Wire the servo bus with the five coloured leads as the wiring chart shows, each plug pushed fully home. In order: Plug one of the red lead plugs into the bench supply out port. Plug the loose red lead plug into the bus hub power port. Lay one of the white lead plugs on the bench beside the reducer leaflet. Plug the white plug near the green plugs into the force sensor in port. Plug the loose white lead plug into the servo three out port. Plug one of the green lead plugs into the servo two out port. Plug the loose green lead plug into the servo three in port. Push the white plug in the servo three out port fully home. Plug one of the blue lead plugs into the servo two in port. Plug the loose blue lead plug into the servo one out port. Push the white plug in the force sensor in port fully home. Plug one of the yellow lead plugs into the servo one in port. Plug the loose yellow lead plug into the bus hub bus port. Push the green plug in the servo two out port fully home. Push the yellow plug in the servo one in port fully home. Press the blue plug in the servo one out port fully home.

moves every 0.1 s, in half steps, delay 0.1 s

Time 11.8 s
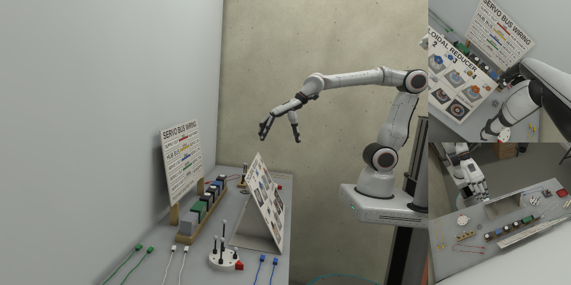C513 R581568579500600499401500511136t521485675i530648677m506649678r482650673l460647646e717496572

hold
Ri499500500m500498500
Ri497500500m500473498r500485502l500497502
Ri494500500m501437479r501441491l502469509
Ri493500499m502424446r502417458l509424494
Rm503448440r503433425l510416454
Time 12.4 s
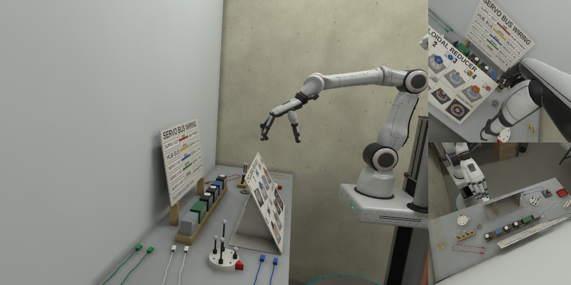C513 R581568579500600499401500511117t521484675i525648677m506597664r483604669l462624654e717496572

Rm502480459r502472437l506449436
R500500500m501496485r501496469l501488453
Rm500499491r501500493l500501483
Rr501500497l500502494
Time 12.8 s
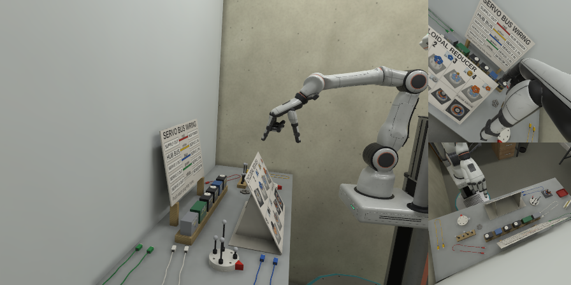C513 R580568579500600499401500511097t521484675i522643678m509562611r485557596l469554590e717496572

Rr500500498l501501496 B501502500
Rl501500497 B505508500
Rl501500498 B511515500
R498500498 B516523500
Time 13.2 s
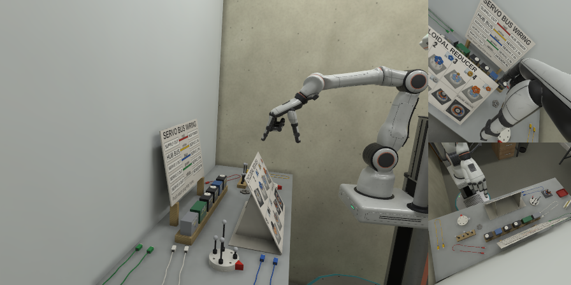C513 R579568577500600499401500511097t521484675i522643678m509562606r486557594l470555586e714496569

B521530500
B525537500
B530543499
B533548499
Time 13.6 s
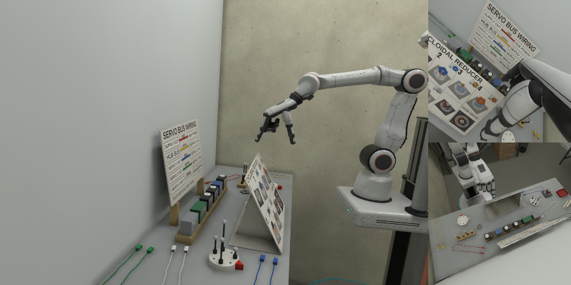C513 R568568564500600499401500511097t521484675i522643678m509562606r486557594l470555585e702496555

B535551500
B537554500
B539556500
B540558499
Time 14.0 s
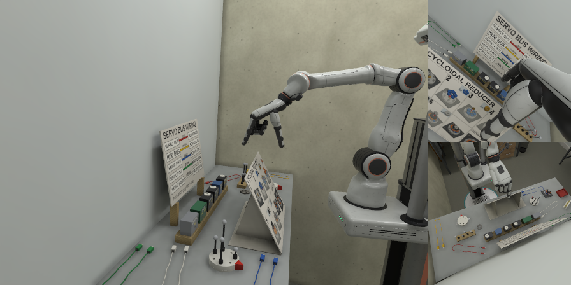C513 R550568544500600499401500511097t521484675i522643678m509562606r486557594l470555585e684496533

B540558499
B538555500
B537553500
B535551500
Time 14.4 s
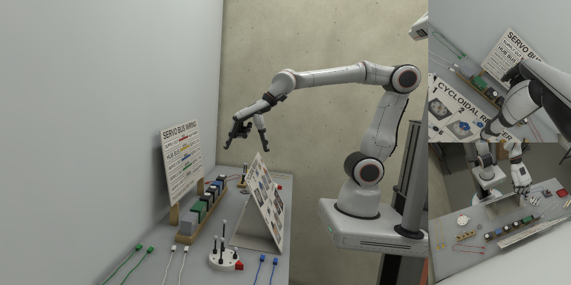C513 R530568521500600499401500511097t521484675i522643678m509562606r486557594l470555585e664496511

B532547499
B528541499
B524535500
B519529500
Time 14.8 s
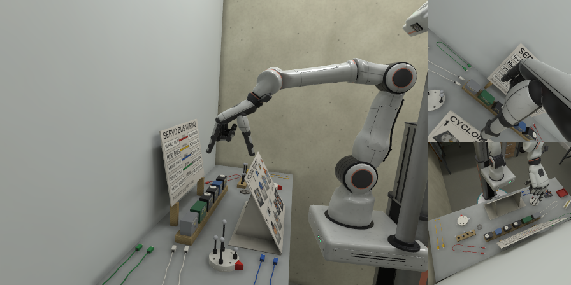C513 R514568504500600500401500512097t521484675i522643678m509562606r486557594l470555585e650496495

B514521500
B510513500
B505506500
hold
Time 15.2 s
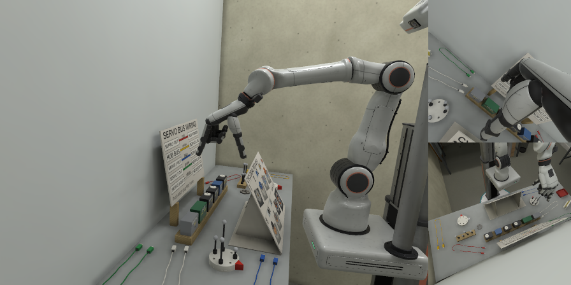C513 R508568496500600500401500512097t521484675i522643678m509562606r486557594l470555585e644496489

hold
hold
hold
R502506520500502500500t500502501i499500500
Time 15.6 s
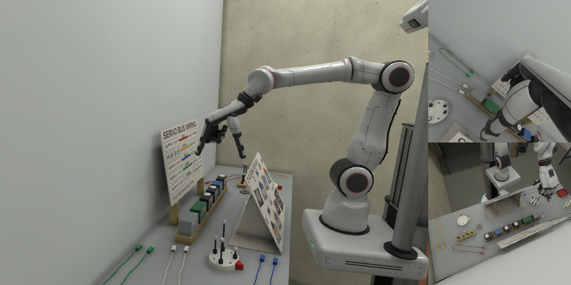C513 R508568496500600499401500512097t521484675i522643678m509562606r486557594l470555585e645496489

R505512544498504502500t500507501i500494500
R507522570496508502500t500511501i500490500
R510528588496510502500t500513501i500489500
R508532598496510502500i500490500
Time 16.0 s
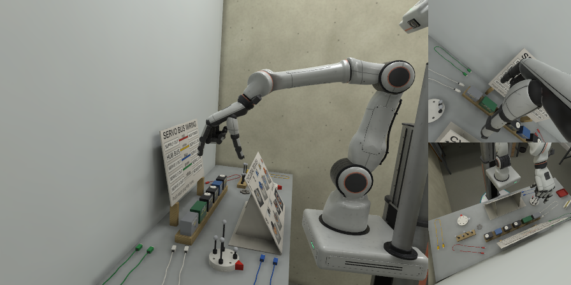C513 R509571507499600497401499516084t522492676i522634678m509562606r486557594l470555585e643496486

R510532602496510504500i500489500
R510532604498512504500t500504498i500490499
R510532604498512504500t500509500i500490500
R510532600498512502500t500511500i500488494
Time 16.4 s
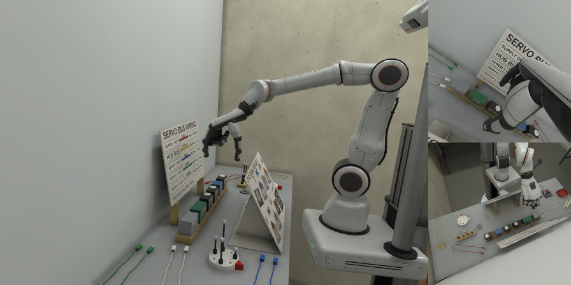C513 R510578529496600494403498523067t522503677i522620678m509562606r486557594l470555585e636495485

R510532600498512502500t500512500i500488488
R508532600498510504500t499510500i501488481
R508532600498510504500t500509498i502489485
R510532600500512504500t500509492i502490492
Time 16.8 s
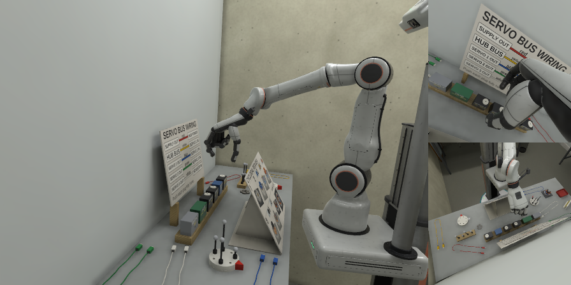C513 R512585551493599491405496531044t521517677i522602661m509562606r486557594l470555585e625494490

R510534600500512504500t501511484i502490498
R508534600498512504500t501510481i501489500
R506534598498512502500t501511486i500495500
R506534598500512504500t501510494i500495500
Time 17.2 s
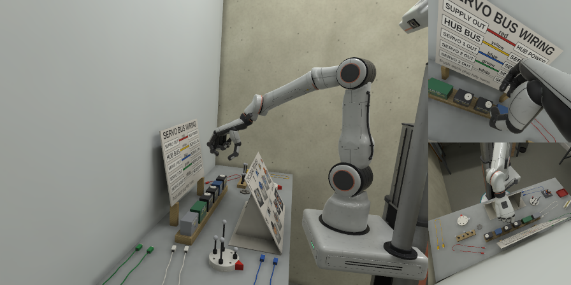C513 R514593573490599489408495539023t523531658i525589657m509561605r486557594l470555585e616495501

R506534598500510504500t501508498
R504534600500512504500t501506500
R502536598498512504500t501504500
R502538598498512506500t500503500
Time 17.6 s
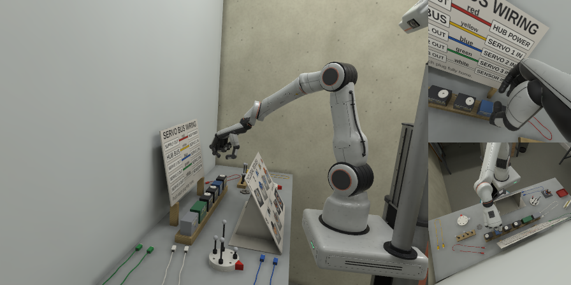C513 R514601595486598487412494546012t524541655i525587657m509561605r486557594l470555585e608500516

R500540596500512506500t500504500
R496540594500512506500t500504500
R494542590500512506500t500500499i500498499
R492550590500514506500t501503498i501494498m500501498r500500498l500500498
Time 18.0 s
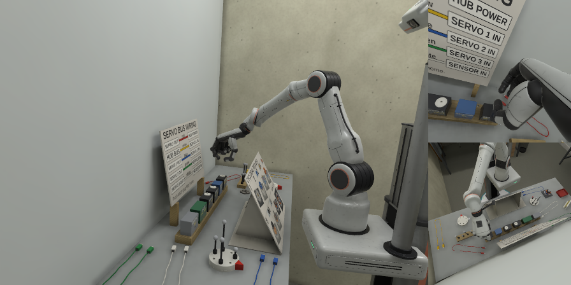C513 R514610616482597486416492554007t524546655i525587657m509561605r486557594l470555585e602508532

R490556584500514506500t500500499i500499500m500501500r500500499l500500499
R486564576500516506500t500504500i500497499m500500499r500500499l500500499
R483572564502516508500t500501501i500502500m500500502r500500501l501500501
R481574546502516508500i500501500
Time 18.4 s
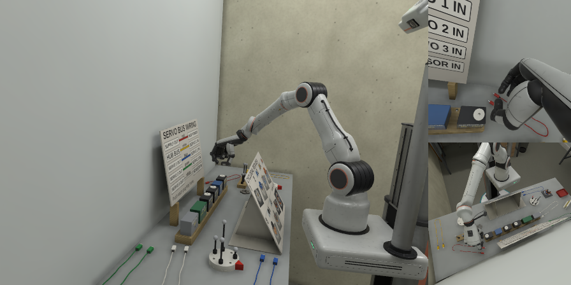C513 R512623634477596486422491562004t524548654i525584656m509562604r486557593l469556584e597520546

R483566528504514508500
R484548512504510506500
R488532502504508504500
R492514498
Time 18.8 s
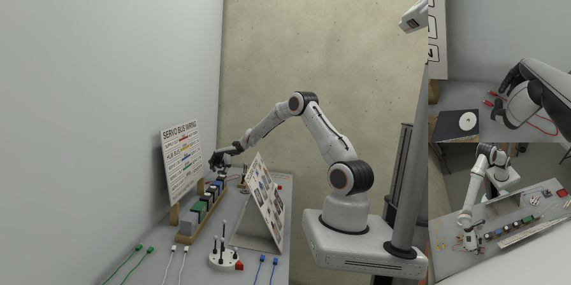C513 R509637640472595488428488568005t524548654i525586656m509562606r486557594l470556585e594526551

R498502496502502502500
hold
hold
hold
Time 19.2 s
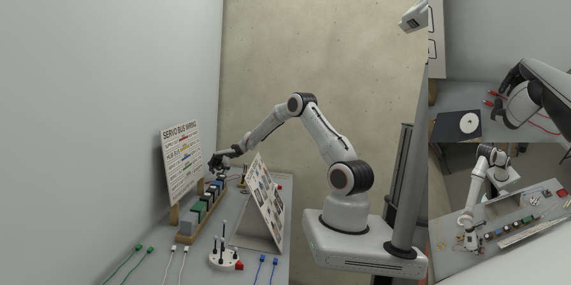C513 R508638640471595489429486569005t524548654i525586656m509562606r486557594l470556585e594526551

hold
R500496496
R500494496
hold
hold
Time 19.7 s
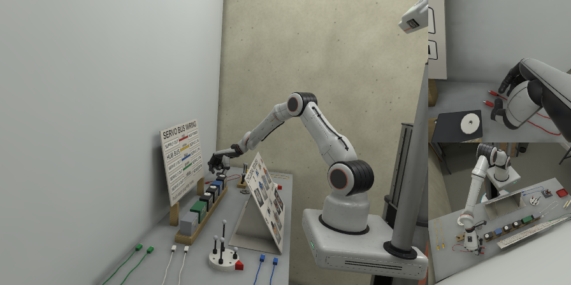C513 R508637640471595490429486569005t524548654i525586656m509562606r486557594l470556585e594526551

R502498498
hold
R500506498
R496522498
R492534498
R492536498
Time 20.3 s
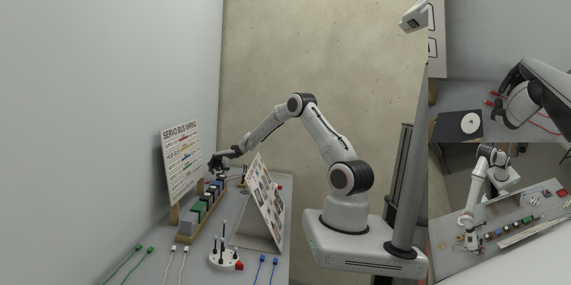C513 R507641640471595489429486569005t524548654i525586656m509562606r486557594l470556585e592528552

R496534498502502500500
R498536498
R498530498
R500522498
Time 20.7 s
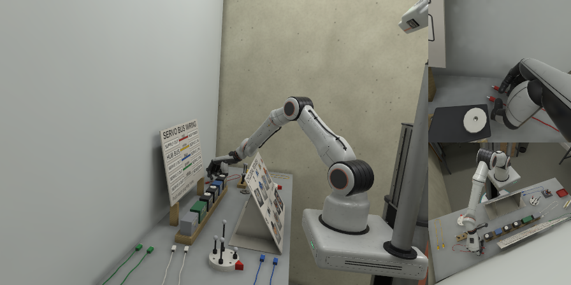C513 R506649640471595490430486570005t524548654i525586656m509562606r486557594l470556585e590532555

R502512500
R502510500
R502508498
R500504498
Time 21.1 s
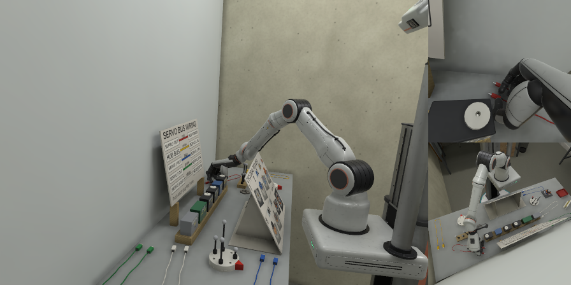C513 R506653640471595490430486570005t524548654i525586656m509562606r486557594l470556585e590533556

R500500498
hold
hold
Rt500504500i500495500
hold
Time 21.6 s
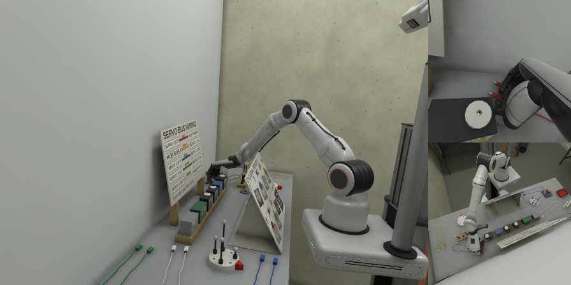C513 R506653640471595490430486570003t525549654i525585657m509562606r486557594l470556585e590534556

Rt500504500i501495500
R502498498t500503501i501495500
Rt500498501i500498500
Rt500501499i500497498m500500498r500500499l500500499
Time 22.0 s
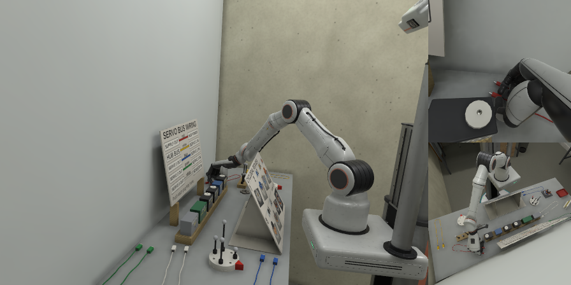C513 R506653640471595490430486570000t525552655i526580658m509562606r486557594l470556585e590534556

R502496498t500502498m500500497r500501498l500500498
R502490498t500505498i500496498m500500496r500501497l500500497
R500480498r500501497
R500468498i501496499m500500498l500501498
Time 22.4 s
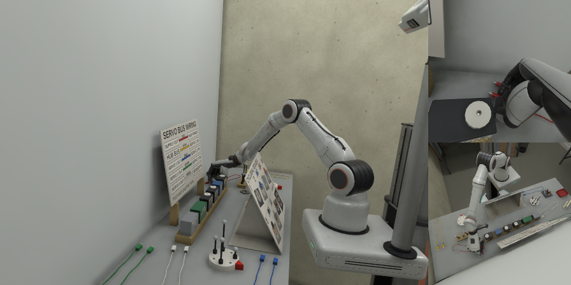C513 R506651640471595490430486570000t525552654i526579656m509562602r486558590l470556582e590533555

R502460498t501505498i501495498m500500497r500500497l501501498
R502456498i501494498m500500496r500501496l501501497
R502468498t501506497i501494497m500500496r500501496l501501497
R502482498t500507497i501493497m500500496r500501496l500501497
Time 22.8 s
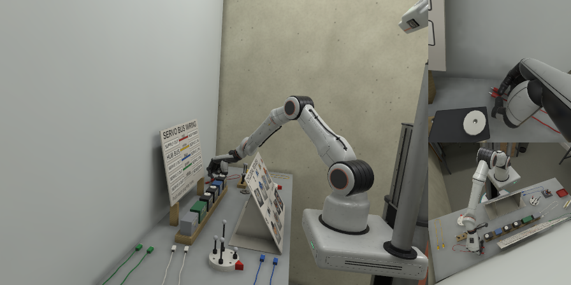C513 R506644640471595491430486570000t525552654i526579657m509562597r486559586l470557578e592529552

Rt500508496i501493496m500500496r499501496l500501497
hold
Rt501509496i502491496m500501497r500501497l500501497
hold
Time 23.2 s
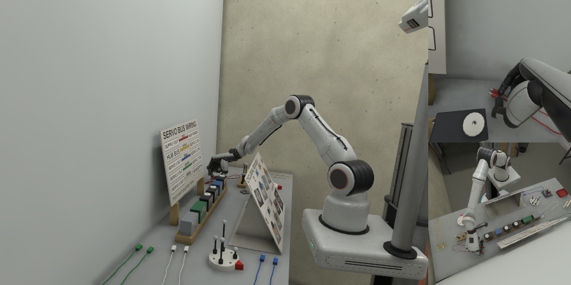C513 R506643640471595490430486570000t525552654i526579657m509562593r486559582l469558575e592529552

Rt501510495i502491495m500501497r500502497l500501498
hold
R502498500
hold
Rm500501499l501500499
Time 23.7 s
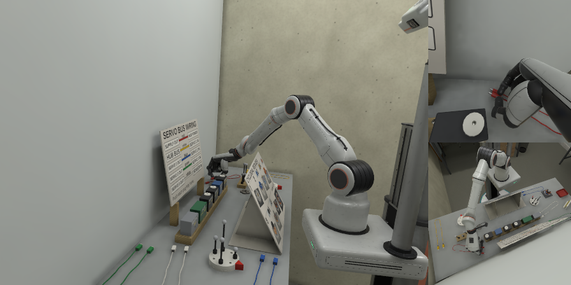C513 R506643640471595490430486570000t525552655i527578657m509563590r486561580l469560573e592529553

hold
R500502498
R500526498
R502548498
R502546498t501511495i501490495
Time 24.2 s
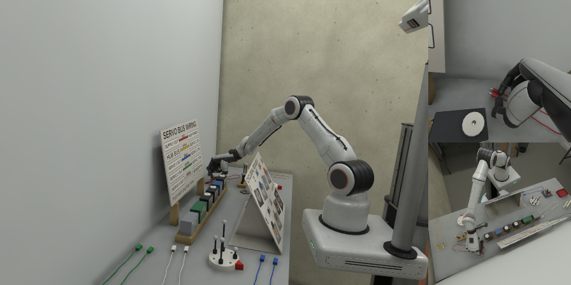C513 R506648640472595490430486570000t525552655i527578657m509564589r486561580l469560572e591532554

R502524498
R500506498t501513494i502489494
Rt501510495i502491495m500500499
hold
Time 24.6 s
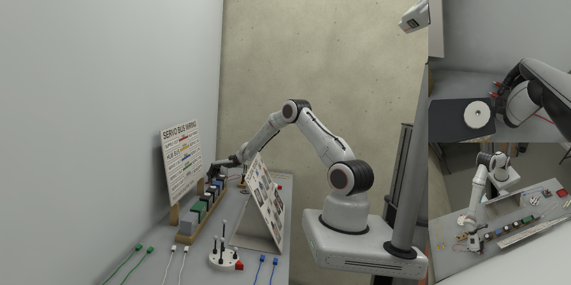C513 R506653640471595490430486570000t525553655i526579657m509564589r486561580l469560572e590534556

R502496498
hold
hold
Rt501505498i501496498
Rt499500500i500499500
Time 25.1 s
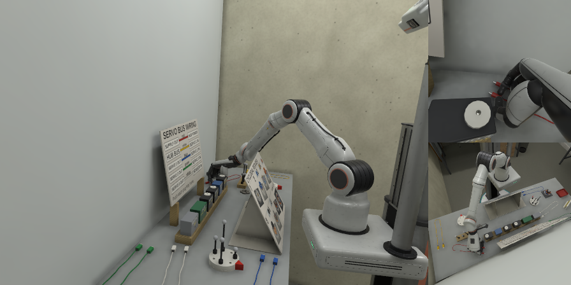C513 R506653640471595490430486570000t525553655i526579657m509564588r486561580l469560572e590533555

Rt500499500i500501500
Rt500498500i500502500
Rt500497500i499503500
Rt500497500i499503500
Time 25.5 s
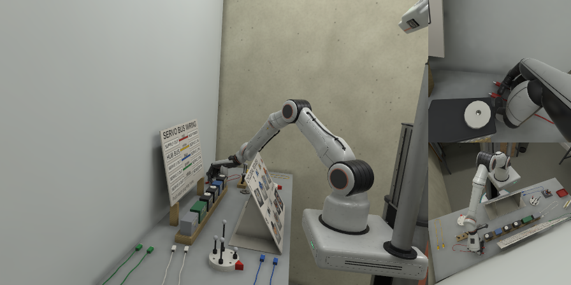C513 R506653640471595490430486570001t525550655i526581657m509564588r486561580l469560572e590533555

Rt500497500i499505500m500498506r500497504l501498504
Ri500504499m500497510r500495505l500498504
Rm500498512r500498508l501497508
Rm499500509r500499505l500499505
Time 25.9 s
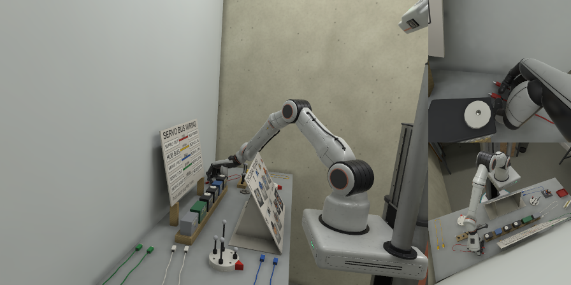C513 R506653640471595490430486570005t525548655i525585657m509561598r486557585l469557577e590533555

R502492498m499501506r500500504l500500504
R502480498m500500503r500500503l500500502
R506466504m500500502r500500503l501500502
R514456512500498500500r500500503l501500502
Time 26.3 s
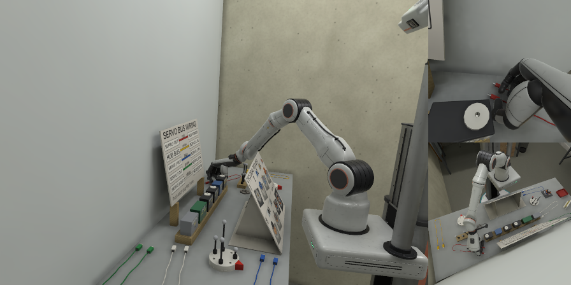C513 R506649641471595490430486570005t525547655i526586657m509561604r486557591l469556582e591532555

R516462514r500500503l501500502
R510480506
R504496498l500499501
Rl500499501
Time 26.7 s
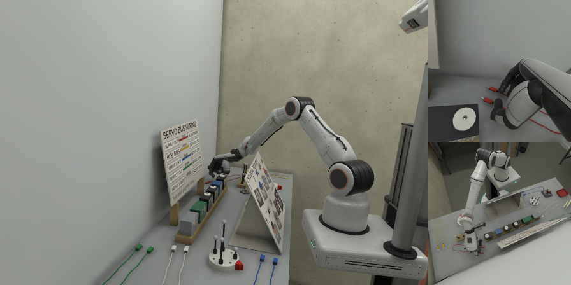C513 R508645643471595490429486569005t525547655i526586657m509561605r486557593l470556584e593530554

hold
R498504494498498498500
R492514488498498496500
R488522486498498496500
R490524488
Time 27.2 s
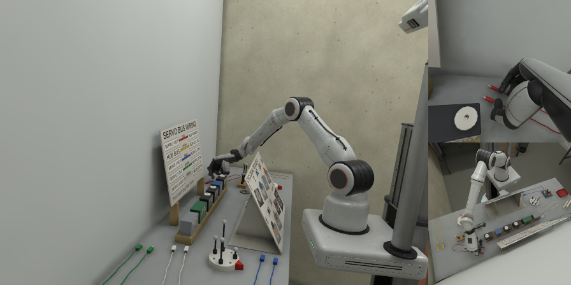C513 R507647641473596488428488569005t525547655i526586657m509561605r486557593l470555585e591532555

R496522492500500498500
R500516496
R500512498
R502510500
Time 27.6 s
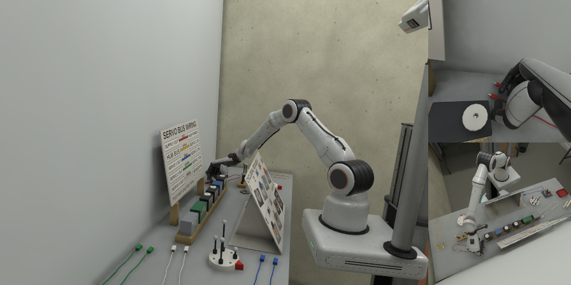C513 R506652640475596488428490569005t525547655i526586657m509561605r486557593l470555585e590534556

R502508498
R502504498
hold
hold
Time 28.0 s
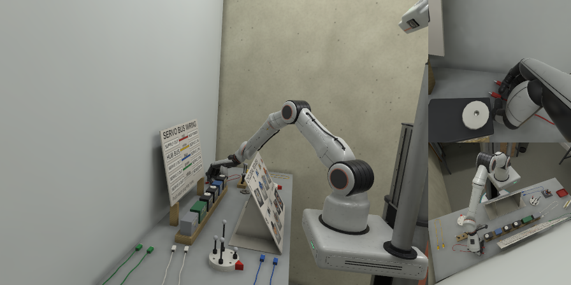C513 R506653640474596488428489568005t525548654i526586657m509561605r486557593l470555585e590534556

Rt499504500i500495500
R500502498
Rt499504500i500495500
Rt500503501i501495500
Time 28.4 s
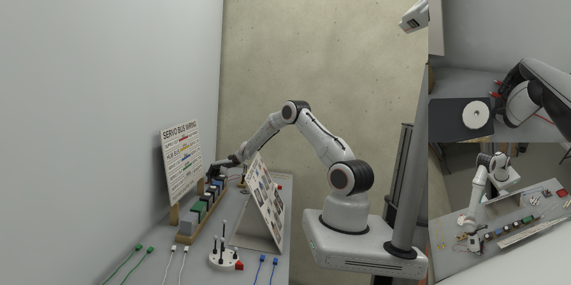C513 R506654640475596488428490569000t524551654i526582657m509561605r486557593l470555585e590535556

Rt500498501i500498500
Rt500501499i500496498m500500499r500500499l501500499
R502498498m500500498r500501498l501501498
R502492496t500504499i501495498m500501497r500501497l500501497
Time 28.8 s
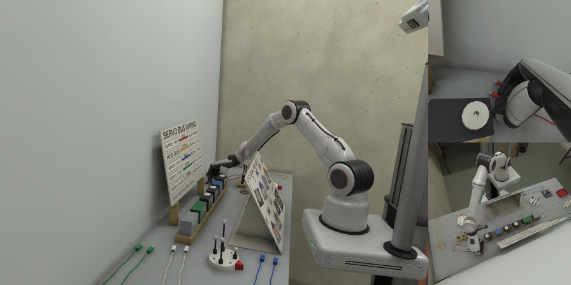C513 R506654640475596488428490568000t524552654i526580657m509561604r486557592l470556584e590535556

R502482498i501496498
R500468498m500500498r500500498
R502460498t501504498i501496498r500500498l501500499
R502458498t501505498m500500497r500501497l501500497
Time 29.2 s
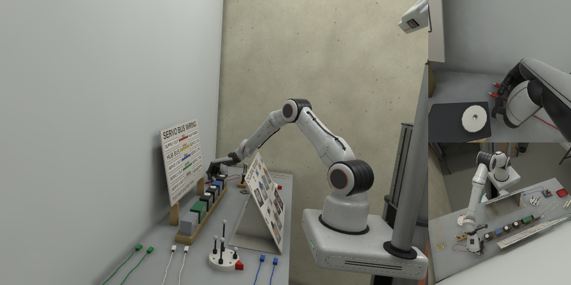C513 R506648640474596488428489569000t524552654i526579656m509562601r486558590l470556581e590532554

R502466498i501495498m500500496r500501496l500501497
R502482498t501506498m500500496r499501496l500501497
Rt501507497i501494497m500500496r499501496l500501497
hold
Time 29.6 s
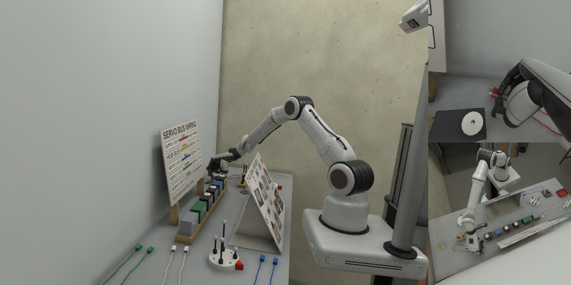C513 R506644640474596488428489569000t525553654i527579657m509562595r486559584l469558577e591530553

Rt501508496i501492496m500501497r500501497l500501497
R508504502498500496500t501509496m500501497r500501497
R518518508494504492500
R522530512490506490500i501491496m500501497r500502498l500501498
R520532508490504490500
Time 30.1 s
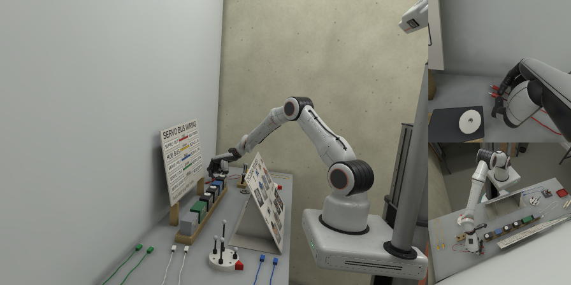C513 R509647641478596485429494570000t525553654i526579657m509563592r486560581l469559574e591532555

R512524504494502492500
R504514500t502512494i502490494m500500499r499500499
R500508498t502510495i502491495
hold
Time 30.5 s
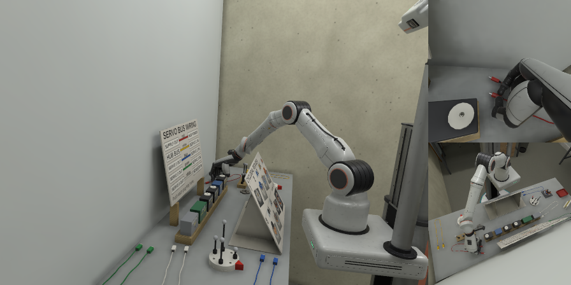C513 R511652642482596481430501571000t524553655i526578657m509564590r485561580l468559573e590535557

R502498498
hold
hold
Rt501505498i501496498
Rt499500500i500499500
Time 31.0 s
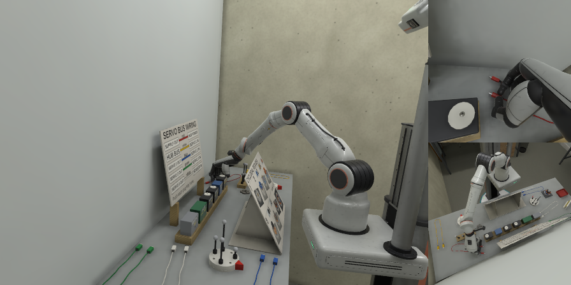C513 R511652642482597481430500571000t525553655i526578657m509564589r485561580l468559573e590535557

Rt500499500i500501500
Rt500498500i500502500
Rt501498500i500503500
Rt500497500i499503500
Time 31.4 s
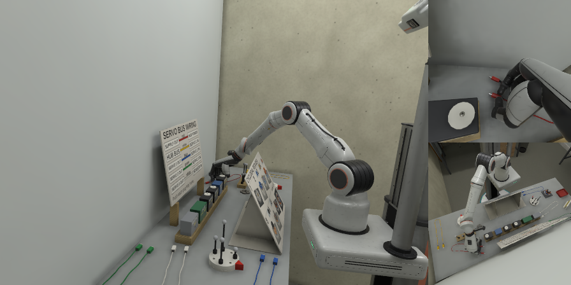C513 R511652642482597481430500571000t524551655i527580657m509564589r485561580l468559573e590535557

Rt500497500i499505500m500498507r501497504l501497504
Rm500499508r501496506l500498504
Rm500500509r500498508l501498507
Rm500500508r500499505
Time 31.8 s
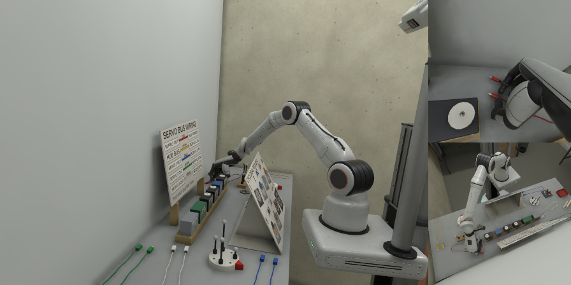C513 R511652642482597481430500571004t525548655i526585657m509562596r486557585l468557576e590535557

Rm500500503
Ri500500499m500500503r500500503l501500502
Rm500500503r500500503l501500502
Rr500500503l500500502
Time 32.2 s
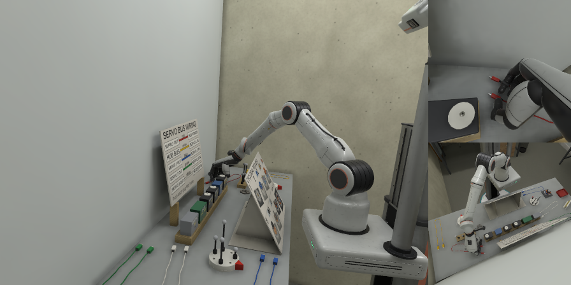C513 R511652642482597481430500571005t525548655i526586657m509562602r486557590l469556581e590535557

Rm500500502r500500503l500500502
hold
Rl501499501
Rl501499501
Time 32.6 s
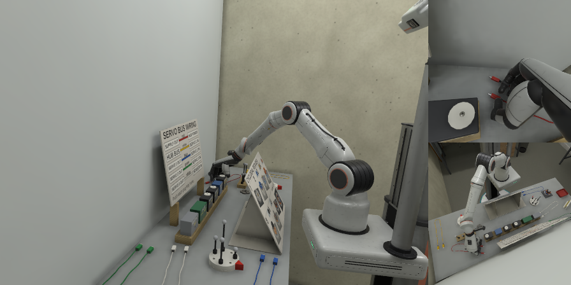C513 R511652642482597481430500571005t525548655i526586656m509562605r486557593l469556584e590535557

hold
hold
hold
hold
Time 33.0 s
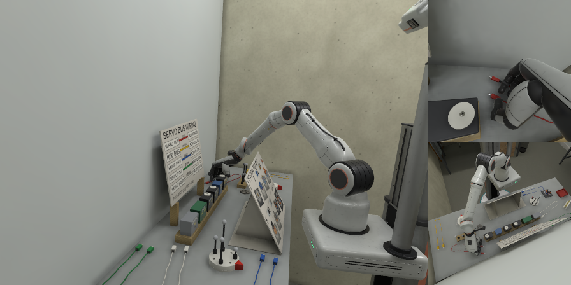C513 R511652642482597481430500571005t525548655i526586656m509562605r486557594l470555584e590535557

R504500496500502500500
R506502494
R504504496502502500500
R502506498
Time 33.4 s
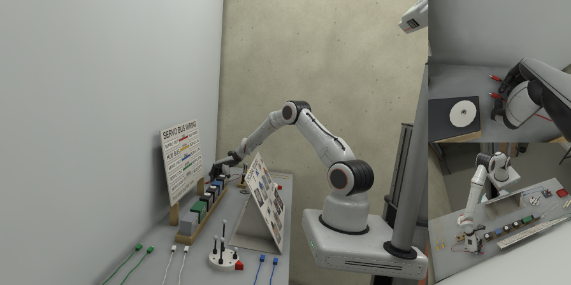C513 R511653642482597482431500572005t525548655i526586656m509562605r486557594l470555584e590535557

hold
hold
Rt500502500i500497500
Rt500504500i500495500
hold
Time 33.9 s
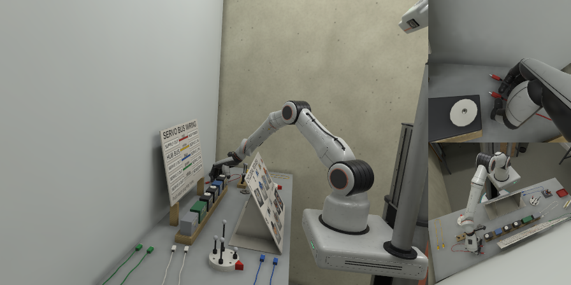C513 R511654642482597482431500572003t525549654i526584657m509562605r486557594l470555584e590535557

Rt499503500i500495500
R502498498t499499500i500499500
Rt500505497i501494496m500500498r500500498l500500498
Rt502513493i503487492m500499495r500500496l501500496
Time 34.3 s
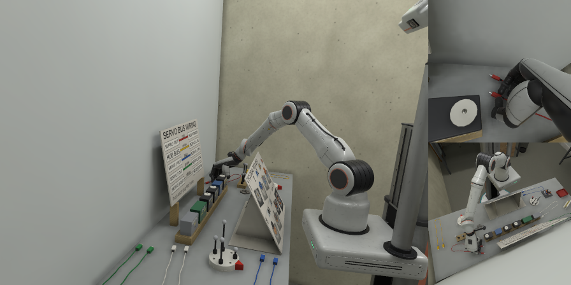C513 R511654642482597482431500572000t524551654i526581657m509562605r486557594l470555584e590535557

Rt503518491i504483490r500500496
Ri503485492m500500495r500500496l501501496
R502492498m500500495r500500496l501501496
R502484498t502512494i496490495m500500496r500501496
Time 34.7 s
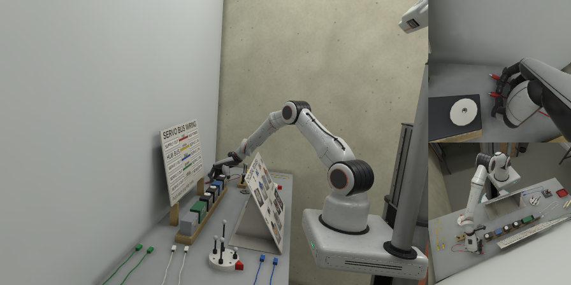C513 R512654642482597482431500572000t525553653i531578655m509562598r486557588l470556579e590535557

R500474498t501507497i498493497m500500496r500501496l500501497
R500464498t502507497m500500496r500501496l500501497
R502458498i500494497m500500496r499501496l500501497
R502460498t502508496i501493496m500501496r499501497l500501497
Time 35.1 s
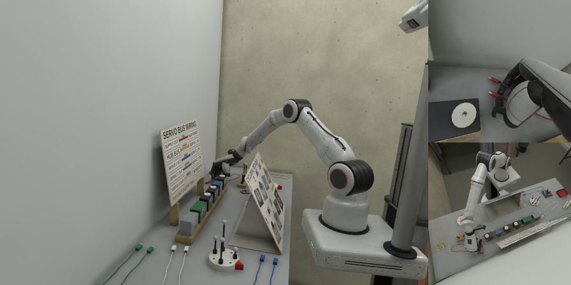C513 R511648642482597483431500572000t525553654i526579656m509561593r486558583l470557575e591531555

R502474498t502507497i501494497r499502498
Rm500502498r500502498l500501499
R502498498l500501499
Rr500502499
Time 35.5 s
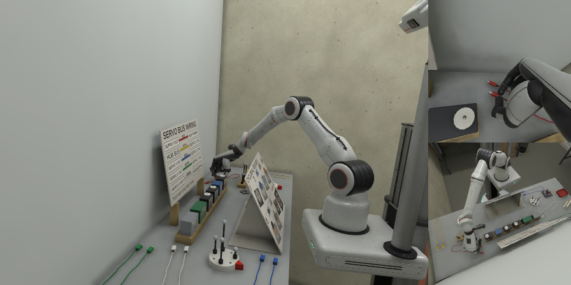C513 R512644642482597482431500572000t525553654i526579656m509563589r486560580l469559572e592530554

R502494498500502500500
R504478496502506498500
R508458490504512496500
R514440484506520492500t502508496i502493497
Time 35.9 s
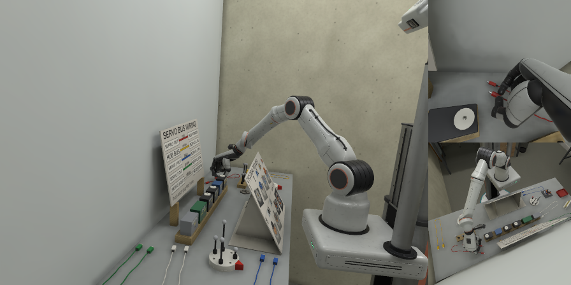C513 R512641641482597484433500574000t525553654i526579656m509564589r486561580l469559572e592526551

R518434478508524490500t502510495i502491495
R515438474508524490500t502512494i502489494
R515450470506524490500t503514493i502487493
R513458466502524492500t503516492i503486492
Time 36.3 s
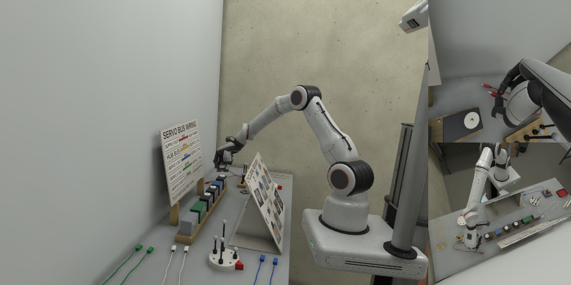C513 R516629637485599491447500585000t525553654i526579656m509564589r486561580l469559572e595515539

R513464464502524494500t503518491i503484491
R511474460502524494500t503519490i502482490
R511482460502524494500
R509486456502526494500
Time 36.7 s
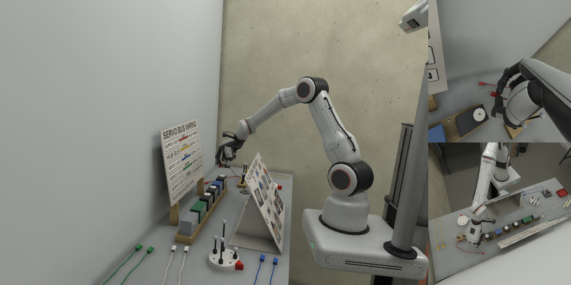C513 R518623630487599495464500593000t525554654i528579656m509564589r486561580l469559572e597508529

R509488450500528494500
R509490444500530494500
R507492434500534494500
R504494420500536494500
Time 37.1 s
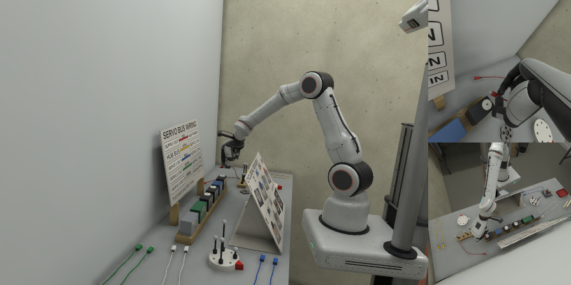C513 R520620619489599498485500599000t525554654i526579656m509564589r486561580l469559572e597504520

R502494410500534496500
R498492402500530496500
R492490398500524498500
R488486398498520500500
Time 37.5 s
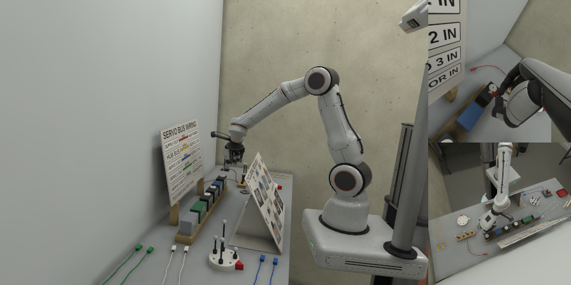C513 R520619600490599502509499600000t525554654i526579656m509564589r486561580l469559572e599500510

R484482398498518502500
R482476400498516502500
R482472402498514502500
R482464404498510502500
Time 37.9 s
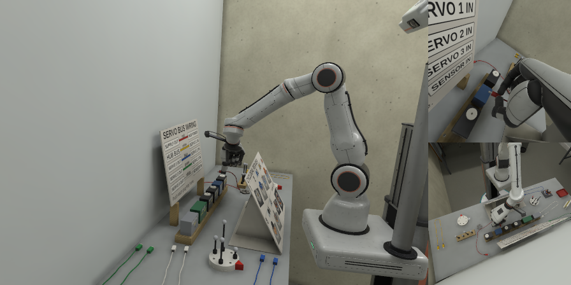C513 R516614579488599504523499597000t525554654i526579656m509564589r486561580l469559572e602498502

R486460408496506502500
R488452410496502502500
R492446414498496502500
R494442414498494502500
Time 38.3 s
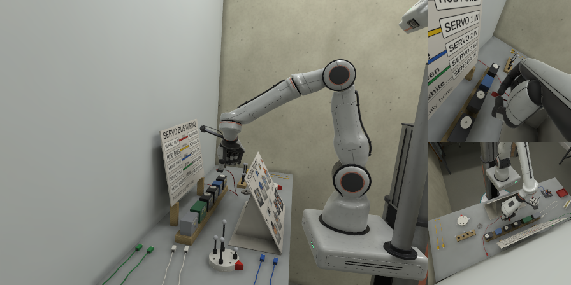C513 R513605559485599505526499596000t525554654i526579656m509564589r486561580l469559572e609496495

R500438416496492502500
R502438422496490500500
R508436424498488500500
R511434426498488500500
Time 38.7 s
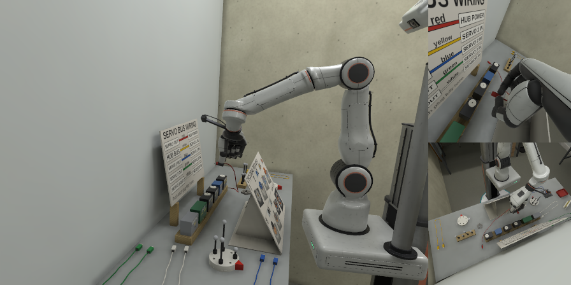C513 R513592542483599505520499598000t525554654i526579656m509564589r486561580l469559572e620494491

R517432426496486500500
R521434430496486500500
R527434429498484500500
R531434429498484498500
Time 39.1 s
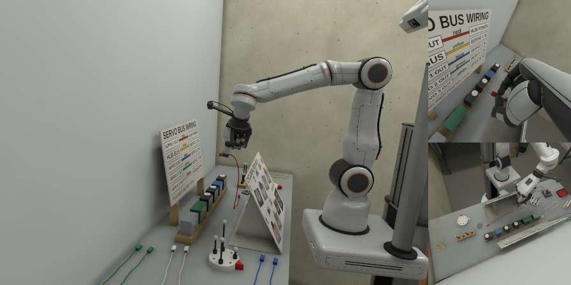C513 R517577526482598503511499599000t525554654i526579656m509564589r486561580l469559572e633495491

R535436433496482498500
R539438433496478498500
R547438435498474498500
R549442437498474498500
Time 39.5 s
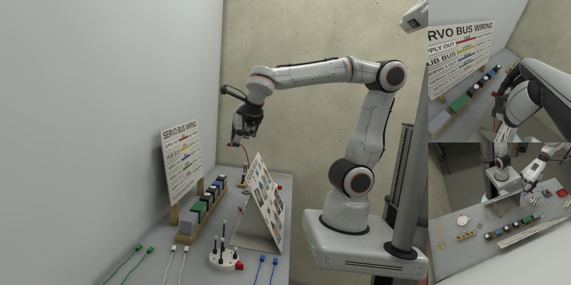C513 R524563511482598500496499600000t525554654i526579656m509564589r486561580l469559572e647497494

R545448445498476498500
R539456453498476498500
R529468465496482496500
R520480478496488496500
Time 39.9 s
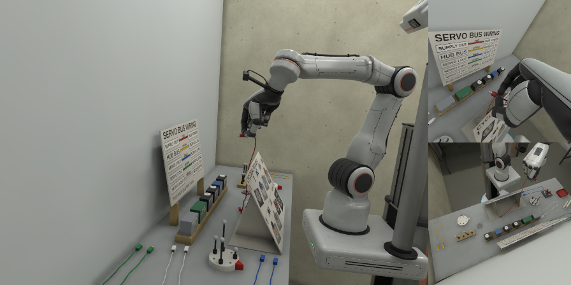C513 R534553500482598497478499598000t525554654i526579656m509564589r486561580l469559572e657501500

R508490490498494498500
Rt504518490i503484491
Rt504514493i502488494m500501499r499501498
R500500500t503509495i501492496m500501498l500501499
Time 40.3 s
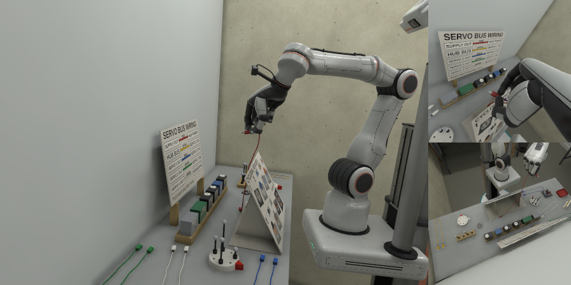C513 R535551498483598496475500597000t525554654i526579656m509564589r486561580l469559572e658501501

Rt503509496i501493497m500500499
hold
Rm500500501r500500501l501499501
hold
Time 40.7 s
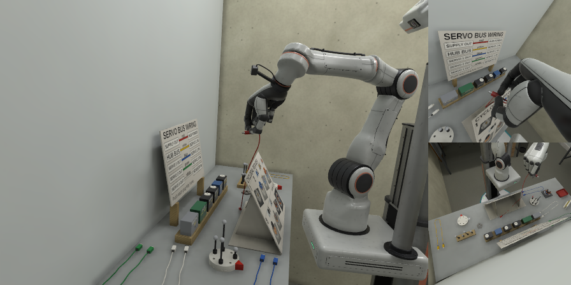C513 R536551498483598496475500597000t525553655i526579657m509564588r485562578l468560571e657501501

hold
hold
R484500502500504500500
R464500503500508500500
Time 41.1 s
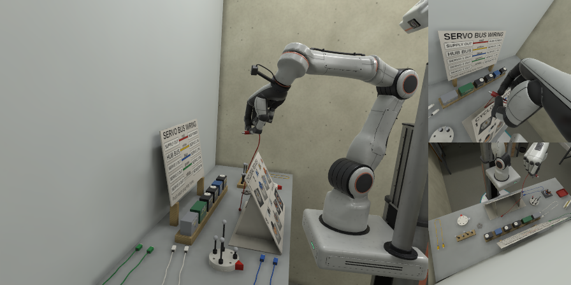C513 R535551498483598496475500597000t525553655i526579657m509565588r485561579l469559572e656500500

R440500503500512502500
R424500504500516504500t503510495i502492496
R414500500500518504500t503512494i502490495m500500501
R410500498500516506500t503514493i502488494
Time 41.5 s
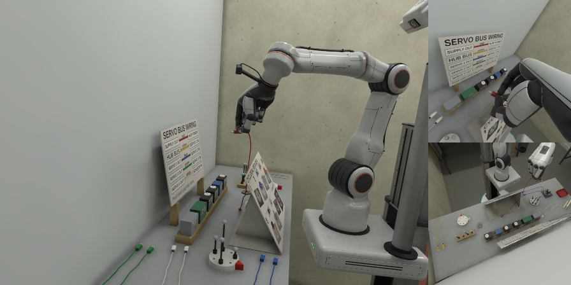C513 R521551498482598497485500599000t526553655i526579657m509565588r485561579l469559572e640495495

R414500496500516506500t503516491i502486492
R416498494498516508500t503518490i503485491
R414500492500516510500t504520489i504483490
R416506494500516510500
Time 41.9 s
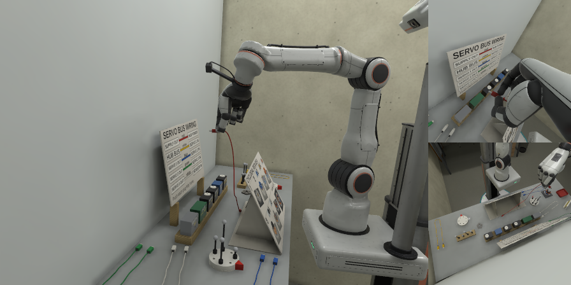C513 R502551497478598499498500600000t526553655i526579656m509564589r485561579l469559572e619494489

R422520498500516510500
R430534507500512508500
R460554523500506504500
R495568536
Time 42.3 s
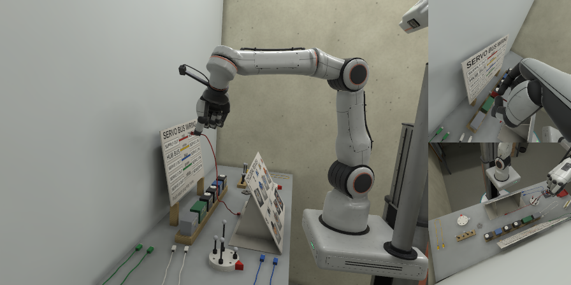C513 R485557497474597503509500600000t526553655i526578656m509564589r485561579l469559572e604497486

R521570540
R535568539500500500500
R541570535500500498500
R543572531500500496500
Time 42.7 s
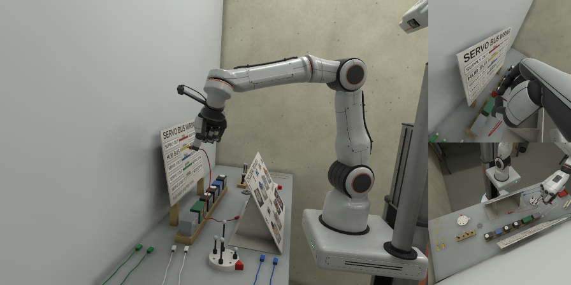C513 R489573505475597502510500600000t526554655i526579656m509564589r485561579l469559572e609496488

R543574527
R538574523500500496500
R536578515
R530582505
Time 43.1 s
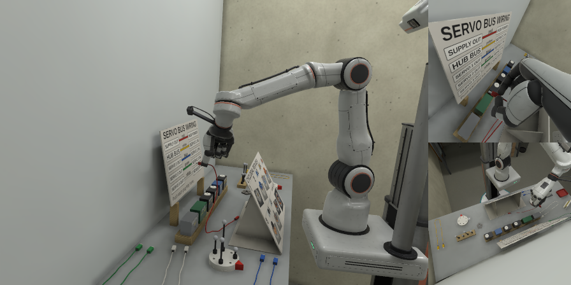C513 R497590511477597502509500600000t526554655i526579656m509564589r485561579l469559572e611495489

R522584494500502498500
R512584482500506498500
R501578472500508498500
R499576466500508498500
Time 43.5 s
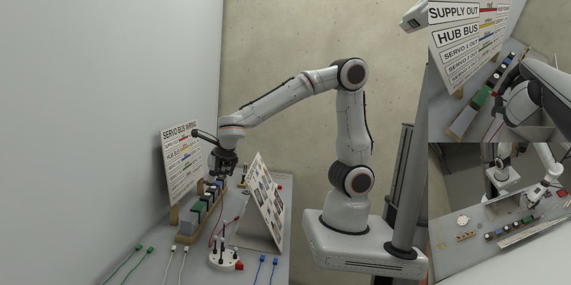C513 R501608508478598503512500599000t526554655i526579656m509564589r485561579l469559572e604497487

R497578460500508498500
R497578458498508500500
R499576460498506502500
R505574464498504504500
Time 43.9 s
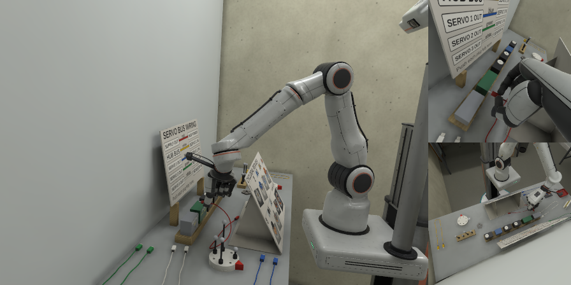C513 R500625500479598504519500598000t526554655i526579656m509564589r485561579l469559572e591501482

R511570470500504504500
R514560476500502506500
R512544482
R508526490498500504500
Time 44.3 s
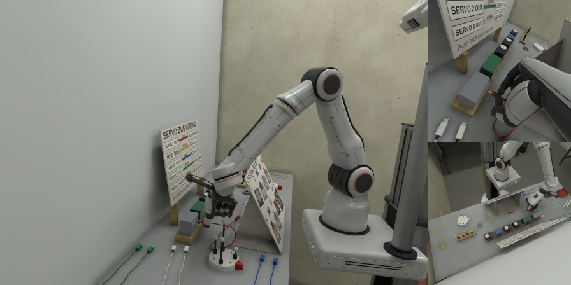C513 R502640493476597506521499598000t526554655i526579656m509564589r485561579l469559572e584505477

R506512496
Rt503516491i503486493m500500499r500500499
Rt502512493i501491495m500500498r500501498l500501499
Rt502509495i501493497m500500499
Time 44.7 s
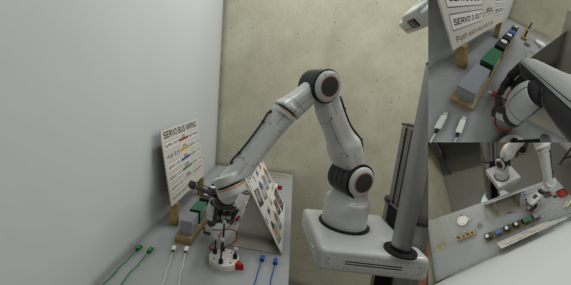C513 R502642492475597506521500598000t526554655i527578657m509565588r486561579l469559572e583506477

Rr500500499
Ri501493497m500500501r500500501l501499501
R500498504
hold
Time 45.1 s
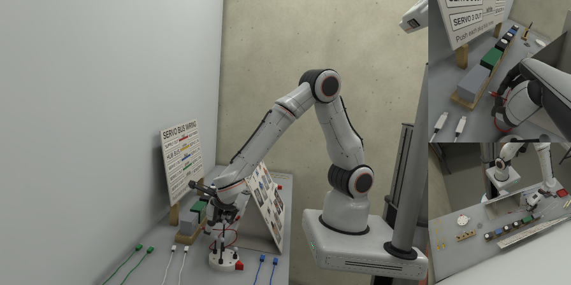C513 R502642492475597505521500598000t526553655i526579657m509564588r486562579l468560571e583506477

R502500504
hold
hold
hold
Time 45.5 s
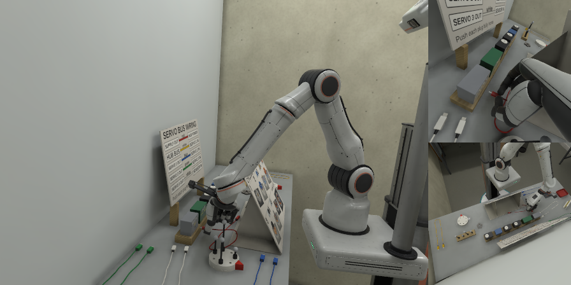C513 R502643493475597505521500598000t526553655i526579657m509564588r486562579l469559572e583506477

hold
hold
hold
hold
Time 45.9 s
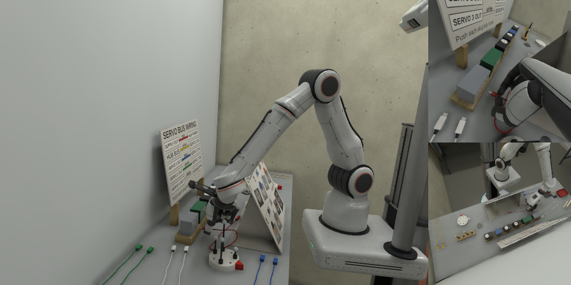C513 R502643493475597505521500598000t526553655i526579657m509564588r486562579l469559572e583506477

hold
hold
hold
hold
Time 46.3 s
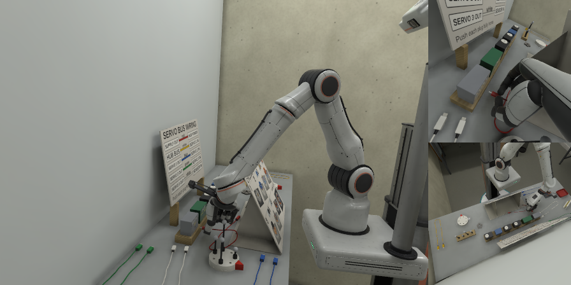C513 R502643493475597505521500598000t526553655i526579657m509564588r486562579l469559572e583506477

R494500502502502504500
R488500502502502508500
R486500502502500508500
R490500502
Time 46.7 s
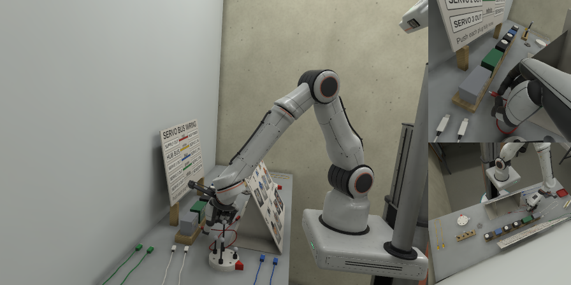C513 R500643493472596507522500597000t526553655i526579657m509564588r486562579l469559572e582506477

R492500502500500502500
hold
R500498504
hold
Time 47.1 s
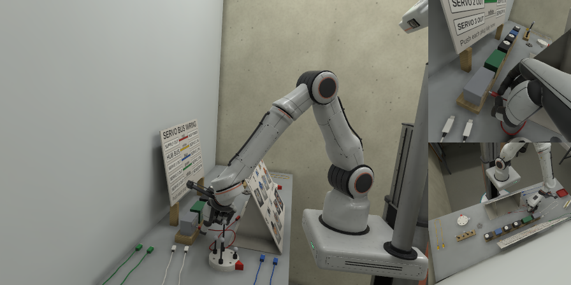C513 R499643493471595507522500598000t526553655i526579657m509564588r486562579l469559572e581507477

hold
hold
R500498500500500502500
R498496500
R498496502
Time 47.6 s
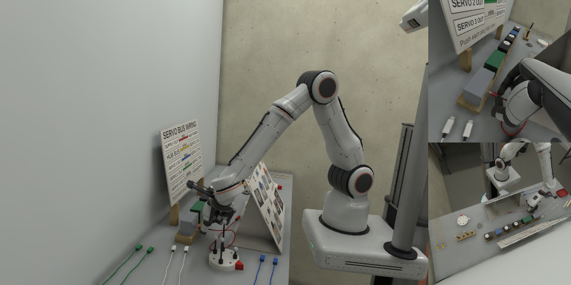C513 R498643493470595507522500598000t526553655i526579657m509564588r486562579l469559572e581507477

R498498502
R500502502
R500502502
hold
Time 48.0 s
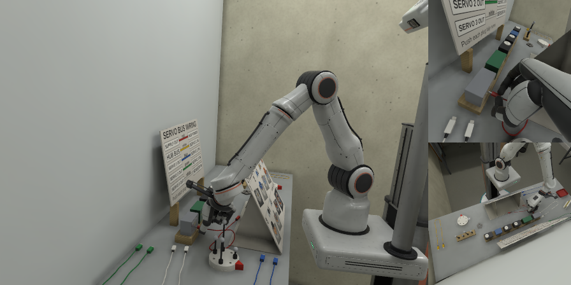C513 R498643493470595507522500598000t526553655i526579657m509564588r486562579l469559572e581507477

R500498502
R498498502
R496498502
hold
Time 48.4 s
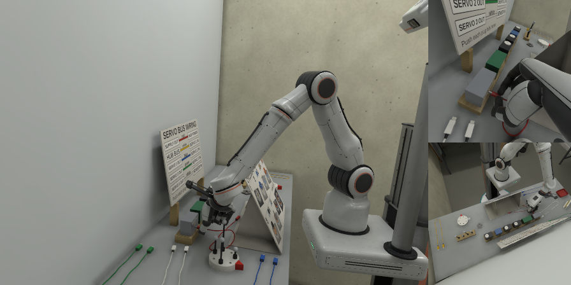C513 R497643493470595507522500598000t526553655i526579657m509564588r486562579l469559572e581507477

Rt502511494i502491495
Rt502513493i502489494
R500498502t502515492i502487493
Rt503518490i503484491
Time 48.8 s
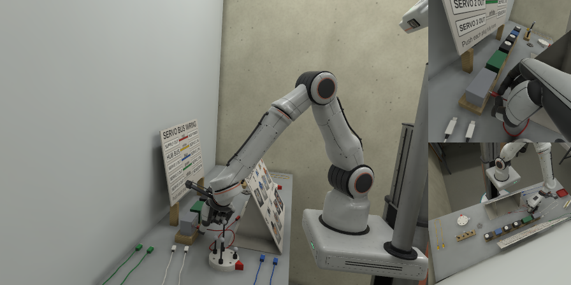C513 R497643494470595507522500597000t526553655i526579657m509564588r486562579l469559572e581507477

R496498502500502502500t503520489i504483490
R492498502
R490498502500502502500
R488498502500504502500
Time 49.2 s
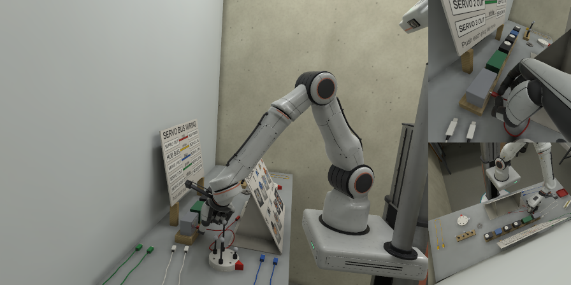C513 R496643494469595508524500597000t525554655i526579657m509564588r486562579l469559572e580508476

R486498502
R484498502500502502500
R482498502500502502500
R482500502500502502500
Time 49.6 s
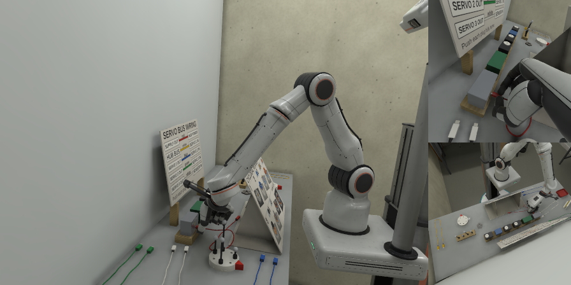C513 R495643494468594509526500596000t524554654i526579657m509565588r486562579l469559572e578509476

R484500502
R480500504t503518490i504481489
hold
hold
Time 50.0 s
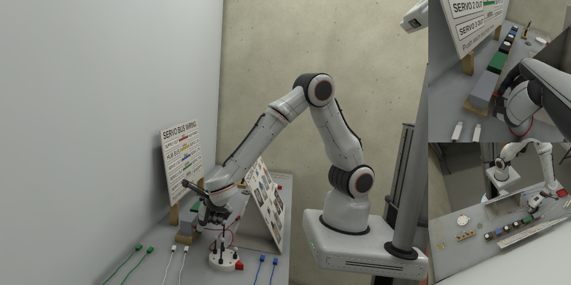C513 R494643494468594510528500596000t522554654i526579657m509565588r486562579l469559572e578509476

hold
R492500500t503509496i502490495
R498500498t501500500i500499500
R500500500t500499500i500501500
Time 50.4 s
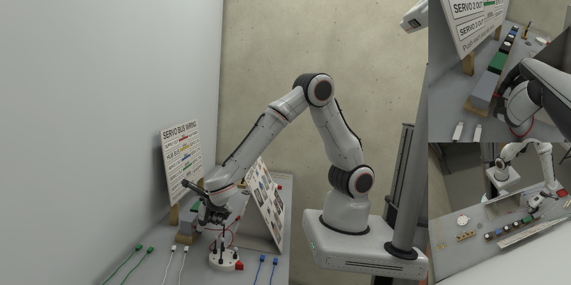C513 R494643494467594509528500596000t522554654i526579657m509565588r486562579l469559572e578509476

R500498500t500498500i500502500
R506488498t500497500i500502500
R514474496t500497500i500502500
R524458496t501497500i499504499m500498506r500497504l501498505
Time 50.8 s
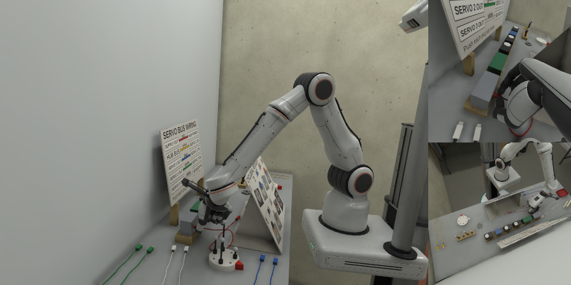C513 R495640493467594509527500596001t522551654i526582657m509565588r486562579l469559572e581507476

R526452495t502497500m500499508r500498504
R518466498m500499508r500497509l501497508
Rm499500509r500499506l500499505
Rt501500501m499502505r500499503l500500504
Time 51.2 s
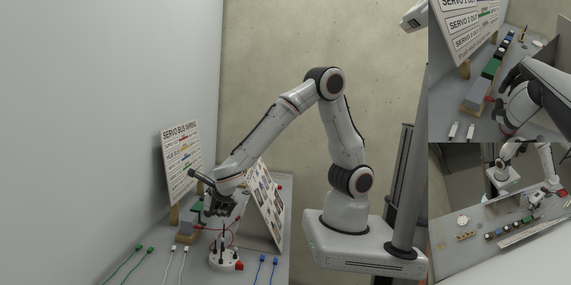C513 R499633493467594509527500596005t523548654i525586657m509562599r486558588l469556580e587504478

Rt501500501m500500503r500500503l501500502
R502498504500502500500i500499500m500500503l501500502
R506492520500506496500r500500503l501500502
R513486540498512490500r500500503l500500502
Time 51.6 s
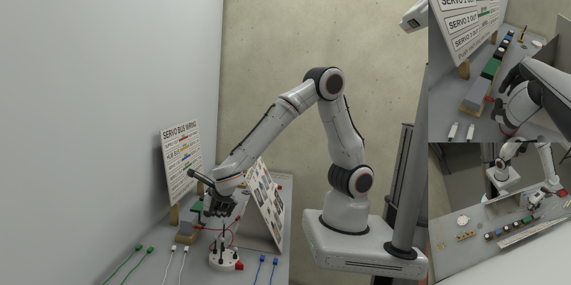C513 R499633494469595510529500596005t524548655i525586657m509563603r486558591l469556583e586504478

R521482566496518486500m500499502
R530484587494524484500r500499502l501499501
R538494595494530486500
R544508591496534490500
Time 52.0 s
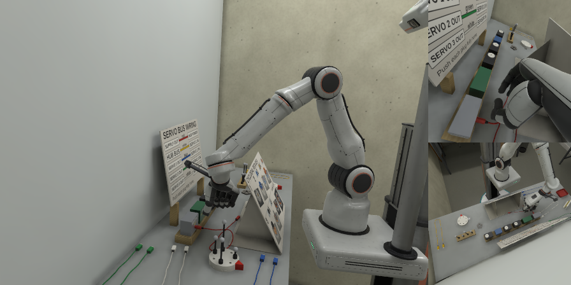C513 R505631511481598509545500589005t524548655i525586657m509561605r486557594l470555585e586503485

R548520581498536494500
R547526571500536496500
R545526559502536498500
R541522549502536500500
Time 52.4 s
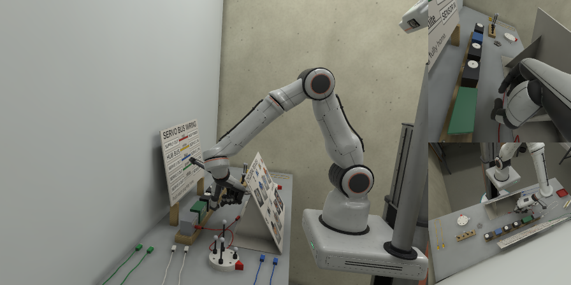C513 R515636527487598512567500574005t524548655i525586657m509561605r486557594l470555585e583505491

R535512539502536502500
R531508535504538502500
R525504528504538502500
R522502524504536502500
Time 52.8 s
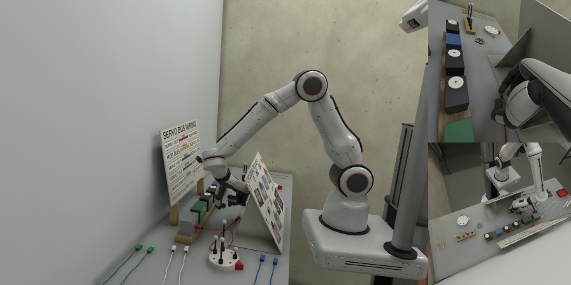C513 R521638534489598517585500553005t524548655i525586657m509561605r486557594l470555585e580507495

R522502518502536502500
R520502512502536502500
R518502506504536502500
R516504502504536500500
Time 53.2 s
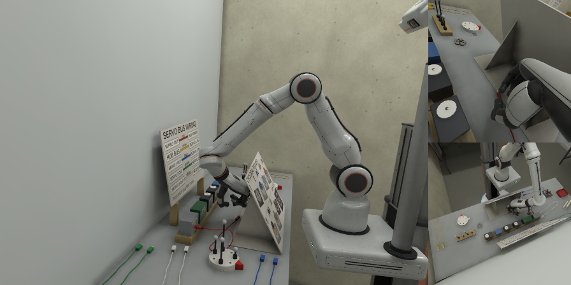C513 R526639537493597522596501528005t524548655i525586657m509561605r486557594l470555585e577509498

R514508498502536500500
R512512494502536500500
R512514492502536500500
R510512490502536500500
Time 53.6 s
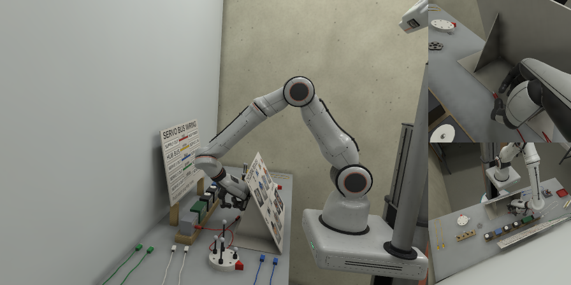C513 R528641536500597525600500501005t524548655i525586657m509561605r486557594l470555585e572512500

R510512488500536500500
R508514488500534500500
R506512490500532500500
R506510492500528500500
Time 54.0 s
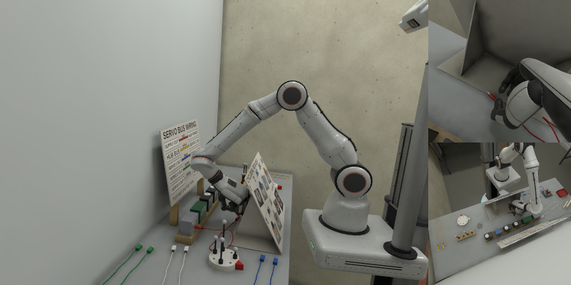C513 R530644534507596526597500475005t524548655i525586657m509561605r486557594l470555585e568516503

R506506496500520502500
R504502498500512502500
R502500498
R502500498498502500500
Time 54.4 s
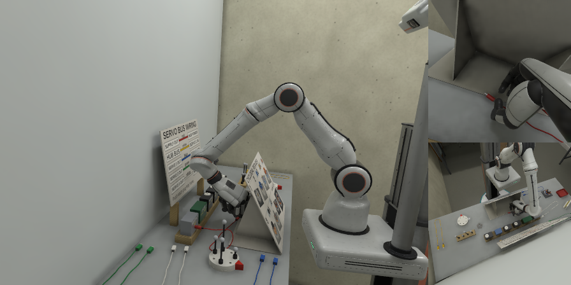C513 R531645533509596525593500464005t524548655i525586657m509561605r486557594l470555585e568517505

hold
hold
R506508508502502500500
R508518514504504500500
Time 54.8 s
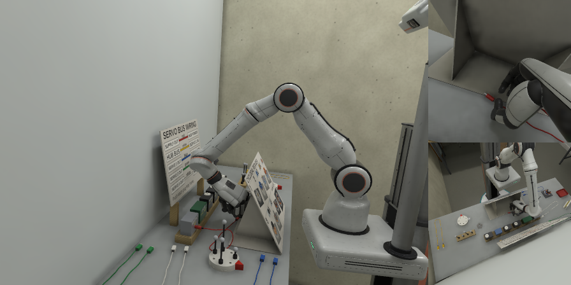C513 R531646533510596525593500463005t524548655i525586657m509561605r486557594l470555585e567517505

R508524514504504498500
R506522510
R504518504
R504514502
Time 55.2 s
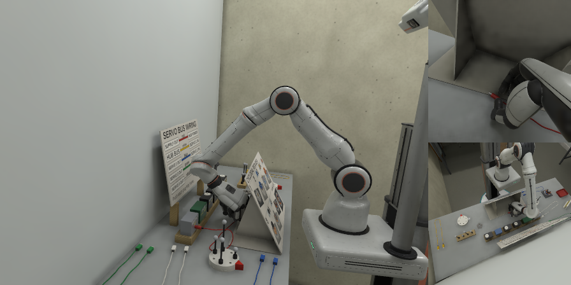C513 R532651536512596527592500462005t524548655i525586657m509561605r486557594l470555585e565520507

R502512500
R502510500
R502506500
R502504500
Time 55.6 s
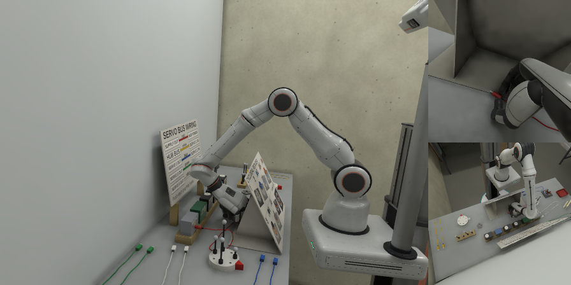C513 R532653536511596527592500462004t524548655i525586656m509561605r486557594l470555585e564521507

hold
hold
Rt500503500i500498501
Rt500505500i500496501
Ri500496501
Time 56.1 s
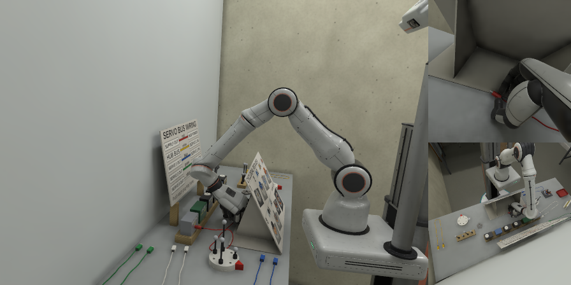C513 R532653536511596527592500462001t524551655i525584656m509561605r486557594l470555585e564521507

Rt500504500i500496501
Rt500499500i501495501
Ri500500501
Rt501503497i501498498m500500499r500500498l500500499
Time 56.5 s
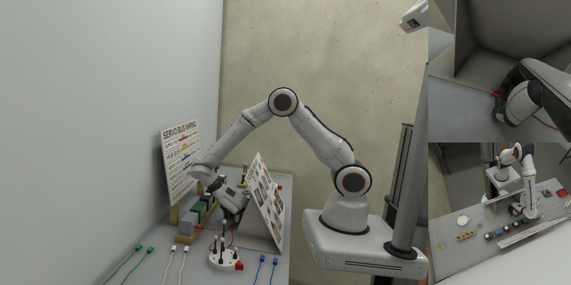C513 R532653535511596527592500462000t524551655i526580657m509561605r486557594l470555585e564521507

R502496500i500499498m500500497r500500497l500501498
R502488500t501505498i500497499r500501497l500501497
R502474500m500500497r500501497
R502466500m500500498l500500498
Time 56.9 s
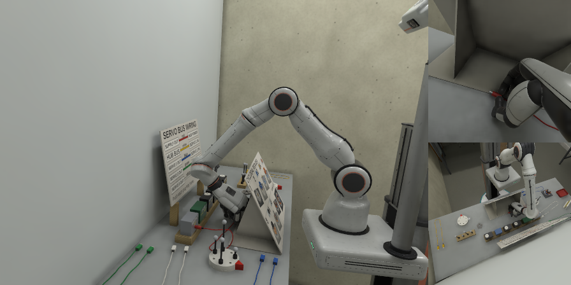C513 R532651535511596527592500462000t525553654i526580656m509562602r486558590l470556582e565520507

R502460500i500496498m500500497r499500497l500500498
R502462500t501505499i501496498m500500496r499501496l500501497
R502476500t500505498i501495498m500500496l501501497
Rt500506498m500501497r500501498
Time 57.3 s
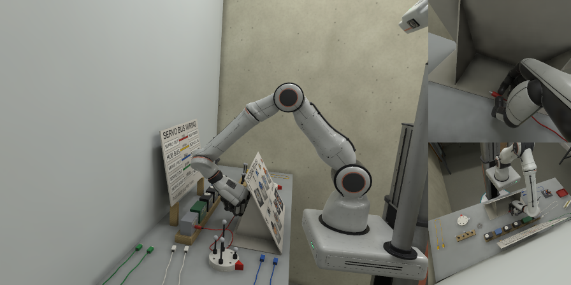C513 R532644535511596526592500462000t525554654i526580656m509562597r486558586l469557578e568516506

Rt501507497i501494497m500501498r500501498l501500498
Ri501493496m500501497r500501497l500501498
R502498500t501508497i501492496m500500497r500501497l500501497
Rm500500496r500501497
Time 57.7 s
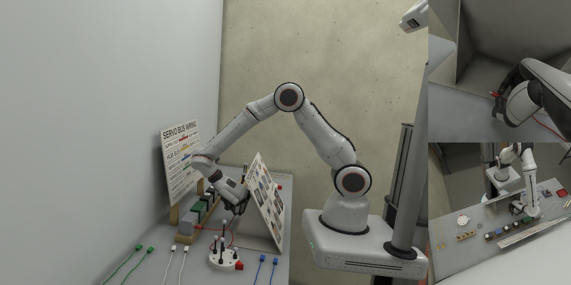C513 R532644536511596527592500462000t524554654i526580656m509563594r486559583l469558576e568517506

R500496502500496500500i502491495m500501497r500501497l500501498
R498492502500490500500
R496486502500480500500t502509496m500501498r500501498l500501498
R492482504498472500500
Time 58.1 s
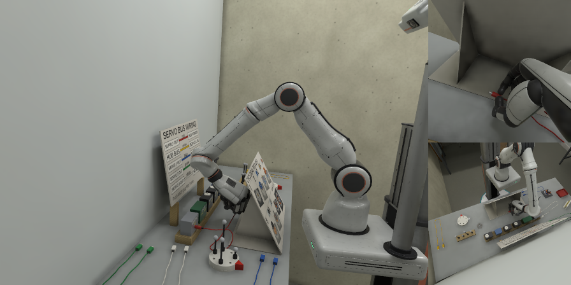C513 R531643536509596527595500469000t524554655i526579657m509564590r486560581l469559573e569516505

R490482506498466502500i501490495
R488484506498462502500t501512494i502488493
R488486504498462500500
R486488504498462498500t502513494i503487493
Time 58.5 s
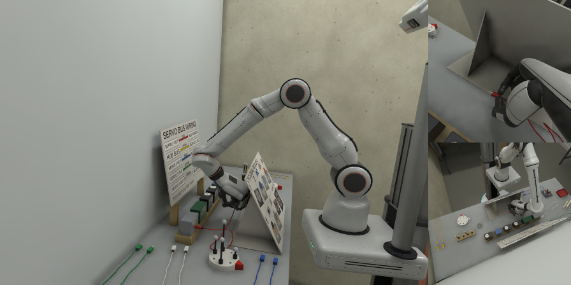C513 R528639537501596526600500496000t524554655i526579657m509564589r486561580l469560572e572512501

R486492502498462498500t502514493i503486492m500499501r499500501l501499501
R488494500496462500500m500499502
R486496498496462500500t502515493i502485492l501499501
R486498496498464498500t502515492i502485491l501500501
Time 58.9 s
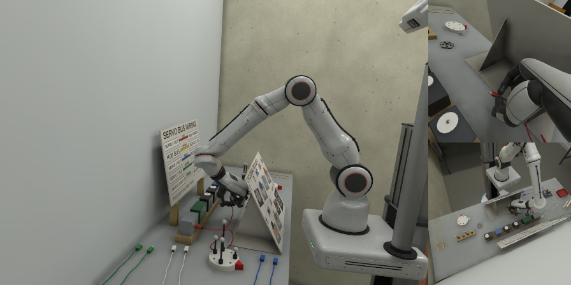C513 R524638537494597522597500525000t525554655i527579657m509563591r485560581l469559573e575510498

R484498492496464498500t502516492i503484491
R484498488496462498500
R484496484496462500500t502517491i503483490
R484496478496462498500
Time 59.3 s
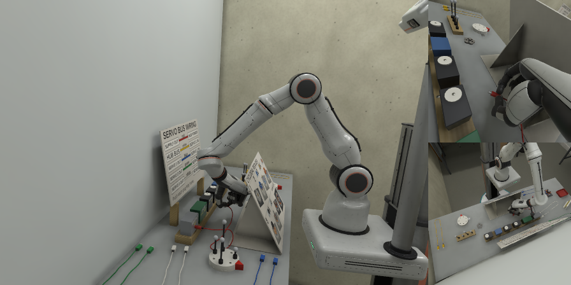C513 R520638534490598517586500551000t525554655i530579657m509563591r485561581l469559574e578508495

R481498472496464498500t502518490i499482489m500500499r500500499l500500499
R477498466496462498500
R475498460496462498500t503519490i500481488m500501498
R475500452498462498500
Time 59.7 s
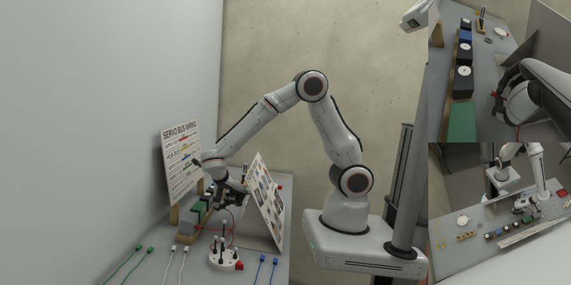C513 R515638527488599511568500574000t525554655i530579657m509564590r485560580l469559573e581506491

R475502450500462500500
R477506448500462502500t503519489r500501499l501501499
R483512454500466504500
R487516462500468504500
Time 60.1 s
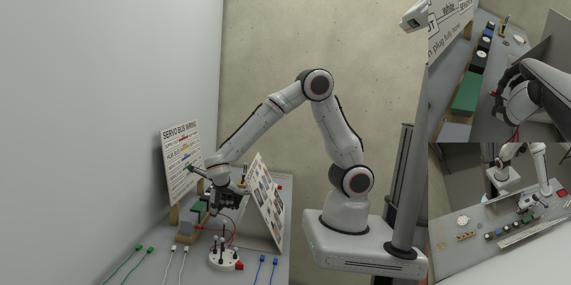C513 R510640516485599508545500589000t525555655i530579657m509564589r486561580l469560572e583505486

R492514476500474502500
R496510488500484502500
R498504494500492502500
R500500498498496502500t503515492i499484490m500500499r500501499
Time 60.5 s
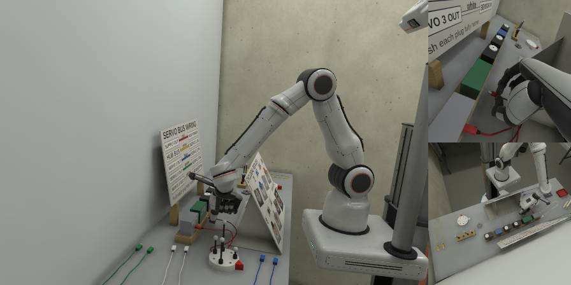C513 R508643512483598506532499595000t525555655i530579657m509564589r486561580l469560572e583505485

Rt503511495i498488493m500501498r500501498l500500499
Rt503509496i499491495
Ri501492495
Rm500499501r499500500l501500501
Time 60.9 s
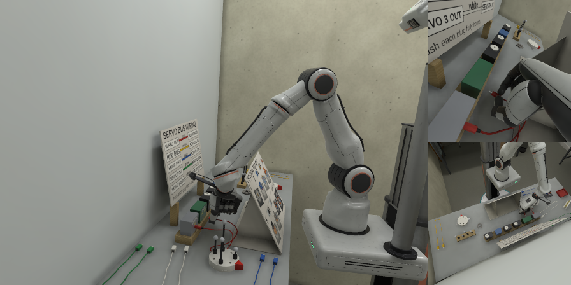C513 R508643512483598505531500595000t526554655i526579657m509565587r486562578l468560571e584505485

hold
R498498502500496498500
R490498506500492496500
R486498508498490494500
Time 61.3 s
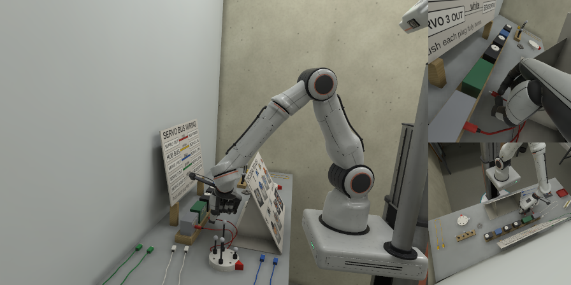C513 R507642512484599505529500596000t526554655i526579657m509564588r485561579l469560572e583505485

R486498508498492496500
R490498506
R496498504
R498498502
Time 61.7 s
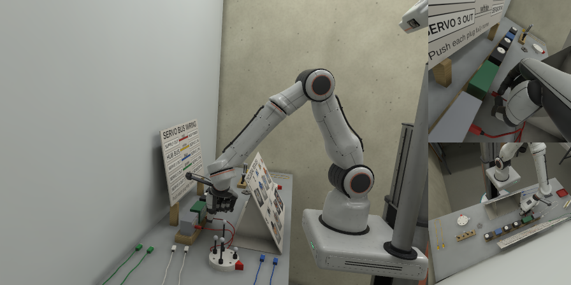C513 R505642514486599503525500597000t526554655i526579657m509564588r485561579l469560572e582505486

hold
hold
hold
R500498500502498502500
R498498500502496504500
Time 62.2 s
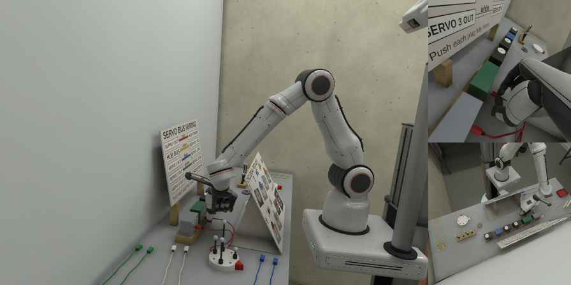C513 R504642514485599504525500597000t526554655i526579657m509564588r485561579l469560572e582505486

hold
R500500502500498502500
R500502502
R500502504t501509495i502491495
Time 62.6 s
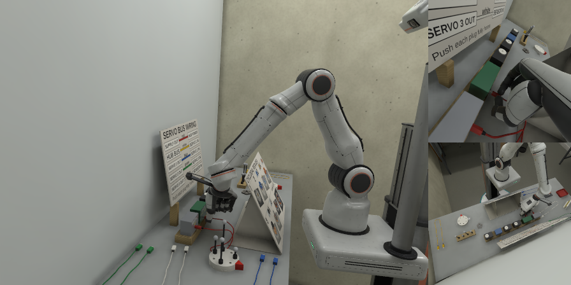C513 R503642514484599504523500597000t526554655i526579657m509564588r485561579l469560572e582505486

hold
R500498502
hold
R498498500
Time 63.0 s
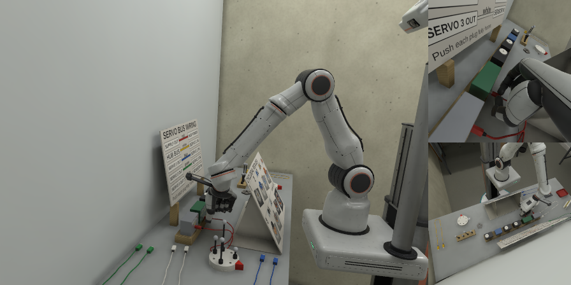C513 R503643514484599504523500597000t526554655i526579657m509564588r485561579l469560572e582505486

hold
R498498502t502510495i502490494
Rt502512494i502488493
Rt502514493i502486492
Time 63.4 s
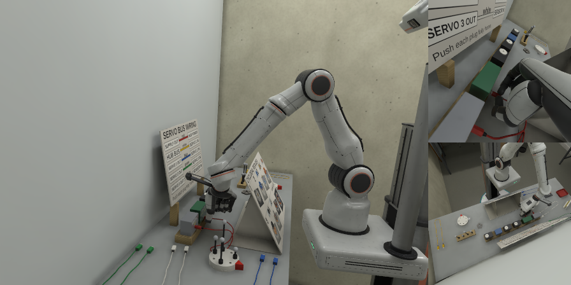C513 R503643514484599504523500597000t525554655i526579657m509564588r485561579l469560572e582505486

R498498500t502517491i503484490
R502498500t503519490i504482489
R506498498t503520489i504481488
R508498498t503518491i504483490
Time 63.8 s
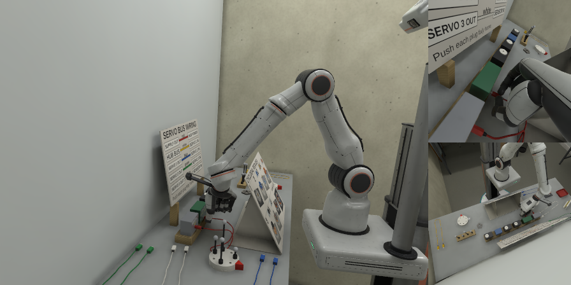C513 R503643514483599504523500597000t525554655i526579657m509564588r485561579l469560572e582505486

R510498500t502514493i503487492m500500499l500500499
Rt502509496i502491495m500501499r500501499
hold
Rm500500501l501500500
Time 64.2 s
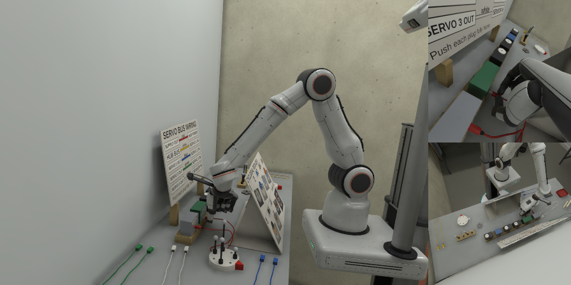C513 R504643514483599504523500597000t525554655i526579657m509565587r485562578l468560571e583505486

Rt501509496r500500501l501500501
R502500500
R504500498502500508500
R504500498504500516500
R504498500502498514500
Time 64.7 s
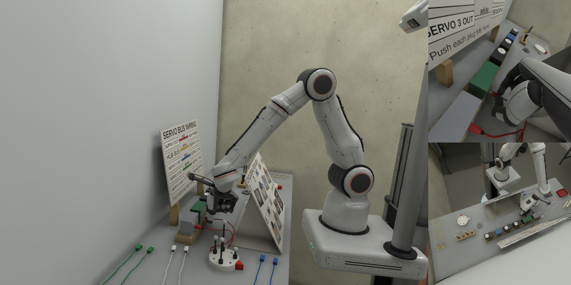C513 R504643513478597506523500597000t525554655i526579657m509564589r485562579l468560572e584504485

R502498500502498508500
hold
hold
hold
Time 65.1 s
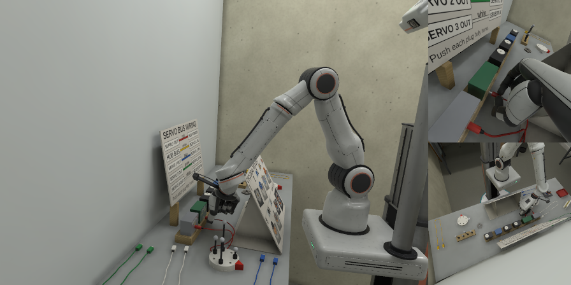C513 R504643513475597506522499597000t525554655i526579657m509564589r485562579l468560572e585504485

R498496504500502502500
R496494504500502504500
R496494502
R498498502
hold
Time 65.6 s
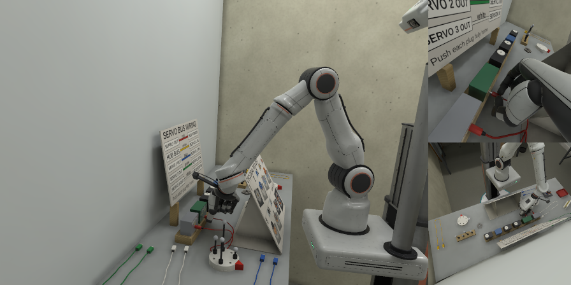C513 R503642514473596507523500597000t525554655i526579657m509564589r485562579l468560572e585504485

R500502502
hold
hold
R498498502
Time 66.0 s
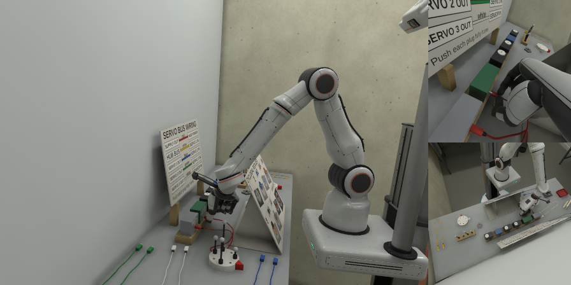C513 R503642514473596507523500597000t525554655i526579657m509564589r485562579l468560572e585504485

R496498502
Rt502510495i502490494
Rt502512494i502488493
Rt503514493i503486492
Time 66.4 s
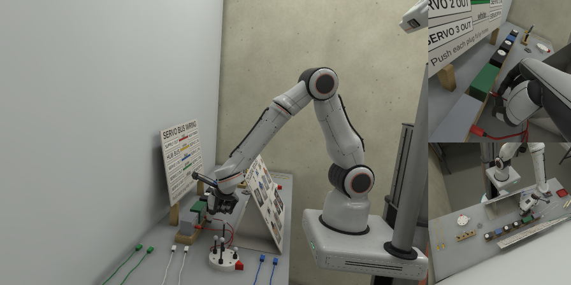C513 R503642514473596507523500597000t525554655i526579657m509564589r485562579l468560572e584504485

Rt503516492i503484491
Rt503518490i503482488
R500498500t503519490i503481488
R504498500t504519490
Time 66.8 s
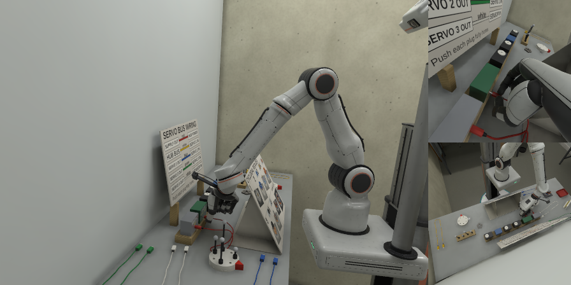C513 R503642514473596507523500597000t525554655i528579657m509564589r485562579l468560572e584504485

R506498498
R510498498t503515492i503484490r500500499
Rt502511495i502488493m500500499r500500498l501500499
Rt502508496i501491494r500500499
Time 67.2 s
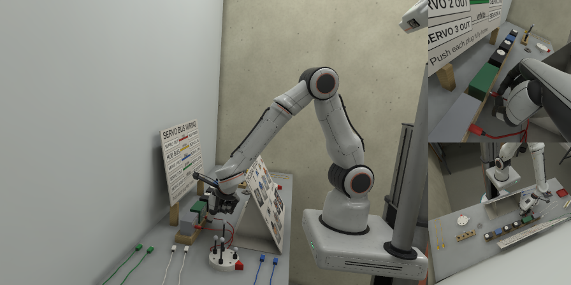C513 R504642514473596507523500597000t525554655i528579657m509564589r486562579l468560572e585504485

Rl501500500
Rm500500501
hold
hold
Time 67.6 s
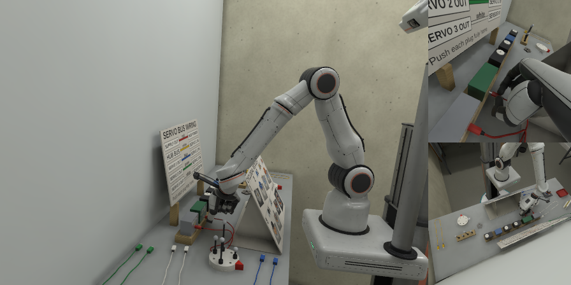C513 R504642514473596507523500597000t525554655i527579656m509564589r486562578l469560571e585504485

R504500500
R506500500500502502500
R506502500
R502502500500502500500
R500500500500502500500
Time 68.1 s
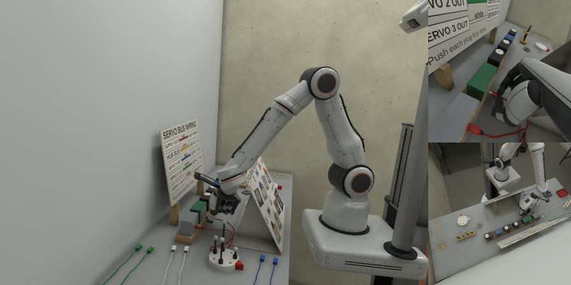C513 R505643514472596507524500597000t525554655i527579656m509564589r486562578l469560571e585504485

R498500502
hold
R500498502
hold
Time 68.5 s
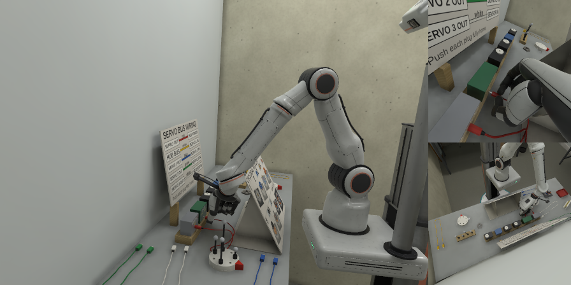C513 R504643514473596507525500597000t525554655i527579656m509564589r486562578l469560571e585504485

hold
R500498502
R498498502
R496498502
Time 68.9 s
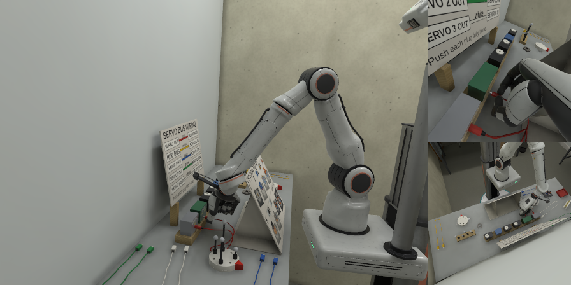C513 R504643514473596507525500597000t525554655i527579656m509564589r486562578l469560571e585504485

hold
R500502502
R500504502
hold
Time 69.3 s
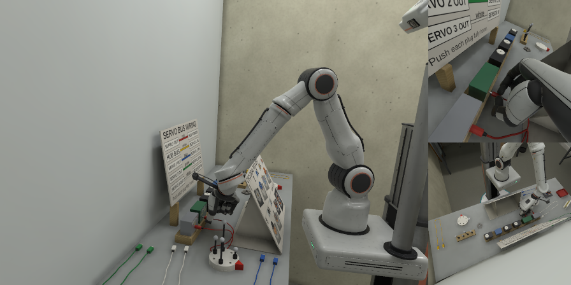C513 R503643514473596507525500597000t525554655i527579656m509564589r486562578l469560571e584505485

R500496500
R498496500
R496496502
hold
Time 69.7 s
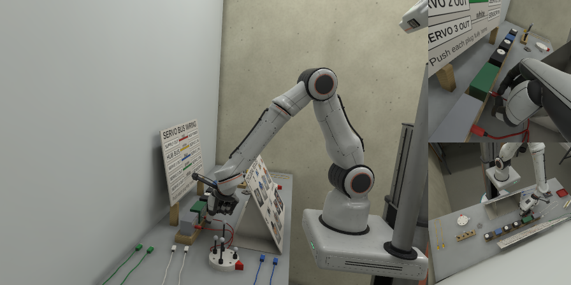C513 R503643514473596507525500597000t525554655i527579656m509564589r486562578l469560571e584505485

Rt502511495i502489494r500500501
Rt502513494i502487492
Rt502515493i502485491
Rt503516492i503483490
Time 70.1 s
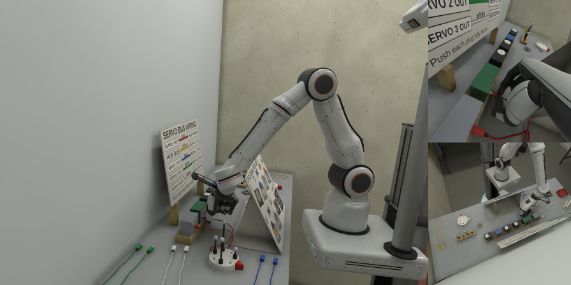C513 R502643514472596507525500597000t525554655i526579656m509564589r486562579l469560572e584505485

Rt503515493i503485491
Rt504518491i504483489
R504500500t504519490i504481488
R506500500
R508500500t503516492i503484490r499500499
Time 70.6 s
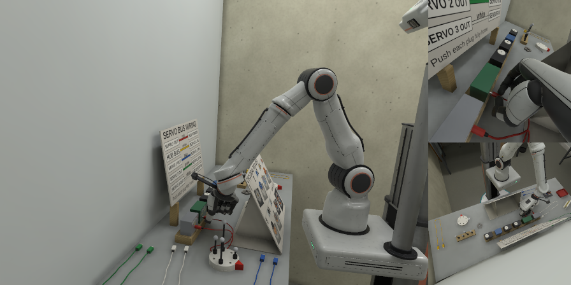C513 R503643514472596507525500597000t525554655i526579656m509564589r486562579l469560572e584504485

R508498500t502511495i502488493m500500498r499501498l500500499
R506498500500500498500t502508496i502491495m500500499r500500499
Rl501500500
R502500500m500500501l501500501
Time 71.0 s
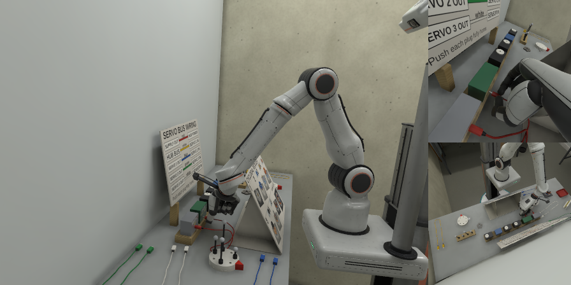C513 R504643514473596507525499597000t525554655i526579656m509564588r486562578l468560571e584504485

hold
hold
hold
R504498500500498502500
R506498500
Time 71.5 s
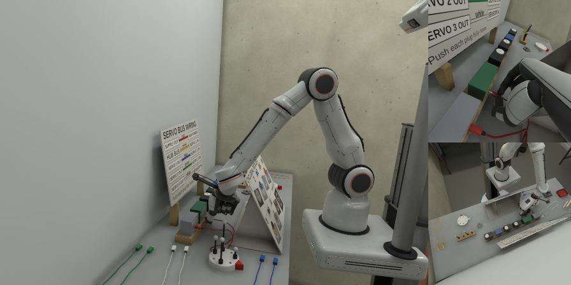C513 R504643514473596507524499597000t525554655i526579656m509564588r486562579l468560571e584504485

R506496500500496502500
R504496502500496502500
R502498502500496502500
R498498502
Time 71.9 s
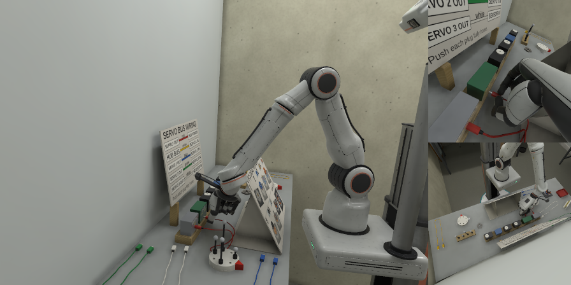C513 R504643514471596507521500598000t525554655i526579656m509564588r486562579l468560571e586503485

hold
hold
hold
R500496500500502500500
R498492500
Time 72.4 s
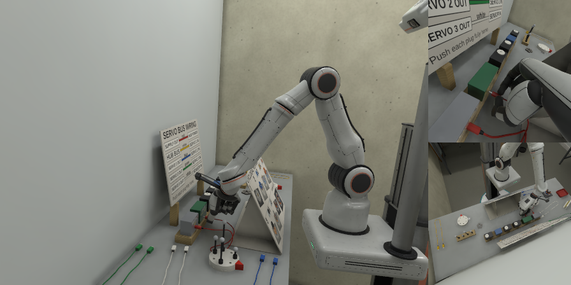C513 R504643514471596507521500598000t525554655i526579656m509564588r486562579l468560571e586503485

R496492500
R496496500
R498502502
hold
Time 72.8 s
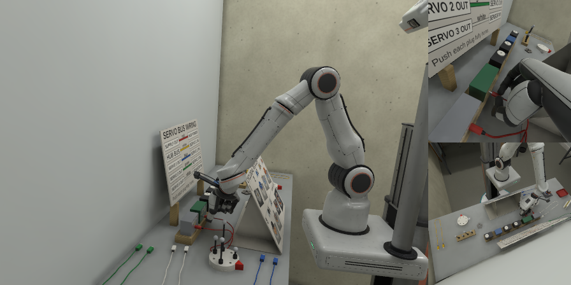C513 R503642514472596507522500598000t525554655i526579656m509564588r486562579l468560571e585504485

hold
hold
R498498502
hold
Rt501510496i502490494
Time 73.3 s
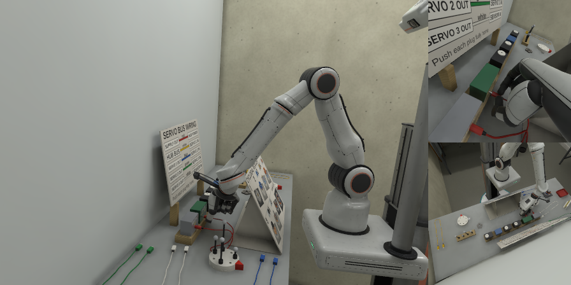C513 R503642514472596507522500598000t525554655i526579656m509564588r486562579l468560571e585504485

Rt501512495i502488493
Rt502514494i503486492
Rt502515492i503484490
R498498500t503517491i504483489
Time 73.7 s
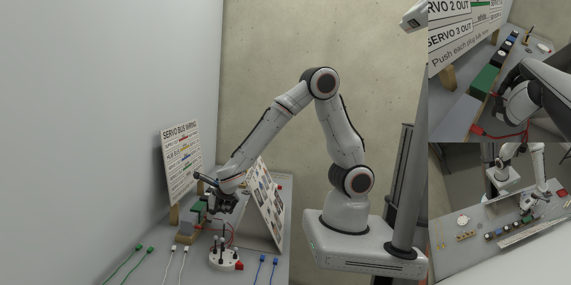C513 R503642514471596507522500598000t525554655i526579657m509564588r486562579l468560571e585504485

Rt503519490i504481488
R502498500
R504498500
R508498498
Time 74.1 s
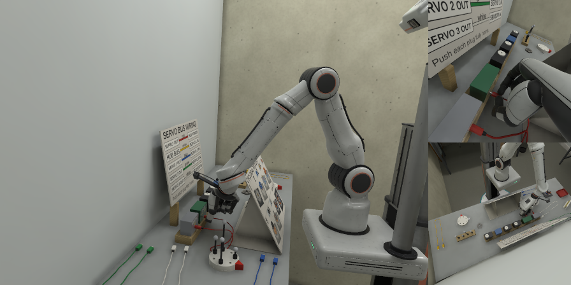C513 R503642514471596507522500598000t525554655i527579657m509564588r486562579l468560571e586504485

R510500498t502515492i502484490
Rt501510495i501488493m500500499r499501499l500500499
Rt501508496i501490494
Rl501500500
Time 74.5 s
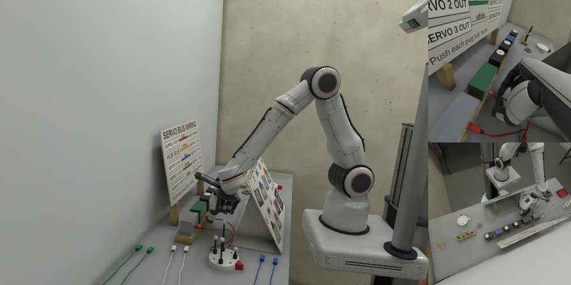C513 R504642513471596507522500598000t525554655i526579656m509564588r485562578l468560571e586503485

Rm500500501r500499501l501500501
hold
R502500502500500502500
R502502502500502504500
R502502502
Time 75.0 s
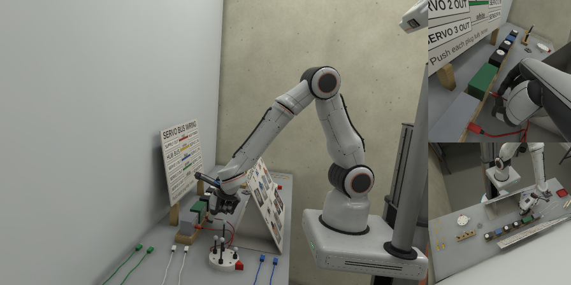C513 R504642514471595507522500598000t525554655i526579656m509564588r485561579l468560572e586503485

R502500502
hold
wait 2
R498502502
R496502502
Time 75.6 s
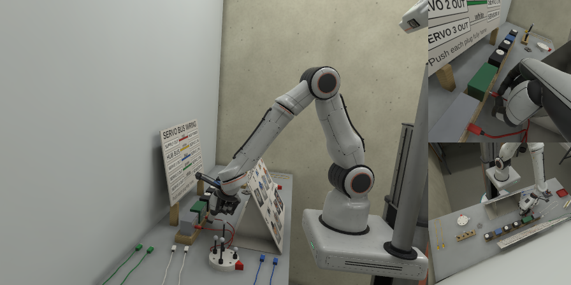C513 R504643514470595507523500597000t525554655i526579656m509564589r485561579l468560572e585504485

R496502502
R498500502
R500502502
R502502502
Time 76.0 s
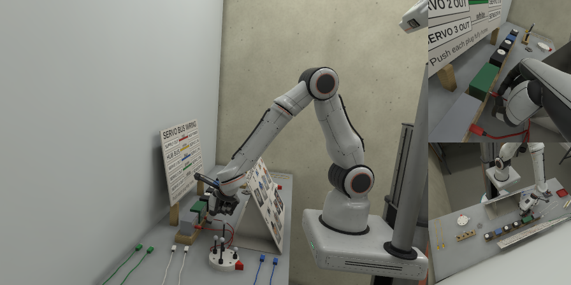C513 R503643514470595507523500597000t525554655i526579656m509564589r485561579l468560572e585504485

hold
R500498502
R498498502
R496498502
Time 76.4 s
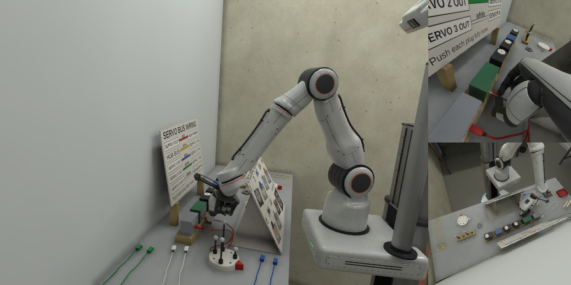C513 R503644514470595507523500597000t525554655i526579656m509564589r485561579l468560572e584504485

Rt502511495i503489493
Rt502513494i503487492
Rt503514493i503485491
R496498500t503516493i503483490
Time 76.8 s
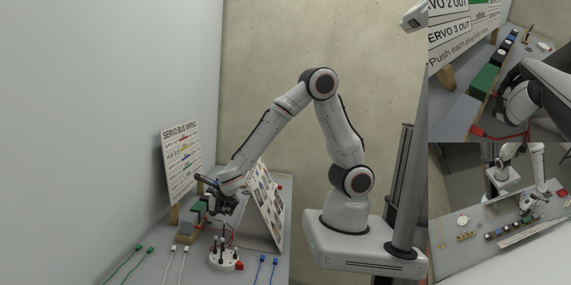C513 R503644515470595507523500597000t524554655i527579656m509564589r485561579l468560572e584504485

Rt503519491i503481488
R502498500
R504498500t504519490
R506498498
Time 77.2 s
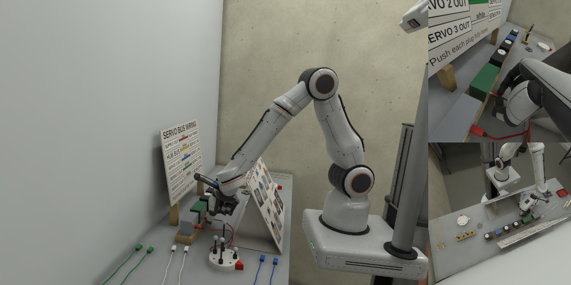C513 R503643514470595507523500597000t525555655i528579657m509564589r485561579l468560572e585504485

R508498498t502514493i501484490
R508498498t502510495i501488492m500500499r500501498l500500499
Rt502507496i502490494r500501499l501500500
R502500502
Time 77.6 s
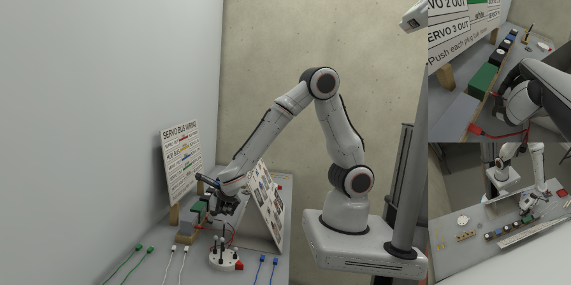C513 R504643514470595507523500597000t525554655i526579657m509564588r485562578l468560571e585504485

Rm500500501
hold
hold
R500496500
R500494500
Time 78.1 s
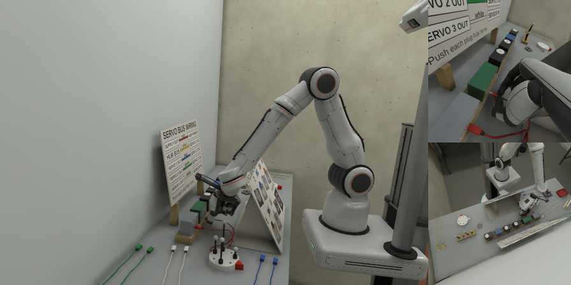C513 R504643514470595507523500597000t525554655i526579656m509564589r486562579l468560571e585504485

R500494500
R498496502
hold
hold
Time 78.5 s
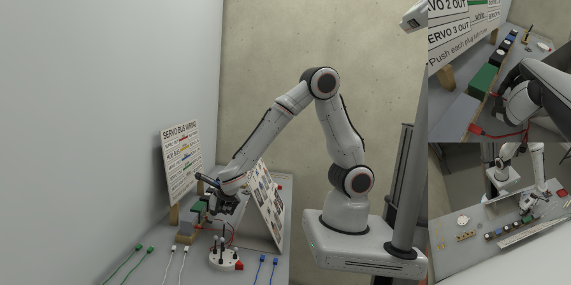C513 R503643514470595507523500597000t525554655i526579656m509564589r486562579l468560571e585504485

hold
R502500500
hold
hold
R502500502
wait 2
R500498500
R498498502
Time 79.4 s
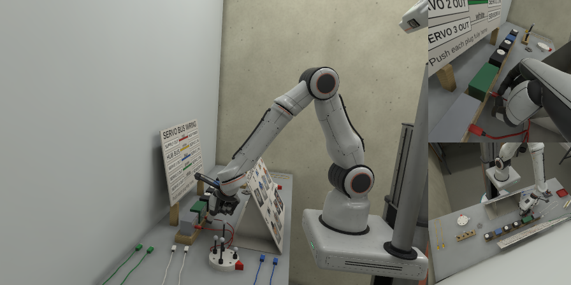C513 R503643514470595507523500597000t525554655i526579656m509564589r486562579l468560571e585504485

R496498502
R496498502
hold
Rt501509496i502490494r500499501
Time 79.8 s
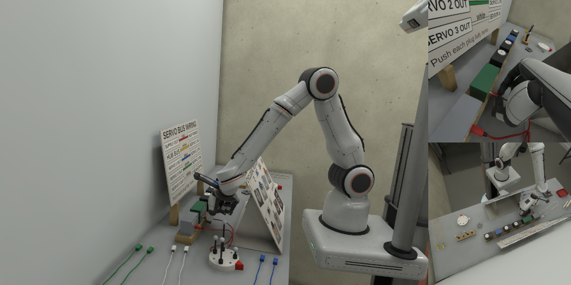C513 R502643514470595507523500597000t525553655i526579656m509564589r486562579l468560571e585504485

Rt501512496i502488493
Rt502514494i503486491
Rt503516493i504483490l501500501
R496500502502502502500t503518491i504481488
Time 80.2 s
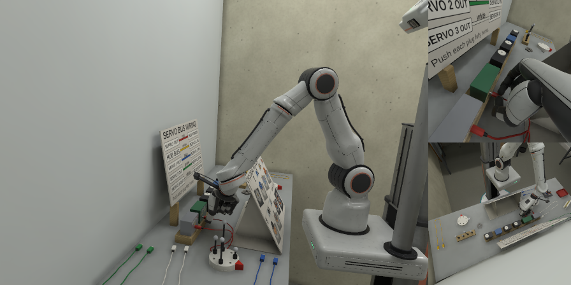C513 R502643514470595507523500597000t525554655i526579656m509564589r486561580l469560572e585504485

R492500502502504502500t503519490
R490500502500504502500i504481487
R488498502500504502500r500500499
R486498502500504502500
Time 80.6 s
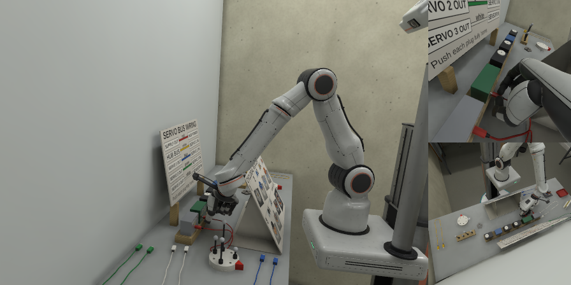C513 R501643515469595509526499597000t524554655i527579657m509564589r486561580l469560572e583505485

R484498502
R482498502500502502500
R480498502500502502500
R478498504500502502500
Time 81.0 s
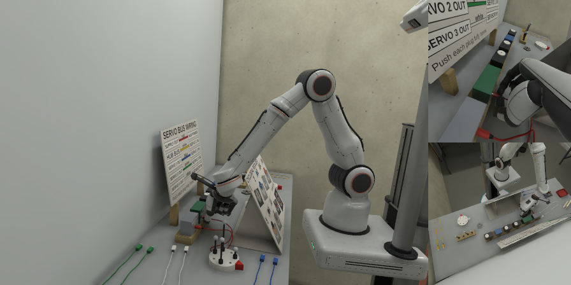C513 R500643515468594510528499596000t522555654i527579657m509564589r486561579l469560572e581506484

R482498504
Rt505519490i503481489
hold
hold
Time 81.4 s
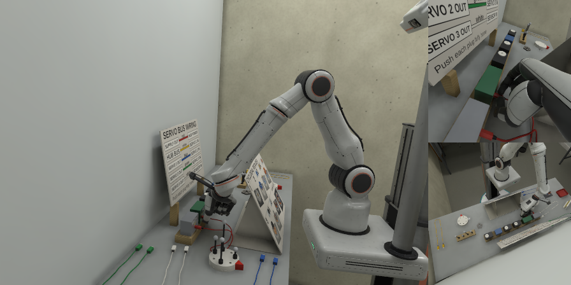C513 R499643515468594511529499596000t520555654i526579657m509564589r486561579l469560572e581506484

R492500500t505515493i503485492
R498500500t502505498i501495498
Rt500499500i500501500
R500498500t500498500
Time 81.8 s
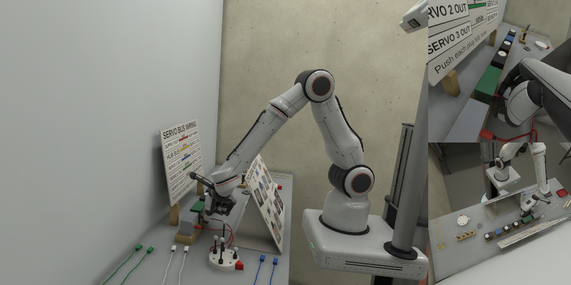C513 R499643515468594511529499596000t520554654i526580657m509564589r486561579l469560572e581506484

R504488498t500498500i500502500
R512474498t500497500i500502500
R522458496t501496500i500505499m500499503r500499502l500499502
R528452495t502496500i499504499m500499508r500500505l500500504
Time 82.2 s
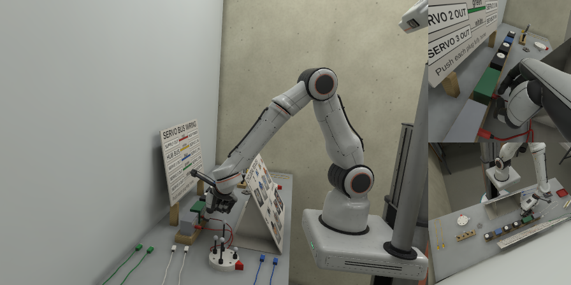C513 R501638514468594510529499596002t520551654i526583657m509564590r486561580l469559573e586503485

R520466496t503498501m500499508r500498505l500498505
Rt503499500m499500509r500495506l501497508
Rm499500504r500497506
Rm500500503r500500503l501500504
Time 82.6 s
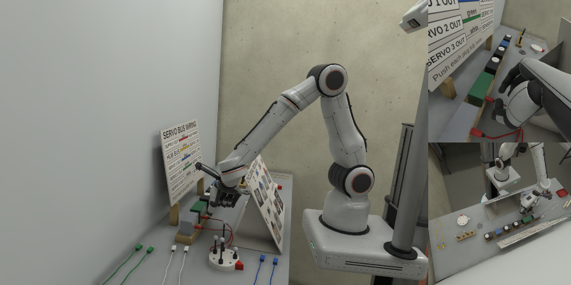C513 R504634513468594510529499596005t524548654i525586656m509563600r486556588l469556581e591501485

R500498500i500499500m500500503r500500503l501500502
R496490492498508500500r500500503l501500502
R490482482498516498500m500500503r500500503
R481470468498524498500r500500503l500499501
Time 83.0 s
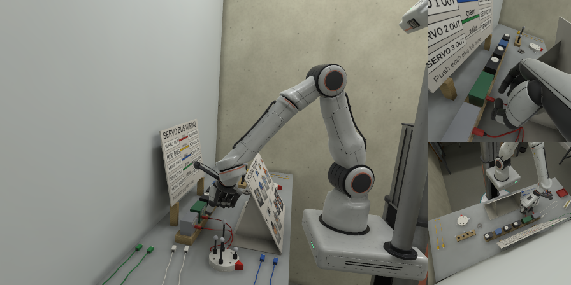C513 R502632512469594511534500594005t524548654i525586657m509562603r486557592l470556584e590502484

R475464456496532498500m500500502
R471462451494534496500m500499502
R471468449494536496500l501500500
R471474449494536498500
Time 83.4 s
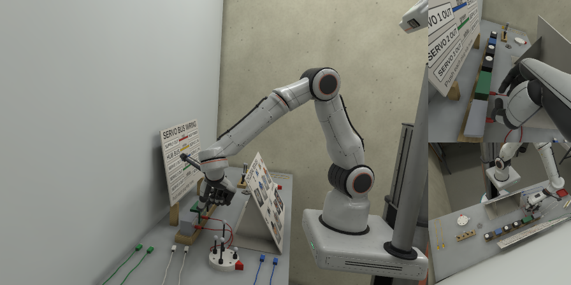C513 R497624501475595516557501582004t524548654i525586657m509561605r486557594l470555584e582506481

R473480447494536498500
R475488446494536498500
R479496444494536500500
R481504446494536502500
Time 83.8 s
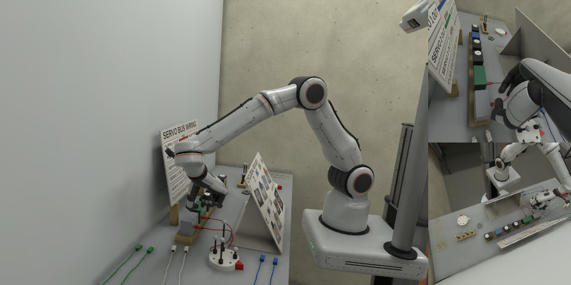C513 R492621489481596519577503564004t524548654i525586657m509561605r486557594l470555584e571514476

R483510446494536502500
R483520448494538502500
R485528452494538502500
R487536460494536504500
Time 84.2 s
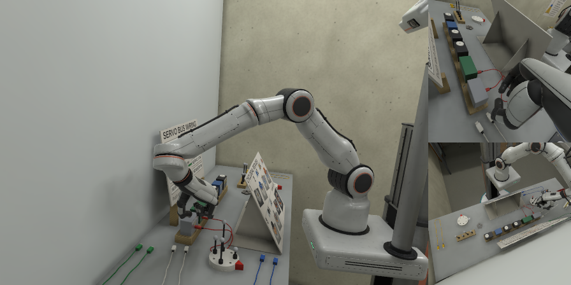C513 R488626478486597521592505539004t524548654i525586657m509561605r486557594l470555584e561524473

R485544466494536504500
R485550474494536504500
R486554480494534506500
R488552486494532506500
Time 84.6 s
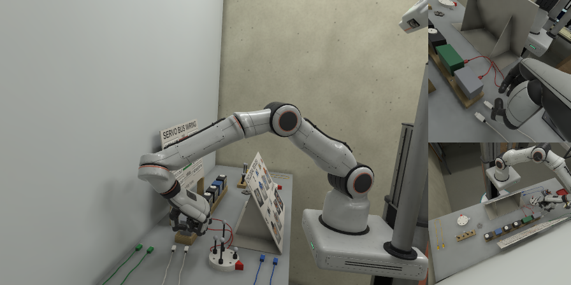C513 R485636471489597522599508513004t524548654i525586657m509561605r486557594l470555584e553534472

R490546490496528504500
R494532496496520504500
R498520500496512504500
R500508502496506504500
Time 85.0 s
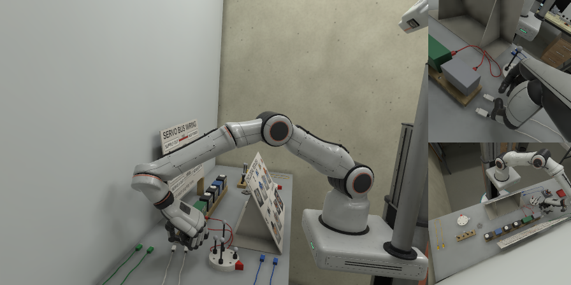C513 R483644469491597522599510496004t524548654i525586657m509561605r486557594l470555584e549540473

hold
hold
hold
R502510510
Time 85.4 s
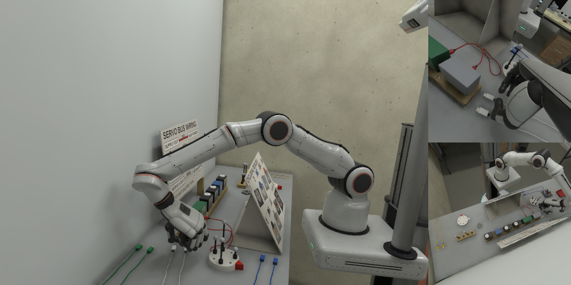C513 R483644469491597521599511495004t524548654i525586657m509561605r486557594l470555584e549540473

R504520516500498500500
R506526516
R504524510
R502520506
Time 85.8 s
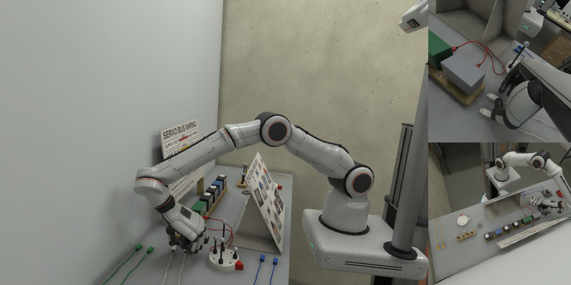C513 R484650472491597521599510496004t524548654i525586657m509561605r486557594l470555584e548541474

R502514502
R502510502
R502510502
R502508502
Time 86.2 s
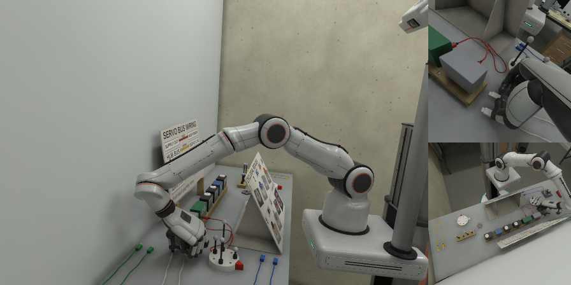C513 R484653472491597521599510496004t524548654i525586657m509561605r486557594l470555584e547543474

R502504502
hold
Rt500500501
hold
hold
Rt501499500
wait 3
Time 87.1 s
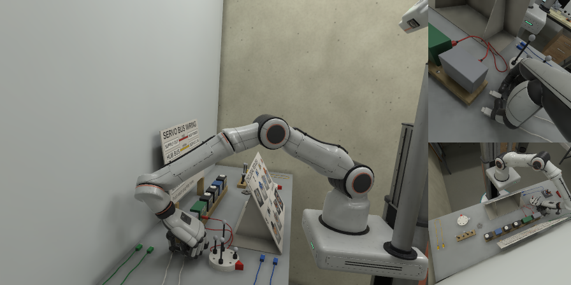C513 R484654472490597521599511496005t525548655i525586657m509561605r486557594l470555584e547543474

Rt500505500i501495500
hold
Ri500495500
Rt500502498i500497498
Rt501509495i502490494m500500496r500501497l500501497
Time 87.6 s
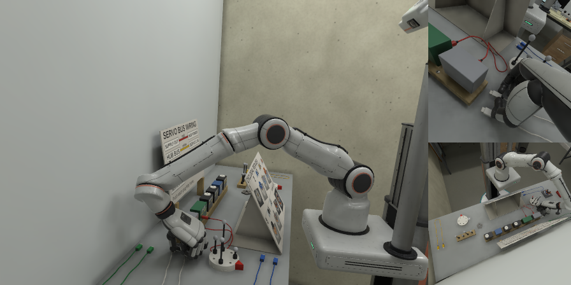C513 R484654472490597521599511496000t525551655i525582657m509561605r486557594l470555584e547543474

Rt502516491i504484490m500499495r500500496l501500496
R502496500t502518491i504483490m500500495r500500496l501501496
R502490500i503482490m500500495r500500496l501501496
R502480502m500500495r500500496
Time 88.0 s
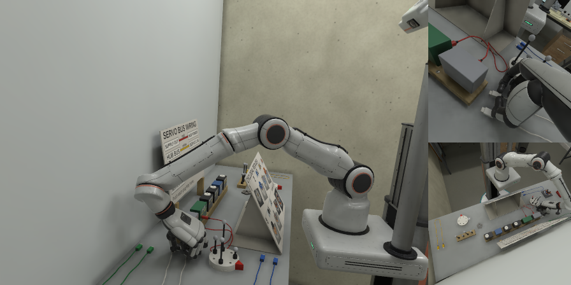C513 R484653472490597521599511496000t525553653i533581656m509561599r486557589l470557580e548543474

R502468502i497482489m500500496r500501496l500501497
R502460502t503518491m500500496r500501496l500501497
R502458502m500500496r500501496l500501497
R502468502t505518491i491484490m500501496r499501496l500501497
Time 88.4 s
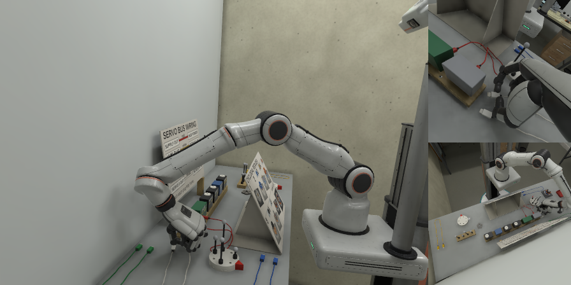C513 R484646472490597521599511496000t523553654i538579656m509561593r486558584l470558575e550539474

hold
Rt506518490i491483489m500502498r499502498l500501498
hold
Rt508518490m500502498r500502498
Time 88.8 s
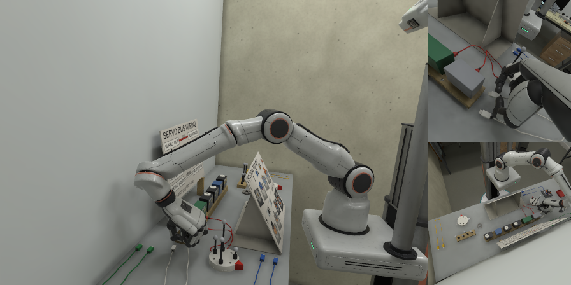C513 R484644472490597521599511496000t524552654i527581657m509563590r486560581l469559573e550538475

Ri502482489m500501499
Ri504483490
hold
hold
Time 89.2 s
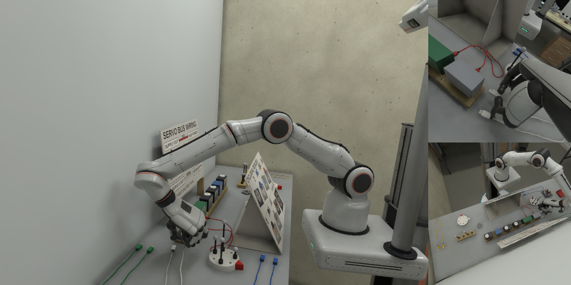C513 R484644472490597521599511496000t527553654i531581657m509564589r486560580l469559572e550539475

Rt504518491i498481488
hold
R506488502498498500500
R514470504498496498500
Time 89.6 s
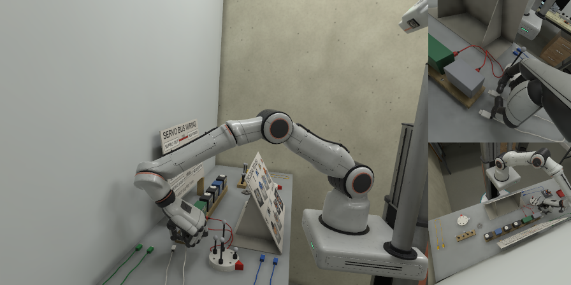C513 R484643472490597521599510497000t526553654i531581657m509564589r486560580l469559572e550538475

R526450513496494498500
R541436527494492496500
R553442551492490494500
R559464571494488494500
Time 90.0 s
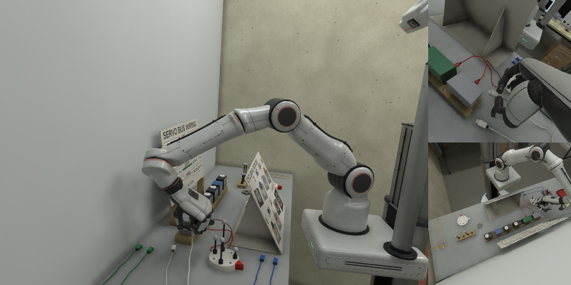C513 R491632477491598516600509503000t526553654i531581657m509564589r486560579l469559572e558526478

R560486583496488494500
R558498587498490494500t506518491
R552502591498490494500
R550500593500490496500
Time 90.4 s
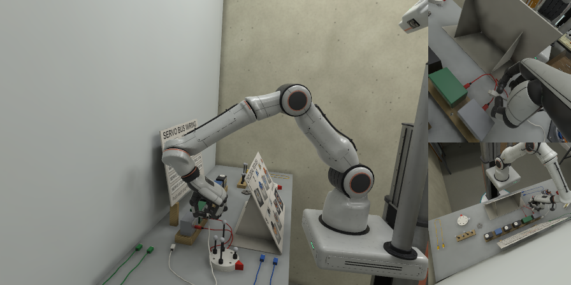C513 R503631495492599511599507511000t526553654i531581657m509564589r486560580l469559572e567516486

R548498597502488496500
R544498597504486494500
R540506599506486494500
R536518597506486496500
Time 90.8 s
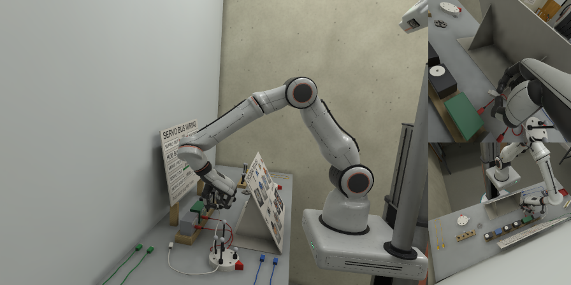C513 R512631516493599511598505521000t526553654i530581657m509564589r486560579l469559572e573511493

R534534589508486496500
R532550579510486496500
R529562567510486498500
R525566550510486500500
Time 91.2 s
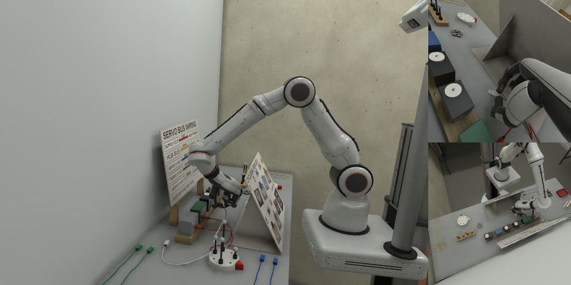C513 R518641533494599515595501532000t526553654i530581657m509564589r486560579l469559572e572512498

R519554532508490502500t507518491
R512540520506492500500
R508526510504496500500
R504518502
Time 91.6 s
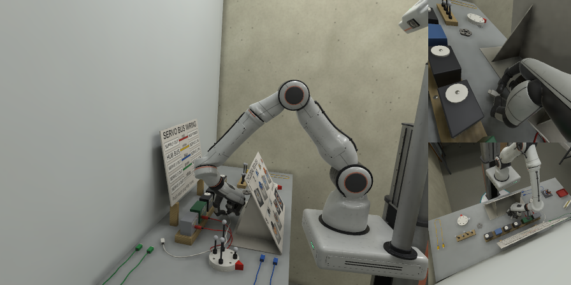C513 R521651539492598518593500537000t527552654i530581657m509564589r486560579l469559572e569515499

R502512500
R502508500
R502504500
hold
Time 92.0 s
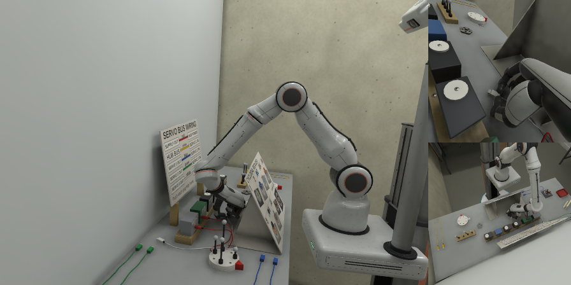C513 R521653539492598519593500537000t528552654i530581657m509564589r486560579l469559572e567516499

hold
hold
hold
hold
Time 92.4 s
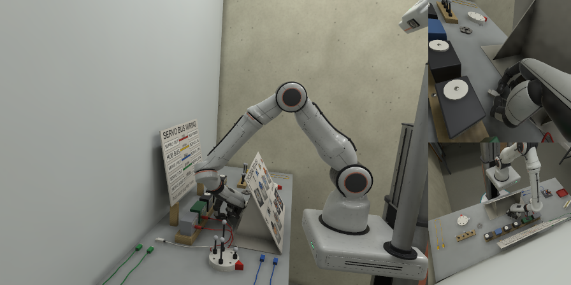C513 R521653539492598519593500537000t528552654i530581657m509564589r486560579l469559572e567516499

hold
hold
hold
R504498502500510500500
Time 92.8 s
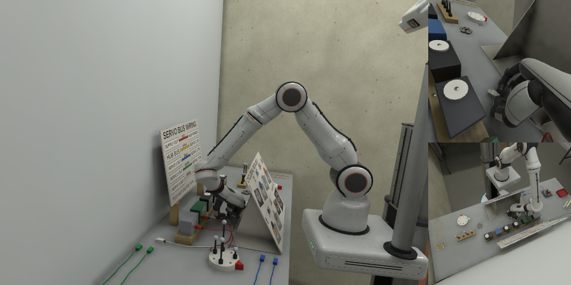C513 R521653539492598519593500537000t528552654i530581657m509564589r486560579l469559572e567516499

R508496502500524500500
R510496500500532500500
R512498500500536500500
R510500502500534500500
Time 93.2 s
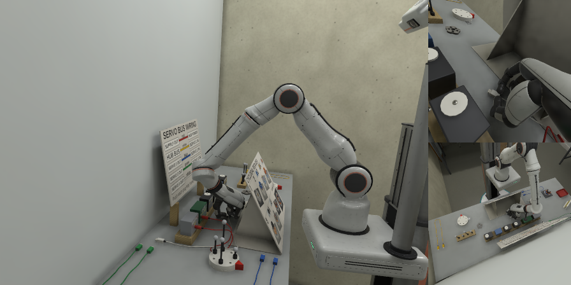C513 R523653539497598520599500517000t528552654i530581657m509564589r486560579l469559572e565518502

R510502502500528500500
R506502500500514500500
R502500500
hold
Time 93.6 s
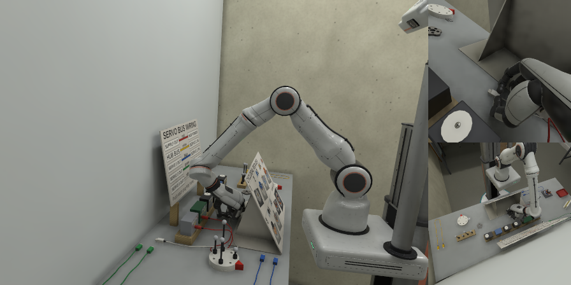C513 R524653539499598521600500504000t528552654i530581657m509564589r486560579l469559572e564520504

hold
Rt503509496i499489494
Rt499500500i500499500
Rt500499500i500501500
Rt500499500i501502500
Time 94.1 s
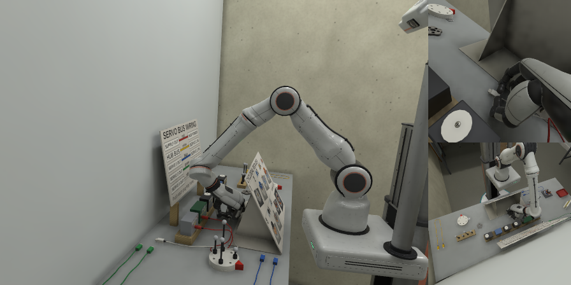C513 R524653539499598521600500504001t528551654i530581657m509564589r486560579l469559572e564520504

Rt500498500i500502500
Rt500498500i500502500
Rt499490502i499509500m500498506r500500504l501497503
Rt497486501i496513500m500497510r500498505l501496505
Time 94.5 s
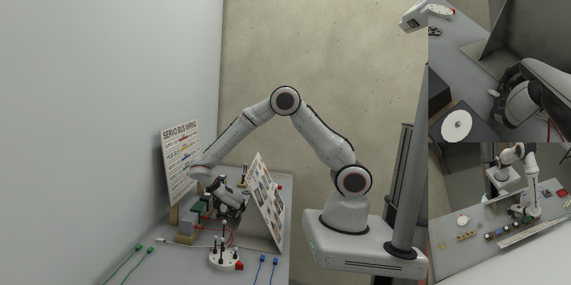C513 R524653539499598521600500504005t528548655i530584657m509564589r486560580l469559572e564520504

Rt496487500i496513500m500498511r500496506l501498508
Rt497493499i496508500m500500509r500498507l500499506
Ri497503499m500501506r500499506l500500505
Rr500501505
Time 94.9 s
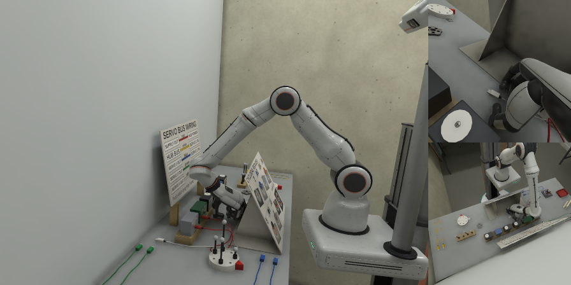C513 R524653539499598521600500504025t524534655i526599657m509562603r486557589l469556581e564520504

Rr500500503l501500503
Ri499500500m500500501r500500503
hold
hold
R502496500
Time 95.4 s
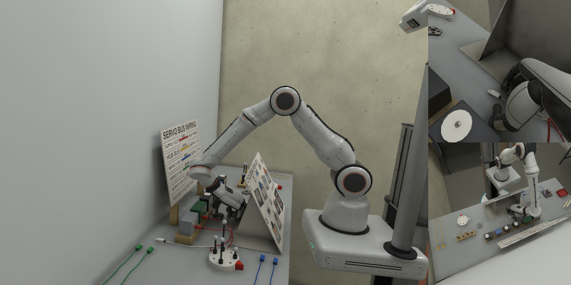C513 R524653539499598521600500504026t524534655i523599656m509562605r486557594l470556585e564520504

R502492500
R504482500
R508466500
R508442500
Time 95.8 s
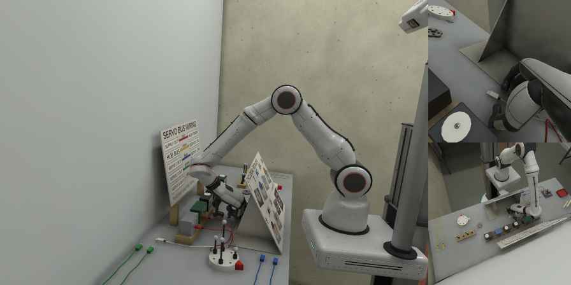C513 R524650539499598521600500504026t524534655i523599656m509562605r486557594l470556585e566517503

R504422500
R496424494500498500500
R486446486502494500500
R469456473502486500500
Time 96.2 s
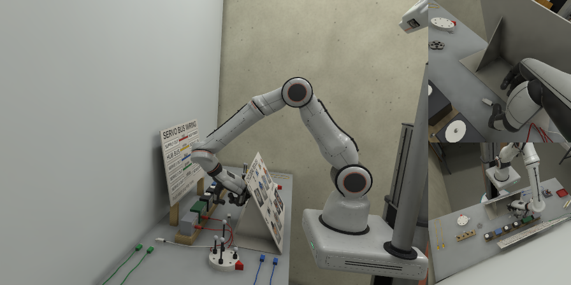C513 R523635537498598521600501507026t524534655i523599656m509562605r486557594l470556585e573511501

R453452457504478500500
R443448443504472502500
R439452435504470502500
R437460429504468504500
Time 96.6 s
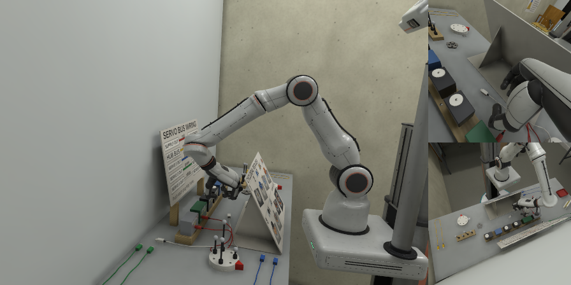C513 R511624526493597522597501526026t524534655i523599656m509562605r486557594l470556585e574510494

R436470423504468504500
R438480417504468504500
R440488417504468504500
R440494417504468504500
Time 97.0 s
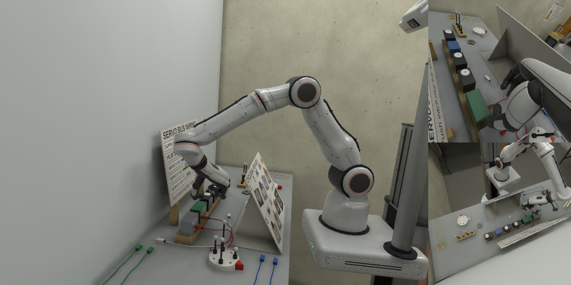C513 R497620509486596523588502548026t524534655i523599656m509562605r486557594l470556585e572512485

R438496417504468502500
R436500417502466502500
R436506419502466504500
R438510421502468504500
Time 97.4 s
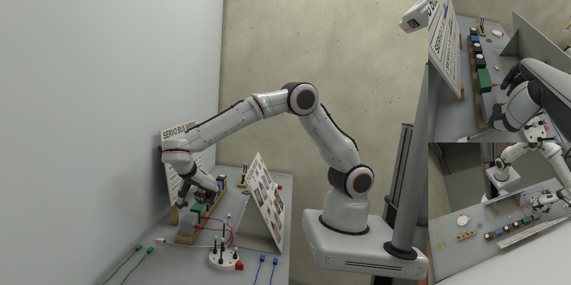C513 R483620491480596521574500568026t524534655i523599656m509562605r486557594l470556585e567518475

R436516421502468504500
R434522425500468504500
R435528427500468504500
R435534431500466504500
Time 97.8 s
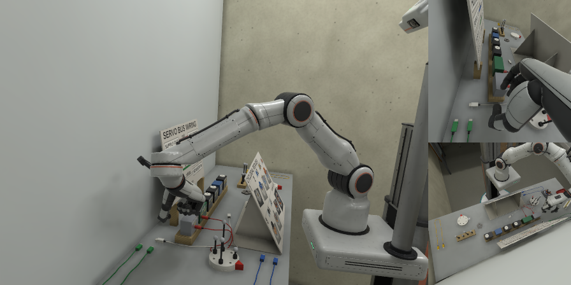C513 R469625474475595518556500583026t524534655i523599656m509562605r486557594l470556585e561527466

R435540433500466504500
R433546437498468504500
R431550443498468502500
R433548453498470502500
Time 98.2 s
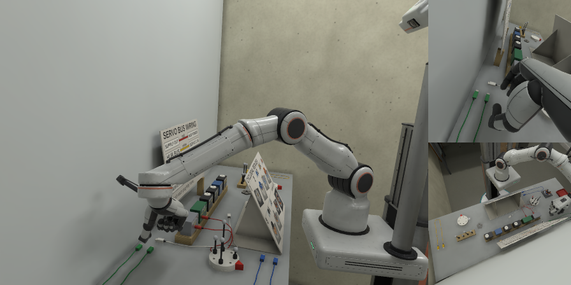C513 R454635459471595512535499594026t524534655i523599656m509562605r486557594l470556585e554539459

R439546461498472502500
R451538471498478502500
R468528483498484502500
R482514492498490502500
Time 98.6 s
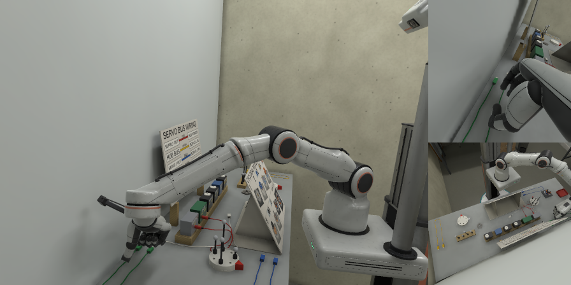C513 R443643452470595507520499598026t524534655i523599656m509562605r486557594l470556585e550551456

R494504498
R500500502498498502500
hold
hold
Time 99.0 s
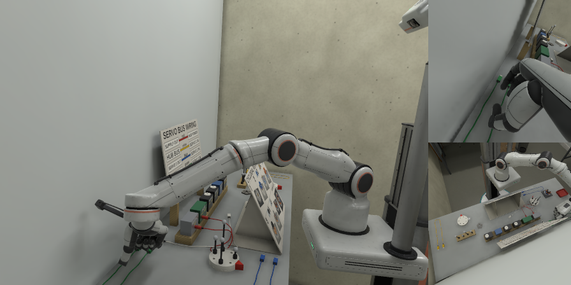C513 R442644451469595506518500598026t524534655i523599656m509562605r486557594l470556585e550551456

R502512504
R502528504
R502536502
R500530502
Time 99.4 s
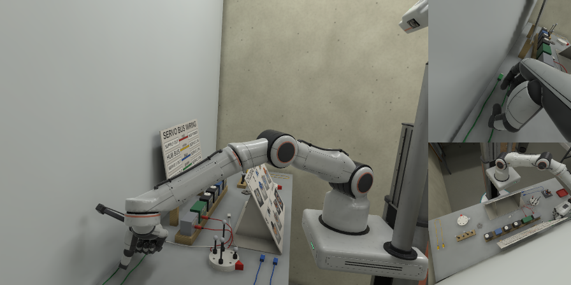C513 R442649452470595506518500598026t524534655i523599656m509562605r486557594l470556585e549553455

R502524502
R502516502
R504506500
R506504496
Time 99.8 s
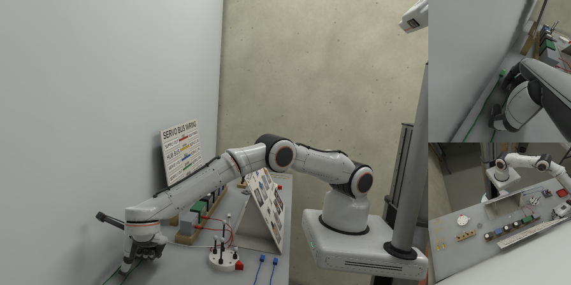C513 R442653452469595506518500598026t524534655i523599656m509562605r486557594l470556585e548555455

R516500490
R528500483
R540496475
R547496471
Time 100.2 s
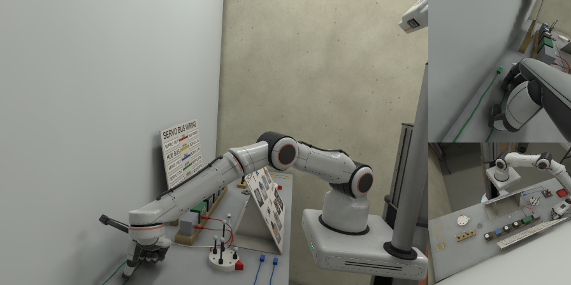C513 R447654448469595505518500598026t524534655i523599656m509562605r486557594l470556585e551552453

R551498471
R555498473
R558498479
R558498483
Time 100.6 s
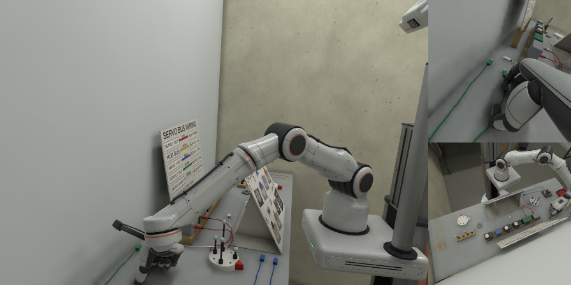C513 R459654442469595505518500598026t524534655i523599656m509562605r486557594l470556585e556544450

R552498489
R544498491
R528498495
R516496498
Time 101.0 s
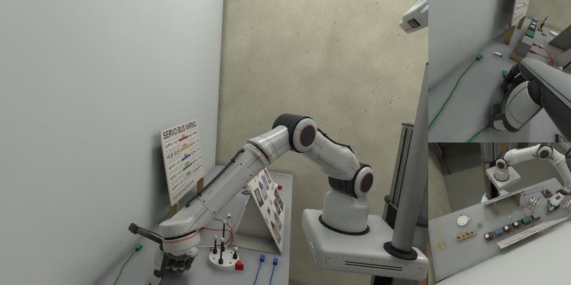C513 R468654440469595506518500598026t524534655i523599656m509562605r486557594l470556585e560538449

R504492502
R498484506
R492470512
R490456522
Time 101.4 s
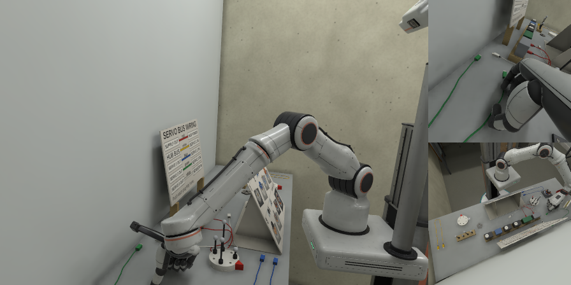C513 R467651441469595506518500598026t524534655i523599656m509562605r486557594l470556585e561537450

R493454544500502498500
R495460566502506496500
R494470580504508494500
R490476588506508492500
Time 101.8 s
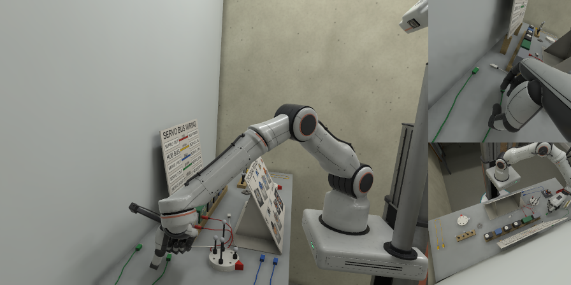C513 R465642453472596507521498598026t524534655i523599656m509562605r486557594l470556585e561531457

R488488594506510492500
R488502596508512492500
R490512586508510494500
R491514574506508494500
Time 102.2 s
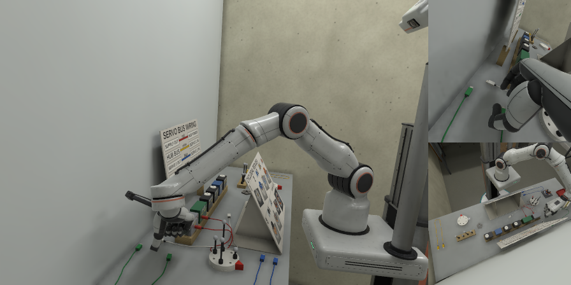C513 R463642473479597513528493596026t524534655i523599656m509562605r486557594l470556585e556533464

R493510554504506496500
R495508536504506498500
R500502518
R502500506502500500500
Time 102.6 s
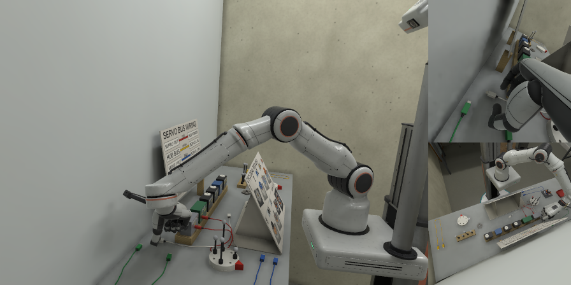C513 R462645481482597516531490595026t524534655i523599656m509562605r486557594l470556585e554536467

hold
hold
R498510506498502498500
R496522512496504498500
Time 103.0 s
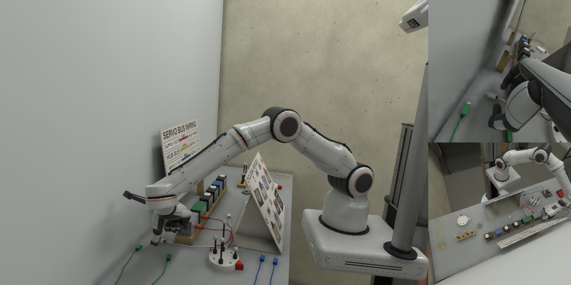C513 R461645482483597516531490595026t524534655i523599656m509562605r486557594l470556585e553537467

R494526514496506498500
R496522512498504498500
R498520510
R502516506
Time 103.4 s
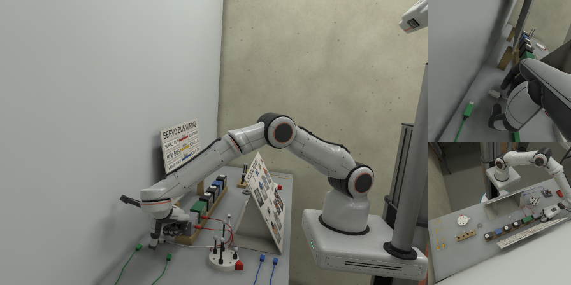C513 R460651483485598515534490594026t524534655i523599656m509562605r486557593l470556585e550541468

R502512506
R502510504r499501501
R502506500
R502502494
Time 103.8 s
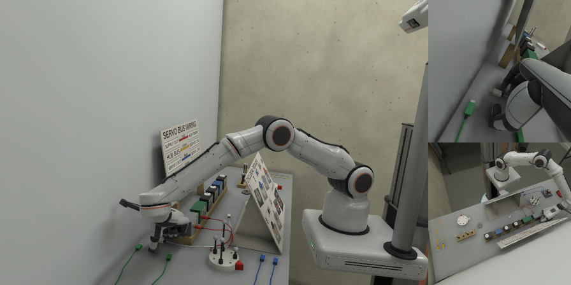C513 R460653483485598516534490593026t524534655i523599656m509562605r486557593l470556585e549543467

R500500486494496502500r500501501
R498498478492492502500
R497498474490486502500r501500500
R497500474490484500500r500499500
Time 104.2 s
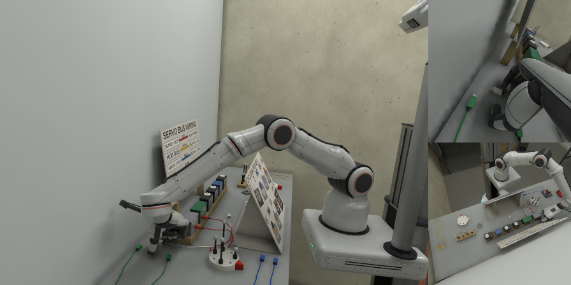C513 R459654479484598510529495596026t524534655i523599656m509562605r486558594l470556585e551541467

R498498478490486500500
R498498484492490500500
R500496492
hold
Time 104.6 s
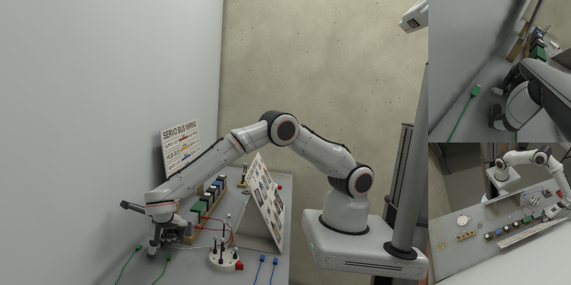C513 R459654475483599504522500598026t524534655i523599656m509562605r486557594l470556585e552538467

hold
hold
R502498504500498500500t501506500i501495500
R504498506500496500500
R504498506500494500500t500505500i500495500
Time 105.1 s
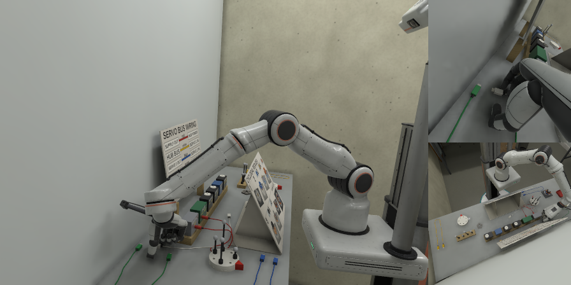C513 R459654475483599504521500598021t524537655i524596656m509562605r486557594l470556585e552538467

R504498506500492502500i500495500
R504500506500492500500t500501500i501495500
R504498508498492500500t500502500i501495500
R504498508500492500500t500503500i500495500
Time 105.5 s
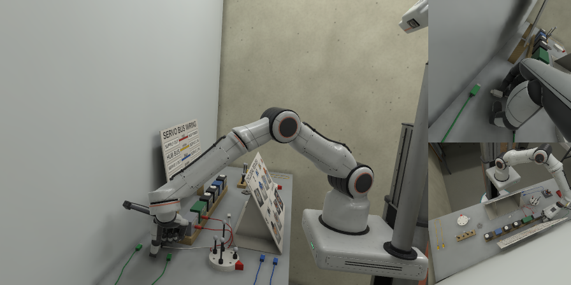C513 R459654476483599503515500599015t524540655i525590656m509562605r486557594l470556585e554535468

R506498508500494500500t500503500i500495500
R504498504500496500500t500504500i500495500
R502498504500496502500t500504500i501495500
Rt500504500i501495500
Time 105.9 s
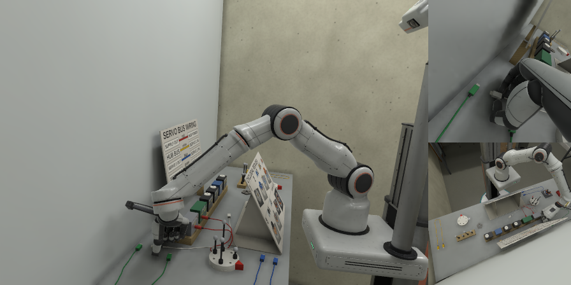C513 R460654477483599502511500599008t524544655i525584657m509562605r486557594l470556585e555534468

Rt500504500i501495500
R504498502t500504500i500495500
Rt500500499i500499499
R502498502t501507496i501493496m500500498r500501497l500500498
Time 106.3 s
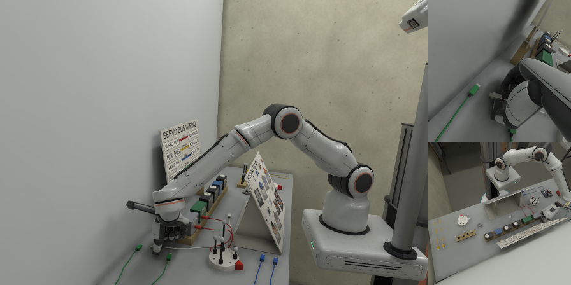C513 R460654477482598502510500600002t524548655i526580657m509562605r486557594l470556585e555533468

Rt502514493i503487492m500499495r500500496l501500496
R502492502t502519491i503482490r500500496
R502484502i503483490m500500495r500500496l501501496
R502474502t501519491i500481489m500500495r500500496l501501496
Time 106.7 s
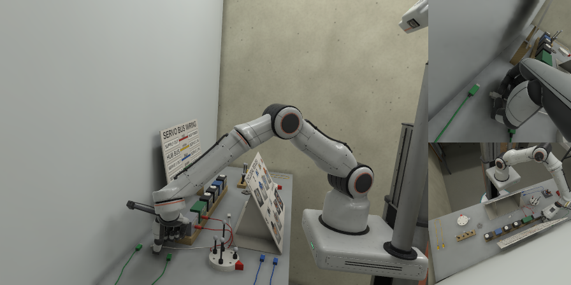C513 R460653477482598502510500600000t525549654i532578656m509561600r486557590l470556581e555533468

R502466502t502520491m500500496r500501496
R502458502m500500496r500501496l500501497
R502460502t503519491m500500496r500501496l500501497
R502474502m500500496r500501496l500501497
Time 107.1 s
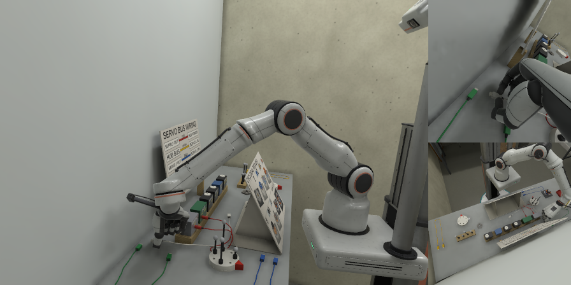C513 R460646477482598502510500600000t524550654i528579657m509562595r486557585l470557576e558529469

Rm500501496r500501497l500501497
hold
Rm500502498r499502498l500501498
hold
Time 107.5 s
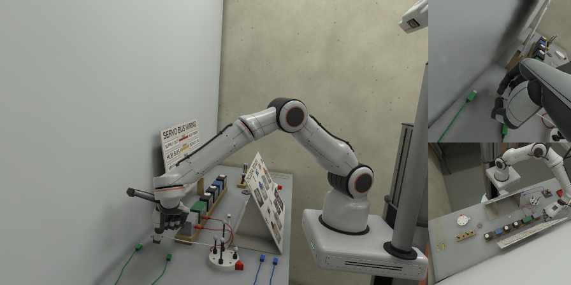C513 R460644477482598502510500600000t524550654i528579657m509563590r486559581l469559573e558529469

R502494500
R504478500500504500500r500502499
R504454500500508500500
R508426500500514500500
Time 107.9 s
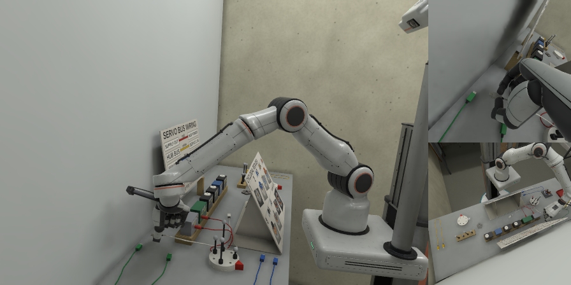C513 R460639477482598502513500599000t524550654i528579657m509564589r486561579l469559572e559527470

R514406502500520500500
R522398508500524500500
R532400515500528498500
R547412529500530498500
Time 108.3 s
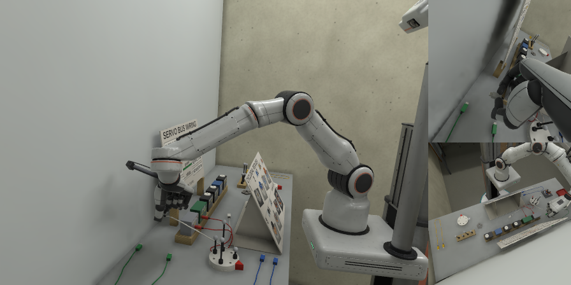C513 R464619478483598505529500596000t524550654i528579657m509564589r486561579l469559572e564521471

R561426541500534498500
R569444551500536498500
R573456557500536498500
R575468564500536498500
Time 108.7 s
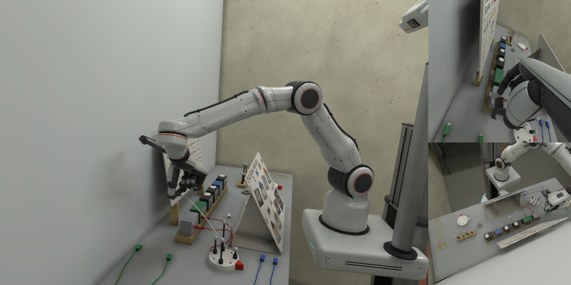C513 R478606488484598508552501585000t524550654i528579657m509564589r486561579l469559572e571514477

R580474574500534498500
R578482580502530498500
R574488585502522496500t504519491
R570494589502514496500
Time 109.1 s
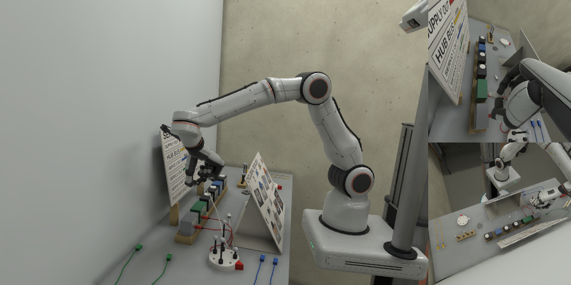C513 R493602504486598511569501573000t524550654i528579657m509564589r486561579l469559572e581506484

R566496593
R560500593
R554504597
R550510601502502498500
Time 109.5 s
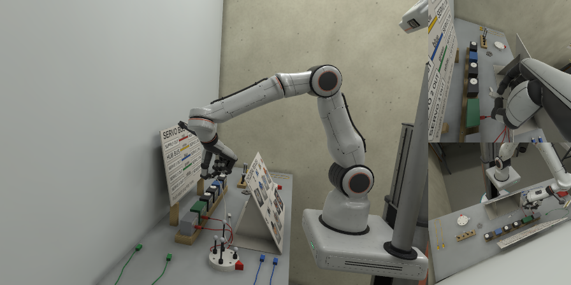C513 R506602524487598512570501571000t525550654i528579657m509564589r486561579l469559572e591501490

R546514601
R540518601
R536522601
R536530599
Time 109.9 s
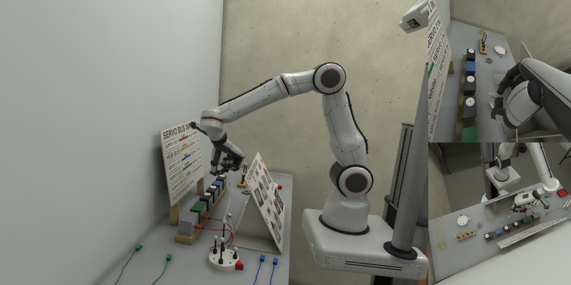C513 R514606546487598511571501571000t525550654i528579657m509564589r486561579l469559572e595500496

R534536595502500498500
R532546593502498498500
R530554589502496500500
R528564583504490498500
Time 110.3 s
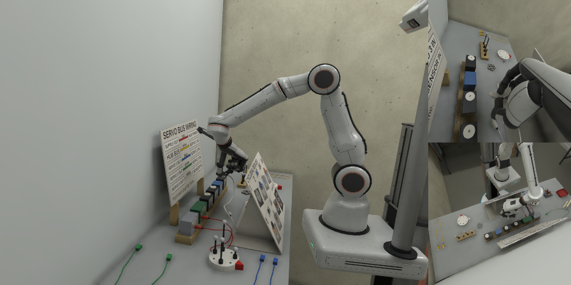C513 R520615566488599511570501572000t525550654i528579657m509564589r486561579l469559572e593501502

R528570575504480498500
R527578567504472498500
R525580562504468498500
R521574552504468496500
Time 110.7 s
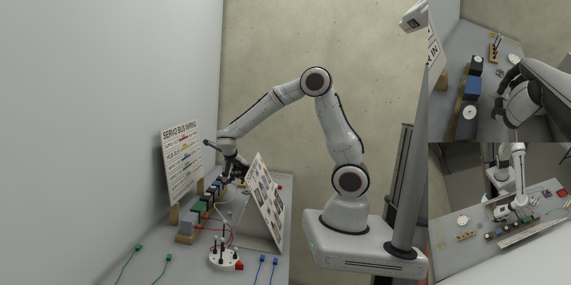C513 R525632581488599509555499583000t525550654i528579657m509564589r486561579l469559572e590503508

R517562538504472498500
R512544524504478500500
R510528514504486500500
R504512506t505519491i502481488
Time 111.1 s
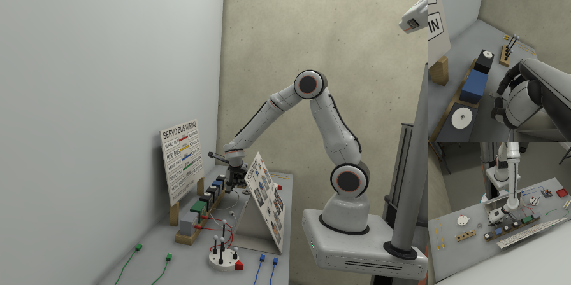C513 R528642588488599509541497591000t525550654i528579657m509564589r486561579l469559572e588505513

hold
hold
hold
hold
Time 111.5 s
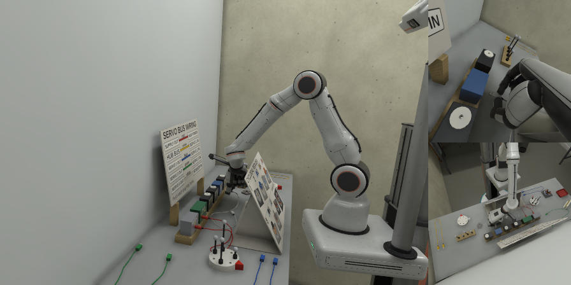C513 R528643588488599510540496591000t526550654i527578657m509564589r486561579l469559572e588506513

R502500498
hold
R502500498
R502498498
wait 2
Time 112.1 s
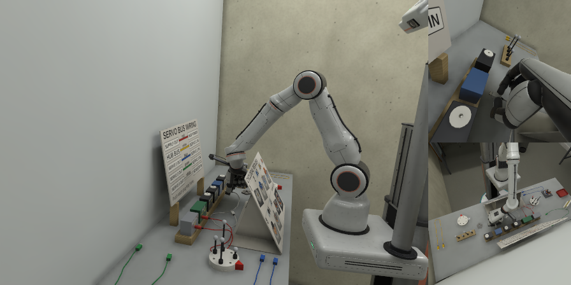C513 R528643587488599510540496591000t526550654i527578657m509564589r486561579l469559572e588505513

R494500504498490498500
R488500508498482498500
R486500508498484498500
R486500506
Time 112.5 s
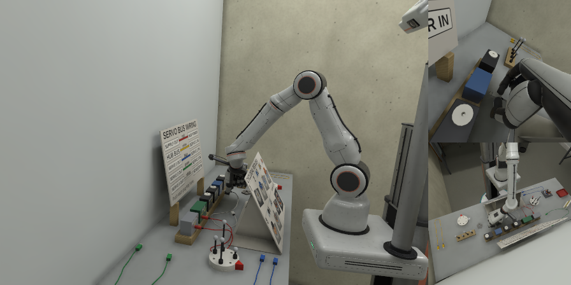C513 R526643589488599507532497595000t527550654i527578657m509564589r486561579l469559572e588506514

R488498504500498500500
R492498502
hold
hold
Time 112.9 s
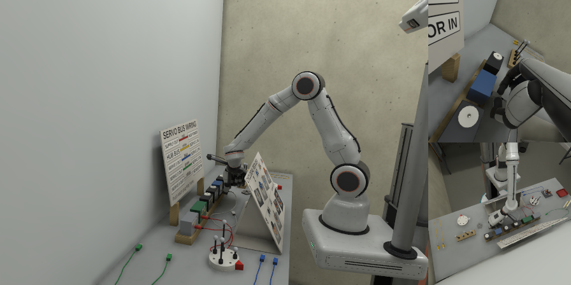C513 R524643589489599507531497595000t527549655i527578657m509564589r486561579l469559572e587506514

hold
R500498498
R500498496
hold
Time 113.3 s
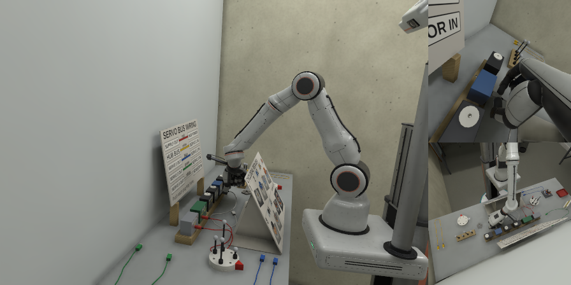C513 R523643589488599507531497595000t527549655i527578657m509564589r486561579l469559572e587506514

hold
hold
R502498500
R502496500
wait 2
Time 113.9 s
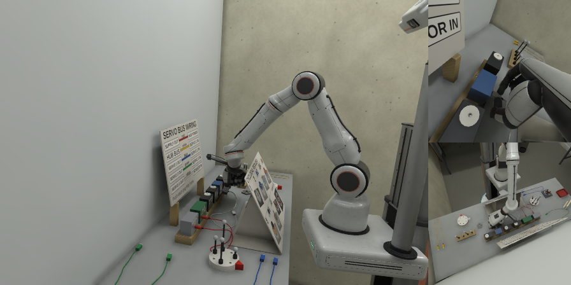C513 R524643589488599507531497595000t527549655i527578657m509564589r486561579l469559572e587506514

hold
R498498500
R496498500
R496498500
R494498500
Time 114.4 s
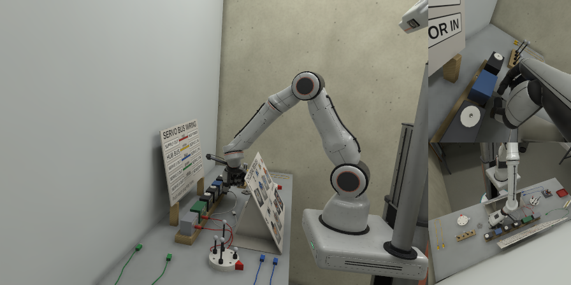C513 R523643589489599507531497595000t527549655i527578657m509564589r486561579l469559572e586506514

hold
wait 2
R496498500t502519491
hold
R494498500
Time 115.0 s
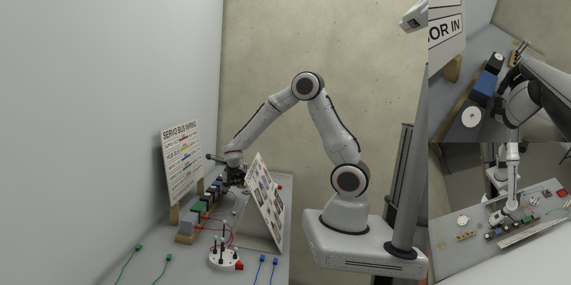C513 R523643589488599507531497595000t526549655i527579657m509564589r486561579l469559572e586507514

R492498500
hold
hold
R492498500500502502500
R488500500500504502500
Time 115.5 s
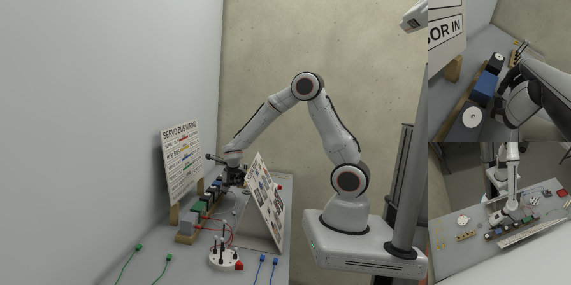C513 R522643589488599507532497595000t526550655i527579657m509564589r486561579l469559572e586507514

R486500500500504502500
R484498502502502502500
R482498502502502502500
R482498502
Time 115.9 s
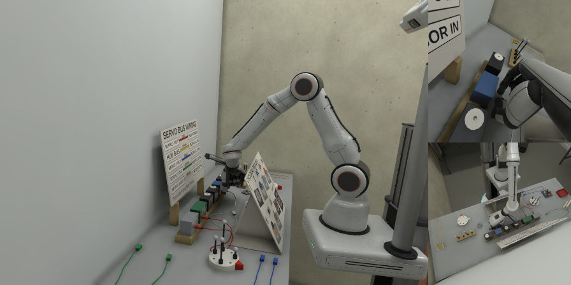C513 R521643590487599508535497594000t525550654i527579657m509564589r486561579l469559572e585508515

R482498500500502500500
R480498500
Rt504519490
hold
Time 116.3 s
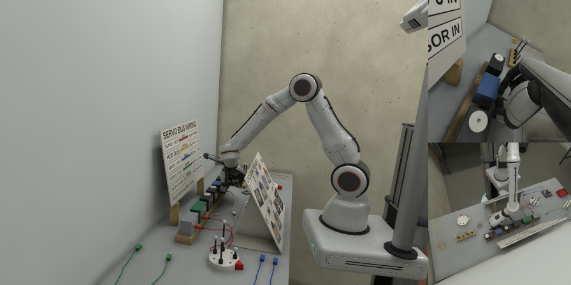C513 R520643590487599508537497593000t522550654i527579657m509564589r486561579l469559572e584508515

hold
R492498498t502510496i501490495
R498498496t501500500i500499500
R500498496500498500500t500499500i500501500
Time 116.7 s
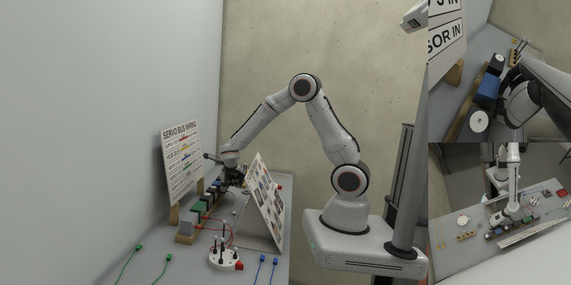C513 R520643590486599508536497593000t522550654i527580657m509564589r486561579l469559572e584508515

R500498496t500498500i500501500
R504488496t500497500i500501499
R512472496t500497500i500501499
R520456494t500498500i500501499
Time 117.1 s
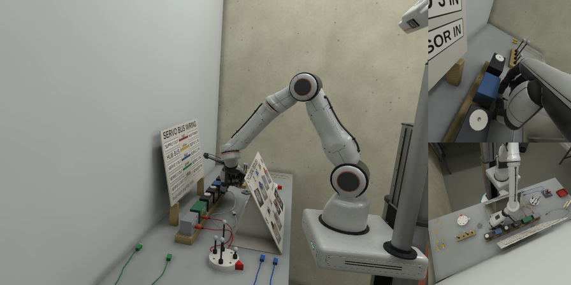C513 R520641589486599508536497593004t522548654i527583657m509564589r486561579l469559572e587506513

R524450492t501501500i499503500m500499505r500498503l501498503
R518466496t502501501m500499508r500496505l500498504
R508488498m500500508r500497509l501497508
Rm499500508r500499506l500499506
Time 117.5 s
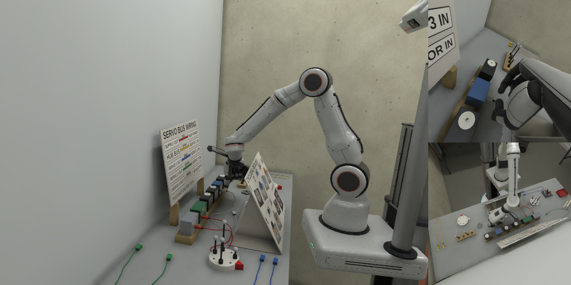C513 R524633588486599508536497593005t523548655i526585657m509563596r486558584l469557575e592503510

Rt501500500m499499507r500500504l501499503
R502498500500502500500m500498505r500500503l501500502
R498490496500508502500m500500503r500500503l501500502
R494480488500514502500m500500502r500500503l500500502
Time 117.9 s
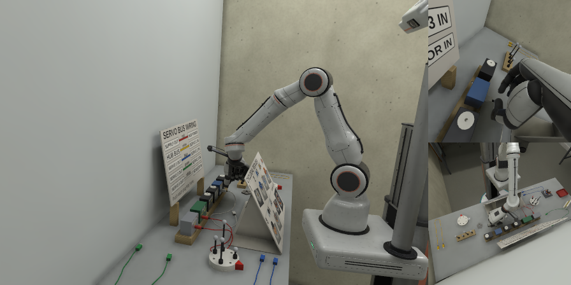C513 R524633588486599508537497593005t524547655i526586657m509561604r486557590l470556581e592503510

R490470480500522502500r500500503l500500503
R485466474498530504500m500500501
R481466468498534504500
R481470464498534504500
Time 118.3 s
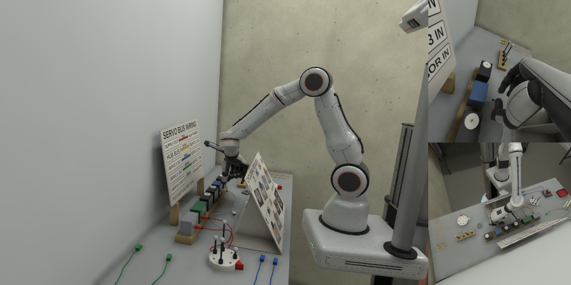C513 R521627584485598511553499585005t524547655i526586657m509561605r486558594l469556584e590503508

R483478460500534504500
R487484458500536502500
R491492452500536502500
R497500448500536502500
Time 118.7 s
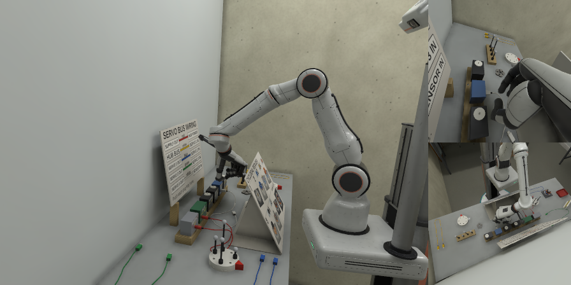C513 R518622575486598515574500567005t524547655i526586657m509562605r486558594l470556584e586505506

R507510446500536500500
R513518444498534498500
R521528442498534498500
R529538439498536498500
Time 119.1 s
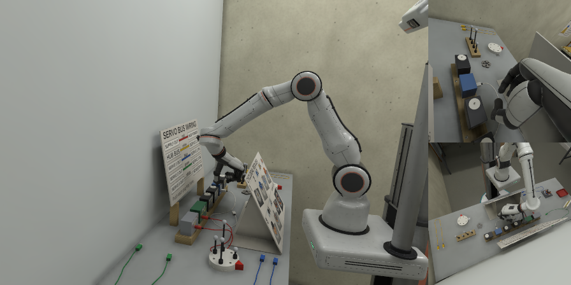C513 R519625564491598519589500546005t524547655i526586657m509562605r486558594l470556584e580508505

R533552437498536496500
R535562439496534496500
R533562445496532496500
R529552455496526498500
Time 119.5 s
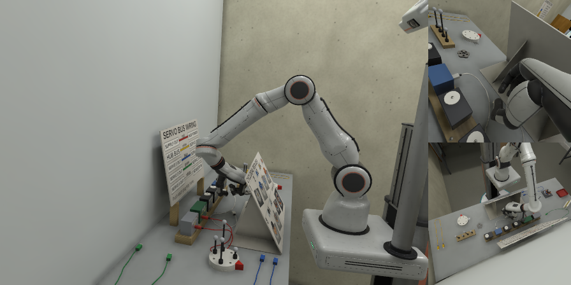C513 R526637551498598520598498521005t524547655i526586657m509562605r486558594l470556584e574512504

R521540470496520498500
R514526482496514498500
R508512492
R504502498
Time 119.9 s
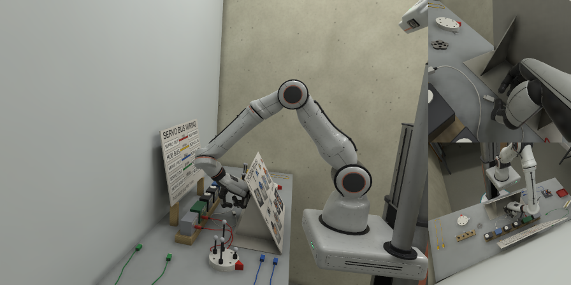C513 R530644545502598518600496508005t524547655i526586657m509562605r486558594l470556584e570514505

hold
hold
R504510508498494502500
R504522514498488500500
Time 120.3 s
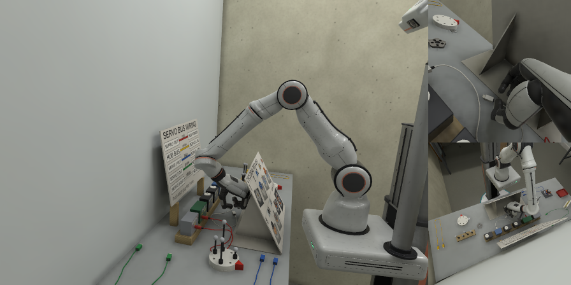C513 R530645545502598518600496508005t524547655i526586657m509562605r486558594l470556584e571514505

R504526512500488500500
R502524508500490500500
R502520504
R502516502
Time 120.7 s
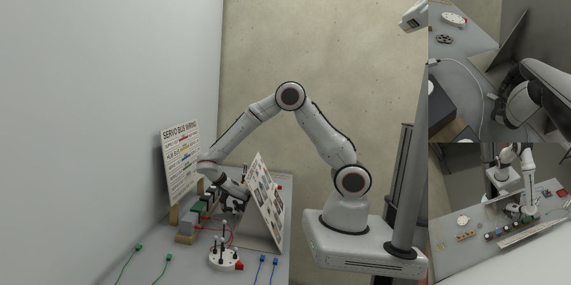C513 R530650547501599517599496517005t524547655i526586657m509562605r486558594l470556584e568516506

R502512500
R502510500
R502506500
R502504500
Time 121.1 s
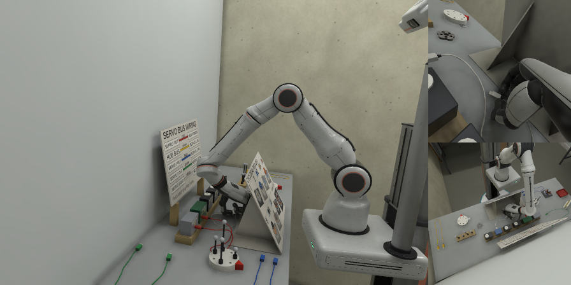C513 R531653547501599517599496516005t524547655i526586657m509562605r486558594l470556584e567518507

hold
hold
hold
Rt500505500i500494500
hold
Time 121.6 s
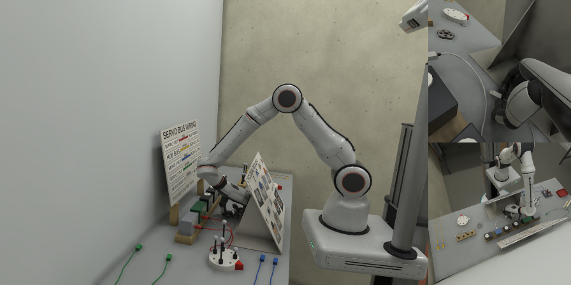C513 R531654547501599517599496516003t524549655i526584657m509562605r486558594l470556584e567518507

Rt500505500i500494500
Rt501502498i501496497
Rt501510494i502489493m500500496r500500496l501500497
Rt502517491i503483489m500499495
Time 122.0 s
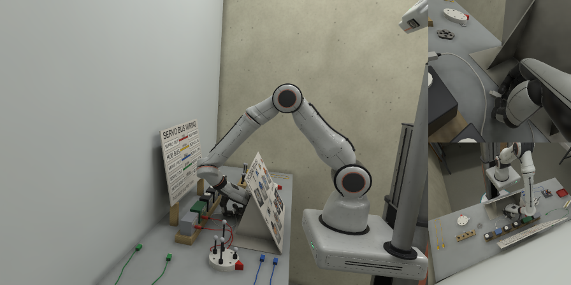C513 R531654547501599517599496516000t524551654i526581656m509562604r486558593l470556584e567518507

R502496500t503518491i504482490m500500495r500500496l501501496
R502490500t503519491m500500495r500500496l501501496
R502480500i501481489m500500496r500500496
R502470500t503519490i492484490m500500496r500501496l500501497
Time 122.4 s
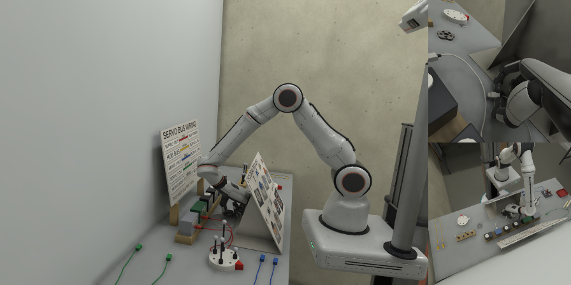C513 R530652547501599517599496517000t522552654i535579656m509561597r486557587l470557578e568517506

R502462500t506519490m500500496r500501496l500501497
R502460500m500500496r499501496l500501497
R502468500m500500496r499501496l500501497
R502484500
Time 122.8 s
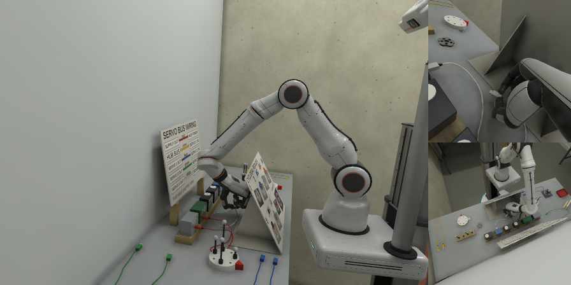C513 R531644547500599517599497517000t524551654i526580657m509561592r486559582l470558574e572513505

Rm500502498r500502498l500501498
hold
hold
R496486514500494500500m500501499r499501499
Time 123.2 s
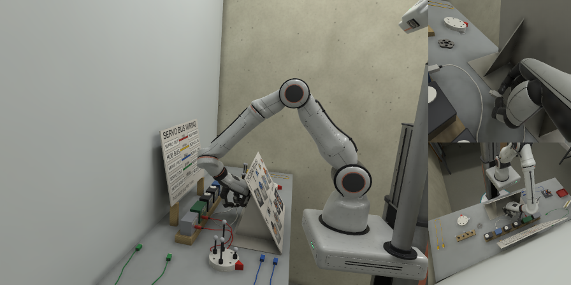C513 R531644547501599517599496517000t524551654i526580657m509563590r486560580l469559573e572513505

R493470530500490500500
R489456550498484500500
R487450568498478498500
R490450582500474498500
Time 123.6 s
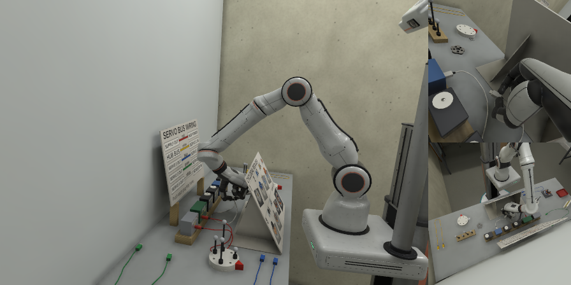C513 R528636557499599515596496528000t524551654i526580657m509564589r485561580l469559572e576511507

R494458588500472498500
R502468594500470498500
R510478596500468500500
R516490594500466500500
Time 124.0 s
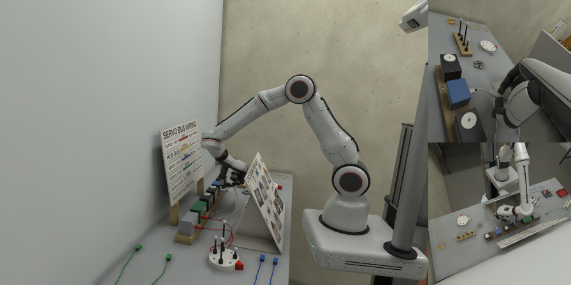C513 R527629577497599513587496549000t524551654i526580657m509564589r485561580l469559572e581509512

R522500588500466500500
R526510581502466500500
R525516574502466502500
R523522566502466502500
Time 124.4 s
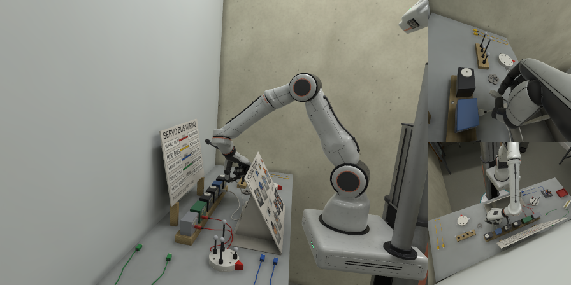C513 R532631595494599510572497570000t524551654i526580657m509564589r485561580l469559572e586508516

R521524562502464502500
R515526552500464502500
R509526544500466502500
R503526534502466502500
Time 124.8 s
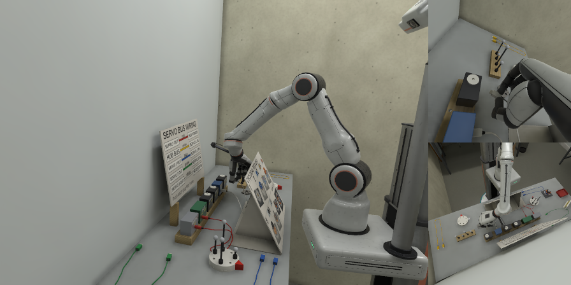C513 R534636608491599507551499586000t524551654i526580657m509564589r485561580l469559572e589507521

R499526528502466502500
R496524522502470504500
R494520516502474504500
R496514510500482502500
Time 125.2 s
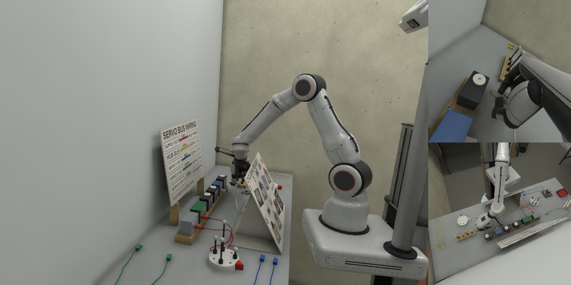C513 R533641613488599505530499596000t524551654i526580657m509564589r485561580l469559572e591508524

R498510504500488500500
R498504500
hold
hold
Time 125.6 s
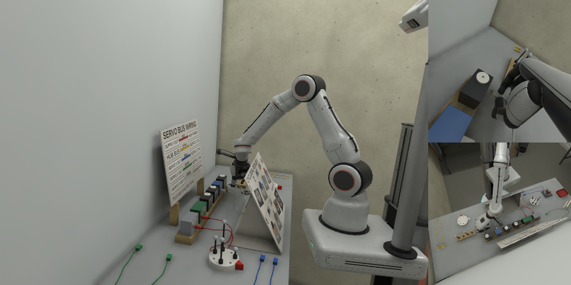C513 R533643614488599504524499597000t524551654i526580657m509564589r485561580l469559572e591509525

hold
R498498502
R494500504
R492500504
R492498502
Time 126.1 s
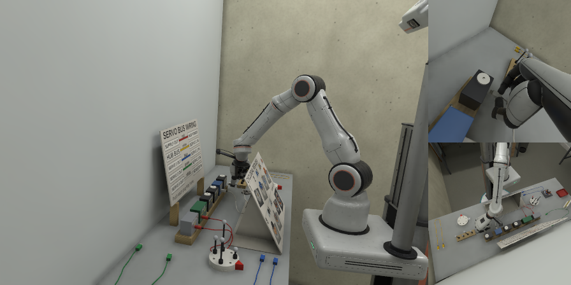C513 R532643615488599504525499597000t524551654i526580657m509564589r485561580l469559572e590509526

R494498500
R496498500
hold
hold
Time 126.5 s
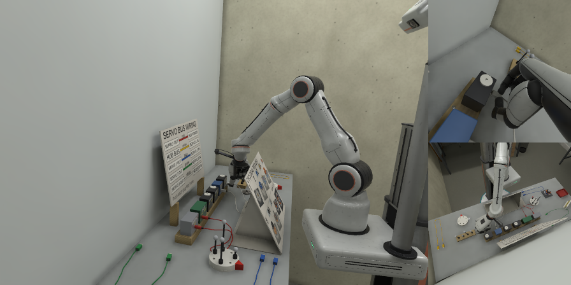C513 R530643615488599504525499597000t524551654i526580657m509564589r485561580l469559572e589510526

hold
R500498496
hold
hold
R498498500
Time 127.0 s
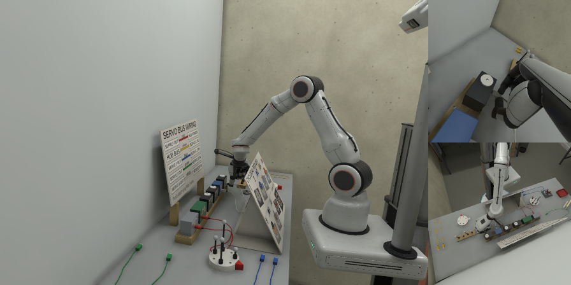C513 R530643615488599504525499597000t524551654i526580657m509564589r485561580l469559572e589510526

R496498500
R496498500
hold
hold
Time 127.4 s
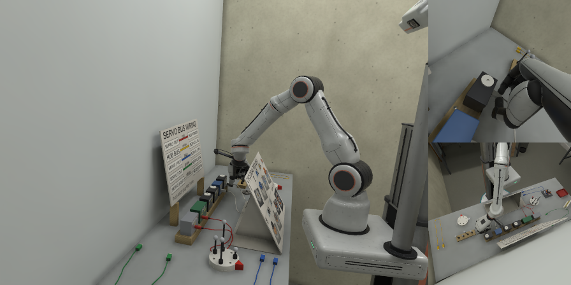C513 R530643615488599504525499597000t524551654i526580657m509564589r485561580l469559572e589510526

R496498500
R494498500
R494496500
R494496500
hold
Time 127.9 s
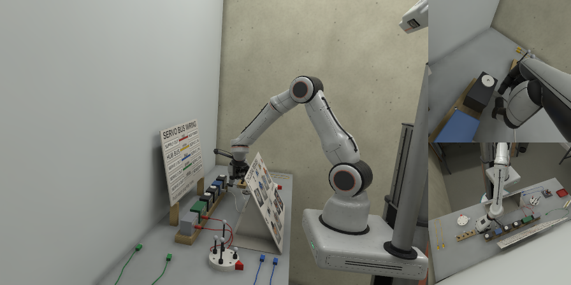C513 R530643615488599504525499597000t523551654i526581657m509564589r485561580l469559572e589510526

hold
hold
hold
R492498500500502502500t507520490i504482490r500501499
R488498500502504504500
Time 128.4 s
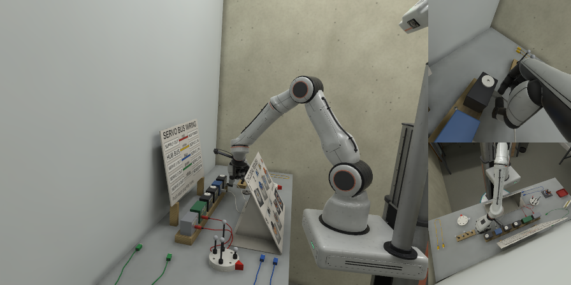C513 R529643615487599504526499597000t523552654i526581657m509564589r485561580l469559572e589510526

R486498500502504502500
R484498500500502502500
R482498500500502502500
R484498500
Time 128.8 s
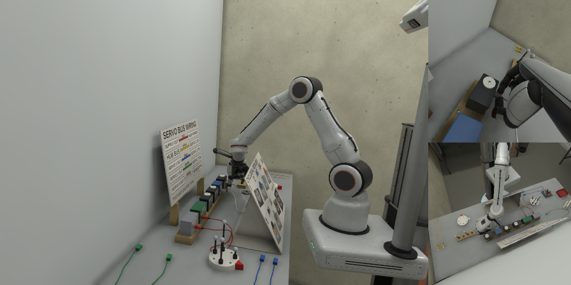C513 R528643615486599505529499596000t524552654i528581657m509564589r486561579l469559572e588511526

R480498500502502500500
R478498502t503518490i502481488
hold
hold
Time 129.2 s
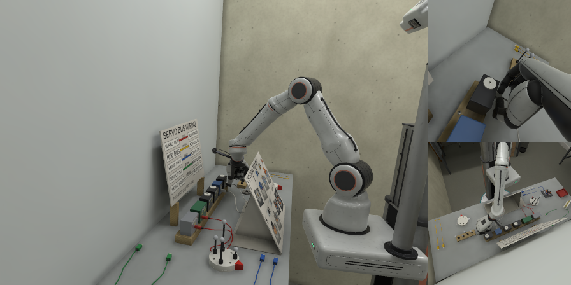C513 R527643615485599506531499595000t521552654i527581657m509564589r486561579l469559572e587511526

hold
hold
R492498498t503509496i501490495
R498498496t501500500i500499500
Rt500499500i500501500
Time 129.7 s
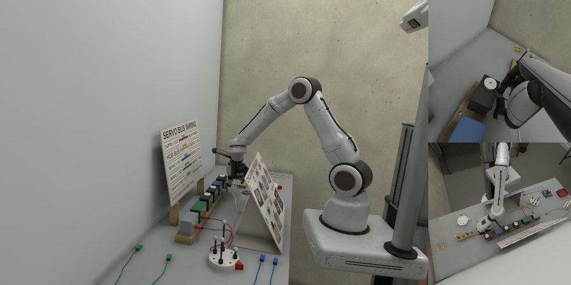C513 R527643615485599506530499595000t520552654i526582657m509564589r486561579l469559572e587511526

R498496496t500498500i500501500
R504486496t500498500i500501500
R512472494t500497500i500501499
R520456494t500499500
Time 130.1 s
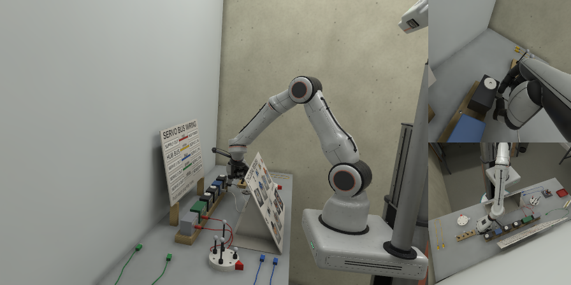C513 R528640615485599506529499596004t520549654i526584658m509564589r486561579l469559572e589509524

R524450494t501500500i500502499m500499504r500499502l500499502
R518466496t502500501i499501500m500498509r501495505l501496504
R508488498t503499501m500497511r500499507l500499506
R502500498i499500500m500499510r500499505l501499504
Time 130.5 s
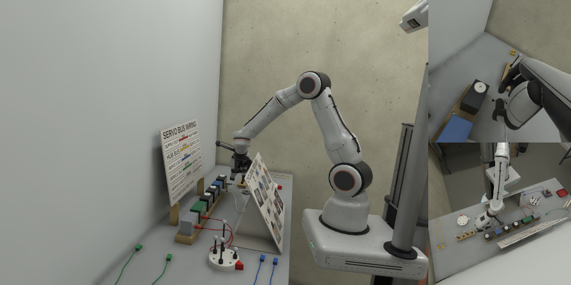C513 R531633614485599506530499595004t522548654i526586657m509561598r486558585l469557576e593506521

Rt502500500m500500503l500501505
R500496496t501500500m500500503r500500503
R494482486498504500500m500501503r500500503l500500502
R485466472498510500500r500500503l501500502
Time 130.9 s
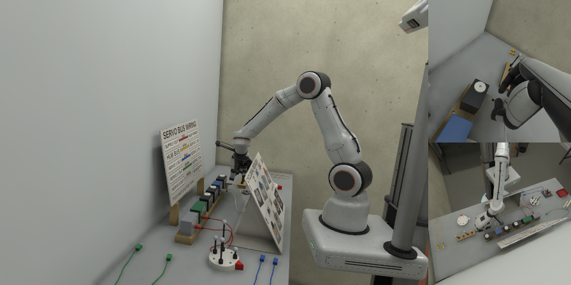C513 R531632613486599506531499595004t524548655i525586657m509561604r486558589l469557581e594505520

R473450453498516500500r500500503
R465442435498518502500r500500503l501499502
R458440421496520502500
R458448411494522502500r500499502
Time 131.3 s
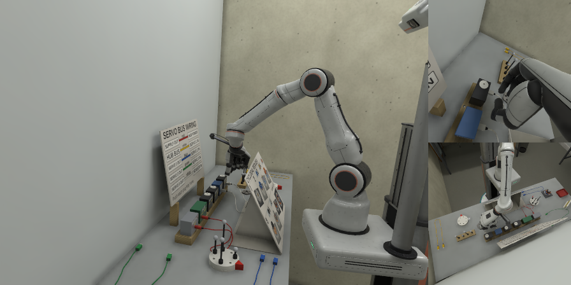C513 R524621600485599507543501590005t524548655i525586657m509562605r486558592l470556584e595502512

R456460403494520502500l500499501
R458468399496520502500
R464474399496520502500
R466480397496520504500l501500500
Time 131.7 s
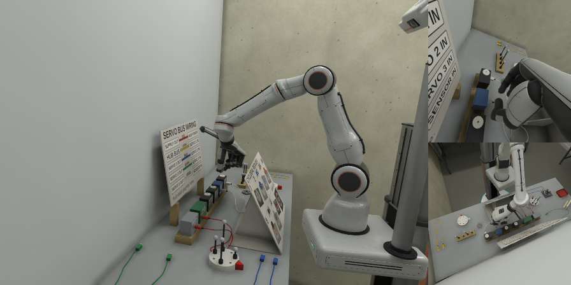C513 R515613579484598508557503582005t524548655i525586657m509562605r486557594l469555584e593501505

R468486395494520504500
R468488393494520504500
R468490393496520504500
R470494393496520504500
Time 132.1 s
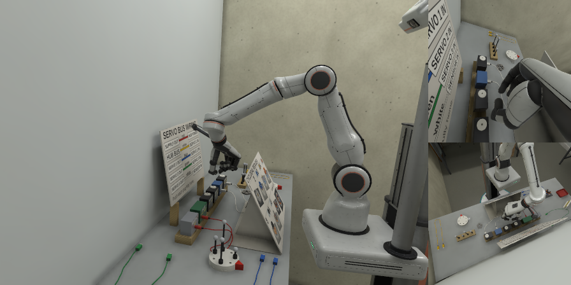C513 R508610556482598509569506573005t524548655i525586657m509562605r486557594l470555584e591502500

R472498391496520506500
R472498391496520506500
R472500393496520504500
R472506391496520504500
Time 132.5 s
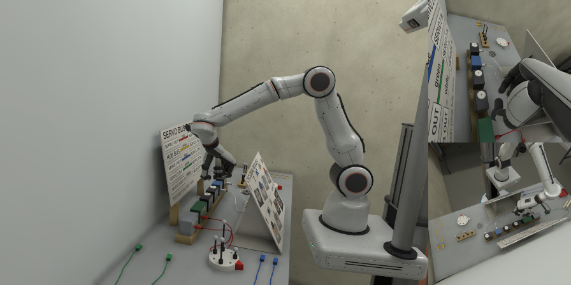C513 R501610533480597511579509561005t524548655i525586657m509562605r486557594l470555584e585504494

R472510393496520504500
R472512395496520504500
R468516395496520504500
R466520395498522502500
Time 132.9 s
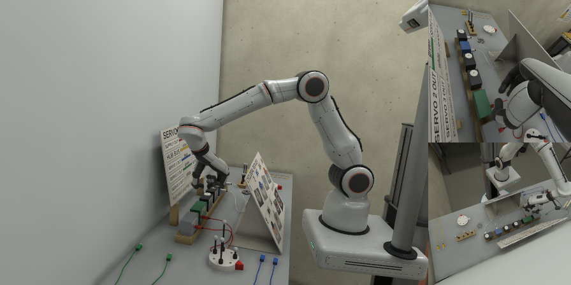C513 R495612510480597514587511548005t524548655i525586657m509562605r486557594l470555584e577508487

R464524397498522502500
R462528399496520502500
R462534403496520502500
R460540407496522502500
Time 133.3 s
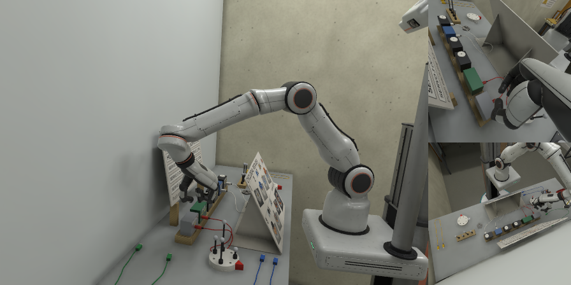C513 R487618488482597517594511533005t524548655i525586657m509562605r486557594l470555584e564519479

R456546411496522502500
R454552413496522502500
R456560417496522500500
R461566427496520500500
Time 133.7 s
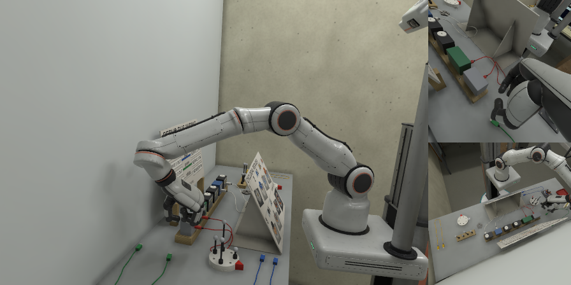C513 R478629469487597519598510516005t524548655i525586657m509562605r486557594l470555584e551537472

R463568439496520502500
R467562453496520502500
R475548468496516502500
R486534484496510502500
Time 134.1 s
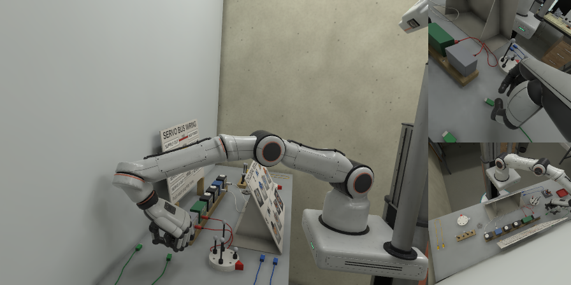C513 R471642458491598520600509501005t524548655i525586657m509562605r486557594l470555584e542560468

R494514494
hold
hold
R500498502498500502500
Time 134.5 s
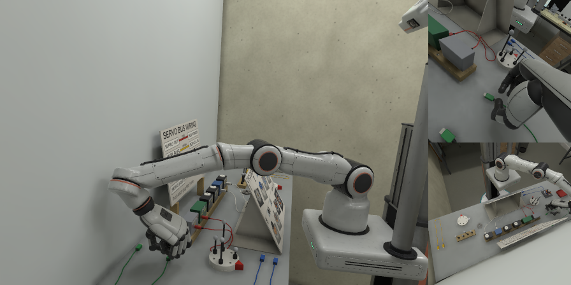C513 R470644457490598519599510499005t524548655i525586657m509562605r486557594l470555584e542562468

hold
hold
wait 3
R502498504
hold
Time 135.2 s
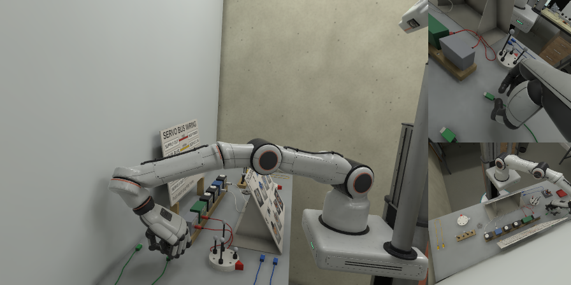C513 R470644457490598518599511499005t524548655i525586657m509562605r486557594l470555584e542562468

hold
hold
R504508508
R506518514498500500500
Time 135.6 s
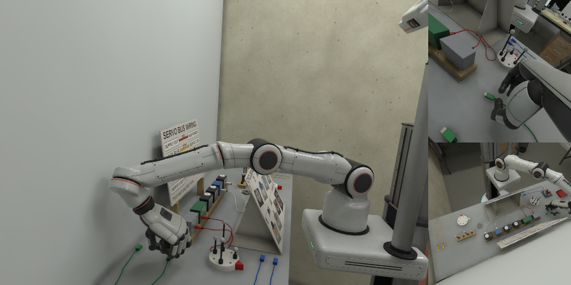C513 R470645457490598518599511499005t524548655i525586657m509562605r486557594l470555584e542562468

R506522514
R506522510498498500500
R504518506
R502514504
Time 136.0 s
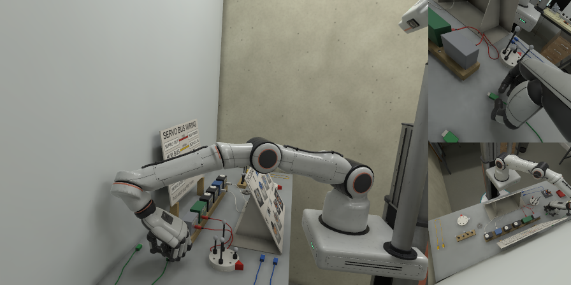C513 R471650460490598517599510500005t524548655i525586657m509562605r486557594l470555584e541561469

R502512502
R502510500
R502506500
R502502502
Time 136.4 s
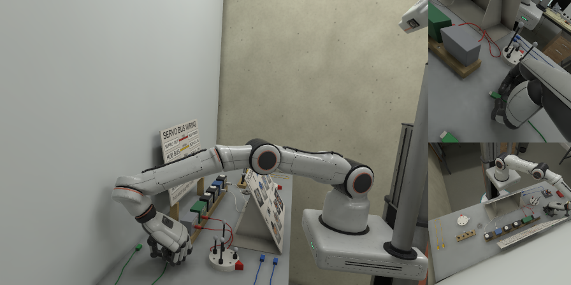C513 R470653460490598517599510500005t524548655i525586657m509562605r486557594l470555584e541563469

hold
hold
hold
Rt501505500i501495500
hold
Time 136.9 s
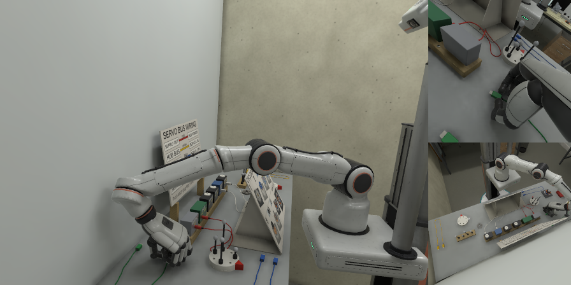C513 R470653460490598517599510500005t524548655i525586657m509562605r486557594l470555584e541562469

Rt500504500i500494500
Rt500502499i500496498
Rt501509495i502490494m500500497r500501497l500501497
Rt502516491i503484490m500500495r500500496l501500496
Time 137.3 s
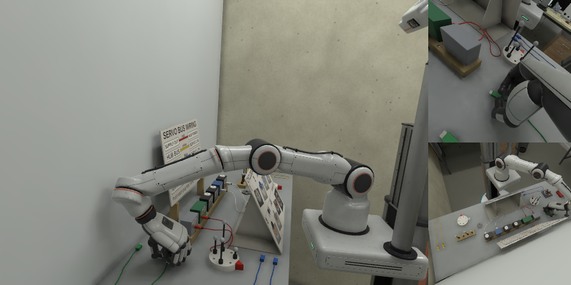C513 R470653460490598517599510500000t524551655i526582657m509562605r486557594l470555584e541562469

R502496500t503518490i504482489r500500496l501501496
R502490500t502519490i504481489m500500495r500500496l501501496
R502480502m500500496r500500496
R504468502t502518491m500500496r500501496l500501497
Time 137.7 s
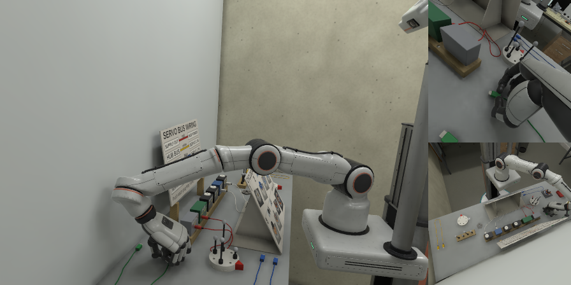C513 R470652460490598517599510500000t525553654i530581657m509562598r486557588l470557579e541562469

R504460502m500500496r500501496l500501497
R504458502i501480488m500500496r499501496l500501497
R502468502t504518491m500500496r499501496l500501497
R502486502m500501496l500501497
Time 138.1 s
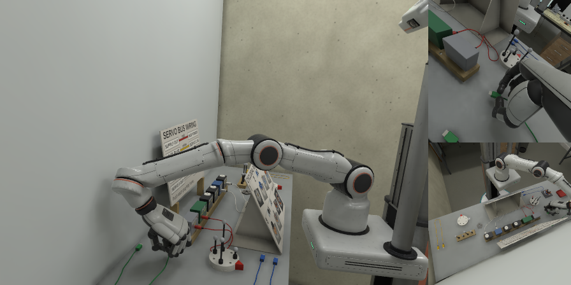C513 R470644460489598517599511500000t523553654i528581657m509562593r486558583l470558575e542558469

Rr500502498
R504498502
hold
Rm500501499r499502499
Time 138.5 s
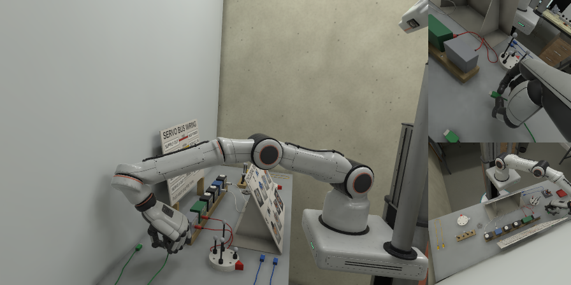C513 R471643460490598517599510500000t524553654i528581657m509563590r486560580l469559573e542558469

hold
R506490506
R516474512500498500500
R528450519498494498500
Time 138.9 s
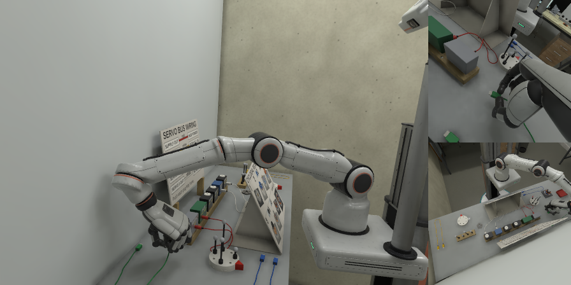C513 R472641461490598517599510501000t524553654i528581657m509564589r485561580l469559572e544554470

R541428529496490498500
R549414539498486496500
R553414547498484494500
R555422555500480494500
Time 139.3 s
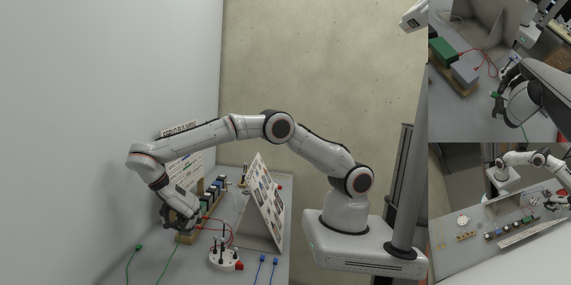C513 R481625468489599513599510510000t524553654i528581657m509564589r485561580l469559572e553533474

R555430567500476494500
R554442575502472494500t505518491
R548458583502470494500
R544474585504466494500
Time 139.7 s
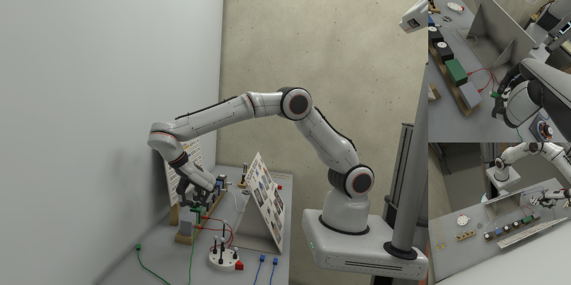C513 R491613483488599510595508531000t525553654i528581657m509564589r485561580l469559572e567517480

R540486587504464496500
R536492587504464496500
R534498587504466496500
R534502593504466498500
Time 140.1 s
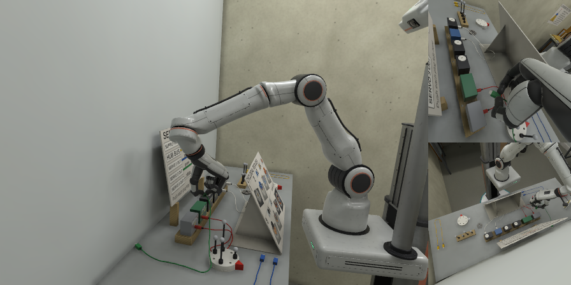C513 R499611501487599507583507555000t525552654i528581657m509564589r485561580l469559572e578508485

R536506599504466498500
R536506603502466498500
R534508603502470498500
R534512605502470498500
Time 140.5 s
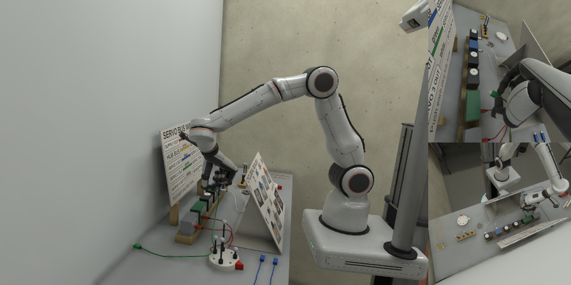C513 R506613523486599504567507574000t525552654i528581657m509564589r485561580l469559572e589502491

R534516603502470498500
R536522601502470498500
R536530595502472498500
R532548577502474500500
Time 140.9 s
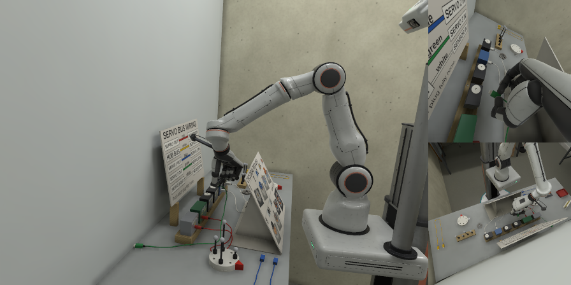C513 R512618544487599500549507587000t525552654i528581657m509564589r485561580l469559572e596499496

R527574551504478500500
R518584520504486500500
R512582494504490500500
R506568482
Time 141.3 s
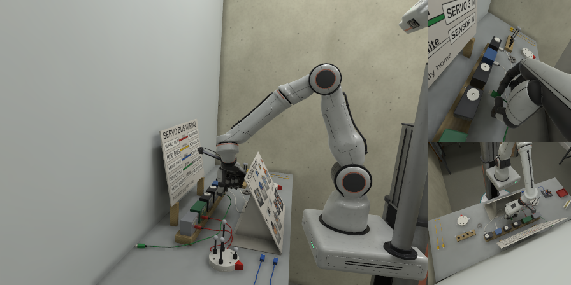C513 R516635550487599499538506592000t525552654i528581657m509564589r485561580l469559572e592501499

R504546482
R502524490
R502510496
R502502500
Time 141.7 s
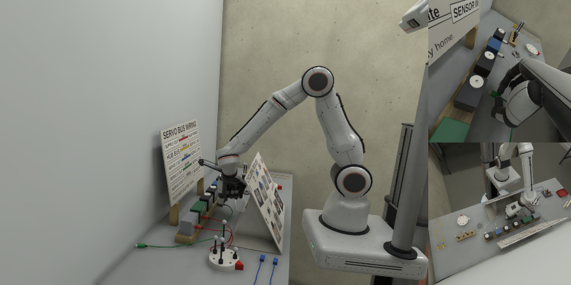C513 R517642547487599500537505593000t525552654i528581657m509564589r485561580l469559572e588503499

hold
hold
R496498502494486502500
R488498504490476502500
R486498508492482502500
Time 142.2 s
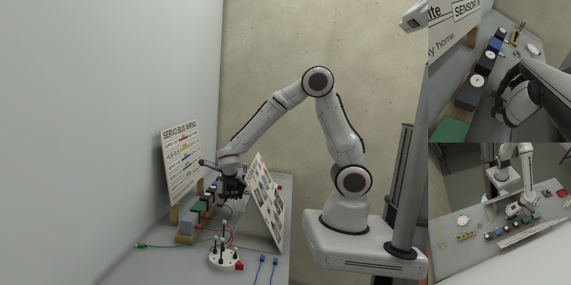C513 R516642547486599496531508595000t525552654i528581657m509564589r485561580l469559572e590502500

R486496506496490502500t504519490
R490498504
R494498502
hold
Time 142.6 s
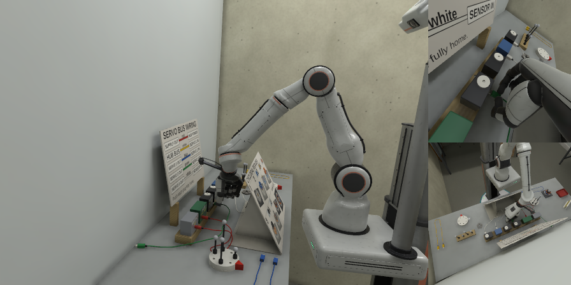C513 R513642548486599493524511596000t526552654i528581657m509564589r485561580l469559572e589502500

R500498500
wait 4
R502500498
hold
hold
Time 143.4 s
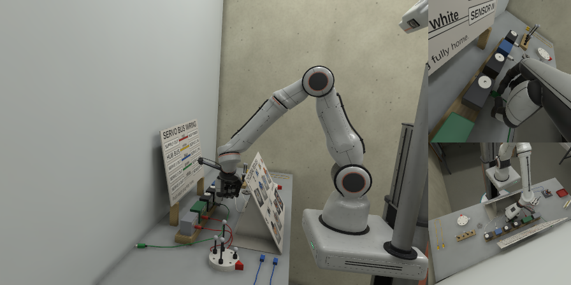C513 R513642548486599493524511596000t526552654i528581657m509564589r485561580l469559572e589502500

hold
R500498502
R496498502
R496498502
R496498502
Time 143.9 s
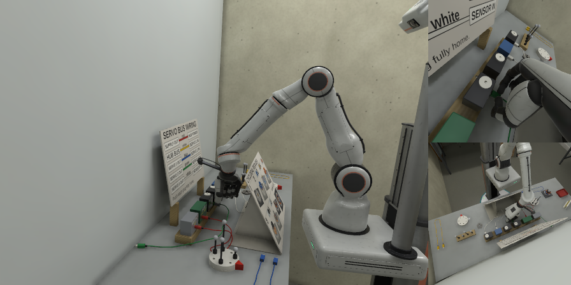C513 R512642548486599493524511596000t526552654i528581657m509564589r485561580l469559572e589502500

R496498502
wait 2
R496498500
R494498502
R494498502
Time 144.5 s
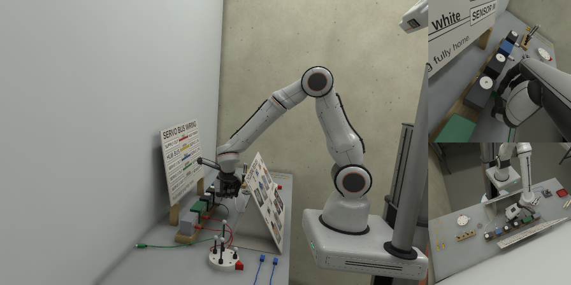C513 R512642548486599493525511596000t525552654i528581657m509564589r485561580l469559572e588503501

hold
hold
R492498500500502502500t505519491
R488498500500504502500
R484498502500504502500
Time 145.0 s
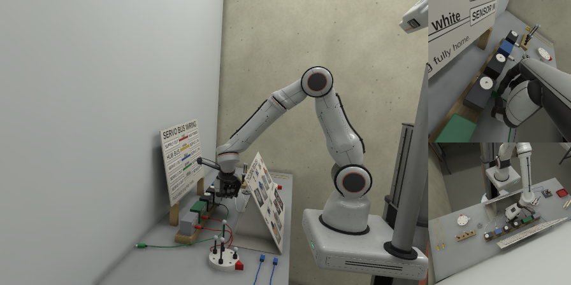C513 R511642548485599493526511596000t525552655i527581657m509564589r485561580l469559572e588503501

R484498502500504502500
R484498502500504502500
R486500502500504502500
R482498502
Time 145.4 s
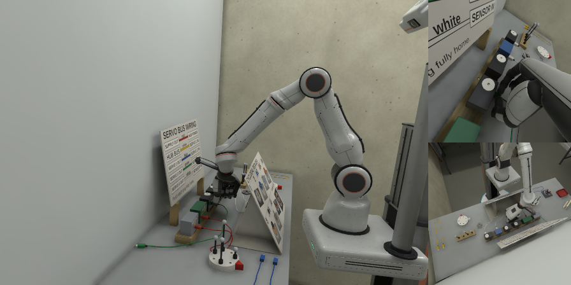C513 R510642549484599494529511595000t525552655i527581657m509564589r485561580l469559572e586504501

R480498502
Rt503519490
hold
hold
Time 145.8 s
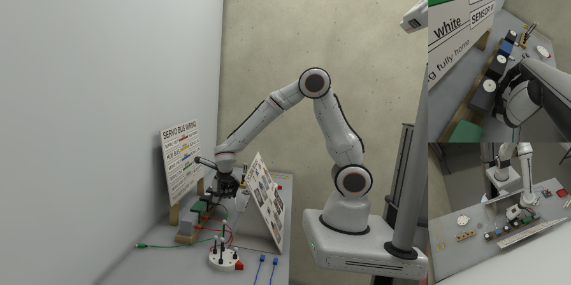C513 R509642549484598494530511595000t523552654i527581657m509564589r485561580l469559572e586504501

hold
hold
R494500498t503510496i501490495
R498500498t501500500i500499500
Rt500499500i500501500
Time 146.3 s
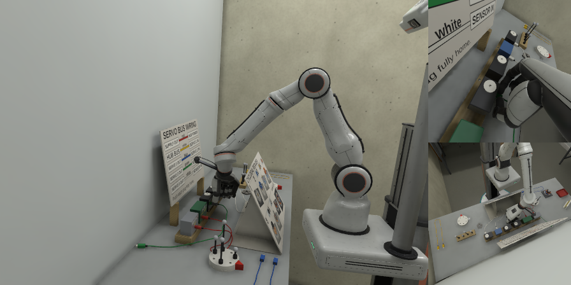C513 R509642549483598494530511595000t522553654i527582657m509564589r485561580l469559572e586504501

R500500498t500498500i500502500
R504490496500500500500t500497500i500502500
R512474496t500497500i500502500
R520456494i500502499
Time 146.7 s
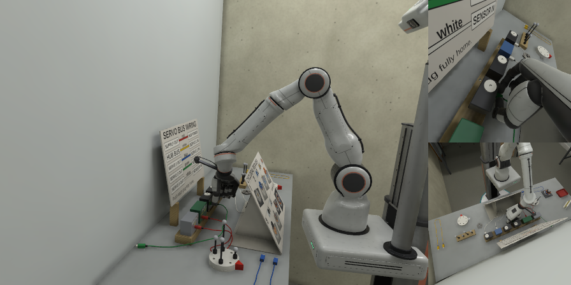C513 R509641548483598494529511595003t522550654i527584658m509564589r485561580l469559572e589503500

R524450494i499502499m500499505r500499502l500499502
R516466496t501499500m500499508r500497508l501497508
Rt502499500i499500500m500499508r501498506l500499506
Ri499499500m500500509r501496506l500499503
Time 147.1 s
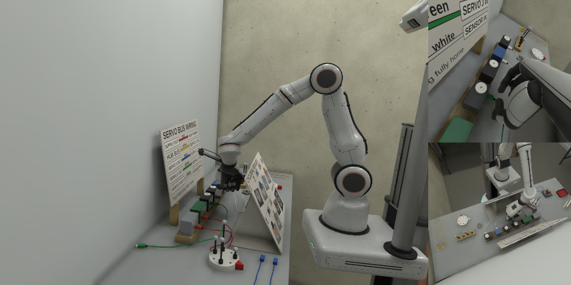C513 R513632547483598494529511595005t523548654i526586657m509563595r486559585l469557578e595500498

Rm500499508r500497505l500500502
R502496498l501500502
R496484488502498500500r500500503l501500502
R485470474m499500502r500501502l501500502
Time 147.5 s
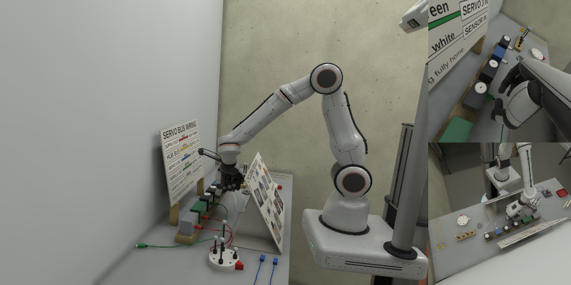C513 R512632547483598494529511595005t524548654i525586657m509562604r486556591l469557580e596499498

R469454453504494500500r500501502l500500502
R461448435506492500500l500500502
R452448423506492500500l500499502
R448458417504492500500
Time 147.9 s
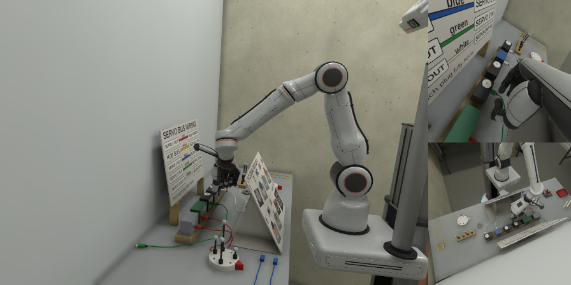C513 R505622536483599497525507597005t524548654i525586657m508562605r486557593l469557583e597499493

R442472413504490500500l501499501
R438484409504490500500
R438494411504490502500
R438498411504490502500
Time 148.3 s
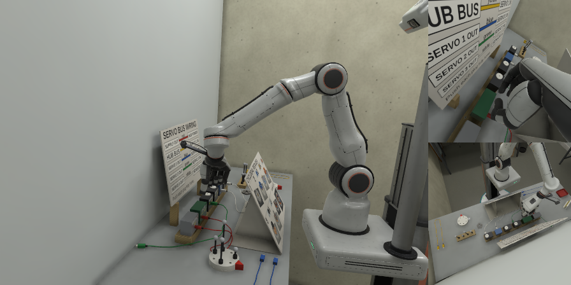C513 R493617517484599501519502598005t524548654i525586657m508562605r486557593l470556584e590501488

R438506415504490502500
R436512417504490502500
R432520419502490504500
R430526423502488504500
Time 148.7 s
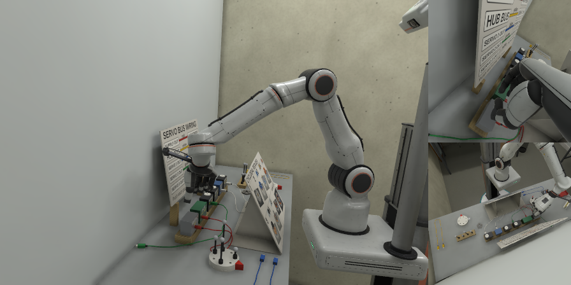C513 R479619498483599504512498599005t524548654i525586657m508562605r486557594l470555584e578508480

R429536433504488504500
R429546441504488504500
R429558451502486504500
R433566461502486504500
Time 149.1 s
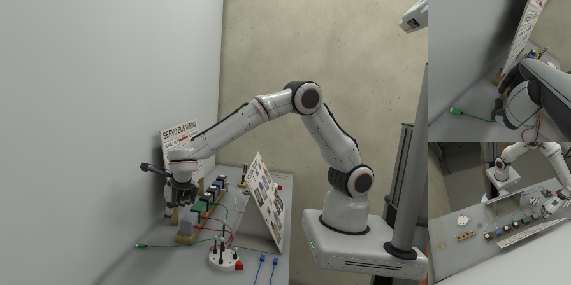C513 R463628484482598506504494600005t524548654i525586657m508562605r486557594l470555584e565520472

R441568473500486506500
R454562485500488506500
R468546493500492506500
R482530498500494504500
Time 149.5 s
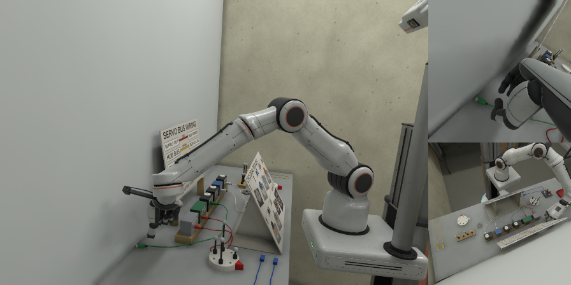C513 R451642478480598506496493600005t524548654i525586657m508562605r486557594l470555584e556532469

R494514502
hold
R500498502498500502500
hold
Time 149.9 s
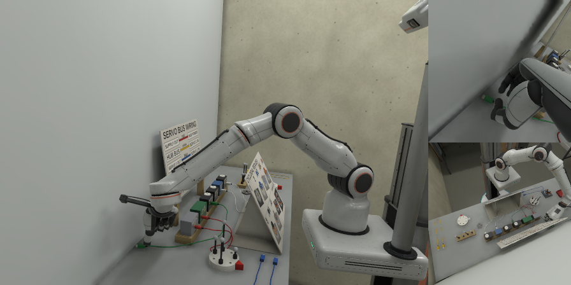C513 R449645478479598506494493600005t524548654i525586657m508562605r486557594l470555584e555533468

hold
R496508502
R488518500
R488524500
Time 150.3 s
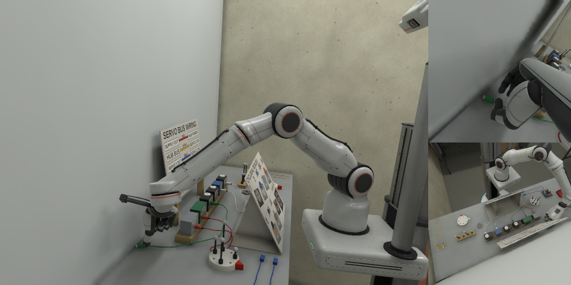C513 R448646478478597505494493600005t524548654i525586657m508562605r486557594l470555584e554535468

R492522500
R498518500
R500514500
R502510502
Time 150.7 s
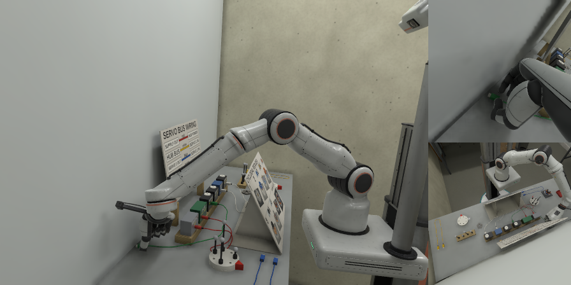C513 R446651477478597505494493600005t524548654i525586657m508562605r486557594l470555584e552538468

R502510502
R502506502
R502504502
hold
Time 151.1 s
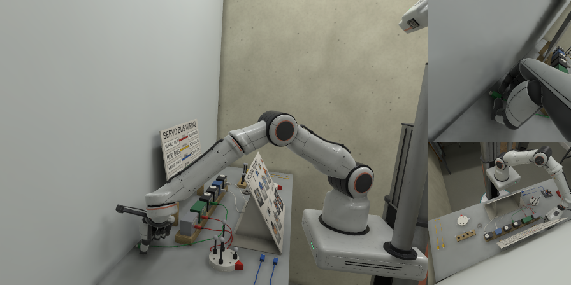C513 R446653477478597505494493600005t524548654i525586657m508562605r486557594l470555584e551539468

hold
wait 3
R502496502
hold
hold
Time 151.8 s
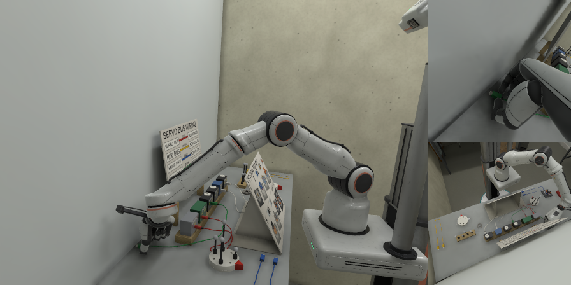C513 R446653478478597505494493600005t524548654i525586657m508562605r486557594l470555584e551539468

hold
Rt500505500i500495500
hold
Ri500494499
Rt501501499i501496498
Rt501509495i502489494m500500496r500501497l500500497
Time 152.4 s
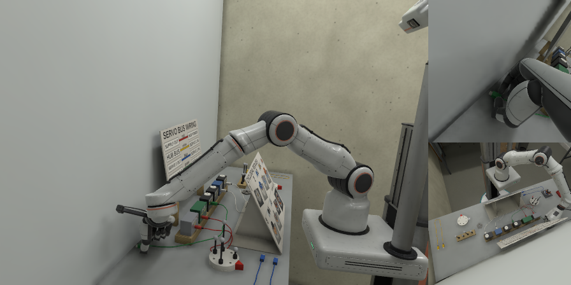C513 R446653478478597505494493600000t524551655i525583657m509561605r486557594l470555584e551539468

Rt502516491i503483490m500500495r500500496l501500496
R502494502t502518491i503482490m500500495r500500496l501501496
R502488502t503519491i504482490m500500495r500500496l501501496
R502480502m500500496r500500496
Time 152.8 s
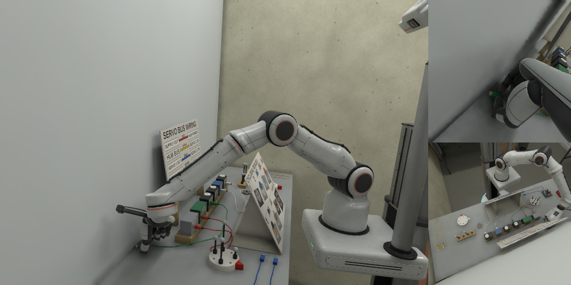C513 R446653478478597505494493600000t524551654i526581656m509562600r486557589l470556580e552538468

R502470502t503519490m500500496r500501496l500501497
R502462502m501500496r500501496l500501497
R502458502m501500496r500501496l500501497
R502466502i494483489m500500496r499501496l500501497
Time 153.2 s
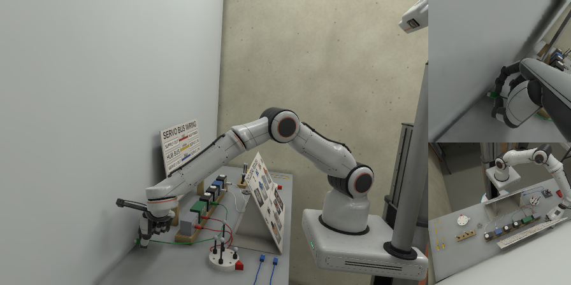C513 R446646478478597505494493600000t524552655i536579657m509562594r486558584l470558576e554535468

hold
Rt504518490m500501497r499502498l500501498
hold
Rt506519490m500502499r500502499
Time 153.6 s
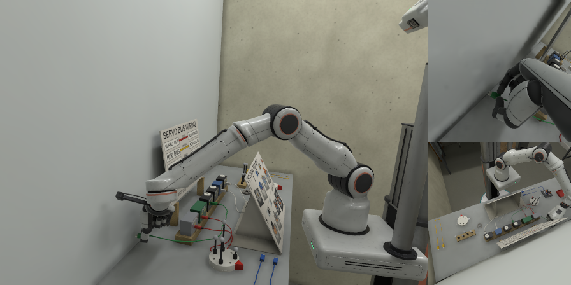C513 R446644478478597505494493600000t523552654i528581657m509562590r486559580l469559573e554534469

hold
R510488500500502500500
R524474500500506500500
R544454499500512498500
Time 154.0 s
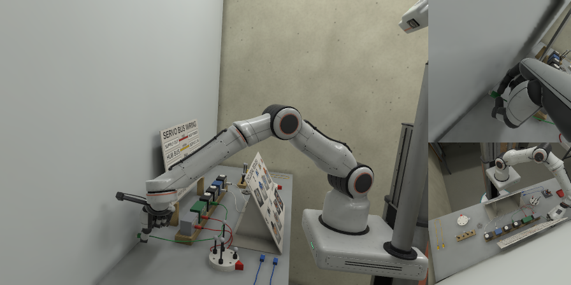C513 R448642477478597506495493600000t524552654i528581657m509564589r486560580l469559572e556532469

R564438499498518496500
R578430502498522496500
R586430510498526494500
R588438520498532494500
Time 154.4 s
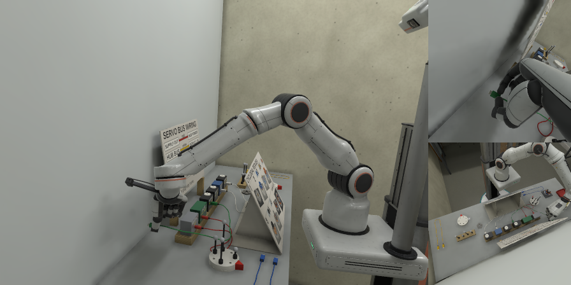C513 R462629478480598507509494599000t524552654i528581657m509564589r486560580l469559572e565521470

R589448532496536494500
R587462546496538492500
R583472556498538492500
R579480566498536494500
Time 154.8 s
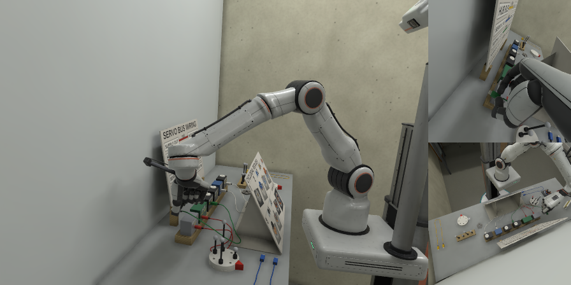C513 R480619485485599509534497594000t524552654i528581657m509564589r486560580l469559572e573512475

R576484576498534496500
R570488587500530496500
R564492595500524496500
R558496603500520496500
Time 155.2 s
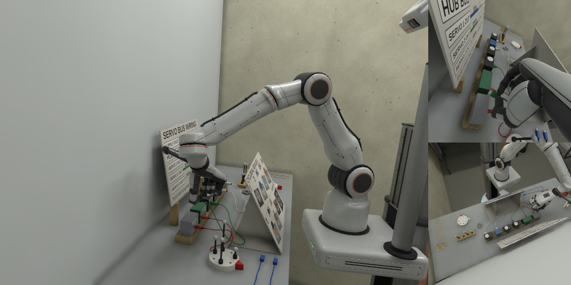C513 R496616502489599510554498584000t524552654i528581657m509564589r486560580l469559572e581506483

R552498605502516498500
R544500605502514498500
R540500605502512498500
R536502607502510498500t506519489i502482489r500501499
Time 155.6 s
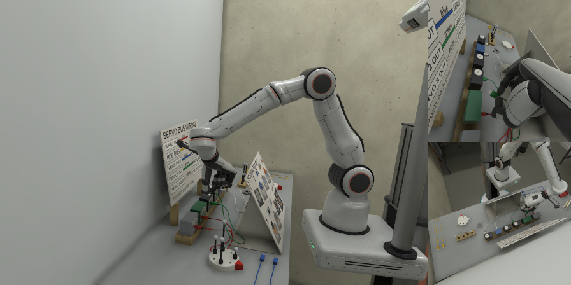C513 R506616524491599510563498577000t524552654i528581657m509564589r486560580l469559572e585503491

R534506607502510498500
R534508611502508500500
R532510611
R532512609
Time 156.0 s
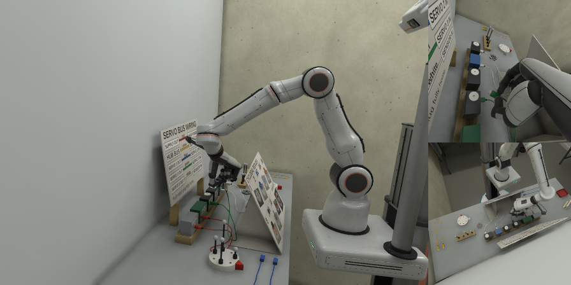C513 R513618547492599510568498573000t526552654i528581657m509564589r486561579l469559572e587503498

R532514607504498498500
R534516609504494498500
R534520607504488500500
R536524605504482500500
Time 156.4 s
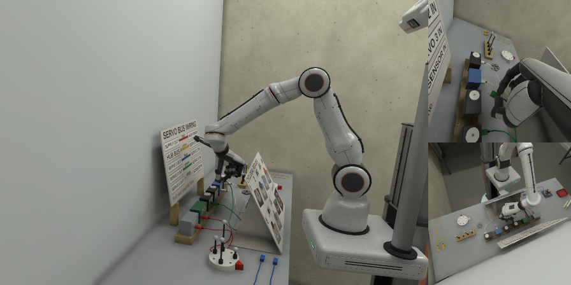C513 R519622571492599510565497576000t526552654i528581657m509564589r486561579l469559572e588503505

R536526601506478498500
R538532597504474500500
R540540593504470502500
R540542579502470504500
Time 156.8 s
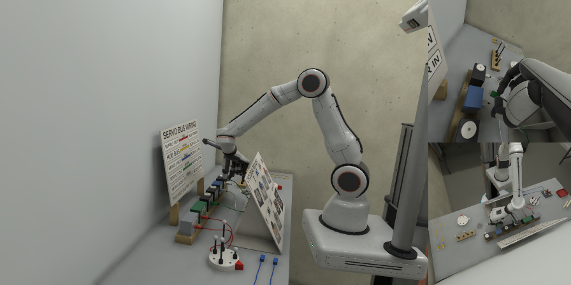C513 R527628592491599510551496586000t526552654i528581657m509564589r486561579l469559572e591504513

R531536557502470506500
R525528538502474508500
R514518520502484506500
R508510510500490504500
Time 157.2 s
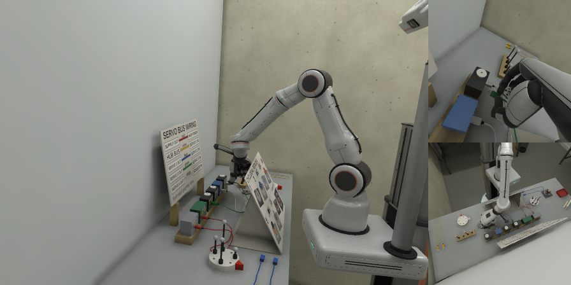C513 R532636604485599507533499594000t526552654i528581657m509564589r486561579l469559572e594504517

hold
R502498500
hold
hold
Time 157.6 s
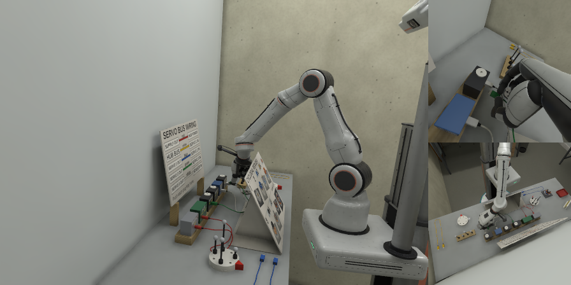C513 R533637604483598506530499595000t526552654i528581657m509564589r486561579l469559572e595504517

R502498500502500500500
R500500500
R494506502498498500500
R486514504496494498500
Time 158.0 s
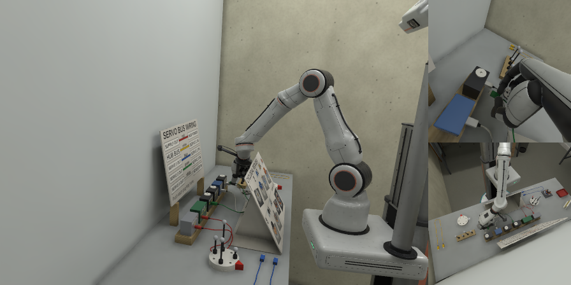C513 R532637605484598507530499595000t526552654i528581657m509564589r486561579l469559572e594504518

R486518504498492498500
R488516504498494498500
R492510502
R494506502500498500500
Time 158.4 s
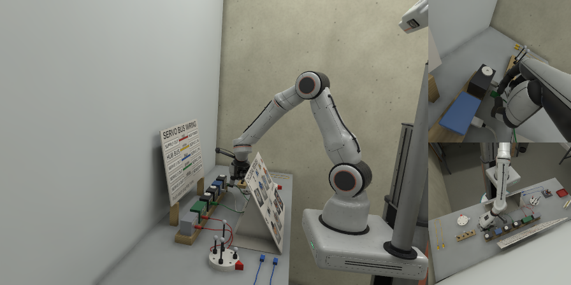C513 R529641606485599504526500597000t526552654i528581657m509564589r486561579l469559572e591506521

R496504500
Rt506520489
hold
hold
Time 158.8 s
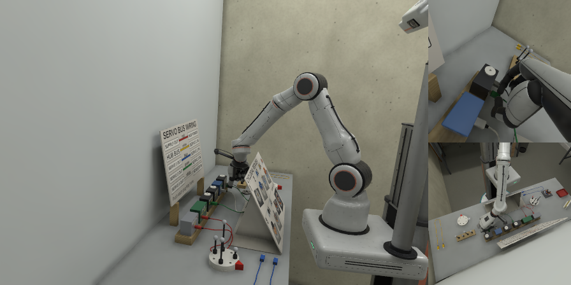C513 R529642606485599504525500597000t526552654i528581657m509564589r486561579l469559572e591507521

hold
R500500498
hold
R500500496
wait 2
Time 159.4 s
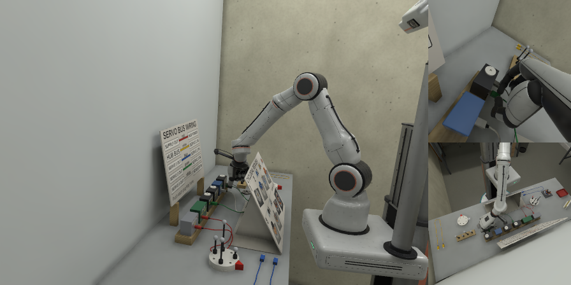C513 R528642606485599504525500597000t526552654i528581657m509564589r486561579l469559572e591507521

hold
R500500500
R498498502
R496498502
R494498502
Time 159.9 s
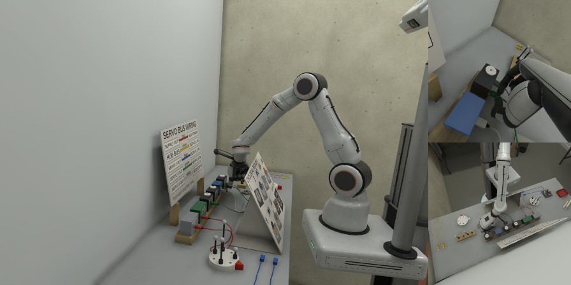C513 R528642606485599504525500597000t526552654i528581657m509564589r486561579l469559572e590507521

hold
hold
hold
R494498500
hold
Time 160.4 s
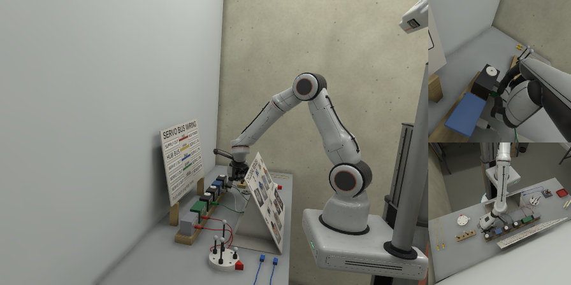C513 R528642606485599504525500597000t526552654i528581657m509564589r486561579l469559572e590507521

R494498500
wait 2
R490498502496502500500
R488498502494504502500
R484498502496504502500
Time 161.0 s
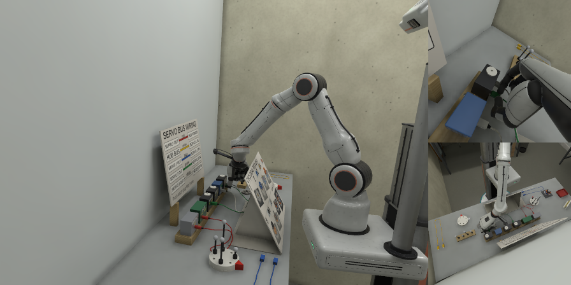C513 R527642606485599502527502596000t526552654i528581657m509564589r486561579l469559572e590508522

R482500502
R482500502500502500500
R482500502500502500500
R484500500500502500500
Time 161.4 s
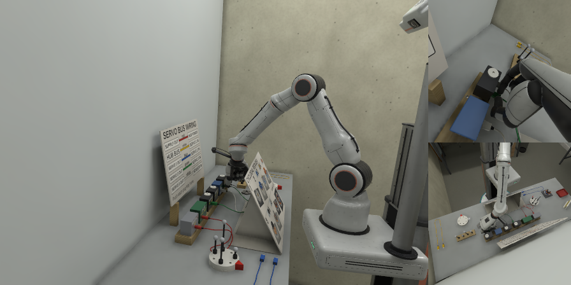C513 R526642606484599502530503595000t527552654i528581657m509564589r486561579l469559572e588508522

R482500500
hold
R486500500
hold
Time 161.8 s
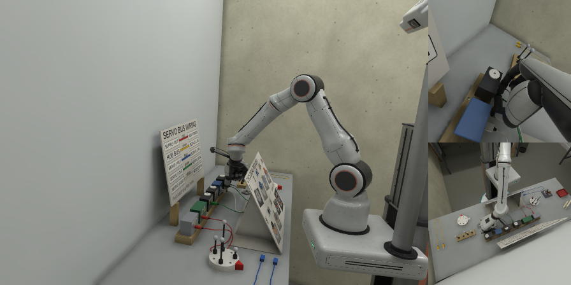C513 R525642607484599502531503595000t527552654i528581657m509564589r486561579l469559572e588509522

hold
hold
R494502498t504515492i501486492
R498502496t501505498i500495498
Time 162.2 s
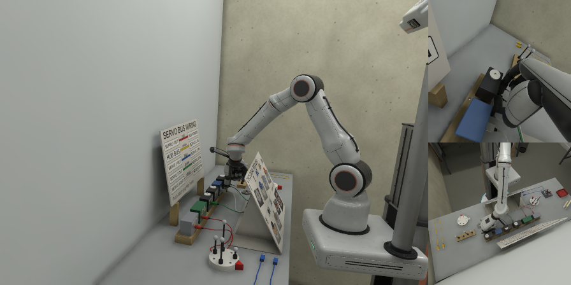C513 R524641607484599502531503595000t527552654i528581657m509564589r486561579l469559572e588509522

Rt500499500i500501500
R498500496t500498500
R504488496t500497500i500502500
R512474496t500497500i500502500
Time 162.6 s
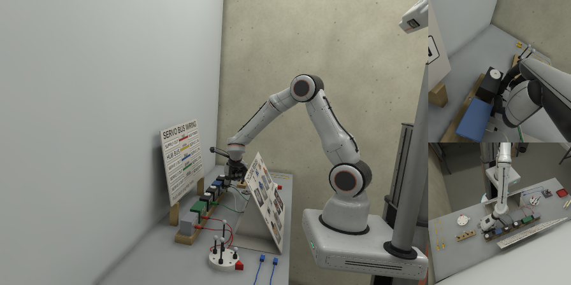C513 R524641606484599502530503595001t527551654i528583657m509564589r486561579l469559572e588508522

R520458494i500502500
R524450492t499498500i499502500m500499505r500499502l500499502
R516466494t498499500m500498510r500497509l501497508
R506488498i499500500m500498511r500499507l500499506
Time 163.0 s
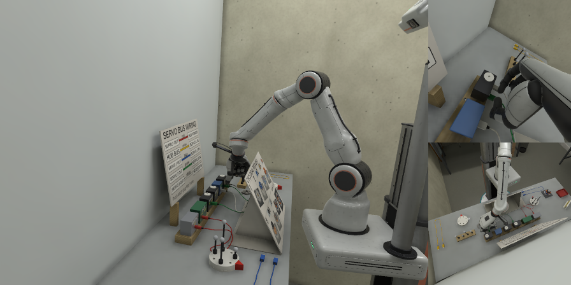C513 R528633605484599502530503595004t527548654i527585657m509563593r486560581l469558573e594504517

Ri499500500m500500508r500499504l500499503
Rt499500501m500500506r500500503l500500502
R502498500498500500500
R504500506494500502500t499500500r500500503l501501504
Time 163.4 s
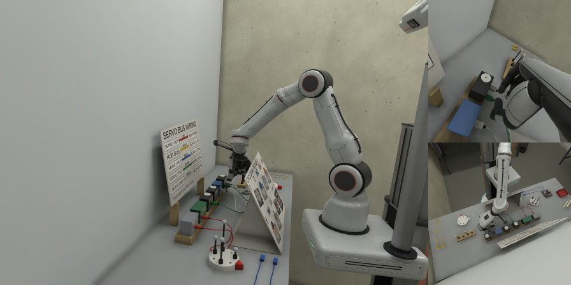C513 R528632605484599501530503595004t525548655i526585657m509562604r486558588l469557580e594504518

R508502516490500504500r500500503l501500502
R515508528482500504500l500500502
R517512534478498506500r500499502l500499502
R515520536476498508500r500499502
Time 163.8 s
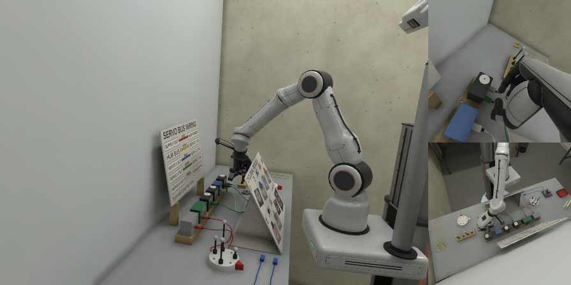C513 R530634609482598492530514594004t524548655i526585657m509562605r486558592l469557583e595506523

R513526532476500510500l501499501
R508528522482500508500l501499501
R504526510490498504500
R502518502
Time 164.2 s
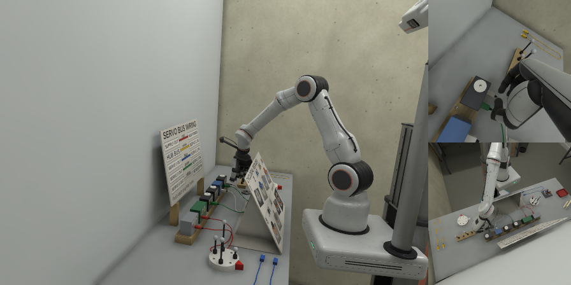C513 R531640614476594476528530591004t524548655i526586657m509562605r486557594l470555585e594510531

R502514498500500502500
R502510496
R500510496
R500506498
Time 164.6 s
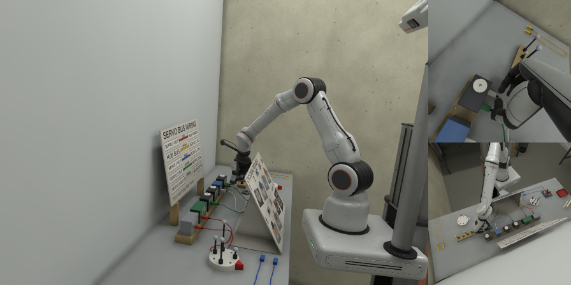C513 R531643614475594475527531591004t524548655i526586657m509562605r486557594l470555585e593511532

R500504498
hold
hold
hold
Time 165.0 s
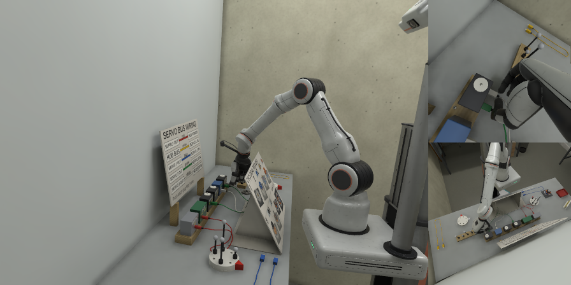C513 R531644614475594476527531591004t524548655i526586657m509562605r486557594l470555585e593511532

Rt500505500i500495500
hold
Ri500494500
Rt500498500i500494500
Ri501494500
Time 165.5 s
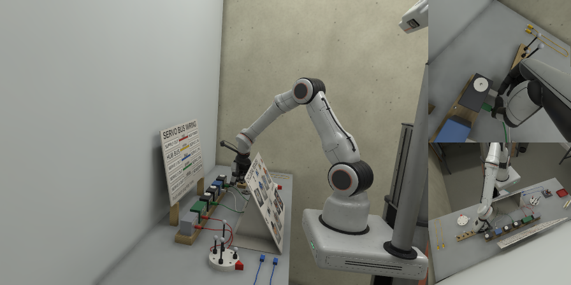C513 R531644614475594476527531591000t524552655i526579657m509562605r486557594l470555585e593511532

Rt500500499i500499499
Rt501507498i501495497m500500499r500500498l500501498
Rt502512495i502491494m500500495r500500496l501500496
Rt501509497i501492496r500500496l501501496
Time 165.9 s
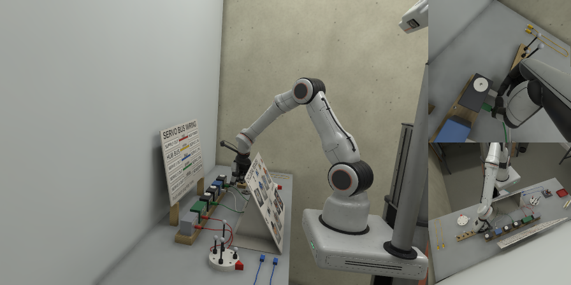C513 R531644614475594476527531591000t524554654i527575656m509562603r486557591l470556583e593511532

R498496500t501508497i501493496m500500495r500500496l501501496
R496494500t501505498i501495498m500500496r500500496l501501496
R494494500t501502499i501498499m500500496r499500496l500501497
R492494500500500500500t501503499m500501497r499501497
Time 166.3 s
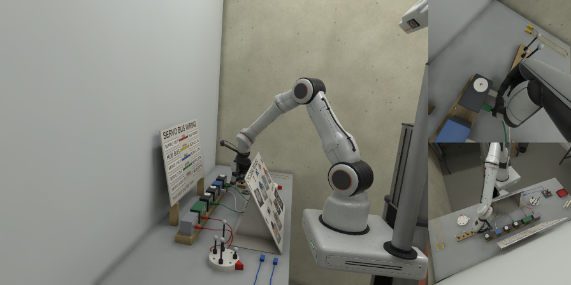C513 R531644614475594476527531591000t524554654i527575656m509562597r486557586l470557578e593511532

R490496500i500497499m499500500r499502500
R490496500m499500502r500501502l500499502
Ri500496498m500500503
Rr500500502
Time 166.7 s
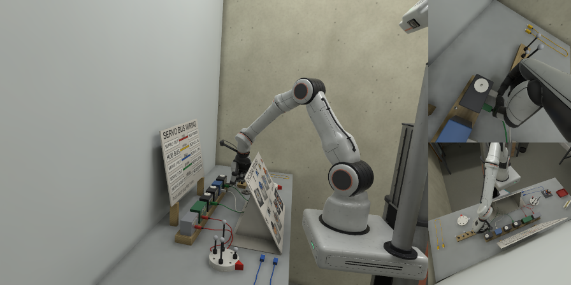C513 R531643614475594475528531591000t523555654i526576657m509562597r486558587l469556579e593512532

Rm500500502l501500501
Rm500500502r500500501l501500501
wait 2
R496498500t502502500i501497499m500500501r500500501l500500501
R500498498t501498500i500502500m499500503r500499503l500500502
R500498498t501495500i499508500r500500503l500500502
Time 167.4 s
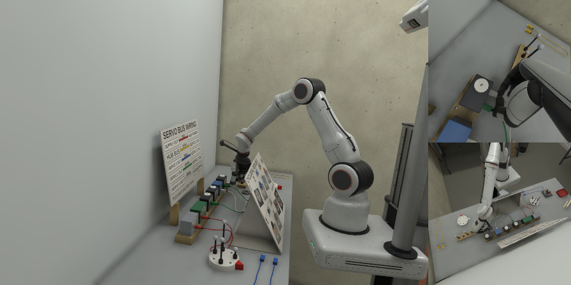C513 R531643614475594475527531591000t524554654i527576657m509562600r486558589l469556581e593511532

R500496498t501494501i499509500m500500503r500500503l500500502
R502490498t501494501i499508500m500500503r500500503l501500502
R504482500i499503500m500500503
R506474500t500499500l501499501
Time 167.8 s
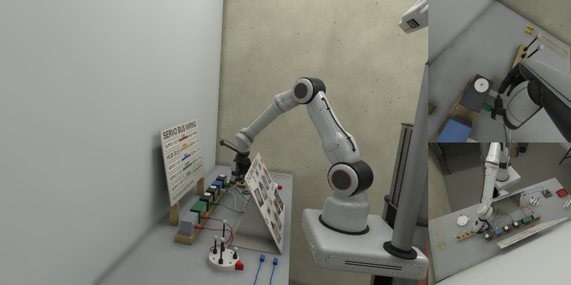C513 R531642614475594476527531591005t525548655i526586656m509562604r486558593l470556583e594511531

R506468502l500499501
R508462502
R508462502
R504474500
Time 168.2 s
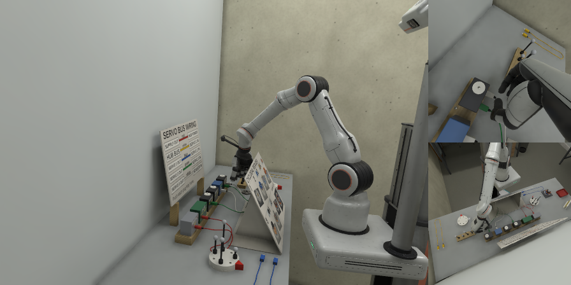C513 R532635615475594476527531591005t525547655i525586656m509561605r486557594l470555584e596508529

R502490500
hold
hold
R494482494502506500500
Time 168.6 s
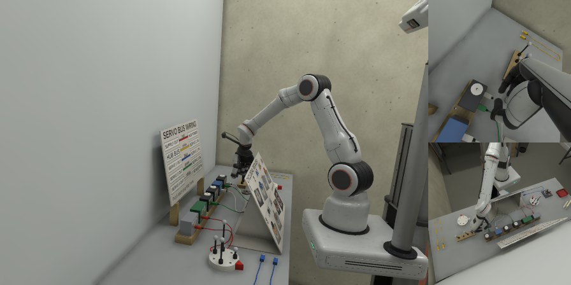C513 R532633615476594475527531591005t525547655i525586656m509561605r486557594l469555584e597508529

R488462490502512498500
R476440488504516498500
R466426487506522498500
R458420483506526496500
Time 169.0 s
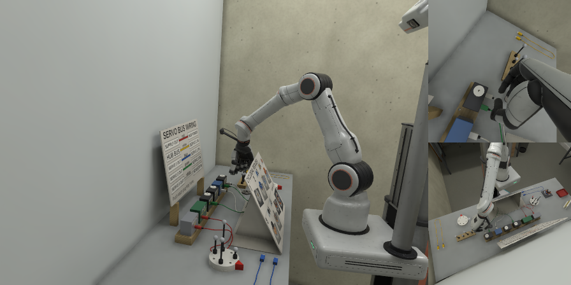C513 R529624614474594480536529589005t525547655i525586656m509561605r486557594l469555585e596506524

R450420483506526496500
R450428485504522498500
R456440489502518498500
R468458491502514498500
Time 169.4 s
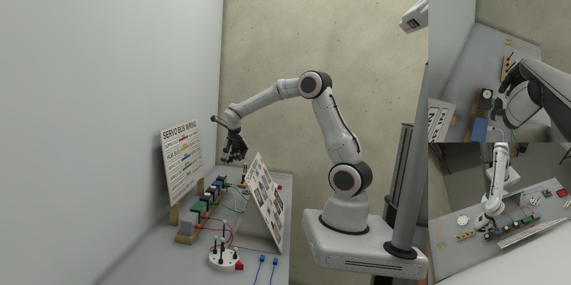C513 R519608611473596489552524582005t525547655i525586656m509561605r486557594l469555585e593506521

R478472492500510498500
R490486496
hold
hold
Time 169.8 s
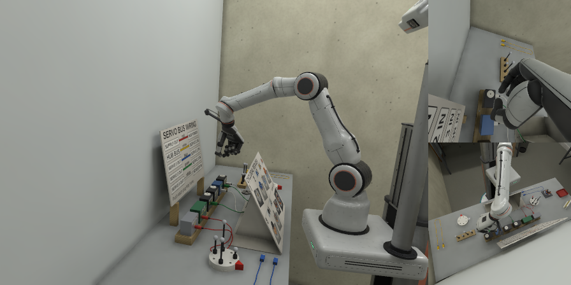C513 R514604610474596491558523578005t525547655i525586656m509561605r486557594l469555585e591507521

R502498498
hold
B500506500
B501517500
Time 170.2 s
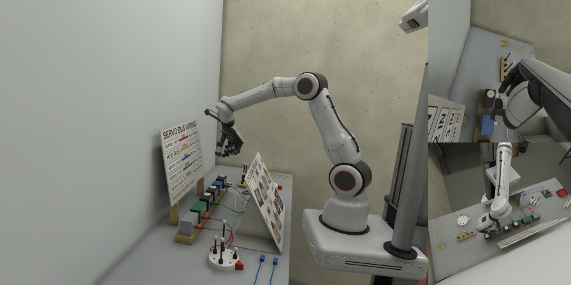C513 R514604610474596490558524578005t525547655i525586656m509561605r486557594l469555585e591507520

B502530500
R500496494502500500500 B502541500
B502551500
B502557500
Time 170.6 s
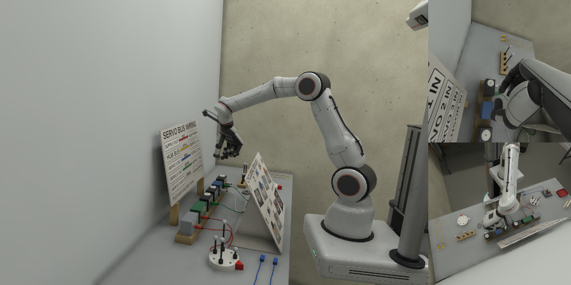C513 R512604593474596491557523578005t525547655i525586656m509561605r486557594l469555585e588507503

B503562500
B503564500
R502498498 B503564500
B503562500
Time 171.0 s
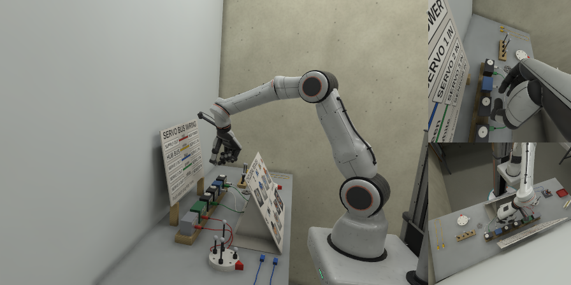C513 R507604566474596491558523578005t525547655i525586656m509561605r486557594l469555585e584507477

B502557500
Ri501499500 B502550500
B502539500
Ri500499500 B502528500
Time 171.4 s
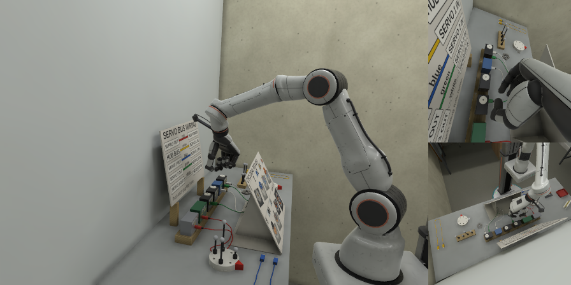C513 R504603544474596491558523579005t525547655i526586657m509561605r486557594l469555585e580507455

Ri499500500 B501517500
hold
hold
hold
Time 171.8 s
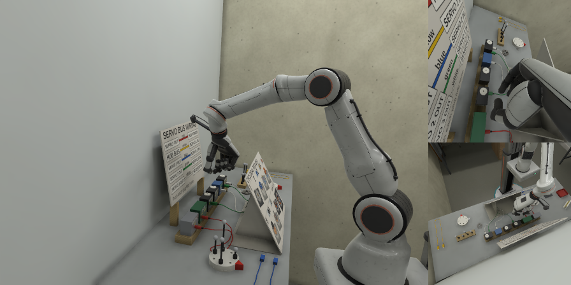C513 R503604540474596491558523578005t525547655i525586657m509562605r486557594l469555585e580507451

hold
hold
R500496478502506498500
R495494454502512498500
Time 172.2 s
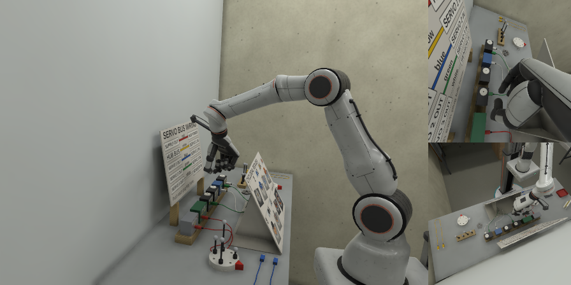C513 R503604539474596492559523577005t525547655i525586657m509562605r486557594l469555585e580506450

R489492426504516496500
R486490406506522494500
R486492394506526492500
R488494390504528492500
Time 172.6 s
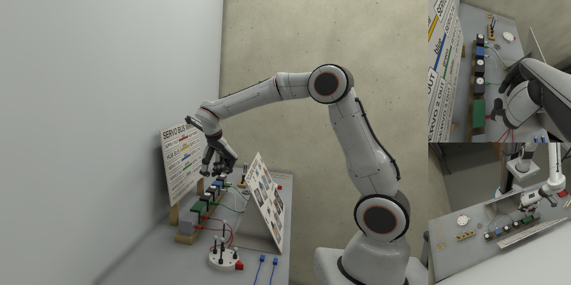C513 R500602521477597500571517568005t525547655i525586657m509562605r486557594l469555585e579504442

R492496390502528492500
R496500390502528492500
R502504392502528492500
R510508394502528492500
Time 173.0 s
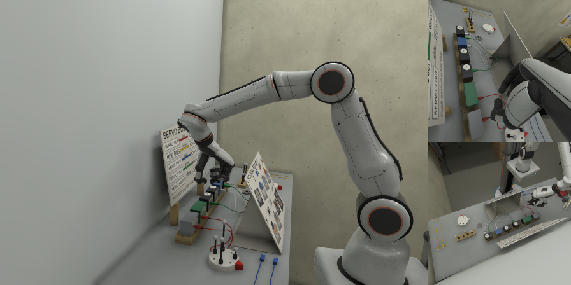C513 R500602498483598508585511552005t525547655i525586657m509562605r486557594l469555585e577504436

R520514396500530492500
R530518399500530494500
R544522407500530494500
R556524413498530494500
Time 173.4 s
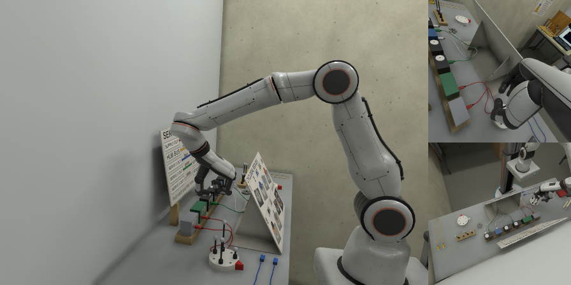C513 R506606477489599513595506532005t525547655i525586657m509562605r486557594l469555585e576503430

R568528423498530494500
R575532434498530494500
R581540448498530494500
R585550460498530494500
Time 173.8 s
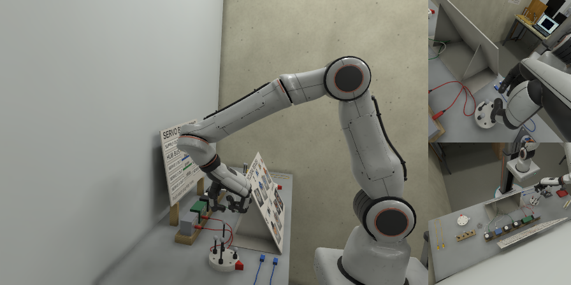C513 R522613463496599516599503510005t525547655i525586657m509562605r486557594l469555585e581501427

R583560472498532494500i501500500
R578568484496532492500m499500500
R568576499496532492500i500499500m500501500
R558582507496532492500i499500500
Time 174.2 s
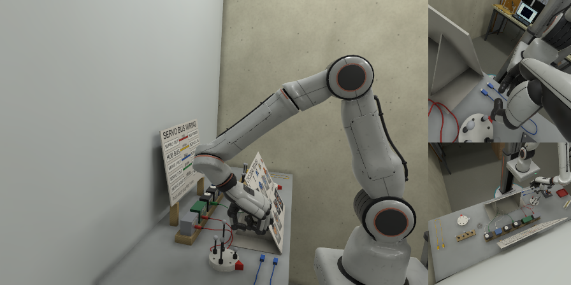C513 R538628459504599515599498486005t525547655i526586657m508562605r486557594l469555585e580501429

R544576511496528494500
R530566513496522496500
R518548510498516496500
R510528506498508498500
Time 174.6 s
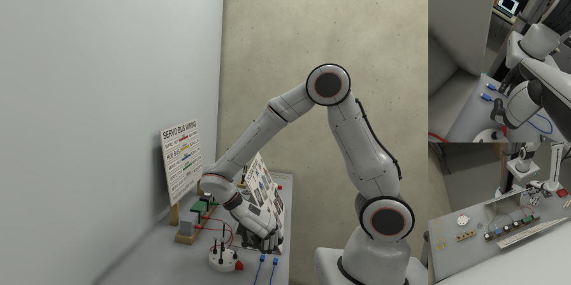C513 R546643461511599512595493469006t525547655i525586657m509562605r486557594l470555585e571506436

R506510502498504500500
R504502500
hold
hold
hold
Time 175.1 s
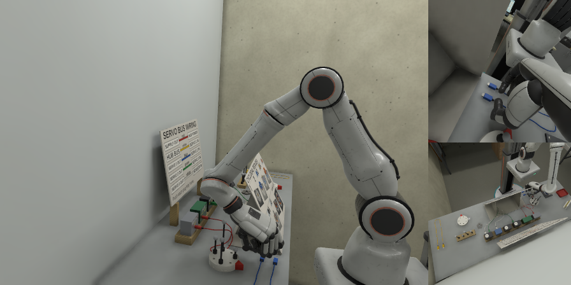C513 R546644462511599511594493467006t525547655i525586657m509562605r486557594l469555585e570507437

hold
R500498502
hold
R502500502
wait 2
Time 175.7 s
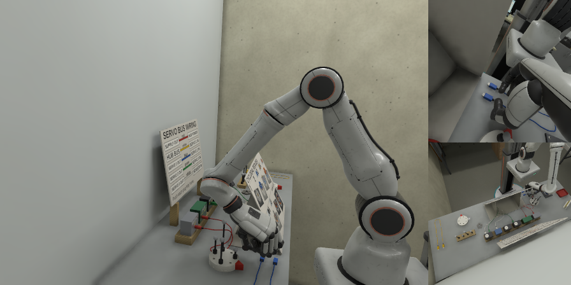C513 R546644462511599511594493467006t525547655i525586657m509562605r486557594l469555585e570507437

R506508506
R510518512
R512524514
R510524508
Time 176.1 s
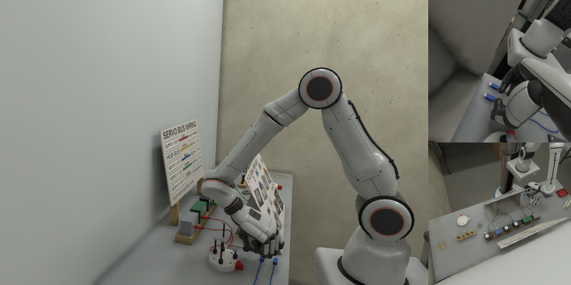C513 R547647464511599511594493467006t525547655i525586657m509562605r486557594l469555585e569508439

R506520504
R502514502
R500512500
R500512500
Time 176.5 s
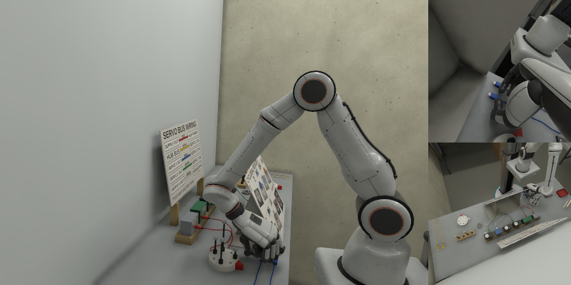C513 R548651465511599511594493467006t525547655i525586657m509562605r486557594l470555585e567510440

R502508500
R502504500
hold
hold
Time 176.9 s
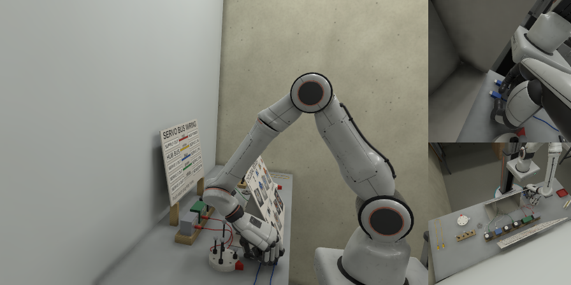C513 R548653464512599511594493467005t525547655i525586657m509562605r486557594l470555585e566510440

Rt500505500i501495500
hold
Rt500504500i501495500
Rt500502498i500497498
Rt501509495i501490495m500500496r500500496l501501497
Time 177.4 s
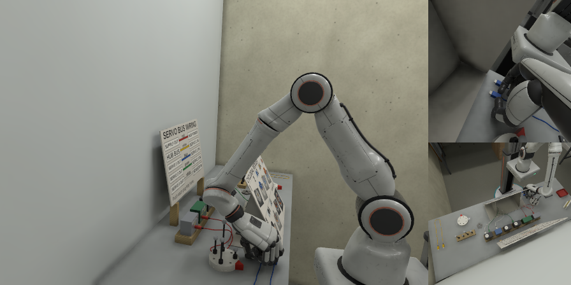C513 R548653464512599511594493467000t525551655i526582657m509562605r486557594l469555585e566510440

Rt502516491i503484490l501501496
R500496500t502518490i503483490m500500495r500500496
R500492500t503519490i504482490m500500496r500500496l501501496
R502482500t502517491i503484491m500500496r500500496
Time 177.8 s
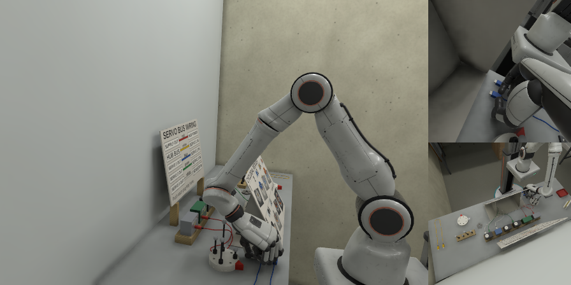C513 R548652464511599511594493467000t525552654i527581656m509563599r486557589l470556580e566510440

R502470500t502513494i501488494m500500496r500501496l501501497
R502462500t501512494m500500496r500501496l500501497
R502460500t502510495i501490495m500500496r499501496l500501497
R502468500t502512494i501488494m500500496r499501496l500501497
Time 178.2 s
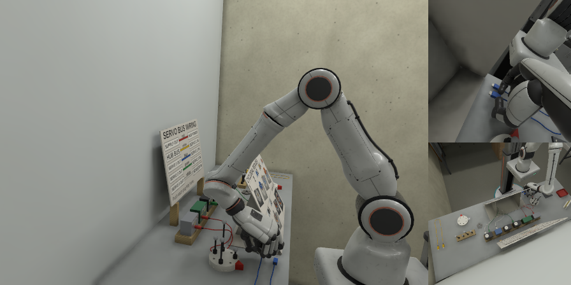C513 R548645464511599511594493467000t524552654i526581656m509563594r486558584l470558575e571507438

Rt503514493i502487493m500500496r499501496l500501497
Rt503516492i503485492m500501496r500501497
R500500500i503486492r500502498l500501499
Rt502511495i502490495m500502497r500502498l500501499
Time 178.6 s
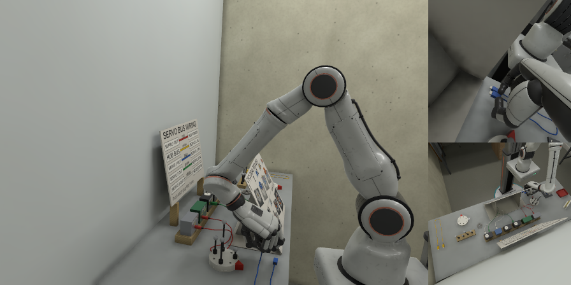C513 R548643464511599511594493467000t524552654i526581656m509563589r486559580l469559572e572506437

R498494490500498500500t502508496i501492496m500501499
R491484474500494500500r499501499
R487472450500490500500
R485460426500486502500t502510496
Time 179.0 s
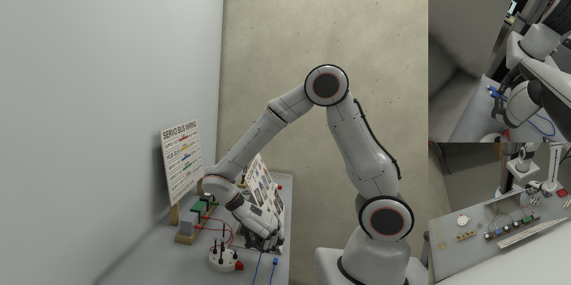C513 R546640459511599512596493471000t525551654i526581656m509565588r485561579l469560572e574505434

R488454410500484502500t502512495i502490495m500500501r500501500
R492450402500484502500t502514493i502488493
R492450402500482500500t502515492i503486492
R490448404498482500500t502517491i503484491
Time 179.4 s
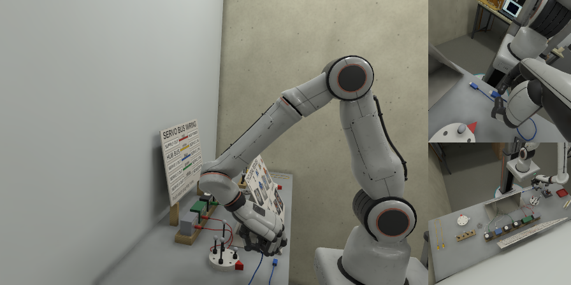C513 R544629439508599514599495484000t525552655i526581656m509565589r486561579l469560572e582500423

R486448404498482500500t503519490i504482490
R484448408498482500500
R480444408496480500500
R476444412496480500500
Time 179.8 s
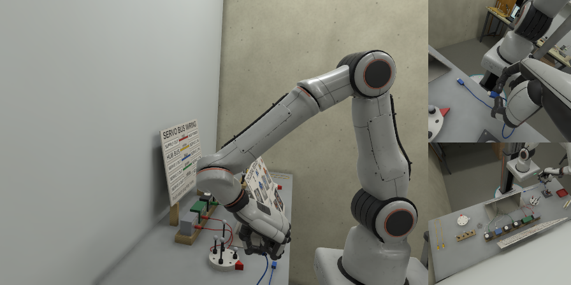C513 R540618418505599515600495499000t525552655i535579657m509565589r486561579l469560572e588498417

R468442417498478502500
R462440423498478502500
R455436431498474500500
R443430443498470500500t504519489i494483489
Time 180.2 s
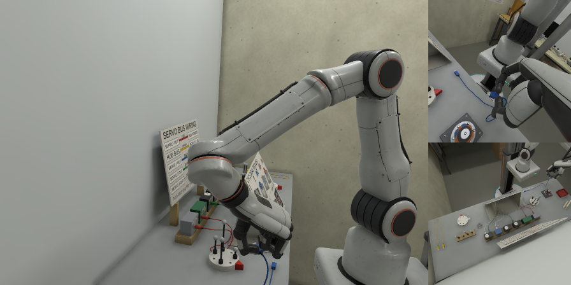C513 R532604401501599515598496517000t525552655i535579657m509565589r486561579l469560572e588498412

R429430463500470500500
R420434492500470500500
R416442520500470500500t506519489i492483489
R415450544500470500500
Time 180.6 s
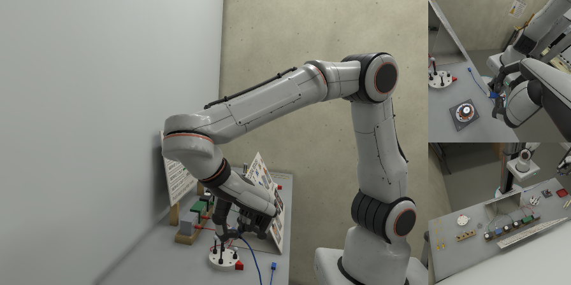C513 R516590397498599514592496540000t523553655i535579656m509565589r486561579l469560572e581501408

R417458562502472502500
R423464574502474502500t508519489i499482489
R430468581504476502500
R434474587504476502500i501483490
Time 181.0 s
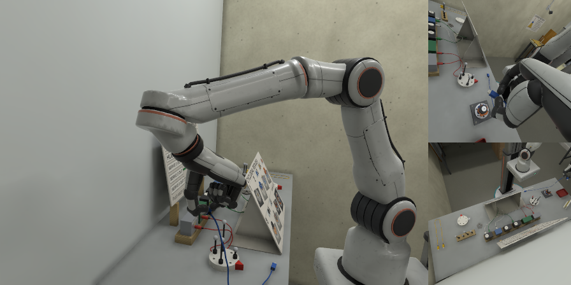C513 R499582411496599513582496557000t527552655i526580656m509565589r486561579l469560572e575504409

R438478593502476502500
R442482599502478502500i503485491
R448484605504480504500
R456490603502480504500
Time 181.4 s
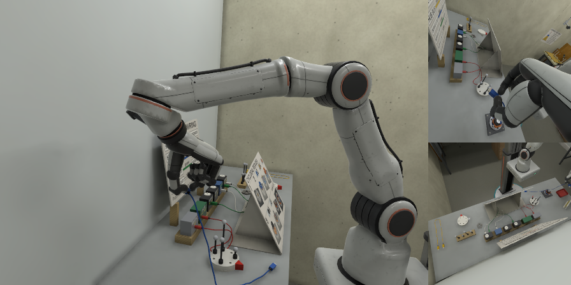C513 R486579431494599512572496569000t528552655i526580656m509565589r486561579l469560572e571505414

R464494607502480502500
R472498609502480502500t502519490i503484491
R480502612502480504500
R488506616502482504500
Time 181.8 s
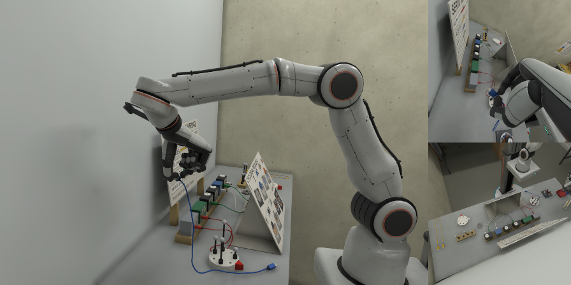C513 R479578453491599510561497579000t528553655i526580657m509565589r486561579l469560572e571505420

R498514618504482502500
R508518616502480502500
R520522612502480502500
R528524605502480502500
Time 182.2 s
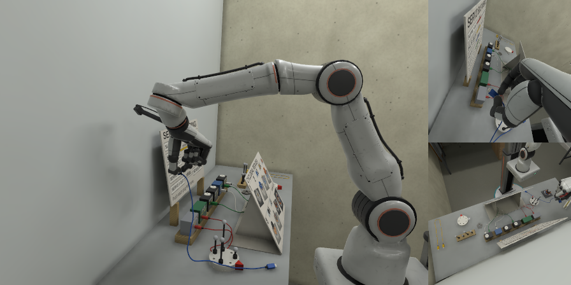C513 R479583477490599509549497587000t528553655i526580657m509565589r486561579l469560572e576503426

R534530603502480500500
R542534601502480500500
R546538599502482500500
R550542595502482502500
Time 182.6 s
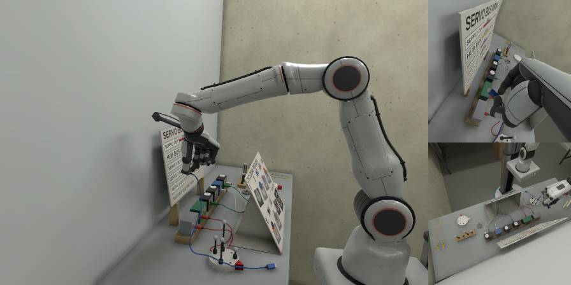C513 R487590498489599507535497594000t528553655i526580657m509565589r486561579l469560572e582500431

R554546589502484502500
R556548585502484500500t501518490i504483490
R556550583504486500500
R558558581504490500500
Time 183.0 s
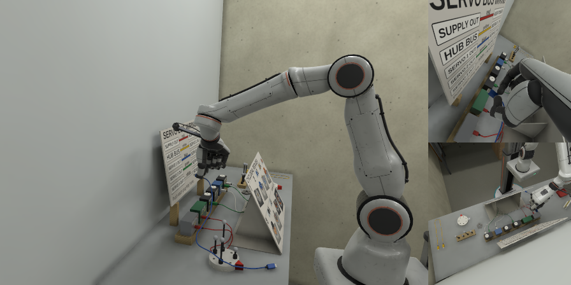C513 R497601516488599505523497597000t528553655i532580658m509565589r486561579l469560572e587499435

R557564573502494500500i497482488
R557572569502496500500
R551580561i496481487
R543586551504504502500
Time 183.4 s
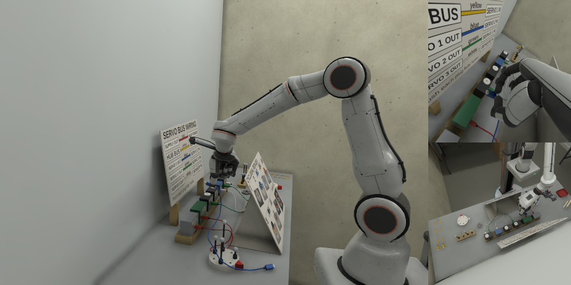C513 R508616531488599505519497598000t525553654i531580658m509565589r486561579l469560572e586501441

R535588539506506502500
R527586527506508502500t504518490i504483489
R518570518506510500500
R512550512504510500500
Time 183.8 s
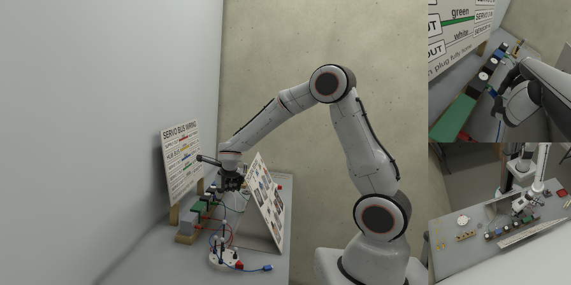C513 R513633537488599508524495597000t527553654i530581658m509565589r486561579l469560572e580506448

R506528506i500481487
R504512502502504500500t502513493i498484489m500500499
Rt502509496i499489493m500500498r500501499l500500499
Ri502491495m500500499
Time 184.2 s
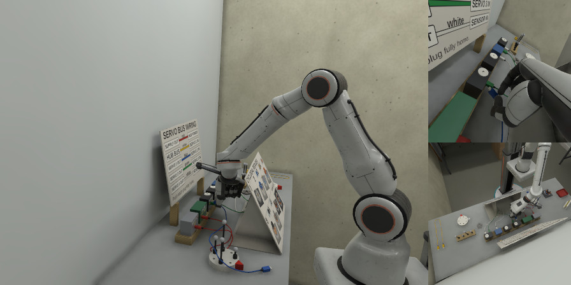C513 R514637538488599510528494596000t527553654i526580657m509565588r486562579l468560571e577507450

Rt501507497i501493496l501500500
Rm500500501
Rr500500501l501499501
R504502496500504502500t501509496i502491495
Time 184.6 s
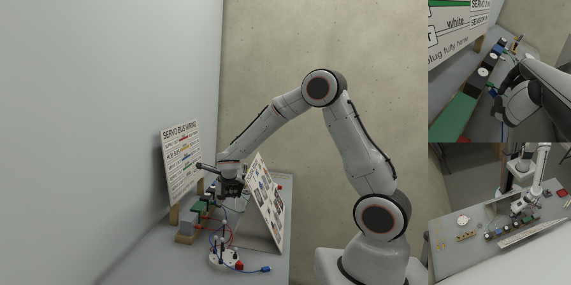C513 R514637538488599510528494596000t527553654i526580657m509565588r486562579l469560571e577507450

R508506492498514502500
R512512484498524500500
R514518480498532500500i502490494
R514526478496536500500t501511495i502488493
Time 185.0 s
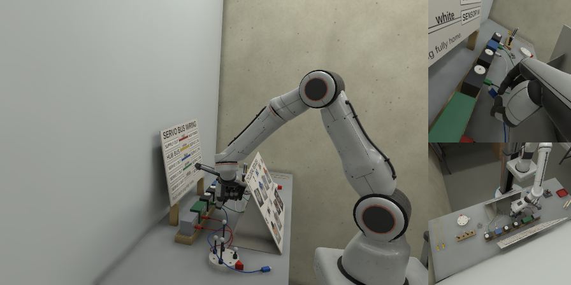C513 R516640536489599510543495590000t527553654i526580657m509565588r486562579l469559572e575509450

R514528478496538500500t501513494i503486492
R514530480496538500500t501515493i503484491
R512530482494538502500t502517491i504482489
R510528486494534500500t502519490i504480488
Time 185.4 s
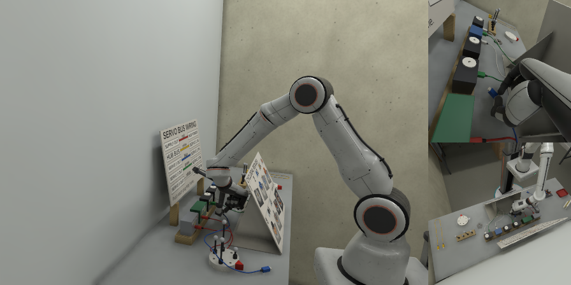C513 R519646531491599510567499574000t527553654i526580657m509565588r486562579l469559572e568513453

R508524492496526500500
R504518496498518500500
R504512498
R502506498
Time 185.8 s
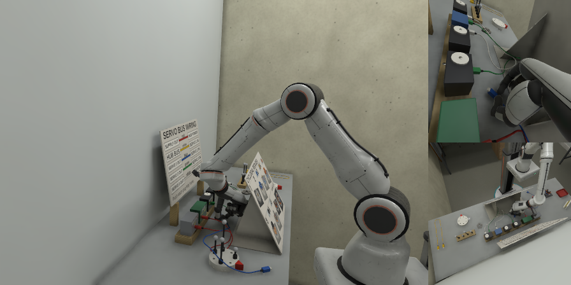C513 R520651530492599510577500564000t527554654i527581658m509565588r486562579l469559572e564517455

Rt501516492i502481488
Rt501512495i502485491m500500499r499500499l500501499
Rt500507497i498489493
Rt501508497i497489492
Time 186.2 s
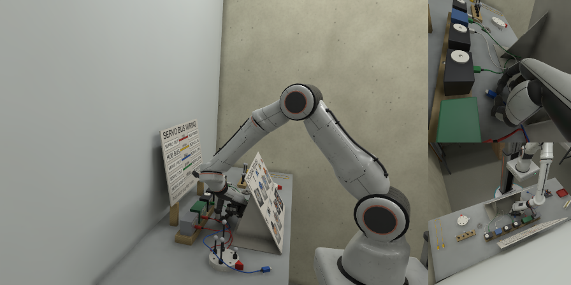C513 R519651530492599510577500564000t525553655i528580658m509565588r485562579l468560571e564517455

Ri500490493m500500501l501500501
Rt502509496i502491495l501499501
R502496498
hold
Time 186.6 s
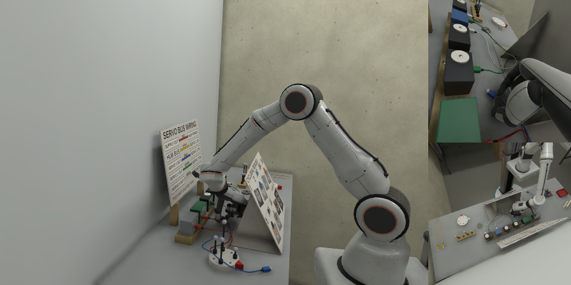C513 R520651530492599509577500564000t526552656i526579656m509565588r485562579l468560572e564517455

hold
hold
Rt501507496i501494497
Rt500502499i500498499
Rt500499500i500501500l500500501
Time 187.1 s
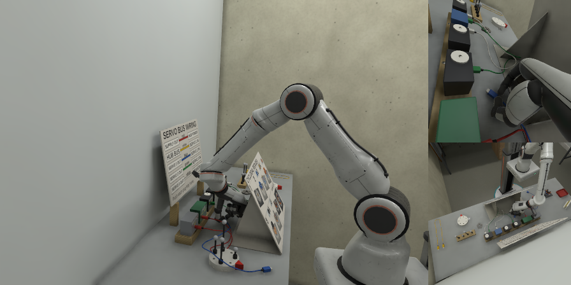C513 R520651530492599509577500564000t526552656i526579656m509565588r485562579l468559572e564517455

Rt500498500i500502500l500500501
Rt500497500i500503500l501500500
Rt499495499i499505500m500498506r500498505l501498503
Rt499497499m500499508l501499505
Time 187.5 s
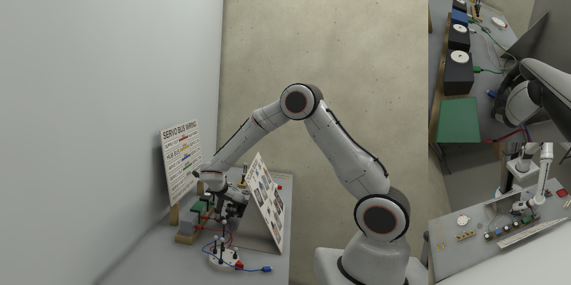C513 R520651530492599509577500564003t525549656i526583656m509564590r485561580l468559573e564517455

Rm500499508r501497510l502497508
Rm500501506r500499506l501499504
Rm500502505r500501505l500500502
Rm500500503r500500503l500500502
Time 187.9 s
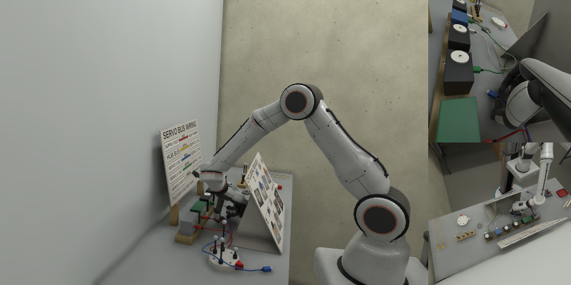C513 R520651530492599510577500564006t525547655i525585656m509564600r486559589l469557579e564517455

Rt500501500m500500503r500500503
Rl501500502
R502500500500502500500m499500503r500499502l501500502
R498502504502506494500l501500502
R494504508504510488500m500499502
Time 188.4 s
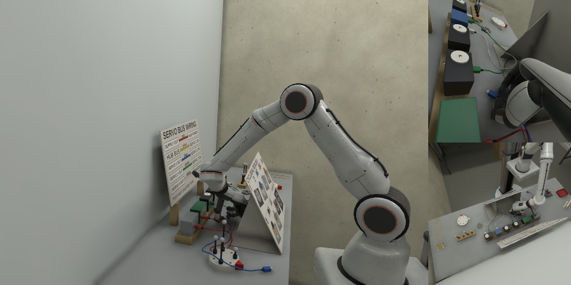C513 R520651530493599510577499563005t525548655i525585656m509563603r486558593l469556583e563518456

R494508506504508490500r500499501l501499501
R498510504502504494500m500499502
hold
Rm500500501l500500501
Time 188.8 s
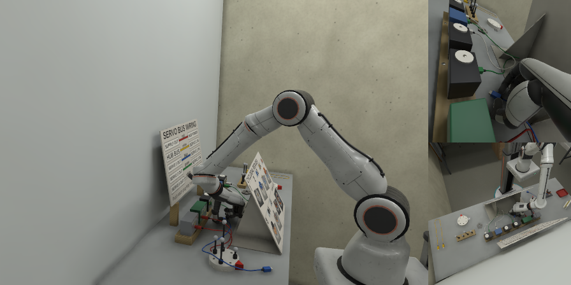C513 R519653532500599512580493559004t525548655i525585656m509562605r486557594l470555584e559523457

hold
hold
hold
Rt499503500i500497500
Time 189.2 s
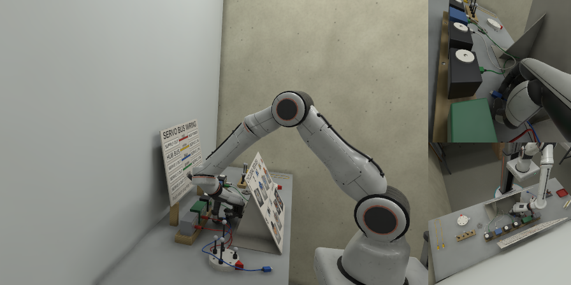C513 R519653532500599512580493560004t525548655i525585656m509562606r486557594l470555585e559523457

Rt500505500i501495501
Ri501495500
Rt500500499i500499499
Rt501507495i501493495m500500497r500501497l500500498
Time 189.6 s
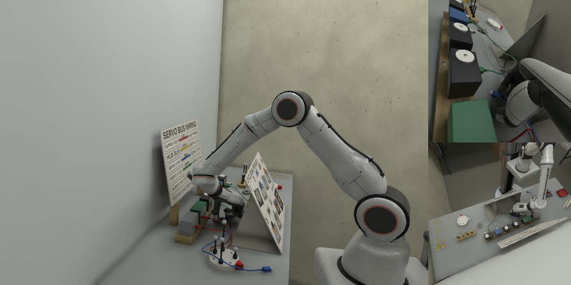C513 R519653532500599512580493560001t524550655i526583657m509562606r486557594l470555585e559523457

Rt502515492i503486492m500499495r500500496l501500496
Rt503519490i504483490r500500496l501501496
R502492498t503518491i503484491m500500495r500500496l501501496
R502484498t503518491i501483491m500500495r500500496l501501496
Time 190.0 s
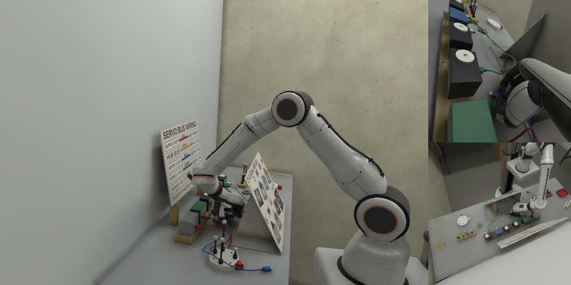C513 R519653532500599512580493560000t524552653i530581656m509561600r486557589l470556580e560522457

R502472498m500500496r500501496
R502466500500502500500m500500496r500501496l500501497
R502460500m500500496r500501496l500501497
R502462500m500500496r499501496l500501497
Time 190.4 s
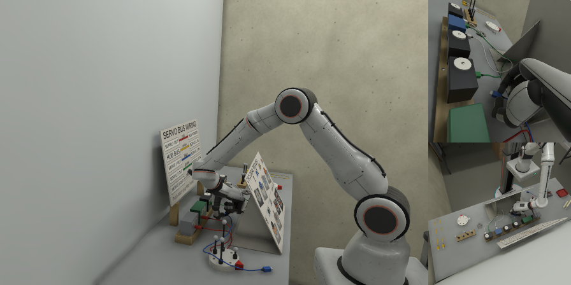C513 R519646532500599512581493559000t524552654i527581656m509561594r486558584l470558576e562519456

R502476498m500501496r499501497l500501497
hold
Rm500502498r500502498l500501498
hold
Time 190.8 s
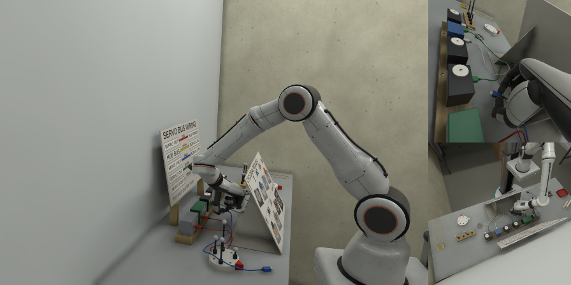C513 R519643531500599512581493559000t524552654i527581656m509563590r486559581l469559573e563518455

R502500500
R502514500
R500528498
R500534498
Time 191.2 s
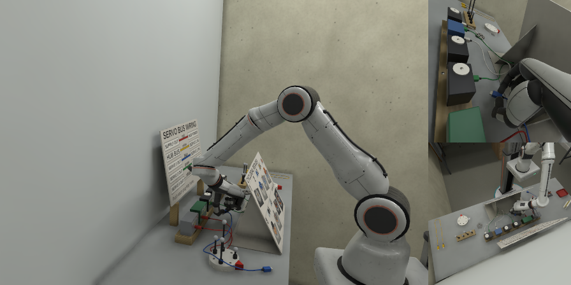C513 R519647532500599512581493559000t524552654i527581656m509564589r486560580l469559572e562520456

R502530498
R502524500
R502516500
R502510498
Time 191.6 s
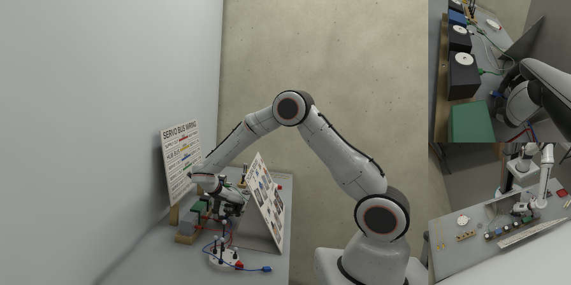C513 R519652532500599512581493559000t524552654i527581656m509564589r486560580l469559572e559523457

R502508498
hold
Rt504518491r499501499
hold
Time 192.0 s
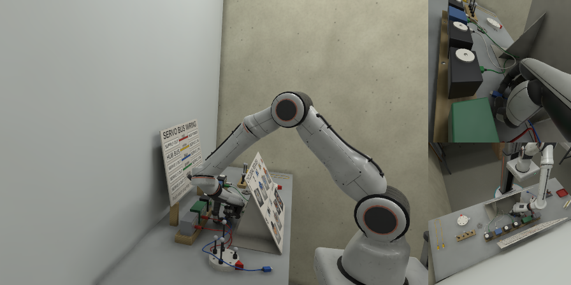C513 R519654531500599512581493559000t524552654i527581656m509564589r486560580l469559572e559523457

hold
Rt503513494i501488494
Rt501504498i500496498
Rt500499500i501500500
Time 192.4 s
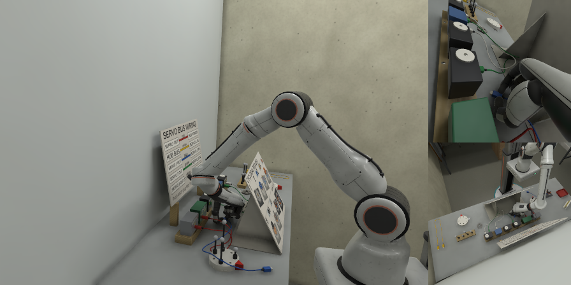C513 R519654531500599512581493559000t524552654i526581656m509564589r485561579l469559572e559523457

Rt500499500i501501500
Rt500498500i500502500
hold
hold
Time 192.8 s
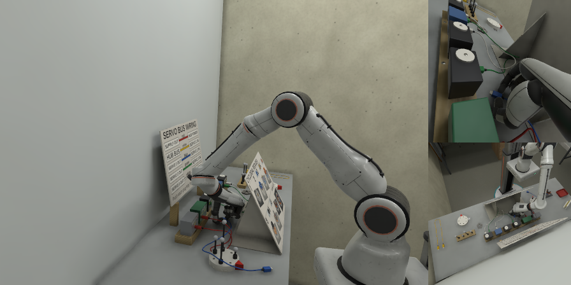C513 R519654532500599512581493559003t524549654i527584656m509564589r485561579l469559572e559523457

hold
hold
R504494496r501500500l499500500
R506490496
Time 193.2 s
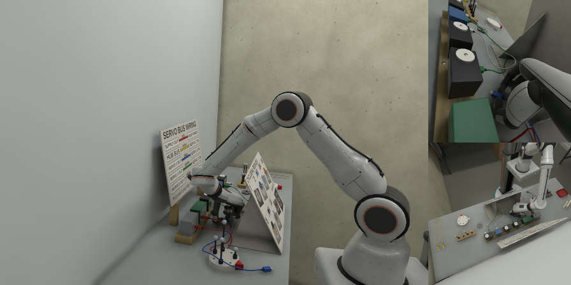C513 R519653531500599512581493559004t524549654i527584656m509564589r486561579l468559572e559523457

hold
hold
Rr499500500l501500500
hold
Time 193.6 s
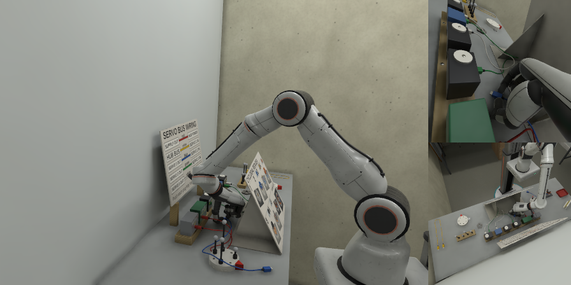C513 R519653531500599512581493559004t524549654i527584656m509564589r486561579l468559572e560522457

hold
Rt500497500i500503500
Ri499504500m500499507r500500504l500500504
Rt500497500m500497510r500498505l501499505
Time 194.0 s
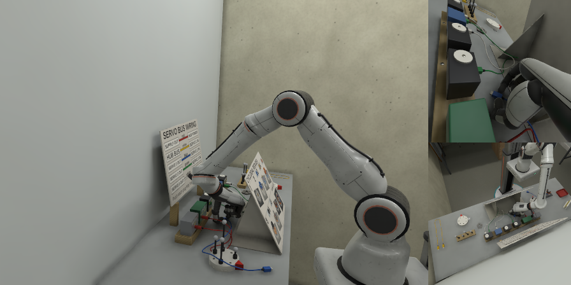C513 R519653531500599512581493559007t524547654i526587656m509563591r486560580l468559573e560522457

Rm500498511r500497510l502497509
Ri499501500m500500508r500499506l501498505
Rm500501505r500500505
R502498498r500500503l501500502
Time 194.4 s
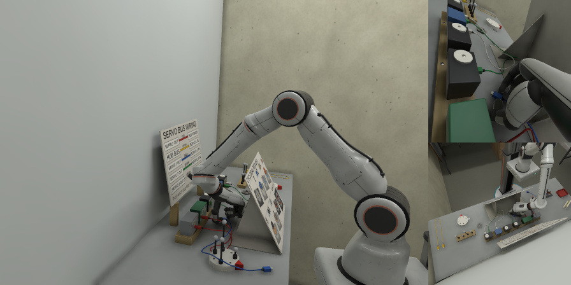C513 R519653531500599512581493559009t524545654i525589656m509561604r486558589l469557580e560522457

R504498494m500500502r500500503
R504498494r500500503l501500502
R504498496r500499502l500500502
Rl500499502
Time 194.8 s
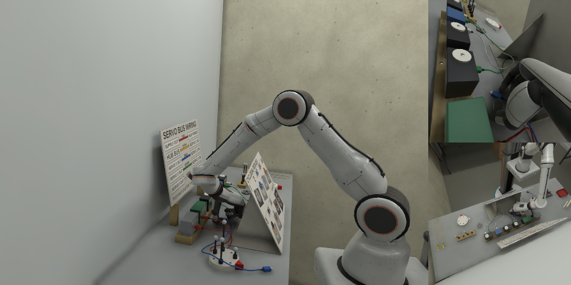C513 R520653530500599512581493559009t524545654i525589656m509561605r486558593l469556584e560522457

R502498498
Rl501499501
R502498500498500500500
R502496500492506494500
R502496502486512490500
R500496502484514490500
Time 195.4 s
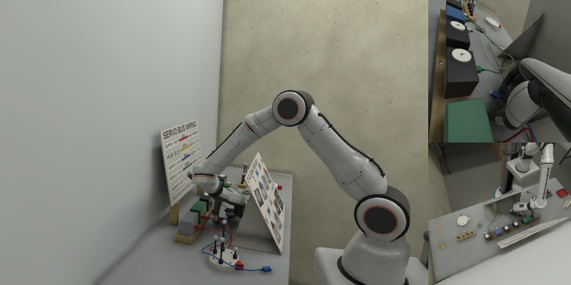C513 R520652530503600508582493557009t524545654i525589656m509561605r486557594l470555585e558524459

R500496502486512490500
R500496500490510492500
R500498500492506496500
hold
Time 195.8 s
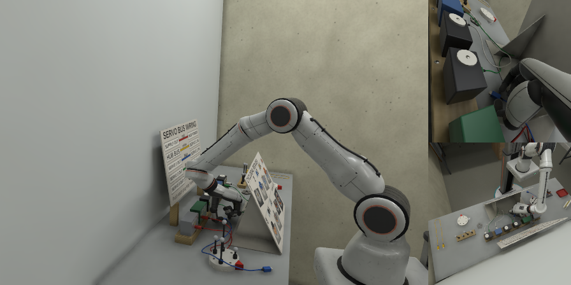C513 R520652530510599498586493550009t524545654i525589656m509561605r486557594l470555585e556529462

hold
R502498498
hold
Rt500503500i500497500
Rt500504500i500495500
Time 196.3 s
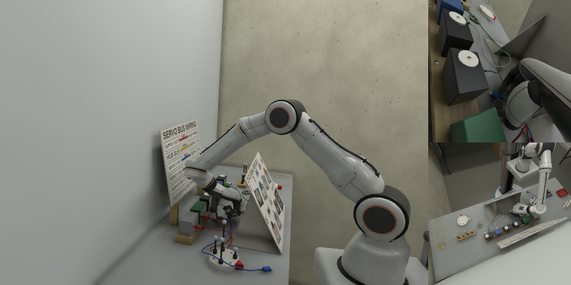C513 R520652530510599497586493550008t524546654i525588656m509561605r486557594l470555585e556529462

hold
Rt500503500i500495500
Ri500495500
Rt500502500i500495500
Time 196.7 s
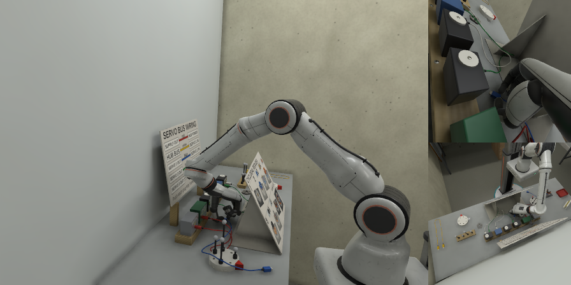C513 R520652530510599497586493550001t524550654i525582657m509561605r486557594l470555585e556529462

Rt500498500i500499499
Rt501506497i501493496m500500498r500500498l500501498
Rt502514493i503487492m500500495r500500496l501500496
Rt503519491i504483491r500500496l501501496
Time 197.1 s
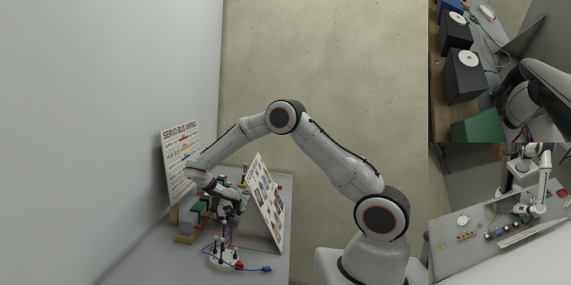C513 R520652530510599497586493550000t524550654i526580656m509561603r486557592l470556583e556529462

Ri503484491m500500495r500500496l501501496
R502492498502500500500t502519491i500482490m500500495r500500496l501501496
R504484498506498502500r500501496
R504476498510490506500t504519490m500500496r500501496l500501497
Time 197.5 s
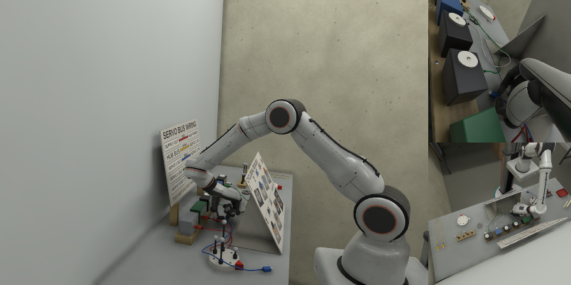C513 R520651530509600499586493551000t524552654i528580657m509561596r486557586l470557578e557528461

R504468496514484510500m500500496r500501496l500501497
R504462496514478512500
R504464496514478510500m500501496r500501497l500501497
R504472498512480508500
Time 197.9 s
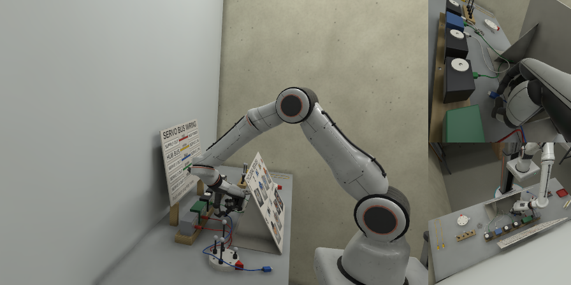C513 R520644530501600510578493562000t524552654i528580657m509562592r486558582l470558574e564517454

R504484496508486506500m500502498r499502498l500501498
R502492498
hold
R502498500500500500500m500500499r500502499
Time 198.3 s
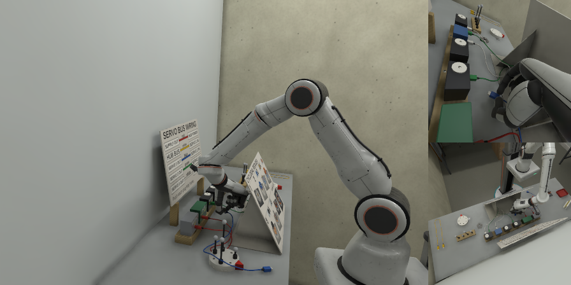C513 R520642530498599513574493567000t524552654i528580657m509564590r486560580l469559572e567514452

hold
R502498498
R500498500500496500500
R494496506500488502500
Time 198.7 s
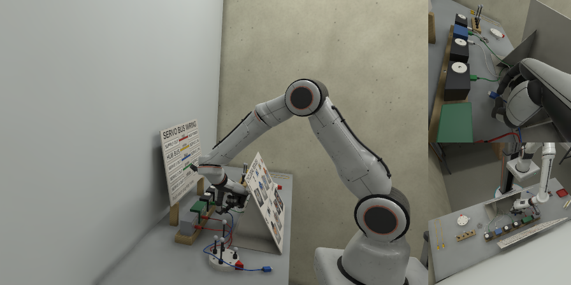C513 R520642530497599513573493568000t524552654i528580657m509564589r486561580l469559572e567514452

R490494514500478504500
R484492520500470504500t504520490
R480490524498464506500
R482494524498462506500
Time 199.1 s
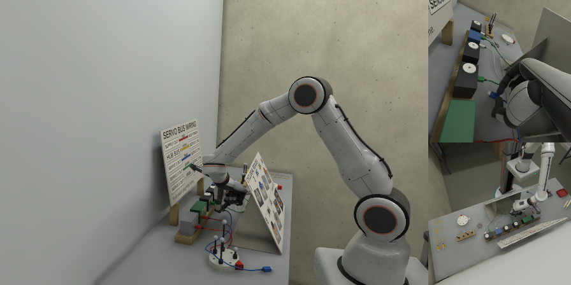C513 R516641535492599511558496582000t524552655i528580657m509564589r486561580l469559572e570512452

R484494522500462506500
R488498518500464506500
R490500514500470508500
R494502508500480506500t505519489
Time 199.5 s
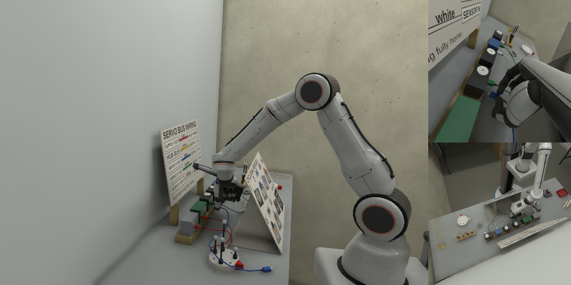C513 R513641539486599507535498594000t524552655i528580657m509564589r486561580l469559572e575510452

R496502504500488504500
hold
R502498500
hold
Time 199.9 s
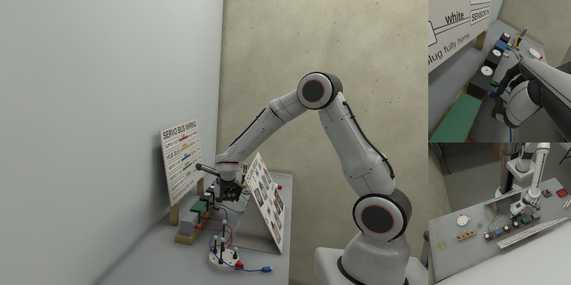C513 R512641539484599506530499595000t524552655i528580657m509564589r486561580l469559572e576509453

R502498500
R502498500502498500500
R498498498
R496498498504498502500
R496498500
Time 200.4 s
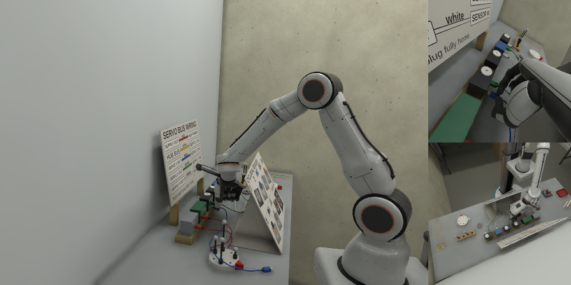C513 R511641539484598507529498596000t524552655i528580657m509564589r486561580l469559572e576509453

R496498500
hold
hold
Rt506520489i501481489
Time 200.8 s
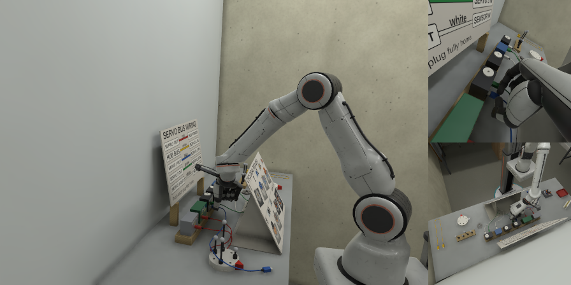C513 R511641540483598508528497596000t524552655i528580657m509564589r486561580l469559572e575509453

hold
hold
hold
R500498498
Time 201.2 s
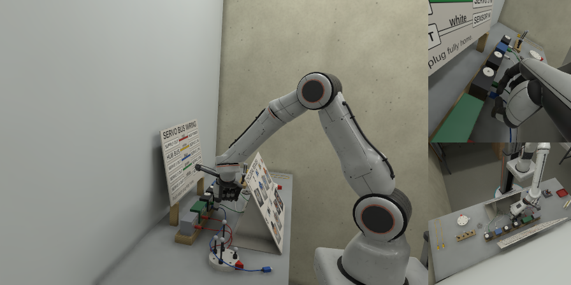C513 R511641540483598508528497596000t525552655i530580658m509564589r486561580l469559572e575509453

R500500498500506500500
R498500498500510500500
R498500498500508500500
R496498500
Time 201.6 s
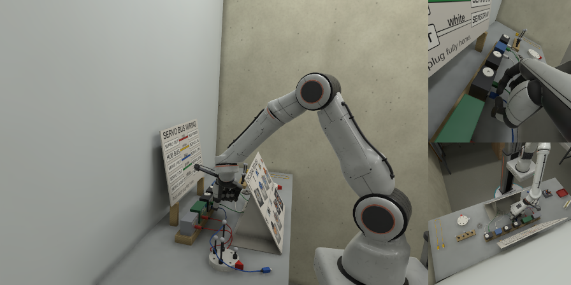C513 R510641540484598509533497594000t525552655i530580658m509564589r486561580l469559572e574510453

R496498502
R496498502
R496498502
Rt507519489i500481487
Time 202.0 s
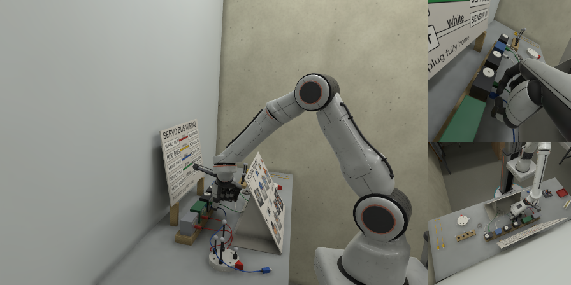C513 R510641540484598509534497594000t525552655i530580658m509564589r486561580l469559572e574510453

hold
hold
Ri503482489
hold
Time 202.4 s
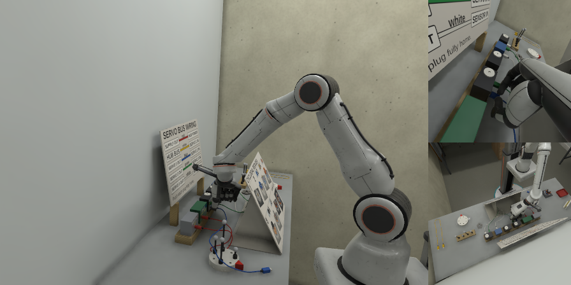C513 R509641540484598509533497594000t526551655i526580657m509564589r486561580l469559572e573511453

Rt506521489i503483490
hold
hold
R500496502500496500500
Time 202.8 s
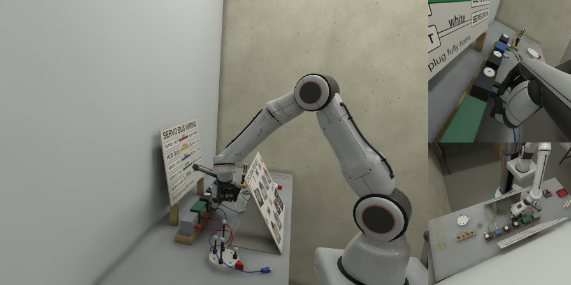C513 R510641540484598509533497594000t526551655i526580657m509564589r486561580l469559572e573510453

R502496502500494500500
R502498504502492500500
R502498504502490500500
R500498502500492500500
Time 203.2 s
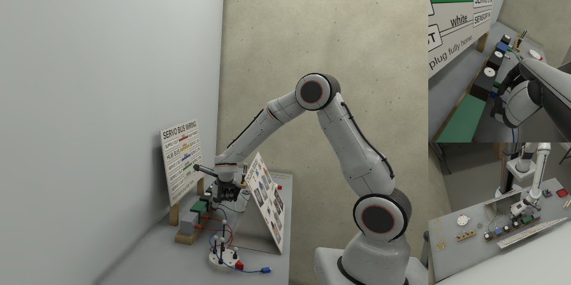C513 R510641540484598509528496596000t527551655i526580657m509564589r486561580l469559572e575510453

R498498502
hold
hold
R498498504
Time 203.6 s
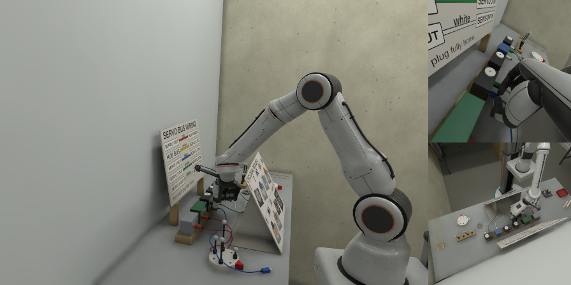C513 R510641540484598508526497597000t527551655i526580657m509564589r486561580l469559572e575510453

hold
hold
hold
R500496500
R504496498
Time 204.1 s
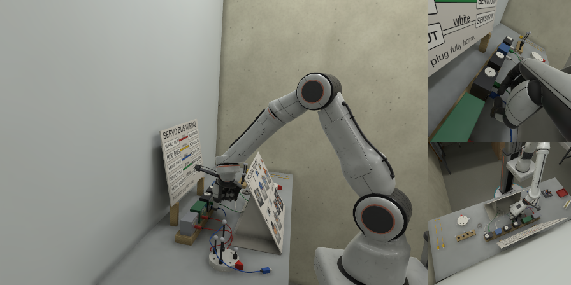C513 R510641540484598508526497597000t527551655i526580657m509564589r486561580l469559572e575510453

R506498498
hold
R502498498t502520489
hold
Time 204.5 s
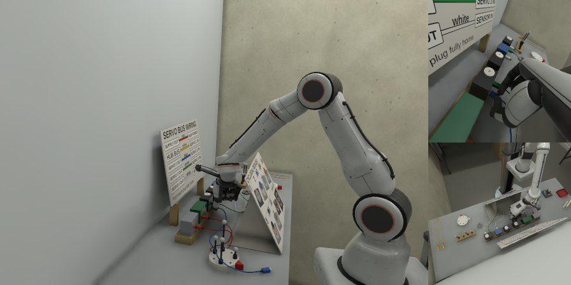C513 R510641540483598508526497597000t528551655i526580657m509564589r486561580l469559572e575509453

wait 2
R502498498500496500500
R502498496500492500500
R500498496
R500498498
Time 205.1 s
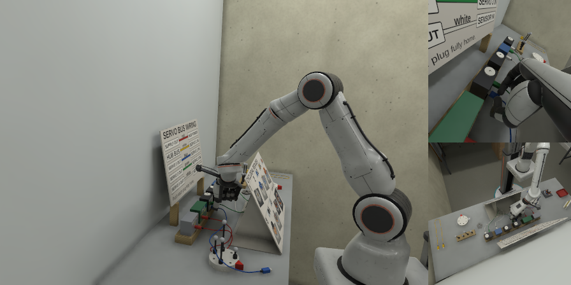C513 R510641539483598507522496597000t528551655i526580657m509564589r486561580l469559572e576509453

R498498500
R496498500
R496498500
R496498500
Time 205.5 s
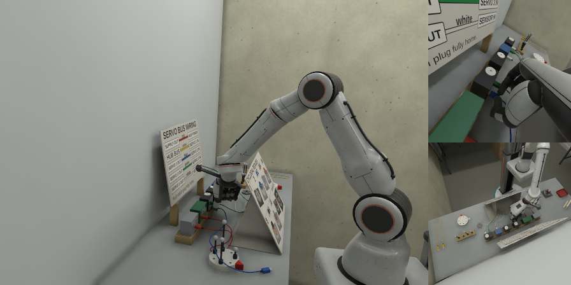C513 R510641539483598507522497597000t528551655i526580657m509564589r486561580l469559572e576509453

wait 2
R496498500
R494496502
hold
R494498502
Rt502520489i504482489
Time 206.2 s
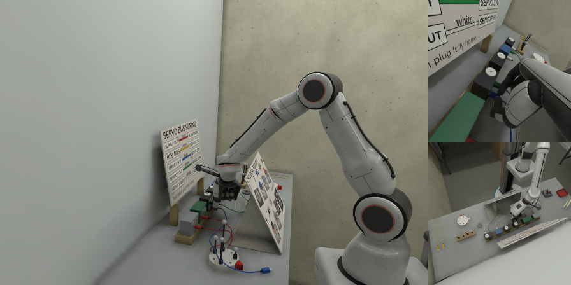C513 R510641540483598507523497597000t527551655i526580657m509564589r486561580l469559572e576509453

hold
hold
R490498500500502502500
R486498500500504502500
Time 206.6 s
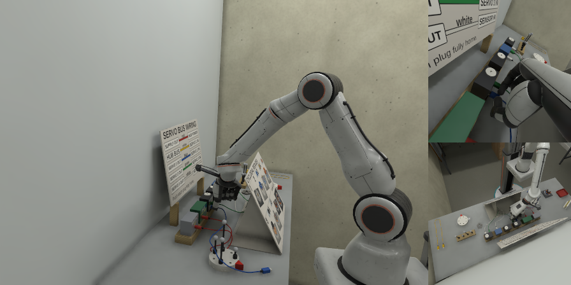C513 R510641540483598507523497597000t527551655i526580657m509564589r486561580l469559572e575509453

R484498500500504500500
R484498500500504500500
R484498500
R482498502502502500500
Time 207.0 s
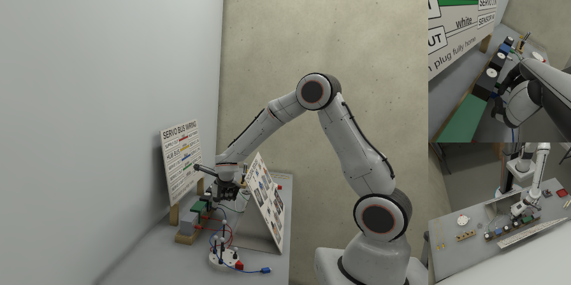C513 R508641540483598508527497596000t525551655i526580657m509564589r486561580l469559572e574510453

R484498502
R482498500
R482498500
hold
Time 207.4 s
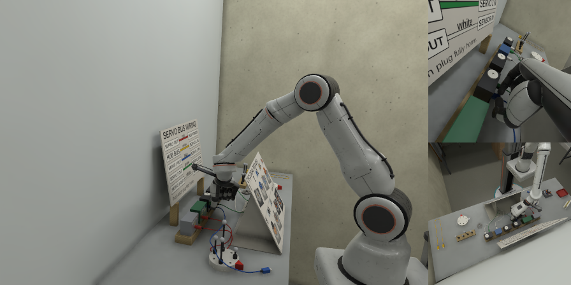C513 R507641540484598508528497596000t523552655i526581658m509564589r486561580l469559572e573511453

hold
hold
hold
hold
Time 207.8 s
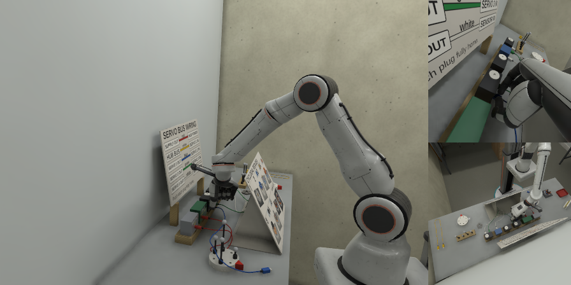C513 R506641541483598508528496596000t525552655i526581658m509564589r486561580l469559572e573511453

R498498498t503515492i503485491
R500498498t501505498i501495498
R502498498500500500500t500499500i500501500
R502496498i500502500
R508486496t500497500i500502500
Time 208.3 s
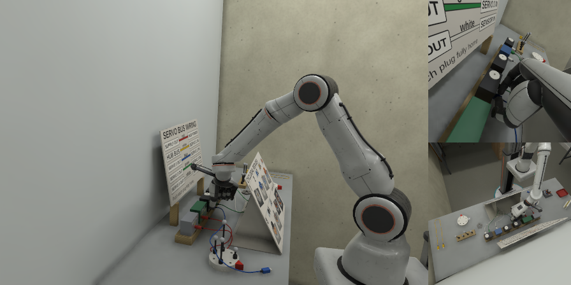C513 R506641541483598508527497596000t525552654i526581658m509564589r486561580l469559572e573511453

R514472494t500496500i500504500m500500502r500499501l500499501
R524456494m500499508r500497504l500498505
R526450493t500499500i500503499m500499508r500498504
R518464494m499500509r500498509l501498508
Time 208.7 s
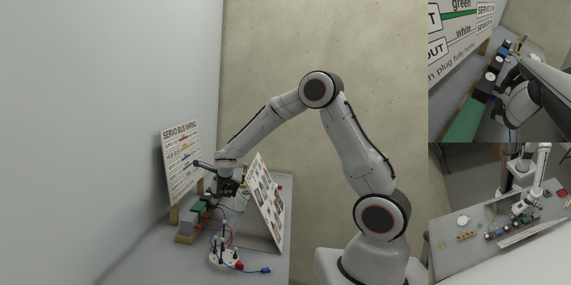C513 R509634540483598509528496596005t525548654i526585658m509563594r486559583l469557575e579506449

Ri500500499m499500508l501500505
Rm500499507r500500505l500501504
R500500500m500500503r500500503l500500502
R500496498m500500502r500500503
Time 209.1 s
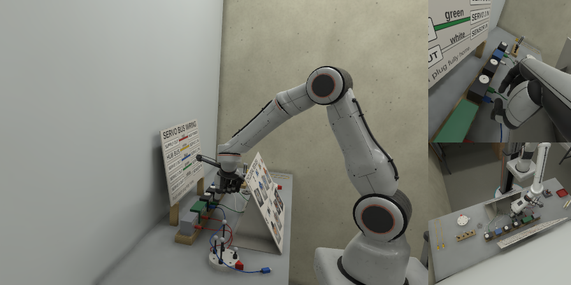C513 R511631539483598508527496596005t525548655i526586657m509562604r486558591l469557582e580506449

R496488494500492500500l501499501
R488478488498484498500r500499502l501499501
R486466480498476498500l501499502
R481458472498470498500
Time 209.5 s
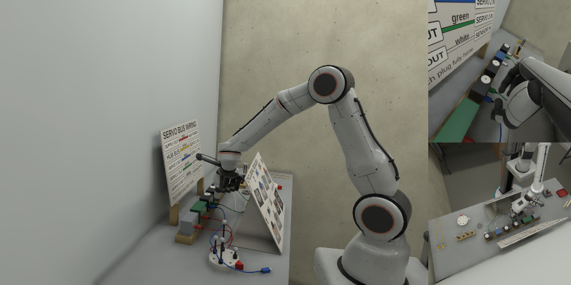C513 R509628537484598506520497598005t525548655i526586657m509562605r486557594l470556584e583504446

R483454468496466498500
R485454466496462498500
R489454464496462498500
R493454462496462498500
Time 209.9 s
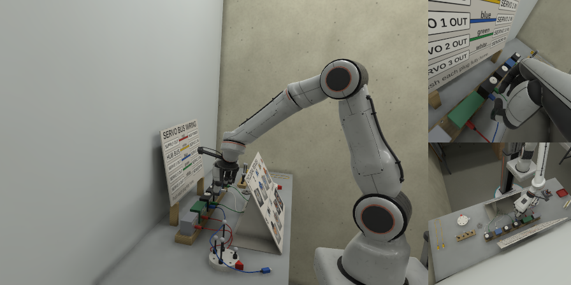C513 R505619530485599501493498600005t525548655i526586657m509562605r486557594l470555585e590500441

R495454462496462500500
R499454462496462502500
R501458462496464500500
R501460462496466500500
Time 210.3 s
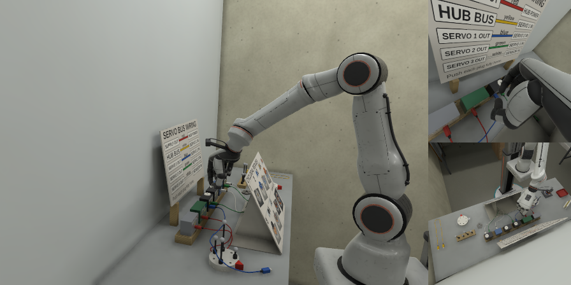C513 R504609522486599495466500594005t525548655i526586657m509562605r486557594l470555585e598497435

R501460462496464500500
R503458460496462500500
R505458458496462500500
R507458458494462500500
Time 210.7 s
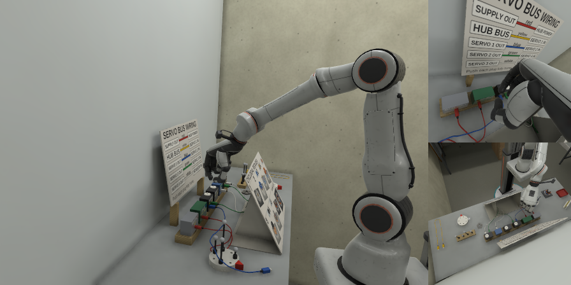C513 R504600514489599491442501581005t525548655i526586657m509562605r486557594l470555585e605495430

R507460458494462500500
R507462456494464500500
R509464454496462498500
R511464454496462498500
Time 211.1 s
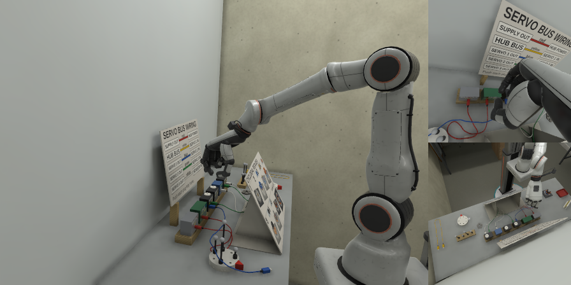C513 R506592504493599487422503563005t525548655i526586657m509562605r486557594l470555585e609494426

R513468454494462498500
R515472454494462498500
R517476456496464498500
R517478454496464498500
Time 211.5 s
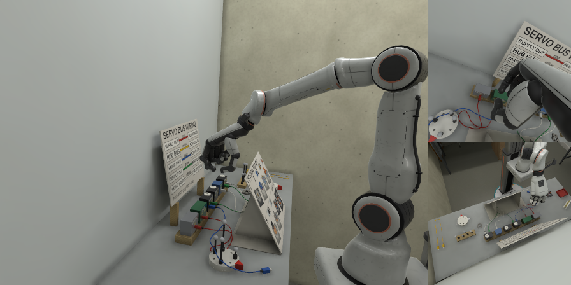C513 R509586494498599484408504538005t525548655i526586657m509562605r486557594l470555585e612494423

R519482452496464498500
R521486454496462496500
R521490454496462496500
R521496456496462498500
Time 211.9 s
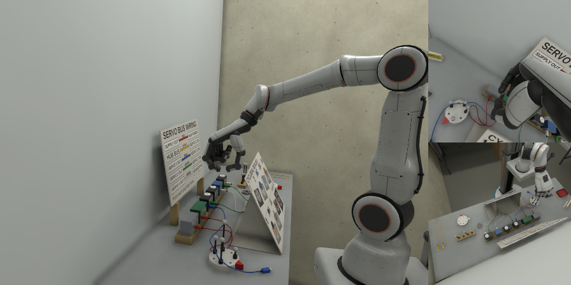C513 R513582484504599485401506511005t525548655i526586657m509562605r486557594l470555585e613494421

R523502456496462498500
R523506458496464496500
R523510460496462496500
R525516459496462496500
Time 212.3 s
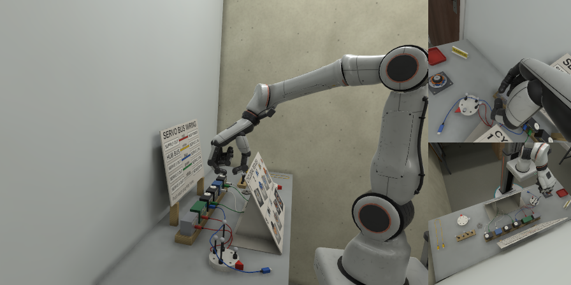C513 R518583475509599487402507484005t525548655i526586657m509562605r486557594l470555585e613494421

R525522461496462496500
R525526463498462498500
R523528466498462498500
R523530468496464496500
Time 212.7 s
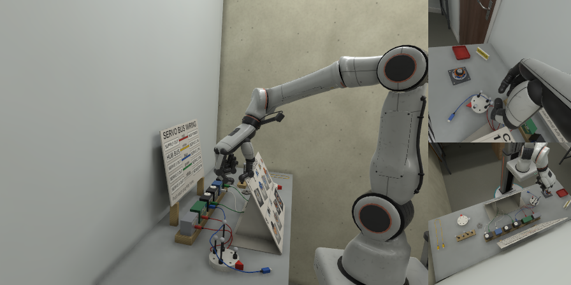C513 R524587467513599490410508456005t525548655i526586657m509562605r486557594l470555585e612494422

R521532472498464496500
R521536474498464498500
R522538476498464498500
R522540478498464496500
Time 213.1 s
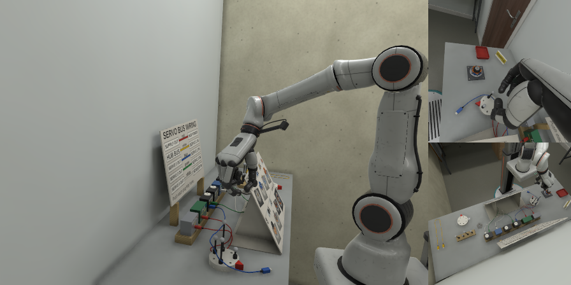C513 R528595462516598494426508434005t525548655i526586657m509562605r486557594l470555585e609494425

R520542478498464496500
R518544478500462498500
R518546482500462498500
R518544482500462498500
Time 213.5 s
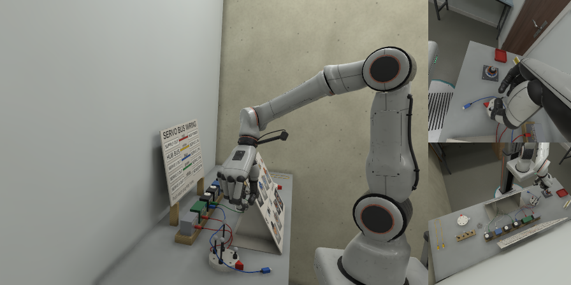C513 R532604457519598500447510416005t525548655i526586657m509562605r486557594l470555585e604495429

R516546484500464498500
R516546486500464500500
R516546486500464500500
R516548484500464498500
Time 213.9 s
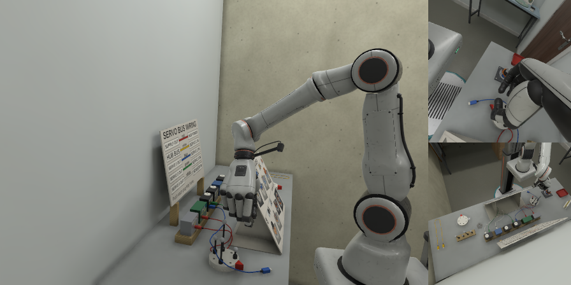C513 R536615454518598505473510404005t525548655i526586657m509562605r486557594l470555585e599496432

R514548484500464498500
R514550486500464500500
R516550488500464500500
R516552488500464500500
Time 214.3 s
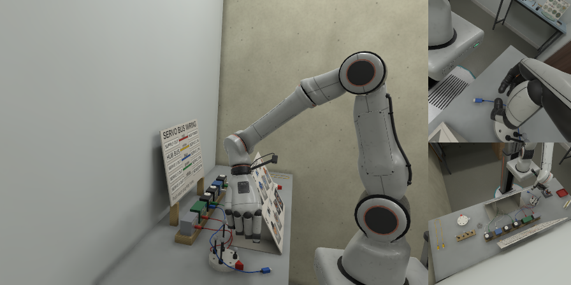C513 R539625451517598511500511401005t525548655i526586657m509562605r486557594l470555585e592498434

R516554490500464500500
R516554492500464500500
R514550496500466500500
R514544498500470500500
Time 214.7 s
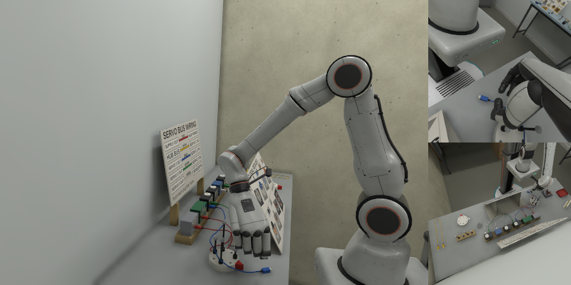C513 R542638449514598515527511404005t525548655i526586657m509562605r486557594l470555585e584501436

R510532498498480500500
R508522500500488500500
R504510502500494500500
hold
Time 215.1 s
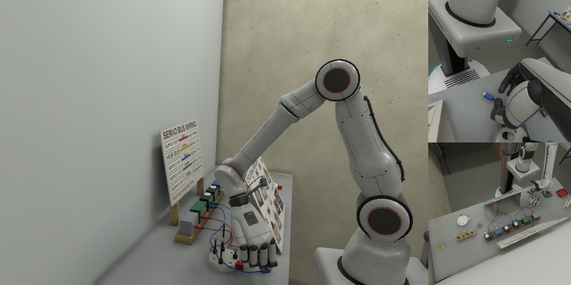C513 R544644449512598517540511409005t525548655i526586657m509562605r486557594l470555585e580502437

hold
hold
R510508500500500502500
R518518502498500504500
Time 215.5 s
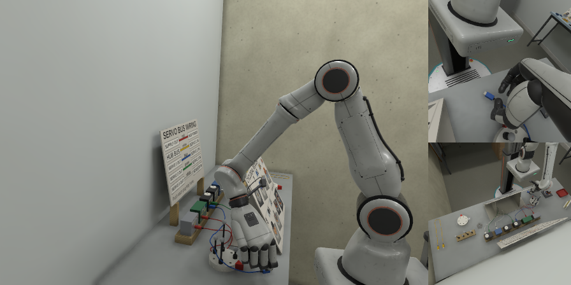C513 R544645449512598517541510409005t525548655i526586657m509562605r486557594l470555585e580502437

R518522502498502504500
R514522502
R508518502
R504516500
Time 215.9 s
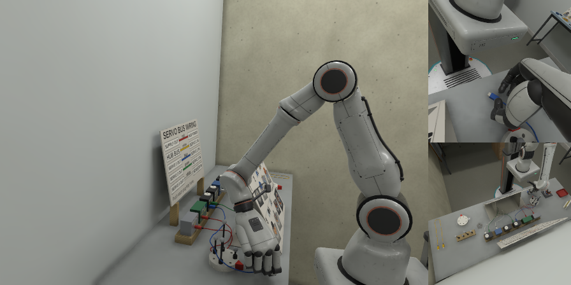C513 R547650450510598516540510409005t525548655i526586657m509562605r486557594l470555585e579503439

R500512500
R500510500
R500506500
R502504500
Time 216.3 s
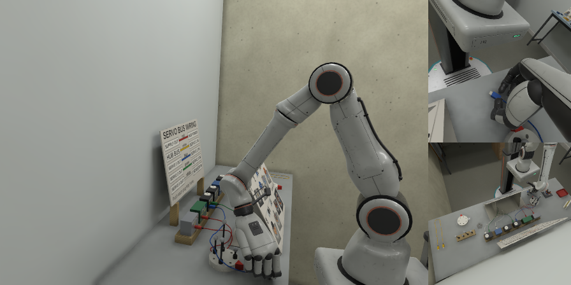C513 R547652450510598516540510409005t525548655i526586657m509562605r486557594l470555585e577504440

hold
hold
hold
Rt500505500i500495500
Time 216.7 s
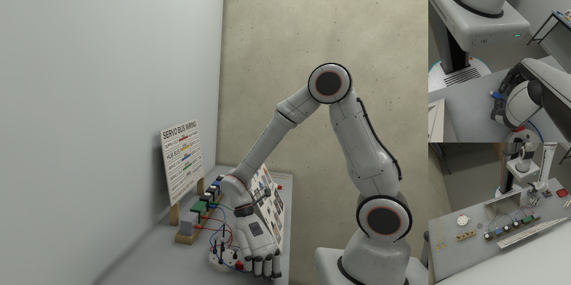C513 R547653450510598516540510409005t525548655i526586657m509562605r486557594l470555585e577504440

hold
Ri500495500
Rt500501498i500497498r500500499
Rt501509495i502490494m500500497r500501496l500501497
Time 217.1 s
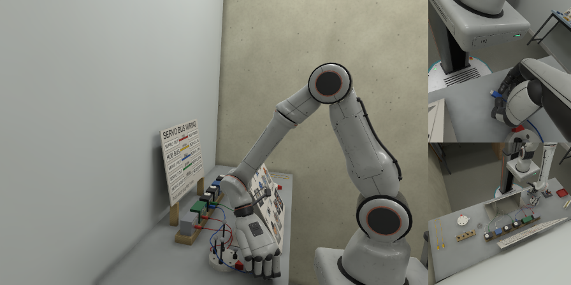C513 R547653450510598516540510409000t525551655i525582657m509562605r486557594l470555585e577504440

Rt502516491i503484490m500500495r500500496l501500496
R500498500t502518491i503482490r500500496l501501496
R500492500t502519491m500500495r500500496l501501496
R502482500i504481490m500500496r500500496
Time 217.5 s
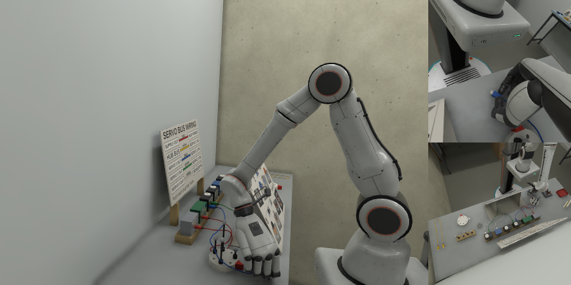C513 R547652450510598516540510409000t525552654i526582657m509562599r486557589l470556580e578504440

R502470500m500500496r500501496l500501497
R502462500i504481489m500500496r499501496l500501497
R502460500m500500496r499501496l500501497
R502468500500500500500m500500496r500501496l500501497
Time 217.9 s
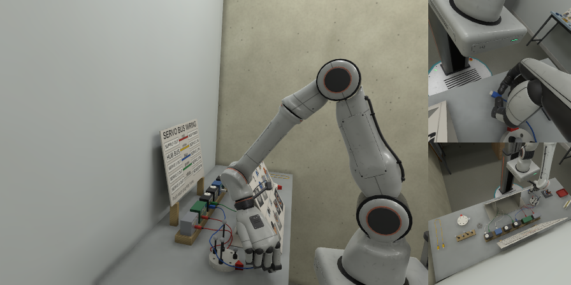C513 R547645450510598516540511409000t525552654i526581657m509562594r486558583l470558576e583501437

Rm500501496r500501497l500501497
hold
R500500500m500502498r499502498
hold
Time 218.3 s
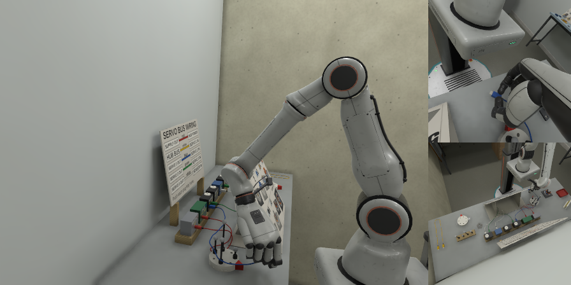C513 R547643450510598516540511409000t525552654i526581657m509563590r486559580l469559573e584501436

R494494492500502500500
R484488476498506500500
R467476457498514502500
R451466441498524504500
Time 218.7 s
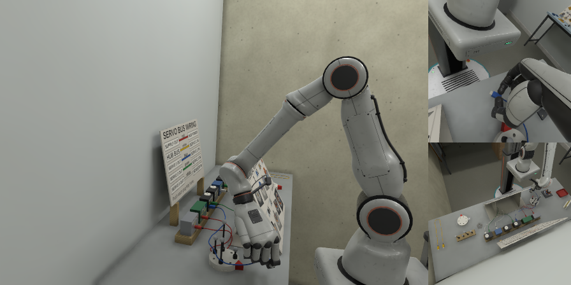C513 R543640445510598514535510407000t525552654i526581657m509564589r486560580l469559573e585500434

R443460433496530504500
R443458433494534504500
R445460439496538504500
R447460449496538506500
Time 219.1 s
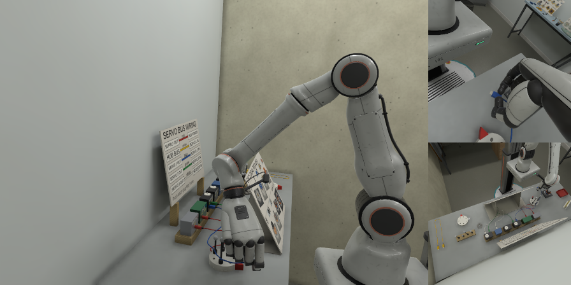C513 R531632430512599511511509401000t525552654i526581657m509564589r486560580l469559573e588498430

R451462461496538506500
R455460471496540504500
R460462479496540504500
R462464485498538504500
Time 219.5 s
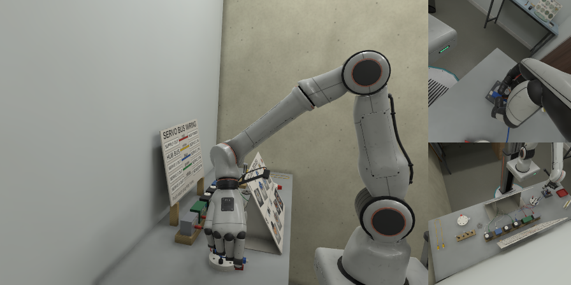C513 R521624423513599505482508402000t525552654i526581657m509564589r486560580l469559573e593497428

R464464493500538504500
R464462501500538502500
R468464509498538502500
R472468513498540502500
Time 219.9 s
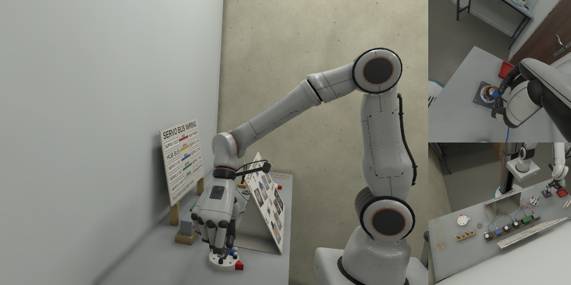C513 R513616422514599501455508411000t525552654i526581657m509564589r486560580l469559573e598496426

R476470514500540502500
R478472516500538502500
R482474518500538502500
R484476520500538500500
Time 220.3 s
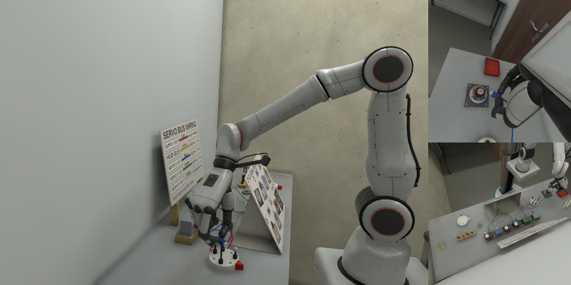C513 R508610425514599497431507428000t525552654i526581657m509564589r486560580l469559573e603495425

R484474520500538500500
R482476522500538500500
R484476522500536502500
R486478522500534502500
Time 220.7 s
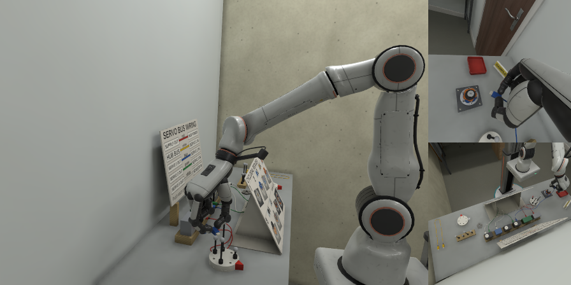C513 R504605430513599492414507450000t525552654i526581657m509564589r486560580l469559573e608494423

R488478524500536500500
R488480524500538500500
R489478526500538502500
R489478526500536500500
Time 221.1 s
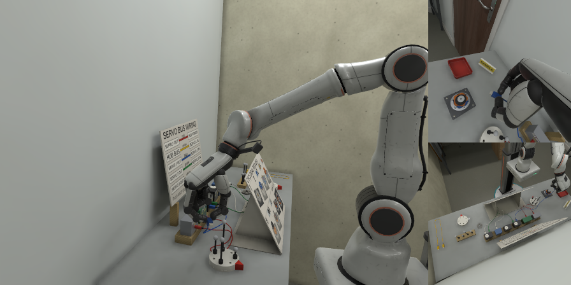C513 R501601435510599487403507476000t525552654i526581657m509564589r486560580l469559573e613494421

R489478526500536500500
R489478528500538500500
R489478528502538502500
R489478530502538502500
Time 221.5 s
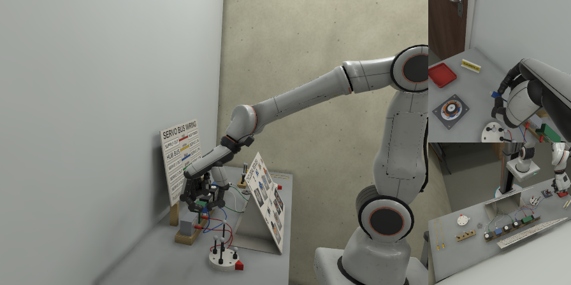C513 R498596441506598484400507504000t525552654i526581657m509564589r486560580l469559573e617494420

R489478532502536500500
R489476534502536500500
R489476536502538500500
R491480538502538500500
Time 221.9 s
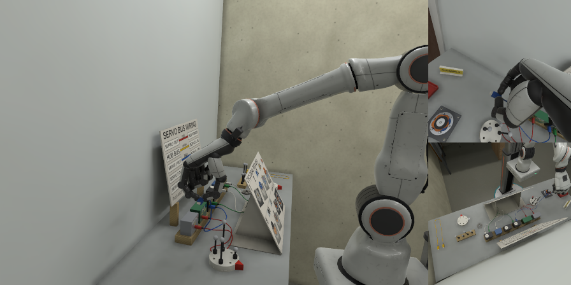C513 R495591448502598482405507532000t525552654i526581657m509564589r486560580l469559573e619494419

R491482540502538498500
R493484540502538498500
R497486542502536498500
R499488548502536498500
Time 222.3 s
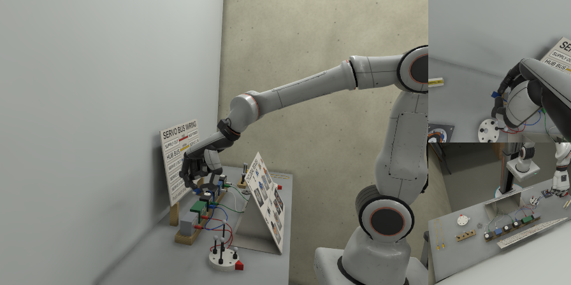C513 R493588456497598481418509557000t525552654i526581657m509564589r486560580l469559573e618494419

R503492560502536496500
R507496574500538496500
R512498588500536496500
R516502602502532496500
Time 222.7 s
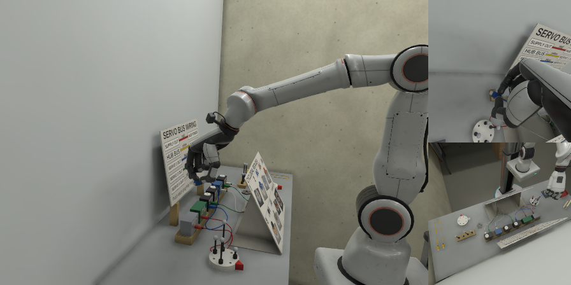C513 R494587472494598481437511577000t525552654i526581657m509564589r486560580l469559573e614494421

R518506608502528496500
R522508610502524496500
R524510610502520496500
R524510608502518496500
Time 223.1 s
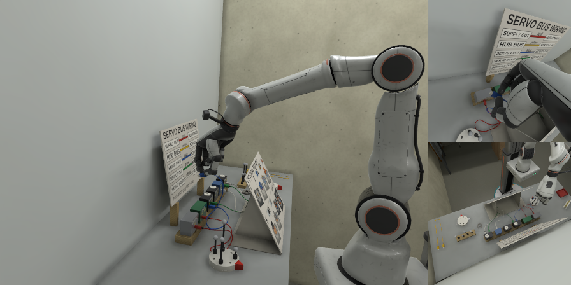C513 R498588495492598481452513587000t525552654i526581657m509564589r486560580l469559573e607495425

R524514608502518498500
R526516607504518498500t503518491i503481487r500502499
R526518607504516496500
R528520607502516496500
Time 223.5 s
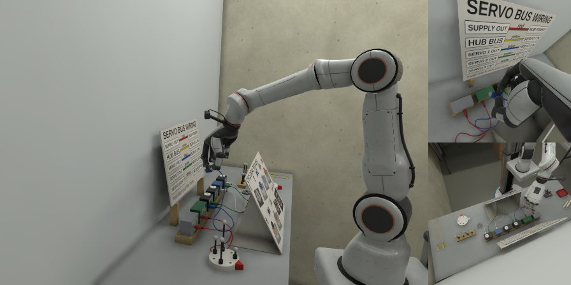C513 R502591518492598482464514592000t525552655i533580656m509564589r486561579l469559572e599496434

R528526605502516498500
R528530603502516498500
R530532599502516498500t505518490
R532538599504518498500
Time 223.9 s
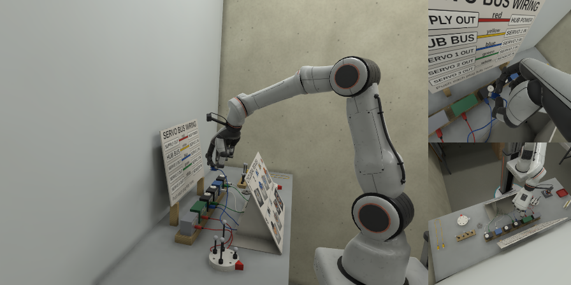C513 R508597540491598482475515596000t524552655i534579656m509564589r486561579l469559572e592500446

R532548595504520498500
R532558589502522498500t506519489
R534568579502526500500
R533578565502528502500
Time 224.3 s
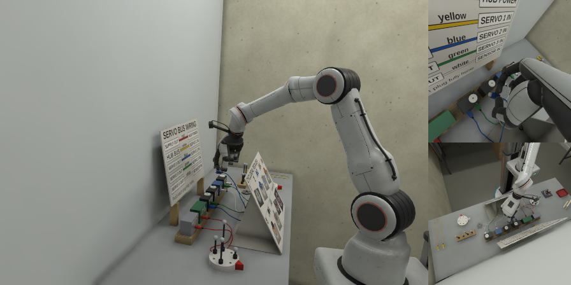C513 R514609560488598484492516598000t524552655i534579656m509564589r486561579l469559572e587507459

R533592549502530502500
R531598535502530502500t507519489i495482489
R526598521504528502500
R524590512504524502500
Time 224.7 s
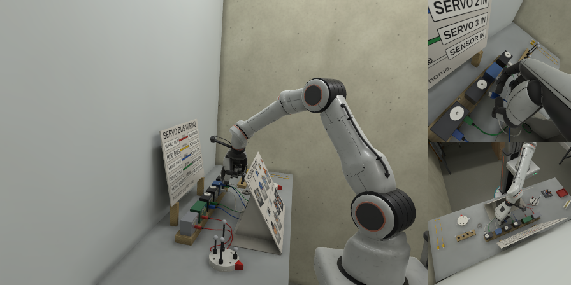C513 R520630569483598486513516598000t524552655i532579656m509564589r486561579l469559572e582514468

R520572504502520502500t508520488i498483489
R514550500502514502500
R508528498502508500500i500483490
R504510498i502485492
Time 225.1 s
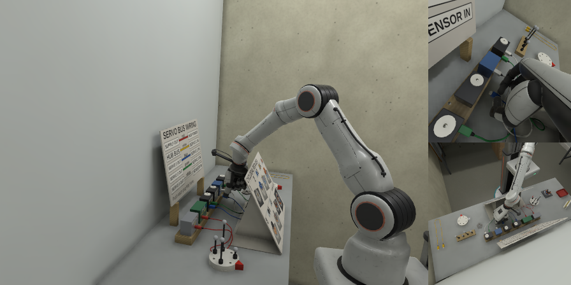C513 R523642570480597489523516596000t530551656i526579655m509564589r486561579l469559572e580518471

hold
hold
hold
hold
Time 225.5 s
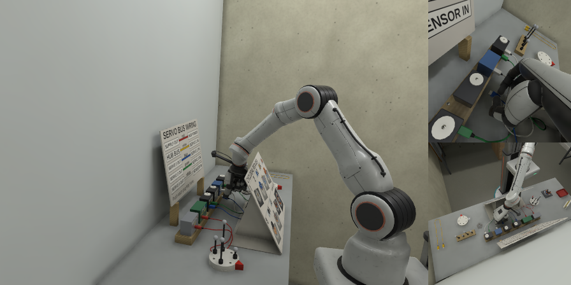C513 R523642570481597489524515596000t530552656i527580656m509564589r486561579l469559572e580518471

R496496500500498494500t500520488
R490494502498496488500
R486494502496494486500
R486494502496494486500
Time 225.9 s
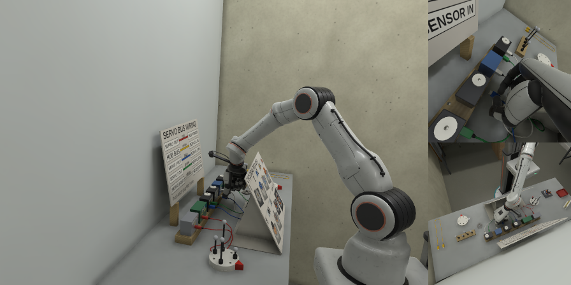C513 R521641571487598487522516596000t530552656i527580656m509564589r486561579l469559572e578520473

R486494502498496488500
R490494502500496492500
R494496500500498496500
hold
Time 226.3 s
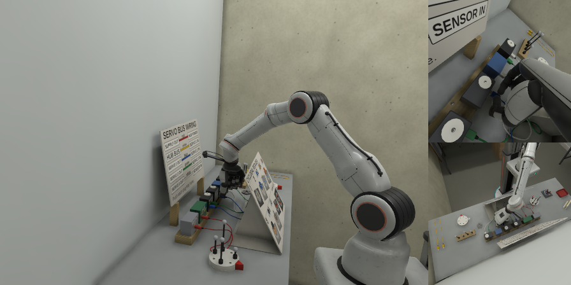C513 R519641571494599485521515597000t530552655i527580656m509564589r486561579l469559572e575523474

R498498498
hold
hold
Rt499520488
hold
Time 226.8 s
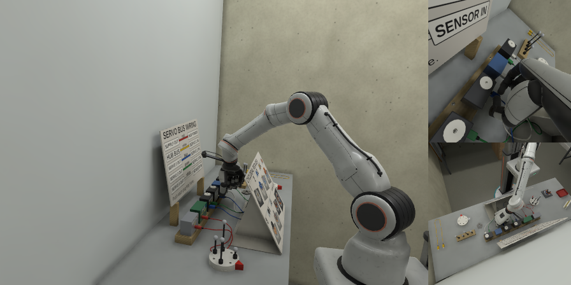C513 R519641571494599485521516597000t530552655i527580656m509564589r486561579l469559572e575523474

R500496498
R498496498
R496496498
R496498498
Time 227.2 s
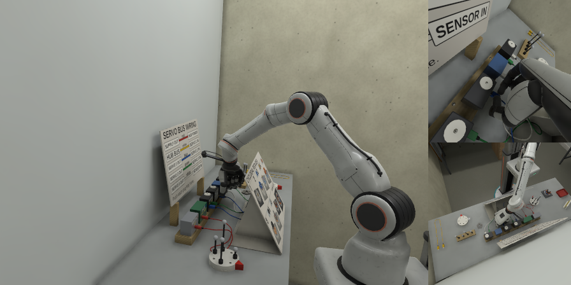C513 R518641571494599485521516597000t530552655i527580656m509564589r486561579l469559572e574523474

R496498500
R496498500
Rt499520488
R498498498
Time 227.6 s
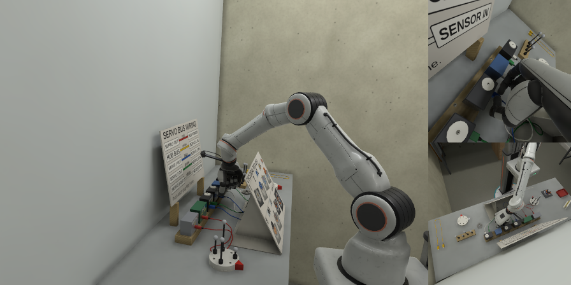C513 R517641572494599485521516597000t529552655i526580657m509564589r486561579l469559572e574524474

hold
hold
hold
hold
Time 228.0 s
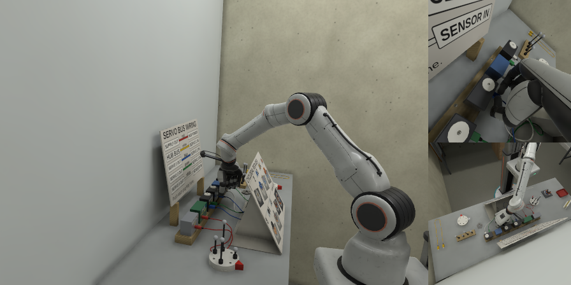C513 R517641572494599485521516597000t528552655i526581657m509564589r486561579l469559572e574524474

hold
hold
hold
hold
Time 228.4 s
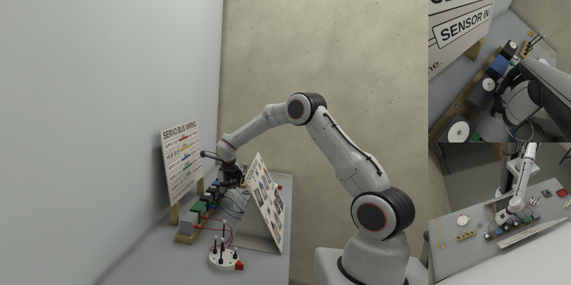C513 R517641572494599485521516597000t527553654i526581657m509564589r486561579l469559572e574524474

Rt500519489i503482489
hold
hold
R506496496
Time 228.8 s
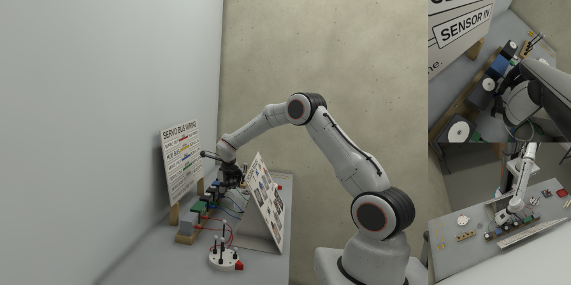C513 R517641572494599485521516597000t527553654i526581657m509564589r486561579l469559572e574524474

R510496496
R510496496
R506494496
R504494496
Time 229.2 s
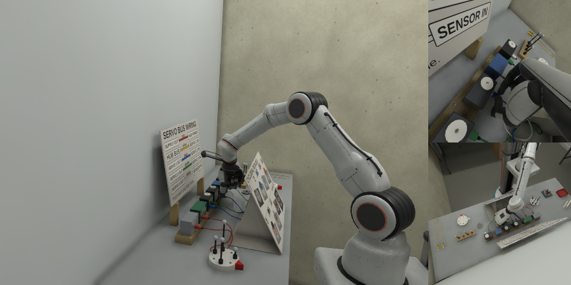C513 R518641571494599485521516597000t527553654i526581658m509564589r486561579l469559572e575523474

hold
hold
hold
R500498496508500498500
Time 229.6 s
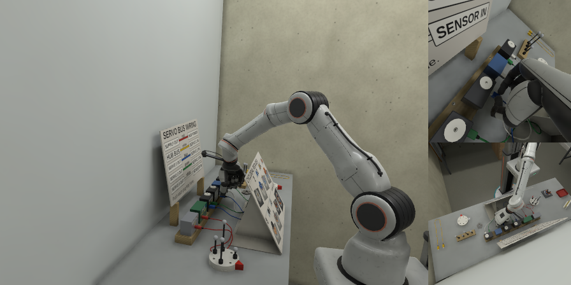C513 R519640571494599485521515597000t527553654i526581658m509564589r486561579l469559572e575523473

R500498494516502496500
R500498490522502496500
R500498492524502496500t500518489
R498498492522502496500
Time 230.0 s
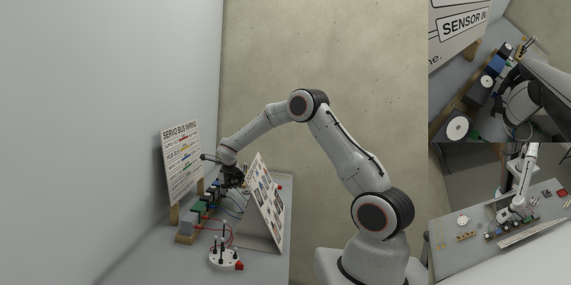C513 R519640571497600500522501597000t527553654i526581658m509564589r486561579l469559572e574520470

R498498494518502496500
R496500496
hold
hold
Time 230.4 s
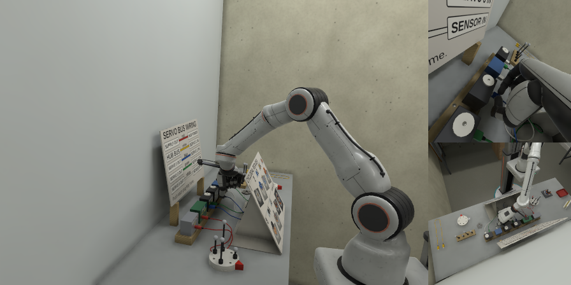C513 R518640571499600507523493597000t527553654i526581658m509564589r486561579l469559572e572520468

hold
R502496498502500500500
hold
Rt499518490i504481488
hold
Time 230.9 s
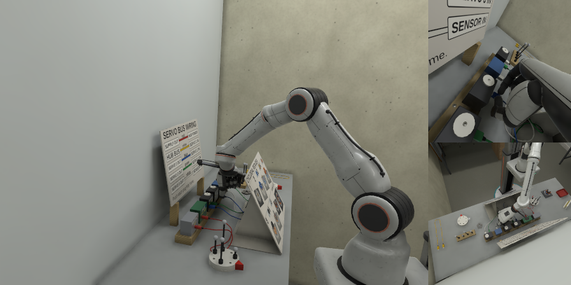C513 R518640571499600508523492597000t527553654i526581658m509564589r486561579l469559572e572520468

R500500500
R498500502
R498500502
R498498500
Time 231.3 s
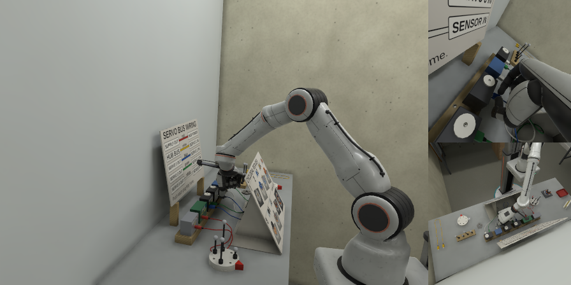C513 R518641571499600508523492597000t524552654i526581658m509564589r486561579l469559572e572521468

R498498500
R496496500
hold
R498498498
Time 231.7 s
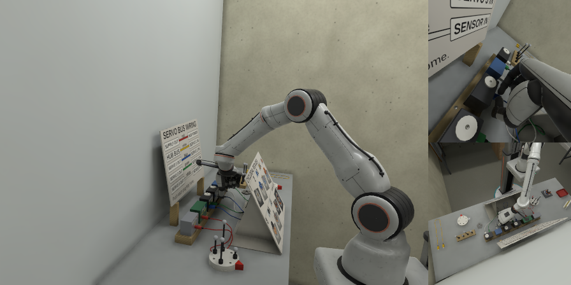C513 R517641572499600508523492597000t524552654i526581658m509564589r486561579l469559572e571521469

hold
hold
hold
R502498498500504500500
R504498498500508502500
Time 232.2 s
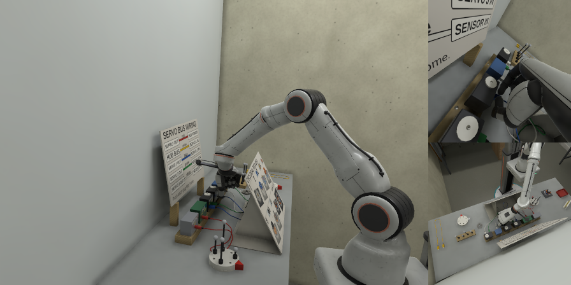C513 R517641572499600508524492597000t524552654i526581658m509564589r486561579l469559572e571521469

R504498498500512502500
R502496498500516502500
R502496498500516502500
R502498498500514500500
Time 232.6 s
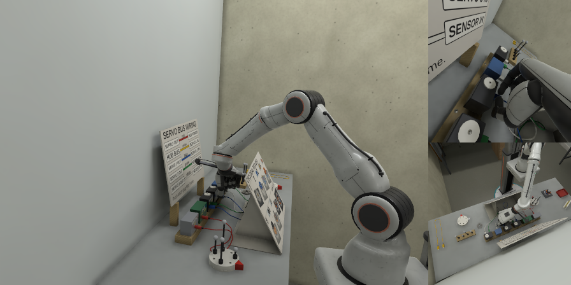C513 R517641572498600508533493594000t524552654i526581658m509564589r486561579l469559572e570523469

hold
R500498498502504500500
hold
R502498498500500500500
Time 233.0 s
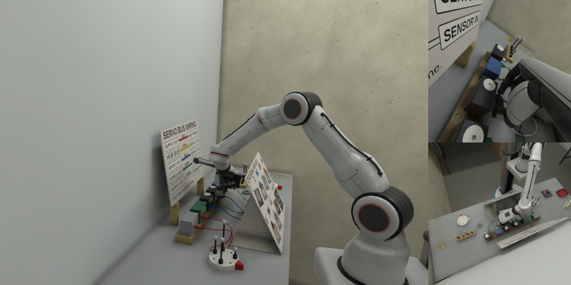C513 R517641572499600509538492592000t523552654i526581658m509564589r486561579l469559572e569523469

hold
hold
hold
R500498498
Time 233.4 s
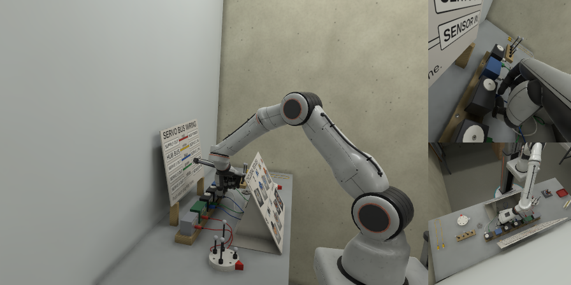C513 R517641572499600508538493592000t523552654i526581658m509564589r486561579l469559572e569523469

R498498498
R496498500
R496498500
Rt504518491i504481487
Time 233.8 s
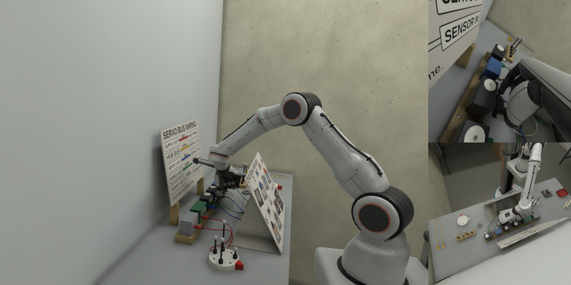C513 R516641572499600508538493592000t523552654i526581658m509564589r486561579l469559572e569524470

hold
hold
R496498500
R492496500
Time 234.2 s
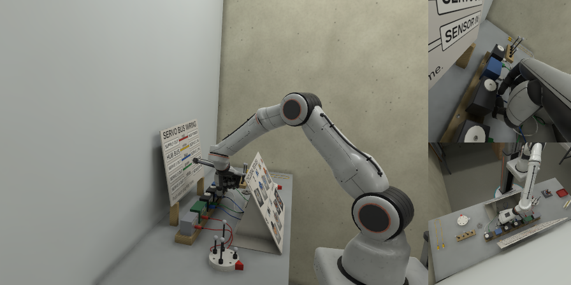C513 R516641572499600508538493592000t523552655i526581657m509564589r486561579l469559572e568524470

hold
R494498500
hold
Rt506519489i504483490
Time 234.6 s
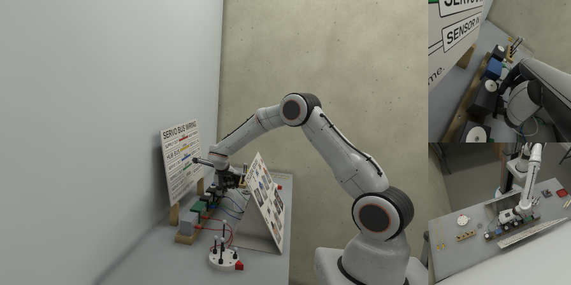C513 R516641572499600508538493592000t522552656i526580656m509564589r486561579l469559572e568524470

hold
hold
Rt505519489i493487492
hold
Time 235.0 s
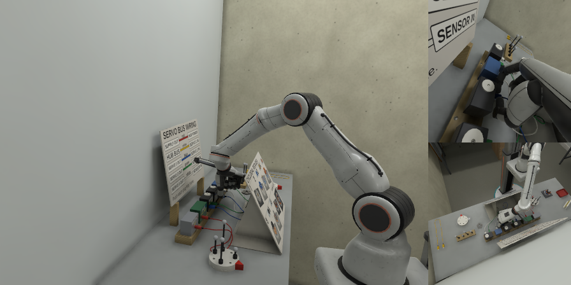C513 R517641572497600508540493591000t522552655i536578656m509564589r486561579l469559572e569524470

hold
Rt506517490i498483489
hold
hold
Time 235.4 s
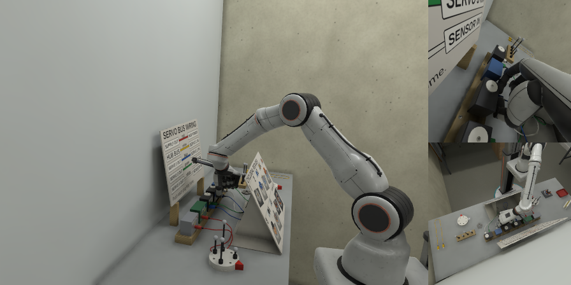C513 R515641572499600508539493592000t522553654i533580657m509564589r486561579l469559572e568524470

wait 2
R496498498t503517491
R494498498
R492498498
R492498500
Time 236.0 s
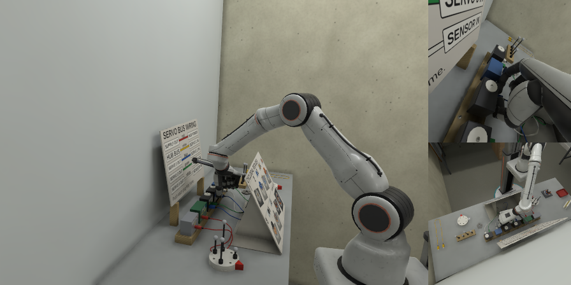C513 R515641572499600508539493592000t521553654i533579657m509564589r486561579l469559572e568525470

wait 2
R492498500
R490498500
R488498500t504516492
R486498500
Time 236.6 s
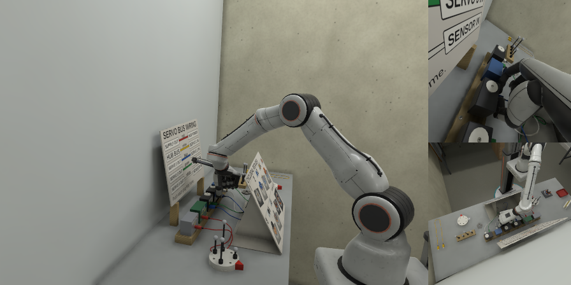C513 R515641572498600508540493592000t520553654i533579657m509564589r486561579l469559572e568525470

hold
hold
R490498500502496504500
R490498500504496510500
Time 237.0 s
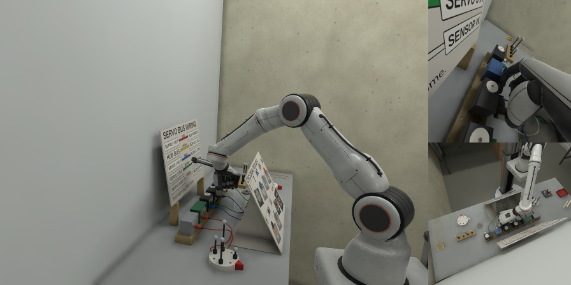C513 R515641572497600509540493591000t520553654i533579657m509564589r486561579l469559572e568524470

R492498500504496512500
R492498500504496512500
R492498498504496512500t505515493i497483488
R492498498504498512500
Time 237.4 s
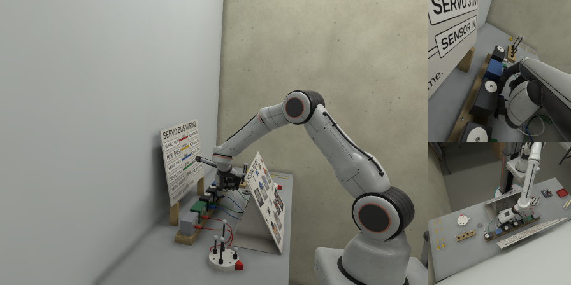C513 R514641572487598512540494592000t518553654i531580657m509564589r486561579l469559572e571522469

Ri499482487
Rt506517491i504481487
hold
R496496498t505520488i502488495
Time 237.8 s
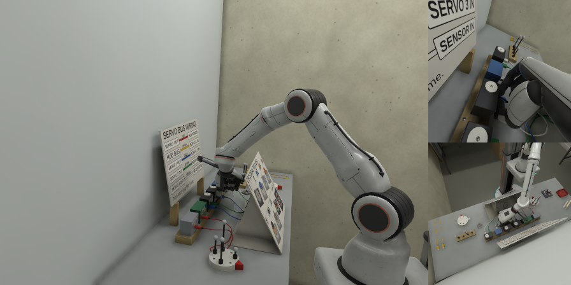C513 R513641572484598513540495592000t518553656i528569647m509564589r486561579l469559572e571521469

Rt509521488i501492501
Rt509521488i501492500
Rt506501500i498504506m500498516r500496515l501496512
Rt505504499i500500501m500498515r500496513l501497511
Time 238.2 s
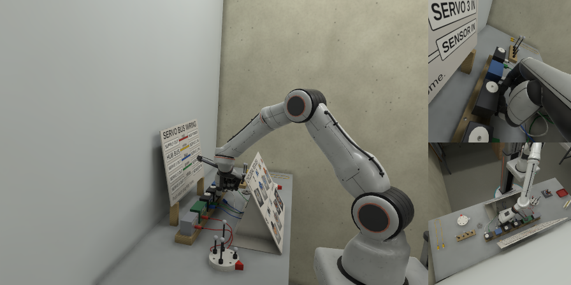C513 R513641572484598513540494592000t520557653i527572654m509563593r486559583l469557576e571521469

Rt506512495i501493497m500499507r500498506l501499505
Rt506520489i503486491m500500496r500500496l501501496
Rt505520489i503485491l501501496
Rm500500496r500501496l501501497
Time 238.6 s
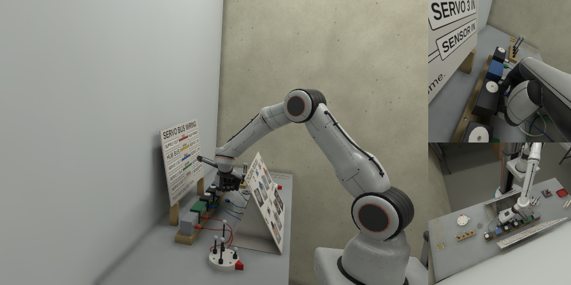C513 R513641572484598513540494592000t522559654i527573655m509562598r486557587l470556579e571521469

Rt505514492i502489493m500500496r500501496l501501497
Rt504509495i501493496m500500496r500501496l500501497
Rt503504498i500498499m500500496r500501496l500501497
Rt502499500i499503501m500500496r499501496l500501497
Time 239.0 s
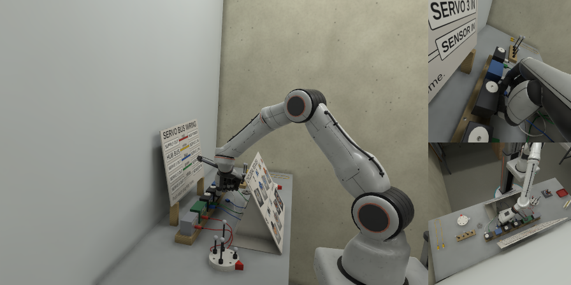C513 R513641572484598513540494592000t522558654i527573655m509562593r486559583l470558575e571521469

Rt502498499i500503501m500501496l500501497
Rt502499499m500501500r499501500l500501500
Rm500501503r500501503l500499503
Rt502505498i501496498m500500505r500500504l501498504
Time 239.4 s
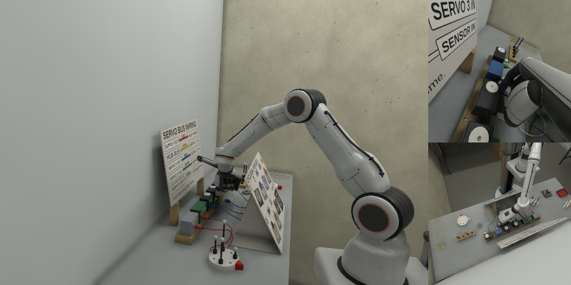C513 R513641572484598513540494592000t523556653i527576656m509563592r486559582l469559574e571521469

Rt502508497i501493497m500500502r500500501l501499501
Rt502508497m500500498r500501498l501501498
Ri500493497m500501496r500501497
Rr500501497l500501498
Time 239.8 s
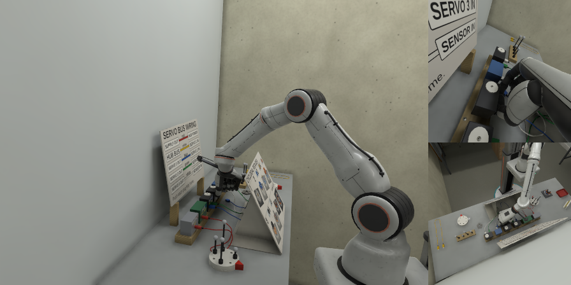C513 R513641573484598513540494592000t524559653i528575655m509563592r486560582l469559574e571521469

R506494496i500494497r500501499
R516490494498506500500t501500499i500501499m500498504r500499502l501498503
R528484501494514502500t501492501i499508501m499499506r500498505l501498505
R538482519490520502500t501490502i499511501m499499512r500497510l501497509
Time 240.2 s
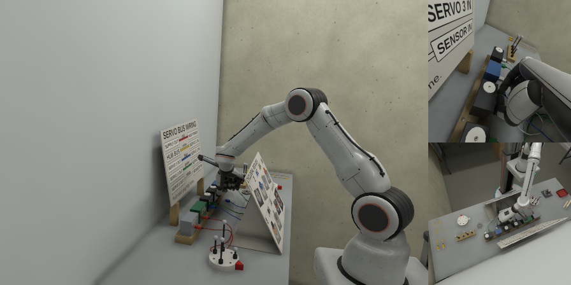C513 R516639572484598512544496590000t524556653i527577655m509562594r486559584l470557576e572520468

R543488531486526502500
R541502531484532502500m500500507r500499506l500499505
R532512523484532502500r500500503
R524514516486528502500m500500502r500500502l500500502
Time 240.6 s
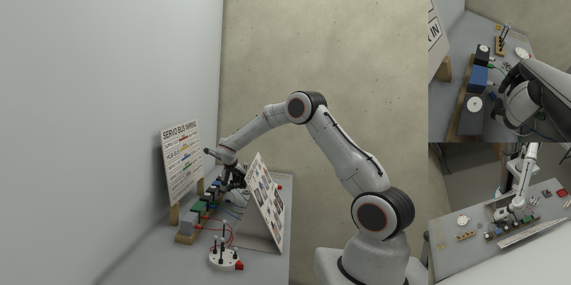C513 R524640578484599504563507578005t525548655i526586657m509562605r486557593l469555584e573525474

R516510508490520500500
R508504502496510500500
hold
R502496498
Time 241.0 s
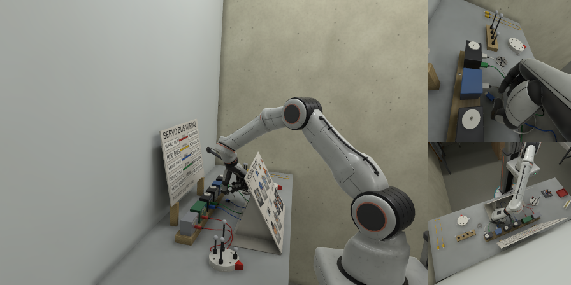C513 R526641579483599501570511571005t525548655i526586657m509562605r486557593l469555585e572528477

hold
hold
R498510502500502500500
R496524504500506500500
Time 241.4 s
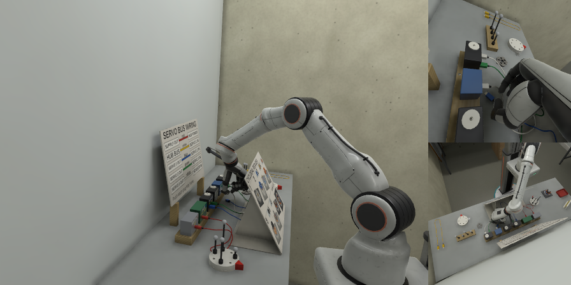C513 R526642580483599501570511571005t525548655i526586656m509562605r486557593l469555585e572529477

R494530504
R496528504502502500500
R500522504502502500500i499499500
R504518502
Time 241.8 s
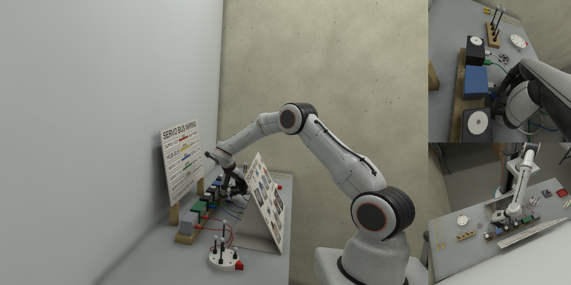C513 R525648581484599502572510569004t525548655i526586656m509562605r486557593l469555585e570533480

R504514502i499500501
R504514502
R504510500
R502506498
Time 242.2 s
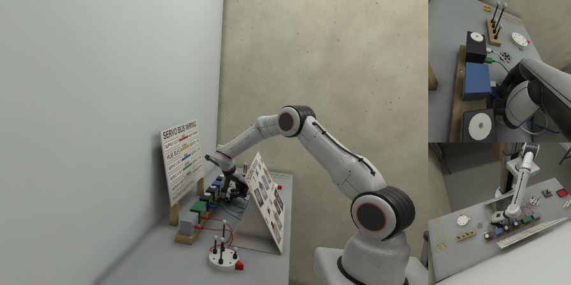C513 R525652582484599502572510569004t525548655i525586657m509562605r486557593l469555585e569535481

R502506498
hold
R502502498
hold
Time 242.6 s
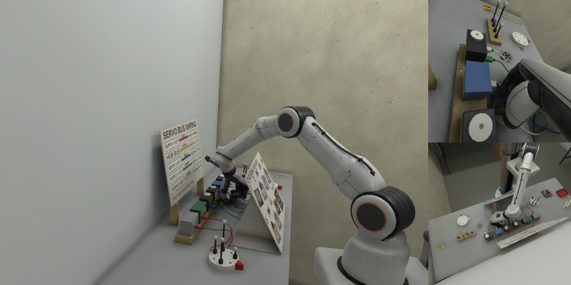C513 R525653582484599503572510569004t525548655i525585657m509562605r486557593l469555585e569535481

hold
hold
R500500498t500505500i501495500
R498500500
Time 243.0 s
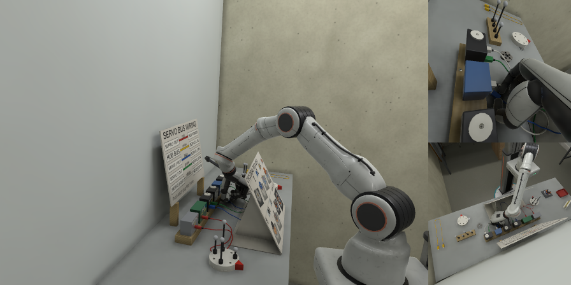C513 R525653582484599503572510569002t525549655i525584657m509562605r486557593l469555585e569535481

R498498500t500505500i501495500
Rt500503498i500496498l501500499
Rt500504498i500496498m500500498r500500498l501501498
Ri501496498m500500497r500501497l501501497
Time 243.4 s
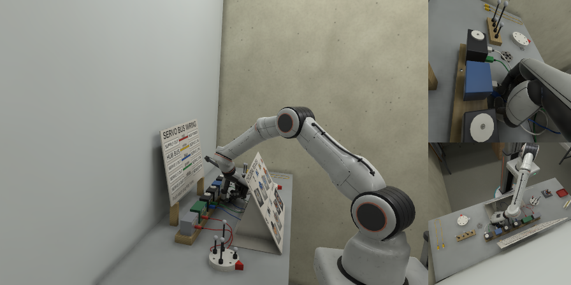C513 R525653582484599502572510569000t524552655i526581657m509562605r486557593l470555584e569536481

Ri501496498m500500496
Rr500500498l500500498
R500494498
R500486496
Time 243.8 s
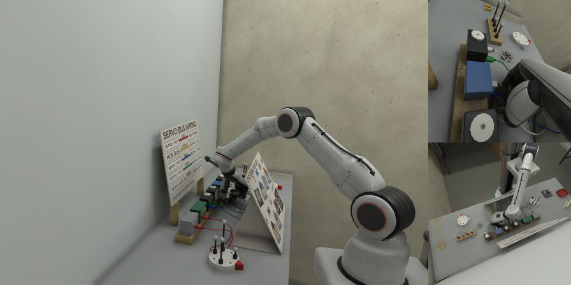C513 R525652582484599502572510569000t524552655i526581657m509562601r486557590l470556581e569536481

R502478488500496500500
R502470480500490500500t501504498i501495498m500500499r500501499
R497468470500482500500t501505497i501494498l500500499
R493470466500478500500
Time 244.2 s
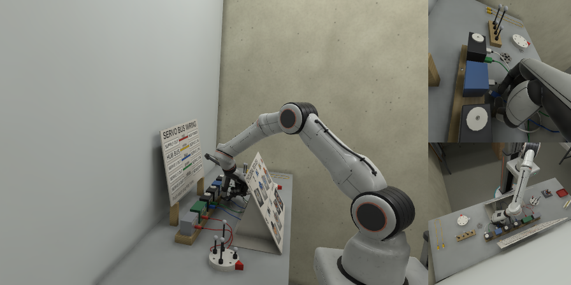C513 R524647578484599501567510574000t524552655i526581657m509562600r486558589l470556581e571530478

R493476470498478500500t501507497i501494497m500500498r499500498l500501498
R496482480498484500500
R498490490500490500500t501508496i501493496m500500498
hold
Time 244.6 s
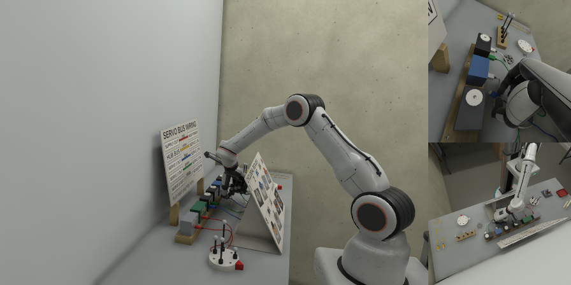C513 R523644574484599499557510582000t524551655i526581657m509562598r486558587l469557579e573524474

Rt501509495i501491495m500501499r500501499l501500499
R502498498
R502498498498500502500t501511495m500500498r500501498l501500499
R502496496496492504500
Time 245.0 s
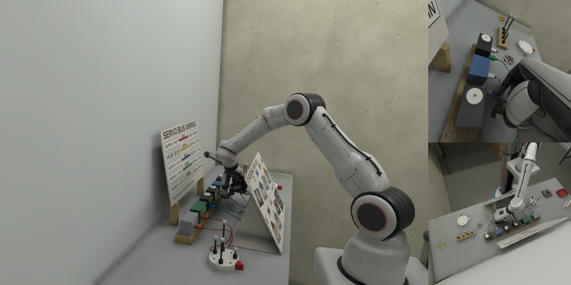C513 R523644574483599498556511582000t524551655i526581657m509562597r486559586l470557578e573524474

R502494494494482504500t501512494i502489494l500500499
R500492492492472506500
R498492492488466508500t501513494i502488494m500501499r500501498l500501499
R496492492488466510500t502514493m500501498l501501499
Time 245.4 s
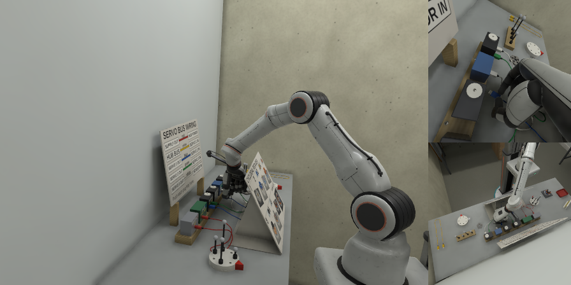C513 R522643572481597489539518590000t524551655i526580657m509562595r486559585l469557577e577522474

R494494494488468510500i503487493l501500499
R494492496490472508500
R494492498492478506500t502515492i503486492m500500499r500500499l500500499
R496494496496488504500
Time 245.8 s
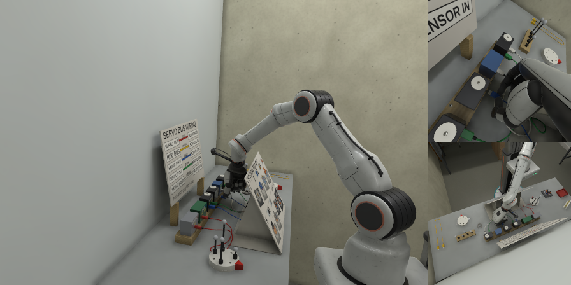C513 R521642571479595478519526595000t525552655i527580657m509563594r486559583l469558576e580522476

Rt502517491i502485491m500500499r500501498l500501499
R502498498500500502500
hold
Rt502518490i502483490m500500498l501500499
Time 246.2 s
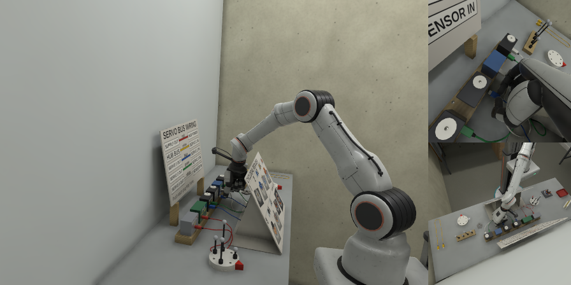C513 R521642571479595477517527595000t525552655i527580657m509563593r486560582l469559575e580522476

hold
Rt502520490m500501498r499501498l501500499
R500498496t502520489i504482489
hold
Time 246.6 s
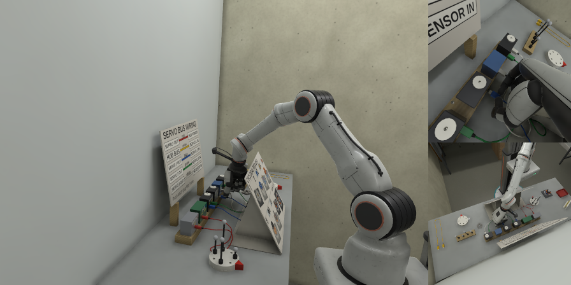C513 R520642571479595477517527595000t525552656i526580657m509564590r485561581l469559574e580522476

Rt502521488m500500499l500501499
hold
hold
R498496498504498500500
R494494500506496500500
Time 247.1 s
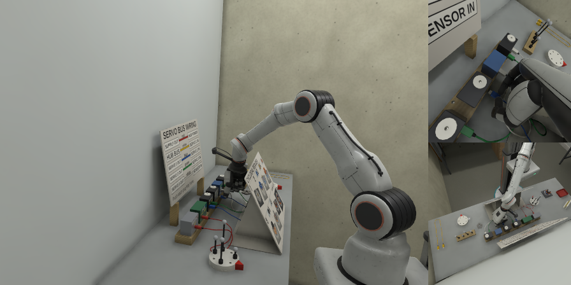C513 R520642571479595477517527595000t524552655i526580657m509564589r485561580l469560573e580521476

R492494500506496500500
R494496502
hold
R498498498
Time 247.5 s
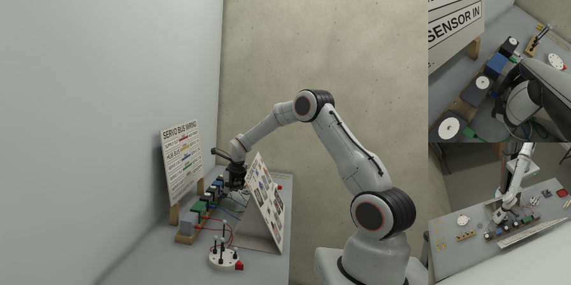C513 R519642572479596479515524596000t524552655i526580657m509564589r485561580l469560573e580522475

hold
hold
R502496498
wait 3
R500498498
R498498500
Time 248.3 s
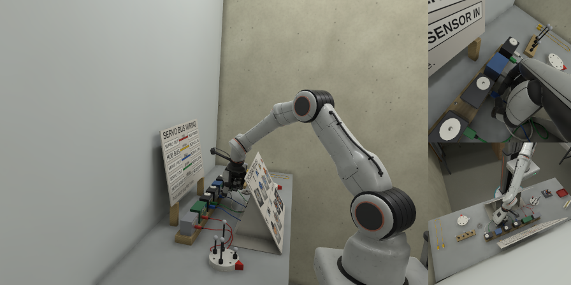C513 R518642572479596479515524596000t524552655i526580657m509564589r485561580l469560573e580522475

hold
R498498498
R496498498
R496498500
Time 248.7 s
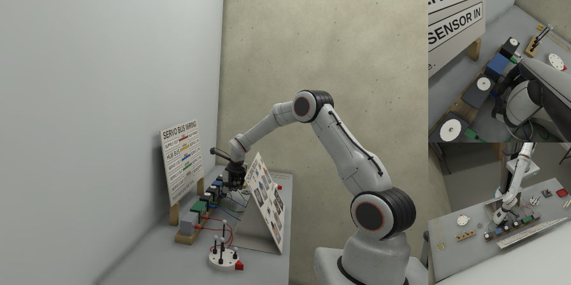C513 R518642572479596479515524596000t524552655i526580657m509564589r485561580l469560573e579522476

R496498500
hold
hold
R494496498
R492496498
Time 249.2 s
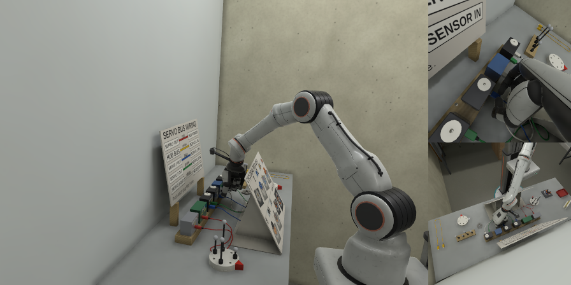C513 R518642572479596479515524596000t524552655i526580657m509564589r485561580l469560573e579522476

hold
R492498500
hold
hold
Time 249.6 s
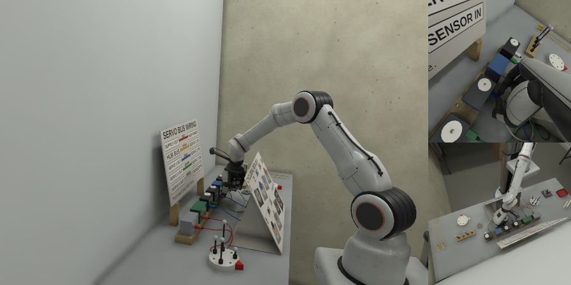C513 R517642572479596479515524596000t523552655i526580657m509564589r485561580l469560573e579523476

R490496498502502502500
R488496498502506504500
R486496498
R484496498500504502500
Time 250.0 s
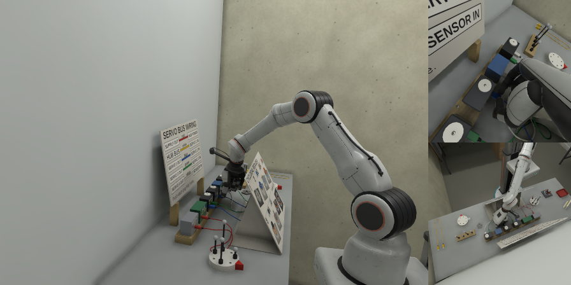C513 R517642572477595481518524595000t521552656i526581657m509564589r485561580l469560573e579522476

R482498498
R482498498502502502500
R482498498
R482496498t508521487r500501499
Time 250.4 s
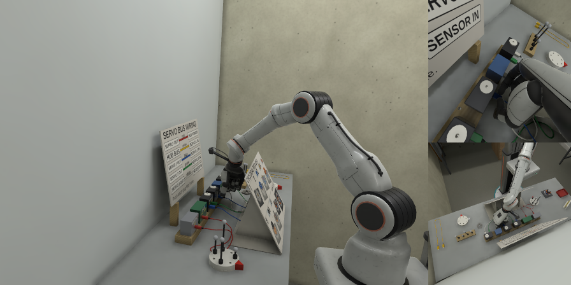C513 R515642572475595481520524595000t520552656i526581657m509564589r485561580l469560573e578523476

R484496498500500500500
hold
hold
hold
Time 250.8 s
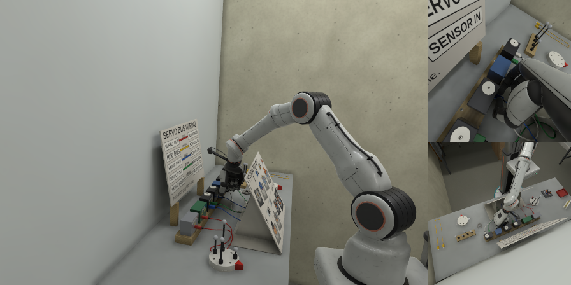C513 R514642573475595481520524595000t523551656i526580657m509564589r486561580l469560573e578523476

hold
hold
hold
hold
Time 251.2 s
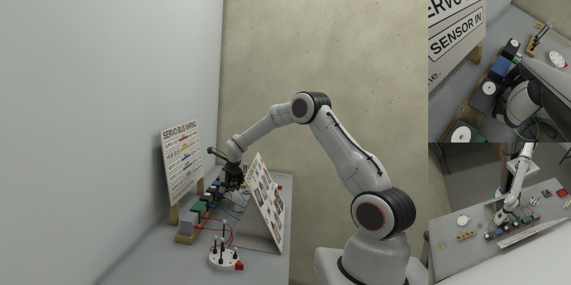C513 R514642573475595481520524595000t523552656i526580656m509564589r486561580l469560573e578523476

hold
hold
hold
Ri503483491
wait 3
R494496498
R494494498
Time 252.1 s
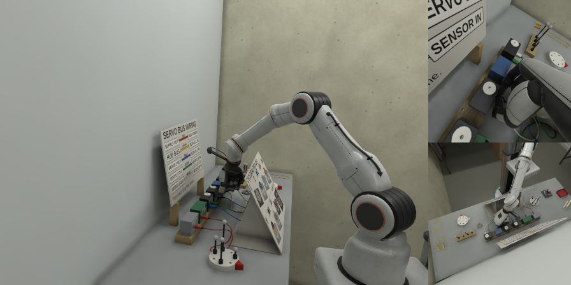C513 R514642573475595481520524595000t523552655i526580656m509564589r486561580l469560573e578523476

hold
hold
hold
R498496496t503511494i502491496
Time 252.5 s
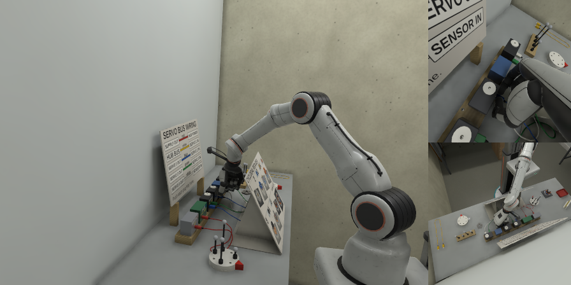C513 R514641573475595481520524595000t523552655i526580656m509564589r486561580l469560573e578523476

R500496496t500501500i500499500
Rt500499500i500501500
Rt499498500i499502500
Rt500497500i500503500
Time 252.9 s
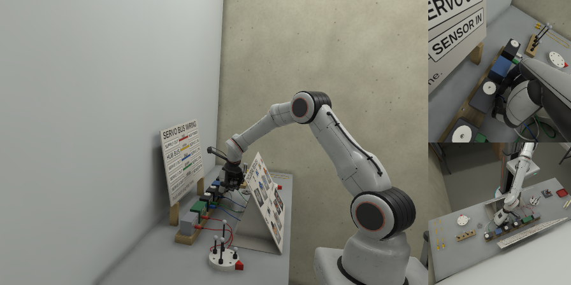C513 R514641572475595481520524595000t524551656i526581656m509564589r486561580l469560573e578523475

R504500498502500498500t500497500i500503500
R512498496506502496500t500497500i499503500m500499505r500499502l500499502
R518498492512506496500t500498499i499502500m500499508r500497508l501497507
R522498488520508492500t501500499m500500508r500498505l501498504
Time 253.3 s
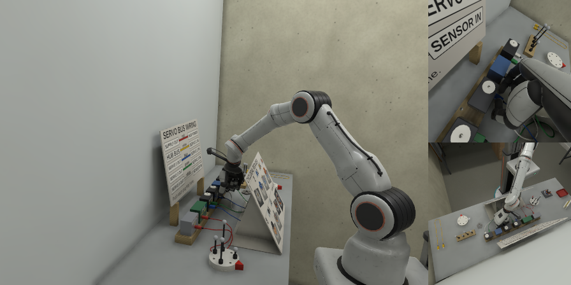C513 R516641572477596486522519596005t523547655i525585657m509563594r486560583l469558576e578521474

R522504486526508489500m500501506r500498508l501498507
R516506488524508490500m499501505r500498507l501499506
R510508492520508492500r500499507
R504504494m500500503r500500503
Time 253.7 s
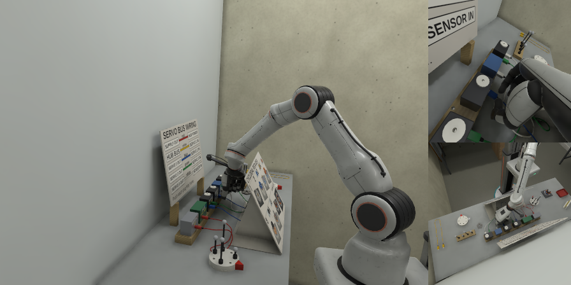C513 R520643571483599503529502596005t524548654i525586657m509563601r486557592l470556583e577518469

Rl500500501
Rm500500502
Rm500499502
Rt500498500i500501500
R500502500502500500500m500499502
R498506500
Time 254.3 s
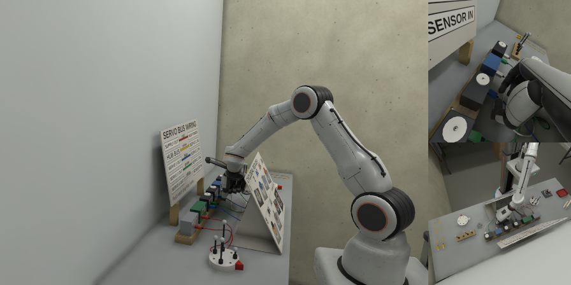C513 R520643571484599505529500596006t524547654i525587657m509562604r486557593l469556584e576519469

R494508500500502500500
R490506502500504500500
R488504502
R490504500
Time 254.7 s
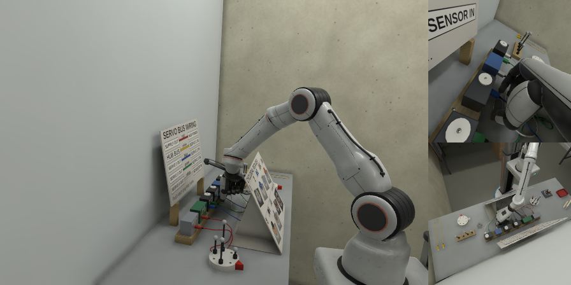C513 R518645572484599505531500595007t524546655i525587657m509562605r486557593l469556584e574521470

hold
hold
hold
hold
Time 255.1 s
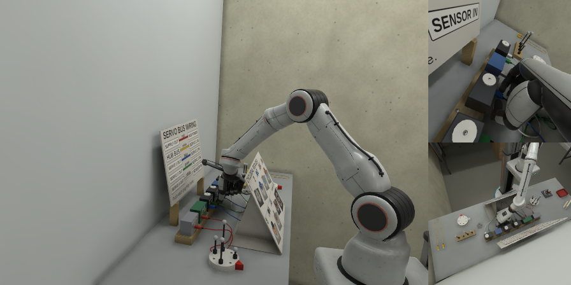C513 R517646572485599505531500595007t524546655i525587657m509562605r486557593l469556584e574521471

hold
R502496500
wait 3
Rt500506500i500495500
hold
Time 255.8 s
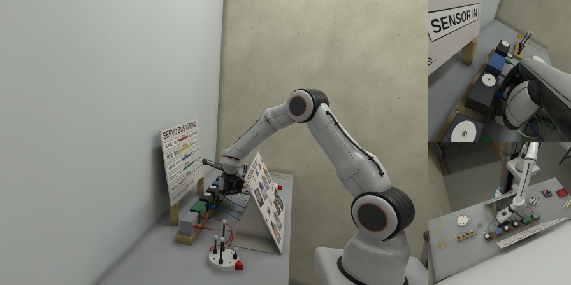C513 R517646572485599505531500595007t524546655i525587657m509562605r486557593l469556584e574521471

Ri501494500
Rt500498500i500499499
Rt501505497i501493496m500500498r500500499l501500499
Rt502513493i503486492m500500495r500500496l501501496
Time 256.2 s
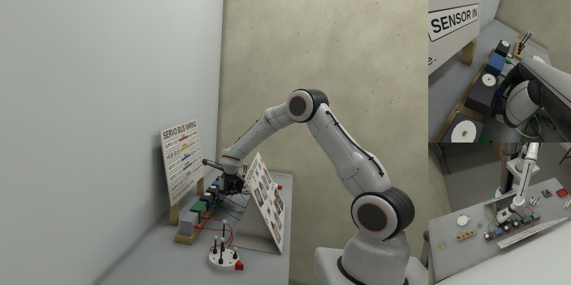C513 R517646572485599505531500595001t524549655i525583657m509561605r486557593l469556584e574521471

Rt503519491i504482490
Rm500500495r500500496l501501496
Ri502482490m500500496r500500496l501501497
R498496498t502517492m500500496r500501496l501501497
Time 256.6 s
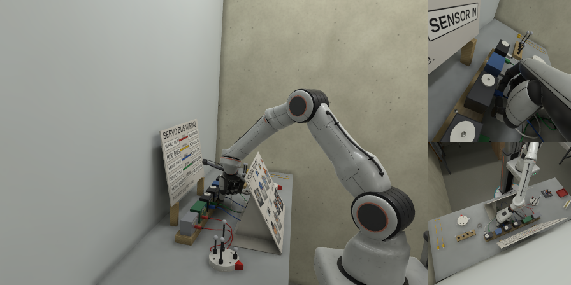C513 R518646572485599505531500595000t525553653i530581656m509562599r486557588l470557580e574521471

Rm500500496r500501496l500501497
Rm500500496r500501496l500500497
Rm500500496r500501496l500501497
Rm500501496r500501496l500501497
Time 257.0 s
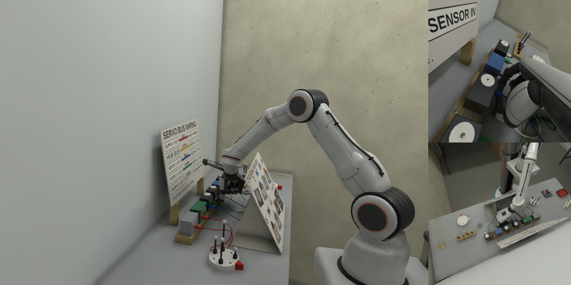C513 R518646572485599505531500595000t525553653i531581656m509562593r486558583l470558575e574521471

R496494498500498496500
R496492498498496490500t503517491m500502498r499502498l500500498
R494492498498494486500
R494492500498492486500
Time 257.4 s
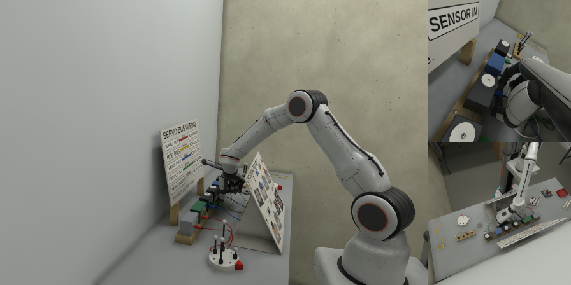C513 R518646572489599504530500595000t525553653i531581656m509564590r486560580l469559572e573522471

R494492498496492488500
R492492498498494490500
R492492498500496492500
hold
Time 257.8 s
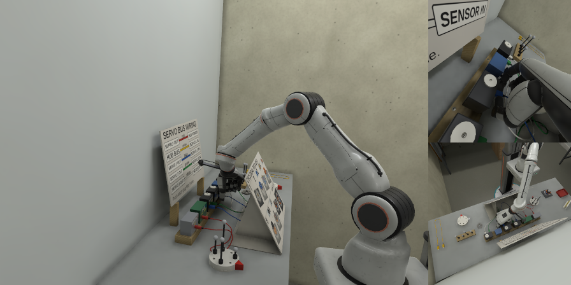C513 R518645572497600501527500596000t525553653i531581656m509564589r486560580l469559572e571524472

Rt504517492i498481489
R494496496500498500500
hold
hold
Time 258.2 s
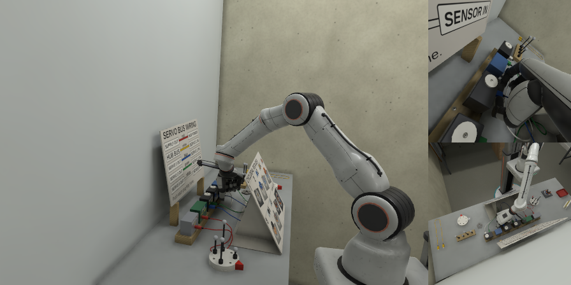C513 R518645572498600501526500596000t524553653i530581657m509564589r486560580l469559572e571524472

R494498496502504504500t506517492
R494498494502510506500
R494498492502510508500
R494498492502510508500
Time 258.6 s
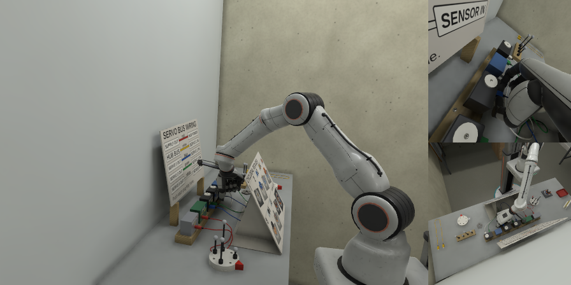C513 R518645572495600502531500595000t525553653i529581657m509564589r486560580l469559572e571524472

R494498492502508506500
R494498492502506502500
hold
R494496496500500500500
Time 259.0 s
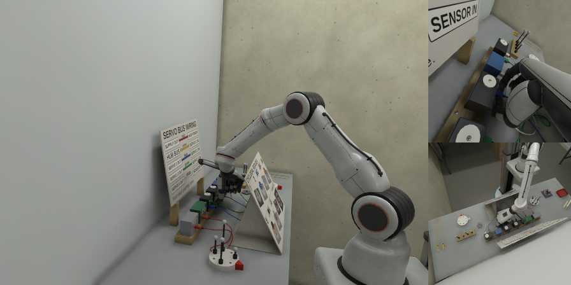C513 R518646571491600504537500593000t525553653i529581657m509564589r486560580l469559572e571523471

hold
R494496496
hold
R490494496
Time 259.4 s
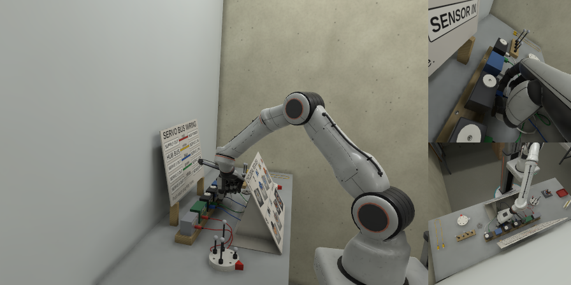C513 R518646571491600503537500593000t525553654i529581657m509564589r486560580l469559572e571523471

hold
R486494498
R486494498t506517492
R486492498
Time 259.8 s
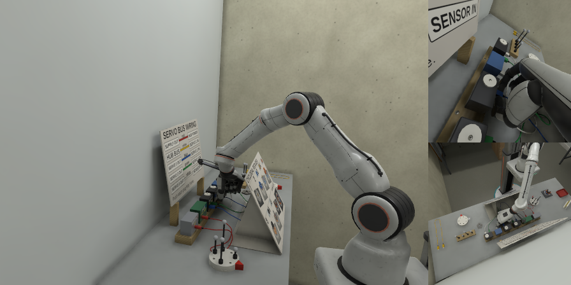C513 R517646571491600503537500593000t525553654i529581657m509564589r486560580l469559572e571524471

hold
hold
hold
R486492498504498500500
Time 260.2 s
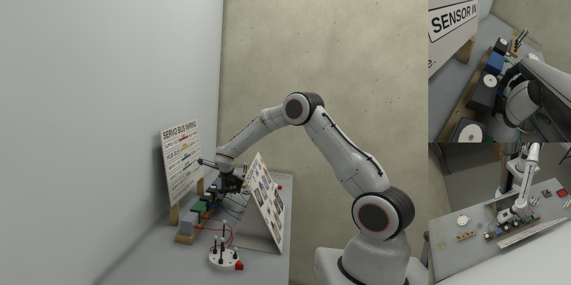C513 R517646571491600503537500593000t525553654i529581657m509564589r486560580l469559572e571524471

R486490498506498498500
hold
R488490498
R488490498502498500500
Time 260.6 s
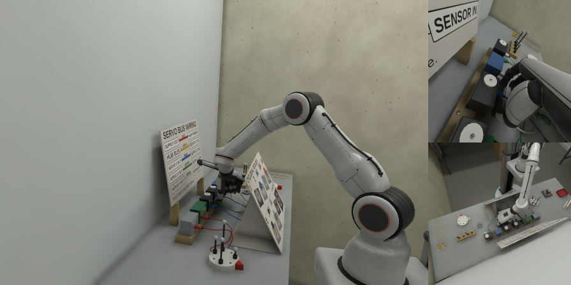C513 R517645571492600505537498593000t526553654i529581657m509564589r486560580l469559572e570523471

hold
hold
R486492500
R484490500t507517491
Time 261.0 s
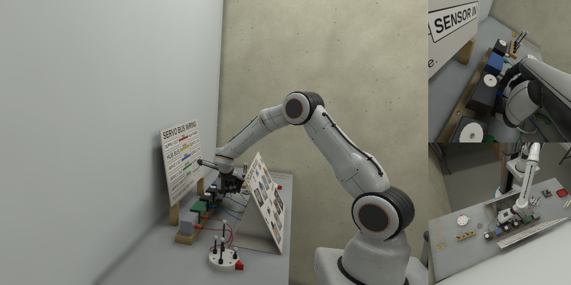C513 R517645571492599506537498593000t526553654i529581657m509564589r486560580l469559572e570523471

R482490500
hold
R484490500
hold
R484492500t501517491
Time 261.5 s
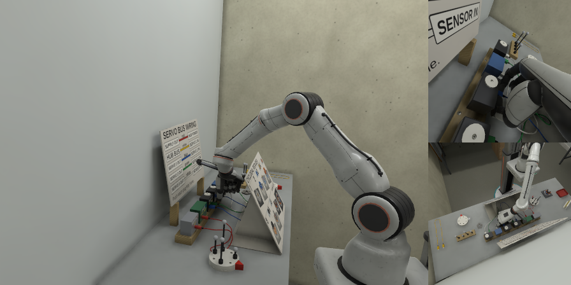C513 R516645571492600506537498593000t526553653i529581657m509564589r486560580l469559572e570524471

hold
hold
hold
R494494498t503512494i500484491
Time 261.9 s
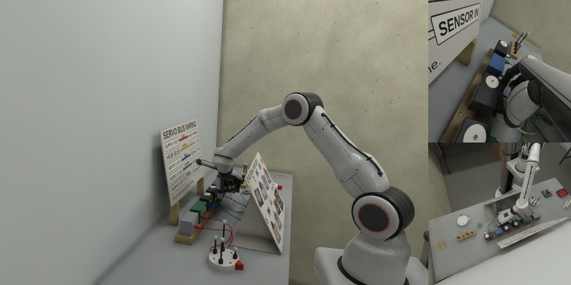C513 R516645572492599506537498593000t523554653i529581657m509564589r486560580l469559572e570524471

R500496498t501504498i499495497
R502496498t500499500i501500500
Rt500499500i501501500
Rt500499500i501501500
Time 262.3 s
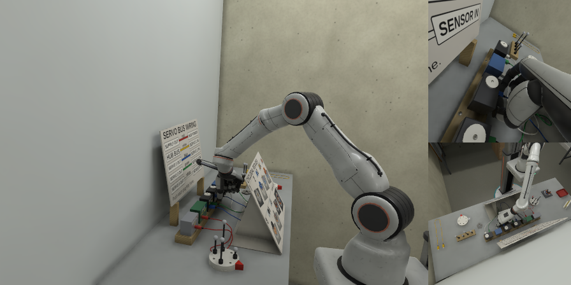C513 R516645572492599506537498593000t523552654i529583657m509564589r486560580l469559572e570523471

R500496498t500498500i500502500
R502488498t500496500i500503500
R504478498i500503499
R508464496t501498500i499502499m500499505r500499502l501498503
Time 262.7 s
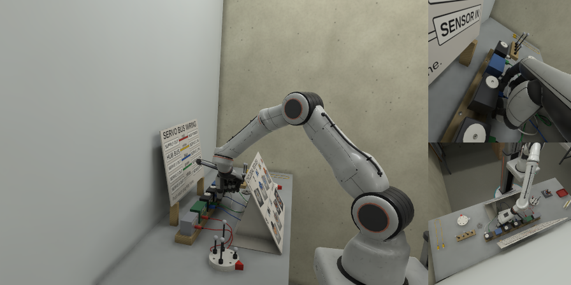C513 R516643572492599506536497593005t523549654i529586657m509564589r486560580l469559572e571522470

R512454494i498501500m500499508r500499505l500498505
R516448494t501499501i497500500m500500508r500496507l501496506
R514452496m500500508r500498509l501499507
R510470496i498500500m500499507
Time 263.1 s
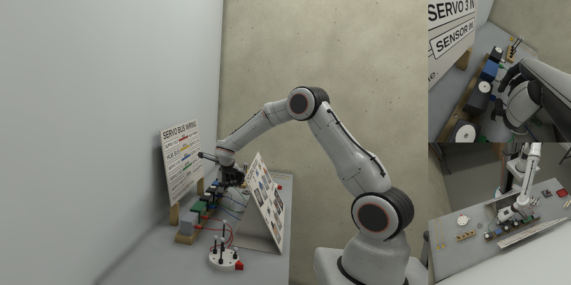C513 R518634571492599506537497593007t524547654i526587657m509563598r486557586l469555578e575517466

Rm500499506r500501505l500501504
Rm500500503r500500503
R500498500l501500502
R500498502r500500501
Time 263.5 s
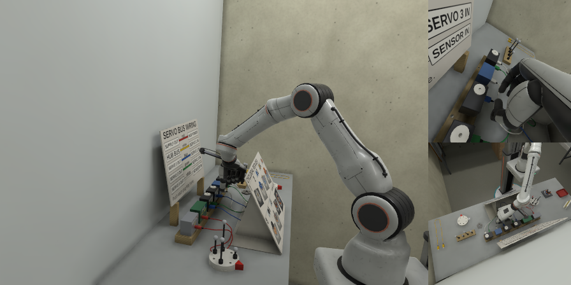C513 R519632571492599506537497593007t524546655i525587657m509562605r486557593l469556583e575517466

R504498514498500502500l501499501
R509498532496498504500
R509498550492496506500
R511504560492496508500
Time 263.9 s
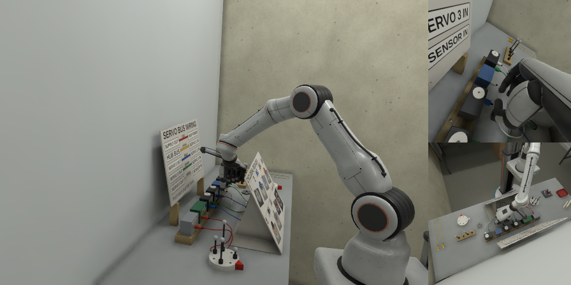C513 R520632576490599504536500593007t524546655i525587657m509562605r486557593l470555584e576520470

R511512560492496508500
R511522554494498508500
R507530536496498506500
R504534518
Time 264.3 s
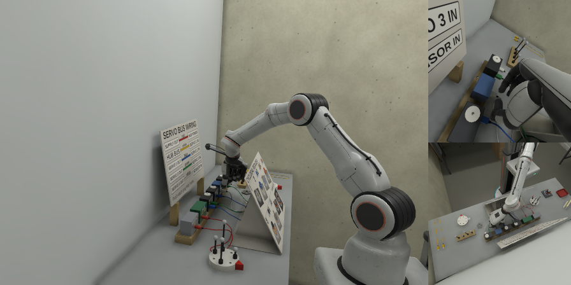C513 R521636588485599497533508594007t524546655i525588657m509562605r486557593l470555584e576527479

R502532506
R502530500
R500522498
R500514498
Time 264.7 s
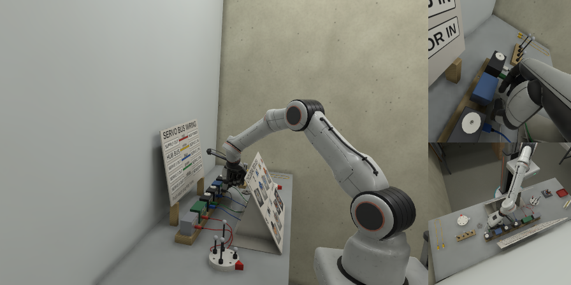C513 R521644589484599496533509594007t524546655i525588657m509562605r486557593l470555584e575530481

hold
hold
hold
R502498498t500503500i500497500
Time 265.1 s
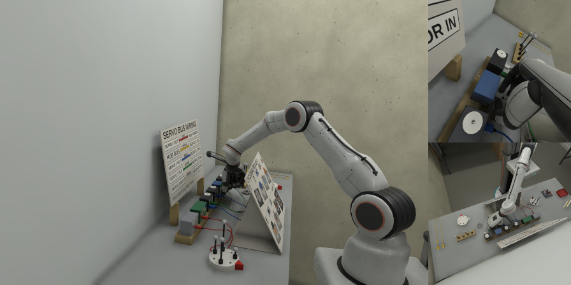C513 R521645590484599497533508594007t524546655i525588657m509562605r486557593l470555584e575531481

Rt500505500i501495500
Ri501494500
Rt500498500i501494500
Rt500499500i500499500
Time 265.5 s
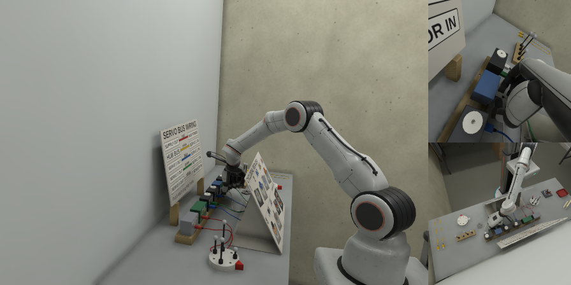C513 R521645589484599497533508594002t524549655i526582658m509562605r486557593l470555584e575531481

Rt501507497i501494496m500500498r500500498l500501499
Rt502516493i502488492m500499495r500500496l501500496
Rt502520490i503483489r500500496l501501496
Rm500500495r500500496l501501496
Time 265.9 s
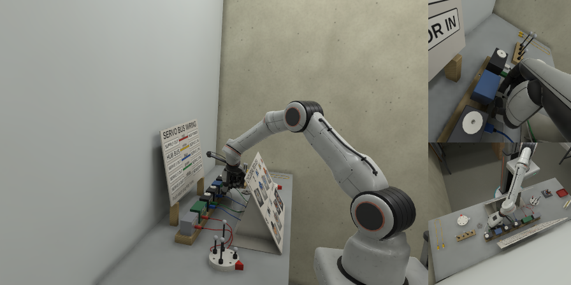C513 R521645589484599497533508594000t524551653i526581656m509562601r486557590l470556581e575531481

Ri504483491m500500495r500500496l501501496
Rt503518492m500500496r500501496
Rt503517492m500500496r500501496l500501497
Ri494484491m500500496r500501496l500501497
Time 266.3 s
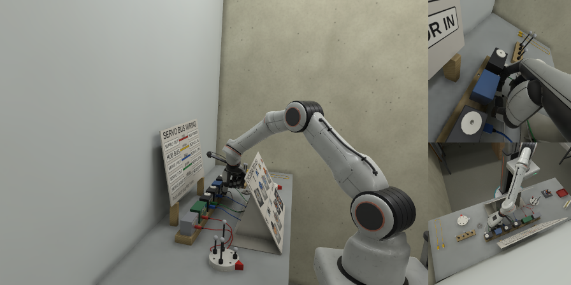C513 R522645590484599497534508594000t526552653i537579655m509562595r486558585l470557577e575531482

Rm500500496r500501496l500501497
Ri495483490m500501496r499501497l500501497
R500496496
R500496498t505517492m500502498r499502498l500501499
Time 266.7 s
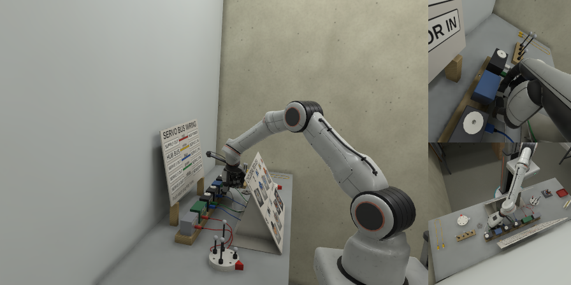C513 R521645589484599497533508594000t523552653i526580656m509563590r486559581l469559573e575531481

R498496500t506518492i504483491
R494494500
R490494500
R484490498i493483489r500501499
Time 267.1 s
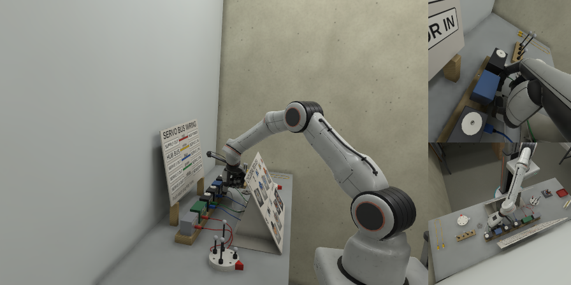C513 R522645590484599497535509593000t525552654i537579656m509564589r485560580l469559573e575531482

R482490498
R482490500t502517491i492485491
hold
hold
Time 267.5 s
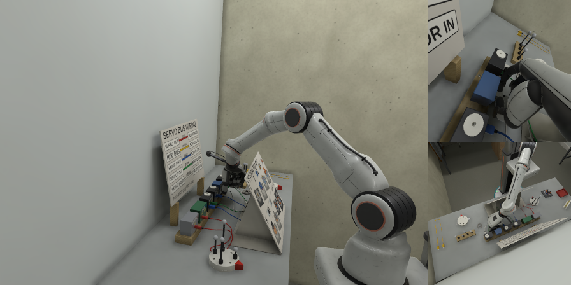C513 R520644590484599497534509594000t520552653i526580656m509564589r486561580l469559572e574531481

Ri504482490
hold
hold
R492496498502502502500
R492496496502504502500
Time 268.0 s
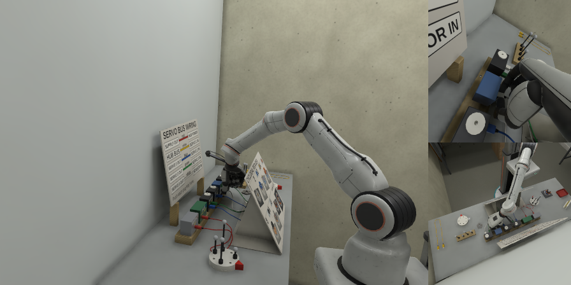C513 R520644590484599497533508594000t520552653i526580656m509564589r486561580l469559572e574531481

R492496496500504502500
R492498496500504502500t506516492i504481489
R492498496
hold
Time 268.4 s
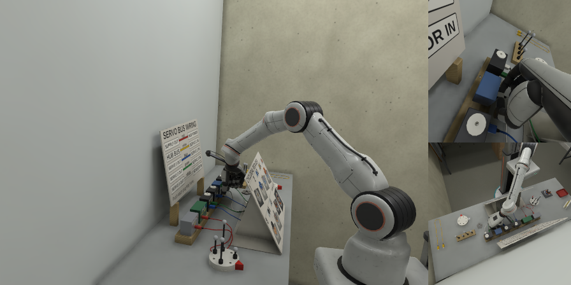C513 R520645589482598498537509593000t520552653i526580656m509564589r486561580l469559572e574531481

R492496496500500500500
Rt505516493
hold
R492498498502500500500
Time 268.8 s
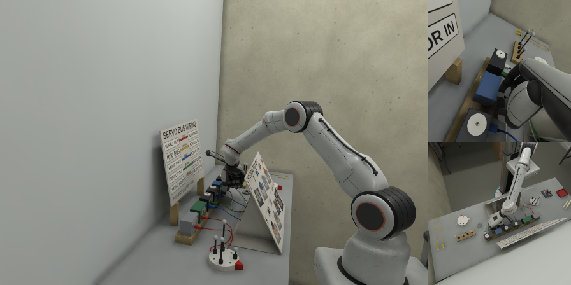C513 R520645589481598498537509592000t520552653i526580656m509564589r486561580l469559572e574531481

R490498496
R488496496500502502500
R488496496500502502500t504516493i504480488
hold
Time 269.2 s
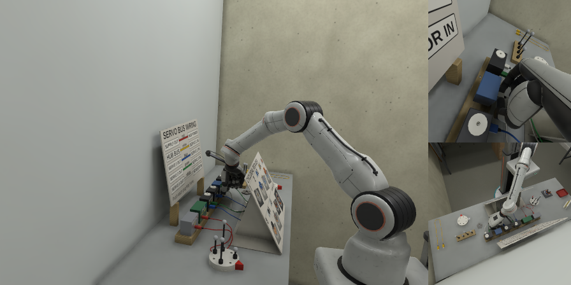C513 R519645589480598499539509592000t519553653i526580656m509564589r486561580l469559572e574531481

hold
R496496498t503512495i502485491
R502496498t501504498i500494497
R502498498t500499500i500501500
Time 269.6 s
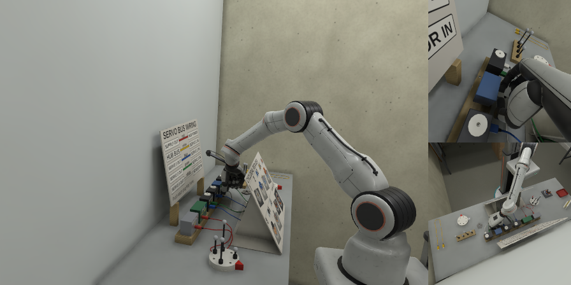C513 R520645589480598499539509592000t519552653i526580656m509564589r486561580l469559572e574530481

Rt500499500
R500498498t500499500i500501500
R500496498t500498500i500501500
R502488498t500496500i500503500
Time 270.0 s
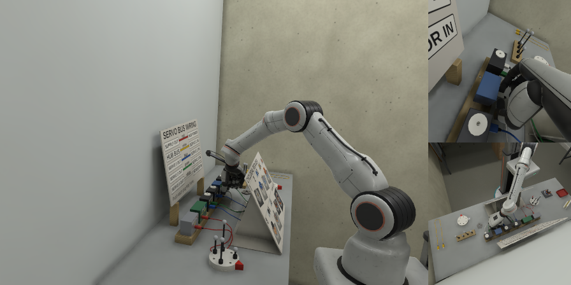C513 R519645589480598499539509592003t519550653i526583657m509564589r486561580l469559572e574530481

R504478498i500503499
R508464496t501499500m500500501r500500501l500500501
R512454496t502500500i499502500m500499507r500496504l500500504
R514452496t504500501m500497510r500497509l501497507
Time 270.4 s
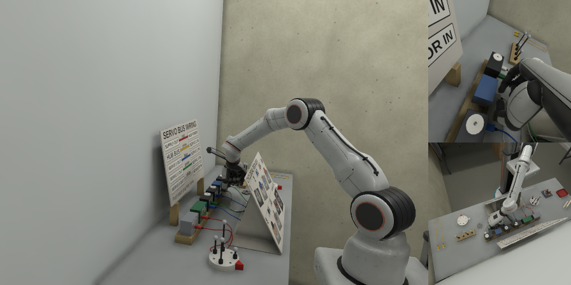C513 R521638589480598499539509592006t520547653i526586656m509564591r486559581l469559574e576527479

R514458496m500498511r500499506l501498504
R510474496t503499501m499500508r500500504l501497505
Rm499501505r500500503l501498504
Rm500500503l501498504
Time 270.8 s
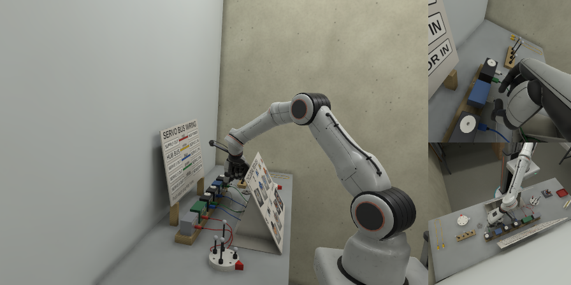C513 R523633589480598499538509592007t524546655i525587656m509562603r486557589l470555581e578524477

Rm500500502r500500503l501500503
R500494500t500502500i500498500r500500504
R498482510502500498500t501503499i500498499r500500502l500501501
R498468524t500501500i500498500r500500502l500500501
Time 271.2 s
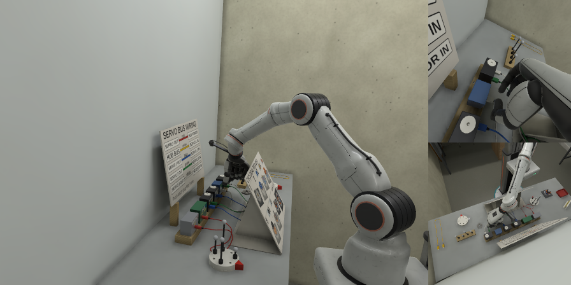C513 R522631590481598499539508592005t524548654i525586656m509562605r486557593l470555584e578525477

R501448542504498496500t500501499i500498499r499500500l500501500
R507432554504496494500t500504498i500496498m500500496r500500496l500501497
R517430552506496496500t500500499i500499500m500500501r500499500l501500500
R525442544t500498501i500501501r500500502l501499501
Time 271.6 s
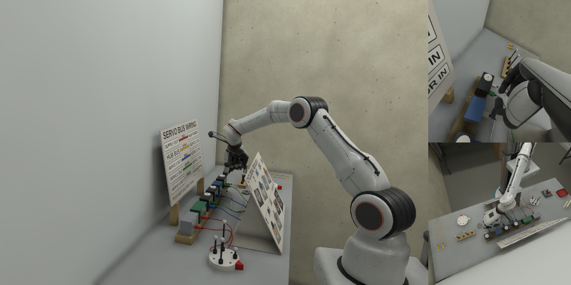C513 R524619600484599501537505593001t525550653i526584655m509561603r486557591l470556583e578527481

R525456530504498500500
R518470518504498500500t500499501
hold
R502492502
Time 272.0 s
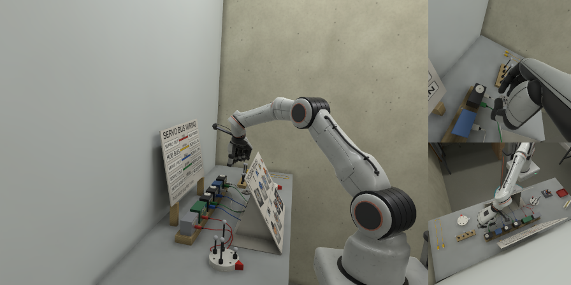C513 R527613605484599503536503593005t524548654i526586656m509561606r486557594l470555585e580527482

hold
R502498498
B500499500
B500494500
B499484500
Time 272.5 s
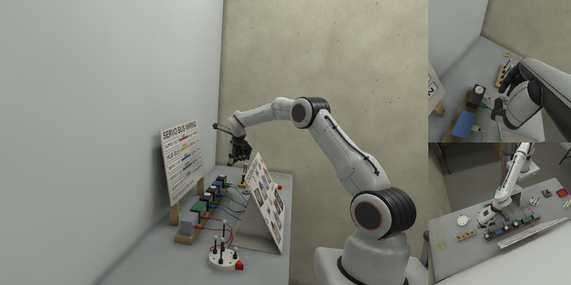C513 R527613606484599504536502593005t524548654i526586656m509561606r486557594l470555585e580527482

B498471500
B498460500
B498452500
B497444500
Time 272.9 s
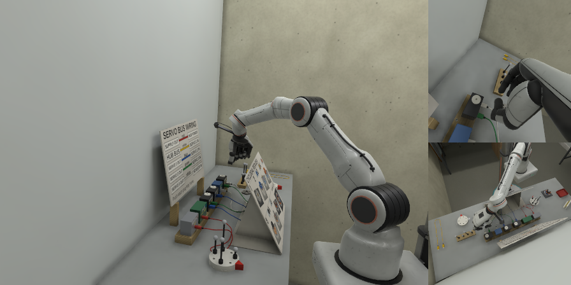C513 R530613619484599504536502593005t524548654i526586656m509561606r486557594l470555585e583527498

B496438500
B496435500
B497434500
B497436500
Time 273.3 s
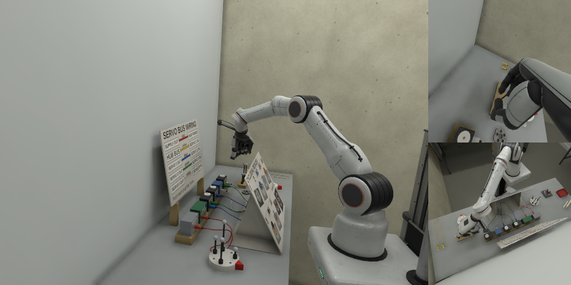C513 R535613646484599504536502593005t524548654i526586656m509561606r486557594l470555585e588527525

B497439500
B497446500
B497453500
B498462500
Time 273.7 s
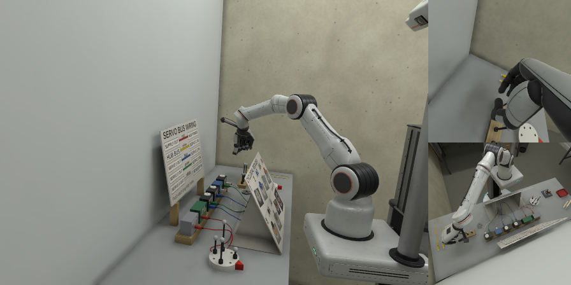C513 R539613671484599503536503593005t524548654i526586656m509561606r486557594l470555585e592527549

B499473500
B499485500
hold
hold
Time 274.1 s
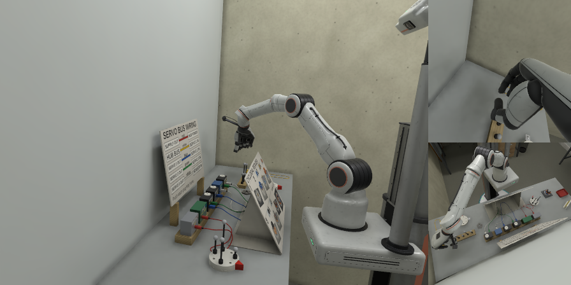C513 R540613681484599503536503593005t524548654i526586656m509561606r486557594l470555585e593527556

hold
hold
R510508512
R520516524502498498500
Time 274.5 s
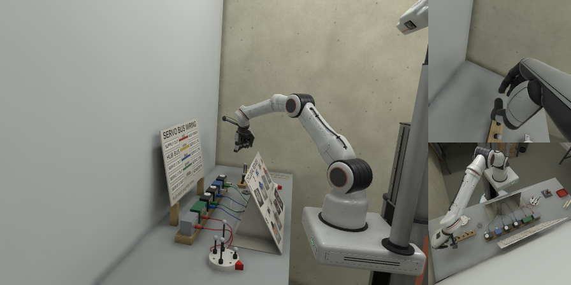C513 R540613680484599503536503593005t524548654i526586656m509561606r486557594l470555585e593528557

R535532539504498498500
R545544549504498498500
R551552553506498498500
R555556549508496496500
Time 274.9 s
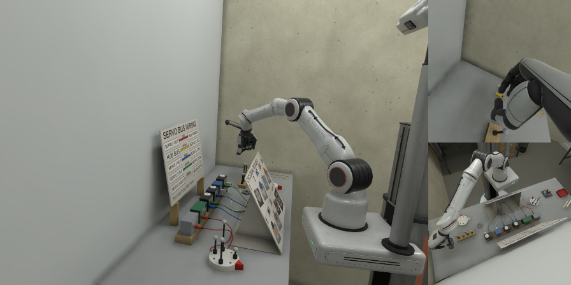C513 R548621690486599505534500594005t524548654i526586656m509561606r486557594l470555585e595535564

R557558541508496496500
R557560535508496498500
R553558525508498498500
R546552517508498498500
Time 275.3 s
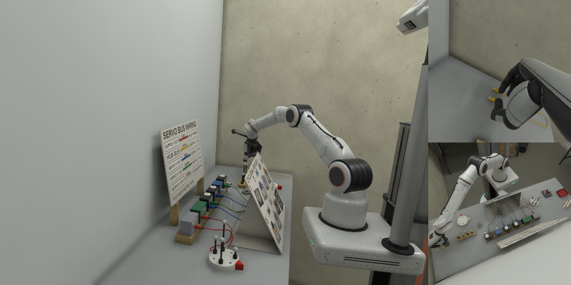C513 R560634699488599509531495595005t524548654i526586656m509561606r486557594l470555585e598541569

R532538509
R522524504504500500500
R510510500504500498500
R504502500
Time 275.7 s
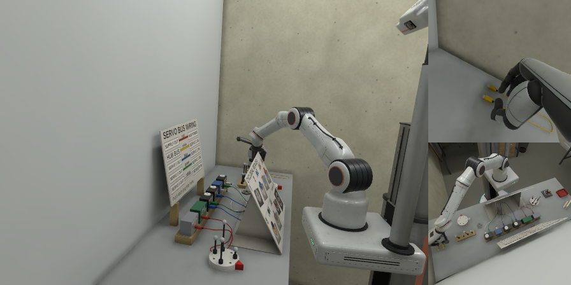C513 R566642701489599512530492595005t524548654i526586656m509561606r486557594l470555585e600542570

hold
hold
R494514502500500502500
R488530508
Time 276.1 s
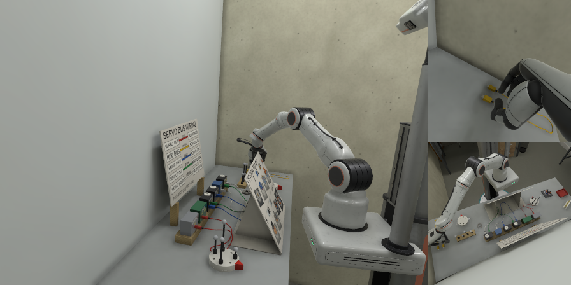C513 R566642702490599512530491595005t524548654i526586656m509561606r486557594l470555585e600543571

R488538508502498502500
R492532506
R498522502502500502500
R500516500
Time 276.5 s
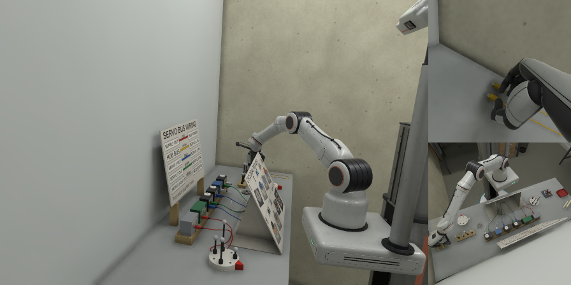C513 R564650704488599513529491595005t524548654i526586656m509561606r486557594l470555585e599549573

R500512498
R500510498
R500506498
R502502498
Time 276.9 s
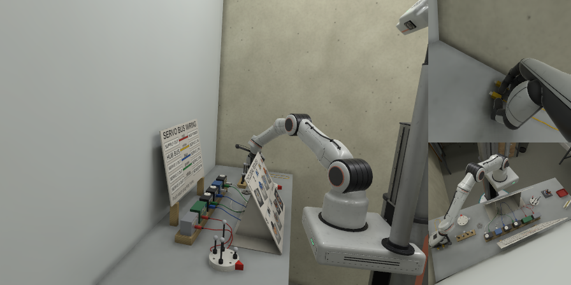C513 R564653704488598513530491595005t524548654i526586656m509561606r486557594l470555585e599550574

R502500498
hold
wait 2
Rt500503500i500498500
Rt500505500i500496500
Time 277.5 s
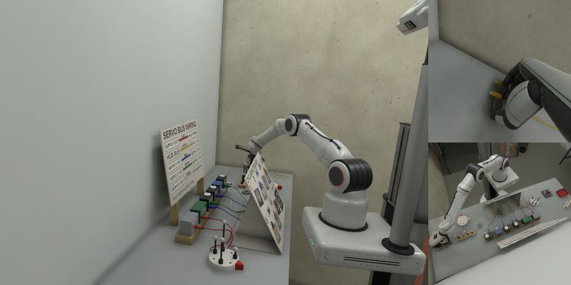C513 R564653704488598513530491595004t524548654i526586656m509561606r486557594l470555585e599550574

Ri500496500
Rt500499500i500499500
Rt501505497i501494497m500500498r500500498l500500499
Rt502513493i503487493m500499495r500500496l500500496
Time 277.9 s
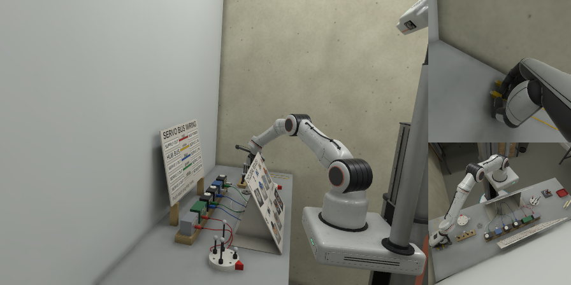C513 R564653704488598513530491595001t524551654i526583657m509561606r486557594l470555585e599550574

Rt502518491i503483490r500500496l501501496
R500494498i503484491m500500495r500500496l501501496
R500486498t502519491i503483491m500500495r500500496l501501496
R500474498t503519491m500500495r500501496
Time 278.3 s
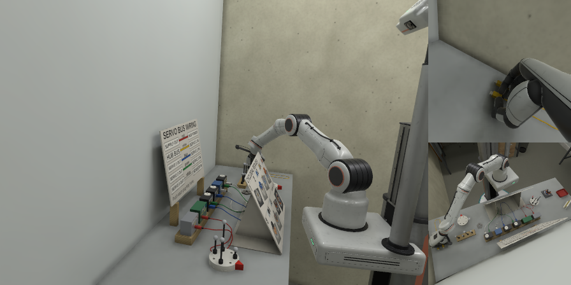C513 R564653704488598513530491595000t524552654i526582655m509561599r486557589l470556580e599550573

R500462498m500500496r500501496l500501497
R502456498m500500496r500501496l500501497
R502458498m500500496r500501496l500501497
R502474498
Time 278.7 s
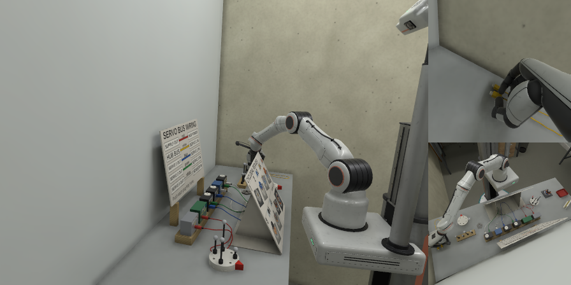C513 R564646704488598513530491595000t524552654i526582656m509561593r486558583l470558575e599546572

Rm500502498r500501497l500501498
hold
Rm500502498r499502498l500501499
R502498496500498500500
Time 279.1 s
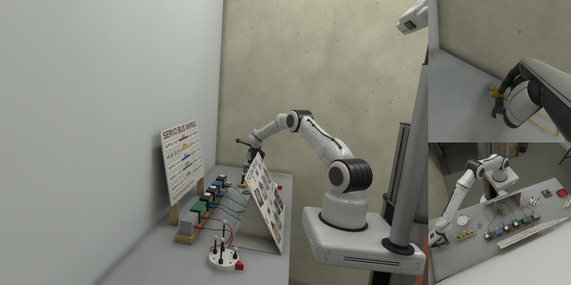C513 R564644704488598513530491595000t524552654i526582656m509563590r486559580l469559573e599546572

R514496494500492500500
R528496493500484502500
R544496491498476504500
R552494487498470504500
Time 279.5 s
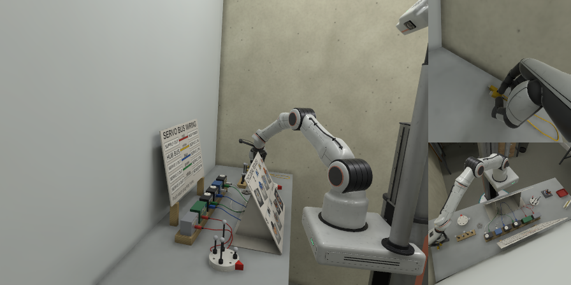C513 R569644703486598511519492598000t524552654i526582656m509564589r486560580l469559573e604542571

R550492489500472504500
R542490489500476504500
R538492489500480504500
R538492489500482506500
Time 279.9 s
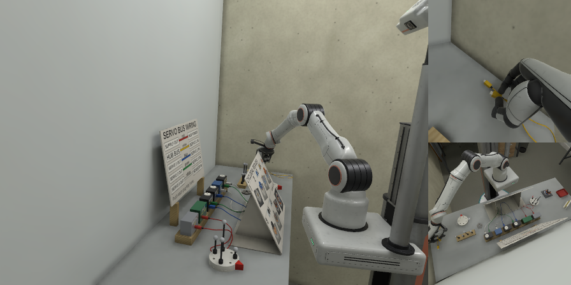C513 R578642700483598508501492600000t524552654i526582656m509564589r486560580l469559573e612537570

R538494489498480506500
R540490487498478506500
R544486485498478506500
R554482479498476508500
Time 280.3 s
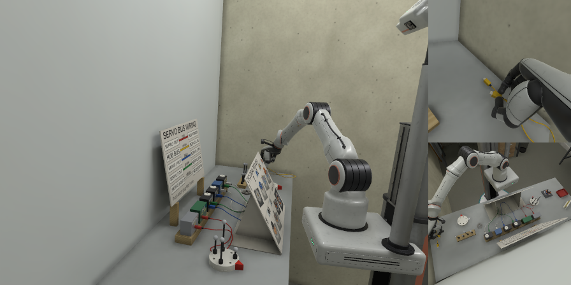C513 R586641698479598505486492599000t524552654i526582656m509564589r486560580l469559573e619535570

R561478471496472510500
R567466461496472512500
R571454447494474514500
R569442435492482516500
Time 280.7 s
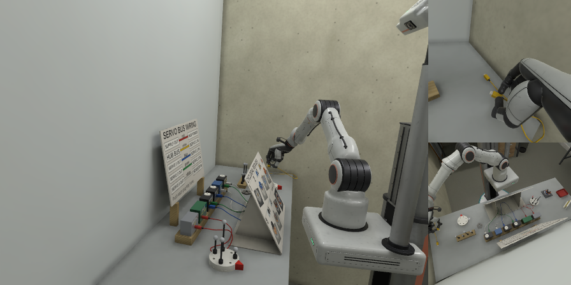C513 R600634690472596498468492594000t524552654i526582656m509564589r486560580l469559573e630531568

R559436427492490516500
R544430421492496516500
R536430419490500518500
R528428419488504522500
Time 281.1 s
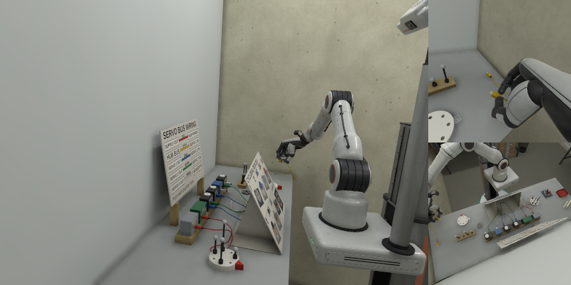C513 R610620673460592494466491594000t524552654i526582656m509564589r486560580l469559573e637519557

R520428420488504522500
R514426420488504522500
R510426418488504524500
R506426416489506526500
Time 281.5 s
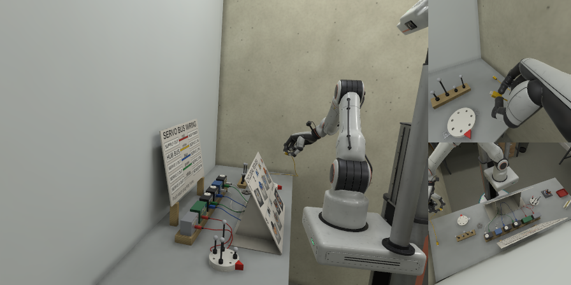C513 R613604657445583492472491596000t524552654i526582656m509564589r486560580l469559573e639508542

R502426416489506526500
R496426418489506526500
R490426418491506526500
R486432422492506524500
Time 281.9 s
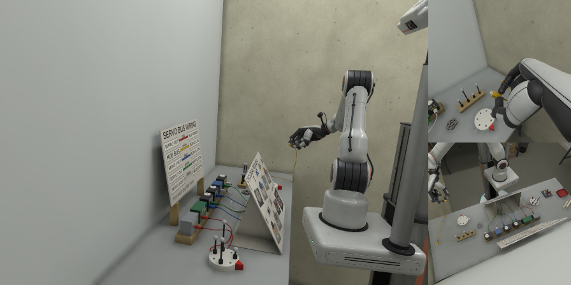C513 R612587639430571492480492598000t524552654i526582656m509564589r486560580l469559573e637500526

R483440432492506520500
R481450442494504518500
R481460454496502514500
R487476470496500508500
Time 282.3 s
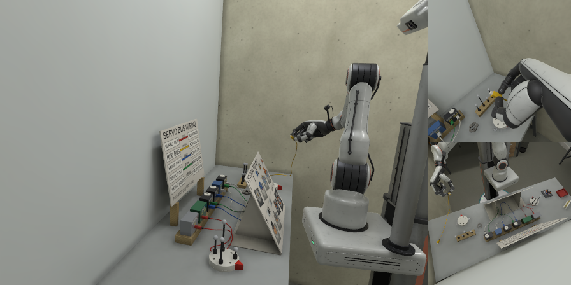C513 R609576627421562494486492599000t524552654i526582656m509564589r486560580l469559573e633496513

hold
hold
hold
R498498498
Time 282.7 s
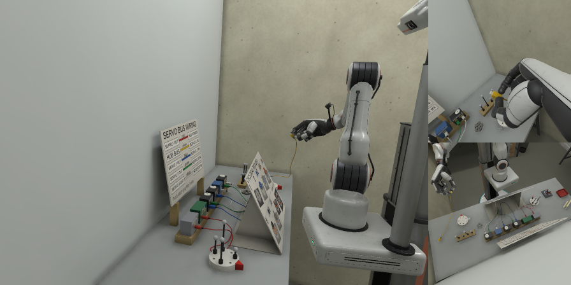C513 R608575626421560493486493599000t524552654i526582656m509564589r486560580l469559573e633496512

R498498498500498502500
R498498498
R498498498500500500500
R498498498
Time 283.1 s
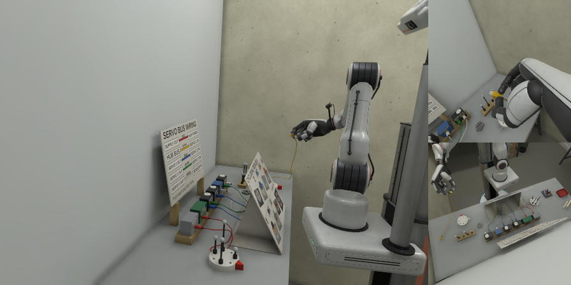C513 R608575626420560492485493599000t524552654i526582656m509564589r486560580l469559573e633496513

hold
hold
hold
hold
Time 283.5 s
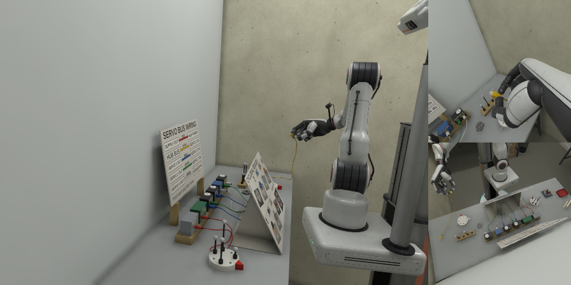C513 R608575626420560492485493599000t524552654i526582656m509564589r486560580l469559573e633496512

hold
hold
hold
hold
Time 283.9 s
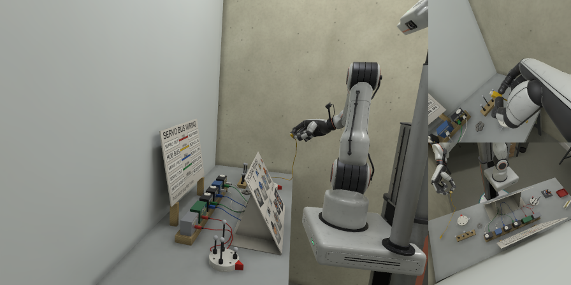C513 R608575626420560492485493599000t524552654i526582656m509564589r486560580l469559573e633496512

hold
hold
hold
hold
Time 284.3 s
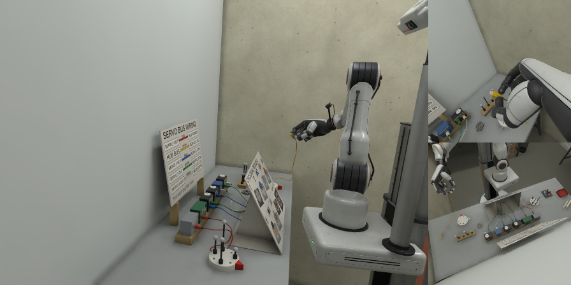C513 R608575626420560492485493599000t524552654i526582656m509564589r486560580l469559573e633496512

hold
hold
hold
hold
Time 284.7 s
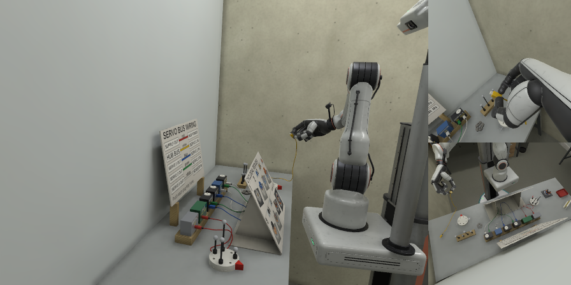C513 R608575626420560492485493599000t524552654i526582656m509564589r486560580l469559573e633496512

hold
hold
Rt503519489i503483491r500501499
hold
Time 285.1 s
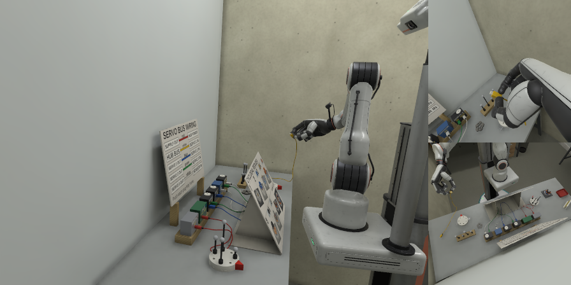C513 R608575626420560492485493599000t524552654i526582656m509564589r486560580l469559573e633496512

hold
hold
hold
hold
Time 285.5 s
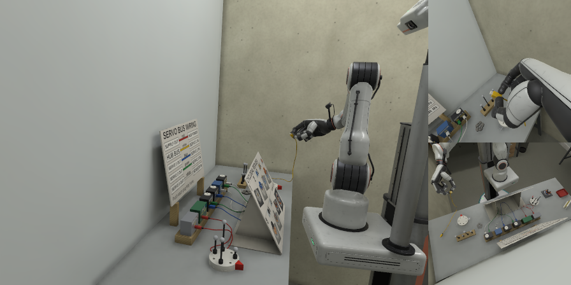C513 R608575626420560492485493599000t524552654i526582656m509564589r486561579l469559572e633496512

hold
hold
hold
hold
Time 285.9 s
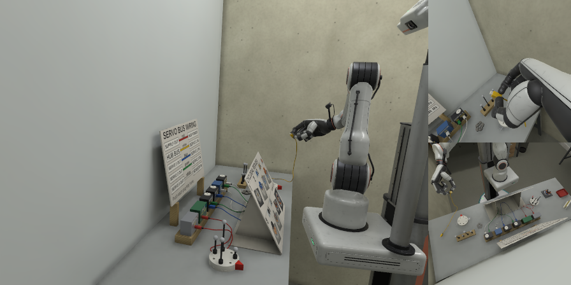C513 R608575626420560492485493599000t524552654i526582656m509564589r486561579l469559572e633496512

hold
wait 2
R496486482500502502500
R489474464500502504500
R469464449500504504500
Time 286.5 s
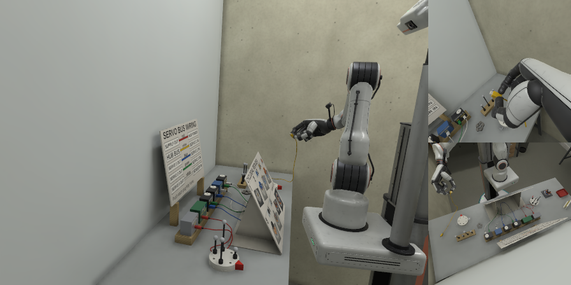C513 R608573623420559493486493599000t524552654i526582656m509564589r486561579l469559572e632495508

R445464445500504500500
R417482466502502488500
R400504492502502476500
R394520510501502468500
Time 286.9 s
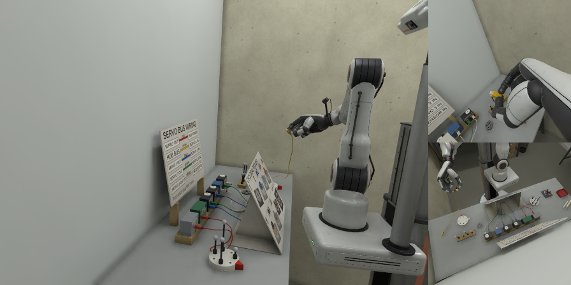C513 R594568615422563496489493599000t524552654i526582656m509563589r486561579l469559572e626494493

R398528518503504464500
R402536520505504464500
R406540520507506466500
R418538516507508470500
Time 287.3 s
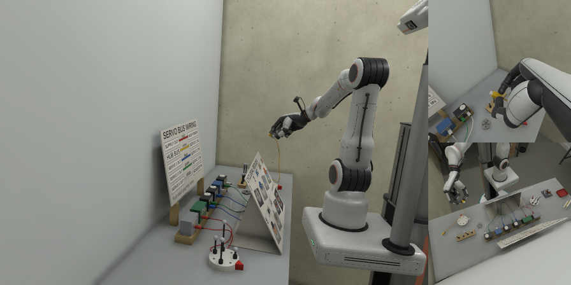C513 R574577619441580497489495599000t524552654i526582656m509563589r486561579l469559572e627494492

R434534511506508476500
R448530507504510482500
R458526505504510484500
R468518501504510486500
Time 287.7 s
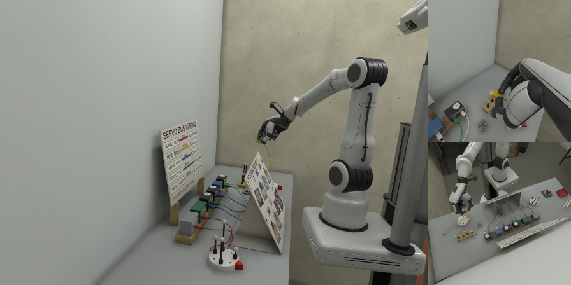C513 R561585621455589502494495600000t524552654i526582656m509563589r486561579l469559572e626494496

R474516501504510488500
R476518498502510490500
R476518496500510490500
R476518496500512490500
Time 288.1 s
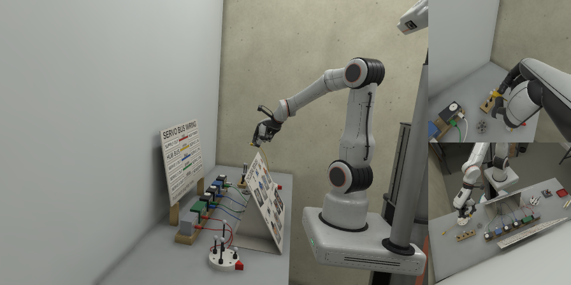C513 R555589621464593506501494600000t524552654i526582656m509563589r486561579l469559572e625494498

R476520496500514488500
R472524495500516486500
R468528493500518484500
R458540485500520480500
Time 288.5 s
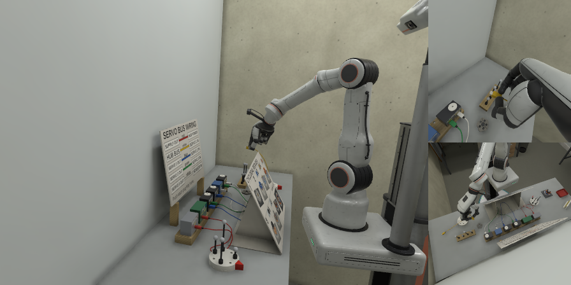C513 R550594620473596509511494599000t524552654i526582656m509563589r486561579l469559572e621495503

R447552475498524478500
R441564459498522484500
R445568447498514492500
R451568435498508496500
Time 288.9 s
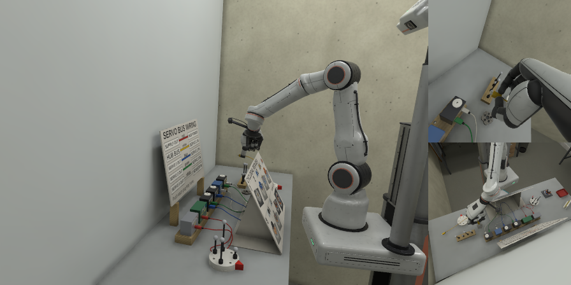C513 R540606614487599510525493596000t524552654i526582656m509563589r486561579l469559572e609497511

R455564427498504498500
R460558421498502500500
R464556415498502502500
R466554413498502502500
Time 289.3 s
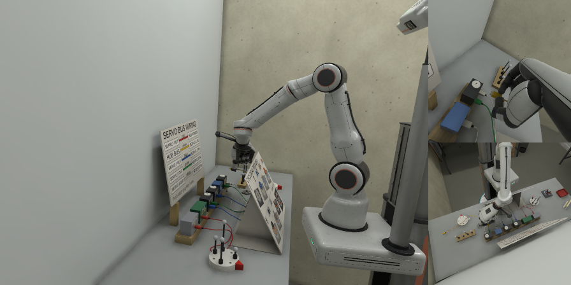C513 R530620597489599511529493595000t524552654i526582656m509563589r486561579l469559572e602499511

R468552413496502502500
R470550413
R472548411
R474542417496500500500
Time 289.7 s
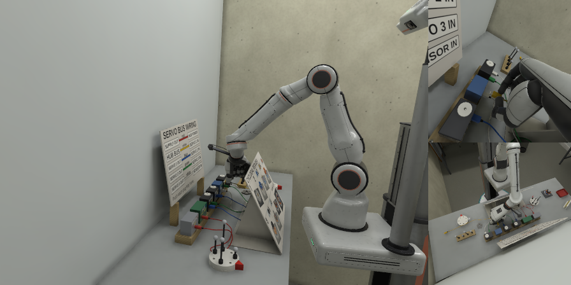C513 R523631578488599510531494595000t524552654i526582656m509563589r486561579l469559572e595501508

R479536426
R485528446
R491518464
R496508482
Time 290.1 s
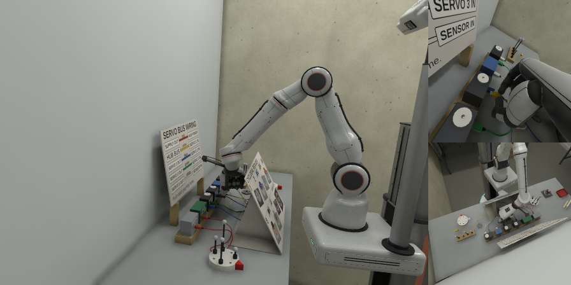C513 R519639564489599510531494595000t524552654i526582656m509563589r486561579l469559572e589503506

R500502494496500502500
hold
hold
hold
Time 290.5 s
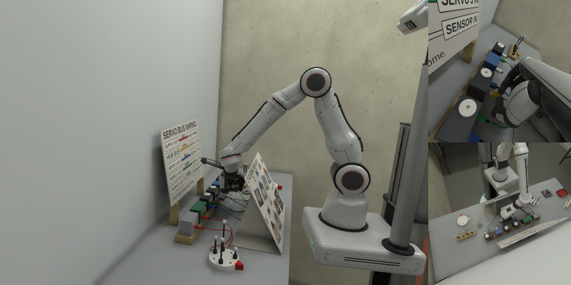C513 R518640563488599508531496595000t524552654i526582656m509563589r486561579l469559572e589503506

R498502502500498498500
R494506502502498498500
R492510502
R494510500504500500500
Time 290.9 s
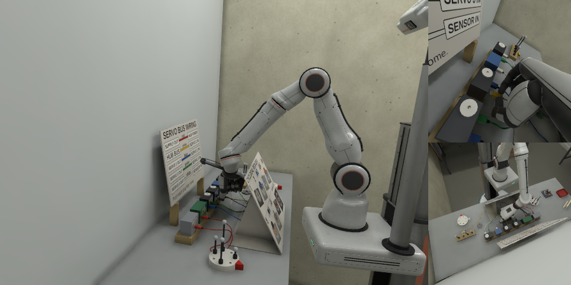C513 R517641563489599509530495595000t524552654i526582656m509563589r486561579l469559572e587504506

R496508500
R496504500
hold
R498500500500498500500
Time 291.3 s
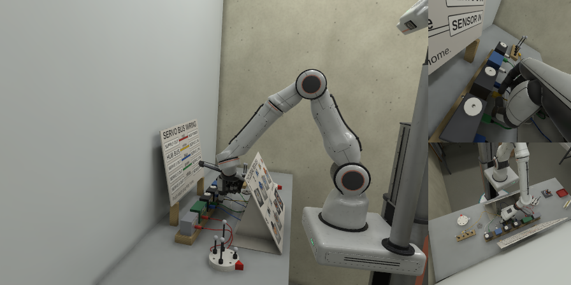C513 R517642563489599511531493595000t524552654i526582656m509563589r486561579l469559572e585505506

hold
hold
R496498498
R496496496
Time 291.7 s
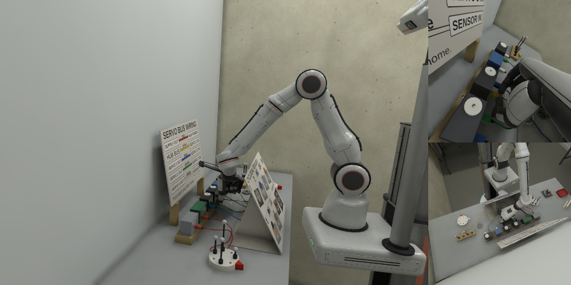C513 R516642563489599511530493595000t524552654i526582656m509563589r486561579l469559572e585505506

R498496496
hold
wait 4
R502500500
hold
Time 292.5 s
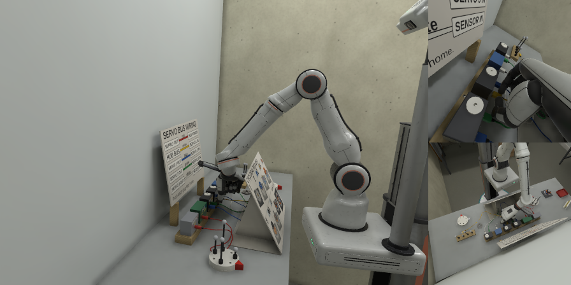C513 R516642562489599510530493595000t524552654i526582656m509563589r486561579l469559572e586505506

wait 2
R500498502
R498498502
R496498502
R496498502
R496498502
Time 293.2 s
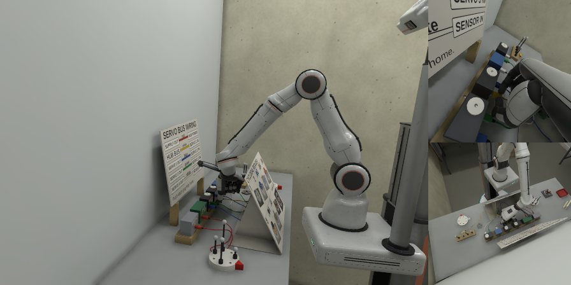C513 R515642563489599510530493595000t524552654i526582656m509563589r486561579l469559572e585505506

hold
R498500500
hold
R498500500500500500500
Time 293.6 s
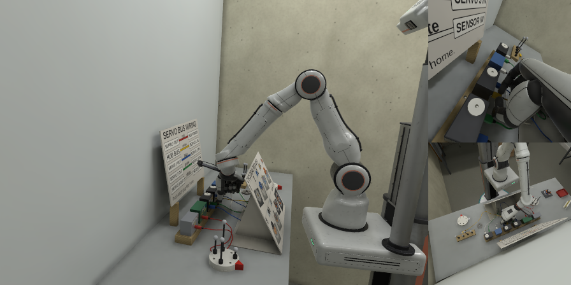C513 R515642563489599510530493595000t524552654i526582656m509563589r486561579l469559572e585505506

R496500500500502500500
R494500498500504502500
hold
R492500500500502500500
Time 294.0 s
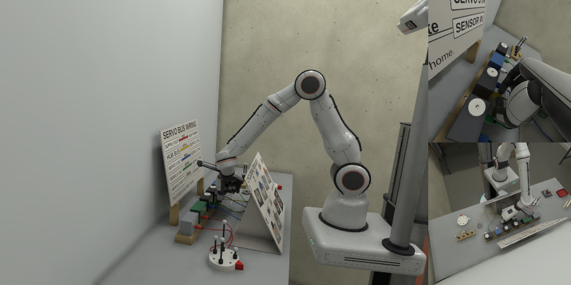C513 R515642563489599511532493595000t523553654i526582656m509563589r486561579l469559572e584505506

hold
hold
hold
hold
R498500500502498504500
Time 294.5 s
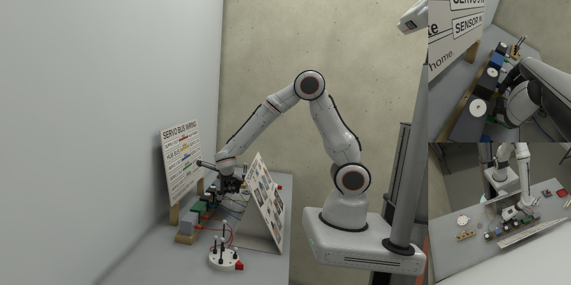C513 R515642563489599511533493594000t523553654i526582656m509563589r486561579l469559572e584506506

R502500500502498508500
R506500500502498506500
R508502500500498504500
hold
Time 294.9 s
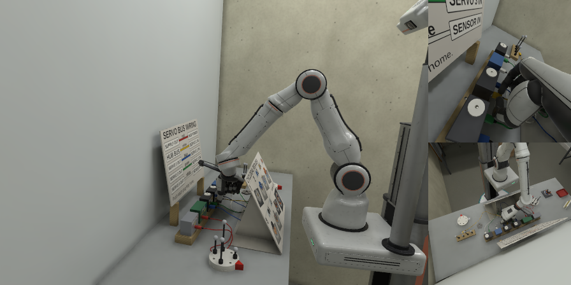C513 R515642563485598512532493595000t523553654i526582656m509563589r486561579l469559572e586505506

R504500500500500500500
Rt505519490
hold
hold
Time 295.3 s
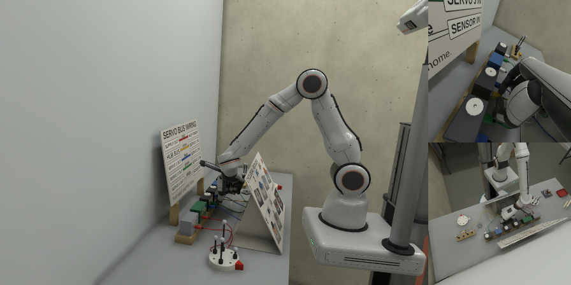C513 R515642563485598512532493595000t524553654i526582656m509563589r486561579l469559572e586505506

R502498498500502506500
R502498498502504510500
hold
hold
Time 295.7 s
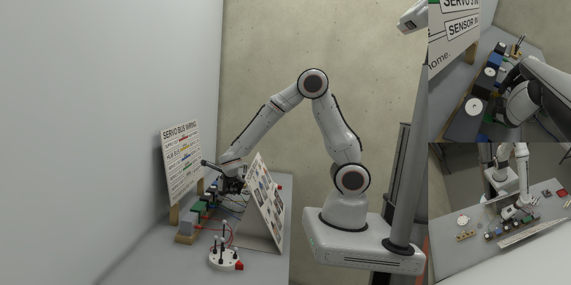C513 R515642563481597513534494594000t524553654i526582656m509563589r486561579l469559572e587504505

hold
R502500498
hold
R500500498
R498500500t504520489i504481490
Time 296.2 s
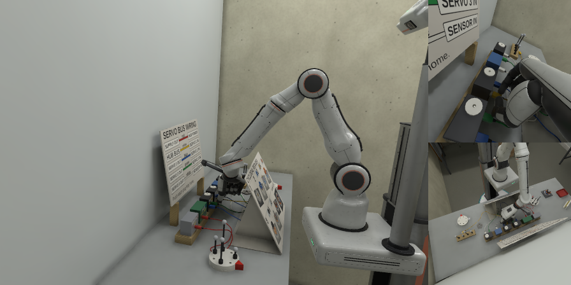C513 R515642562481597513534494594000t525553654i526582657m509563589r486561579l469559572e587504505

R496500500
R494500502
hold
hold
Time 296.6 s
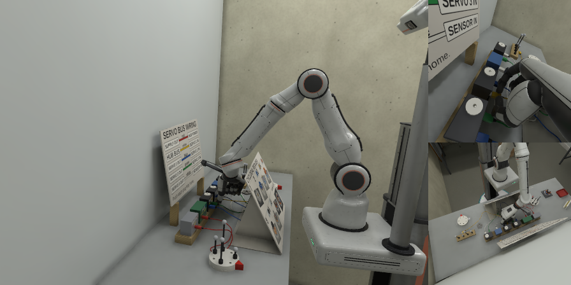C513 R515642562481597513534494594000t524554654i532581657m509563589r486561579l469559572e586504505

hold
R498498500500502500500
R502498498500504500500
R504498498500508500500
R504496500500514500500t505519489i498481489
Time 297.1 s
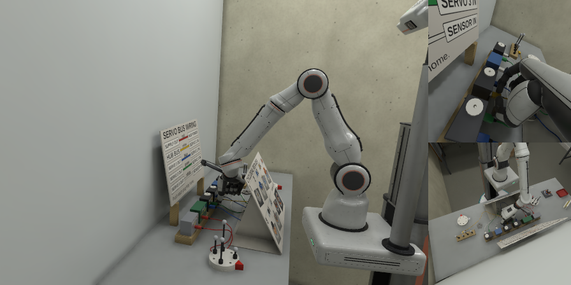C513 R515642562481597513536494593000t525554654i532581657m509563589r486561579l469559572e586504505

R504496500500514500500
R502498498500510500500
Rt506520488i503482489
hold
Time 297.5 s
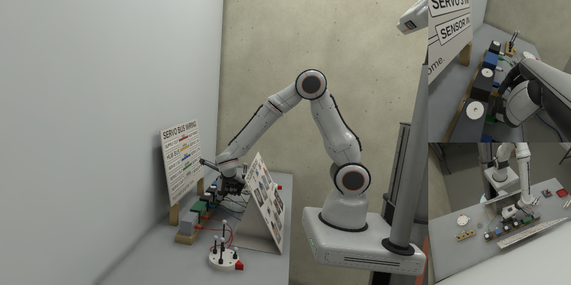C513 R515642562482597515544494590000t526553655i525582657m509563589r486561579l469559572e585505505

hold
R504482500500496498500
R506466498500492498500
R506452498502490500500
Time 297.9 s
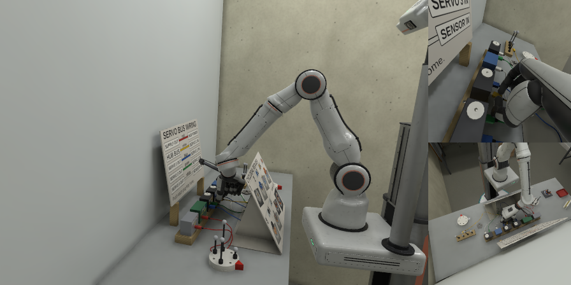C513 R516639562483597515542494591000t526553655i525582657m509563589r486561579l469559572e588504504

R502446498502488500500
R494448500502490498500
R486460502502492496500
R474476507502492498500
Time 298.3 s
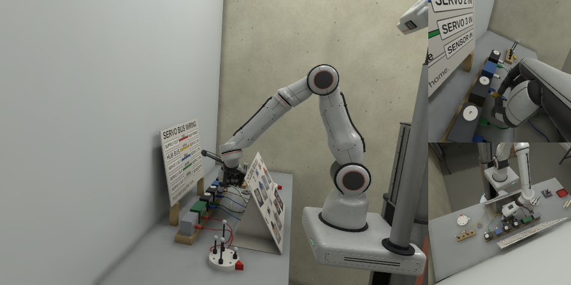C513 R515629562482597515535492594000t526553655i525582657m509563589r486561579l469559572e595500503

R468490509
R466502511500498500500
R472508509
R482512506
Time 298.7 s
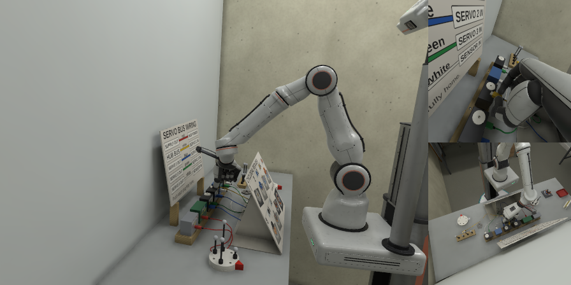C513 R508628563483598514531492595000t526553655i525582657m509563589r486561579l469559572e590502504

R492512502
R498512500t504520489i504481489
R500508500
hold
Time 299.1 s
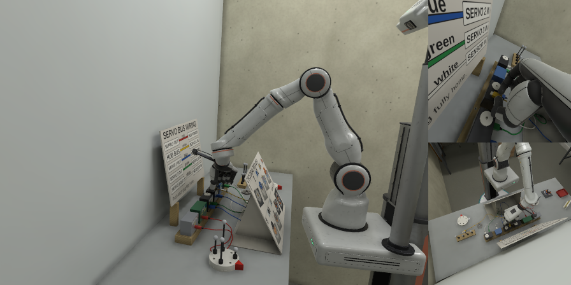C513 R506630564483597514531492595000t527553655i526582657m509563589r486561579l469559572e588503504

hold
hold
R502504500t501516492i502485492m500501499l500500499
R502506500t501512494i501489494
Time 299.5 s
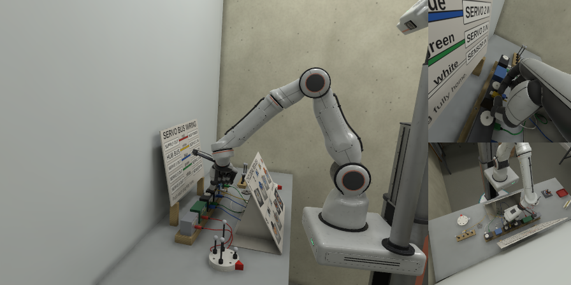C513 R506631564482597515531492595000t527553655i526582657m509564589r486561579l469559572e588504504

R502508500t501509495i501491495
Rt501507496i501493496l501500500
R502508500t500506498i501494497
R502510500t500505499i501495498m500500501
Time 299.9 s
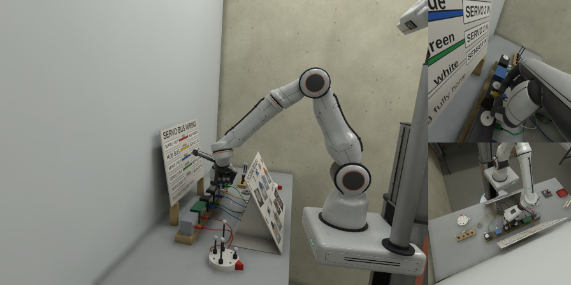C513 R506631564482597515531492595000t527553654i526582656m509564588r486561579l469559572e587504505

Rt500504499
Ri500496499
Rt499504499m500499501r500500501l501500501
hold
Rt499503499m500499502r500500502l501499502
R502508498500504500500t499502499i500497500m500499503r500499503l501499503
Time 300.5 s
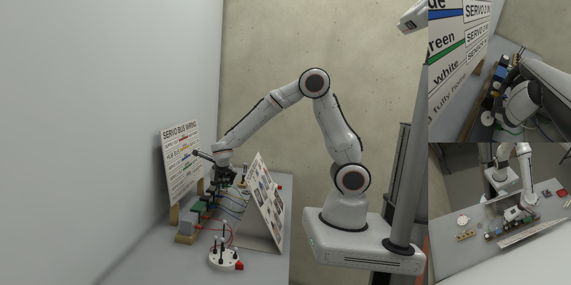C513 R506631564482597515532492595000t526552654i526582656m509563590r486561580l469559573e587504505

R500508498500508500500i500498500m500499504r500499504l501499503
R500508498500512500500m500499505r500499504l501499504
R500508498500512498500t499501500m500500505r500499504l501499503
Rm500500504r500499503l501499503
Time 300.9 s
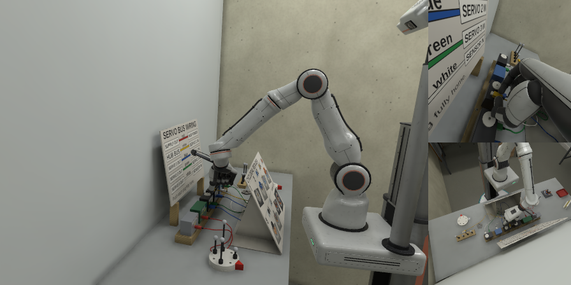C513 R506631564483597516539491592000t526552654i526583656m509562596r486559586l470557578e585505505

Ri500498500m500500504r500499503l500499503
hold
Rm500500503r500499502
Rl501500501
R502508500500506500500t499500500r500500502
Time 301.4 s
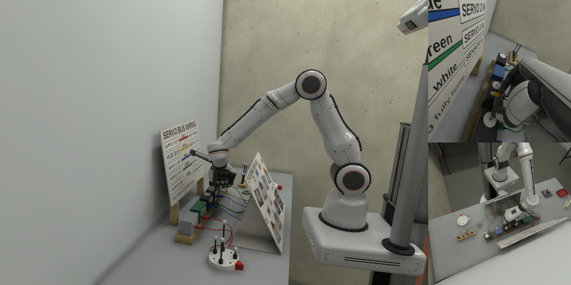C513 R506631564483597516539491592000t525552654i526583656m509562600r486558589l469556581e584505505

R502508498500510500500l501500501
Rm500500501
Rt500501500
hold
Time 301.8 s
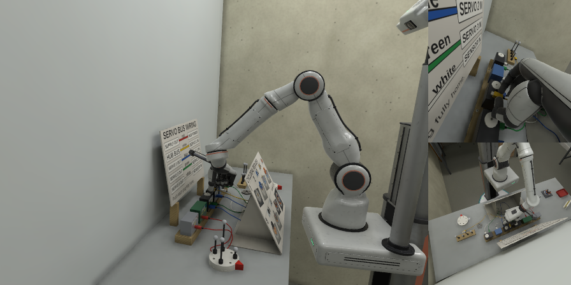C513 R506632564484597517543491590000t524552654i525583657m509562601r486558591l470556582e583506505

hold
R500504500500502500500t500503499i501495498
Rt501507497i502491496m500501498r500500498l500500498
R500502500t502511496i503487494m500500495r500500496l500500497
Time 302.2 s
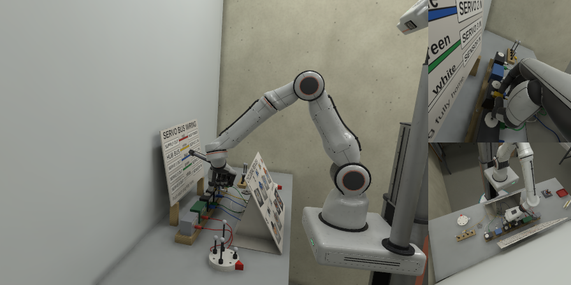C513 R506632564484597517544492589000t524552654i526583657m509562601r486558590l470556581e583506505

R500500500t502512495i502487494l501501497
Rm500500496r499501496l501501497
Rm500500496r499501496l501501497
Rm500500496r500501496l500501497
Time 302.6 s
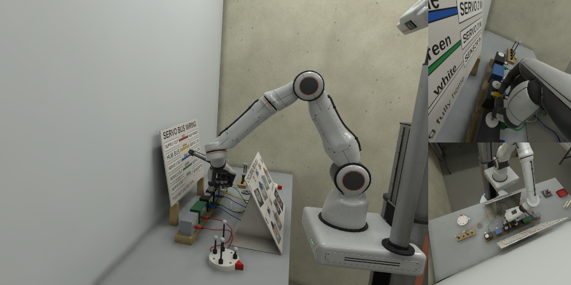C513 R505632564484597517544492589000t524552654i526582657m509562595r486559585l470557577e583506505

Rm500500496r500501496l500501497
R504500500
R506494500m500501497r499501497l500501498
R510488500500498500500
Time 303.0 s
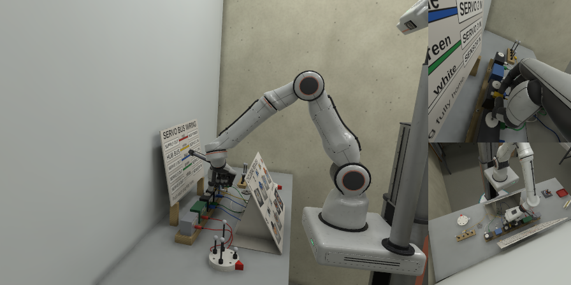C513 R506632564484597517544492589000t524552654i526582657m509562591r486559581l469559574e583506505

R520486498500494500500m500502498r500502498l500501499
R532488495500494500500
R540496493500494500500
R540504493500492500500
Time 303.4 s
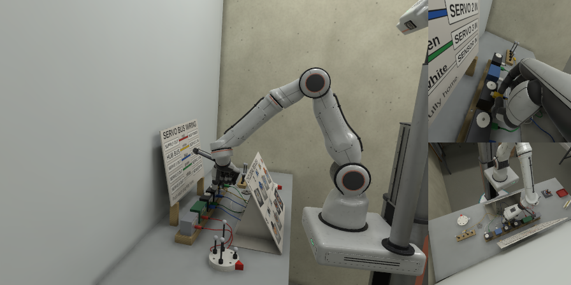C513 R512630563483597516540492591000t524552654i526582657m509564589r486561579l469560573e590503504

R532518495498494498500
R524528498498496498500
R514536498
R504536500500500498500
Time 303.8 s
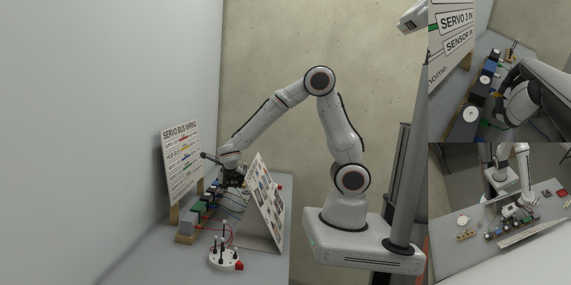C513 R517635562483598514536492593000t524552654i526582657m509564589r486561579l469560573e590502504

R498534502
R496528502498500498500
R498520500
R498510500
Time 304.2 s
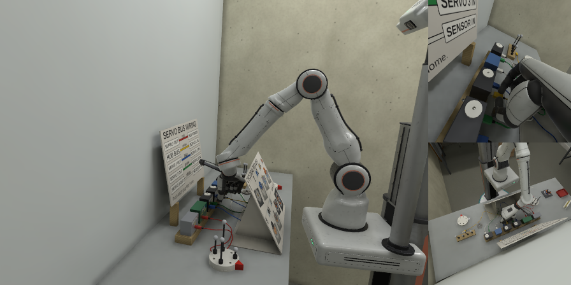C513 R516642563485598514537493593000t524552654i526582657m509564589r486561579l469560573e585505505

R500504500
hold
hold
R498500500
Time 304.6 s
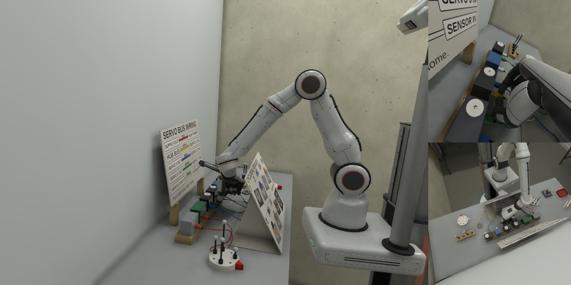C513 R516642563485598513536493593000t524552654i526582657m509564589r486561579l469560573e585505506

R496500502502500500500
R494500502502500502500t503510496i502489494
R494500500t503512495i502488493
R494502500
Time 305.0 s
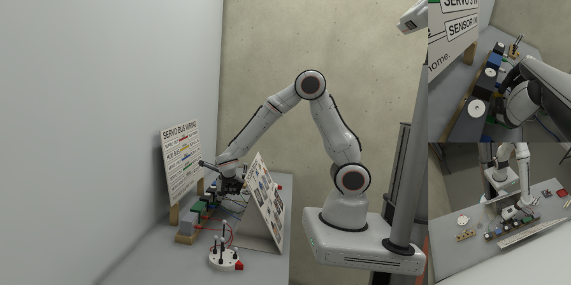C513 R515642563484598514536493593000t524552654i526582657m509564589r486561579l469560573e584505506

R494502500
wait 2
R498500500
R500500500
R502502498
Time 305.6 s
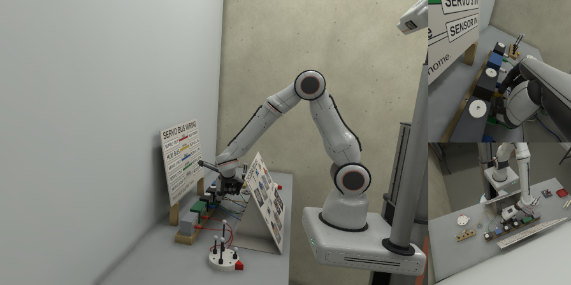C513 R514642563484598514536493593000t524553654i526582657m509564589r486561579l469560573e584506506

R504502498
hold
hold
R502500498500498500500
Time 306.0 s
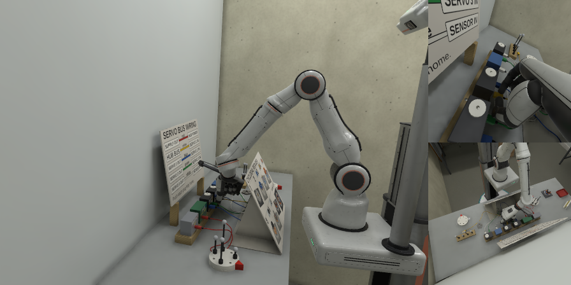C513 R515642563484598514536493593000t524553654i526582657m509564589r486561579l469560573e584505506

R502498498498498500500
hold
hold
R502500500
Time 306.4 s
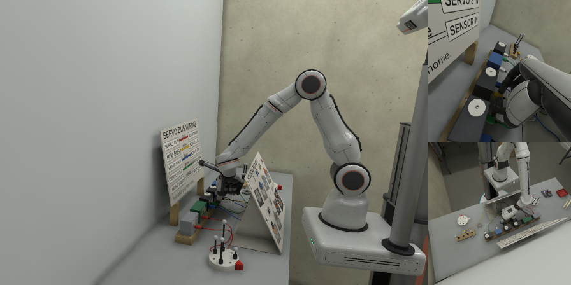C513 R515642562484598513535494593000t524552654i526582657m509564589r486561579l469560573e585505506

hold
hold
R500500500
R498498500
R496498500
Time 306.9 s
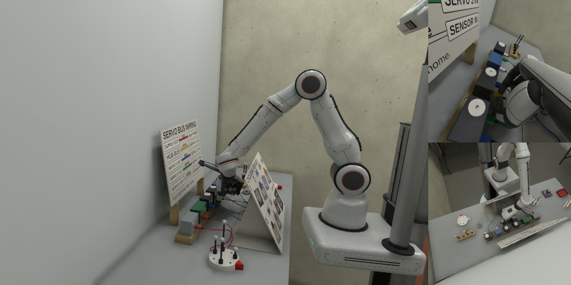C513 R515642562484598513535494593000t524552654i526582657m509564589r486561579l469560573e585505506

R494500500
hold
hold
R500498500500498502500
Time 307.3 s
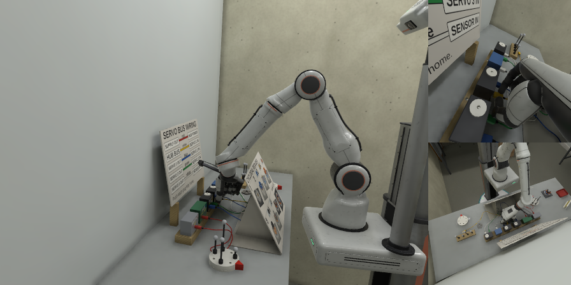C513 R514642562484598513536494593000t524553654i526582657m509564589r486561579l469560573e584505506

hold
R500498500502500502500
R500498500502500504500
hold
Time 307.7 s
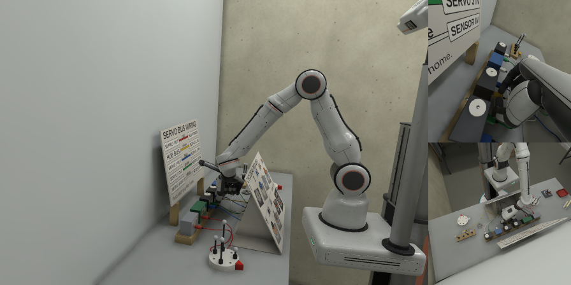C513 R514642562482598513535494593000t524553654i526582657m509564589r486561579l469560573e585505505

hold
R498498500
hold
R496498500
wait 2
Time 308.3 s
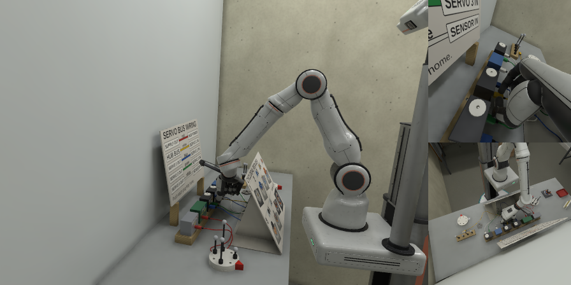C513 R514642563481597513535494594000t524553654i526582657m509564589r486561579l469560573e585505506

R500498500
R502498500
hold
R504498498
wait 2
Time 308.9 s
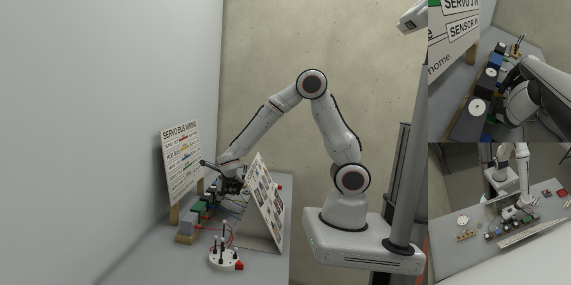C513 R514642562481597513535494594000t524553654i526582657m509564589r486561579l469560573e586505505

hold
R502498502500500504500
R502498502498500506500
hold
hold
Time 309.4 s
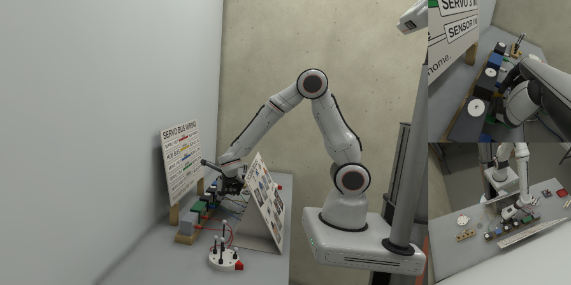C513 R514642562479597512535496594000t524552655i526582657m509564589r486561579l469560573e587504506

hold
R500496500
hold
R500496500
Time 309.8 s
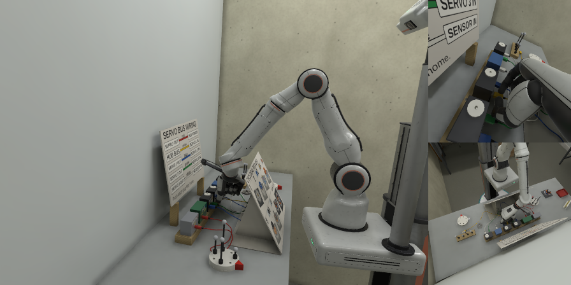C513 R514642562479597512535496594000t524552655i526582657m509564589r486561579l469560573e587504505

R498496502
hold
R496496500
R496498500
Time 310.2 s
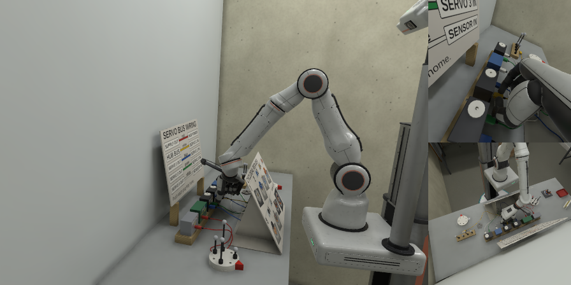C513 R514642563479597512535496594000t524553654i526582657m509564589r486561579l469560573e587504506

hold
hold
R496498500502500500500t504513494i503485492m500500501
R496500500t504518491i504481489
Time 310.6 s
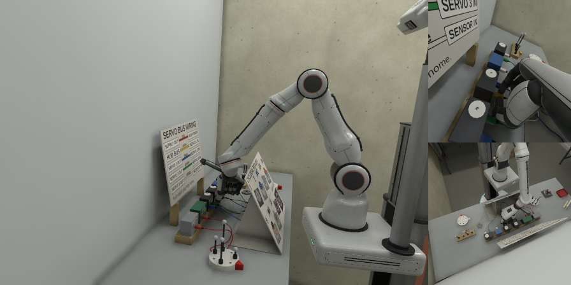C513 R514642563479597513535495593000t524553654i526582657m509564589r486561579l469560573e586504506

R496502500502500500500t504519491i504480489
R494502500
Ri503480488
R492502500t504518491
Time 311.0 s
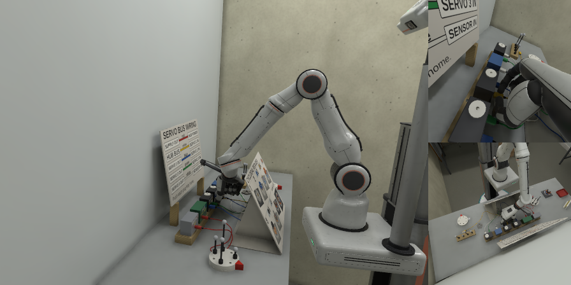C513 R514642563479597514536494593000t524554654i527582657m509564589r486561579l469560573e585505506

R490502500
hold
R490500500
hold
hold
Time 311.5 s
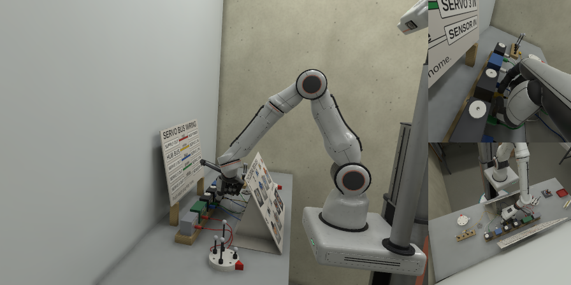C513 R514642563479597514536494593000t523554654i527582657m509564589r486561579l469560573e585505506

R490502498
hold
R488502498
R486502496
R484502496
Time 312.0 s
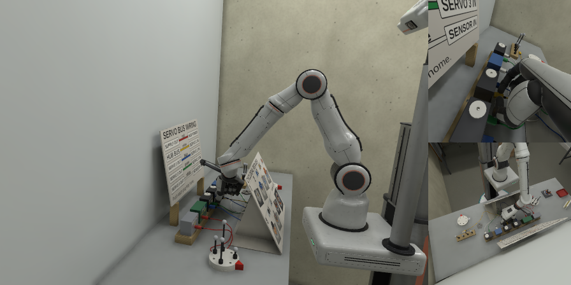C513 R514642563479597514536494593000t523554654i527583657m509564589r486561579l469560573e585505506

R482502498t504518490i503480488m500500499
hold
hold
R490504498502498502500
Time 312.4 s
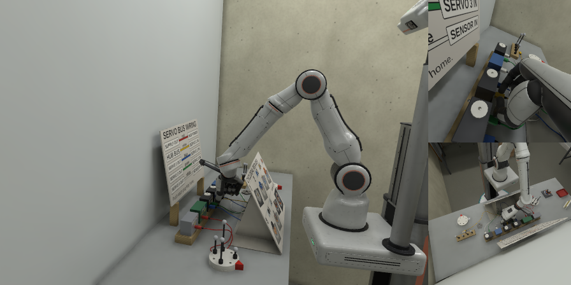C513 R513642563479597514536494593000t522554654i525584657m509564589r486561579l469560573e585505506

R492504498
R494504498502498504500
R494506498502498506500
hold
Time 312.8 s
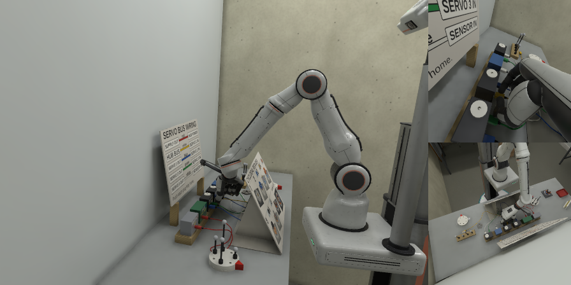C513 R513642563476596515536494593000t522554654i525583657m509564589r486561579l469560573e585505505

R492506498502498502500
R490506498
R488506498
R486504498
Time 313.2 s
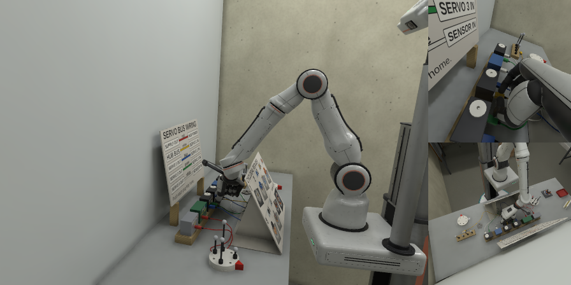C513 R513643563474595516536494593000t522554654i525583657m509564589r486561579l469560573e585505505

hold
R486504498500498500500
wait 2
R488504500500500500500
hold
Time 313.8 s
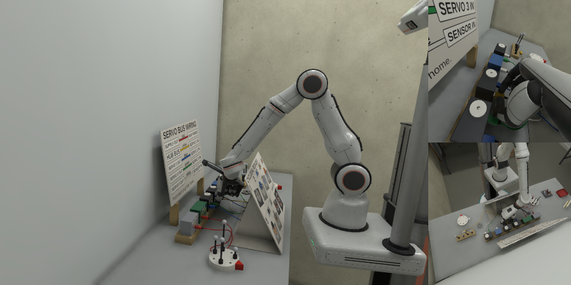C513 R513643563474595516537494593000t522554654i525584657m509564589r486561579l469560573e585505505

R490504500500502498500
R488504502
hold
R486504502500500500500
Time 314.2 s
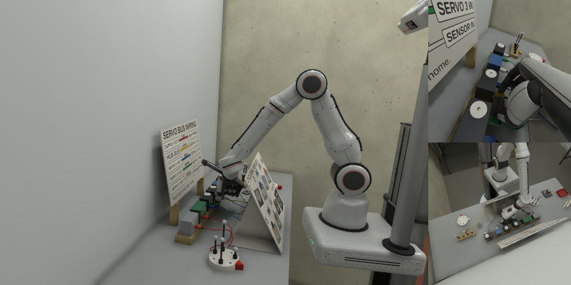C513 R513642563474595517538494592000t521554654i525583657m509564589r486561579l469560573e585505505

hold
hold
hold
R486506502
R484506502
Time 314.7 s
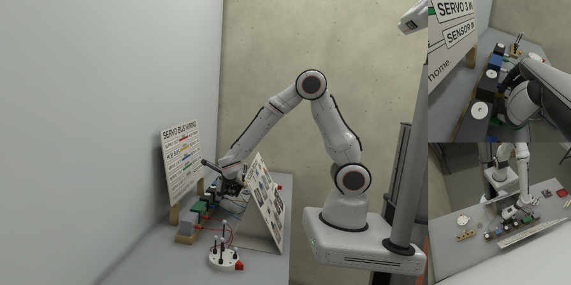C513 R512642563474595517539494592000t521554654i525583657m509564589r486561579l469560573e584505505

R482504502
hold
R486506500
R484506502
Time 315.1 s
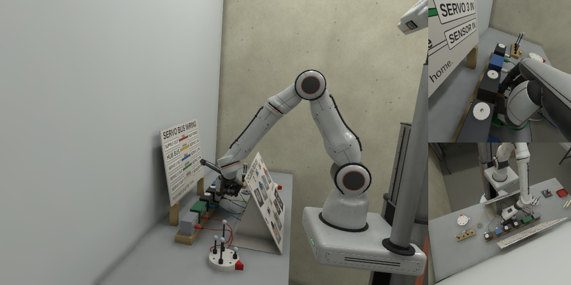C513 R512642564474595517539494592000t521554654i525583657m509564589r486561579l469560573e584506506

hold
hold
hold
R484504500
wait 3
R488504498
R494504498
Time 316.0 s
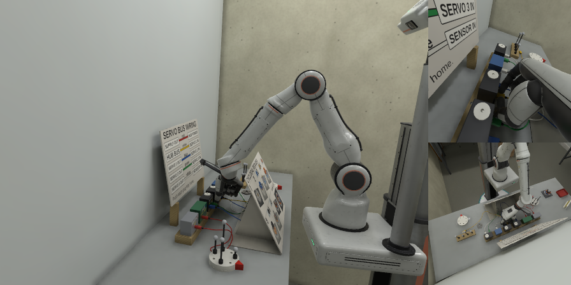C513 R511642564474595517539494592000t520554654i525583657m509564589r486561579l469560573e584506505

R498504498
R502502498
R502502498
hold
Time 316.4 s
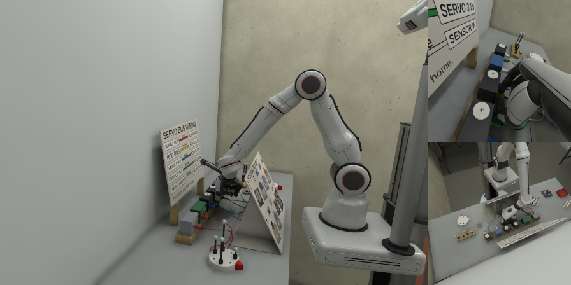C513 R512642563474595516538495592000t521554654i526583657m509564589r486561579l469560573e585505505

hold
R502502498t503509496i502489495
R504502498t499500500i500499500
Rt500499500i500501500
Rt500498500i500502500
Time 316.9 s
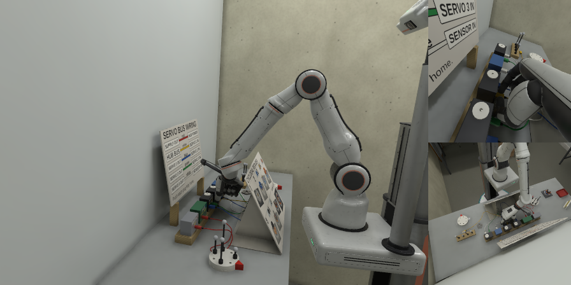C513 R512642563474595516538495592000t521553654i526584658m509564589r486561579l469560573e585505505

R504502500500498498500t500497500i500502500
R506498500
R508490498498496496500t500497500i500502500
R510478498496494494500
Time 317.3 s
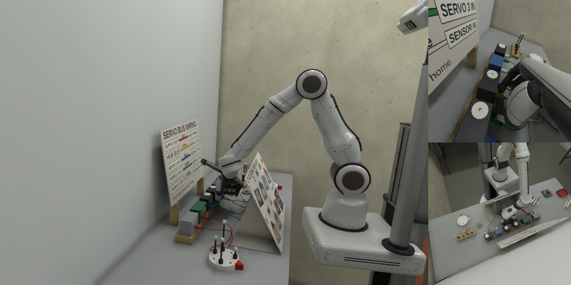C513 R513642563475596515536495593003t522551654i526586657m509564589r486561579l469560573e586504505

R512464502494492490500t501498500i500500499m500499503r500499502l500499502
R514456504492492488500i499499499m500498509r500498506l501497504
R514452506490490488500t502498501m500497511r500498504l501497508
R512454508490488490500i500499500m499499510r500498508l500499505
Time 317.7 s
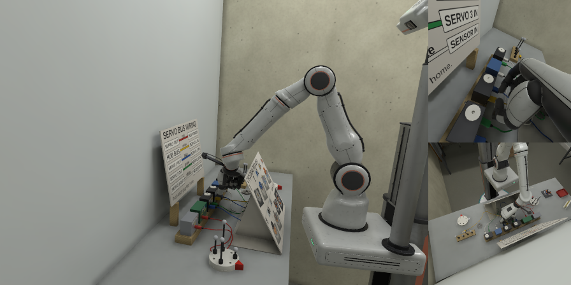C513 R515633563482598508530498595004t523549654i525586656m509562597r486559584l469557577e594501505

R508470506492492494500m499500507r500500506l500500504
R504488502i500499500m500500503r500500505l501500502
Rm500501503r500500503l501500502
Rr500500503l501500502
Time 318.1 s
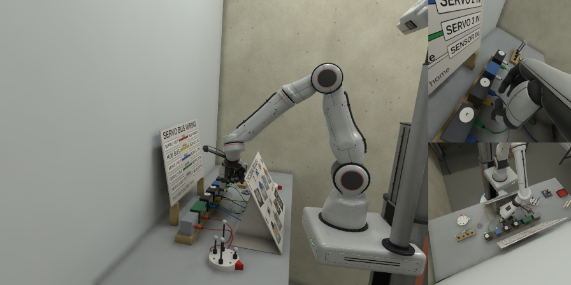C513 R516629564484599504526501597005t524548655i525586657m509561604r486558591l469557582e598499504

R502500504t501497500i500502500r500499502l500500502
R508496520500500498500t500492500i499507500m500500501r500499502l500499502
R515492540500500496500t500493500
R523490566498500494500l501499501
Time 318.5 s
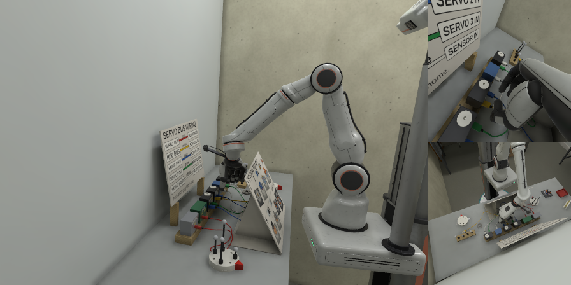C513 R518628568486599504526500597014t524541655i525592657m509562605r486557594l469556584e598499506

R530486585496500492500
R536486595496500494500
R538486595498502494500
R542488595498502494500
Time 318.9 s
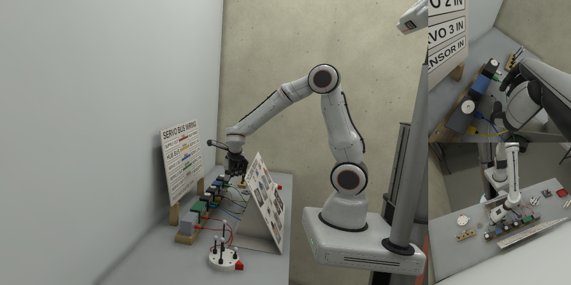C513 R525626587491600500526503596016t524540655i524593657m509562605r486557594l470555585e599500512

R544490595498500496500
R552496593498500496500
R558500589498500498500
R568506583498500500500
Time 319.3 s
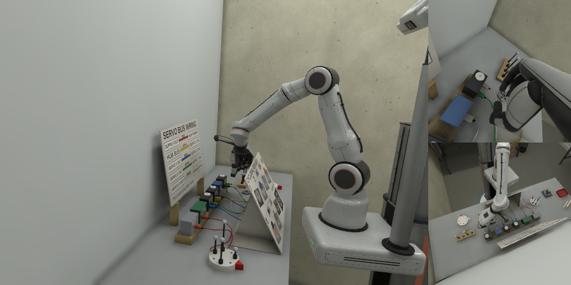C513 R535626607493600496526506596016t524540655i524593657m509562605r486557594l470555585e600502519

R576510574498500500500
R579514570498500500500
R577520568498500502500
R569526571500498502500
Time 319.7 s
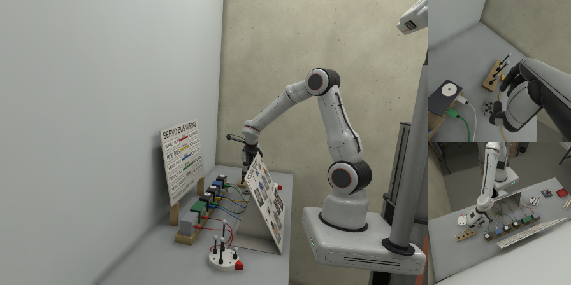C513 R551629623493599492525509596016t524540655i524593657m509562605r486557594l470555585e604503527

R560532579502496502500
R544536585504496504500
R532540585504496504500
R522540578
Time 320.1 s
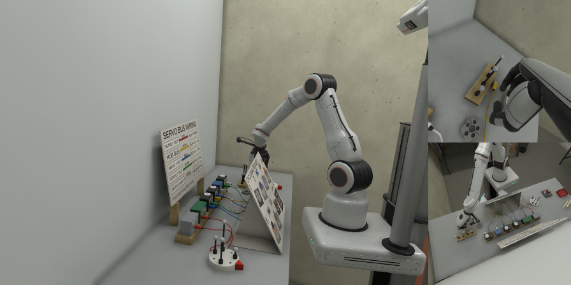C513 R561637641490599492521510597016t524540655i524593657m509562605r486557594l470555585e604509539

R513538566504498502500
R505530548504498502500
R503522530
R500508512
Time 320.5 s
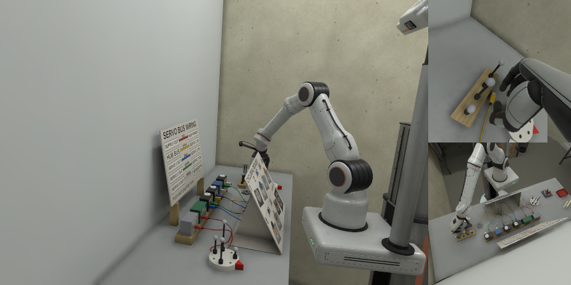C513 R563644653490599492520510598016t524540655i524593657m509562605r486557594l470555585e603516548

hold
R498496498502498500500
hold
hold
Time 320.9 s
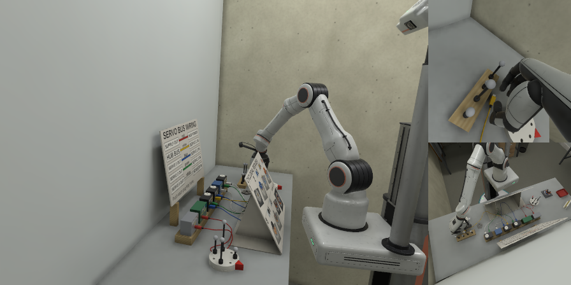C513 R563645653490599493519509598016t524540655i524593657m509562605r486557594l470555585e603516549

hold
hold
hold
R500498496
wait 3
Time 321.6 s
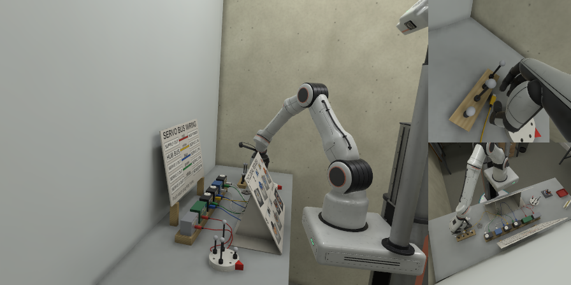C513 R563645653490599493519509598016t524540655i524593657m509562605r486557594l470555585e603516548

R498506498500502500500t500496500i500504500
R496516498
R498522498500502500500t500496500
R500522498
R500520498
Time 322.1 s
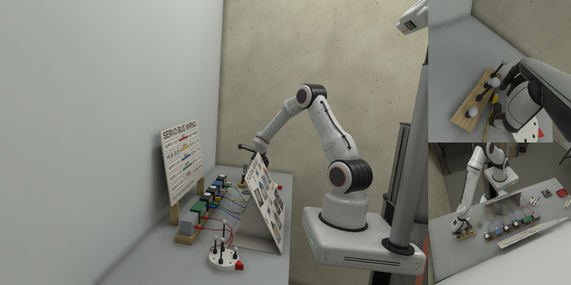C513 R562648653489599493521509597022t524536655i524597657m509562605r486557594l470555585e601518550

R500516500
R500512500
R500506498
R500502498
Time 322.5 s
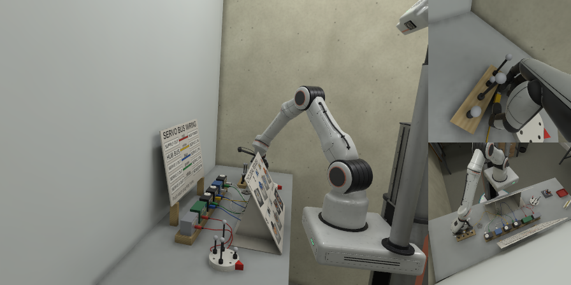C513 R562652653489599493521509597023t524536655i524597657m509562605r486557594l470555585e601519552

hold
hold
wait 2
Rt500508500i500495500
hold
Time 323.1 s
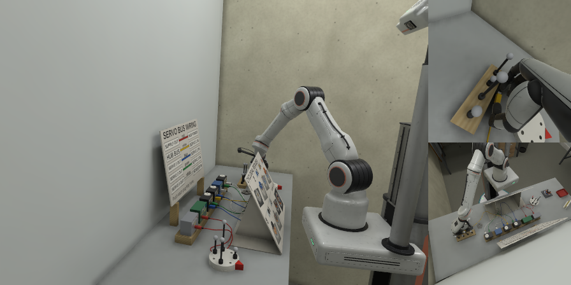C513 R562652653489599493521509597022t524536655i524597657m509562605r486557594l470555585e601519552

Ri500495500
Rt501501500i501494500
hold
Rt500501500i500499499
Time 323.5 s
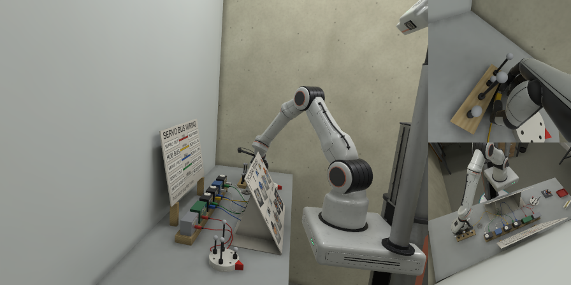C513 R562652653489599493521509597012t524542655i525590657m509562605r486557594l470555585e601519552

Rt500499500i500498499
Rt500500499i500497498m500500497r500500497l500501497
Rt500501499i500496499m500500495r500500496l501500496
Rr500500496l501500496
Rm500500496r500501496l500501497
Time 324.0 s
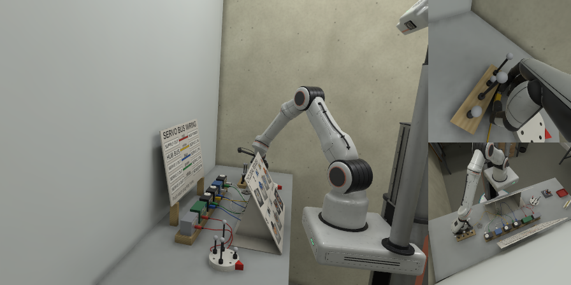C513 R562652653489599493521509597013t524541654i525589657m509562601r486557591l470556581e601519552

Rm500500497
Rm500500497r499501497l500501498
R504498496
R506498492
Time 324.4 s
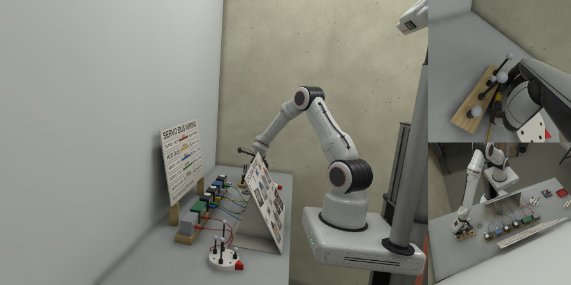C513 R562652653489599493521509597013t524541654i525589657m509562597r486558587l470557578e601519552

R512498484500496498500
R515498472500492498500
R515498464500492498500
R513498460500492498500
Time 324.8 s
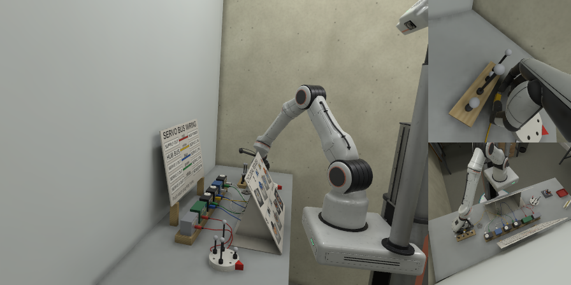C513 R565652649491599493517509598013t524541654i525589657m509562597r486558586l469557578e602516549

R509500460500492498500
R507500460500494498500
R505500458498494498500
R503498456498492498500
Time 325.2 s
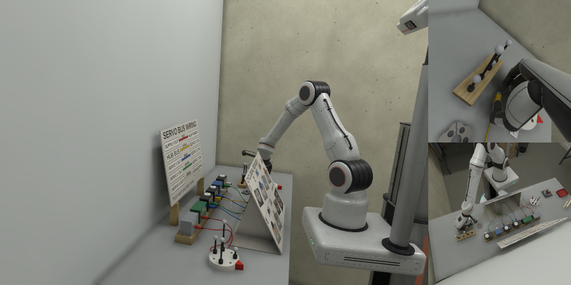C513 R567652640493599493512508599013t524541654i525589657m509562597r486558586l469557578e604512544

R505498458498492498500
R505500458498494498500
R507500458498496498500
R507500458498496498500
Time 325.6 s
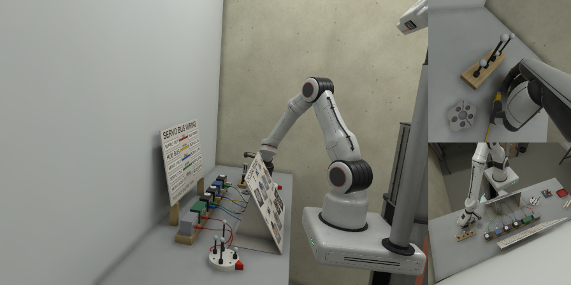C513 R568652632495599491507509599013t524541654i525589657m509562597r486558586l469557578e605509540

R509500460
R509500466498498498500
R507500474
R506500480
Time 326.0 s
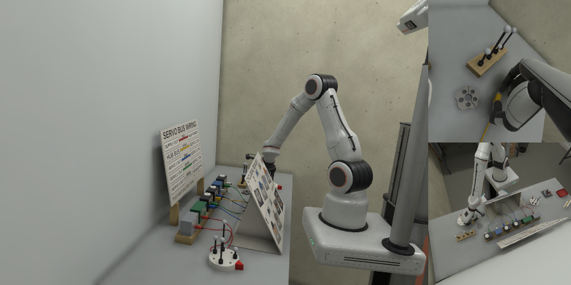C513 R570652624496599491506509599013t524541654i525589657m509562597r486558586l469557578e606506536

R504500488
R502500494
hold
hold
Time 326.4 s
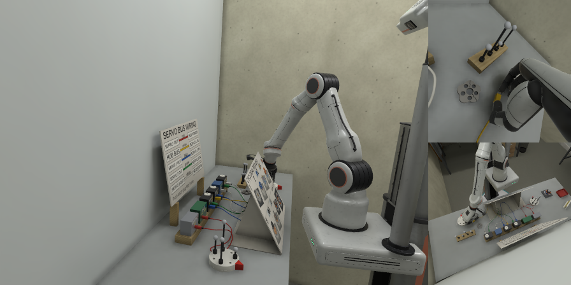C513 R570652622496599490506510599013t524541654i525589657m509562597r486558586l469557578e606506535

hold
hold
R502500498
hold
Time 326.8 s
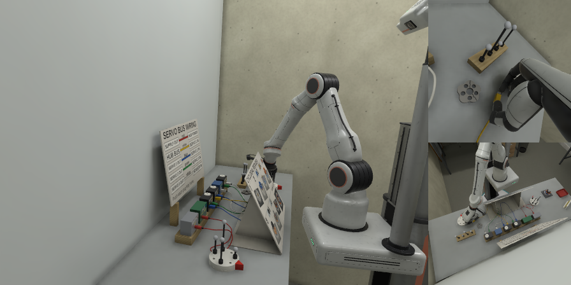C513 R570652622496599490506510599013t524541654i525589657m509562597r486558586l469557578e606506535

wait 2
Rt500501500i500498499
Rt499500500i500499500
Rt500499500i500501500
Rt500498500i500502500
Rt500497500i500503500
Rt500496500i500503500
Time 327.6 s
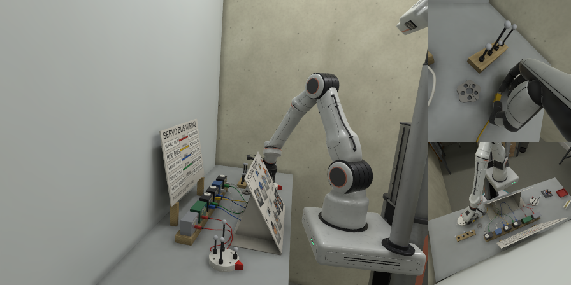C513 R571652622496599490506510599015t524540654i525590657m509562597r486558586l469557578e606506535

Rt499495500i499506499m500500503r500500503l500499502
Rt500498500m500500506l501498504
Rm500500506r500500503l501498504
Ri500501500m500500504r500500503l500500502
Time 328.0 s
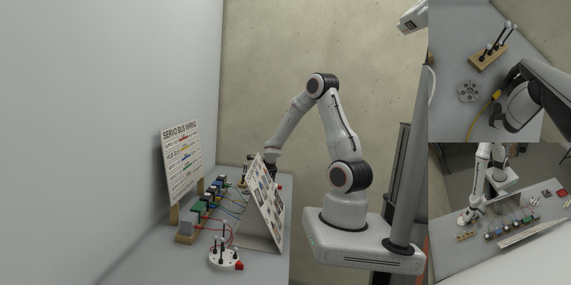C513 R571652622496599490506510599022t524536654i524596656m509561602r486558589l470556581e606506535

Rm500500503r500500503l500500502
R500496500502500498500r500500503l501500502
R500492500502502498500l501500502
R498484500504506500500
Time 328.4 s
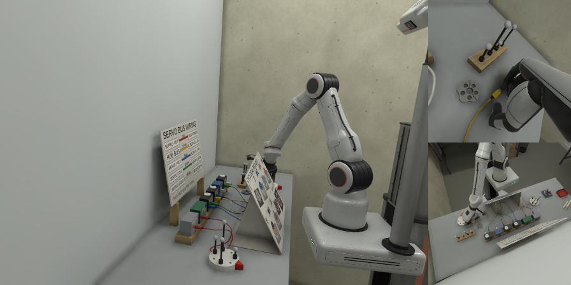C513 R571652622497600491506509599022t524536654i524597656m509561605r486558593l470555584e606506535

R498474500504512502500
R496464498504520502500
R496468498502520500500
R498482498500510500500
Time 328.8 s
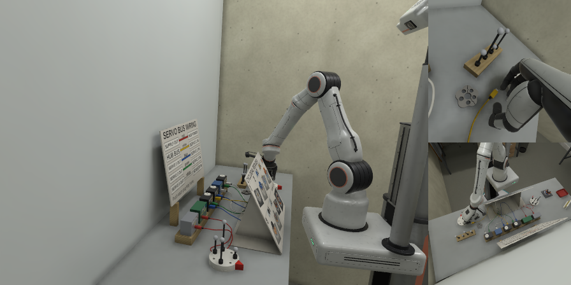C513 R570646623495600494517507598022t524536654i524597656m509561605r486558593l470555584e607504531

hold
hold
hold
hold
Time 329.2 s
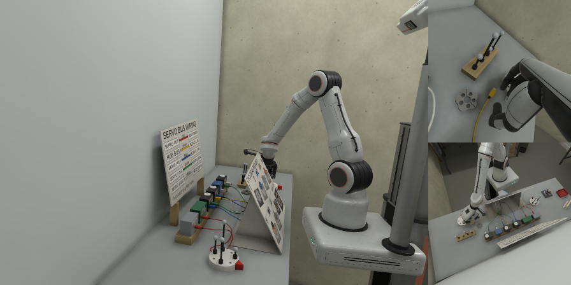C513 R570645622495600494519507598022t524536654i524597656m509561605r486558593l470555584e607504531

hold
hold
hold
R500498502498508500500t500506500i500495500
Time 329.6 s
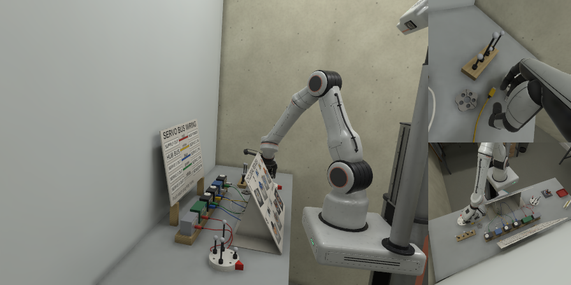C513 R570645622495600494519507598022t524536654i524597656m509561605r486558593l470555584e607504531

R500496508496514498500t500511501i501489501
R500494510494522498500t500502500i500498500
R500494510492530500500t501507498i501494497m500500497r500500497l500501497
R500494508492534502500t500499500i500496500m500501500r500499501l501500500
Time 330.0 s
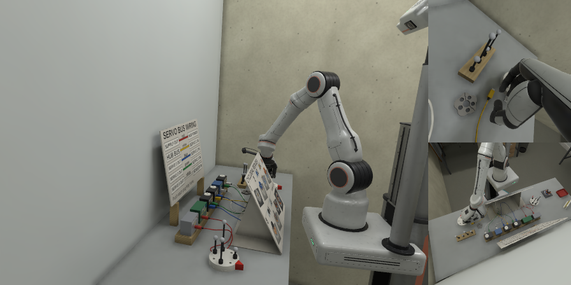C513 R570644624494599491532510594012t524543654i525591656m509561605r486558593l470555584e605505533

R498496508494536502500t500501501i500496501m500500501l500500501
R496496504496536502500t500501501i500498501r500500502
R494496502498534502500t500501499i500498499
R494496500498534502500t501508496i502491496m500500497r500501497l501500498
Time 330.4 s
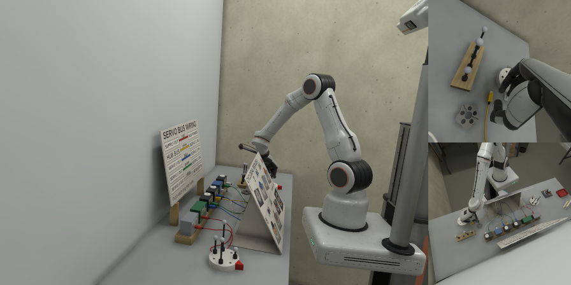C513 R569644625489599489556515582007t524545655i525586657m509561605r486557594l469556585e602508536

R496496500500536502500t500501500i500499500m500501500r499500500l501500500
R496498498500536502500t500502500i500498500m499500500r500500499l501500500
R496498496500536502500t499498502i499504502m499500502r500500501l500500501
R496498496500536502500m500500501
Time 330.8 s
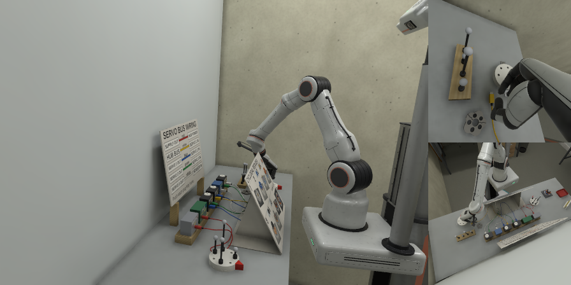C513 R567643626485599492575517564002t525549653i526583656m509562604r486557593l470556584e599510538

R496500496502534502500t500499501r500500501
R496500494502534502500
R496500494502536502500
R496500492502536502500
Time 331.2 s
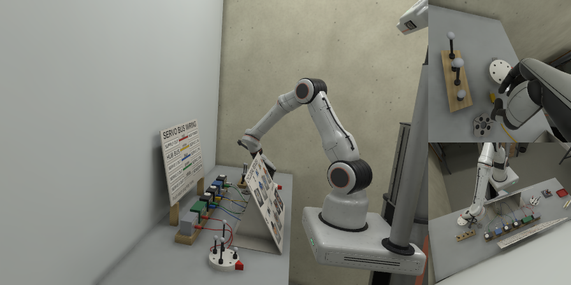C513 R566644625482598498589517541005t524548655i525585656m509562605r486557594l470556584e596512540

R496500492502534502500
R498500492502534500500
R498500492504536500500
R498502490504536500500
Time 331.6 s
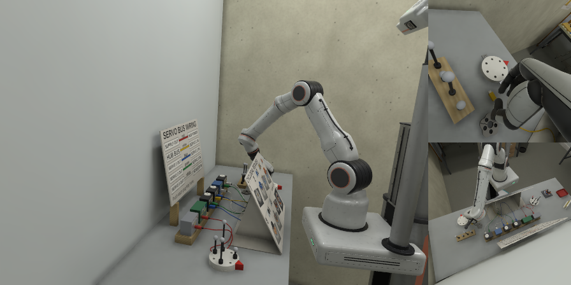C513 R565644624482598505597517516005t524548655i525585656m509562605r486557594l470556584e593515542

R498502490504534500500
R498502490504534502500
R498500490504534502500
R498502490504532500500
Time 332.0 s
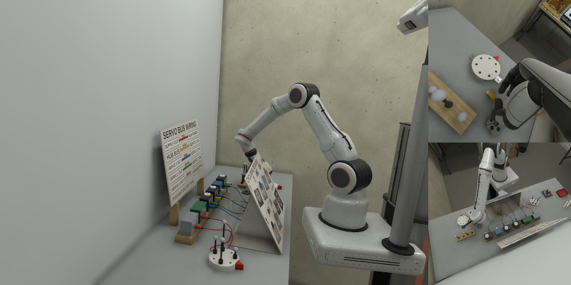C513 R565644623484598513598518490005t524548655i525585656m509562605r486557594l470556584e591517544

R498500492502528500500
R500500494502520500500
R500500498502512500500
hold
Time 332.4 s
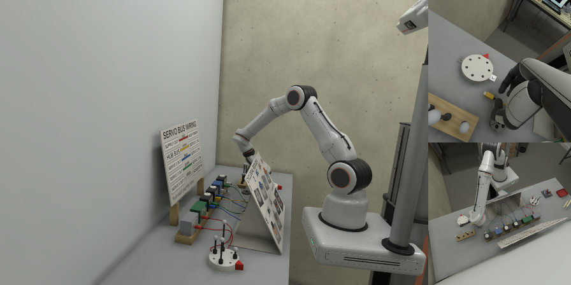C513 R564645622487597518595518473005t524548655i525585656m509562605r486557594l470556584e590519545

hold
hold
hold
R504508504
R508518512500498500500
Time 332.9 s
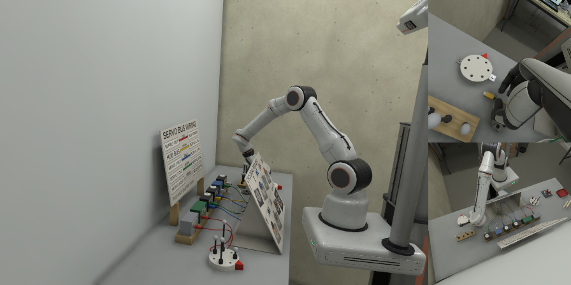C513 R564645622487597519594518472005t524548655i525585656m509562605r486557594l470556584e590519546

R508524512
R506522508
R502518504500500500500
R502514500
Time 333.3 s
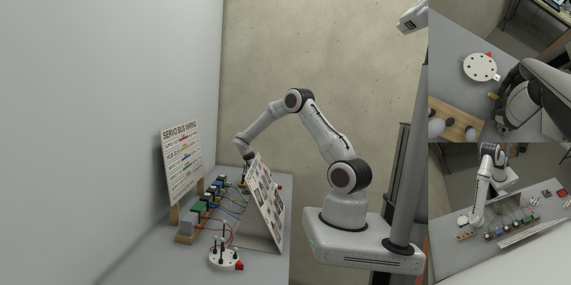C513 R565651625487598518595517472005t524548655i525585656m509562605r486557594l470556584e589522549

R502512498
R502510498
R500506498
R500504498
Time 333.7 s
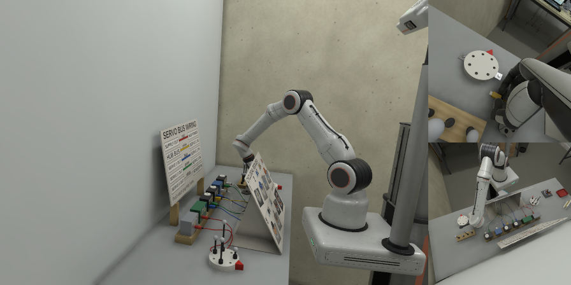C513 R565653625488598518595517472005t524548655i525585656m509562605r486557594l470556584e588524550

hold
hold
Rt500504500i500498500
Rt500506500i500496500
Ri500496500
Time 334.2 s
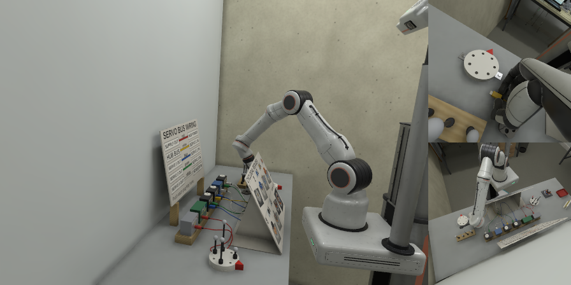C513 R565654625488598518595517472002t524550655i525584656m509562605r486557594l470556584e588524550

Rt500499500i500500501
Rt501506497i501494497m500500498r500500498l501500498
Rt502514493i503487493m500499495r500500496l501500496
Rt503519490i504482489r500500496
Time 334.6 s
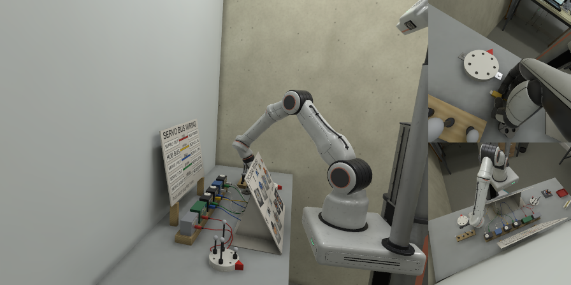C513 R565654625488598518595517472000t525552654i526582657m509562604r486557593l470556583e588524550

R502494498t502517491m500500495r500500496l501501496
R502486498i502481489m500500495r500500496l501501496
R502474498t502517492m500500496r500501496
R500464498m500500496r500501496l500501497
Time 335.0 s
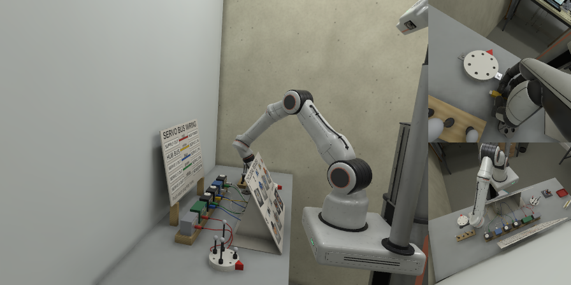C513 R566652625487598518595517472000t524553653i526583657m509561597r486557587l470557578e589522549

R500458500m500500496r500501496l500501497
R500460500m500500496r500501496l500501497
R502474498m500501497r499501497l500501497
hold
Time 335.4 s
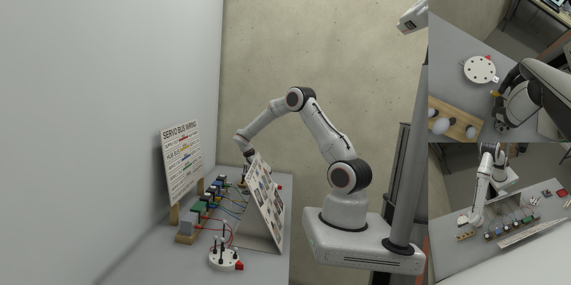C513 R565644625487598518595518472000t525553654i526582657m509561592r486558582l470558574e591519546

Rm500502498r499502498l500501499
hold
hold
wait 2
R490488498502492498500
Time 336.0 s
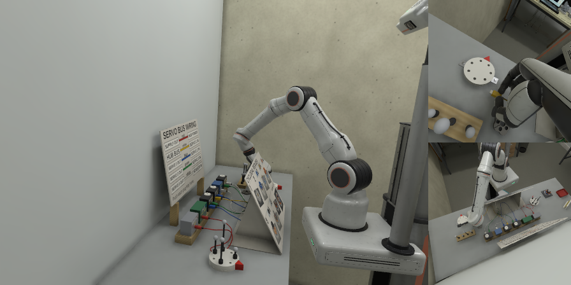C513 R565644625487598518595517472000t525553654i526582657m509563590r485560580l469559573e591519546

R480476496504484498500
R468462493504476496500
R460454491504468496500
R452450489502464496500
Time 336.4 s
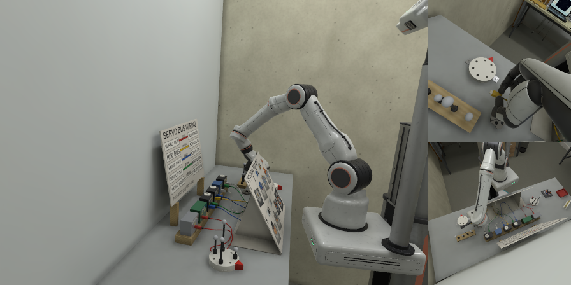C513 R559637624487597518598515490000t525553653i526582656m509563590r485560580l469559573e590516541

R450450487502464496500
R450452485500464496500
R450452483498462496500
R452454481496464496500
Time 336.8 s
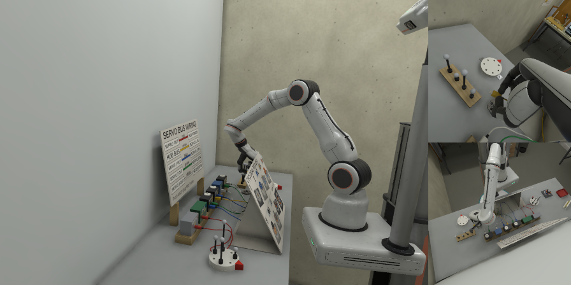C513 R548626621485598514598512518000t525553653i526582656m509563590r485560580l469559573e589512535

R452458479494464496500
R452460477494464496500
R451460473494464496500
R455462469494464496500
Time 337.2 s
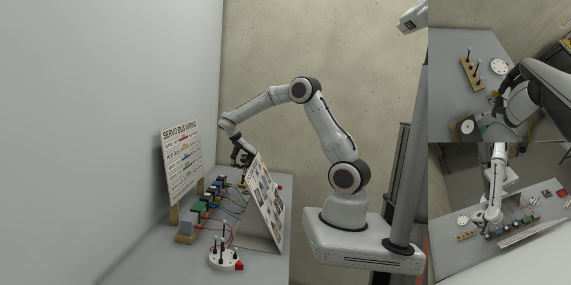C513 R537618615486599505590510543000t525553653i526582656m509563590r485560580l469559573e589510529

R457464463496464496500
R459468457496462496500
R463472455496462498500
R469476451498464498500
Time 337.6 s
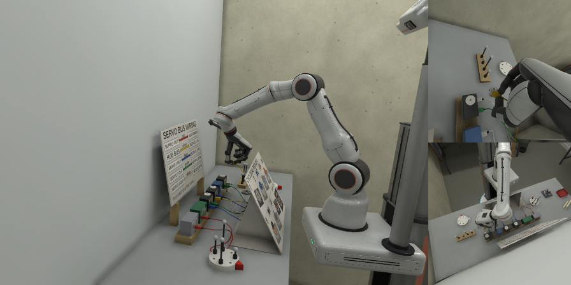C513 R528611606489599498574509566000t525553653i526582656m509563590r485560580l469559573e591506523

R471480443498464498500t502516492i504481488r500501499
R467482427498466498500
R462482413498466498500
R464486403500470500500
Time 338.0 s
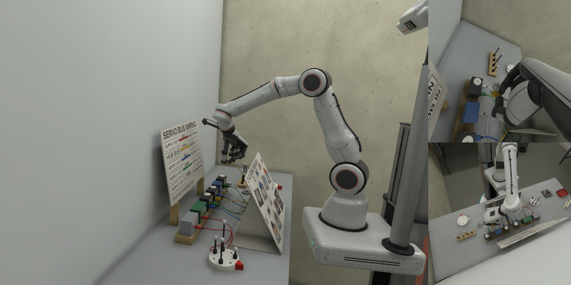C513 R521607591492600495555508583000t525553653i526582656m509563590r486561580l469559573e595502514

R468492401500476500500
R470498399498480502500
R470504395498482502500
R474512395498486502500
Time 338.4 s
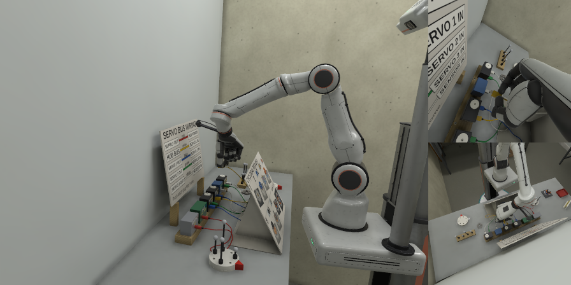C513 R514607569493600495540508591000t525553654i526582656m509563590r486561580l469559573e599499506

R478522394498488502500
R484532398498492504500
R488542400498496506500
R494554408498500508500
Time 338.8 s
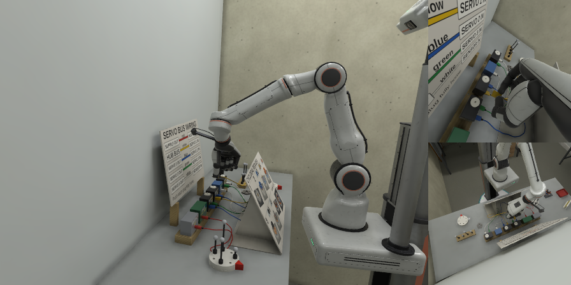C513 R509614546491599495534508594000t525553654i526582656m509563590r486561580l469559573e599499501

R498564414498500510500
R500572420498500512500
R499576430498500510500
R497580446498498506500
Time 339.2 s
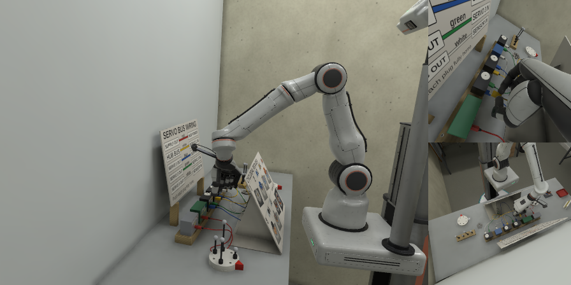C513 R509629529484599496533509594000t525553654i526582656m509563590r486561580l469559573e595500496

R495576464496496502500
R496556480
R496536492
R500516498
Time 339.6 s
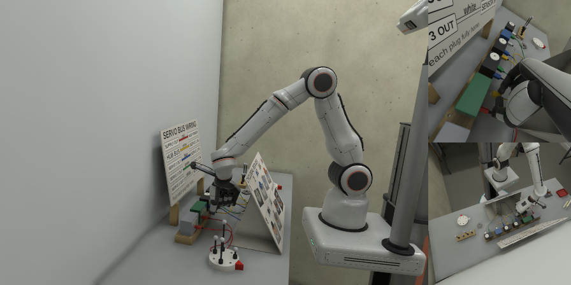C513 R507642523484598494531510594000t525553654i526582656m509563590r486561580l469559573e587504495

hold
hold
R502500502
hold
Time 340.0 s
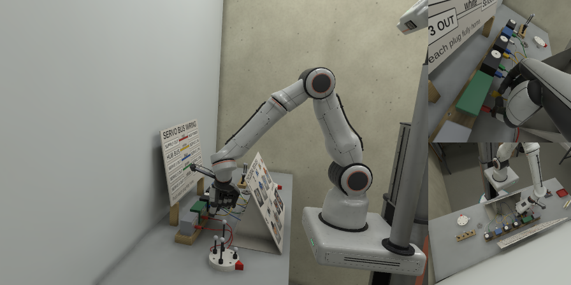C513 R507642523483598494531511594000t525553654i526582657m509563590r486561580l469559573e586504495

hold
R502498502
hold
R502498502
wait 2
R498500500498496500500t502517493i504480487
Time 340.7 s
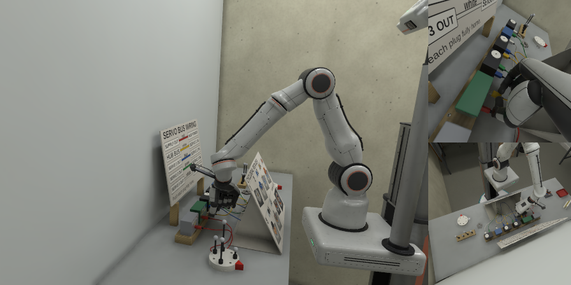C513 R507642523483598494531511594000t525552654i526582657m509563590r486561580l469559573e586504495

R494500502498494500500
R494500502498494500500
R496500500498496502500
R498498500
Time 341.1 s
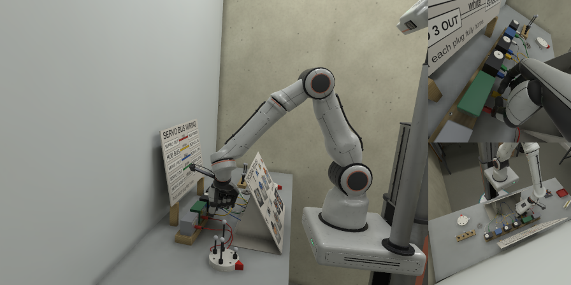C513 R506643523484598492528513595000t525553654i527582657m509563590r486561580l469559573e586504496

R500498502
hold
hold
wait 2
R498498500
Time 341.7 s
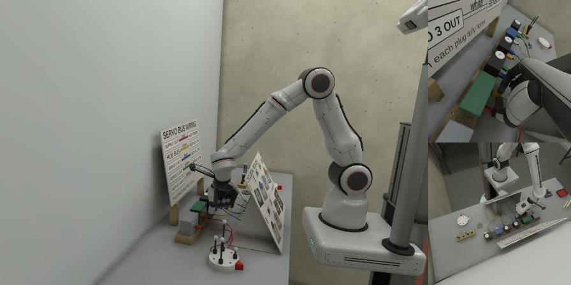C513 R505643523483598492527513595000t525553654i527582657m509563590r486561580l469559573e586504496

R496498500
R496498502500502500500
R496498502
R496498502
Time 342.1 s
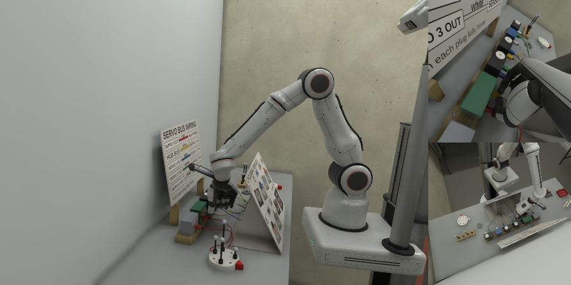C513 R505643523483598492529513595000t524553654i527582657m509563590r486561580l469559573e586504496

hold
hold
R500496500500502498500
hold
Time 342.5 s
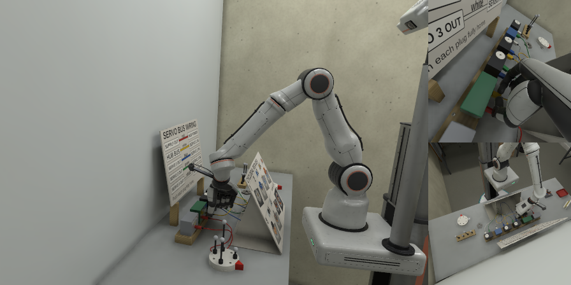C513 R505642523484598492529513595000t524553654i527582657m509563590r486561580l469559573e585504496

R502496500498502498500
R502494500498502498500t504517493
hold
hold
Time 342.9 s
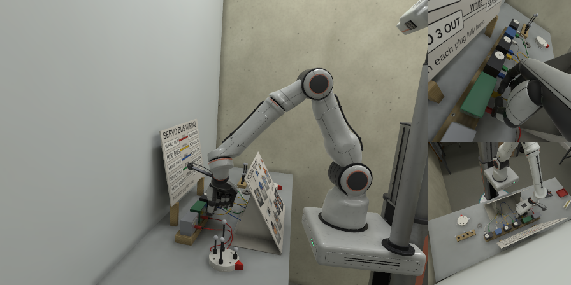C513 R505642523485598491531513594000t525553655i527582657m509563590r486561580l469559573e585504496

hold
R500500502502500504500
R500502502502500508500
R500502500502502510500
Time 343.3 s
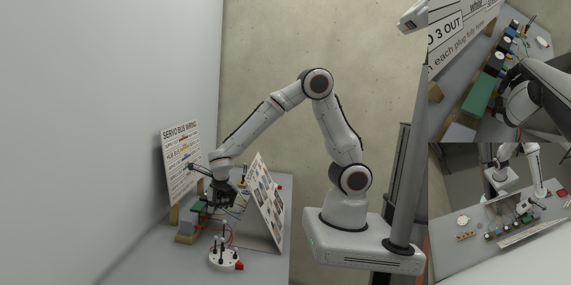C513 R505642523482598492530513594000t525553655i527582657m509563590r486561580l469559573e586504496

R498500500502502508500
R494498502502500506500
R492498502
hold
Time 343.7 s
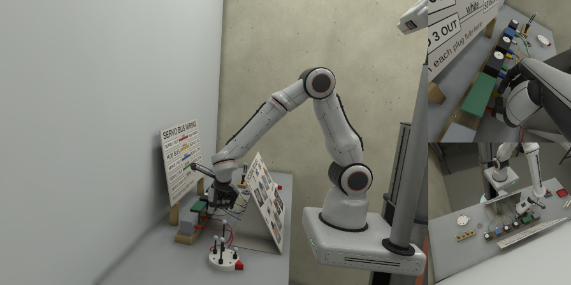C513 R504642523478597494530513594000t524553655i527582657m509563590r486561580l469559573e587504495

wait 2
R492498502
R492496502
hold
R490496502
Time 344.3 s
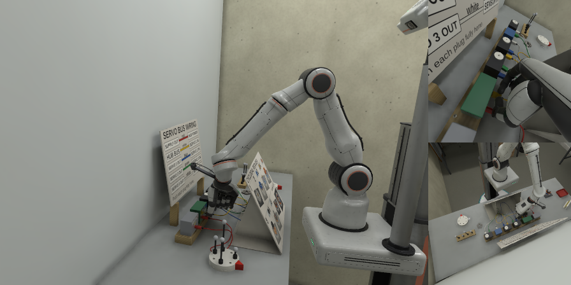C513 R504642523478597494530513594000t524553655i527581656m509563590r486561580l469559573e587504495

hold
hold
Rt506517491
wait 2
R490498500
R488498500
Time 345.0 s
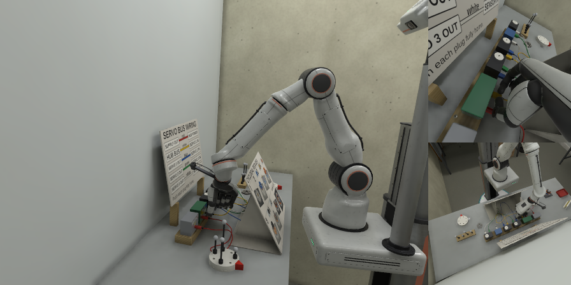C513 R504642523478597494530513594000t523552655i527581656m509563590r486561580l469559573e586504495

R486498502
R484498502
hold
R488500500
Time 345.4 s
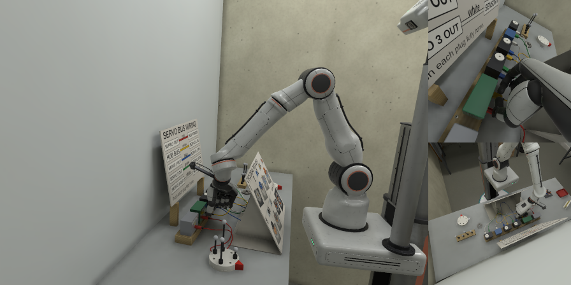C513 R503642524478597494531513594000t524552655i527581656m509563590r486561580l469559573e586504495

hold
Rt506518491i502482489
hold
Ri500480487
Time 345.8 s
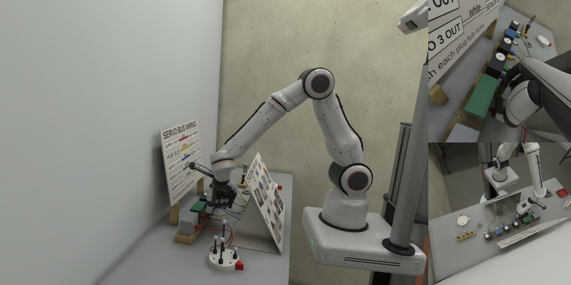C513 R503642524478597494531513594000t526553655i534581656m509563590r486561580l469559573e586504495

Rt501518489i494484490
hold
hold
hold
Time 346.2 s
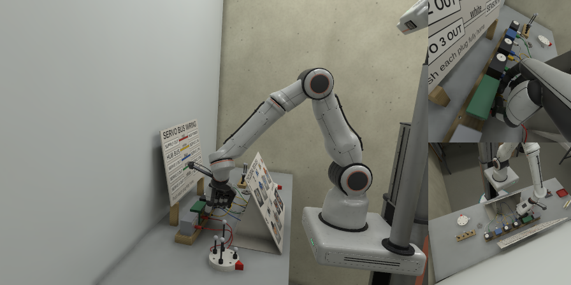C513 R502642524478597494531513594000t525553655i530582656m509563590r486561580l469559573e585504495

R498500500
R500500500t501514492i499486492m500501499r500501499l500500499
R502500500t500509494i498490495
R506500500t500506496i498493497
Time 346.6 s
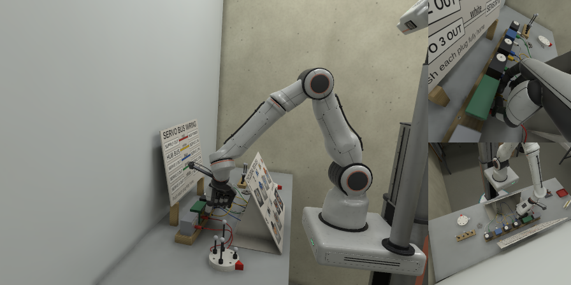C513 R502642524478597494530513594000t524553655i528581656m509564589r486561579l469559572e586504495

R512502500t500505497i500494498
R516502498t499504497i501496498
R520500496t498503498i500497498
R522500496i500498499m500499501r500500501l501500501
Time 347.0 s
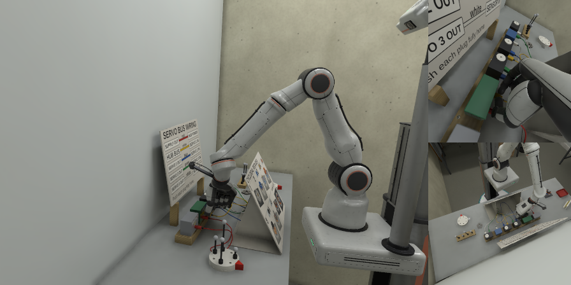C513 R503642524478597494530513594000t524551655i526581656m509564589r486561579l468559572e587503495

R518502496t500502499m500499503r500499502l501499502
R514504498i500499500m500499505r500498504l501499504
Rm500499505r500498504l501499504
R504500500t501501500m500499504r500499504l501499503
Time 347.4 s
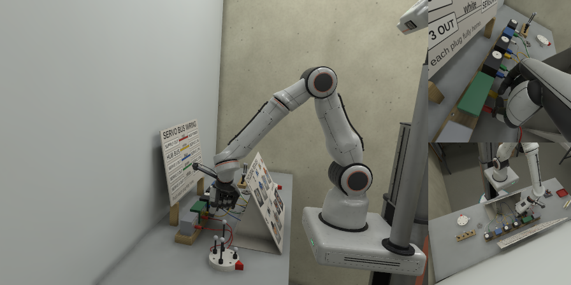C513 R507643523478597494530513594000t524553654i526580656m509563593r486560582l469558575e588503495

Rt501501500m500499503l501499502
Rm500500503r500500502l501499502
Rr500499502
Rm500500502l500500502
Rt500501500i500499500r500500502
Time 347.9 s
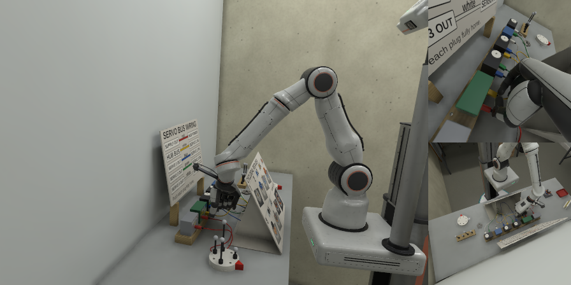C513 R507643523478597494530513594000t524553654i526580656m509562597r486558587l470557579e588503495

R502500500t501504499i501496499r499500500l501500500
R502502500t501507497i501493497m500501497r499501497l501501497
Rt501507497i501493497m500500496r500501496
Rt501508497i501493497m500500496r500501496l500501497
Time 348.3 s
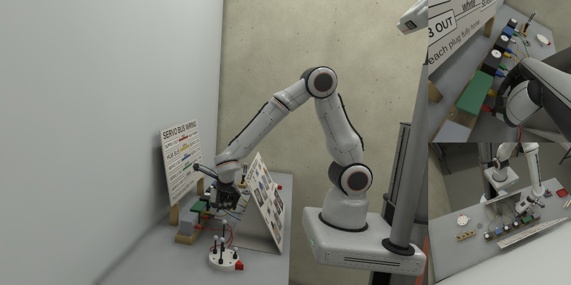C513 R507643523478597494530513594000t525554654i526578656m509562595r486559585l470558577e588503495

R502500502t501508496m500500496r500501496l500501497
Rt501509496m500501496l500501497
R498500502t501511495i502491495r500501497
R496500502t501513494i502489494m500501498r500502498
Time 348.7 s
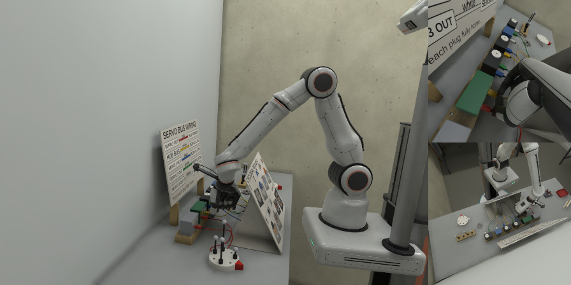C513 R507643523478597494530513595000t524555654i526578656m510563590r486560581l469559573e588503495

R494498502t502515493i503487493l500500499
R490498502t502516492i503485492
R488498504t503518490i503483490
R486496504t503519489
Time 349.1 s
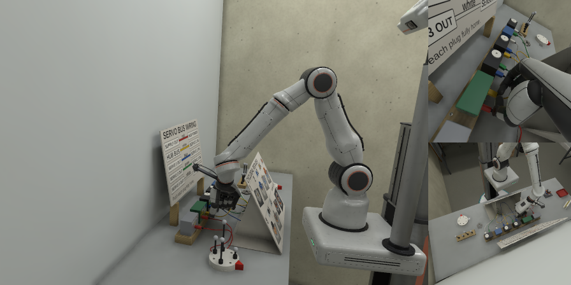C513 R507643523478597494531513594000t524555655i527579656m510564589r486561580l468559572e587503495

Ri503482489
R482496502t502518490i500483490
Rt503514493
Ri503485493
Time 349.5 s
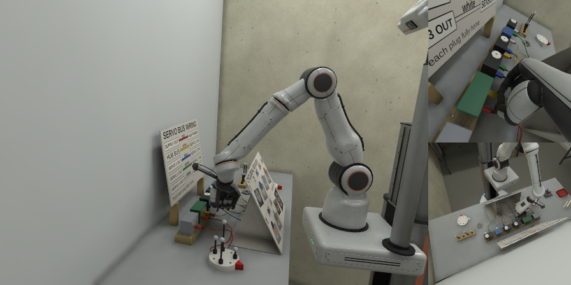C513 R507643523478597494531513594000t524561651i528575654m510563589r486561580l468559572e587503495

Ri502485492
hold
Ri503485492
R494500500t503508496i502490495m500500503r499499502l501499502
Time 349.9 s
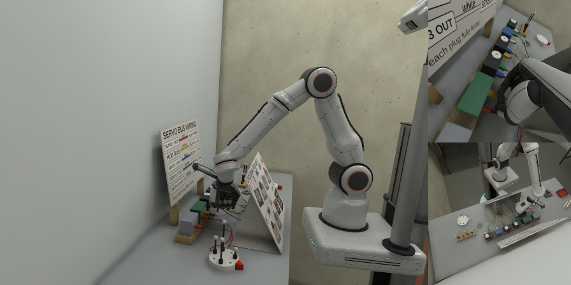C513 R506643523478597494531513594000t523561652i527575654m510563589r486561580l468559572e587503495

R500500500t502497500i500501500m499500506r500496505l501499505
R504498500t501488502i499509502m499497511r500497511l502496508
R504496500t501488503i499511503m500499512r500498507l501498509
R506486502t500492502i499508502m500500508
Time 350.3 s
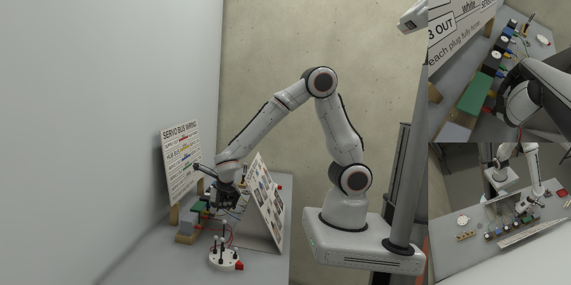C513 R507642523478597494530513594000t525551653i526583656m509561601r486558589l470555581e588503495

R508474508m500500503r500500503l500500503
R513466526498500500500m500500502l501500502
R517468544496498502500r500500503
R521478560494498502500t500501500r500500502
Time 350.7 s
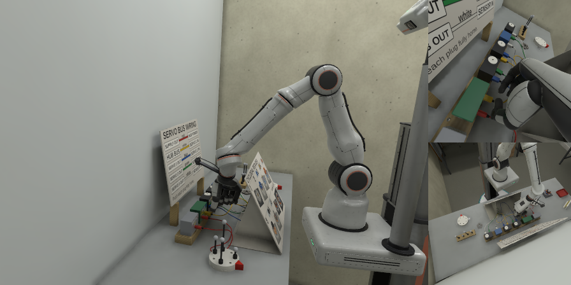C513 R509636528477597492529515594005t524548654i526586657m509562605r486557592l470556585e595500497

R523490566492498502500
R521500568490500504500
R519512564490500504500
R513522554492500502500
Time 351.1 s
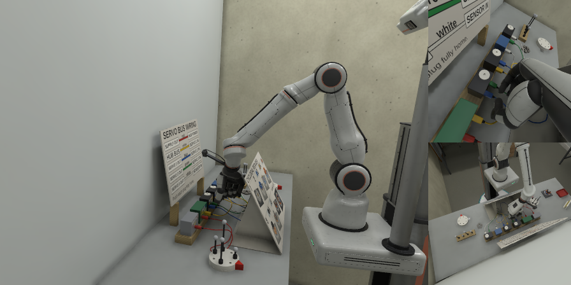C513 R513636542475596484528523593004t524549654i526586657m509562605r486557593l470556585e599499502

R509528540496500502500
R504526522
R502520506500502500500
R502510500
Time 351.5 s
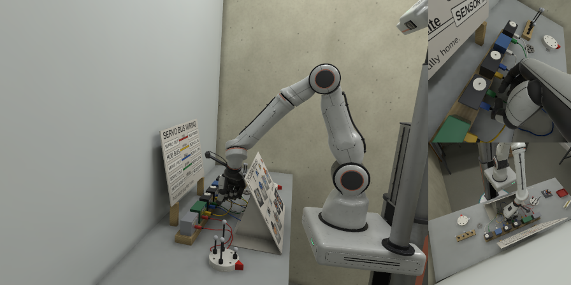C513 R514642547474595481528526593004t525549654i526586657m509562605r486557593l470556585e596500505

hold
Ri500499500
R500500500i500498500
hold
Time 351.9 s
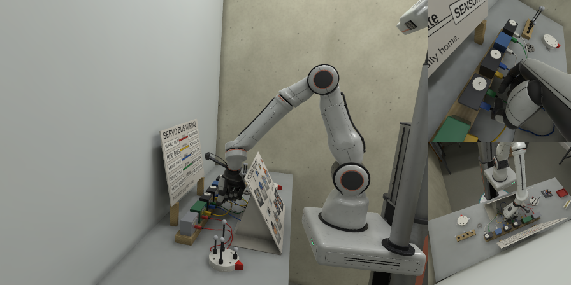C513 R514642547474595482528525593003t525549654i526585657m509562605r486557593l470556585e595500505

R500502500
R500504498
R500506498
hold
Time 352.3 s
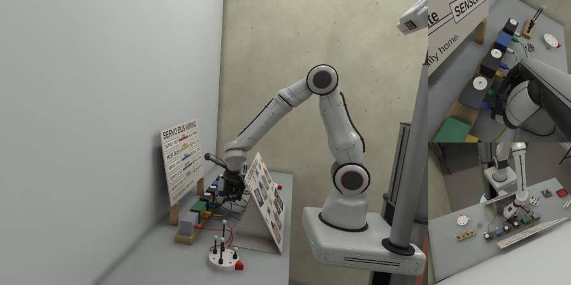C513 R513644547474595482528525593003t525549654i526584657m509562605r486557593l470556585e594501505

hold
R502500500
Ri499499499
hold
Rt500502501i500497500
R500498500504500500500t500504500i501495500
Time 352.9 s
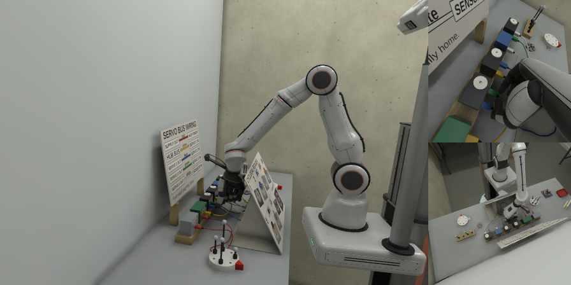C513 R513644547474595482528525593003t525549654i525584656m509562605r486557593l470556585e594501505

R500498500506500500500t500505500
R500498498506500500500t500504500i501495500
R502500498504500498500t500503500i500495500
Rt500503500i500499500
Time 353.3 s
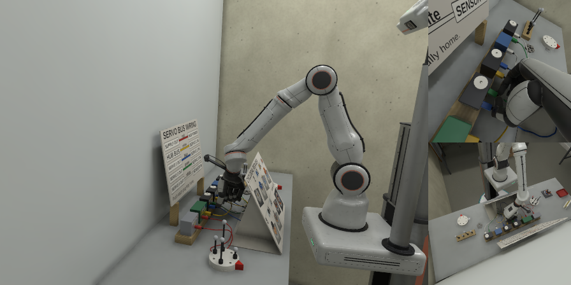C513 R513644547475596486528522593000t525554655i526578657m509562605r486557593l470556585e593501505

R500498500t500504500i500501500
R498496502t500502499i500497499
R496494504t501503498i501494498m500500497r500500497l500500497
R494494504t501503497i501493497m500499495r500500496l500500496
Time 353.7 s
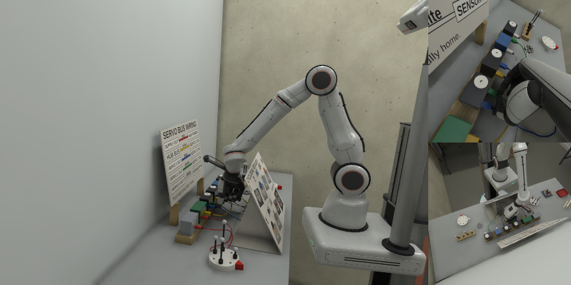C513 R513644547476596486528521594000t524556655i526577657m509562605r486557593l470556585e593501505

R492494504t501503498i501495498r500500496
R490496502m500500496r500501497l500501497
R488496502m500501498
Rr500501500l501500499
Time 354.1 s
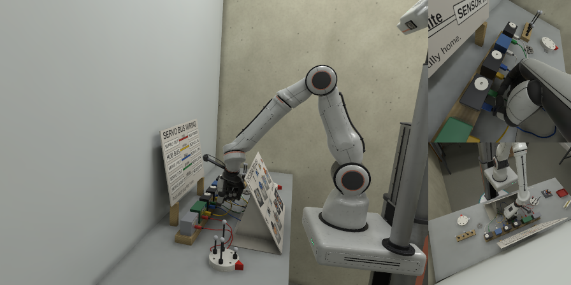C513 R513643548476596486529521593000t523556654i526576657m509561599r486558588l469556580e593501505

R488496500m500500501r500500501
Rl501500501
R488498500
hold
Rt502504498i501494497m500500499l500500499
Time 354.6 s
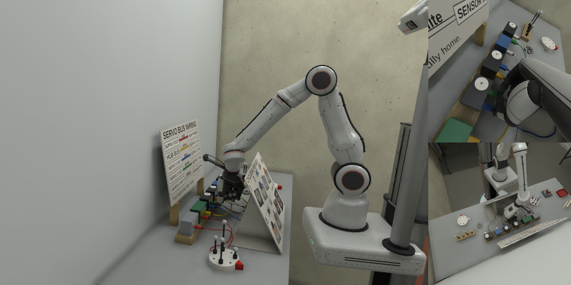C513 R513643548476596486529521593000t523556654i526576657m509562600r486558589l470557580e593501505

Rr500500499
R494498500504498500500t502501499i501497498m499500501r500500501l500500501
R500500500508498500500t501497500i500503499m499500503r500500503l500500502
R502500498508500498500t501494501i499507500m500499505r500498504l501499504
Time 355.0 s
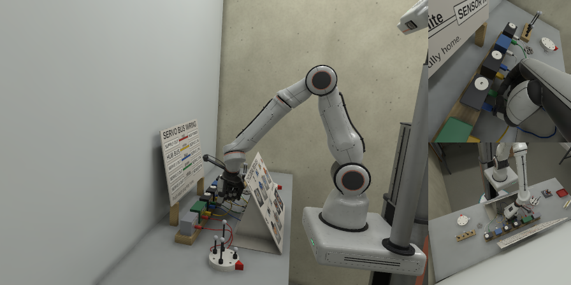C513 R513643548475596488528519594000t524556653i527577656m509562601r486558590l470556581e593501504

R502498498506500498500t501493501i499507500m500500503r499500503
R502494498t500494501m500501503r500500503l500500502
R504488500t500498500l500500501
R508480504502502498500r500500501
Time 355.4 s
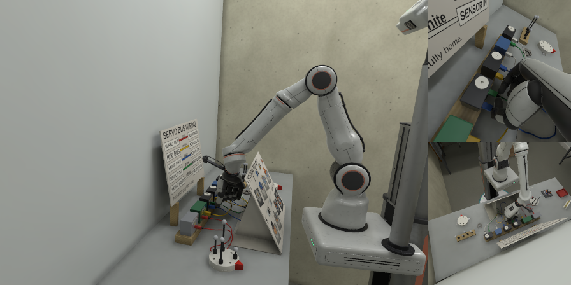C513 R513642548476597491528516595003t524549654i526584656m509562605r486557594l470556584e593501504

R510476512506502498500t500501500
R515472528512500498500
R519476542514500496500
R517488548514500496500
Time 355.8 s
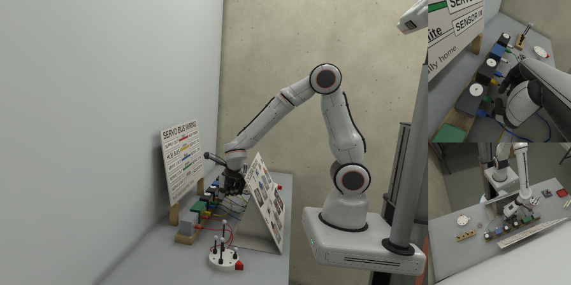C513 R516637553479598498529509595002t524549654i526584657m509562605r486557594l470556585e597500503

R515502546514500496500
R513510534510502496500
R508508520508502498500
R504504510
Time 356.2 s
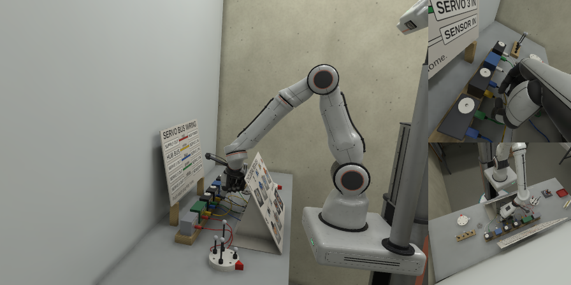C513 R518638561481598505530501596002t524550654i526584657m509562605r486557594l470556585e594501505

hold
hold
hold
hold
R500504498504500500500t500502500i500497500
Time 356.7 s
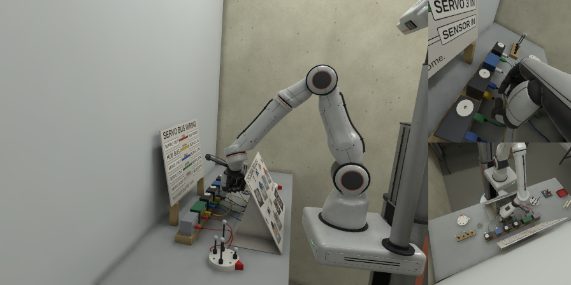C513 R519638562481598506530500595002t524550654i526584657m509562605r486557594l470556585e594501505

R498508498506500498500t500505500i500495500
R498512498
R500512500502500500500t500504500i501495500
R500512500t500503500i501495500
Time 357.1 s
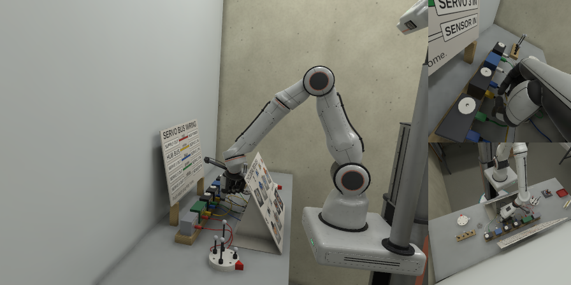C513 R518641562482598509530497595000t525554654i526579657m509562605r486557594l470556585e591502505

R500510500t500503500i501495500
R500508500t500504500i500496500
R500504502t500499500i500499500
R498502502t500502498i500496497m500500499r500500498l500500499
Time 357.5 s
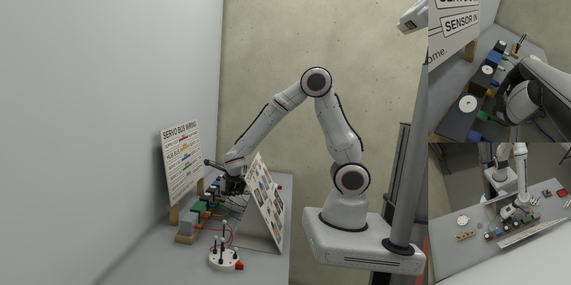C513 R518642562482598509530497595000t524557655i526576658m509562605r486557594l470556585e589503506

R494500502t501504498i501494497m500500496r500500496l500501497
R492498500t501505498m500500495r500500496l501500496
R490496500t501506498i501494497m500500495r500500496l501501496
R488498500t501506497i501493496r500501497
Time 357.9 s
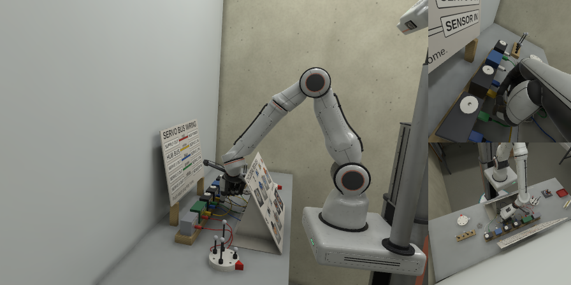C513 R517643562482598509530497595000t524557654i526576658m509562600r486557589l470556580e589503506

R486498500i502492495m500500498r500501497
Rl500500499
R486498500t501505498m500500499
R486498500t501505498i501491496
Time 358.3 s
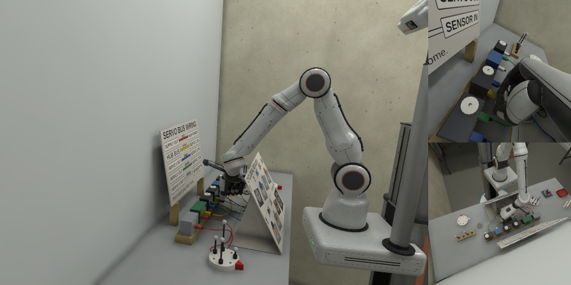C513 R517642562482598509531497595000t524559653i527576657m509562598r486558587l470557579e588503506

Rt501506498m500500499
Ri502490495l501500499
Rt501507497m500500499r499501499
Ri502489494m500500498
R486498500r500501499
Rt502508496i503488493r500501498l500501499
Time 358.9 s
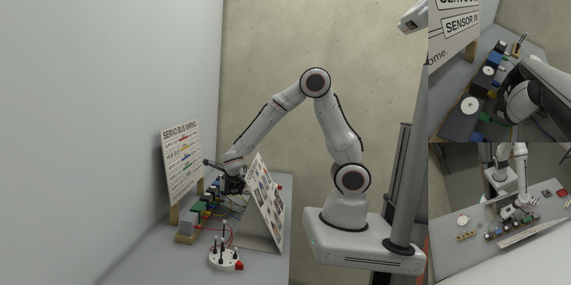C513 R517642562482598509531497595000t524560653i526576657m509562596r486558586l470557578e588503506

R486496500i503487493m500500499
Rt502509496l500500499
Rt501509495i501486492m500500499
R484496498m500500499r500501499l501500499
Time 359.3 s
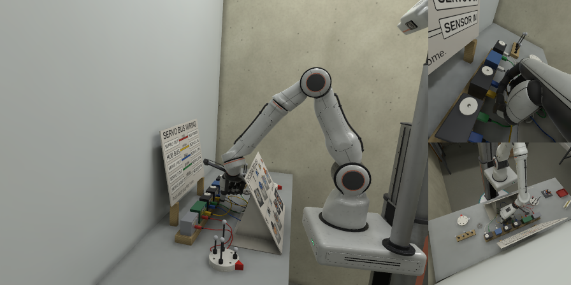C513 R518642562482598509531497595000t525561653i529576657m509562595r486559584l469557577e589503506

R490496498t501510495i500485492m500500498
R496496498i500485491r500501498l501501499
R496494498t501511494i499484491
R492492496t500510494i495487492m500501499l500500499
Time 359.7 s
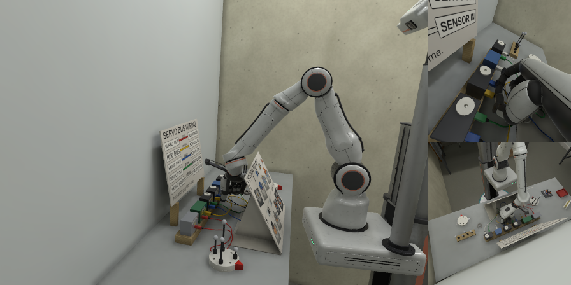C513 R518642562481598509531497595000t525560653i531574657m510562593r486560583l470558575e590503506

R500490500498498500500t501508496i498489494m500501500
R508486508496498500500t503509496i503488494m500500501r499500500
R512482520492500502500t503510495i503488493l501500501
R513484528488500504500i500487492
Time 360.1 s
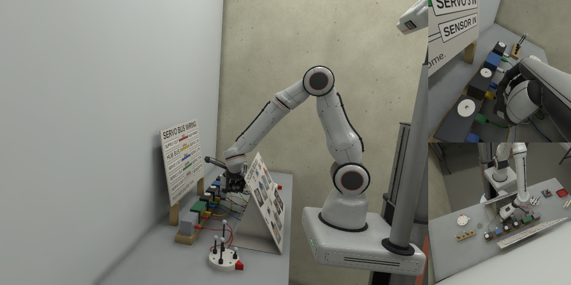C513 R518639564481598506530500596000t525559653i531573657m510563593r485560582l469558575e593501506

R513494532488500504500t502512494l501500500
R511500530490500502500m500500499
R508504522494500502500t501511495i494491494m500501497r500501497l500501498
R506504514t500506497i494496497m500500496r500501496l500501497
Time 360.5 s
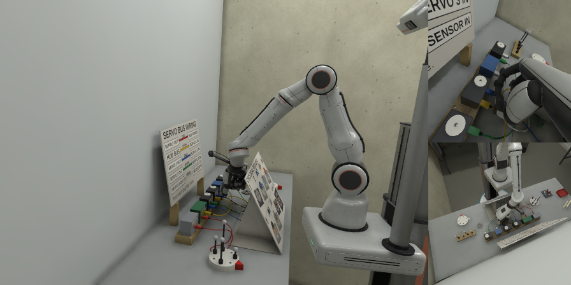C513 R520639570479598498529508595000t524559653i531573657m510563592r485560582l469558575e596501509

R504502504500500500500t500501499i496499498m500501496l500501497
Rt501498500i501499499r500501498
Ri501499499m500500502r500500502l501499502
R500498500500500500500m500499505r500499504l501499504
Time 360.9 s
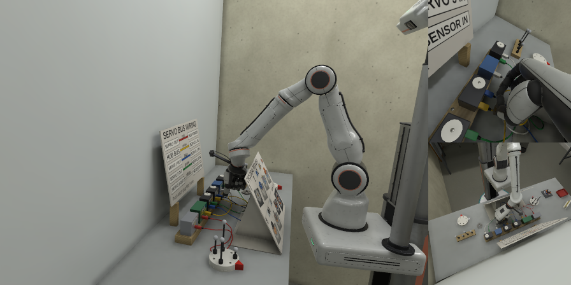C513 R521639570479598498529509595000t523557654i527575657m510564589r486561580l469559572e596501509

Ri500499499m499499506r500498505l501499504
Rl501499503
Rm500500503r500499502
hold
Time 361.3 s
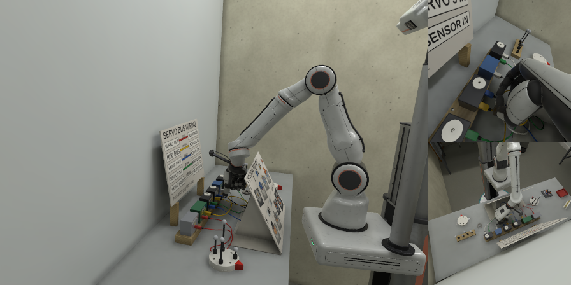C513 R521639570479598498529509595000t523557654i527575657m509563596r486559585l469557577e596501509

Rr500500501
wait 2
R500506500498500500500l501500501
R500512500496500502500m500499500
R500512500
R500508500
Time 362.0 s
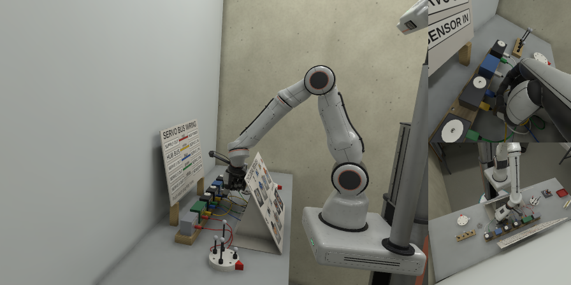C513 R520641570478597496529511595000t523557654i527575657m509562596r486559586l470557578e595501510

R500506500i500498499
R500504500t500501500
R498502500t501501500
R494500500
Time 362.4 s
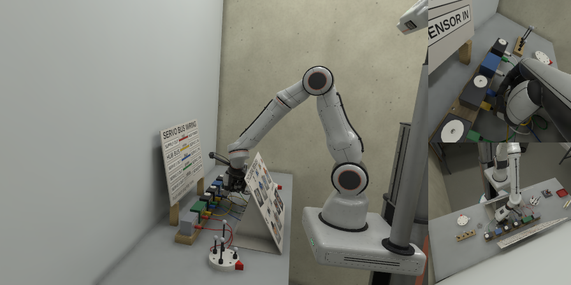C513 R520642570478597496529511595000t523557654i527574656m509562596r486559586l470557578e594502511

R492500502
R492498502
R490498500
R486498500
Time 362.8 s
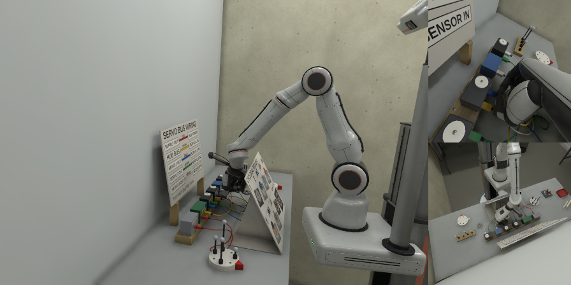C513 R519642570478597496530511595000t524557654i527575656m509562596r486559586l470557578e593502511

R486498502
R486496502
hold
R486494502
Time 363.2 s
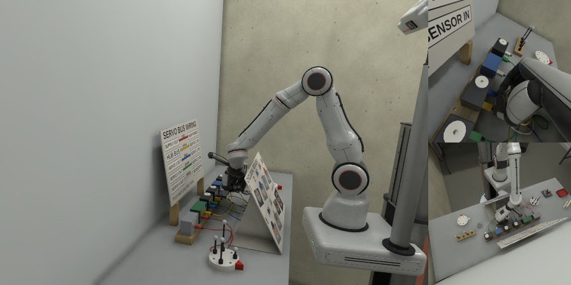C513 R519642570478597496530511595000t524557654i527575656m509562596r486559586l470557578e593502511

hold
hold
hold
R494498500
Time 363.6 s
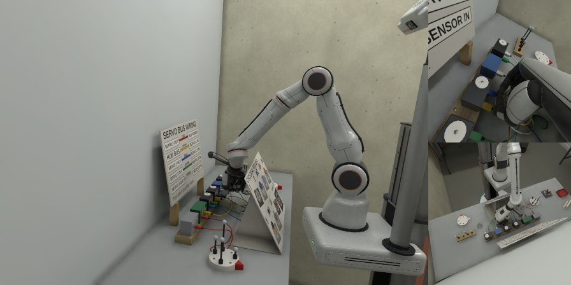C513 R519642570478597496530511595000t524557654i527575656m509562596r486559586l470557578e593502511

R500498500t500495501i500505501m500500503r500499502l501499501
R504498500t499484503i498517501m500500506r500500503l501498504
R506492498t500481499i497523500m499500507r499501505l500499506
R508476500500500498500t500482500i497519500m500499505r500500503
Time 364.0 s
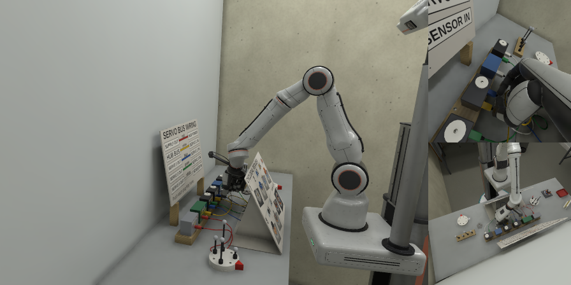C513 R519641570478597496529511595006t523547655i526586657m509562601r486559589l470555581e595501510

R506454500502500498500t500490500m500500503r500500503
R504426502504500496500t500496501r500499502
R502404504502500494500
R500394506500500490500i500499500r500499501
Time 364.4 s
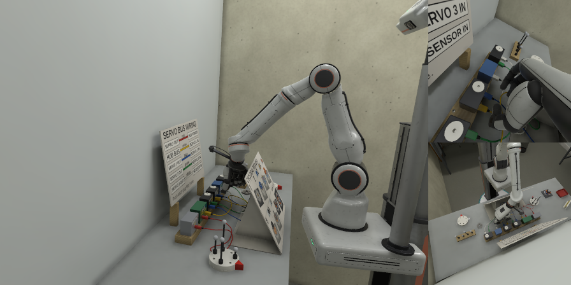C513 R520629570480598498530508595026t523534655i523600657m509562605r486558592l469556584e603498506

R498392506500500488500r500499501
R496402504500498488500
R496416504500498488500
R498438502502500490500
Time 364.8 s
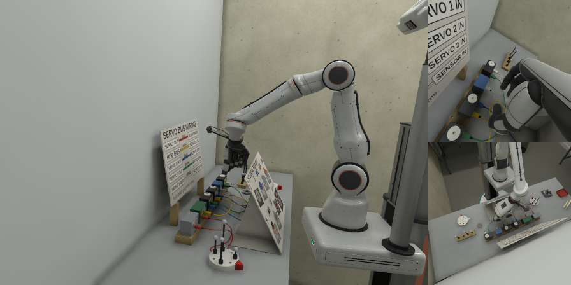C513 R520608572487599498529506595026t523534655i523599657m509562605r486557594l469556584e609496503

R498460502502500492500
R500480502
hold
hold
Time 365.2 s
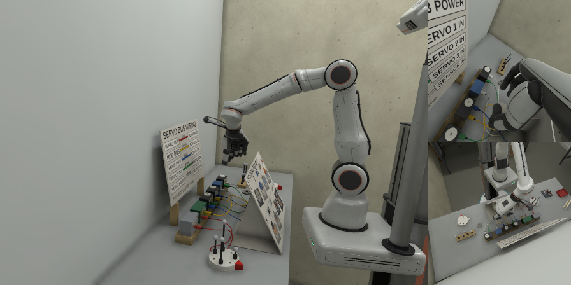C513 R520600572492600499530503595026t523534655i523599657m509562605r486557594l469556584e609496503

hold
hold
hold
hold
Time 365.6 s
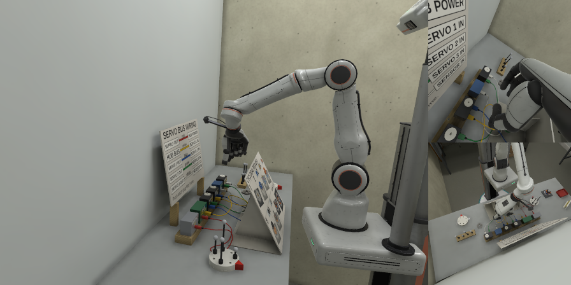C513 R520600572492600499530503595026t523534655i523599657m509562605r486557594l469556584e609496503

hold
hold
hold
hold
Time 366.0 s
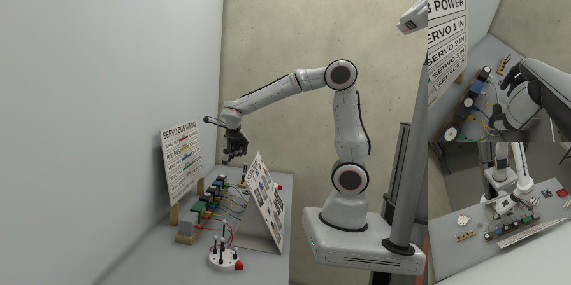C513 R520600572492600499530503595026t523534655i523599657m509562605r486557594l469556584e609496503

done
